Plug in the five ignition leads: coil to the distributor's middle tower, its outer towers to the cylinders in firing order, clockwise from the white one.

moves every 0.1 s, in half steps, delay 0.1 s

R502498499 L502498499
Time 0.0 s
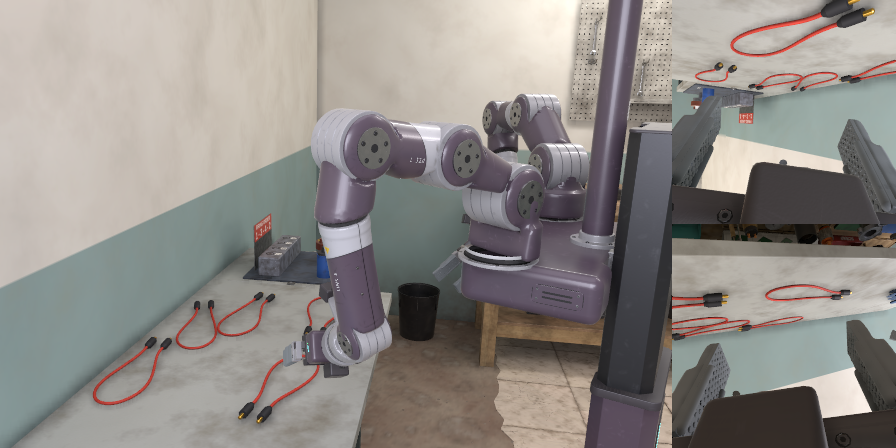C514 R570617580424559471531494405094e610520625 L494618482466555576406488467094e508518434

R502504499 L503502500
R503514500e500516500 L501512502e500514500
R501526502e502528499 L501526502e500528500
R500538500e500540500 L502538499e500540500
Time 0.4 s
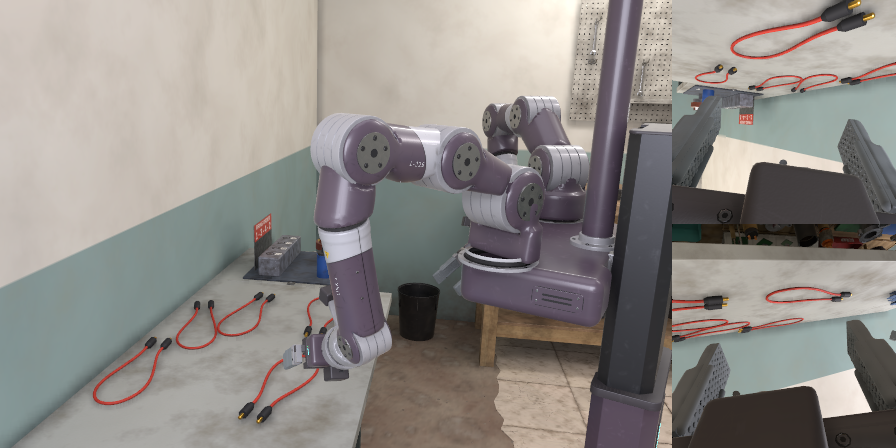C514 R570619580424559471531494405094e610521625 L494621482466555576406488467094e508519434

R502548499e500552503 L502548499e499550498
R503548500e501550502 L500548500e499550498
R501544502e500546500 L500544500e500546500
R502544499e500546500 L503544500e500544500
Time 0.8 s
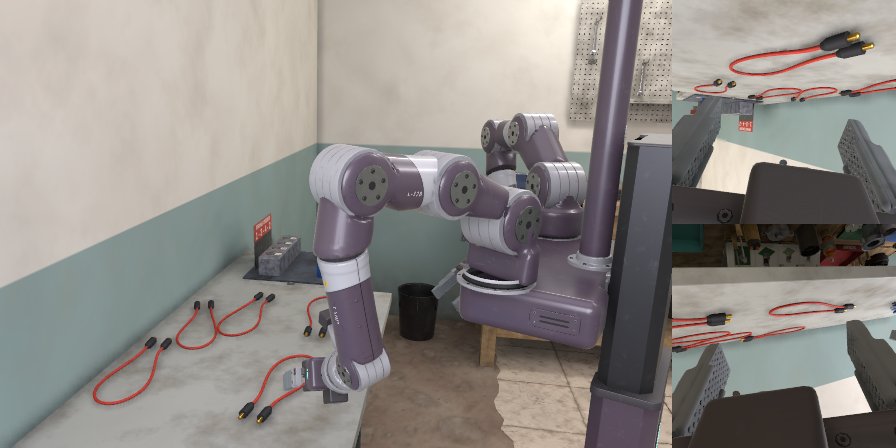C514 R570630580424559471531494405094e610531625 L493631482466555576406488467094e508530434

R502542499e500542500 L503540500e500542500
R501538502e500538500 L502536499e500538500
R501536502e500536500 L500534500e500536500
R502534499e502534499 L501534502e500536500
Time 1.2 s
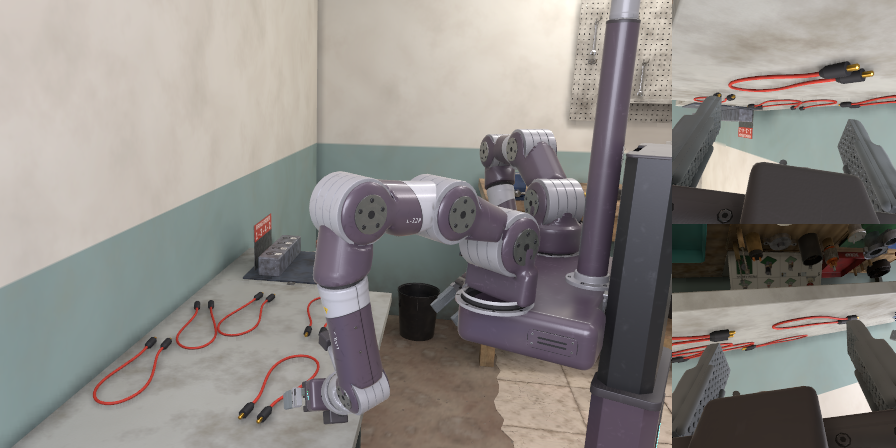C514 R570639580424559471531494405094e610541625 L494640482466555576406488467094e508539434

R502534499e500536500 L503536500e500538500
R503534500e500536500 L502534499e502536499
R503532500e502532499 L502530499e501532502
R500524500e499522496 L502522499e504524502
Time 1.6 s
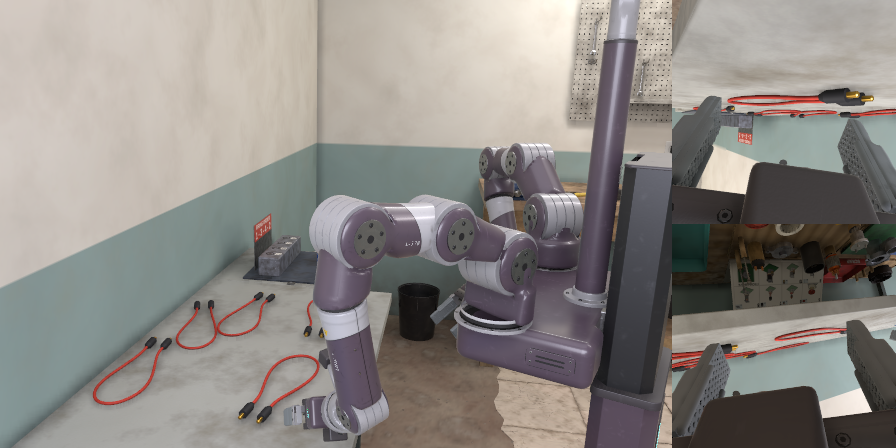C514 R570647580424559471531494405094e610549625 L494648482466555576406488467094e508547434

R500510500 L500510500
hold
hold
L503500500
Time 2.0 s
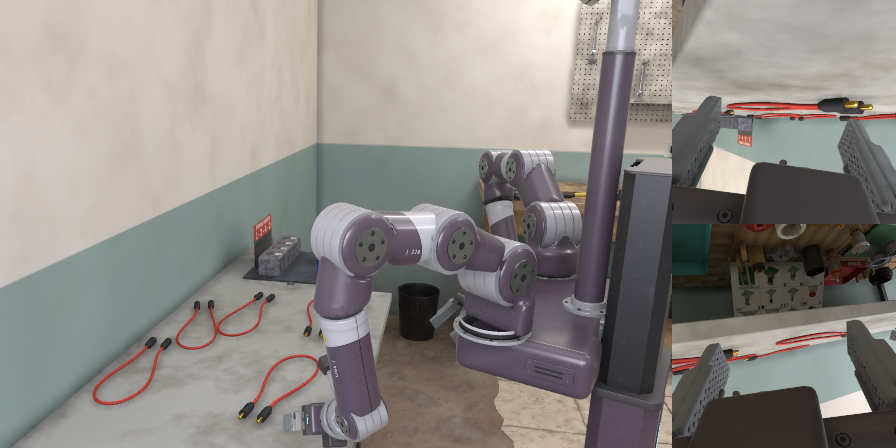C514 R570649580424559471531494405094e610551625 L493650482466555576406488467094e508550434

L503500500
hold
B500498508
B501495522
B502492538
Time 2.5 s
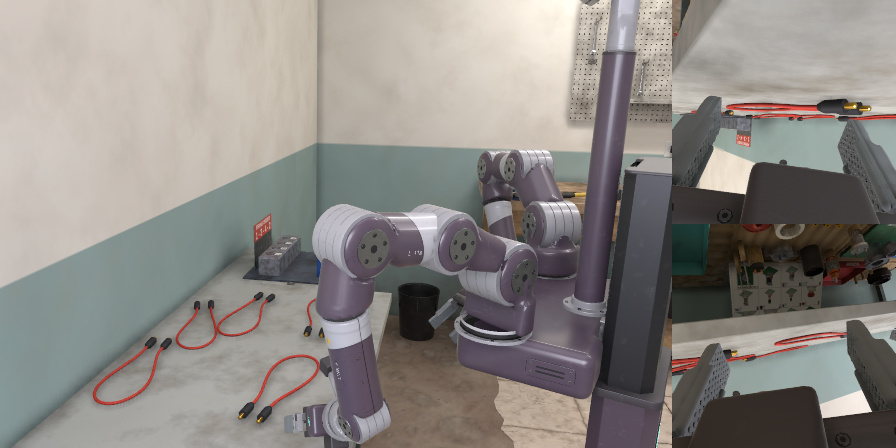C514 R569649580425559470533494406094e609552625 L494651481465555576407488466094e509550434

B503490552
B503488562
B503486567
B504486567
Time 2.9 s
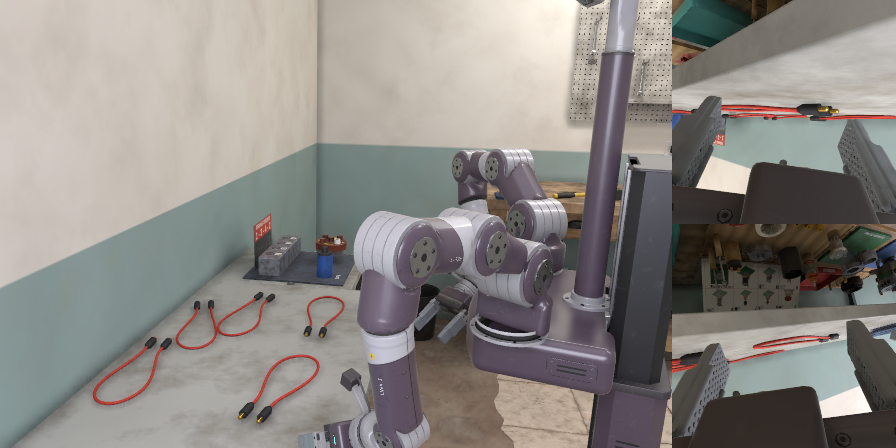C514 R559649577431559458548494413094e593552628 L502651467453555569414488451094e523550424

B504487563
B503489554
B502491541
B501495526
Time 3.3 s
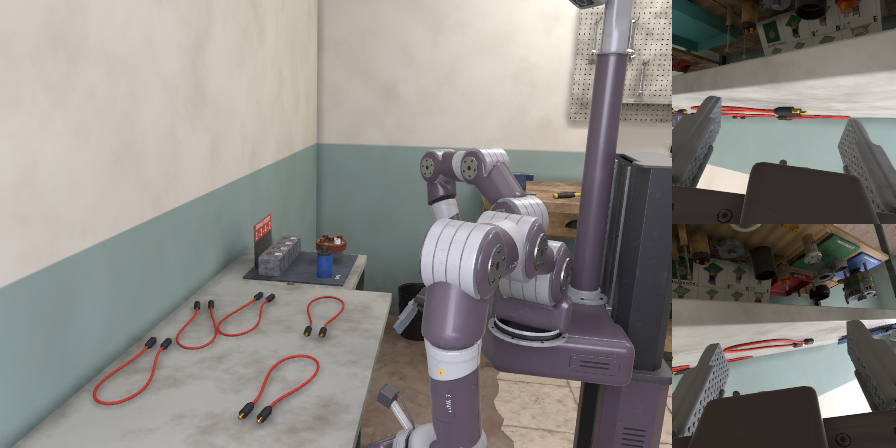C514 R549649572440559446563493423094e572552628 L512651454441555559424488436094e542550414

hold
hold
hold
hold
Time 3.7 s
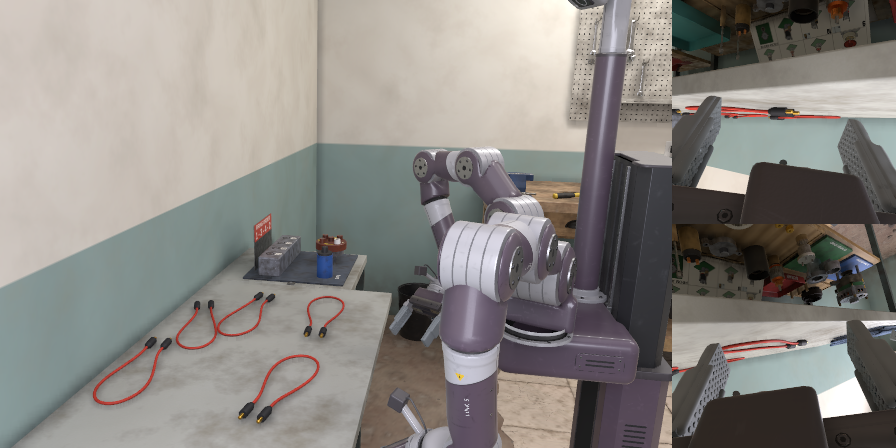C514 R548649571441559444565494425094e567552628 L515651451439555558426488434094e547550413

hold
R501498502513488500500 L501494512489512499500
R501496504527476502500 L501492524475526497496
R499494508537464502500 L498490534465538497500
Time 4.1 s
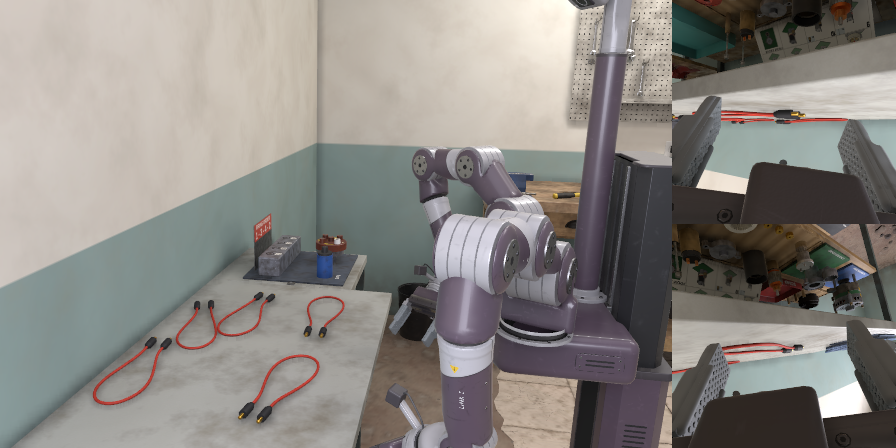C514 R548649571445562445570499428094e566550626 L515650453444559558422484440092e545548414

R497494510544458504496 L498488540459546499497
R499492508548456506500 L499486541456548499500
R499490511549454505497 L499484541456548501497
R497488512548454506500 L499482541457550503500
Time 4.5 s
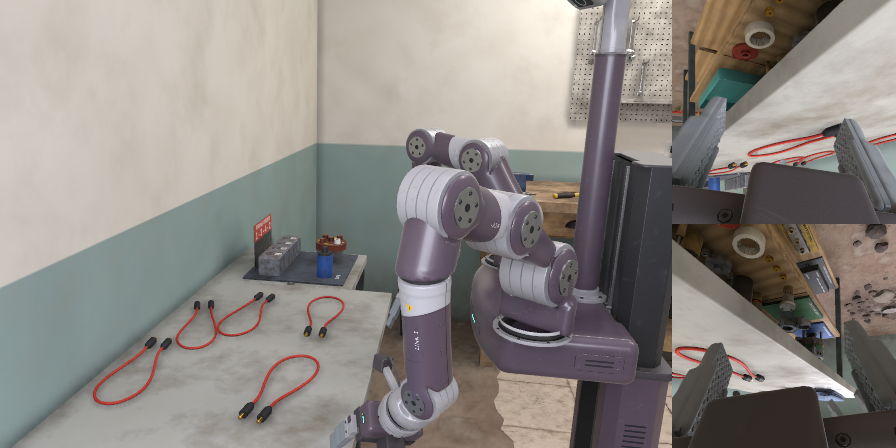C514 R547648573459578454588521457089e561537614 L514648462463577552407472476084e536535429

R497488512547456509500 L496482541458550505497
R495488514547456509500 L495484542459550509500
R493486513549456511496 L493482543460552513497
R491484515549454511500 L491482545461552515500
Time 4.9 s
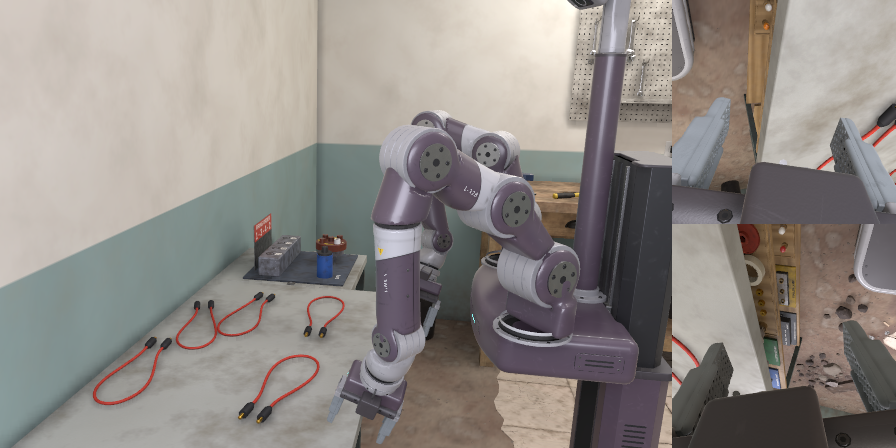C514 R546645576466590472594535500085e561525598 L512644471476590536409467523078e532524450

R491482515549454511500 L490482546462550517496
R491480515547456512500 L486480551463550518500
R488478514544454511495 L486480557465552520495
R485476517545452509500e529484462 L483482563469554522500e526494543
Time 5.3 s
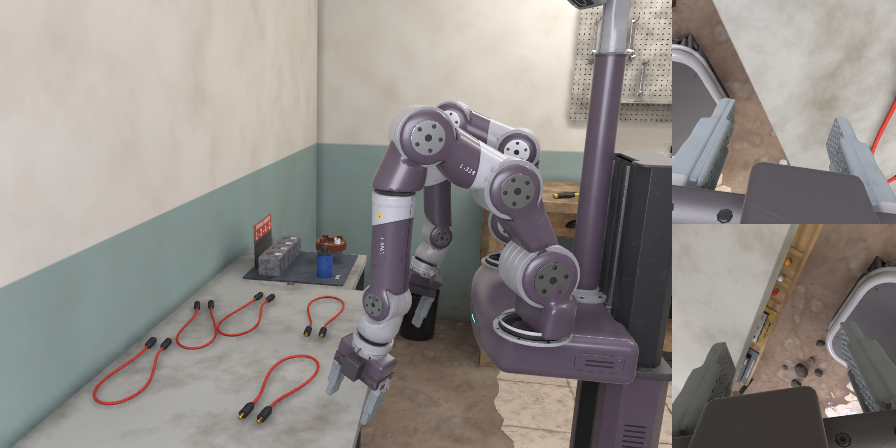C514 R543642579464593494583535544080e569519583 L509640482474595518430469565069e536518470

R483472518543452507495 L481482570471556522494
R479468519538448501500e505476486 L475486582475556520500
R479466519531444491496 L478488593479558516494
R483470518522444476500e494468505 L477494598486556511500e536520543
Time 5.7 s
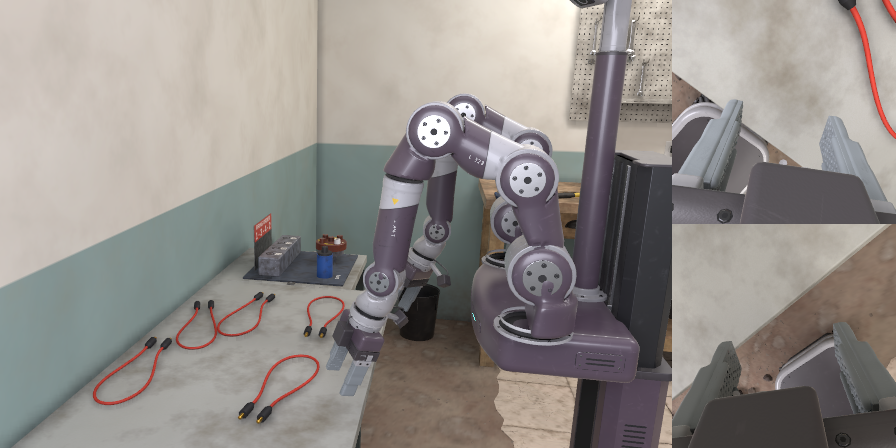C514 R539635583461592508557517580071e574515576 L504637499466593511468478592057e543517486

R487472515513450467500e492470506 L479498594492550506500e526524533
R495482509506470478500e500484503 L487498558497530502500
Re509500498
R503498500500498497496 L501500504500502500494
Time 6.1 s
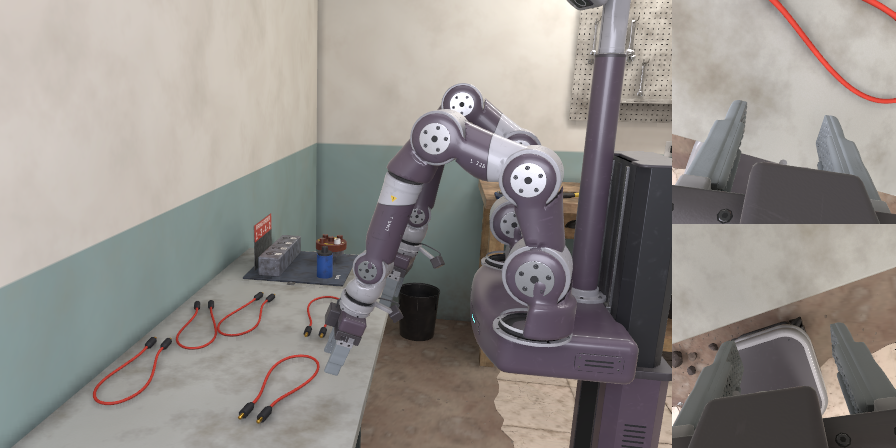C514 R537631586475597506532503595071e574509577 L500637515466593515498483599057e548520494

R498490504501484484500 L494502535497516502500
R493480510501462469495 L485508575492536503494
R487474515498446468500 L479518597491544502500
R481470517499440478494 L480522601491544502494
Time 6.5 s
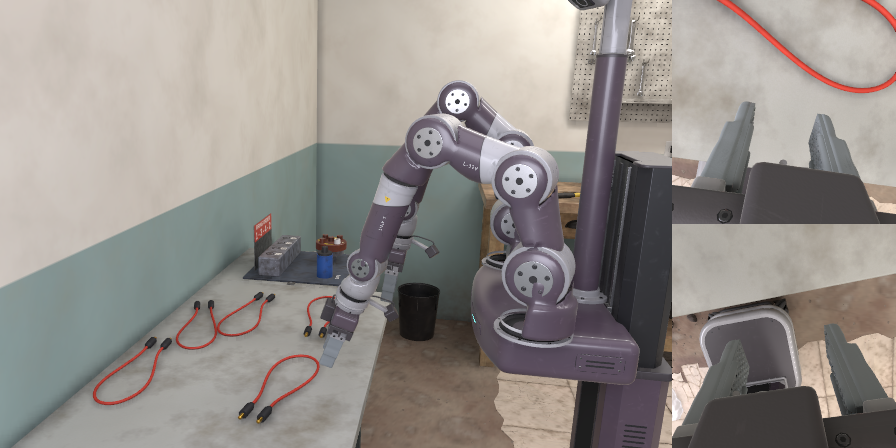C514 R535628587489599503513499599062e571508578 L498638525468593517515487598045e546522498

R475466517492440499500 L481524600490544503500
R470464513482444519496 L483526599491544505495
R469466512480452536500 L482530597494540505500
R467470510481462547500 L481532593494538505494
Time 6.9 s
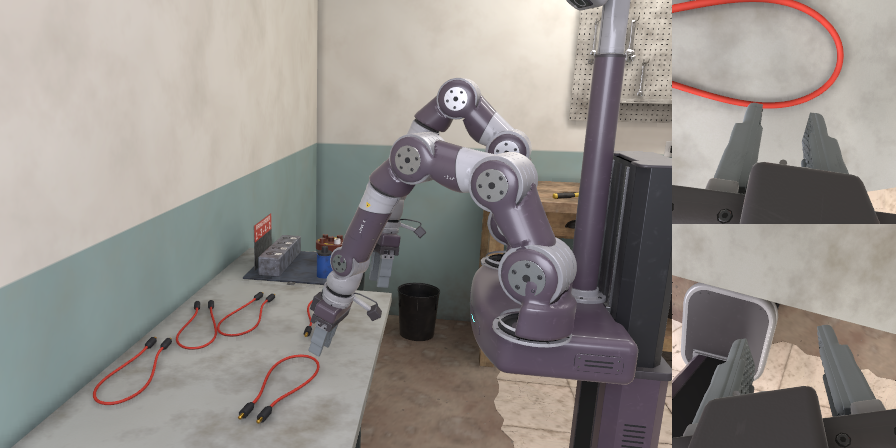C514 R529621591486598489471506595052e572506582 L493644547473594520546495588034e541531510

R470474508487472548500 L485532572494530505500
R478480504495480539500 L489530544496518505500
R490488500500488523500 L492520519
R498494497502496509500
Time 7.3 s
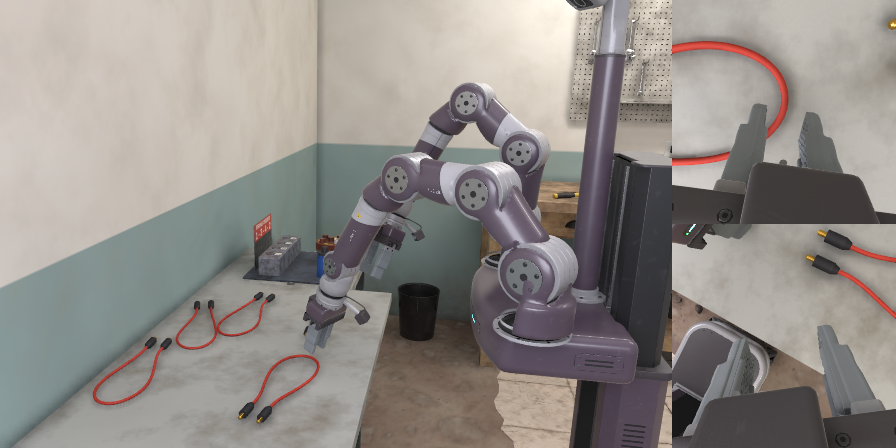C514 R524617593461589477452501588052e581508584 L490651561474594520562501578028e538542520

L499500498
hold
hold
hold
L500496497
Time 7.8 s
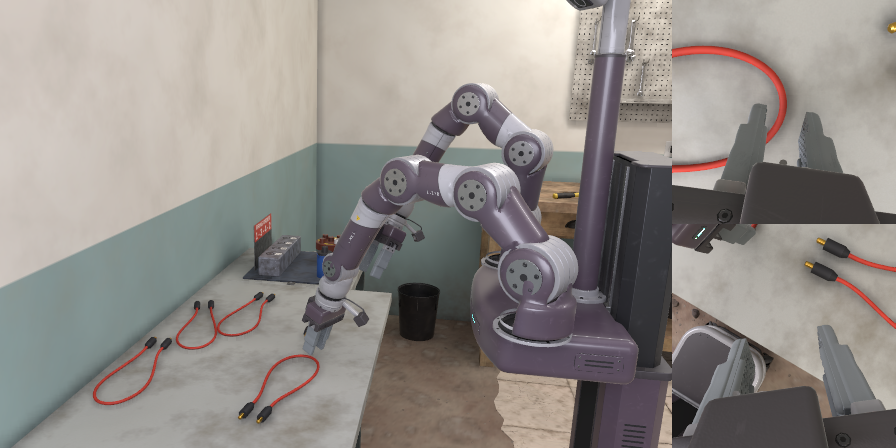C514 R523616593459588477451500587052e582509584 L490652561473594521562500578028e538543520

R502496496 L502496496
L502496496
R503498498
hold
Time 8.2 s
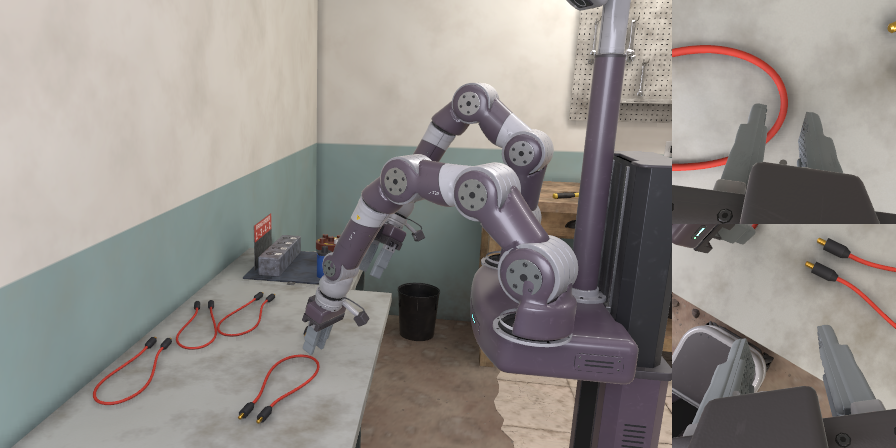C514 R524616593459588477451500587052e582509584 L490652561473594521562500579028e538543520

hold
L500500500
L497502502500502500500
L495504504
L494504502
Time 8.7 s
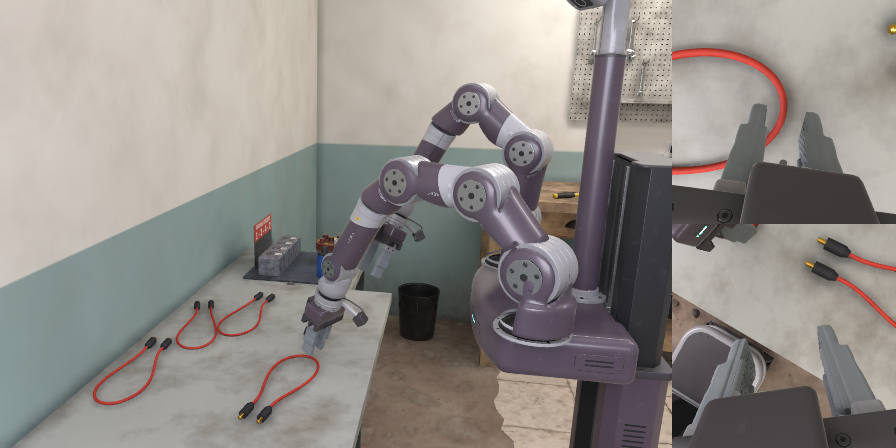C514 R524616593459588477451500587052e582509584 L489652561474594521563500578028e538543520

L494504502
L494504505
L494504505
L495504504
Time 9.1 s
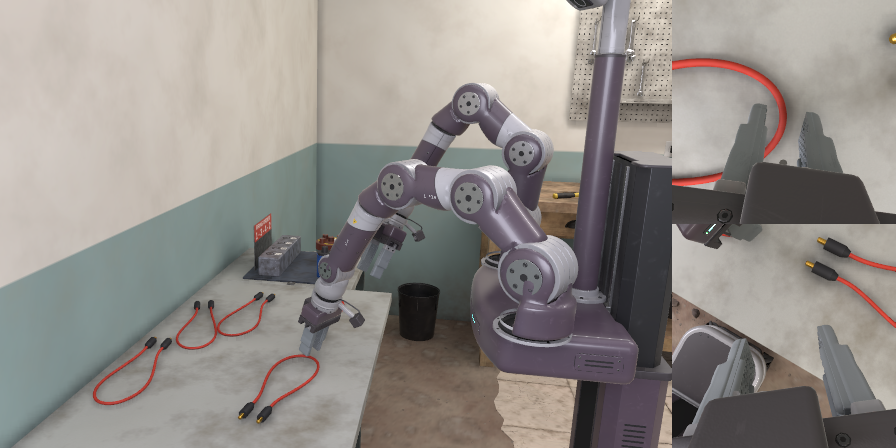C514 R524616593459588477451500587052e582509584 L487653563474594521563500578028e537545521

L495504504
L495504504
L497508502
L498510501
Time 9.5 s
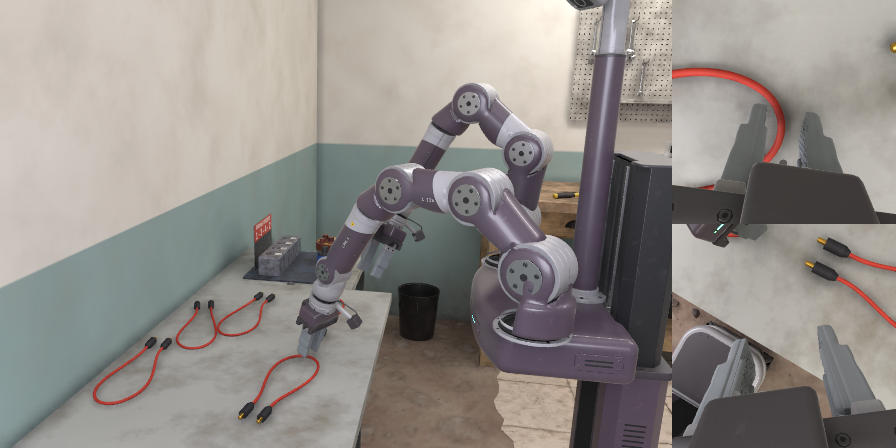C514 R524616593459588477451500587052e582509584 L486655564474594521563500578028e536547522

L500508500
L502508499
L502510496
L502510496
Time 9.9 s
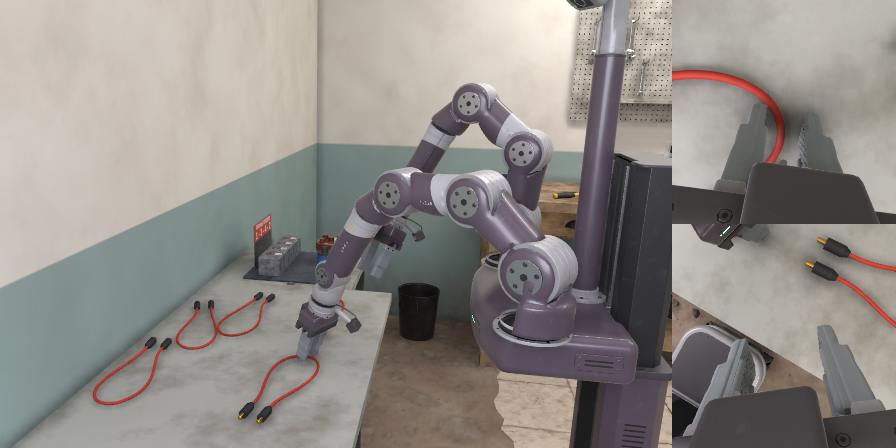C514 R524616593459588477451500587052e582509584 L486658564474594521563500578028e535550522

L502498499
hold
hold
L500498497
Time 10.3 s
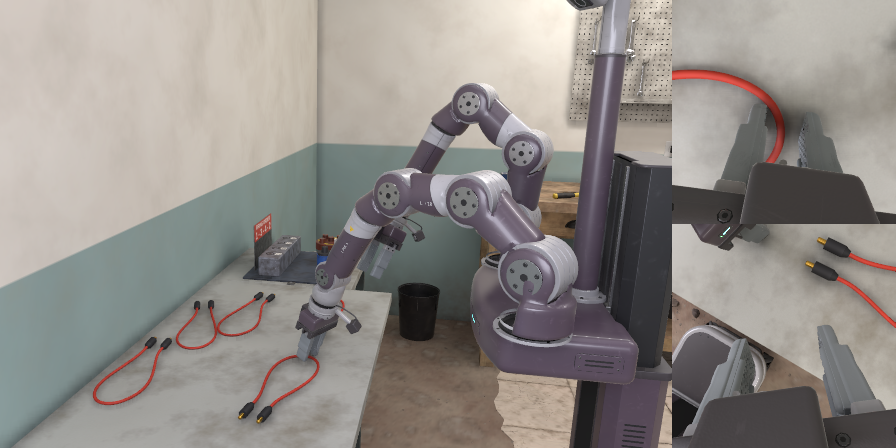C514 R524616593459588477451500587052e582509584 L486658564474594521563500578028e535550523

hold
hold
L502498499500500500472
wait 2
L500498497
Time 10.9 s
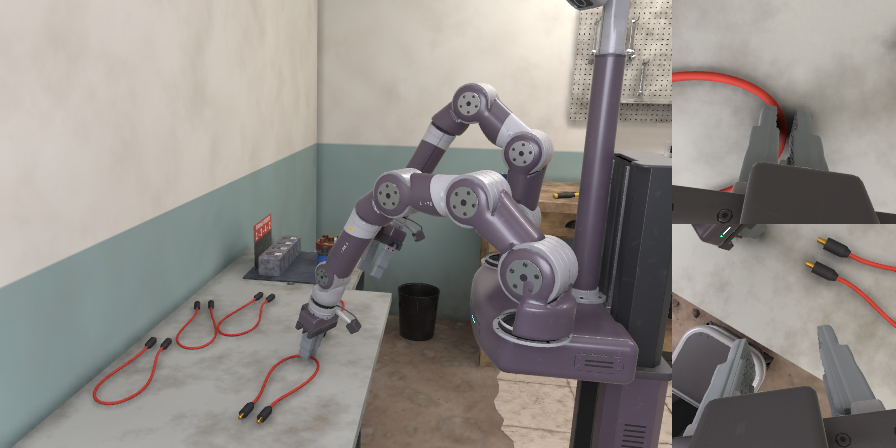C514 R524616593459588477451500587052e582509584 L486658564474594521563500578005e535550523

hold
hold
L496476485501502502500
L492448470504502502500
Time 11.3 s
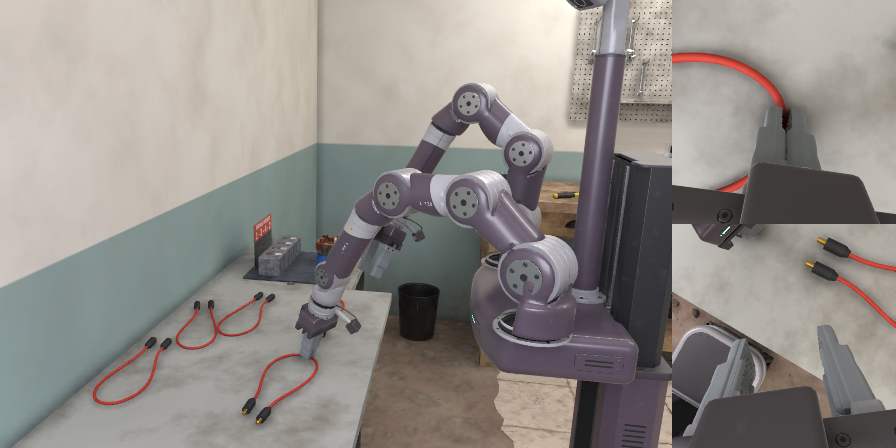C514 R524616593459588477451500587052e582509584 L486657563474594521563500578005e535550522

L489424456504504502500
L484408447502506503500
L482400443502506503500
L480400442504504502500
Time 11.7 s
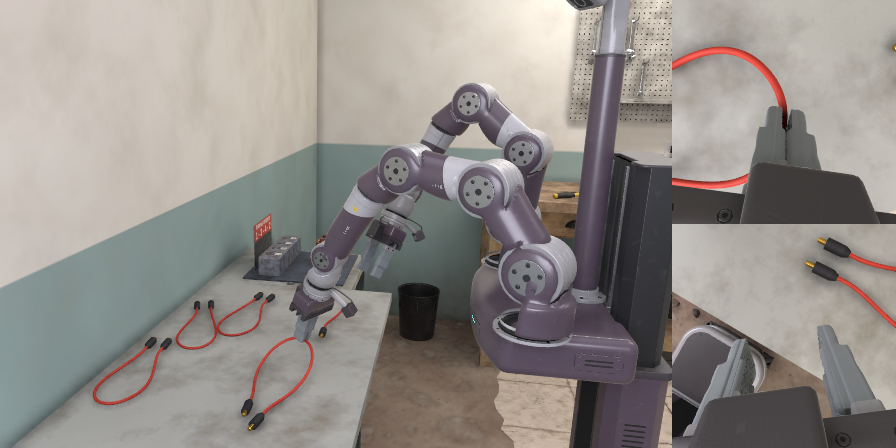C514 R524616593459588477451500587052e582509584 L482640554472593525566500575005e537537514

L480400442505504504500
L481402439504506505500
L478404436502506503500
R500500497 L477406434502506503500
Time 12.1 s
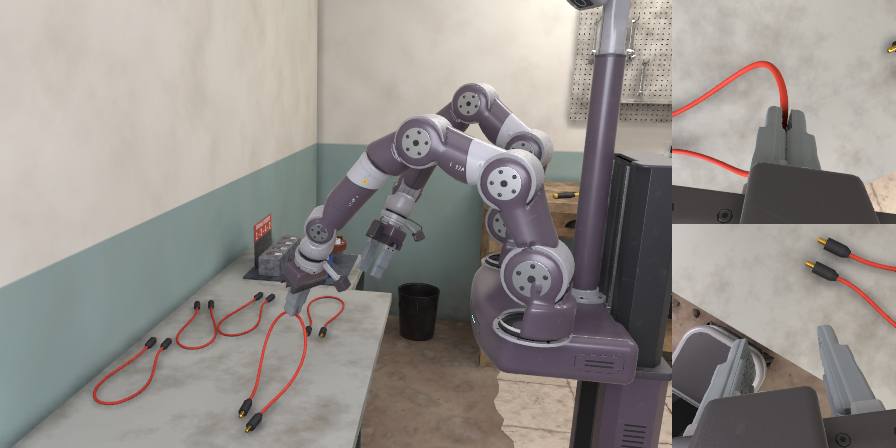C514 R524616593459588477451500587052e582509584 L478618541470591529569499573005e542523501

R489508489 L476410430502506503500
R476518476500498503507 L475414426504506505500
R463530465496496505500 L473416422505506504500
R457536460496494505511 L475418421505506504500
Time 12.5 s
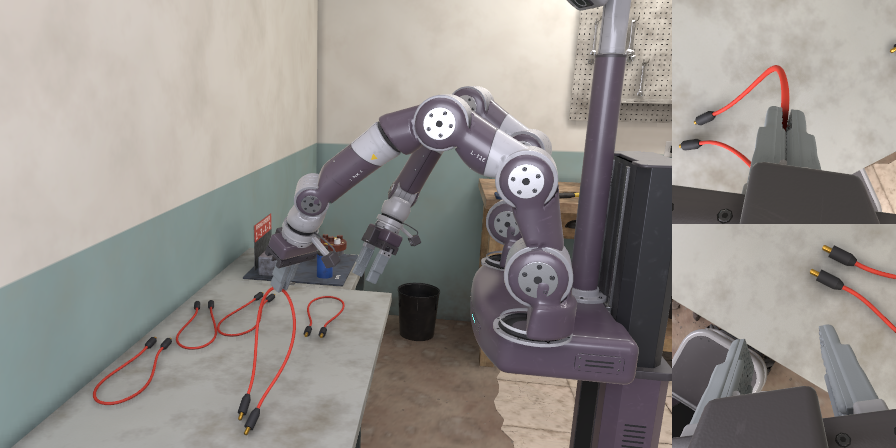C514 R520619589459588476450500587059e580511584 L472599526468589534572499570005e547514490

R454538457498494507500 L476416430504508505500
R454536457498494507505 L483414452505508506500
R454536457496496505500 L502440509505508506500
R454538457496496508506 L519470564505508506500
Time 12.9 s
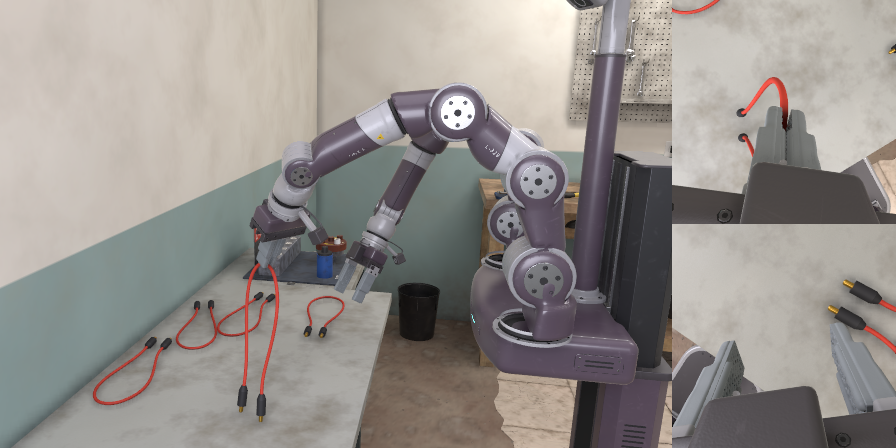C514 R509628580457586472446500584070e571519583 L468582514467586539576500566005e551509482

R454538460496494508500 L526490583505506504500
R454538460495494506506 L526498576504504502500
R454538457496496505500 L523502563504504502500
R453536455498496507505 L520504553504504502500
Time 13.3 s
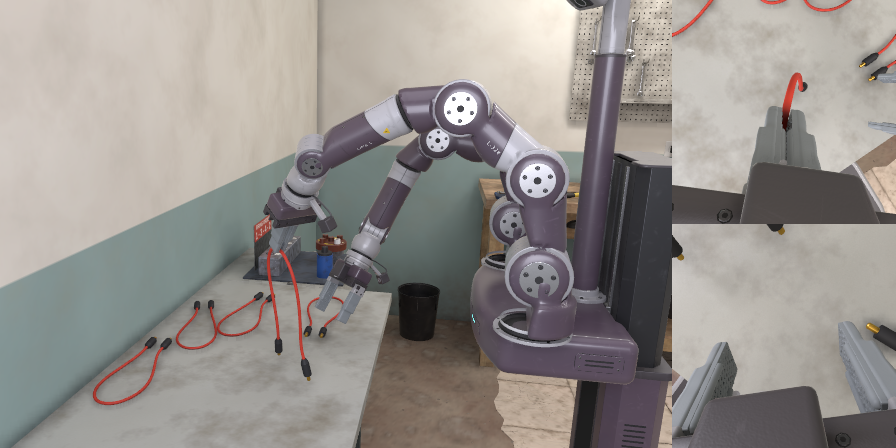C514 R499638571455583468443501582082e562529581 L473580530466584542578500562005e554508486

R453536455496494508500 L514510537
R454536457496494508503 L510516525501502502500
R463530465 L505516514
R474520477498498504500 L504514502
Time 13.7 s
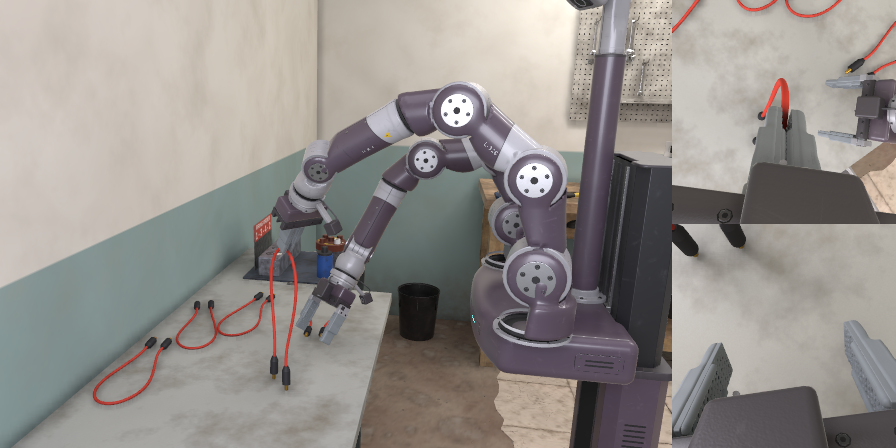C514 R489646562453581465440500580090e555540577 L475584538466583544579500561005e555508489

R487508487 L503508498
hold
hold
hold
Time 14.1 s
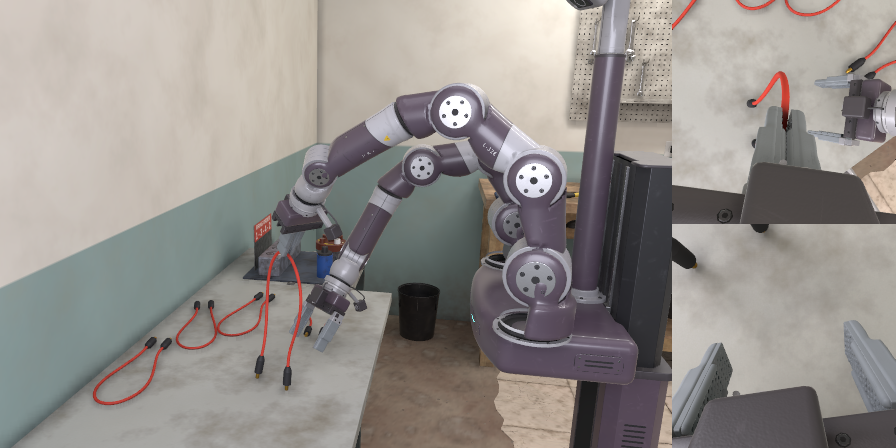C514 R486648559452580464439500580090e552544576 L475585538466583544579500561005e554509489

hold
hold
L503498500
R501498502 L504500502
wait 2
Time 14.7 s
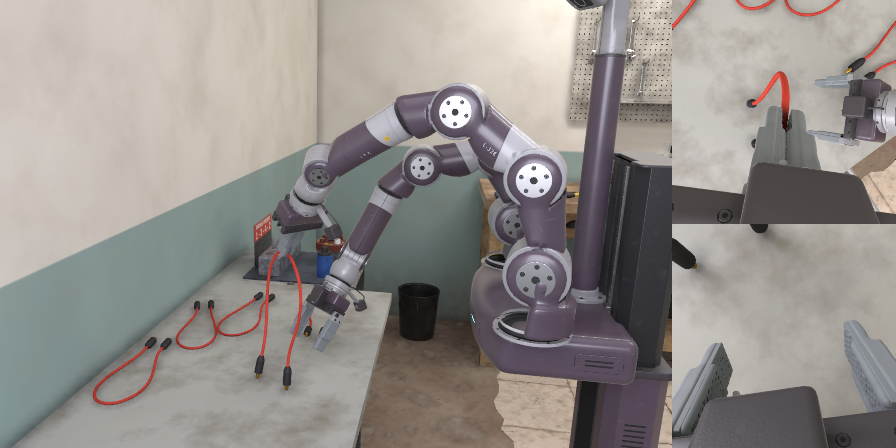C514 R486648559452580464439500580090e552544576 L475585538466583544579500561005e554509490

hold
hold
hold
R484502482498500507488
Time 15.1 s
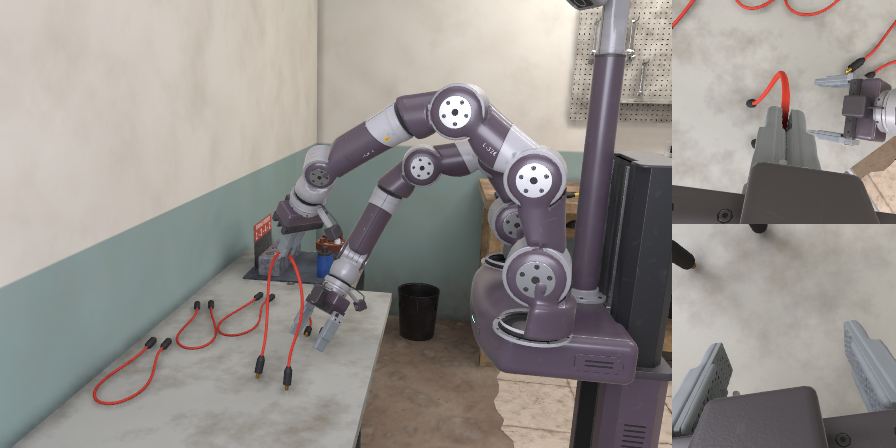C514 R486648560452580464439500580090e552544576 L476585539466583544579500561005e554509490

R463506462493500513469
R446510446489500519500 L502498499
R434512437487500523481e480560475 Le498498501
R429510434490500520500e472560471 Le498496501
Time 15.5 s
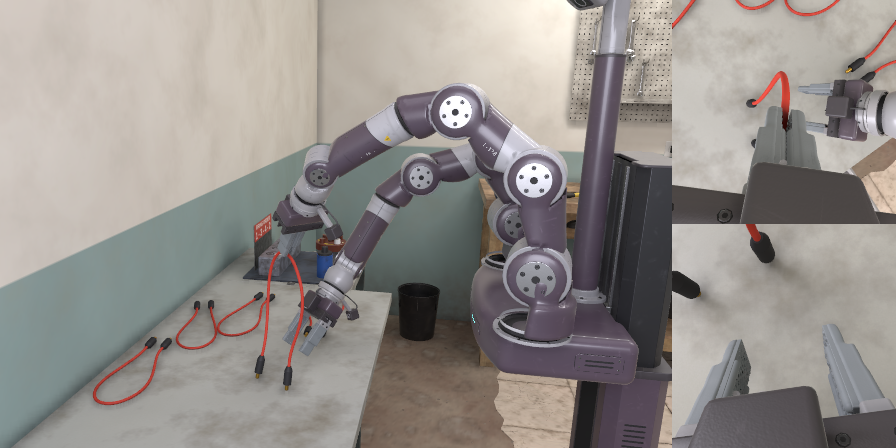C514 R479650553446574460440499580059e551551573 L476585539466583544579500561005e554509490

R430508438492500516492e472554471 Le497496500
R446504453
R466500468
R482498483
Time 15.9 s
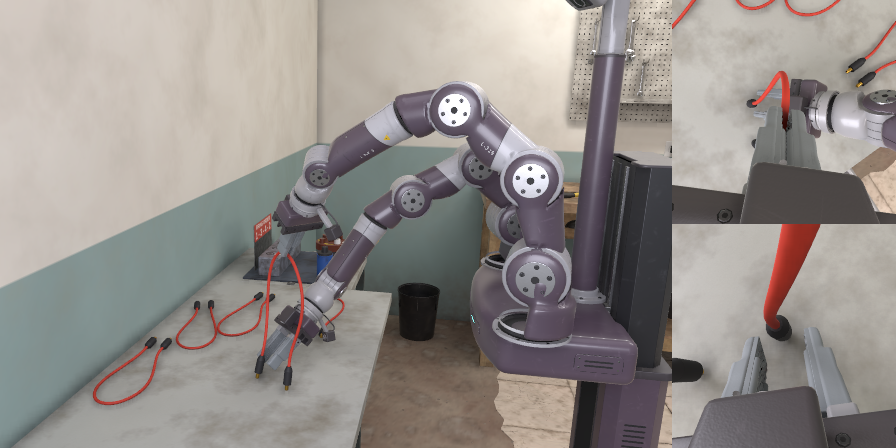C514 R464653540439566456440497580032e545561567 L475585538466583544579500561005e554508490

R495498494500500503468
hold
hold
hold
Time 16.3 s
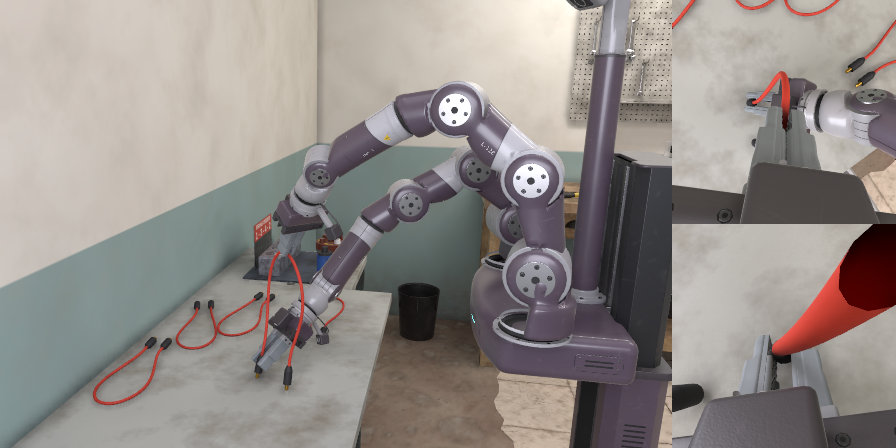C514 R462653538438565456440496580016e544563566 L476585538466583544579500561005e554508490

R501496502502500499500
R500482507506502498500 L503504500
R502464516510502497500 L503508500500500500531
R505446526519502495500 L503506498
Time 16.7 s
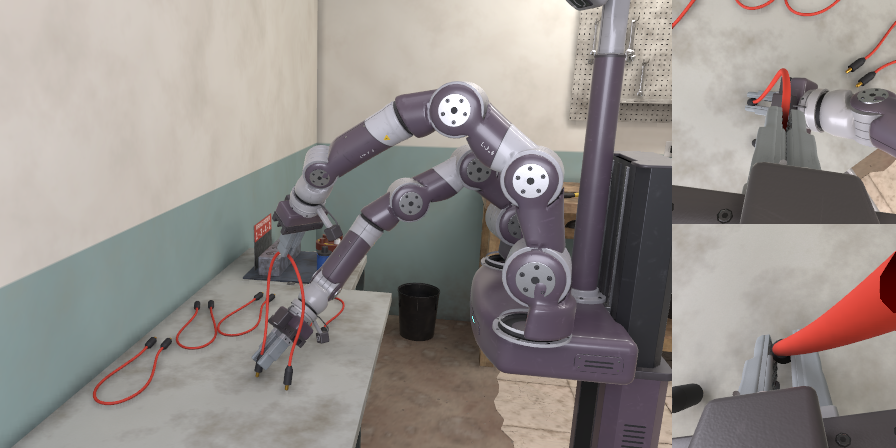C514 R462651539438566457440495580016e544561566 L475586538466583544579500561005e554508490

R506430534525502493500 L507502492501500502523
R505422536527502492500 L516502478
R505420536527502492500 L527506459501500502508e524498479
R505420536525502493500 L540512434504500502500e540500467
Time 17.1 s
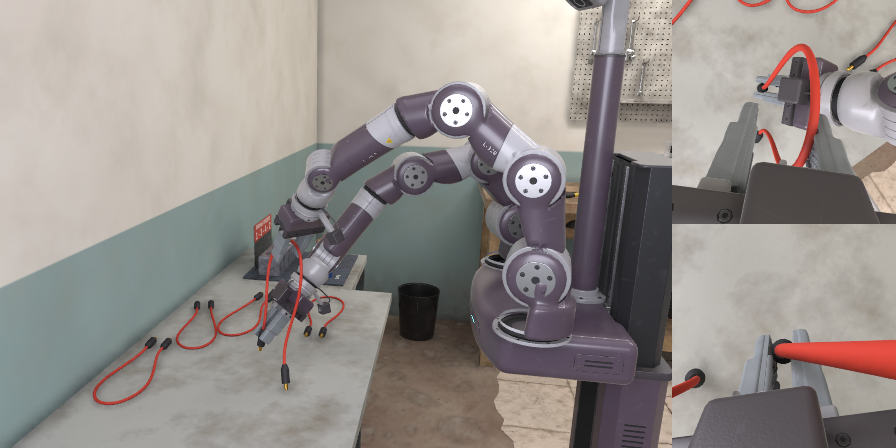C514 R462638546440574470441485579016e546545566 L477587536466583545579500561040e555508489

R506420534521502494500e496448498 L549516417504500502509e543492461
R505422529518502494500e514472502 L551528415504500502500e533488467
R506420531518502497500e518480501 L546540422502500503509e518492474
R506420531515502496500 L536562439502500503500e494504482
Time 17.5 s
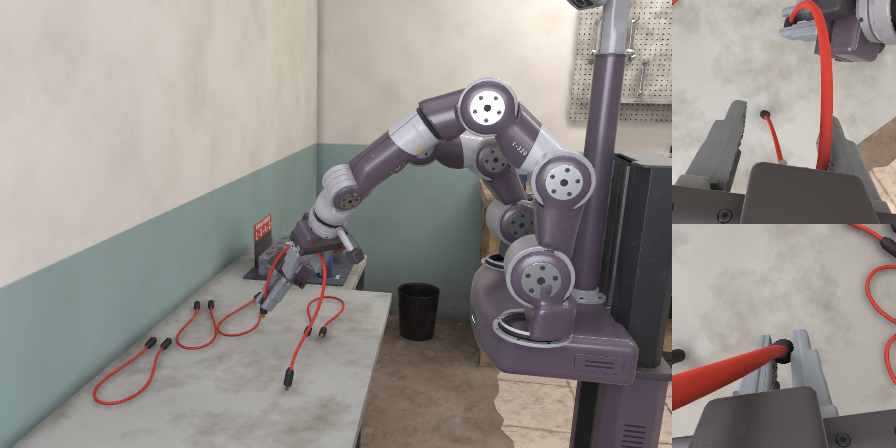C514 R463621552444581482440476576016e549530566 L486591520464580547579499561057e564507481

R505418529512502496500e508466501 L527584456501500502507e469522489
R504418528510502497500 L513600475501500502500
R504416528509502498500 L504606492501500502507
R506412524507502500500 L502604503502500503500
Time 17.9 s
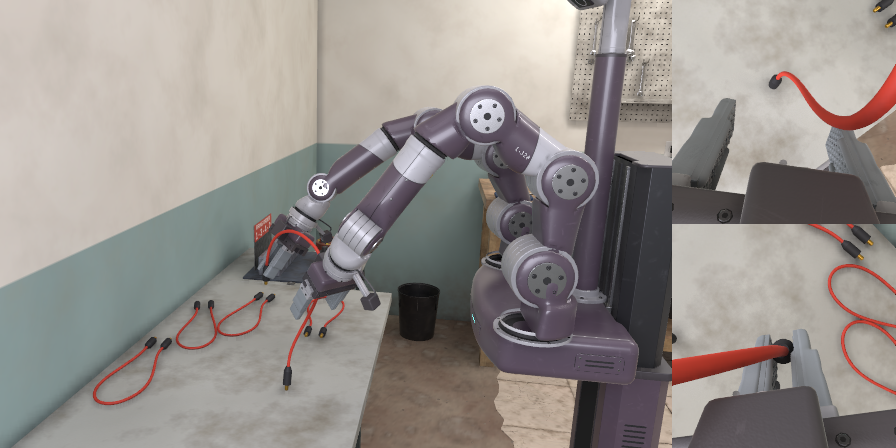C514 R463603558445583489440470574016e556521567 L491609510463579549580500561073e559512478

R504414522506502498500 L500606507502500503506
R503428518506502498500e507484502 L498606507e454582505
R501446514 L498604507501500502504
R502468509502500499500 L496588505502498503500
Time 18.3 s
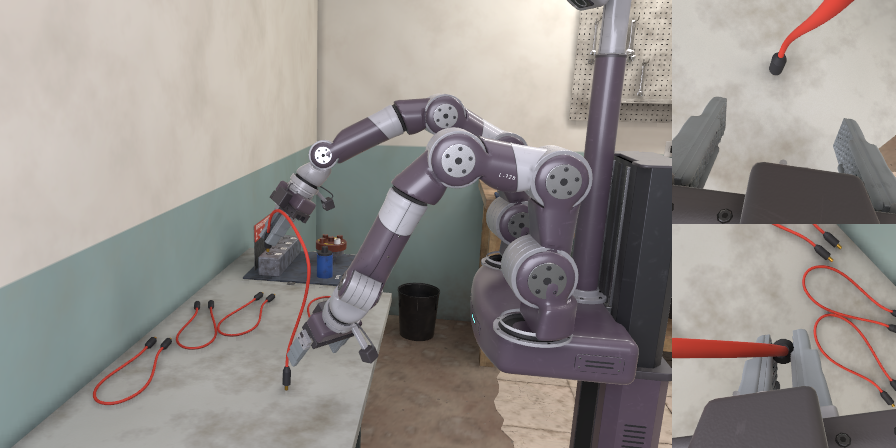C514 R464586562446584494441467574016e561515568 L491633511462578551580499560086e549529479

L498564504
L502534503
hold
L501498502
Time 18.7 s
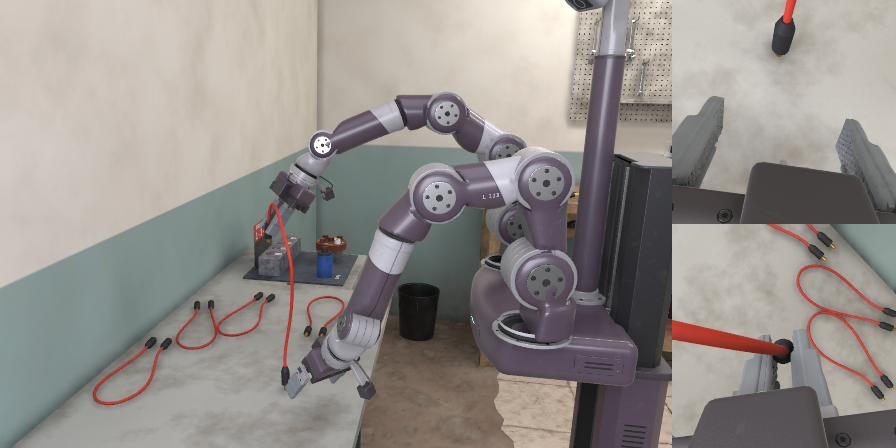C514 R464582563446584495440467573016e562514568 L491648511461577551579500561090e545542479

hold
hold
hold
L501498502
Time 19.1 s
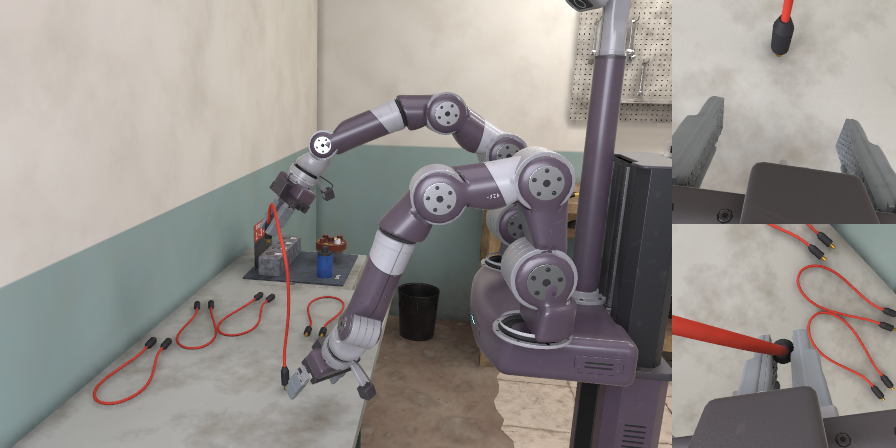C514 R464582563446584495441467573016e561514568 L490648511461577551579500561090e545542479

L500498503
hold
hold
L483500513497502500477
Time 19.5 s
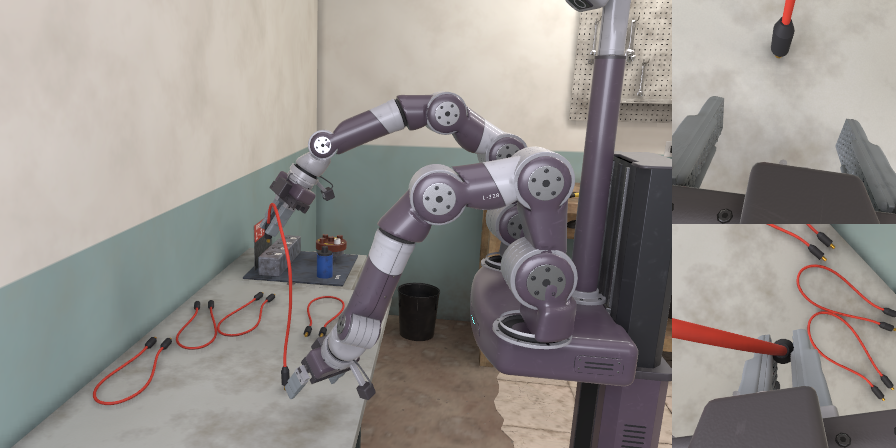C514 R464582563446584495441467573016e561514568 L490648512461577551579500561090e545542480

L464504528494502499460
L449508545493500498460
L444506556496500498481
L457504549497500500500
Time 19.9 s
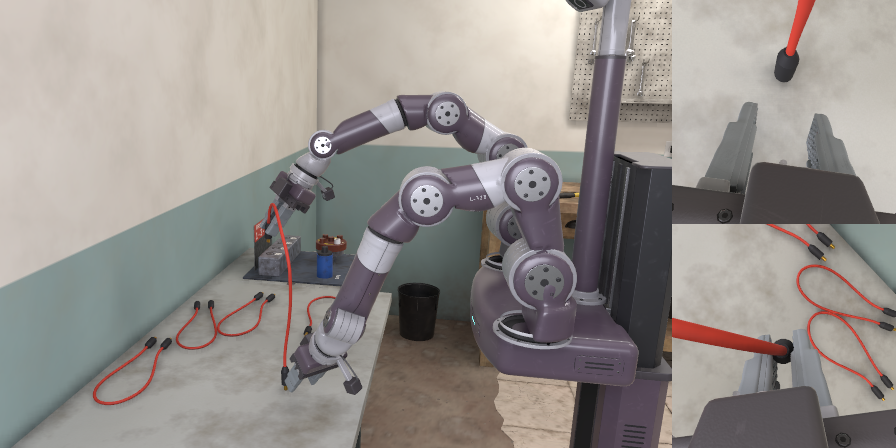C514 R464582563446584495441467573016e561514568 L483650518462579549580501560041e540544484

L476500534
L489496519
L495496506501500502468
hold
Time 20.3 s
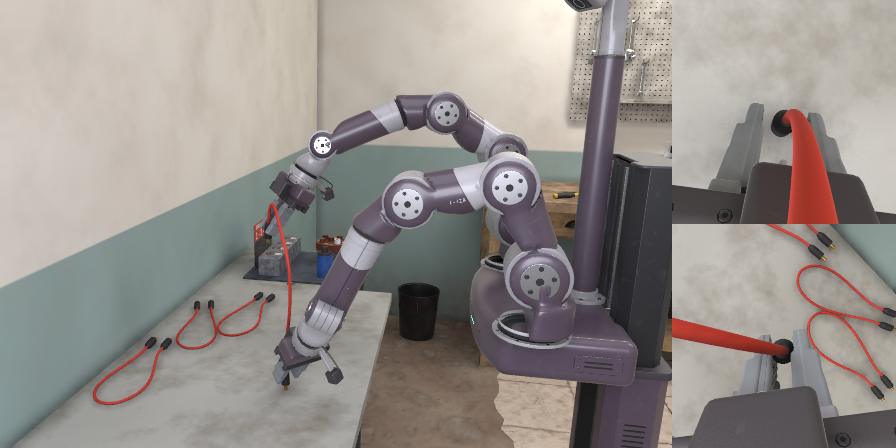C514 R464582563446584495441467573016e562514568 L476650526463580548580501560032e535546489

hold
hold
R504500499 L503494500
R519508495494502499500 L508472494
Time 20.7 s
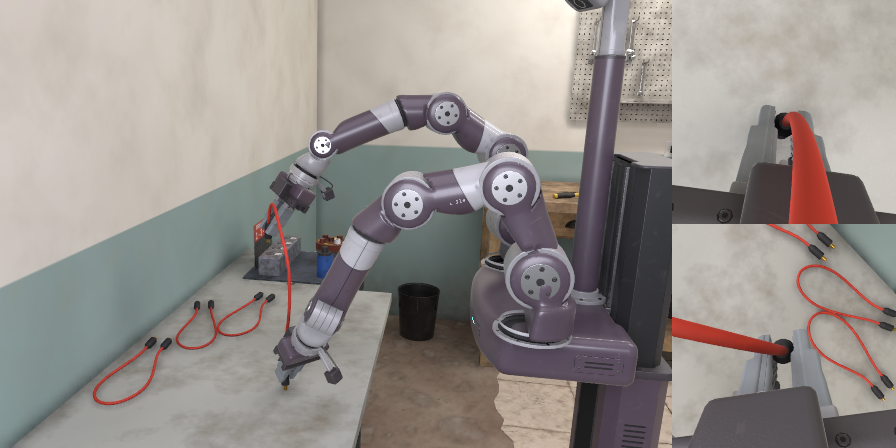C514 R464582563446584495441467573016e561514568 L476650526463579548580501560015e535547489

R537520492487502500500 L513444487500502500500
R557532489480502497500 L520416487
R569540487476502496500 L525398490499504498500
R572542485476502496500 L529392498
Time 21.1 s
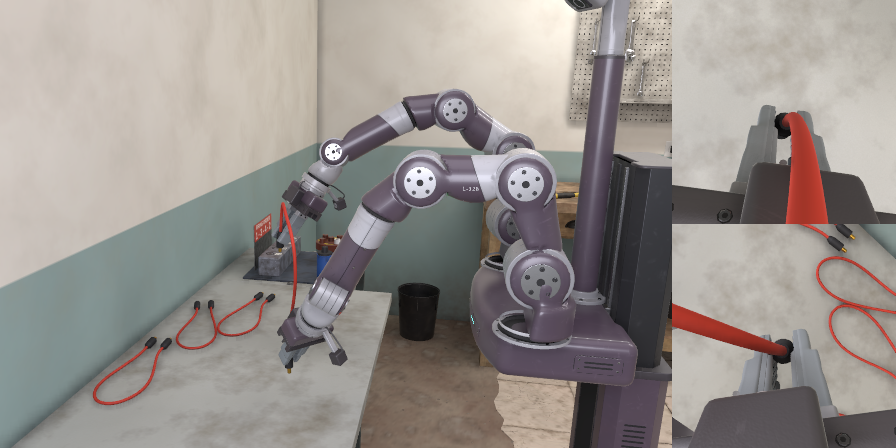C514 R472588561447584487442476578016e566512569 L479636523463579548580501560015e540537487

R570542486476502496500 L532392506500504497500
R569542485475502494500 L534392514500506497500
R567540486475502494500 L533396517
R554532488480502497500 L529416515500504497500
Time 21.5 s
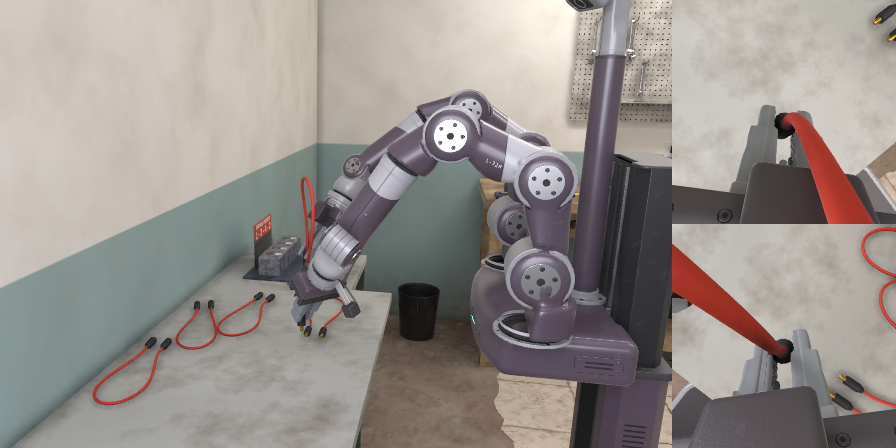C514 R488598559449582473443492582016e574512571 L485613525465580549582501557015e550518485

R539522492486502498500 L522440509
R521512494492500499500 L511468504e512474499
hold
hold
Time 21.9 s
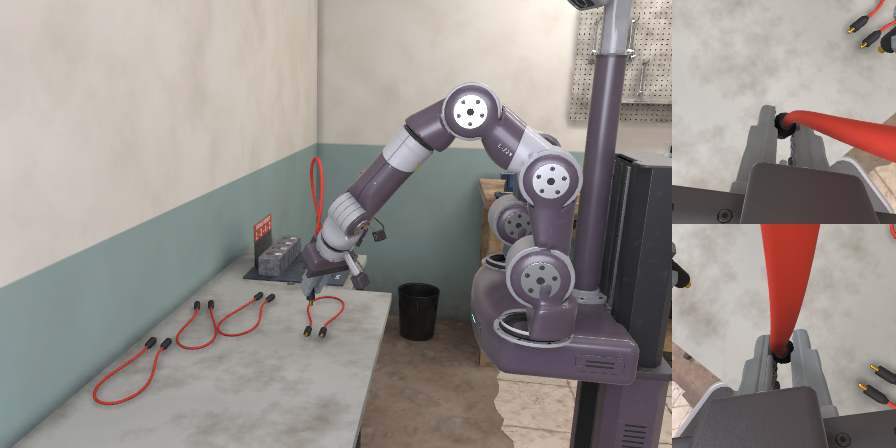C514 R495602557450580466444500583016e579514572 L489602527466580550583500556015e557509485

L502498499
R503496500
hold
hold
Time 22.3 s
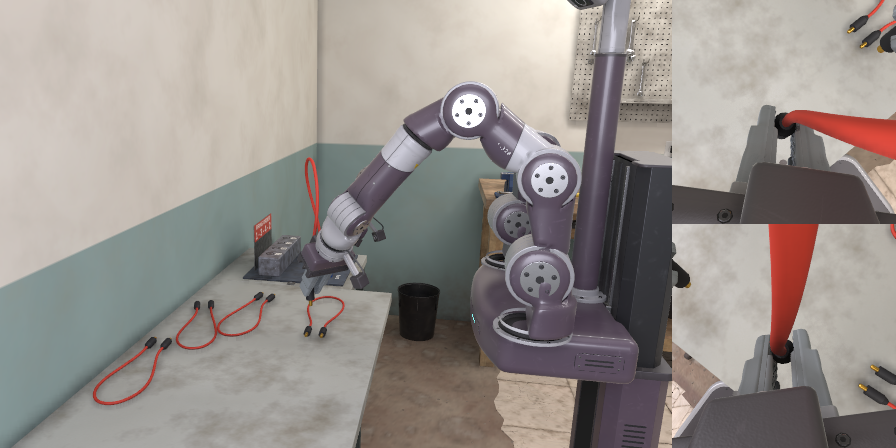C514 R495602557450580466444500583016e579514572 L489602527466580550583500556015e557508485

hold
B500496500
B500488500
B500479500
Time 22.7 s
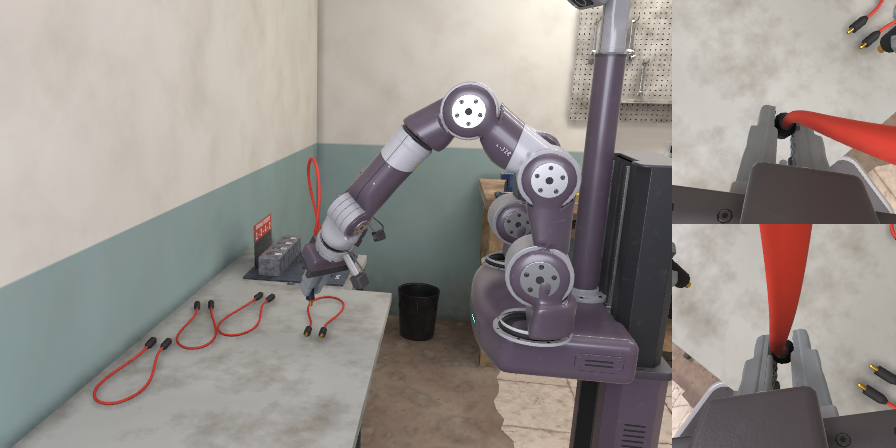C514 R495602558450580466444500583016e579514572 L489602527466580550583500556015e557508485

B500470500
L503498508498500501500 B500462500
B500455500
B500449500
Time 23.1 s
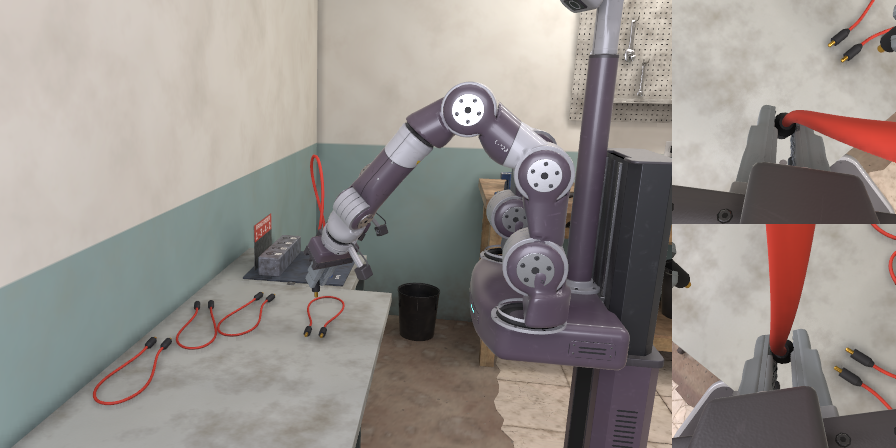C514 R497602572450580466444500583016e581514585 L492602542466580550583500556015e560508497

B500444500
B500439500
B500435500
B500432500
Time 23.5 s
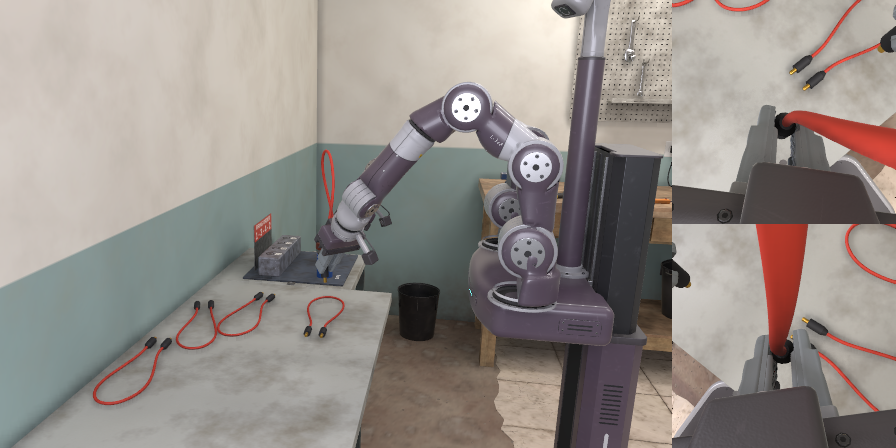C514 R502602597450580466444500583016e586514608 L496602567466580550583500556015e564508521

B500431500
B500431500
B500432500
B500434500
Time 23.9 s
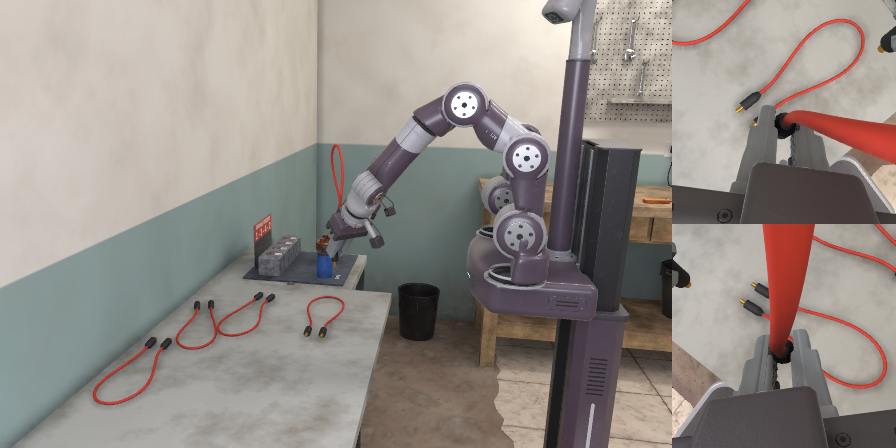C514 R508602628450580466444500583016e591514638 L502602597466580550583500556015e570508551

B500437499
B500441499
B500446500
B500452500
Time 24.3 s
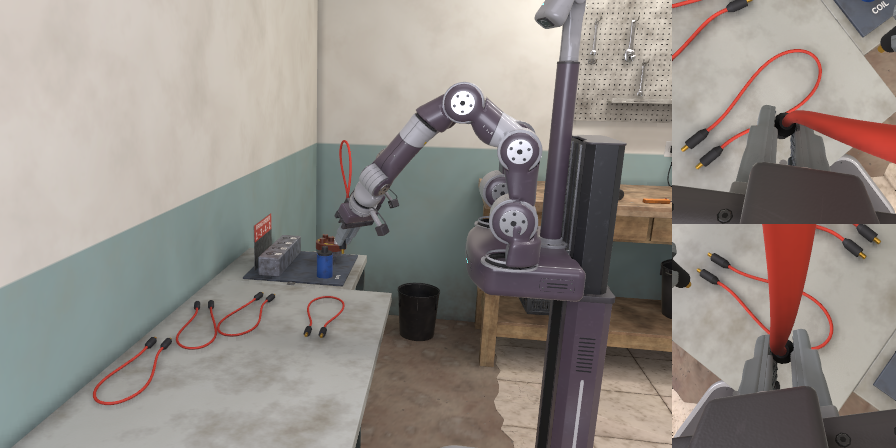C514 R513602655450580466444500583016e596514666 L507602624466580550583500556015e575508579

B500459500
B500466500
B500474500
B500482500
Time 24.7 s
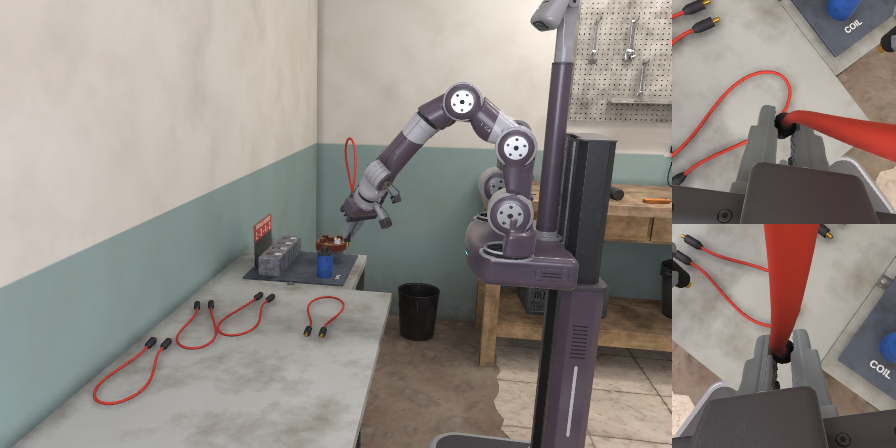C514 R516602672450580466444500583016e600514684 L510602641466580550583500556015e578508597

B500491500
hold
hold
hold
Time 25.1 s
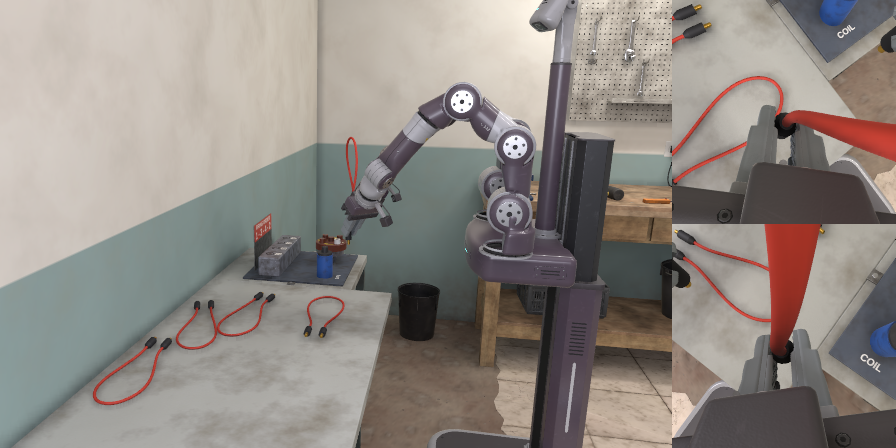C514 R516602675450580466444500583016e601514689 L511602644466580550583500556015e579508602

hold
hold
hold
hold
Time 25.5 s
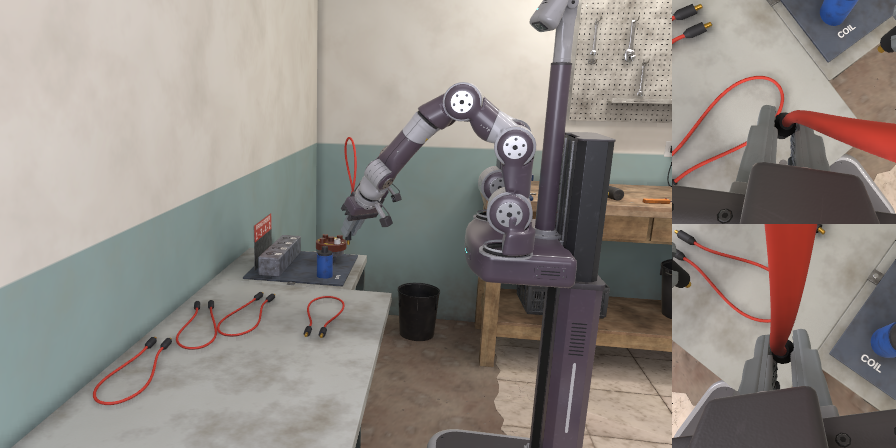C514 R516602675450580466444500583016e601514689 L511602644466580550583500556015e579508602

R500502520500508500500 L498502517500504500500
R496506544500518500500e490492510 L492506536500508500500e489506509
R492510565500526497500e490492507 L486508554497512500500e470514526
R491514577500532497500 L483510563497516500500
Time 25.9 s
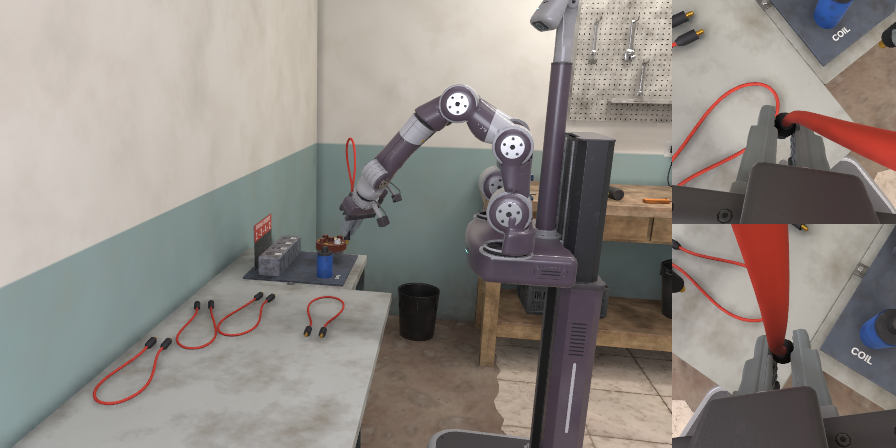C514 R516603681448580470452500587016e600514690 L509603650468580551585500553015e577510604

R491516583502534499500 L483512566498516501500
R492516585502534499500 L484510568498516501500
R494514583500534497500 L484510568498516501500
R492514582502536496500 L483510566498516501500
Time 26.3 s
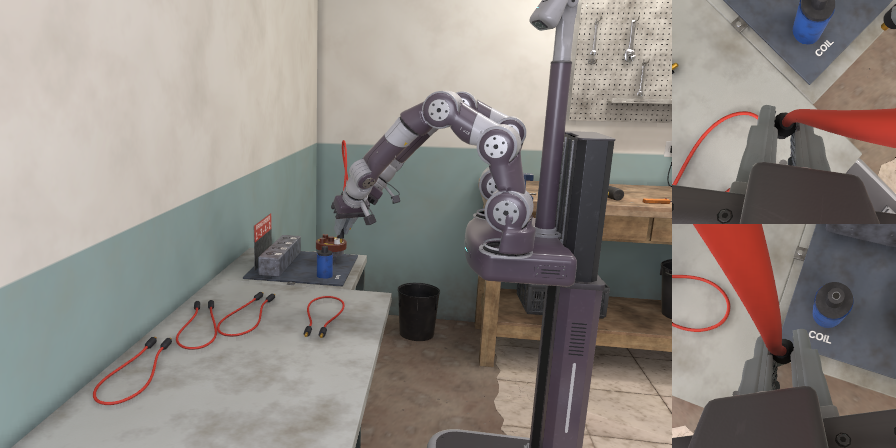C514 R513607699443581484475501597016e598515694 L505606665475582552591501542015e569514611

R492514582503536498500 L481510567498516501500
R494514583502534499500 L483510569500518500500
R494514583502534499500 L483510566500516500500
R494514583502534499500 L483510566498516501500
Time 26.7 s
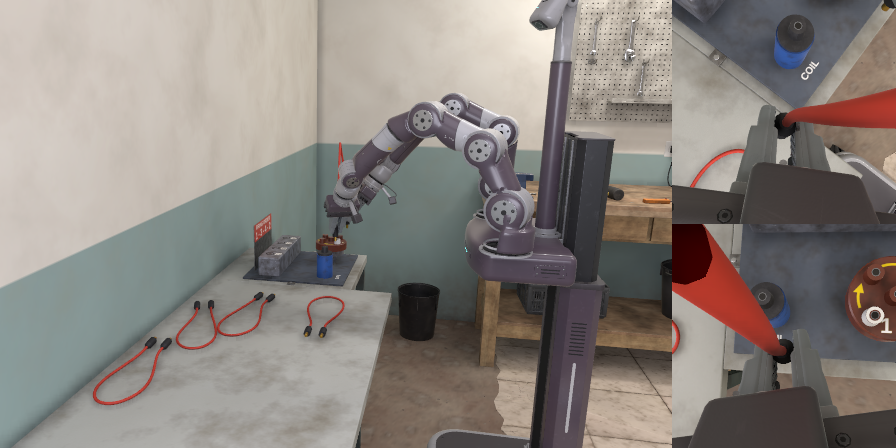C514 R511611718443582499500501600016e594516699 L501609680482583553596502529015e562520620

R494514583502534499500 L483512566501516502500
R489516584502534499500 L483514566504514502500
R478524580503532500500 L485520562511510501500
R468528573504528502500 L488524553518508504500
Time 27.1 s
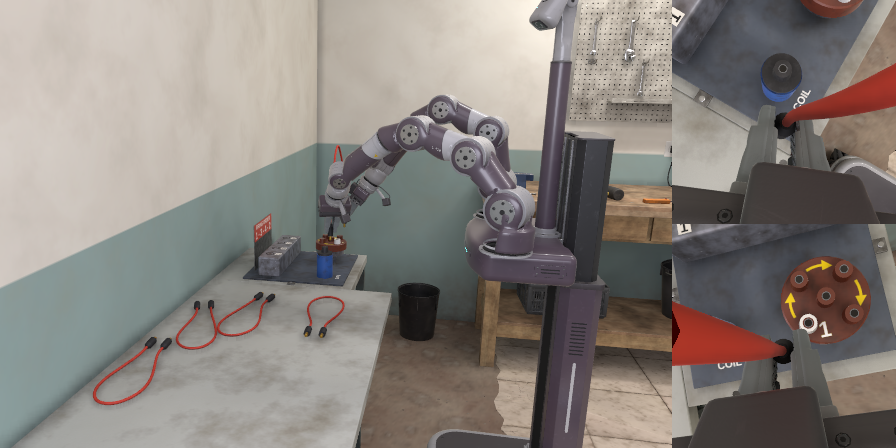C514 R509615736446583514525500597016e587518706 L497613695488582556598502519015e556530628

R468524547502516503500 L494518535516504505500
R473516518502506506500 L498510517512500503500
R487506503 L501502504
hold
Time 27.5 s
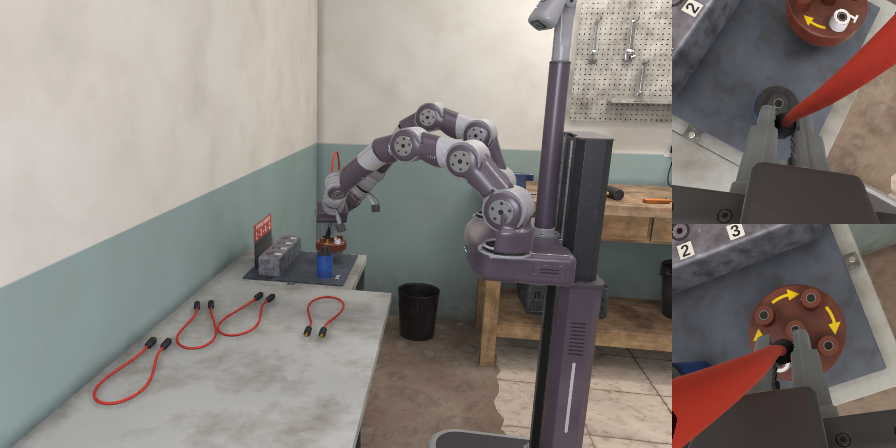C514 R502620746446581521535500594016e579524711 L496617702488576564599502517015e553538631

hold
R500498497
hold
hold
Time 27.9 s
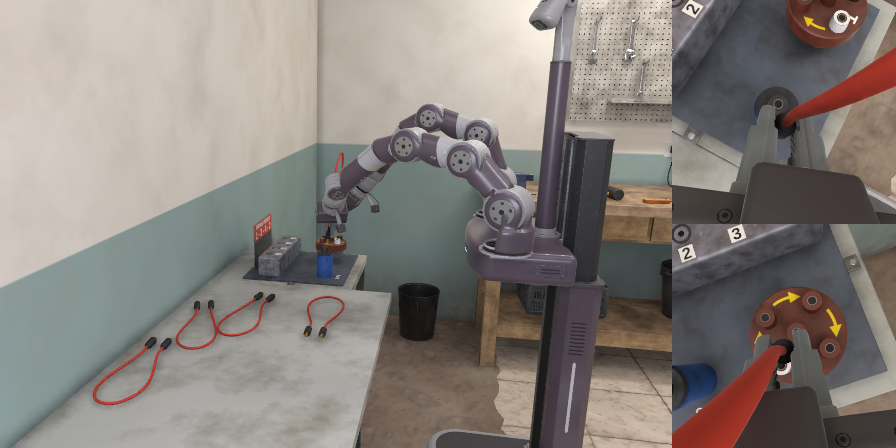C514 R502620746445581521535500594016e579524711 L495617702488576564599502517015e553538631

R502496496
L504496495
R502498496
hold
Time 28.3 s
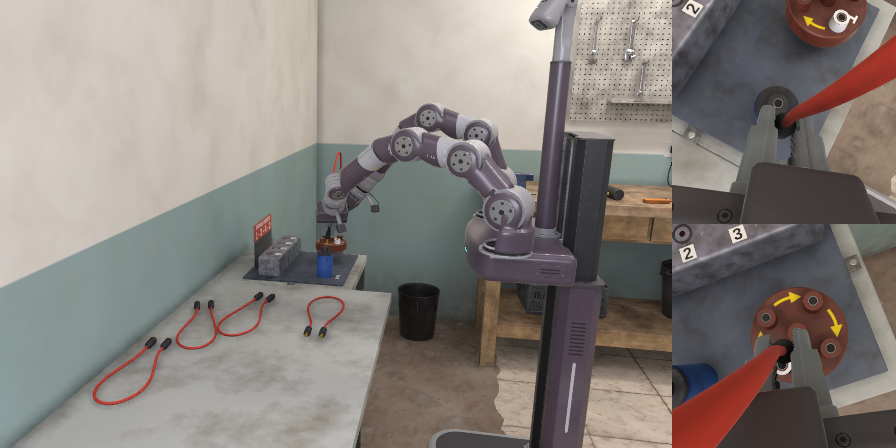C514 R502620745445581521535500594016e579524711 L496617701487576564599502517015e553538631

hold
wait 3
R490512513500502500500 L494508525500504500500
R481526527500506500500 L485520547500506500500
R483528523500506500500 L487524538500506500500
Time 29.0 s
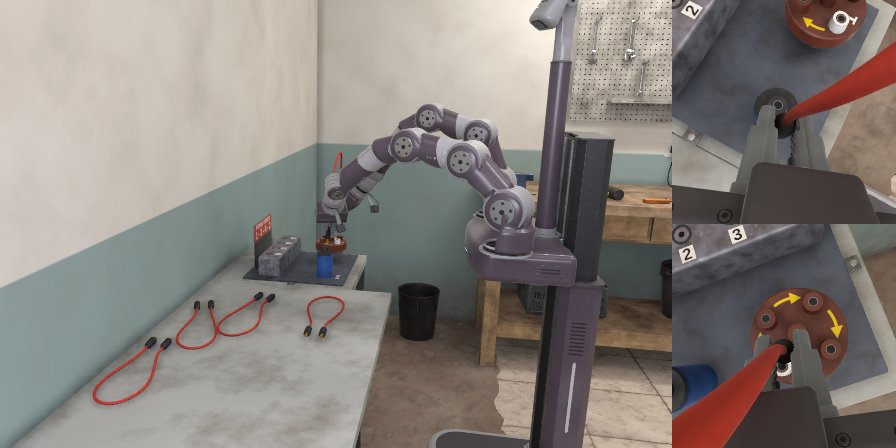C514 R501621746445581521535500593016e577525712 L495617704488576564599502515015e552540633

R492520509501504502500 L494518515
R502512499 L503510500
R505508496500498500500 L505510496501496502500
R503514498499492498500 L502514499500492500500
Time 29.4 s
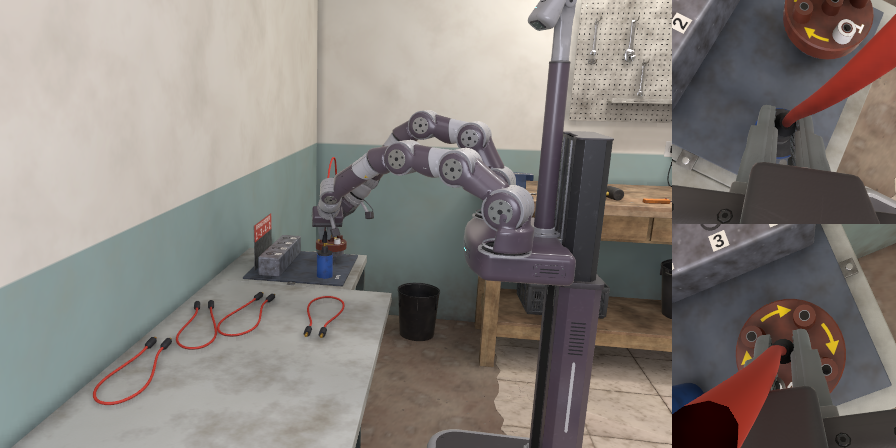C514 R499627750446581523538500592016e574530714 L493623709490576564599502513015e550547636

R502518499499490498500 L501516502499492498500
R503516498500494497500 L502514499499494498500
hold
hold
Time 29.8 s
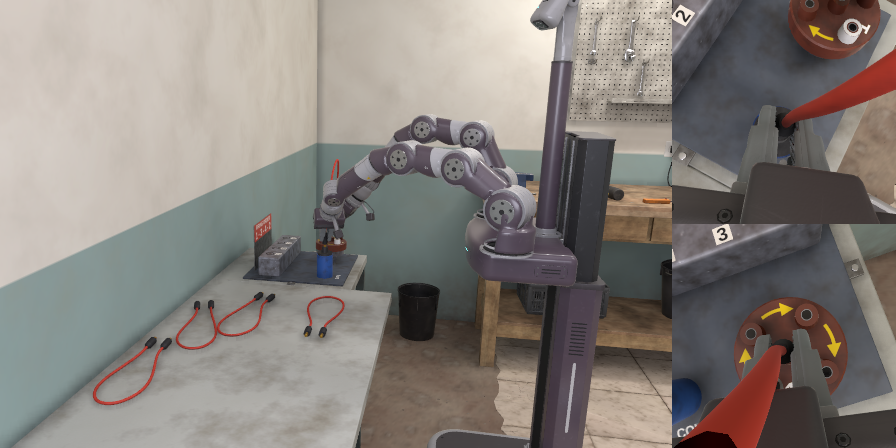C514 R498628750445581520534500594016e575534714 L493624709487576564598502518014e550547636

hold
hold
hold
R506510498
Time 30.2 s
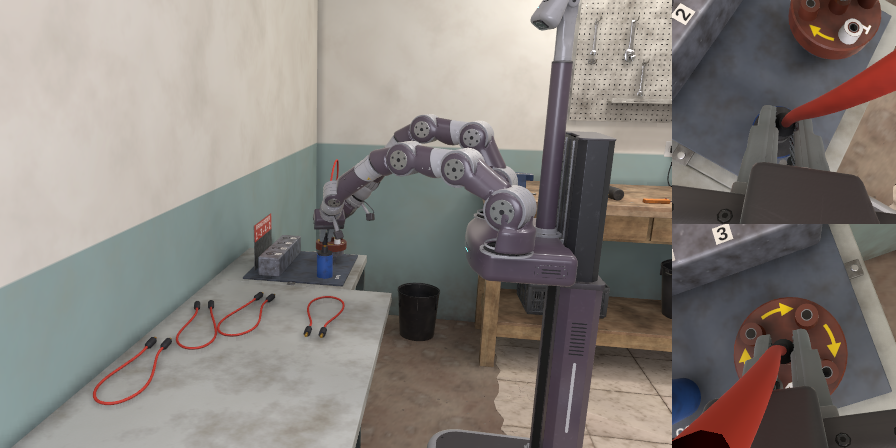C514 R498628750445581520534499594016e575533715 L493624709487576564598501518014e550548636

hold
R506518498498496497500 L503514500498496501500
R506526498498490497500 L503524500497490500500
R506530498496486495500 L501530502496486498500
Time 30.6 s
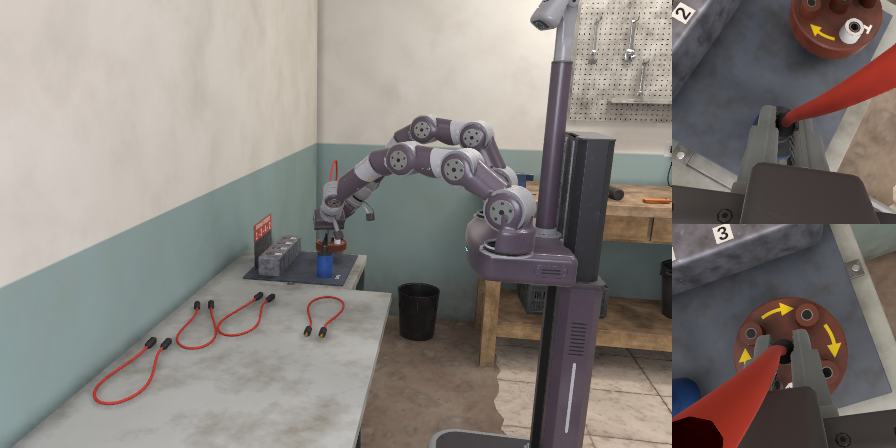C514 R498629750445581519532500595016e575534715 L493625709486576564598502519014e551548637

R506534498498484494500 L501536502495484496500
R506538498497486492500 L501540502495486496500
R506542498497490492500 L503544500495492494500
R507544500497500490500 L504546502495502494500
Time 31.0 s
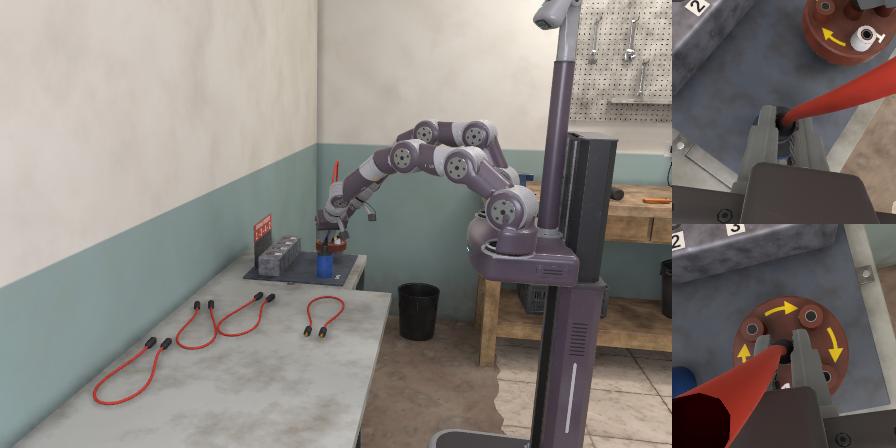C514 R498630749442581513522500598016e576538716 L493625709478576562595503530014e552547638

R507548500497514490500 L504550502492514493500
R507550500497522490500 L504552502492522493500
R507548500495522491500 L504552502492524493500
R507546500495522491500 L506554501491524495500
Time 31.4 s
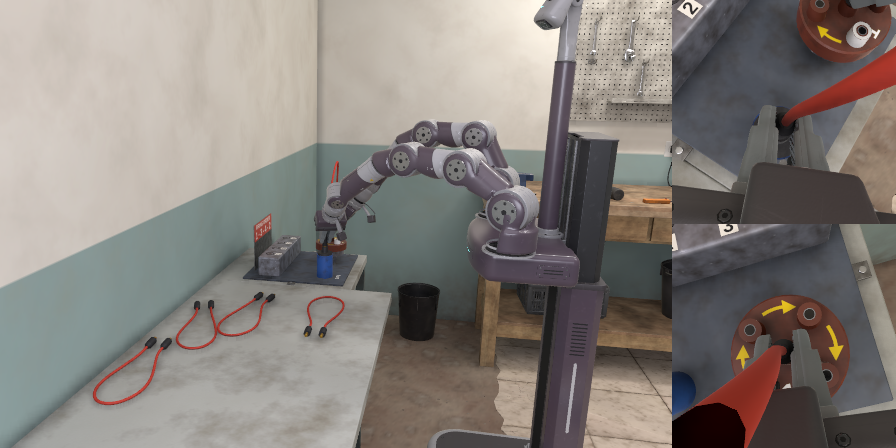C514 R498631749444581518530500596016e575538716 L493625709484575564597502522014e550549637

R507546500495524491500 L506552501492522496500
R507544500495512491500 L504548502492510496500
R504538499495492494500 L504542502492492496500
R504522499496486495500 L503526500494484499500
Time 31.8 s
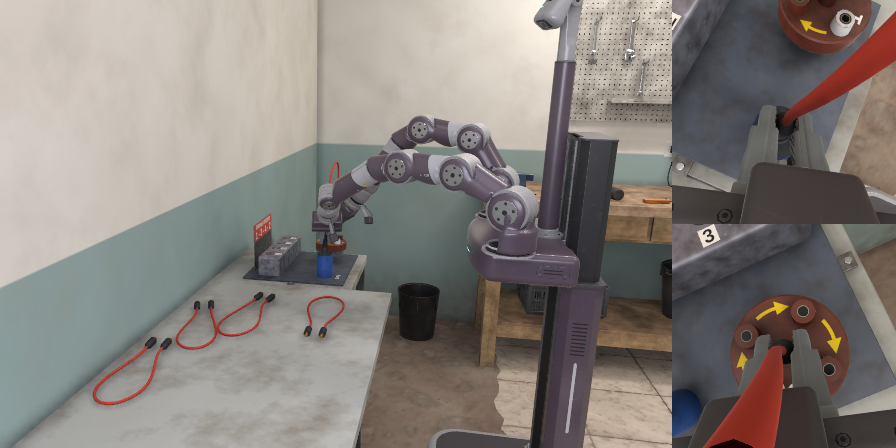C514 R498631750447581525542499591016e571534715 L493626709493575565600501509014e548554637

R504502499500490497500 L502504499497490500500
R504492499 L500494497499498498500
R504492499500498500500 L500492497
hold
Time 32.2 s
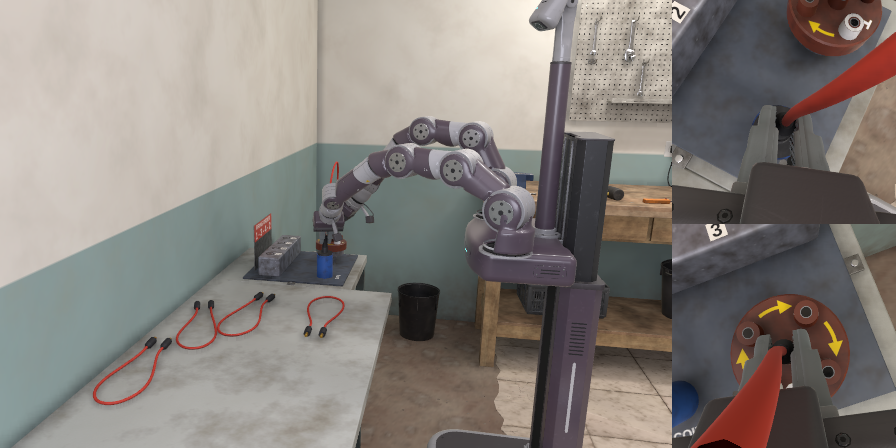C514 R498631750446582521535500594016e574534714 L493626709489576564599501516014e550549636

hold
hold
R503496498500500500500 L503496498500500500500
hold
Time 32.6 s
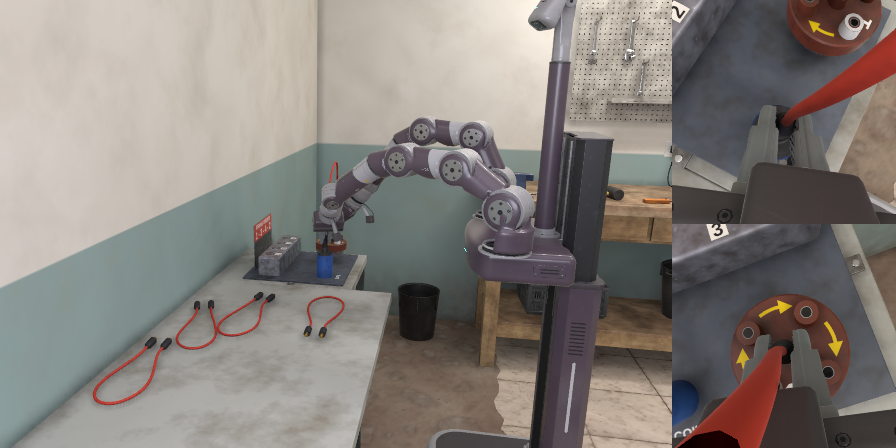C514 R498631750445581520535500594016e575535714 L493626709489576564599501516014e550549636

hold
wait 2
R503496498501500502510 L503496498501500502510
R503496498501500502508
R505498496500500500500
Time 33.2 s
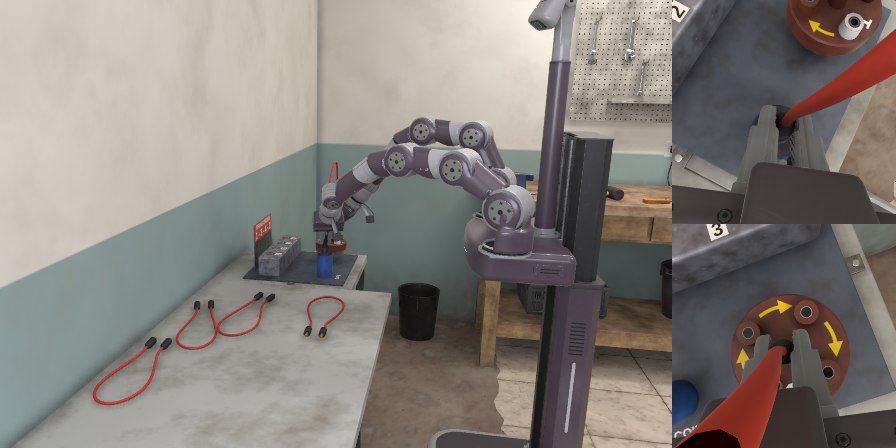C514 R498631750445581520535500594025e575535714 L493626709489576564599501516024e550549636

L502502496
R506496495 L501496492
R517482492 L504484482
R535458486502500499503 L506462462496498501503
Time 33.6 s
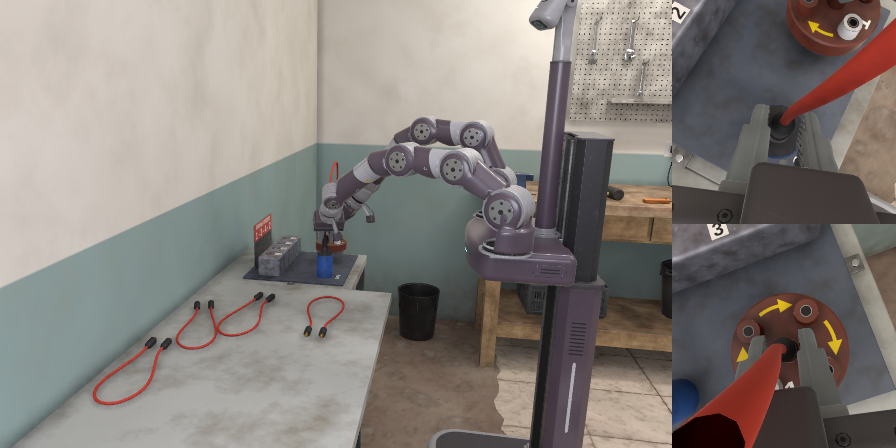C514 R499630749445581520535500594024e576535714 L493625709488576564599501516024e550548636

R559434472501500494500 L514436436486498501500
R562436452498502491500 L521432416482496499500
R541466428497502490500 L525456408485492497500
R516494417495502491500 L526482412488490497500
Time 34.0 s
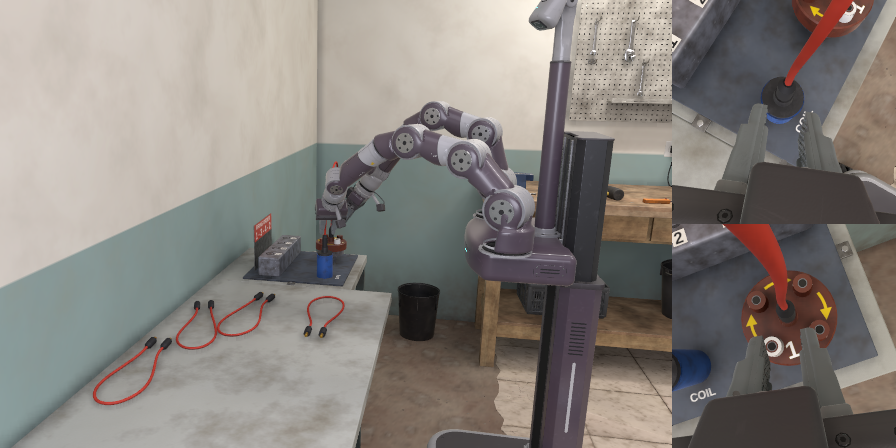C514 R509618744448583521536499593027e583520709 L496614696487580558598503518027e554533630

R506506440 L516494439492492496500
R503504475 L509498475496496498503
hold
hold
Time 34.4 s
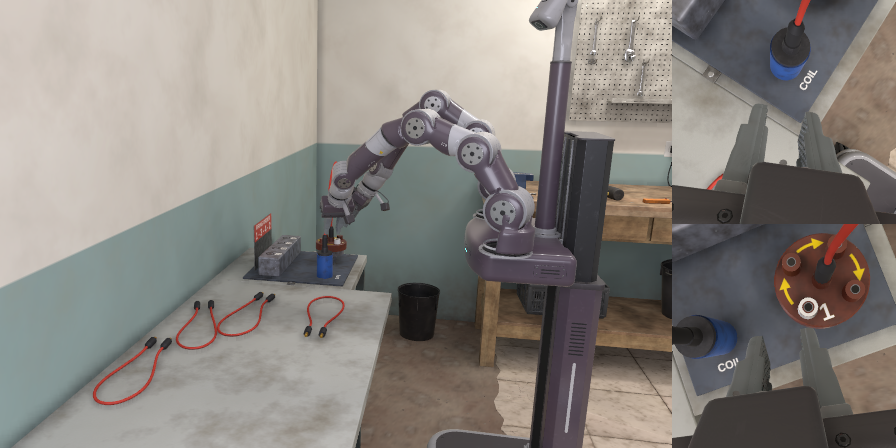C514 R511618732451585520537499593027e580514705 L499611684485584553597503524030e558525624

R502498499
hold
R500498497
hold
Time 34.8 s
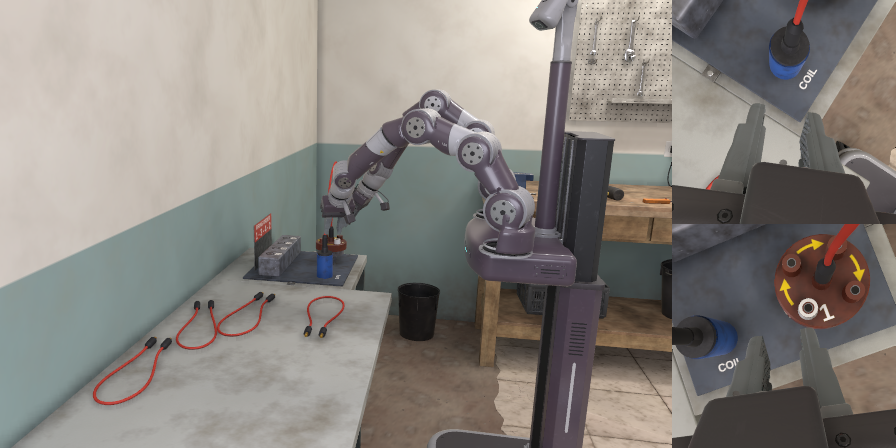C514 R511618732451585520536499593027e580514705 L499611684485584552597503523030e558525624

R502498499
R502498499501500502500
R502498499501500502503 L502498496500500500503
R500502477498502494500 L509500475500498500500
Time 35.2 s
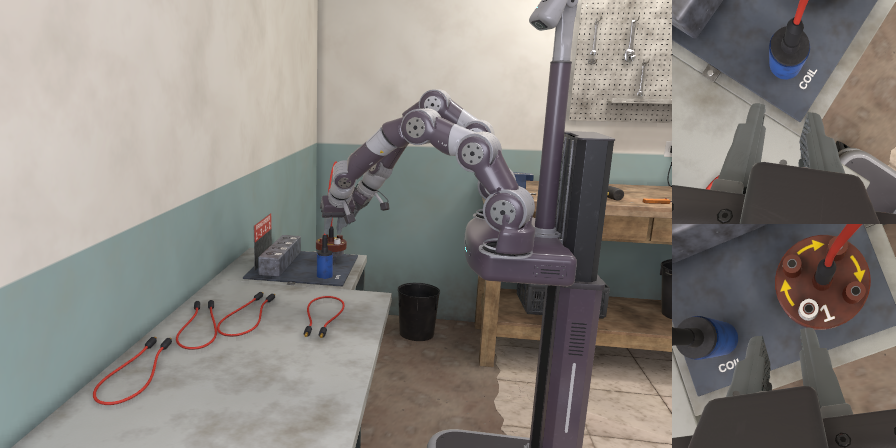C514 R511618732451585520536499593027e580514705 L499612684485584552597503523030e558525624

R500512447495502484500e469496479 L518502448499492498500
R499522430494504476500 L522504430499490498500
R501528396492504470500 L528502418499488498503
R507542348489504463500 L535502402498484497500
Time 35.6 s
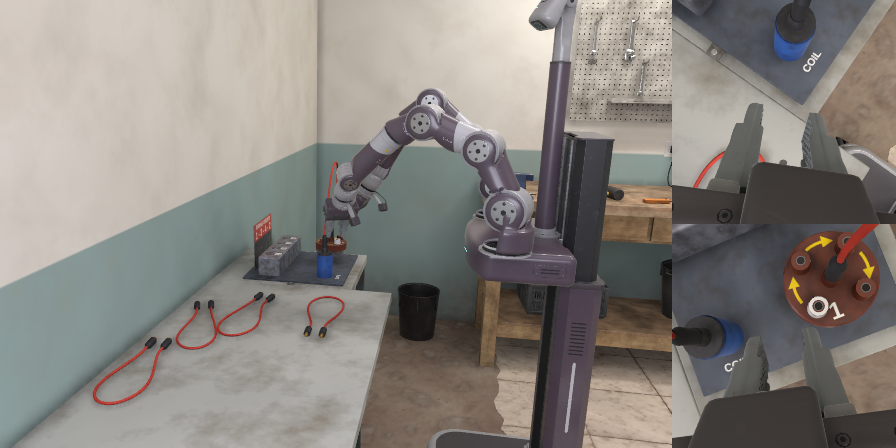C514 R509618729454586521538498592030e577513703 L502612675483584551596503528033e561522619

R506552311486502463500 L537504388496482498503
R503550304488502474500 L537506381496482498500
R495534352494504492500 L538506379498482497503
R492528382496504501500 L541506383496482495500
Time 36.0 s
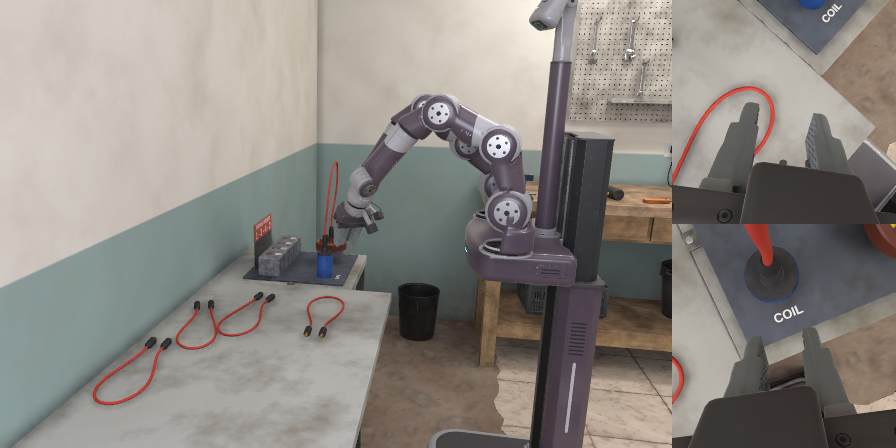C514 R509627699472594519540494591030e569517687 L509613652477585548592502540039e569515608

R492530385495504504500 L543506386495482496503
R489532385494504505500 L540506385495482496500
R485542393494504505500 L539508384495482496503e528484458
R480566415494504502500 L539508384496482498500e523484457
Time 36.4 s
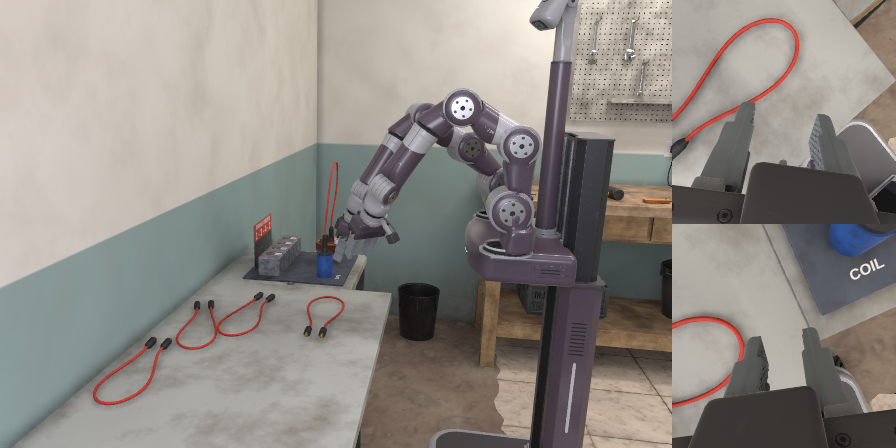C514 R507633673472594518543496590030e565524672 L518614626473586543585501552045e578511597

R477578447494502502500 L536506396496484498500e516486462
R479570483 L529504420496486498500
R487550503 L519502450496490498500
R493522508e492520503 L511500479e493492490
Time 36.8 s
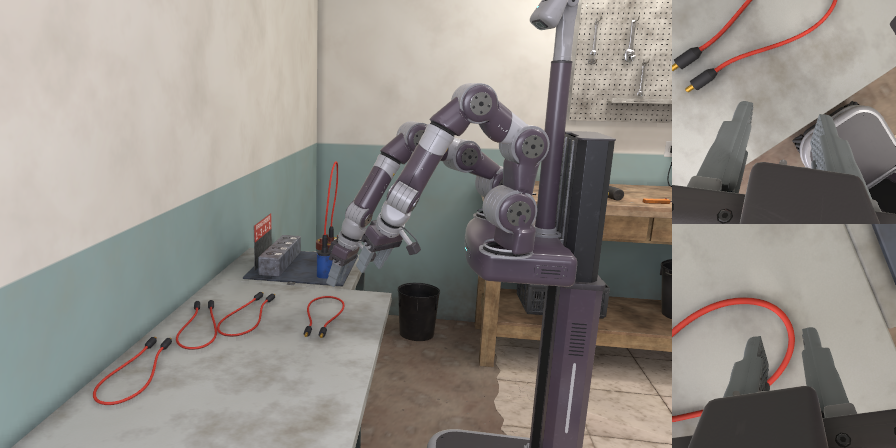C514 R503648660471594516545498589030e559538664 L525615604469587538578501562048e583509589

L506500495499500498503e489494496
L503500500
R502498503
hold
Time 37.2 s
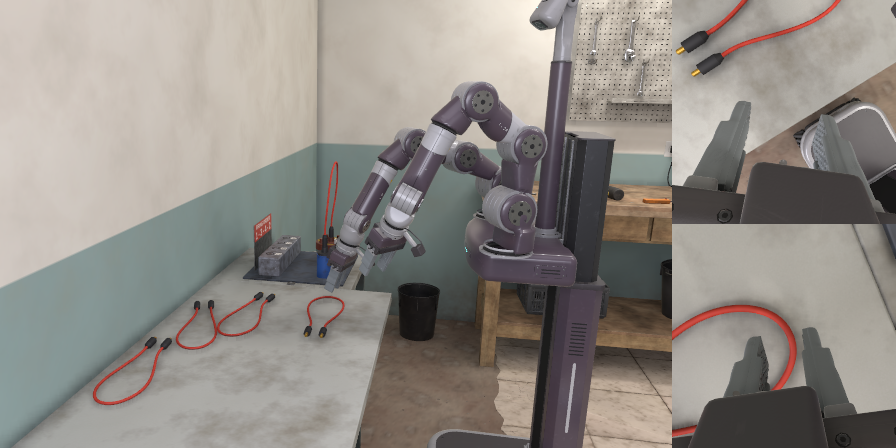C514 R502651661471594516545499589030e558540665 L526616601469588537577501563051e583508588

hold
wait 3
R502498503 L502498503
R502498506 L502500506
hold
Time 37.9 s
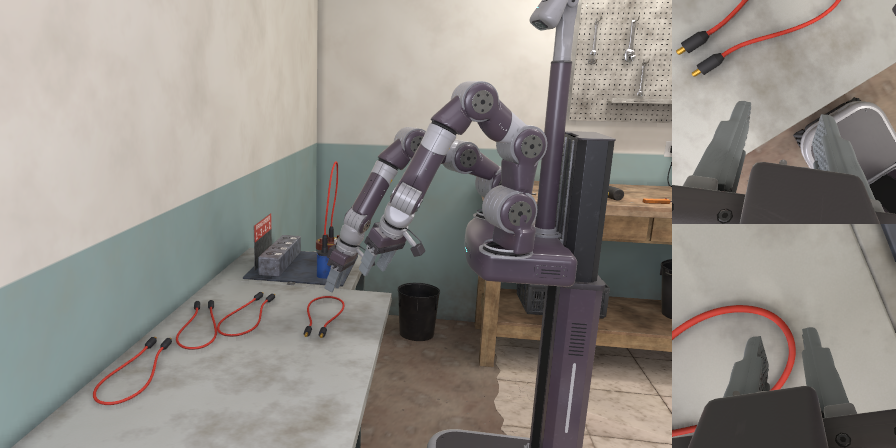C514 R502651661470594515545499589030e558540665 L526616601469588537577501563051e583508588

L501498502
hold
hold
R504512502
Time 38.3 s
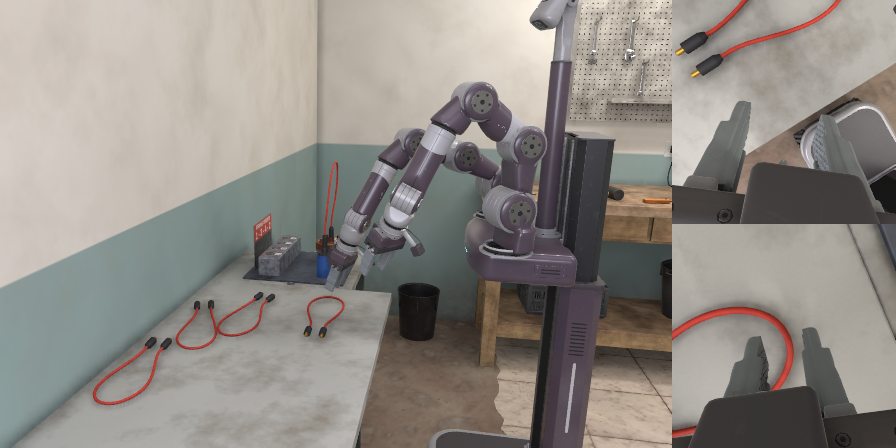C514 R502651662470594515545499589030e558540665 L526616601469588537577501563051e582508588

R505528504498502501500
R502532503
R501524502
R504516502
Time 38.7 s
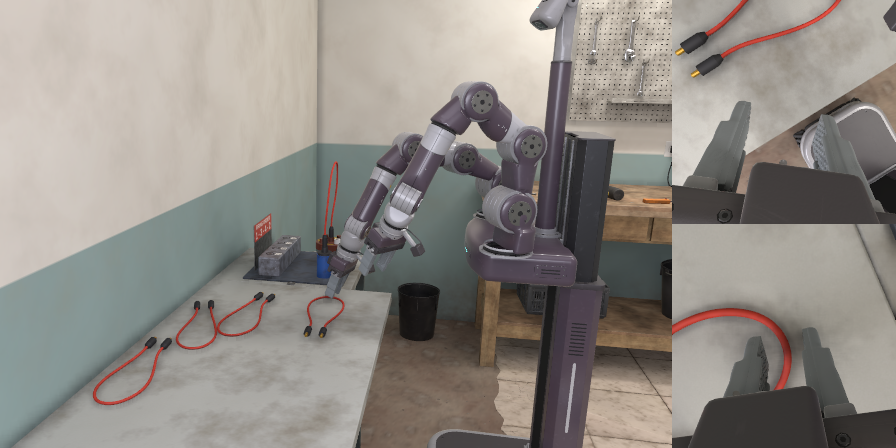C514 R502657662470594515546500589030e556544665 L526616601469588537577501563051e582508588

R501506502500500500470
hold
hold
hold
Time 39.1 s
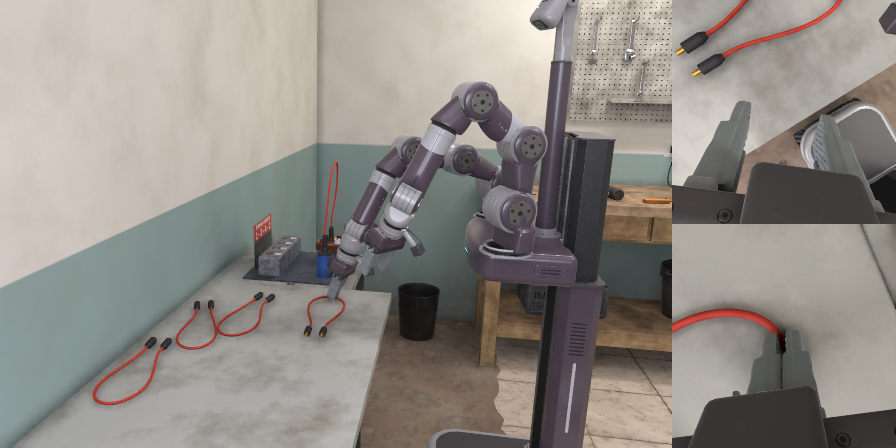C514 R502659662470594515546500589005e556546665 L526616601469588537577501563051e582508588

hold
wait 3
R502494499498498504500
R501486494494498512500
R500478490492496519500
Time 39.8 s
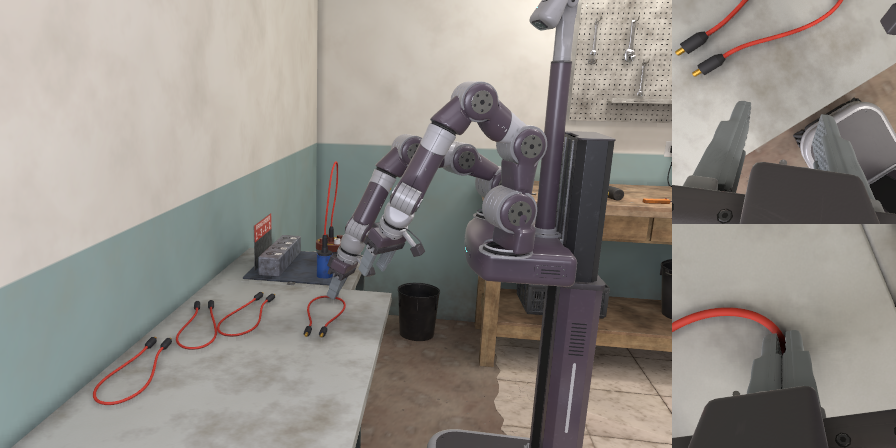C514 R502658662468594514545502589005e556545665 L526616601469588537577501563051e582508588

R503474488491496522500
R503472485490496523500
R502470483488494524500
R502468483488492524500
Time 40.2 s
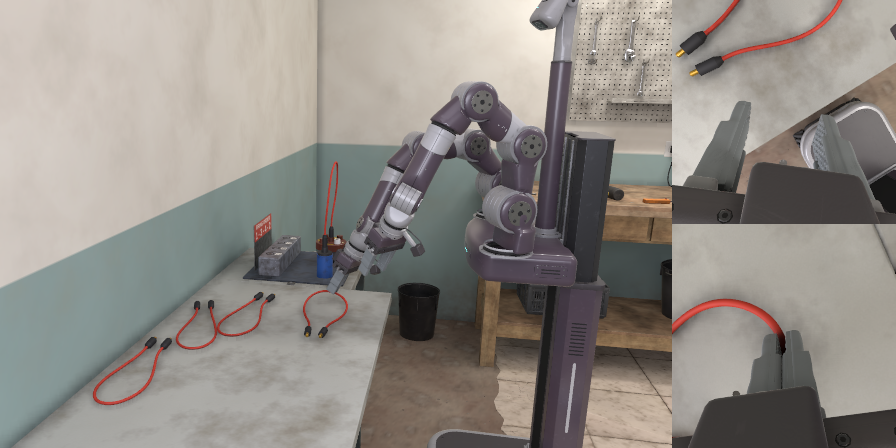C514 R501652659452587506540516590005e564543666 L526616601469588537577501563051e582508588

R503464480488492524500e548500513
R501460479486490524500
R498454471482486516500
R498448468482484509500
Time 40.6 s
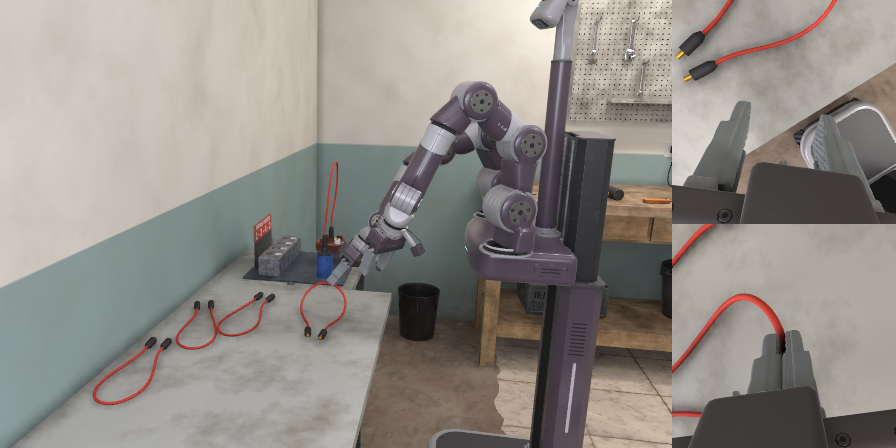C514 R500644654437577494529532590005e577544670 L526616601469588537577500563051e582508588

R498444468490484500500
R496442468498486494500
R494444466503486488500
R496450468507488487500
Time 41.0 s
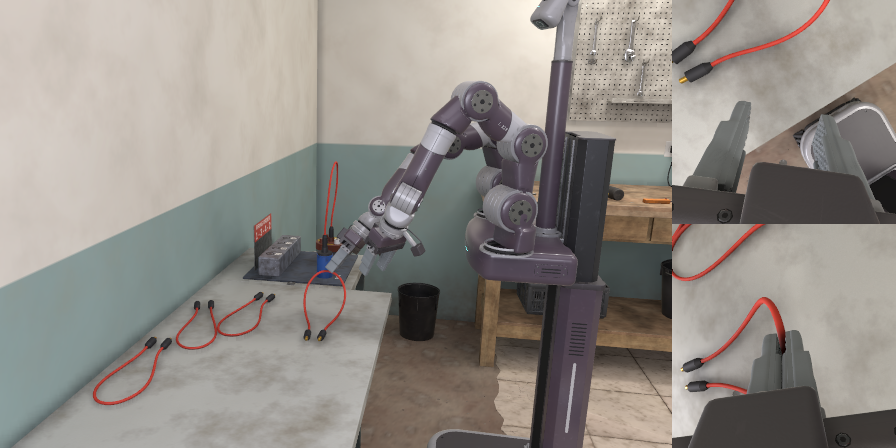C514 R499631646439577482520537591005e583540672 L526616602469588537577501563051e582508588

R499462476507492490500
R499474483504494492500
R497476487502494496500
R497476487502496496500
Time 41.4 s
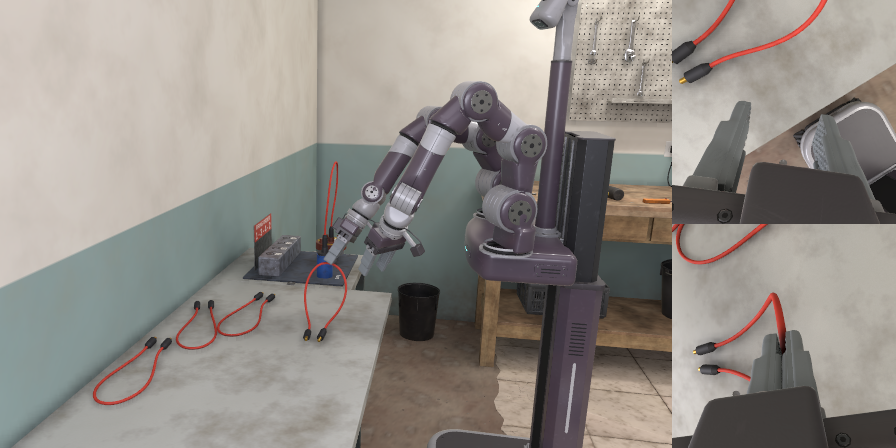C514 R498624641446582482517532593005e574525668 L526616601469588537577501564051e582508588

R497474487502496496500
R497480490503496498500
R497478490505496496500
R499476488504496495500e506494495 Le501500502
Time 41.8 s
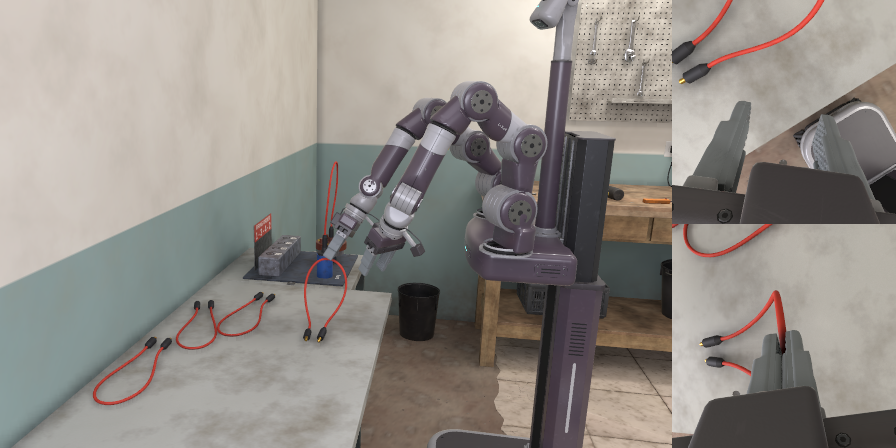C514 R498620639449584481514530594005e570519666 L526616601469588537577501564051e582508588

R496474485505498494500e514502495
R497460477508494497500
R490426455507486500500
R488410436506480501500
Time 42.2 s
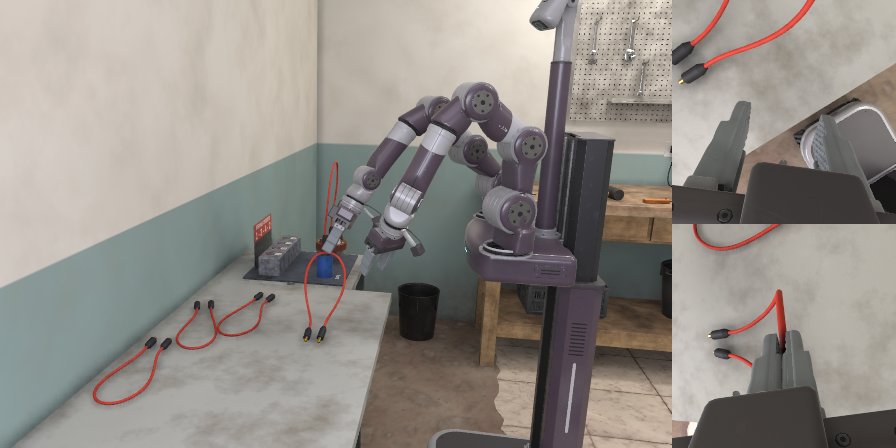C514 R496613633453586481510526596005e572518665 L526616601469588537577501564051e583508588

R488408429506478501500
R488408429505476504500
R489408430505476504500
R493416462509472505500 L499504508500500500503
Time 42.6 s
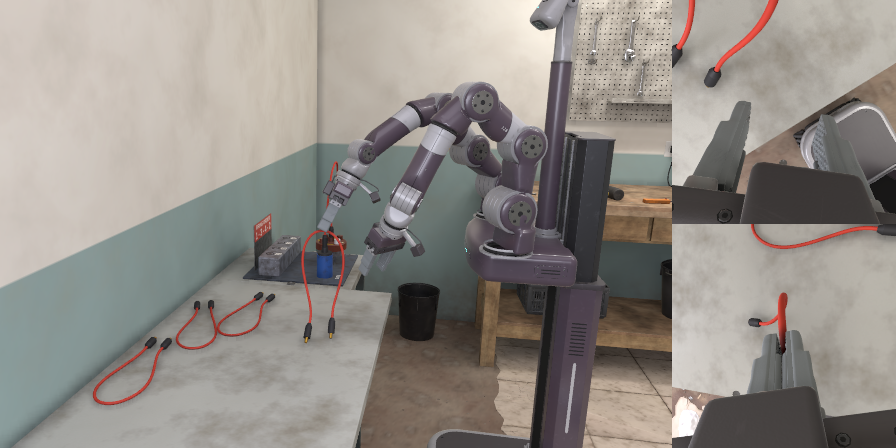C514 R493593618455587478493521597005e576516661 L526616601469588537577501563051e583508588

R501432514516468511500 L489516521501502502500
R507454568520470513500 L477528536502504503506
R515480602521476511500 L471538548505506504500
R517498611515480509500 L468544553506506505507
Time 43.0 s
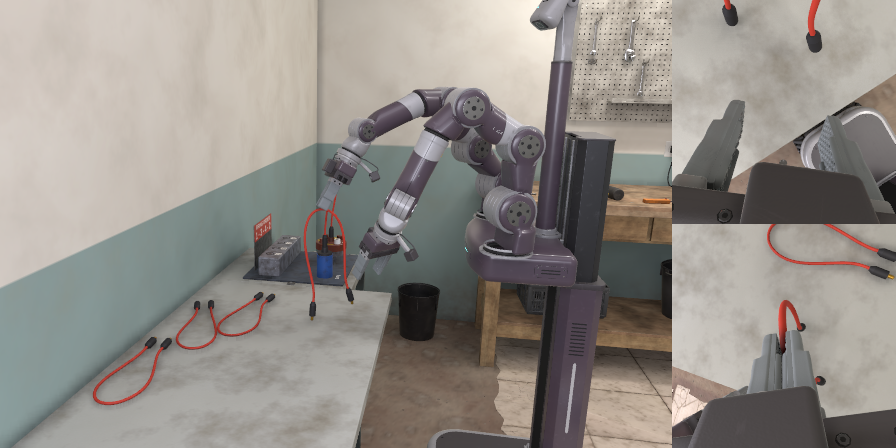C514 R493580623454586478470508595005e580512663 L522621607469587539579501562060e579511589

R518504605508480507500 L466546551505506506500
R516502593504482505500 L465546550505506506506
R515502582500486503500 L466544551506504505500
R512502571500488503500 L466544551506504505507
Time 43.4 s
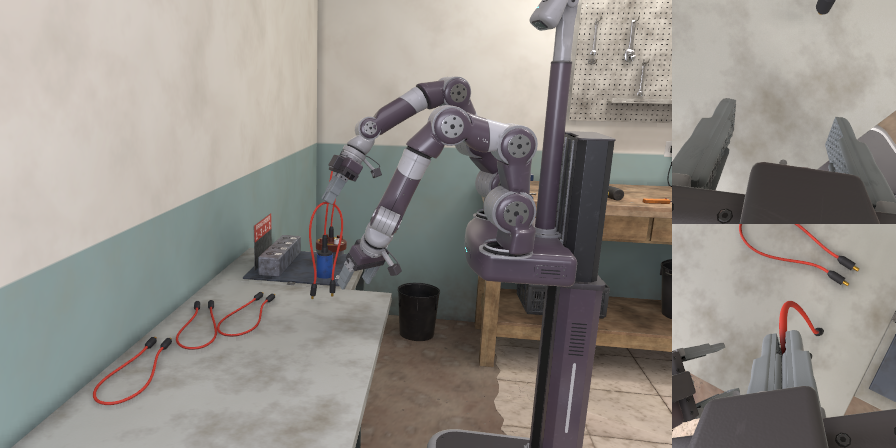C514 R497581645452584476456501590005e586504674 L514632618468584544581500558073e569522593

R512504561501488502500 L465546552506506505500
R509508548501490502500 L465546552506506505507
R507514535501494502500 L466544551506506505500e458552525
R506516521501496502500e498502507 L469538544505504506503e466548521
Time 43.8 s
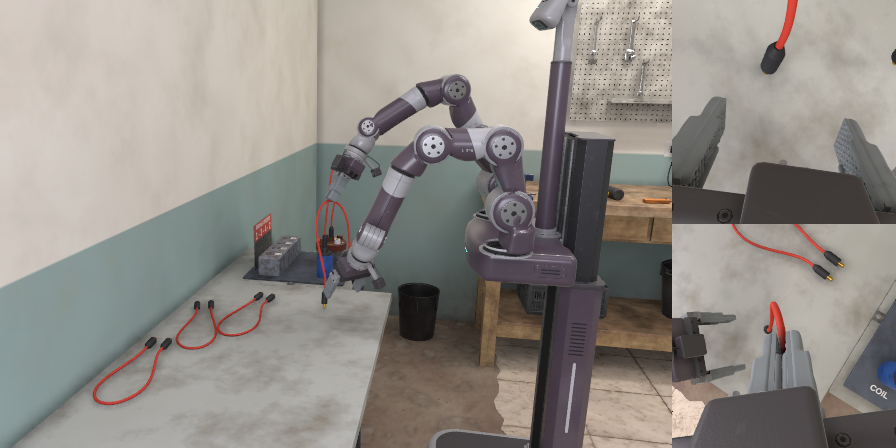C514 R498582657453584472449500586005e588503681 L506642629468581549584500554087e561534597

R503518508 L476530534504504505500
R503512500500500500500 L487518523
hold
hold
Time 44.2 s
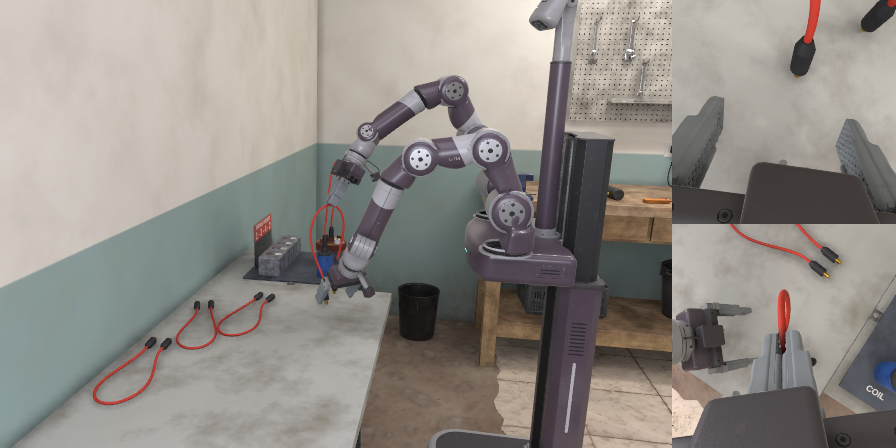C514 R498586659453584472448500586005e587503682 L501648636468580551585501552090e555542601

hold
L500498500
hold
hold
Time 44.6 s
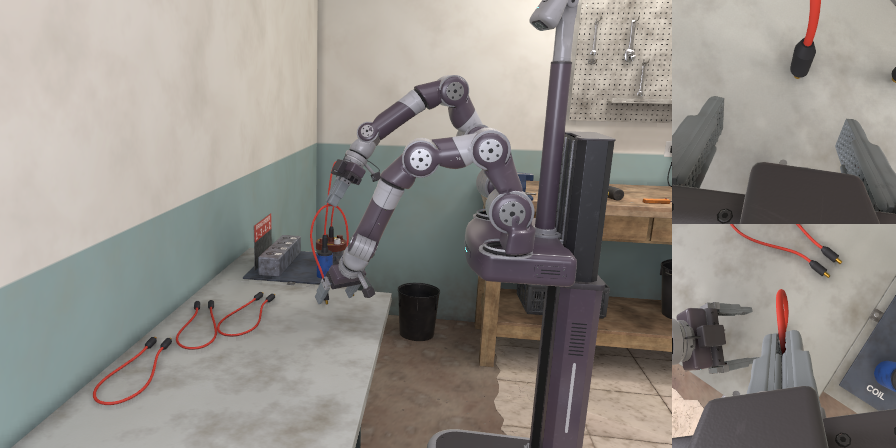C514 R499586659453584472448500586005e587503682 L501648636468580551585501552090e555542601

hold
hold
hold
hold
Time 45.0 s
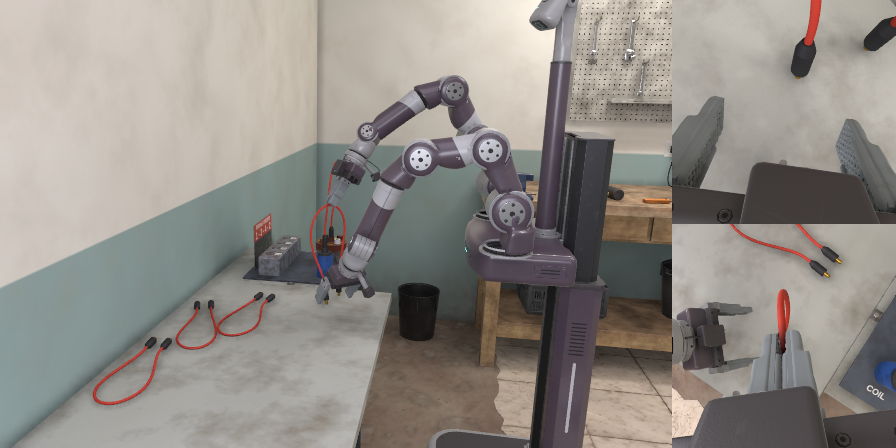C514 R499586659453584472448500586005e587503682 L501648636468580551585501552090e555542601

hold
hold
hold
hold
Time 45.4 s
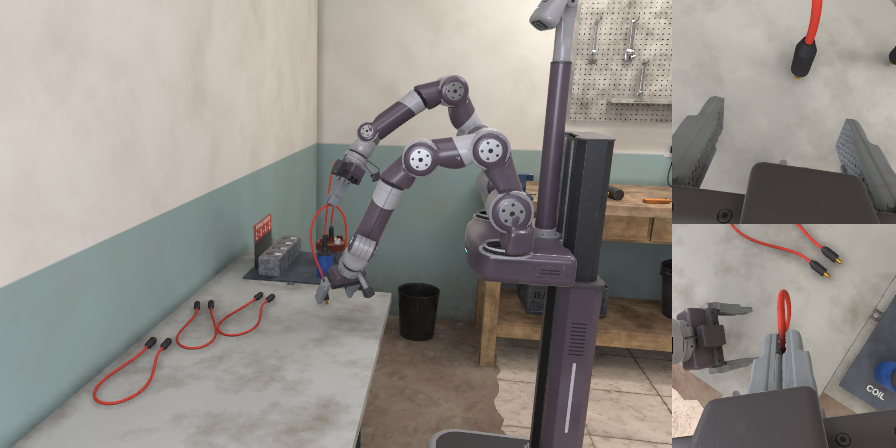C514 R499586659453584472448500586005e587503682 L501648636468580551585501552090e555542601

hold
hold
hold
hold
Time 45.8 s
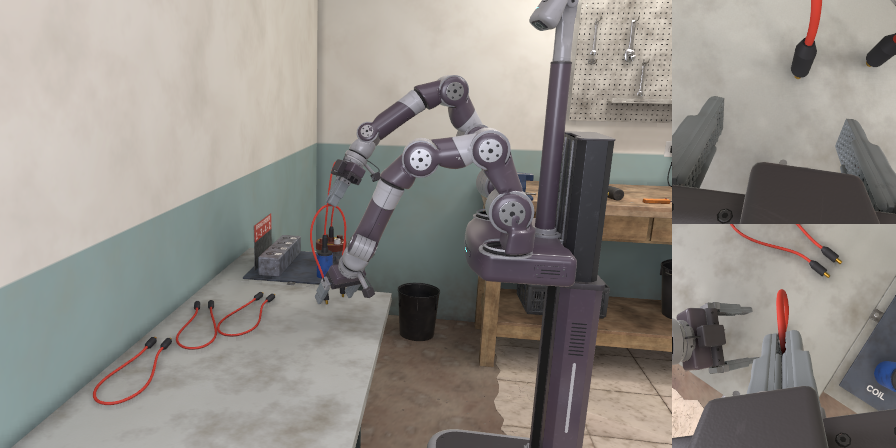C514 R499586659453584472448500586005e587503682 L501648636468580551585501552090e555542601

hold
hold
hold
hold
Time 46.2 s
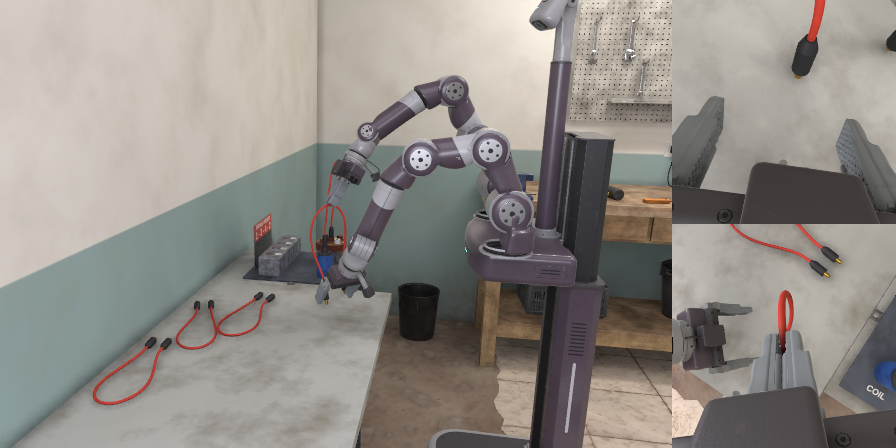C514 R499586659453584472448500586005e587503682 L501648636468580551585501552090e555542601

hold
hold
hold
hold
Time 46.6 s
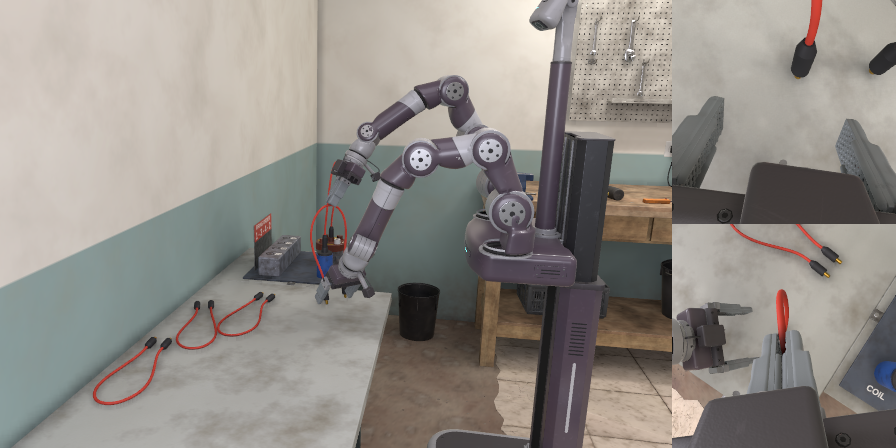C514 R499586659453584472448500586005e587503682 L501648636468580551585501552090e555542601

hold
hold
hold
hold
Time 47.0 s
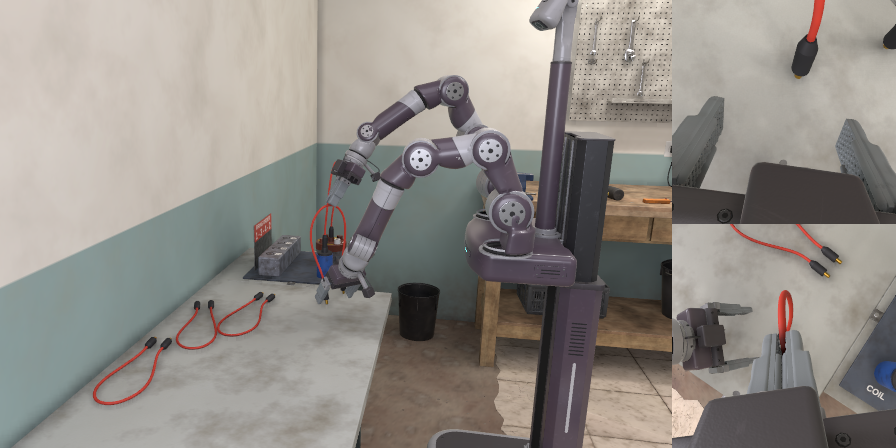C514 R499586659453584472448500586005e587503682 L501648636468580551585501552090e555542601

hold
hold
hold
hold
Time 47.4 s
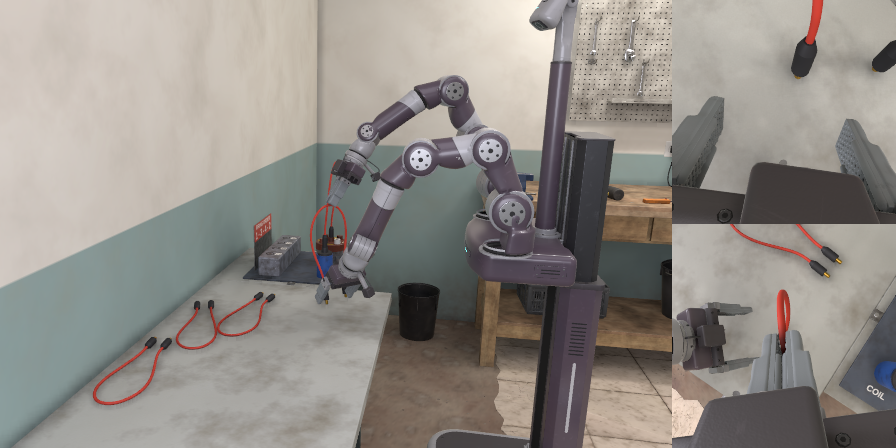C514 R499586659453584472448500586005e587503682 L501648636468580551585501552090e555542601

hold
hold
hold
hold
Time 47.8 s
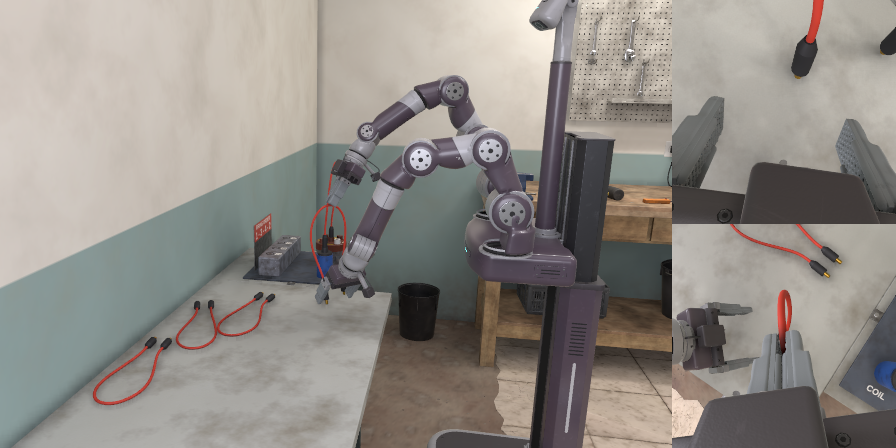C514 R499586659453584472448500586005e587503682 L501648636468580551585501552090e555542601

hold
hold
hold
hold
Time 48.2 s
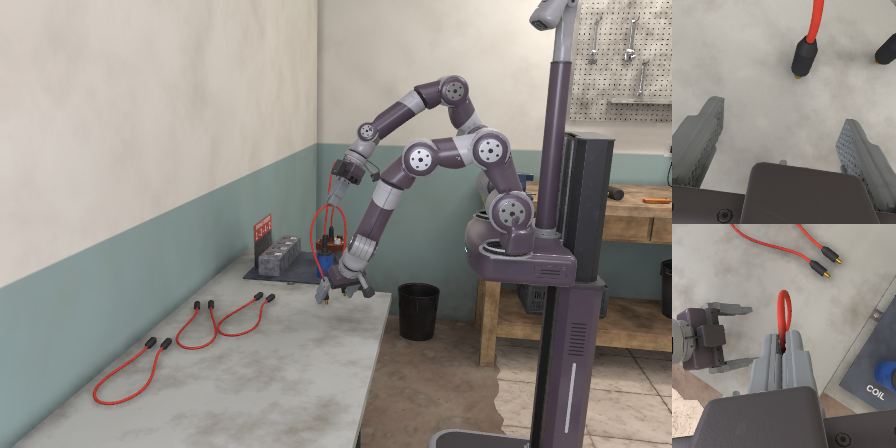C514 R499586659453584472448500586005e587503682 L501648636468580551585501552090e555542601

hold
hold
hold
hold
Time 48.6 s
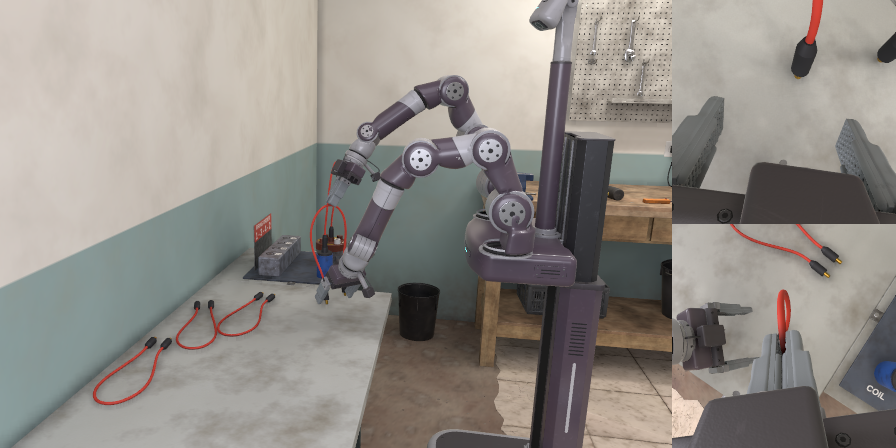C514 R499586659453584472448500586005e587503682 L501648636468580551585501552090e555542601

hold
hold
hold
hold
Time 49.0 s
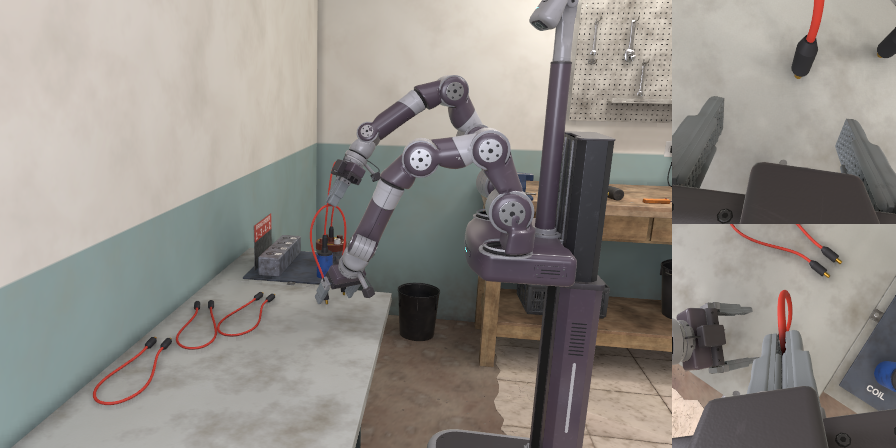C514 R499586659453584472448500586005e587503682 L501648636468580551585501552090e555542601

hold
hold
hold
hold
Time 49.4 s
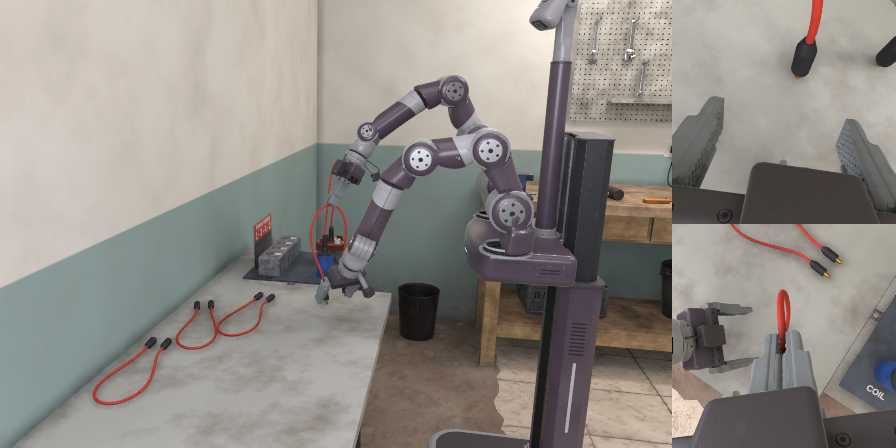C514 R499586659453584472448500586005e587503682 L501648636468580551585501552090e555542601

hold
hold
hold
hold
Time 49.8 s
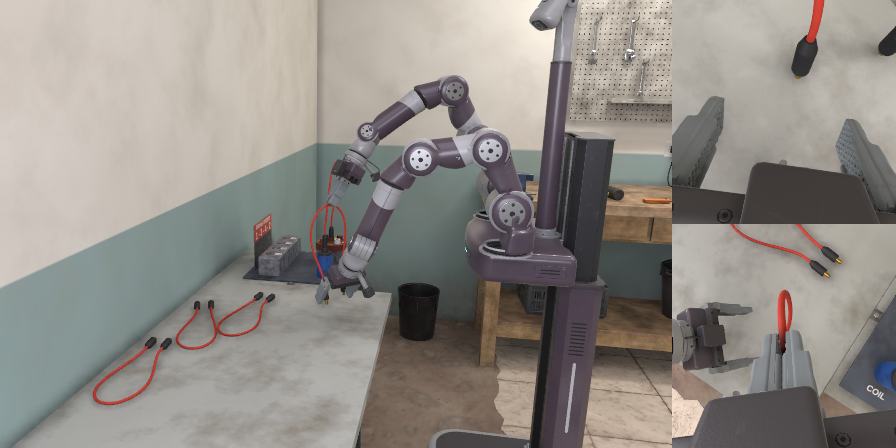C514 R499586659453584472448500586005e587503682 L501648636468580551585501552090e555542601

hold
hold
hold
hold
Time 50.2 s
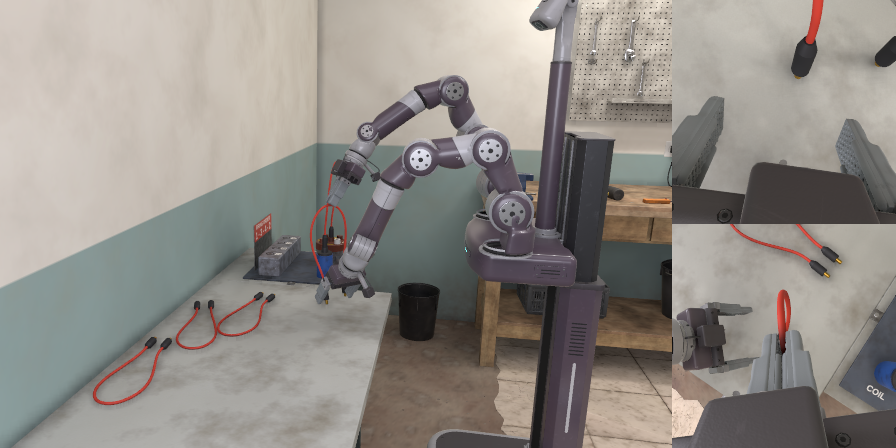C514 R499586659453584472448500586005e587503682 L501648636468580551585501552090e555542601

hold
hold
hold
hold
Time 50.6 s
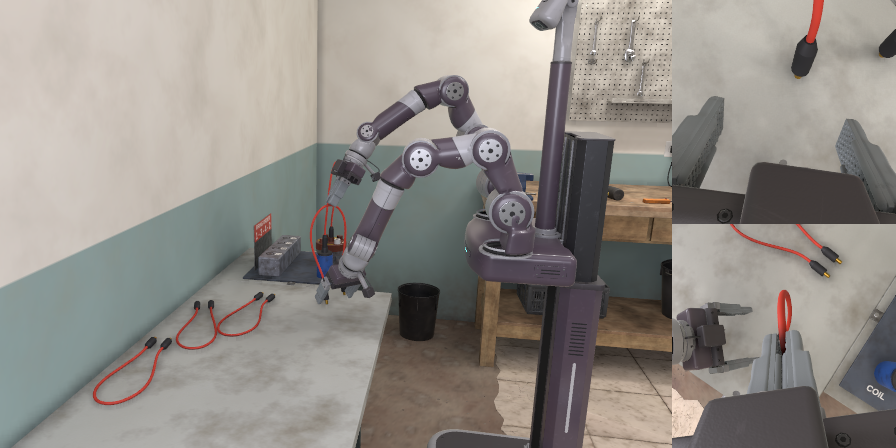C514 R499586659453584472448500586005e587503682 L501648636468580551585501552090e555542601

hold
hold
hold
hold
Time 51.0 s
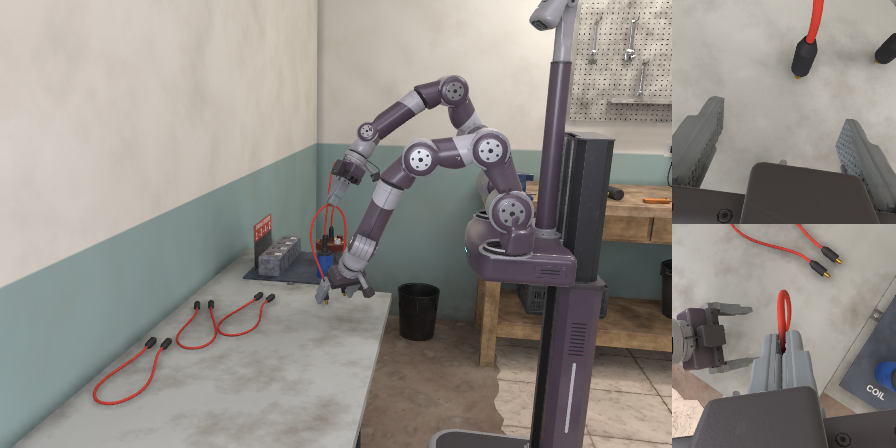C514 R499586659453584472448500586005e587503682 L501648636468580551585501552090e555542601

hold
hold
hold
hold
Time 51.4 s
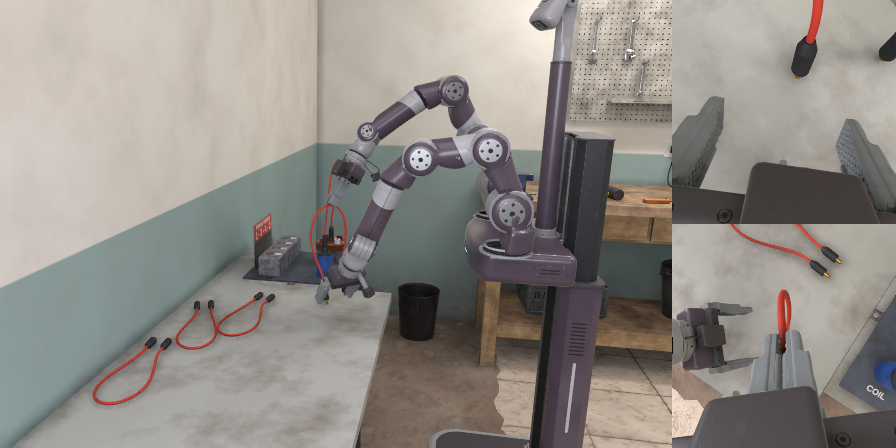C514 R499586659453584472448500586005e587503682 L501648636468580551585501552090e555542601

hold
hold
hold
hold
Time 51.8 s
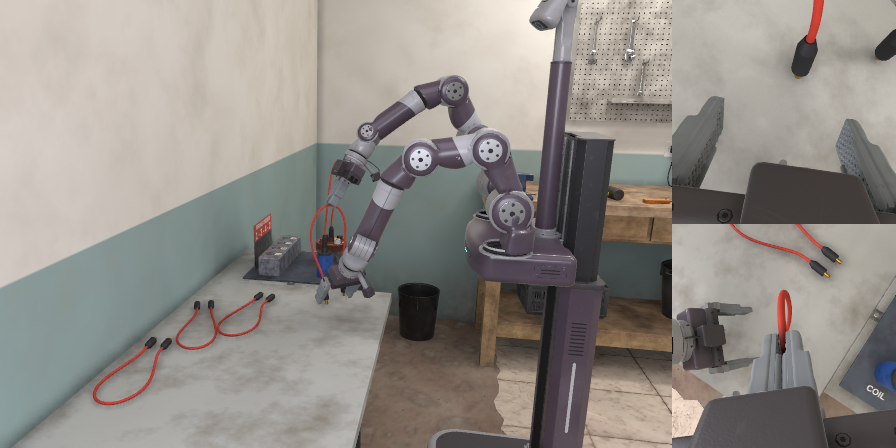C514 R499586659453584472448500586005e587503682 L501648636468580551585501552090e555542601

hold
hold
L500500507495500496488
L499504516490500490469
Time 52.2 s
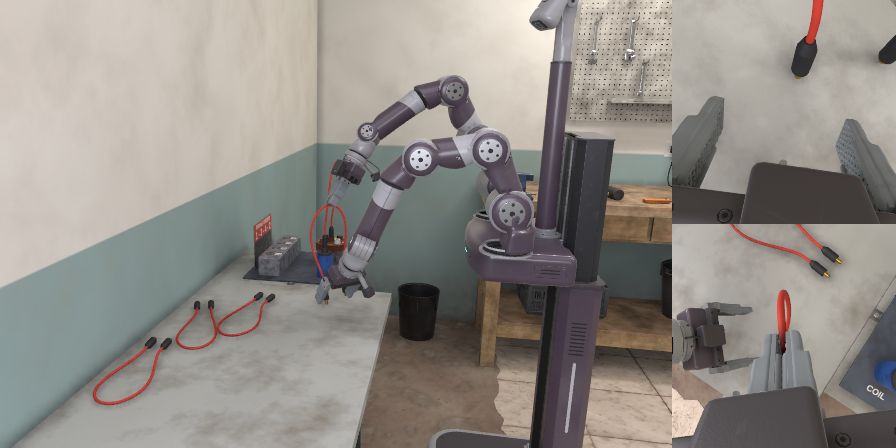C514 R499586659453584472448500586005e587503682 L501648636468580551585501552090e555542601

L497506522483500485500
L493508530481502485479
L483508543483500488500
L476506551487500490494
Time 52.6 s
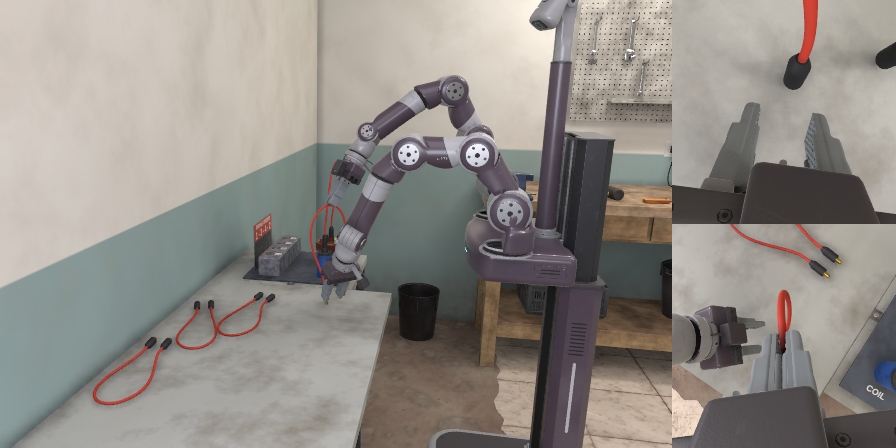C514 R499586659453584472448500586005e587503682 L499650642477588541586498552038e550540608

L479502544
R503498500 L483498531
L489496516
L496496505500500500468
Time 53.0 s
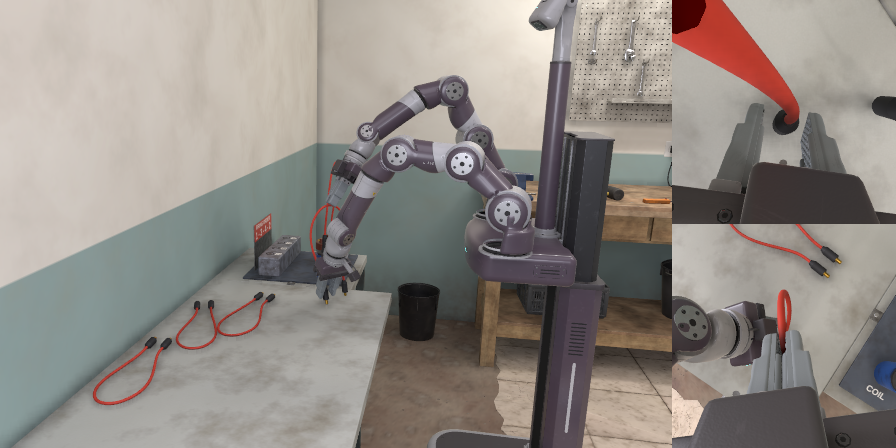C514 R498586659453584472448500586005e587503682 L495651650480591537585497552032e545542616

L501498502
hold
hold
L500496500500500503500
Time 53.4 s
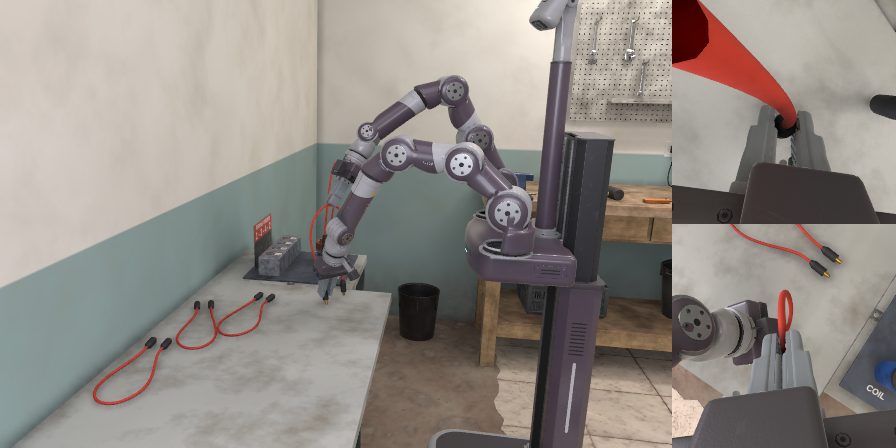C514 R499586659453584472448500586005e587503682 L494651651481591536585497552015e544542616

R503504500 L498480497499500506500
R503508500500500500531 L493458490497500510500
R506506501 L488436484494502515500
R510502503500500500526 L485420481491502517500
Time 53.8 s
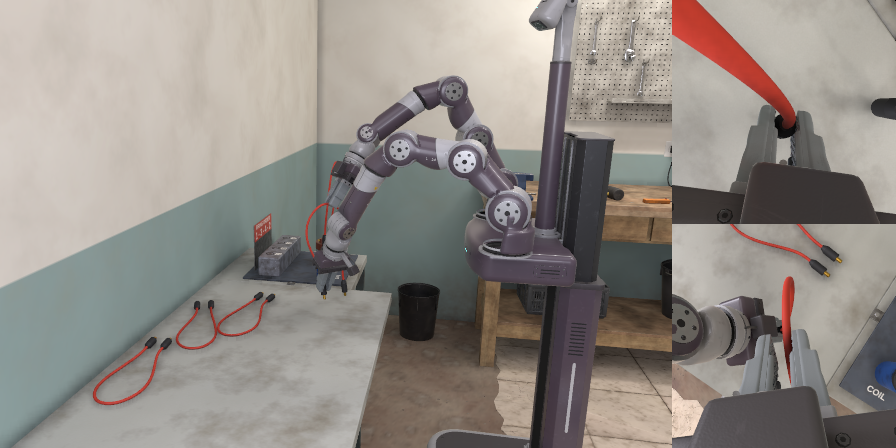C514 R499587659453584472448500586030e586503682 L493645649476590535586503552015e546538616

R525502513498500501500 L485412481490502520500
R544506527500500503507 L484410482490502520500
R567510541498500504500 L484410482492502516500
R586516552496500505509 L487410483494502515500
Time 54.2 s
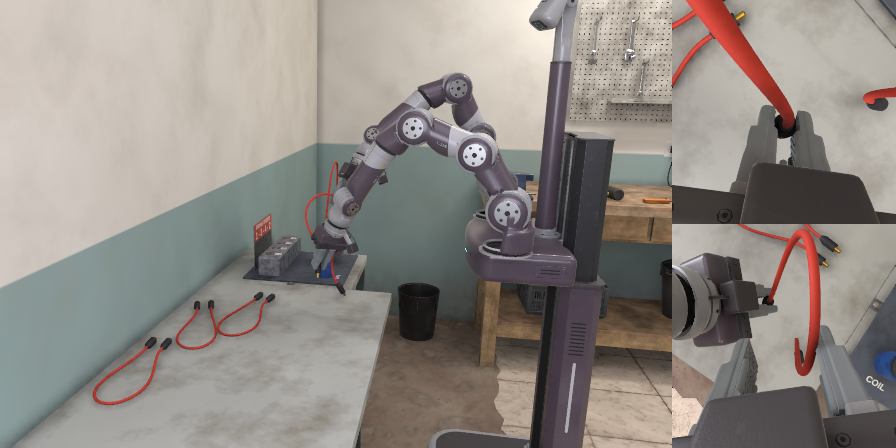C514 R505588663452583471448500586047e590501683 L489626645463588530585519550015e554525613

R591528556498500504500 L488410484493502513500
R586540552498500504510 L488410484494502512500
R569564543496500505500 L488412484496500508500
R550586532498500504507e473530521 L489410486496500505500e518478491
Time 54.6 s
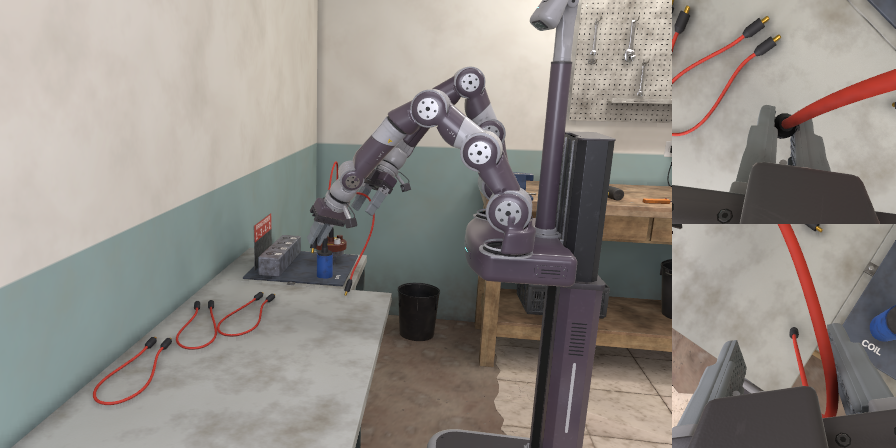C514 R524596675449580469449500586066e600497688 L486606642455585527583529547015e561513610

R526602518500500503500e448552518 L490412487498500504500e530466487
R506608505498500504507 L490414487498500504500e529470488
R499608498 L491428489498500504500e521478491
R495610496500500503506e436590509 L494450492e515488493
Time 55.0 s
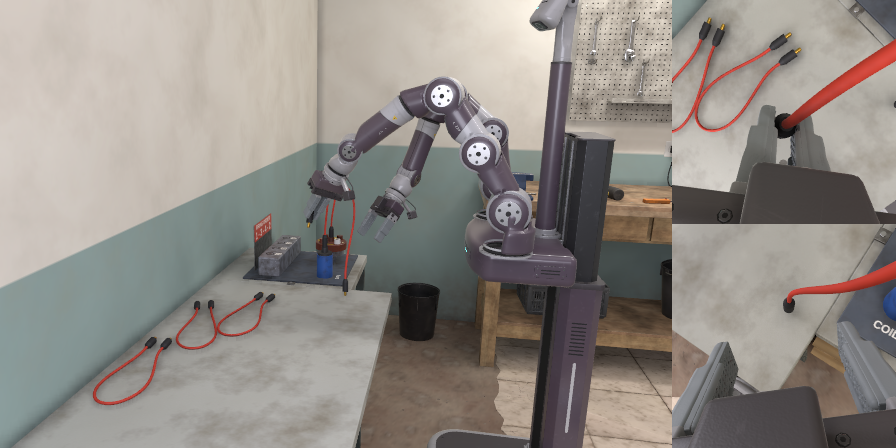C514 R529619678447578468448501586080e589507693 L484588639453584525582532547015e568505607

R492610496501500504500e456602506 L498472497e508494497
R495606496499500506504e472604504 Le503500500
R496584495e486588501 Le497502502
R498558497e496562498 L503498500e498500501
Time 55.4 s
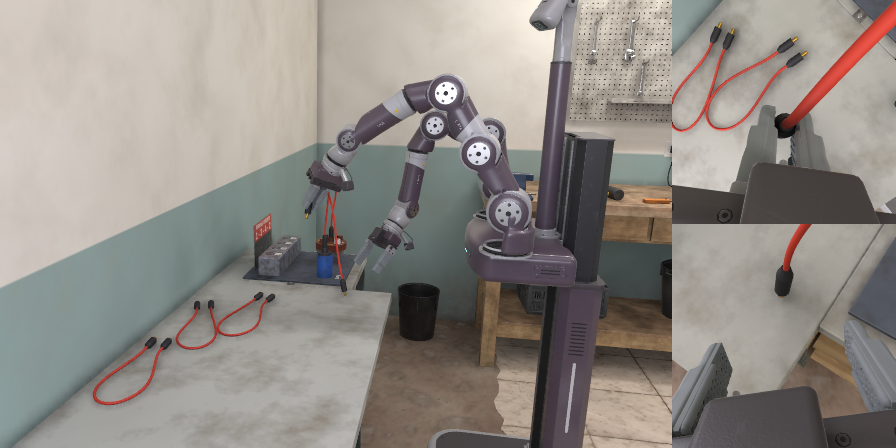C514 R528643678446577467448500585090e578529694 L483583639452584525582533547015e571504606

R500530497e499534498 Le498500501
R500508497
hold
hold
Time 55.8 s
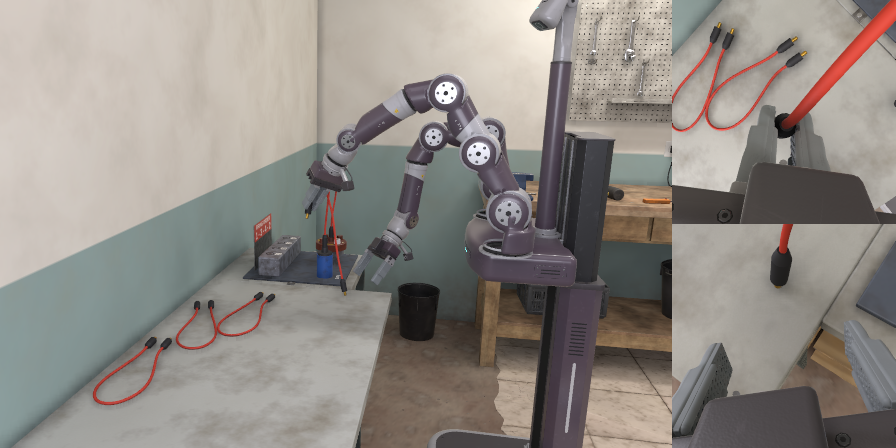C514 R527649677445577467448500586090e578537694 L483583639452584525582533547015e571504606

hold
hold
hold
R500498497
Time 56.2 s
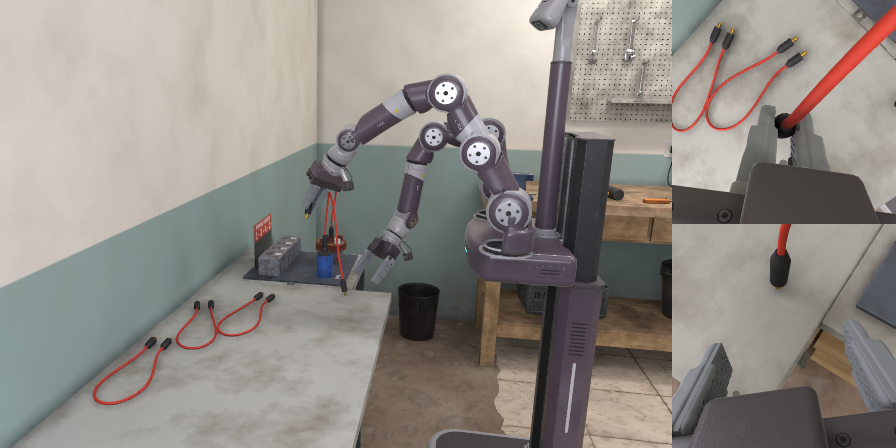C514 R527649677445577467448500586090e578537694 L483583639452584525582533547015e570504606

hold
R502498499
hold
hold
R484506489497500500475 L525498483
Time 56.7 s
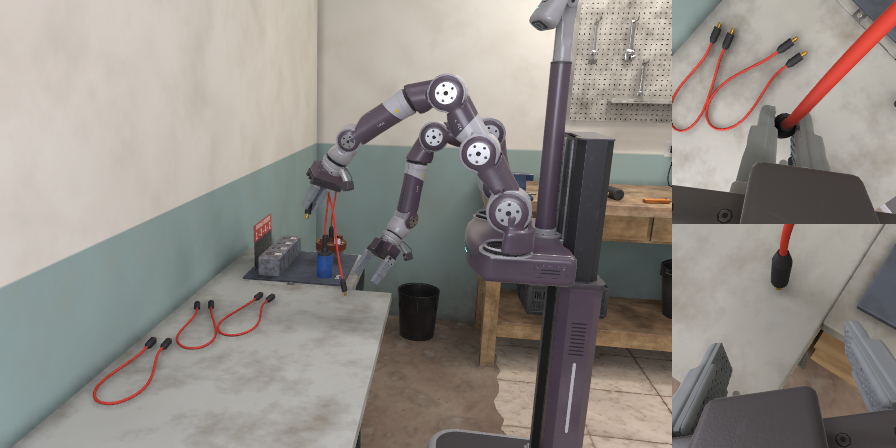C514 R527649677445577467448500586090e578537694 L483583639452584525582533547015e570504606

R466512478496500498460e487524487 L548498468e517490492
R450512468498500497460e487530477 L558498460e523488487
R441510462499500498482e479528473 L559498459e521490489
R450506468 L546498467e536484485
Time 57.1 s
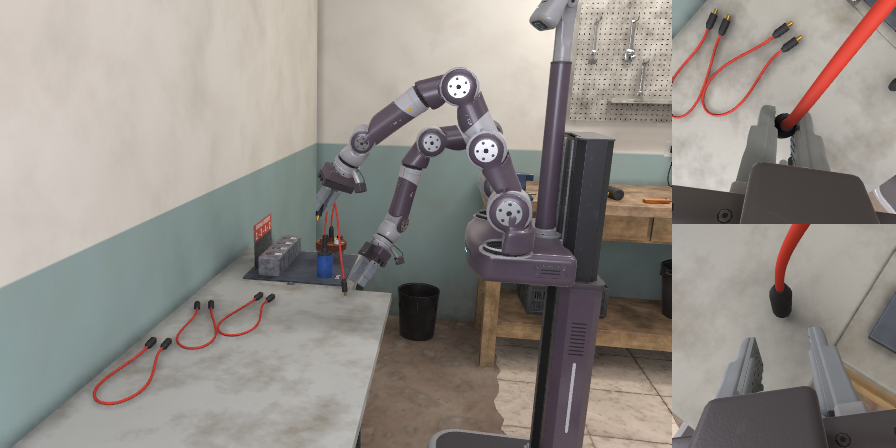C514 R518652672447577465448502585032e576541691 L492583632452584525582533547015e577500603

R466502478 L528498481
R483498491 L514498492
R493498498500500500468
hold
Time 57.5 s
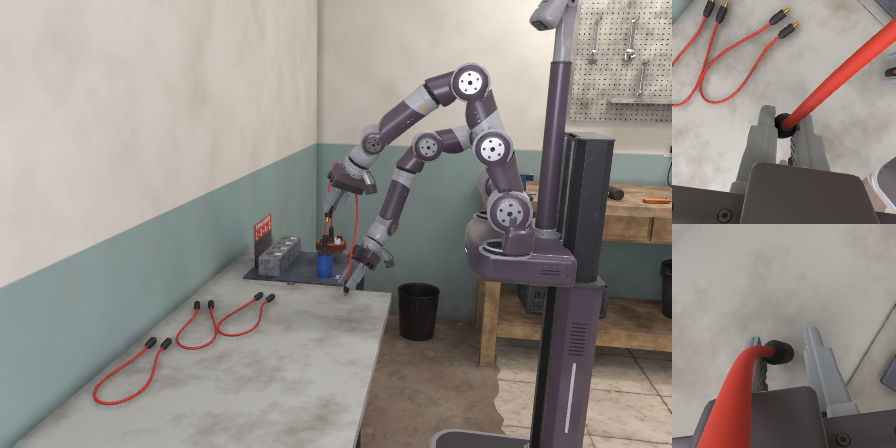C514 R512652668447577465448503586019e572544688 L497583629452584525582533547015e582497600

R502498499 L503498500
hold
R502492499
R504468502 L506490505503500500500
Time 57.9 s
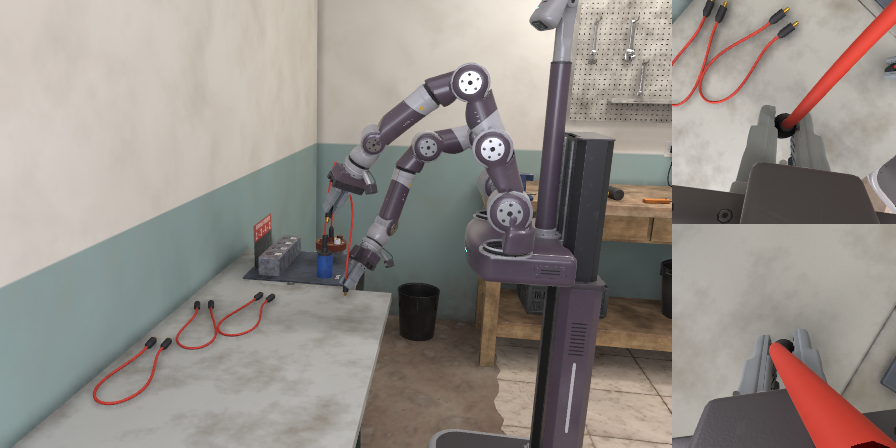C514 R511652668447577465448503586016e572545688 L497583629452584525582533547015e583497600

R508440504498500501500 L512478509507500500500
R511412504 L517470512513500497500
R514394505500498503500 L519466515515500496500
R513386507 L518462517515500496500
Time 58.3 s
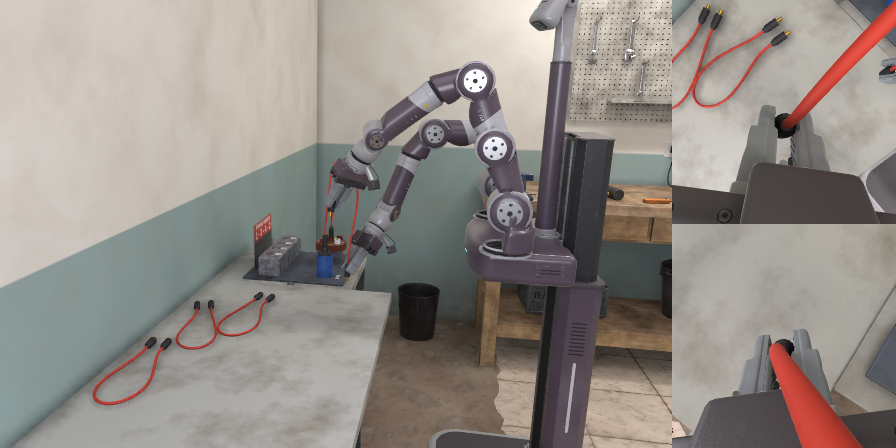C514 R513637668446576465448502586016e577535688 L500578631453583530582529549015e585496599

R513386507498498501500 L518462517515500496500
R512386506497498502500 L518464517515500496500
R510386507e546420505 L518464517516500498500e510498497
R512384509500498503500e548424503 L518464517516500498500e509498495
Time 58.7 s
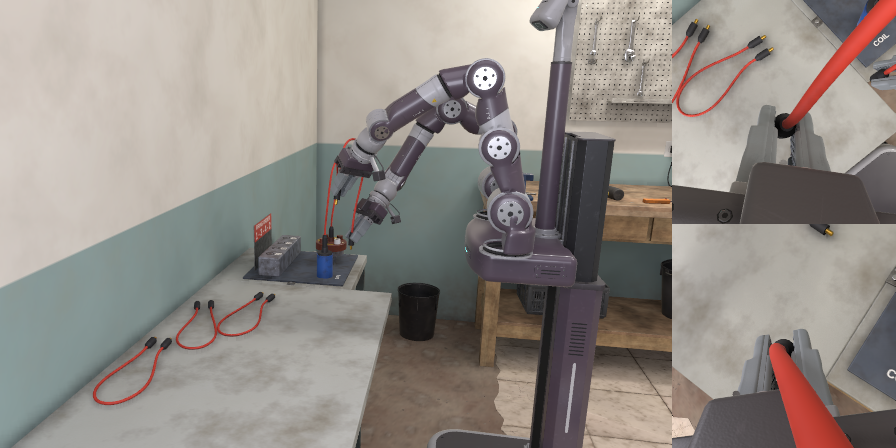C514 R515613670444575464447502585016e588516689 L503571634455580539583521552015e590495598

R510386510500496503500 L517462515515498496500
R510386510498496504500 L519462515515498496500
R510384510 L519462515515500496500
R510384510498498501500 L518462517515500496500
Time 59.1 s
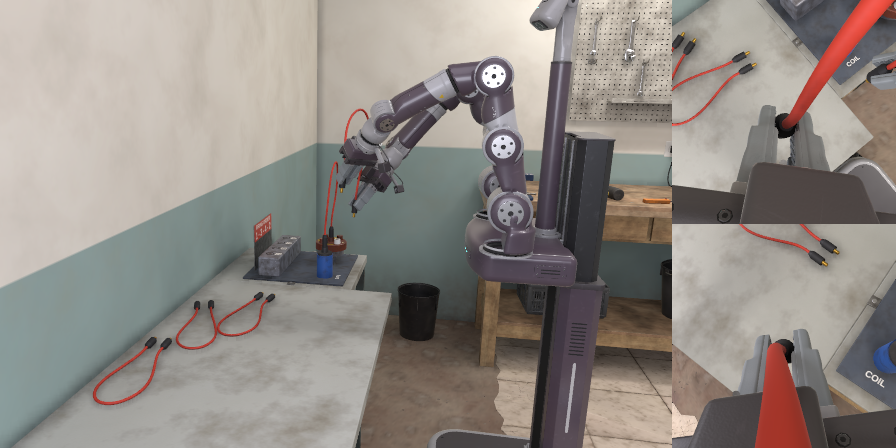C514 R517588672442572462446501584016e601501689 L507563638457577548583513555014e595494597

R509386511498498504500 L518462517515500496500
R507386512498498504500 L518462517515500496500
R507388512498498504500 L517464515515500496500
R507408510 L514470512513500497500
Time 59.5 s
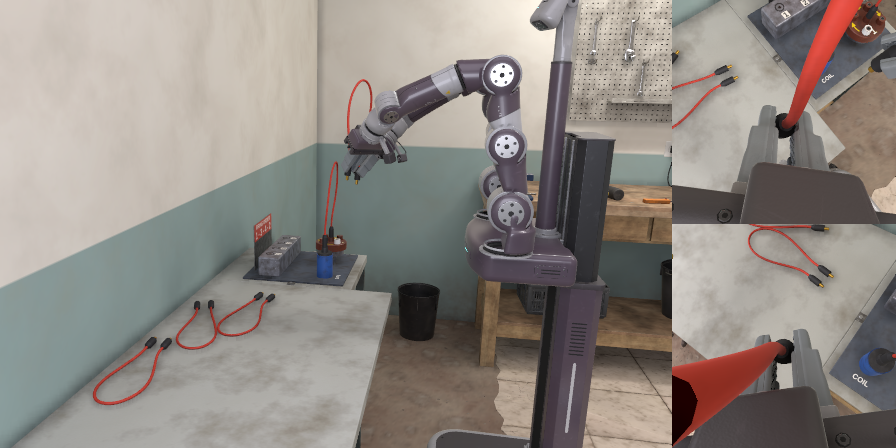C514 R518563675441570460445501583016e614495688 L510555642459572556583504556014e599493596

R505434506500498503500 L512478509509500498500
R502464503 L506488505504500499500
hold
hold
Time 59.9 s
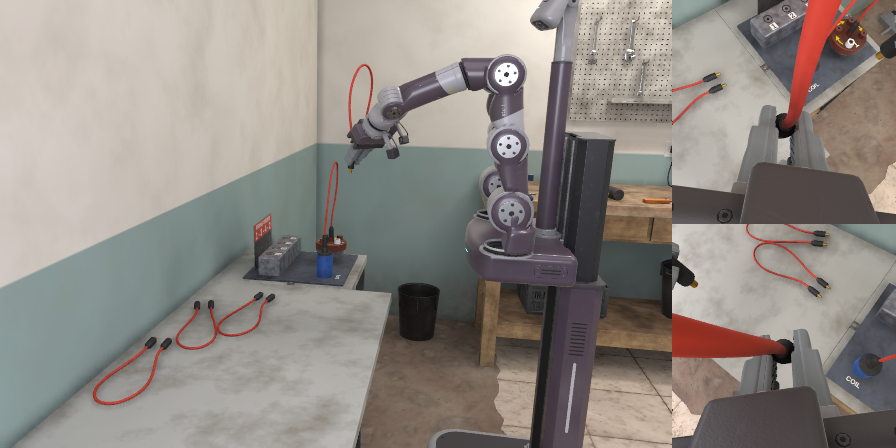C514 R519551676440569459444500583016e619493688 L512551643460569559583500556014e601493595

hold
R502498499
hold
L503498498
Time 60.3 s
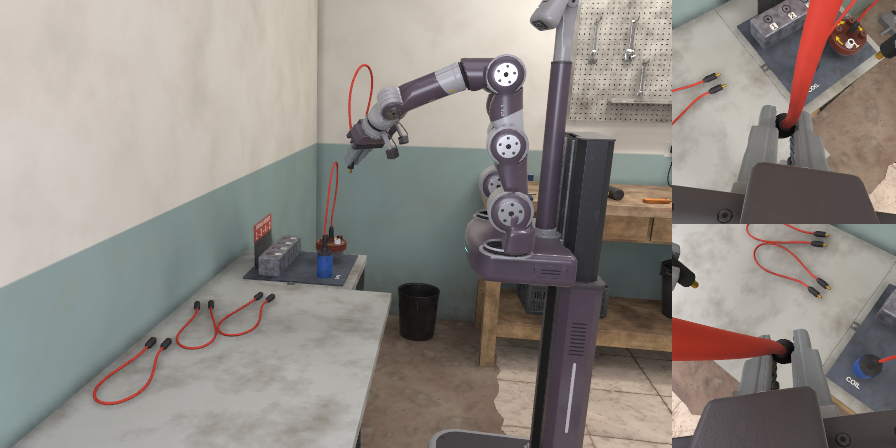C514 R518551676440569459444500583016e619493688 L512551643460569559583500556014e601493595

hold
hold
hold
B504501500
B515502500
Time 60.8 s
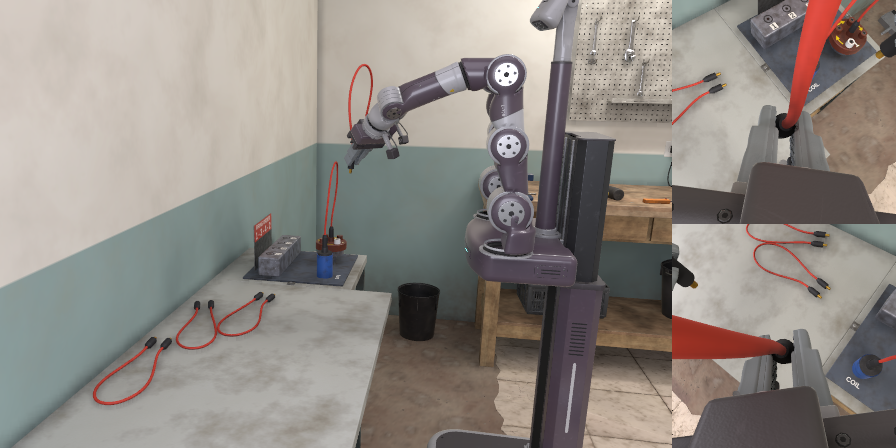C514 R518551676440569459444500583016e619493688 L512551643460569559583500556014e601493595

B529505501
B543507501
B552508501
B555509502
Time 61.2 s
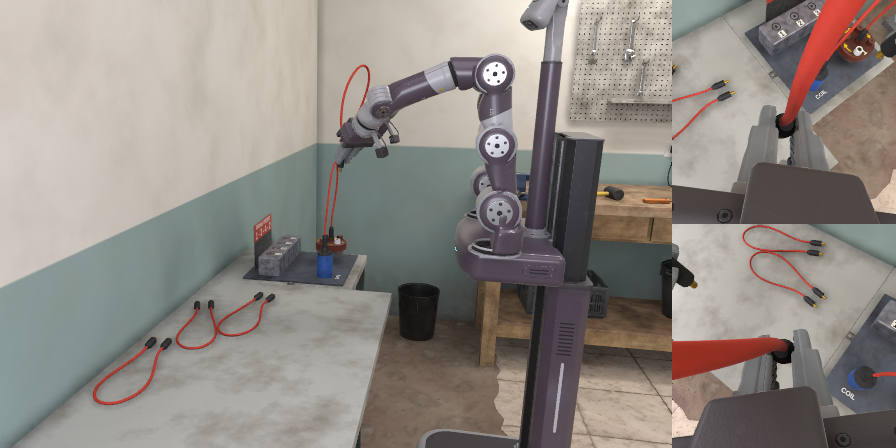C514 R508550676440569459444500583016e607493688 L502550643459569559583501556014e589493595

B553509502
B547508501
B535506501
L509496498 B521503501
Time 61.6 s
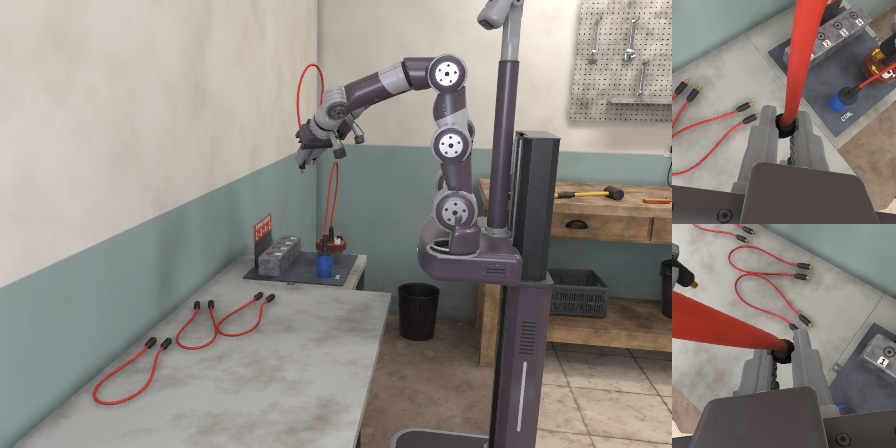C514 R482551676441569459443500582016e584493688 L476551643459570559582500557014e566493596

hold
hold
hold
hold
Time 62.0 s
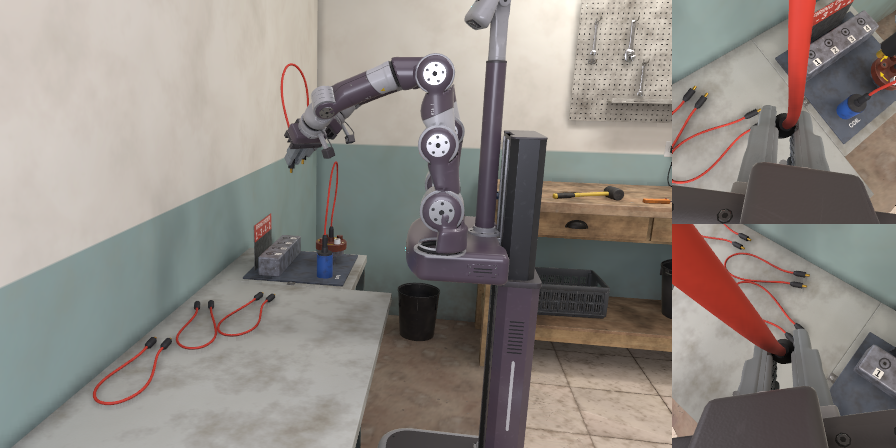C514 R478551676441569459443500582016e579493688 L472551643459569559582500557014e562493596

hold
hold
hold
hold
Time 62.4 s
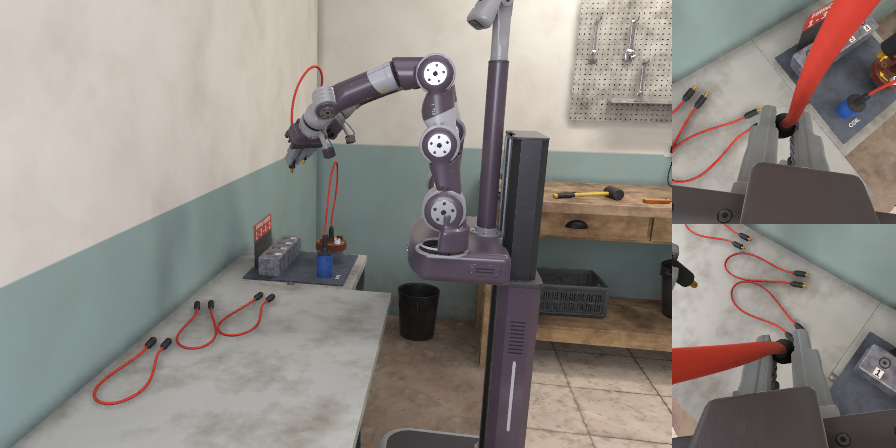C514 R477551676441569459443500582016e578493688 L471551643459570559582500557014e561493596

hold
hold
hold
hold
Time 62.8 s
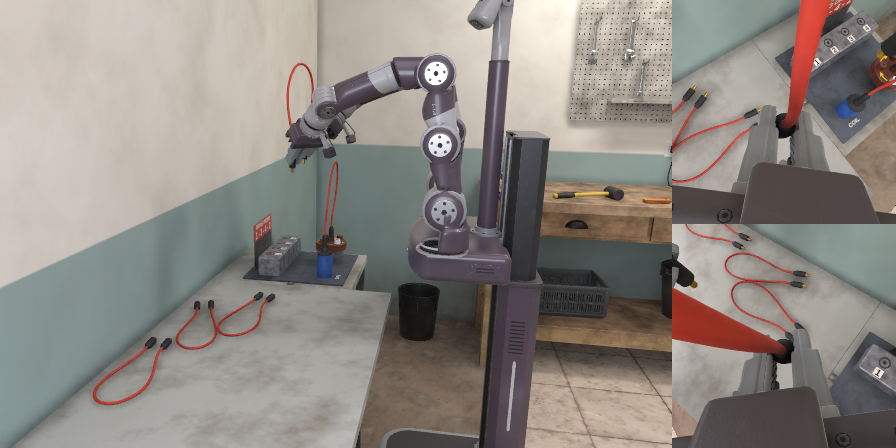C514 R478551676441569459443500582016e578493688 L472551643459569559582500557014e561493596

hold
hold
hold
hold
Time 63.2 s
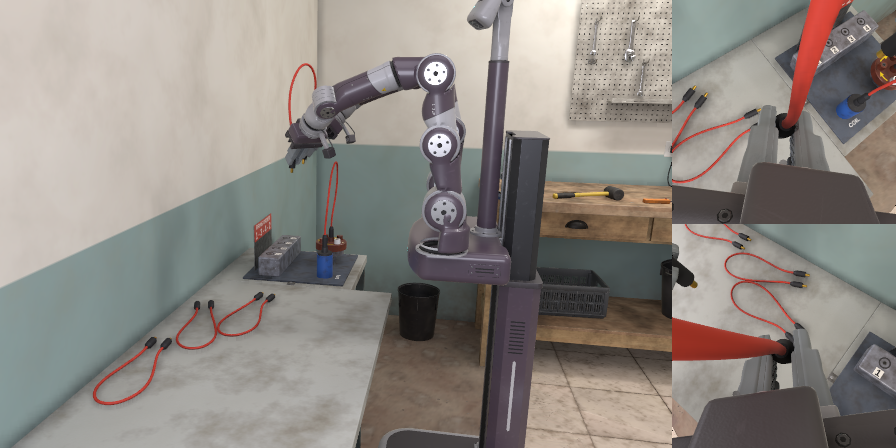C514 R478551676441569459443500582016e578493688 L471551643459569559582500557014e561493596

hold
R514506522500506500500 L494502525
R528514546500514497500 L486504554501502502500
R541518567501522494500 L481506580502504503500
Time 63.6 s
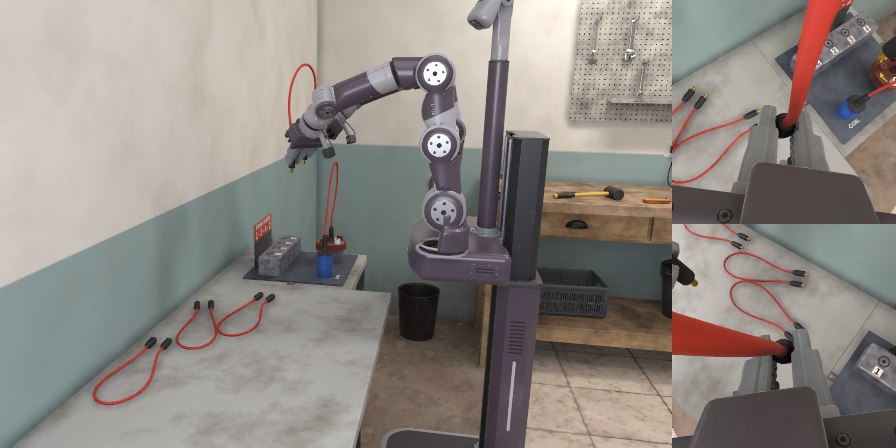C514 R479552677440569460444500583016e579493688 L471552645459570559582500557014e560493596

R548522579501526494500 L478508596502504503500
R552526584501526494500 L475508602504504502500
R552528587501526494500 L474508601504504502500
R552526587504528495500 L474508601504504502500
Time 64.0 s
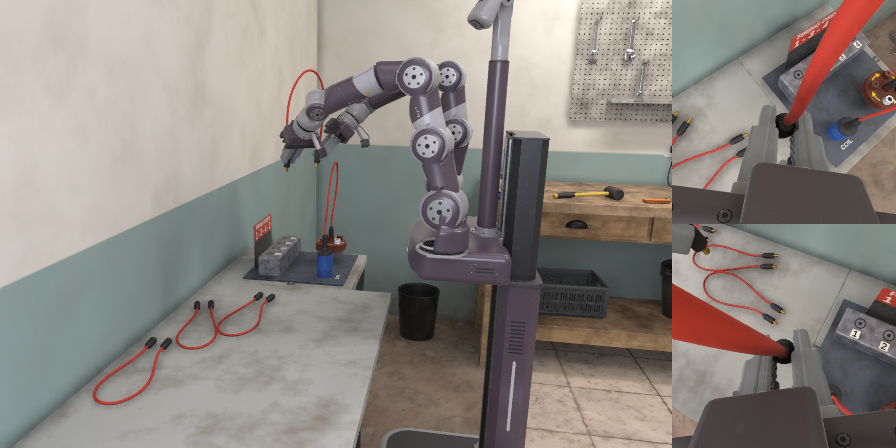C514 R488556694436571470460502592016e587493687 L465554664460569561584500554014e550495603

R553526585504528495500 L474510601505504504500
R553526585502528493500 L474514601504504505500
R553526585502528493500e501496494 L475522598501504502500
R552530584502528493500e494494499 L477540588500504500500
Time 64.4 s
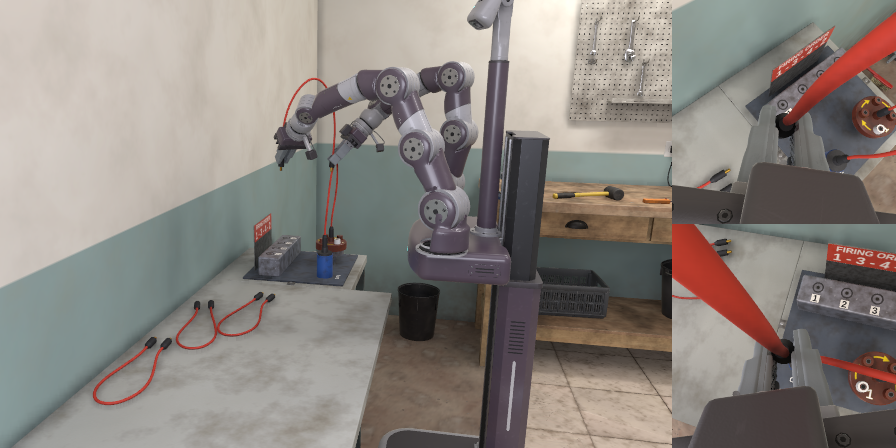C514 R499562713434573484479502598016e590494684 L459557686461567563585501552014e539501614

R551536582501528494500e488498504 L480560576499504498500
R549546576502526493500 L486578557496502498500
R543560568501522492500 L491592540492502496500
R533574553501518492500 L496600521491502495500
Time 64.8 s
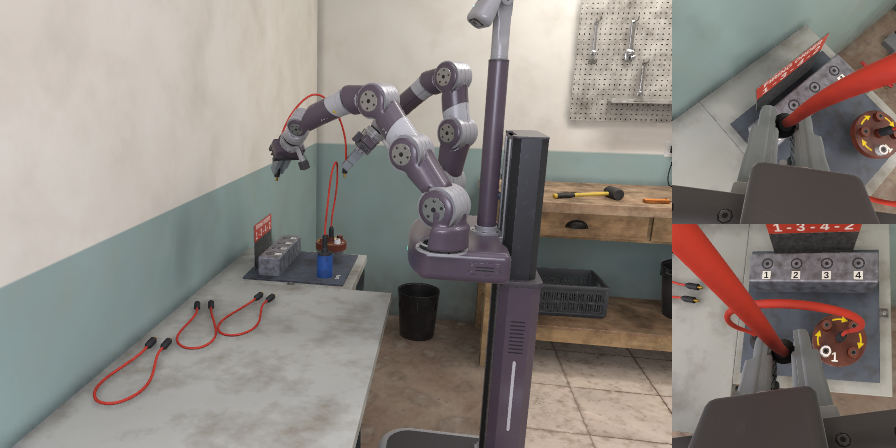C514 R510571731435576498499502600016e587493686 L454570703464569562587501550014e528511626

R524586537502514493500 L499604508490500493500
R514592522502508493500 L498604501488500494500
R507596510501504492500 L499604498488500494500
R500598503500502493500 L500604500490500493500
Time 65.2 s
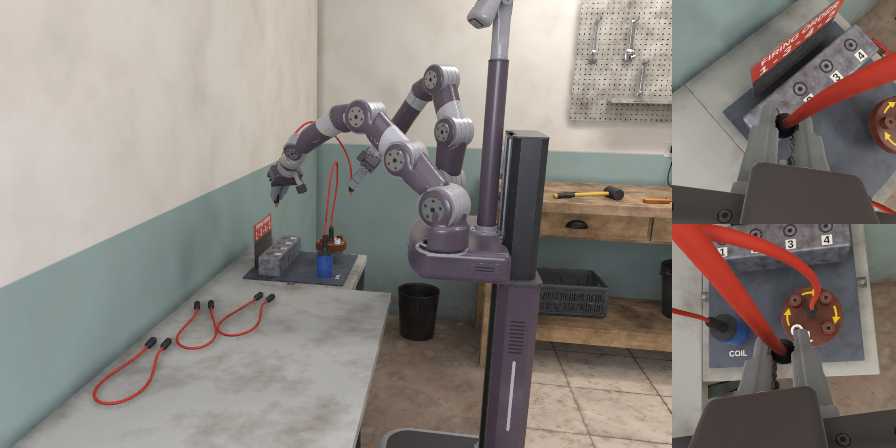C514 R515589740440580504509501600016e580496696 L453592707468576556587501549014e522521634

R496598501 L500604503491500495500
R486594501 L493600513
R476584501502500503500 L487588523
R470558500502500506500 L487560525505498504500
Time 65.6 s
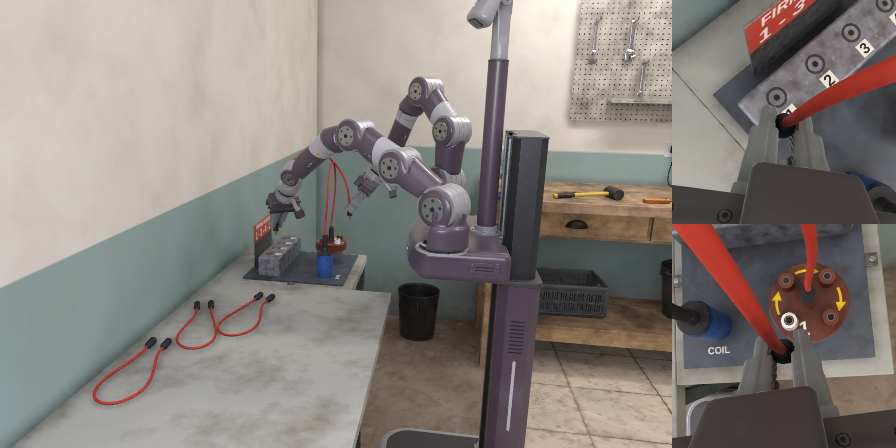C514 R514611741443582504509502600016e571506708 L452616709471581551587501549014e515535640

R474530500502502506500 L487530523510498507500
R486508498 L493508513
Re478490524 Le498510501
R500496497501500502500
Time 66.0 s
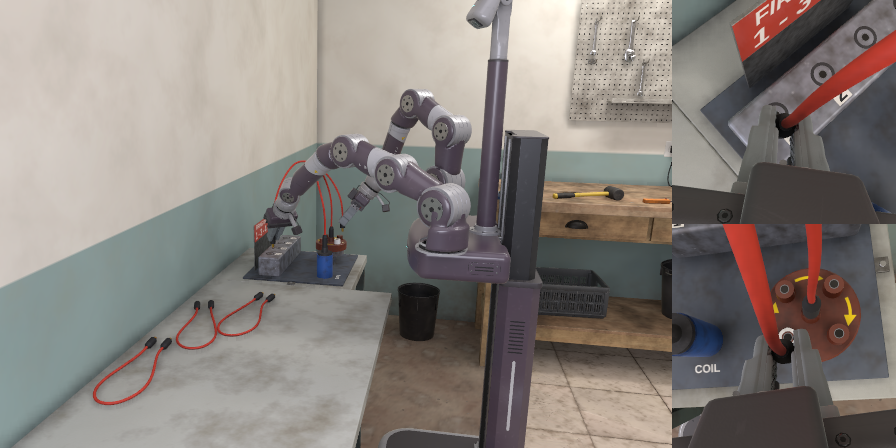C514 R508620741440580505510501600016e566514711 L449625713468578554587501550014e513544643

hold
hold
hold
hold
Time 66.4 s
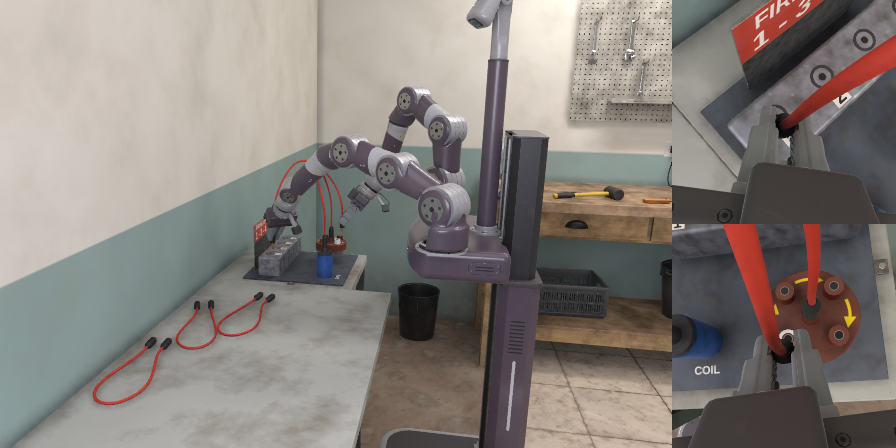C514 R508620741440580505510501600016e564512714 L449625714468578554587501550014e513544643

L502496496
R502498496
hold
hold
hold
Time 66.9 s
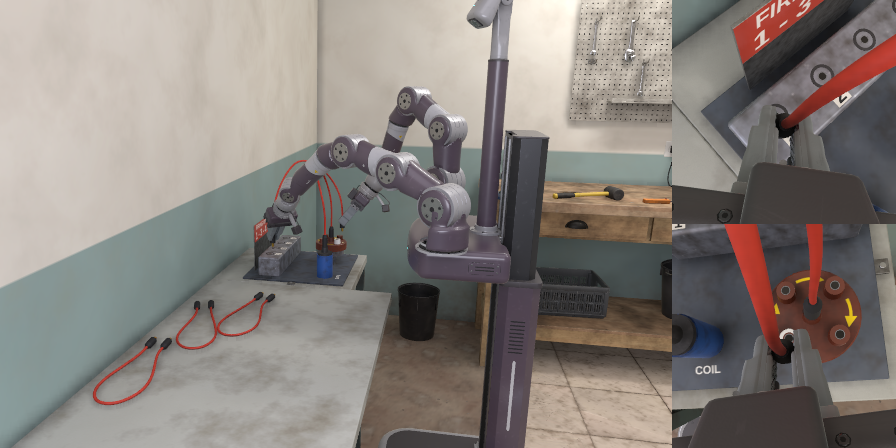C514 R508620741440580505510501600016e564512713 L449625713468578554587501550014e513544643

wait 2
R486514501500502500500e491520502 L492510506500504500500
R471530502500506500500e476532508 L485524514500506500500
R476530501501506502500e480530507 L489528511502506499500e492536503
R490522500501504502500e489522506 L495518504503504500500e491522505
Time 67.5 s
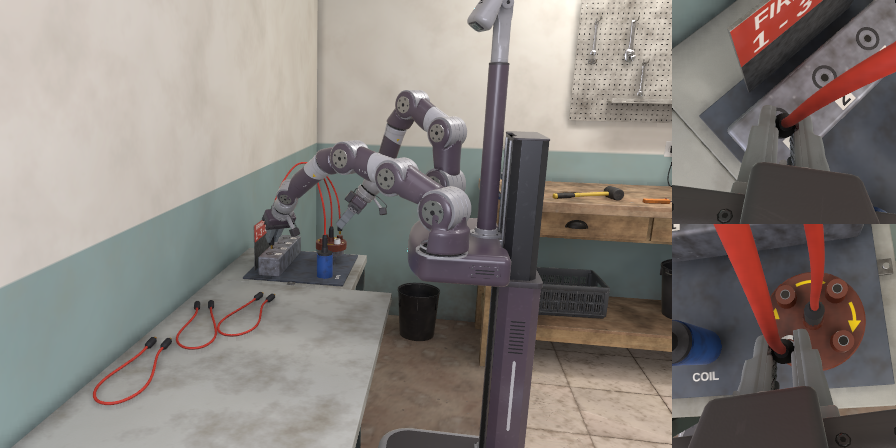C514 R505624741440580506512501599016e562515714 L448628715470578554588501547014e512550644

R502516499 L502514499e495518504
R503514498500496500500 L503514498500496500500e498516504
R502512499500492500500 L502514499500492500500e500512507
R502518499499492498500 L503518500499492498500e502514509
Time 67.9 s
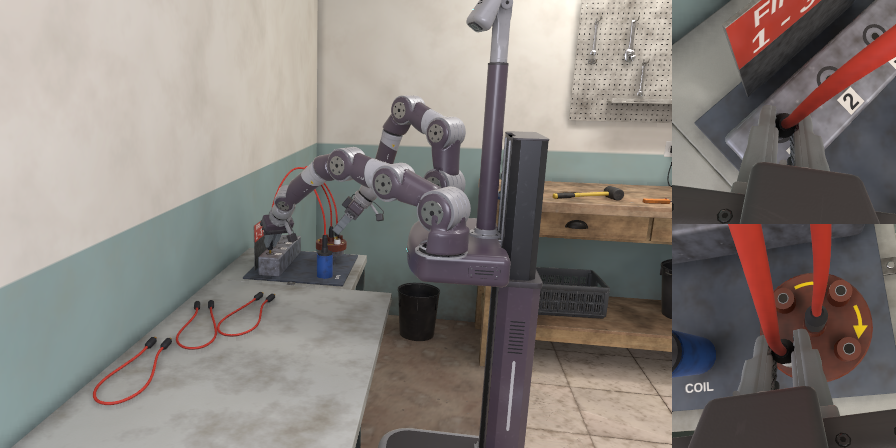C514 R504628742440580506512501599016e560519716 L447632716470578555588501547014e511553644

R499518498499494498500 L502516499498494497500e502512506
R499508498
hold
hold
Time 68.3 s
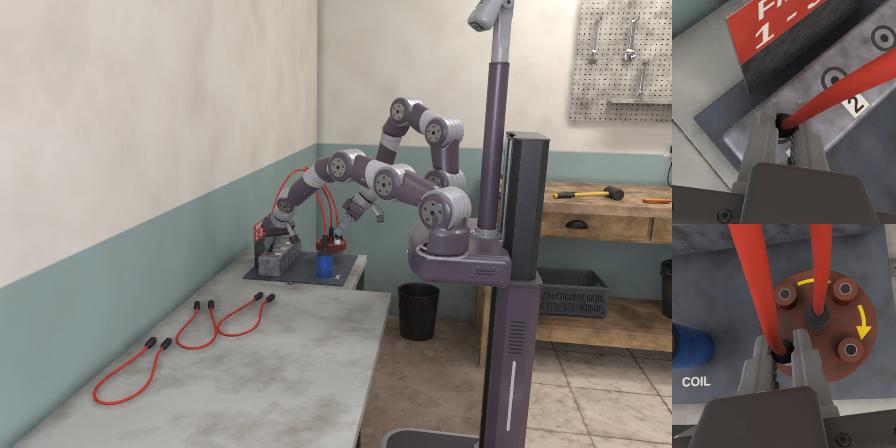C514 R504629741440580503508502600016e559520718 L447633716468578553586501551014e511555645

hold
R499514498500494497500 L503518498499494498500
R499522498500488497500 L504528499498488497500
R499526498499484498500 L504532499495486496500
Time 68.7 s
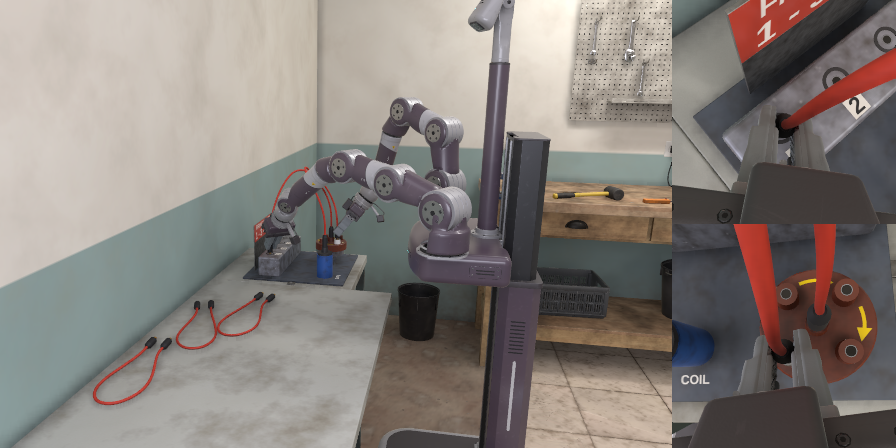C514 R504630741440580502505501600016e559520719 L447634716465578553584501554014e511555646

R497528500499484496500 L504536499495484494500
R497532500498488494500 L504540499495488494500
R497530500498496494500 L506544498494496492500
R497530500498506494500 L506544498495508491500
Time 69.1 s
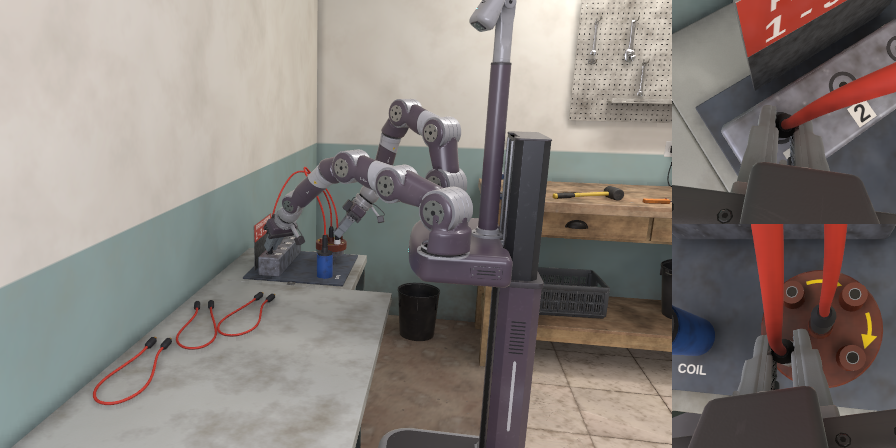C514 R504631741440580496495502600016e557522722 L447635716460578548579502562014e513556648

R497532500498516494500 L506544498495518491500
R497534500498524494500 L507546500494524492500
R498536501497526492500 L507548500492524493500
R497536502495524491500 L509548498492524493500
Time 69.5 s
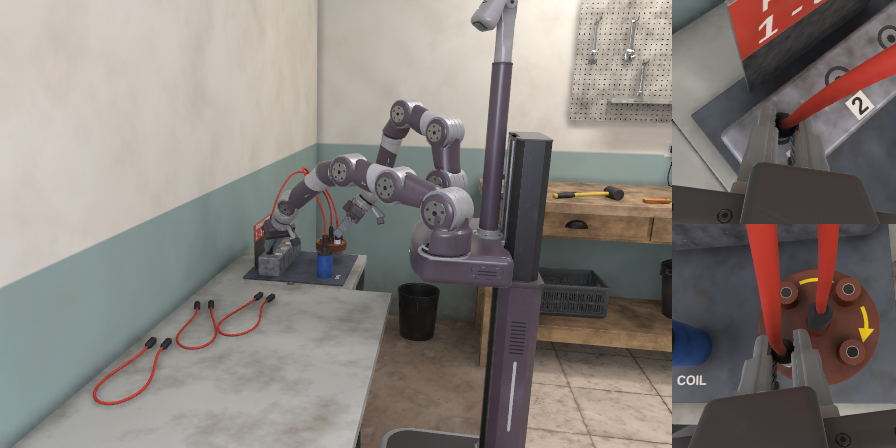C514 R504631741439579504507500600016e558523720 L447635716467577554586500552015e511558646

R497536502495520491500 L509548498492524493500
R498532501495506494500 L507542500491506495500
R498526501495490494500 L507534500492488496500
R497512500498488497500 L504514499496488498500
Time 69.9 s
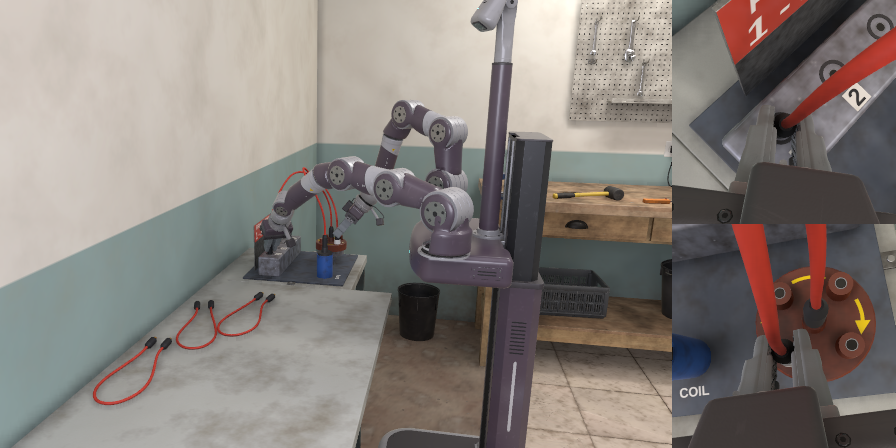C514 R504631741440579508515501599016e558523716 L447635716471577556589501545016e509560645

R499500498499492498500 L503494498499494498500
R499496498 L502488499
L503488498500498500500
hold
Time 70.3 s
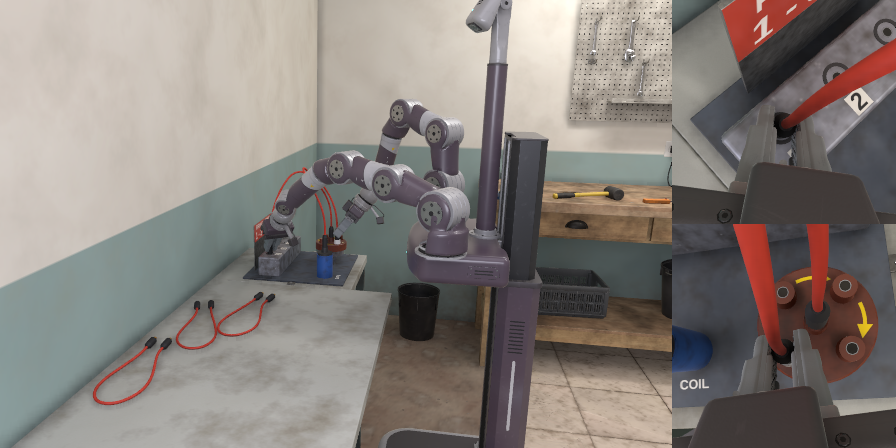C514 R504631742440580504510502599016e559521717 L447635716469578554587501549016e511556645

hold
R503496498500500500500 L503496498
hold
hold
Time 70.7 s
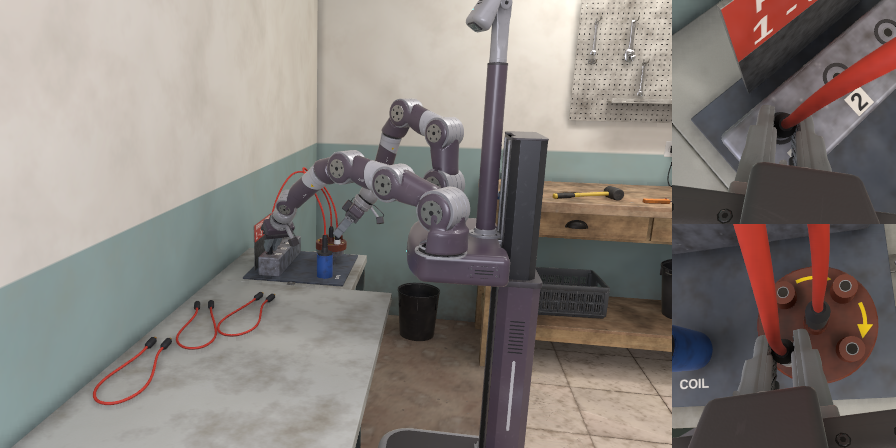C514 R504631742440580504510502600016e559521717 L447635716468578554587501549016e511555645

L502496496500500500500
hold
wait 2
L503496498
R503496498500500500510 L503496498501500502510
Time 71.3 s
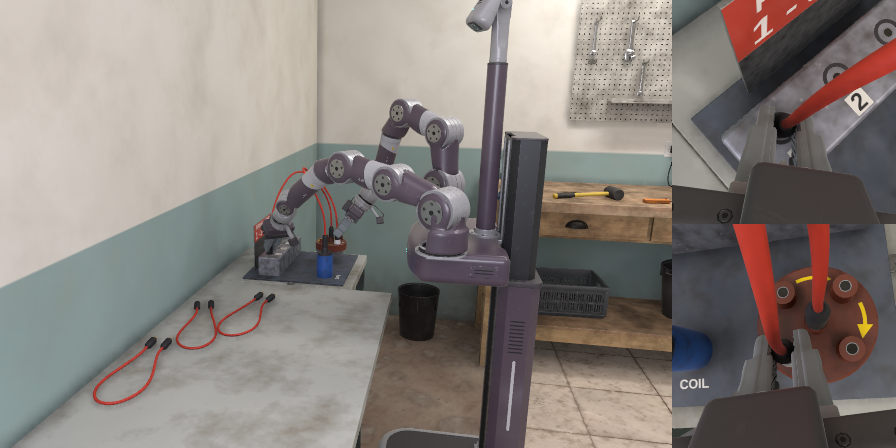C514 R504631742440580504510502600016e559521717 L447635716468578554587501549016e511555645

R503498498500500500508 L503496498501500502508
R503498498 L504498495500500500500
R503496498 L505494491
R504492499501500502500 L509480483
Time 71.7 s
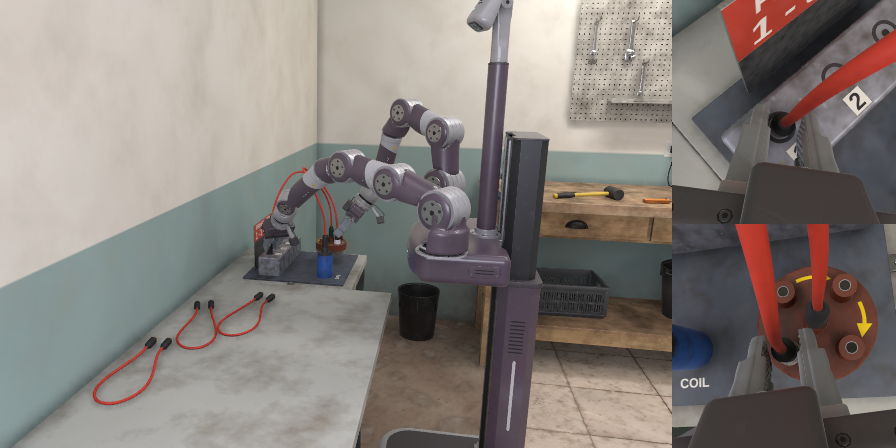C514 R504631742440580504510502600024e559521717 L447635716468578554587501549024e511555645

R515484496 L519454463498500497500
R528474494 L532428440492500493503
R535466493502500499500 L525436415488490491500
R536464495500500497503 L504462394489478489500
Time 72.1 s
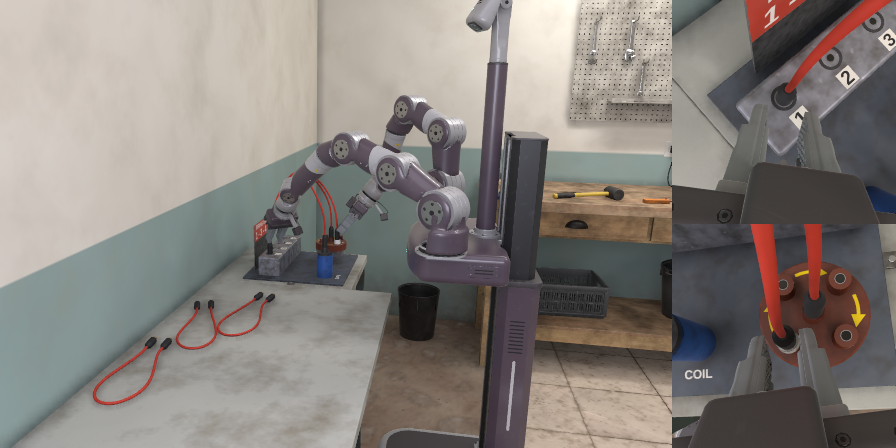C514 R508626741440580505510501600024e562518716 L451624706470580551586501550027e513542641

R534468494501498494500 L484492384491468489500
R531470491501498492500 L470510382495462491500
R533478487501496489500 L464518381495460491500
R535492480505492486500 L464518378495458494500
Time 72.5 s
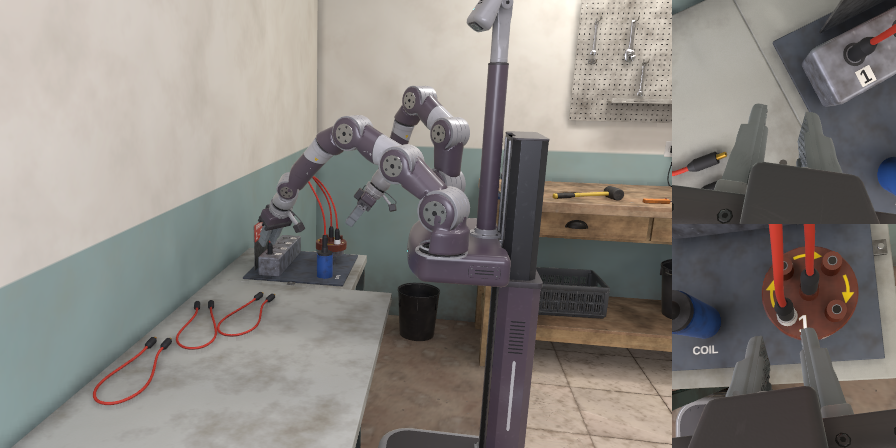C514 R515619740443582505509500600027e568511711 L447622682465585539571497570027e514531631

R532506476506490485500 L467518379495458494503
R526514475506490485503 L467518379497458492500
R523520474506490485500 L464520378497458492500
R520522474507490487500 L467520379495458494500
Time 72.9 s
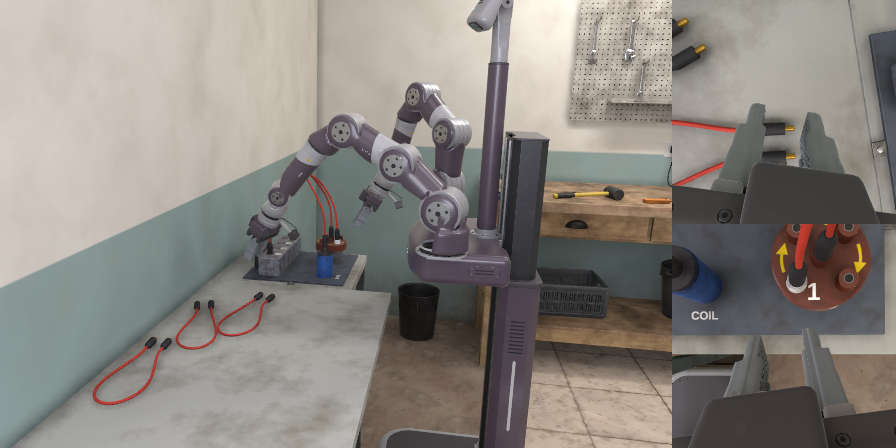C514 R522621735452588505501495600030e570508708 L439626656460588526546496588030e510529622

R520524474507490487500 L467520379495458494500
R523524474507490487500 L467518379496458495500
R522524476507490487500 L467518379496458495500
R520526474507488487500 L467518379497458492500
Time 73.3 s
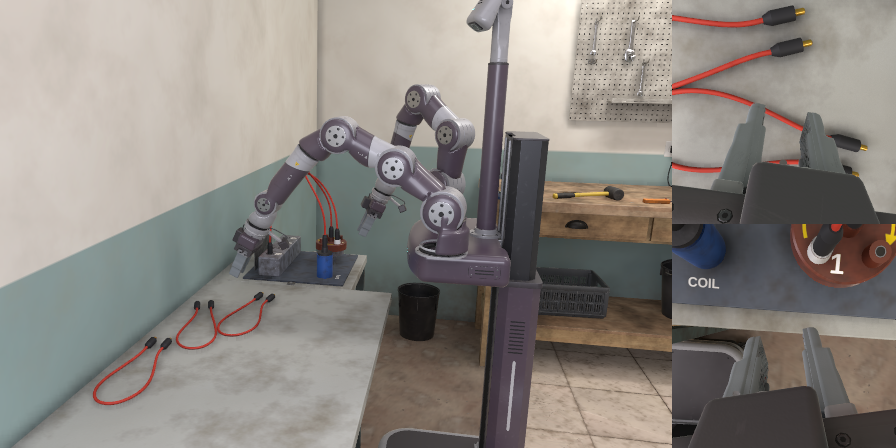C514 R526627730461592507493490599030e570510705 L432631631458590511517496598030e505530613

R520526474506488485500 L467518379497458492500
R522524476506490485500 L467518379495458494500
R519520478504492489500 L472514395495464496500
R513516485504494492500 L479510420496472498500
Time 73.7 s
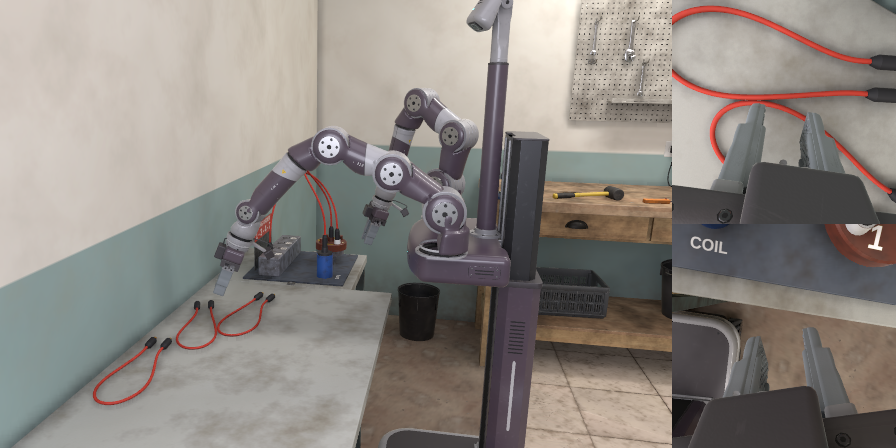C514 R530632725470595508483486598030e569513703 L424635605462593497487498599030e500536603

R511510491504496495500 L488506451498482497500
L497502480499492498500
hold
hold
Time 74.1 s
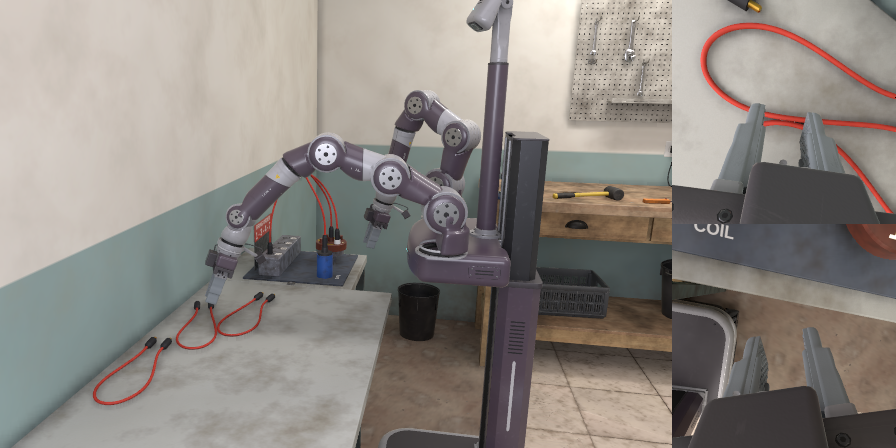C514 R532634723473596509480485597030e569514701 L422636596464593492476499597030e498540598

hold
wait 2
R501500502 L501500502
hold
hold
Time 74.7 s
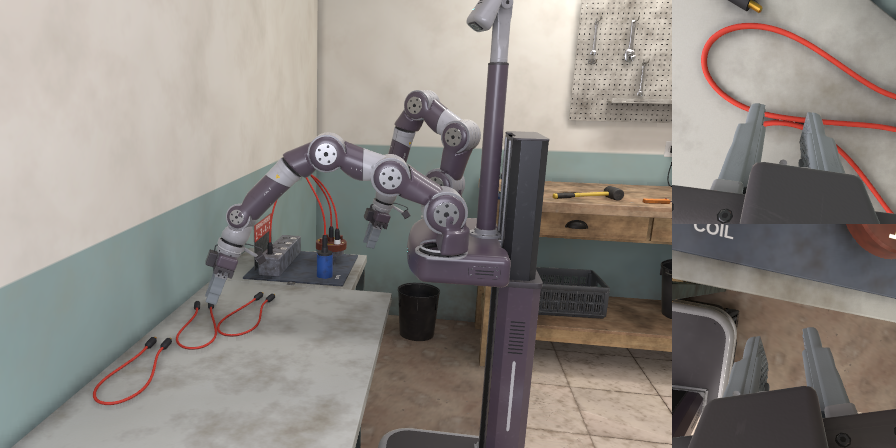C514 R532634723473596509480485597030e569515701 L422636597464593492476499597030e498540599

hold
B500503500
B501510500
R500498497 B502520500
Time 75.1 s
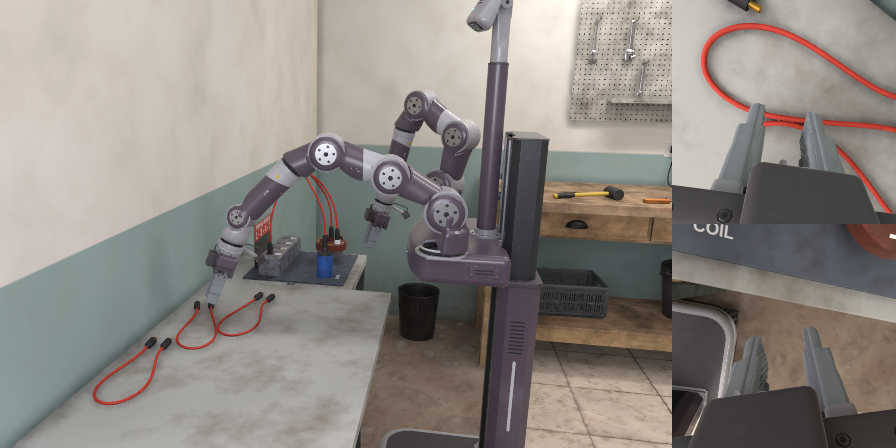C514 R532635723473596509480485597030e568515701 L422636596464593492476499597030e497540598

B503530500
B504539500
B505547499
B505553499
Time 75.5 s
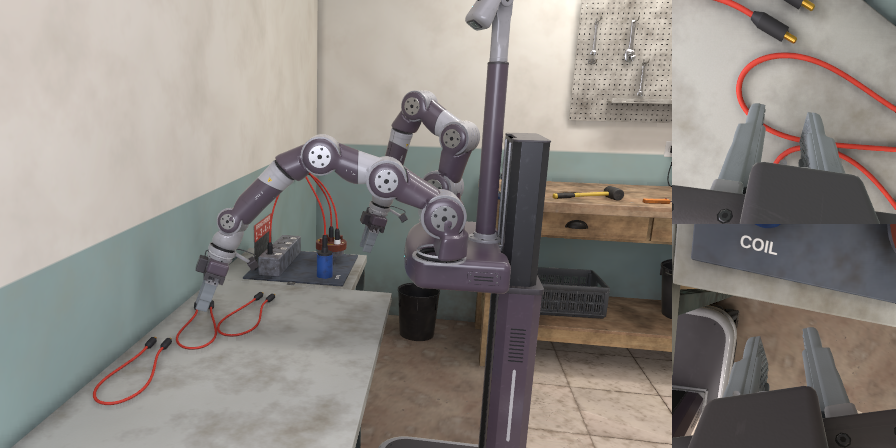C514 R528635708473596509480485597030e565515689 L418636582464593492476499597030e494540586

B505559499
B506563500
B507566500
B507567499
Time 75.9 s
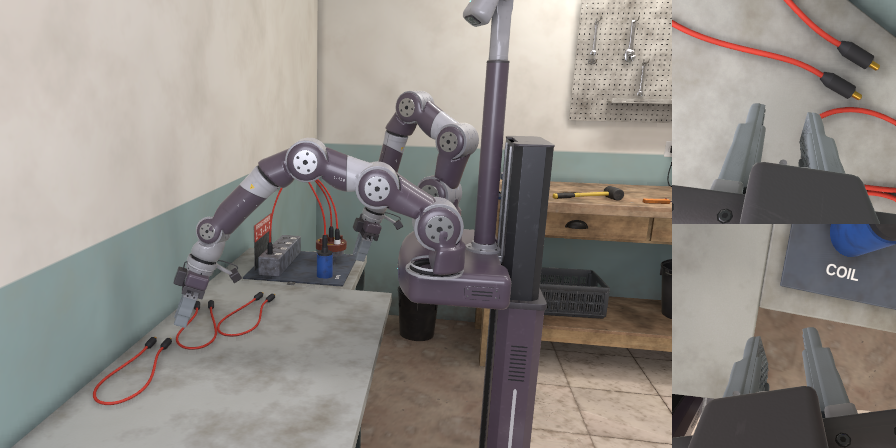C514 R521634683473596509480485597030e558515665 L411636557464593492476499597030e487540562

B506566499
B506564500
B506561500
B506556499
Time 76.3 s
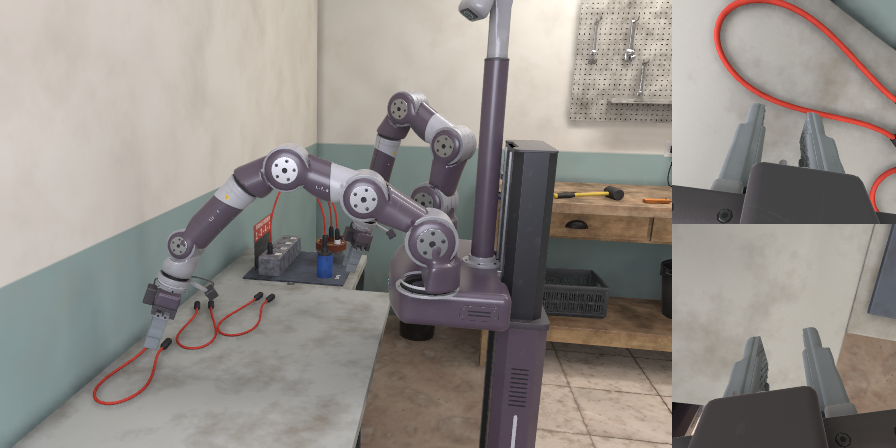C514 R513634655473596510481485597030e550515636 L403636529464593492477499597030e479540534

B505550499
B504543500
B503534500
B502525500
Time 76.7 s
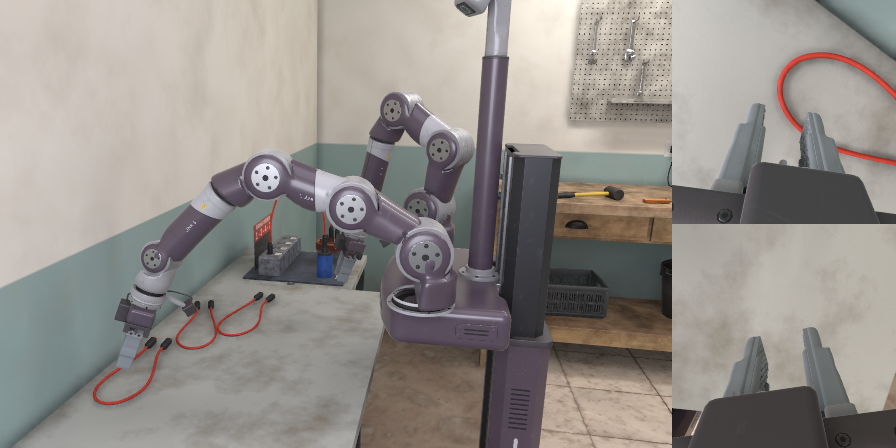C514 R507634634473596510481485597030e544515615 L397637508464593492477499597030e473540512

B501515500
hold
hold
hold
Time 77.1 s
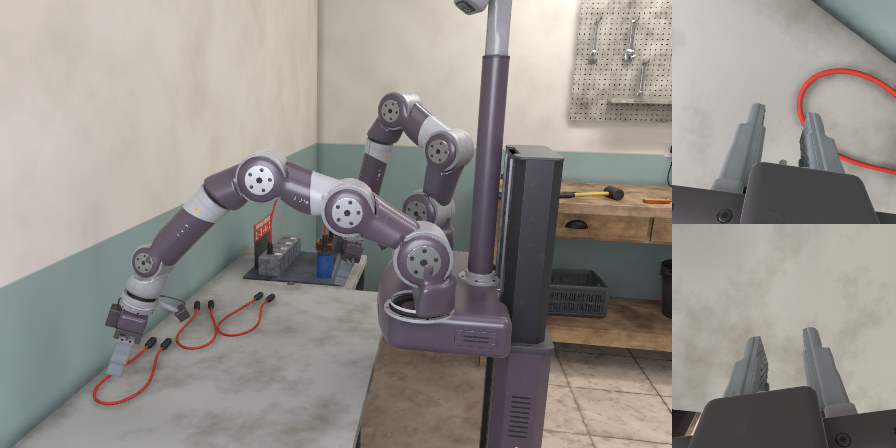C514 R506634629473596510481485597030e542515608 L395637503464593492477499597030e471540505

hold
hold
R480484487495492504505 L499508506
R456468479490484507511 L497518515
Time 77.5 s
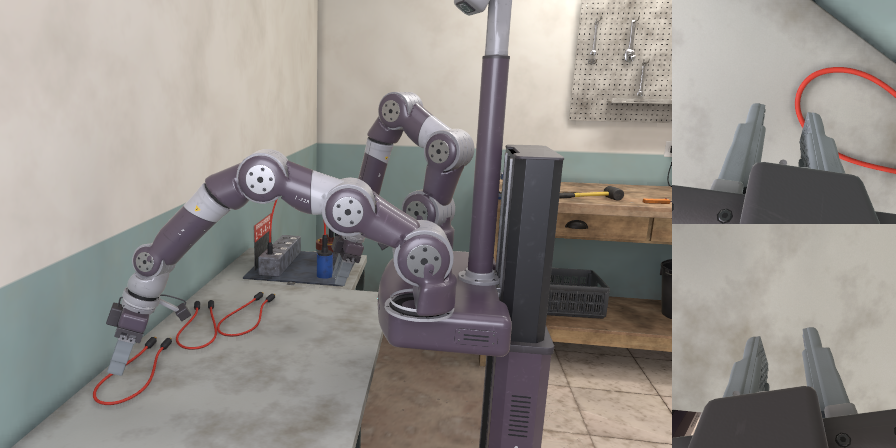C514 R505634629473596509480485597033e542515608 L395637504464593492477499597030e471540505

R437456470486480511500 L493528523
R425446465481474515506 L490534526
R419442461479472516500 L490540520498500501500
R422442461481472515503 L491540512498500501497
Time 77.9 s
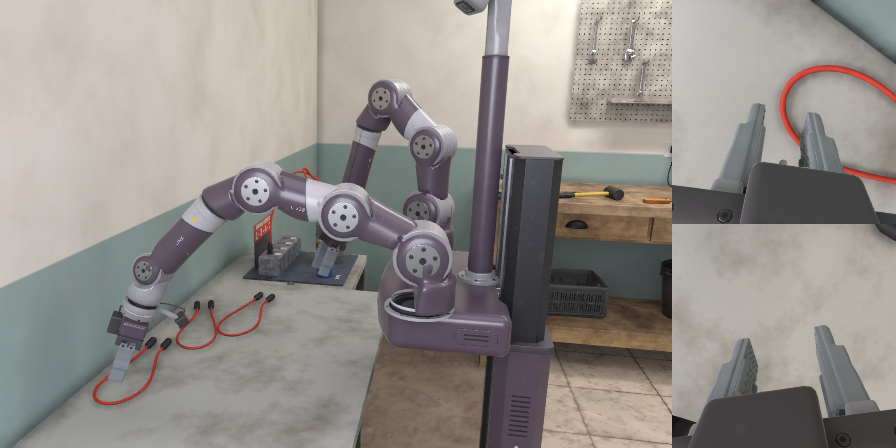C514 R490624623464593493465494593047e536507611 L393644509464593492477500597030e469546508

R440452468484476512500 L494532505
R457464477487484510500 L496522501
R477480487492492506500 L499510498
R494492495497496502500
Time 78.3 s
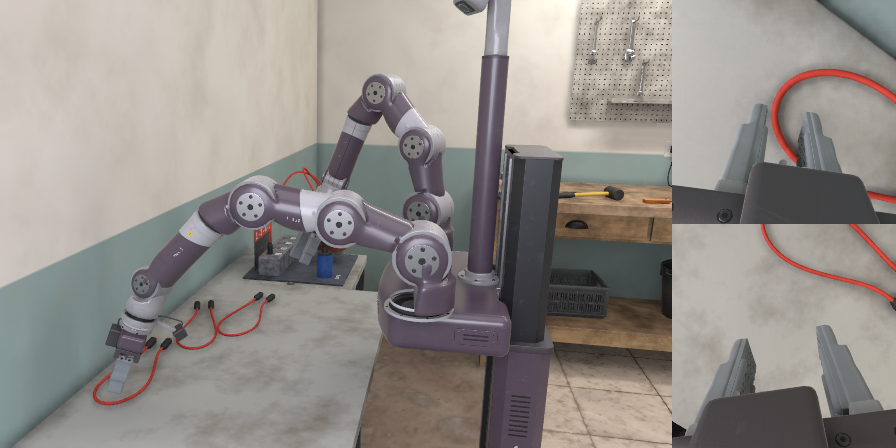C514 R478615617460589478452500588050e532504611 L392651510464593491477500597027e466553509

hold
hold
R503498500
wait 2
L488512491
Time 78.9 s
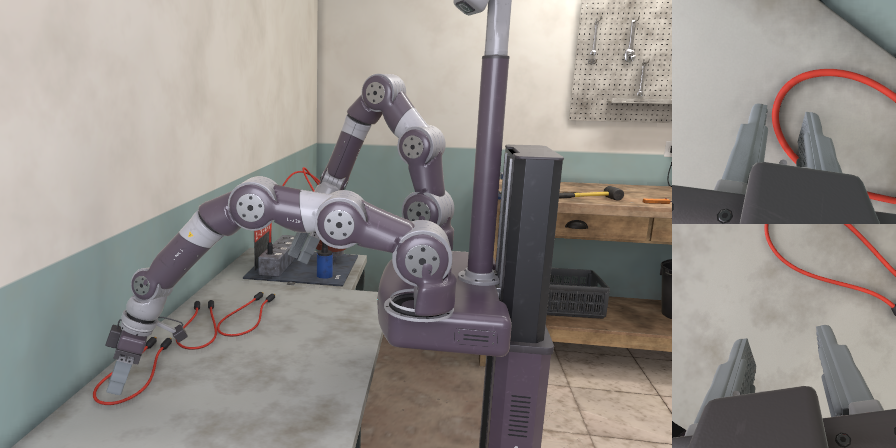C514 R477615617459588477451500587050e532504611 L391651510464593491477500597027e466553509

L478528484500502500500
L485530487
L492522493
L500510497
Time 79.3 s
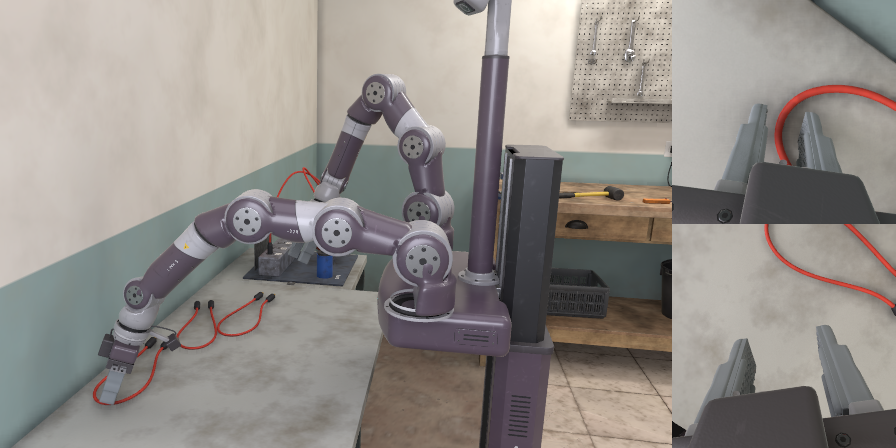C514 R477615617459588477451500587050e532504611 L388656508464593492478500597027e465560508

L503504500500500500473
hold
L502498499
hold
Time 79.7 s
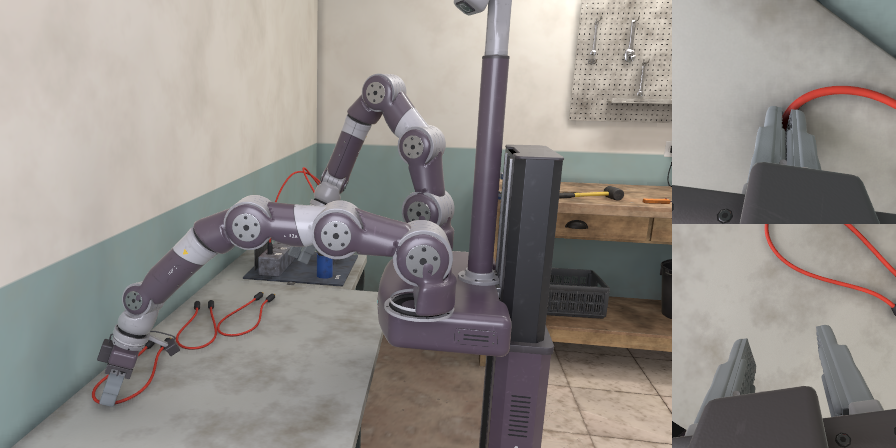C514 R478615617459588477451500587050e532504611 L388657508464593492478500597005e464562508

L503494500
L507472512501506502500
L512446526501512504500
L519418538501520504500
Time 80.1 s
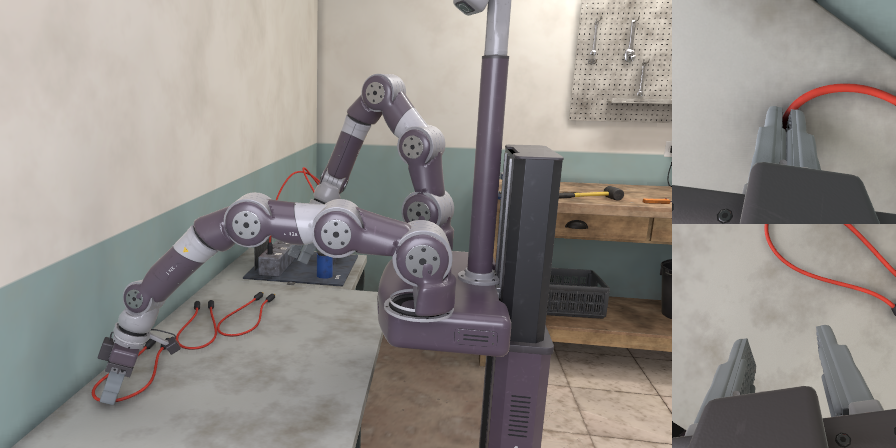C514 R477615617459588477451500587050e532504611 L388655509464593493479500598005e465559508

L524398547502524503500
L528390552504526505500
L526388553504526505500
L527388555502528503500
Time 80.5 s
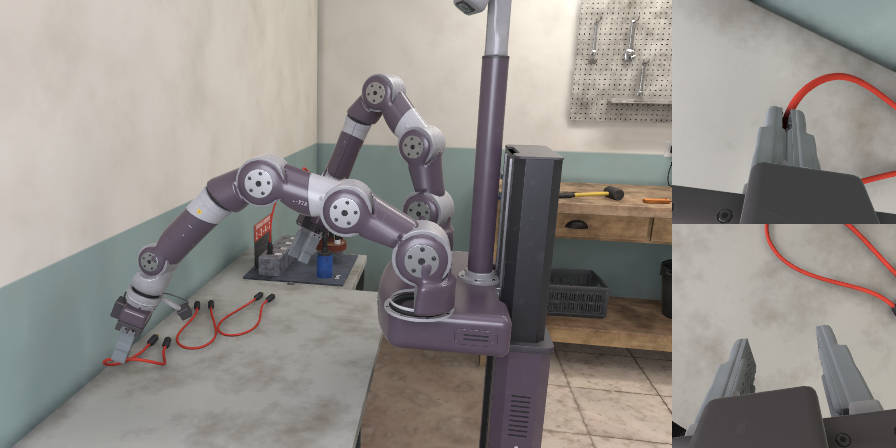C514 R478615617459588477451500587050e532504611 L393635518459591500496498600005e472540511

R499500496500500500503 L528390556502528503500
R491506485 L530394562504528505500
R479514473500498503504 L533398568504528505500
R469524460498498504500 L536404573501528504500
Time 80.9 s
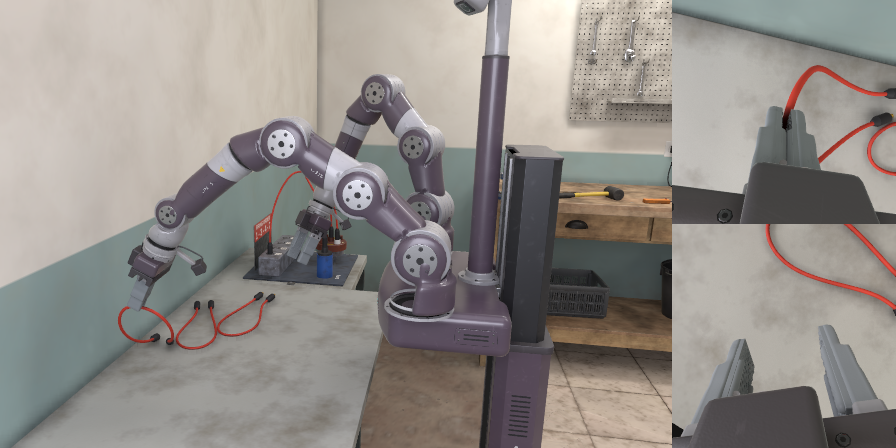C514 R476616615460588477451500587053e531505611 L399611531456589510516497599005e482523513

R464528450496496505504 L537408578501528504500
R460530445496496505500 L542416584504528505500
R460528445498496507504 L546420589504528505500
R460528445498496507500e460532481 L548424592504528505500
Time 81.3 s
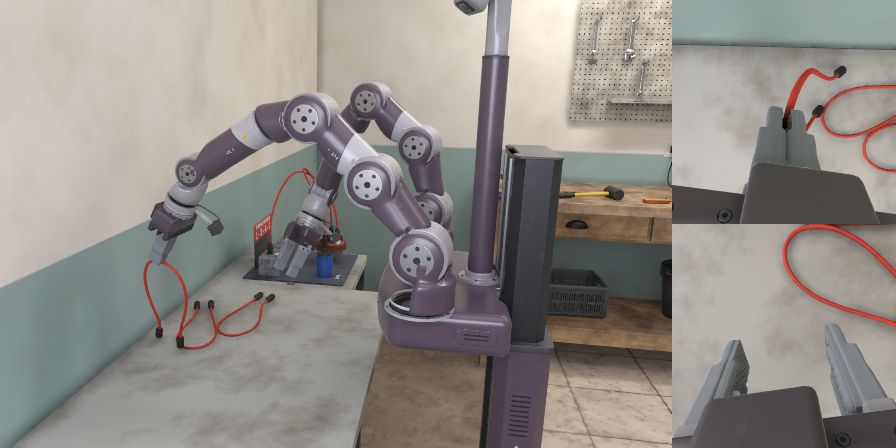C514 R469622605458587474449501586061e523510608 L406592548455587520536497593005e493513517

R460530445496496505505e455530481 L550428588504530505500
R460530445498496504500 L554434560505536506500
R460530445496496505504 L556444517503540508500
R460528442496496505500 L545466463503538508500
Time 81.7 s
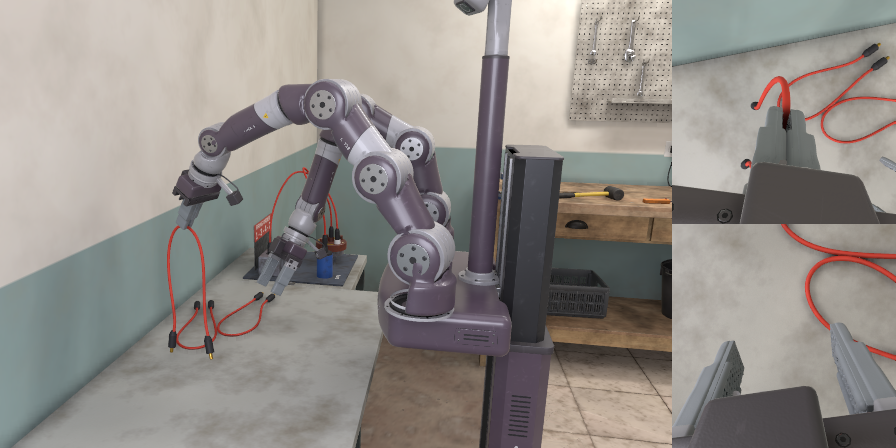C514 R459629594456585472446500584070e515517604 L417577565457585532557498582005e502507519

R459528443496496505505 L530492421504532505500
R459530443496496505500 L518506413502524503500
R460530445496496505504 L513512422502518503500
R461530447498496504500 L511522439501514502500
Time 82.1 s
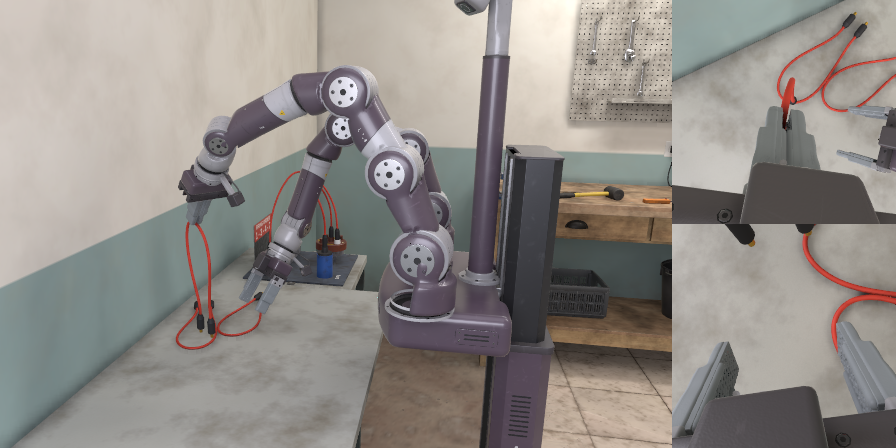C514 R450636581455583468443501582079e507525598 L424573552462582544575499566005e509502510

R461530447498496507504 L510530457498510501500
R460530445498496507500 L506536478498504501500
R461528449496496505500 L502534493
R468522459 L504526499
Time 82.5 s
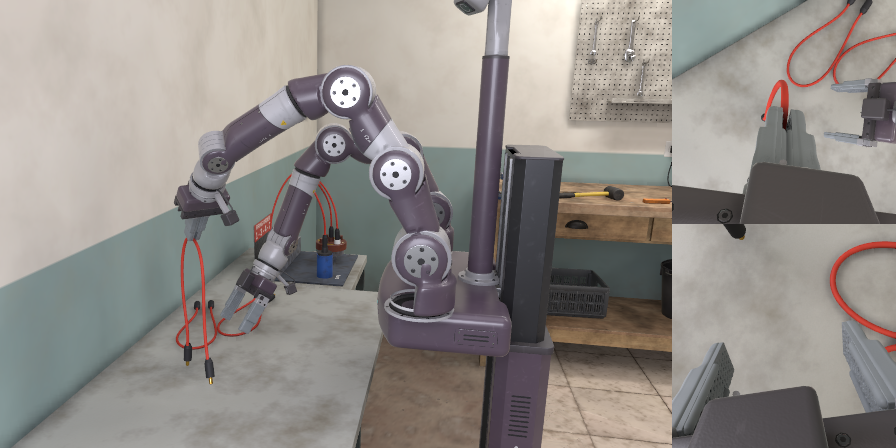C514 R441644569453581466441500581087e501535591 L426580542465581546580500561005e508502506

R478514471498498504500 L503518500
R491506485 L503508500
R499500496498500501503
R502498499500500500500
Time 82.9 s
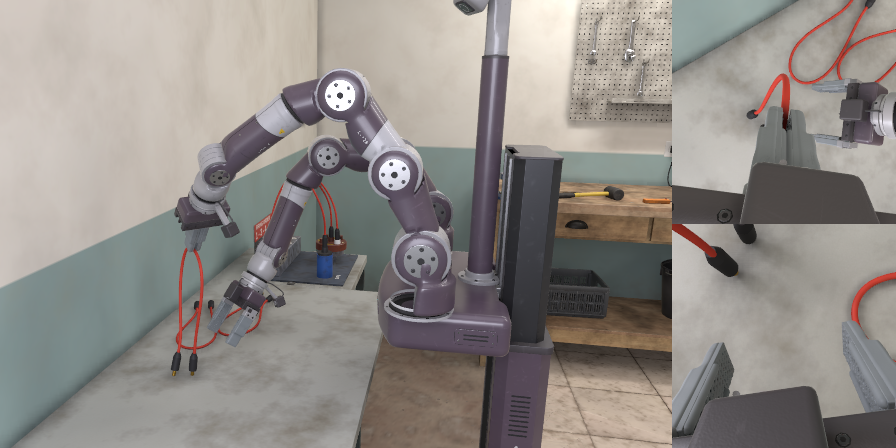C514 R436648563452580464439500579087e498540588 L426585542465581546579500561005e506504506

hold
hold
hold
hold
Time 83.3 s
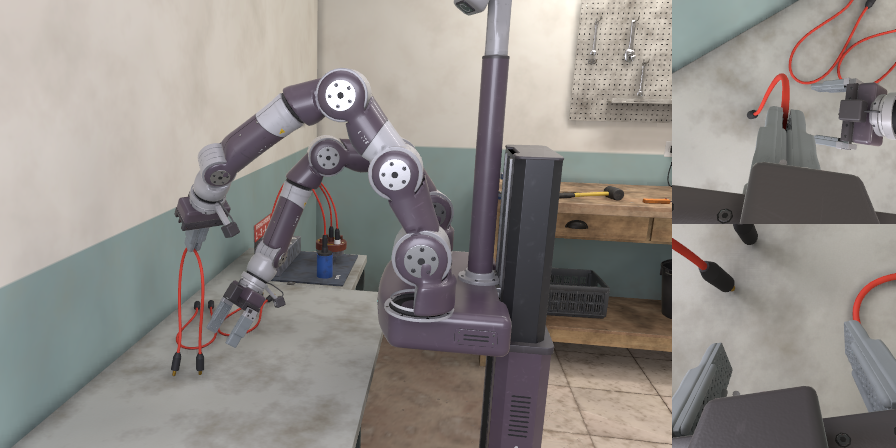C514 R436648562452580464439500579090e498540587 L426585542465581546579500561005e506504506

hold
R502498503 L504498502
hold
hold
hold
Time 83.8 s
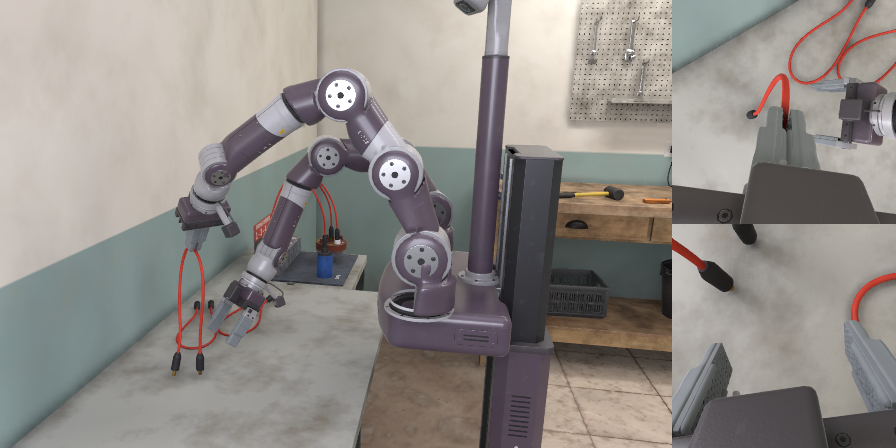C514 R436648563452580464439500579090e498540588 L426585542465581546579500561005e506503506

R487502480494500505488
R471508459489500511469
R456512443485500517500e480546477
R446514433482500519480
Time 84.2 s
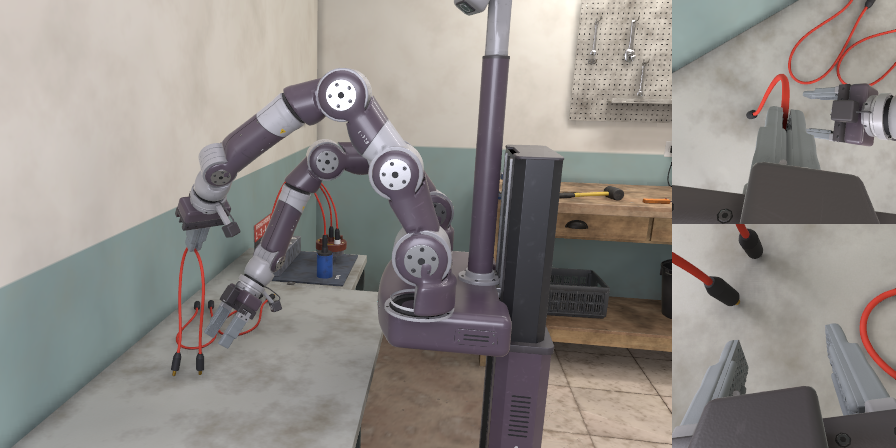C514 R433649558449577460439501579059e497544586 L426584542464581546579500561005e506503506

R439512431484500515500
R440508435489500511493
R453504453493500508500
R468500472
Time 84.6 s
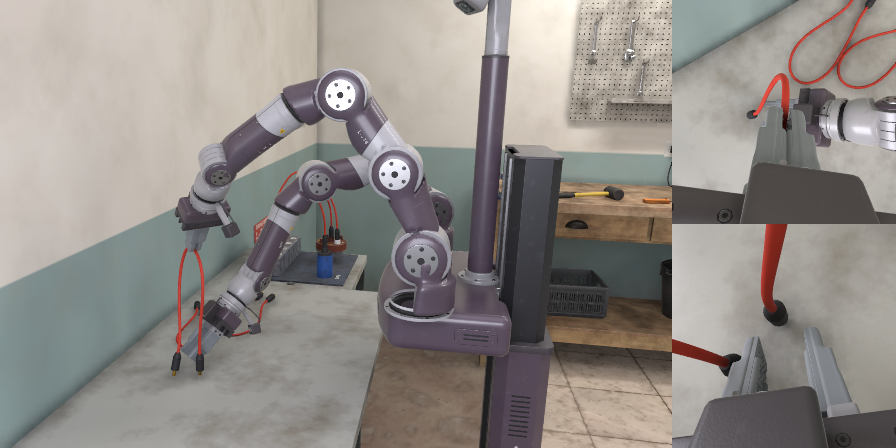C514 R420652544442566453439503579032e492556580 L426585542464581546579500561005e506503506

R482498486
R494498495500500500468
R500498500500500500500
hold
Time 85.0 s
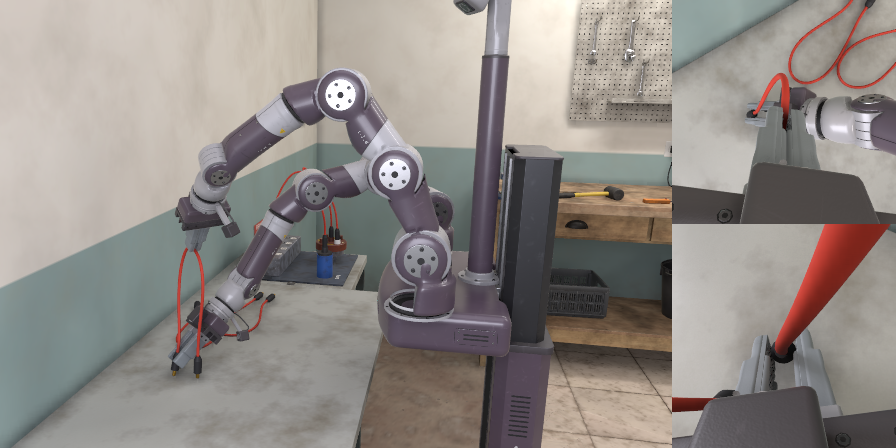C514 R415653540441565452439503579017e490559578 L426584542465581546579500561005e506503506

hold
R501494502501500502500
R502482509506500501500 L503502500
R502466519513502497500 L503508500500500500531
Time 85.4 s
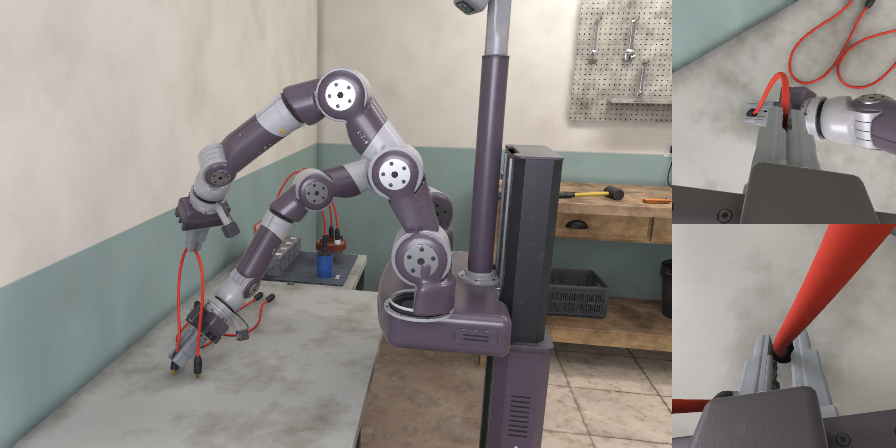C514 R415652540441565453439502579016e490559578 L426585542465581546579500561005e506503506

R502446532522502496500
R501430540528502496500 L506502495500500500524
R500422543529502495500 L519502475501500502500
R501424540528502494500 L528506458501500502510
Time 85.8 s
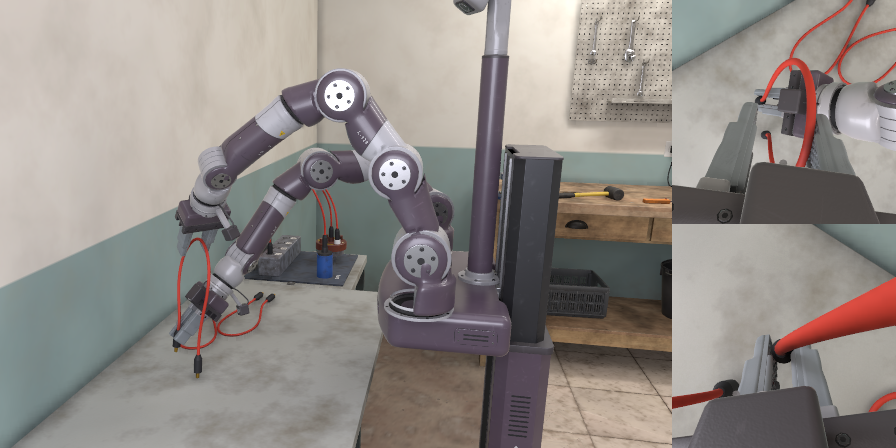C514 R415640547442574465440491579016e493547578 L426586541465581547579500561041e506504506

R503442530520502497500 L529508455
R502462519513502497500 L525510460501500502500
R501470514509500498500 L523510464
R504472515509500498500 L523508464
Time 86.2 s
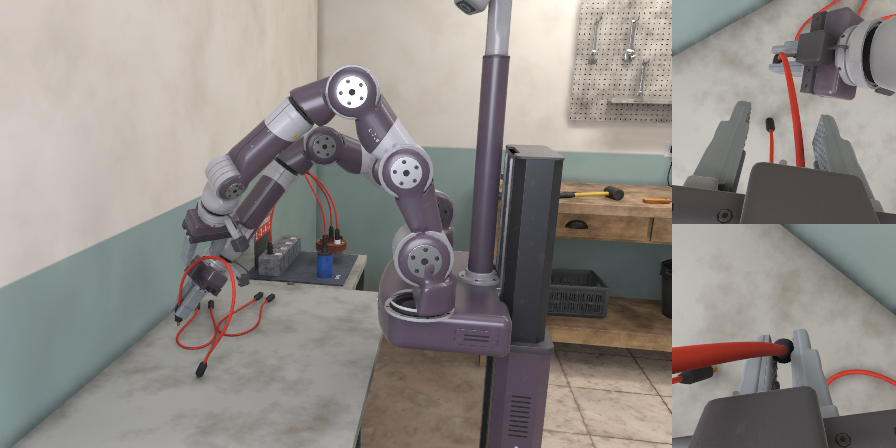C514 R414628553444579476440481578016e494533578 L432588531463580548579500561051e510502502

R504472515509502498500 L525506463500500500500
R505470516509502498500 L525512463501500502511
R503464518509500495500 L525528463
R500460520509502495500e506488505 L523538464e484504482
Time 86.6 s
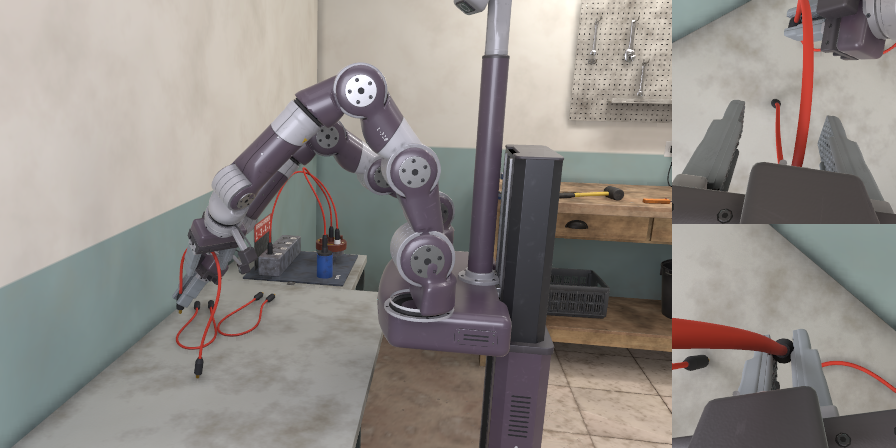C514 R414622556444580480440477577016e496528579 L437591523463579548579500561062e512501499

R500458523510504497500 L523540464502500499500
R501450524512502499500 L518556468503500500509
R502432526512502499500 L514588479502500503500
R502418529510502497500 L508612491501500502508
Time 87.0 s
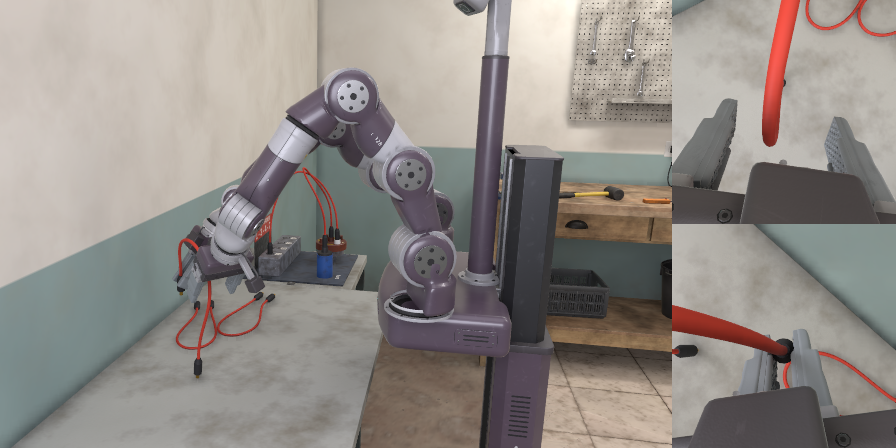C514 R414611560445582486440473576016e500523580 L441603515462578550580500561071e508504495

R499414528509500498500 L501622502501500502500
R498412527507500500500 L498624507500500503507
R502414526507502500500 L499624508500500503500
R503420523506502498500 L499610508501498502504
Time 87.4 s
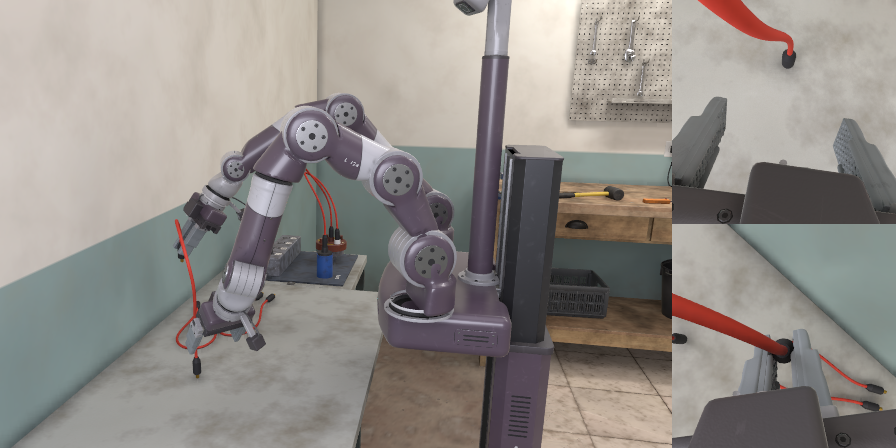C514 R413593565446583492441468574016e506515583 L440631516462577551580499560086e491519491

R502438516504500499500 L499586506501498502500
R501460512 L501554504
R502480506502500499500 L500522503
hold
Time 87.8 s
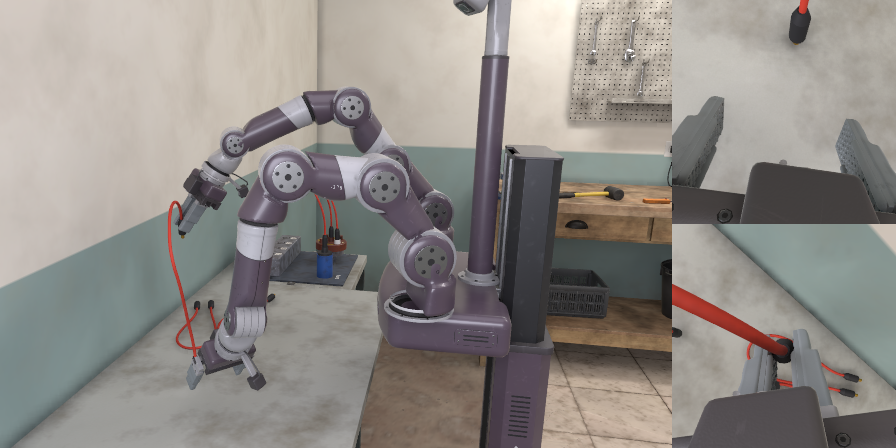C514 R413582569446584495441467573016e510512584 L440647516462576552580499560090e482536490

hold
R501498502498500501500
hold
R503498500
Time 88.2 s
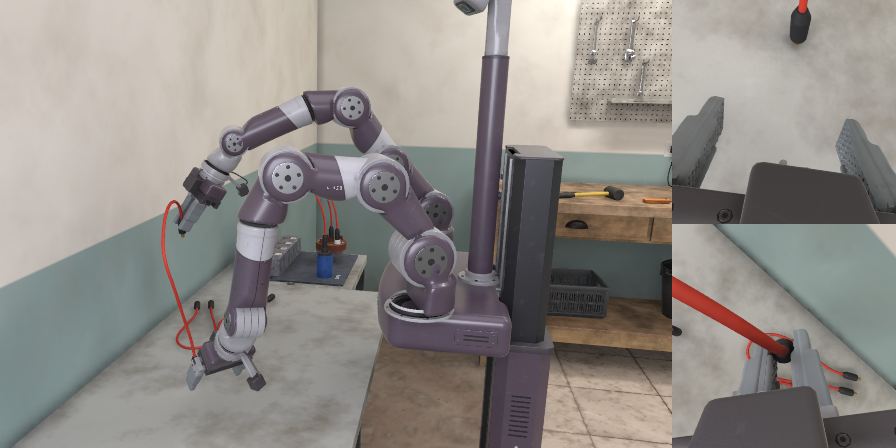C514 R413582569446584495441467573016e510512584 L440647516461577551580500561090e482536490

hold
R506498505 L499500508500500500487
R512498516 L488504524
R518498527 L478506540500500500468
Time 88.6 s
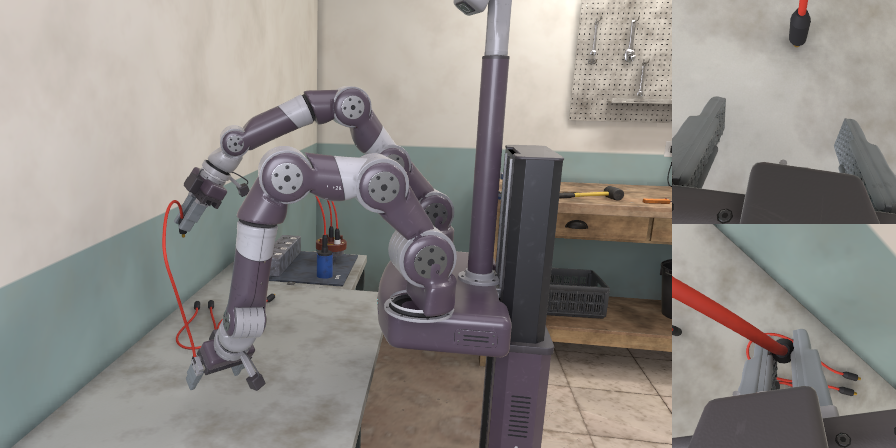C514 R414582569446584495441467573016e510512584 L439648518461577551580499561077e482537490

R520498530 L469508554
R520498525 L464508561500500500482
R513498517 L461506561
R510498510 L463504554501500502494
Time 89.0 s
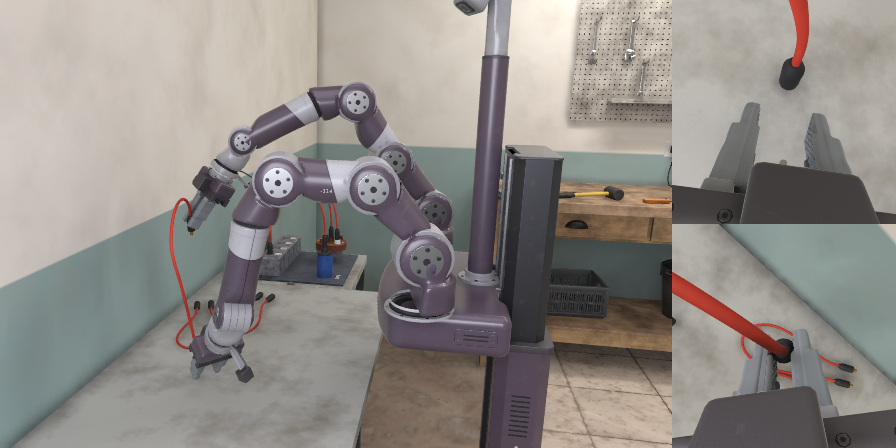C514 R417581575446584495441467573016e513509587 L432650530462577551580499561038e478540499

L472502539
L484498522
L496498511
L498498504500500500468
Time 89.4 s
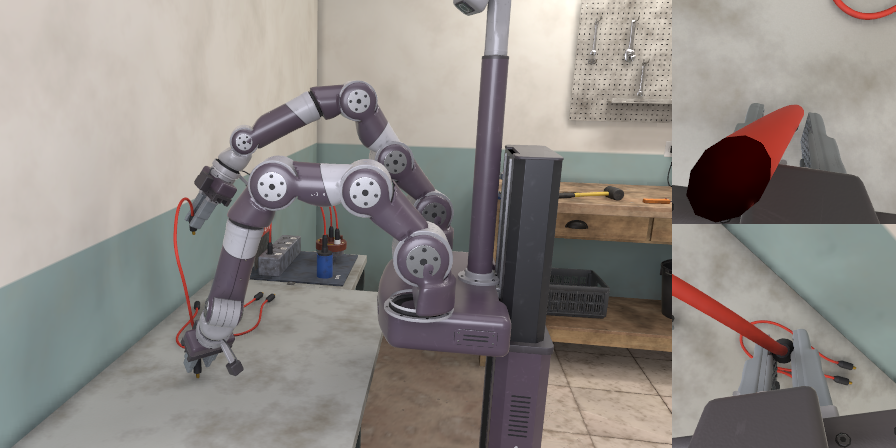C514 R418582575446584495441467573016e514508587 L426651537462576552580499560032e476543505

hold
hold
hold
R507494502497500500500 L504484499
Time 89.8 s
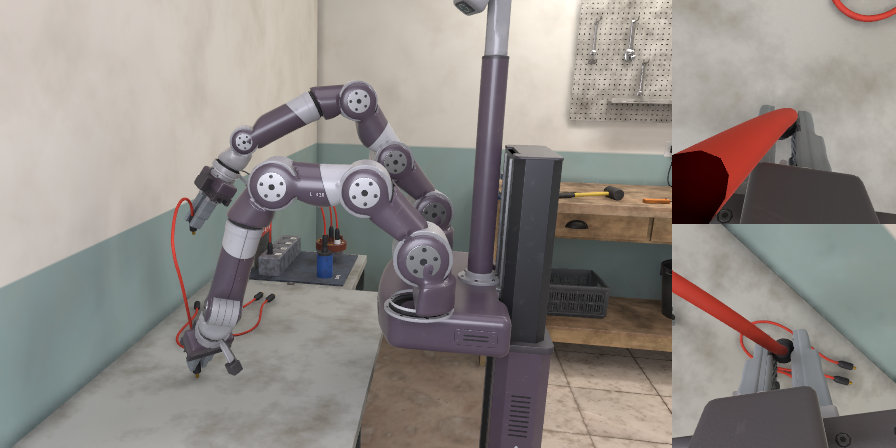C514 R418582575446584495441467573016e514508587 L426651537462576552580499560016e476543505

R515486503494500502500 L506456498
R525476506491500502500 L508426494501500502500
R533470507487500500500 L510402493
R539466508484500502500 L512388493501502502500
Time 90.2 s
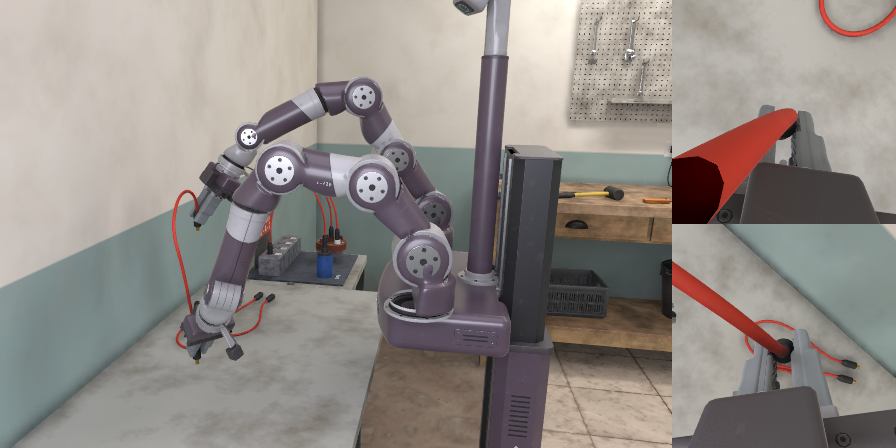C514 R421578576446583491441470575016e517506589 L427639536461576552579499561016e480535505

R539464508484500502500e523484510 L511384494501502502500e548414491
R537464509486500501500 L514384499503502500500
R536466508484500502500 L518384507503504500500
R538464506484502502500 L520384513502504503500
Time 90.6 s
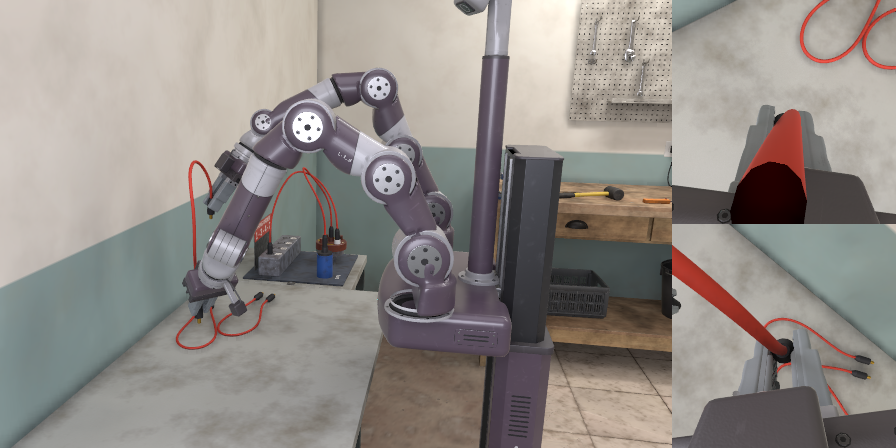C514 R429571578444581481442478578016e526501592 L429614535460575553580500560016e491517503

R539462508484500502500 L522386519
R539462508484500502500 L526388523503502500500
R537464509486500501500 L528388526504502502500
R536466508486500501500 L529388531504504502500
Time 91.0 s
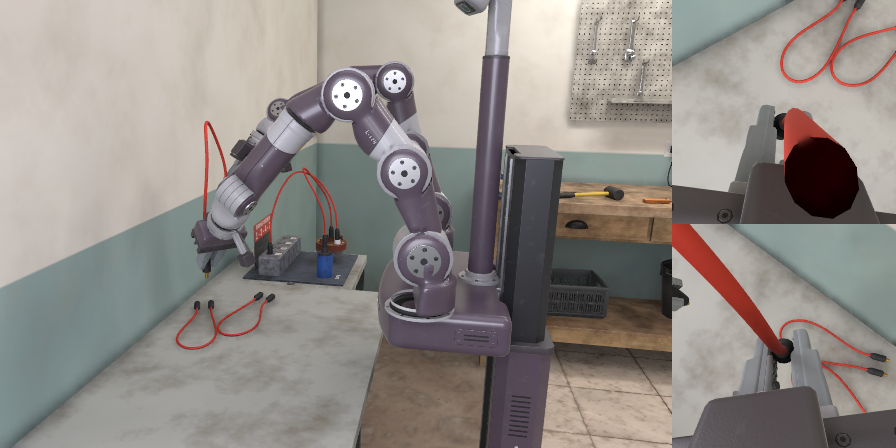C514 R437563580442577472443486581016e536497594 L434590539459573555581500559016e508503503

R538466506486500501500 L528390534504504502500
R538464506486500501500 L530390535
R537464509484500502500 L531390534504502502500
R535468509486500501500 L528400529
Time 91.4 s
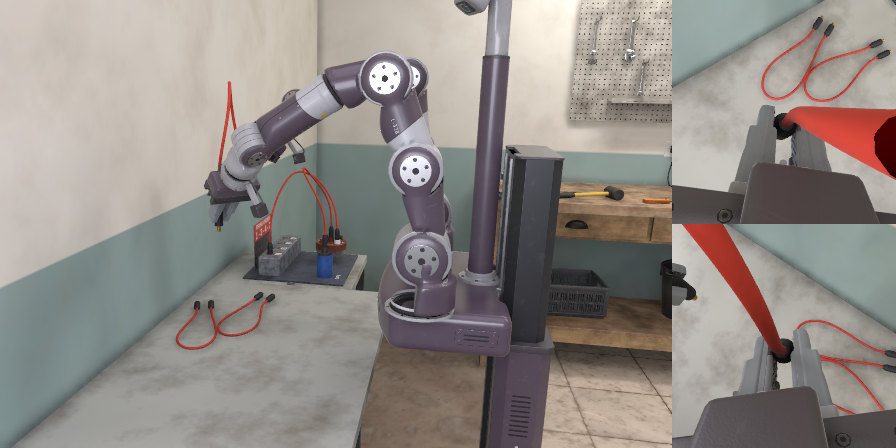C514 R445555582441573464443495582016e545495595 L440566547459571557582500558016e524496503

R526474505490500500500 L521422524502502503500
R517482502493500500500 L514448515
L506476508
L501494502502502499500
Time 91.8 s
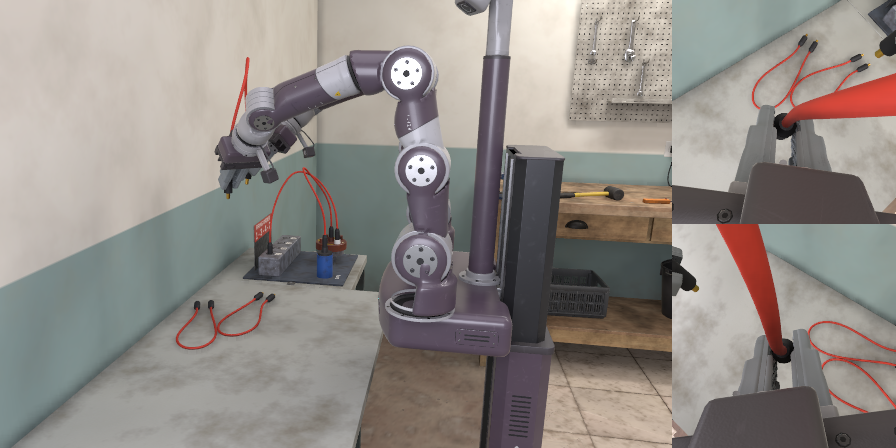C514 R450551583441569459443500582016e550494595 L444551551458570559582501557016e533494503

hold
L502498499
hold
hold
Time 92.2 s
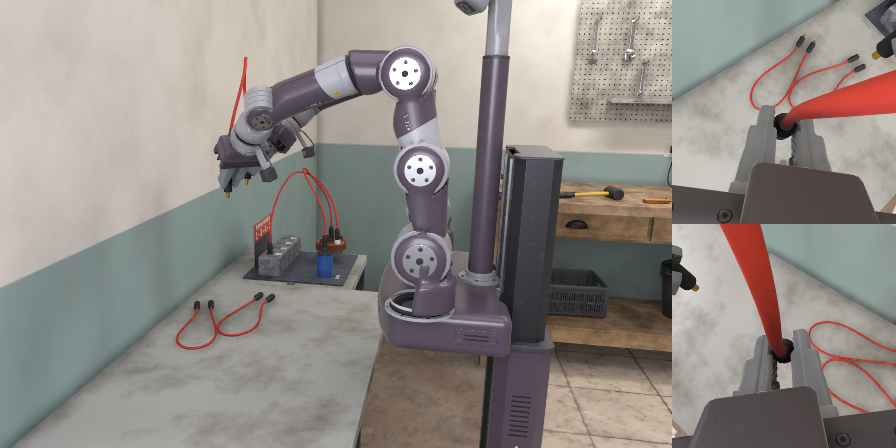C514 R450551583441570459443500582016e551494595 L444551551459570559583500556016e533494503

R504498499
hold
hold
hold
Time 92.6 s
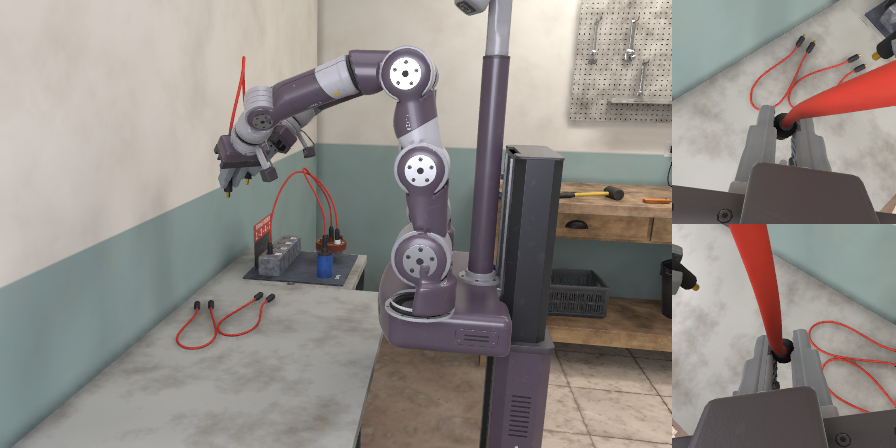C514 R450551583441569459443500582016e551494595 L444551551459570559583500556016e533494503

hold
hold
hold
B500497500
B499492500
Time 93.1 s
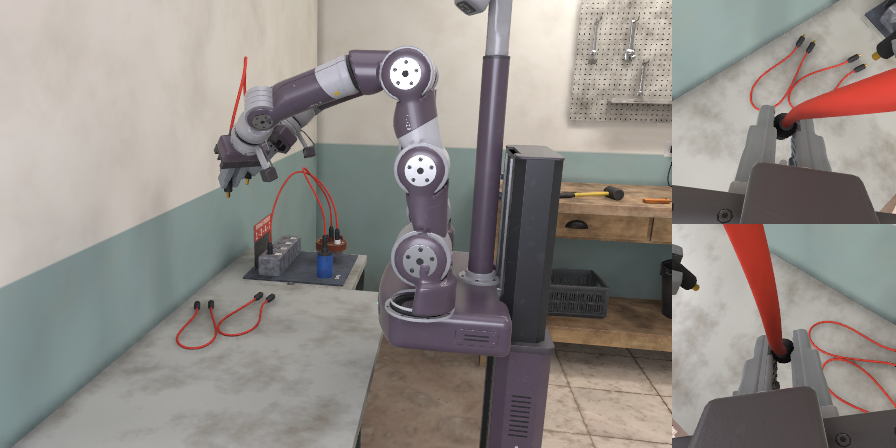C514 R450551583441570459443500582016e551494595 L444551551459570559583500556016e533494503

B498485500
B497479500
B496473501
B495468501
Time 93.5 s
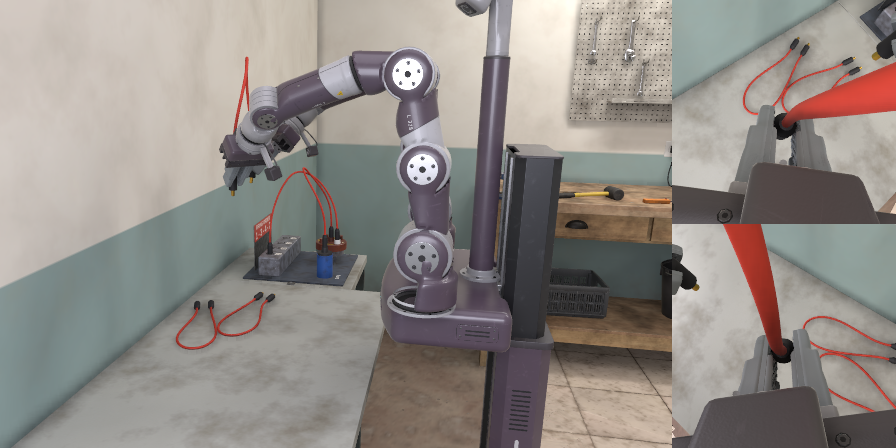C514 R452551589441570459443500582016e553494601 L446551558459569559583500556016e535494508

B494462500
B494457500
B493452501
B492447501
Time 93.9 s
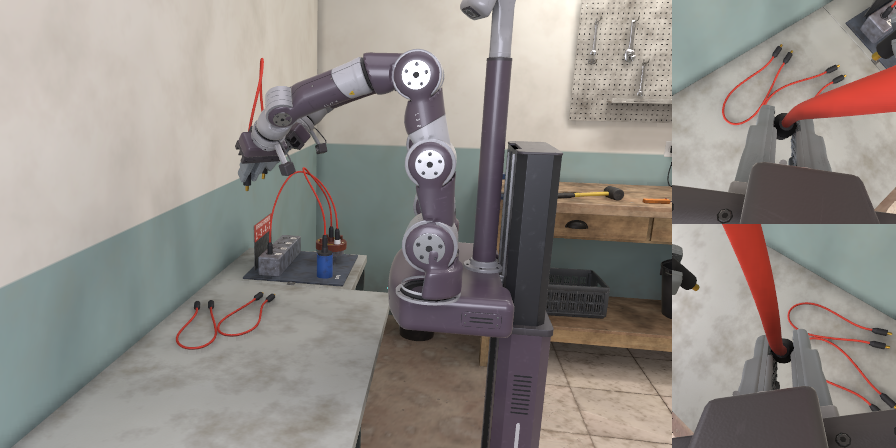C514 R458551606441570459443500582016e558494616 L452551574459569559583500556016e540494524

B492443501
B491440501
B491437501
B490434501
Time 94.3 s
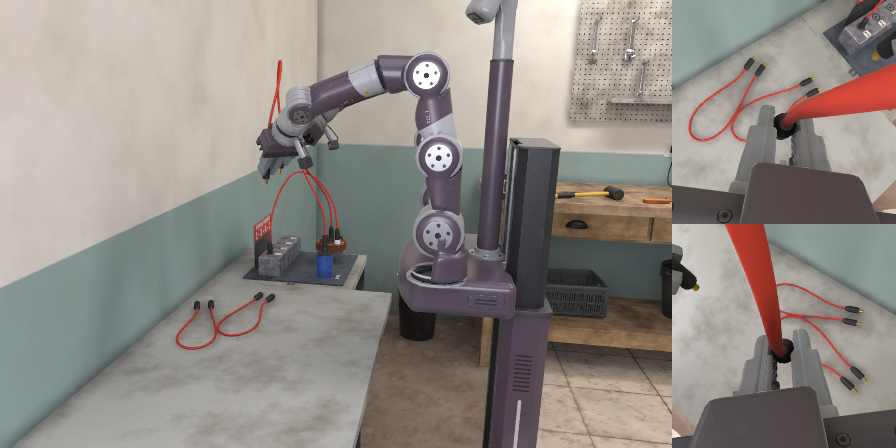C514 R466551630441570459443500582016e566494640 L460551599459570559582500557016e549494547

B490432501
B490430501
B490429501
B489428501
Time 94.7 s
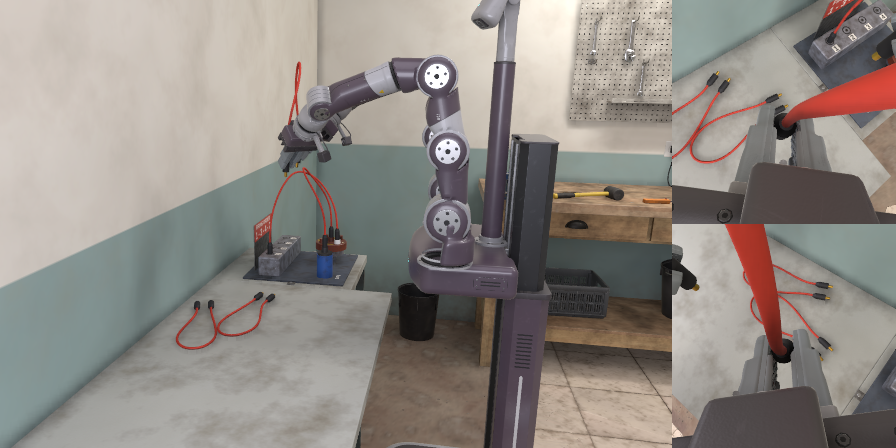C514 R476551659441570458443500582016e575494669 L470551627459570559582500557016e558494576

B489428501
B490429501
B490431501
B490432501
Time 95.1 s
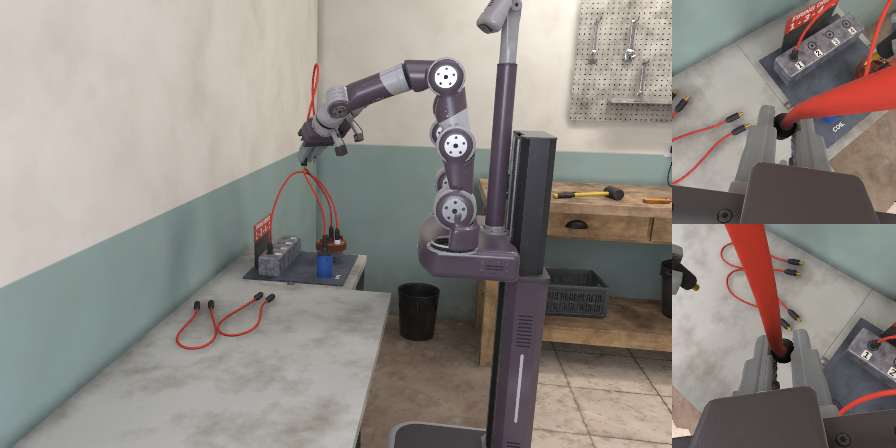C514 R486551689441569458442500582016e585494699 L480551658459570559582500557016e568494606

B491434501
B491437501
B491440500
B492444500
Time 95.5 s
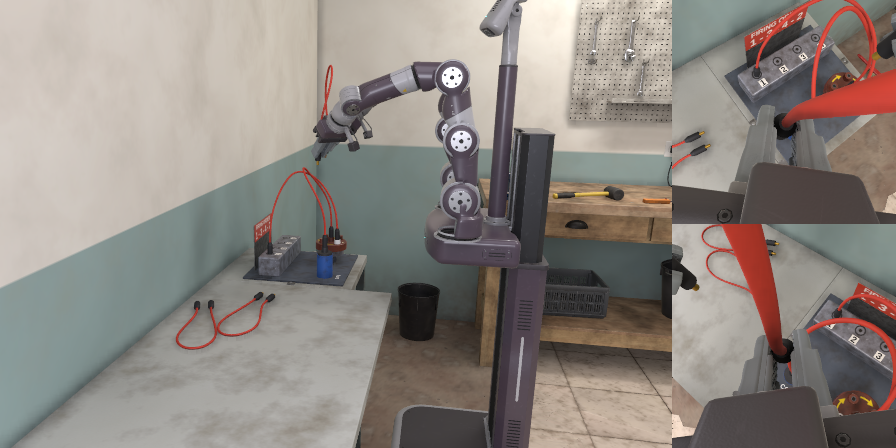C514 R494551717442569458442501581016e594494727 L489551685459570559582500557016e578494634

B492448501
B493453501
B494458501
B495463501
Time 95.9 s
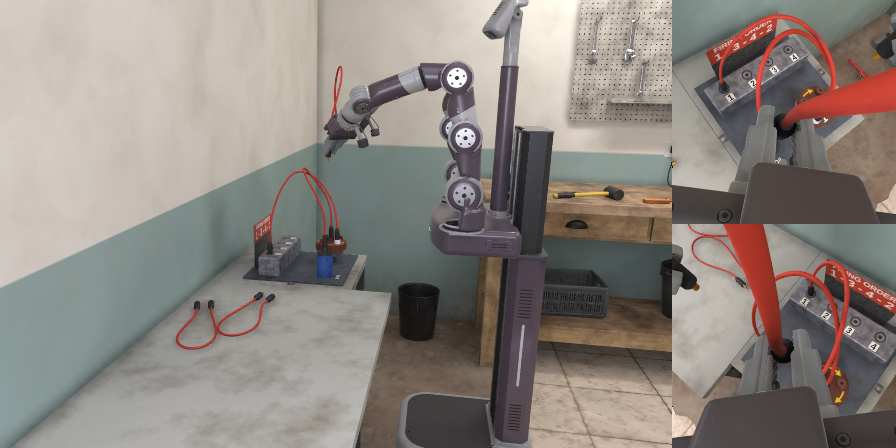C514 R501551738442569458442501581016e601494749 L496551706458570558582501558016e585494657

B495468500
B496474500
B497480500
B498486500
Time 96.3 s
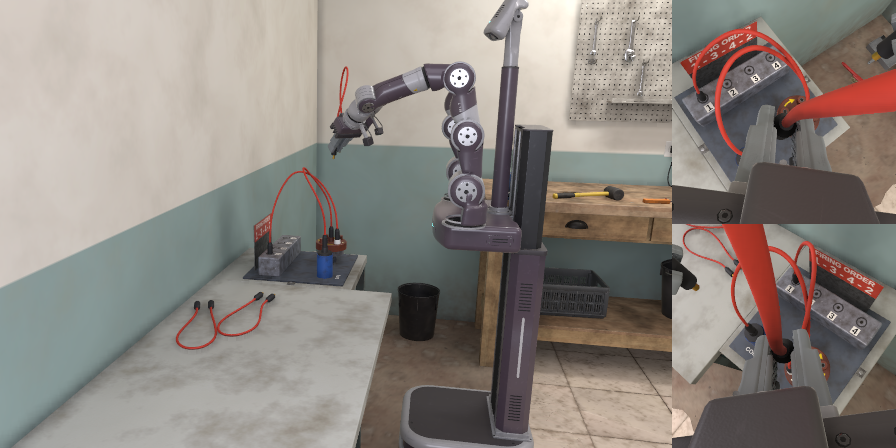C514 R505551751442569458442501581016e606494763 L500551719458570558582501558016e590494670

B499493500
hold
hold
hold
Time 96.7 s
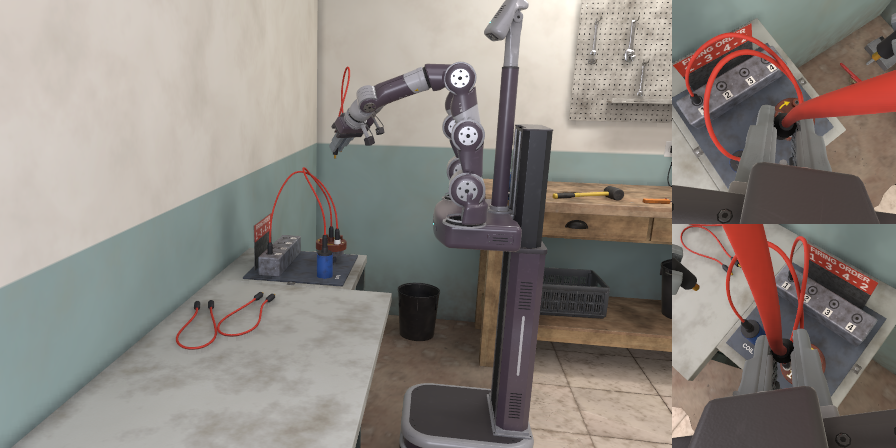C514 R506551753442569458442501581016e607494767 L501551721458570558582500558016e591494674

hold
hold
hold
hold
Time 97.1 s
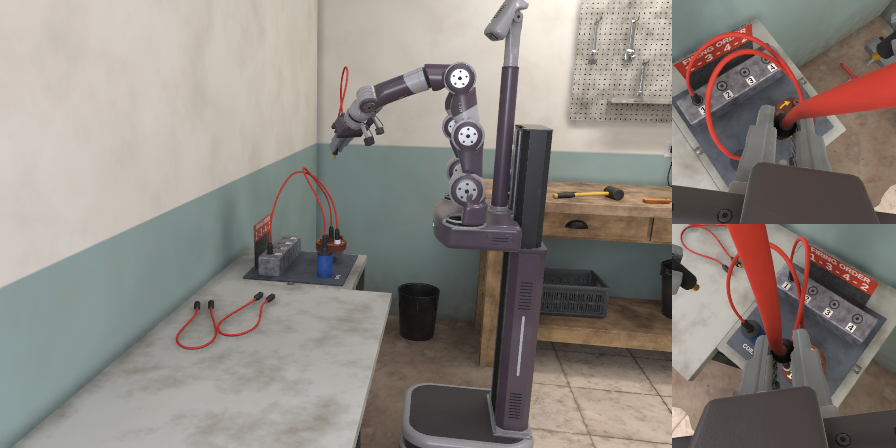C514 R506551753442569458442500581016e607494767 L501551721458570559582500558016e591494674

hold
R480512507 L501514512502500503500
R456528519500500503500 L501532522506502505500
R434542528499502506500 L497554520502502503500
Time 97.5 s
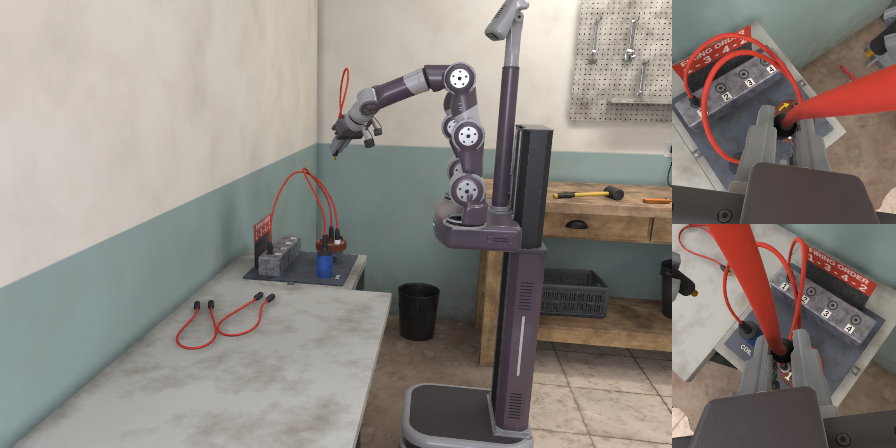C514 R503553754442570458442500581016e604495767 L501553723458568560582501557016e590494674

R421552535498502507500 L498568514497502500500
R421562535 L500574510495500496500
R426568532501502504500 L500576507494500495500
R440580526503504500500 L502576503494500495500
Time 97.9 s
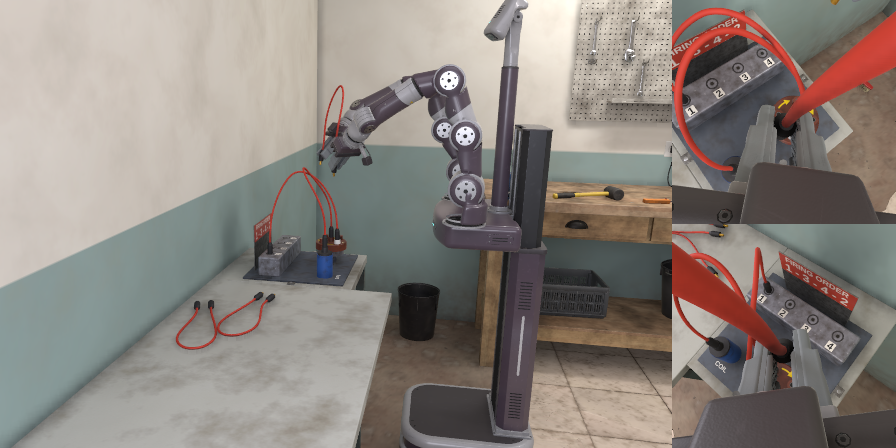C514 R486565761440568457442500581016e587499772 L500569726459570559582501557016e584496676

R453590518505504496500 L504576502491500495500
R469598512508502494500 L503576500491500495500
R479606506510502490500 L501576502491500495500
R488608501509502488500 L501574502491500495500
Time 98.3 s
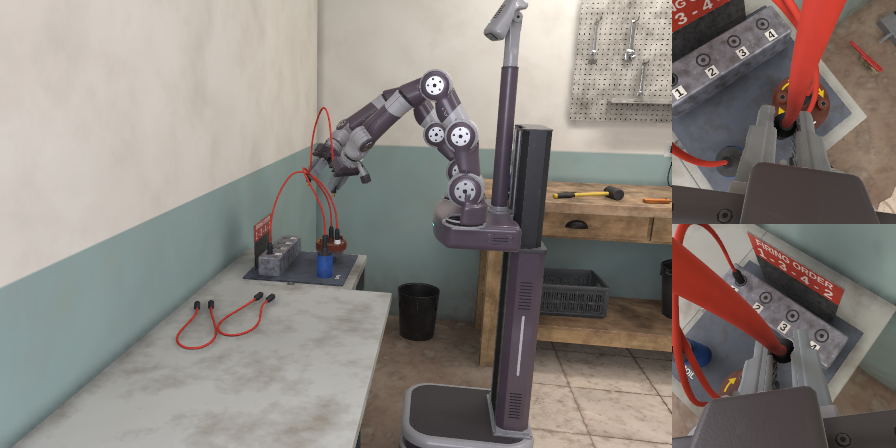C514 R477586765442572461443499582016e571508775 L500586727462575554582501557016e575499679

R496608498510500487500 L501574502491500495500
R495608496510500487500 L500574503492498493500
R488606491509502488500 L498574507494498495500
R469592476508502491500 L491570515496500498500
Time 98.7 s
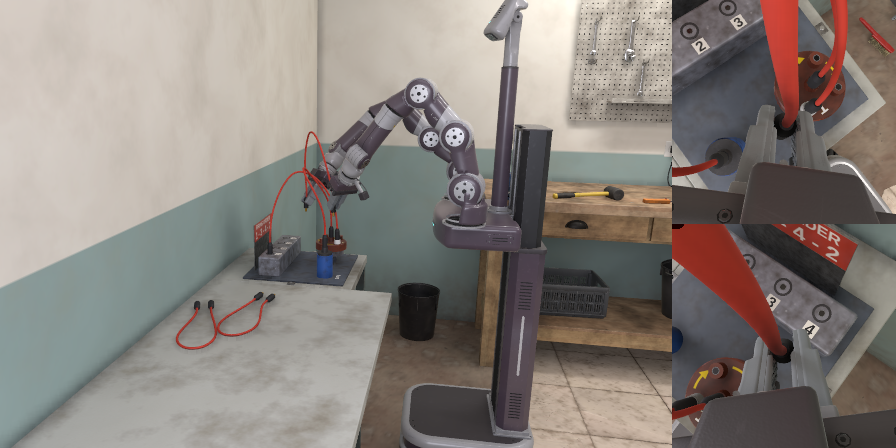C514 R475611764450580466443499582016e559519775 L499604728466580549582500557016e565505684

R448572462506500495500 L484564525
R431548450 L472548539506500505500
R422528444500500503500 L468532550512500509500
R437512455498502504500 L473516544512500509500e476536518
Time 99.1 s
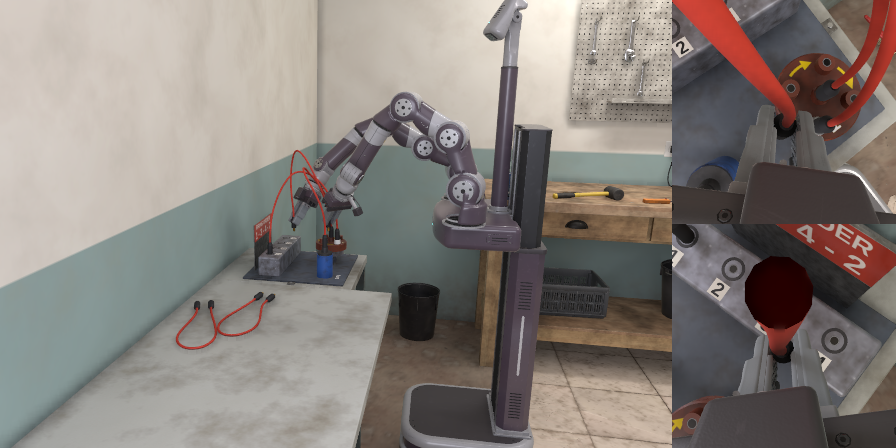C514 R462625755453583469443498582016e547534771 L494617735465579550582500557016e556515689

R462504471 L484504528508500507500e484522512
R483498485 L493498513504500505500e495510506
Le498504501
L500496500501500502500
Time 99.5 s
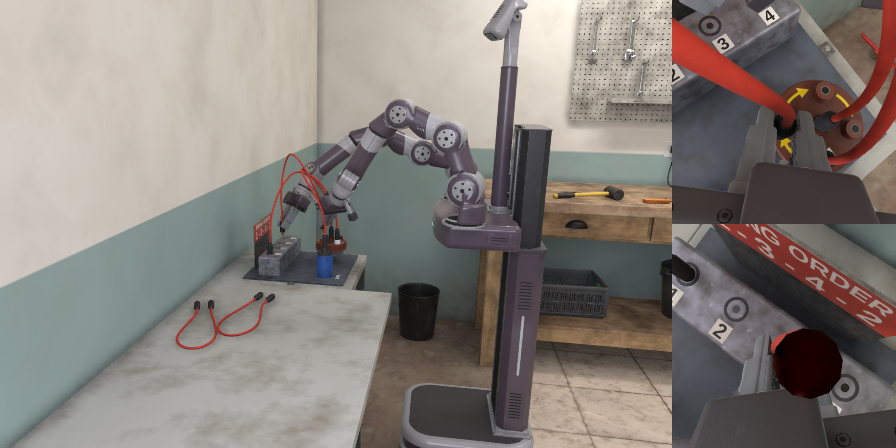C514 R454627750452582469444498582016e542543767 L491619740462576553582501557016e553521692

L502496499
hold
hold
hold
R499510498500496500500 L501512517500498500500
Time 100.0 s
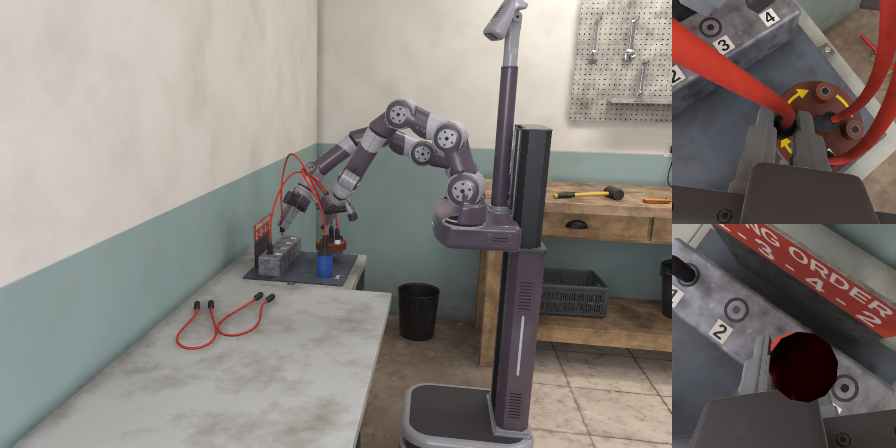C514 R454627750452582469444498582016e542543767 L491619740462576553582501557016e553521692

R498524497500494500500 L499526531500494500500
R496526498498494501500 L498528524500494500500
R499520498 L500520510501496502500
R502514499 L503514500
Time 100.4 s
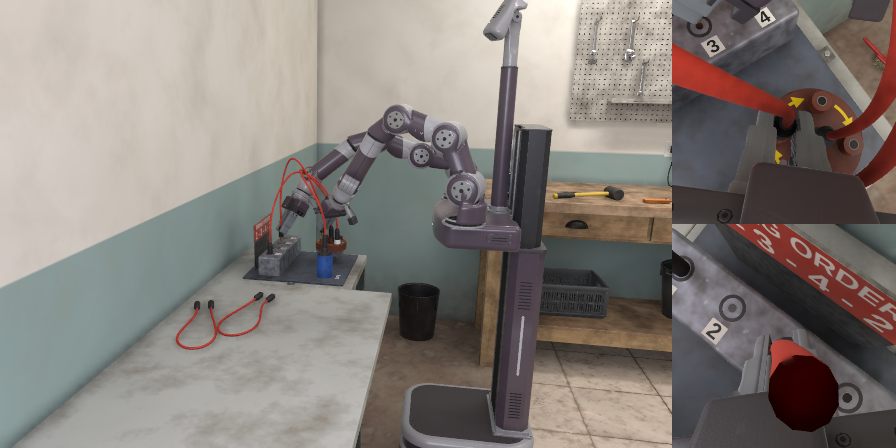C514 R453632749453582466440499580016e540547768 L490624745461576552580501559016e552525695

R504514499501502502500 L503512498500502500500
R503514500502508499500 L502514499500508500500
R502516499500510497500 L501514502499510498500
L503510500499506498500
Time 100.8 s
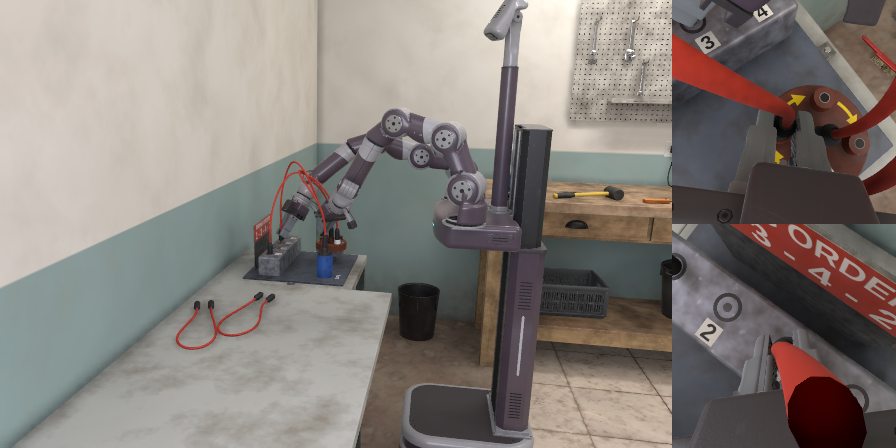C514 R453635749452582468443499582016e540549767 L490627745462575554582501557016e551528696

L503510500
R503510500
hold
R503510500502502499500 L503508500499502498500
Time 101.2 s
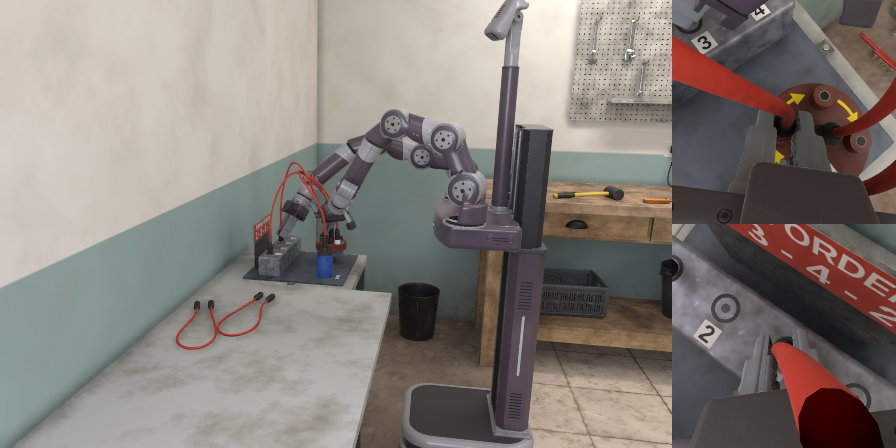C514 R453635749451582469444499583016e539550767 L490627745463576554583501555016e549528696

R503518500502506499500 L503514500499506498500
R503526500502512496500 L503522500498512497500
R503530500501516494500 L504526499496516495500
R503536500501516494500 L504530499496516495500
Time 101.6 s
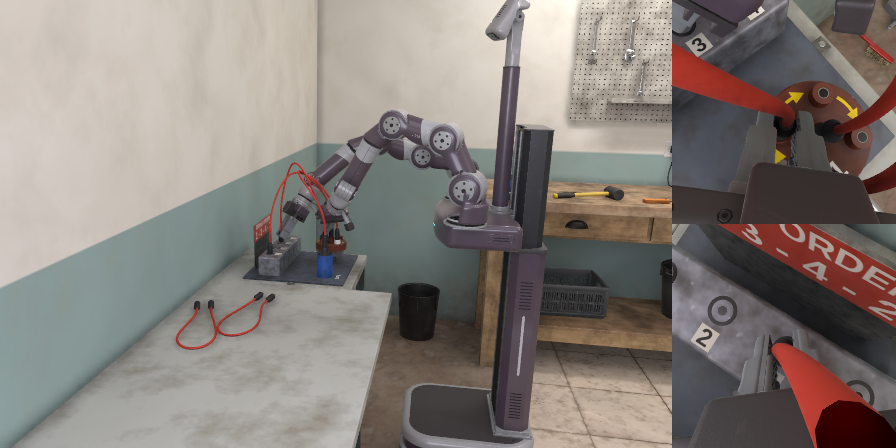C514 R453636749449582473450498587016e539550766 L490628745467576556587501550016e548529696

R504540499501512494500 L504534499495512496500
R504542499 L504536499
R504546499501494492500 L504536499494494492500
R504546499500482490500 L503534498494482492500
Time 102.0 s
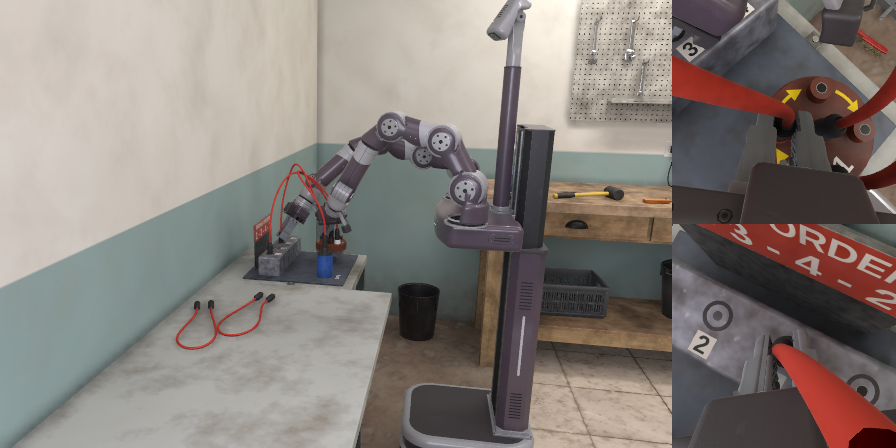C514 R453637749447581476456498590016e539550765 L490629745470575558589501545016e545531695

R504544499501476492500 L503536500495478494500
R506546498504476492500 L503538500494476492500
R506546498503476490500 L503538500493476490500e507510520
R506546498503478490500 L503538500492480493500e505508519
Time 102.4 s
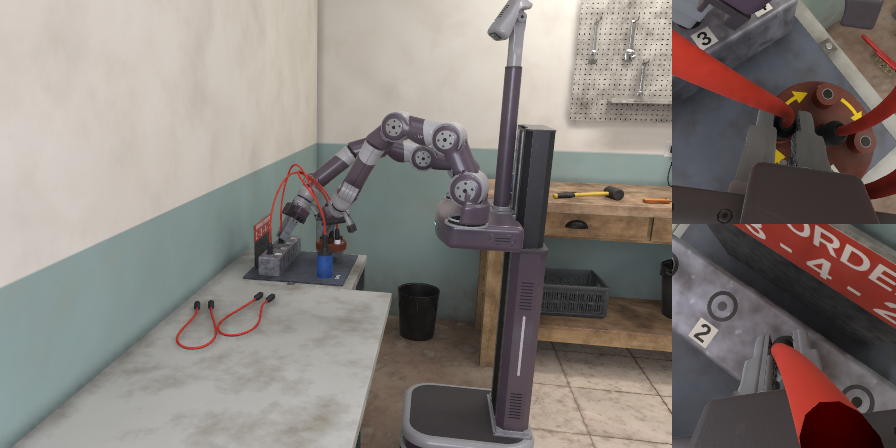C514 R453637749452581468443499582016e538553767 L490629744461575553581501558016e548531696

R504540499502494493500 L503534500495496494500e497510510
R504532499504510495500 L503526500495512494500
R502514499503514498500 L503510500498514497500
R500494500503508500500 L503496500500508500500
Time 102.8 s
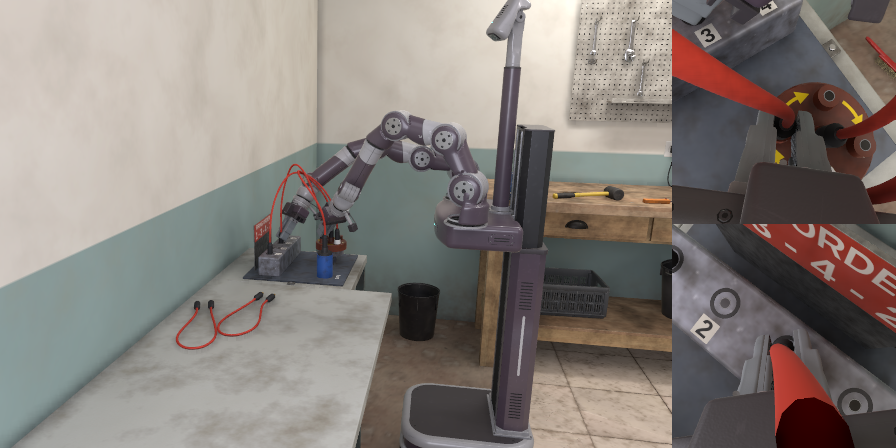C514 R453637749453581466441499581016e538554768 L490629744461576553581501559016e549530697

R500490500 L501492502
hold
hold
R504496499500500500500 L504496499
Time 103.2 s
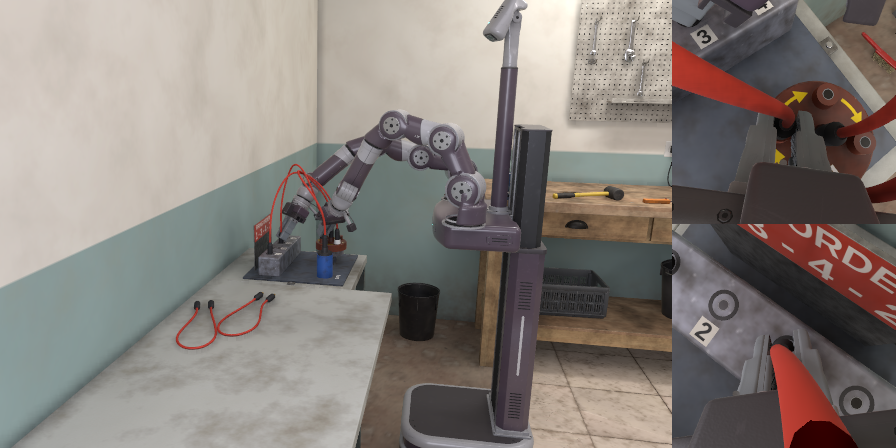C514 R453637749452582468443499582016e539551767 L490629744463576553582500557016e549529696

hold
L504496499500500500500
hold
R504496499500500500510 L504496499500500500510
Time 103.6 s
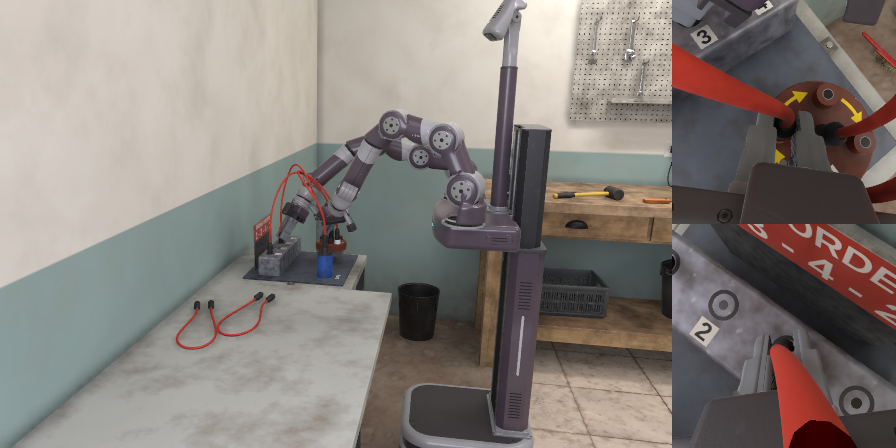C514 R453637749453582468443499582016e539550767 L490629744463576553582501557016e549529696

R504496499500500500508 L504496499500500500508
hold
R509490505501500502500 L505494494
R518476514 L509482485501500502500
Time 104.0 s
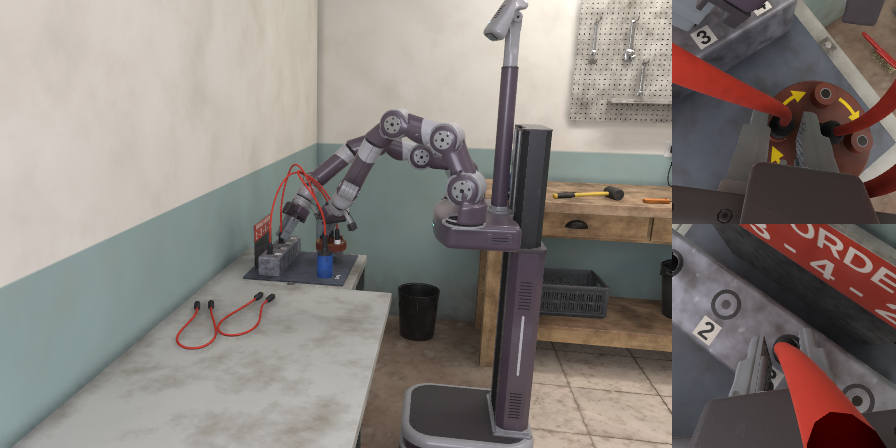C514 R454636749452582468443499582024e539550767 L490629744463576553582501557024e550529696

R544458531 L522464470497500500500
R575446548502500499503 L538448451492500496503
R595446558503502498500 L545446437488496491500
R604452559505502496505 L546450435486492488500
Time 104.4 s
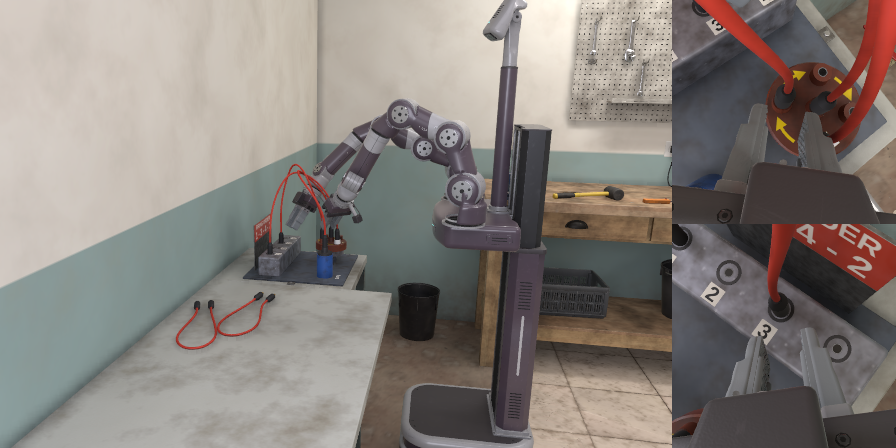C514 R465627758452582469444498583027e545537771 L496620736464578550582501557027e555521692

R606464555504500495500 L541466438484482479500
R606476549502502493505 L536484445482474471500
R611484546502504493500 L531494451482468471500
R617488544502504493505 L527500454483466475503
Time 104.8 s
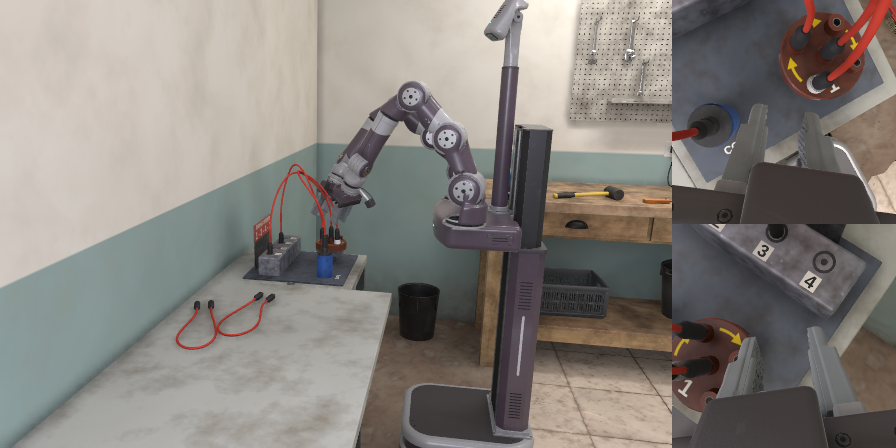C514 R488619770453584472445497584037e558520776 L504613724471589536572495569027e561508688

R622488540502502493500 L526500455487464487500
R622488540502502493505 L523498454493464498500
R622488540502504493500 L521496459496464505500
R620490541502504493503 L519498460499464508500
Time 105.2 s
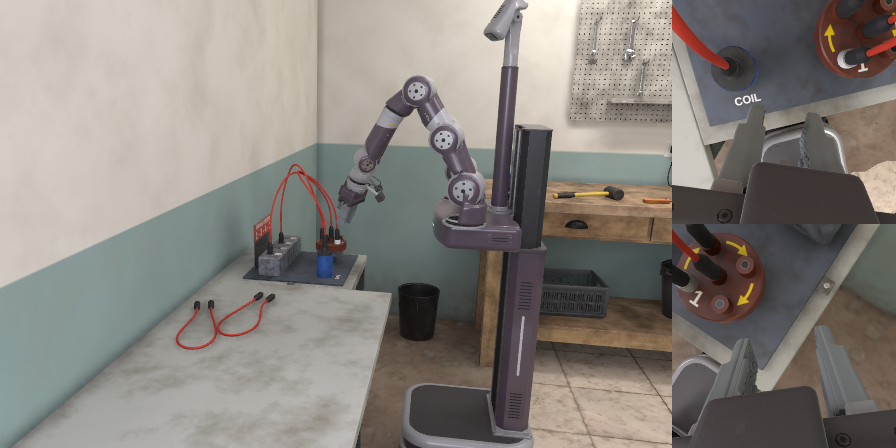C514 R514616779456586475448498585047e573509780 L509612714470593522551496586030e565504686

R602492535502504493500 L516498465499470506500
R578494526 L514500472497478500500
R545498513501500494500 L508502481498486497500
R518500504
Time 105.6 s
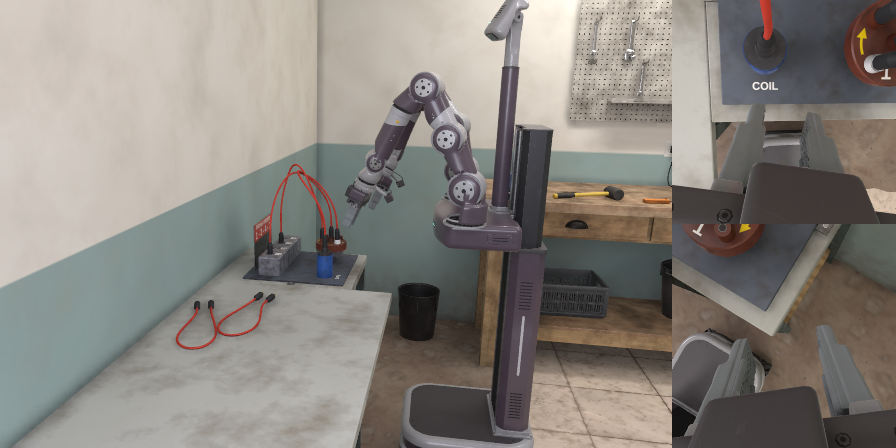C514 R533614786457587477450498586050e587503782 L512612708464592516533497594030e569501685

hold
hold
hold
hold
hold
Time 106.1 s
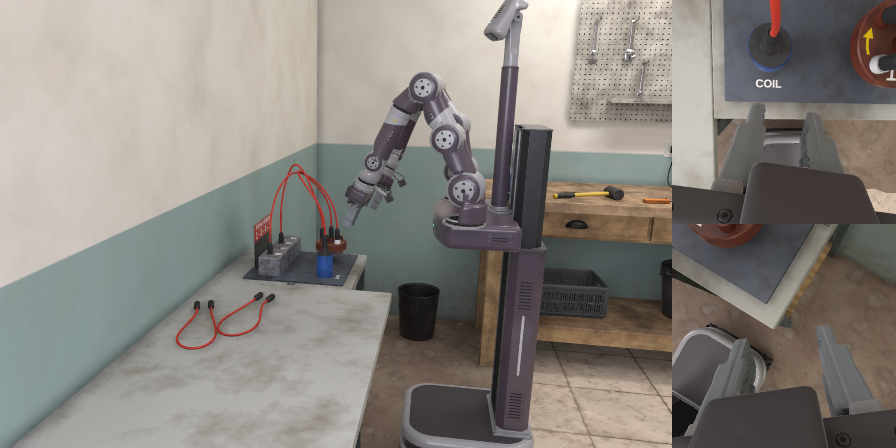C514 R534614786459588477449499586050e588503782 L512612707465592515532497595030e569501685

L503498498
hold
hold
R502498499
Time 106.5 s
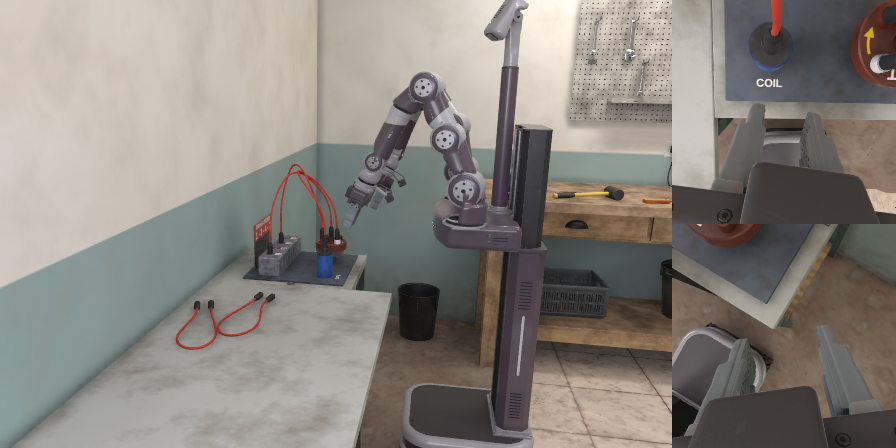C514 R534614786459588477449499586050e588503782 L512612707465592514532497595030e569501685

B500504500
B499512500
B498522499
L501500492500500500500 B497533499
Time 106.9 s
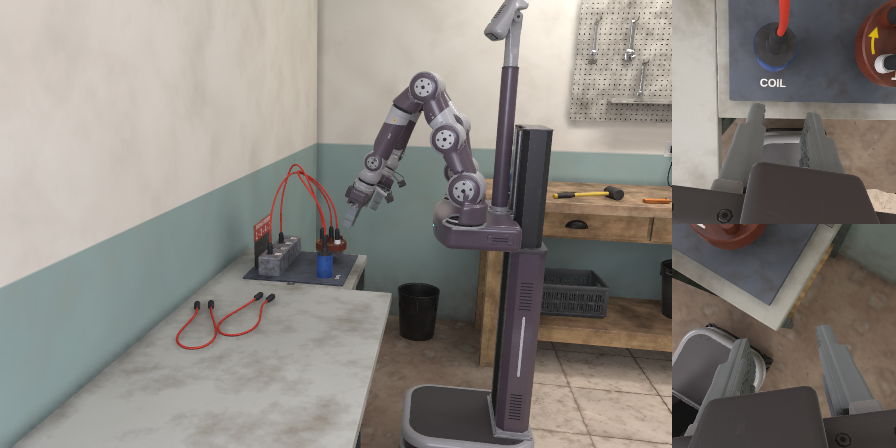C514 R534615784459588476449500586050e587503780 L512612705465592514531498595030e569501682

R501496492 B496543499
B495550499
B495556499
B495561498
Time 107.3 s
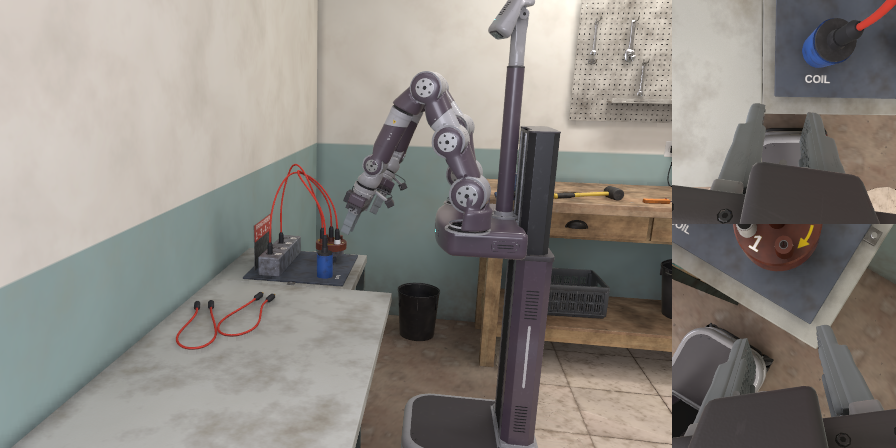C514 R533614763459588477450499586050e586503762 L511612685465592514532498595030e567501665

B494565498
B494566498
L502498496 B494565499
B494563499
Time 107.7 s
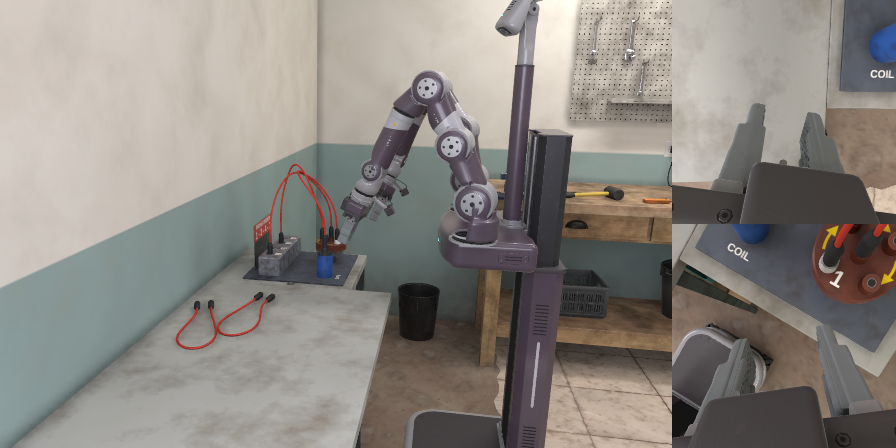C514 R531614735459588477450499587050e584503735 L508612656465592514532498595030e565501637

B495559498
B495553498
B496546499
B497537499
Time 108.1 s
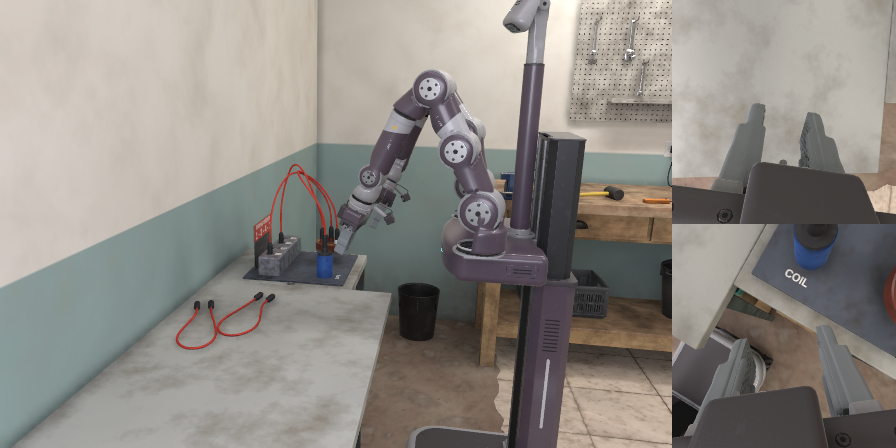C514 R529614710459588478451499587050e583503709 L506612631465592515533497594030e562501611

B498528499
B498517500
B499507500
hold
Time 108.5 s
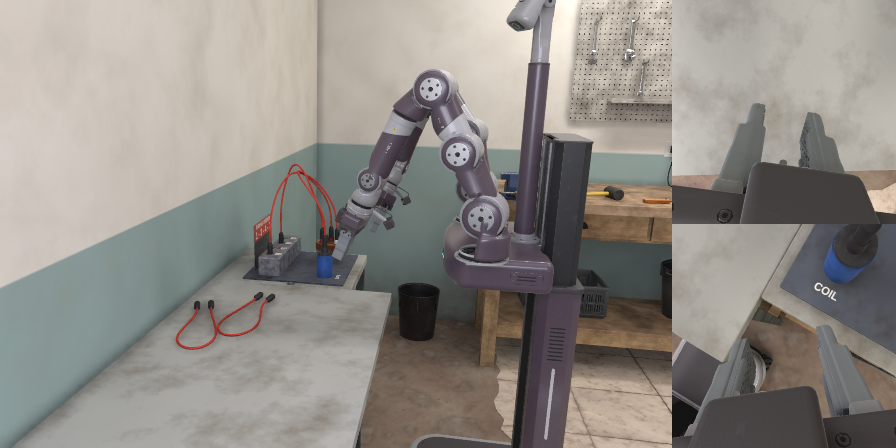C514 R528614699459588478451499587050e581503696 L505612621465592515533497594030e561501599

hold
hold
hold
hold
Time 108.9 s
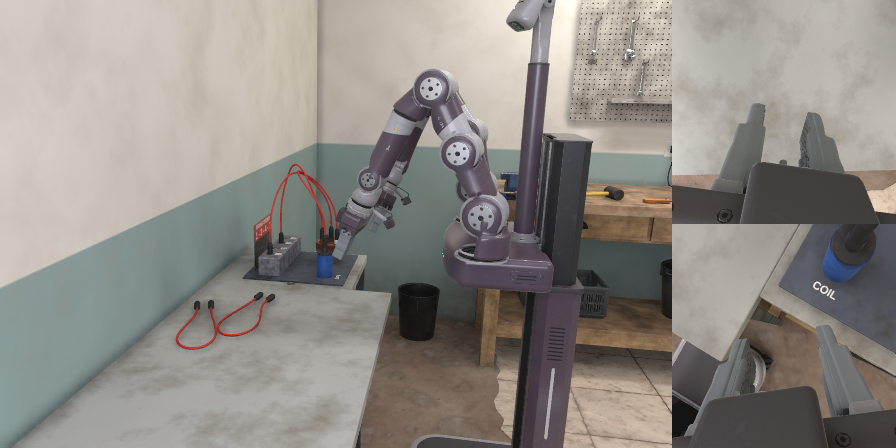C514 R528614701459588477451499587050e582503696 L505612622465592514533498594030e561501598

hold
hold
L480508487496496488500
L454520473491490479500
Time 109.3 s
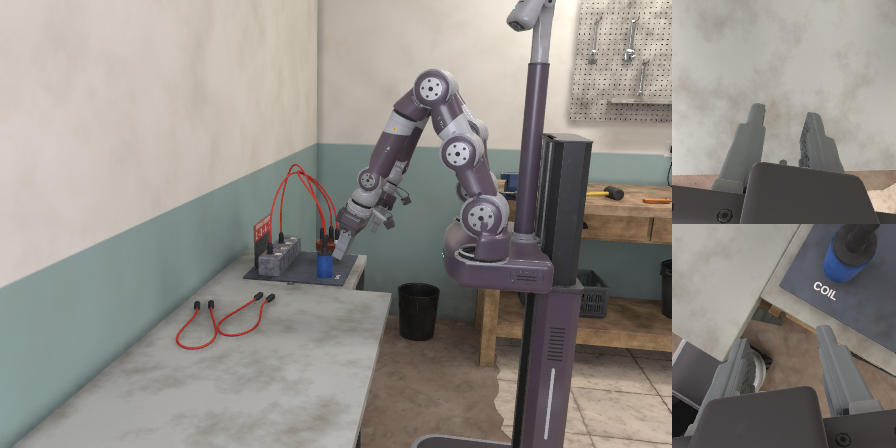C514 R528614700458588477451499587050e581503696 L504613621466593514533498594030e561501598

L428528462494486482500
L413532456495482491500
L406532454498480497500
L403532453498482501500
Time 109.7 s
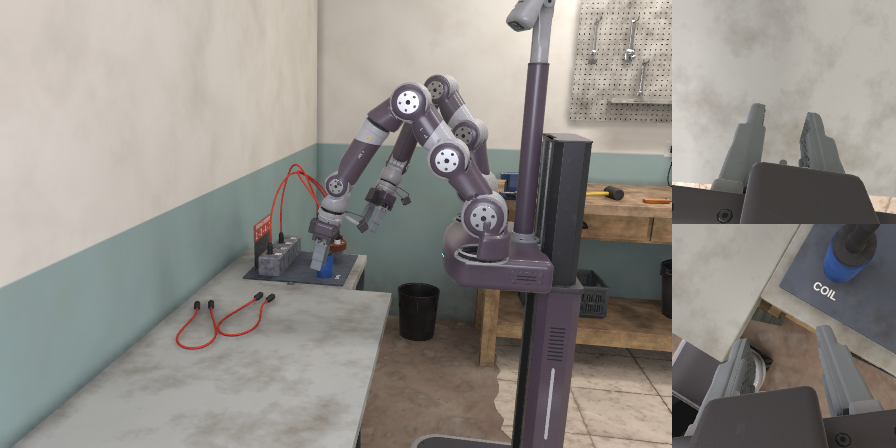C514 R528614700458588477451499587050e582503696 L488619613476597507521498598030e547509598

L403532453498482507500
L402532455499480511500
L402532455500480513500
L400534456500482513500
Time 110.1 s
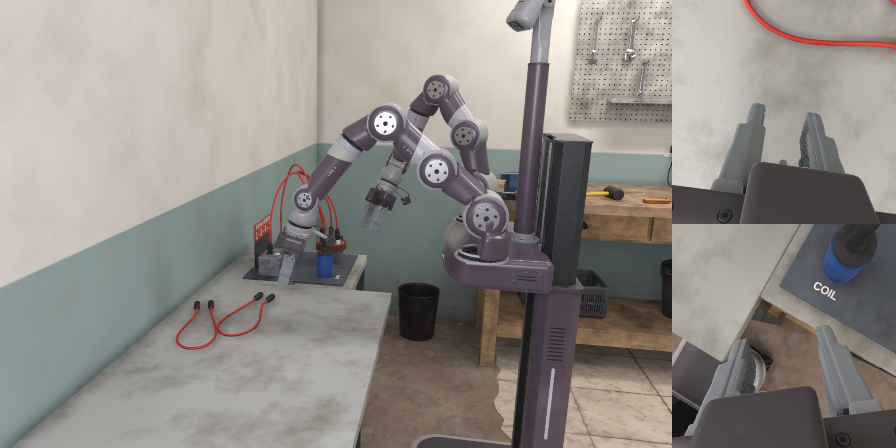C514 R528614700458588478451499587050e582503696 L466627603472596503507499600030e533521595

L400536456498482514500
L406542456498482514500
L418558465499486511500
L433572476499490508497
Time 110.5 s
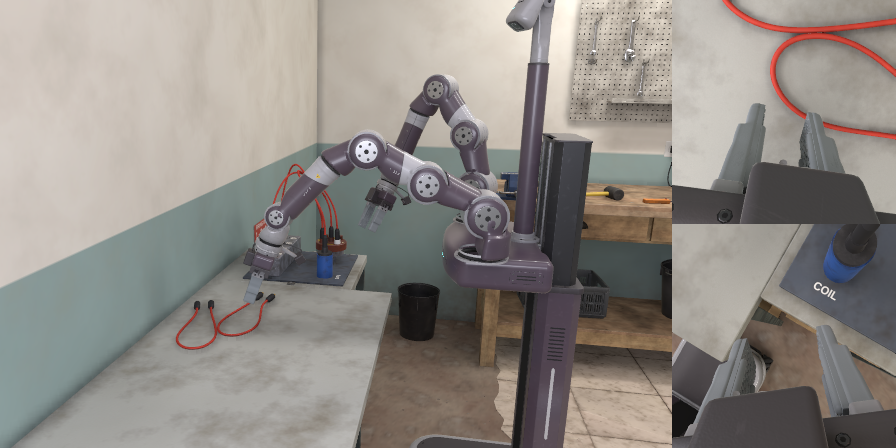C514 R528614700458588478451499587050e582503696 L445636594465594498495500600030e522537592

L455568487
L476554496
L492528499
hold
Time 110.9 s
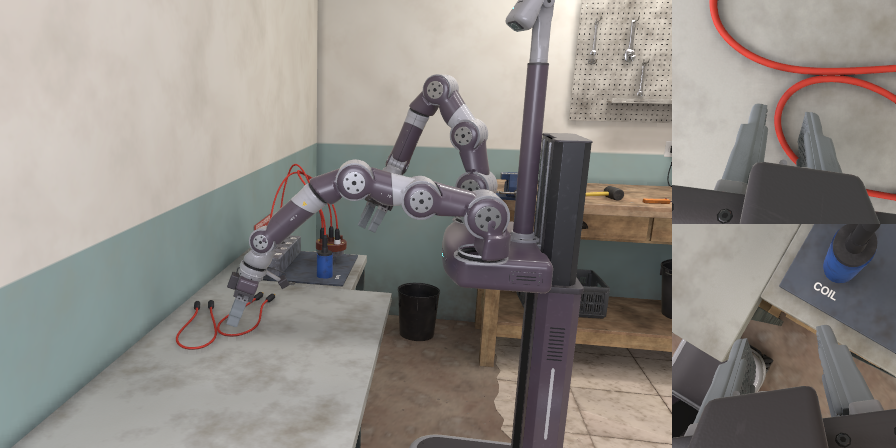C514 R528614700459588478451499587050e582503696 L437650591464593497492500600027e515555590

hold
hold
hold
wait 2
L494514495
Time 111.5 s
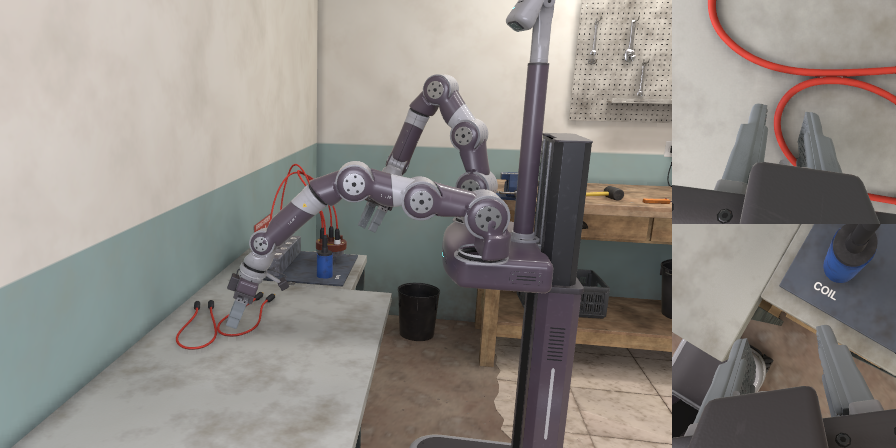C514 R528614700459588477451499587050e582503696 L436650591463593497491500600027e514556590

L487530493501500502500
L491532495
L498522497
L502510499
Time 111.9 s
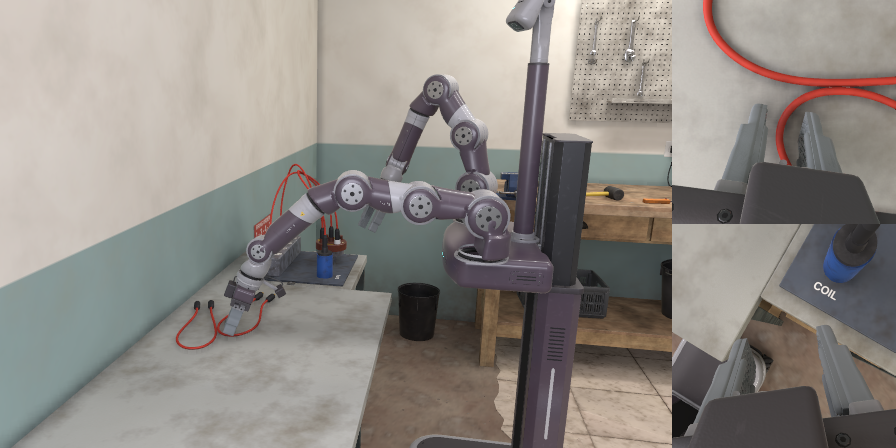C514 R528614700459588478451499587050e582503696 L434656590462593497491500600027e513562590

L503504500500500500473
hold
hold
hold
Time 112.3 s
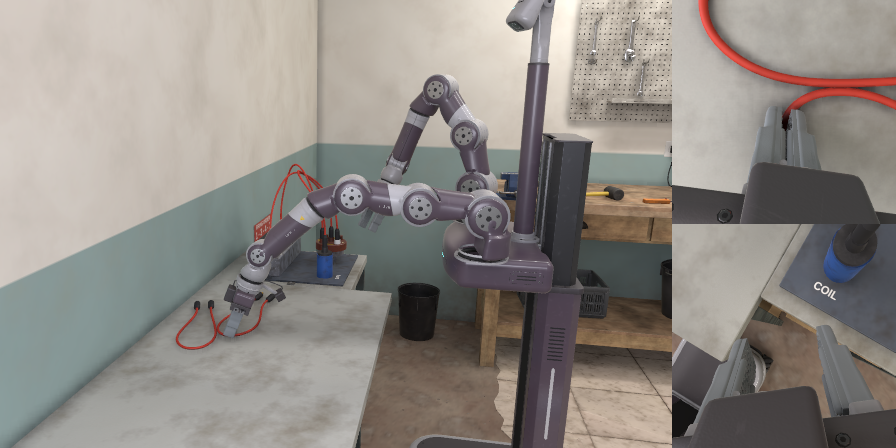C514 R528614700458588478451499587050e582503696 L434657590462593497491500600005e513564590

L503494500
L510472513501506502500
L516446528501514504500
L523420543501520504500
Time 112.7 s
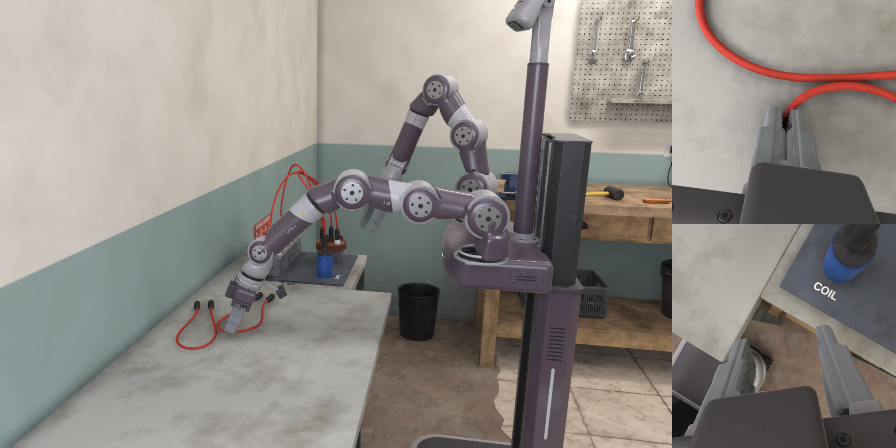C514 R528614700459588478451499587050e582503696 L435654592461592499495499600005e514561590

L529402554504524505500
L532392558504528505500
R500500497500500500503 L532392558504528505500
R490508487498498501500 L535394562504528505500
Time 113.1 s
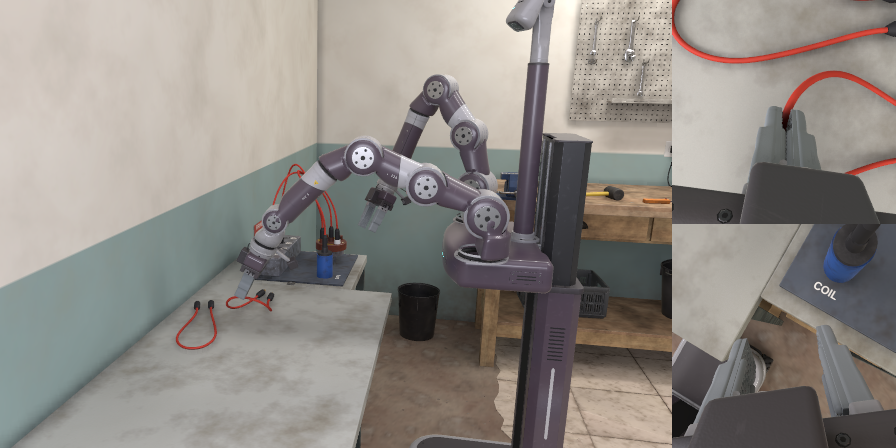C514 R528614700459588477451499587052e582503696 L441633604457590507513498599005e520541593

R479518476500498503505 L536396563504530505500
R468526464498498504500 L540400568504530505500
R460530455496496505505 L543404573504530505500
R458534452496494505500 L546410576505530506500
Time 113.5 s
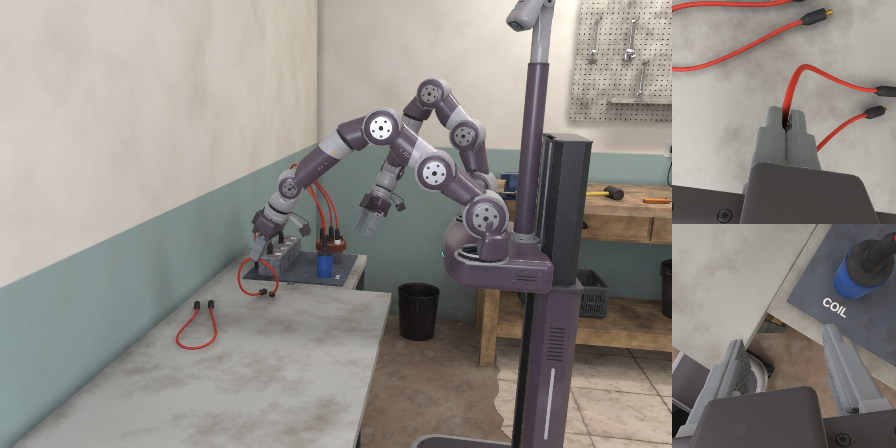C514 R522619694458587476449499586063e577506695 L449611618456588519534497594005e531524596

R456534453496496505504 L551414579505530506500
R456534453496496505500 L556418583504530505500
R458534452496496505505 L559424583504530505500
R458534452496496505500 L558430579504528505500
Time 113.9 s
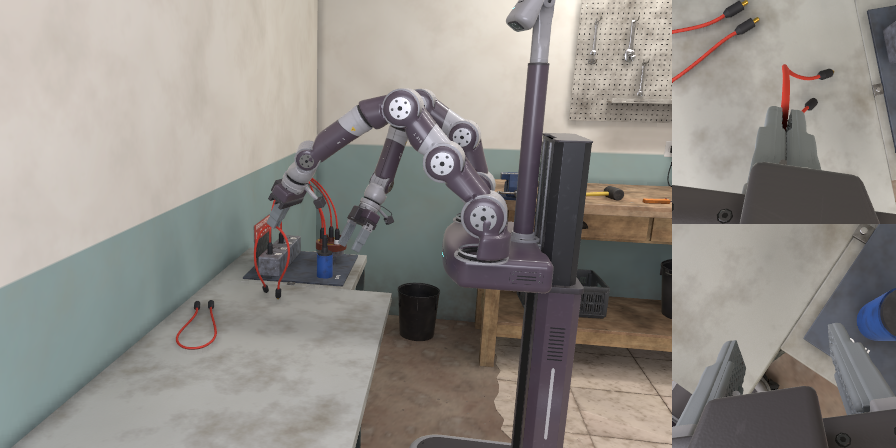C514 R512628684456585472446500584072e566513693 L460593636457585530554498584005e543512600

R458534452496494505505 L558436566504528505500
R457534450496494505500 L557448534504530505500
R457534450496496505505 L554464501504530505500
R457534450496496505500 L539482472504522505500
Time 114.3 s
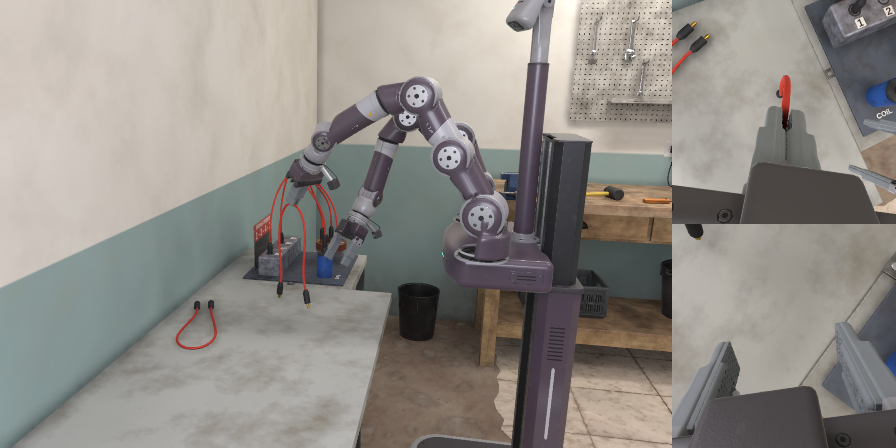C514 R502636674455583468443500582082e557522688 L472581646460582541571499571005e553505601

R458534452496496505505 L528500458502516503500
R456534453496496505500 L518512461501512502500
R457534455496496505500 L512518473501508502500
R466528463496496505500 L507520487
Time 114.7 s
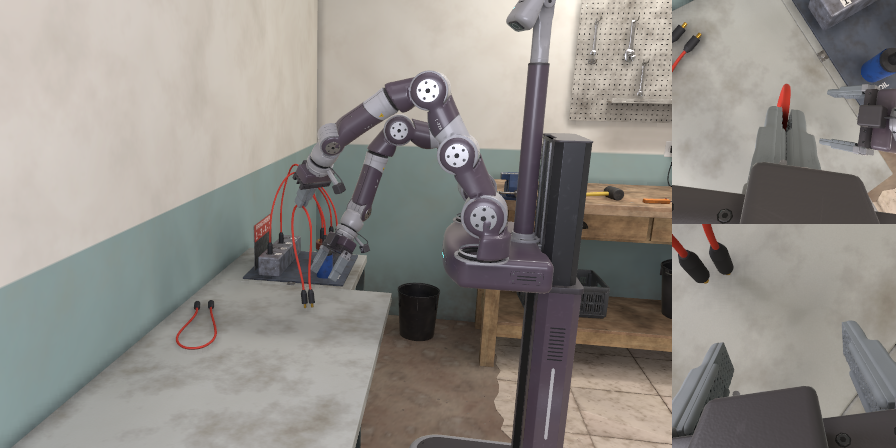C514 R493644663454581465440500580087e549532683 L478581639463581547578500562005e558502595

R478518474 L504516495
R490508487500498503500 L503508500
R498500497500500503503 L503502500
hold
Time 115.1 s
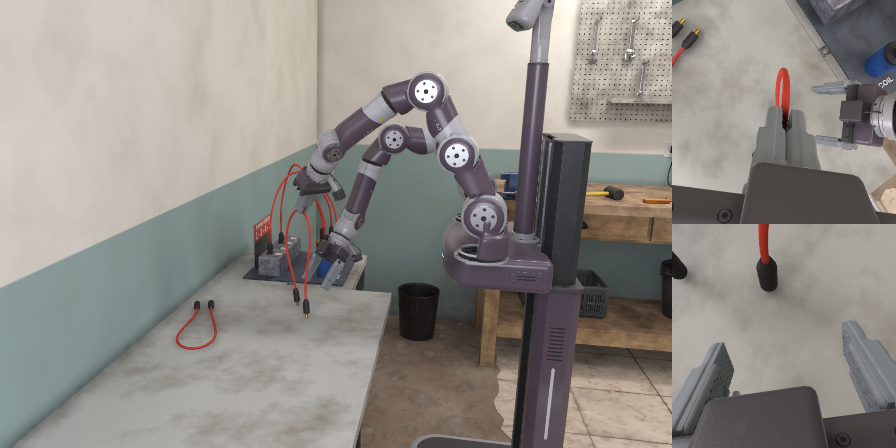C514 R488648658453580463439500579089e546538680 L478585638464580547579500561005e557503595

R502498499500500500500
R502498499
hold
hold
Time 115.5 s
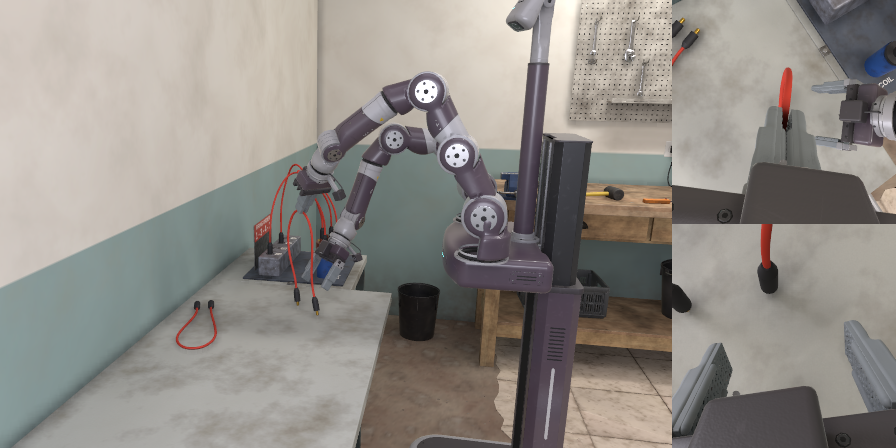C514 R488648658452580463439500579090e546538680 L478585638464580547579500561005e557503595

hold
hold
R490508487495500494478
R479516473490500487460
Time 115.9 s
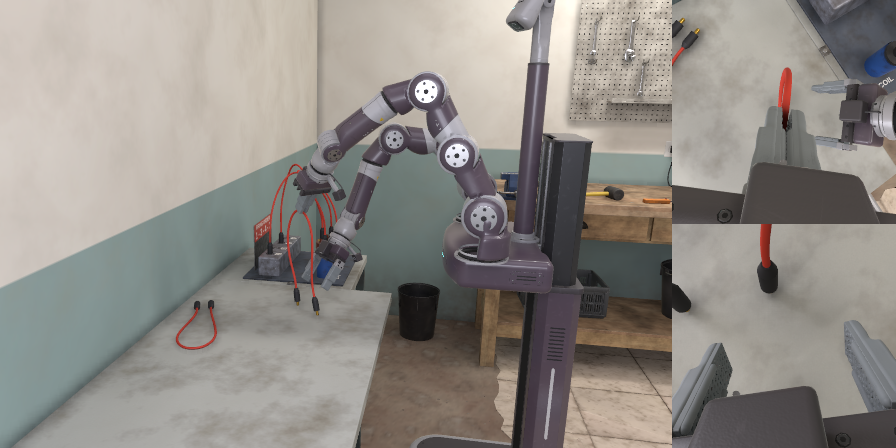C514 R488648658453580463439501579090e546538680 L478585638464580547579500561005e557503595

R463520458489500483460
R451520452491500485478
R457512460
R470502475497500500500
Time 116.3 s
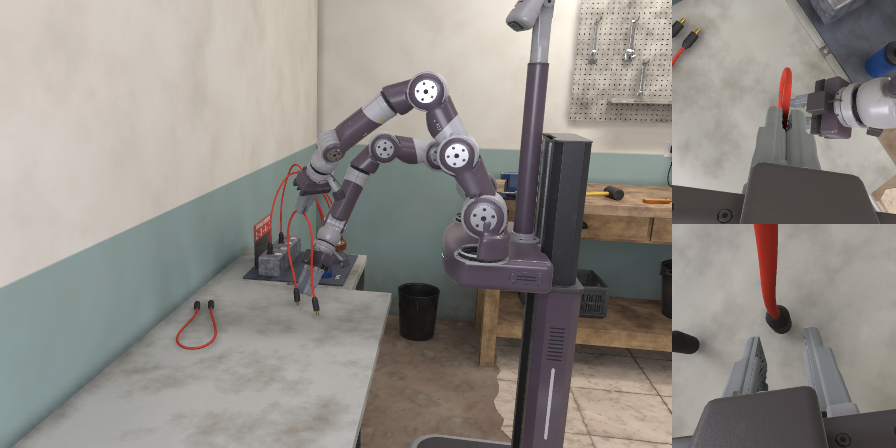C514 R479653649462582457440513579032e538545676 L478585638464580547579500562005e557503595

R485496487
R495498494498500501468
L503498500
hold
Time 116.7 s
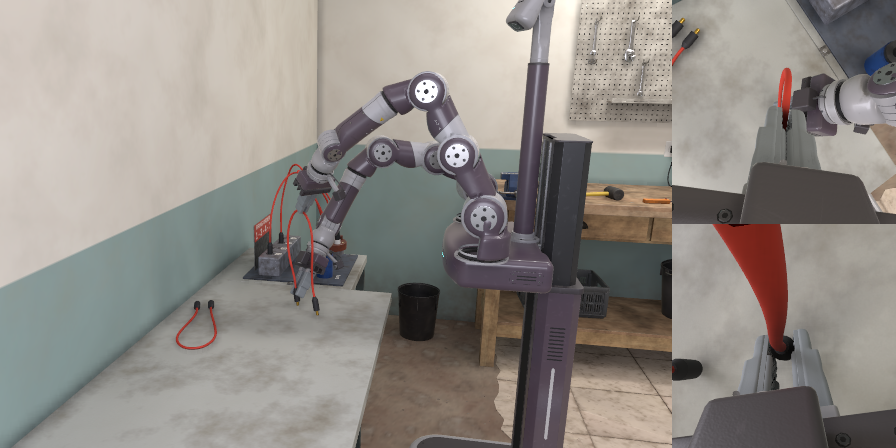C514 R475653646462581456439514578016e536547674 L478584638464580547579500561005e557503595

hold
R501496502503500500500
R502480506507500502500 L503504500
R503458513512500506500 L503508500500500500531
R504434522520498510500 L504506499
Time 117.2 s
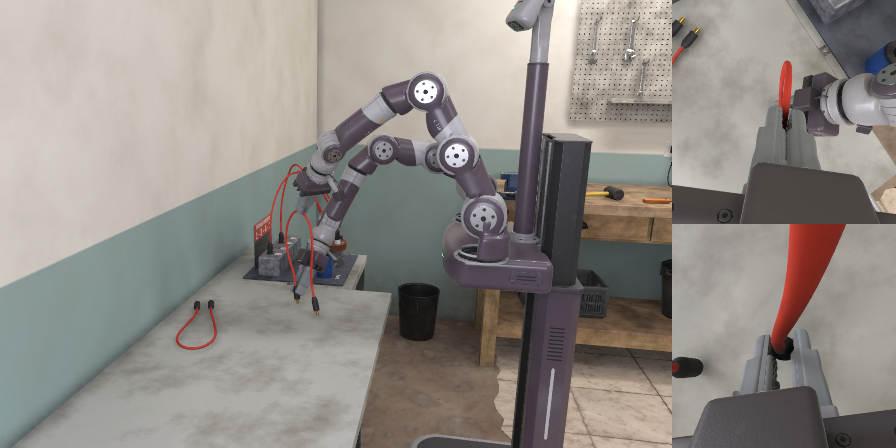C514 R475650647461582459439510579016e537546674 L478585638464580547579500561011e557503595

R506416528527498512500 L508500494500500500513
R506410528529500511500 L523500480
R506410528527500509500 L539506465501500502508
R507412525525500509500 L552510447
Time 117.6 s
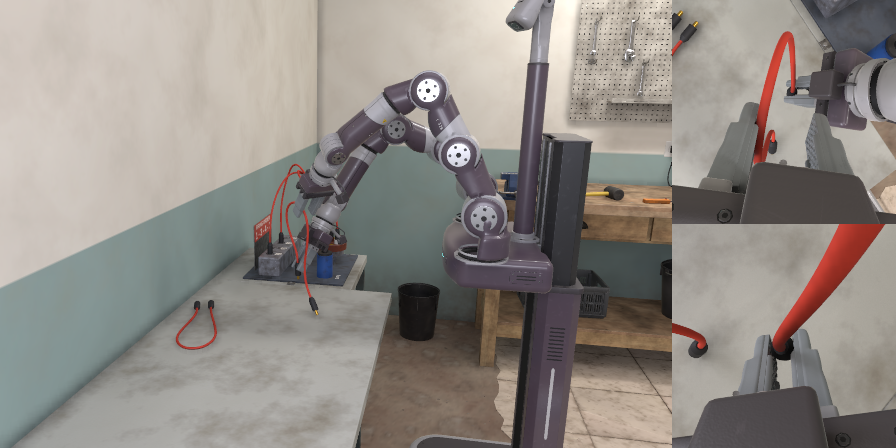C514 R476632653454585474439490578016e545530673 L481586635464580547579500561048e558502594

R506416524520500507500 L567514436501500502508
R506420521516500505500 L571518432
R506422521514500505500 L571526432501500502500
R506418521512500503500 L566542439503500500510
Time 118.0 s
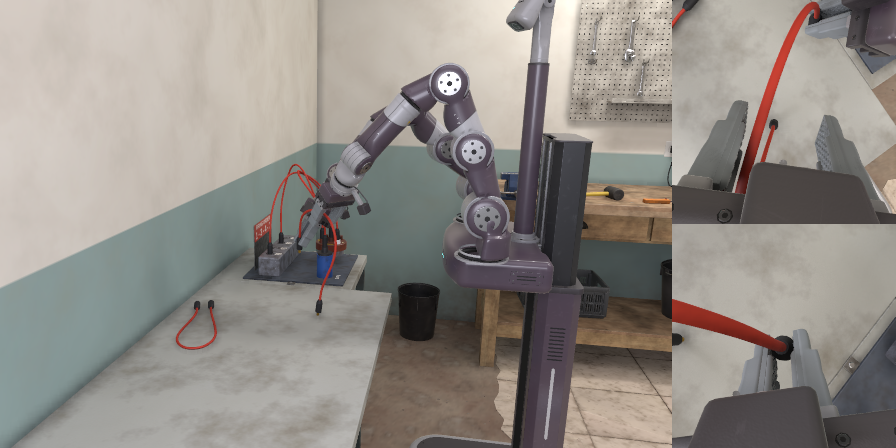C514 R476614658449585486439476576016e554516672 L495590621462579548579500562056e567498588

R504412522510500503500 L558566448
R503406520510500503500 L542590463500500500507
R502404519508500504500 L523606480501500502500
R503414518507502502500 L506612495501500502507
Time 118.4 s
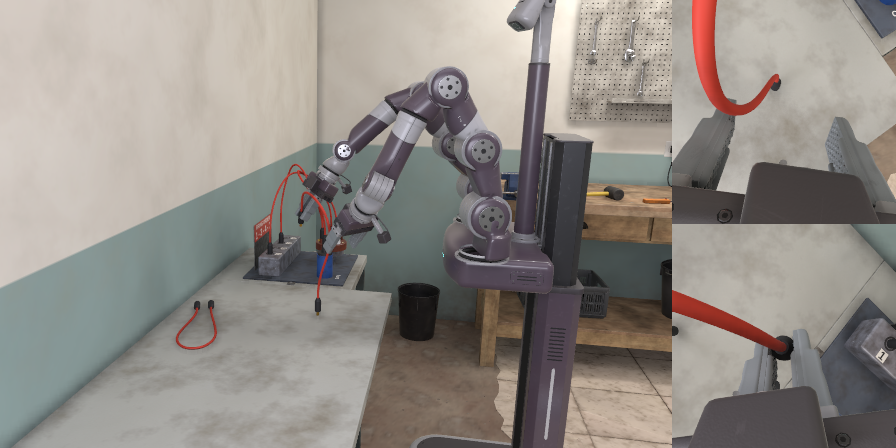C514 R477594661447584491439469573016e564508673 L505606611462578550579500562073e564500584

R503432513506502501500 L500614503
R503454508e510494503 L499614506500500503507e429594499
R502476503e506496501 L498612507e458606502
Re503498500 L498600507501500502503e485602504
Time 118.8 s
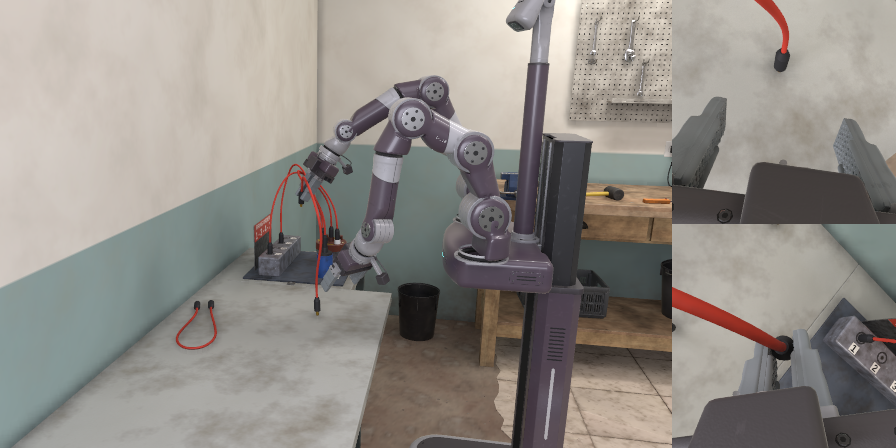C514 R477582663447584494440467573016e571504674 L505632611461577551579500561087e545517582

Re500500500 L499578506e500582503
Re497502500 L501550504e504552505
hold
L501502502
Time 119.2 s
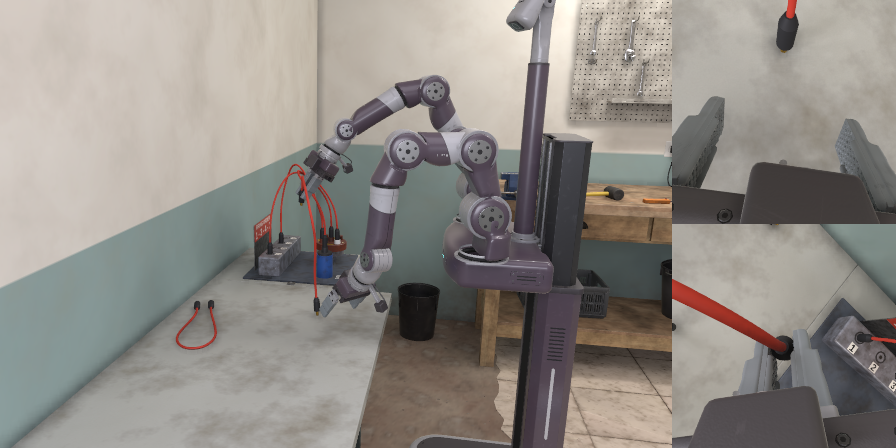C514 R477582663446584494440467573016e571503674 L504648612461576551579499561090e543536583

hold
hold
hold
hold
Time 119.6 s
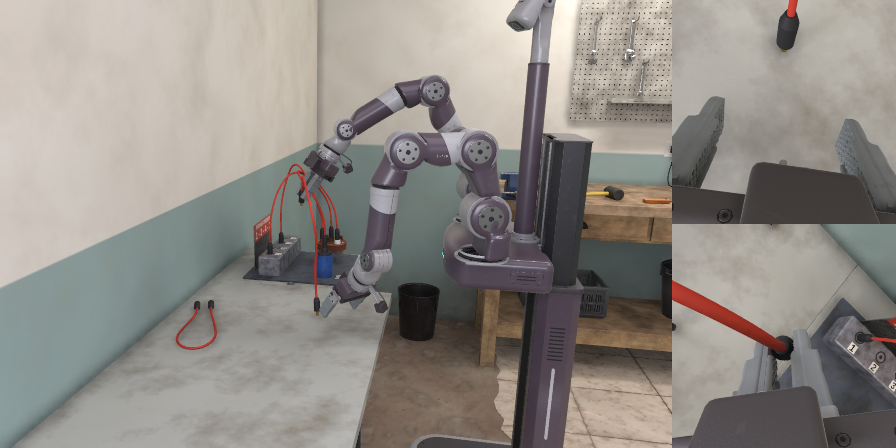C514 R477582664446584494440467573016e571503674 L504648612461576551579500561090e543536583

L500498503
hold
hold
hold
L490500510499500498486
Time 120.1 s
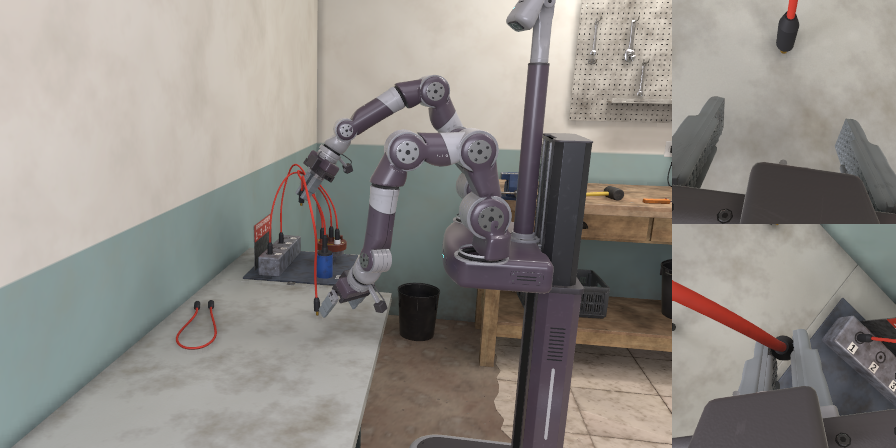C514 R477582664446584494440467573016e571504674 L504648612461576551579500561090e543536583

Re500500500 L476504524498500497464e500510520
Re500500500 L464508535498500497500e502516529
L461508541495500496484e490514533
L460506546e480512536
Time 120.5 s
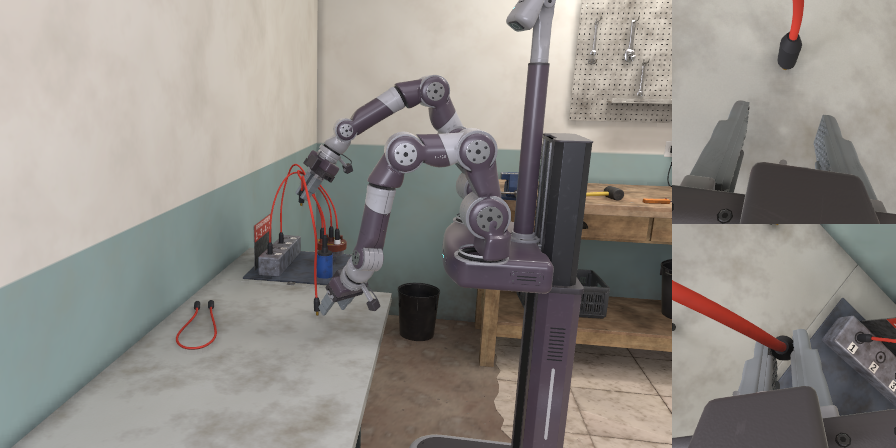C514 R477582664446584494440467573016e571503674 L499649617462578550579499561054e543538587

L461504548499500498494e479514531
L471502538
L482500526
L493498513
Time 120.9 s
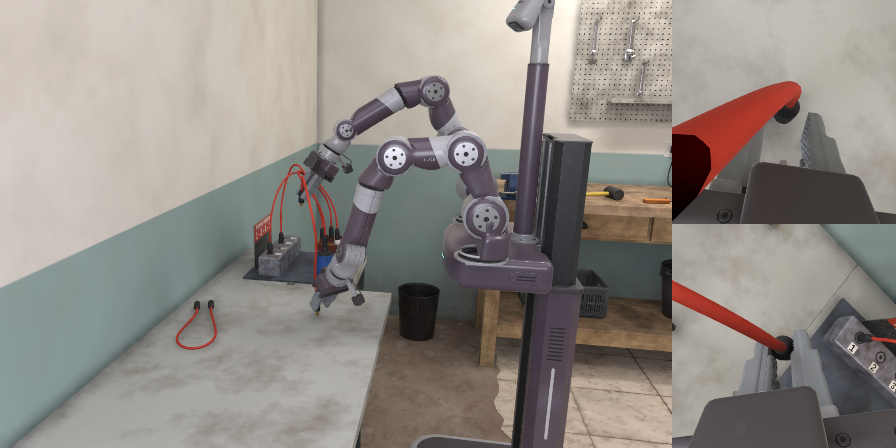C514 R477582664446584494440467573016e571504674 L490651626464580549579498561032e539541594

L498498504500500500468
hold
hold
hold
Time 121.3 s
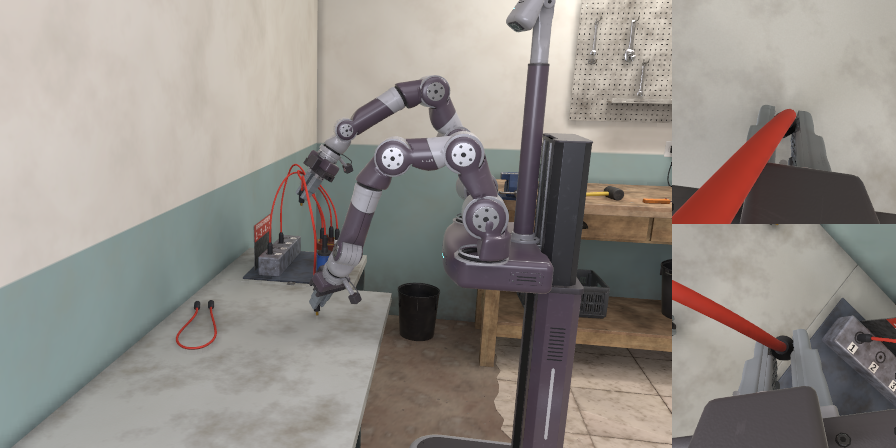C514 R477582664446584494440467573016e571504674 L489651628464580549579498561016e538541595

R504496502 L503492500
R508490501496500501500 L504468499501500502500
R516480501491500502500 L505440496
R524470502487500503500 L510414493501502502500
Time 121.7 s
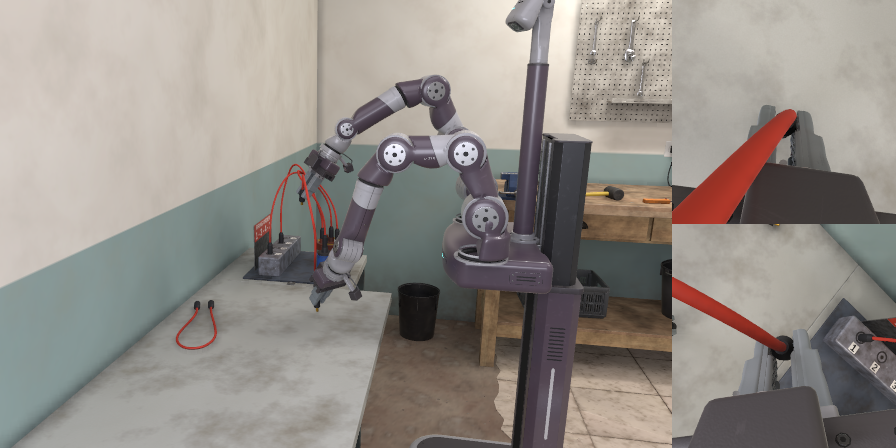C514 R478581664446584493440468573016e572503674 L489646628463579549579499562015e539539595

R528468504487500503500 L511396491502502503500
R528464504486500501500 L511390494
R527464502484500502500 L509388495503502500500
R525466503484500502500 L507388500504502502500
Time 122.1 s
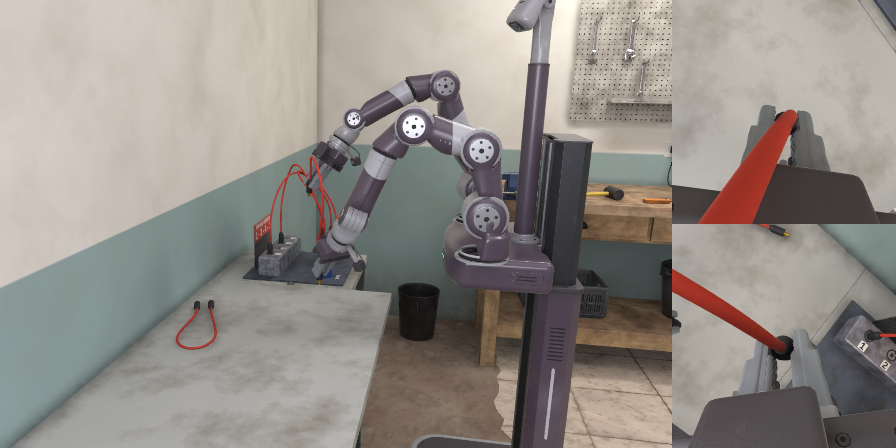C514 R483573664445582484441475577016e579500677 L491624626462578550579499561015e549522592

R526466505486500501500 L507388502504502502500
R528464504486500501500 L508386507504504502500
R528464504484500502500 L507386510504504502500
R528464504484500502500 L507386515504502505500
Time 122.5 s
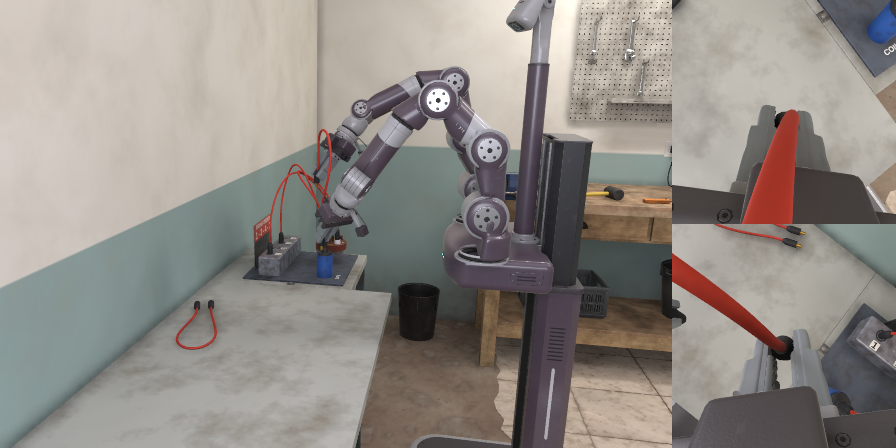C514 R489566665443579475441483579016e586497678 L492599627461575553580499560015e562507590

R528464504486500501500 L506388518504502505500
R526464505486502501500 L505386519505502504500
R525464503484502502500 L503386520505504504500
R527464502484500502500 L504386522505504504500
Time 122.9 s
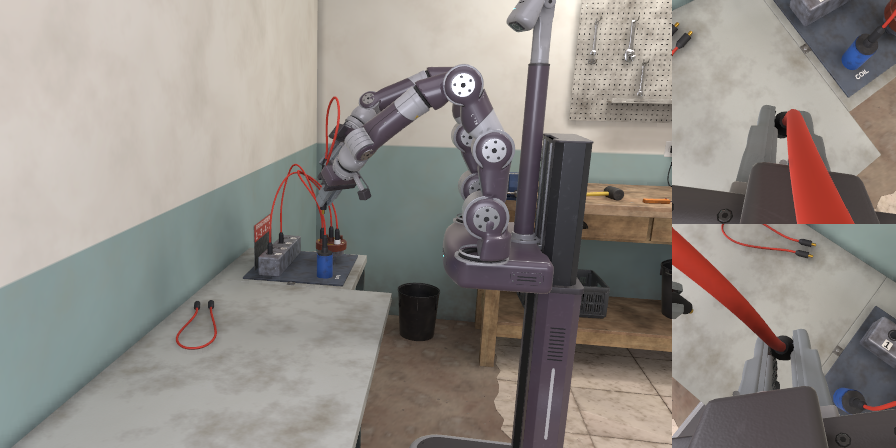C514 R494558666442574467443491581016e594496679 L493574631459572556581500559015e575499588

R528464504486500501500 L506392521505502504500
R522472503487500500500 L505412516
R516480501491500502500 L504436512502502503500
R508490501496500501500 L502466506
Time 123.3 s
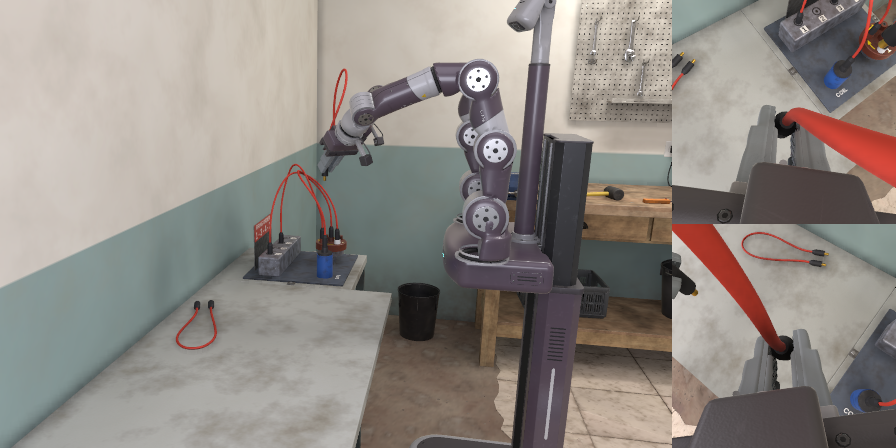C514 R499552667441570460443499582016e600495680 L494553635459570558582500558015e583496587

R503496500 L501488502
hold
hold
hold
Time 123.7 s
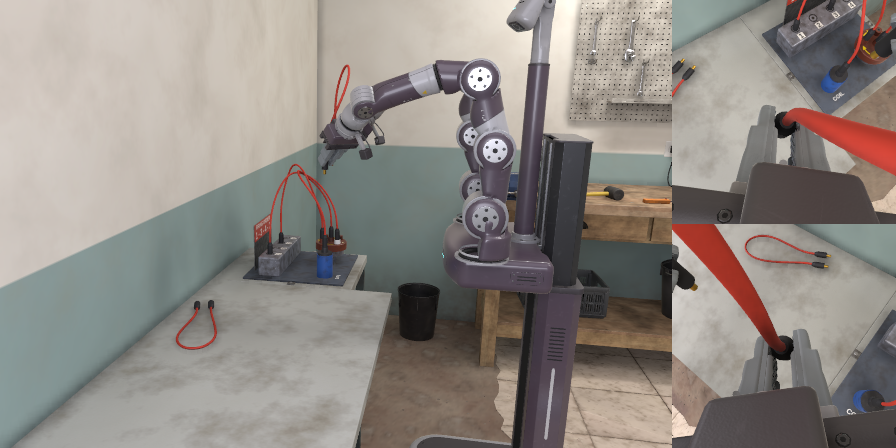C514 R500551667441569459443500582016e601494680 L494551635459570559582501557015e584495587

hold
hold
L502500499
hold
hold
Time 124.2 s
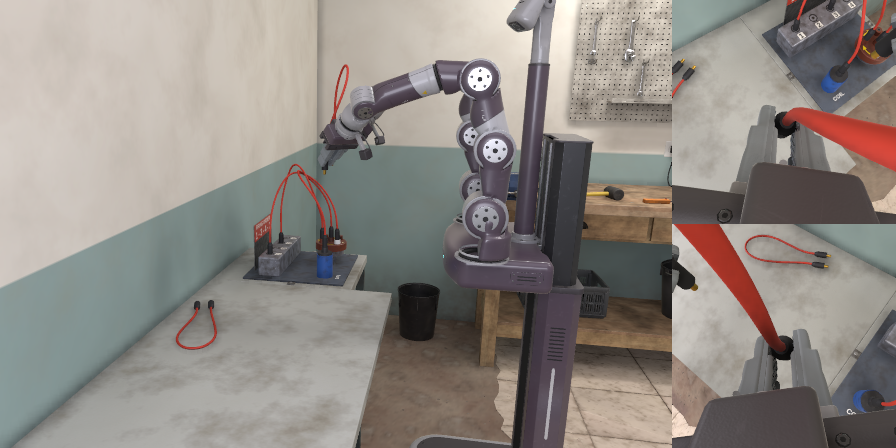C514 R500551667441569459443500582016e600494680 L494551635459570559582501557015e584496587

hold
B500498500
B501494500
B503487500
B504480500
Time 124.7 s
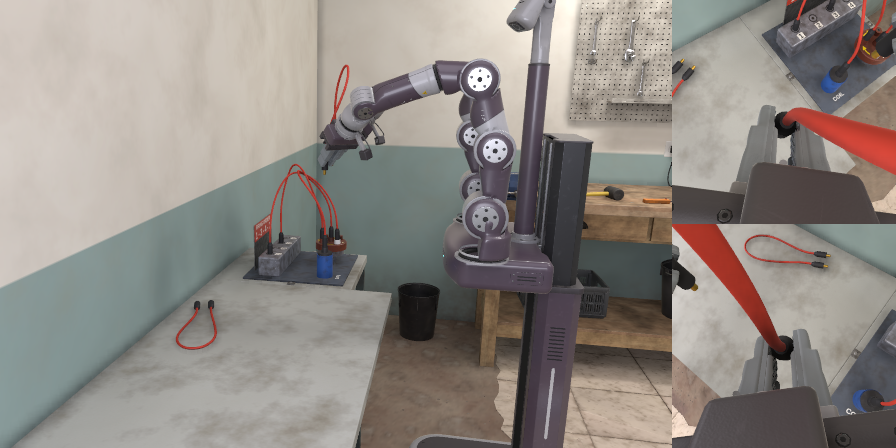C514 R500551668441569459443500582016e601494681 L494551636459569559582501557015e584496588

L503498508500500500500 B505473500
B506467500
L502498503 B507460500
B508455499
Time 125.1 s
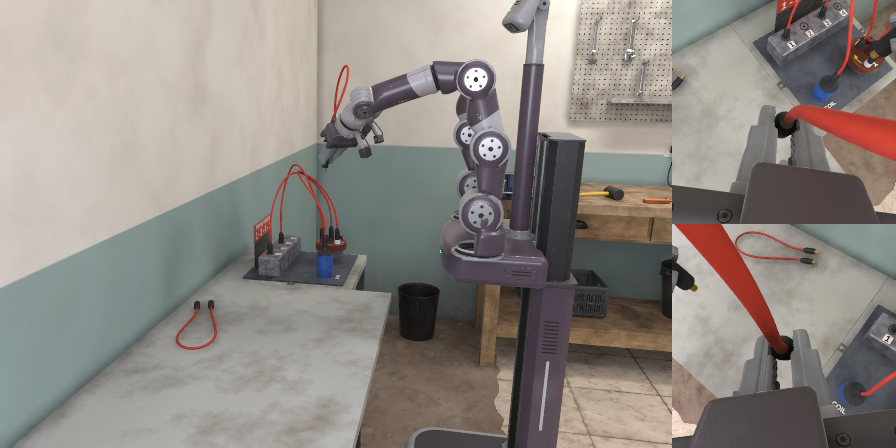C514 R500551680441569459443500582016e600494692 L494551647458569559582500557015e584495599

B509450499
B510446500
B511441500
B511438500
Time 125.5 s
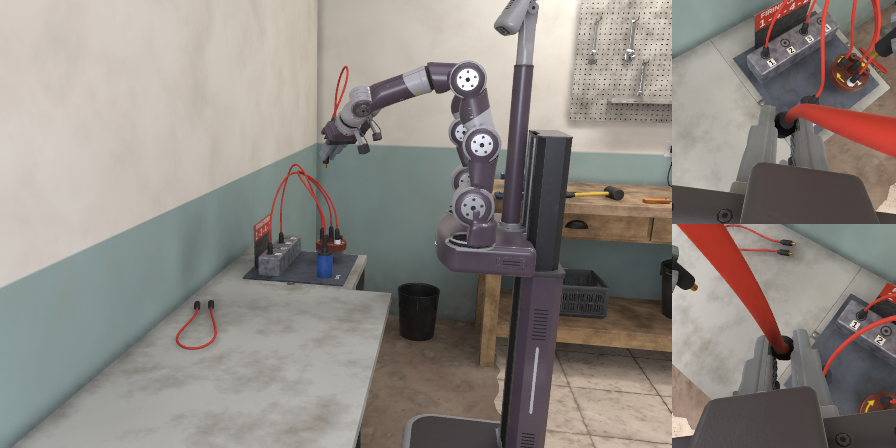C514 R500551702441569459443500582016e601494714 L494551669459569559582500557015e584496622

B512435499
B513432499
B513431500
B513430500
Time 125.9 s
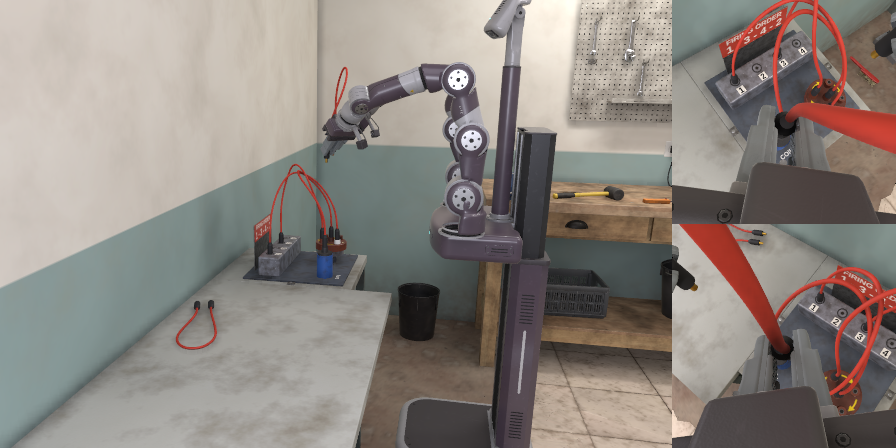C514 R500551731441569459443500582016e601494743 L494551699459569559582500557015e584496651

B513430499
B512430499
B512432500
B512434500
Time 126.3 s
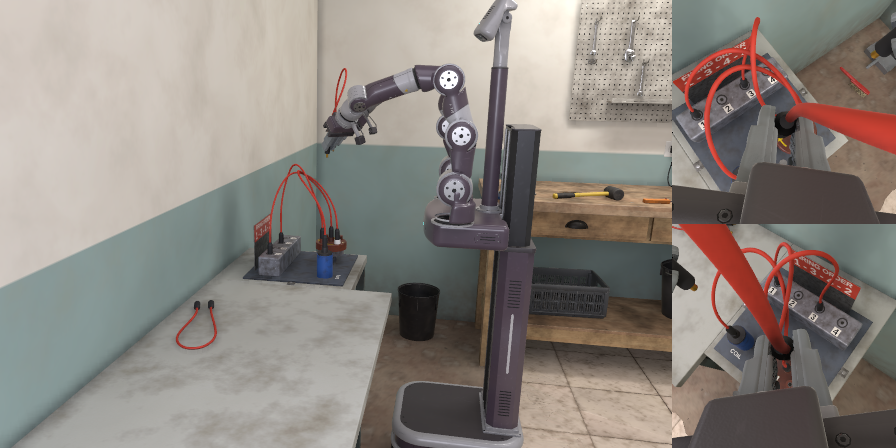C514 R500551763441569459443500582016e601494775 L494551731459569559582501557015e584496682

B512436500
B511439499
B510443499
B510447500
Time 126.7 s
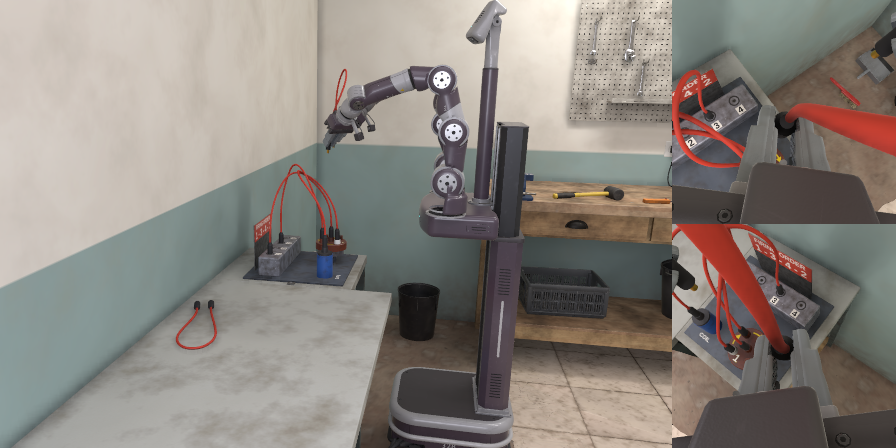C514 R500551792441569459443500582016e601494804 L494551760459569559582501557015e584496711

B509452500
B508458500
B507464500
B506470500
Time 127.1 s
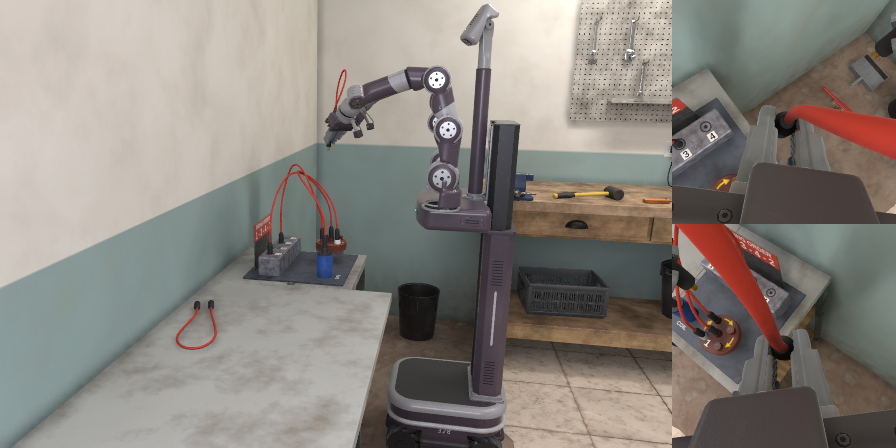C514 R500551815441569459443500582016e601494826 L495551782459570559582501557015e584496733

B504476500
B503482500
B502489500
hold
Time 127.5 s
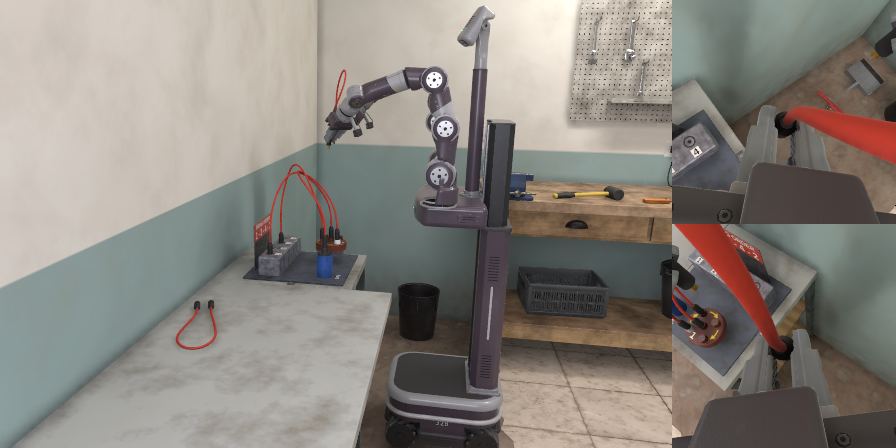C514 R500551826441569459443500582016e601494837 L495551793459569559582501557015e585495744

hold
hold
hold
hold
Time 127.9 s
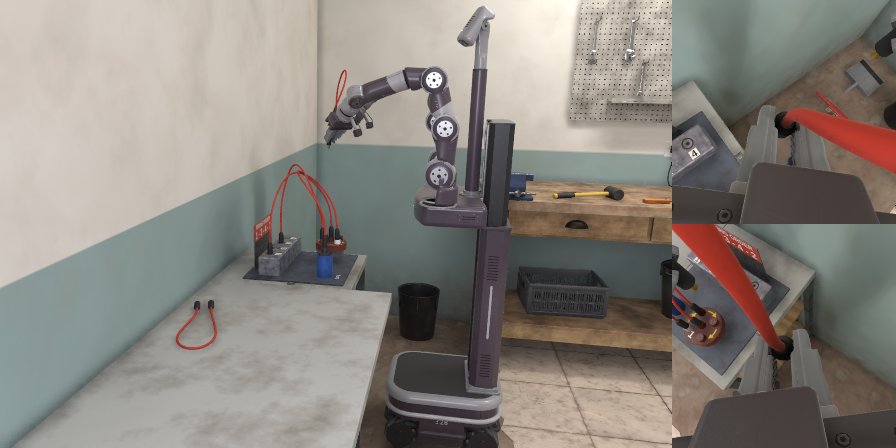C514 R500551826441569459443500582016e601494838 L495551794459569559582500557015e584496745

hold
hold
hold
R499498496 L503498498500498500500
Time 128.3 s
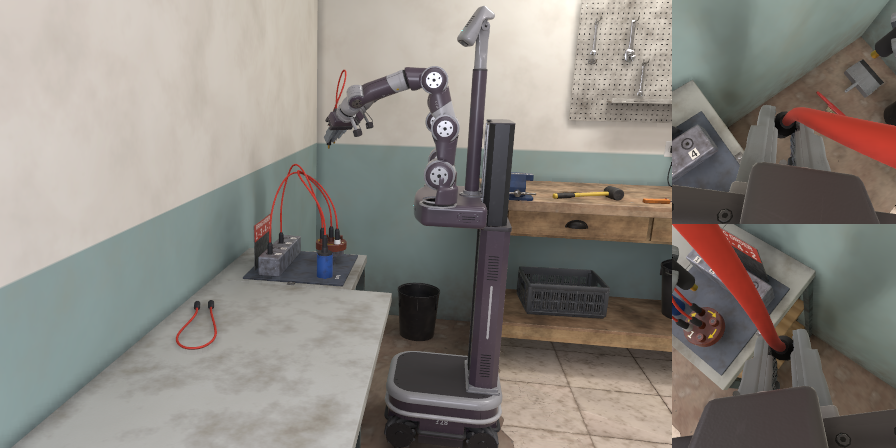C514 R500551826441569459443500582016e601494838 L495551794459569559582501557015e584496745

R491500482500498500500 L504502492499492498500
R480504465498494501500 L503508485499482496500
R468506449500492503500 L504514476497472492500
R460506438500492503500 L505516471495468491500
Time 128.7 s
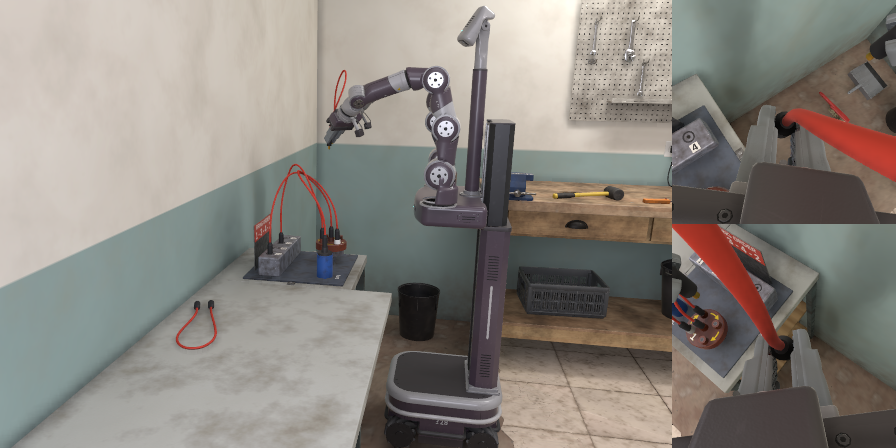C514 R498552822442569458442500581016e599495838 L495552792456570556578499562015e586495745

R456508433497490502500 L507516470495466491500
R455508431497490502500 L508516468494464489500
R455508431497490502500 L508516468493464490500
R457508432498490504500 L508518468493466490500
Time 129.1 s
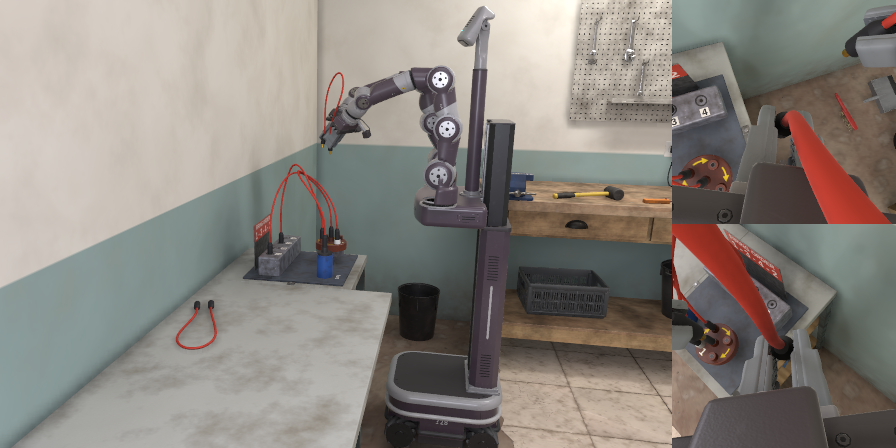C514 R488554808444569454436500577016e588497836 L496556786449575541560497580015e590495744

R457506432498490504500 L510518470493466490500
R457506432497490502500 L510516470491464492500
R456512433497490502500 L508516468491464495500
R457520435498490501500 L508516468492464496500
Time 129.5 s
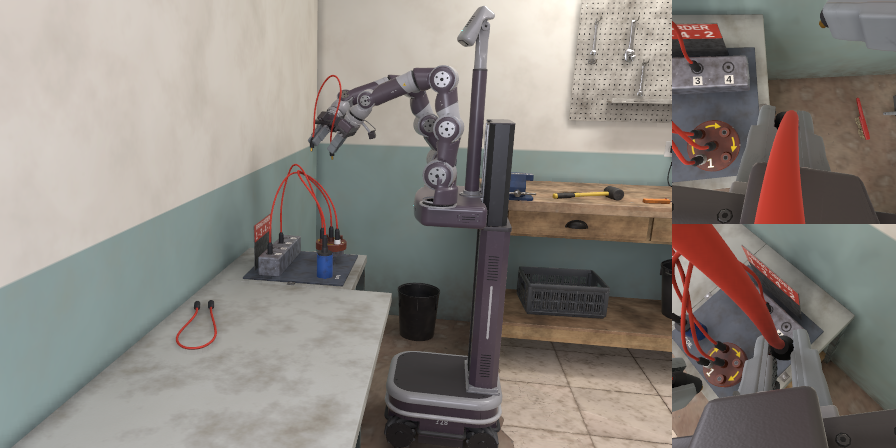C514 R478556793447567449431500572016e576502832 L498560779446581523536498593015e592495744

R461530439500492500500 L510516467493464498500
R466542446501492502500 L510514467492464499500
R473554455502494499500 L511514469493466500500
R478564464503496498500 L510516470494466502500
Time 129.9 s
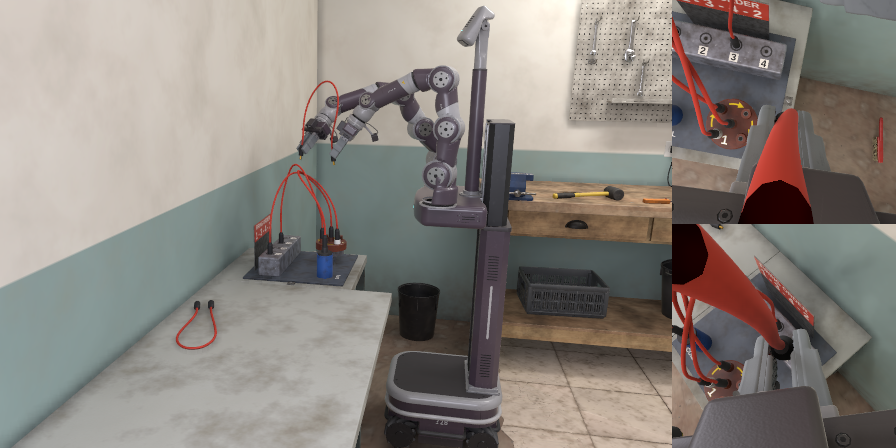C514 R469563779451568445426500567016e564509826 L499564772444583503510504599015e592495744

R484572477506496495500 L511518471495464504500
R490578487508498494500 L511522471498464504500
R497582492508500494500 L510532470498464504500
R500582497506500495500 L510548470500466503500
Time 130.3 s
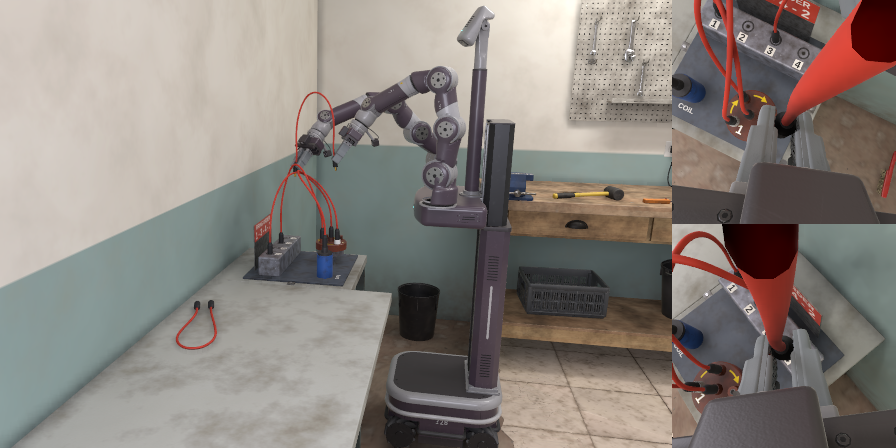C514 R465579774455572447424500565016e555517822 L501569765444582486484507599015e591495745

R500580500508500494500 L509568475502470503500e463504521
R500580500508500494500 L508586481504474502500e451508525
R500582500508500494500 L504596489504484499500e445516527
R500580500508500494500 L502598496506492501500e441524528
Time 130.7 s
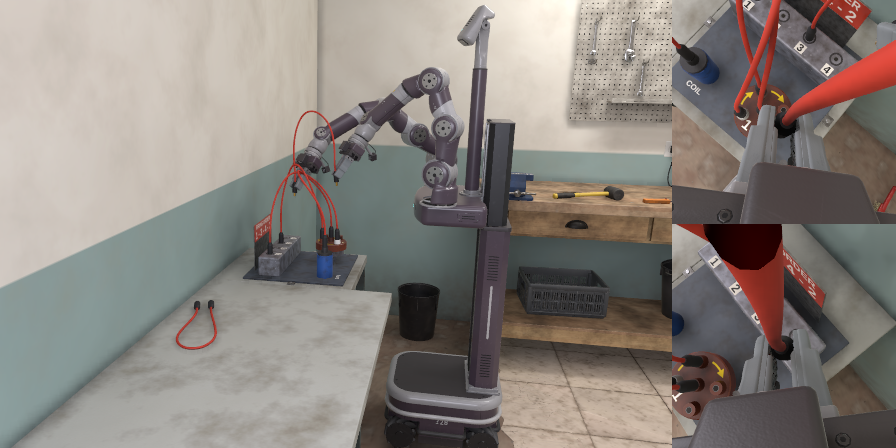C514 R464597773459577452424500565016e549524819 L502584759448581473462505592015e583497749

R499578496508500494500 L502598499506498501500
R497578492506500495500 L499598498506500501500
R489574486 L487592493500500507500
R481564479498500501500 L477580490497500512500
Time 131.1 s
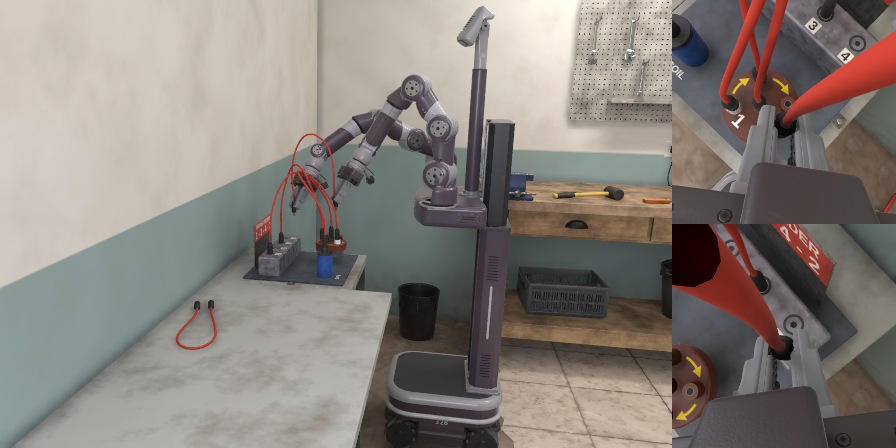C514 R464616772463582456424500565016e543535816 L501606758449582474458503591015e569504755

R480542477495500504500 L478550491495502514500
R485520481495502504500 L484520492495502514500
R494504489498502504500 L492504496
hold
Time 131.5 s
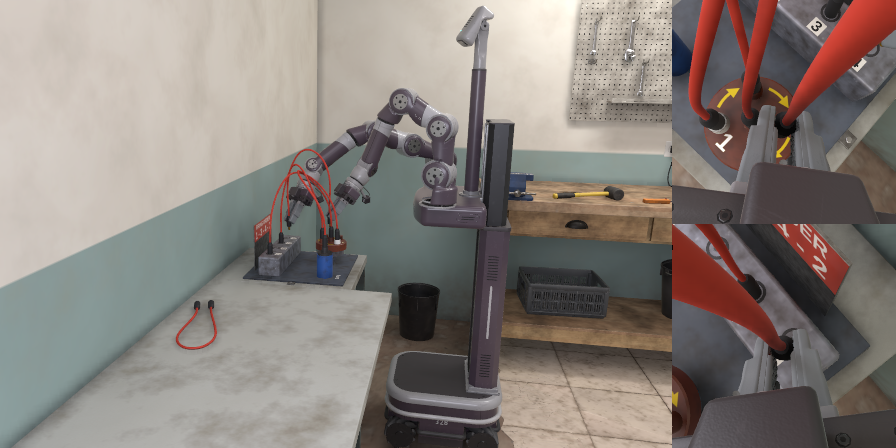C514 R459626767462581455424500565016e539545813 L496619756442576472459502591015e562514758

R503496500498500501500
hold
hold
R501498502
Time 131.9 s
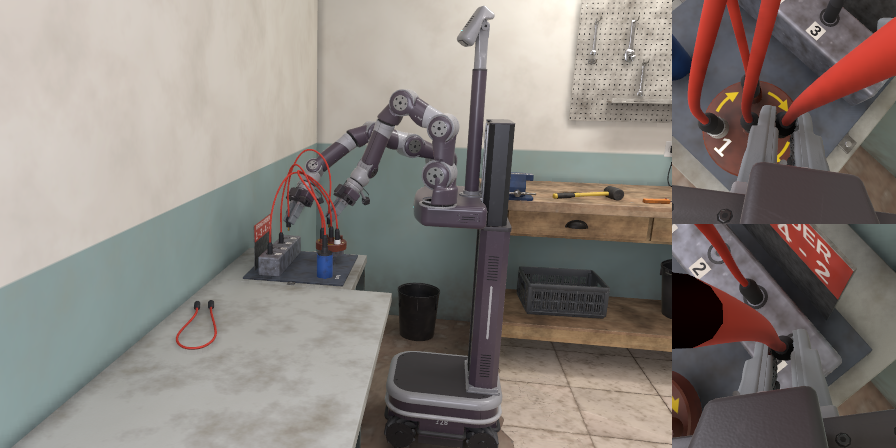C514 R459627767461580454424500565016e539545813 L496619756441576472459502591014e562515758

hold
R500504503500498500500 L495506504
R496516505500496500500 L485520507498504501500
R495524506500494500500 L483526508498506501500
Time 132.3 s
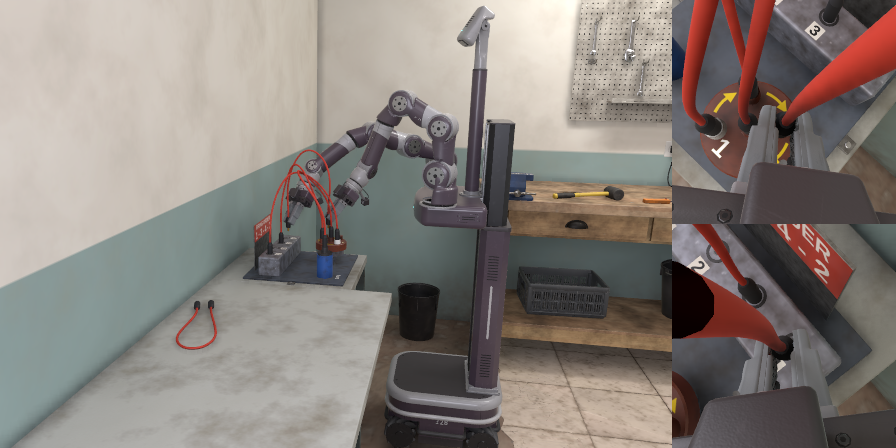C514 R459628767461580454423500564016e539546813 L495620756441576472459502591014e561515759

R498522504500494500500 L489522506501506502500
R501514502 L498518504
R504512502498502501500 L503514500500498500500
R503512500500506500500 L503512500500494500500
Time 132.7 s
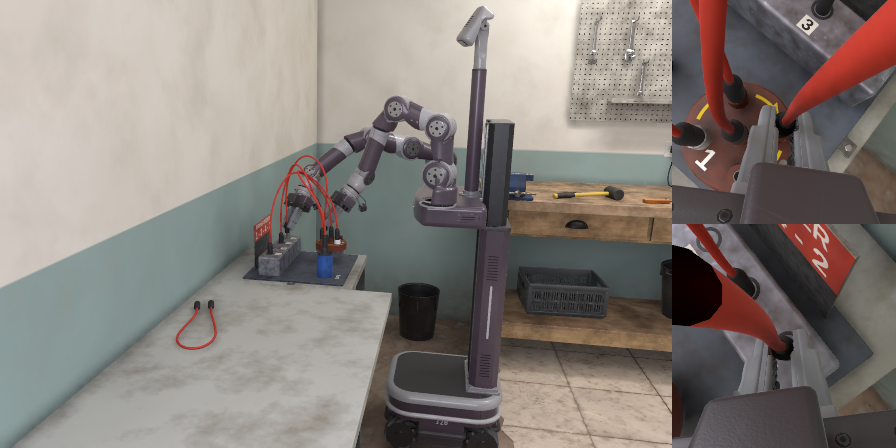C514 R458633767463580453422500562016e537551813 L493625757440575474462502592014e557520760

R502516499502508499500 L502514499502492499500
R502514499502508499500 L502512499502492499500
L502510499
hold
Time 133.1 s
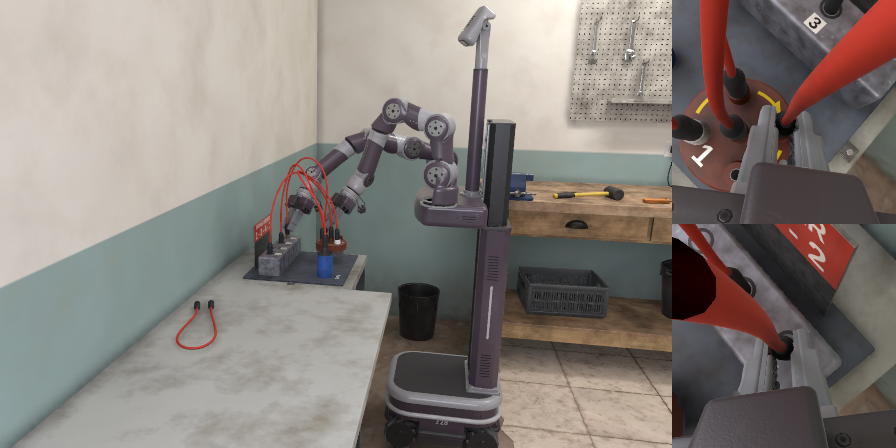C514 R458634767460580455425500566016e537552813 L493627757441575470457501590014e555522761

hold
L502506499500500497500
hold
hold
R503526500502506499500 L500512497500494497500
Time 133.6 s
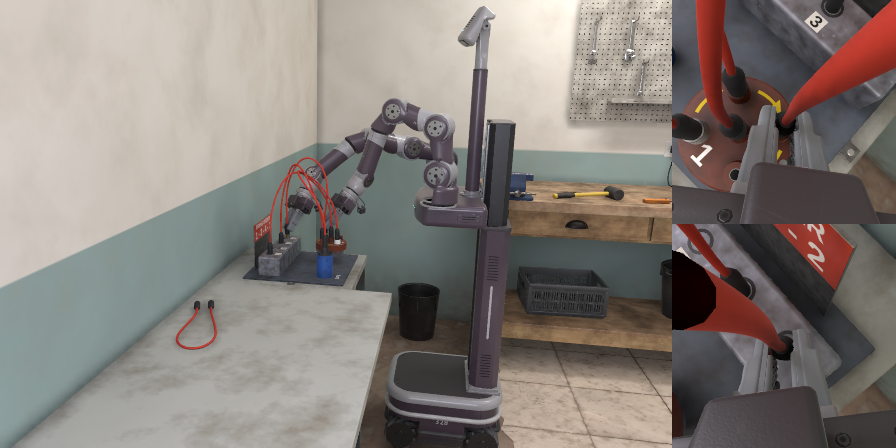C514 R458634767460580455425500566016e537552813 L493627757441575470457502590014e555522762

R504534499502512496500 L502520496499488496500
R503542498504516495500 L501524494501486494500
R503548498505516494500 L501526494502484493500
R503552498504512492500 L500528493502488493500
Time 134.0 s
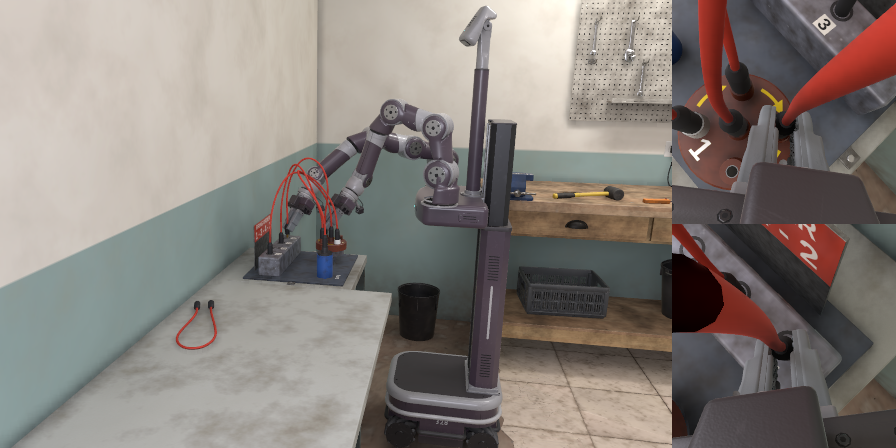C514 R458634768455579459432499573015e538551811 L493628757444575465449502586014e553523763

R503558498 L500532493
R505560496503494490500 L500534493503506490500
R506564498504482489500 L500536493503516488500
R506566498507476490500 L500534493503522488500
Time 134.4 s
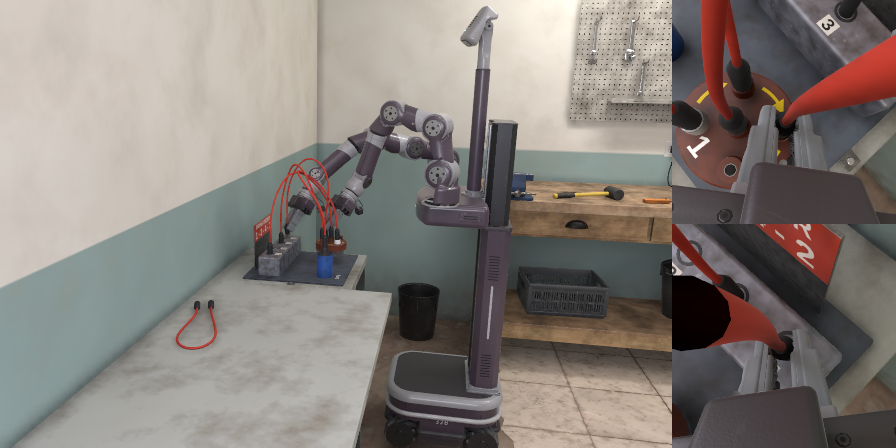C514 R458634767455579458432500573016e538552811 L493629757443574465449501586014e552525764

R509568498507476490500 L500532493503522490500
R490506497499504498500 L493504498499492498500
hold
L490504497
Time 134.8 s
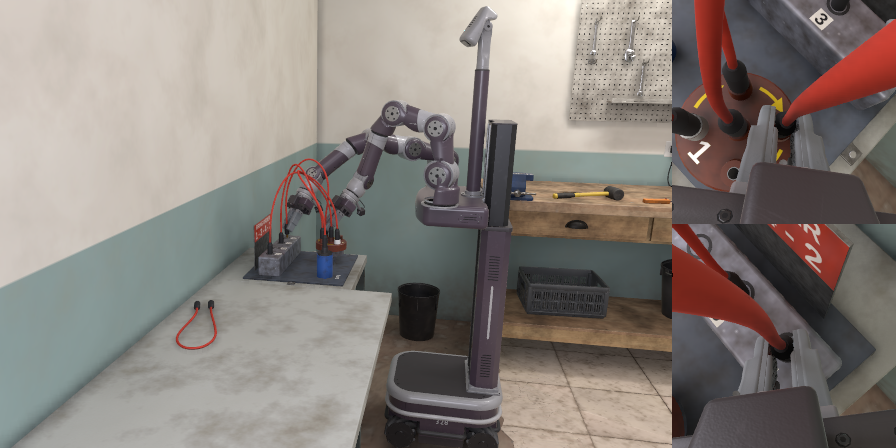C514 R457634767458579455428501569016e537553813 L493629757443575467452502588015e554524762

hold
hold
R502506499502500499500
hold
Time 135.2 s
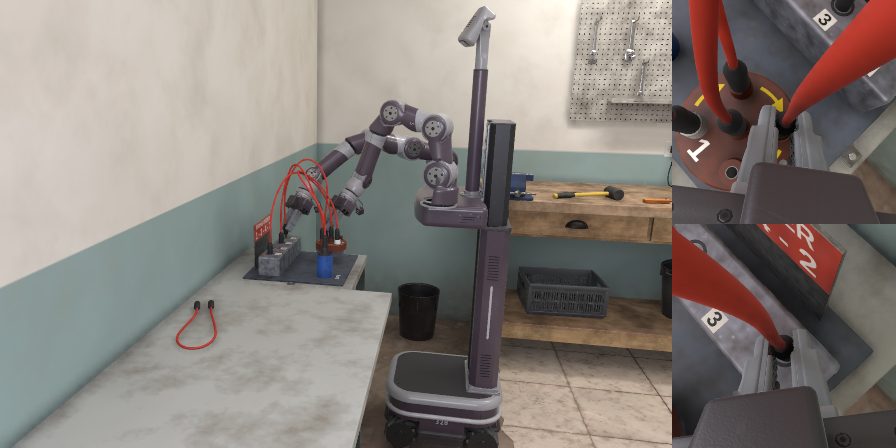C514 R457634767457579456428500570016e537552812 L493629757444576467451502587014e553524763

R502506499
R504506499500496497500 L493504498500504503500
R509506498503490498500 L492502496500514503500
R512506499503488498500 L492500496500516500500
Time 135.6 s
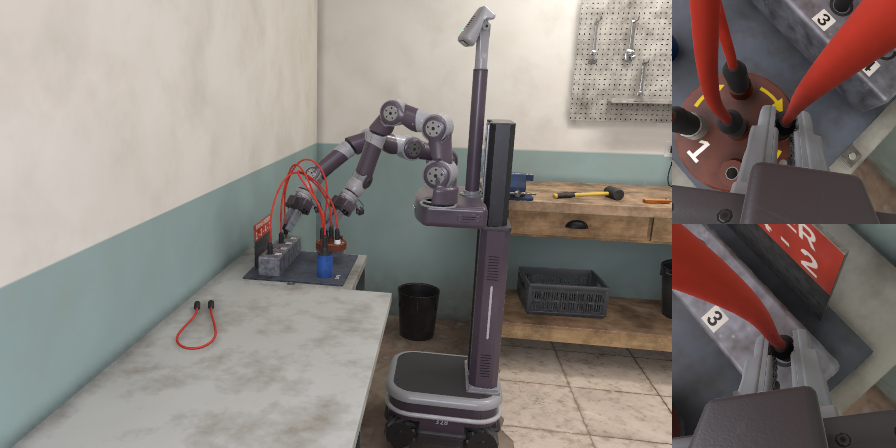C514 R457634767458579455427500568016e537552812 L493629757442575468453501588014e554524763

R510506500 L492500496500510500500
hold
hold
hold
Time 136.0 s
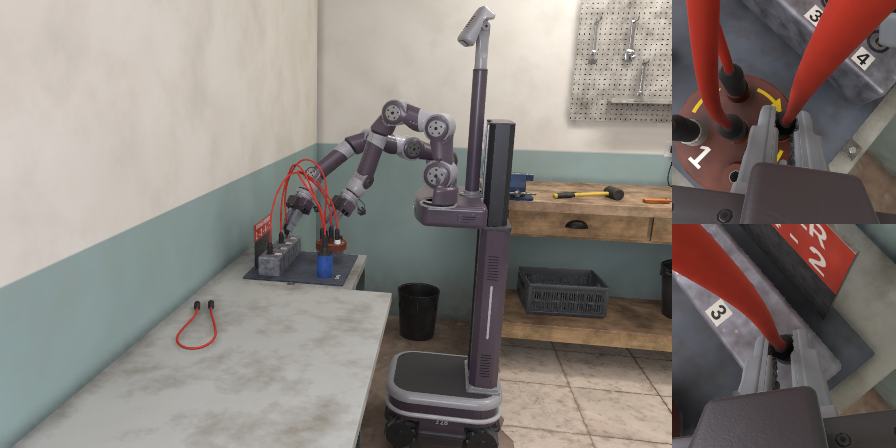C514 R457634767460579454424499565016e537552812 L493629757441576472458501591014e555523761

hold
R507526500504506495500
R507542500505514494500
R509552498504518492500
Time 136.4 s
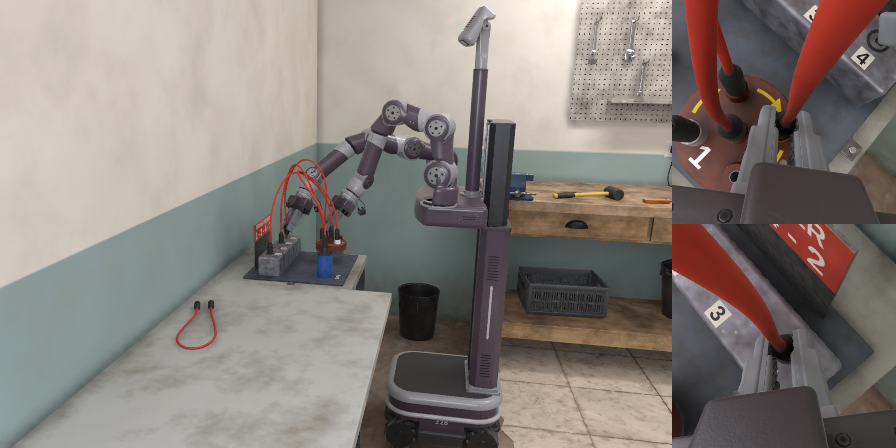C514 R457634767458580457427499568016e537552812 L493629757441576472459501591014e555523761

R509558498503518490500
R510564500504512489500
R512568499
R493504498500500500500 L493504498500500500500
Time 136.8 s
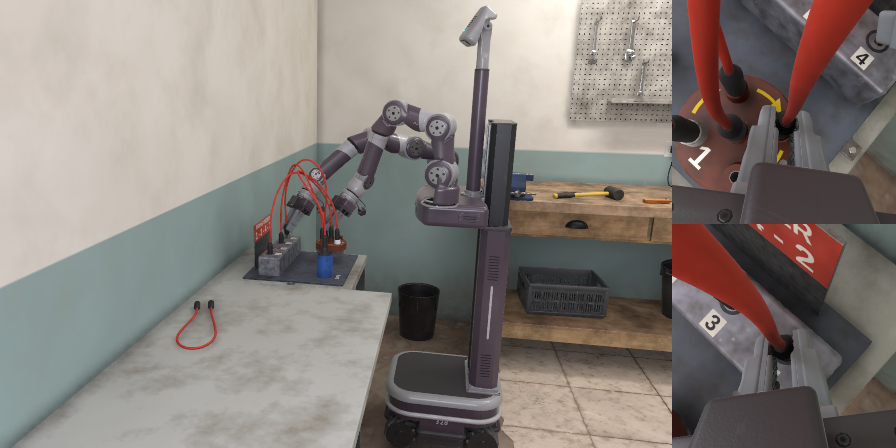C514 R457634767453579462435498576016e538551810 L493629757441576473459501591014e554524761

hold
hold
hold
L493504498500500500500
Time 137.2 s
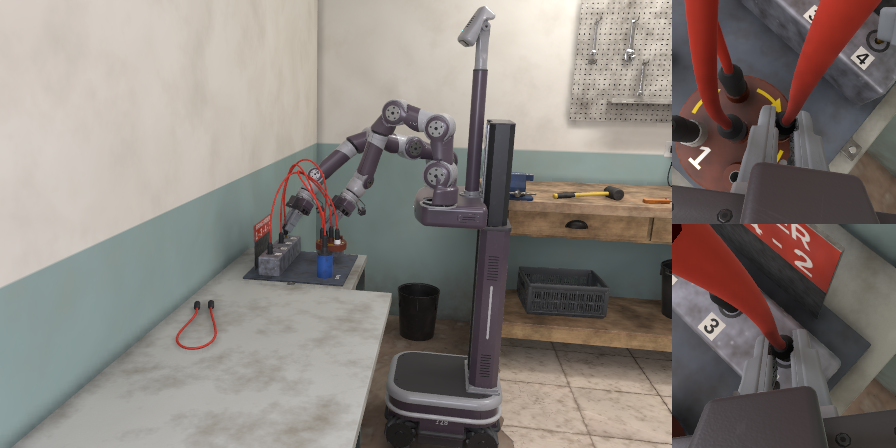C514 R457634767453579461435498576016e538551810 L493629757441576473459501591014e555523761

hold
R500504500500498497500
R506504501500484497500
R508504501498472497500
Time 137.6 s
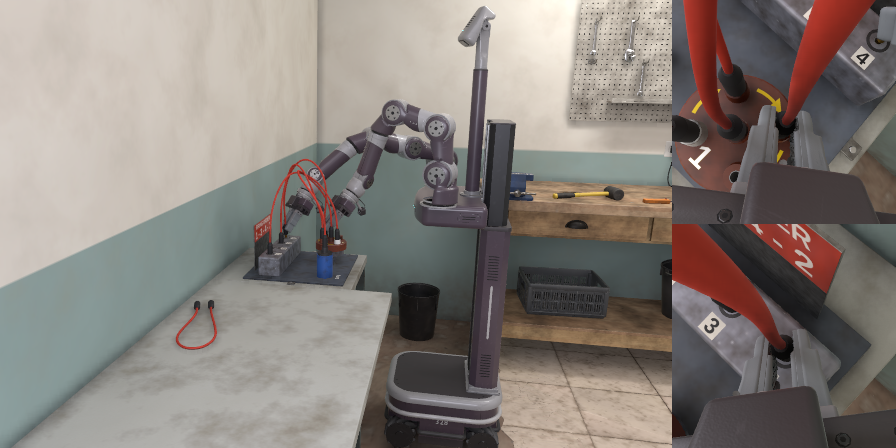C514 R457634767455580460433498574016e538551810 L493629757441576472459501591014e555523761

R507502502499478498500
hold
hold
hold
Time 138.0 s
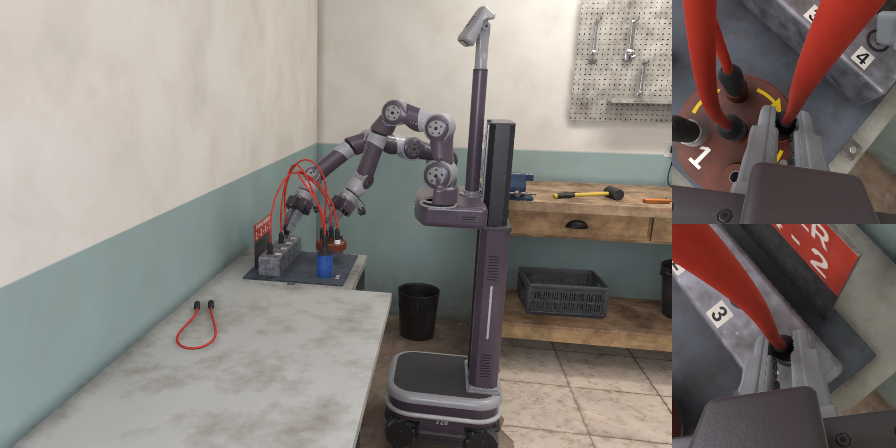C514 R457634766460579454424499565016e537553812 L493629757441576473459501591014e555523761

R504522502504508495500
R506542501507516492500
R510548503505518491500
R510544503504516492500
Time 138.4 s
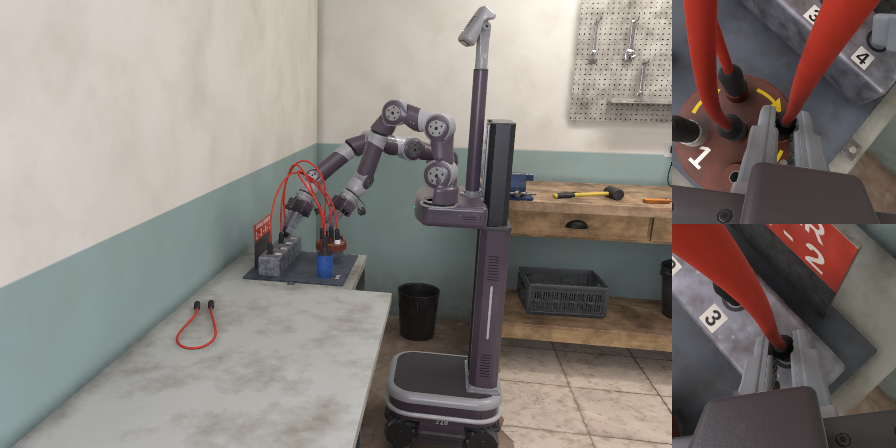C514 R457636766457580458430499571016e537554811 L493629757441576473459501591014e555523761

R511550501505512491500
R512554503
R512558503505492486500
R512562503505482486500
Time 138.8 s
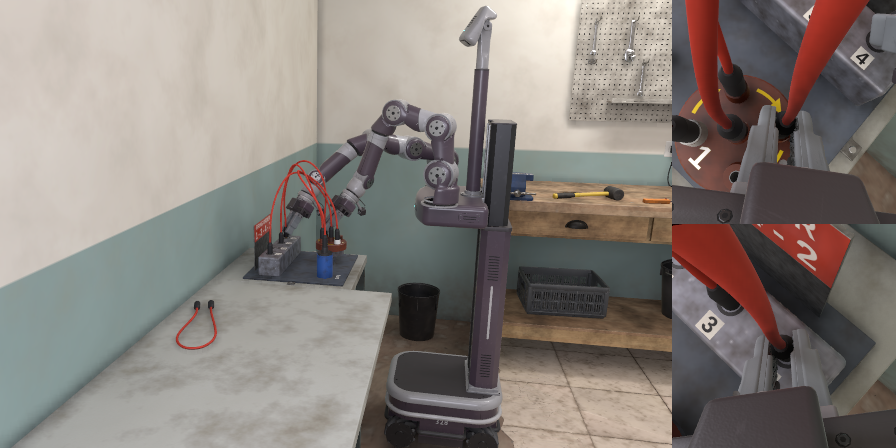C514 R457636766453579461434498575016e538553809 L493629757441576473459501591014e554524761

R514564502506478488500
R494504499500500500500
R493504498500508500500
hold
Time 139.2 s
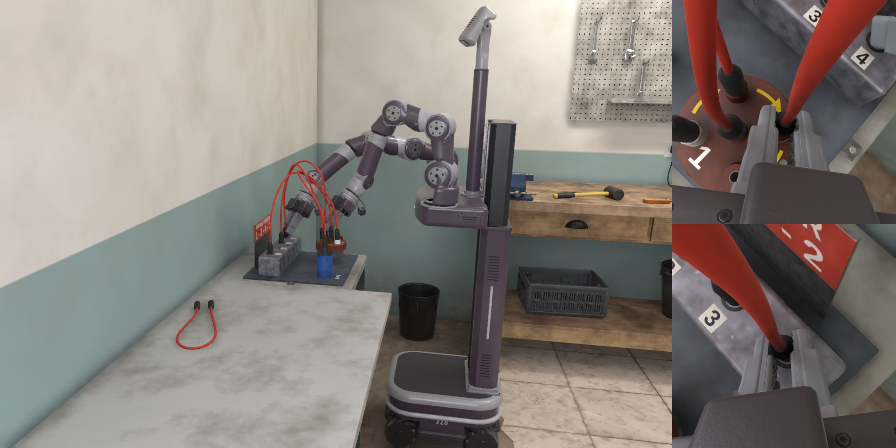C514 R457636766456579457430500571016e537555811 L493629757441576472459501591014e555524761

R493504498500500500500
hold
hold
R496502498503494500500
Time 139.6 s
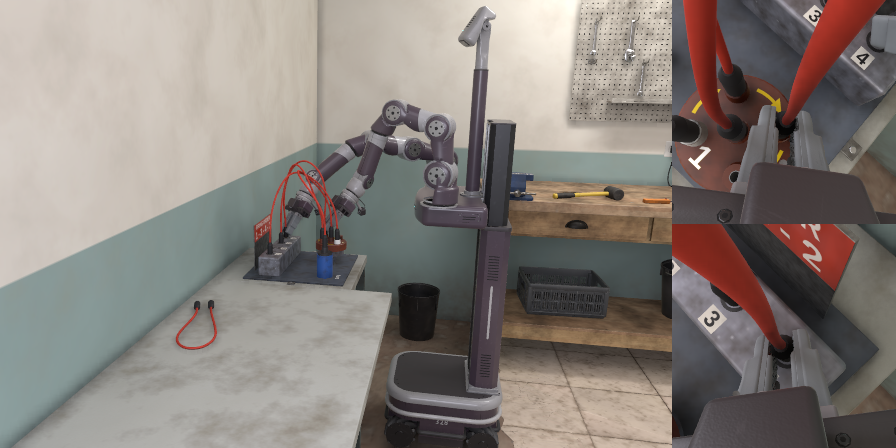C514 R457636766457579457430500571016e537555811 L493629757441576472459501591014e555524761

R497500500503486500500
R498498501503486500500
hold
hold
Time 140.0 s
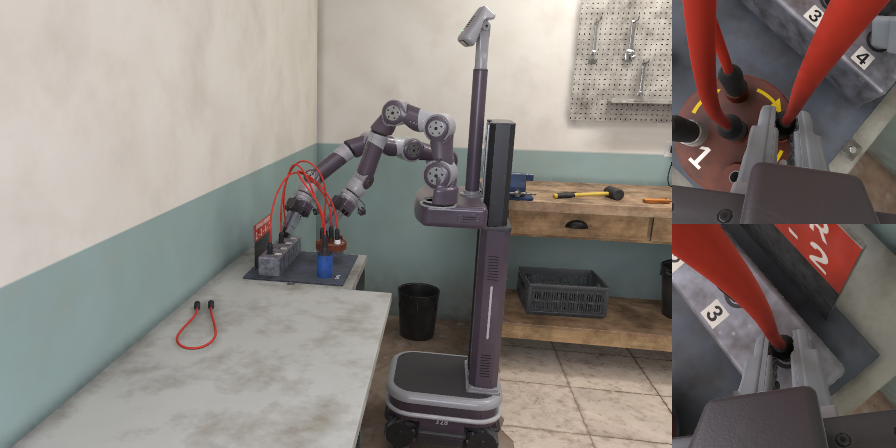C514 R457636766461580454424500565016e536556812 L493629757441576472459501591014e555523761

R500498500497500502500 L496504498
R501498502491500505500 L497504500
hold
hold
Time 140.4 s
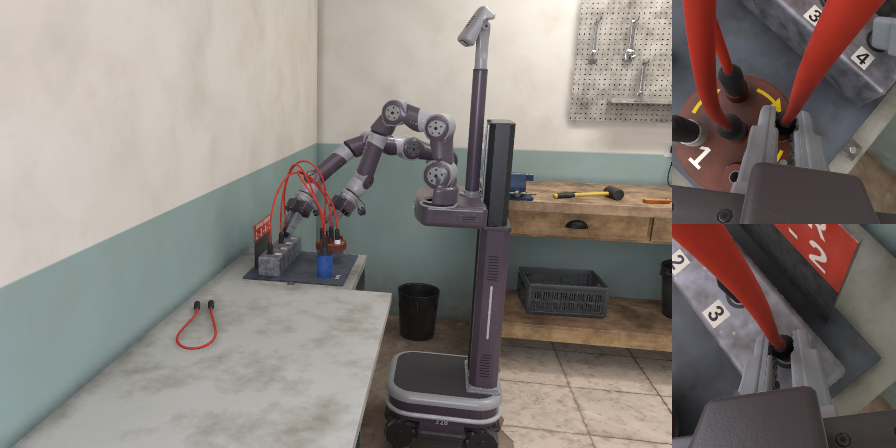C514 R457636767459577451424501565016e536555813 L493629757441576472459501591014e555523761

hold
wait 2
R498498501
hold
hold
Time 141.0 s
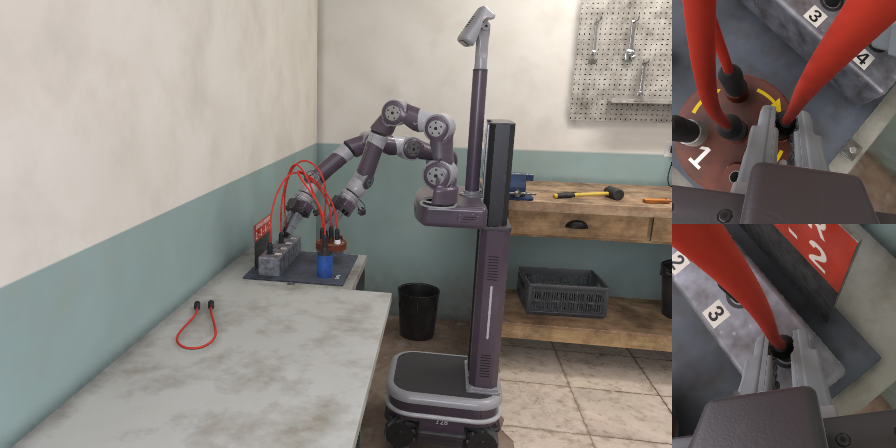C514 R457636767459577451424501565016e536555813 L493629757441576472459501591014e555523761

R501510502502508499500
R501522502503516498500
R503528500503518498500
R504534502502518496500
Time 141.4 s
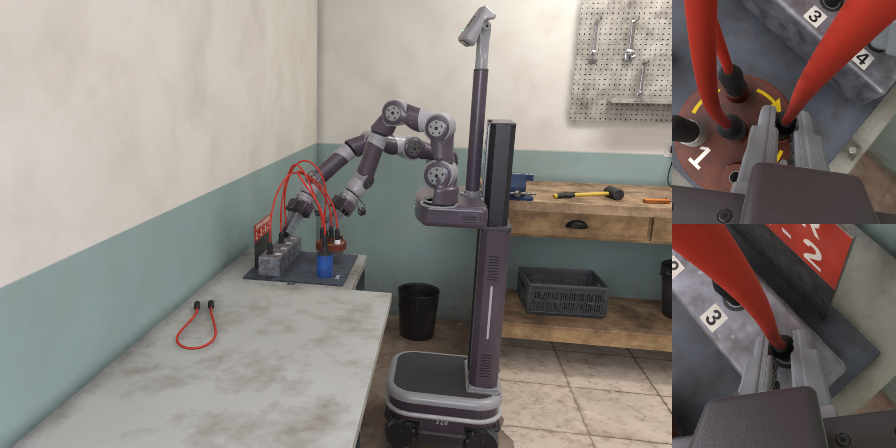C514 R457637767456577455429501571016e537554812 L493629757441576472459501591014e555524761

R504538502502514493500
R506542501
R506544501504492495500
R506546501505482494500
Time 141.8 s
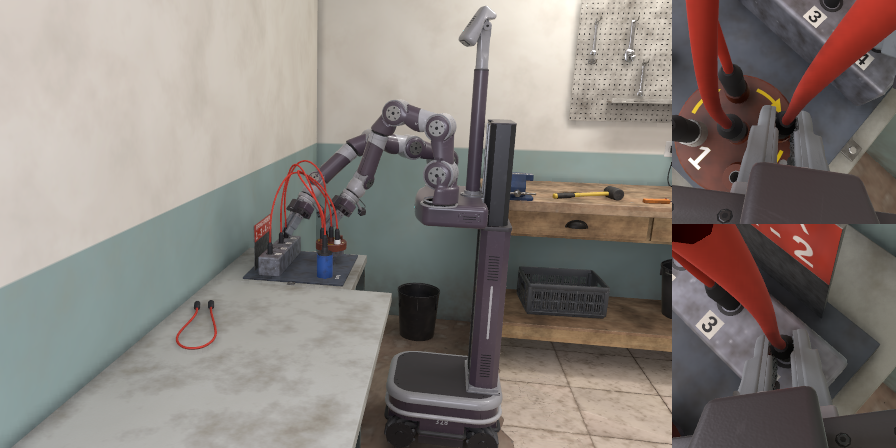C514 R457637767453577458434501575016e538553811 L493629757440575472459501591014e555524761

R507546502504478492500
R507548502505476494500
R507550502507474492500
R507548502507478492500
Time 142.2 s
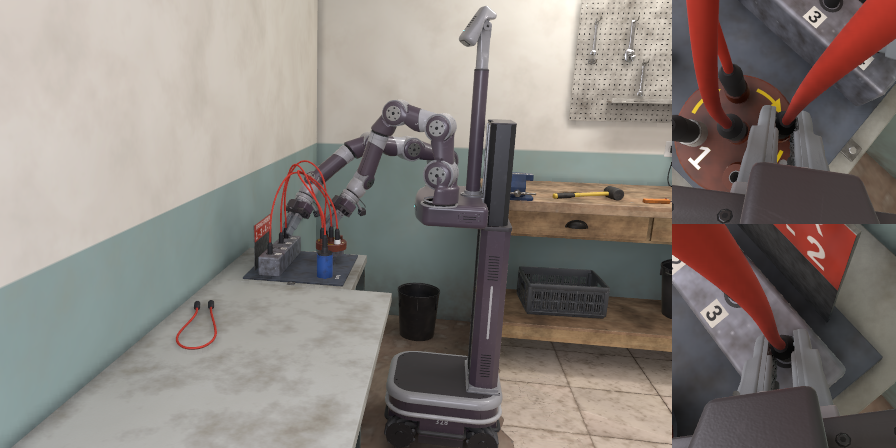C514 R457637767460577450423502564016e536557813 L493629757440575472459501591014e554524761

R506544501506496495500
R503536500505512496500
R501518502503514498500
R498500501500508500500
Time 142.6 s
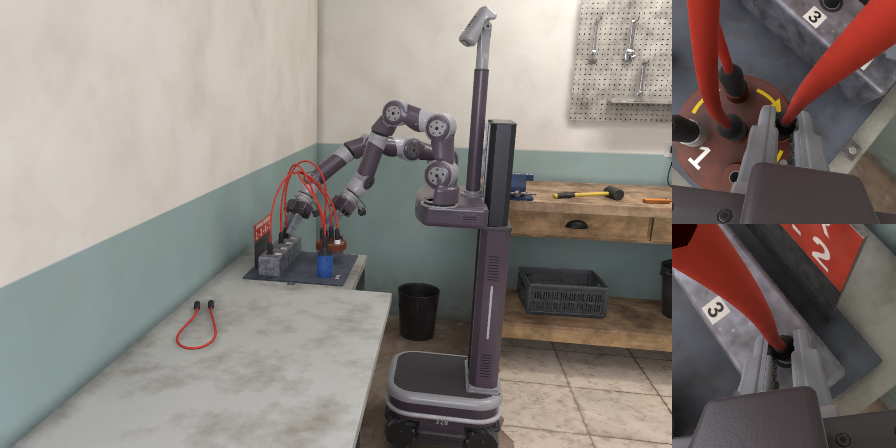C514 R457637767460577450423501564016e536557814 L493629757440575472459501591014e555524761

R498496501
R498494501
hold
hold
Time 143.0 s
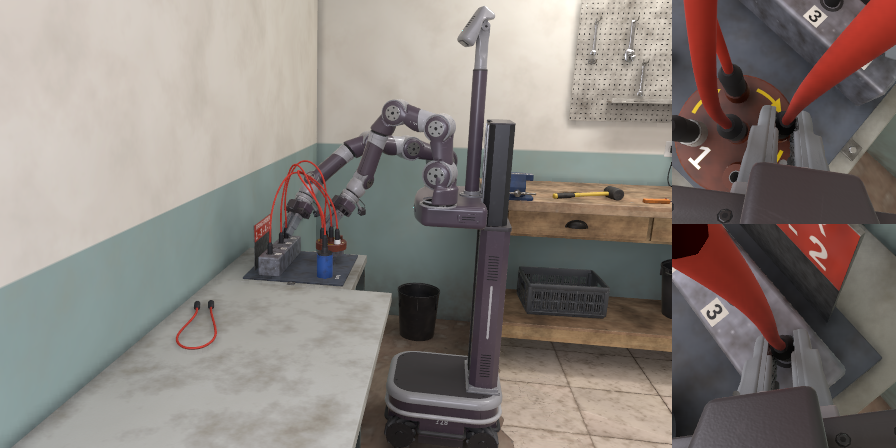C514 R457637767459577451424501565016e536555813 L493629757441576472459501591014e555523761

R501498502500500500500 L500498500
hold
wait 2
R503498500 L503498500
hold
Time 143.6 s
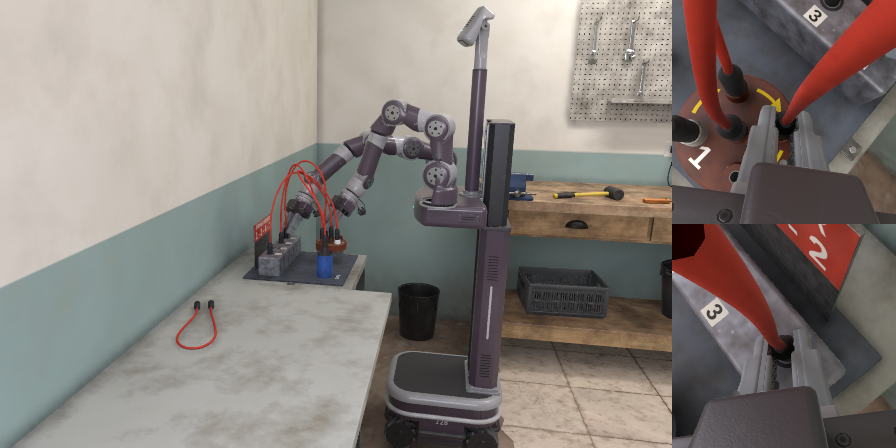C514 R457637767459577451424501565016e536555813 L493629757441576473459501591014e555523761

hold
hold
R503498500500500500510 L503498500500500500510
R503498500500500500508
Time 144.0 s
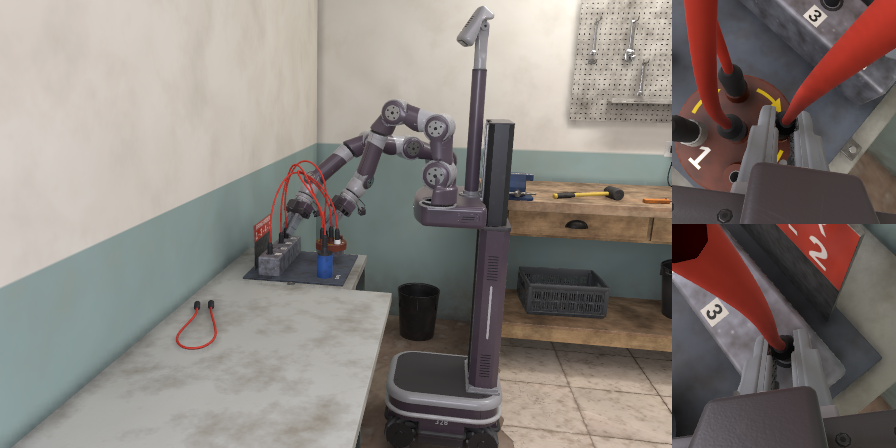C514 R457637767459577451424501565017e536555813 L493629757441576473459501591014e555523761

hold
hold
R502496503 L501498502
R507486512 L506494505
R517468525 L516484508
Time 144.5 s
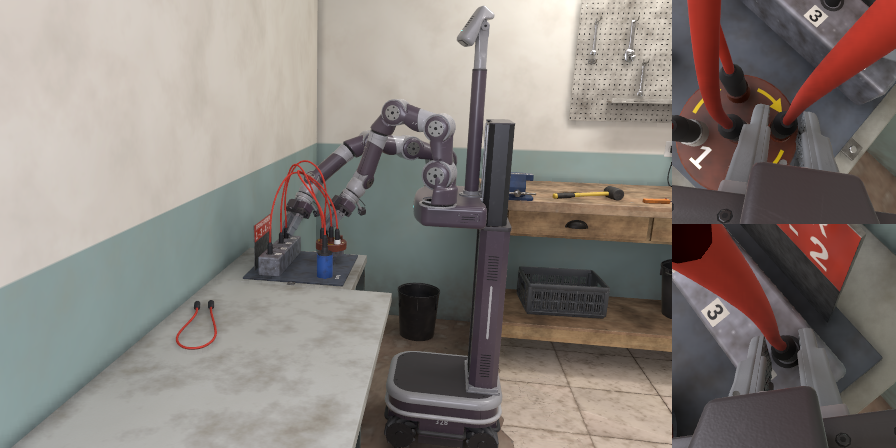C514 R457637767459577451424501565024e536554813 L493629757441576473459501591024e555523761

R536440543506500495500 L535464516502500496500
R554418560514502492503 L550448519503500490503
R558410569512506493500 L555442508505504484500
R555414574508510494500 L554450488503508475504
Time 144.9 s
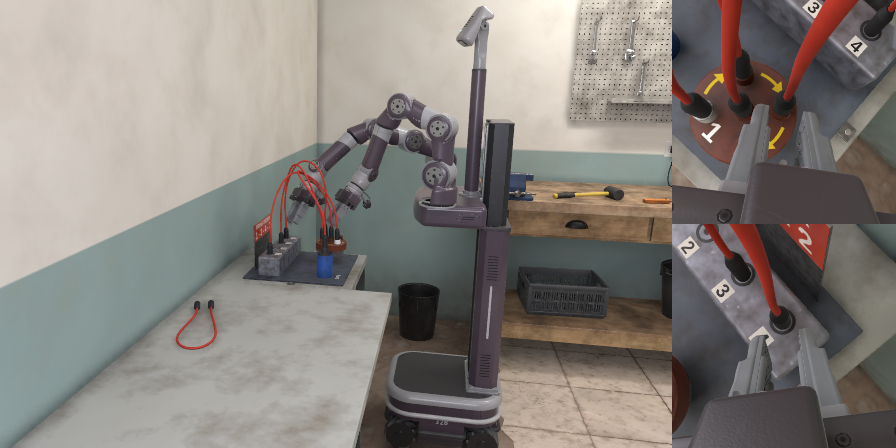C514 R464625775461580455425500566027e542539817 L499622760444578474459501591024e562516760

R551416579504516495500 L551470458497516467500
R548418582502518496500 L547488436492522461500
R545422579502518499500 L543496429491522456500
R544424577500518500503 L542502430496522455500
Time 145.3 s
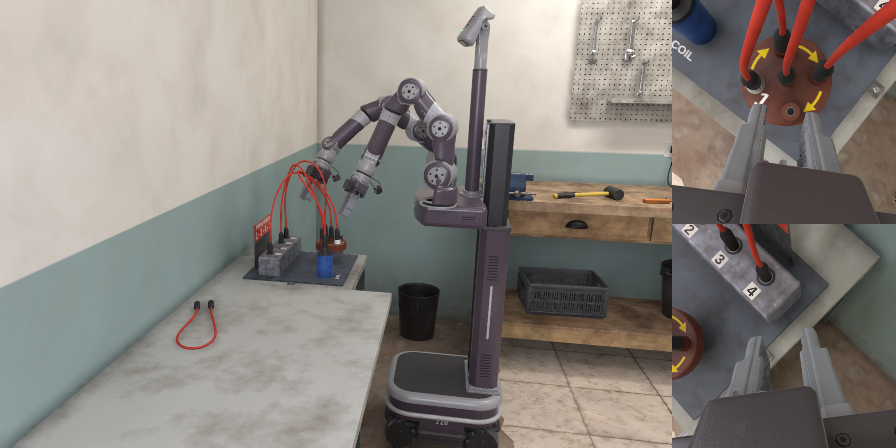C514 R474607792458583462432500573027e554519826 L510615752460589478471510595028e567504753

R545422579500518500500 L542504430502524460500
R548420582500518500500 L542502427508524468503
R551416582500518500500 L539498427514524482500
R549416583500520500500 L533498429514524495500
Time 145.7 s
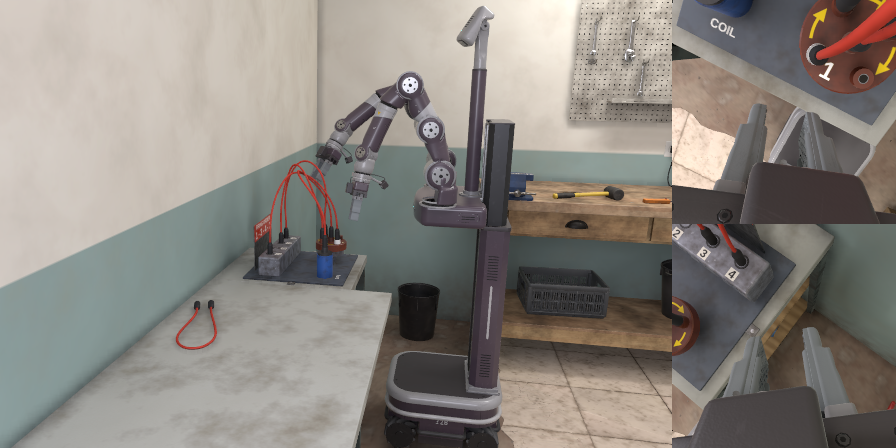C514 R484590809452582467443500582030e570505833 L519615737484598485493514599030e564500744

R545424579502518499500e543478513 L529498432506524508500e533500464
R541432572500516497500 L524496436501522514500e539500472
R541432572500518500500e532490508 L524496433494522515500e540504479
R544424577501518502500 L528496425488522514500
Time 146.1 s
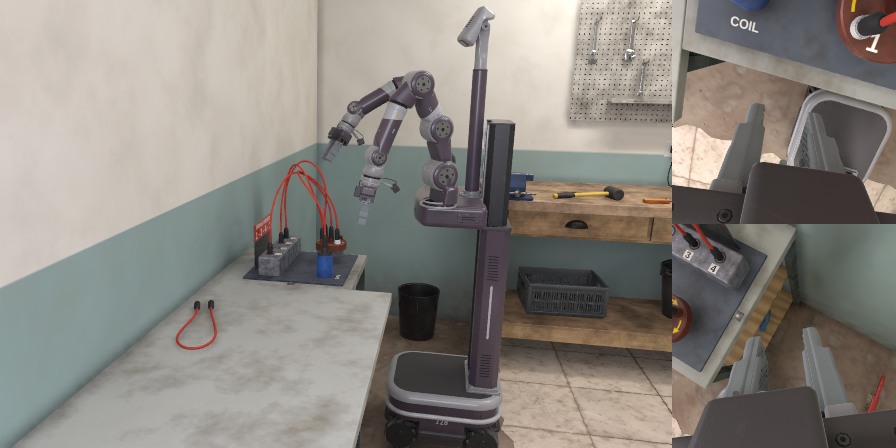C514 R493573826449581473454500589030e586498838 L525615722479598495510507599031e570499736

R546426573501518502500 L531498426489522509500
R538440559500514500500 L528500441491518502500
R522462539500510500500 L519502463495512496500
R507482520 L509502483
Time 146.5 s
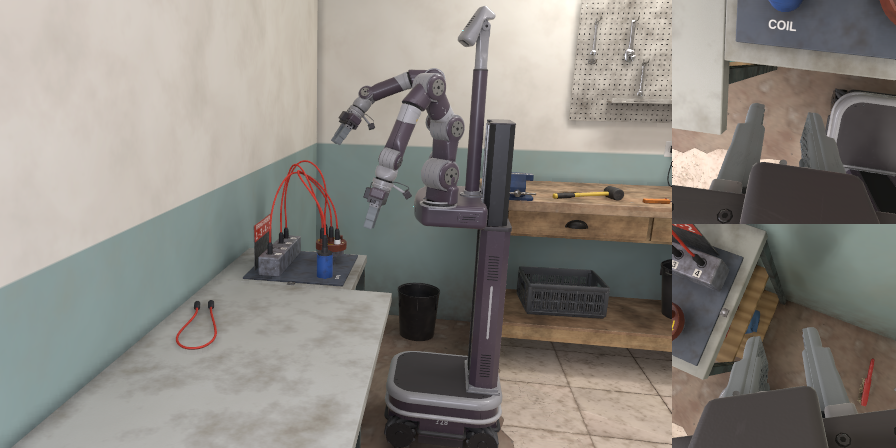C514 R502558841445581479465500594030e599495839 L530614708471596493525514596031e578502733

hold
hold
hold
B500501500
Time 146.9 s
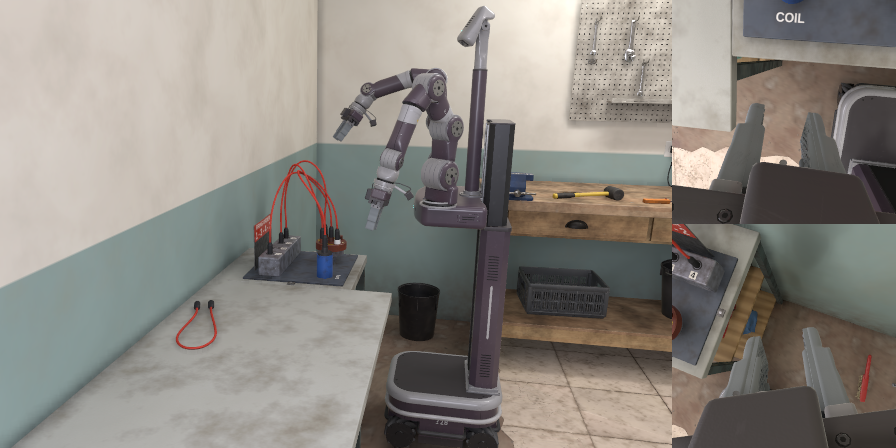C514 R502556843444581481467500594030e601495839 L531615705473596493527515595031e578502733

B500504500
B500509500
B500515499
B500520499
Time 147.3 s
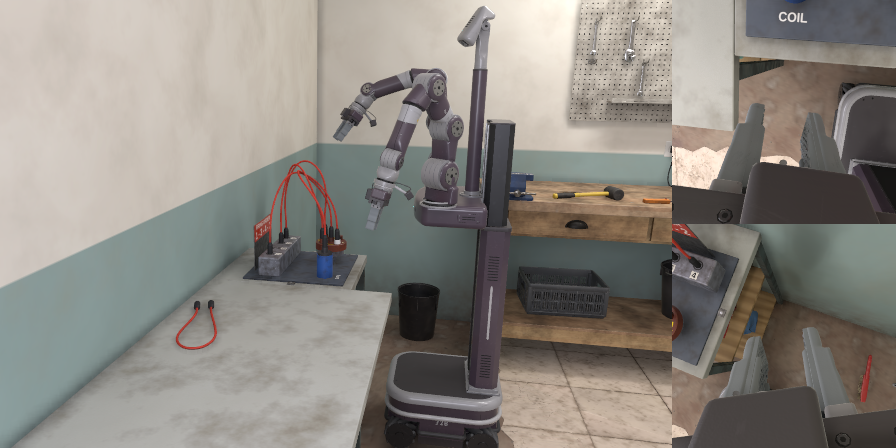C514 R502556842444581480467500594030e600495837 L531615704473596492527515595031e578502731

B500525499
B500529500
B500534499
B500538499
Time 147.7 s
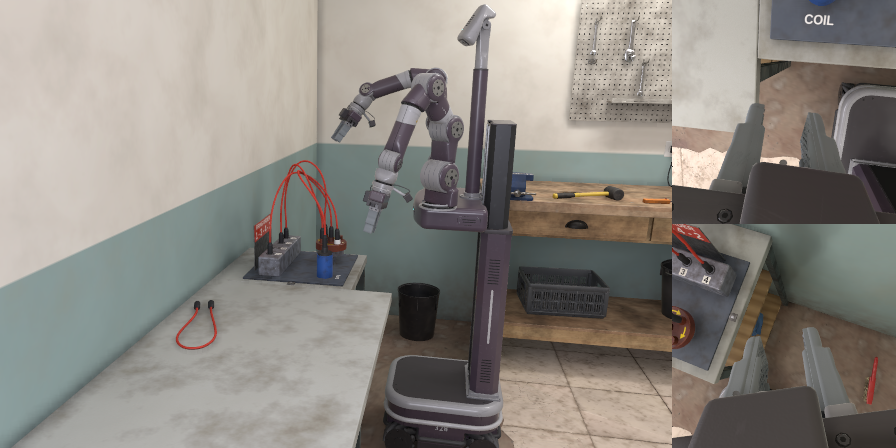C514 R500556831444581481467500595030e599495826 L529615694473596492528515595031e575502720

R500498497 L500500497 B500543499
B500547499
B500551498
B500555498
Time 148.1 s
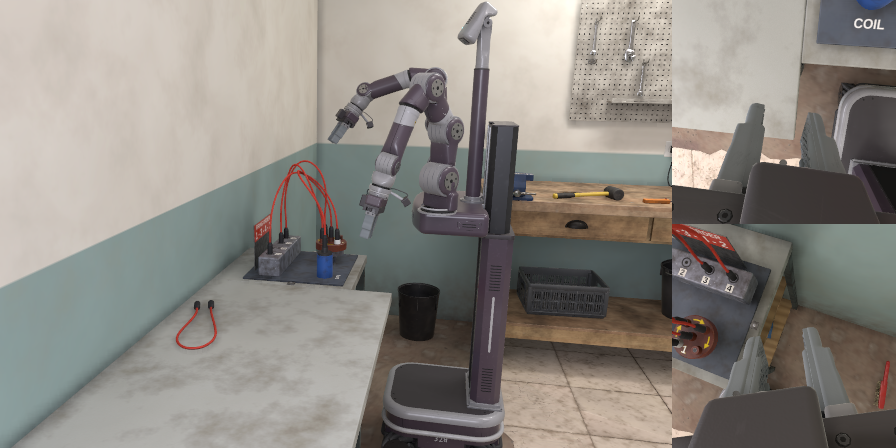C514 R497556814444581481468500595030e595495808 L525615676473596493528515595031e572502702

B500558499
B500561499
B500563498
B500566498
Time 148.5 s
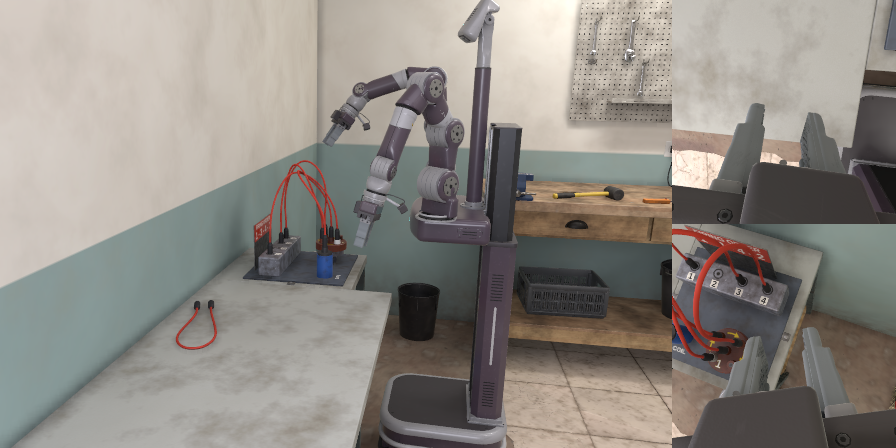C514 R492556789444581481468500595030e591495783 L520615651473596493528515595031e567502677

B500568498
B500570498
B500572498
B500573498
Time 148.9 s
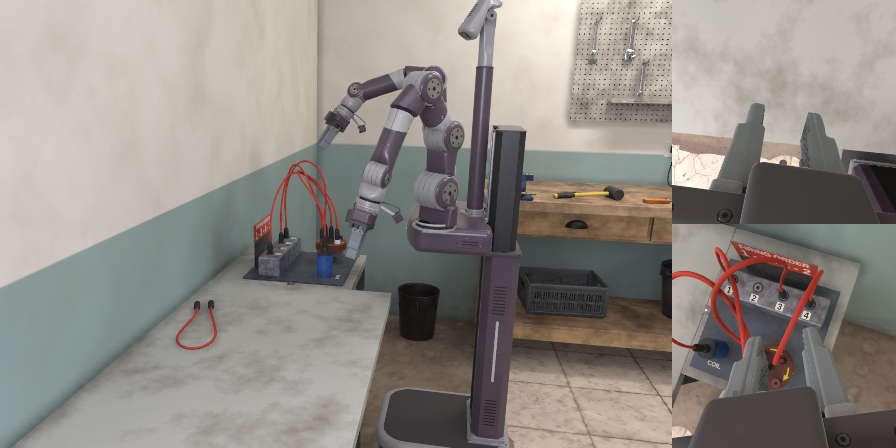C514 R487556760444581482469500595030e585495754 L513615622473596493529515595031e560502648

B500573498
B500573498
B499574498
B499573498
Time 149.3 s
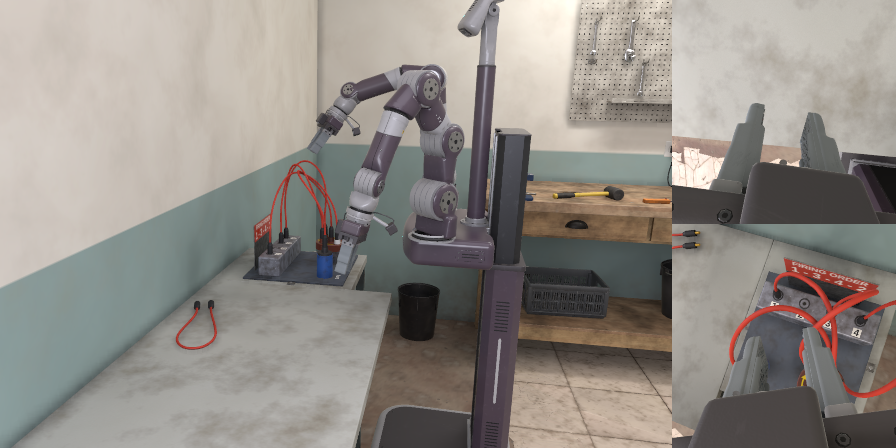C514 R480556729444581482469500595030e579495723 L506615591473596493530515594031e553502617

B500572498
B500571498
B500570498
B500569498
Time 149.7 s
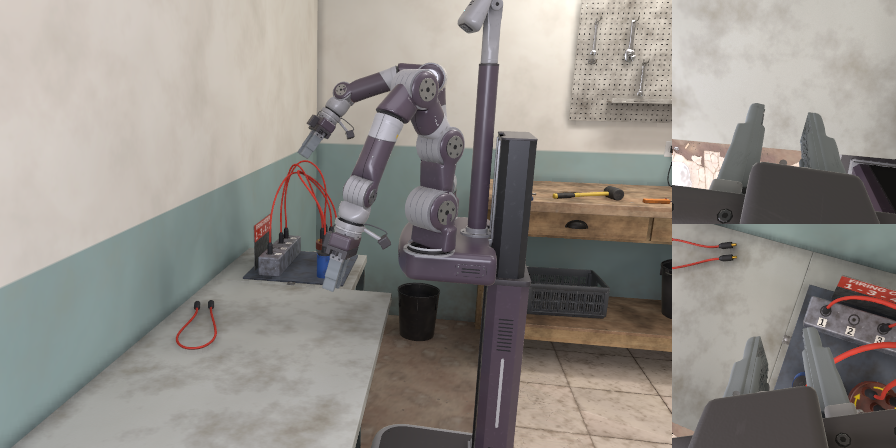C514 R474556698444581482470500595030e573495691 L499615560473596493530515594031e546502586

B500566498
B500564498
B500561499
B500558499
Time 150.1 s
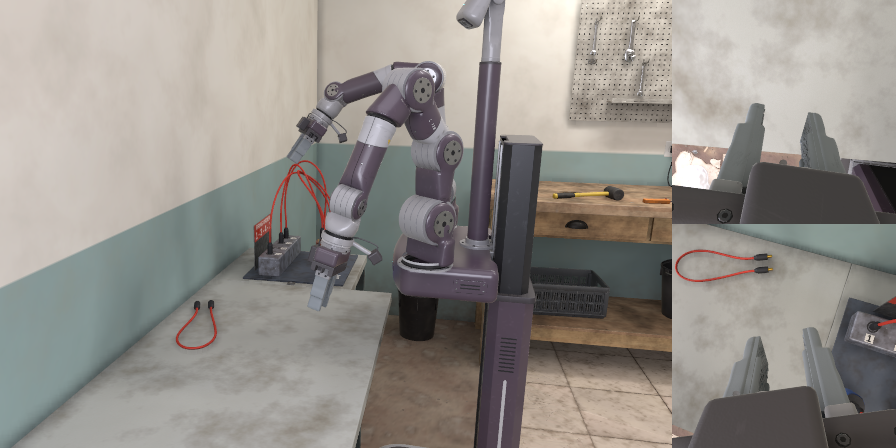C514 R468556670444581483471500596030e566495663 L492615531473596494531515594031e540502557

B500554498
B500550498
B500547499
B500543499
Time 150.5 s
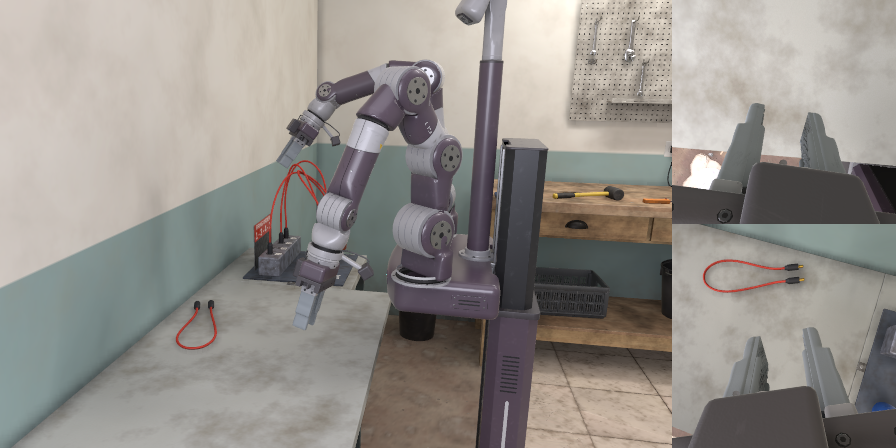C514 R463556647443581483471500596030e561495639 L487615508473596494531515594031e534502534

B500538499
B500534499
B500529499
B500524499
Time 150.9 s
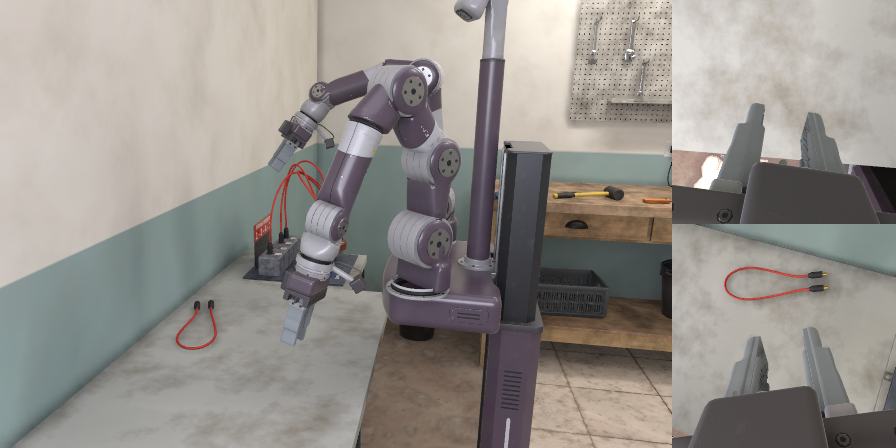C514 R459556630443581483471500596030e558495622 L482615492473596494531515594031e530502517

B500519500
B500515500
B500510500
hold
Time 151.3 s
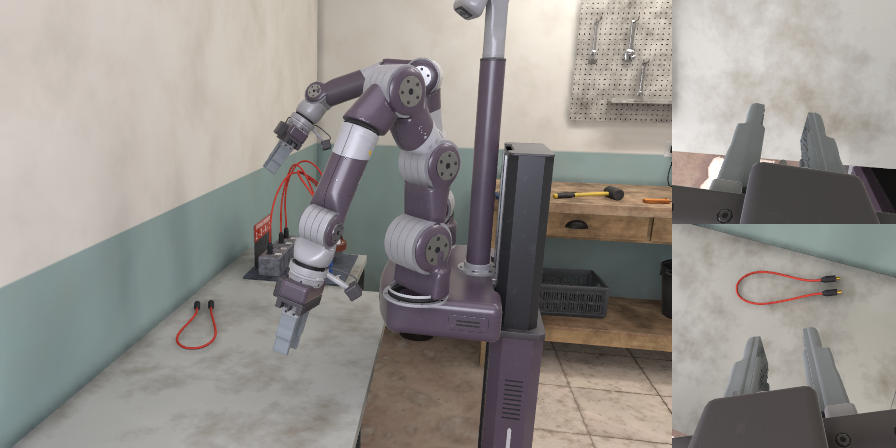C514 R457556622443581483471500596030e556495613 L480615483473596494532515594031e528502508

hold
hold
R490526487502496499500 L495498516501506502503
R477556467502490496500 L488500527504510502504e495502504
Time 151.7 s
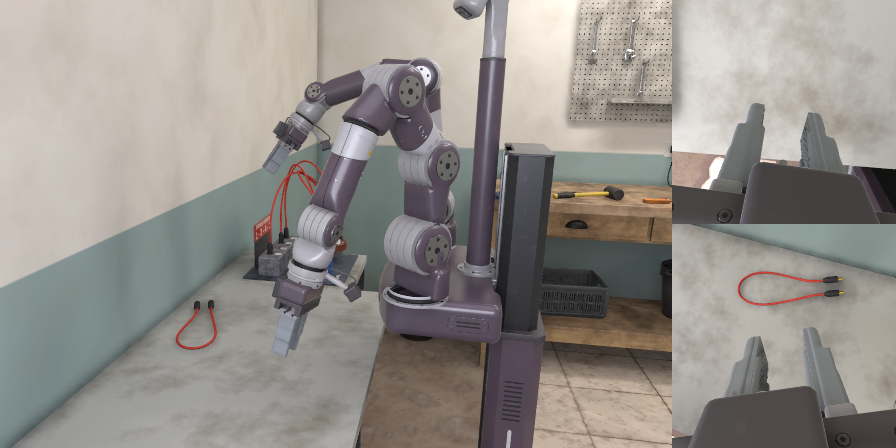C514 R457556621443581483471500596030e555495612 L480615482473596494532515594031e528502507

R467580454502486493500 L482502539507514502500e492500503
R462596448504484492500 L477502548510518503503e490500503
R460602445505484494500 L478500553511520504500e491502505
R460604442505484494500 L479498554509520505500
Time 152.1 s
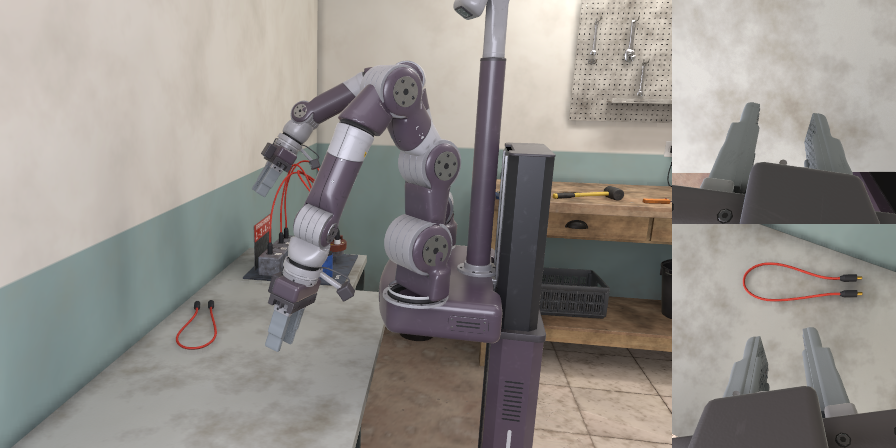C514 R451572612449584480463499593030e543497613 L476615491471596501541512591038e526502508

R462604441504484492500 L479498554509520505500
R460604442502482493500 L478498553511522504504
R460604442502482493500 L479500554511522504500
R462604444505484494500 L479500554509520505500e482506506
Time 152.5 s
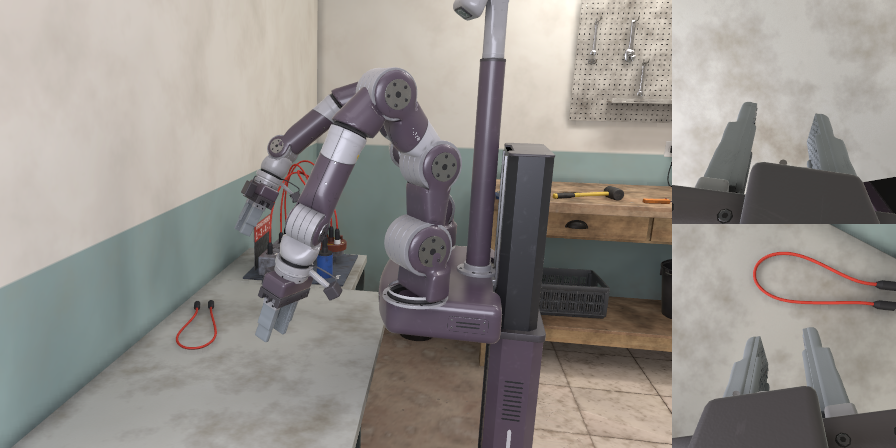C514 R442596600457588477451499587030e524506611 L471616502469594512554507584042e524503510

R462602444505484494500 L479498554509520505500e479504506
R462602444502482493500 L480498553511520504504
R462604444502482493500 L480498553511520504500
R461606447504484495500 L480498553511520504503
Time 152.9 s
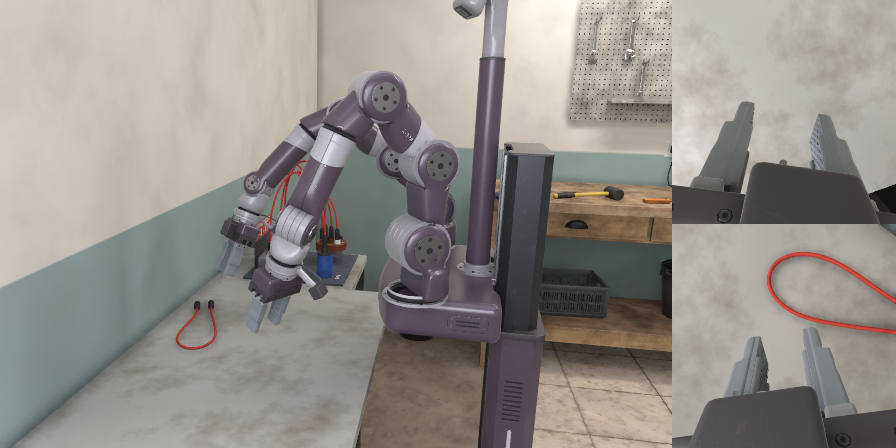C514 R433619587466591476440499580030e505521606 L466616514469592523566504575046e520505511

R463608452503488498500 L480498553508520504500
R468606459502492499497 L480498553508520504500
R476590473 L486498544508516504500
R485566484 L492498532507512502500
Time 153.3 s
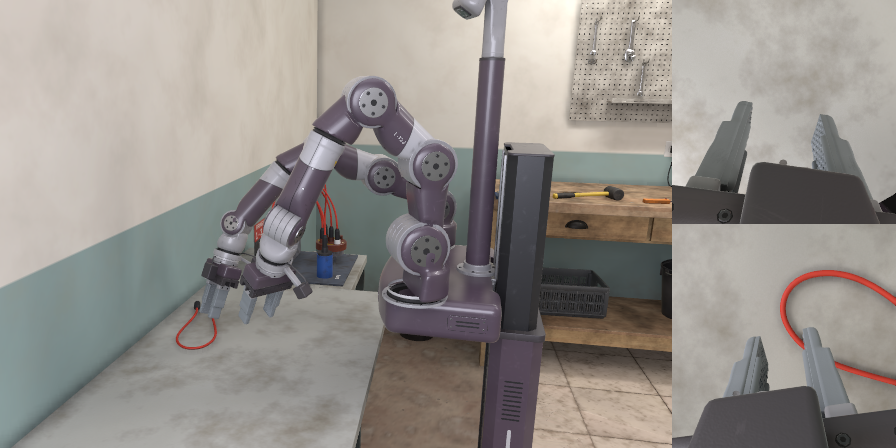C514 R425643577473593475433500574027e492542599 L461616525471590533577501564049e517507513

R494532492 L498498517504506502500
hold
hold
R501498502500500500500
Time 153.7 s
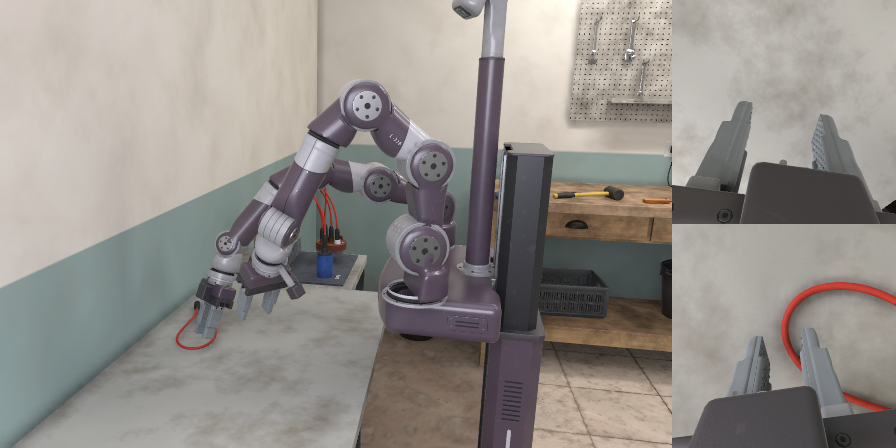C514 R423652574472593475433500574027e489551598 L460616530472589537580500560049e515508514

L501498502
hold
hold
hold
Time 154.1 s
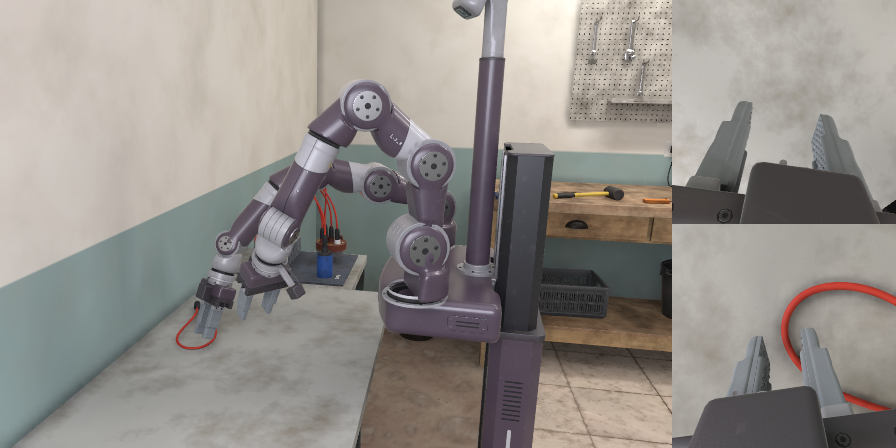C514 R423652574473593475433500574027e489551598 L460616530472588537580500560049e515508514

hold
hold
R503498500
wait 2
R494512495
R486528488
R488530491
R495522496
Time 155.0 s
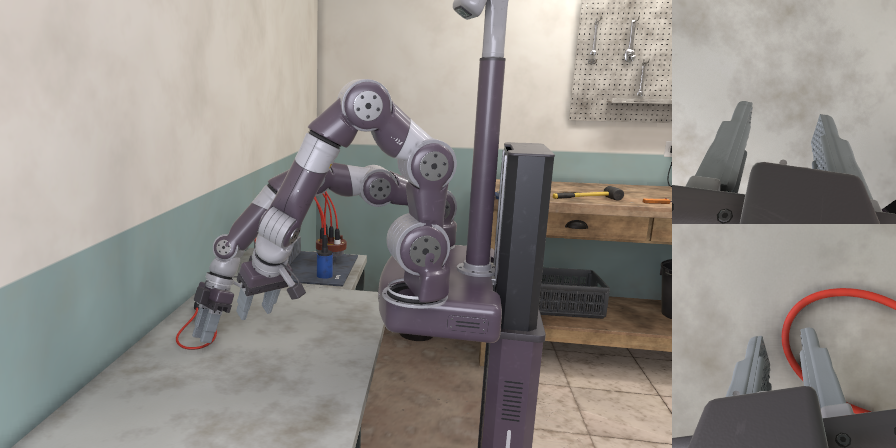C514 R421655573473593475433500574027e488555597 L460616530472588537580500560049e515508514

R499510498
R503504500500500500473
hold
hold
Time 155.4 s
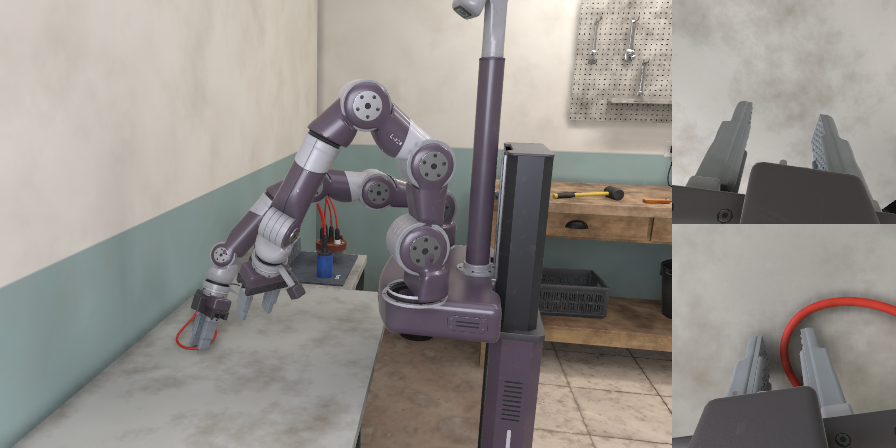C514 R420659572473593475433500574025e487559596 L460616530472588537580500560049e515508514

hold
R501494502498500501500
R504474512497502502500
R507448525496504505500
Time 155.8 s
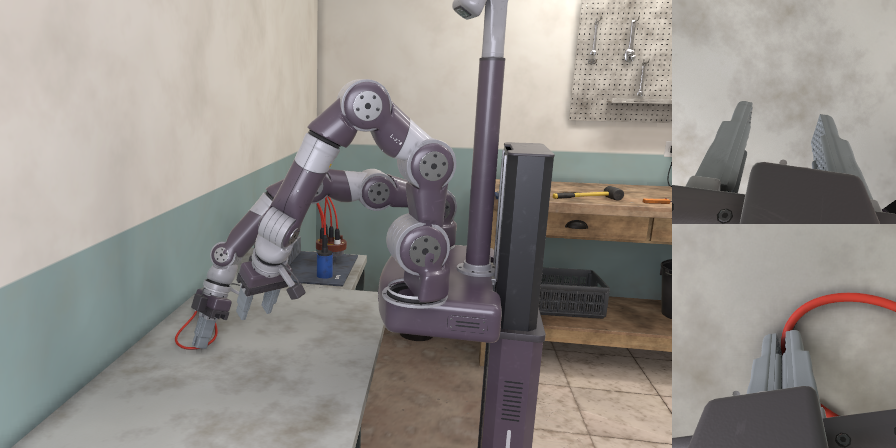C514 R420658572473593475433500574005e487558597 L460616530472588537580500560049e515508514

R512420539495504509500
R515400549493504510500
R514392555492506509500
R514392555492506509500
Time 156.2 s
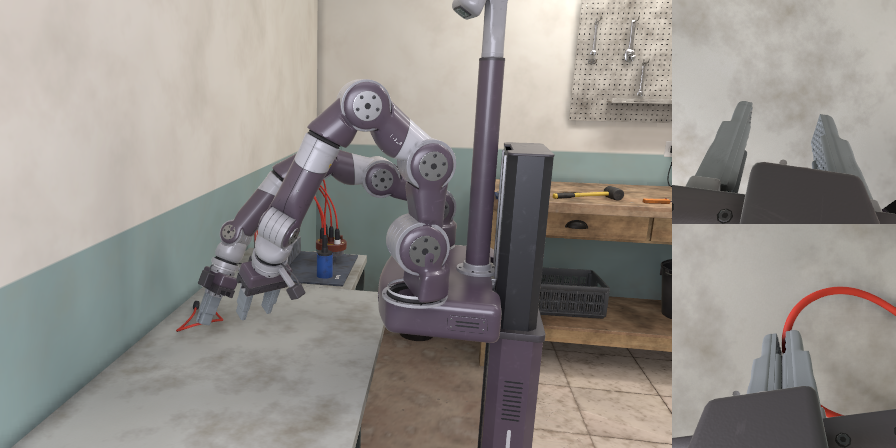C514 R422643580466590472435499576005e492542602 L460616529472588537580500560049e515508514

R516392556492506509500
R517394558493506510500 L500500503500500500504
R519398561493506510500 L494508515501502502500
R523400566492506509500 L488520530502502503506
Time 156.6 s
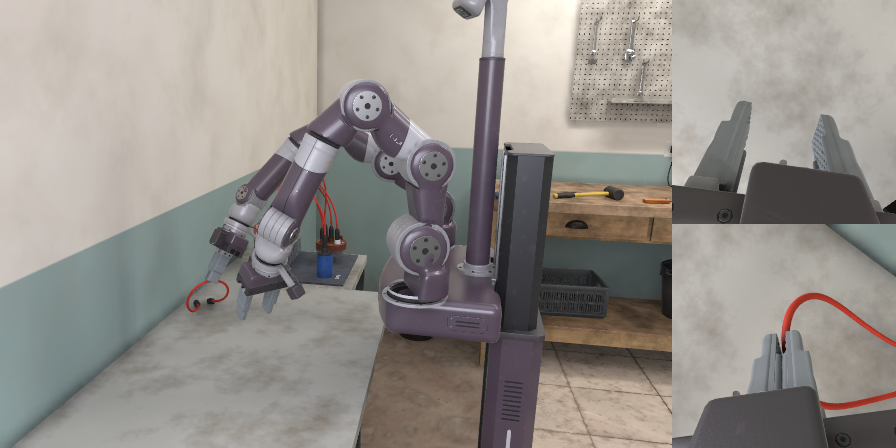C514 R425619592457585469439498579005e502525610 L459617530472588537580500560053e515508514

R524404570492506509500 L481530545502504503500
R525408574493506510500 L476536554505506504506
R527412578491506512500 L473538556505506504500
R531414572491506512500 L476540557505504504505
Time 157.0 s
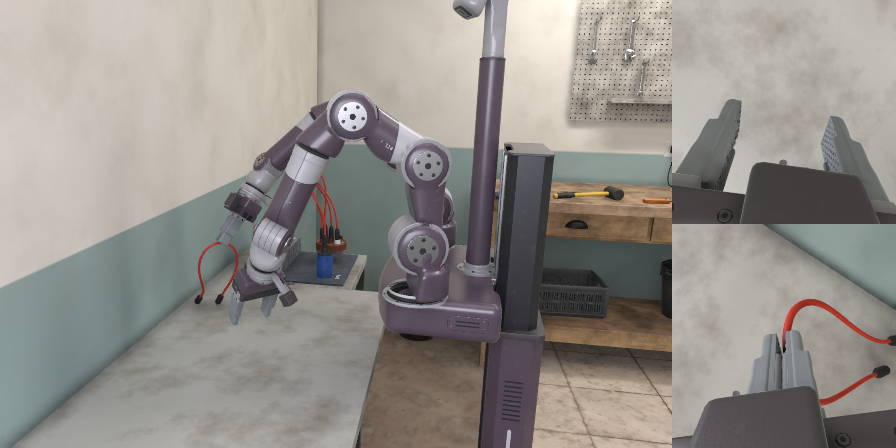C514 R429599607449579466443499582005e515513618 L455623539472587541582500558065e508514516

R534420537490508513500 L476538557506504505500
R532432496489508516500 L474538558506504505506
R521460456491506515500 L474538555505504504500
R510486434492504509500 L474540555504506505505
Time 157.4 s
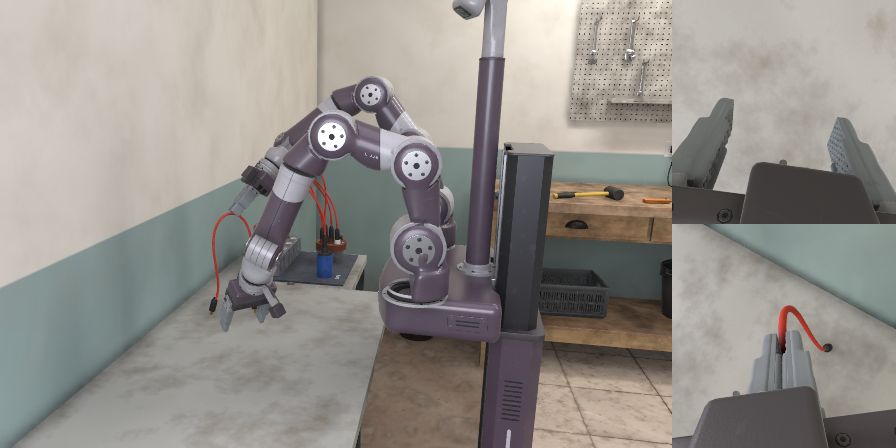C514 R436582616439571464448499586005e528505620 L449632552471585545584499555076e501524522

R503500432495504506500 L473540556506506505500e465544530
R503504442495502506500e503494478 L471538558506504505506e466546528
R505508458e496496485 L473538556506504505500
R506514472497500502500e491500492 L476536557506506505503
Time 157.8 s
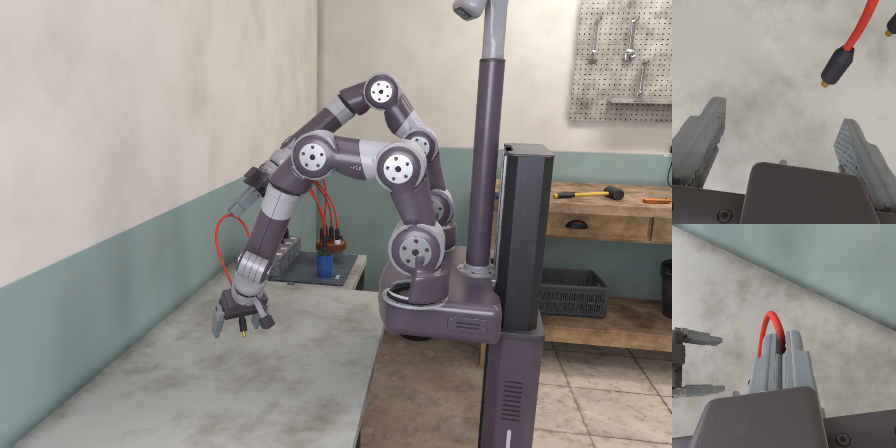C514 R437582602434566463451500587005e531503615 L443642564471582549586499551087e493534528

R503518485e491506495 L481530545
R502514496e489506499 L484520532502502503500
R503508500e494504499 L493510518
Re497502500
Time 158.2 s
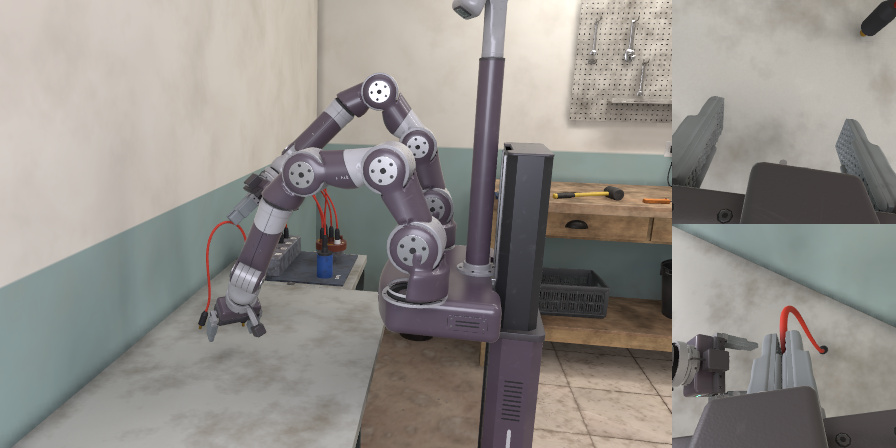C514 R437585598433565463451500587005e530504614 L438649574471580552587500549090e489543534

hold
hold
L500498500
hold
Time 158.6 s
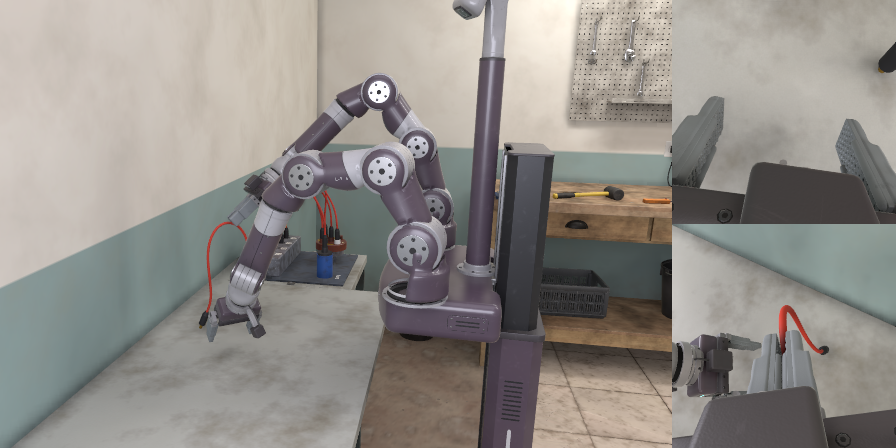C514 R437586598433565463451500587005e530504614 L438649575471580552587500549090e489543534

R502498499 L500498500
L499498498
R503498498
hold
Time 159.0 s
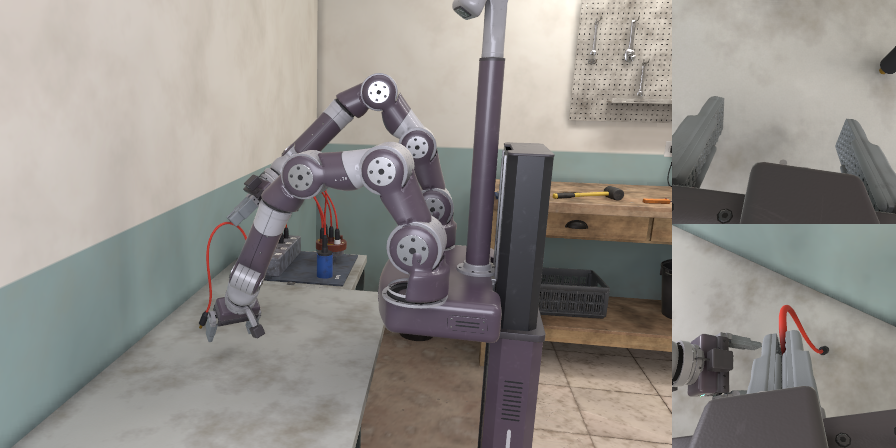C514 R437586598433565463451500587005e529504614 L437649574471580552587500549090e489543534

R502498499
hold
R502500499
R503504500
R503506500
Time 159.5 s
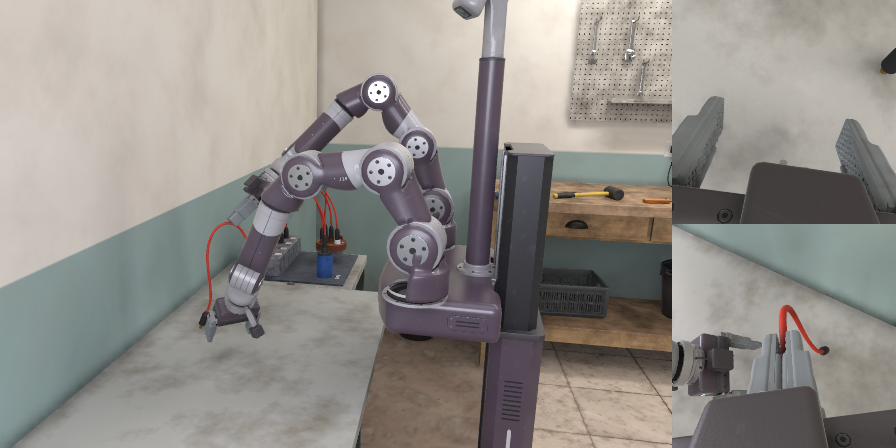C514 R437586598433565463451500587005e529504614 L437649574471580552587500549090e489543534

R502504499
R502502499
hold
R503500500
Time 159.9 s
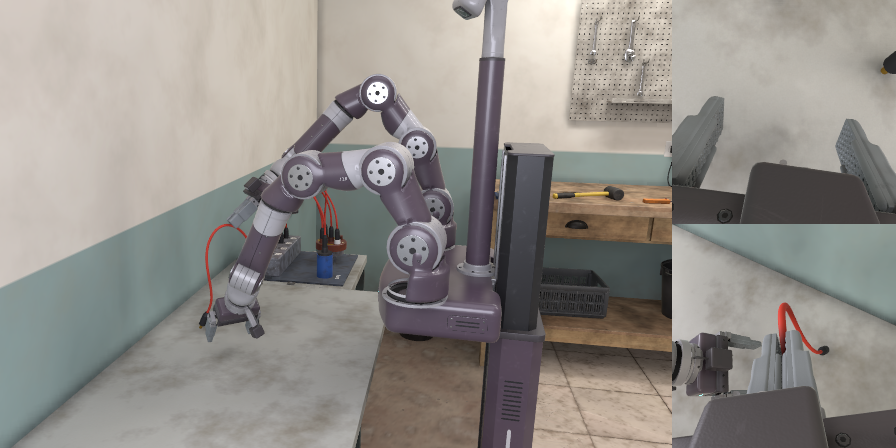C514 R437587598433565463451500587005e529504614 L437649574471580552587500549090e489543534

hold
hold
hold
L487498515502500506492
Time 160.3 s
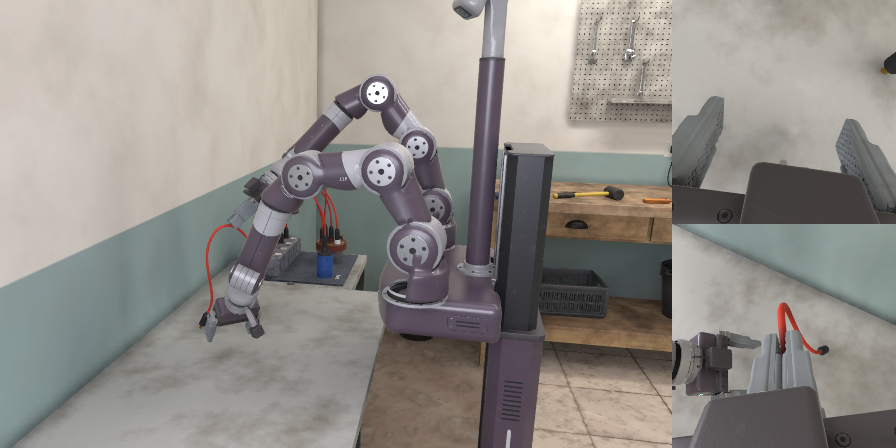C514 R437587598434565463451500587005e529504614 L437649574471580552587500549090e489543534

L472498532503500510478
L457500546505500514500
L447500556506500518486
L445500560506500521500
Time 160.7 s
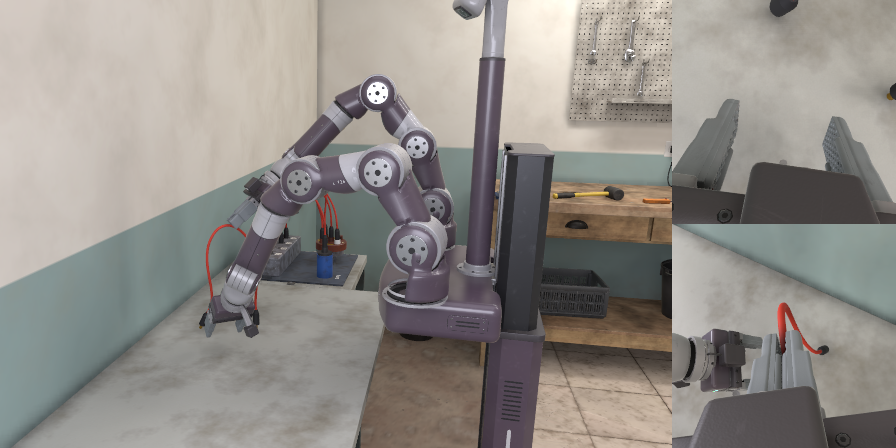C514 R437587598433565463451500587005e529504614 L431649581466577554587504548068e488547537

L446498562506500521484
L448498563507500515500
L455500563505500509494
L468500550
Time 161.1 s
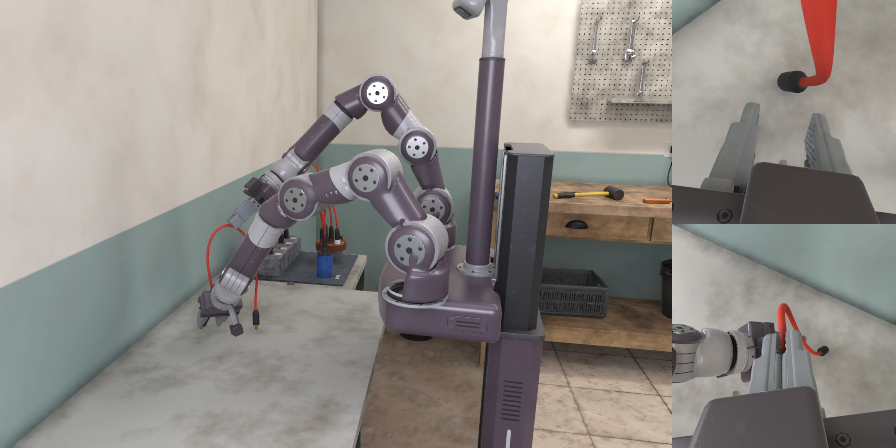C514 R437587598433565463451500587005e529504614 L419650594457570558586513548038e486557543

L480498533
L491498517
L496498505500500503468
hold
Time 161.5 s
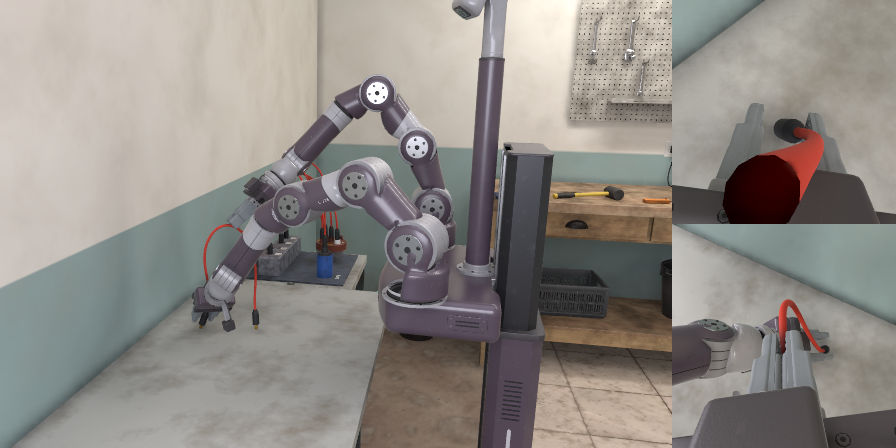C514 R437587598433565463451501587005e529504614 L414650602456568558586515549032e484561547

hold
hold
R500502500 L502496499
R502514499 L502482493494498499500
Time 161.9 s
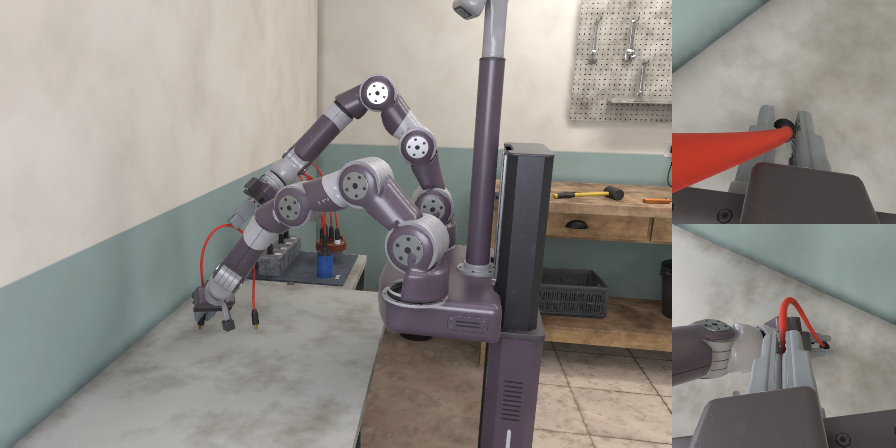C514 R437587598433565463451500587005e529504614 L414650602455568558586516548016e484562547

R502526499501502502531 L503460485490498500500
R504518499 L507438477484498499500
R510504503500500500517 L510422470480498500500
R525502516 L510414467477498500500
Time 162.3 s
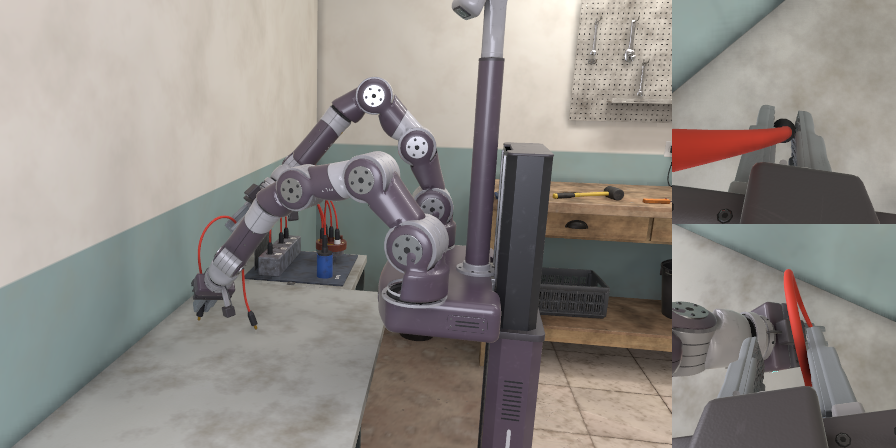C514 R437591598433565463452500588041e527506614 L414640599454573551585520548016e486552547

R543508533500500497509 L510414467477498500500
R559514548504500495500 L508420471480498500500
R570516555504500495500 L507428477484498499500
R573524555504500495510 L509432478487498500500
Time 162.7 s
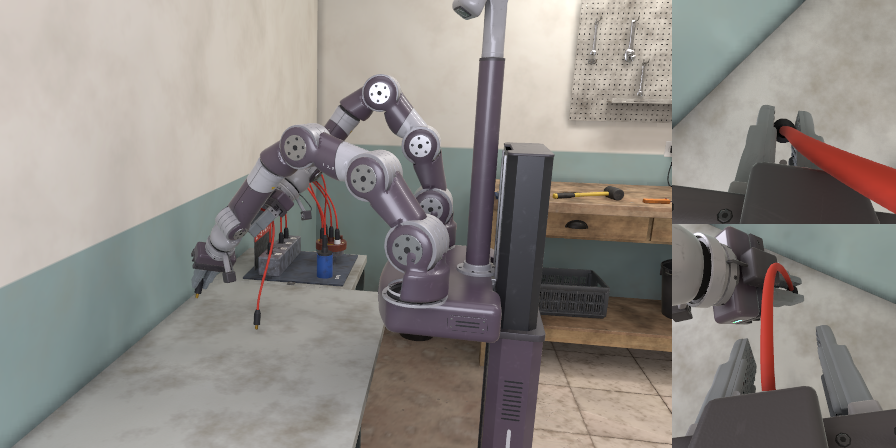C514 R448594606435566464452500588050e531504617 L416622592453579539585527546016e487530547

R569538553504500492500e508496527 L507432477489500499500e512466496
R565550551504500492510 L507430477490500500500e528462484
R551578539504500492500 L505422474490498500500
R534604527505500494508 L506414475492498499500
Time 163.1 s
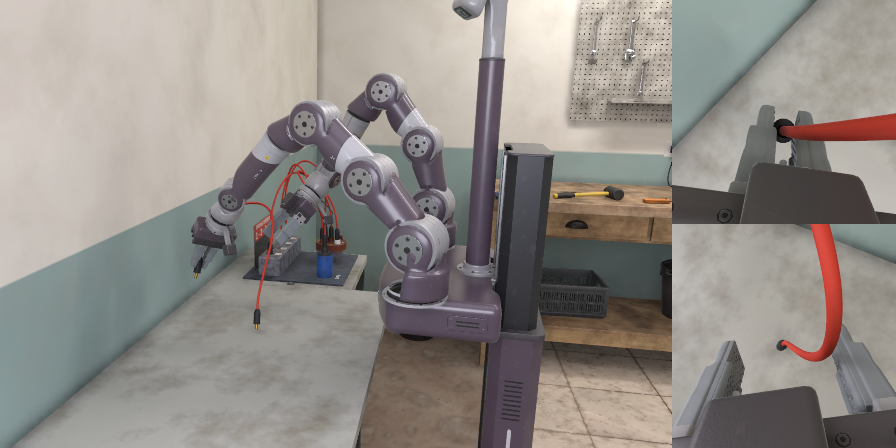C514 R462603618438570465452500588070e534504622 L417607588453582533584531544016e492519544

R514616512505500494500 L504410476493498500500
R500620503505502494508 L504410479493498500500
R495622496505502494500 L504424482
R496620495504500495504 L505444486497500500500
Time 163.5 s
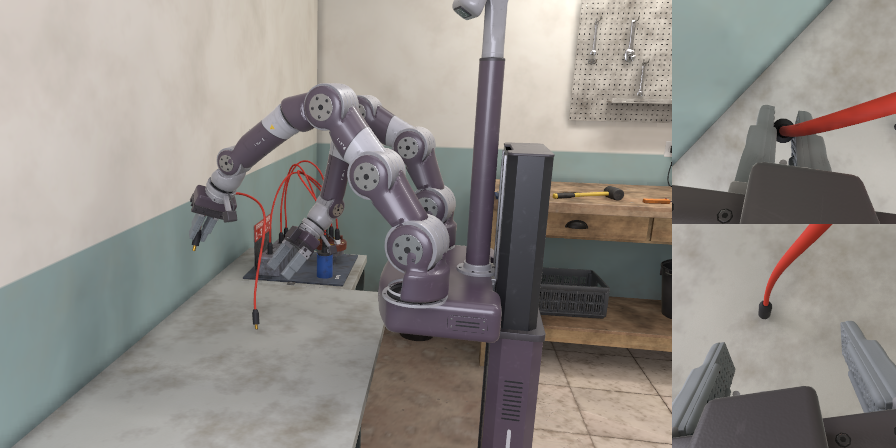C514 R464629620442574467451501587086e520517630 L418588584452583528584533543016e500510540

R496598495502500496500e462586507 L504468492e506494495
R498570497503502498500e489566496 Le500500500
R502536499
R502510499
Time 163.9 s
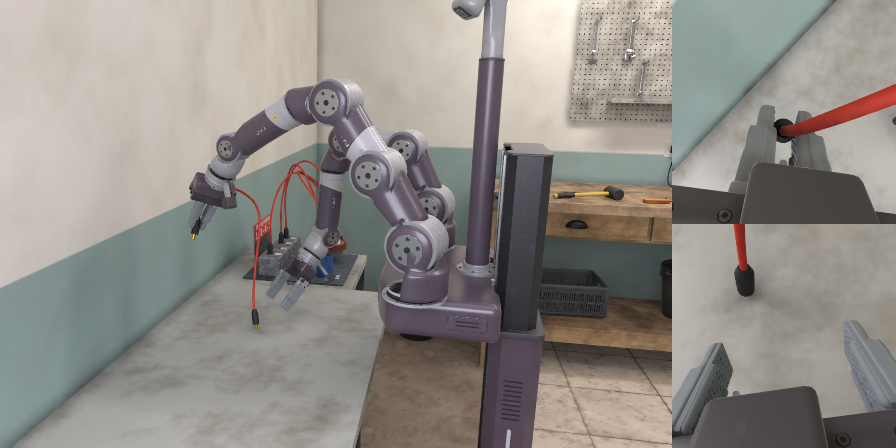C514 R463648619444576468451501587090e511536632 L418583582453584527584533543016e503508538

R502500499 L502498499
hold
hold
R493504475499500498480e500506480 L517498477e498500501
R484510449498500497460e497514460 L532498453e526478475
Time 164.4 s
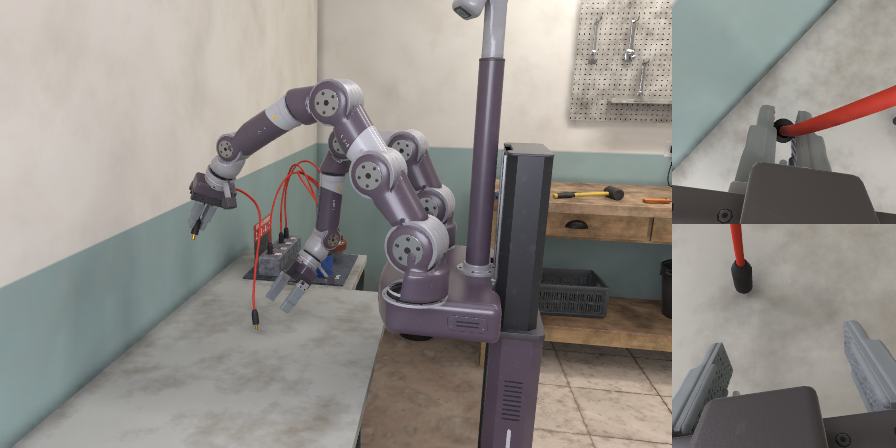C514 R463649619444576469452500588090e511537632 L418583582453584527584534543016e503508538

R469510430496500495460 L541498438
R454510427495500496482 L540498441
R454508447 L529500455
R465504471 L518500474
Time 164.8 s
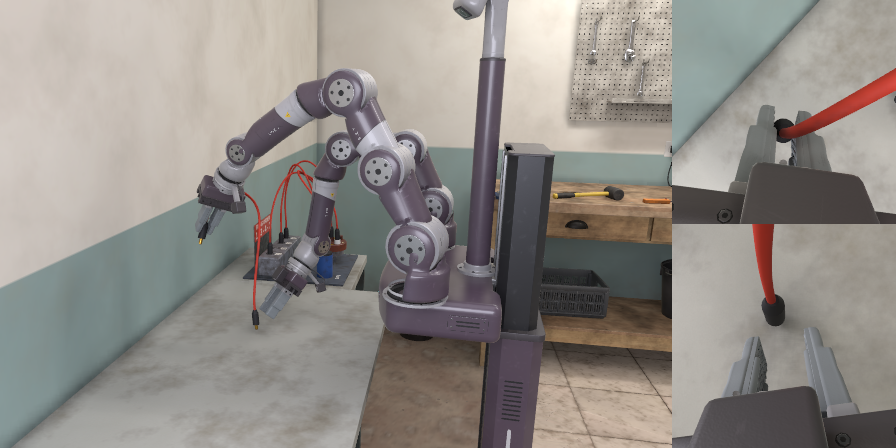C514 R456652606446577467452504588032e508540622 L426583571452583527584534543016e510503532

R480500487 L510498490
R492498496500500500468
hold
hold
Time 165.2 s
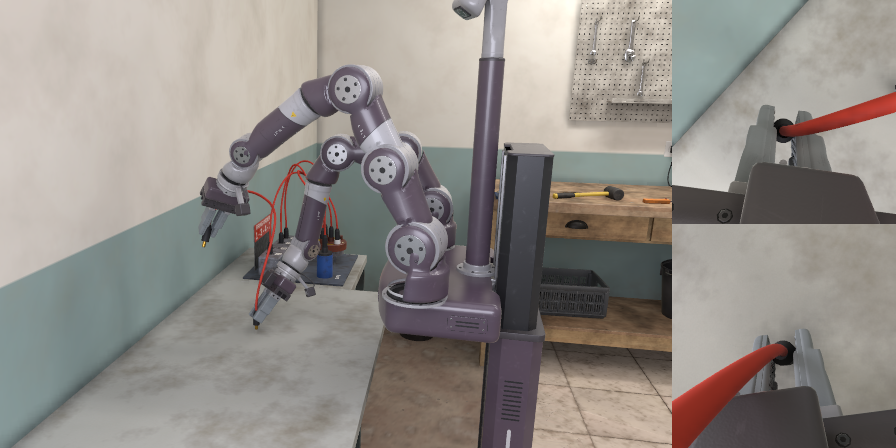C514 R451653602446577466452505588017e505542619 L428583568453584527584534543016e512501530

L502498499
R503492500
R506468501 L508488501504500499500
R508440501500498503500 L515478503508500497500
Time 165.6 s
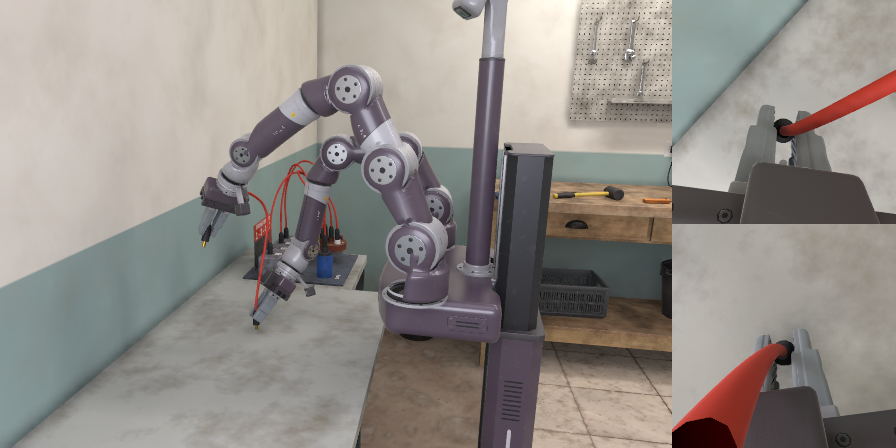C514 R451652602446577466452505588016e505542619 L428583568453584527584534543016e512501530

R511412504 L520470503512500496500
R512394506 L524466502515498496500
R512388503498498501500 L525462503515498496500
R511386501500498503500 L526462505514500495500
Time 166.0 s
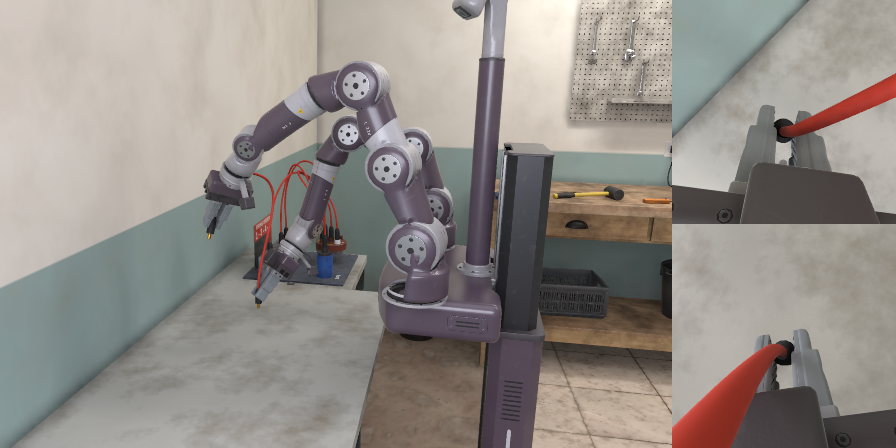C514 R453635603445576466451504587016e514527619 L431578568454582533584528546016e516499528

R510386503500498503500 L524462504515500496500
R508386501500498503500 L524464504515500496500
R508386501500498503500 L525464503515500493500
R507384500500496503500 L524462504516500495500
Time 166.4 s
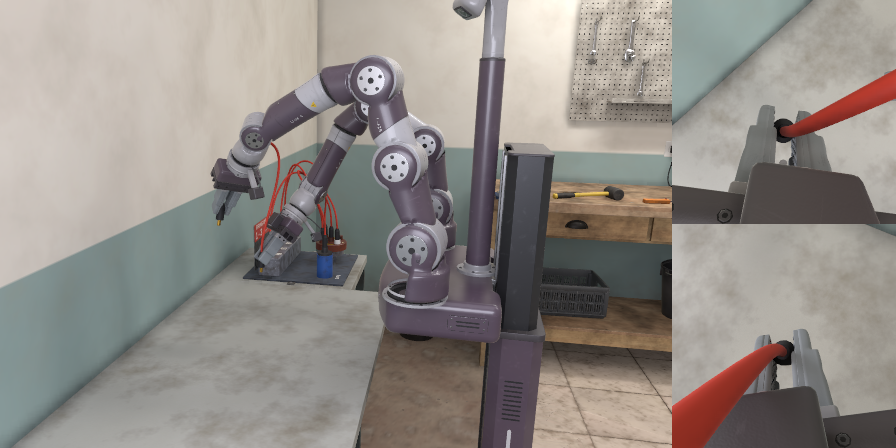C514 R454610604443575465451503587016e528510617 L436570569457580542585520549016e522497525

R504384499500496503500 L524462504515500496500
R502386499500498503500 L525462503515498496500
R502386496498498504500 L525462503515500496500
R502384496498498504500 L524464504514500495500
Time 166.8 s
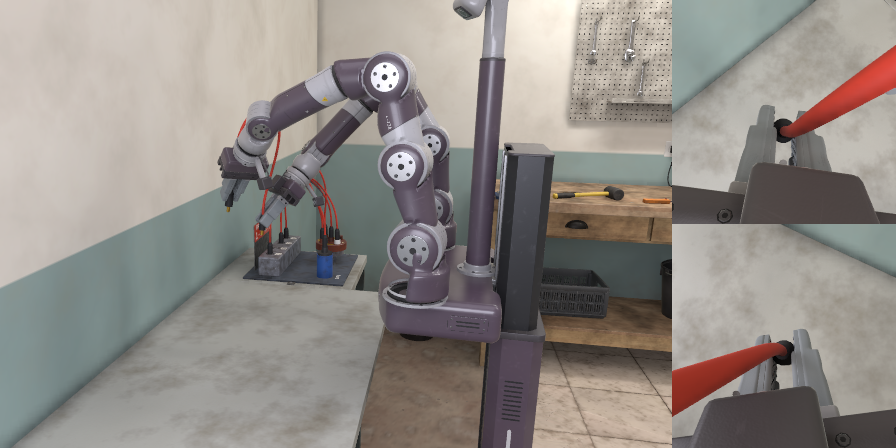C514 R455585604442573464449501586016e543499614 L441562570459576551585511552016e528496522

R502384499500498503500 L524464504514500495500
R502388499501498504500 L522464503515500496500
R500408497 L520468503513500497500
R502434496500498503500 L516476501509500498500
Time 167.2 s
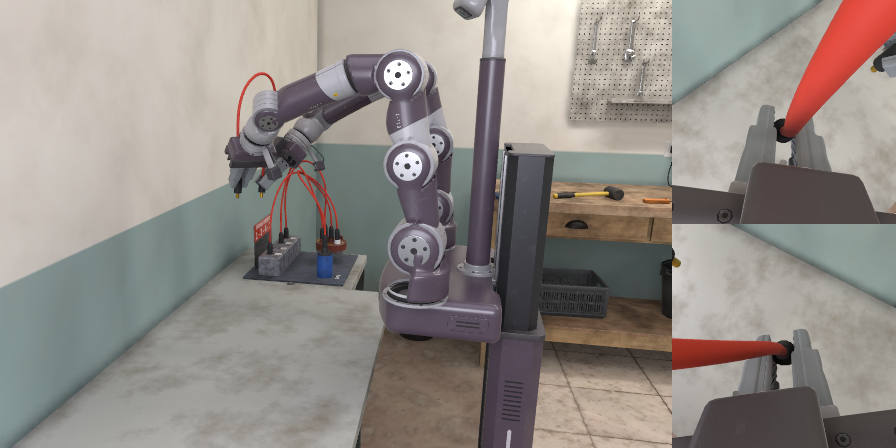C514 R455560604440571463448500585016e554495612 L446554571461571559585503552016e533495520

R502464499 L508488501
L503496500502500499500
R500498500498500501500
hold
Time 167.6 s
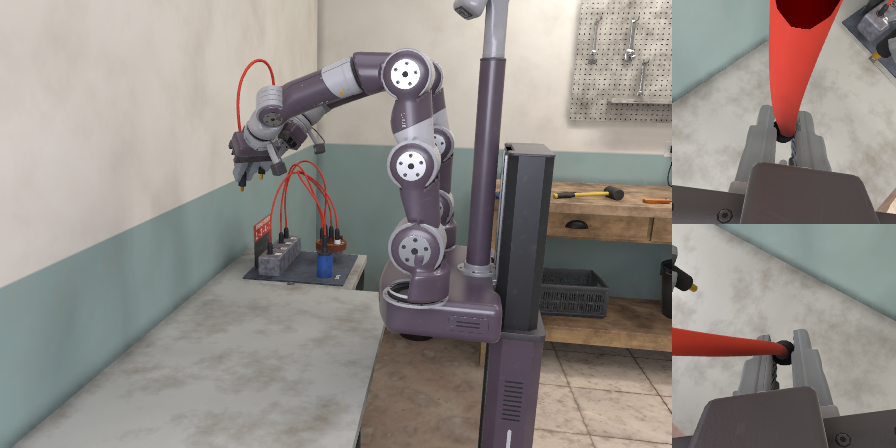C514 R455551603439570463447500585016e556495611 L448551572462569561585500553016e535494520

hold
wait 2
L503498500
L504498499
hold
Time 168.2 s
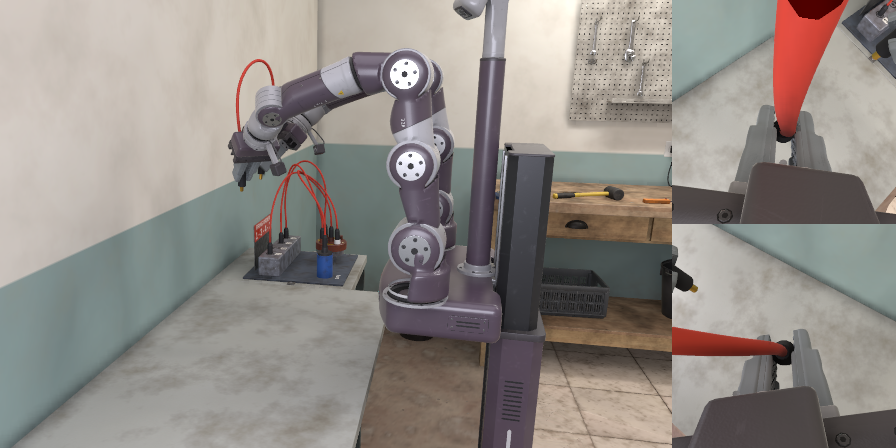C514 R455551603439570462447500585016e556495611 L448551572462569561585500553016e535494520

hold
hold
B500499500
B499493501
B498483501
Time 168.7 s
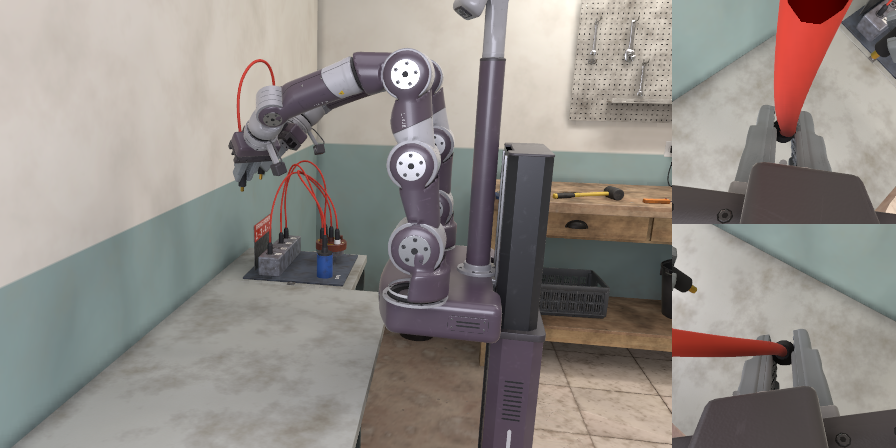C514 R455551603439570462447500585016e556495612 L448551571462569562585500553016e535494520

B497474501
B497466502
B496459503
R501498502 B495452503
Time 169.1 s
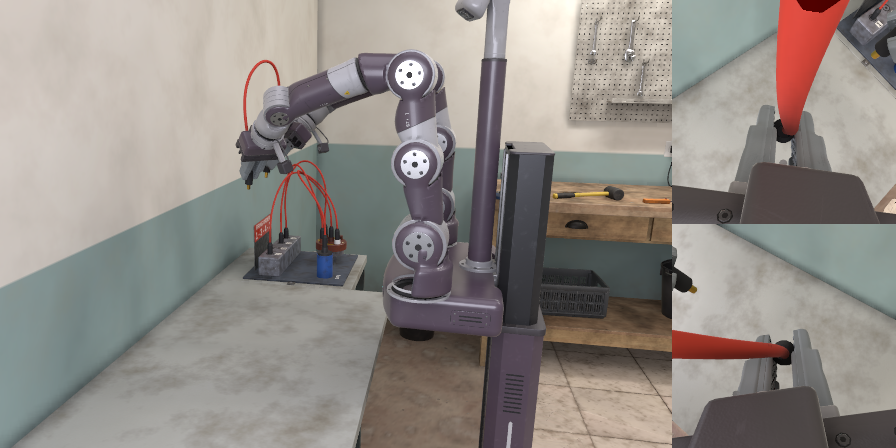C514 R458551612439570462447500585016e560495621 L452551581462569561585500553016e539494530

B495447503
B494441504
B494437504
B493434504
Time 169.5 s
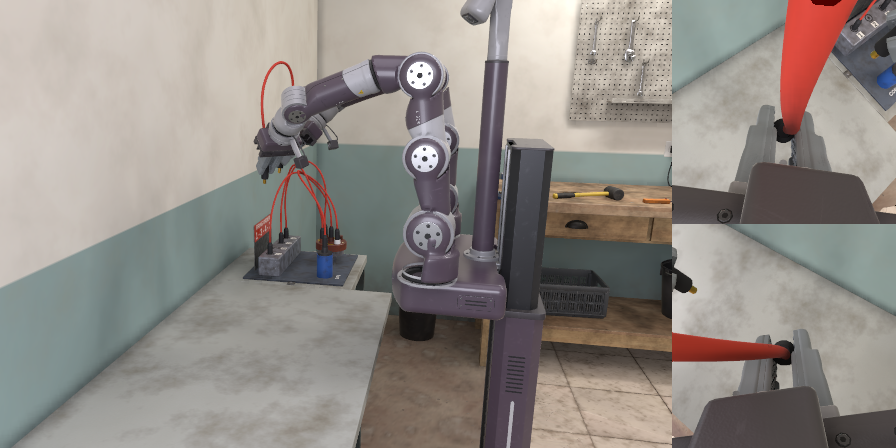C514 R465551633440570461446500584016e566495643 L459551601461569561584500554016e547494551

L502498503 B493432504
B493431505
B494432504
B494434504
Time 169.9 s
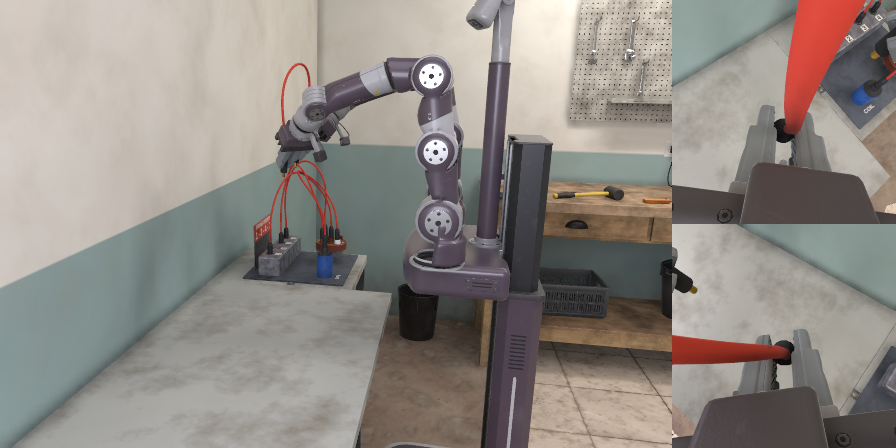C514 R474551660440570460445500583016e575495672 L468551629460569560584500555016e557494579

B494436504
B494440504
B494444504
B495450503
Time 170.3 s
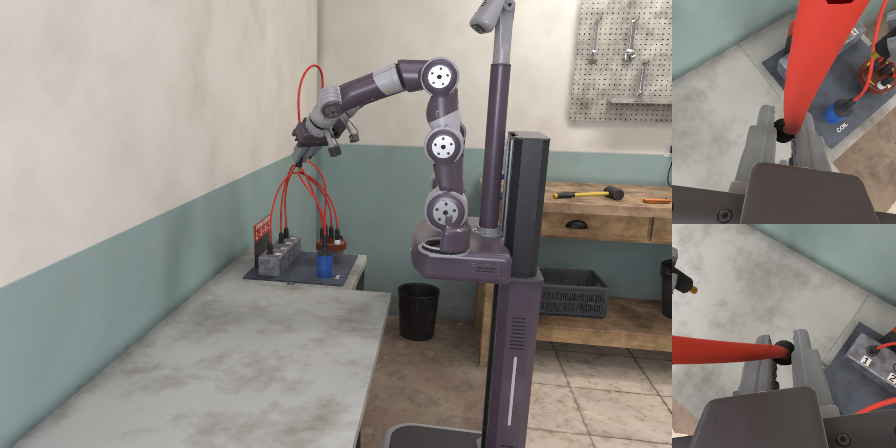C514 R481551687441570460444500583016e582495699 L476551655460569560583500556016e565494606

B495457503
B496464502
B497471502
B498480501
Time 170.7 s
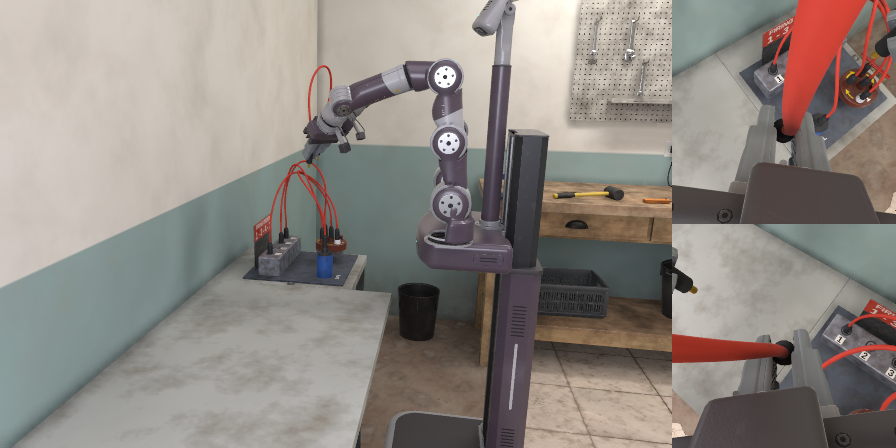C514 R487551705441570459443500582016e588495717 L482551673459569559582500557016e572494625

B499489501
hold
hold
hold
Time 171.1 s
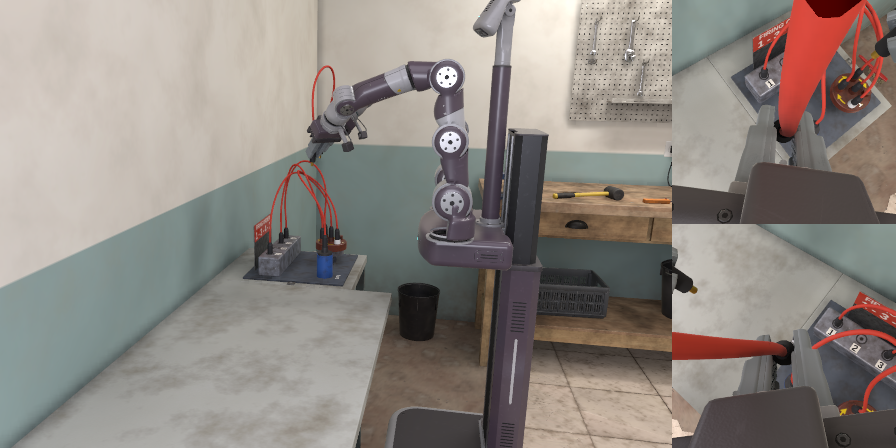C514 R488551710441570459443500582016e589495723 L484551678459569559582500557016e573494630

hold
hold
hold
hold
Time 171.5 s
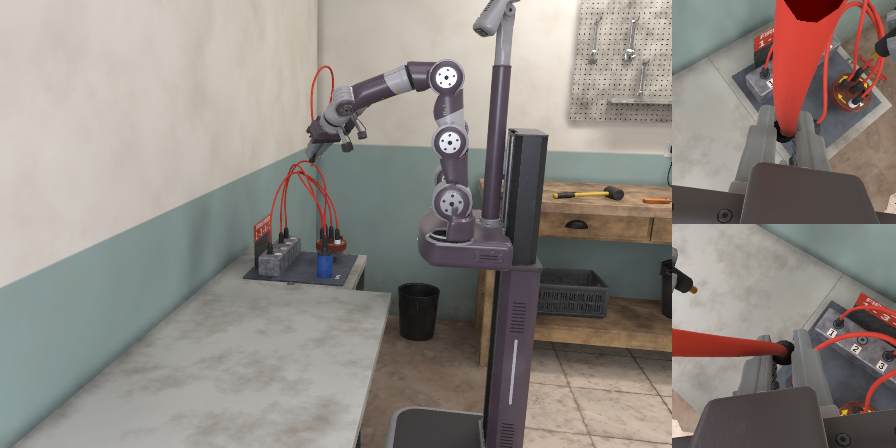C514 R488551709441570459443500582016e589495723 L484551677459569559582500557016e573494630

hold
R515506519502506499500 L486504521501504502500
R529514544502512499500 L470510546502510503500
R539522563502516496500 L457516569502516503500
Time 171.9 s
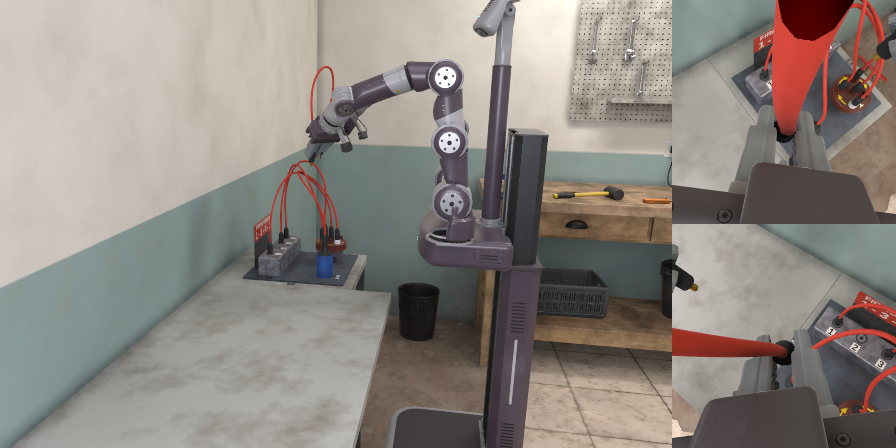C514 R489552711441570460444500583016e590495723 L482551679459569560583500556016e571495631

R547528575502518493500 L449526578504518505500
R551530579502520493500 L452546572502516503500
R554530580504522495500 L462568559498512501500
R554530580504522495500 L475586540494508499500
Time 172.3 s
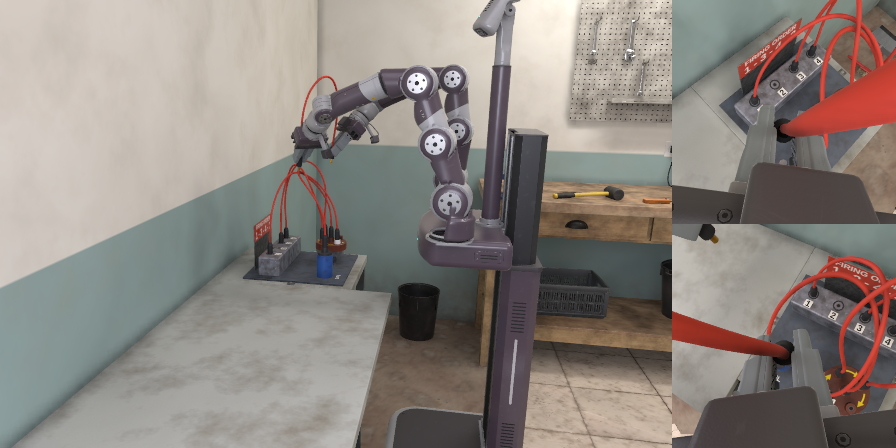C514 R499557726438572469456500590016e597495722 L472558694466568565589501545016e555499637

R553532578505520494500 L486598524492504496500
R551536577505520494500 L494604515489502496500
R549544573504520492500 L499608506488500497500
R544556567504518492500 L501608502488500497500
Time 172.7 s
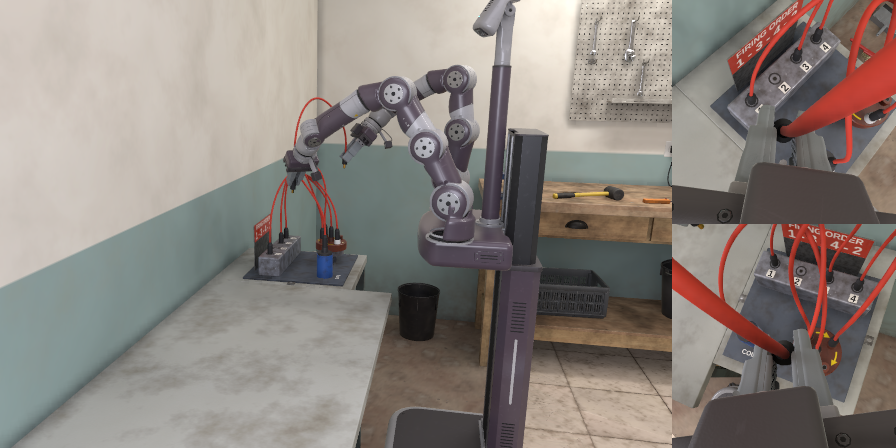C514 R510565744437575480470500595016e600495720 L467579701471573562591501542016e542506643

R538568556504516492500 L501608502488500494500
R527580542502512493500 L501606504488500494500
R518588529502508493500 L499604508488500494500
R511594517502506493500 L489594529489498496500
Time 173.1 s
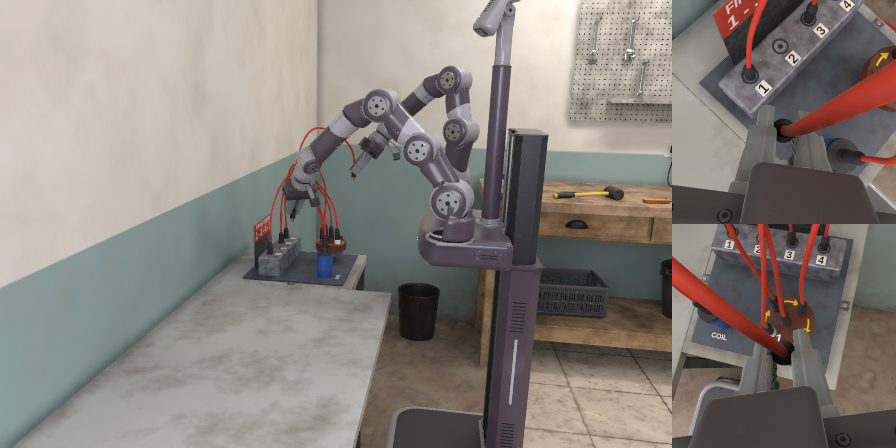C514 R517579756439578489481499598016e596496724 L467603702474579555591501541016e532515649

R506596508504504495500e450516546 L478578550493498498500
R501596502504502495500e443522551 L469552572497500500500
R497594500502500496500 L463530587
R486590495 L458516593
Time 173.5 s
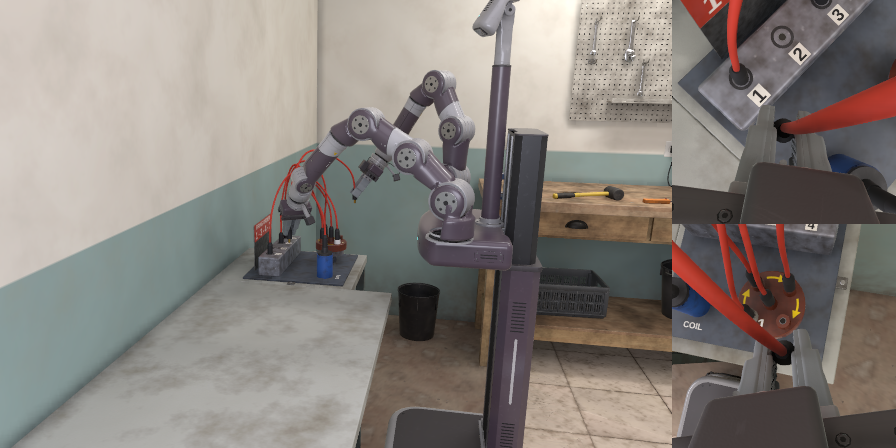C514 R518601759443582492484498599016e585499734 L462621713476583550591501541016e523528659

R477582493500500503500 L458510590
R472556494499500508500 L468506570
R475530494500500510500 L480500543
R487510493 L492496519
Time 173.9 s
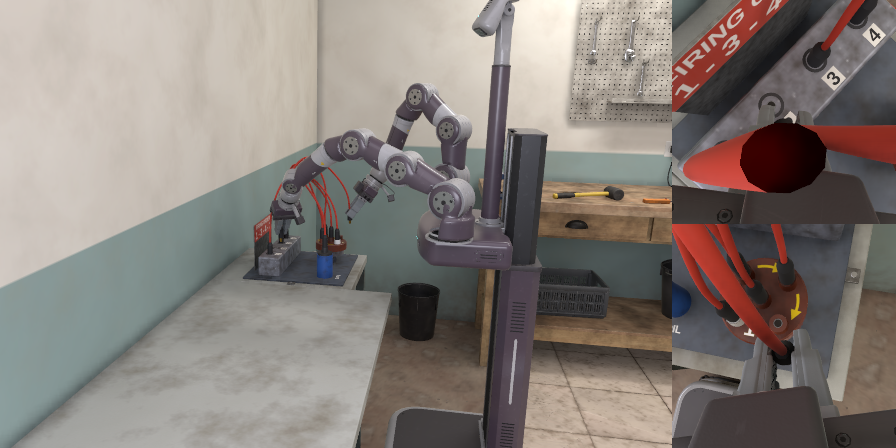C514 R514618758442581491483499599016e574510742 L454625731476583550591501541016e519543669

hold
R500496497
hold
hold
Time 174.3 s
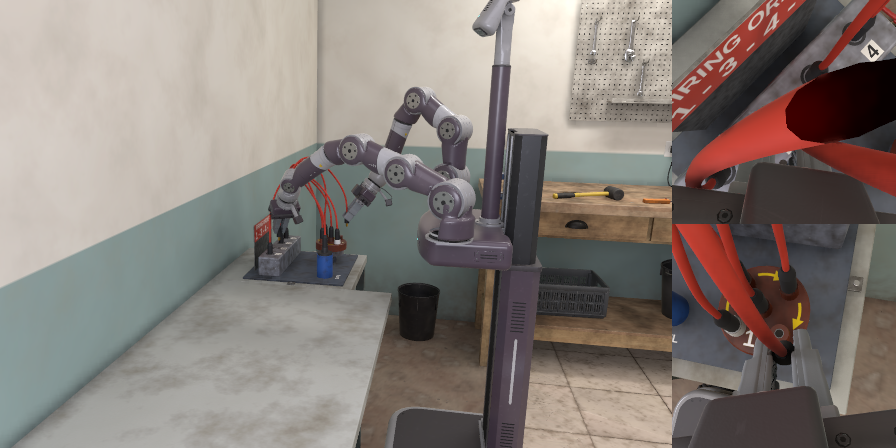C514 R512620758440579491483498599016e573512742 L452625734476583551591501541016e519546670

hold
hold
hold
hold
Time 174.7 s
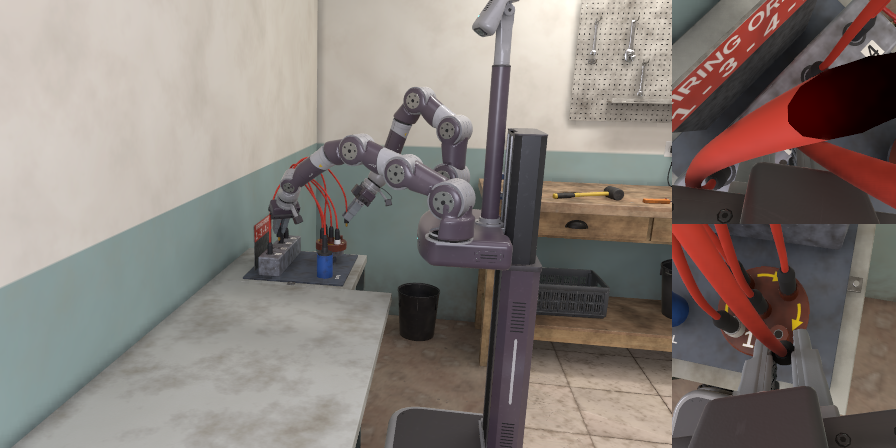C514 R512620758440579491483498599016e573512742 L452625734476583551591501541016e519546670

hold
R483512488498504501500 L492512499500502500500
R469526479498506501500 L483524498500506500500
R475528481501506502500 L486528498501506502500
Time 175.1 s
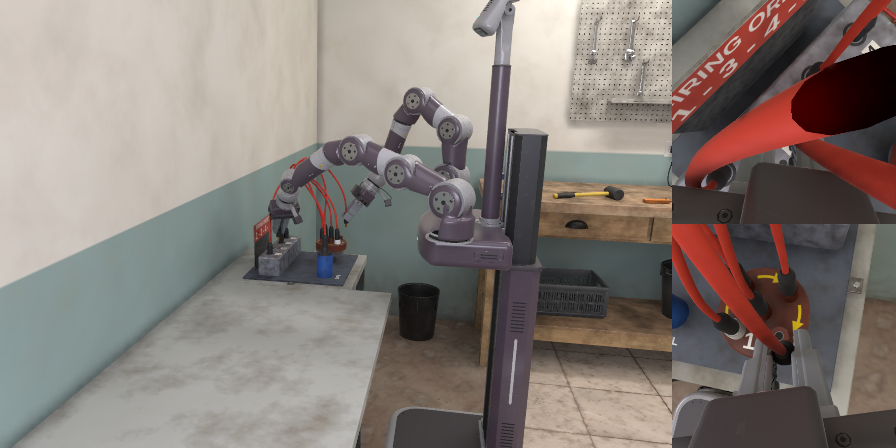C514 R511621757440579491484499599016e571513742 L452626734476583551591502541016e518548670

R491522492 L496522498501504502500
R502516496 L503514498500500500500
R503514498500498500500 L503512498500496500500
R500512497500494500500 L502516499500492500500
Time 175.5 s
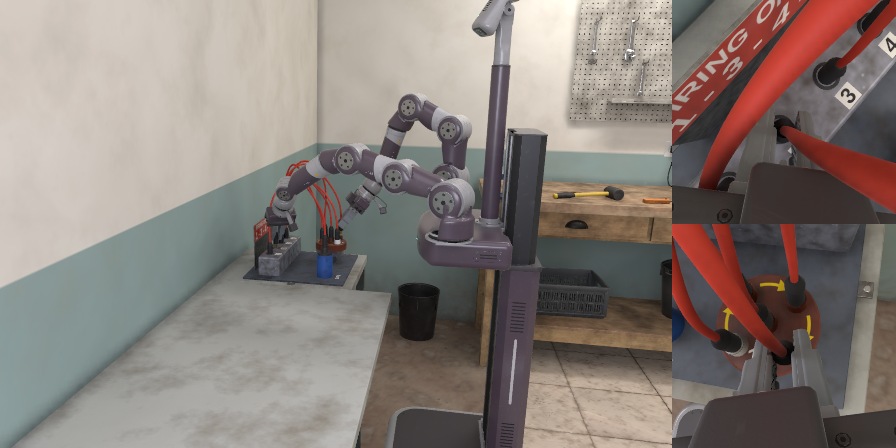C514 R507627755439579493487498599016e568518742 L450631734477583551592502538016e516553671

R500514497499490498500 L500518500499490498500
R500514497
R500514497500498497500
L502512499500500497500
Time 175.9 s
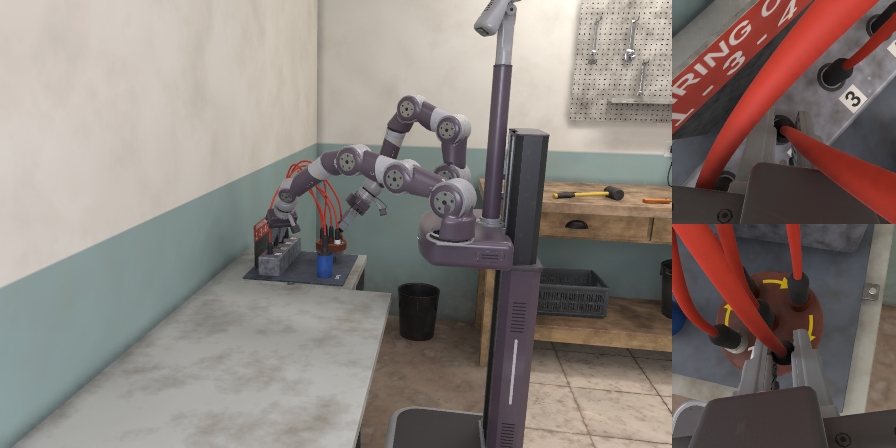C514 R507628755439578490482499598016e567519744 L449633734474583550590502543016e516554671

hold
hold
hold
hold
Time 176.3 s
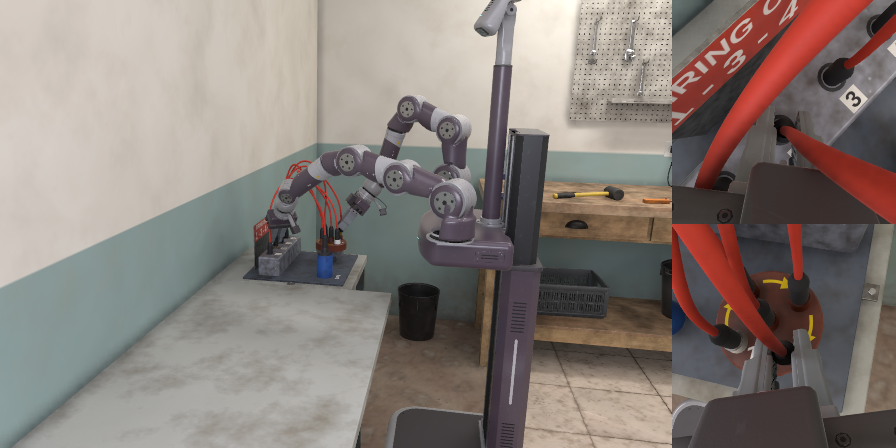C514 R507628755439579490482498598016e567519744 L449633734474582550590502543016e516555671

hold
hold
R503506498500496497500
R504500499500494497500
R506500498499504498500
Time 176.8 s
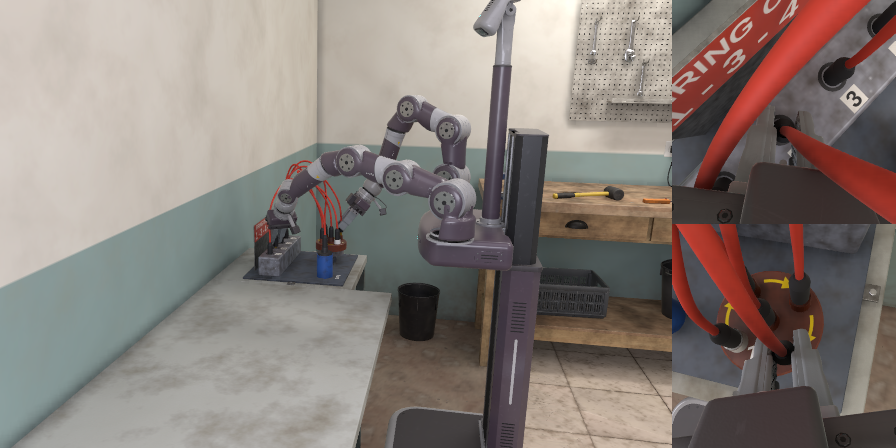C514 R507628755439579489480498598016e567519744 L449633734475583550590501543016e516555671

R507500500500514500500
R503504498502504499500
R500510497500490497500
hold
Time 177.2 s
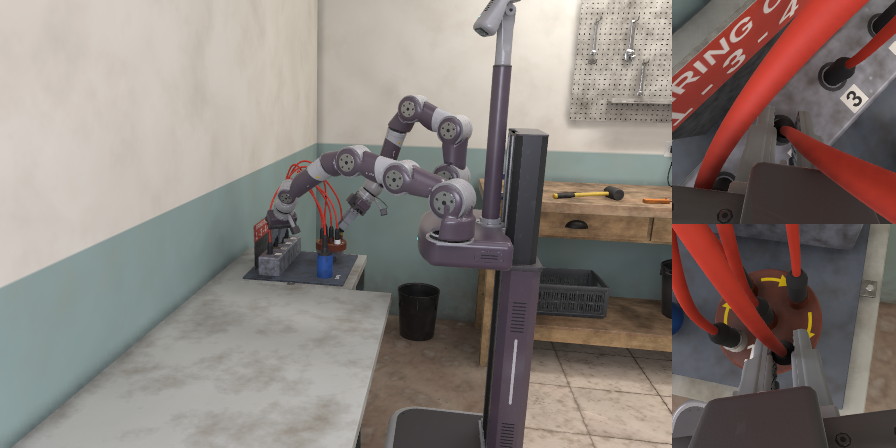C514 R508628755440579491483498598016e568519743 L449633734475583550590501543016e516555671

hold
hold
R496504498499498498500
R493500498
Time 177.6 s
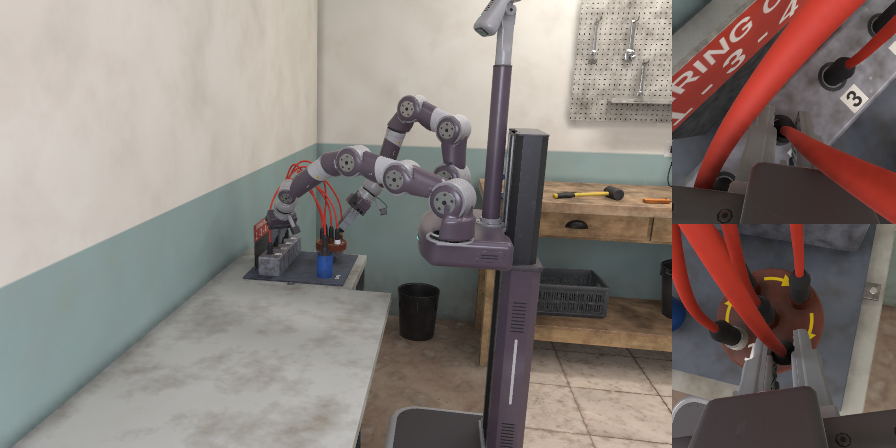C514 R508628755440579489480498598016e567519744 L449633734474583550590502543016e516555671

R492500496500506500500
R493500498501514502500
R496504498501504502500
R500508497500490500500
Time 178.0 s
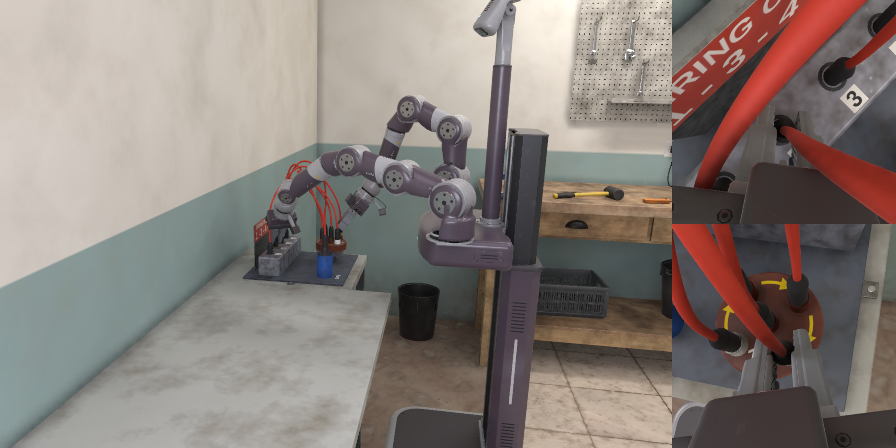C514 R506628755440579492485498599016e567519743 L449633734475583550590501543016e516555671

R504506499
hold
hold
R502514499500496497500 L503516500499494498500
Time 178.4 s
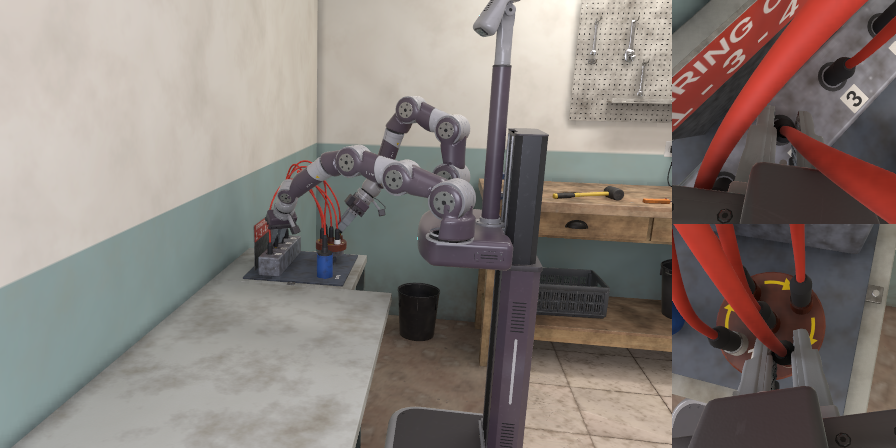C514 R506628754440579489480499598016e566520744 L449633734475583550590501543016e516555671

R500526497500490497500 L504526499499488498500
R500528497499486496500 L504532499498486497500
R500526497499484496500 L503538500496484495500
R502530499500488493500 L504542499495488494500
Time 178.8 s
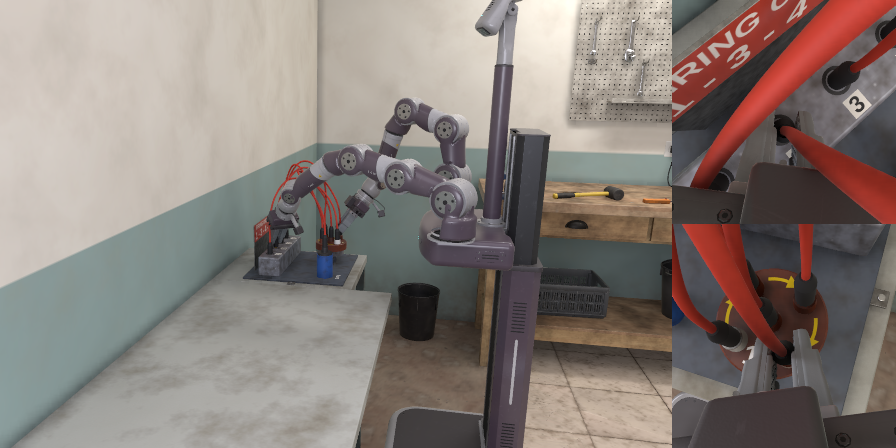C514 R506630754440579484473499596016e564522746 L449634734469582548586502551016e517554672

R502532499 L506546501
R500534500501508492500 L506548501495508491500
R500532500498518491500 L506550501495518491500
R500530500498522491500e491512489 L506552501495522494500
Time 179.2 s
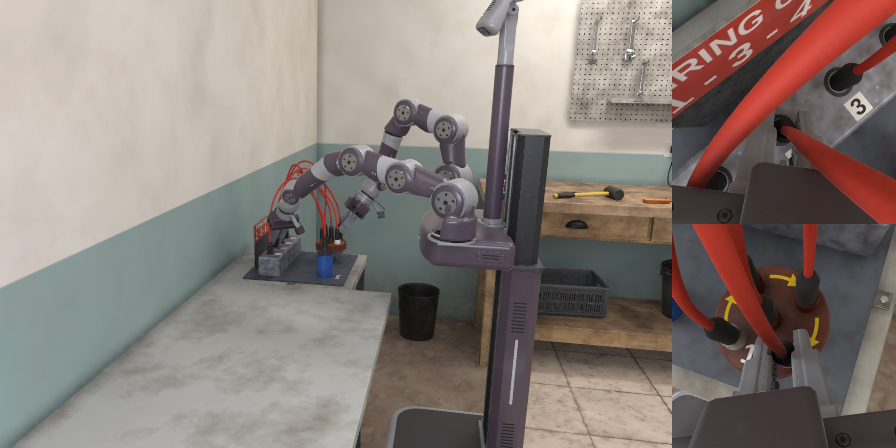C514 R506631754440579485473498596016e563523748 L449634734470583548586502551016e517555673

R500532500498524491500 L506554501495524494500
R500534500500524490500 L507552502494524492500
R499532498501522492500 L507550502494520492500
R499530498500506493500e501514492 L506544501495504494500
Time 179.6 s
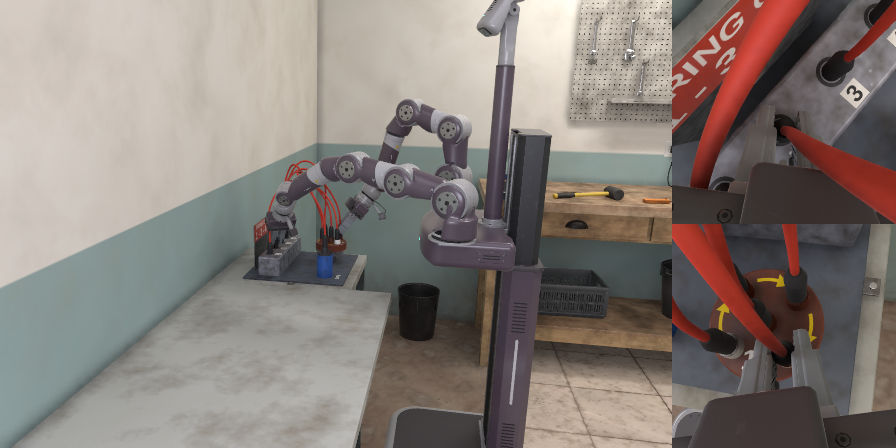C514 R506631755439579494489498599016e564523744 L450635734478583552593502536016e515560671

R500524497498488494500e498514507 L504534499496488495500
R500510497500486497500 L503514500498486497500
R500496497502492499500 L500496500500492500500
R500494497 L500490500
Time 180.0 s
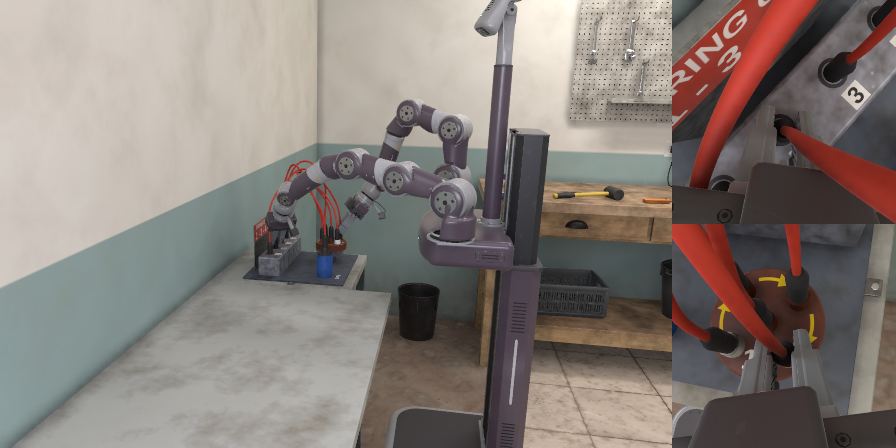C514 R506631754440579492484499599016e566523743 L450635734476583551591501541016e515557671

hold
hold
L505496496500500500500
hold
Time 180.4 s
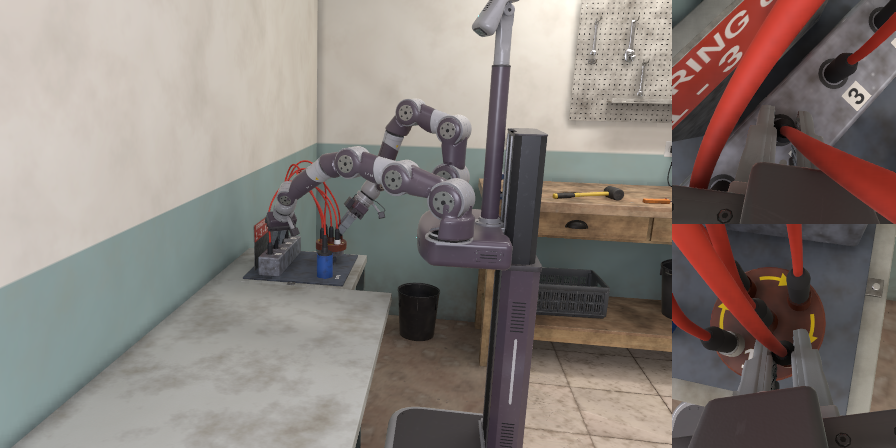C514 R506631754441580491483499599016e566522743 L449635734476583550591501542016e516555671

hold
hold
R500494497500500503510 L505496496500500500510
R500494497500500503508 L505496496500500500508
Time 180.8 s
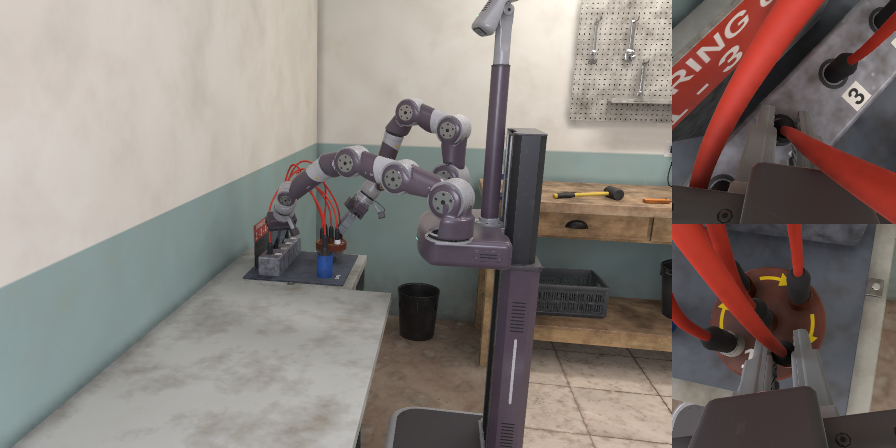C514 R506631754440580491483499599019e567522743 L449635734476583550591501542017e516555671

R503498498
hold
R504498499 L502496496
R510492500 L505484486
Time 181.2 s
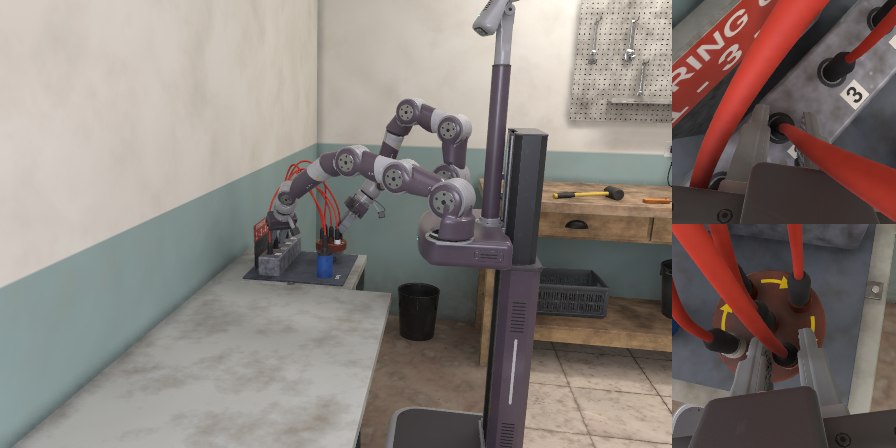C514 R506630754440579491483499599024e567522743 L450634734476583550591501542024e516555671

R521482501 L514470469501500502500
R538466503502500499500 L528458438
R549454505502500496503 L541454413
R550450507502500493500 L549458399499500498500
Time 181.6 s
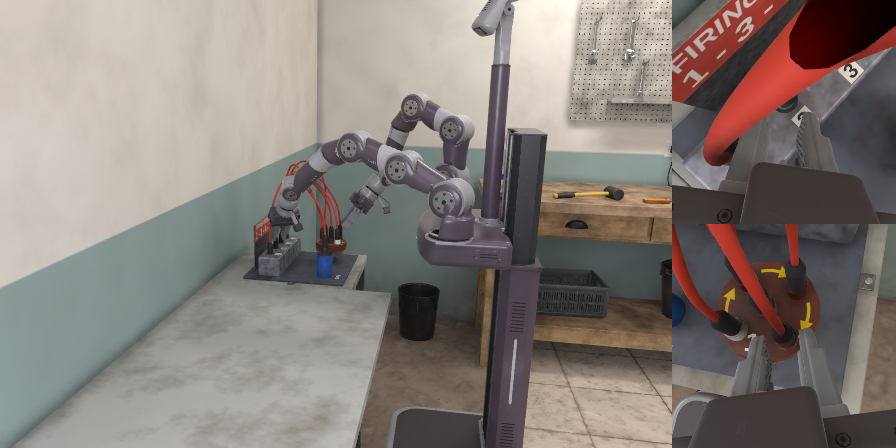C514 R512625756440580491483498599024e571518742 L454628724475582551591502542024e518544667

R549450508501498492506 L546462396496500498506
R548452513503496490500 L542464397496502498500
R549454518501494489510 L536462396495506496514
R549454521501490489500 L525456395492508496500
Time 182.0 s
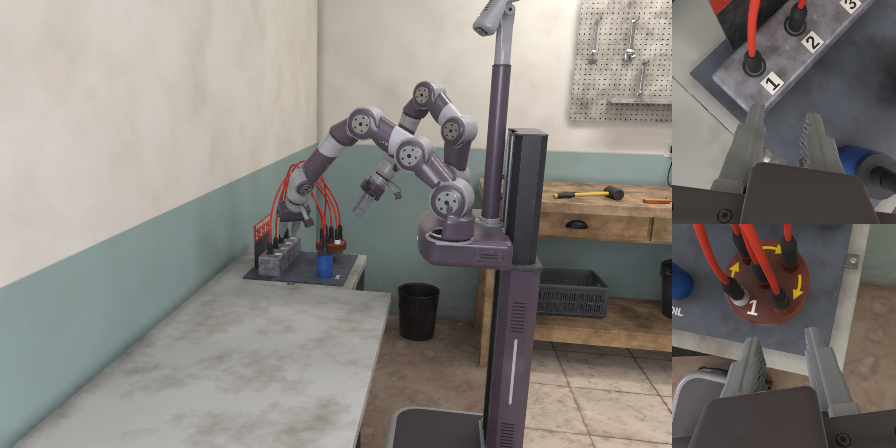C514 R522614758445583492481498598044e580507739 L463619702475583550591502541040e524526655

R548456523502488486511 L514454393488510494513
R551458527502488486500 L507452394487514493500
R548462526503490488506 L504454401488514494507
R539470521503492490500 L503462422489510496500
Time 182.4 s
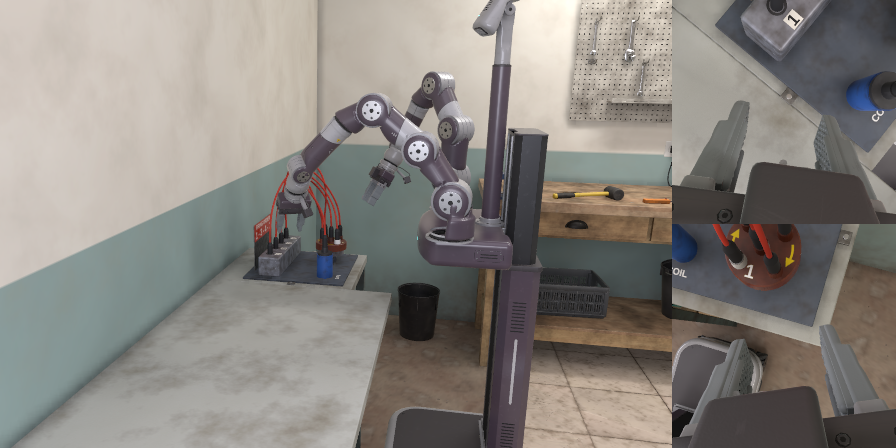C514 R533604764453587488473498596061e586500737 L466609680483587545594502533061e528516642

R525480513501494492500 L504474446492506496500
R512490509 L500488474
L500496493
hold
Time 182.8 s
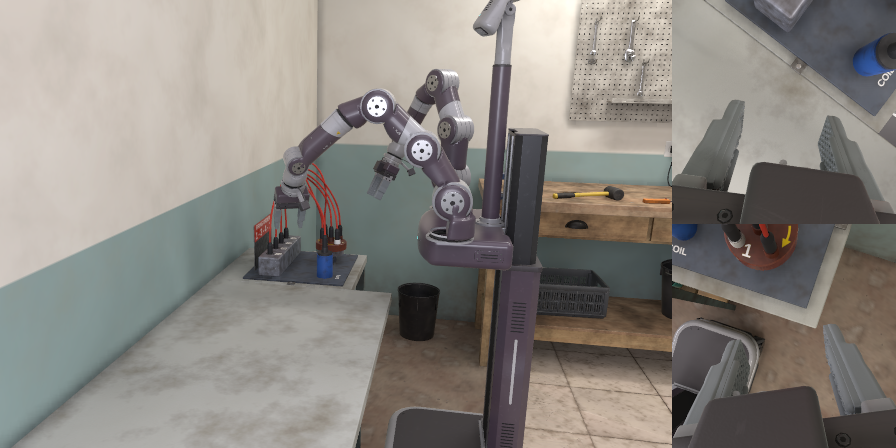C514 R537600766457589488470499595060e589498735 L466605671486590542596501529060e530513637

hold
R503498498
hold
hold
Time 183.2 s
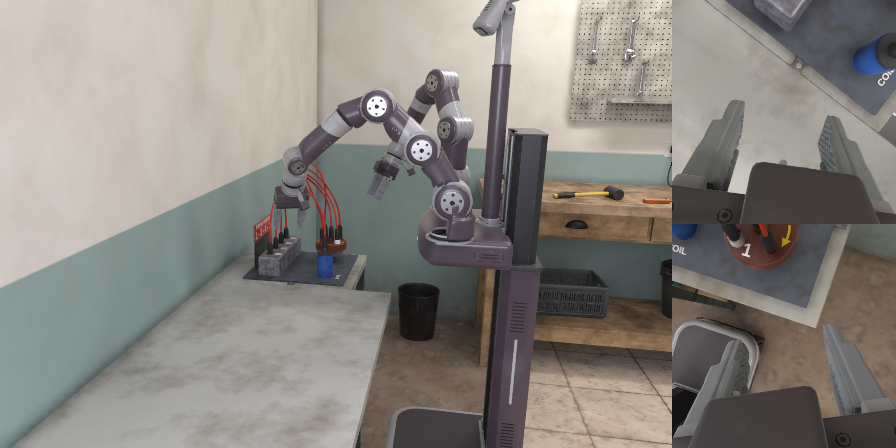C514 R537600766457590488470499595060e589498735 L466604671486590542596501529060e530513637

hold
hold
hold
hold
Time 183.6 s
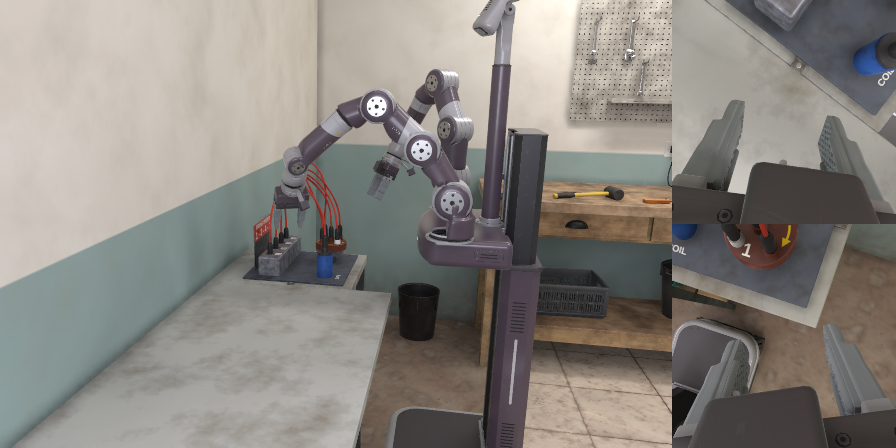C514 R537601766457590488470499595060e589498735 L466605671486590542596501529060e530513637

hold
hold
hold
hold
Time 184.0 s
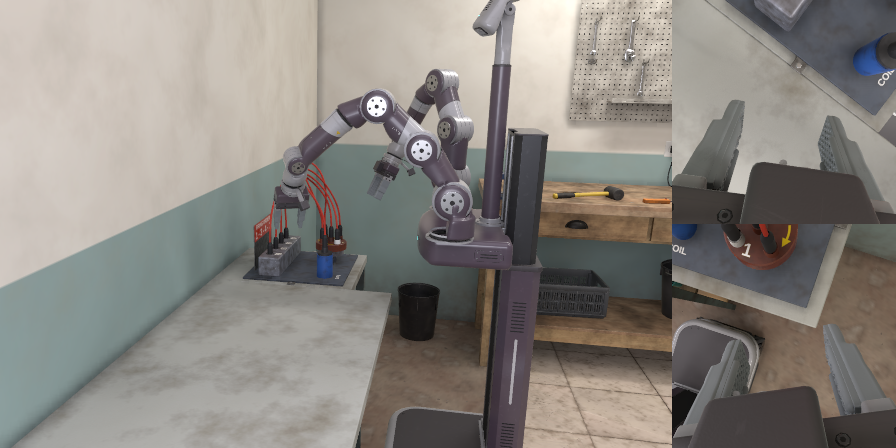C514 R537601766457590488470499595060e589498735 L466605671486590542596501529060e530513637

done
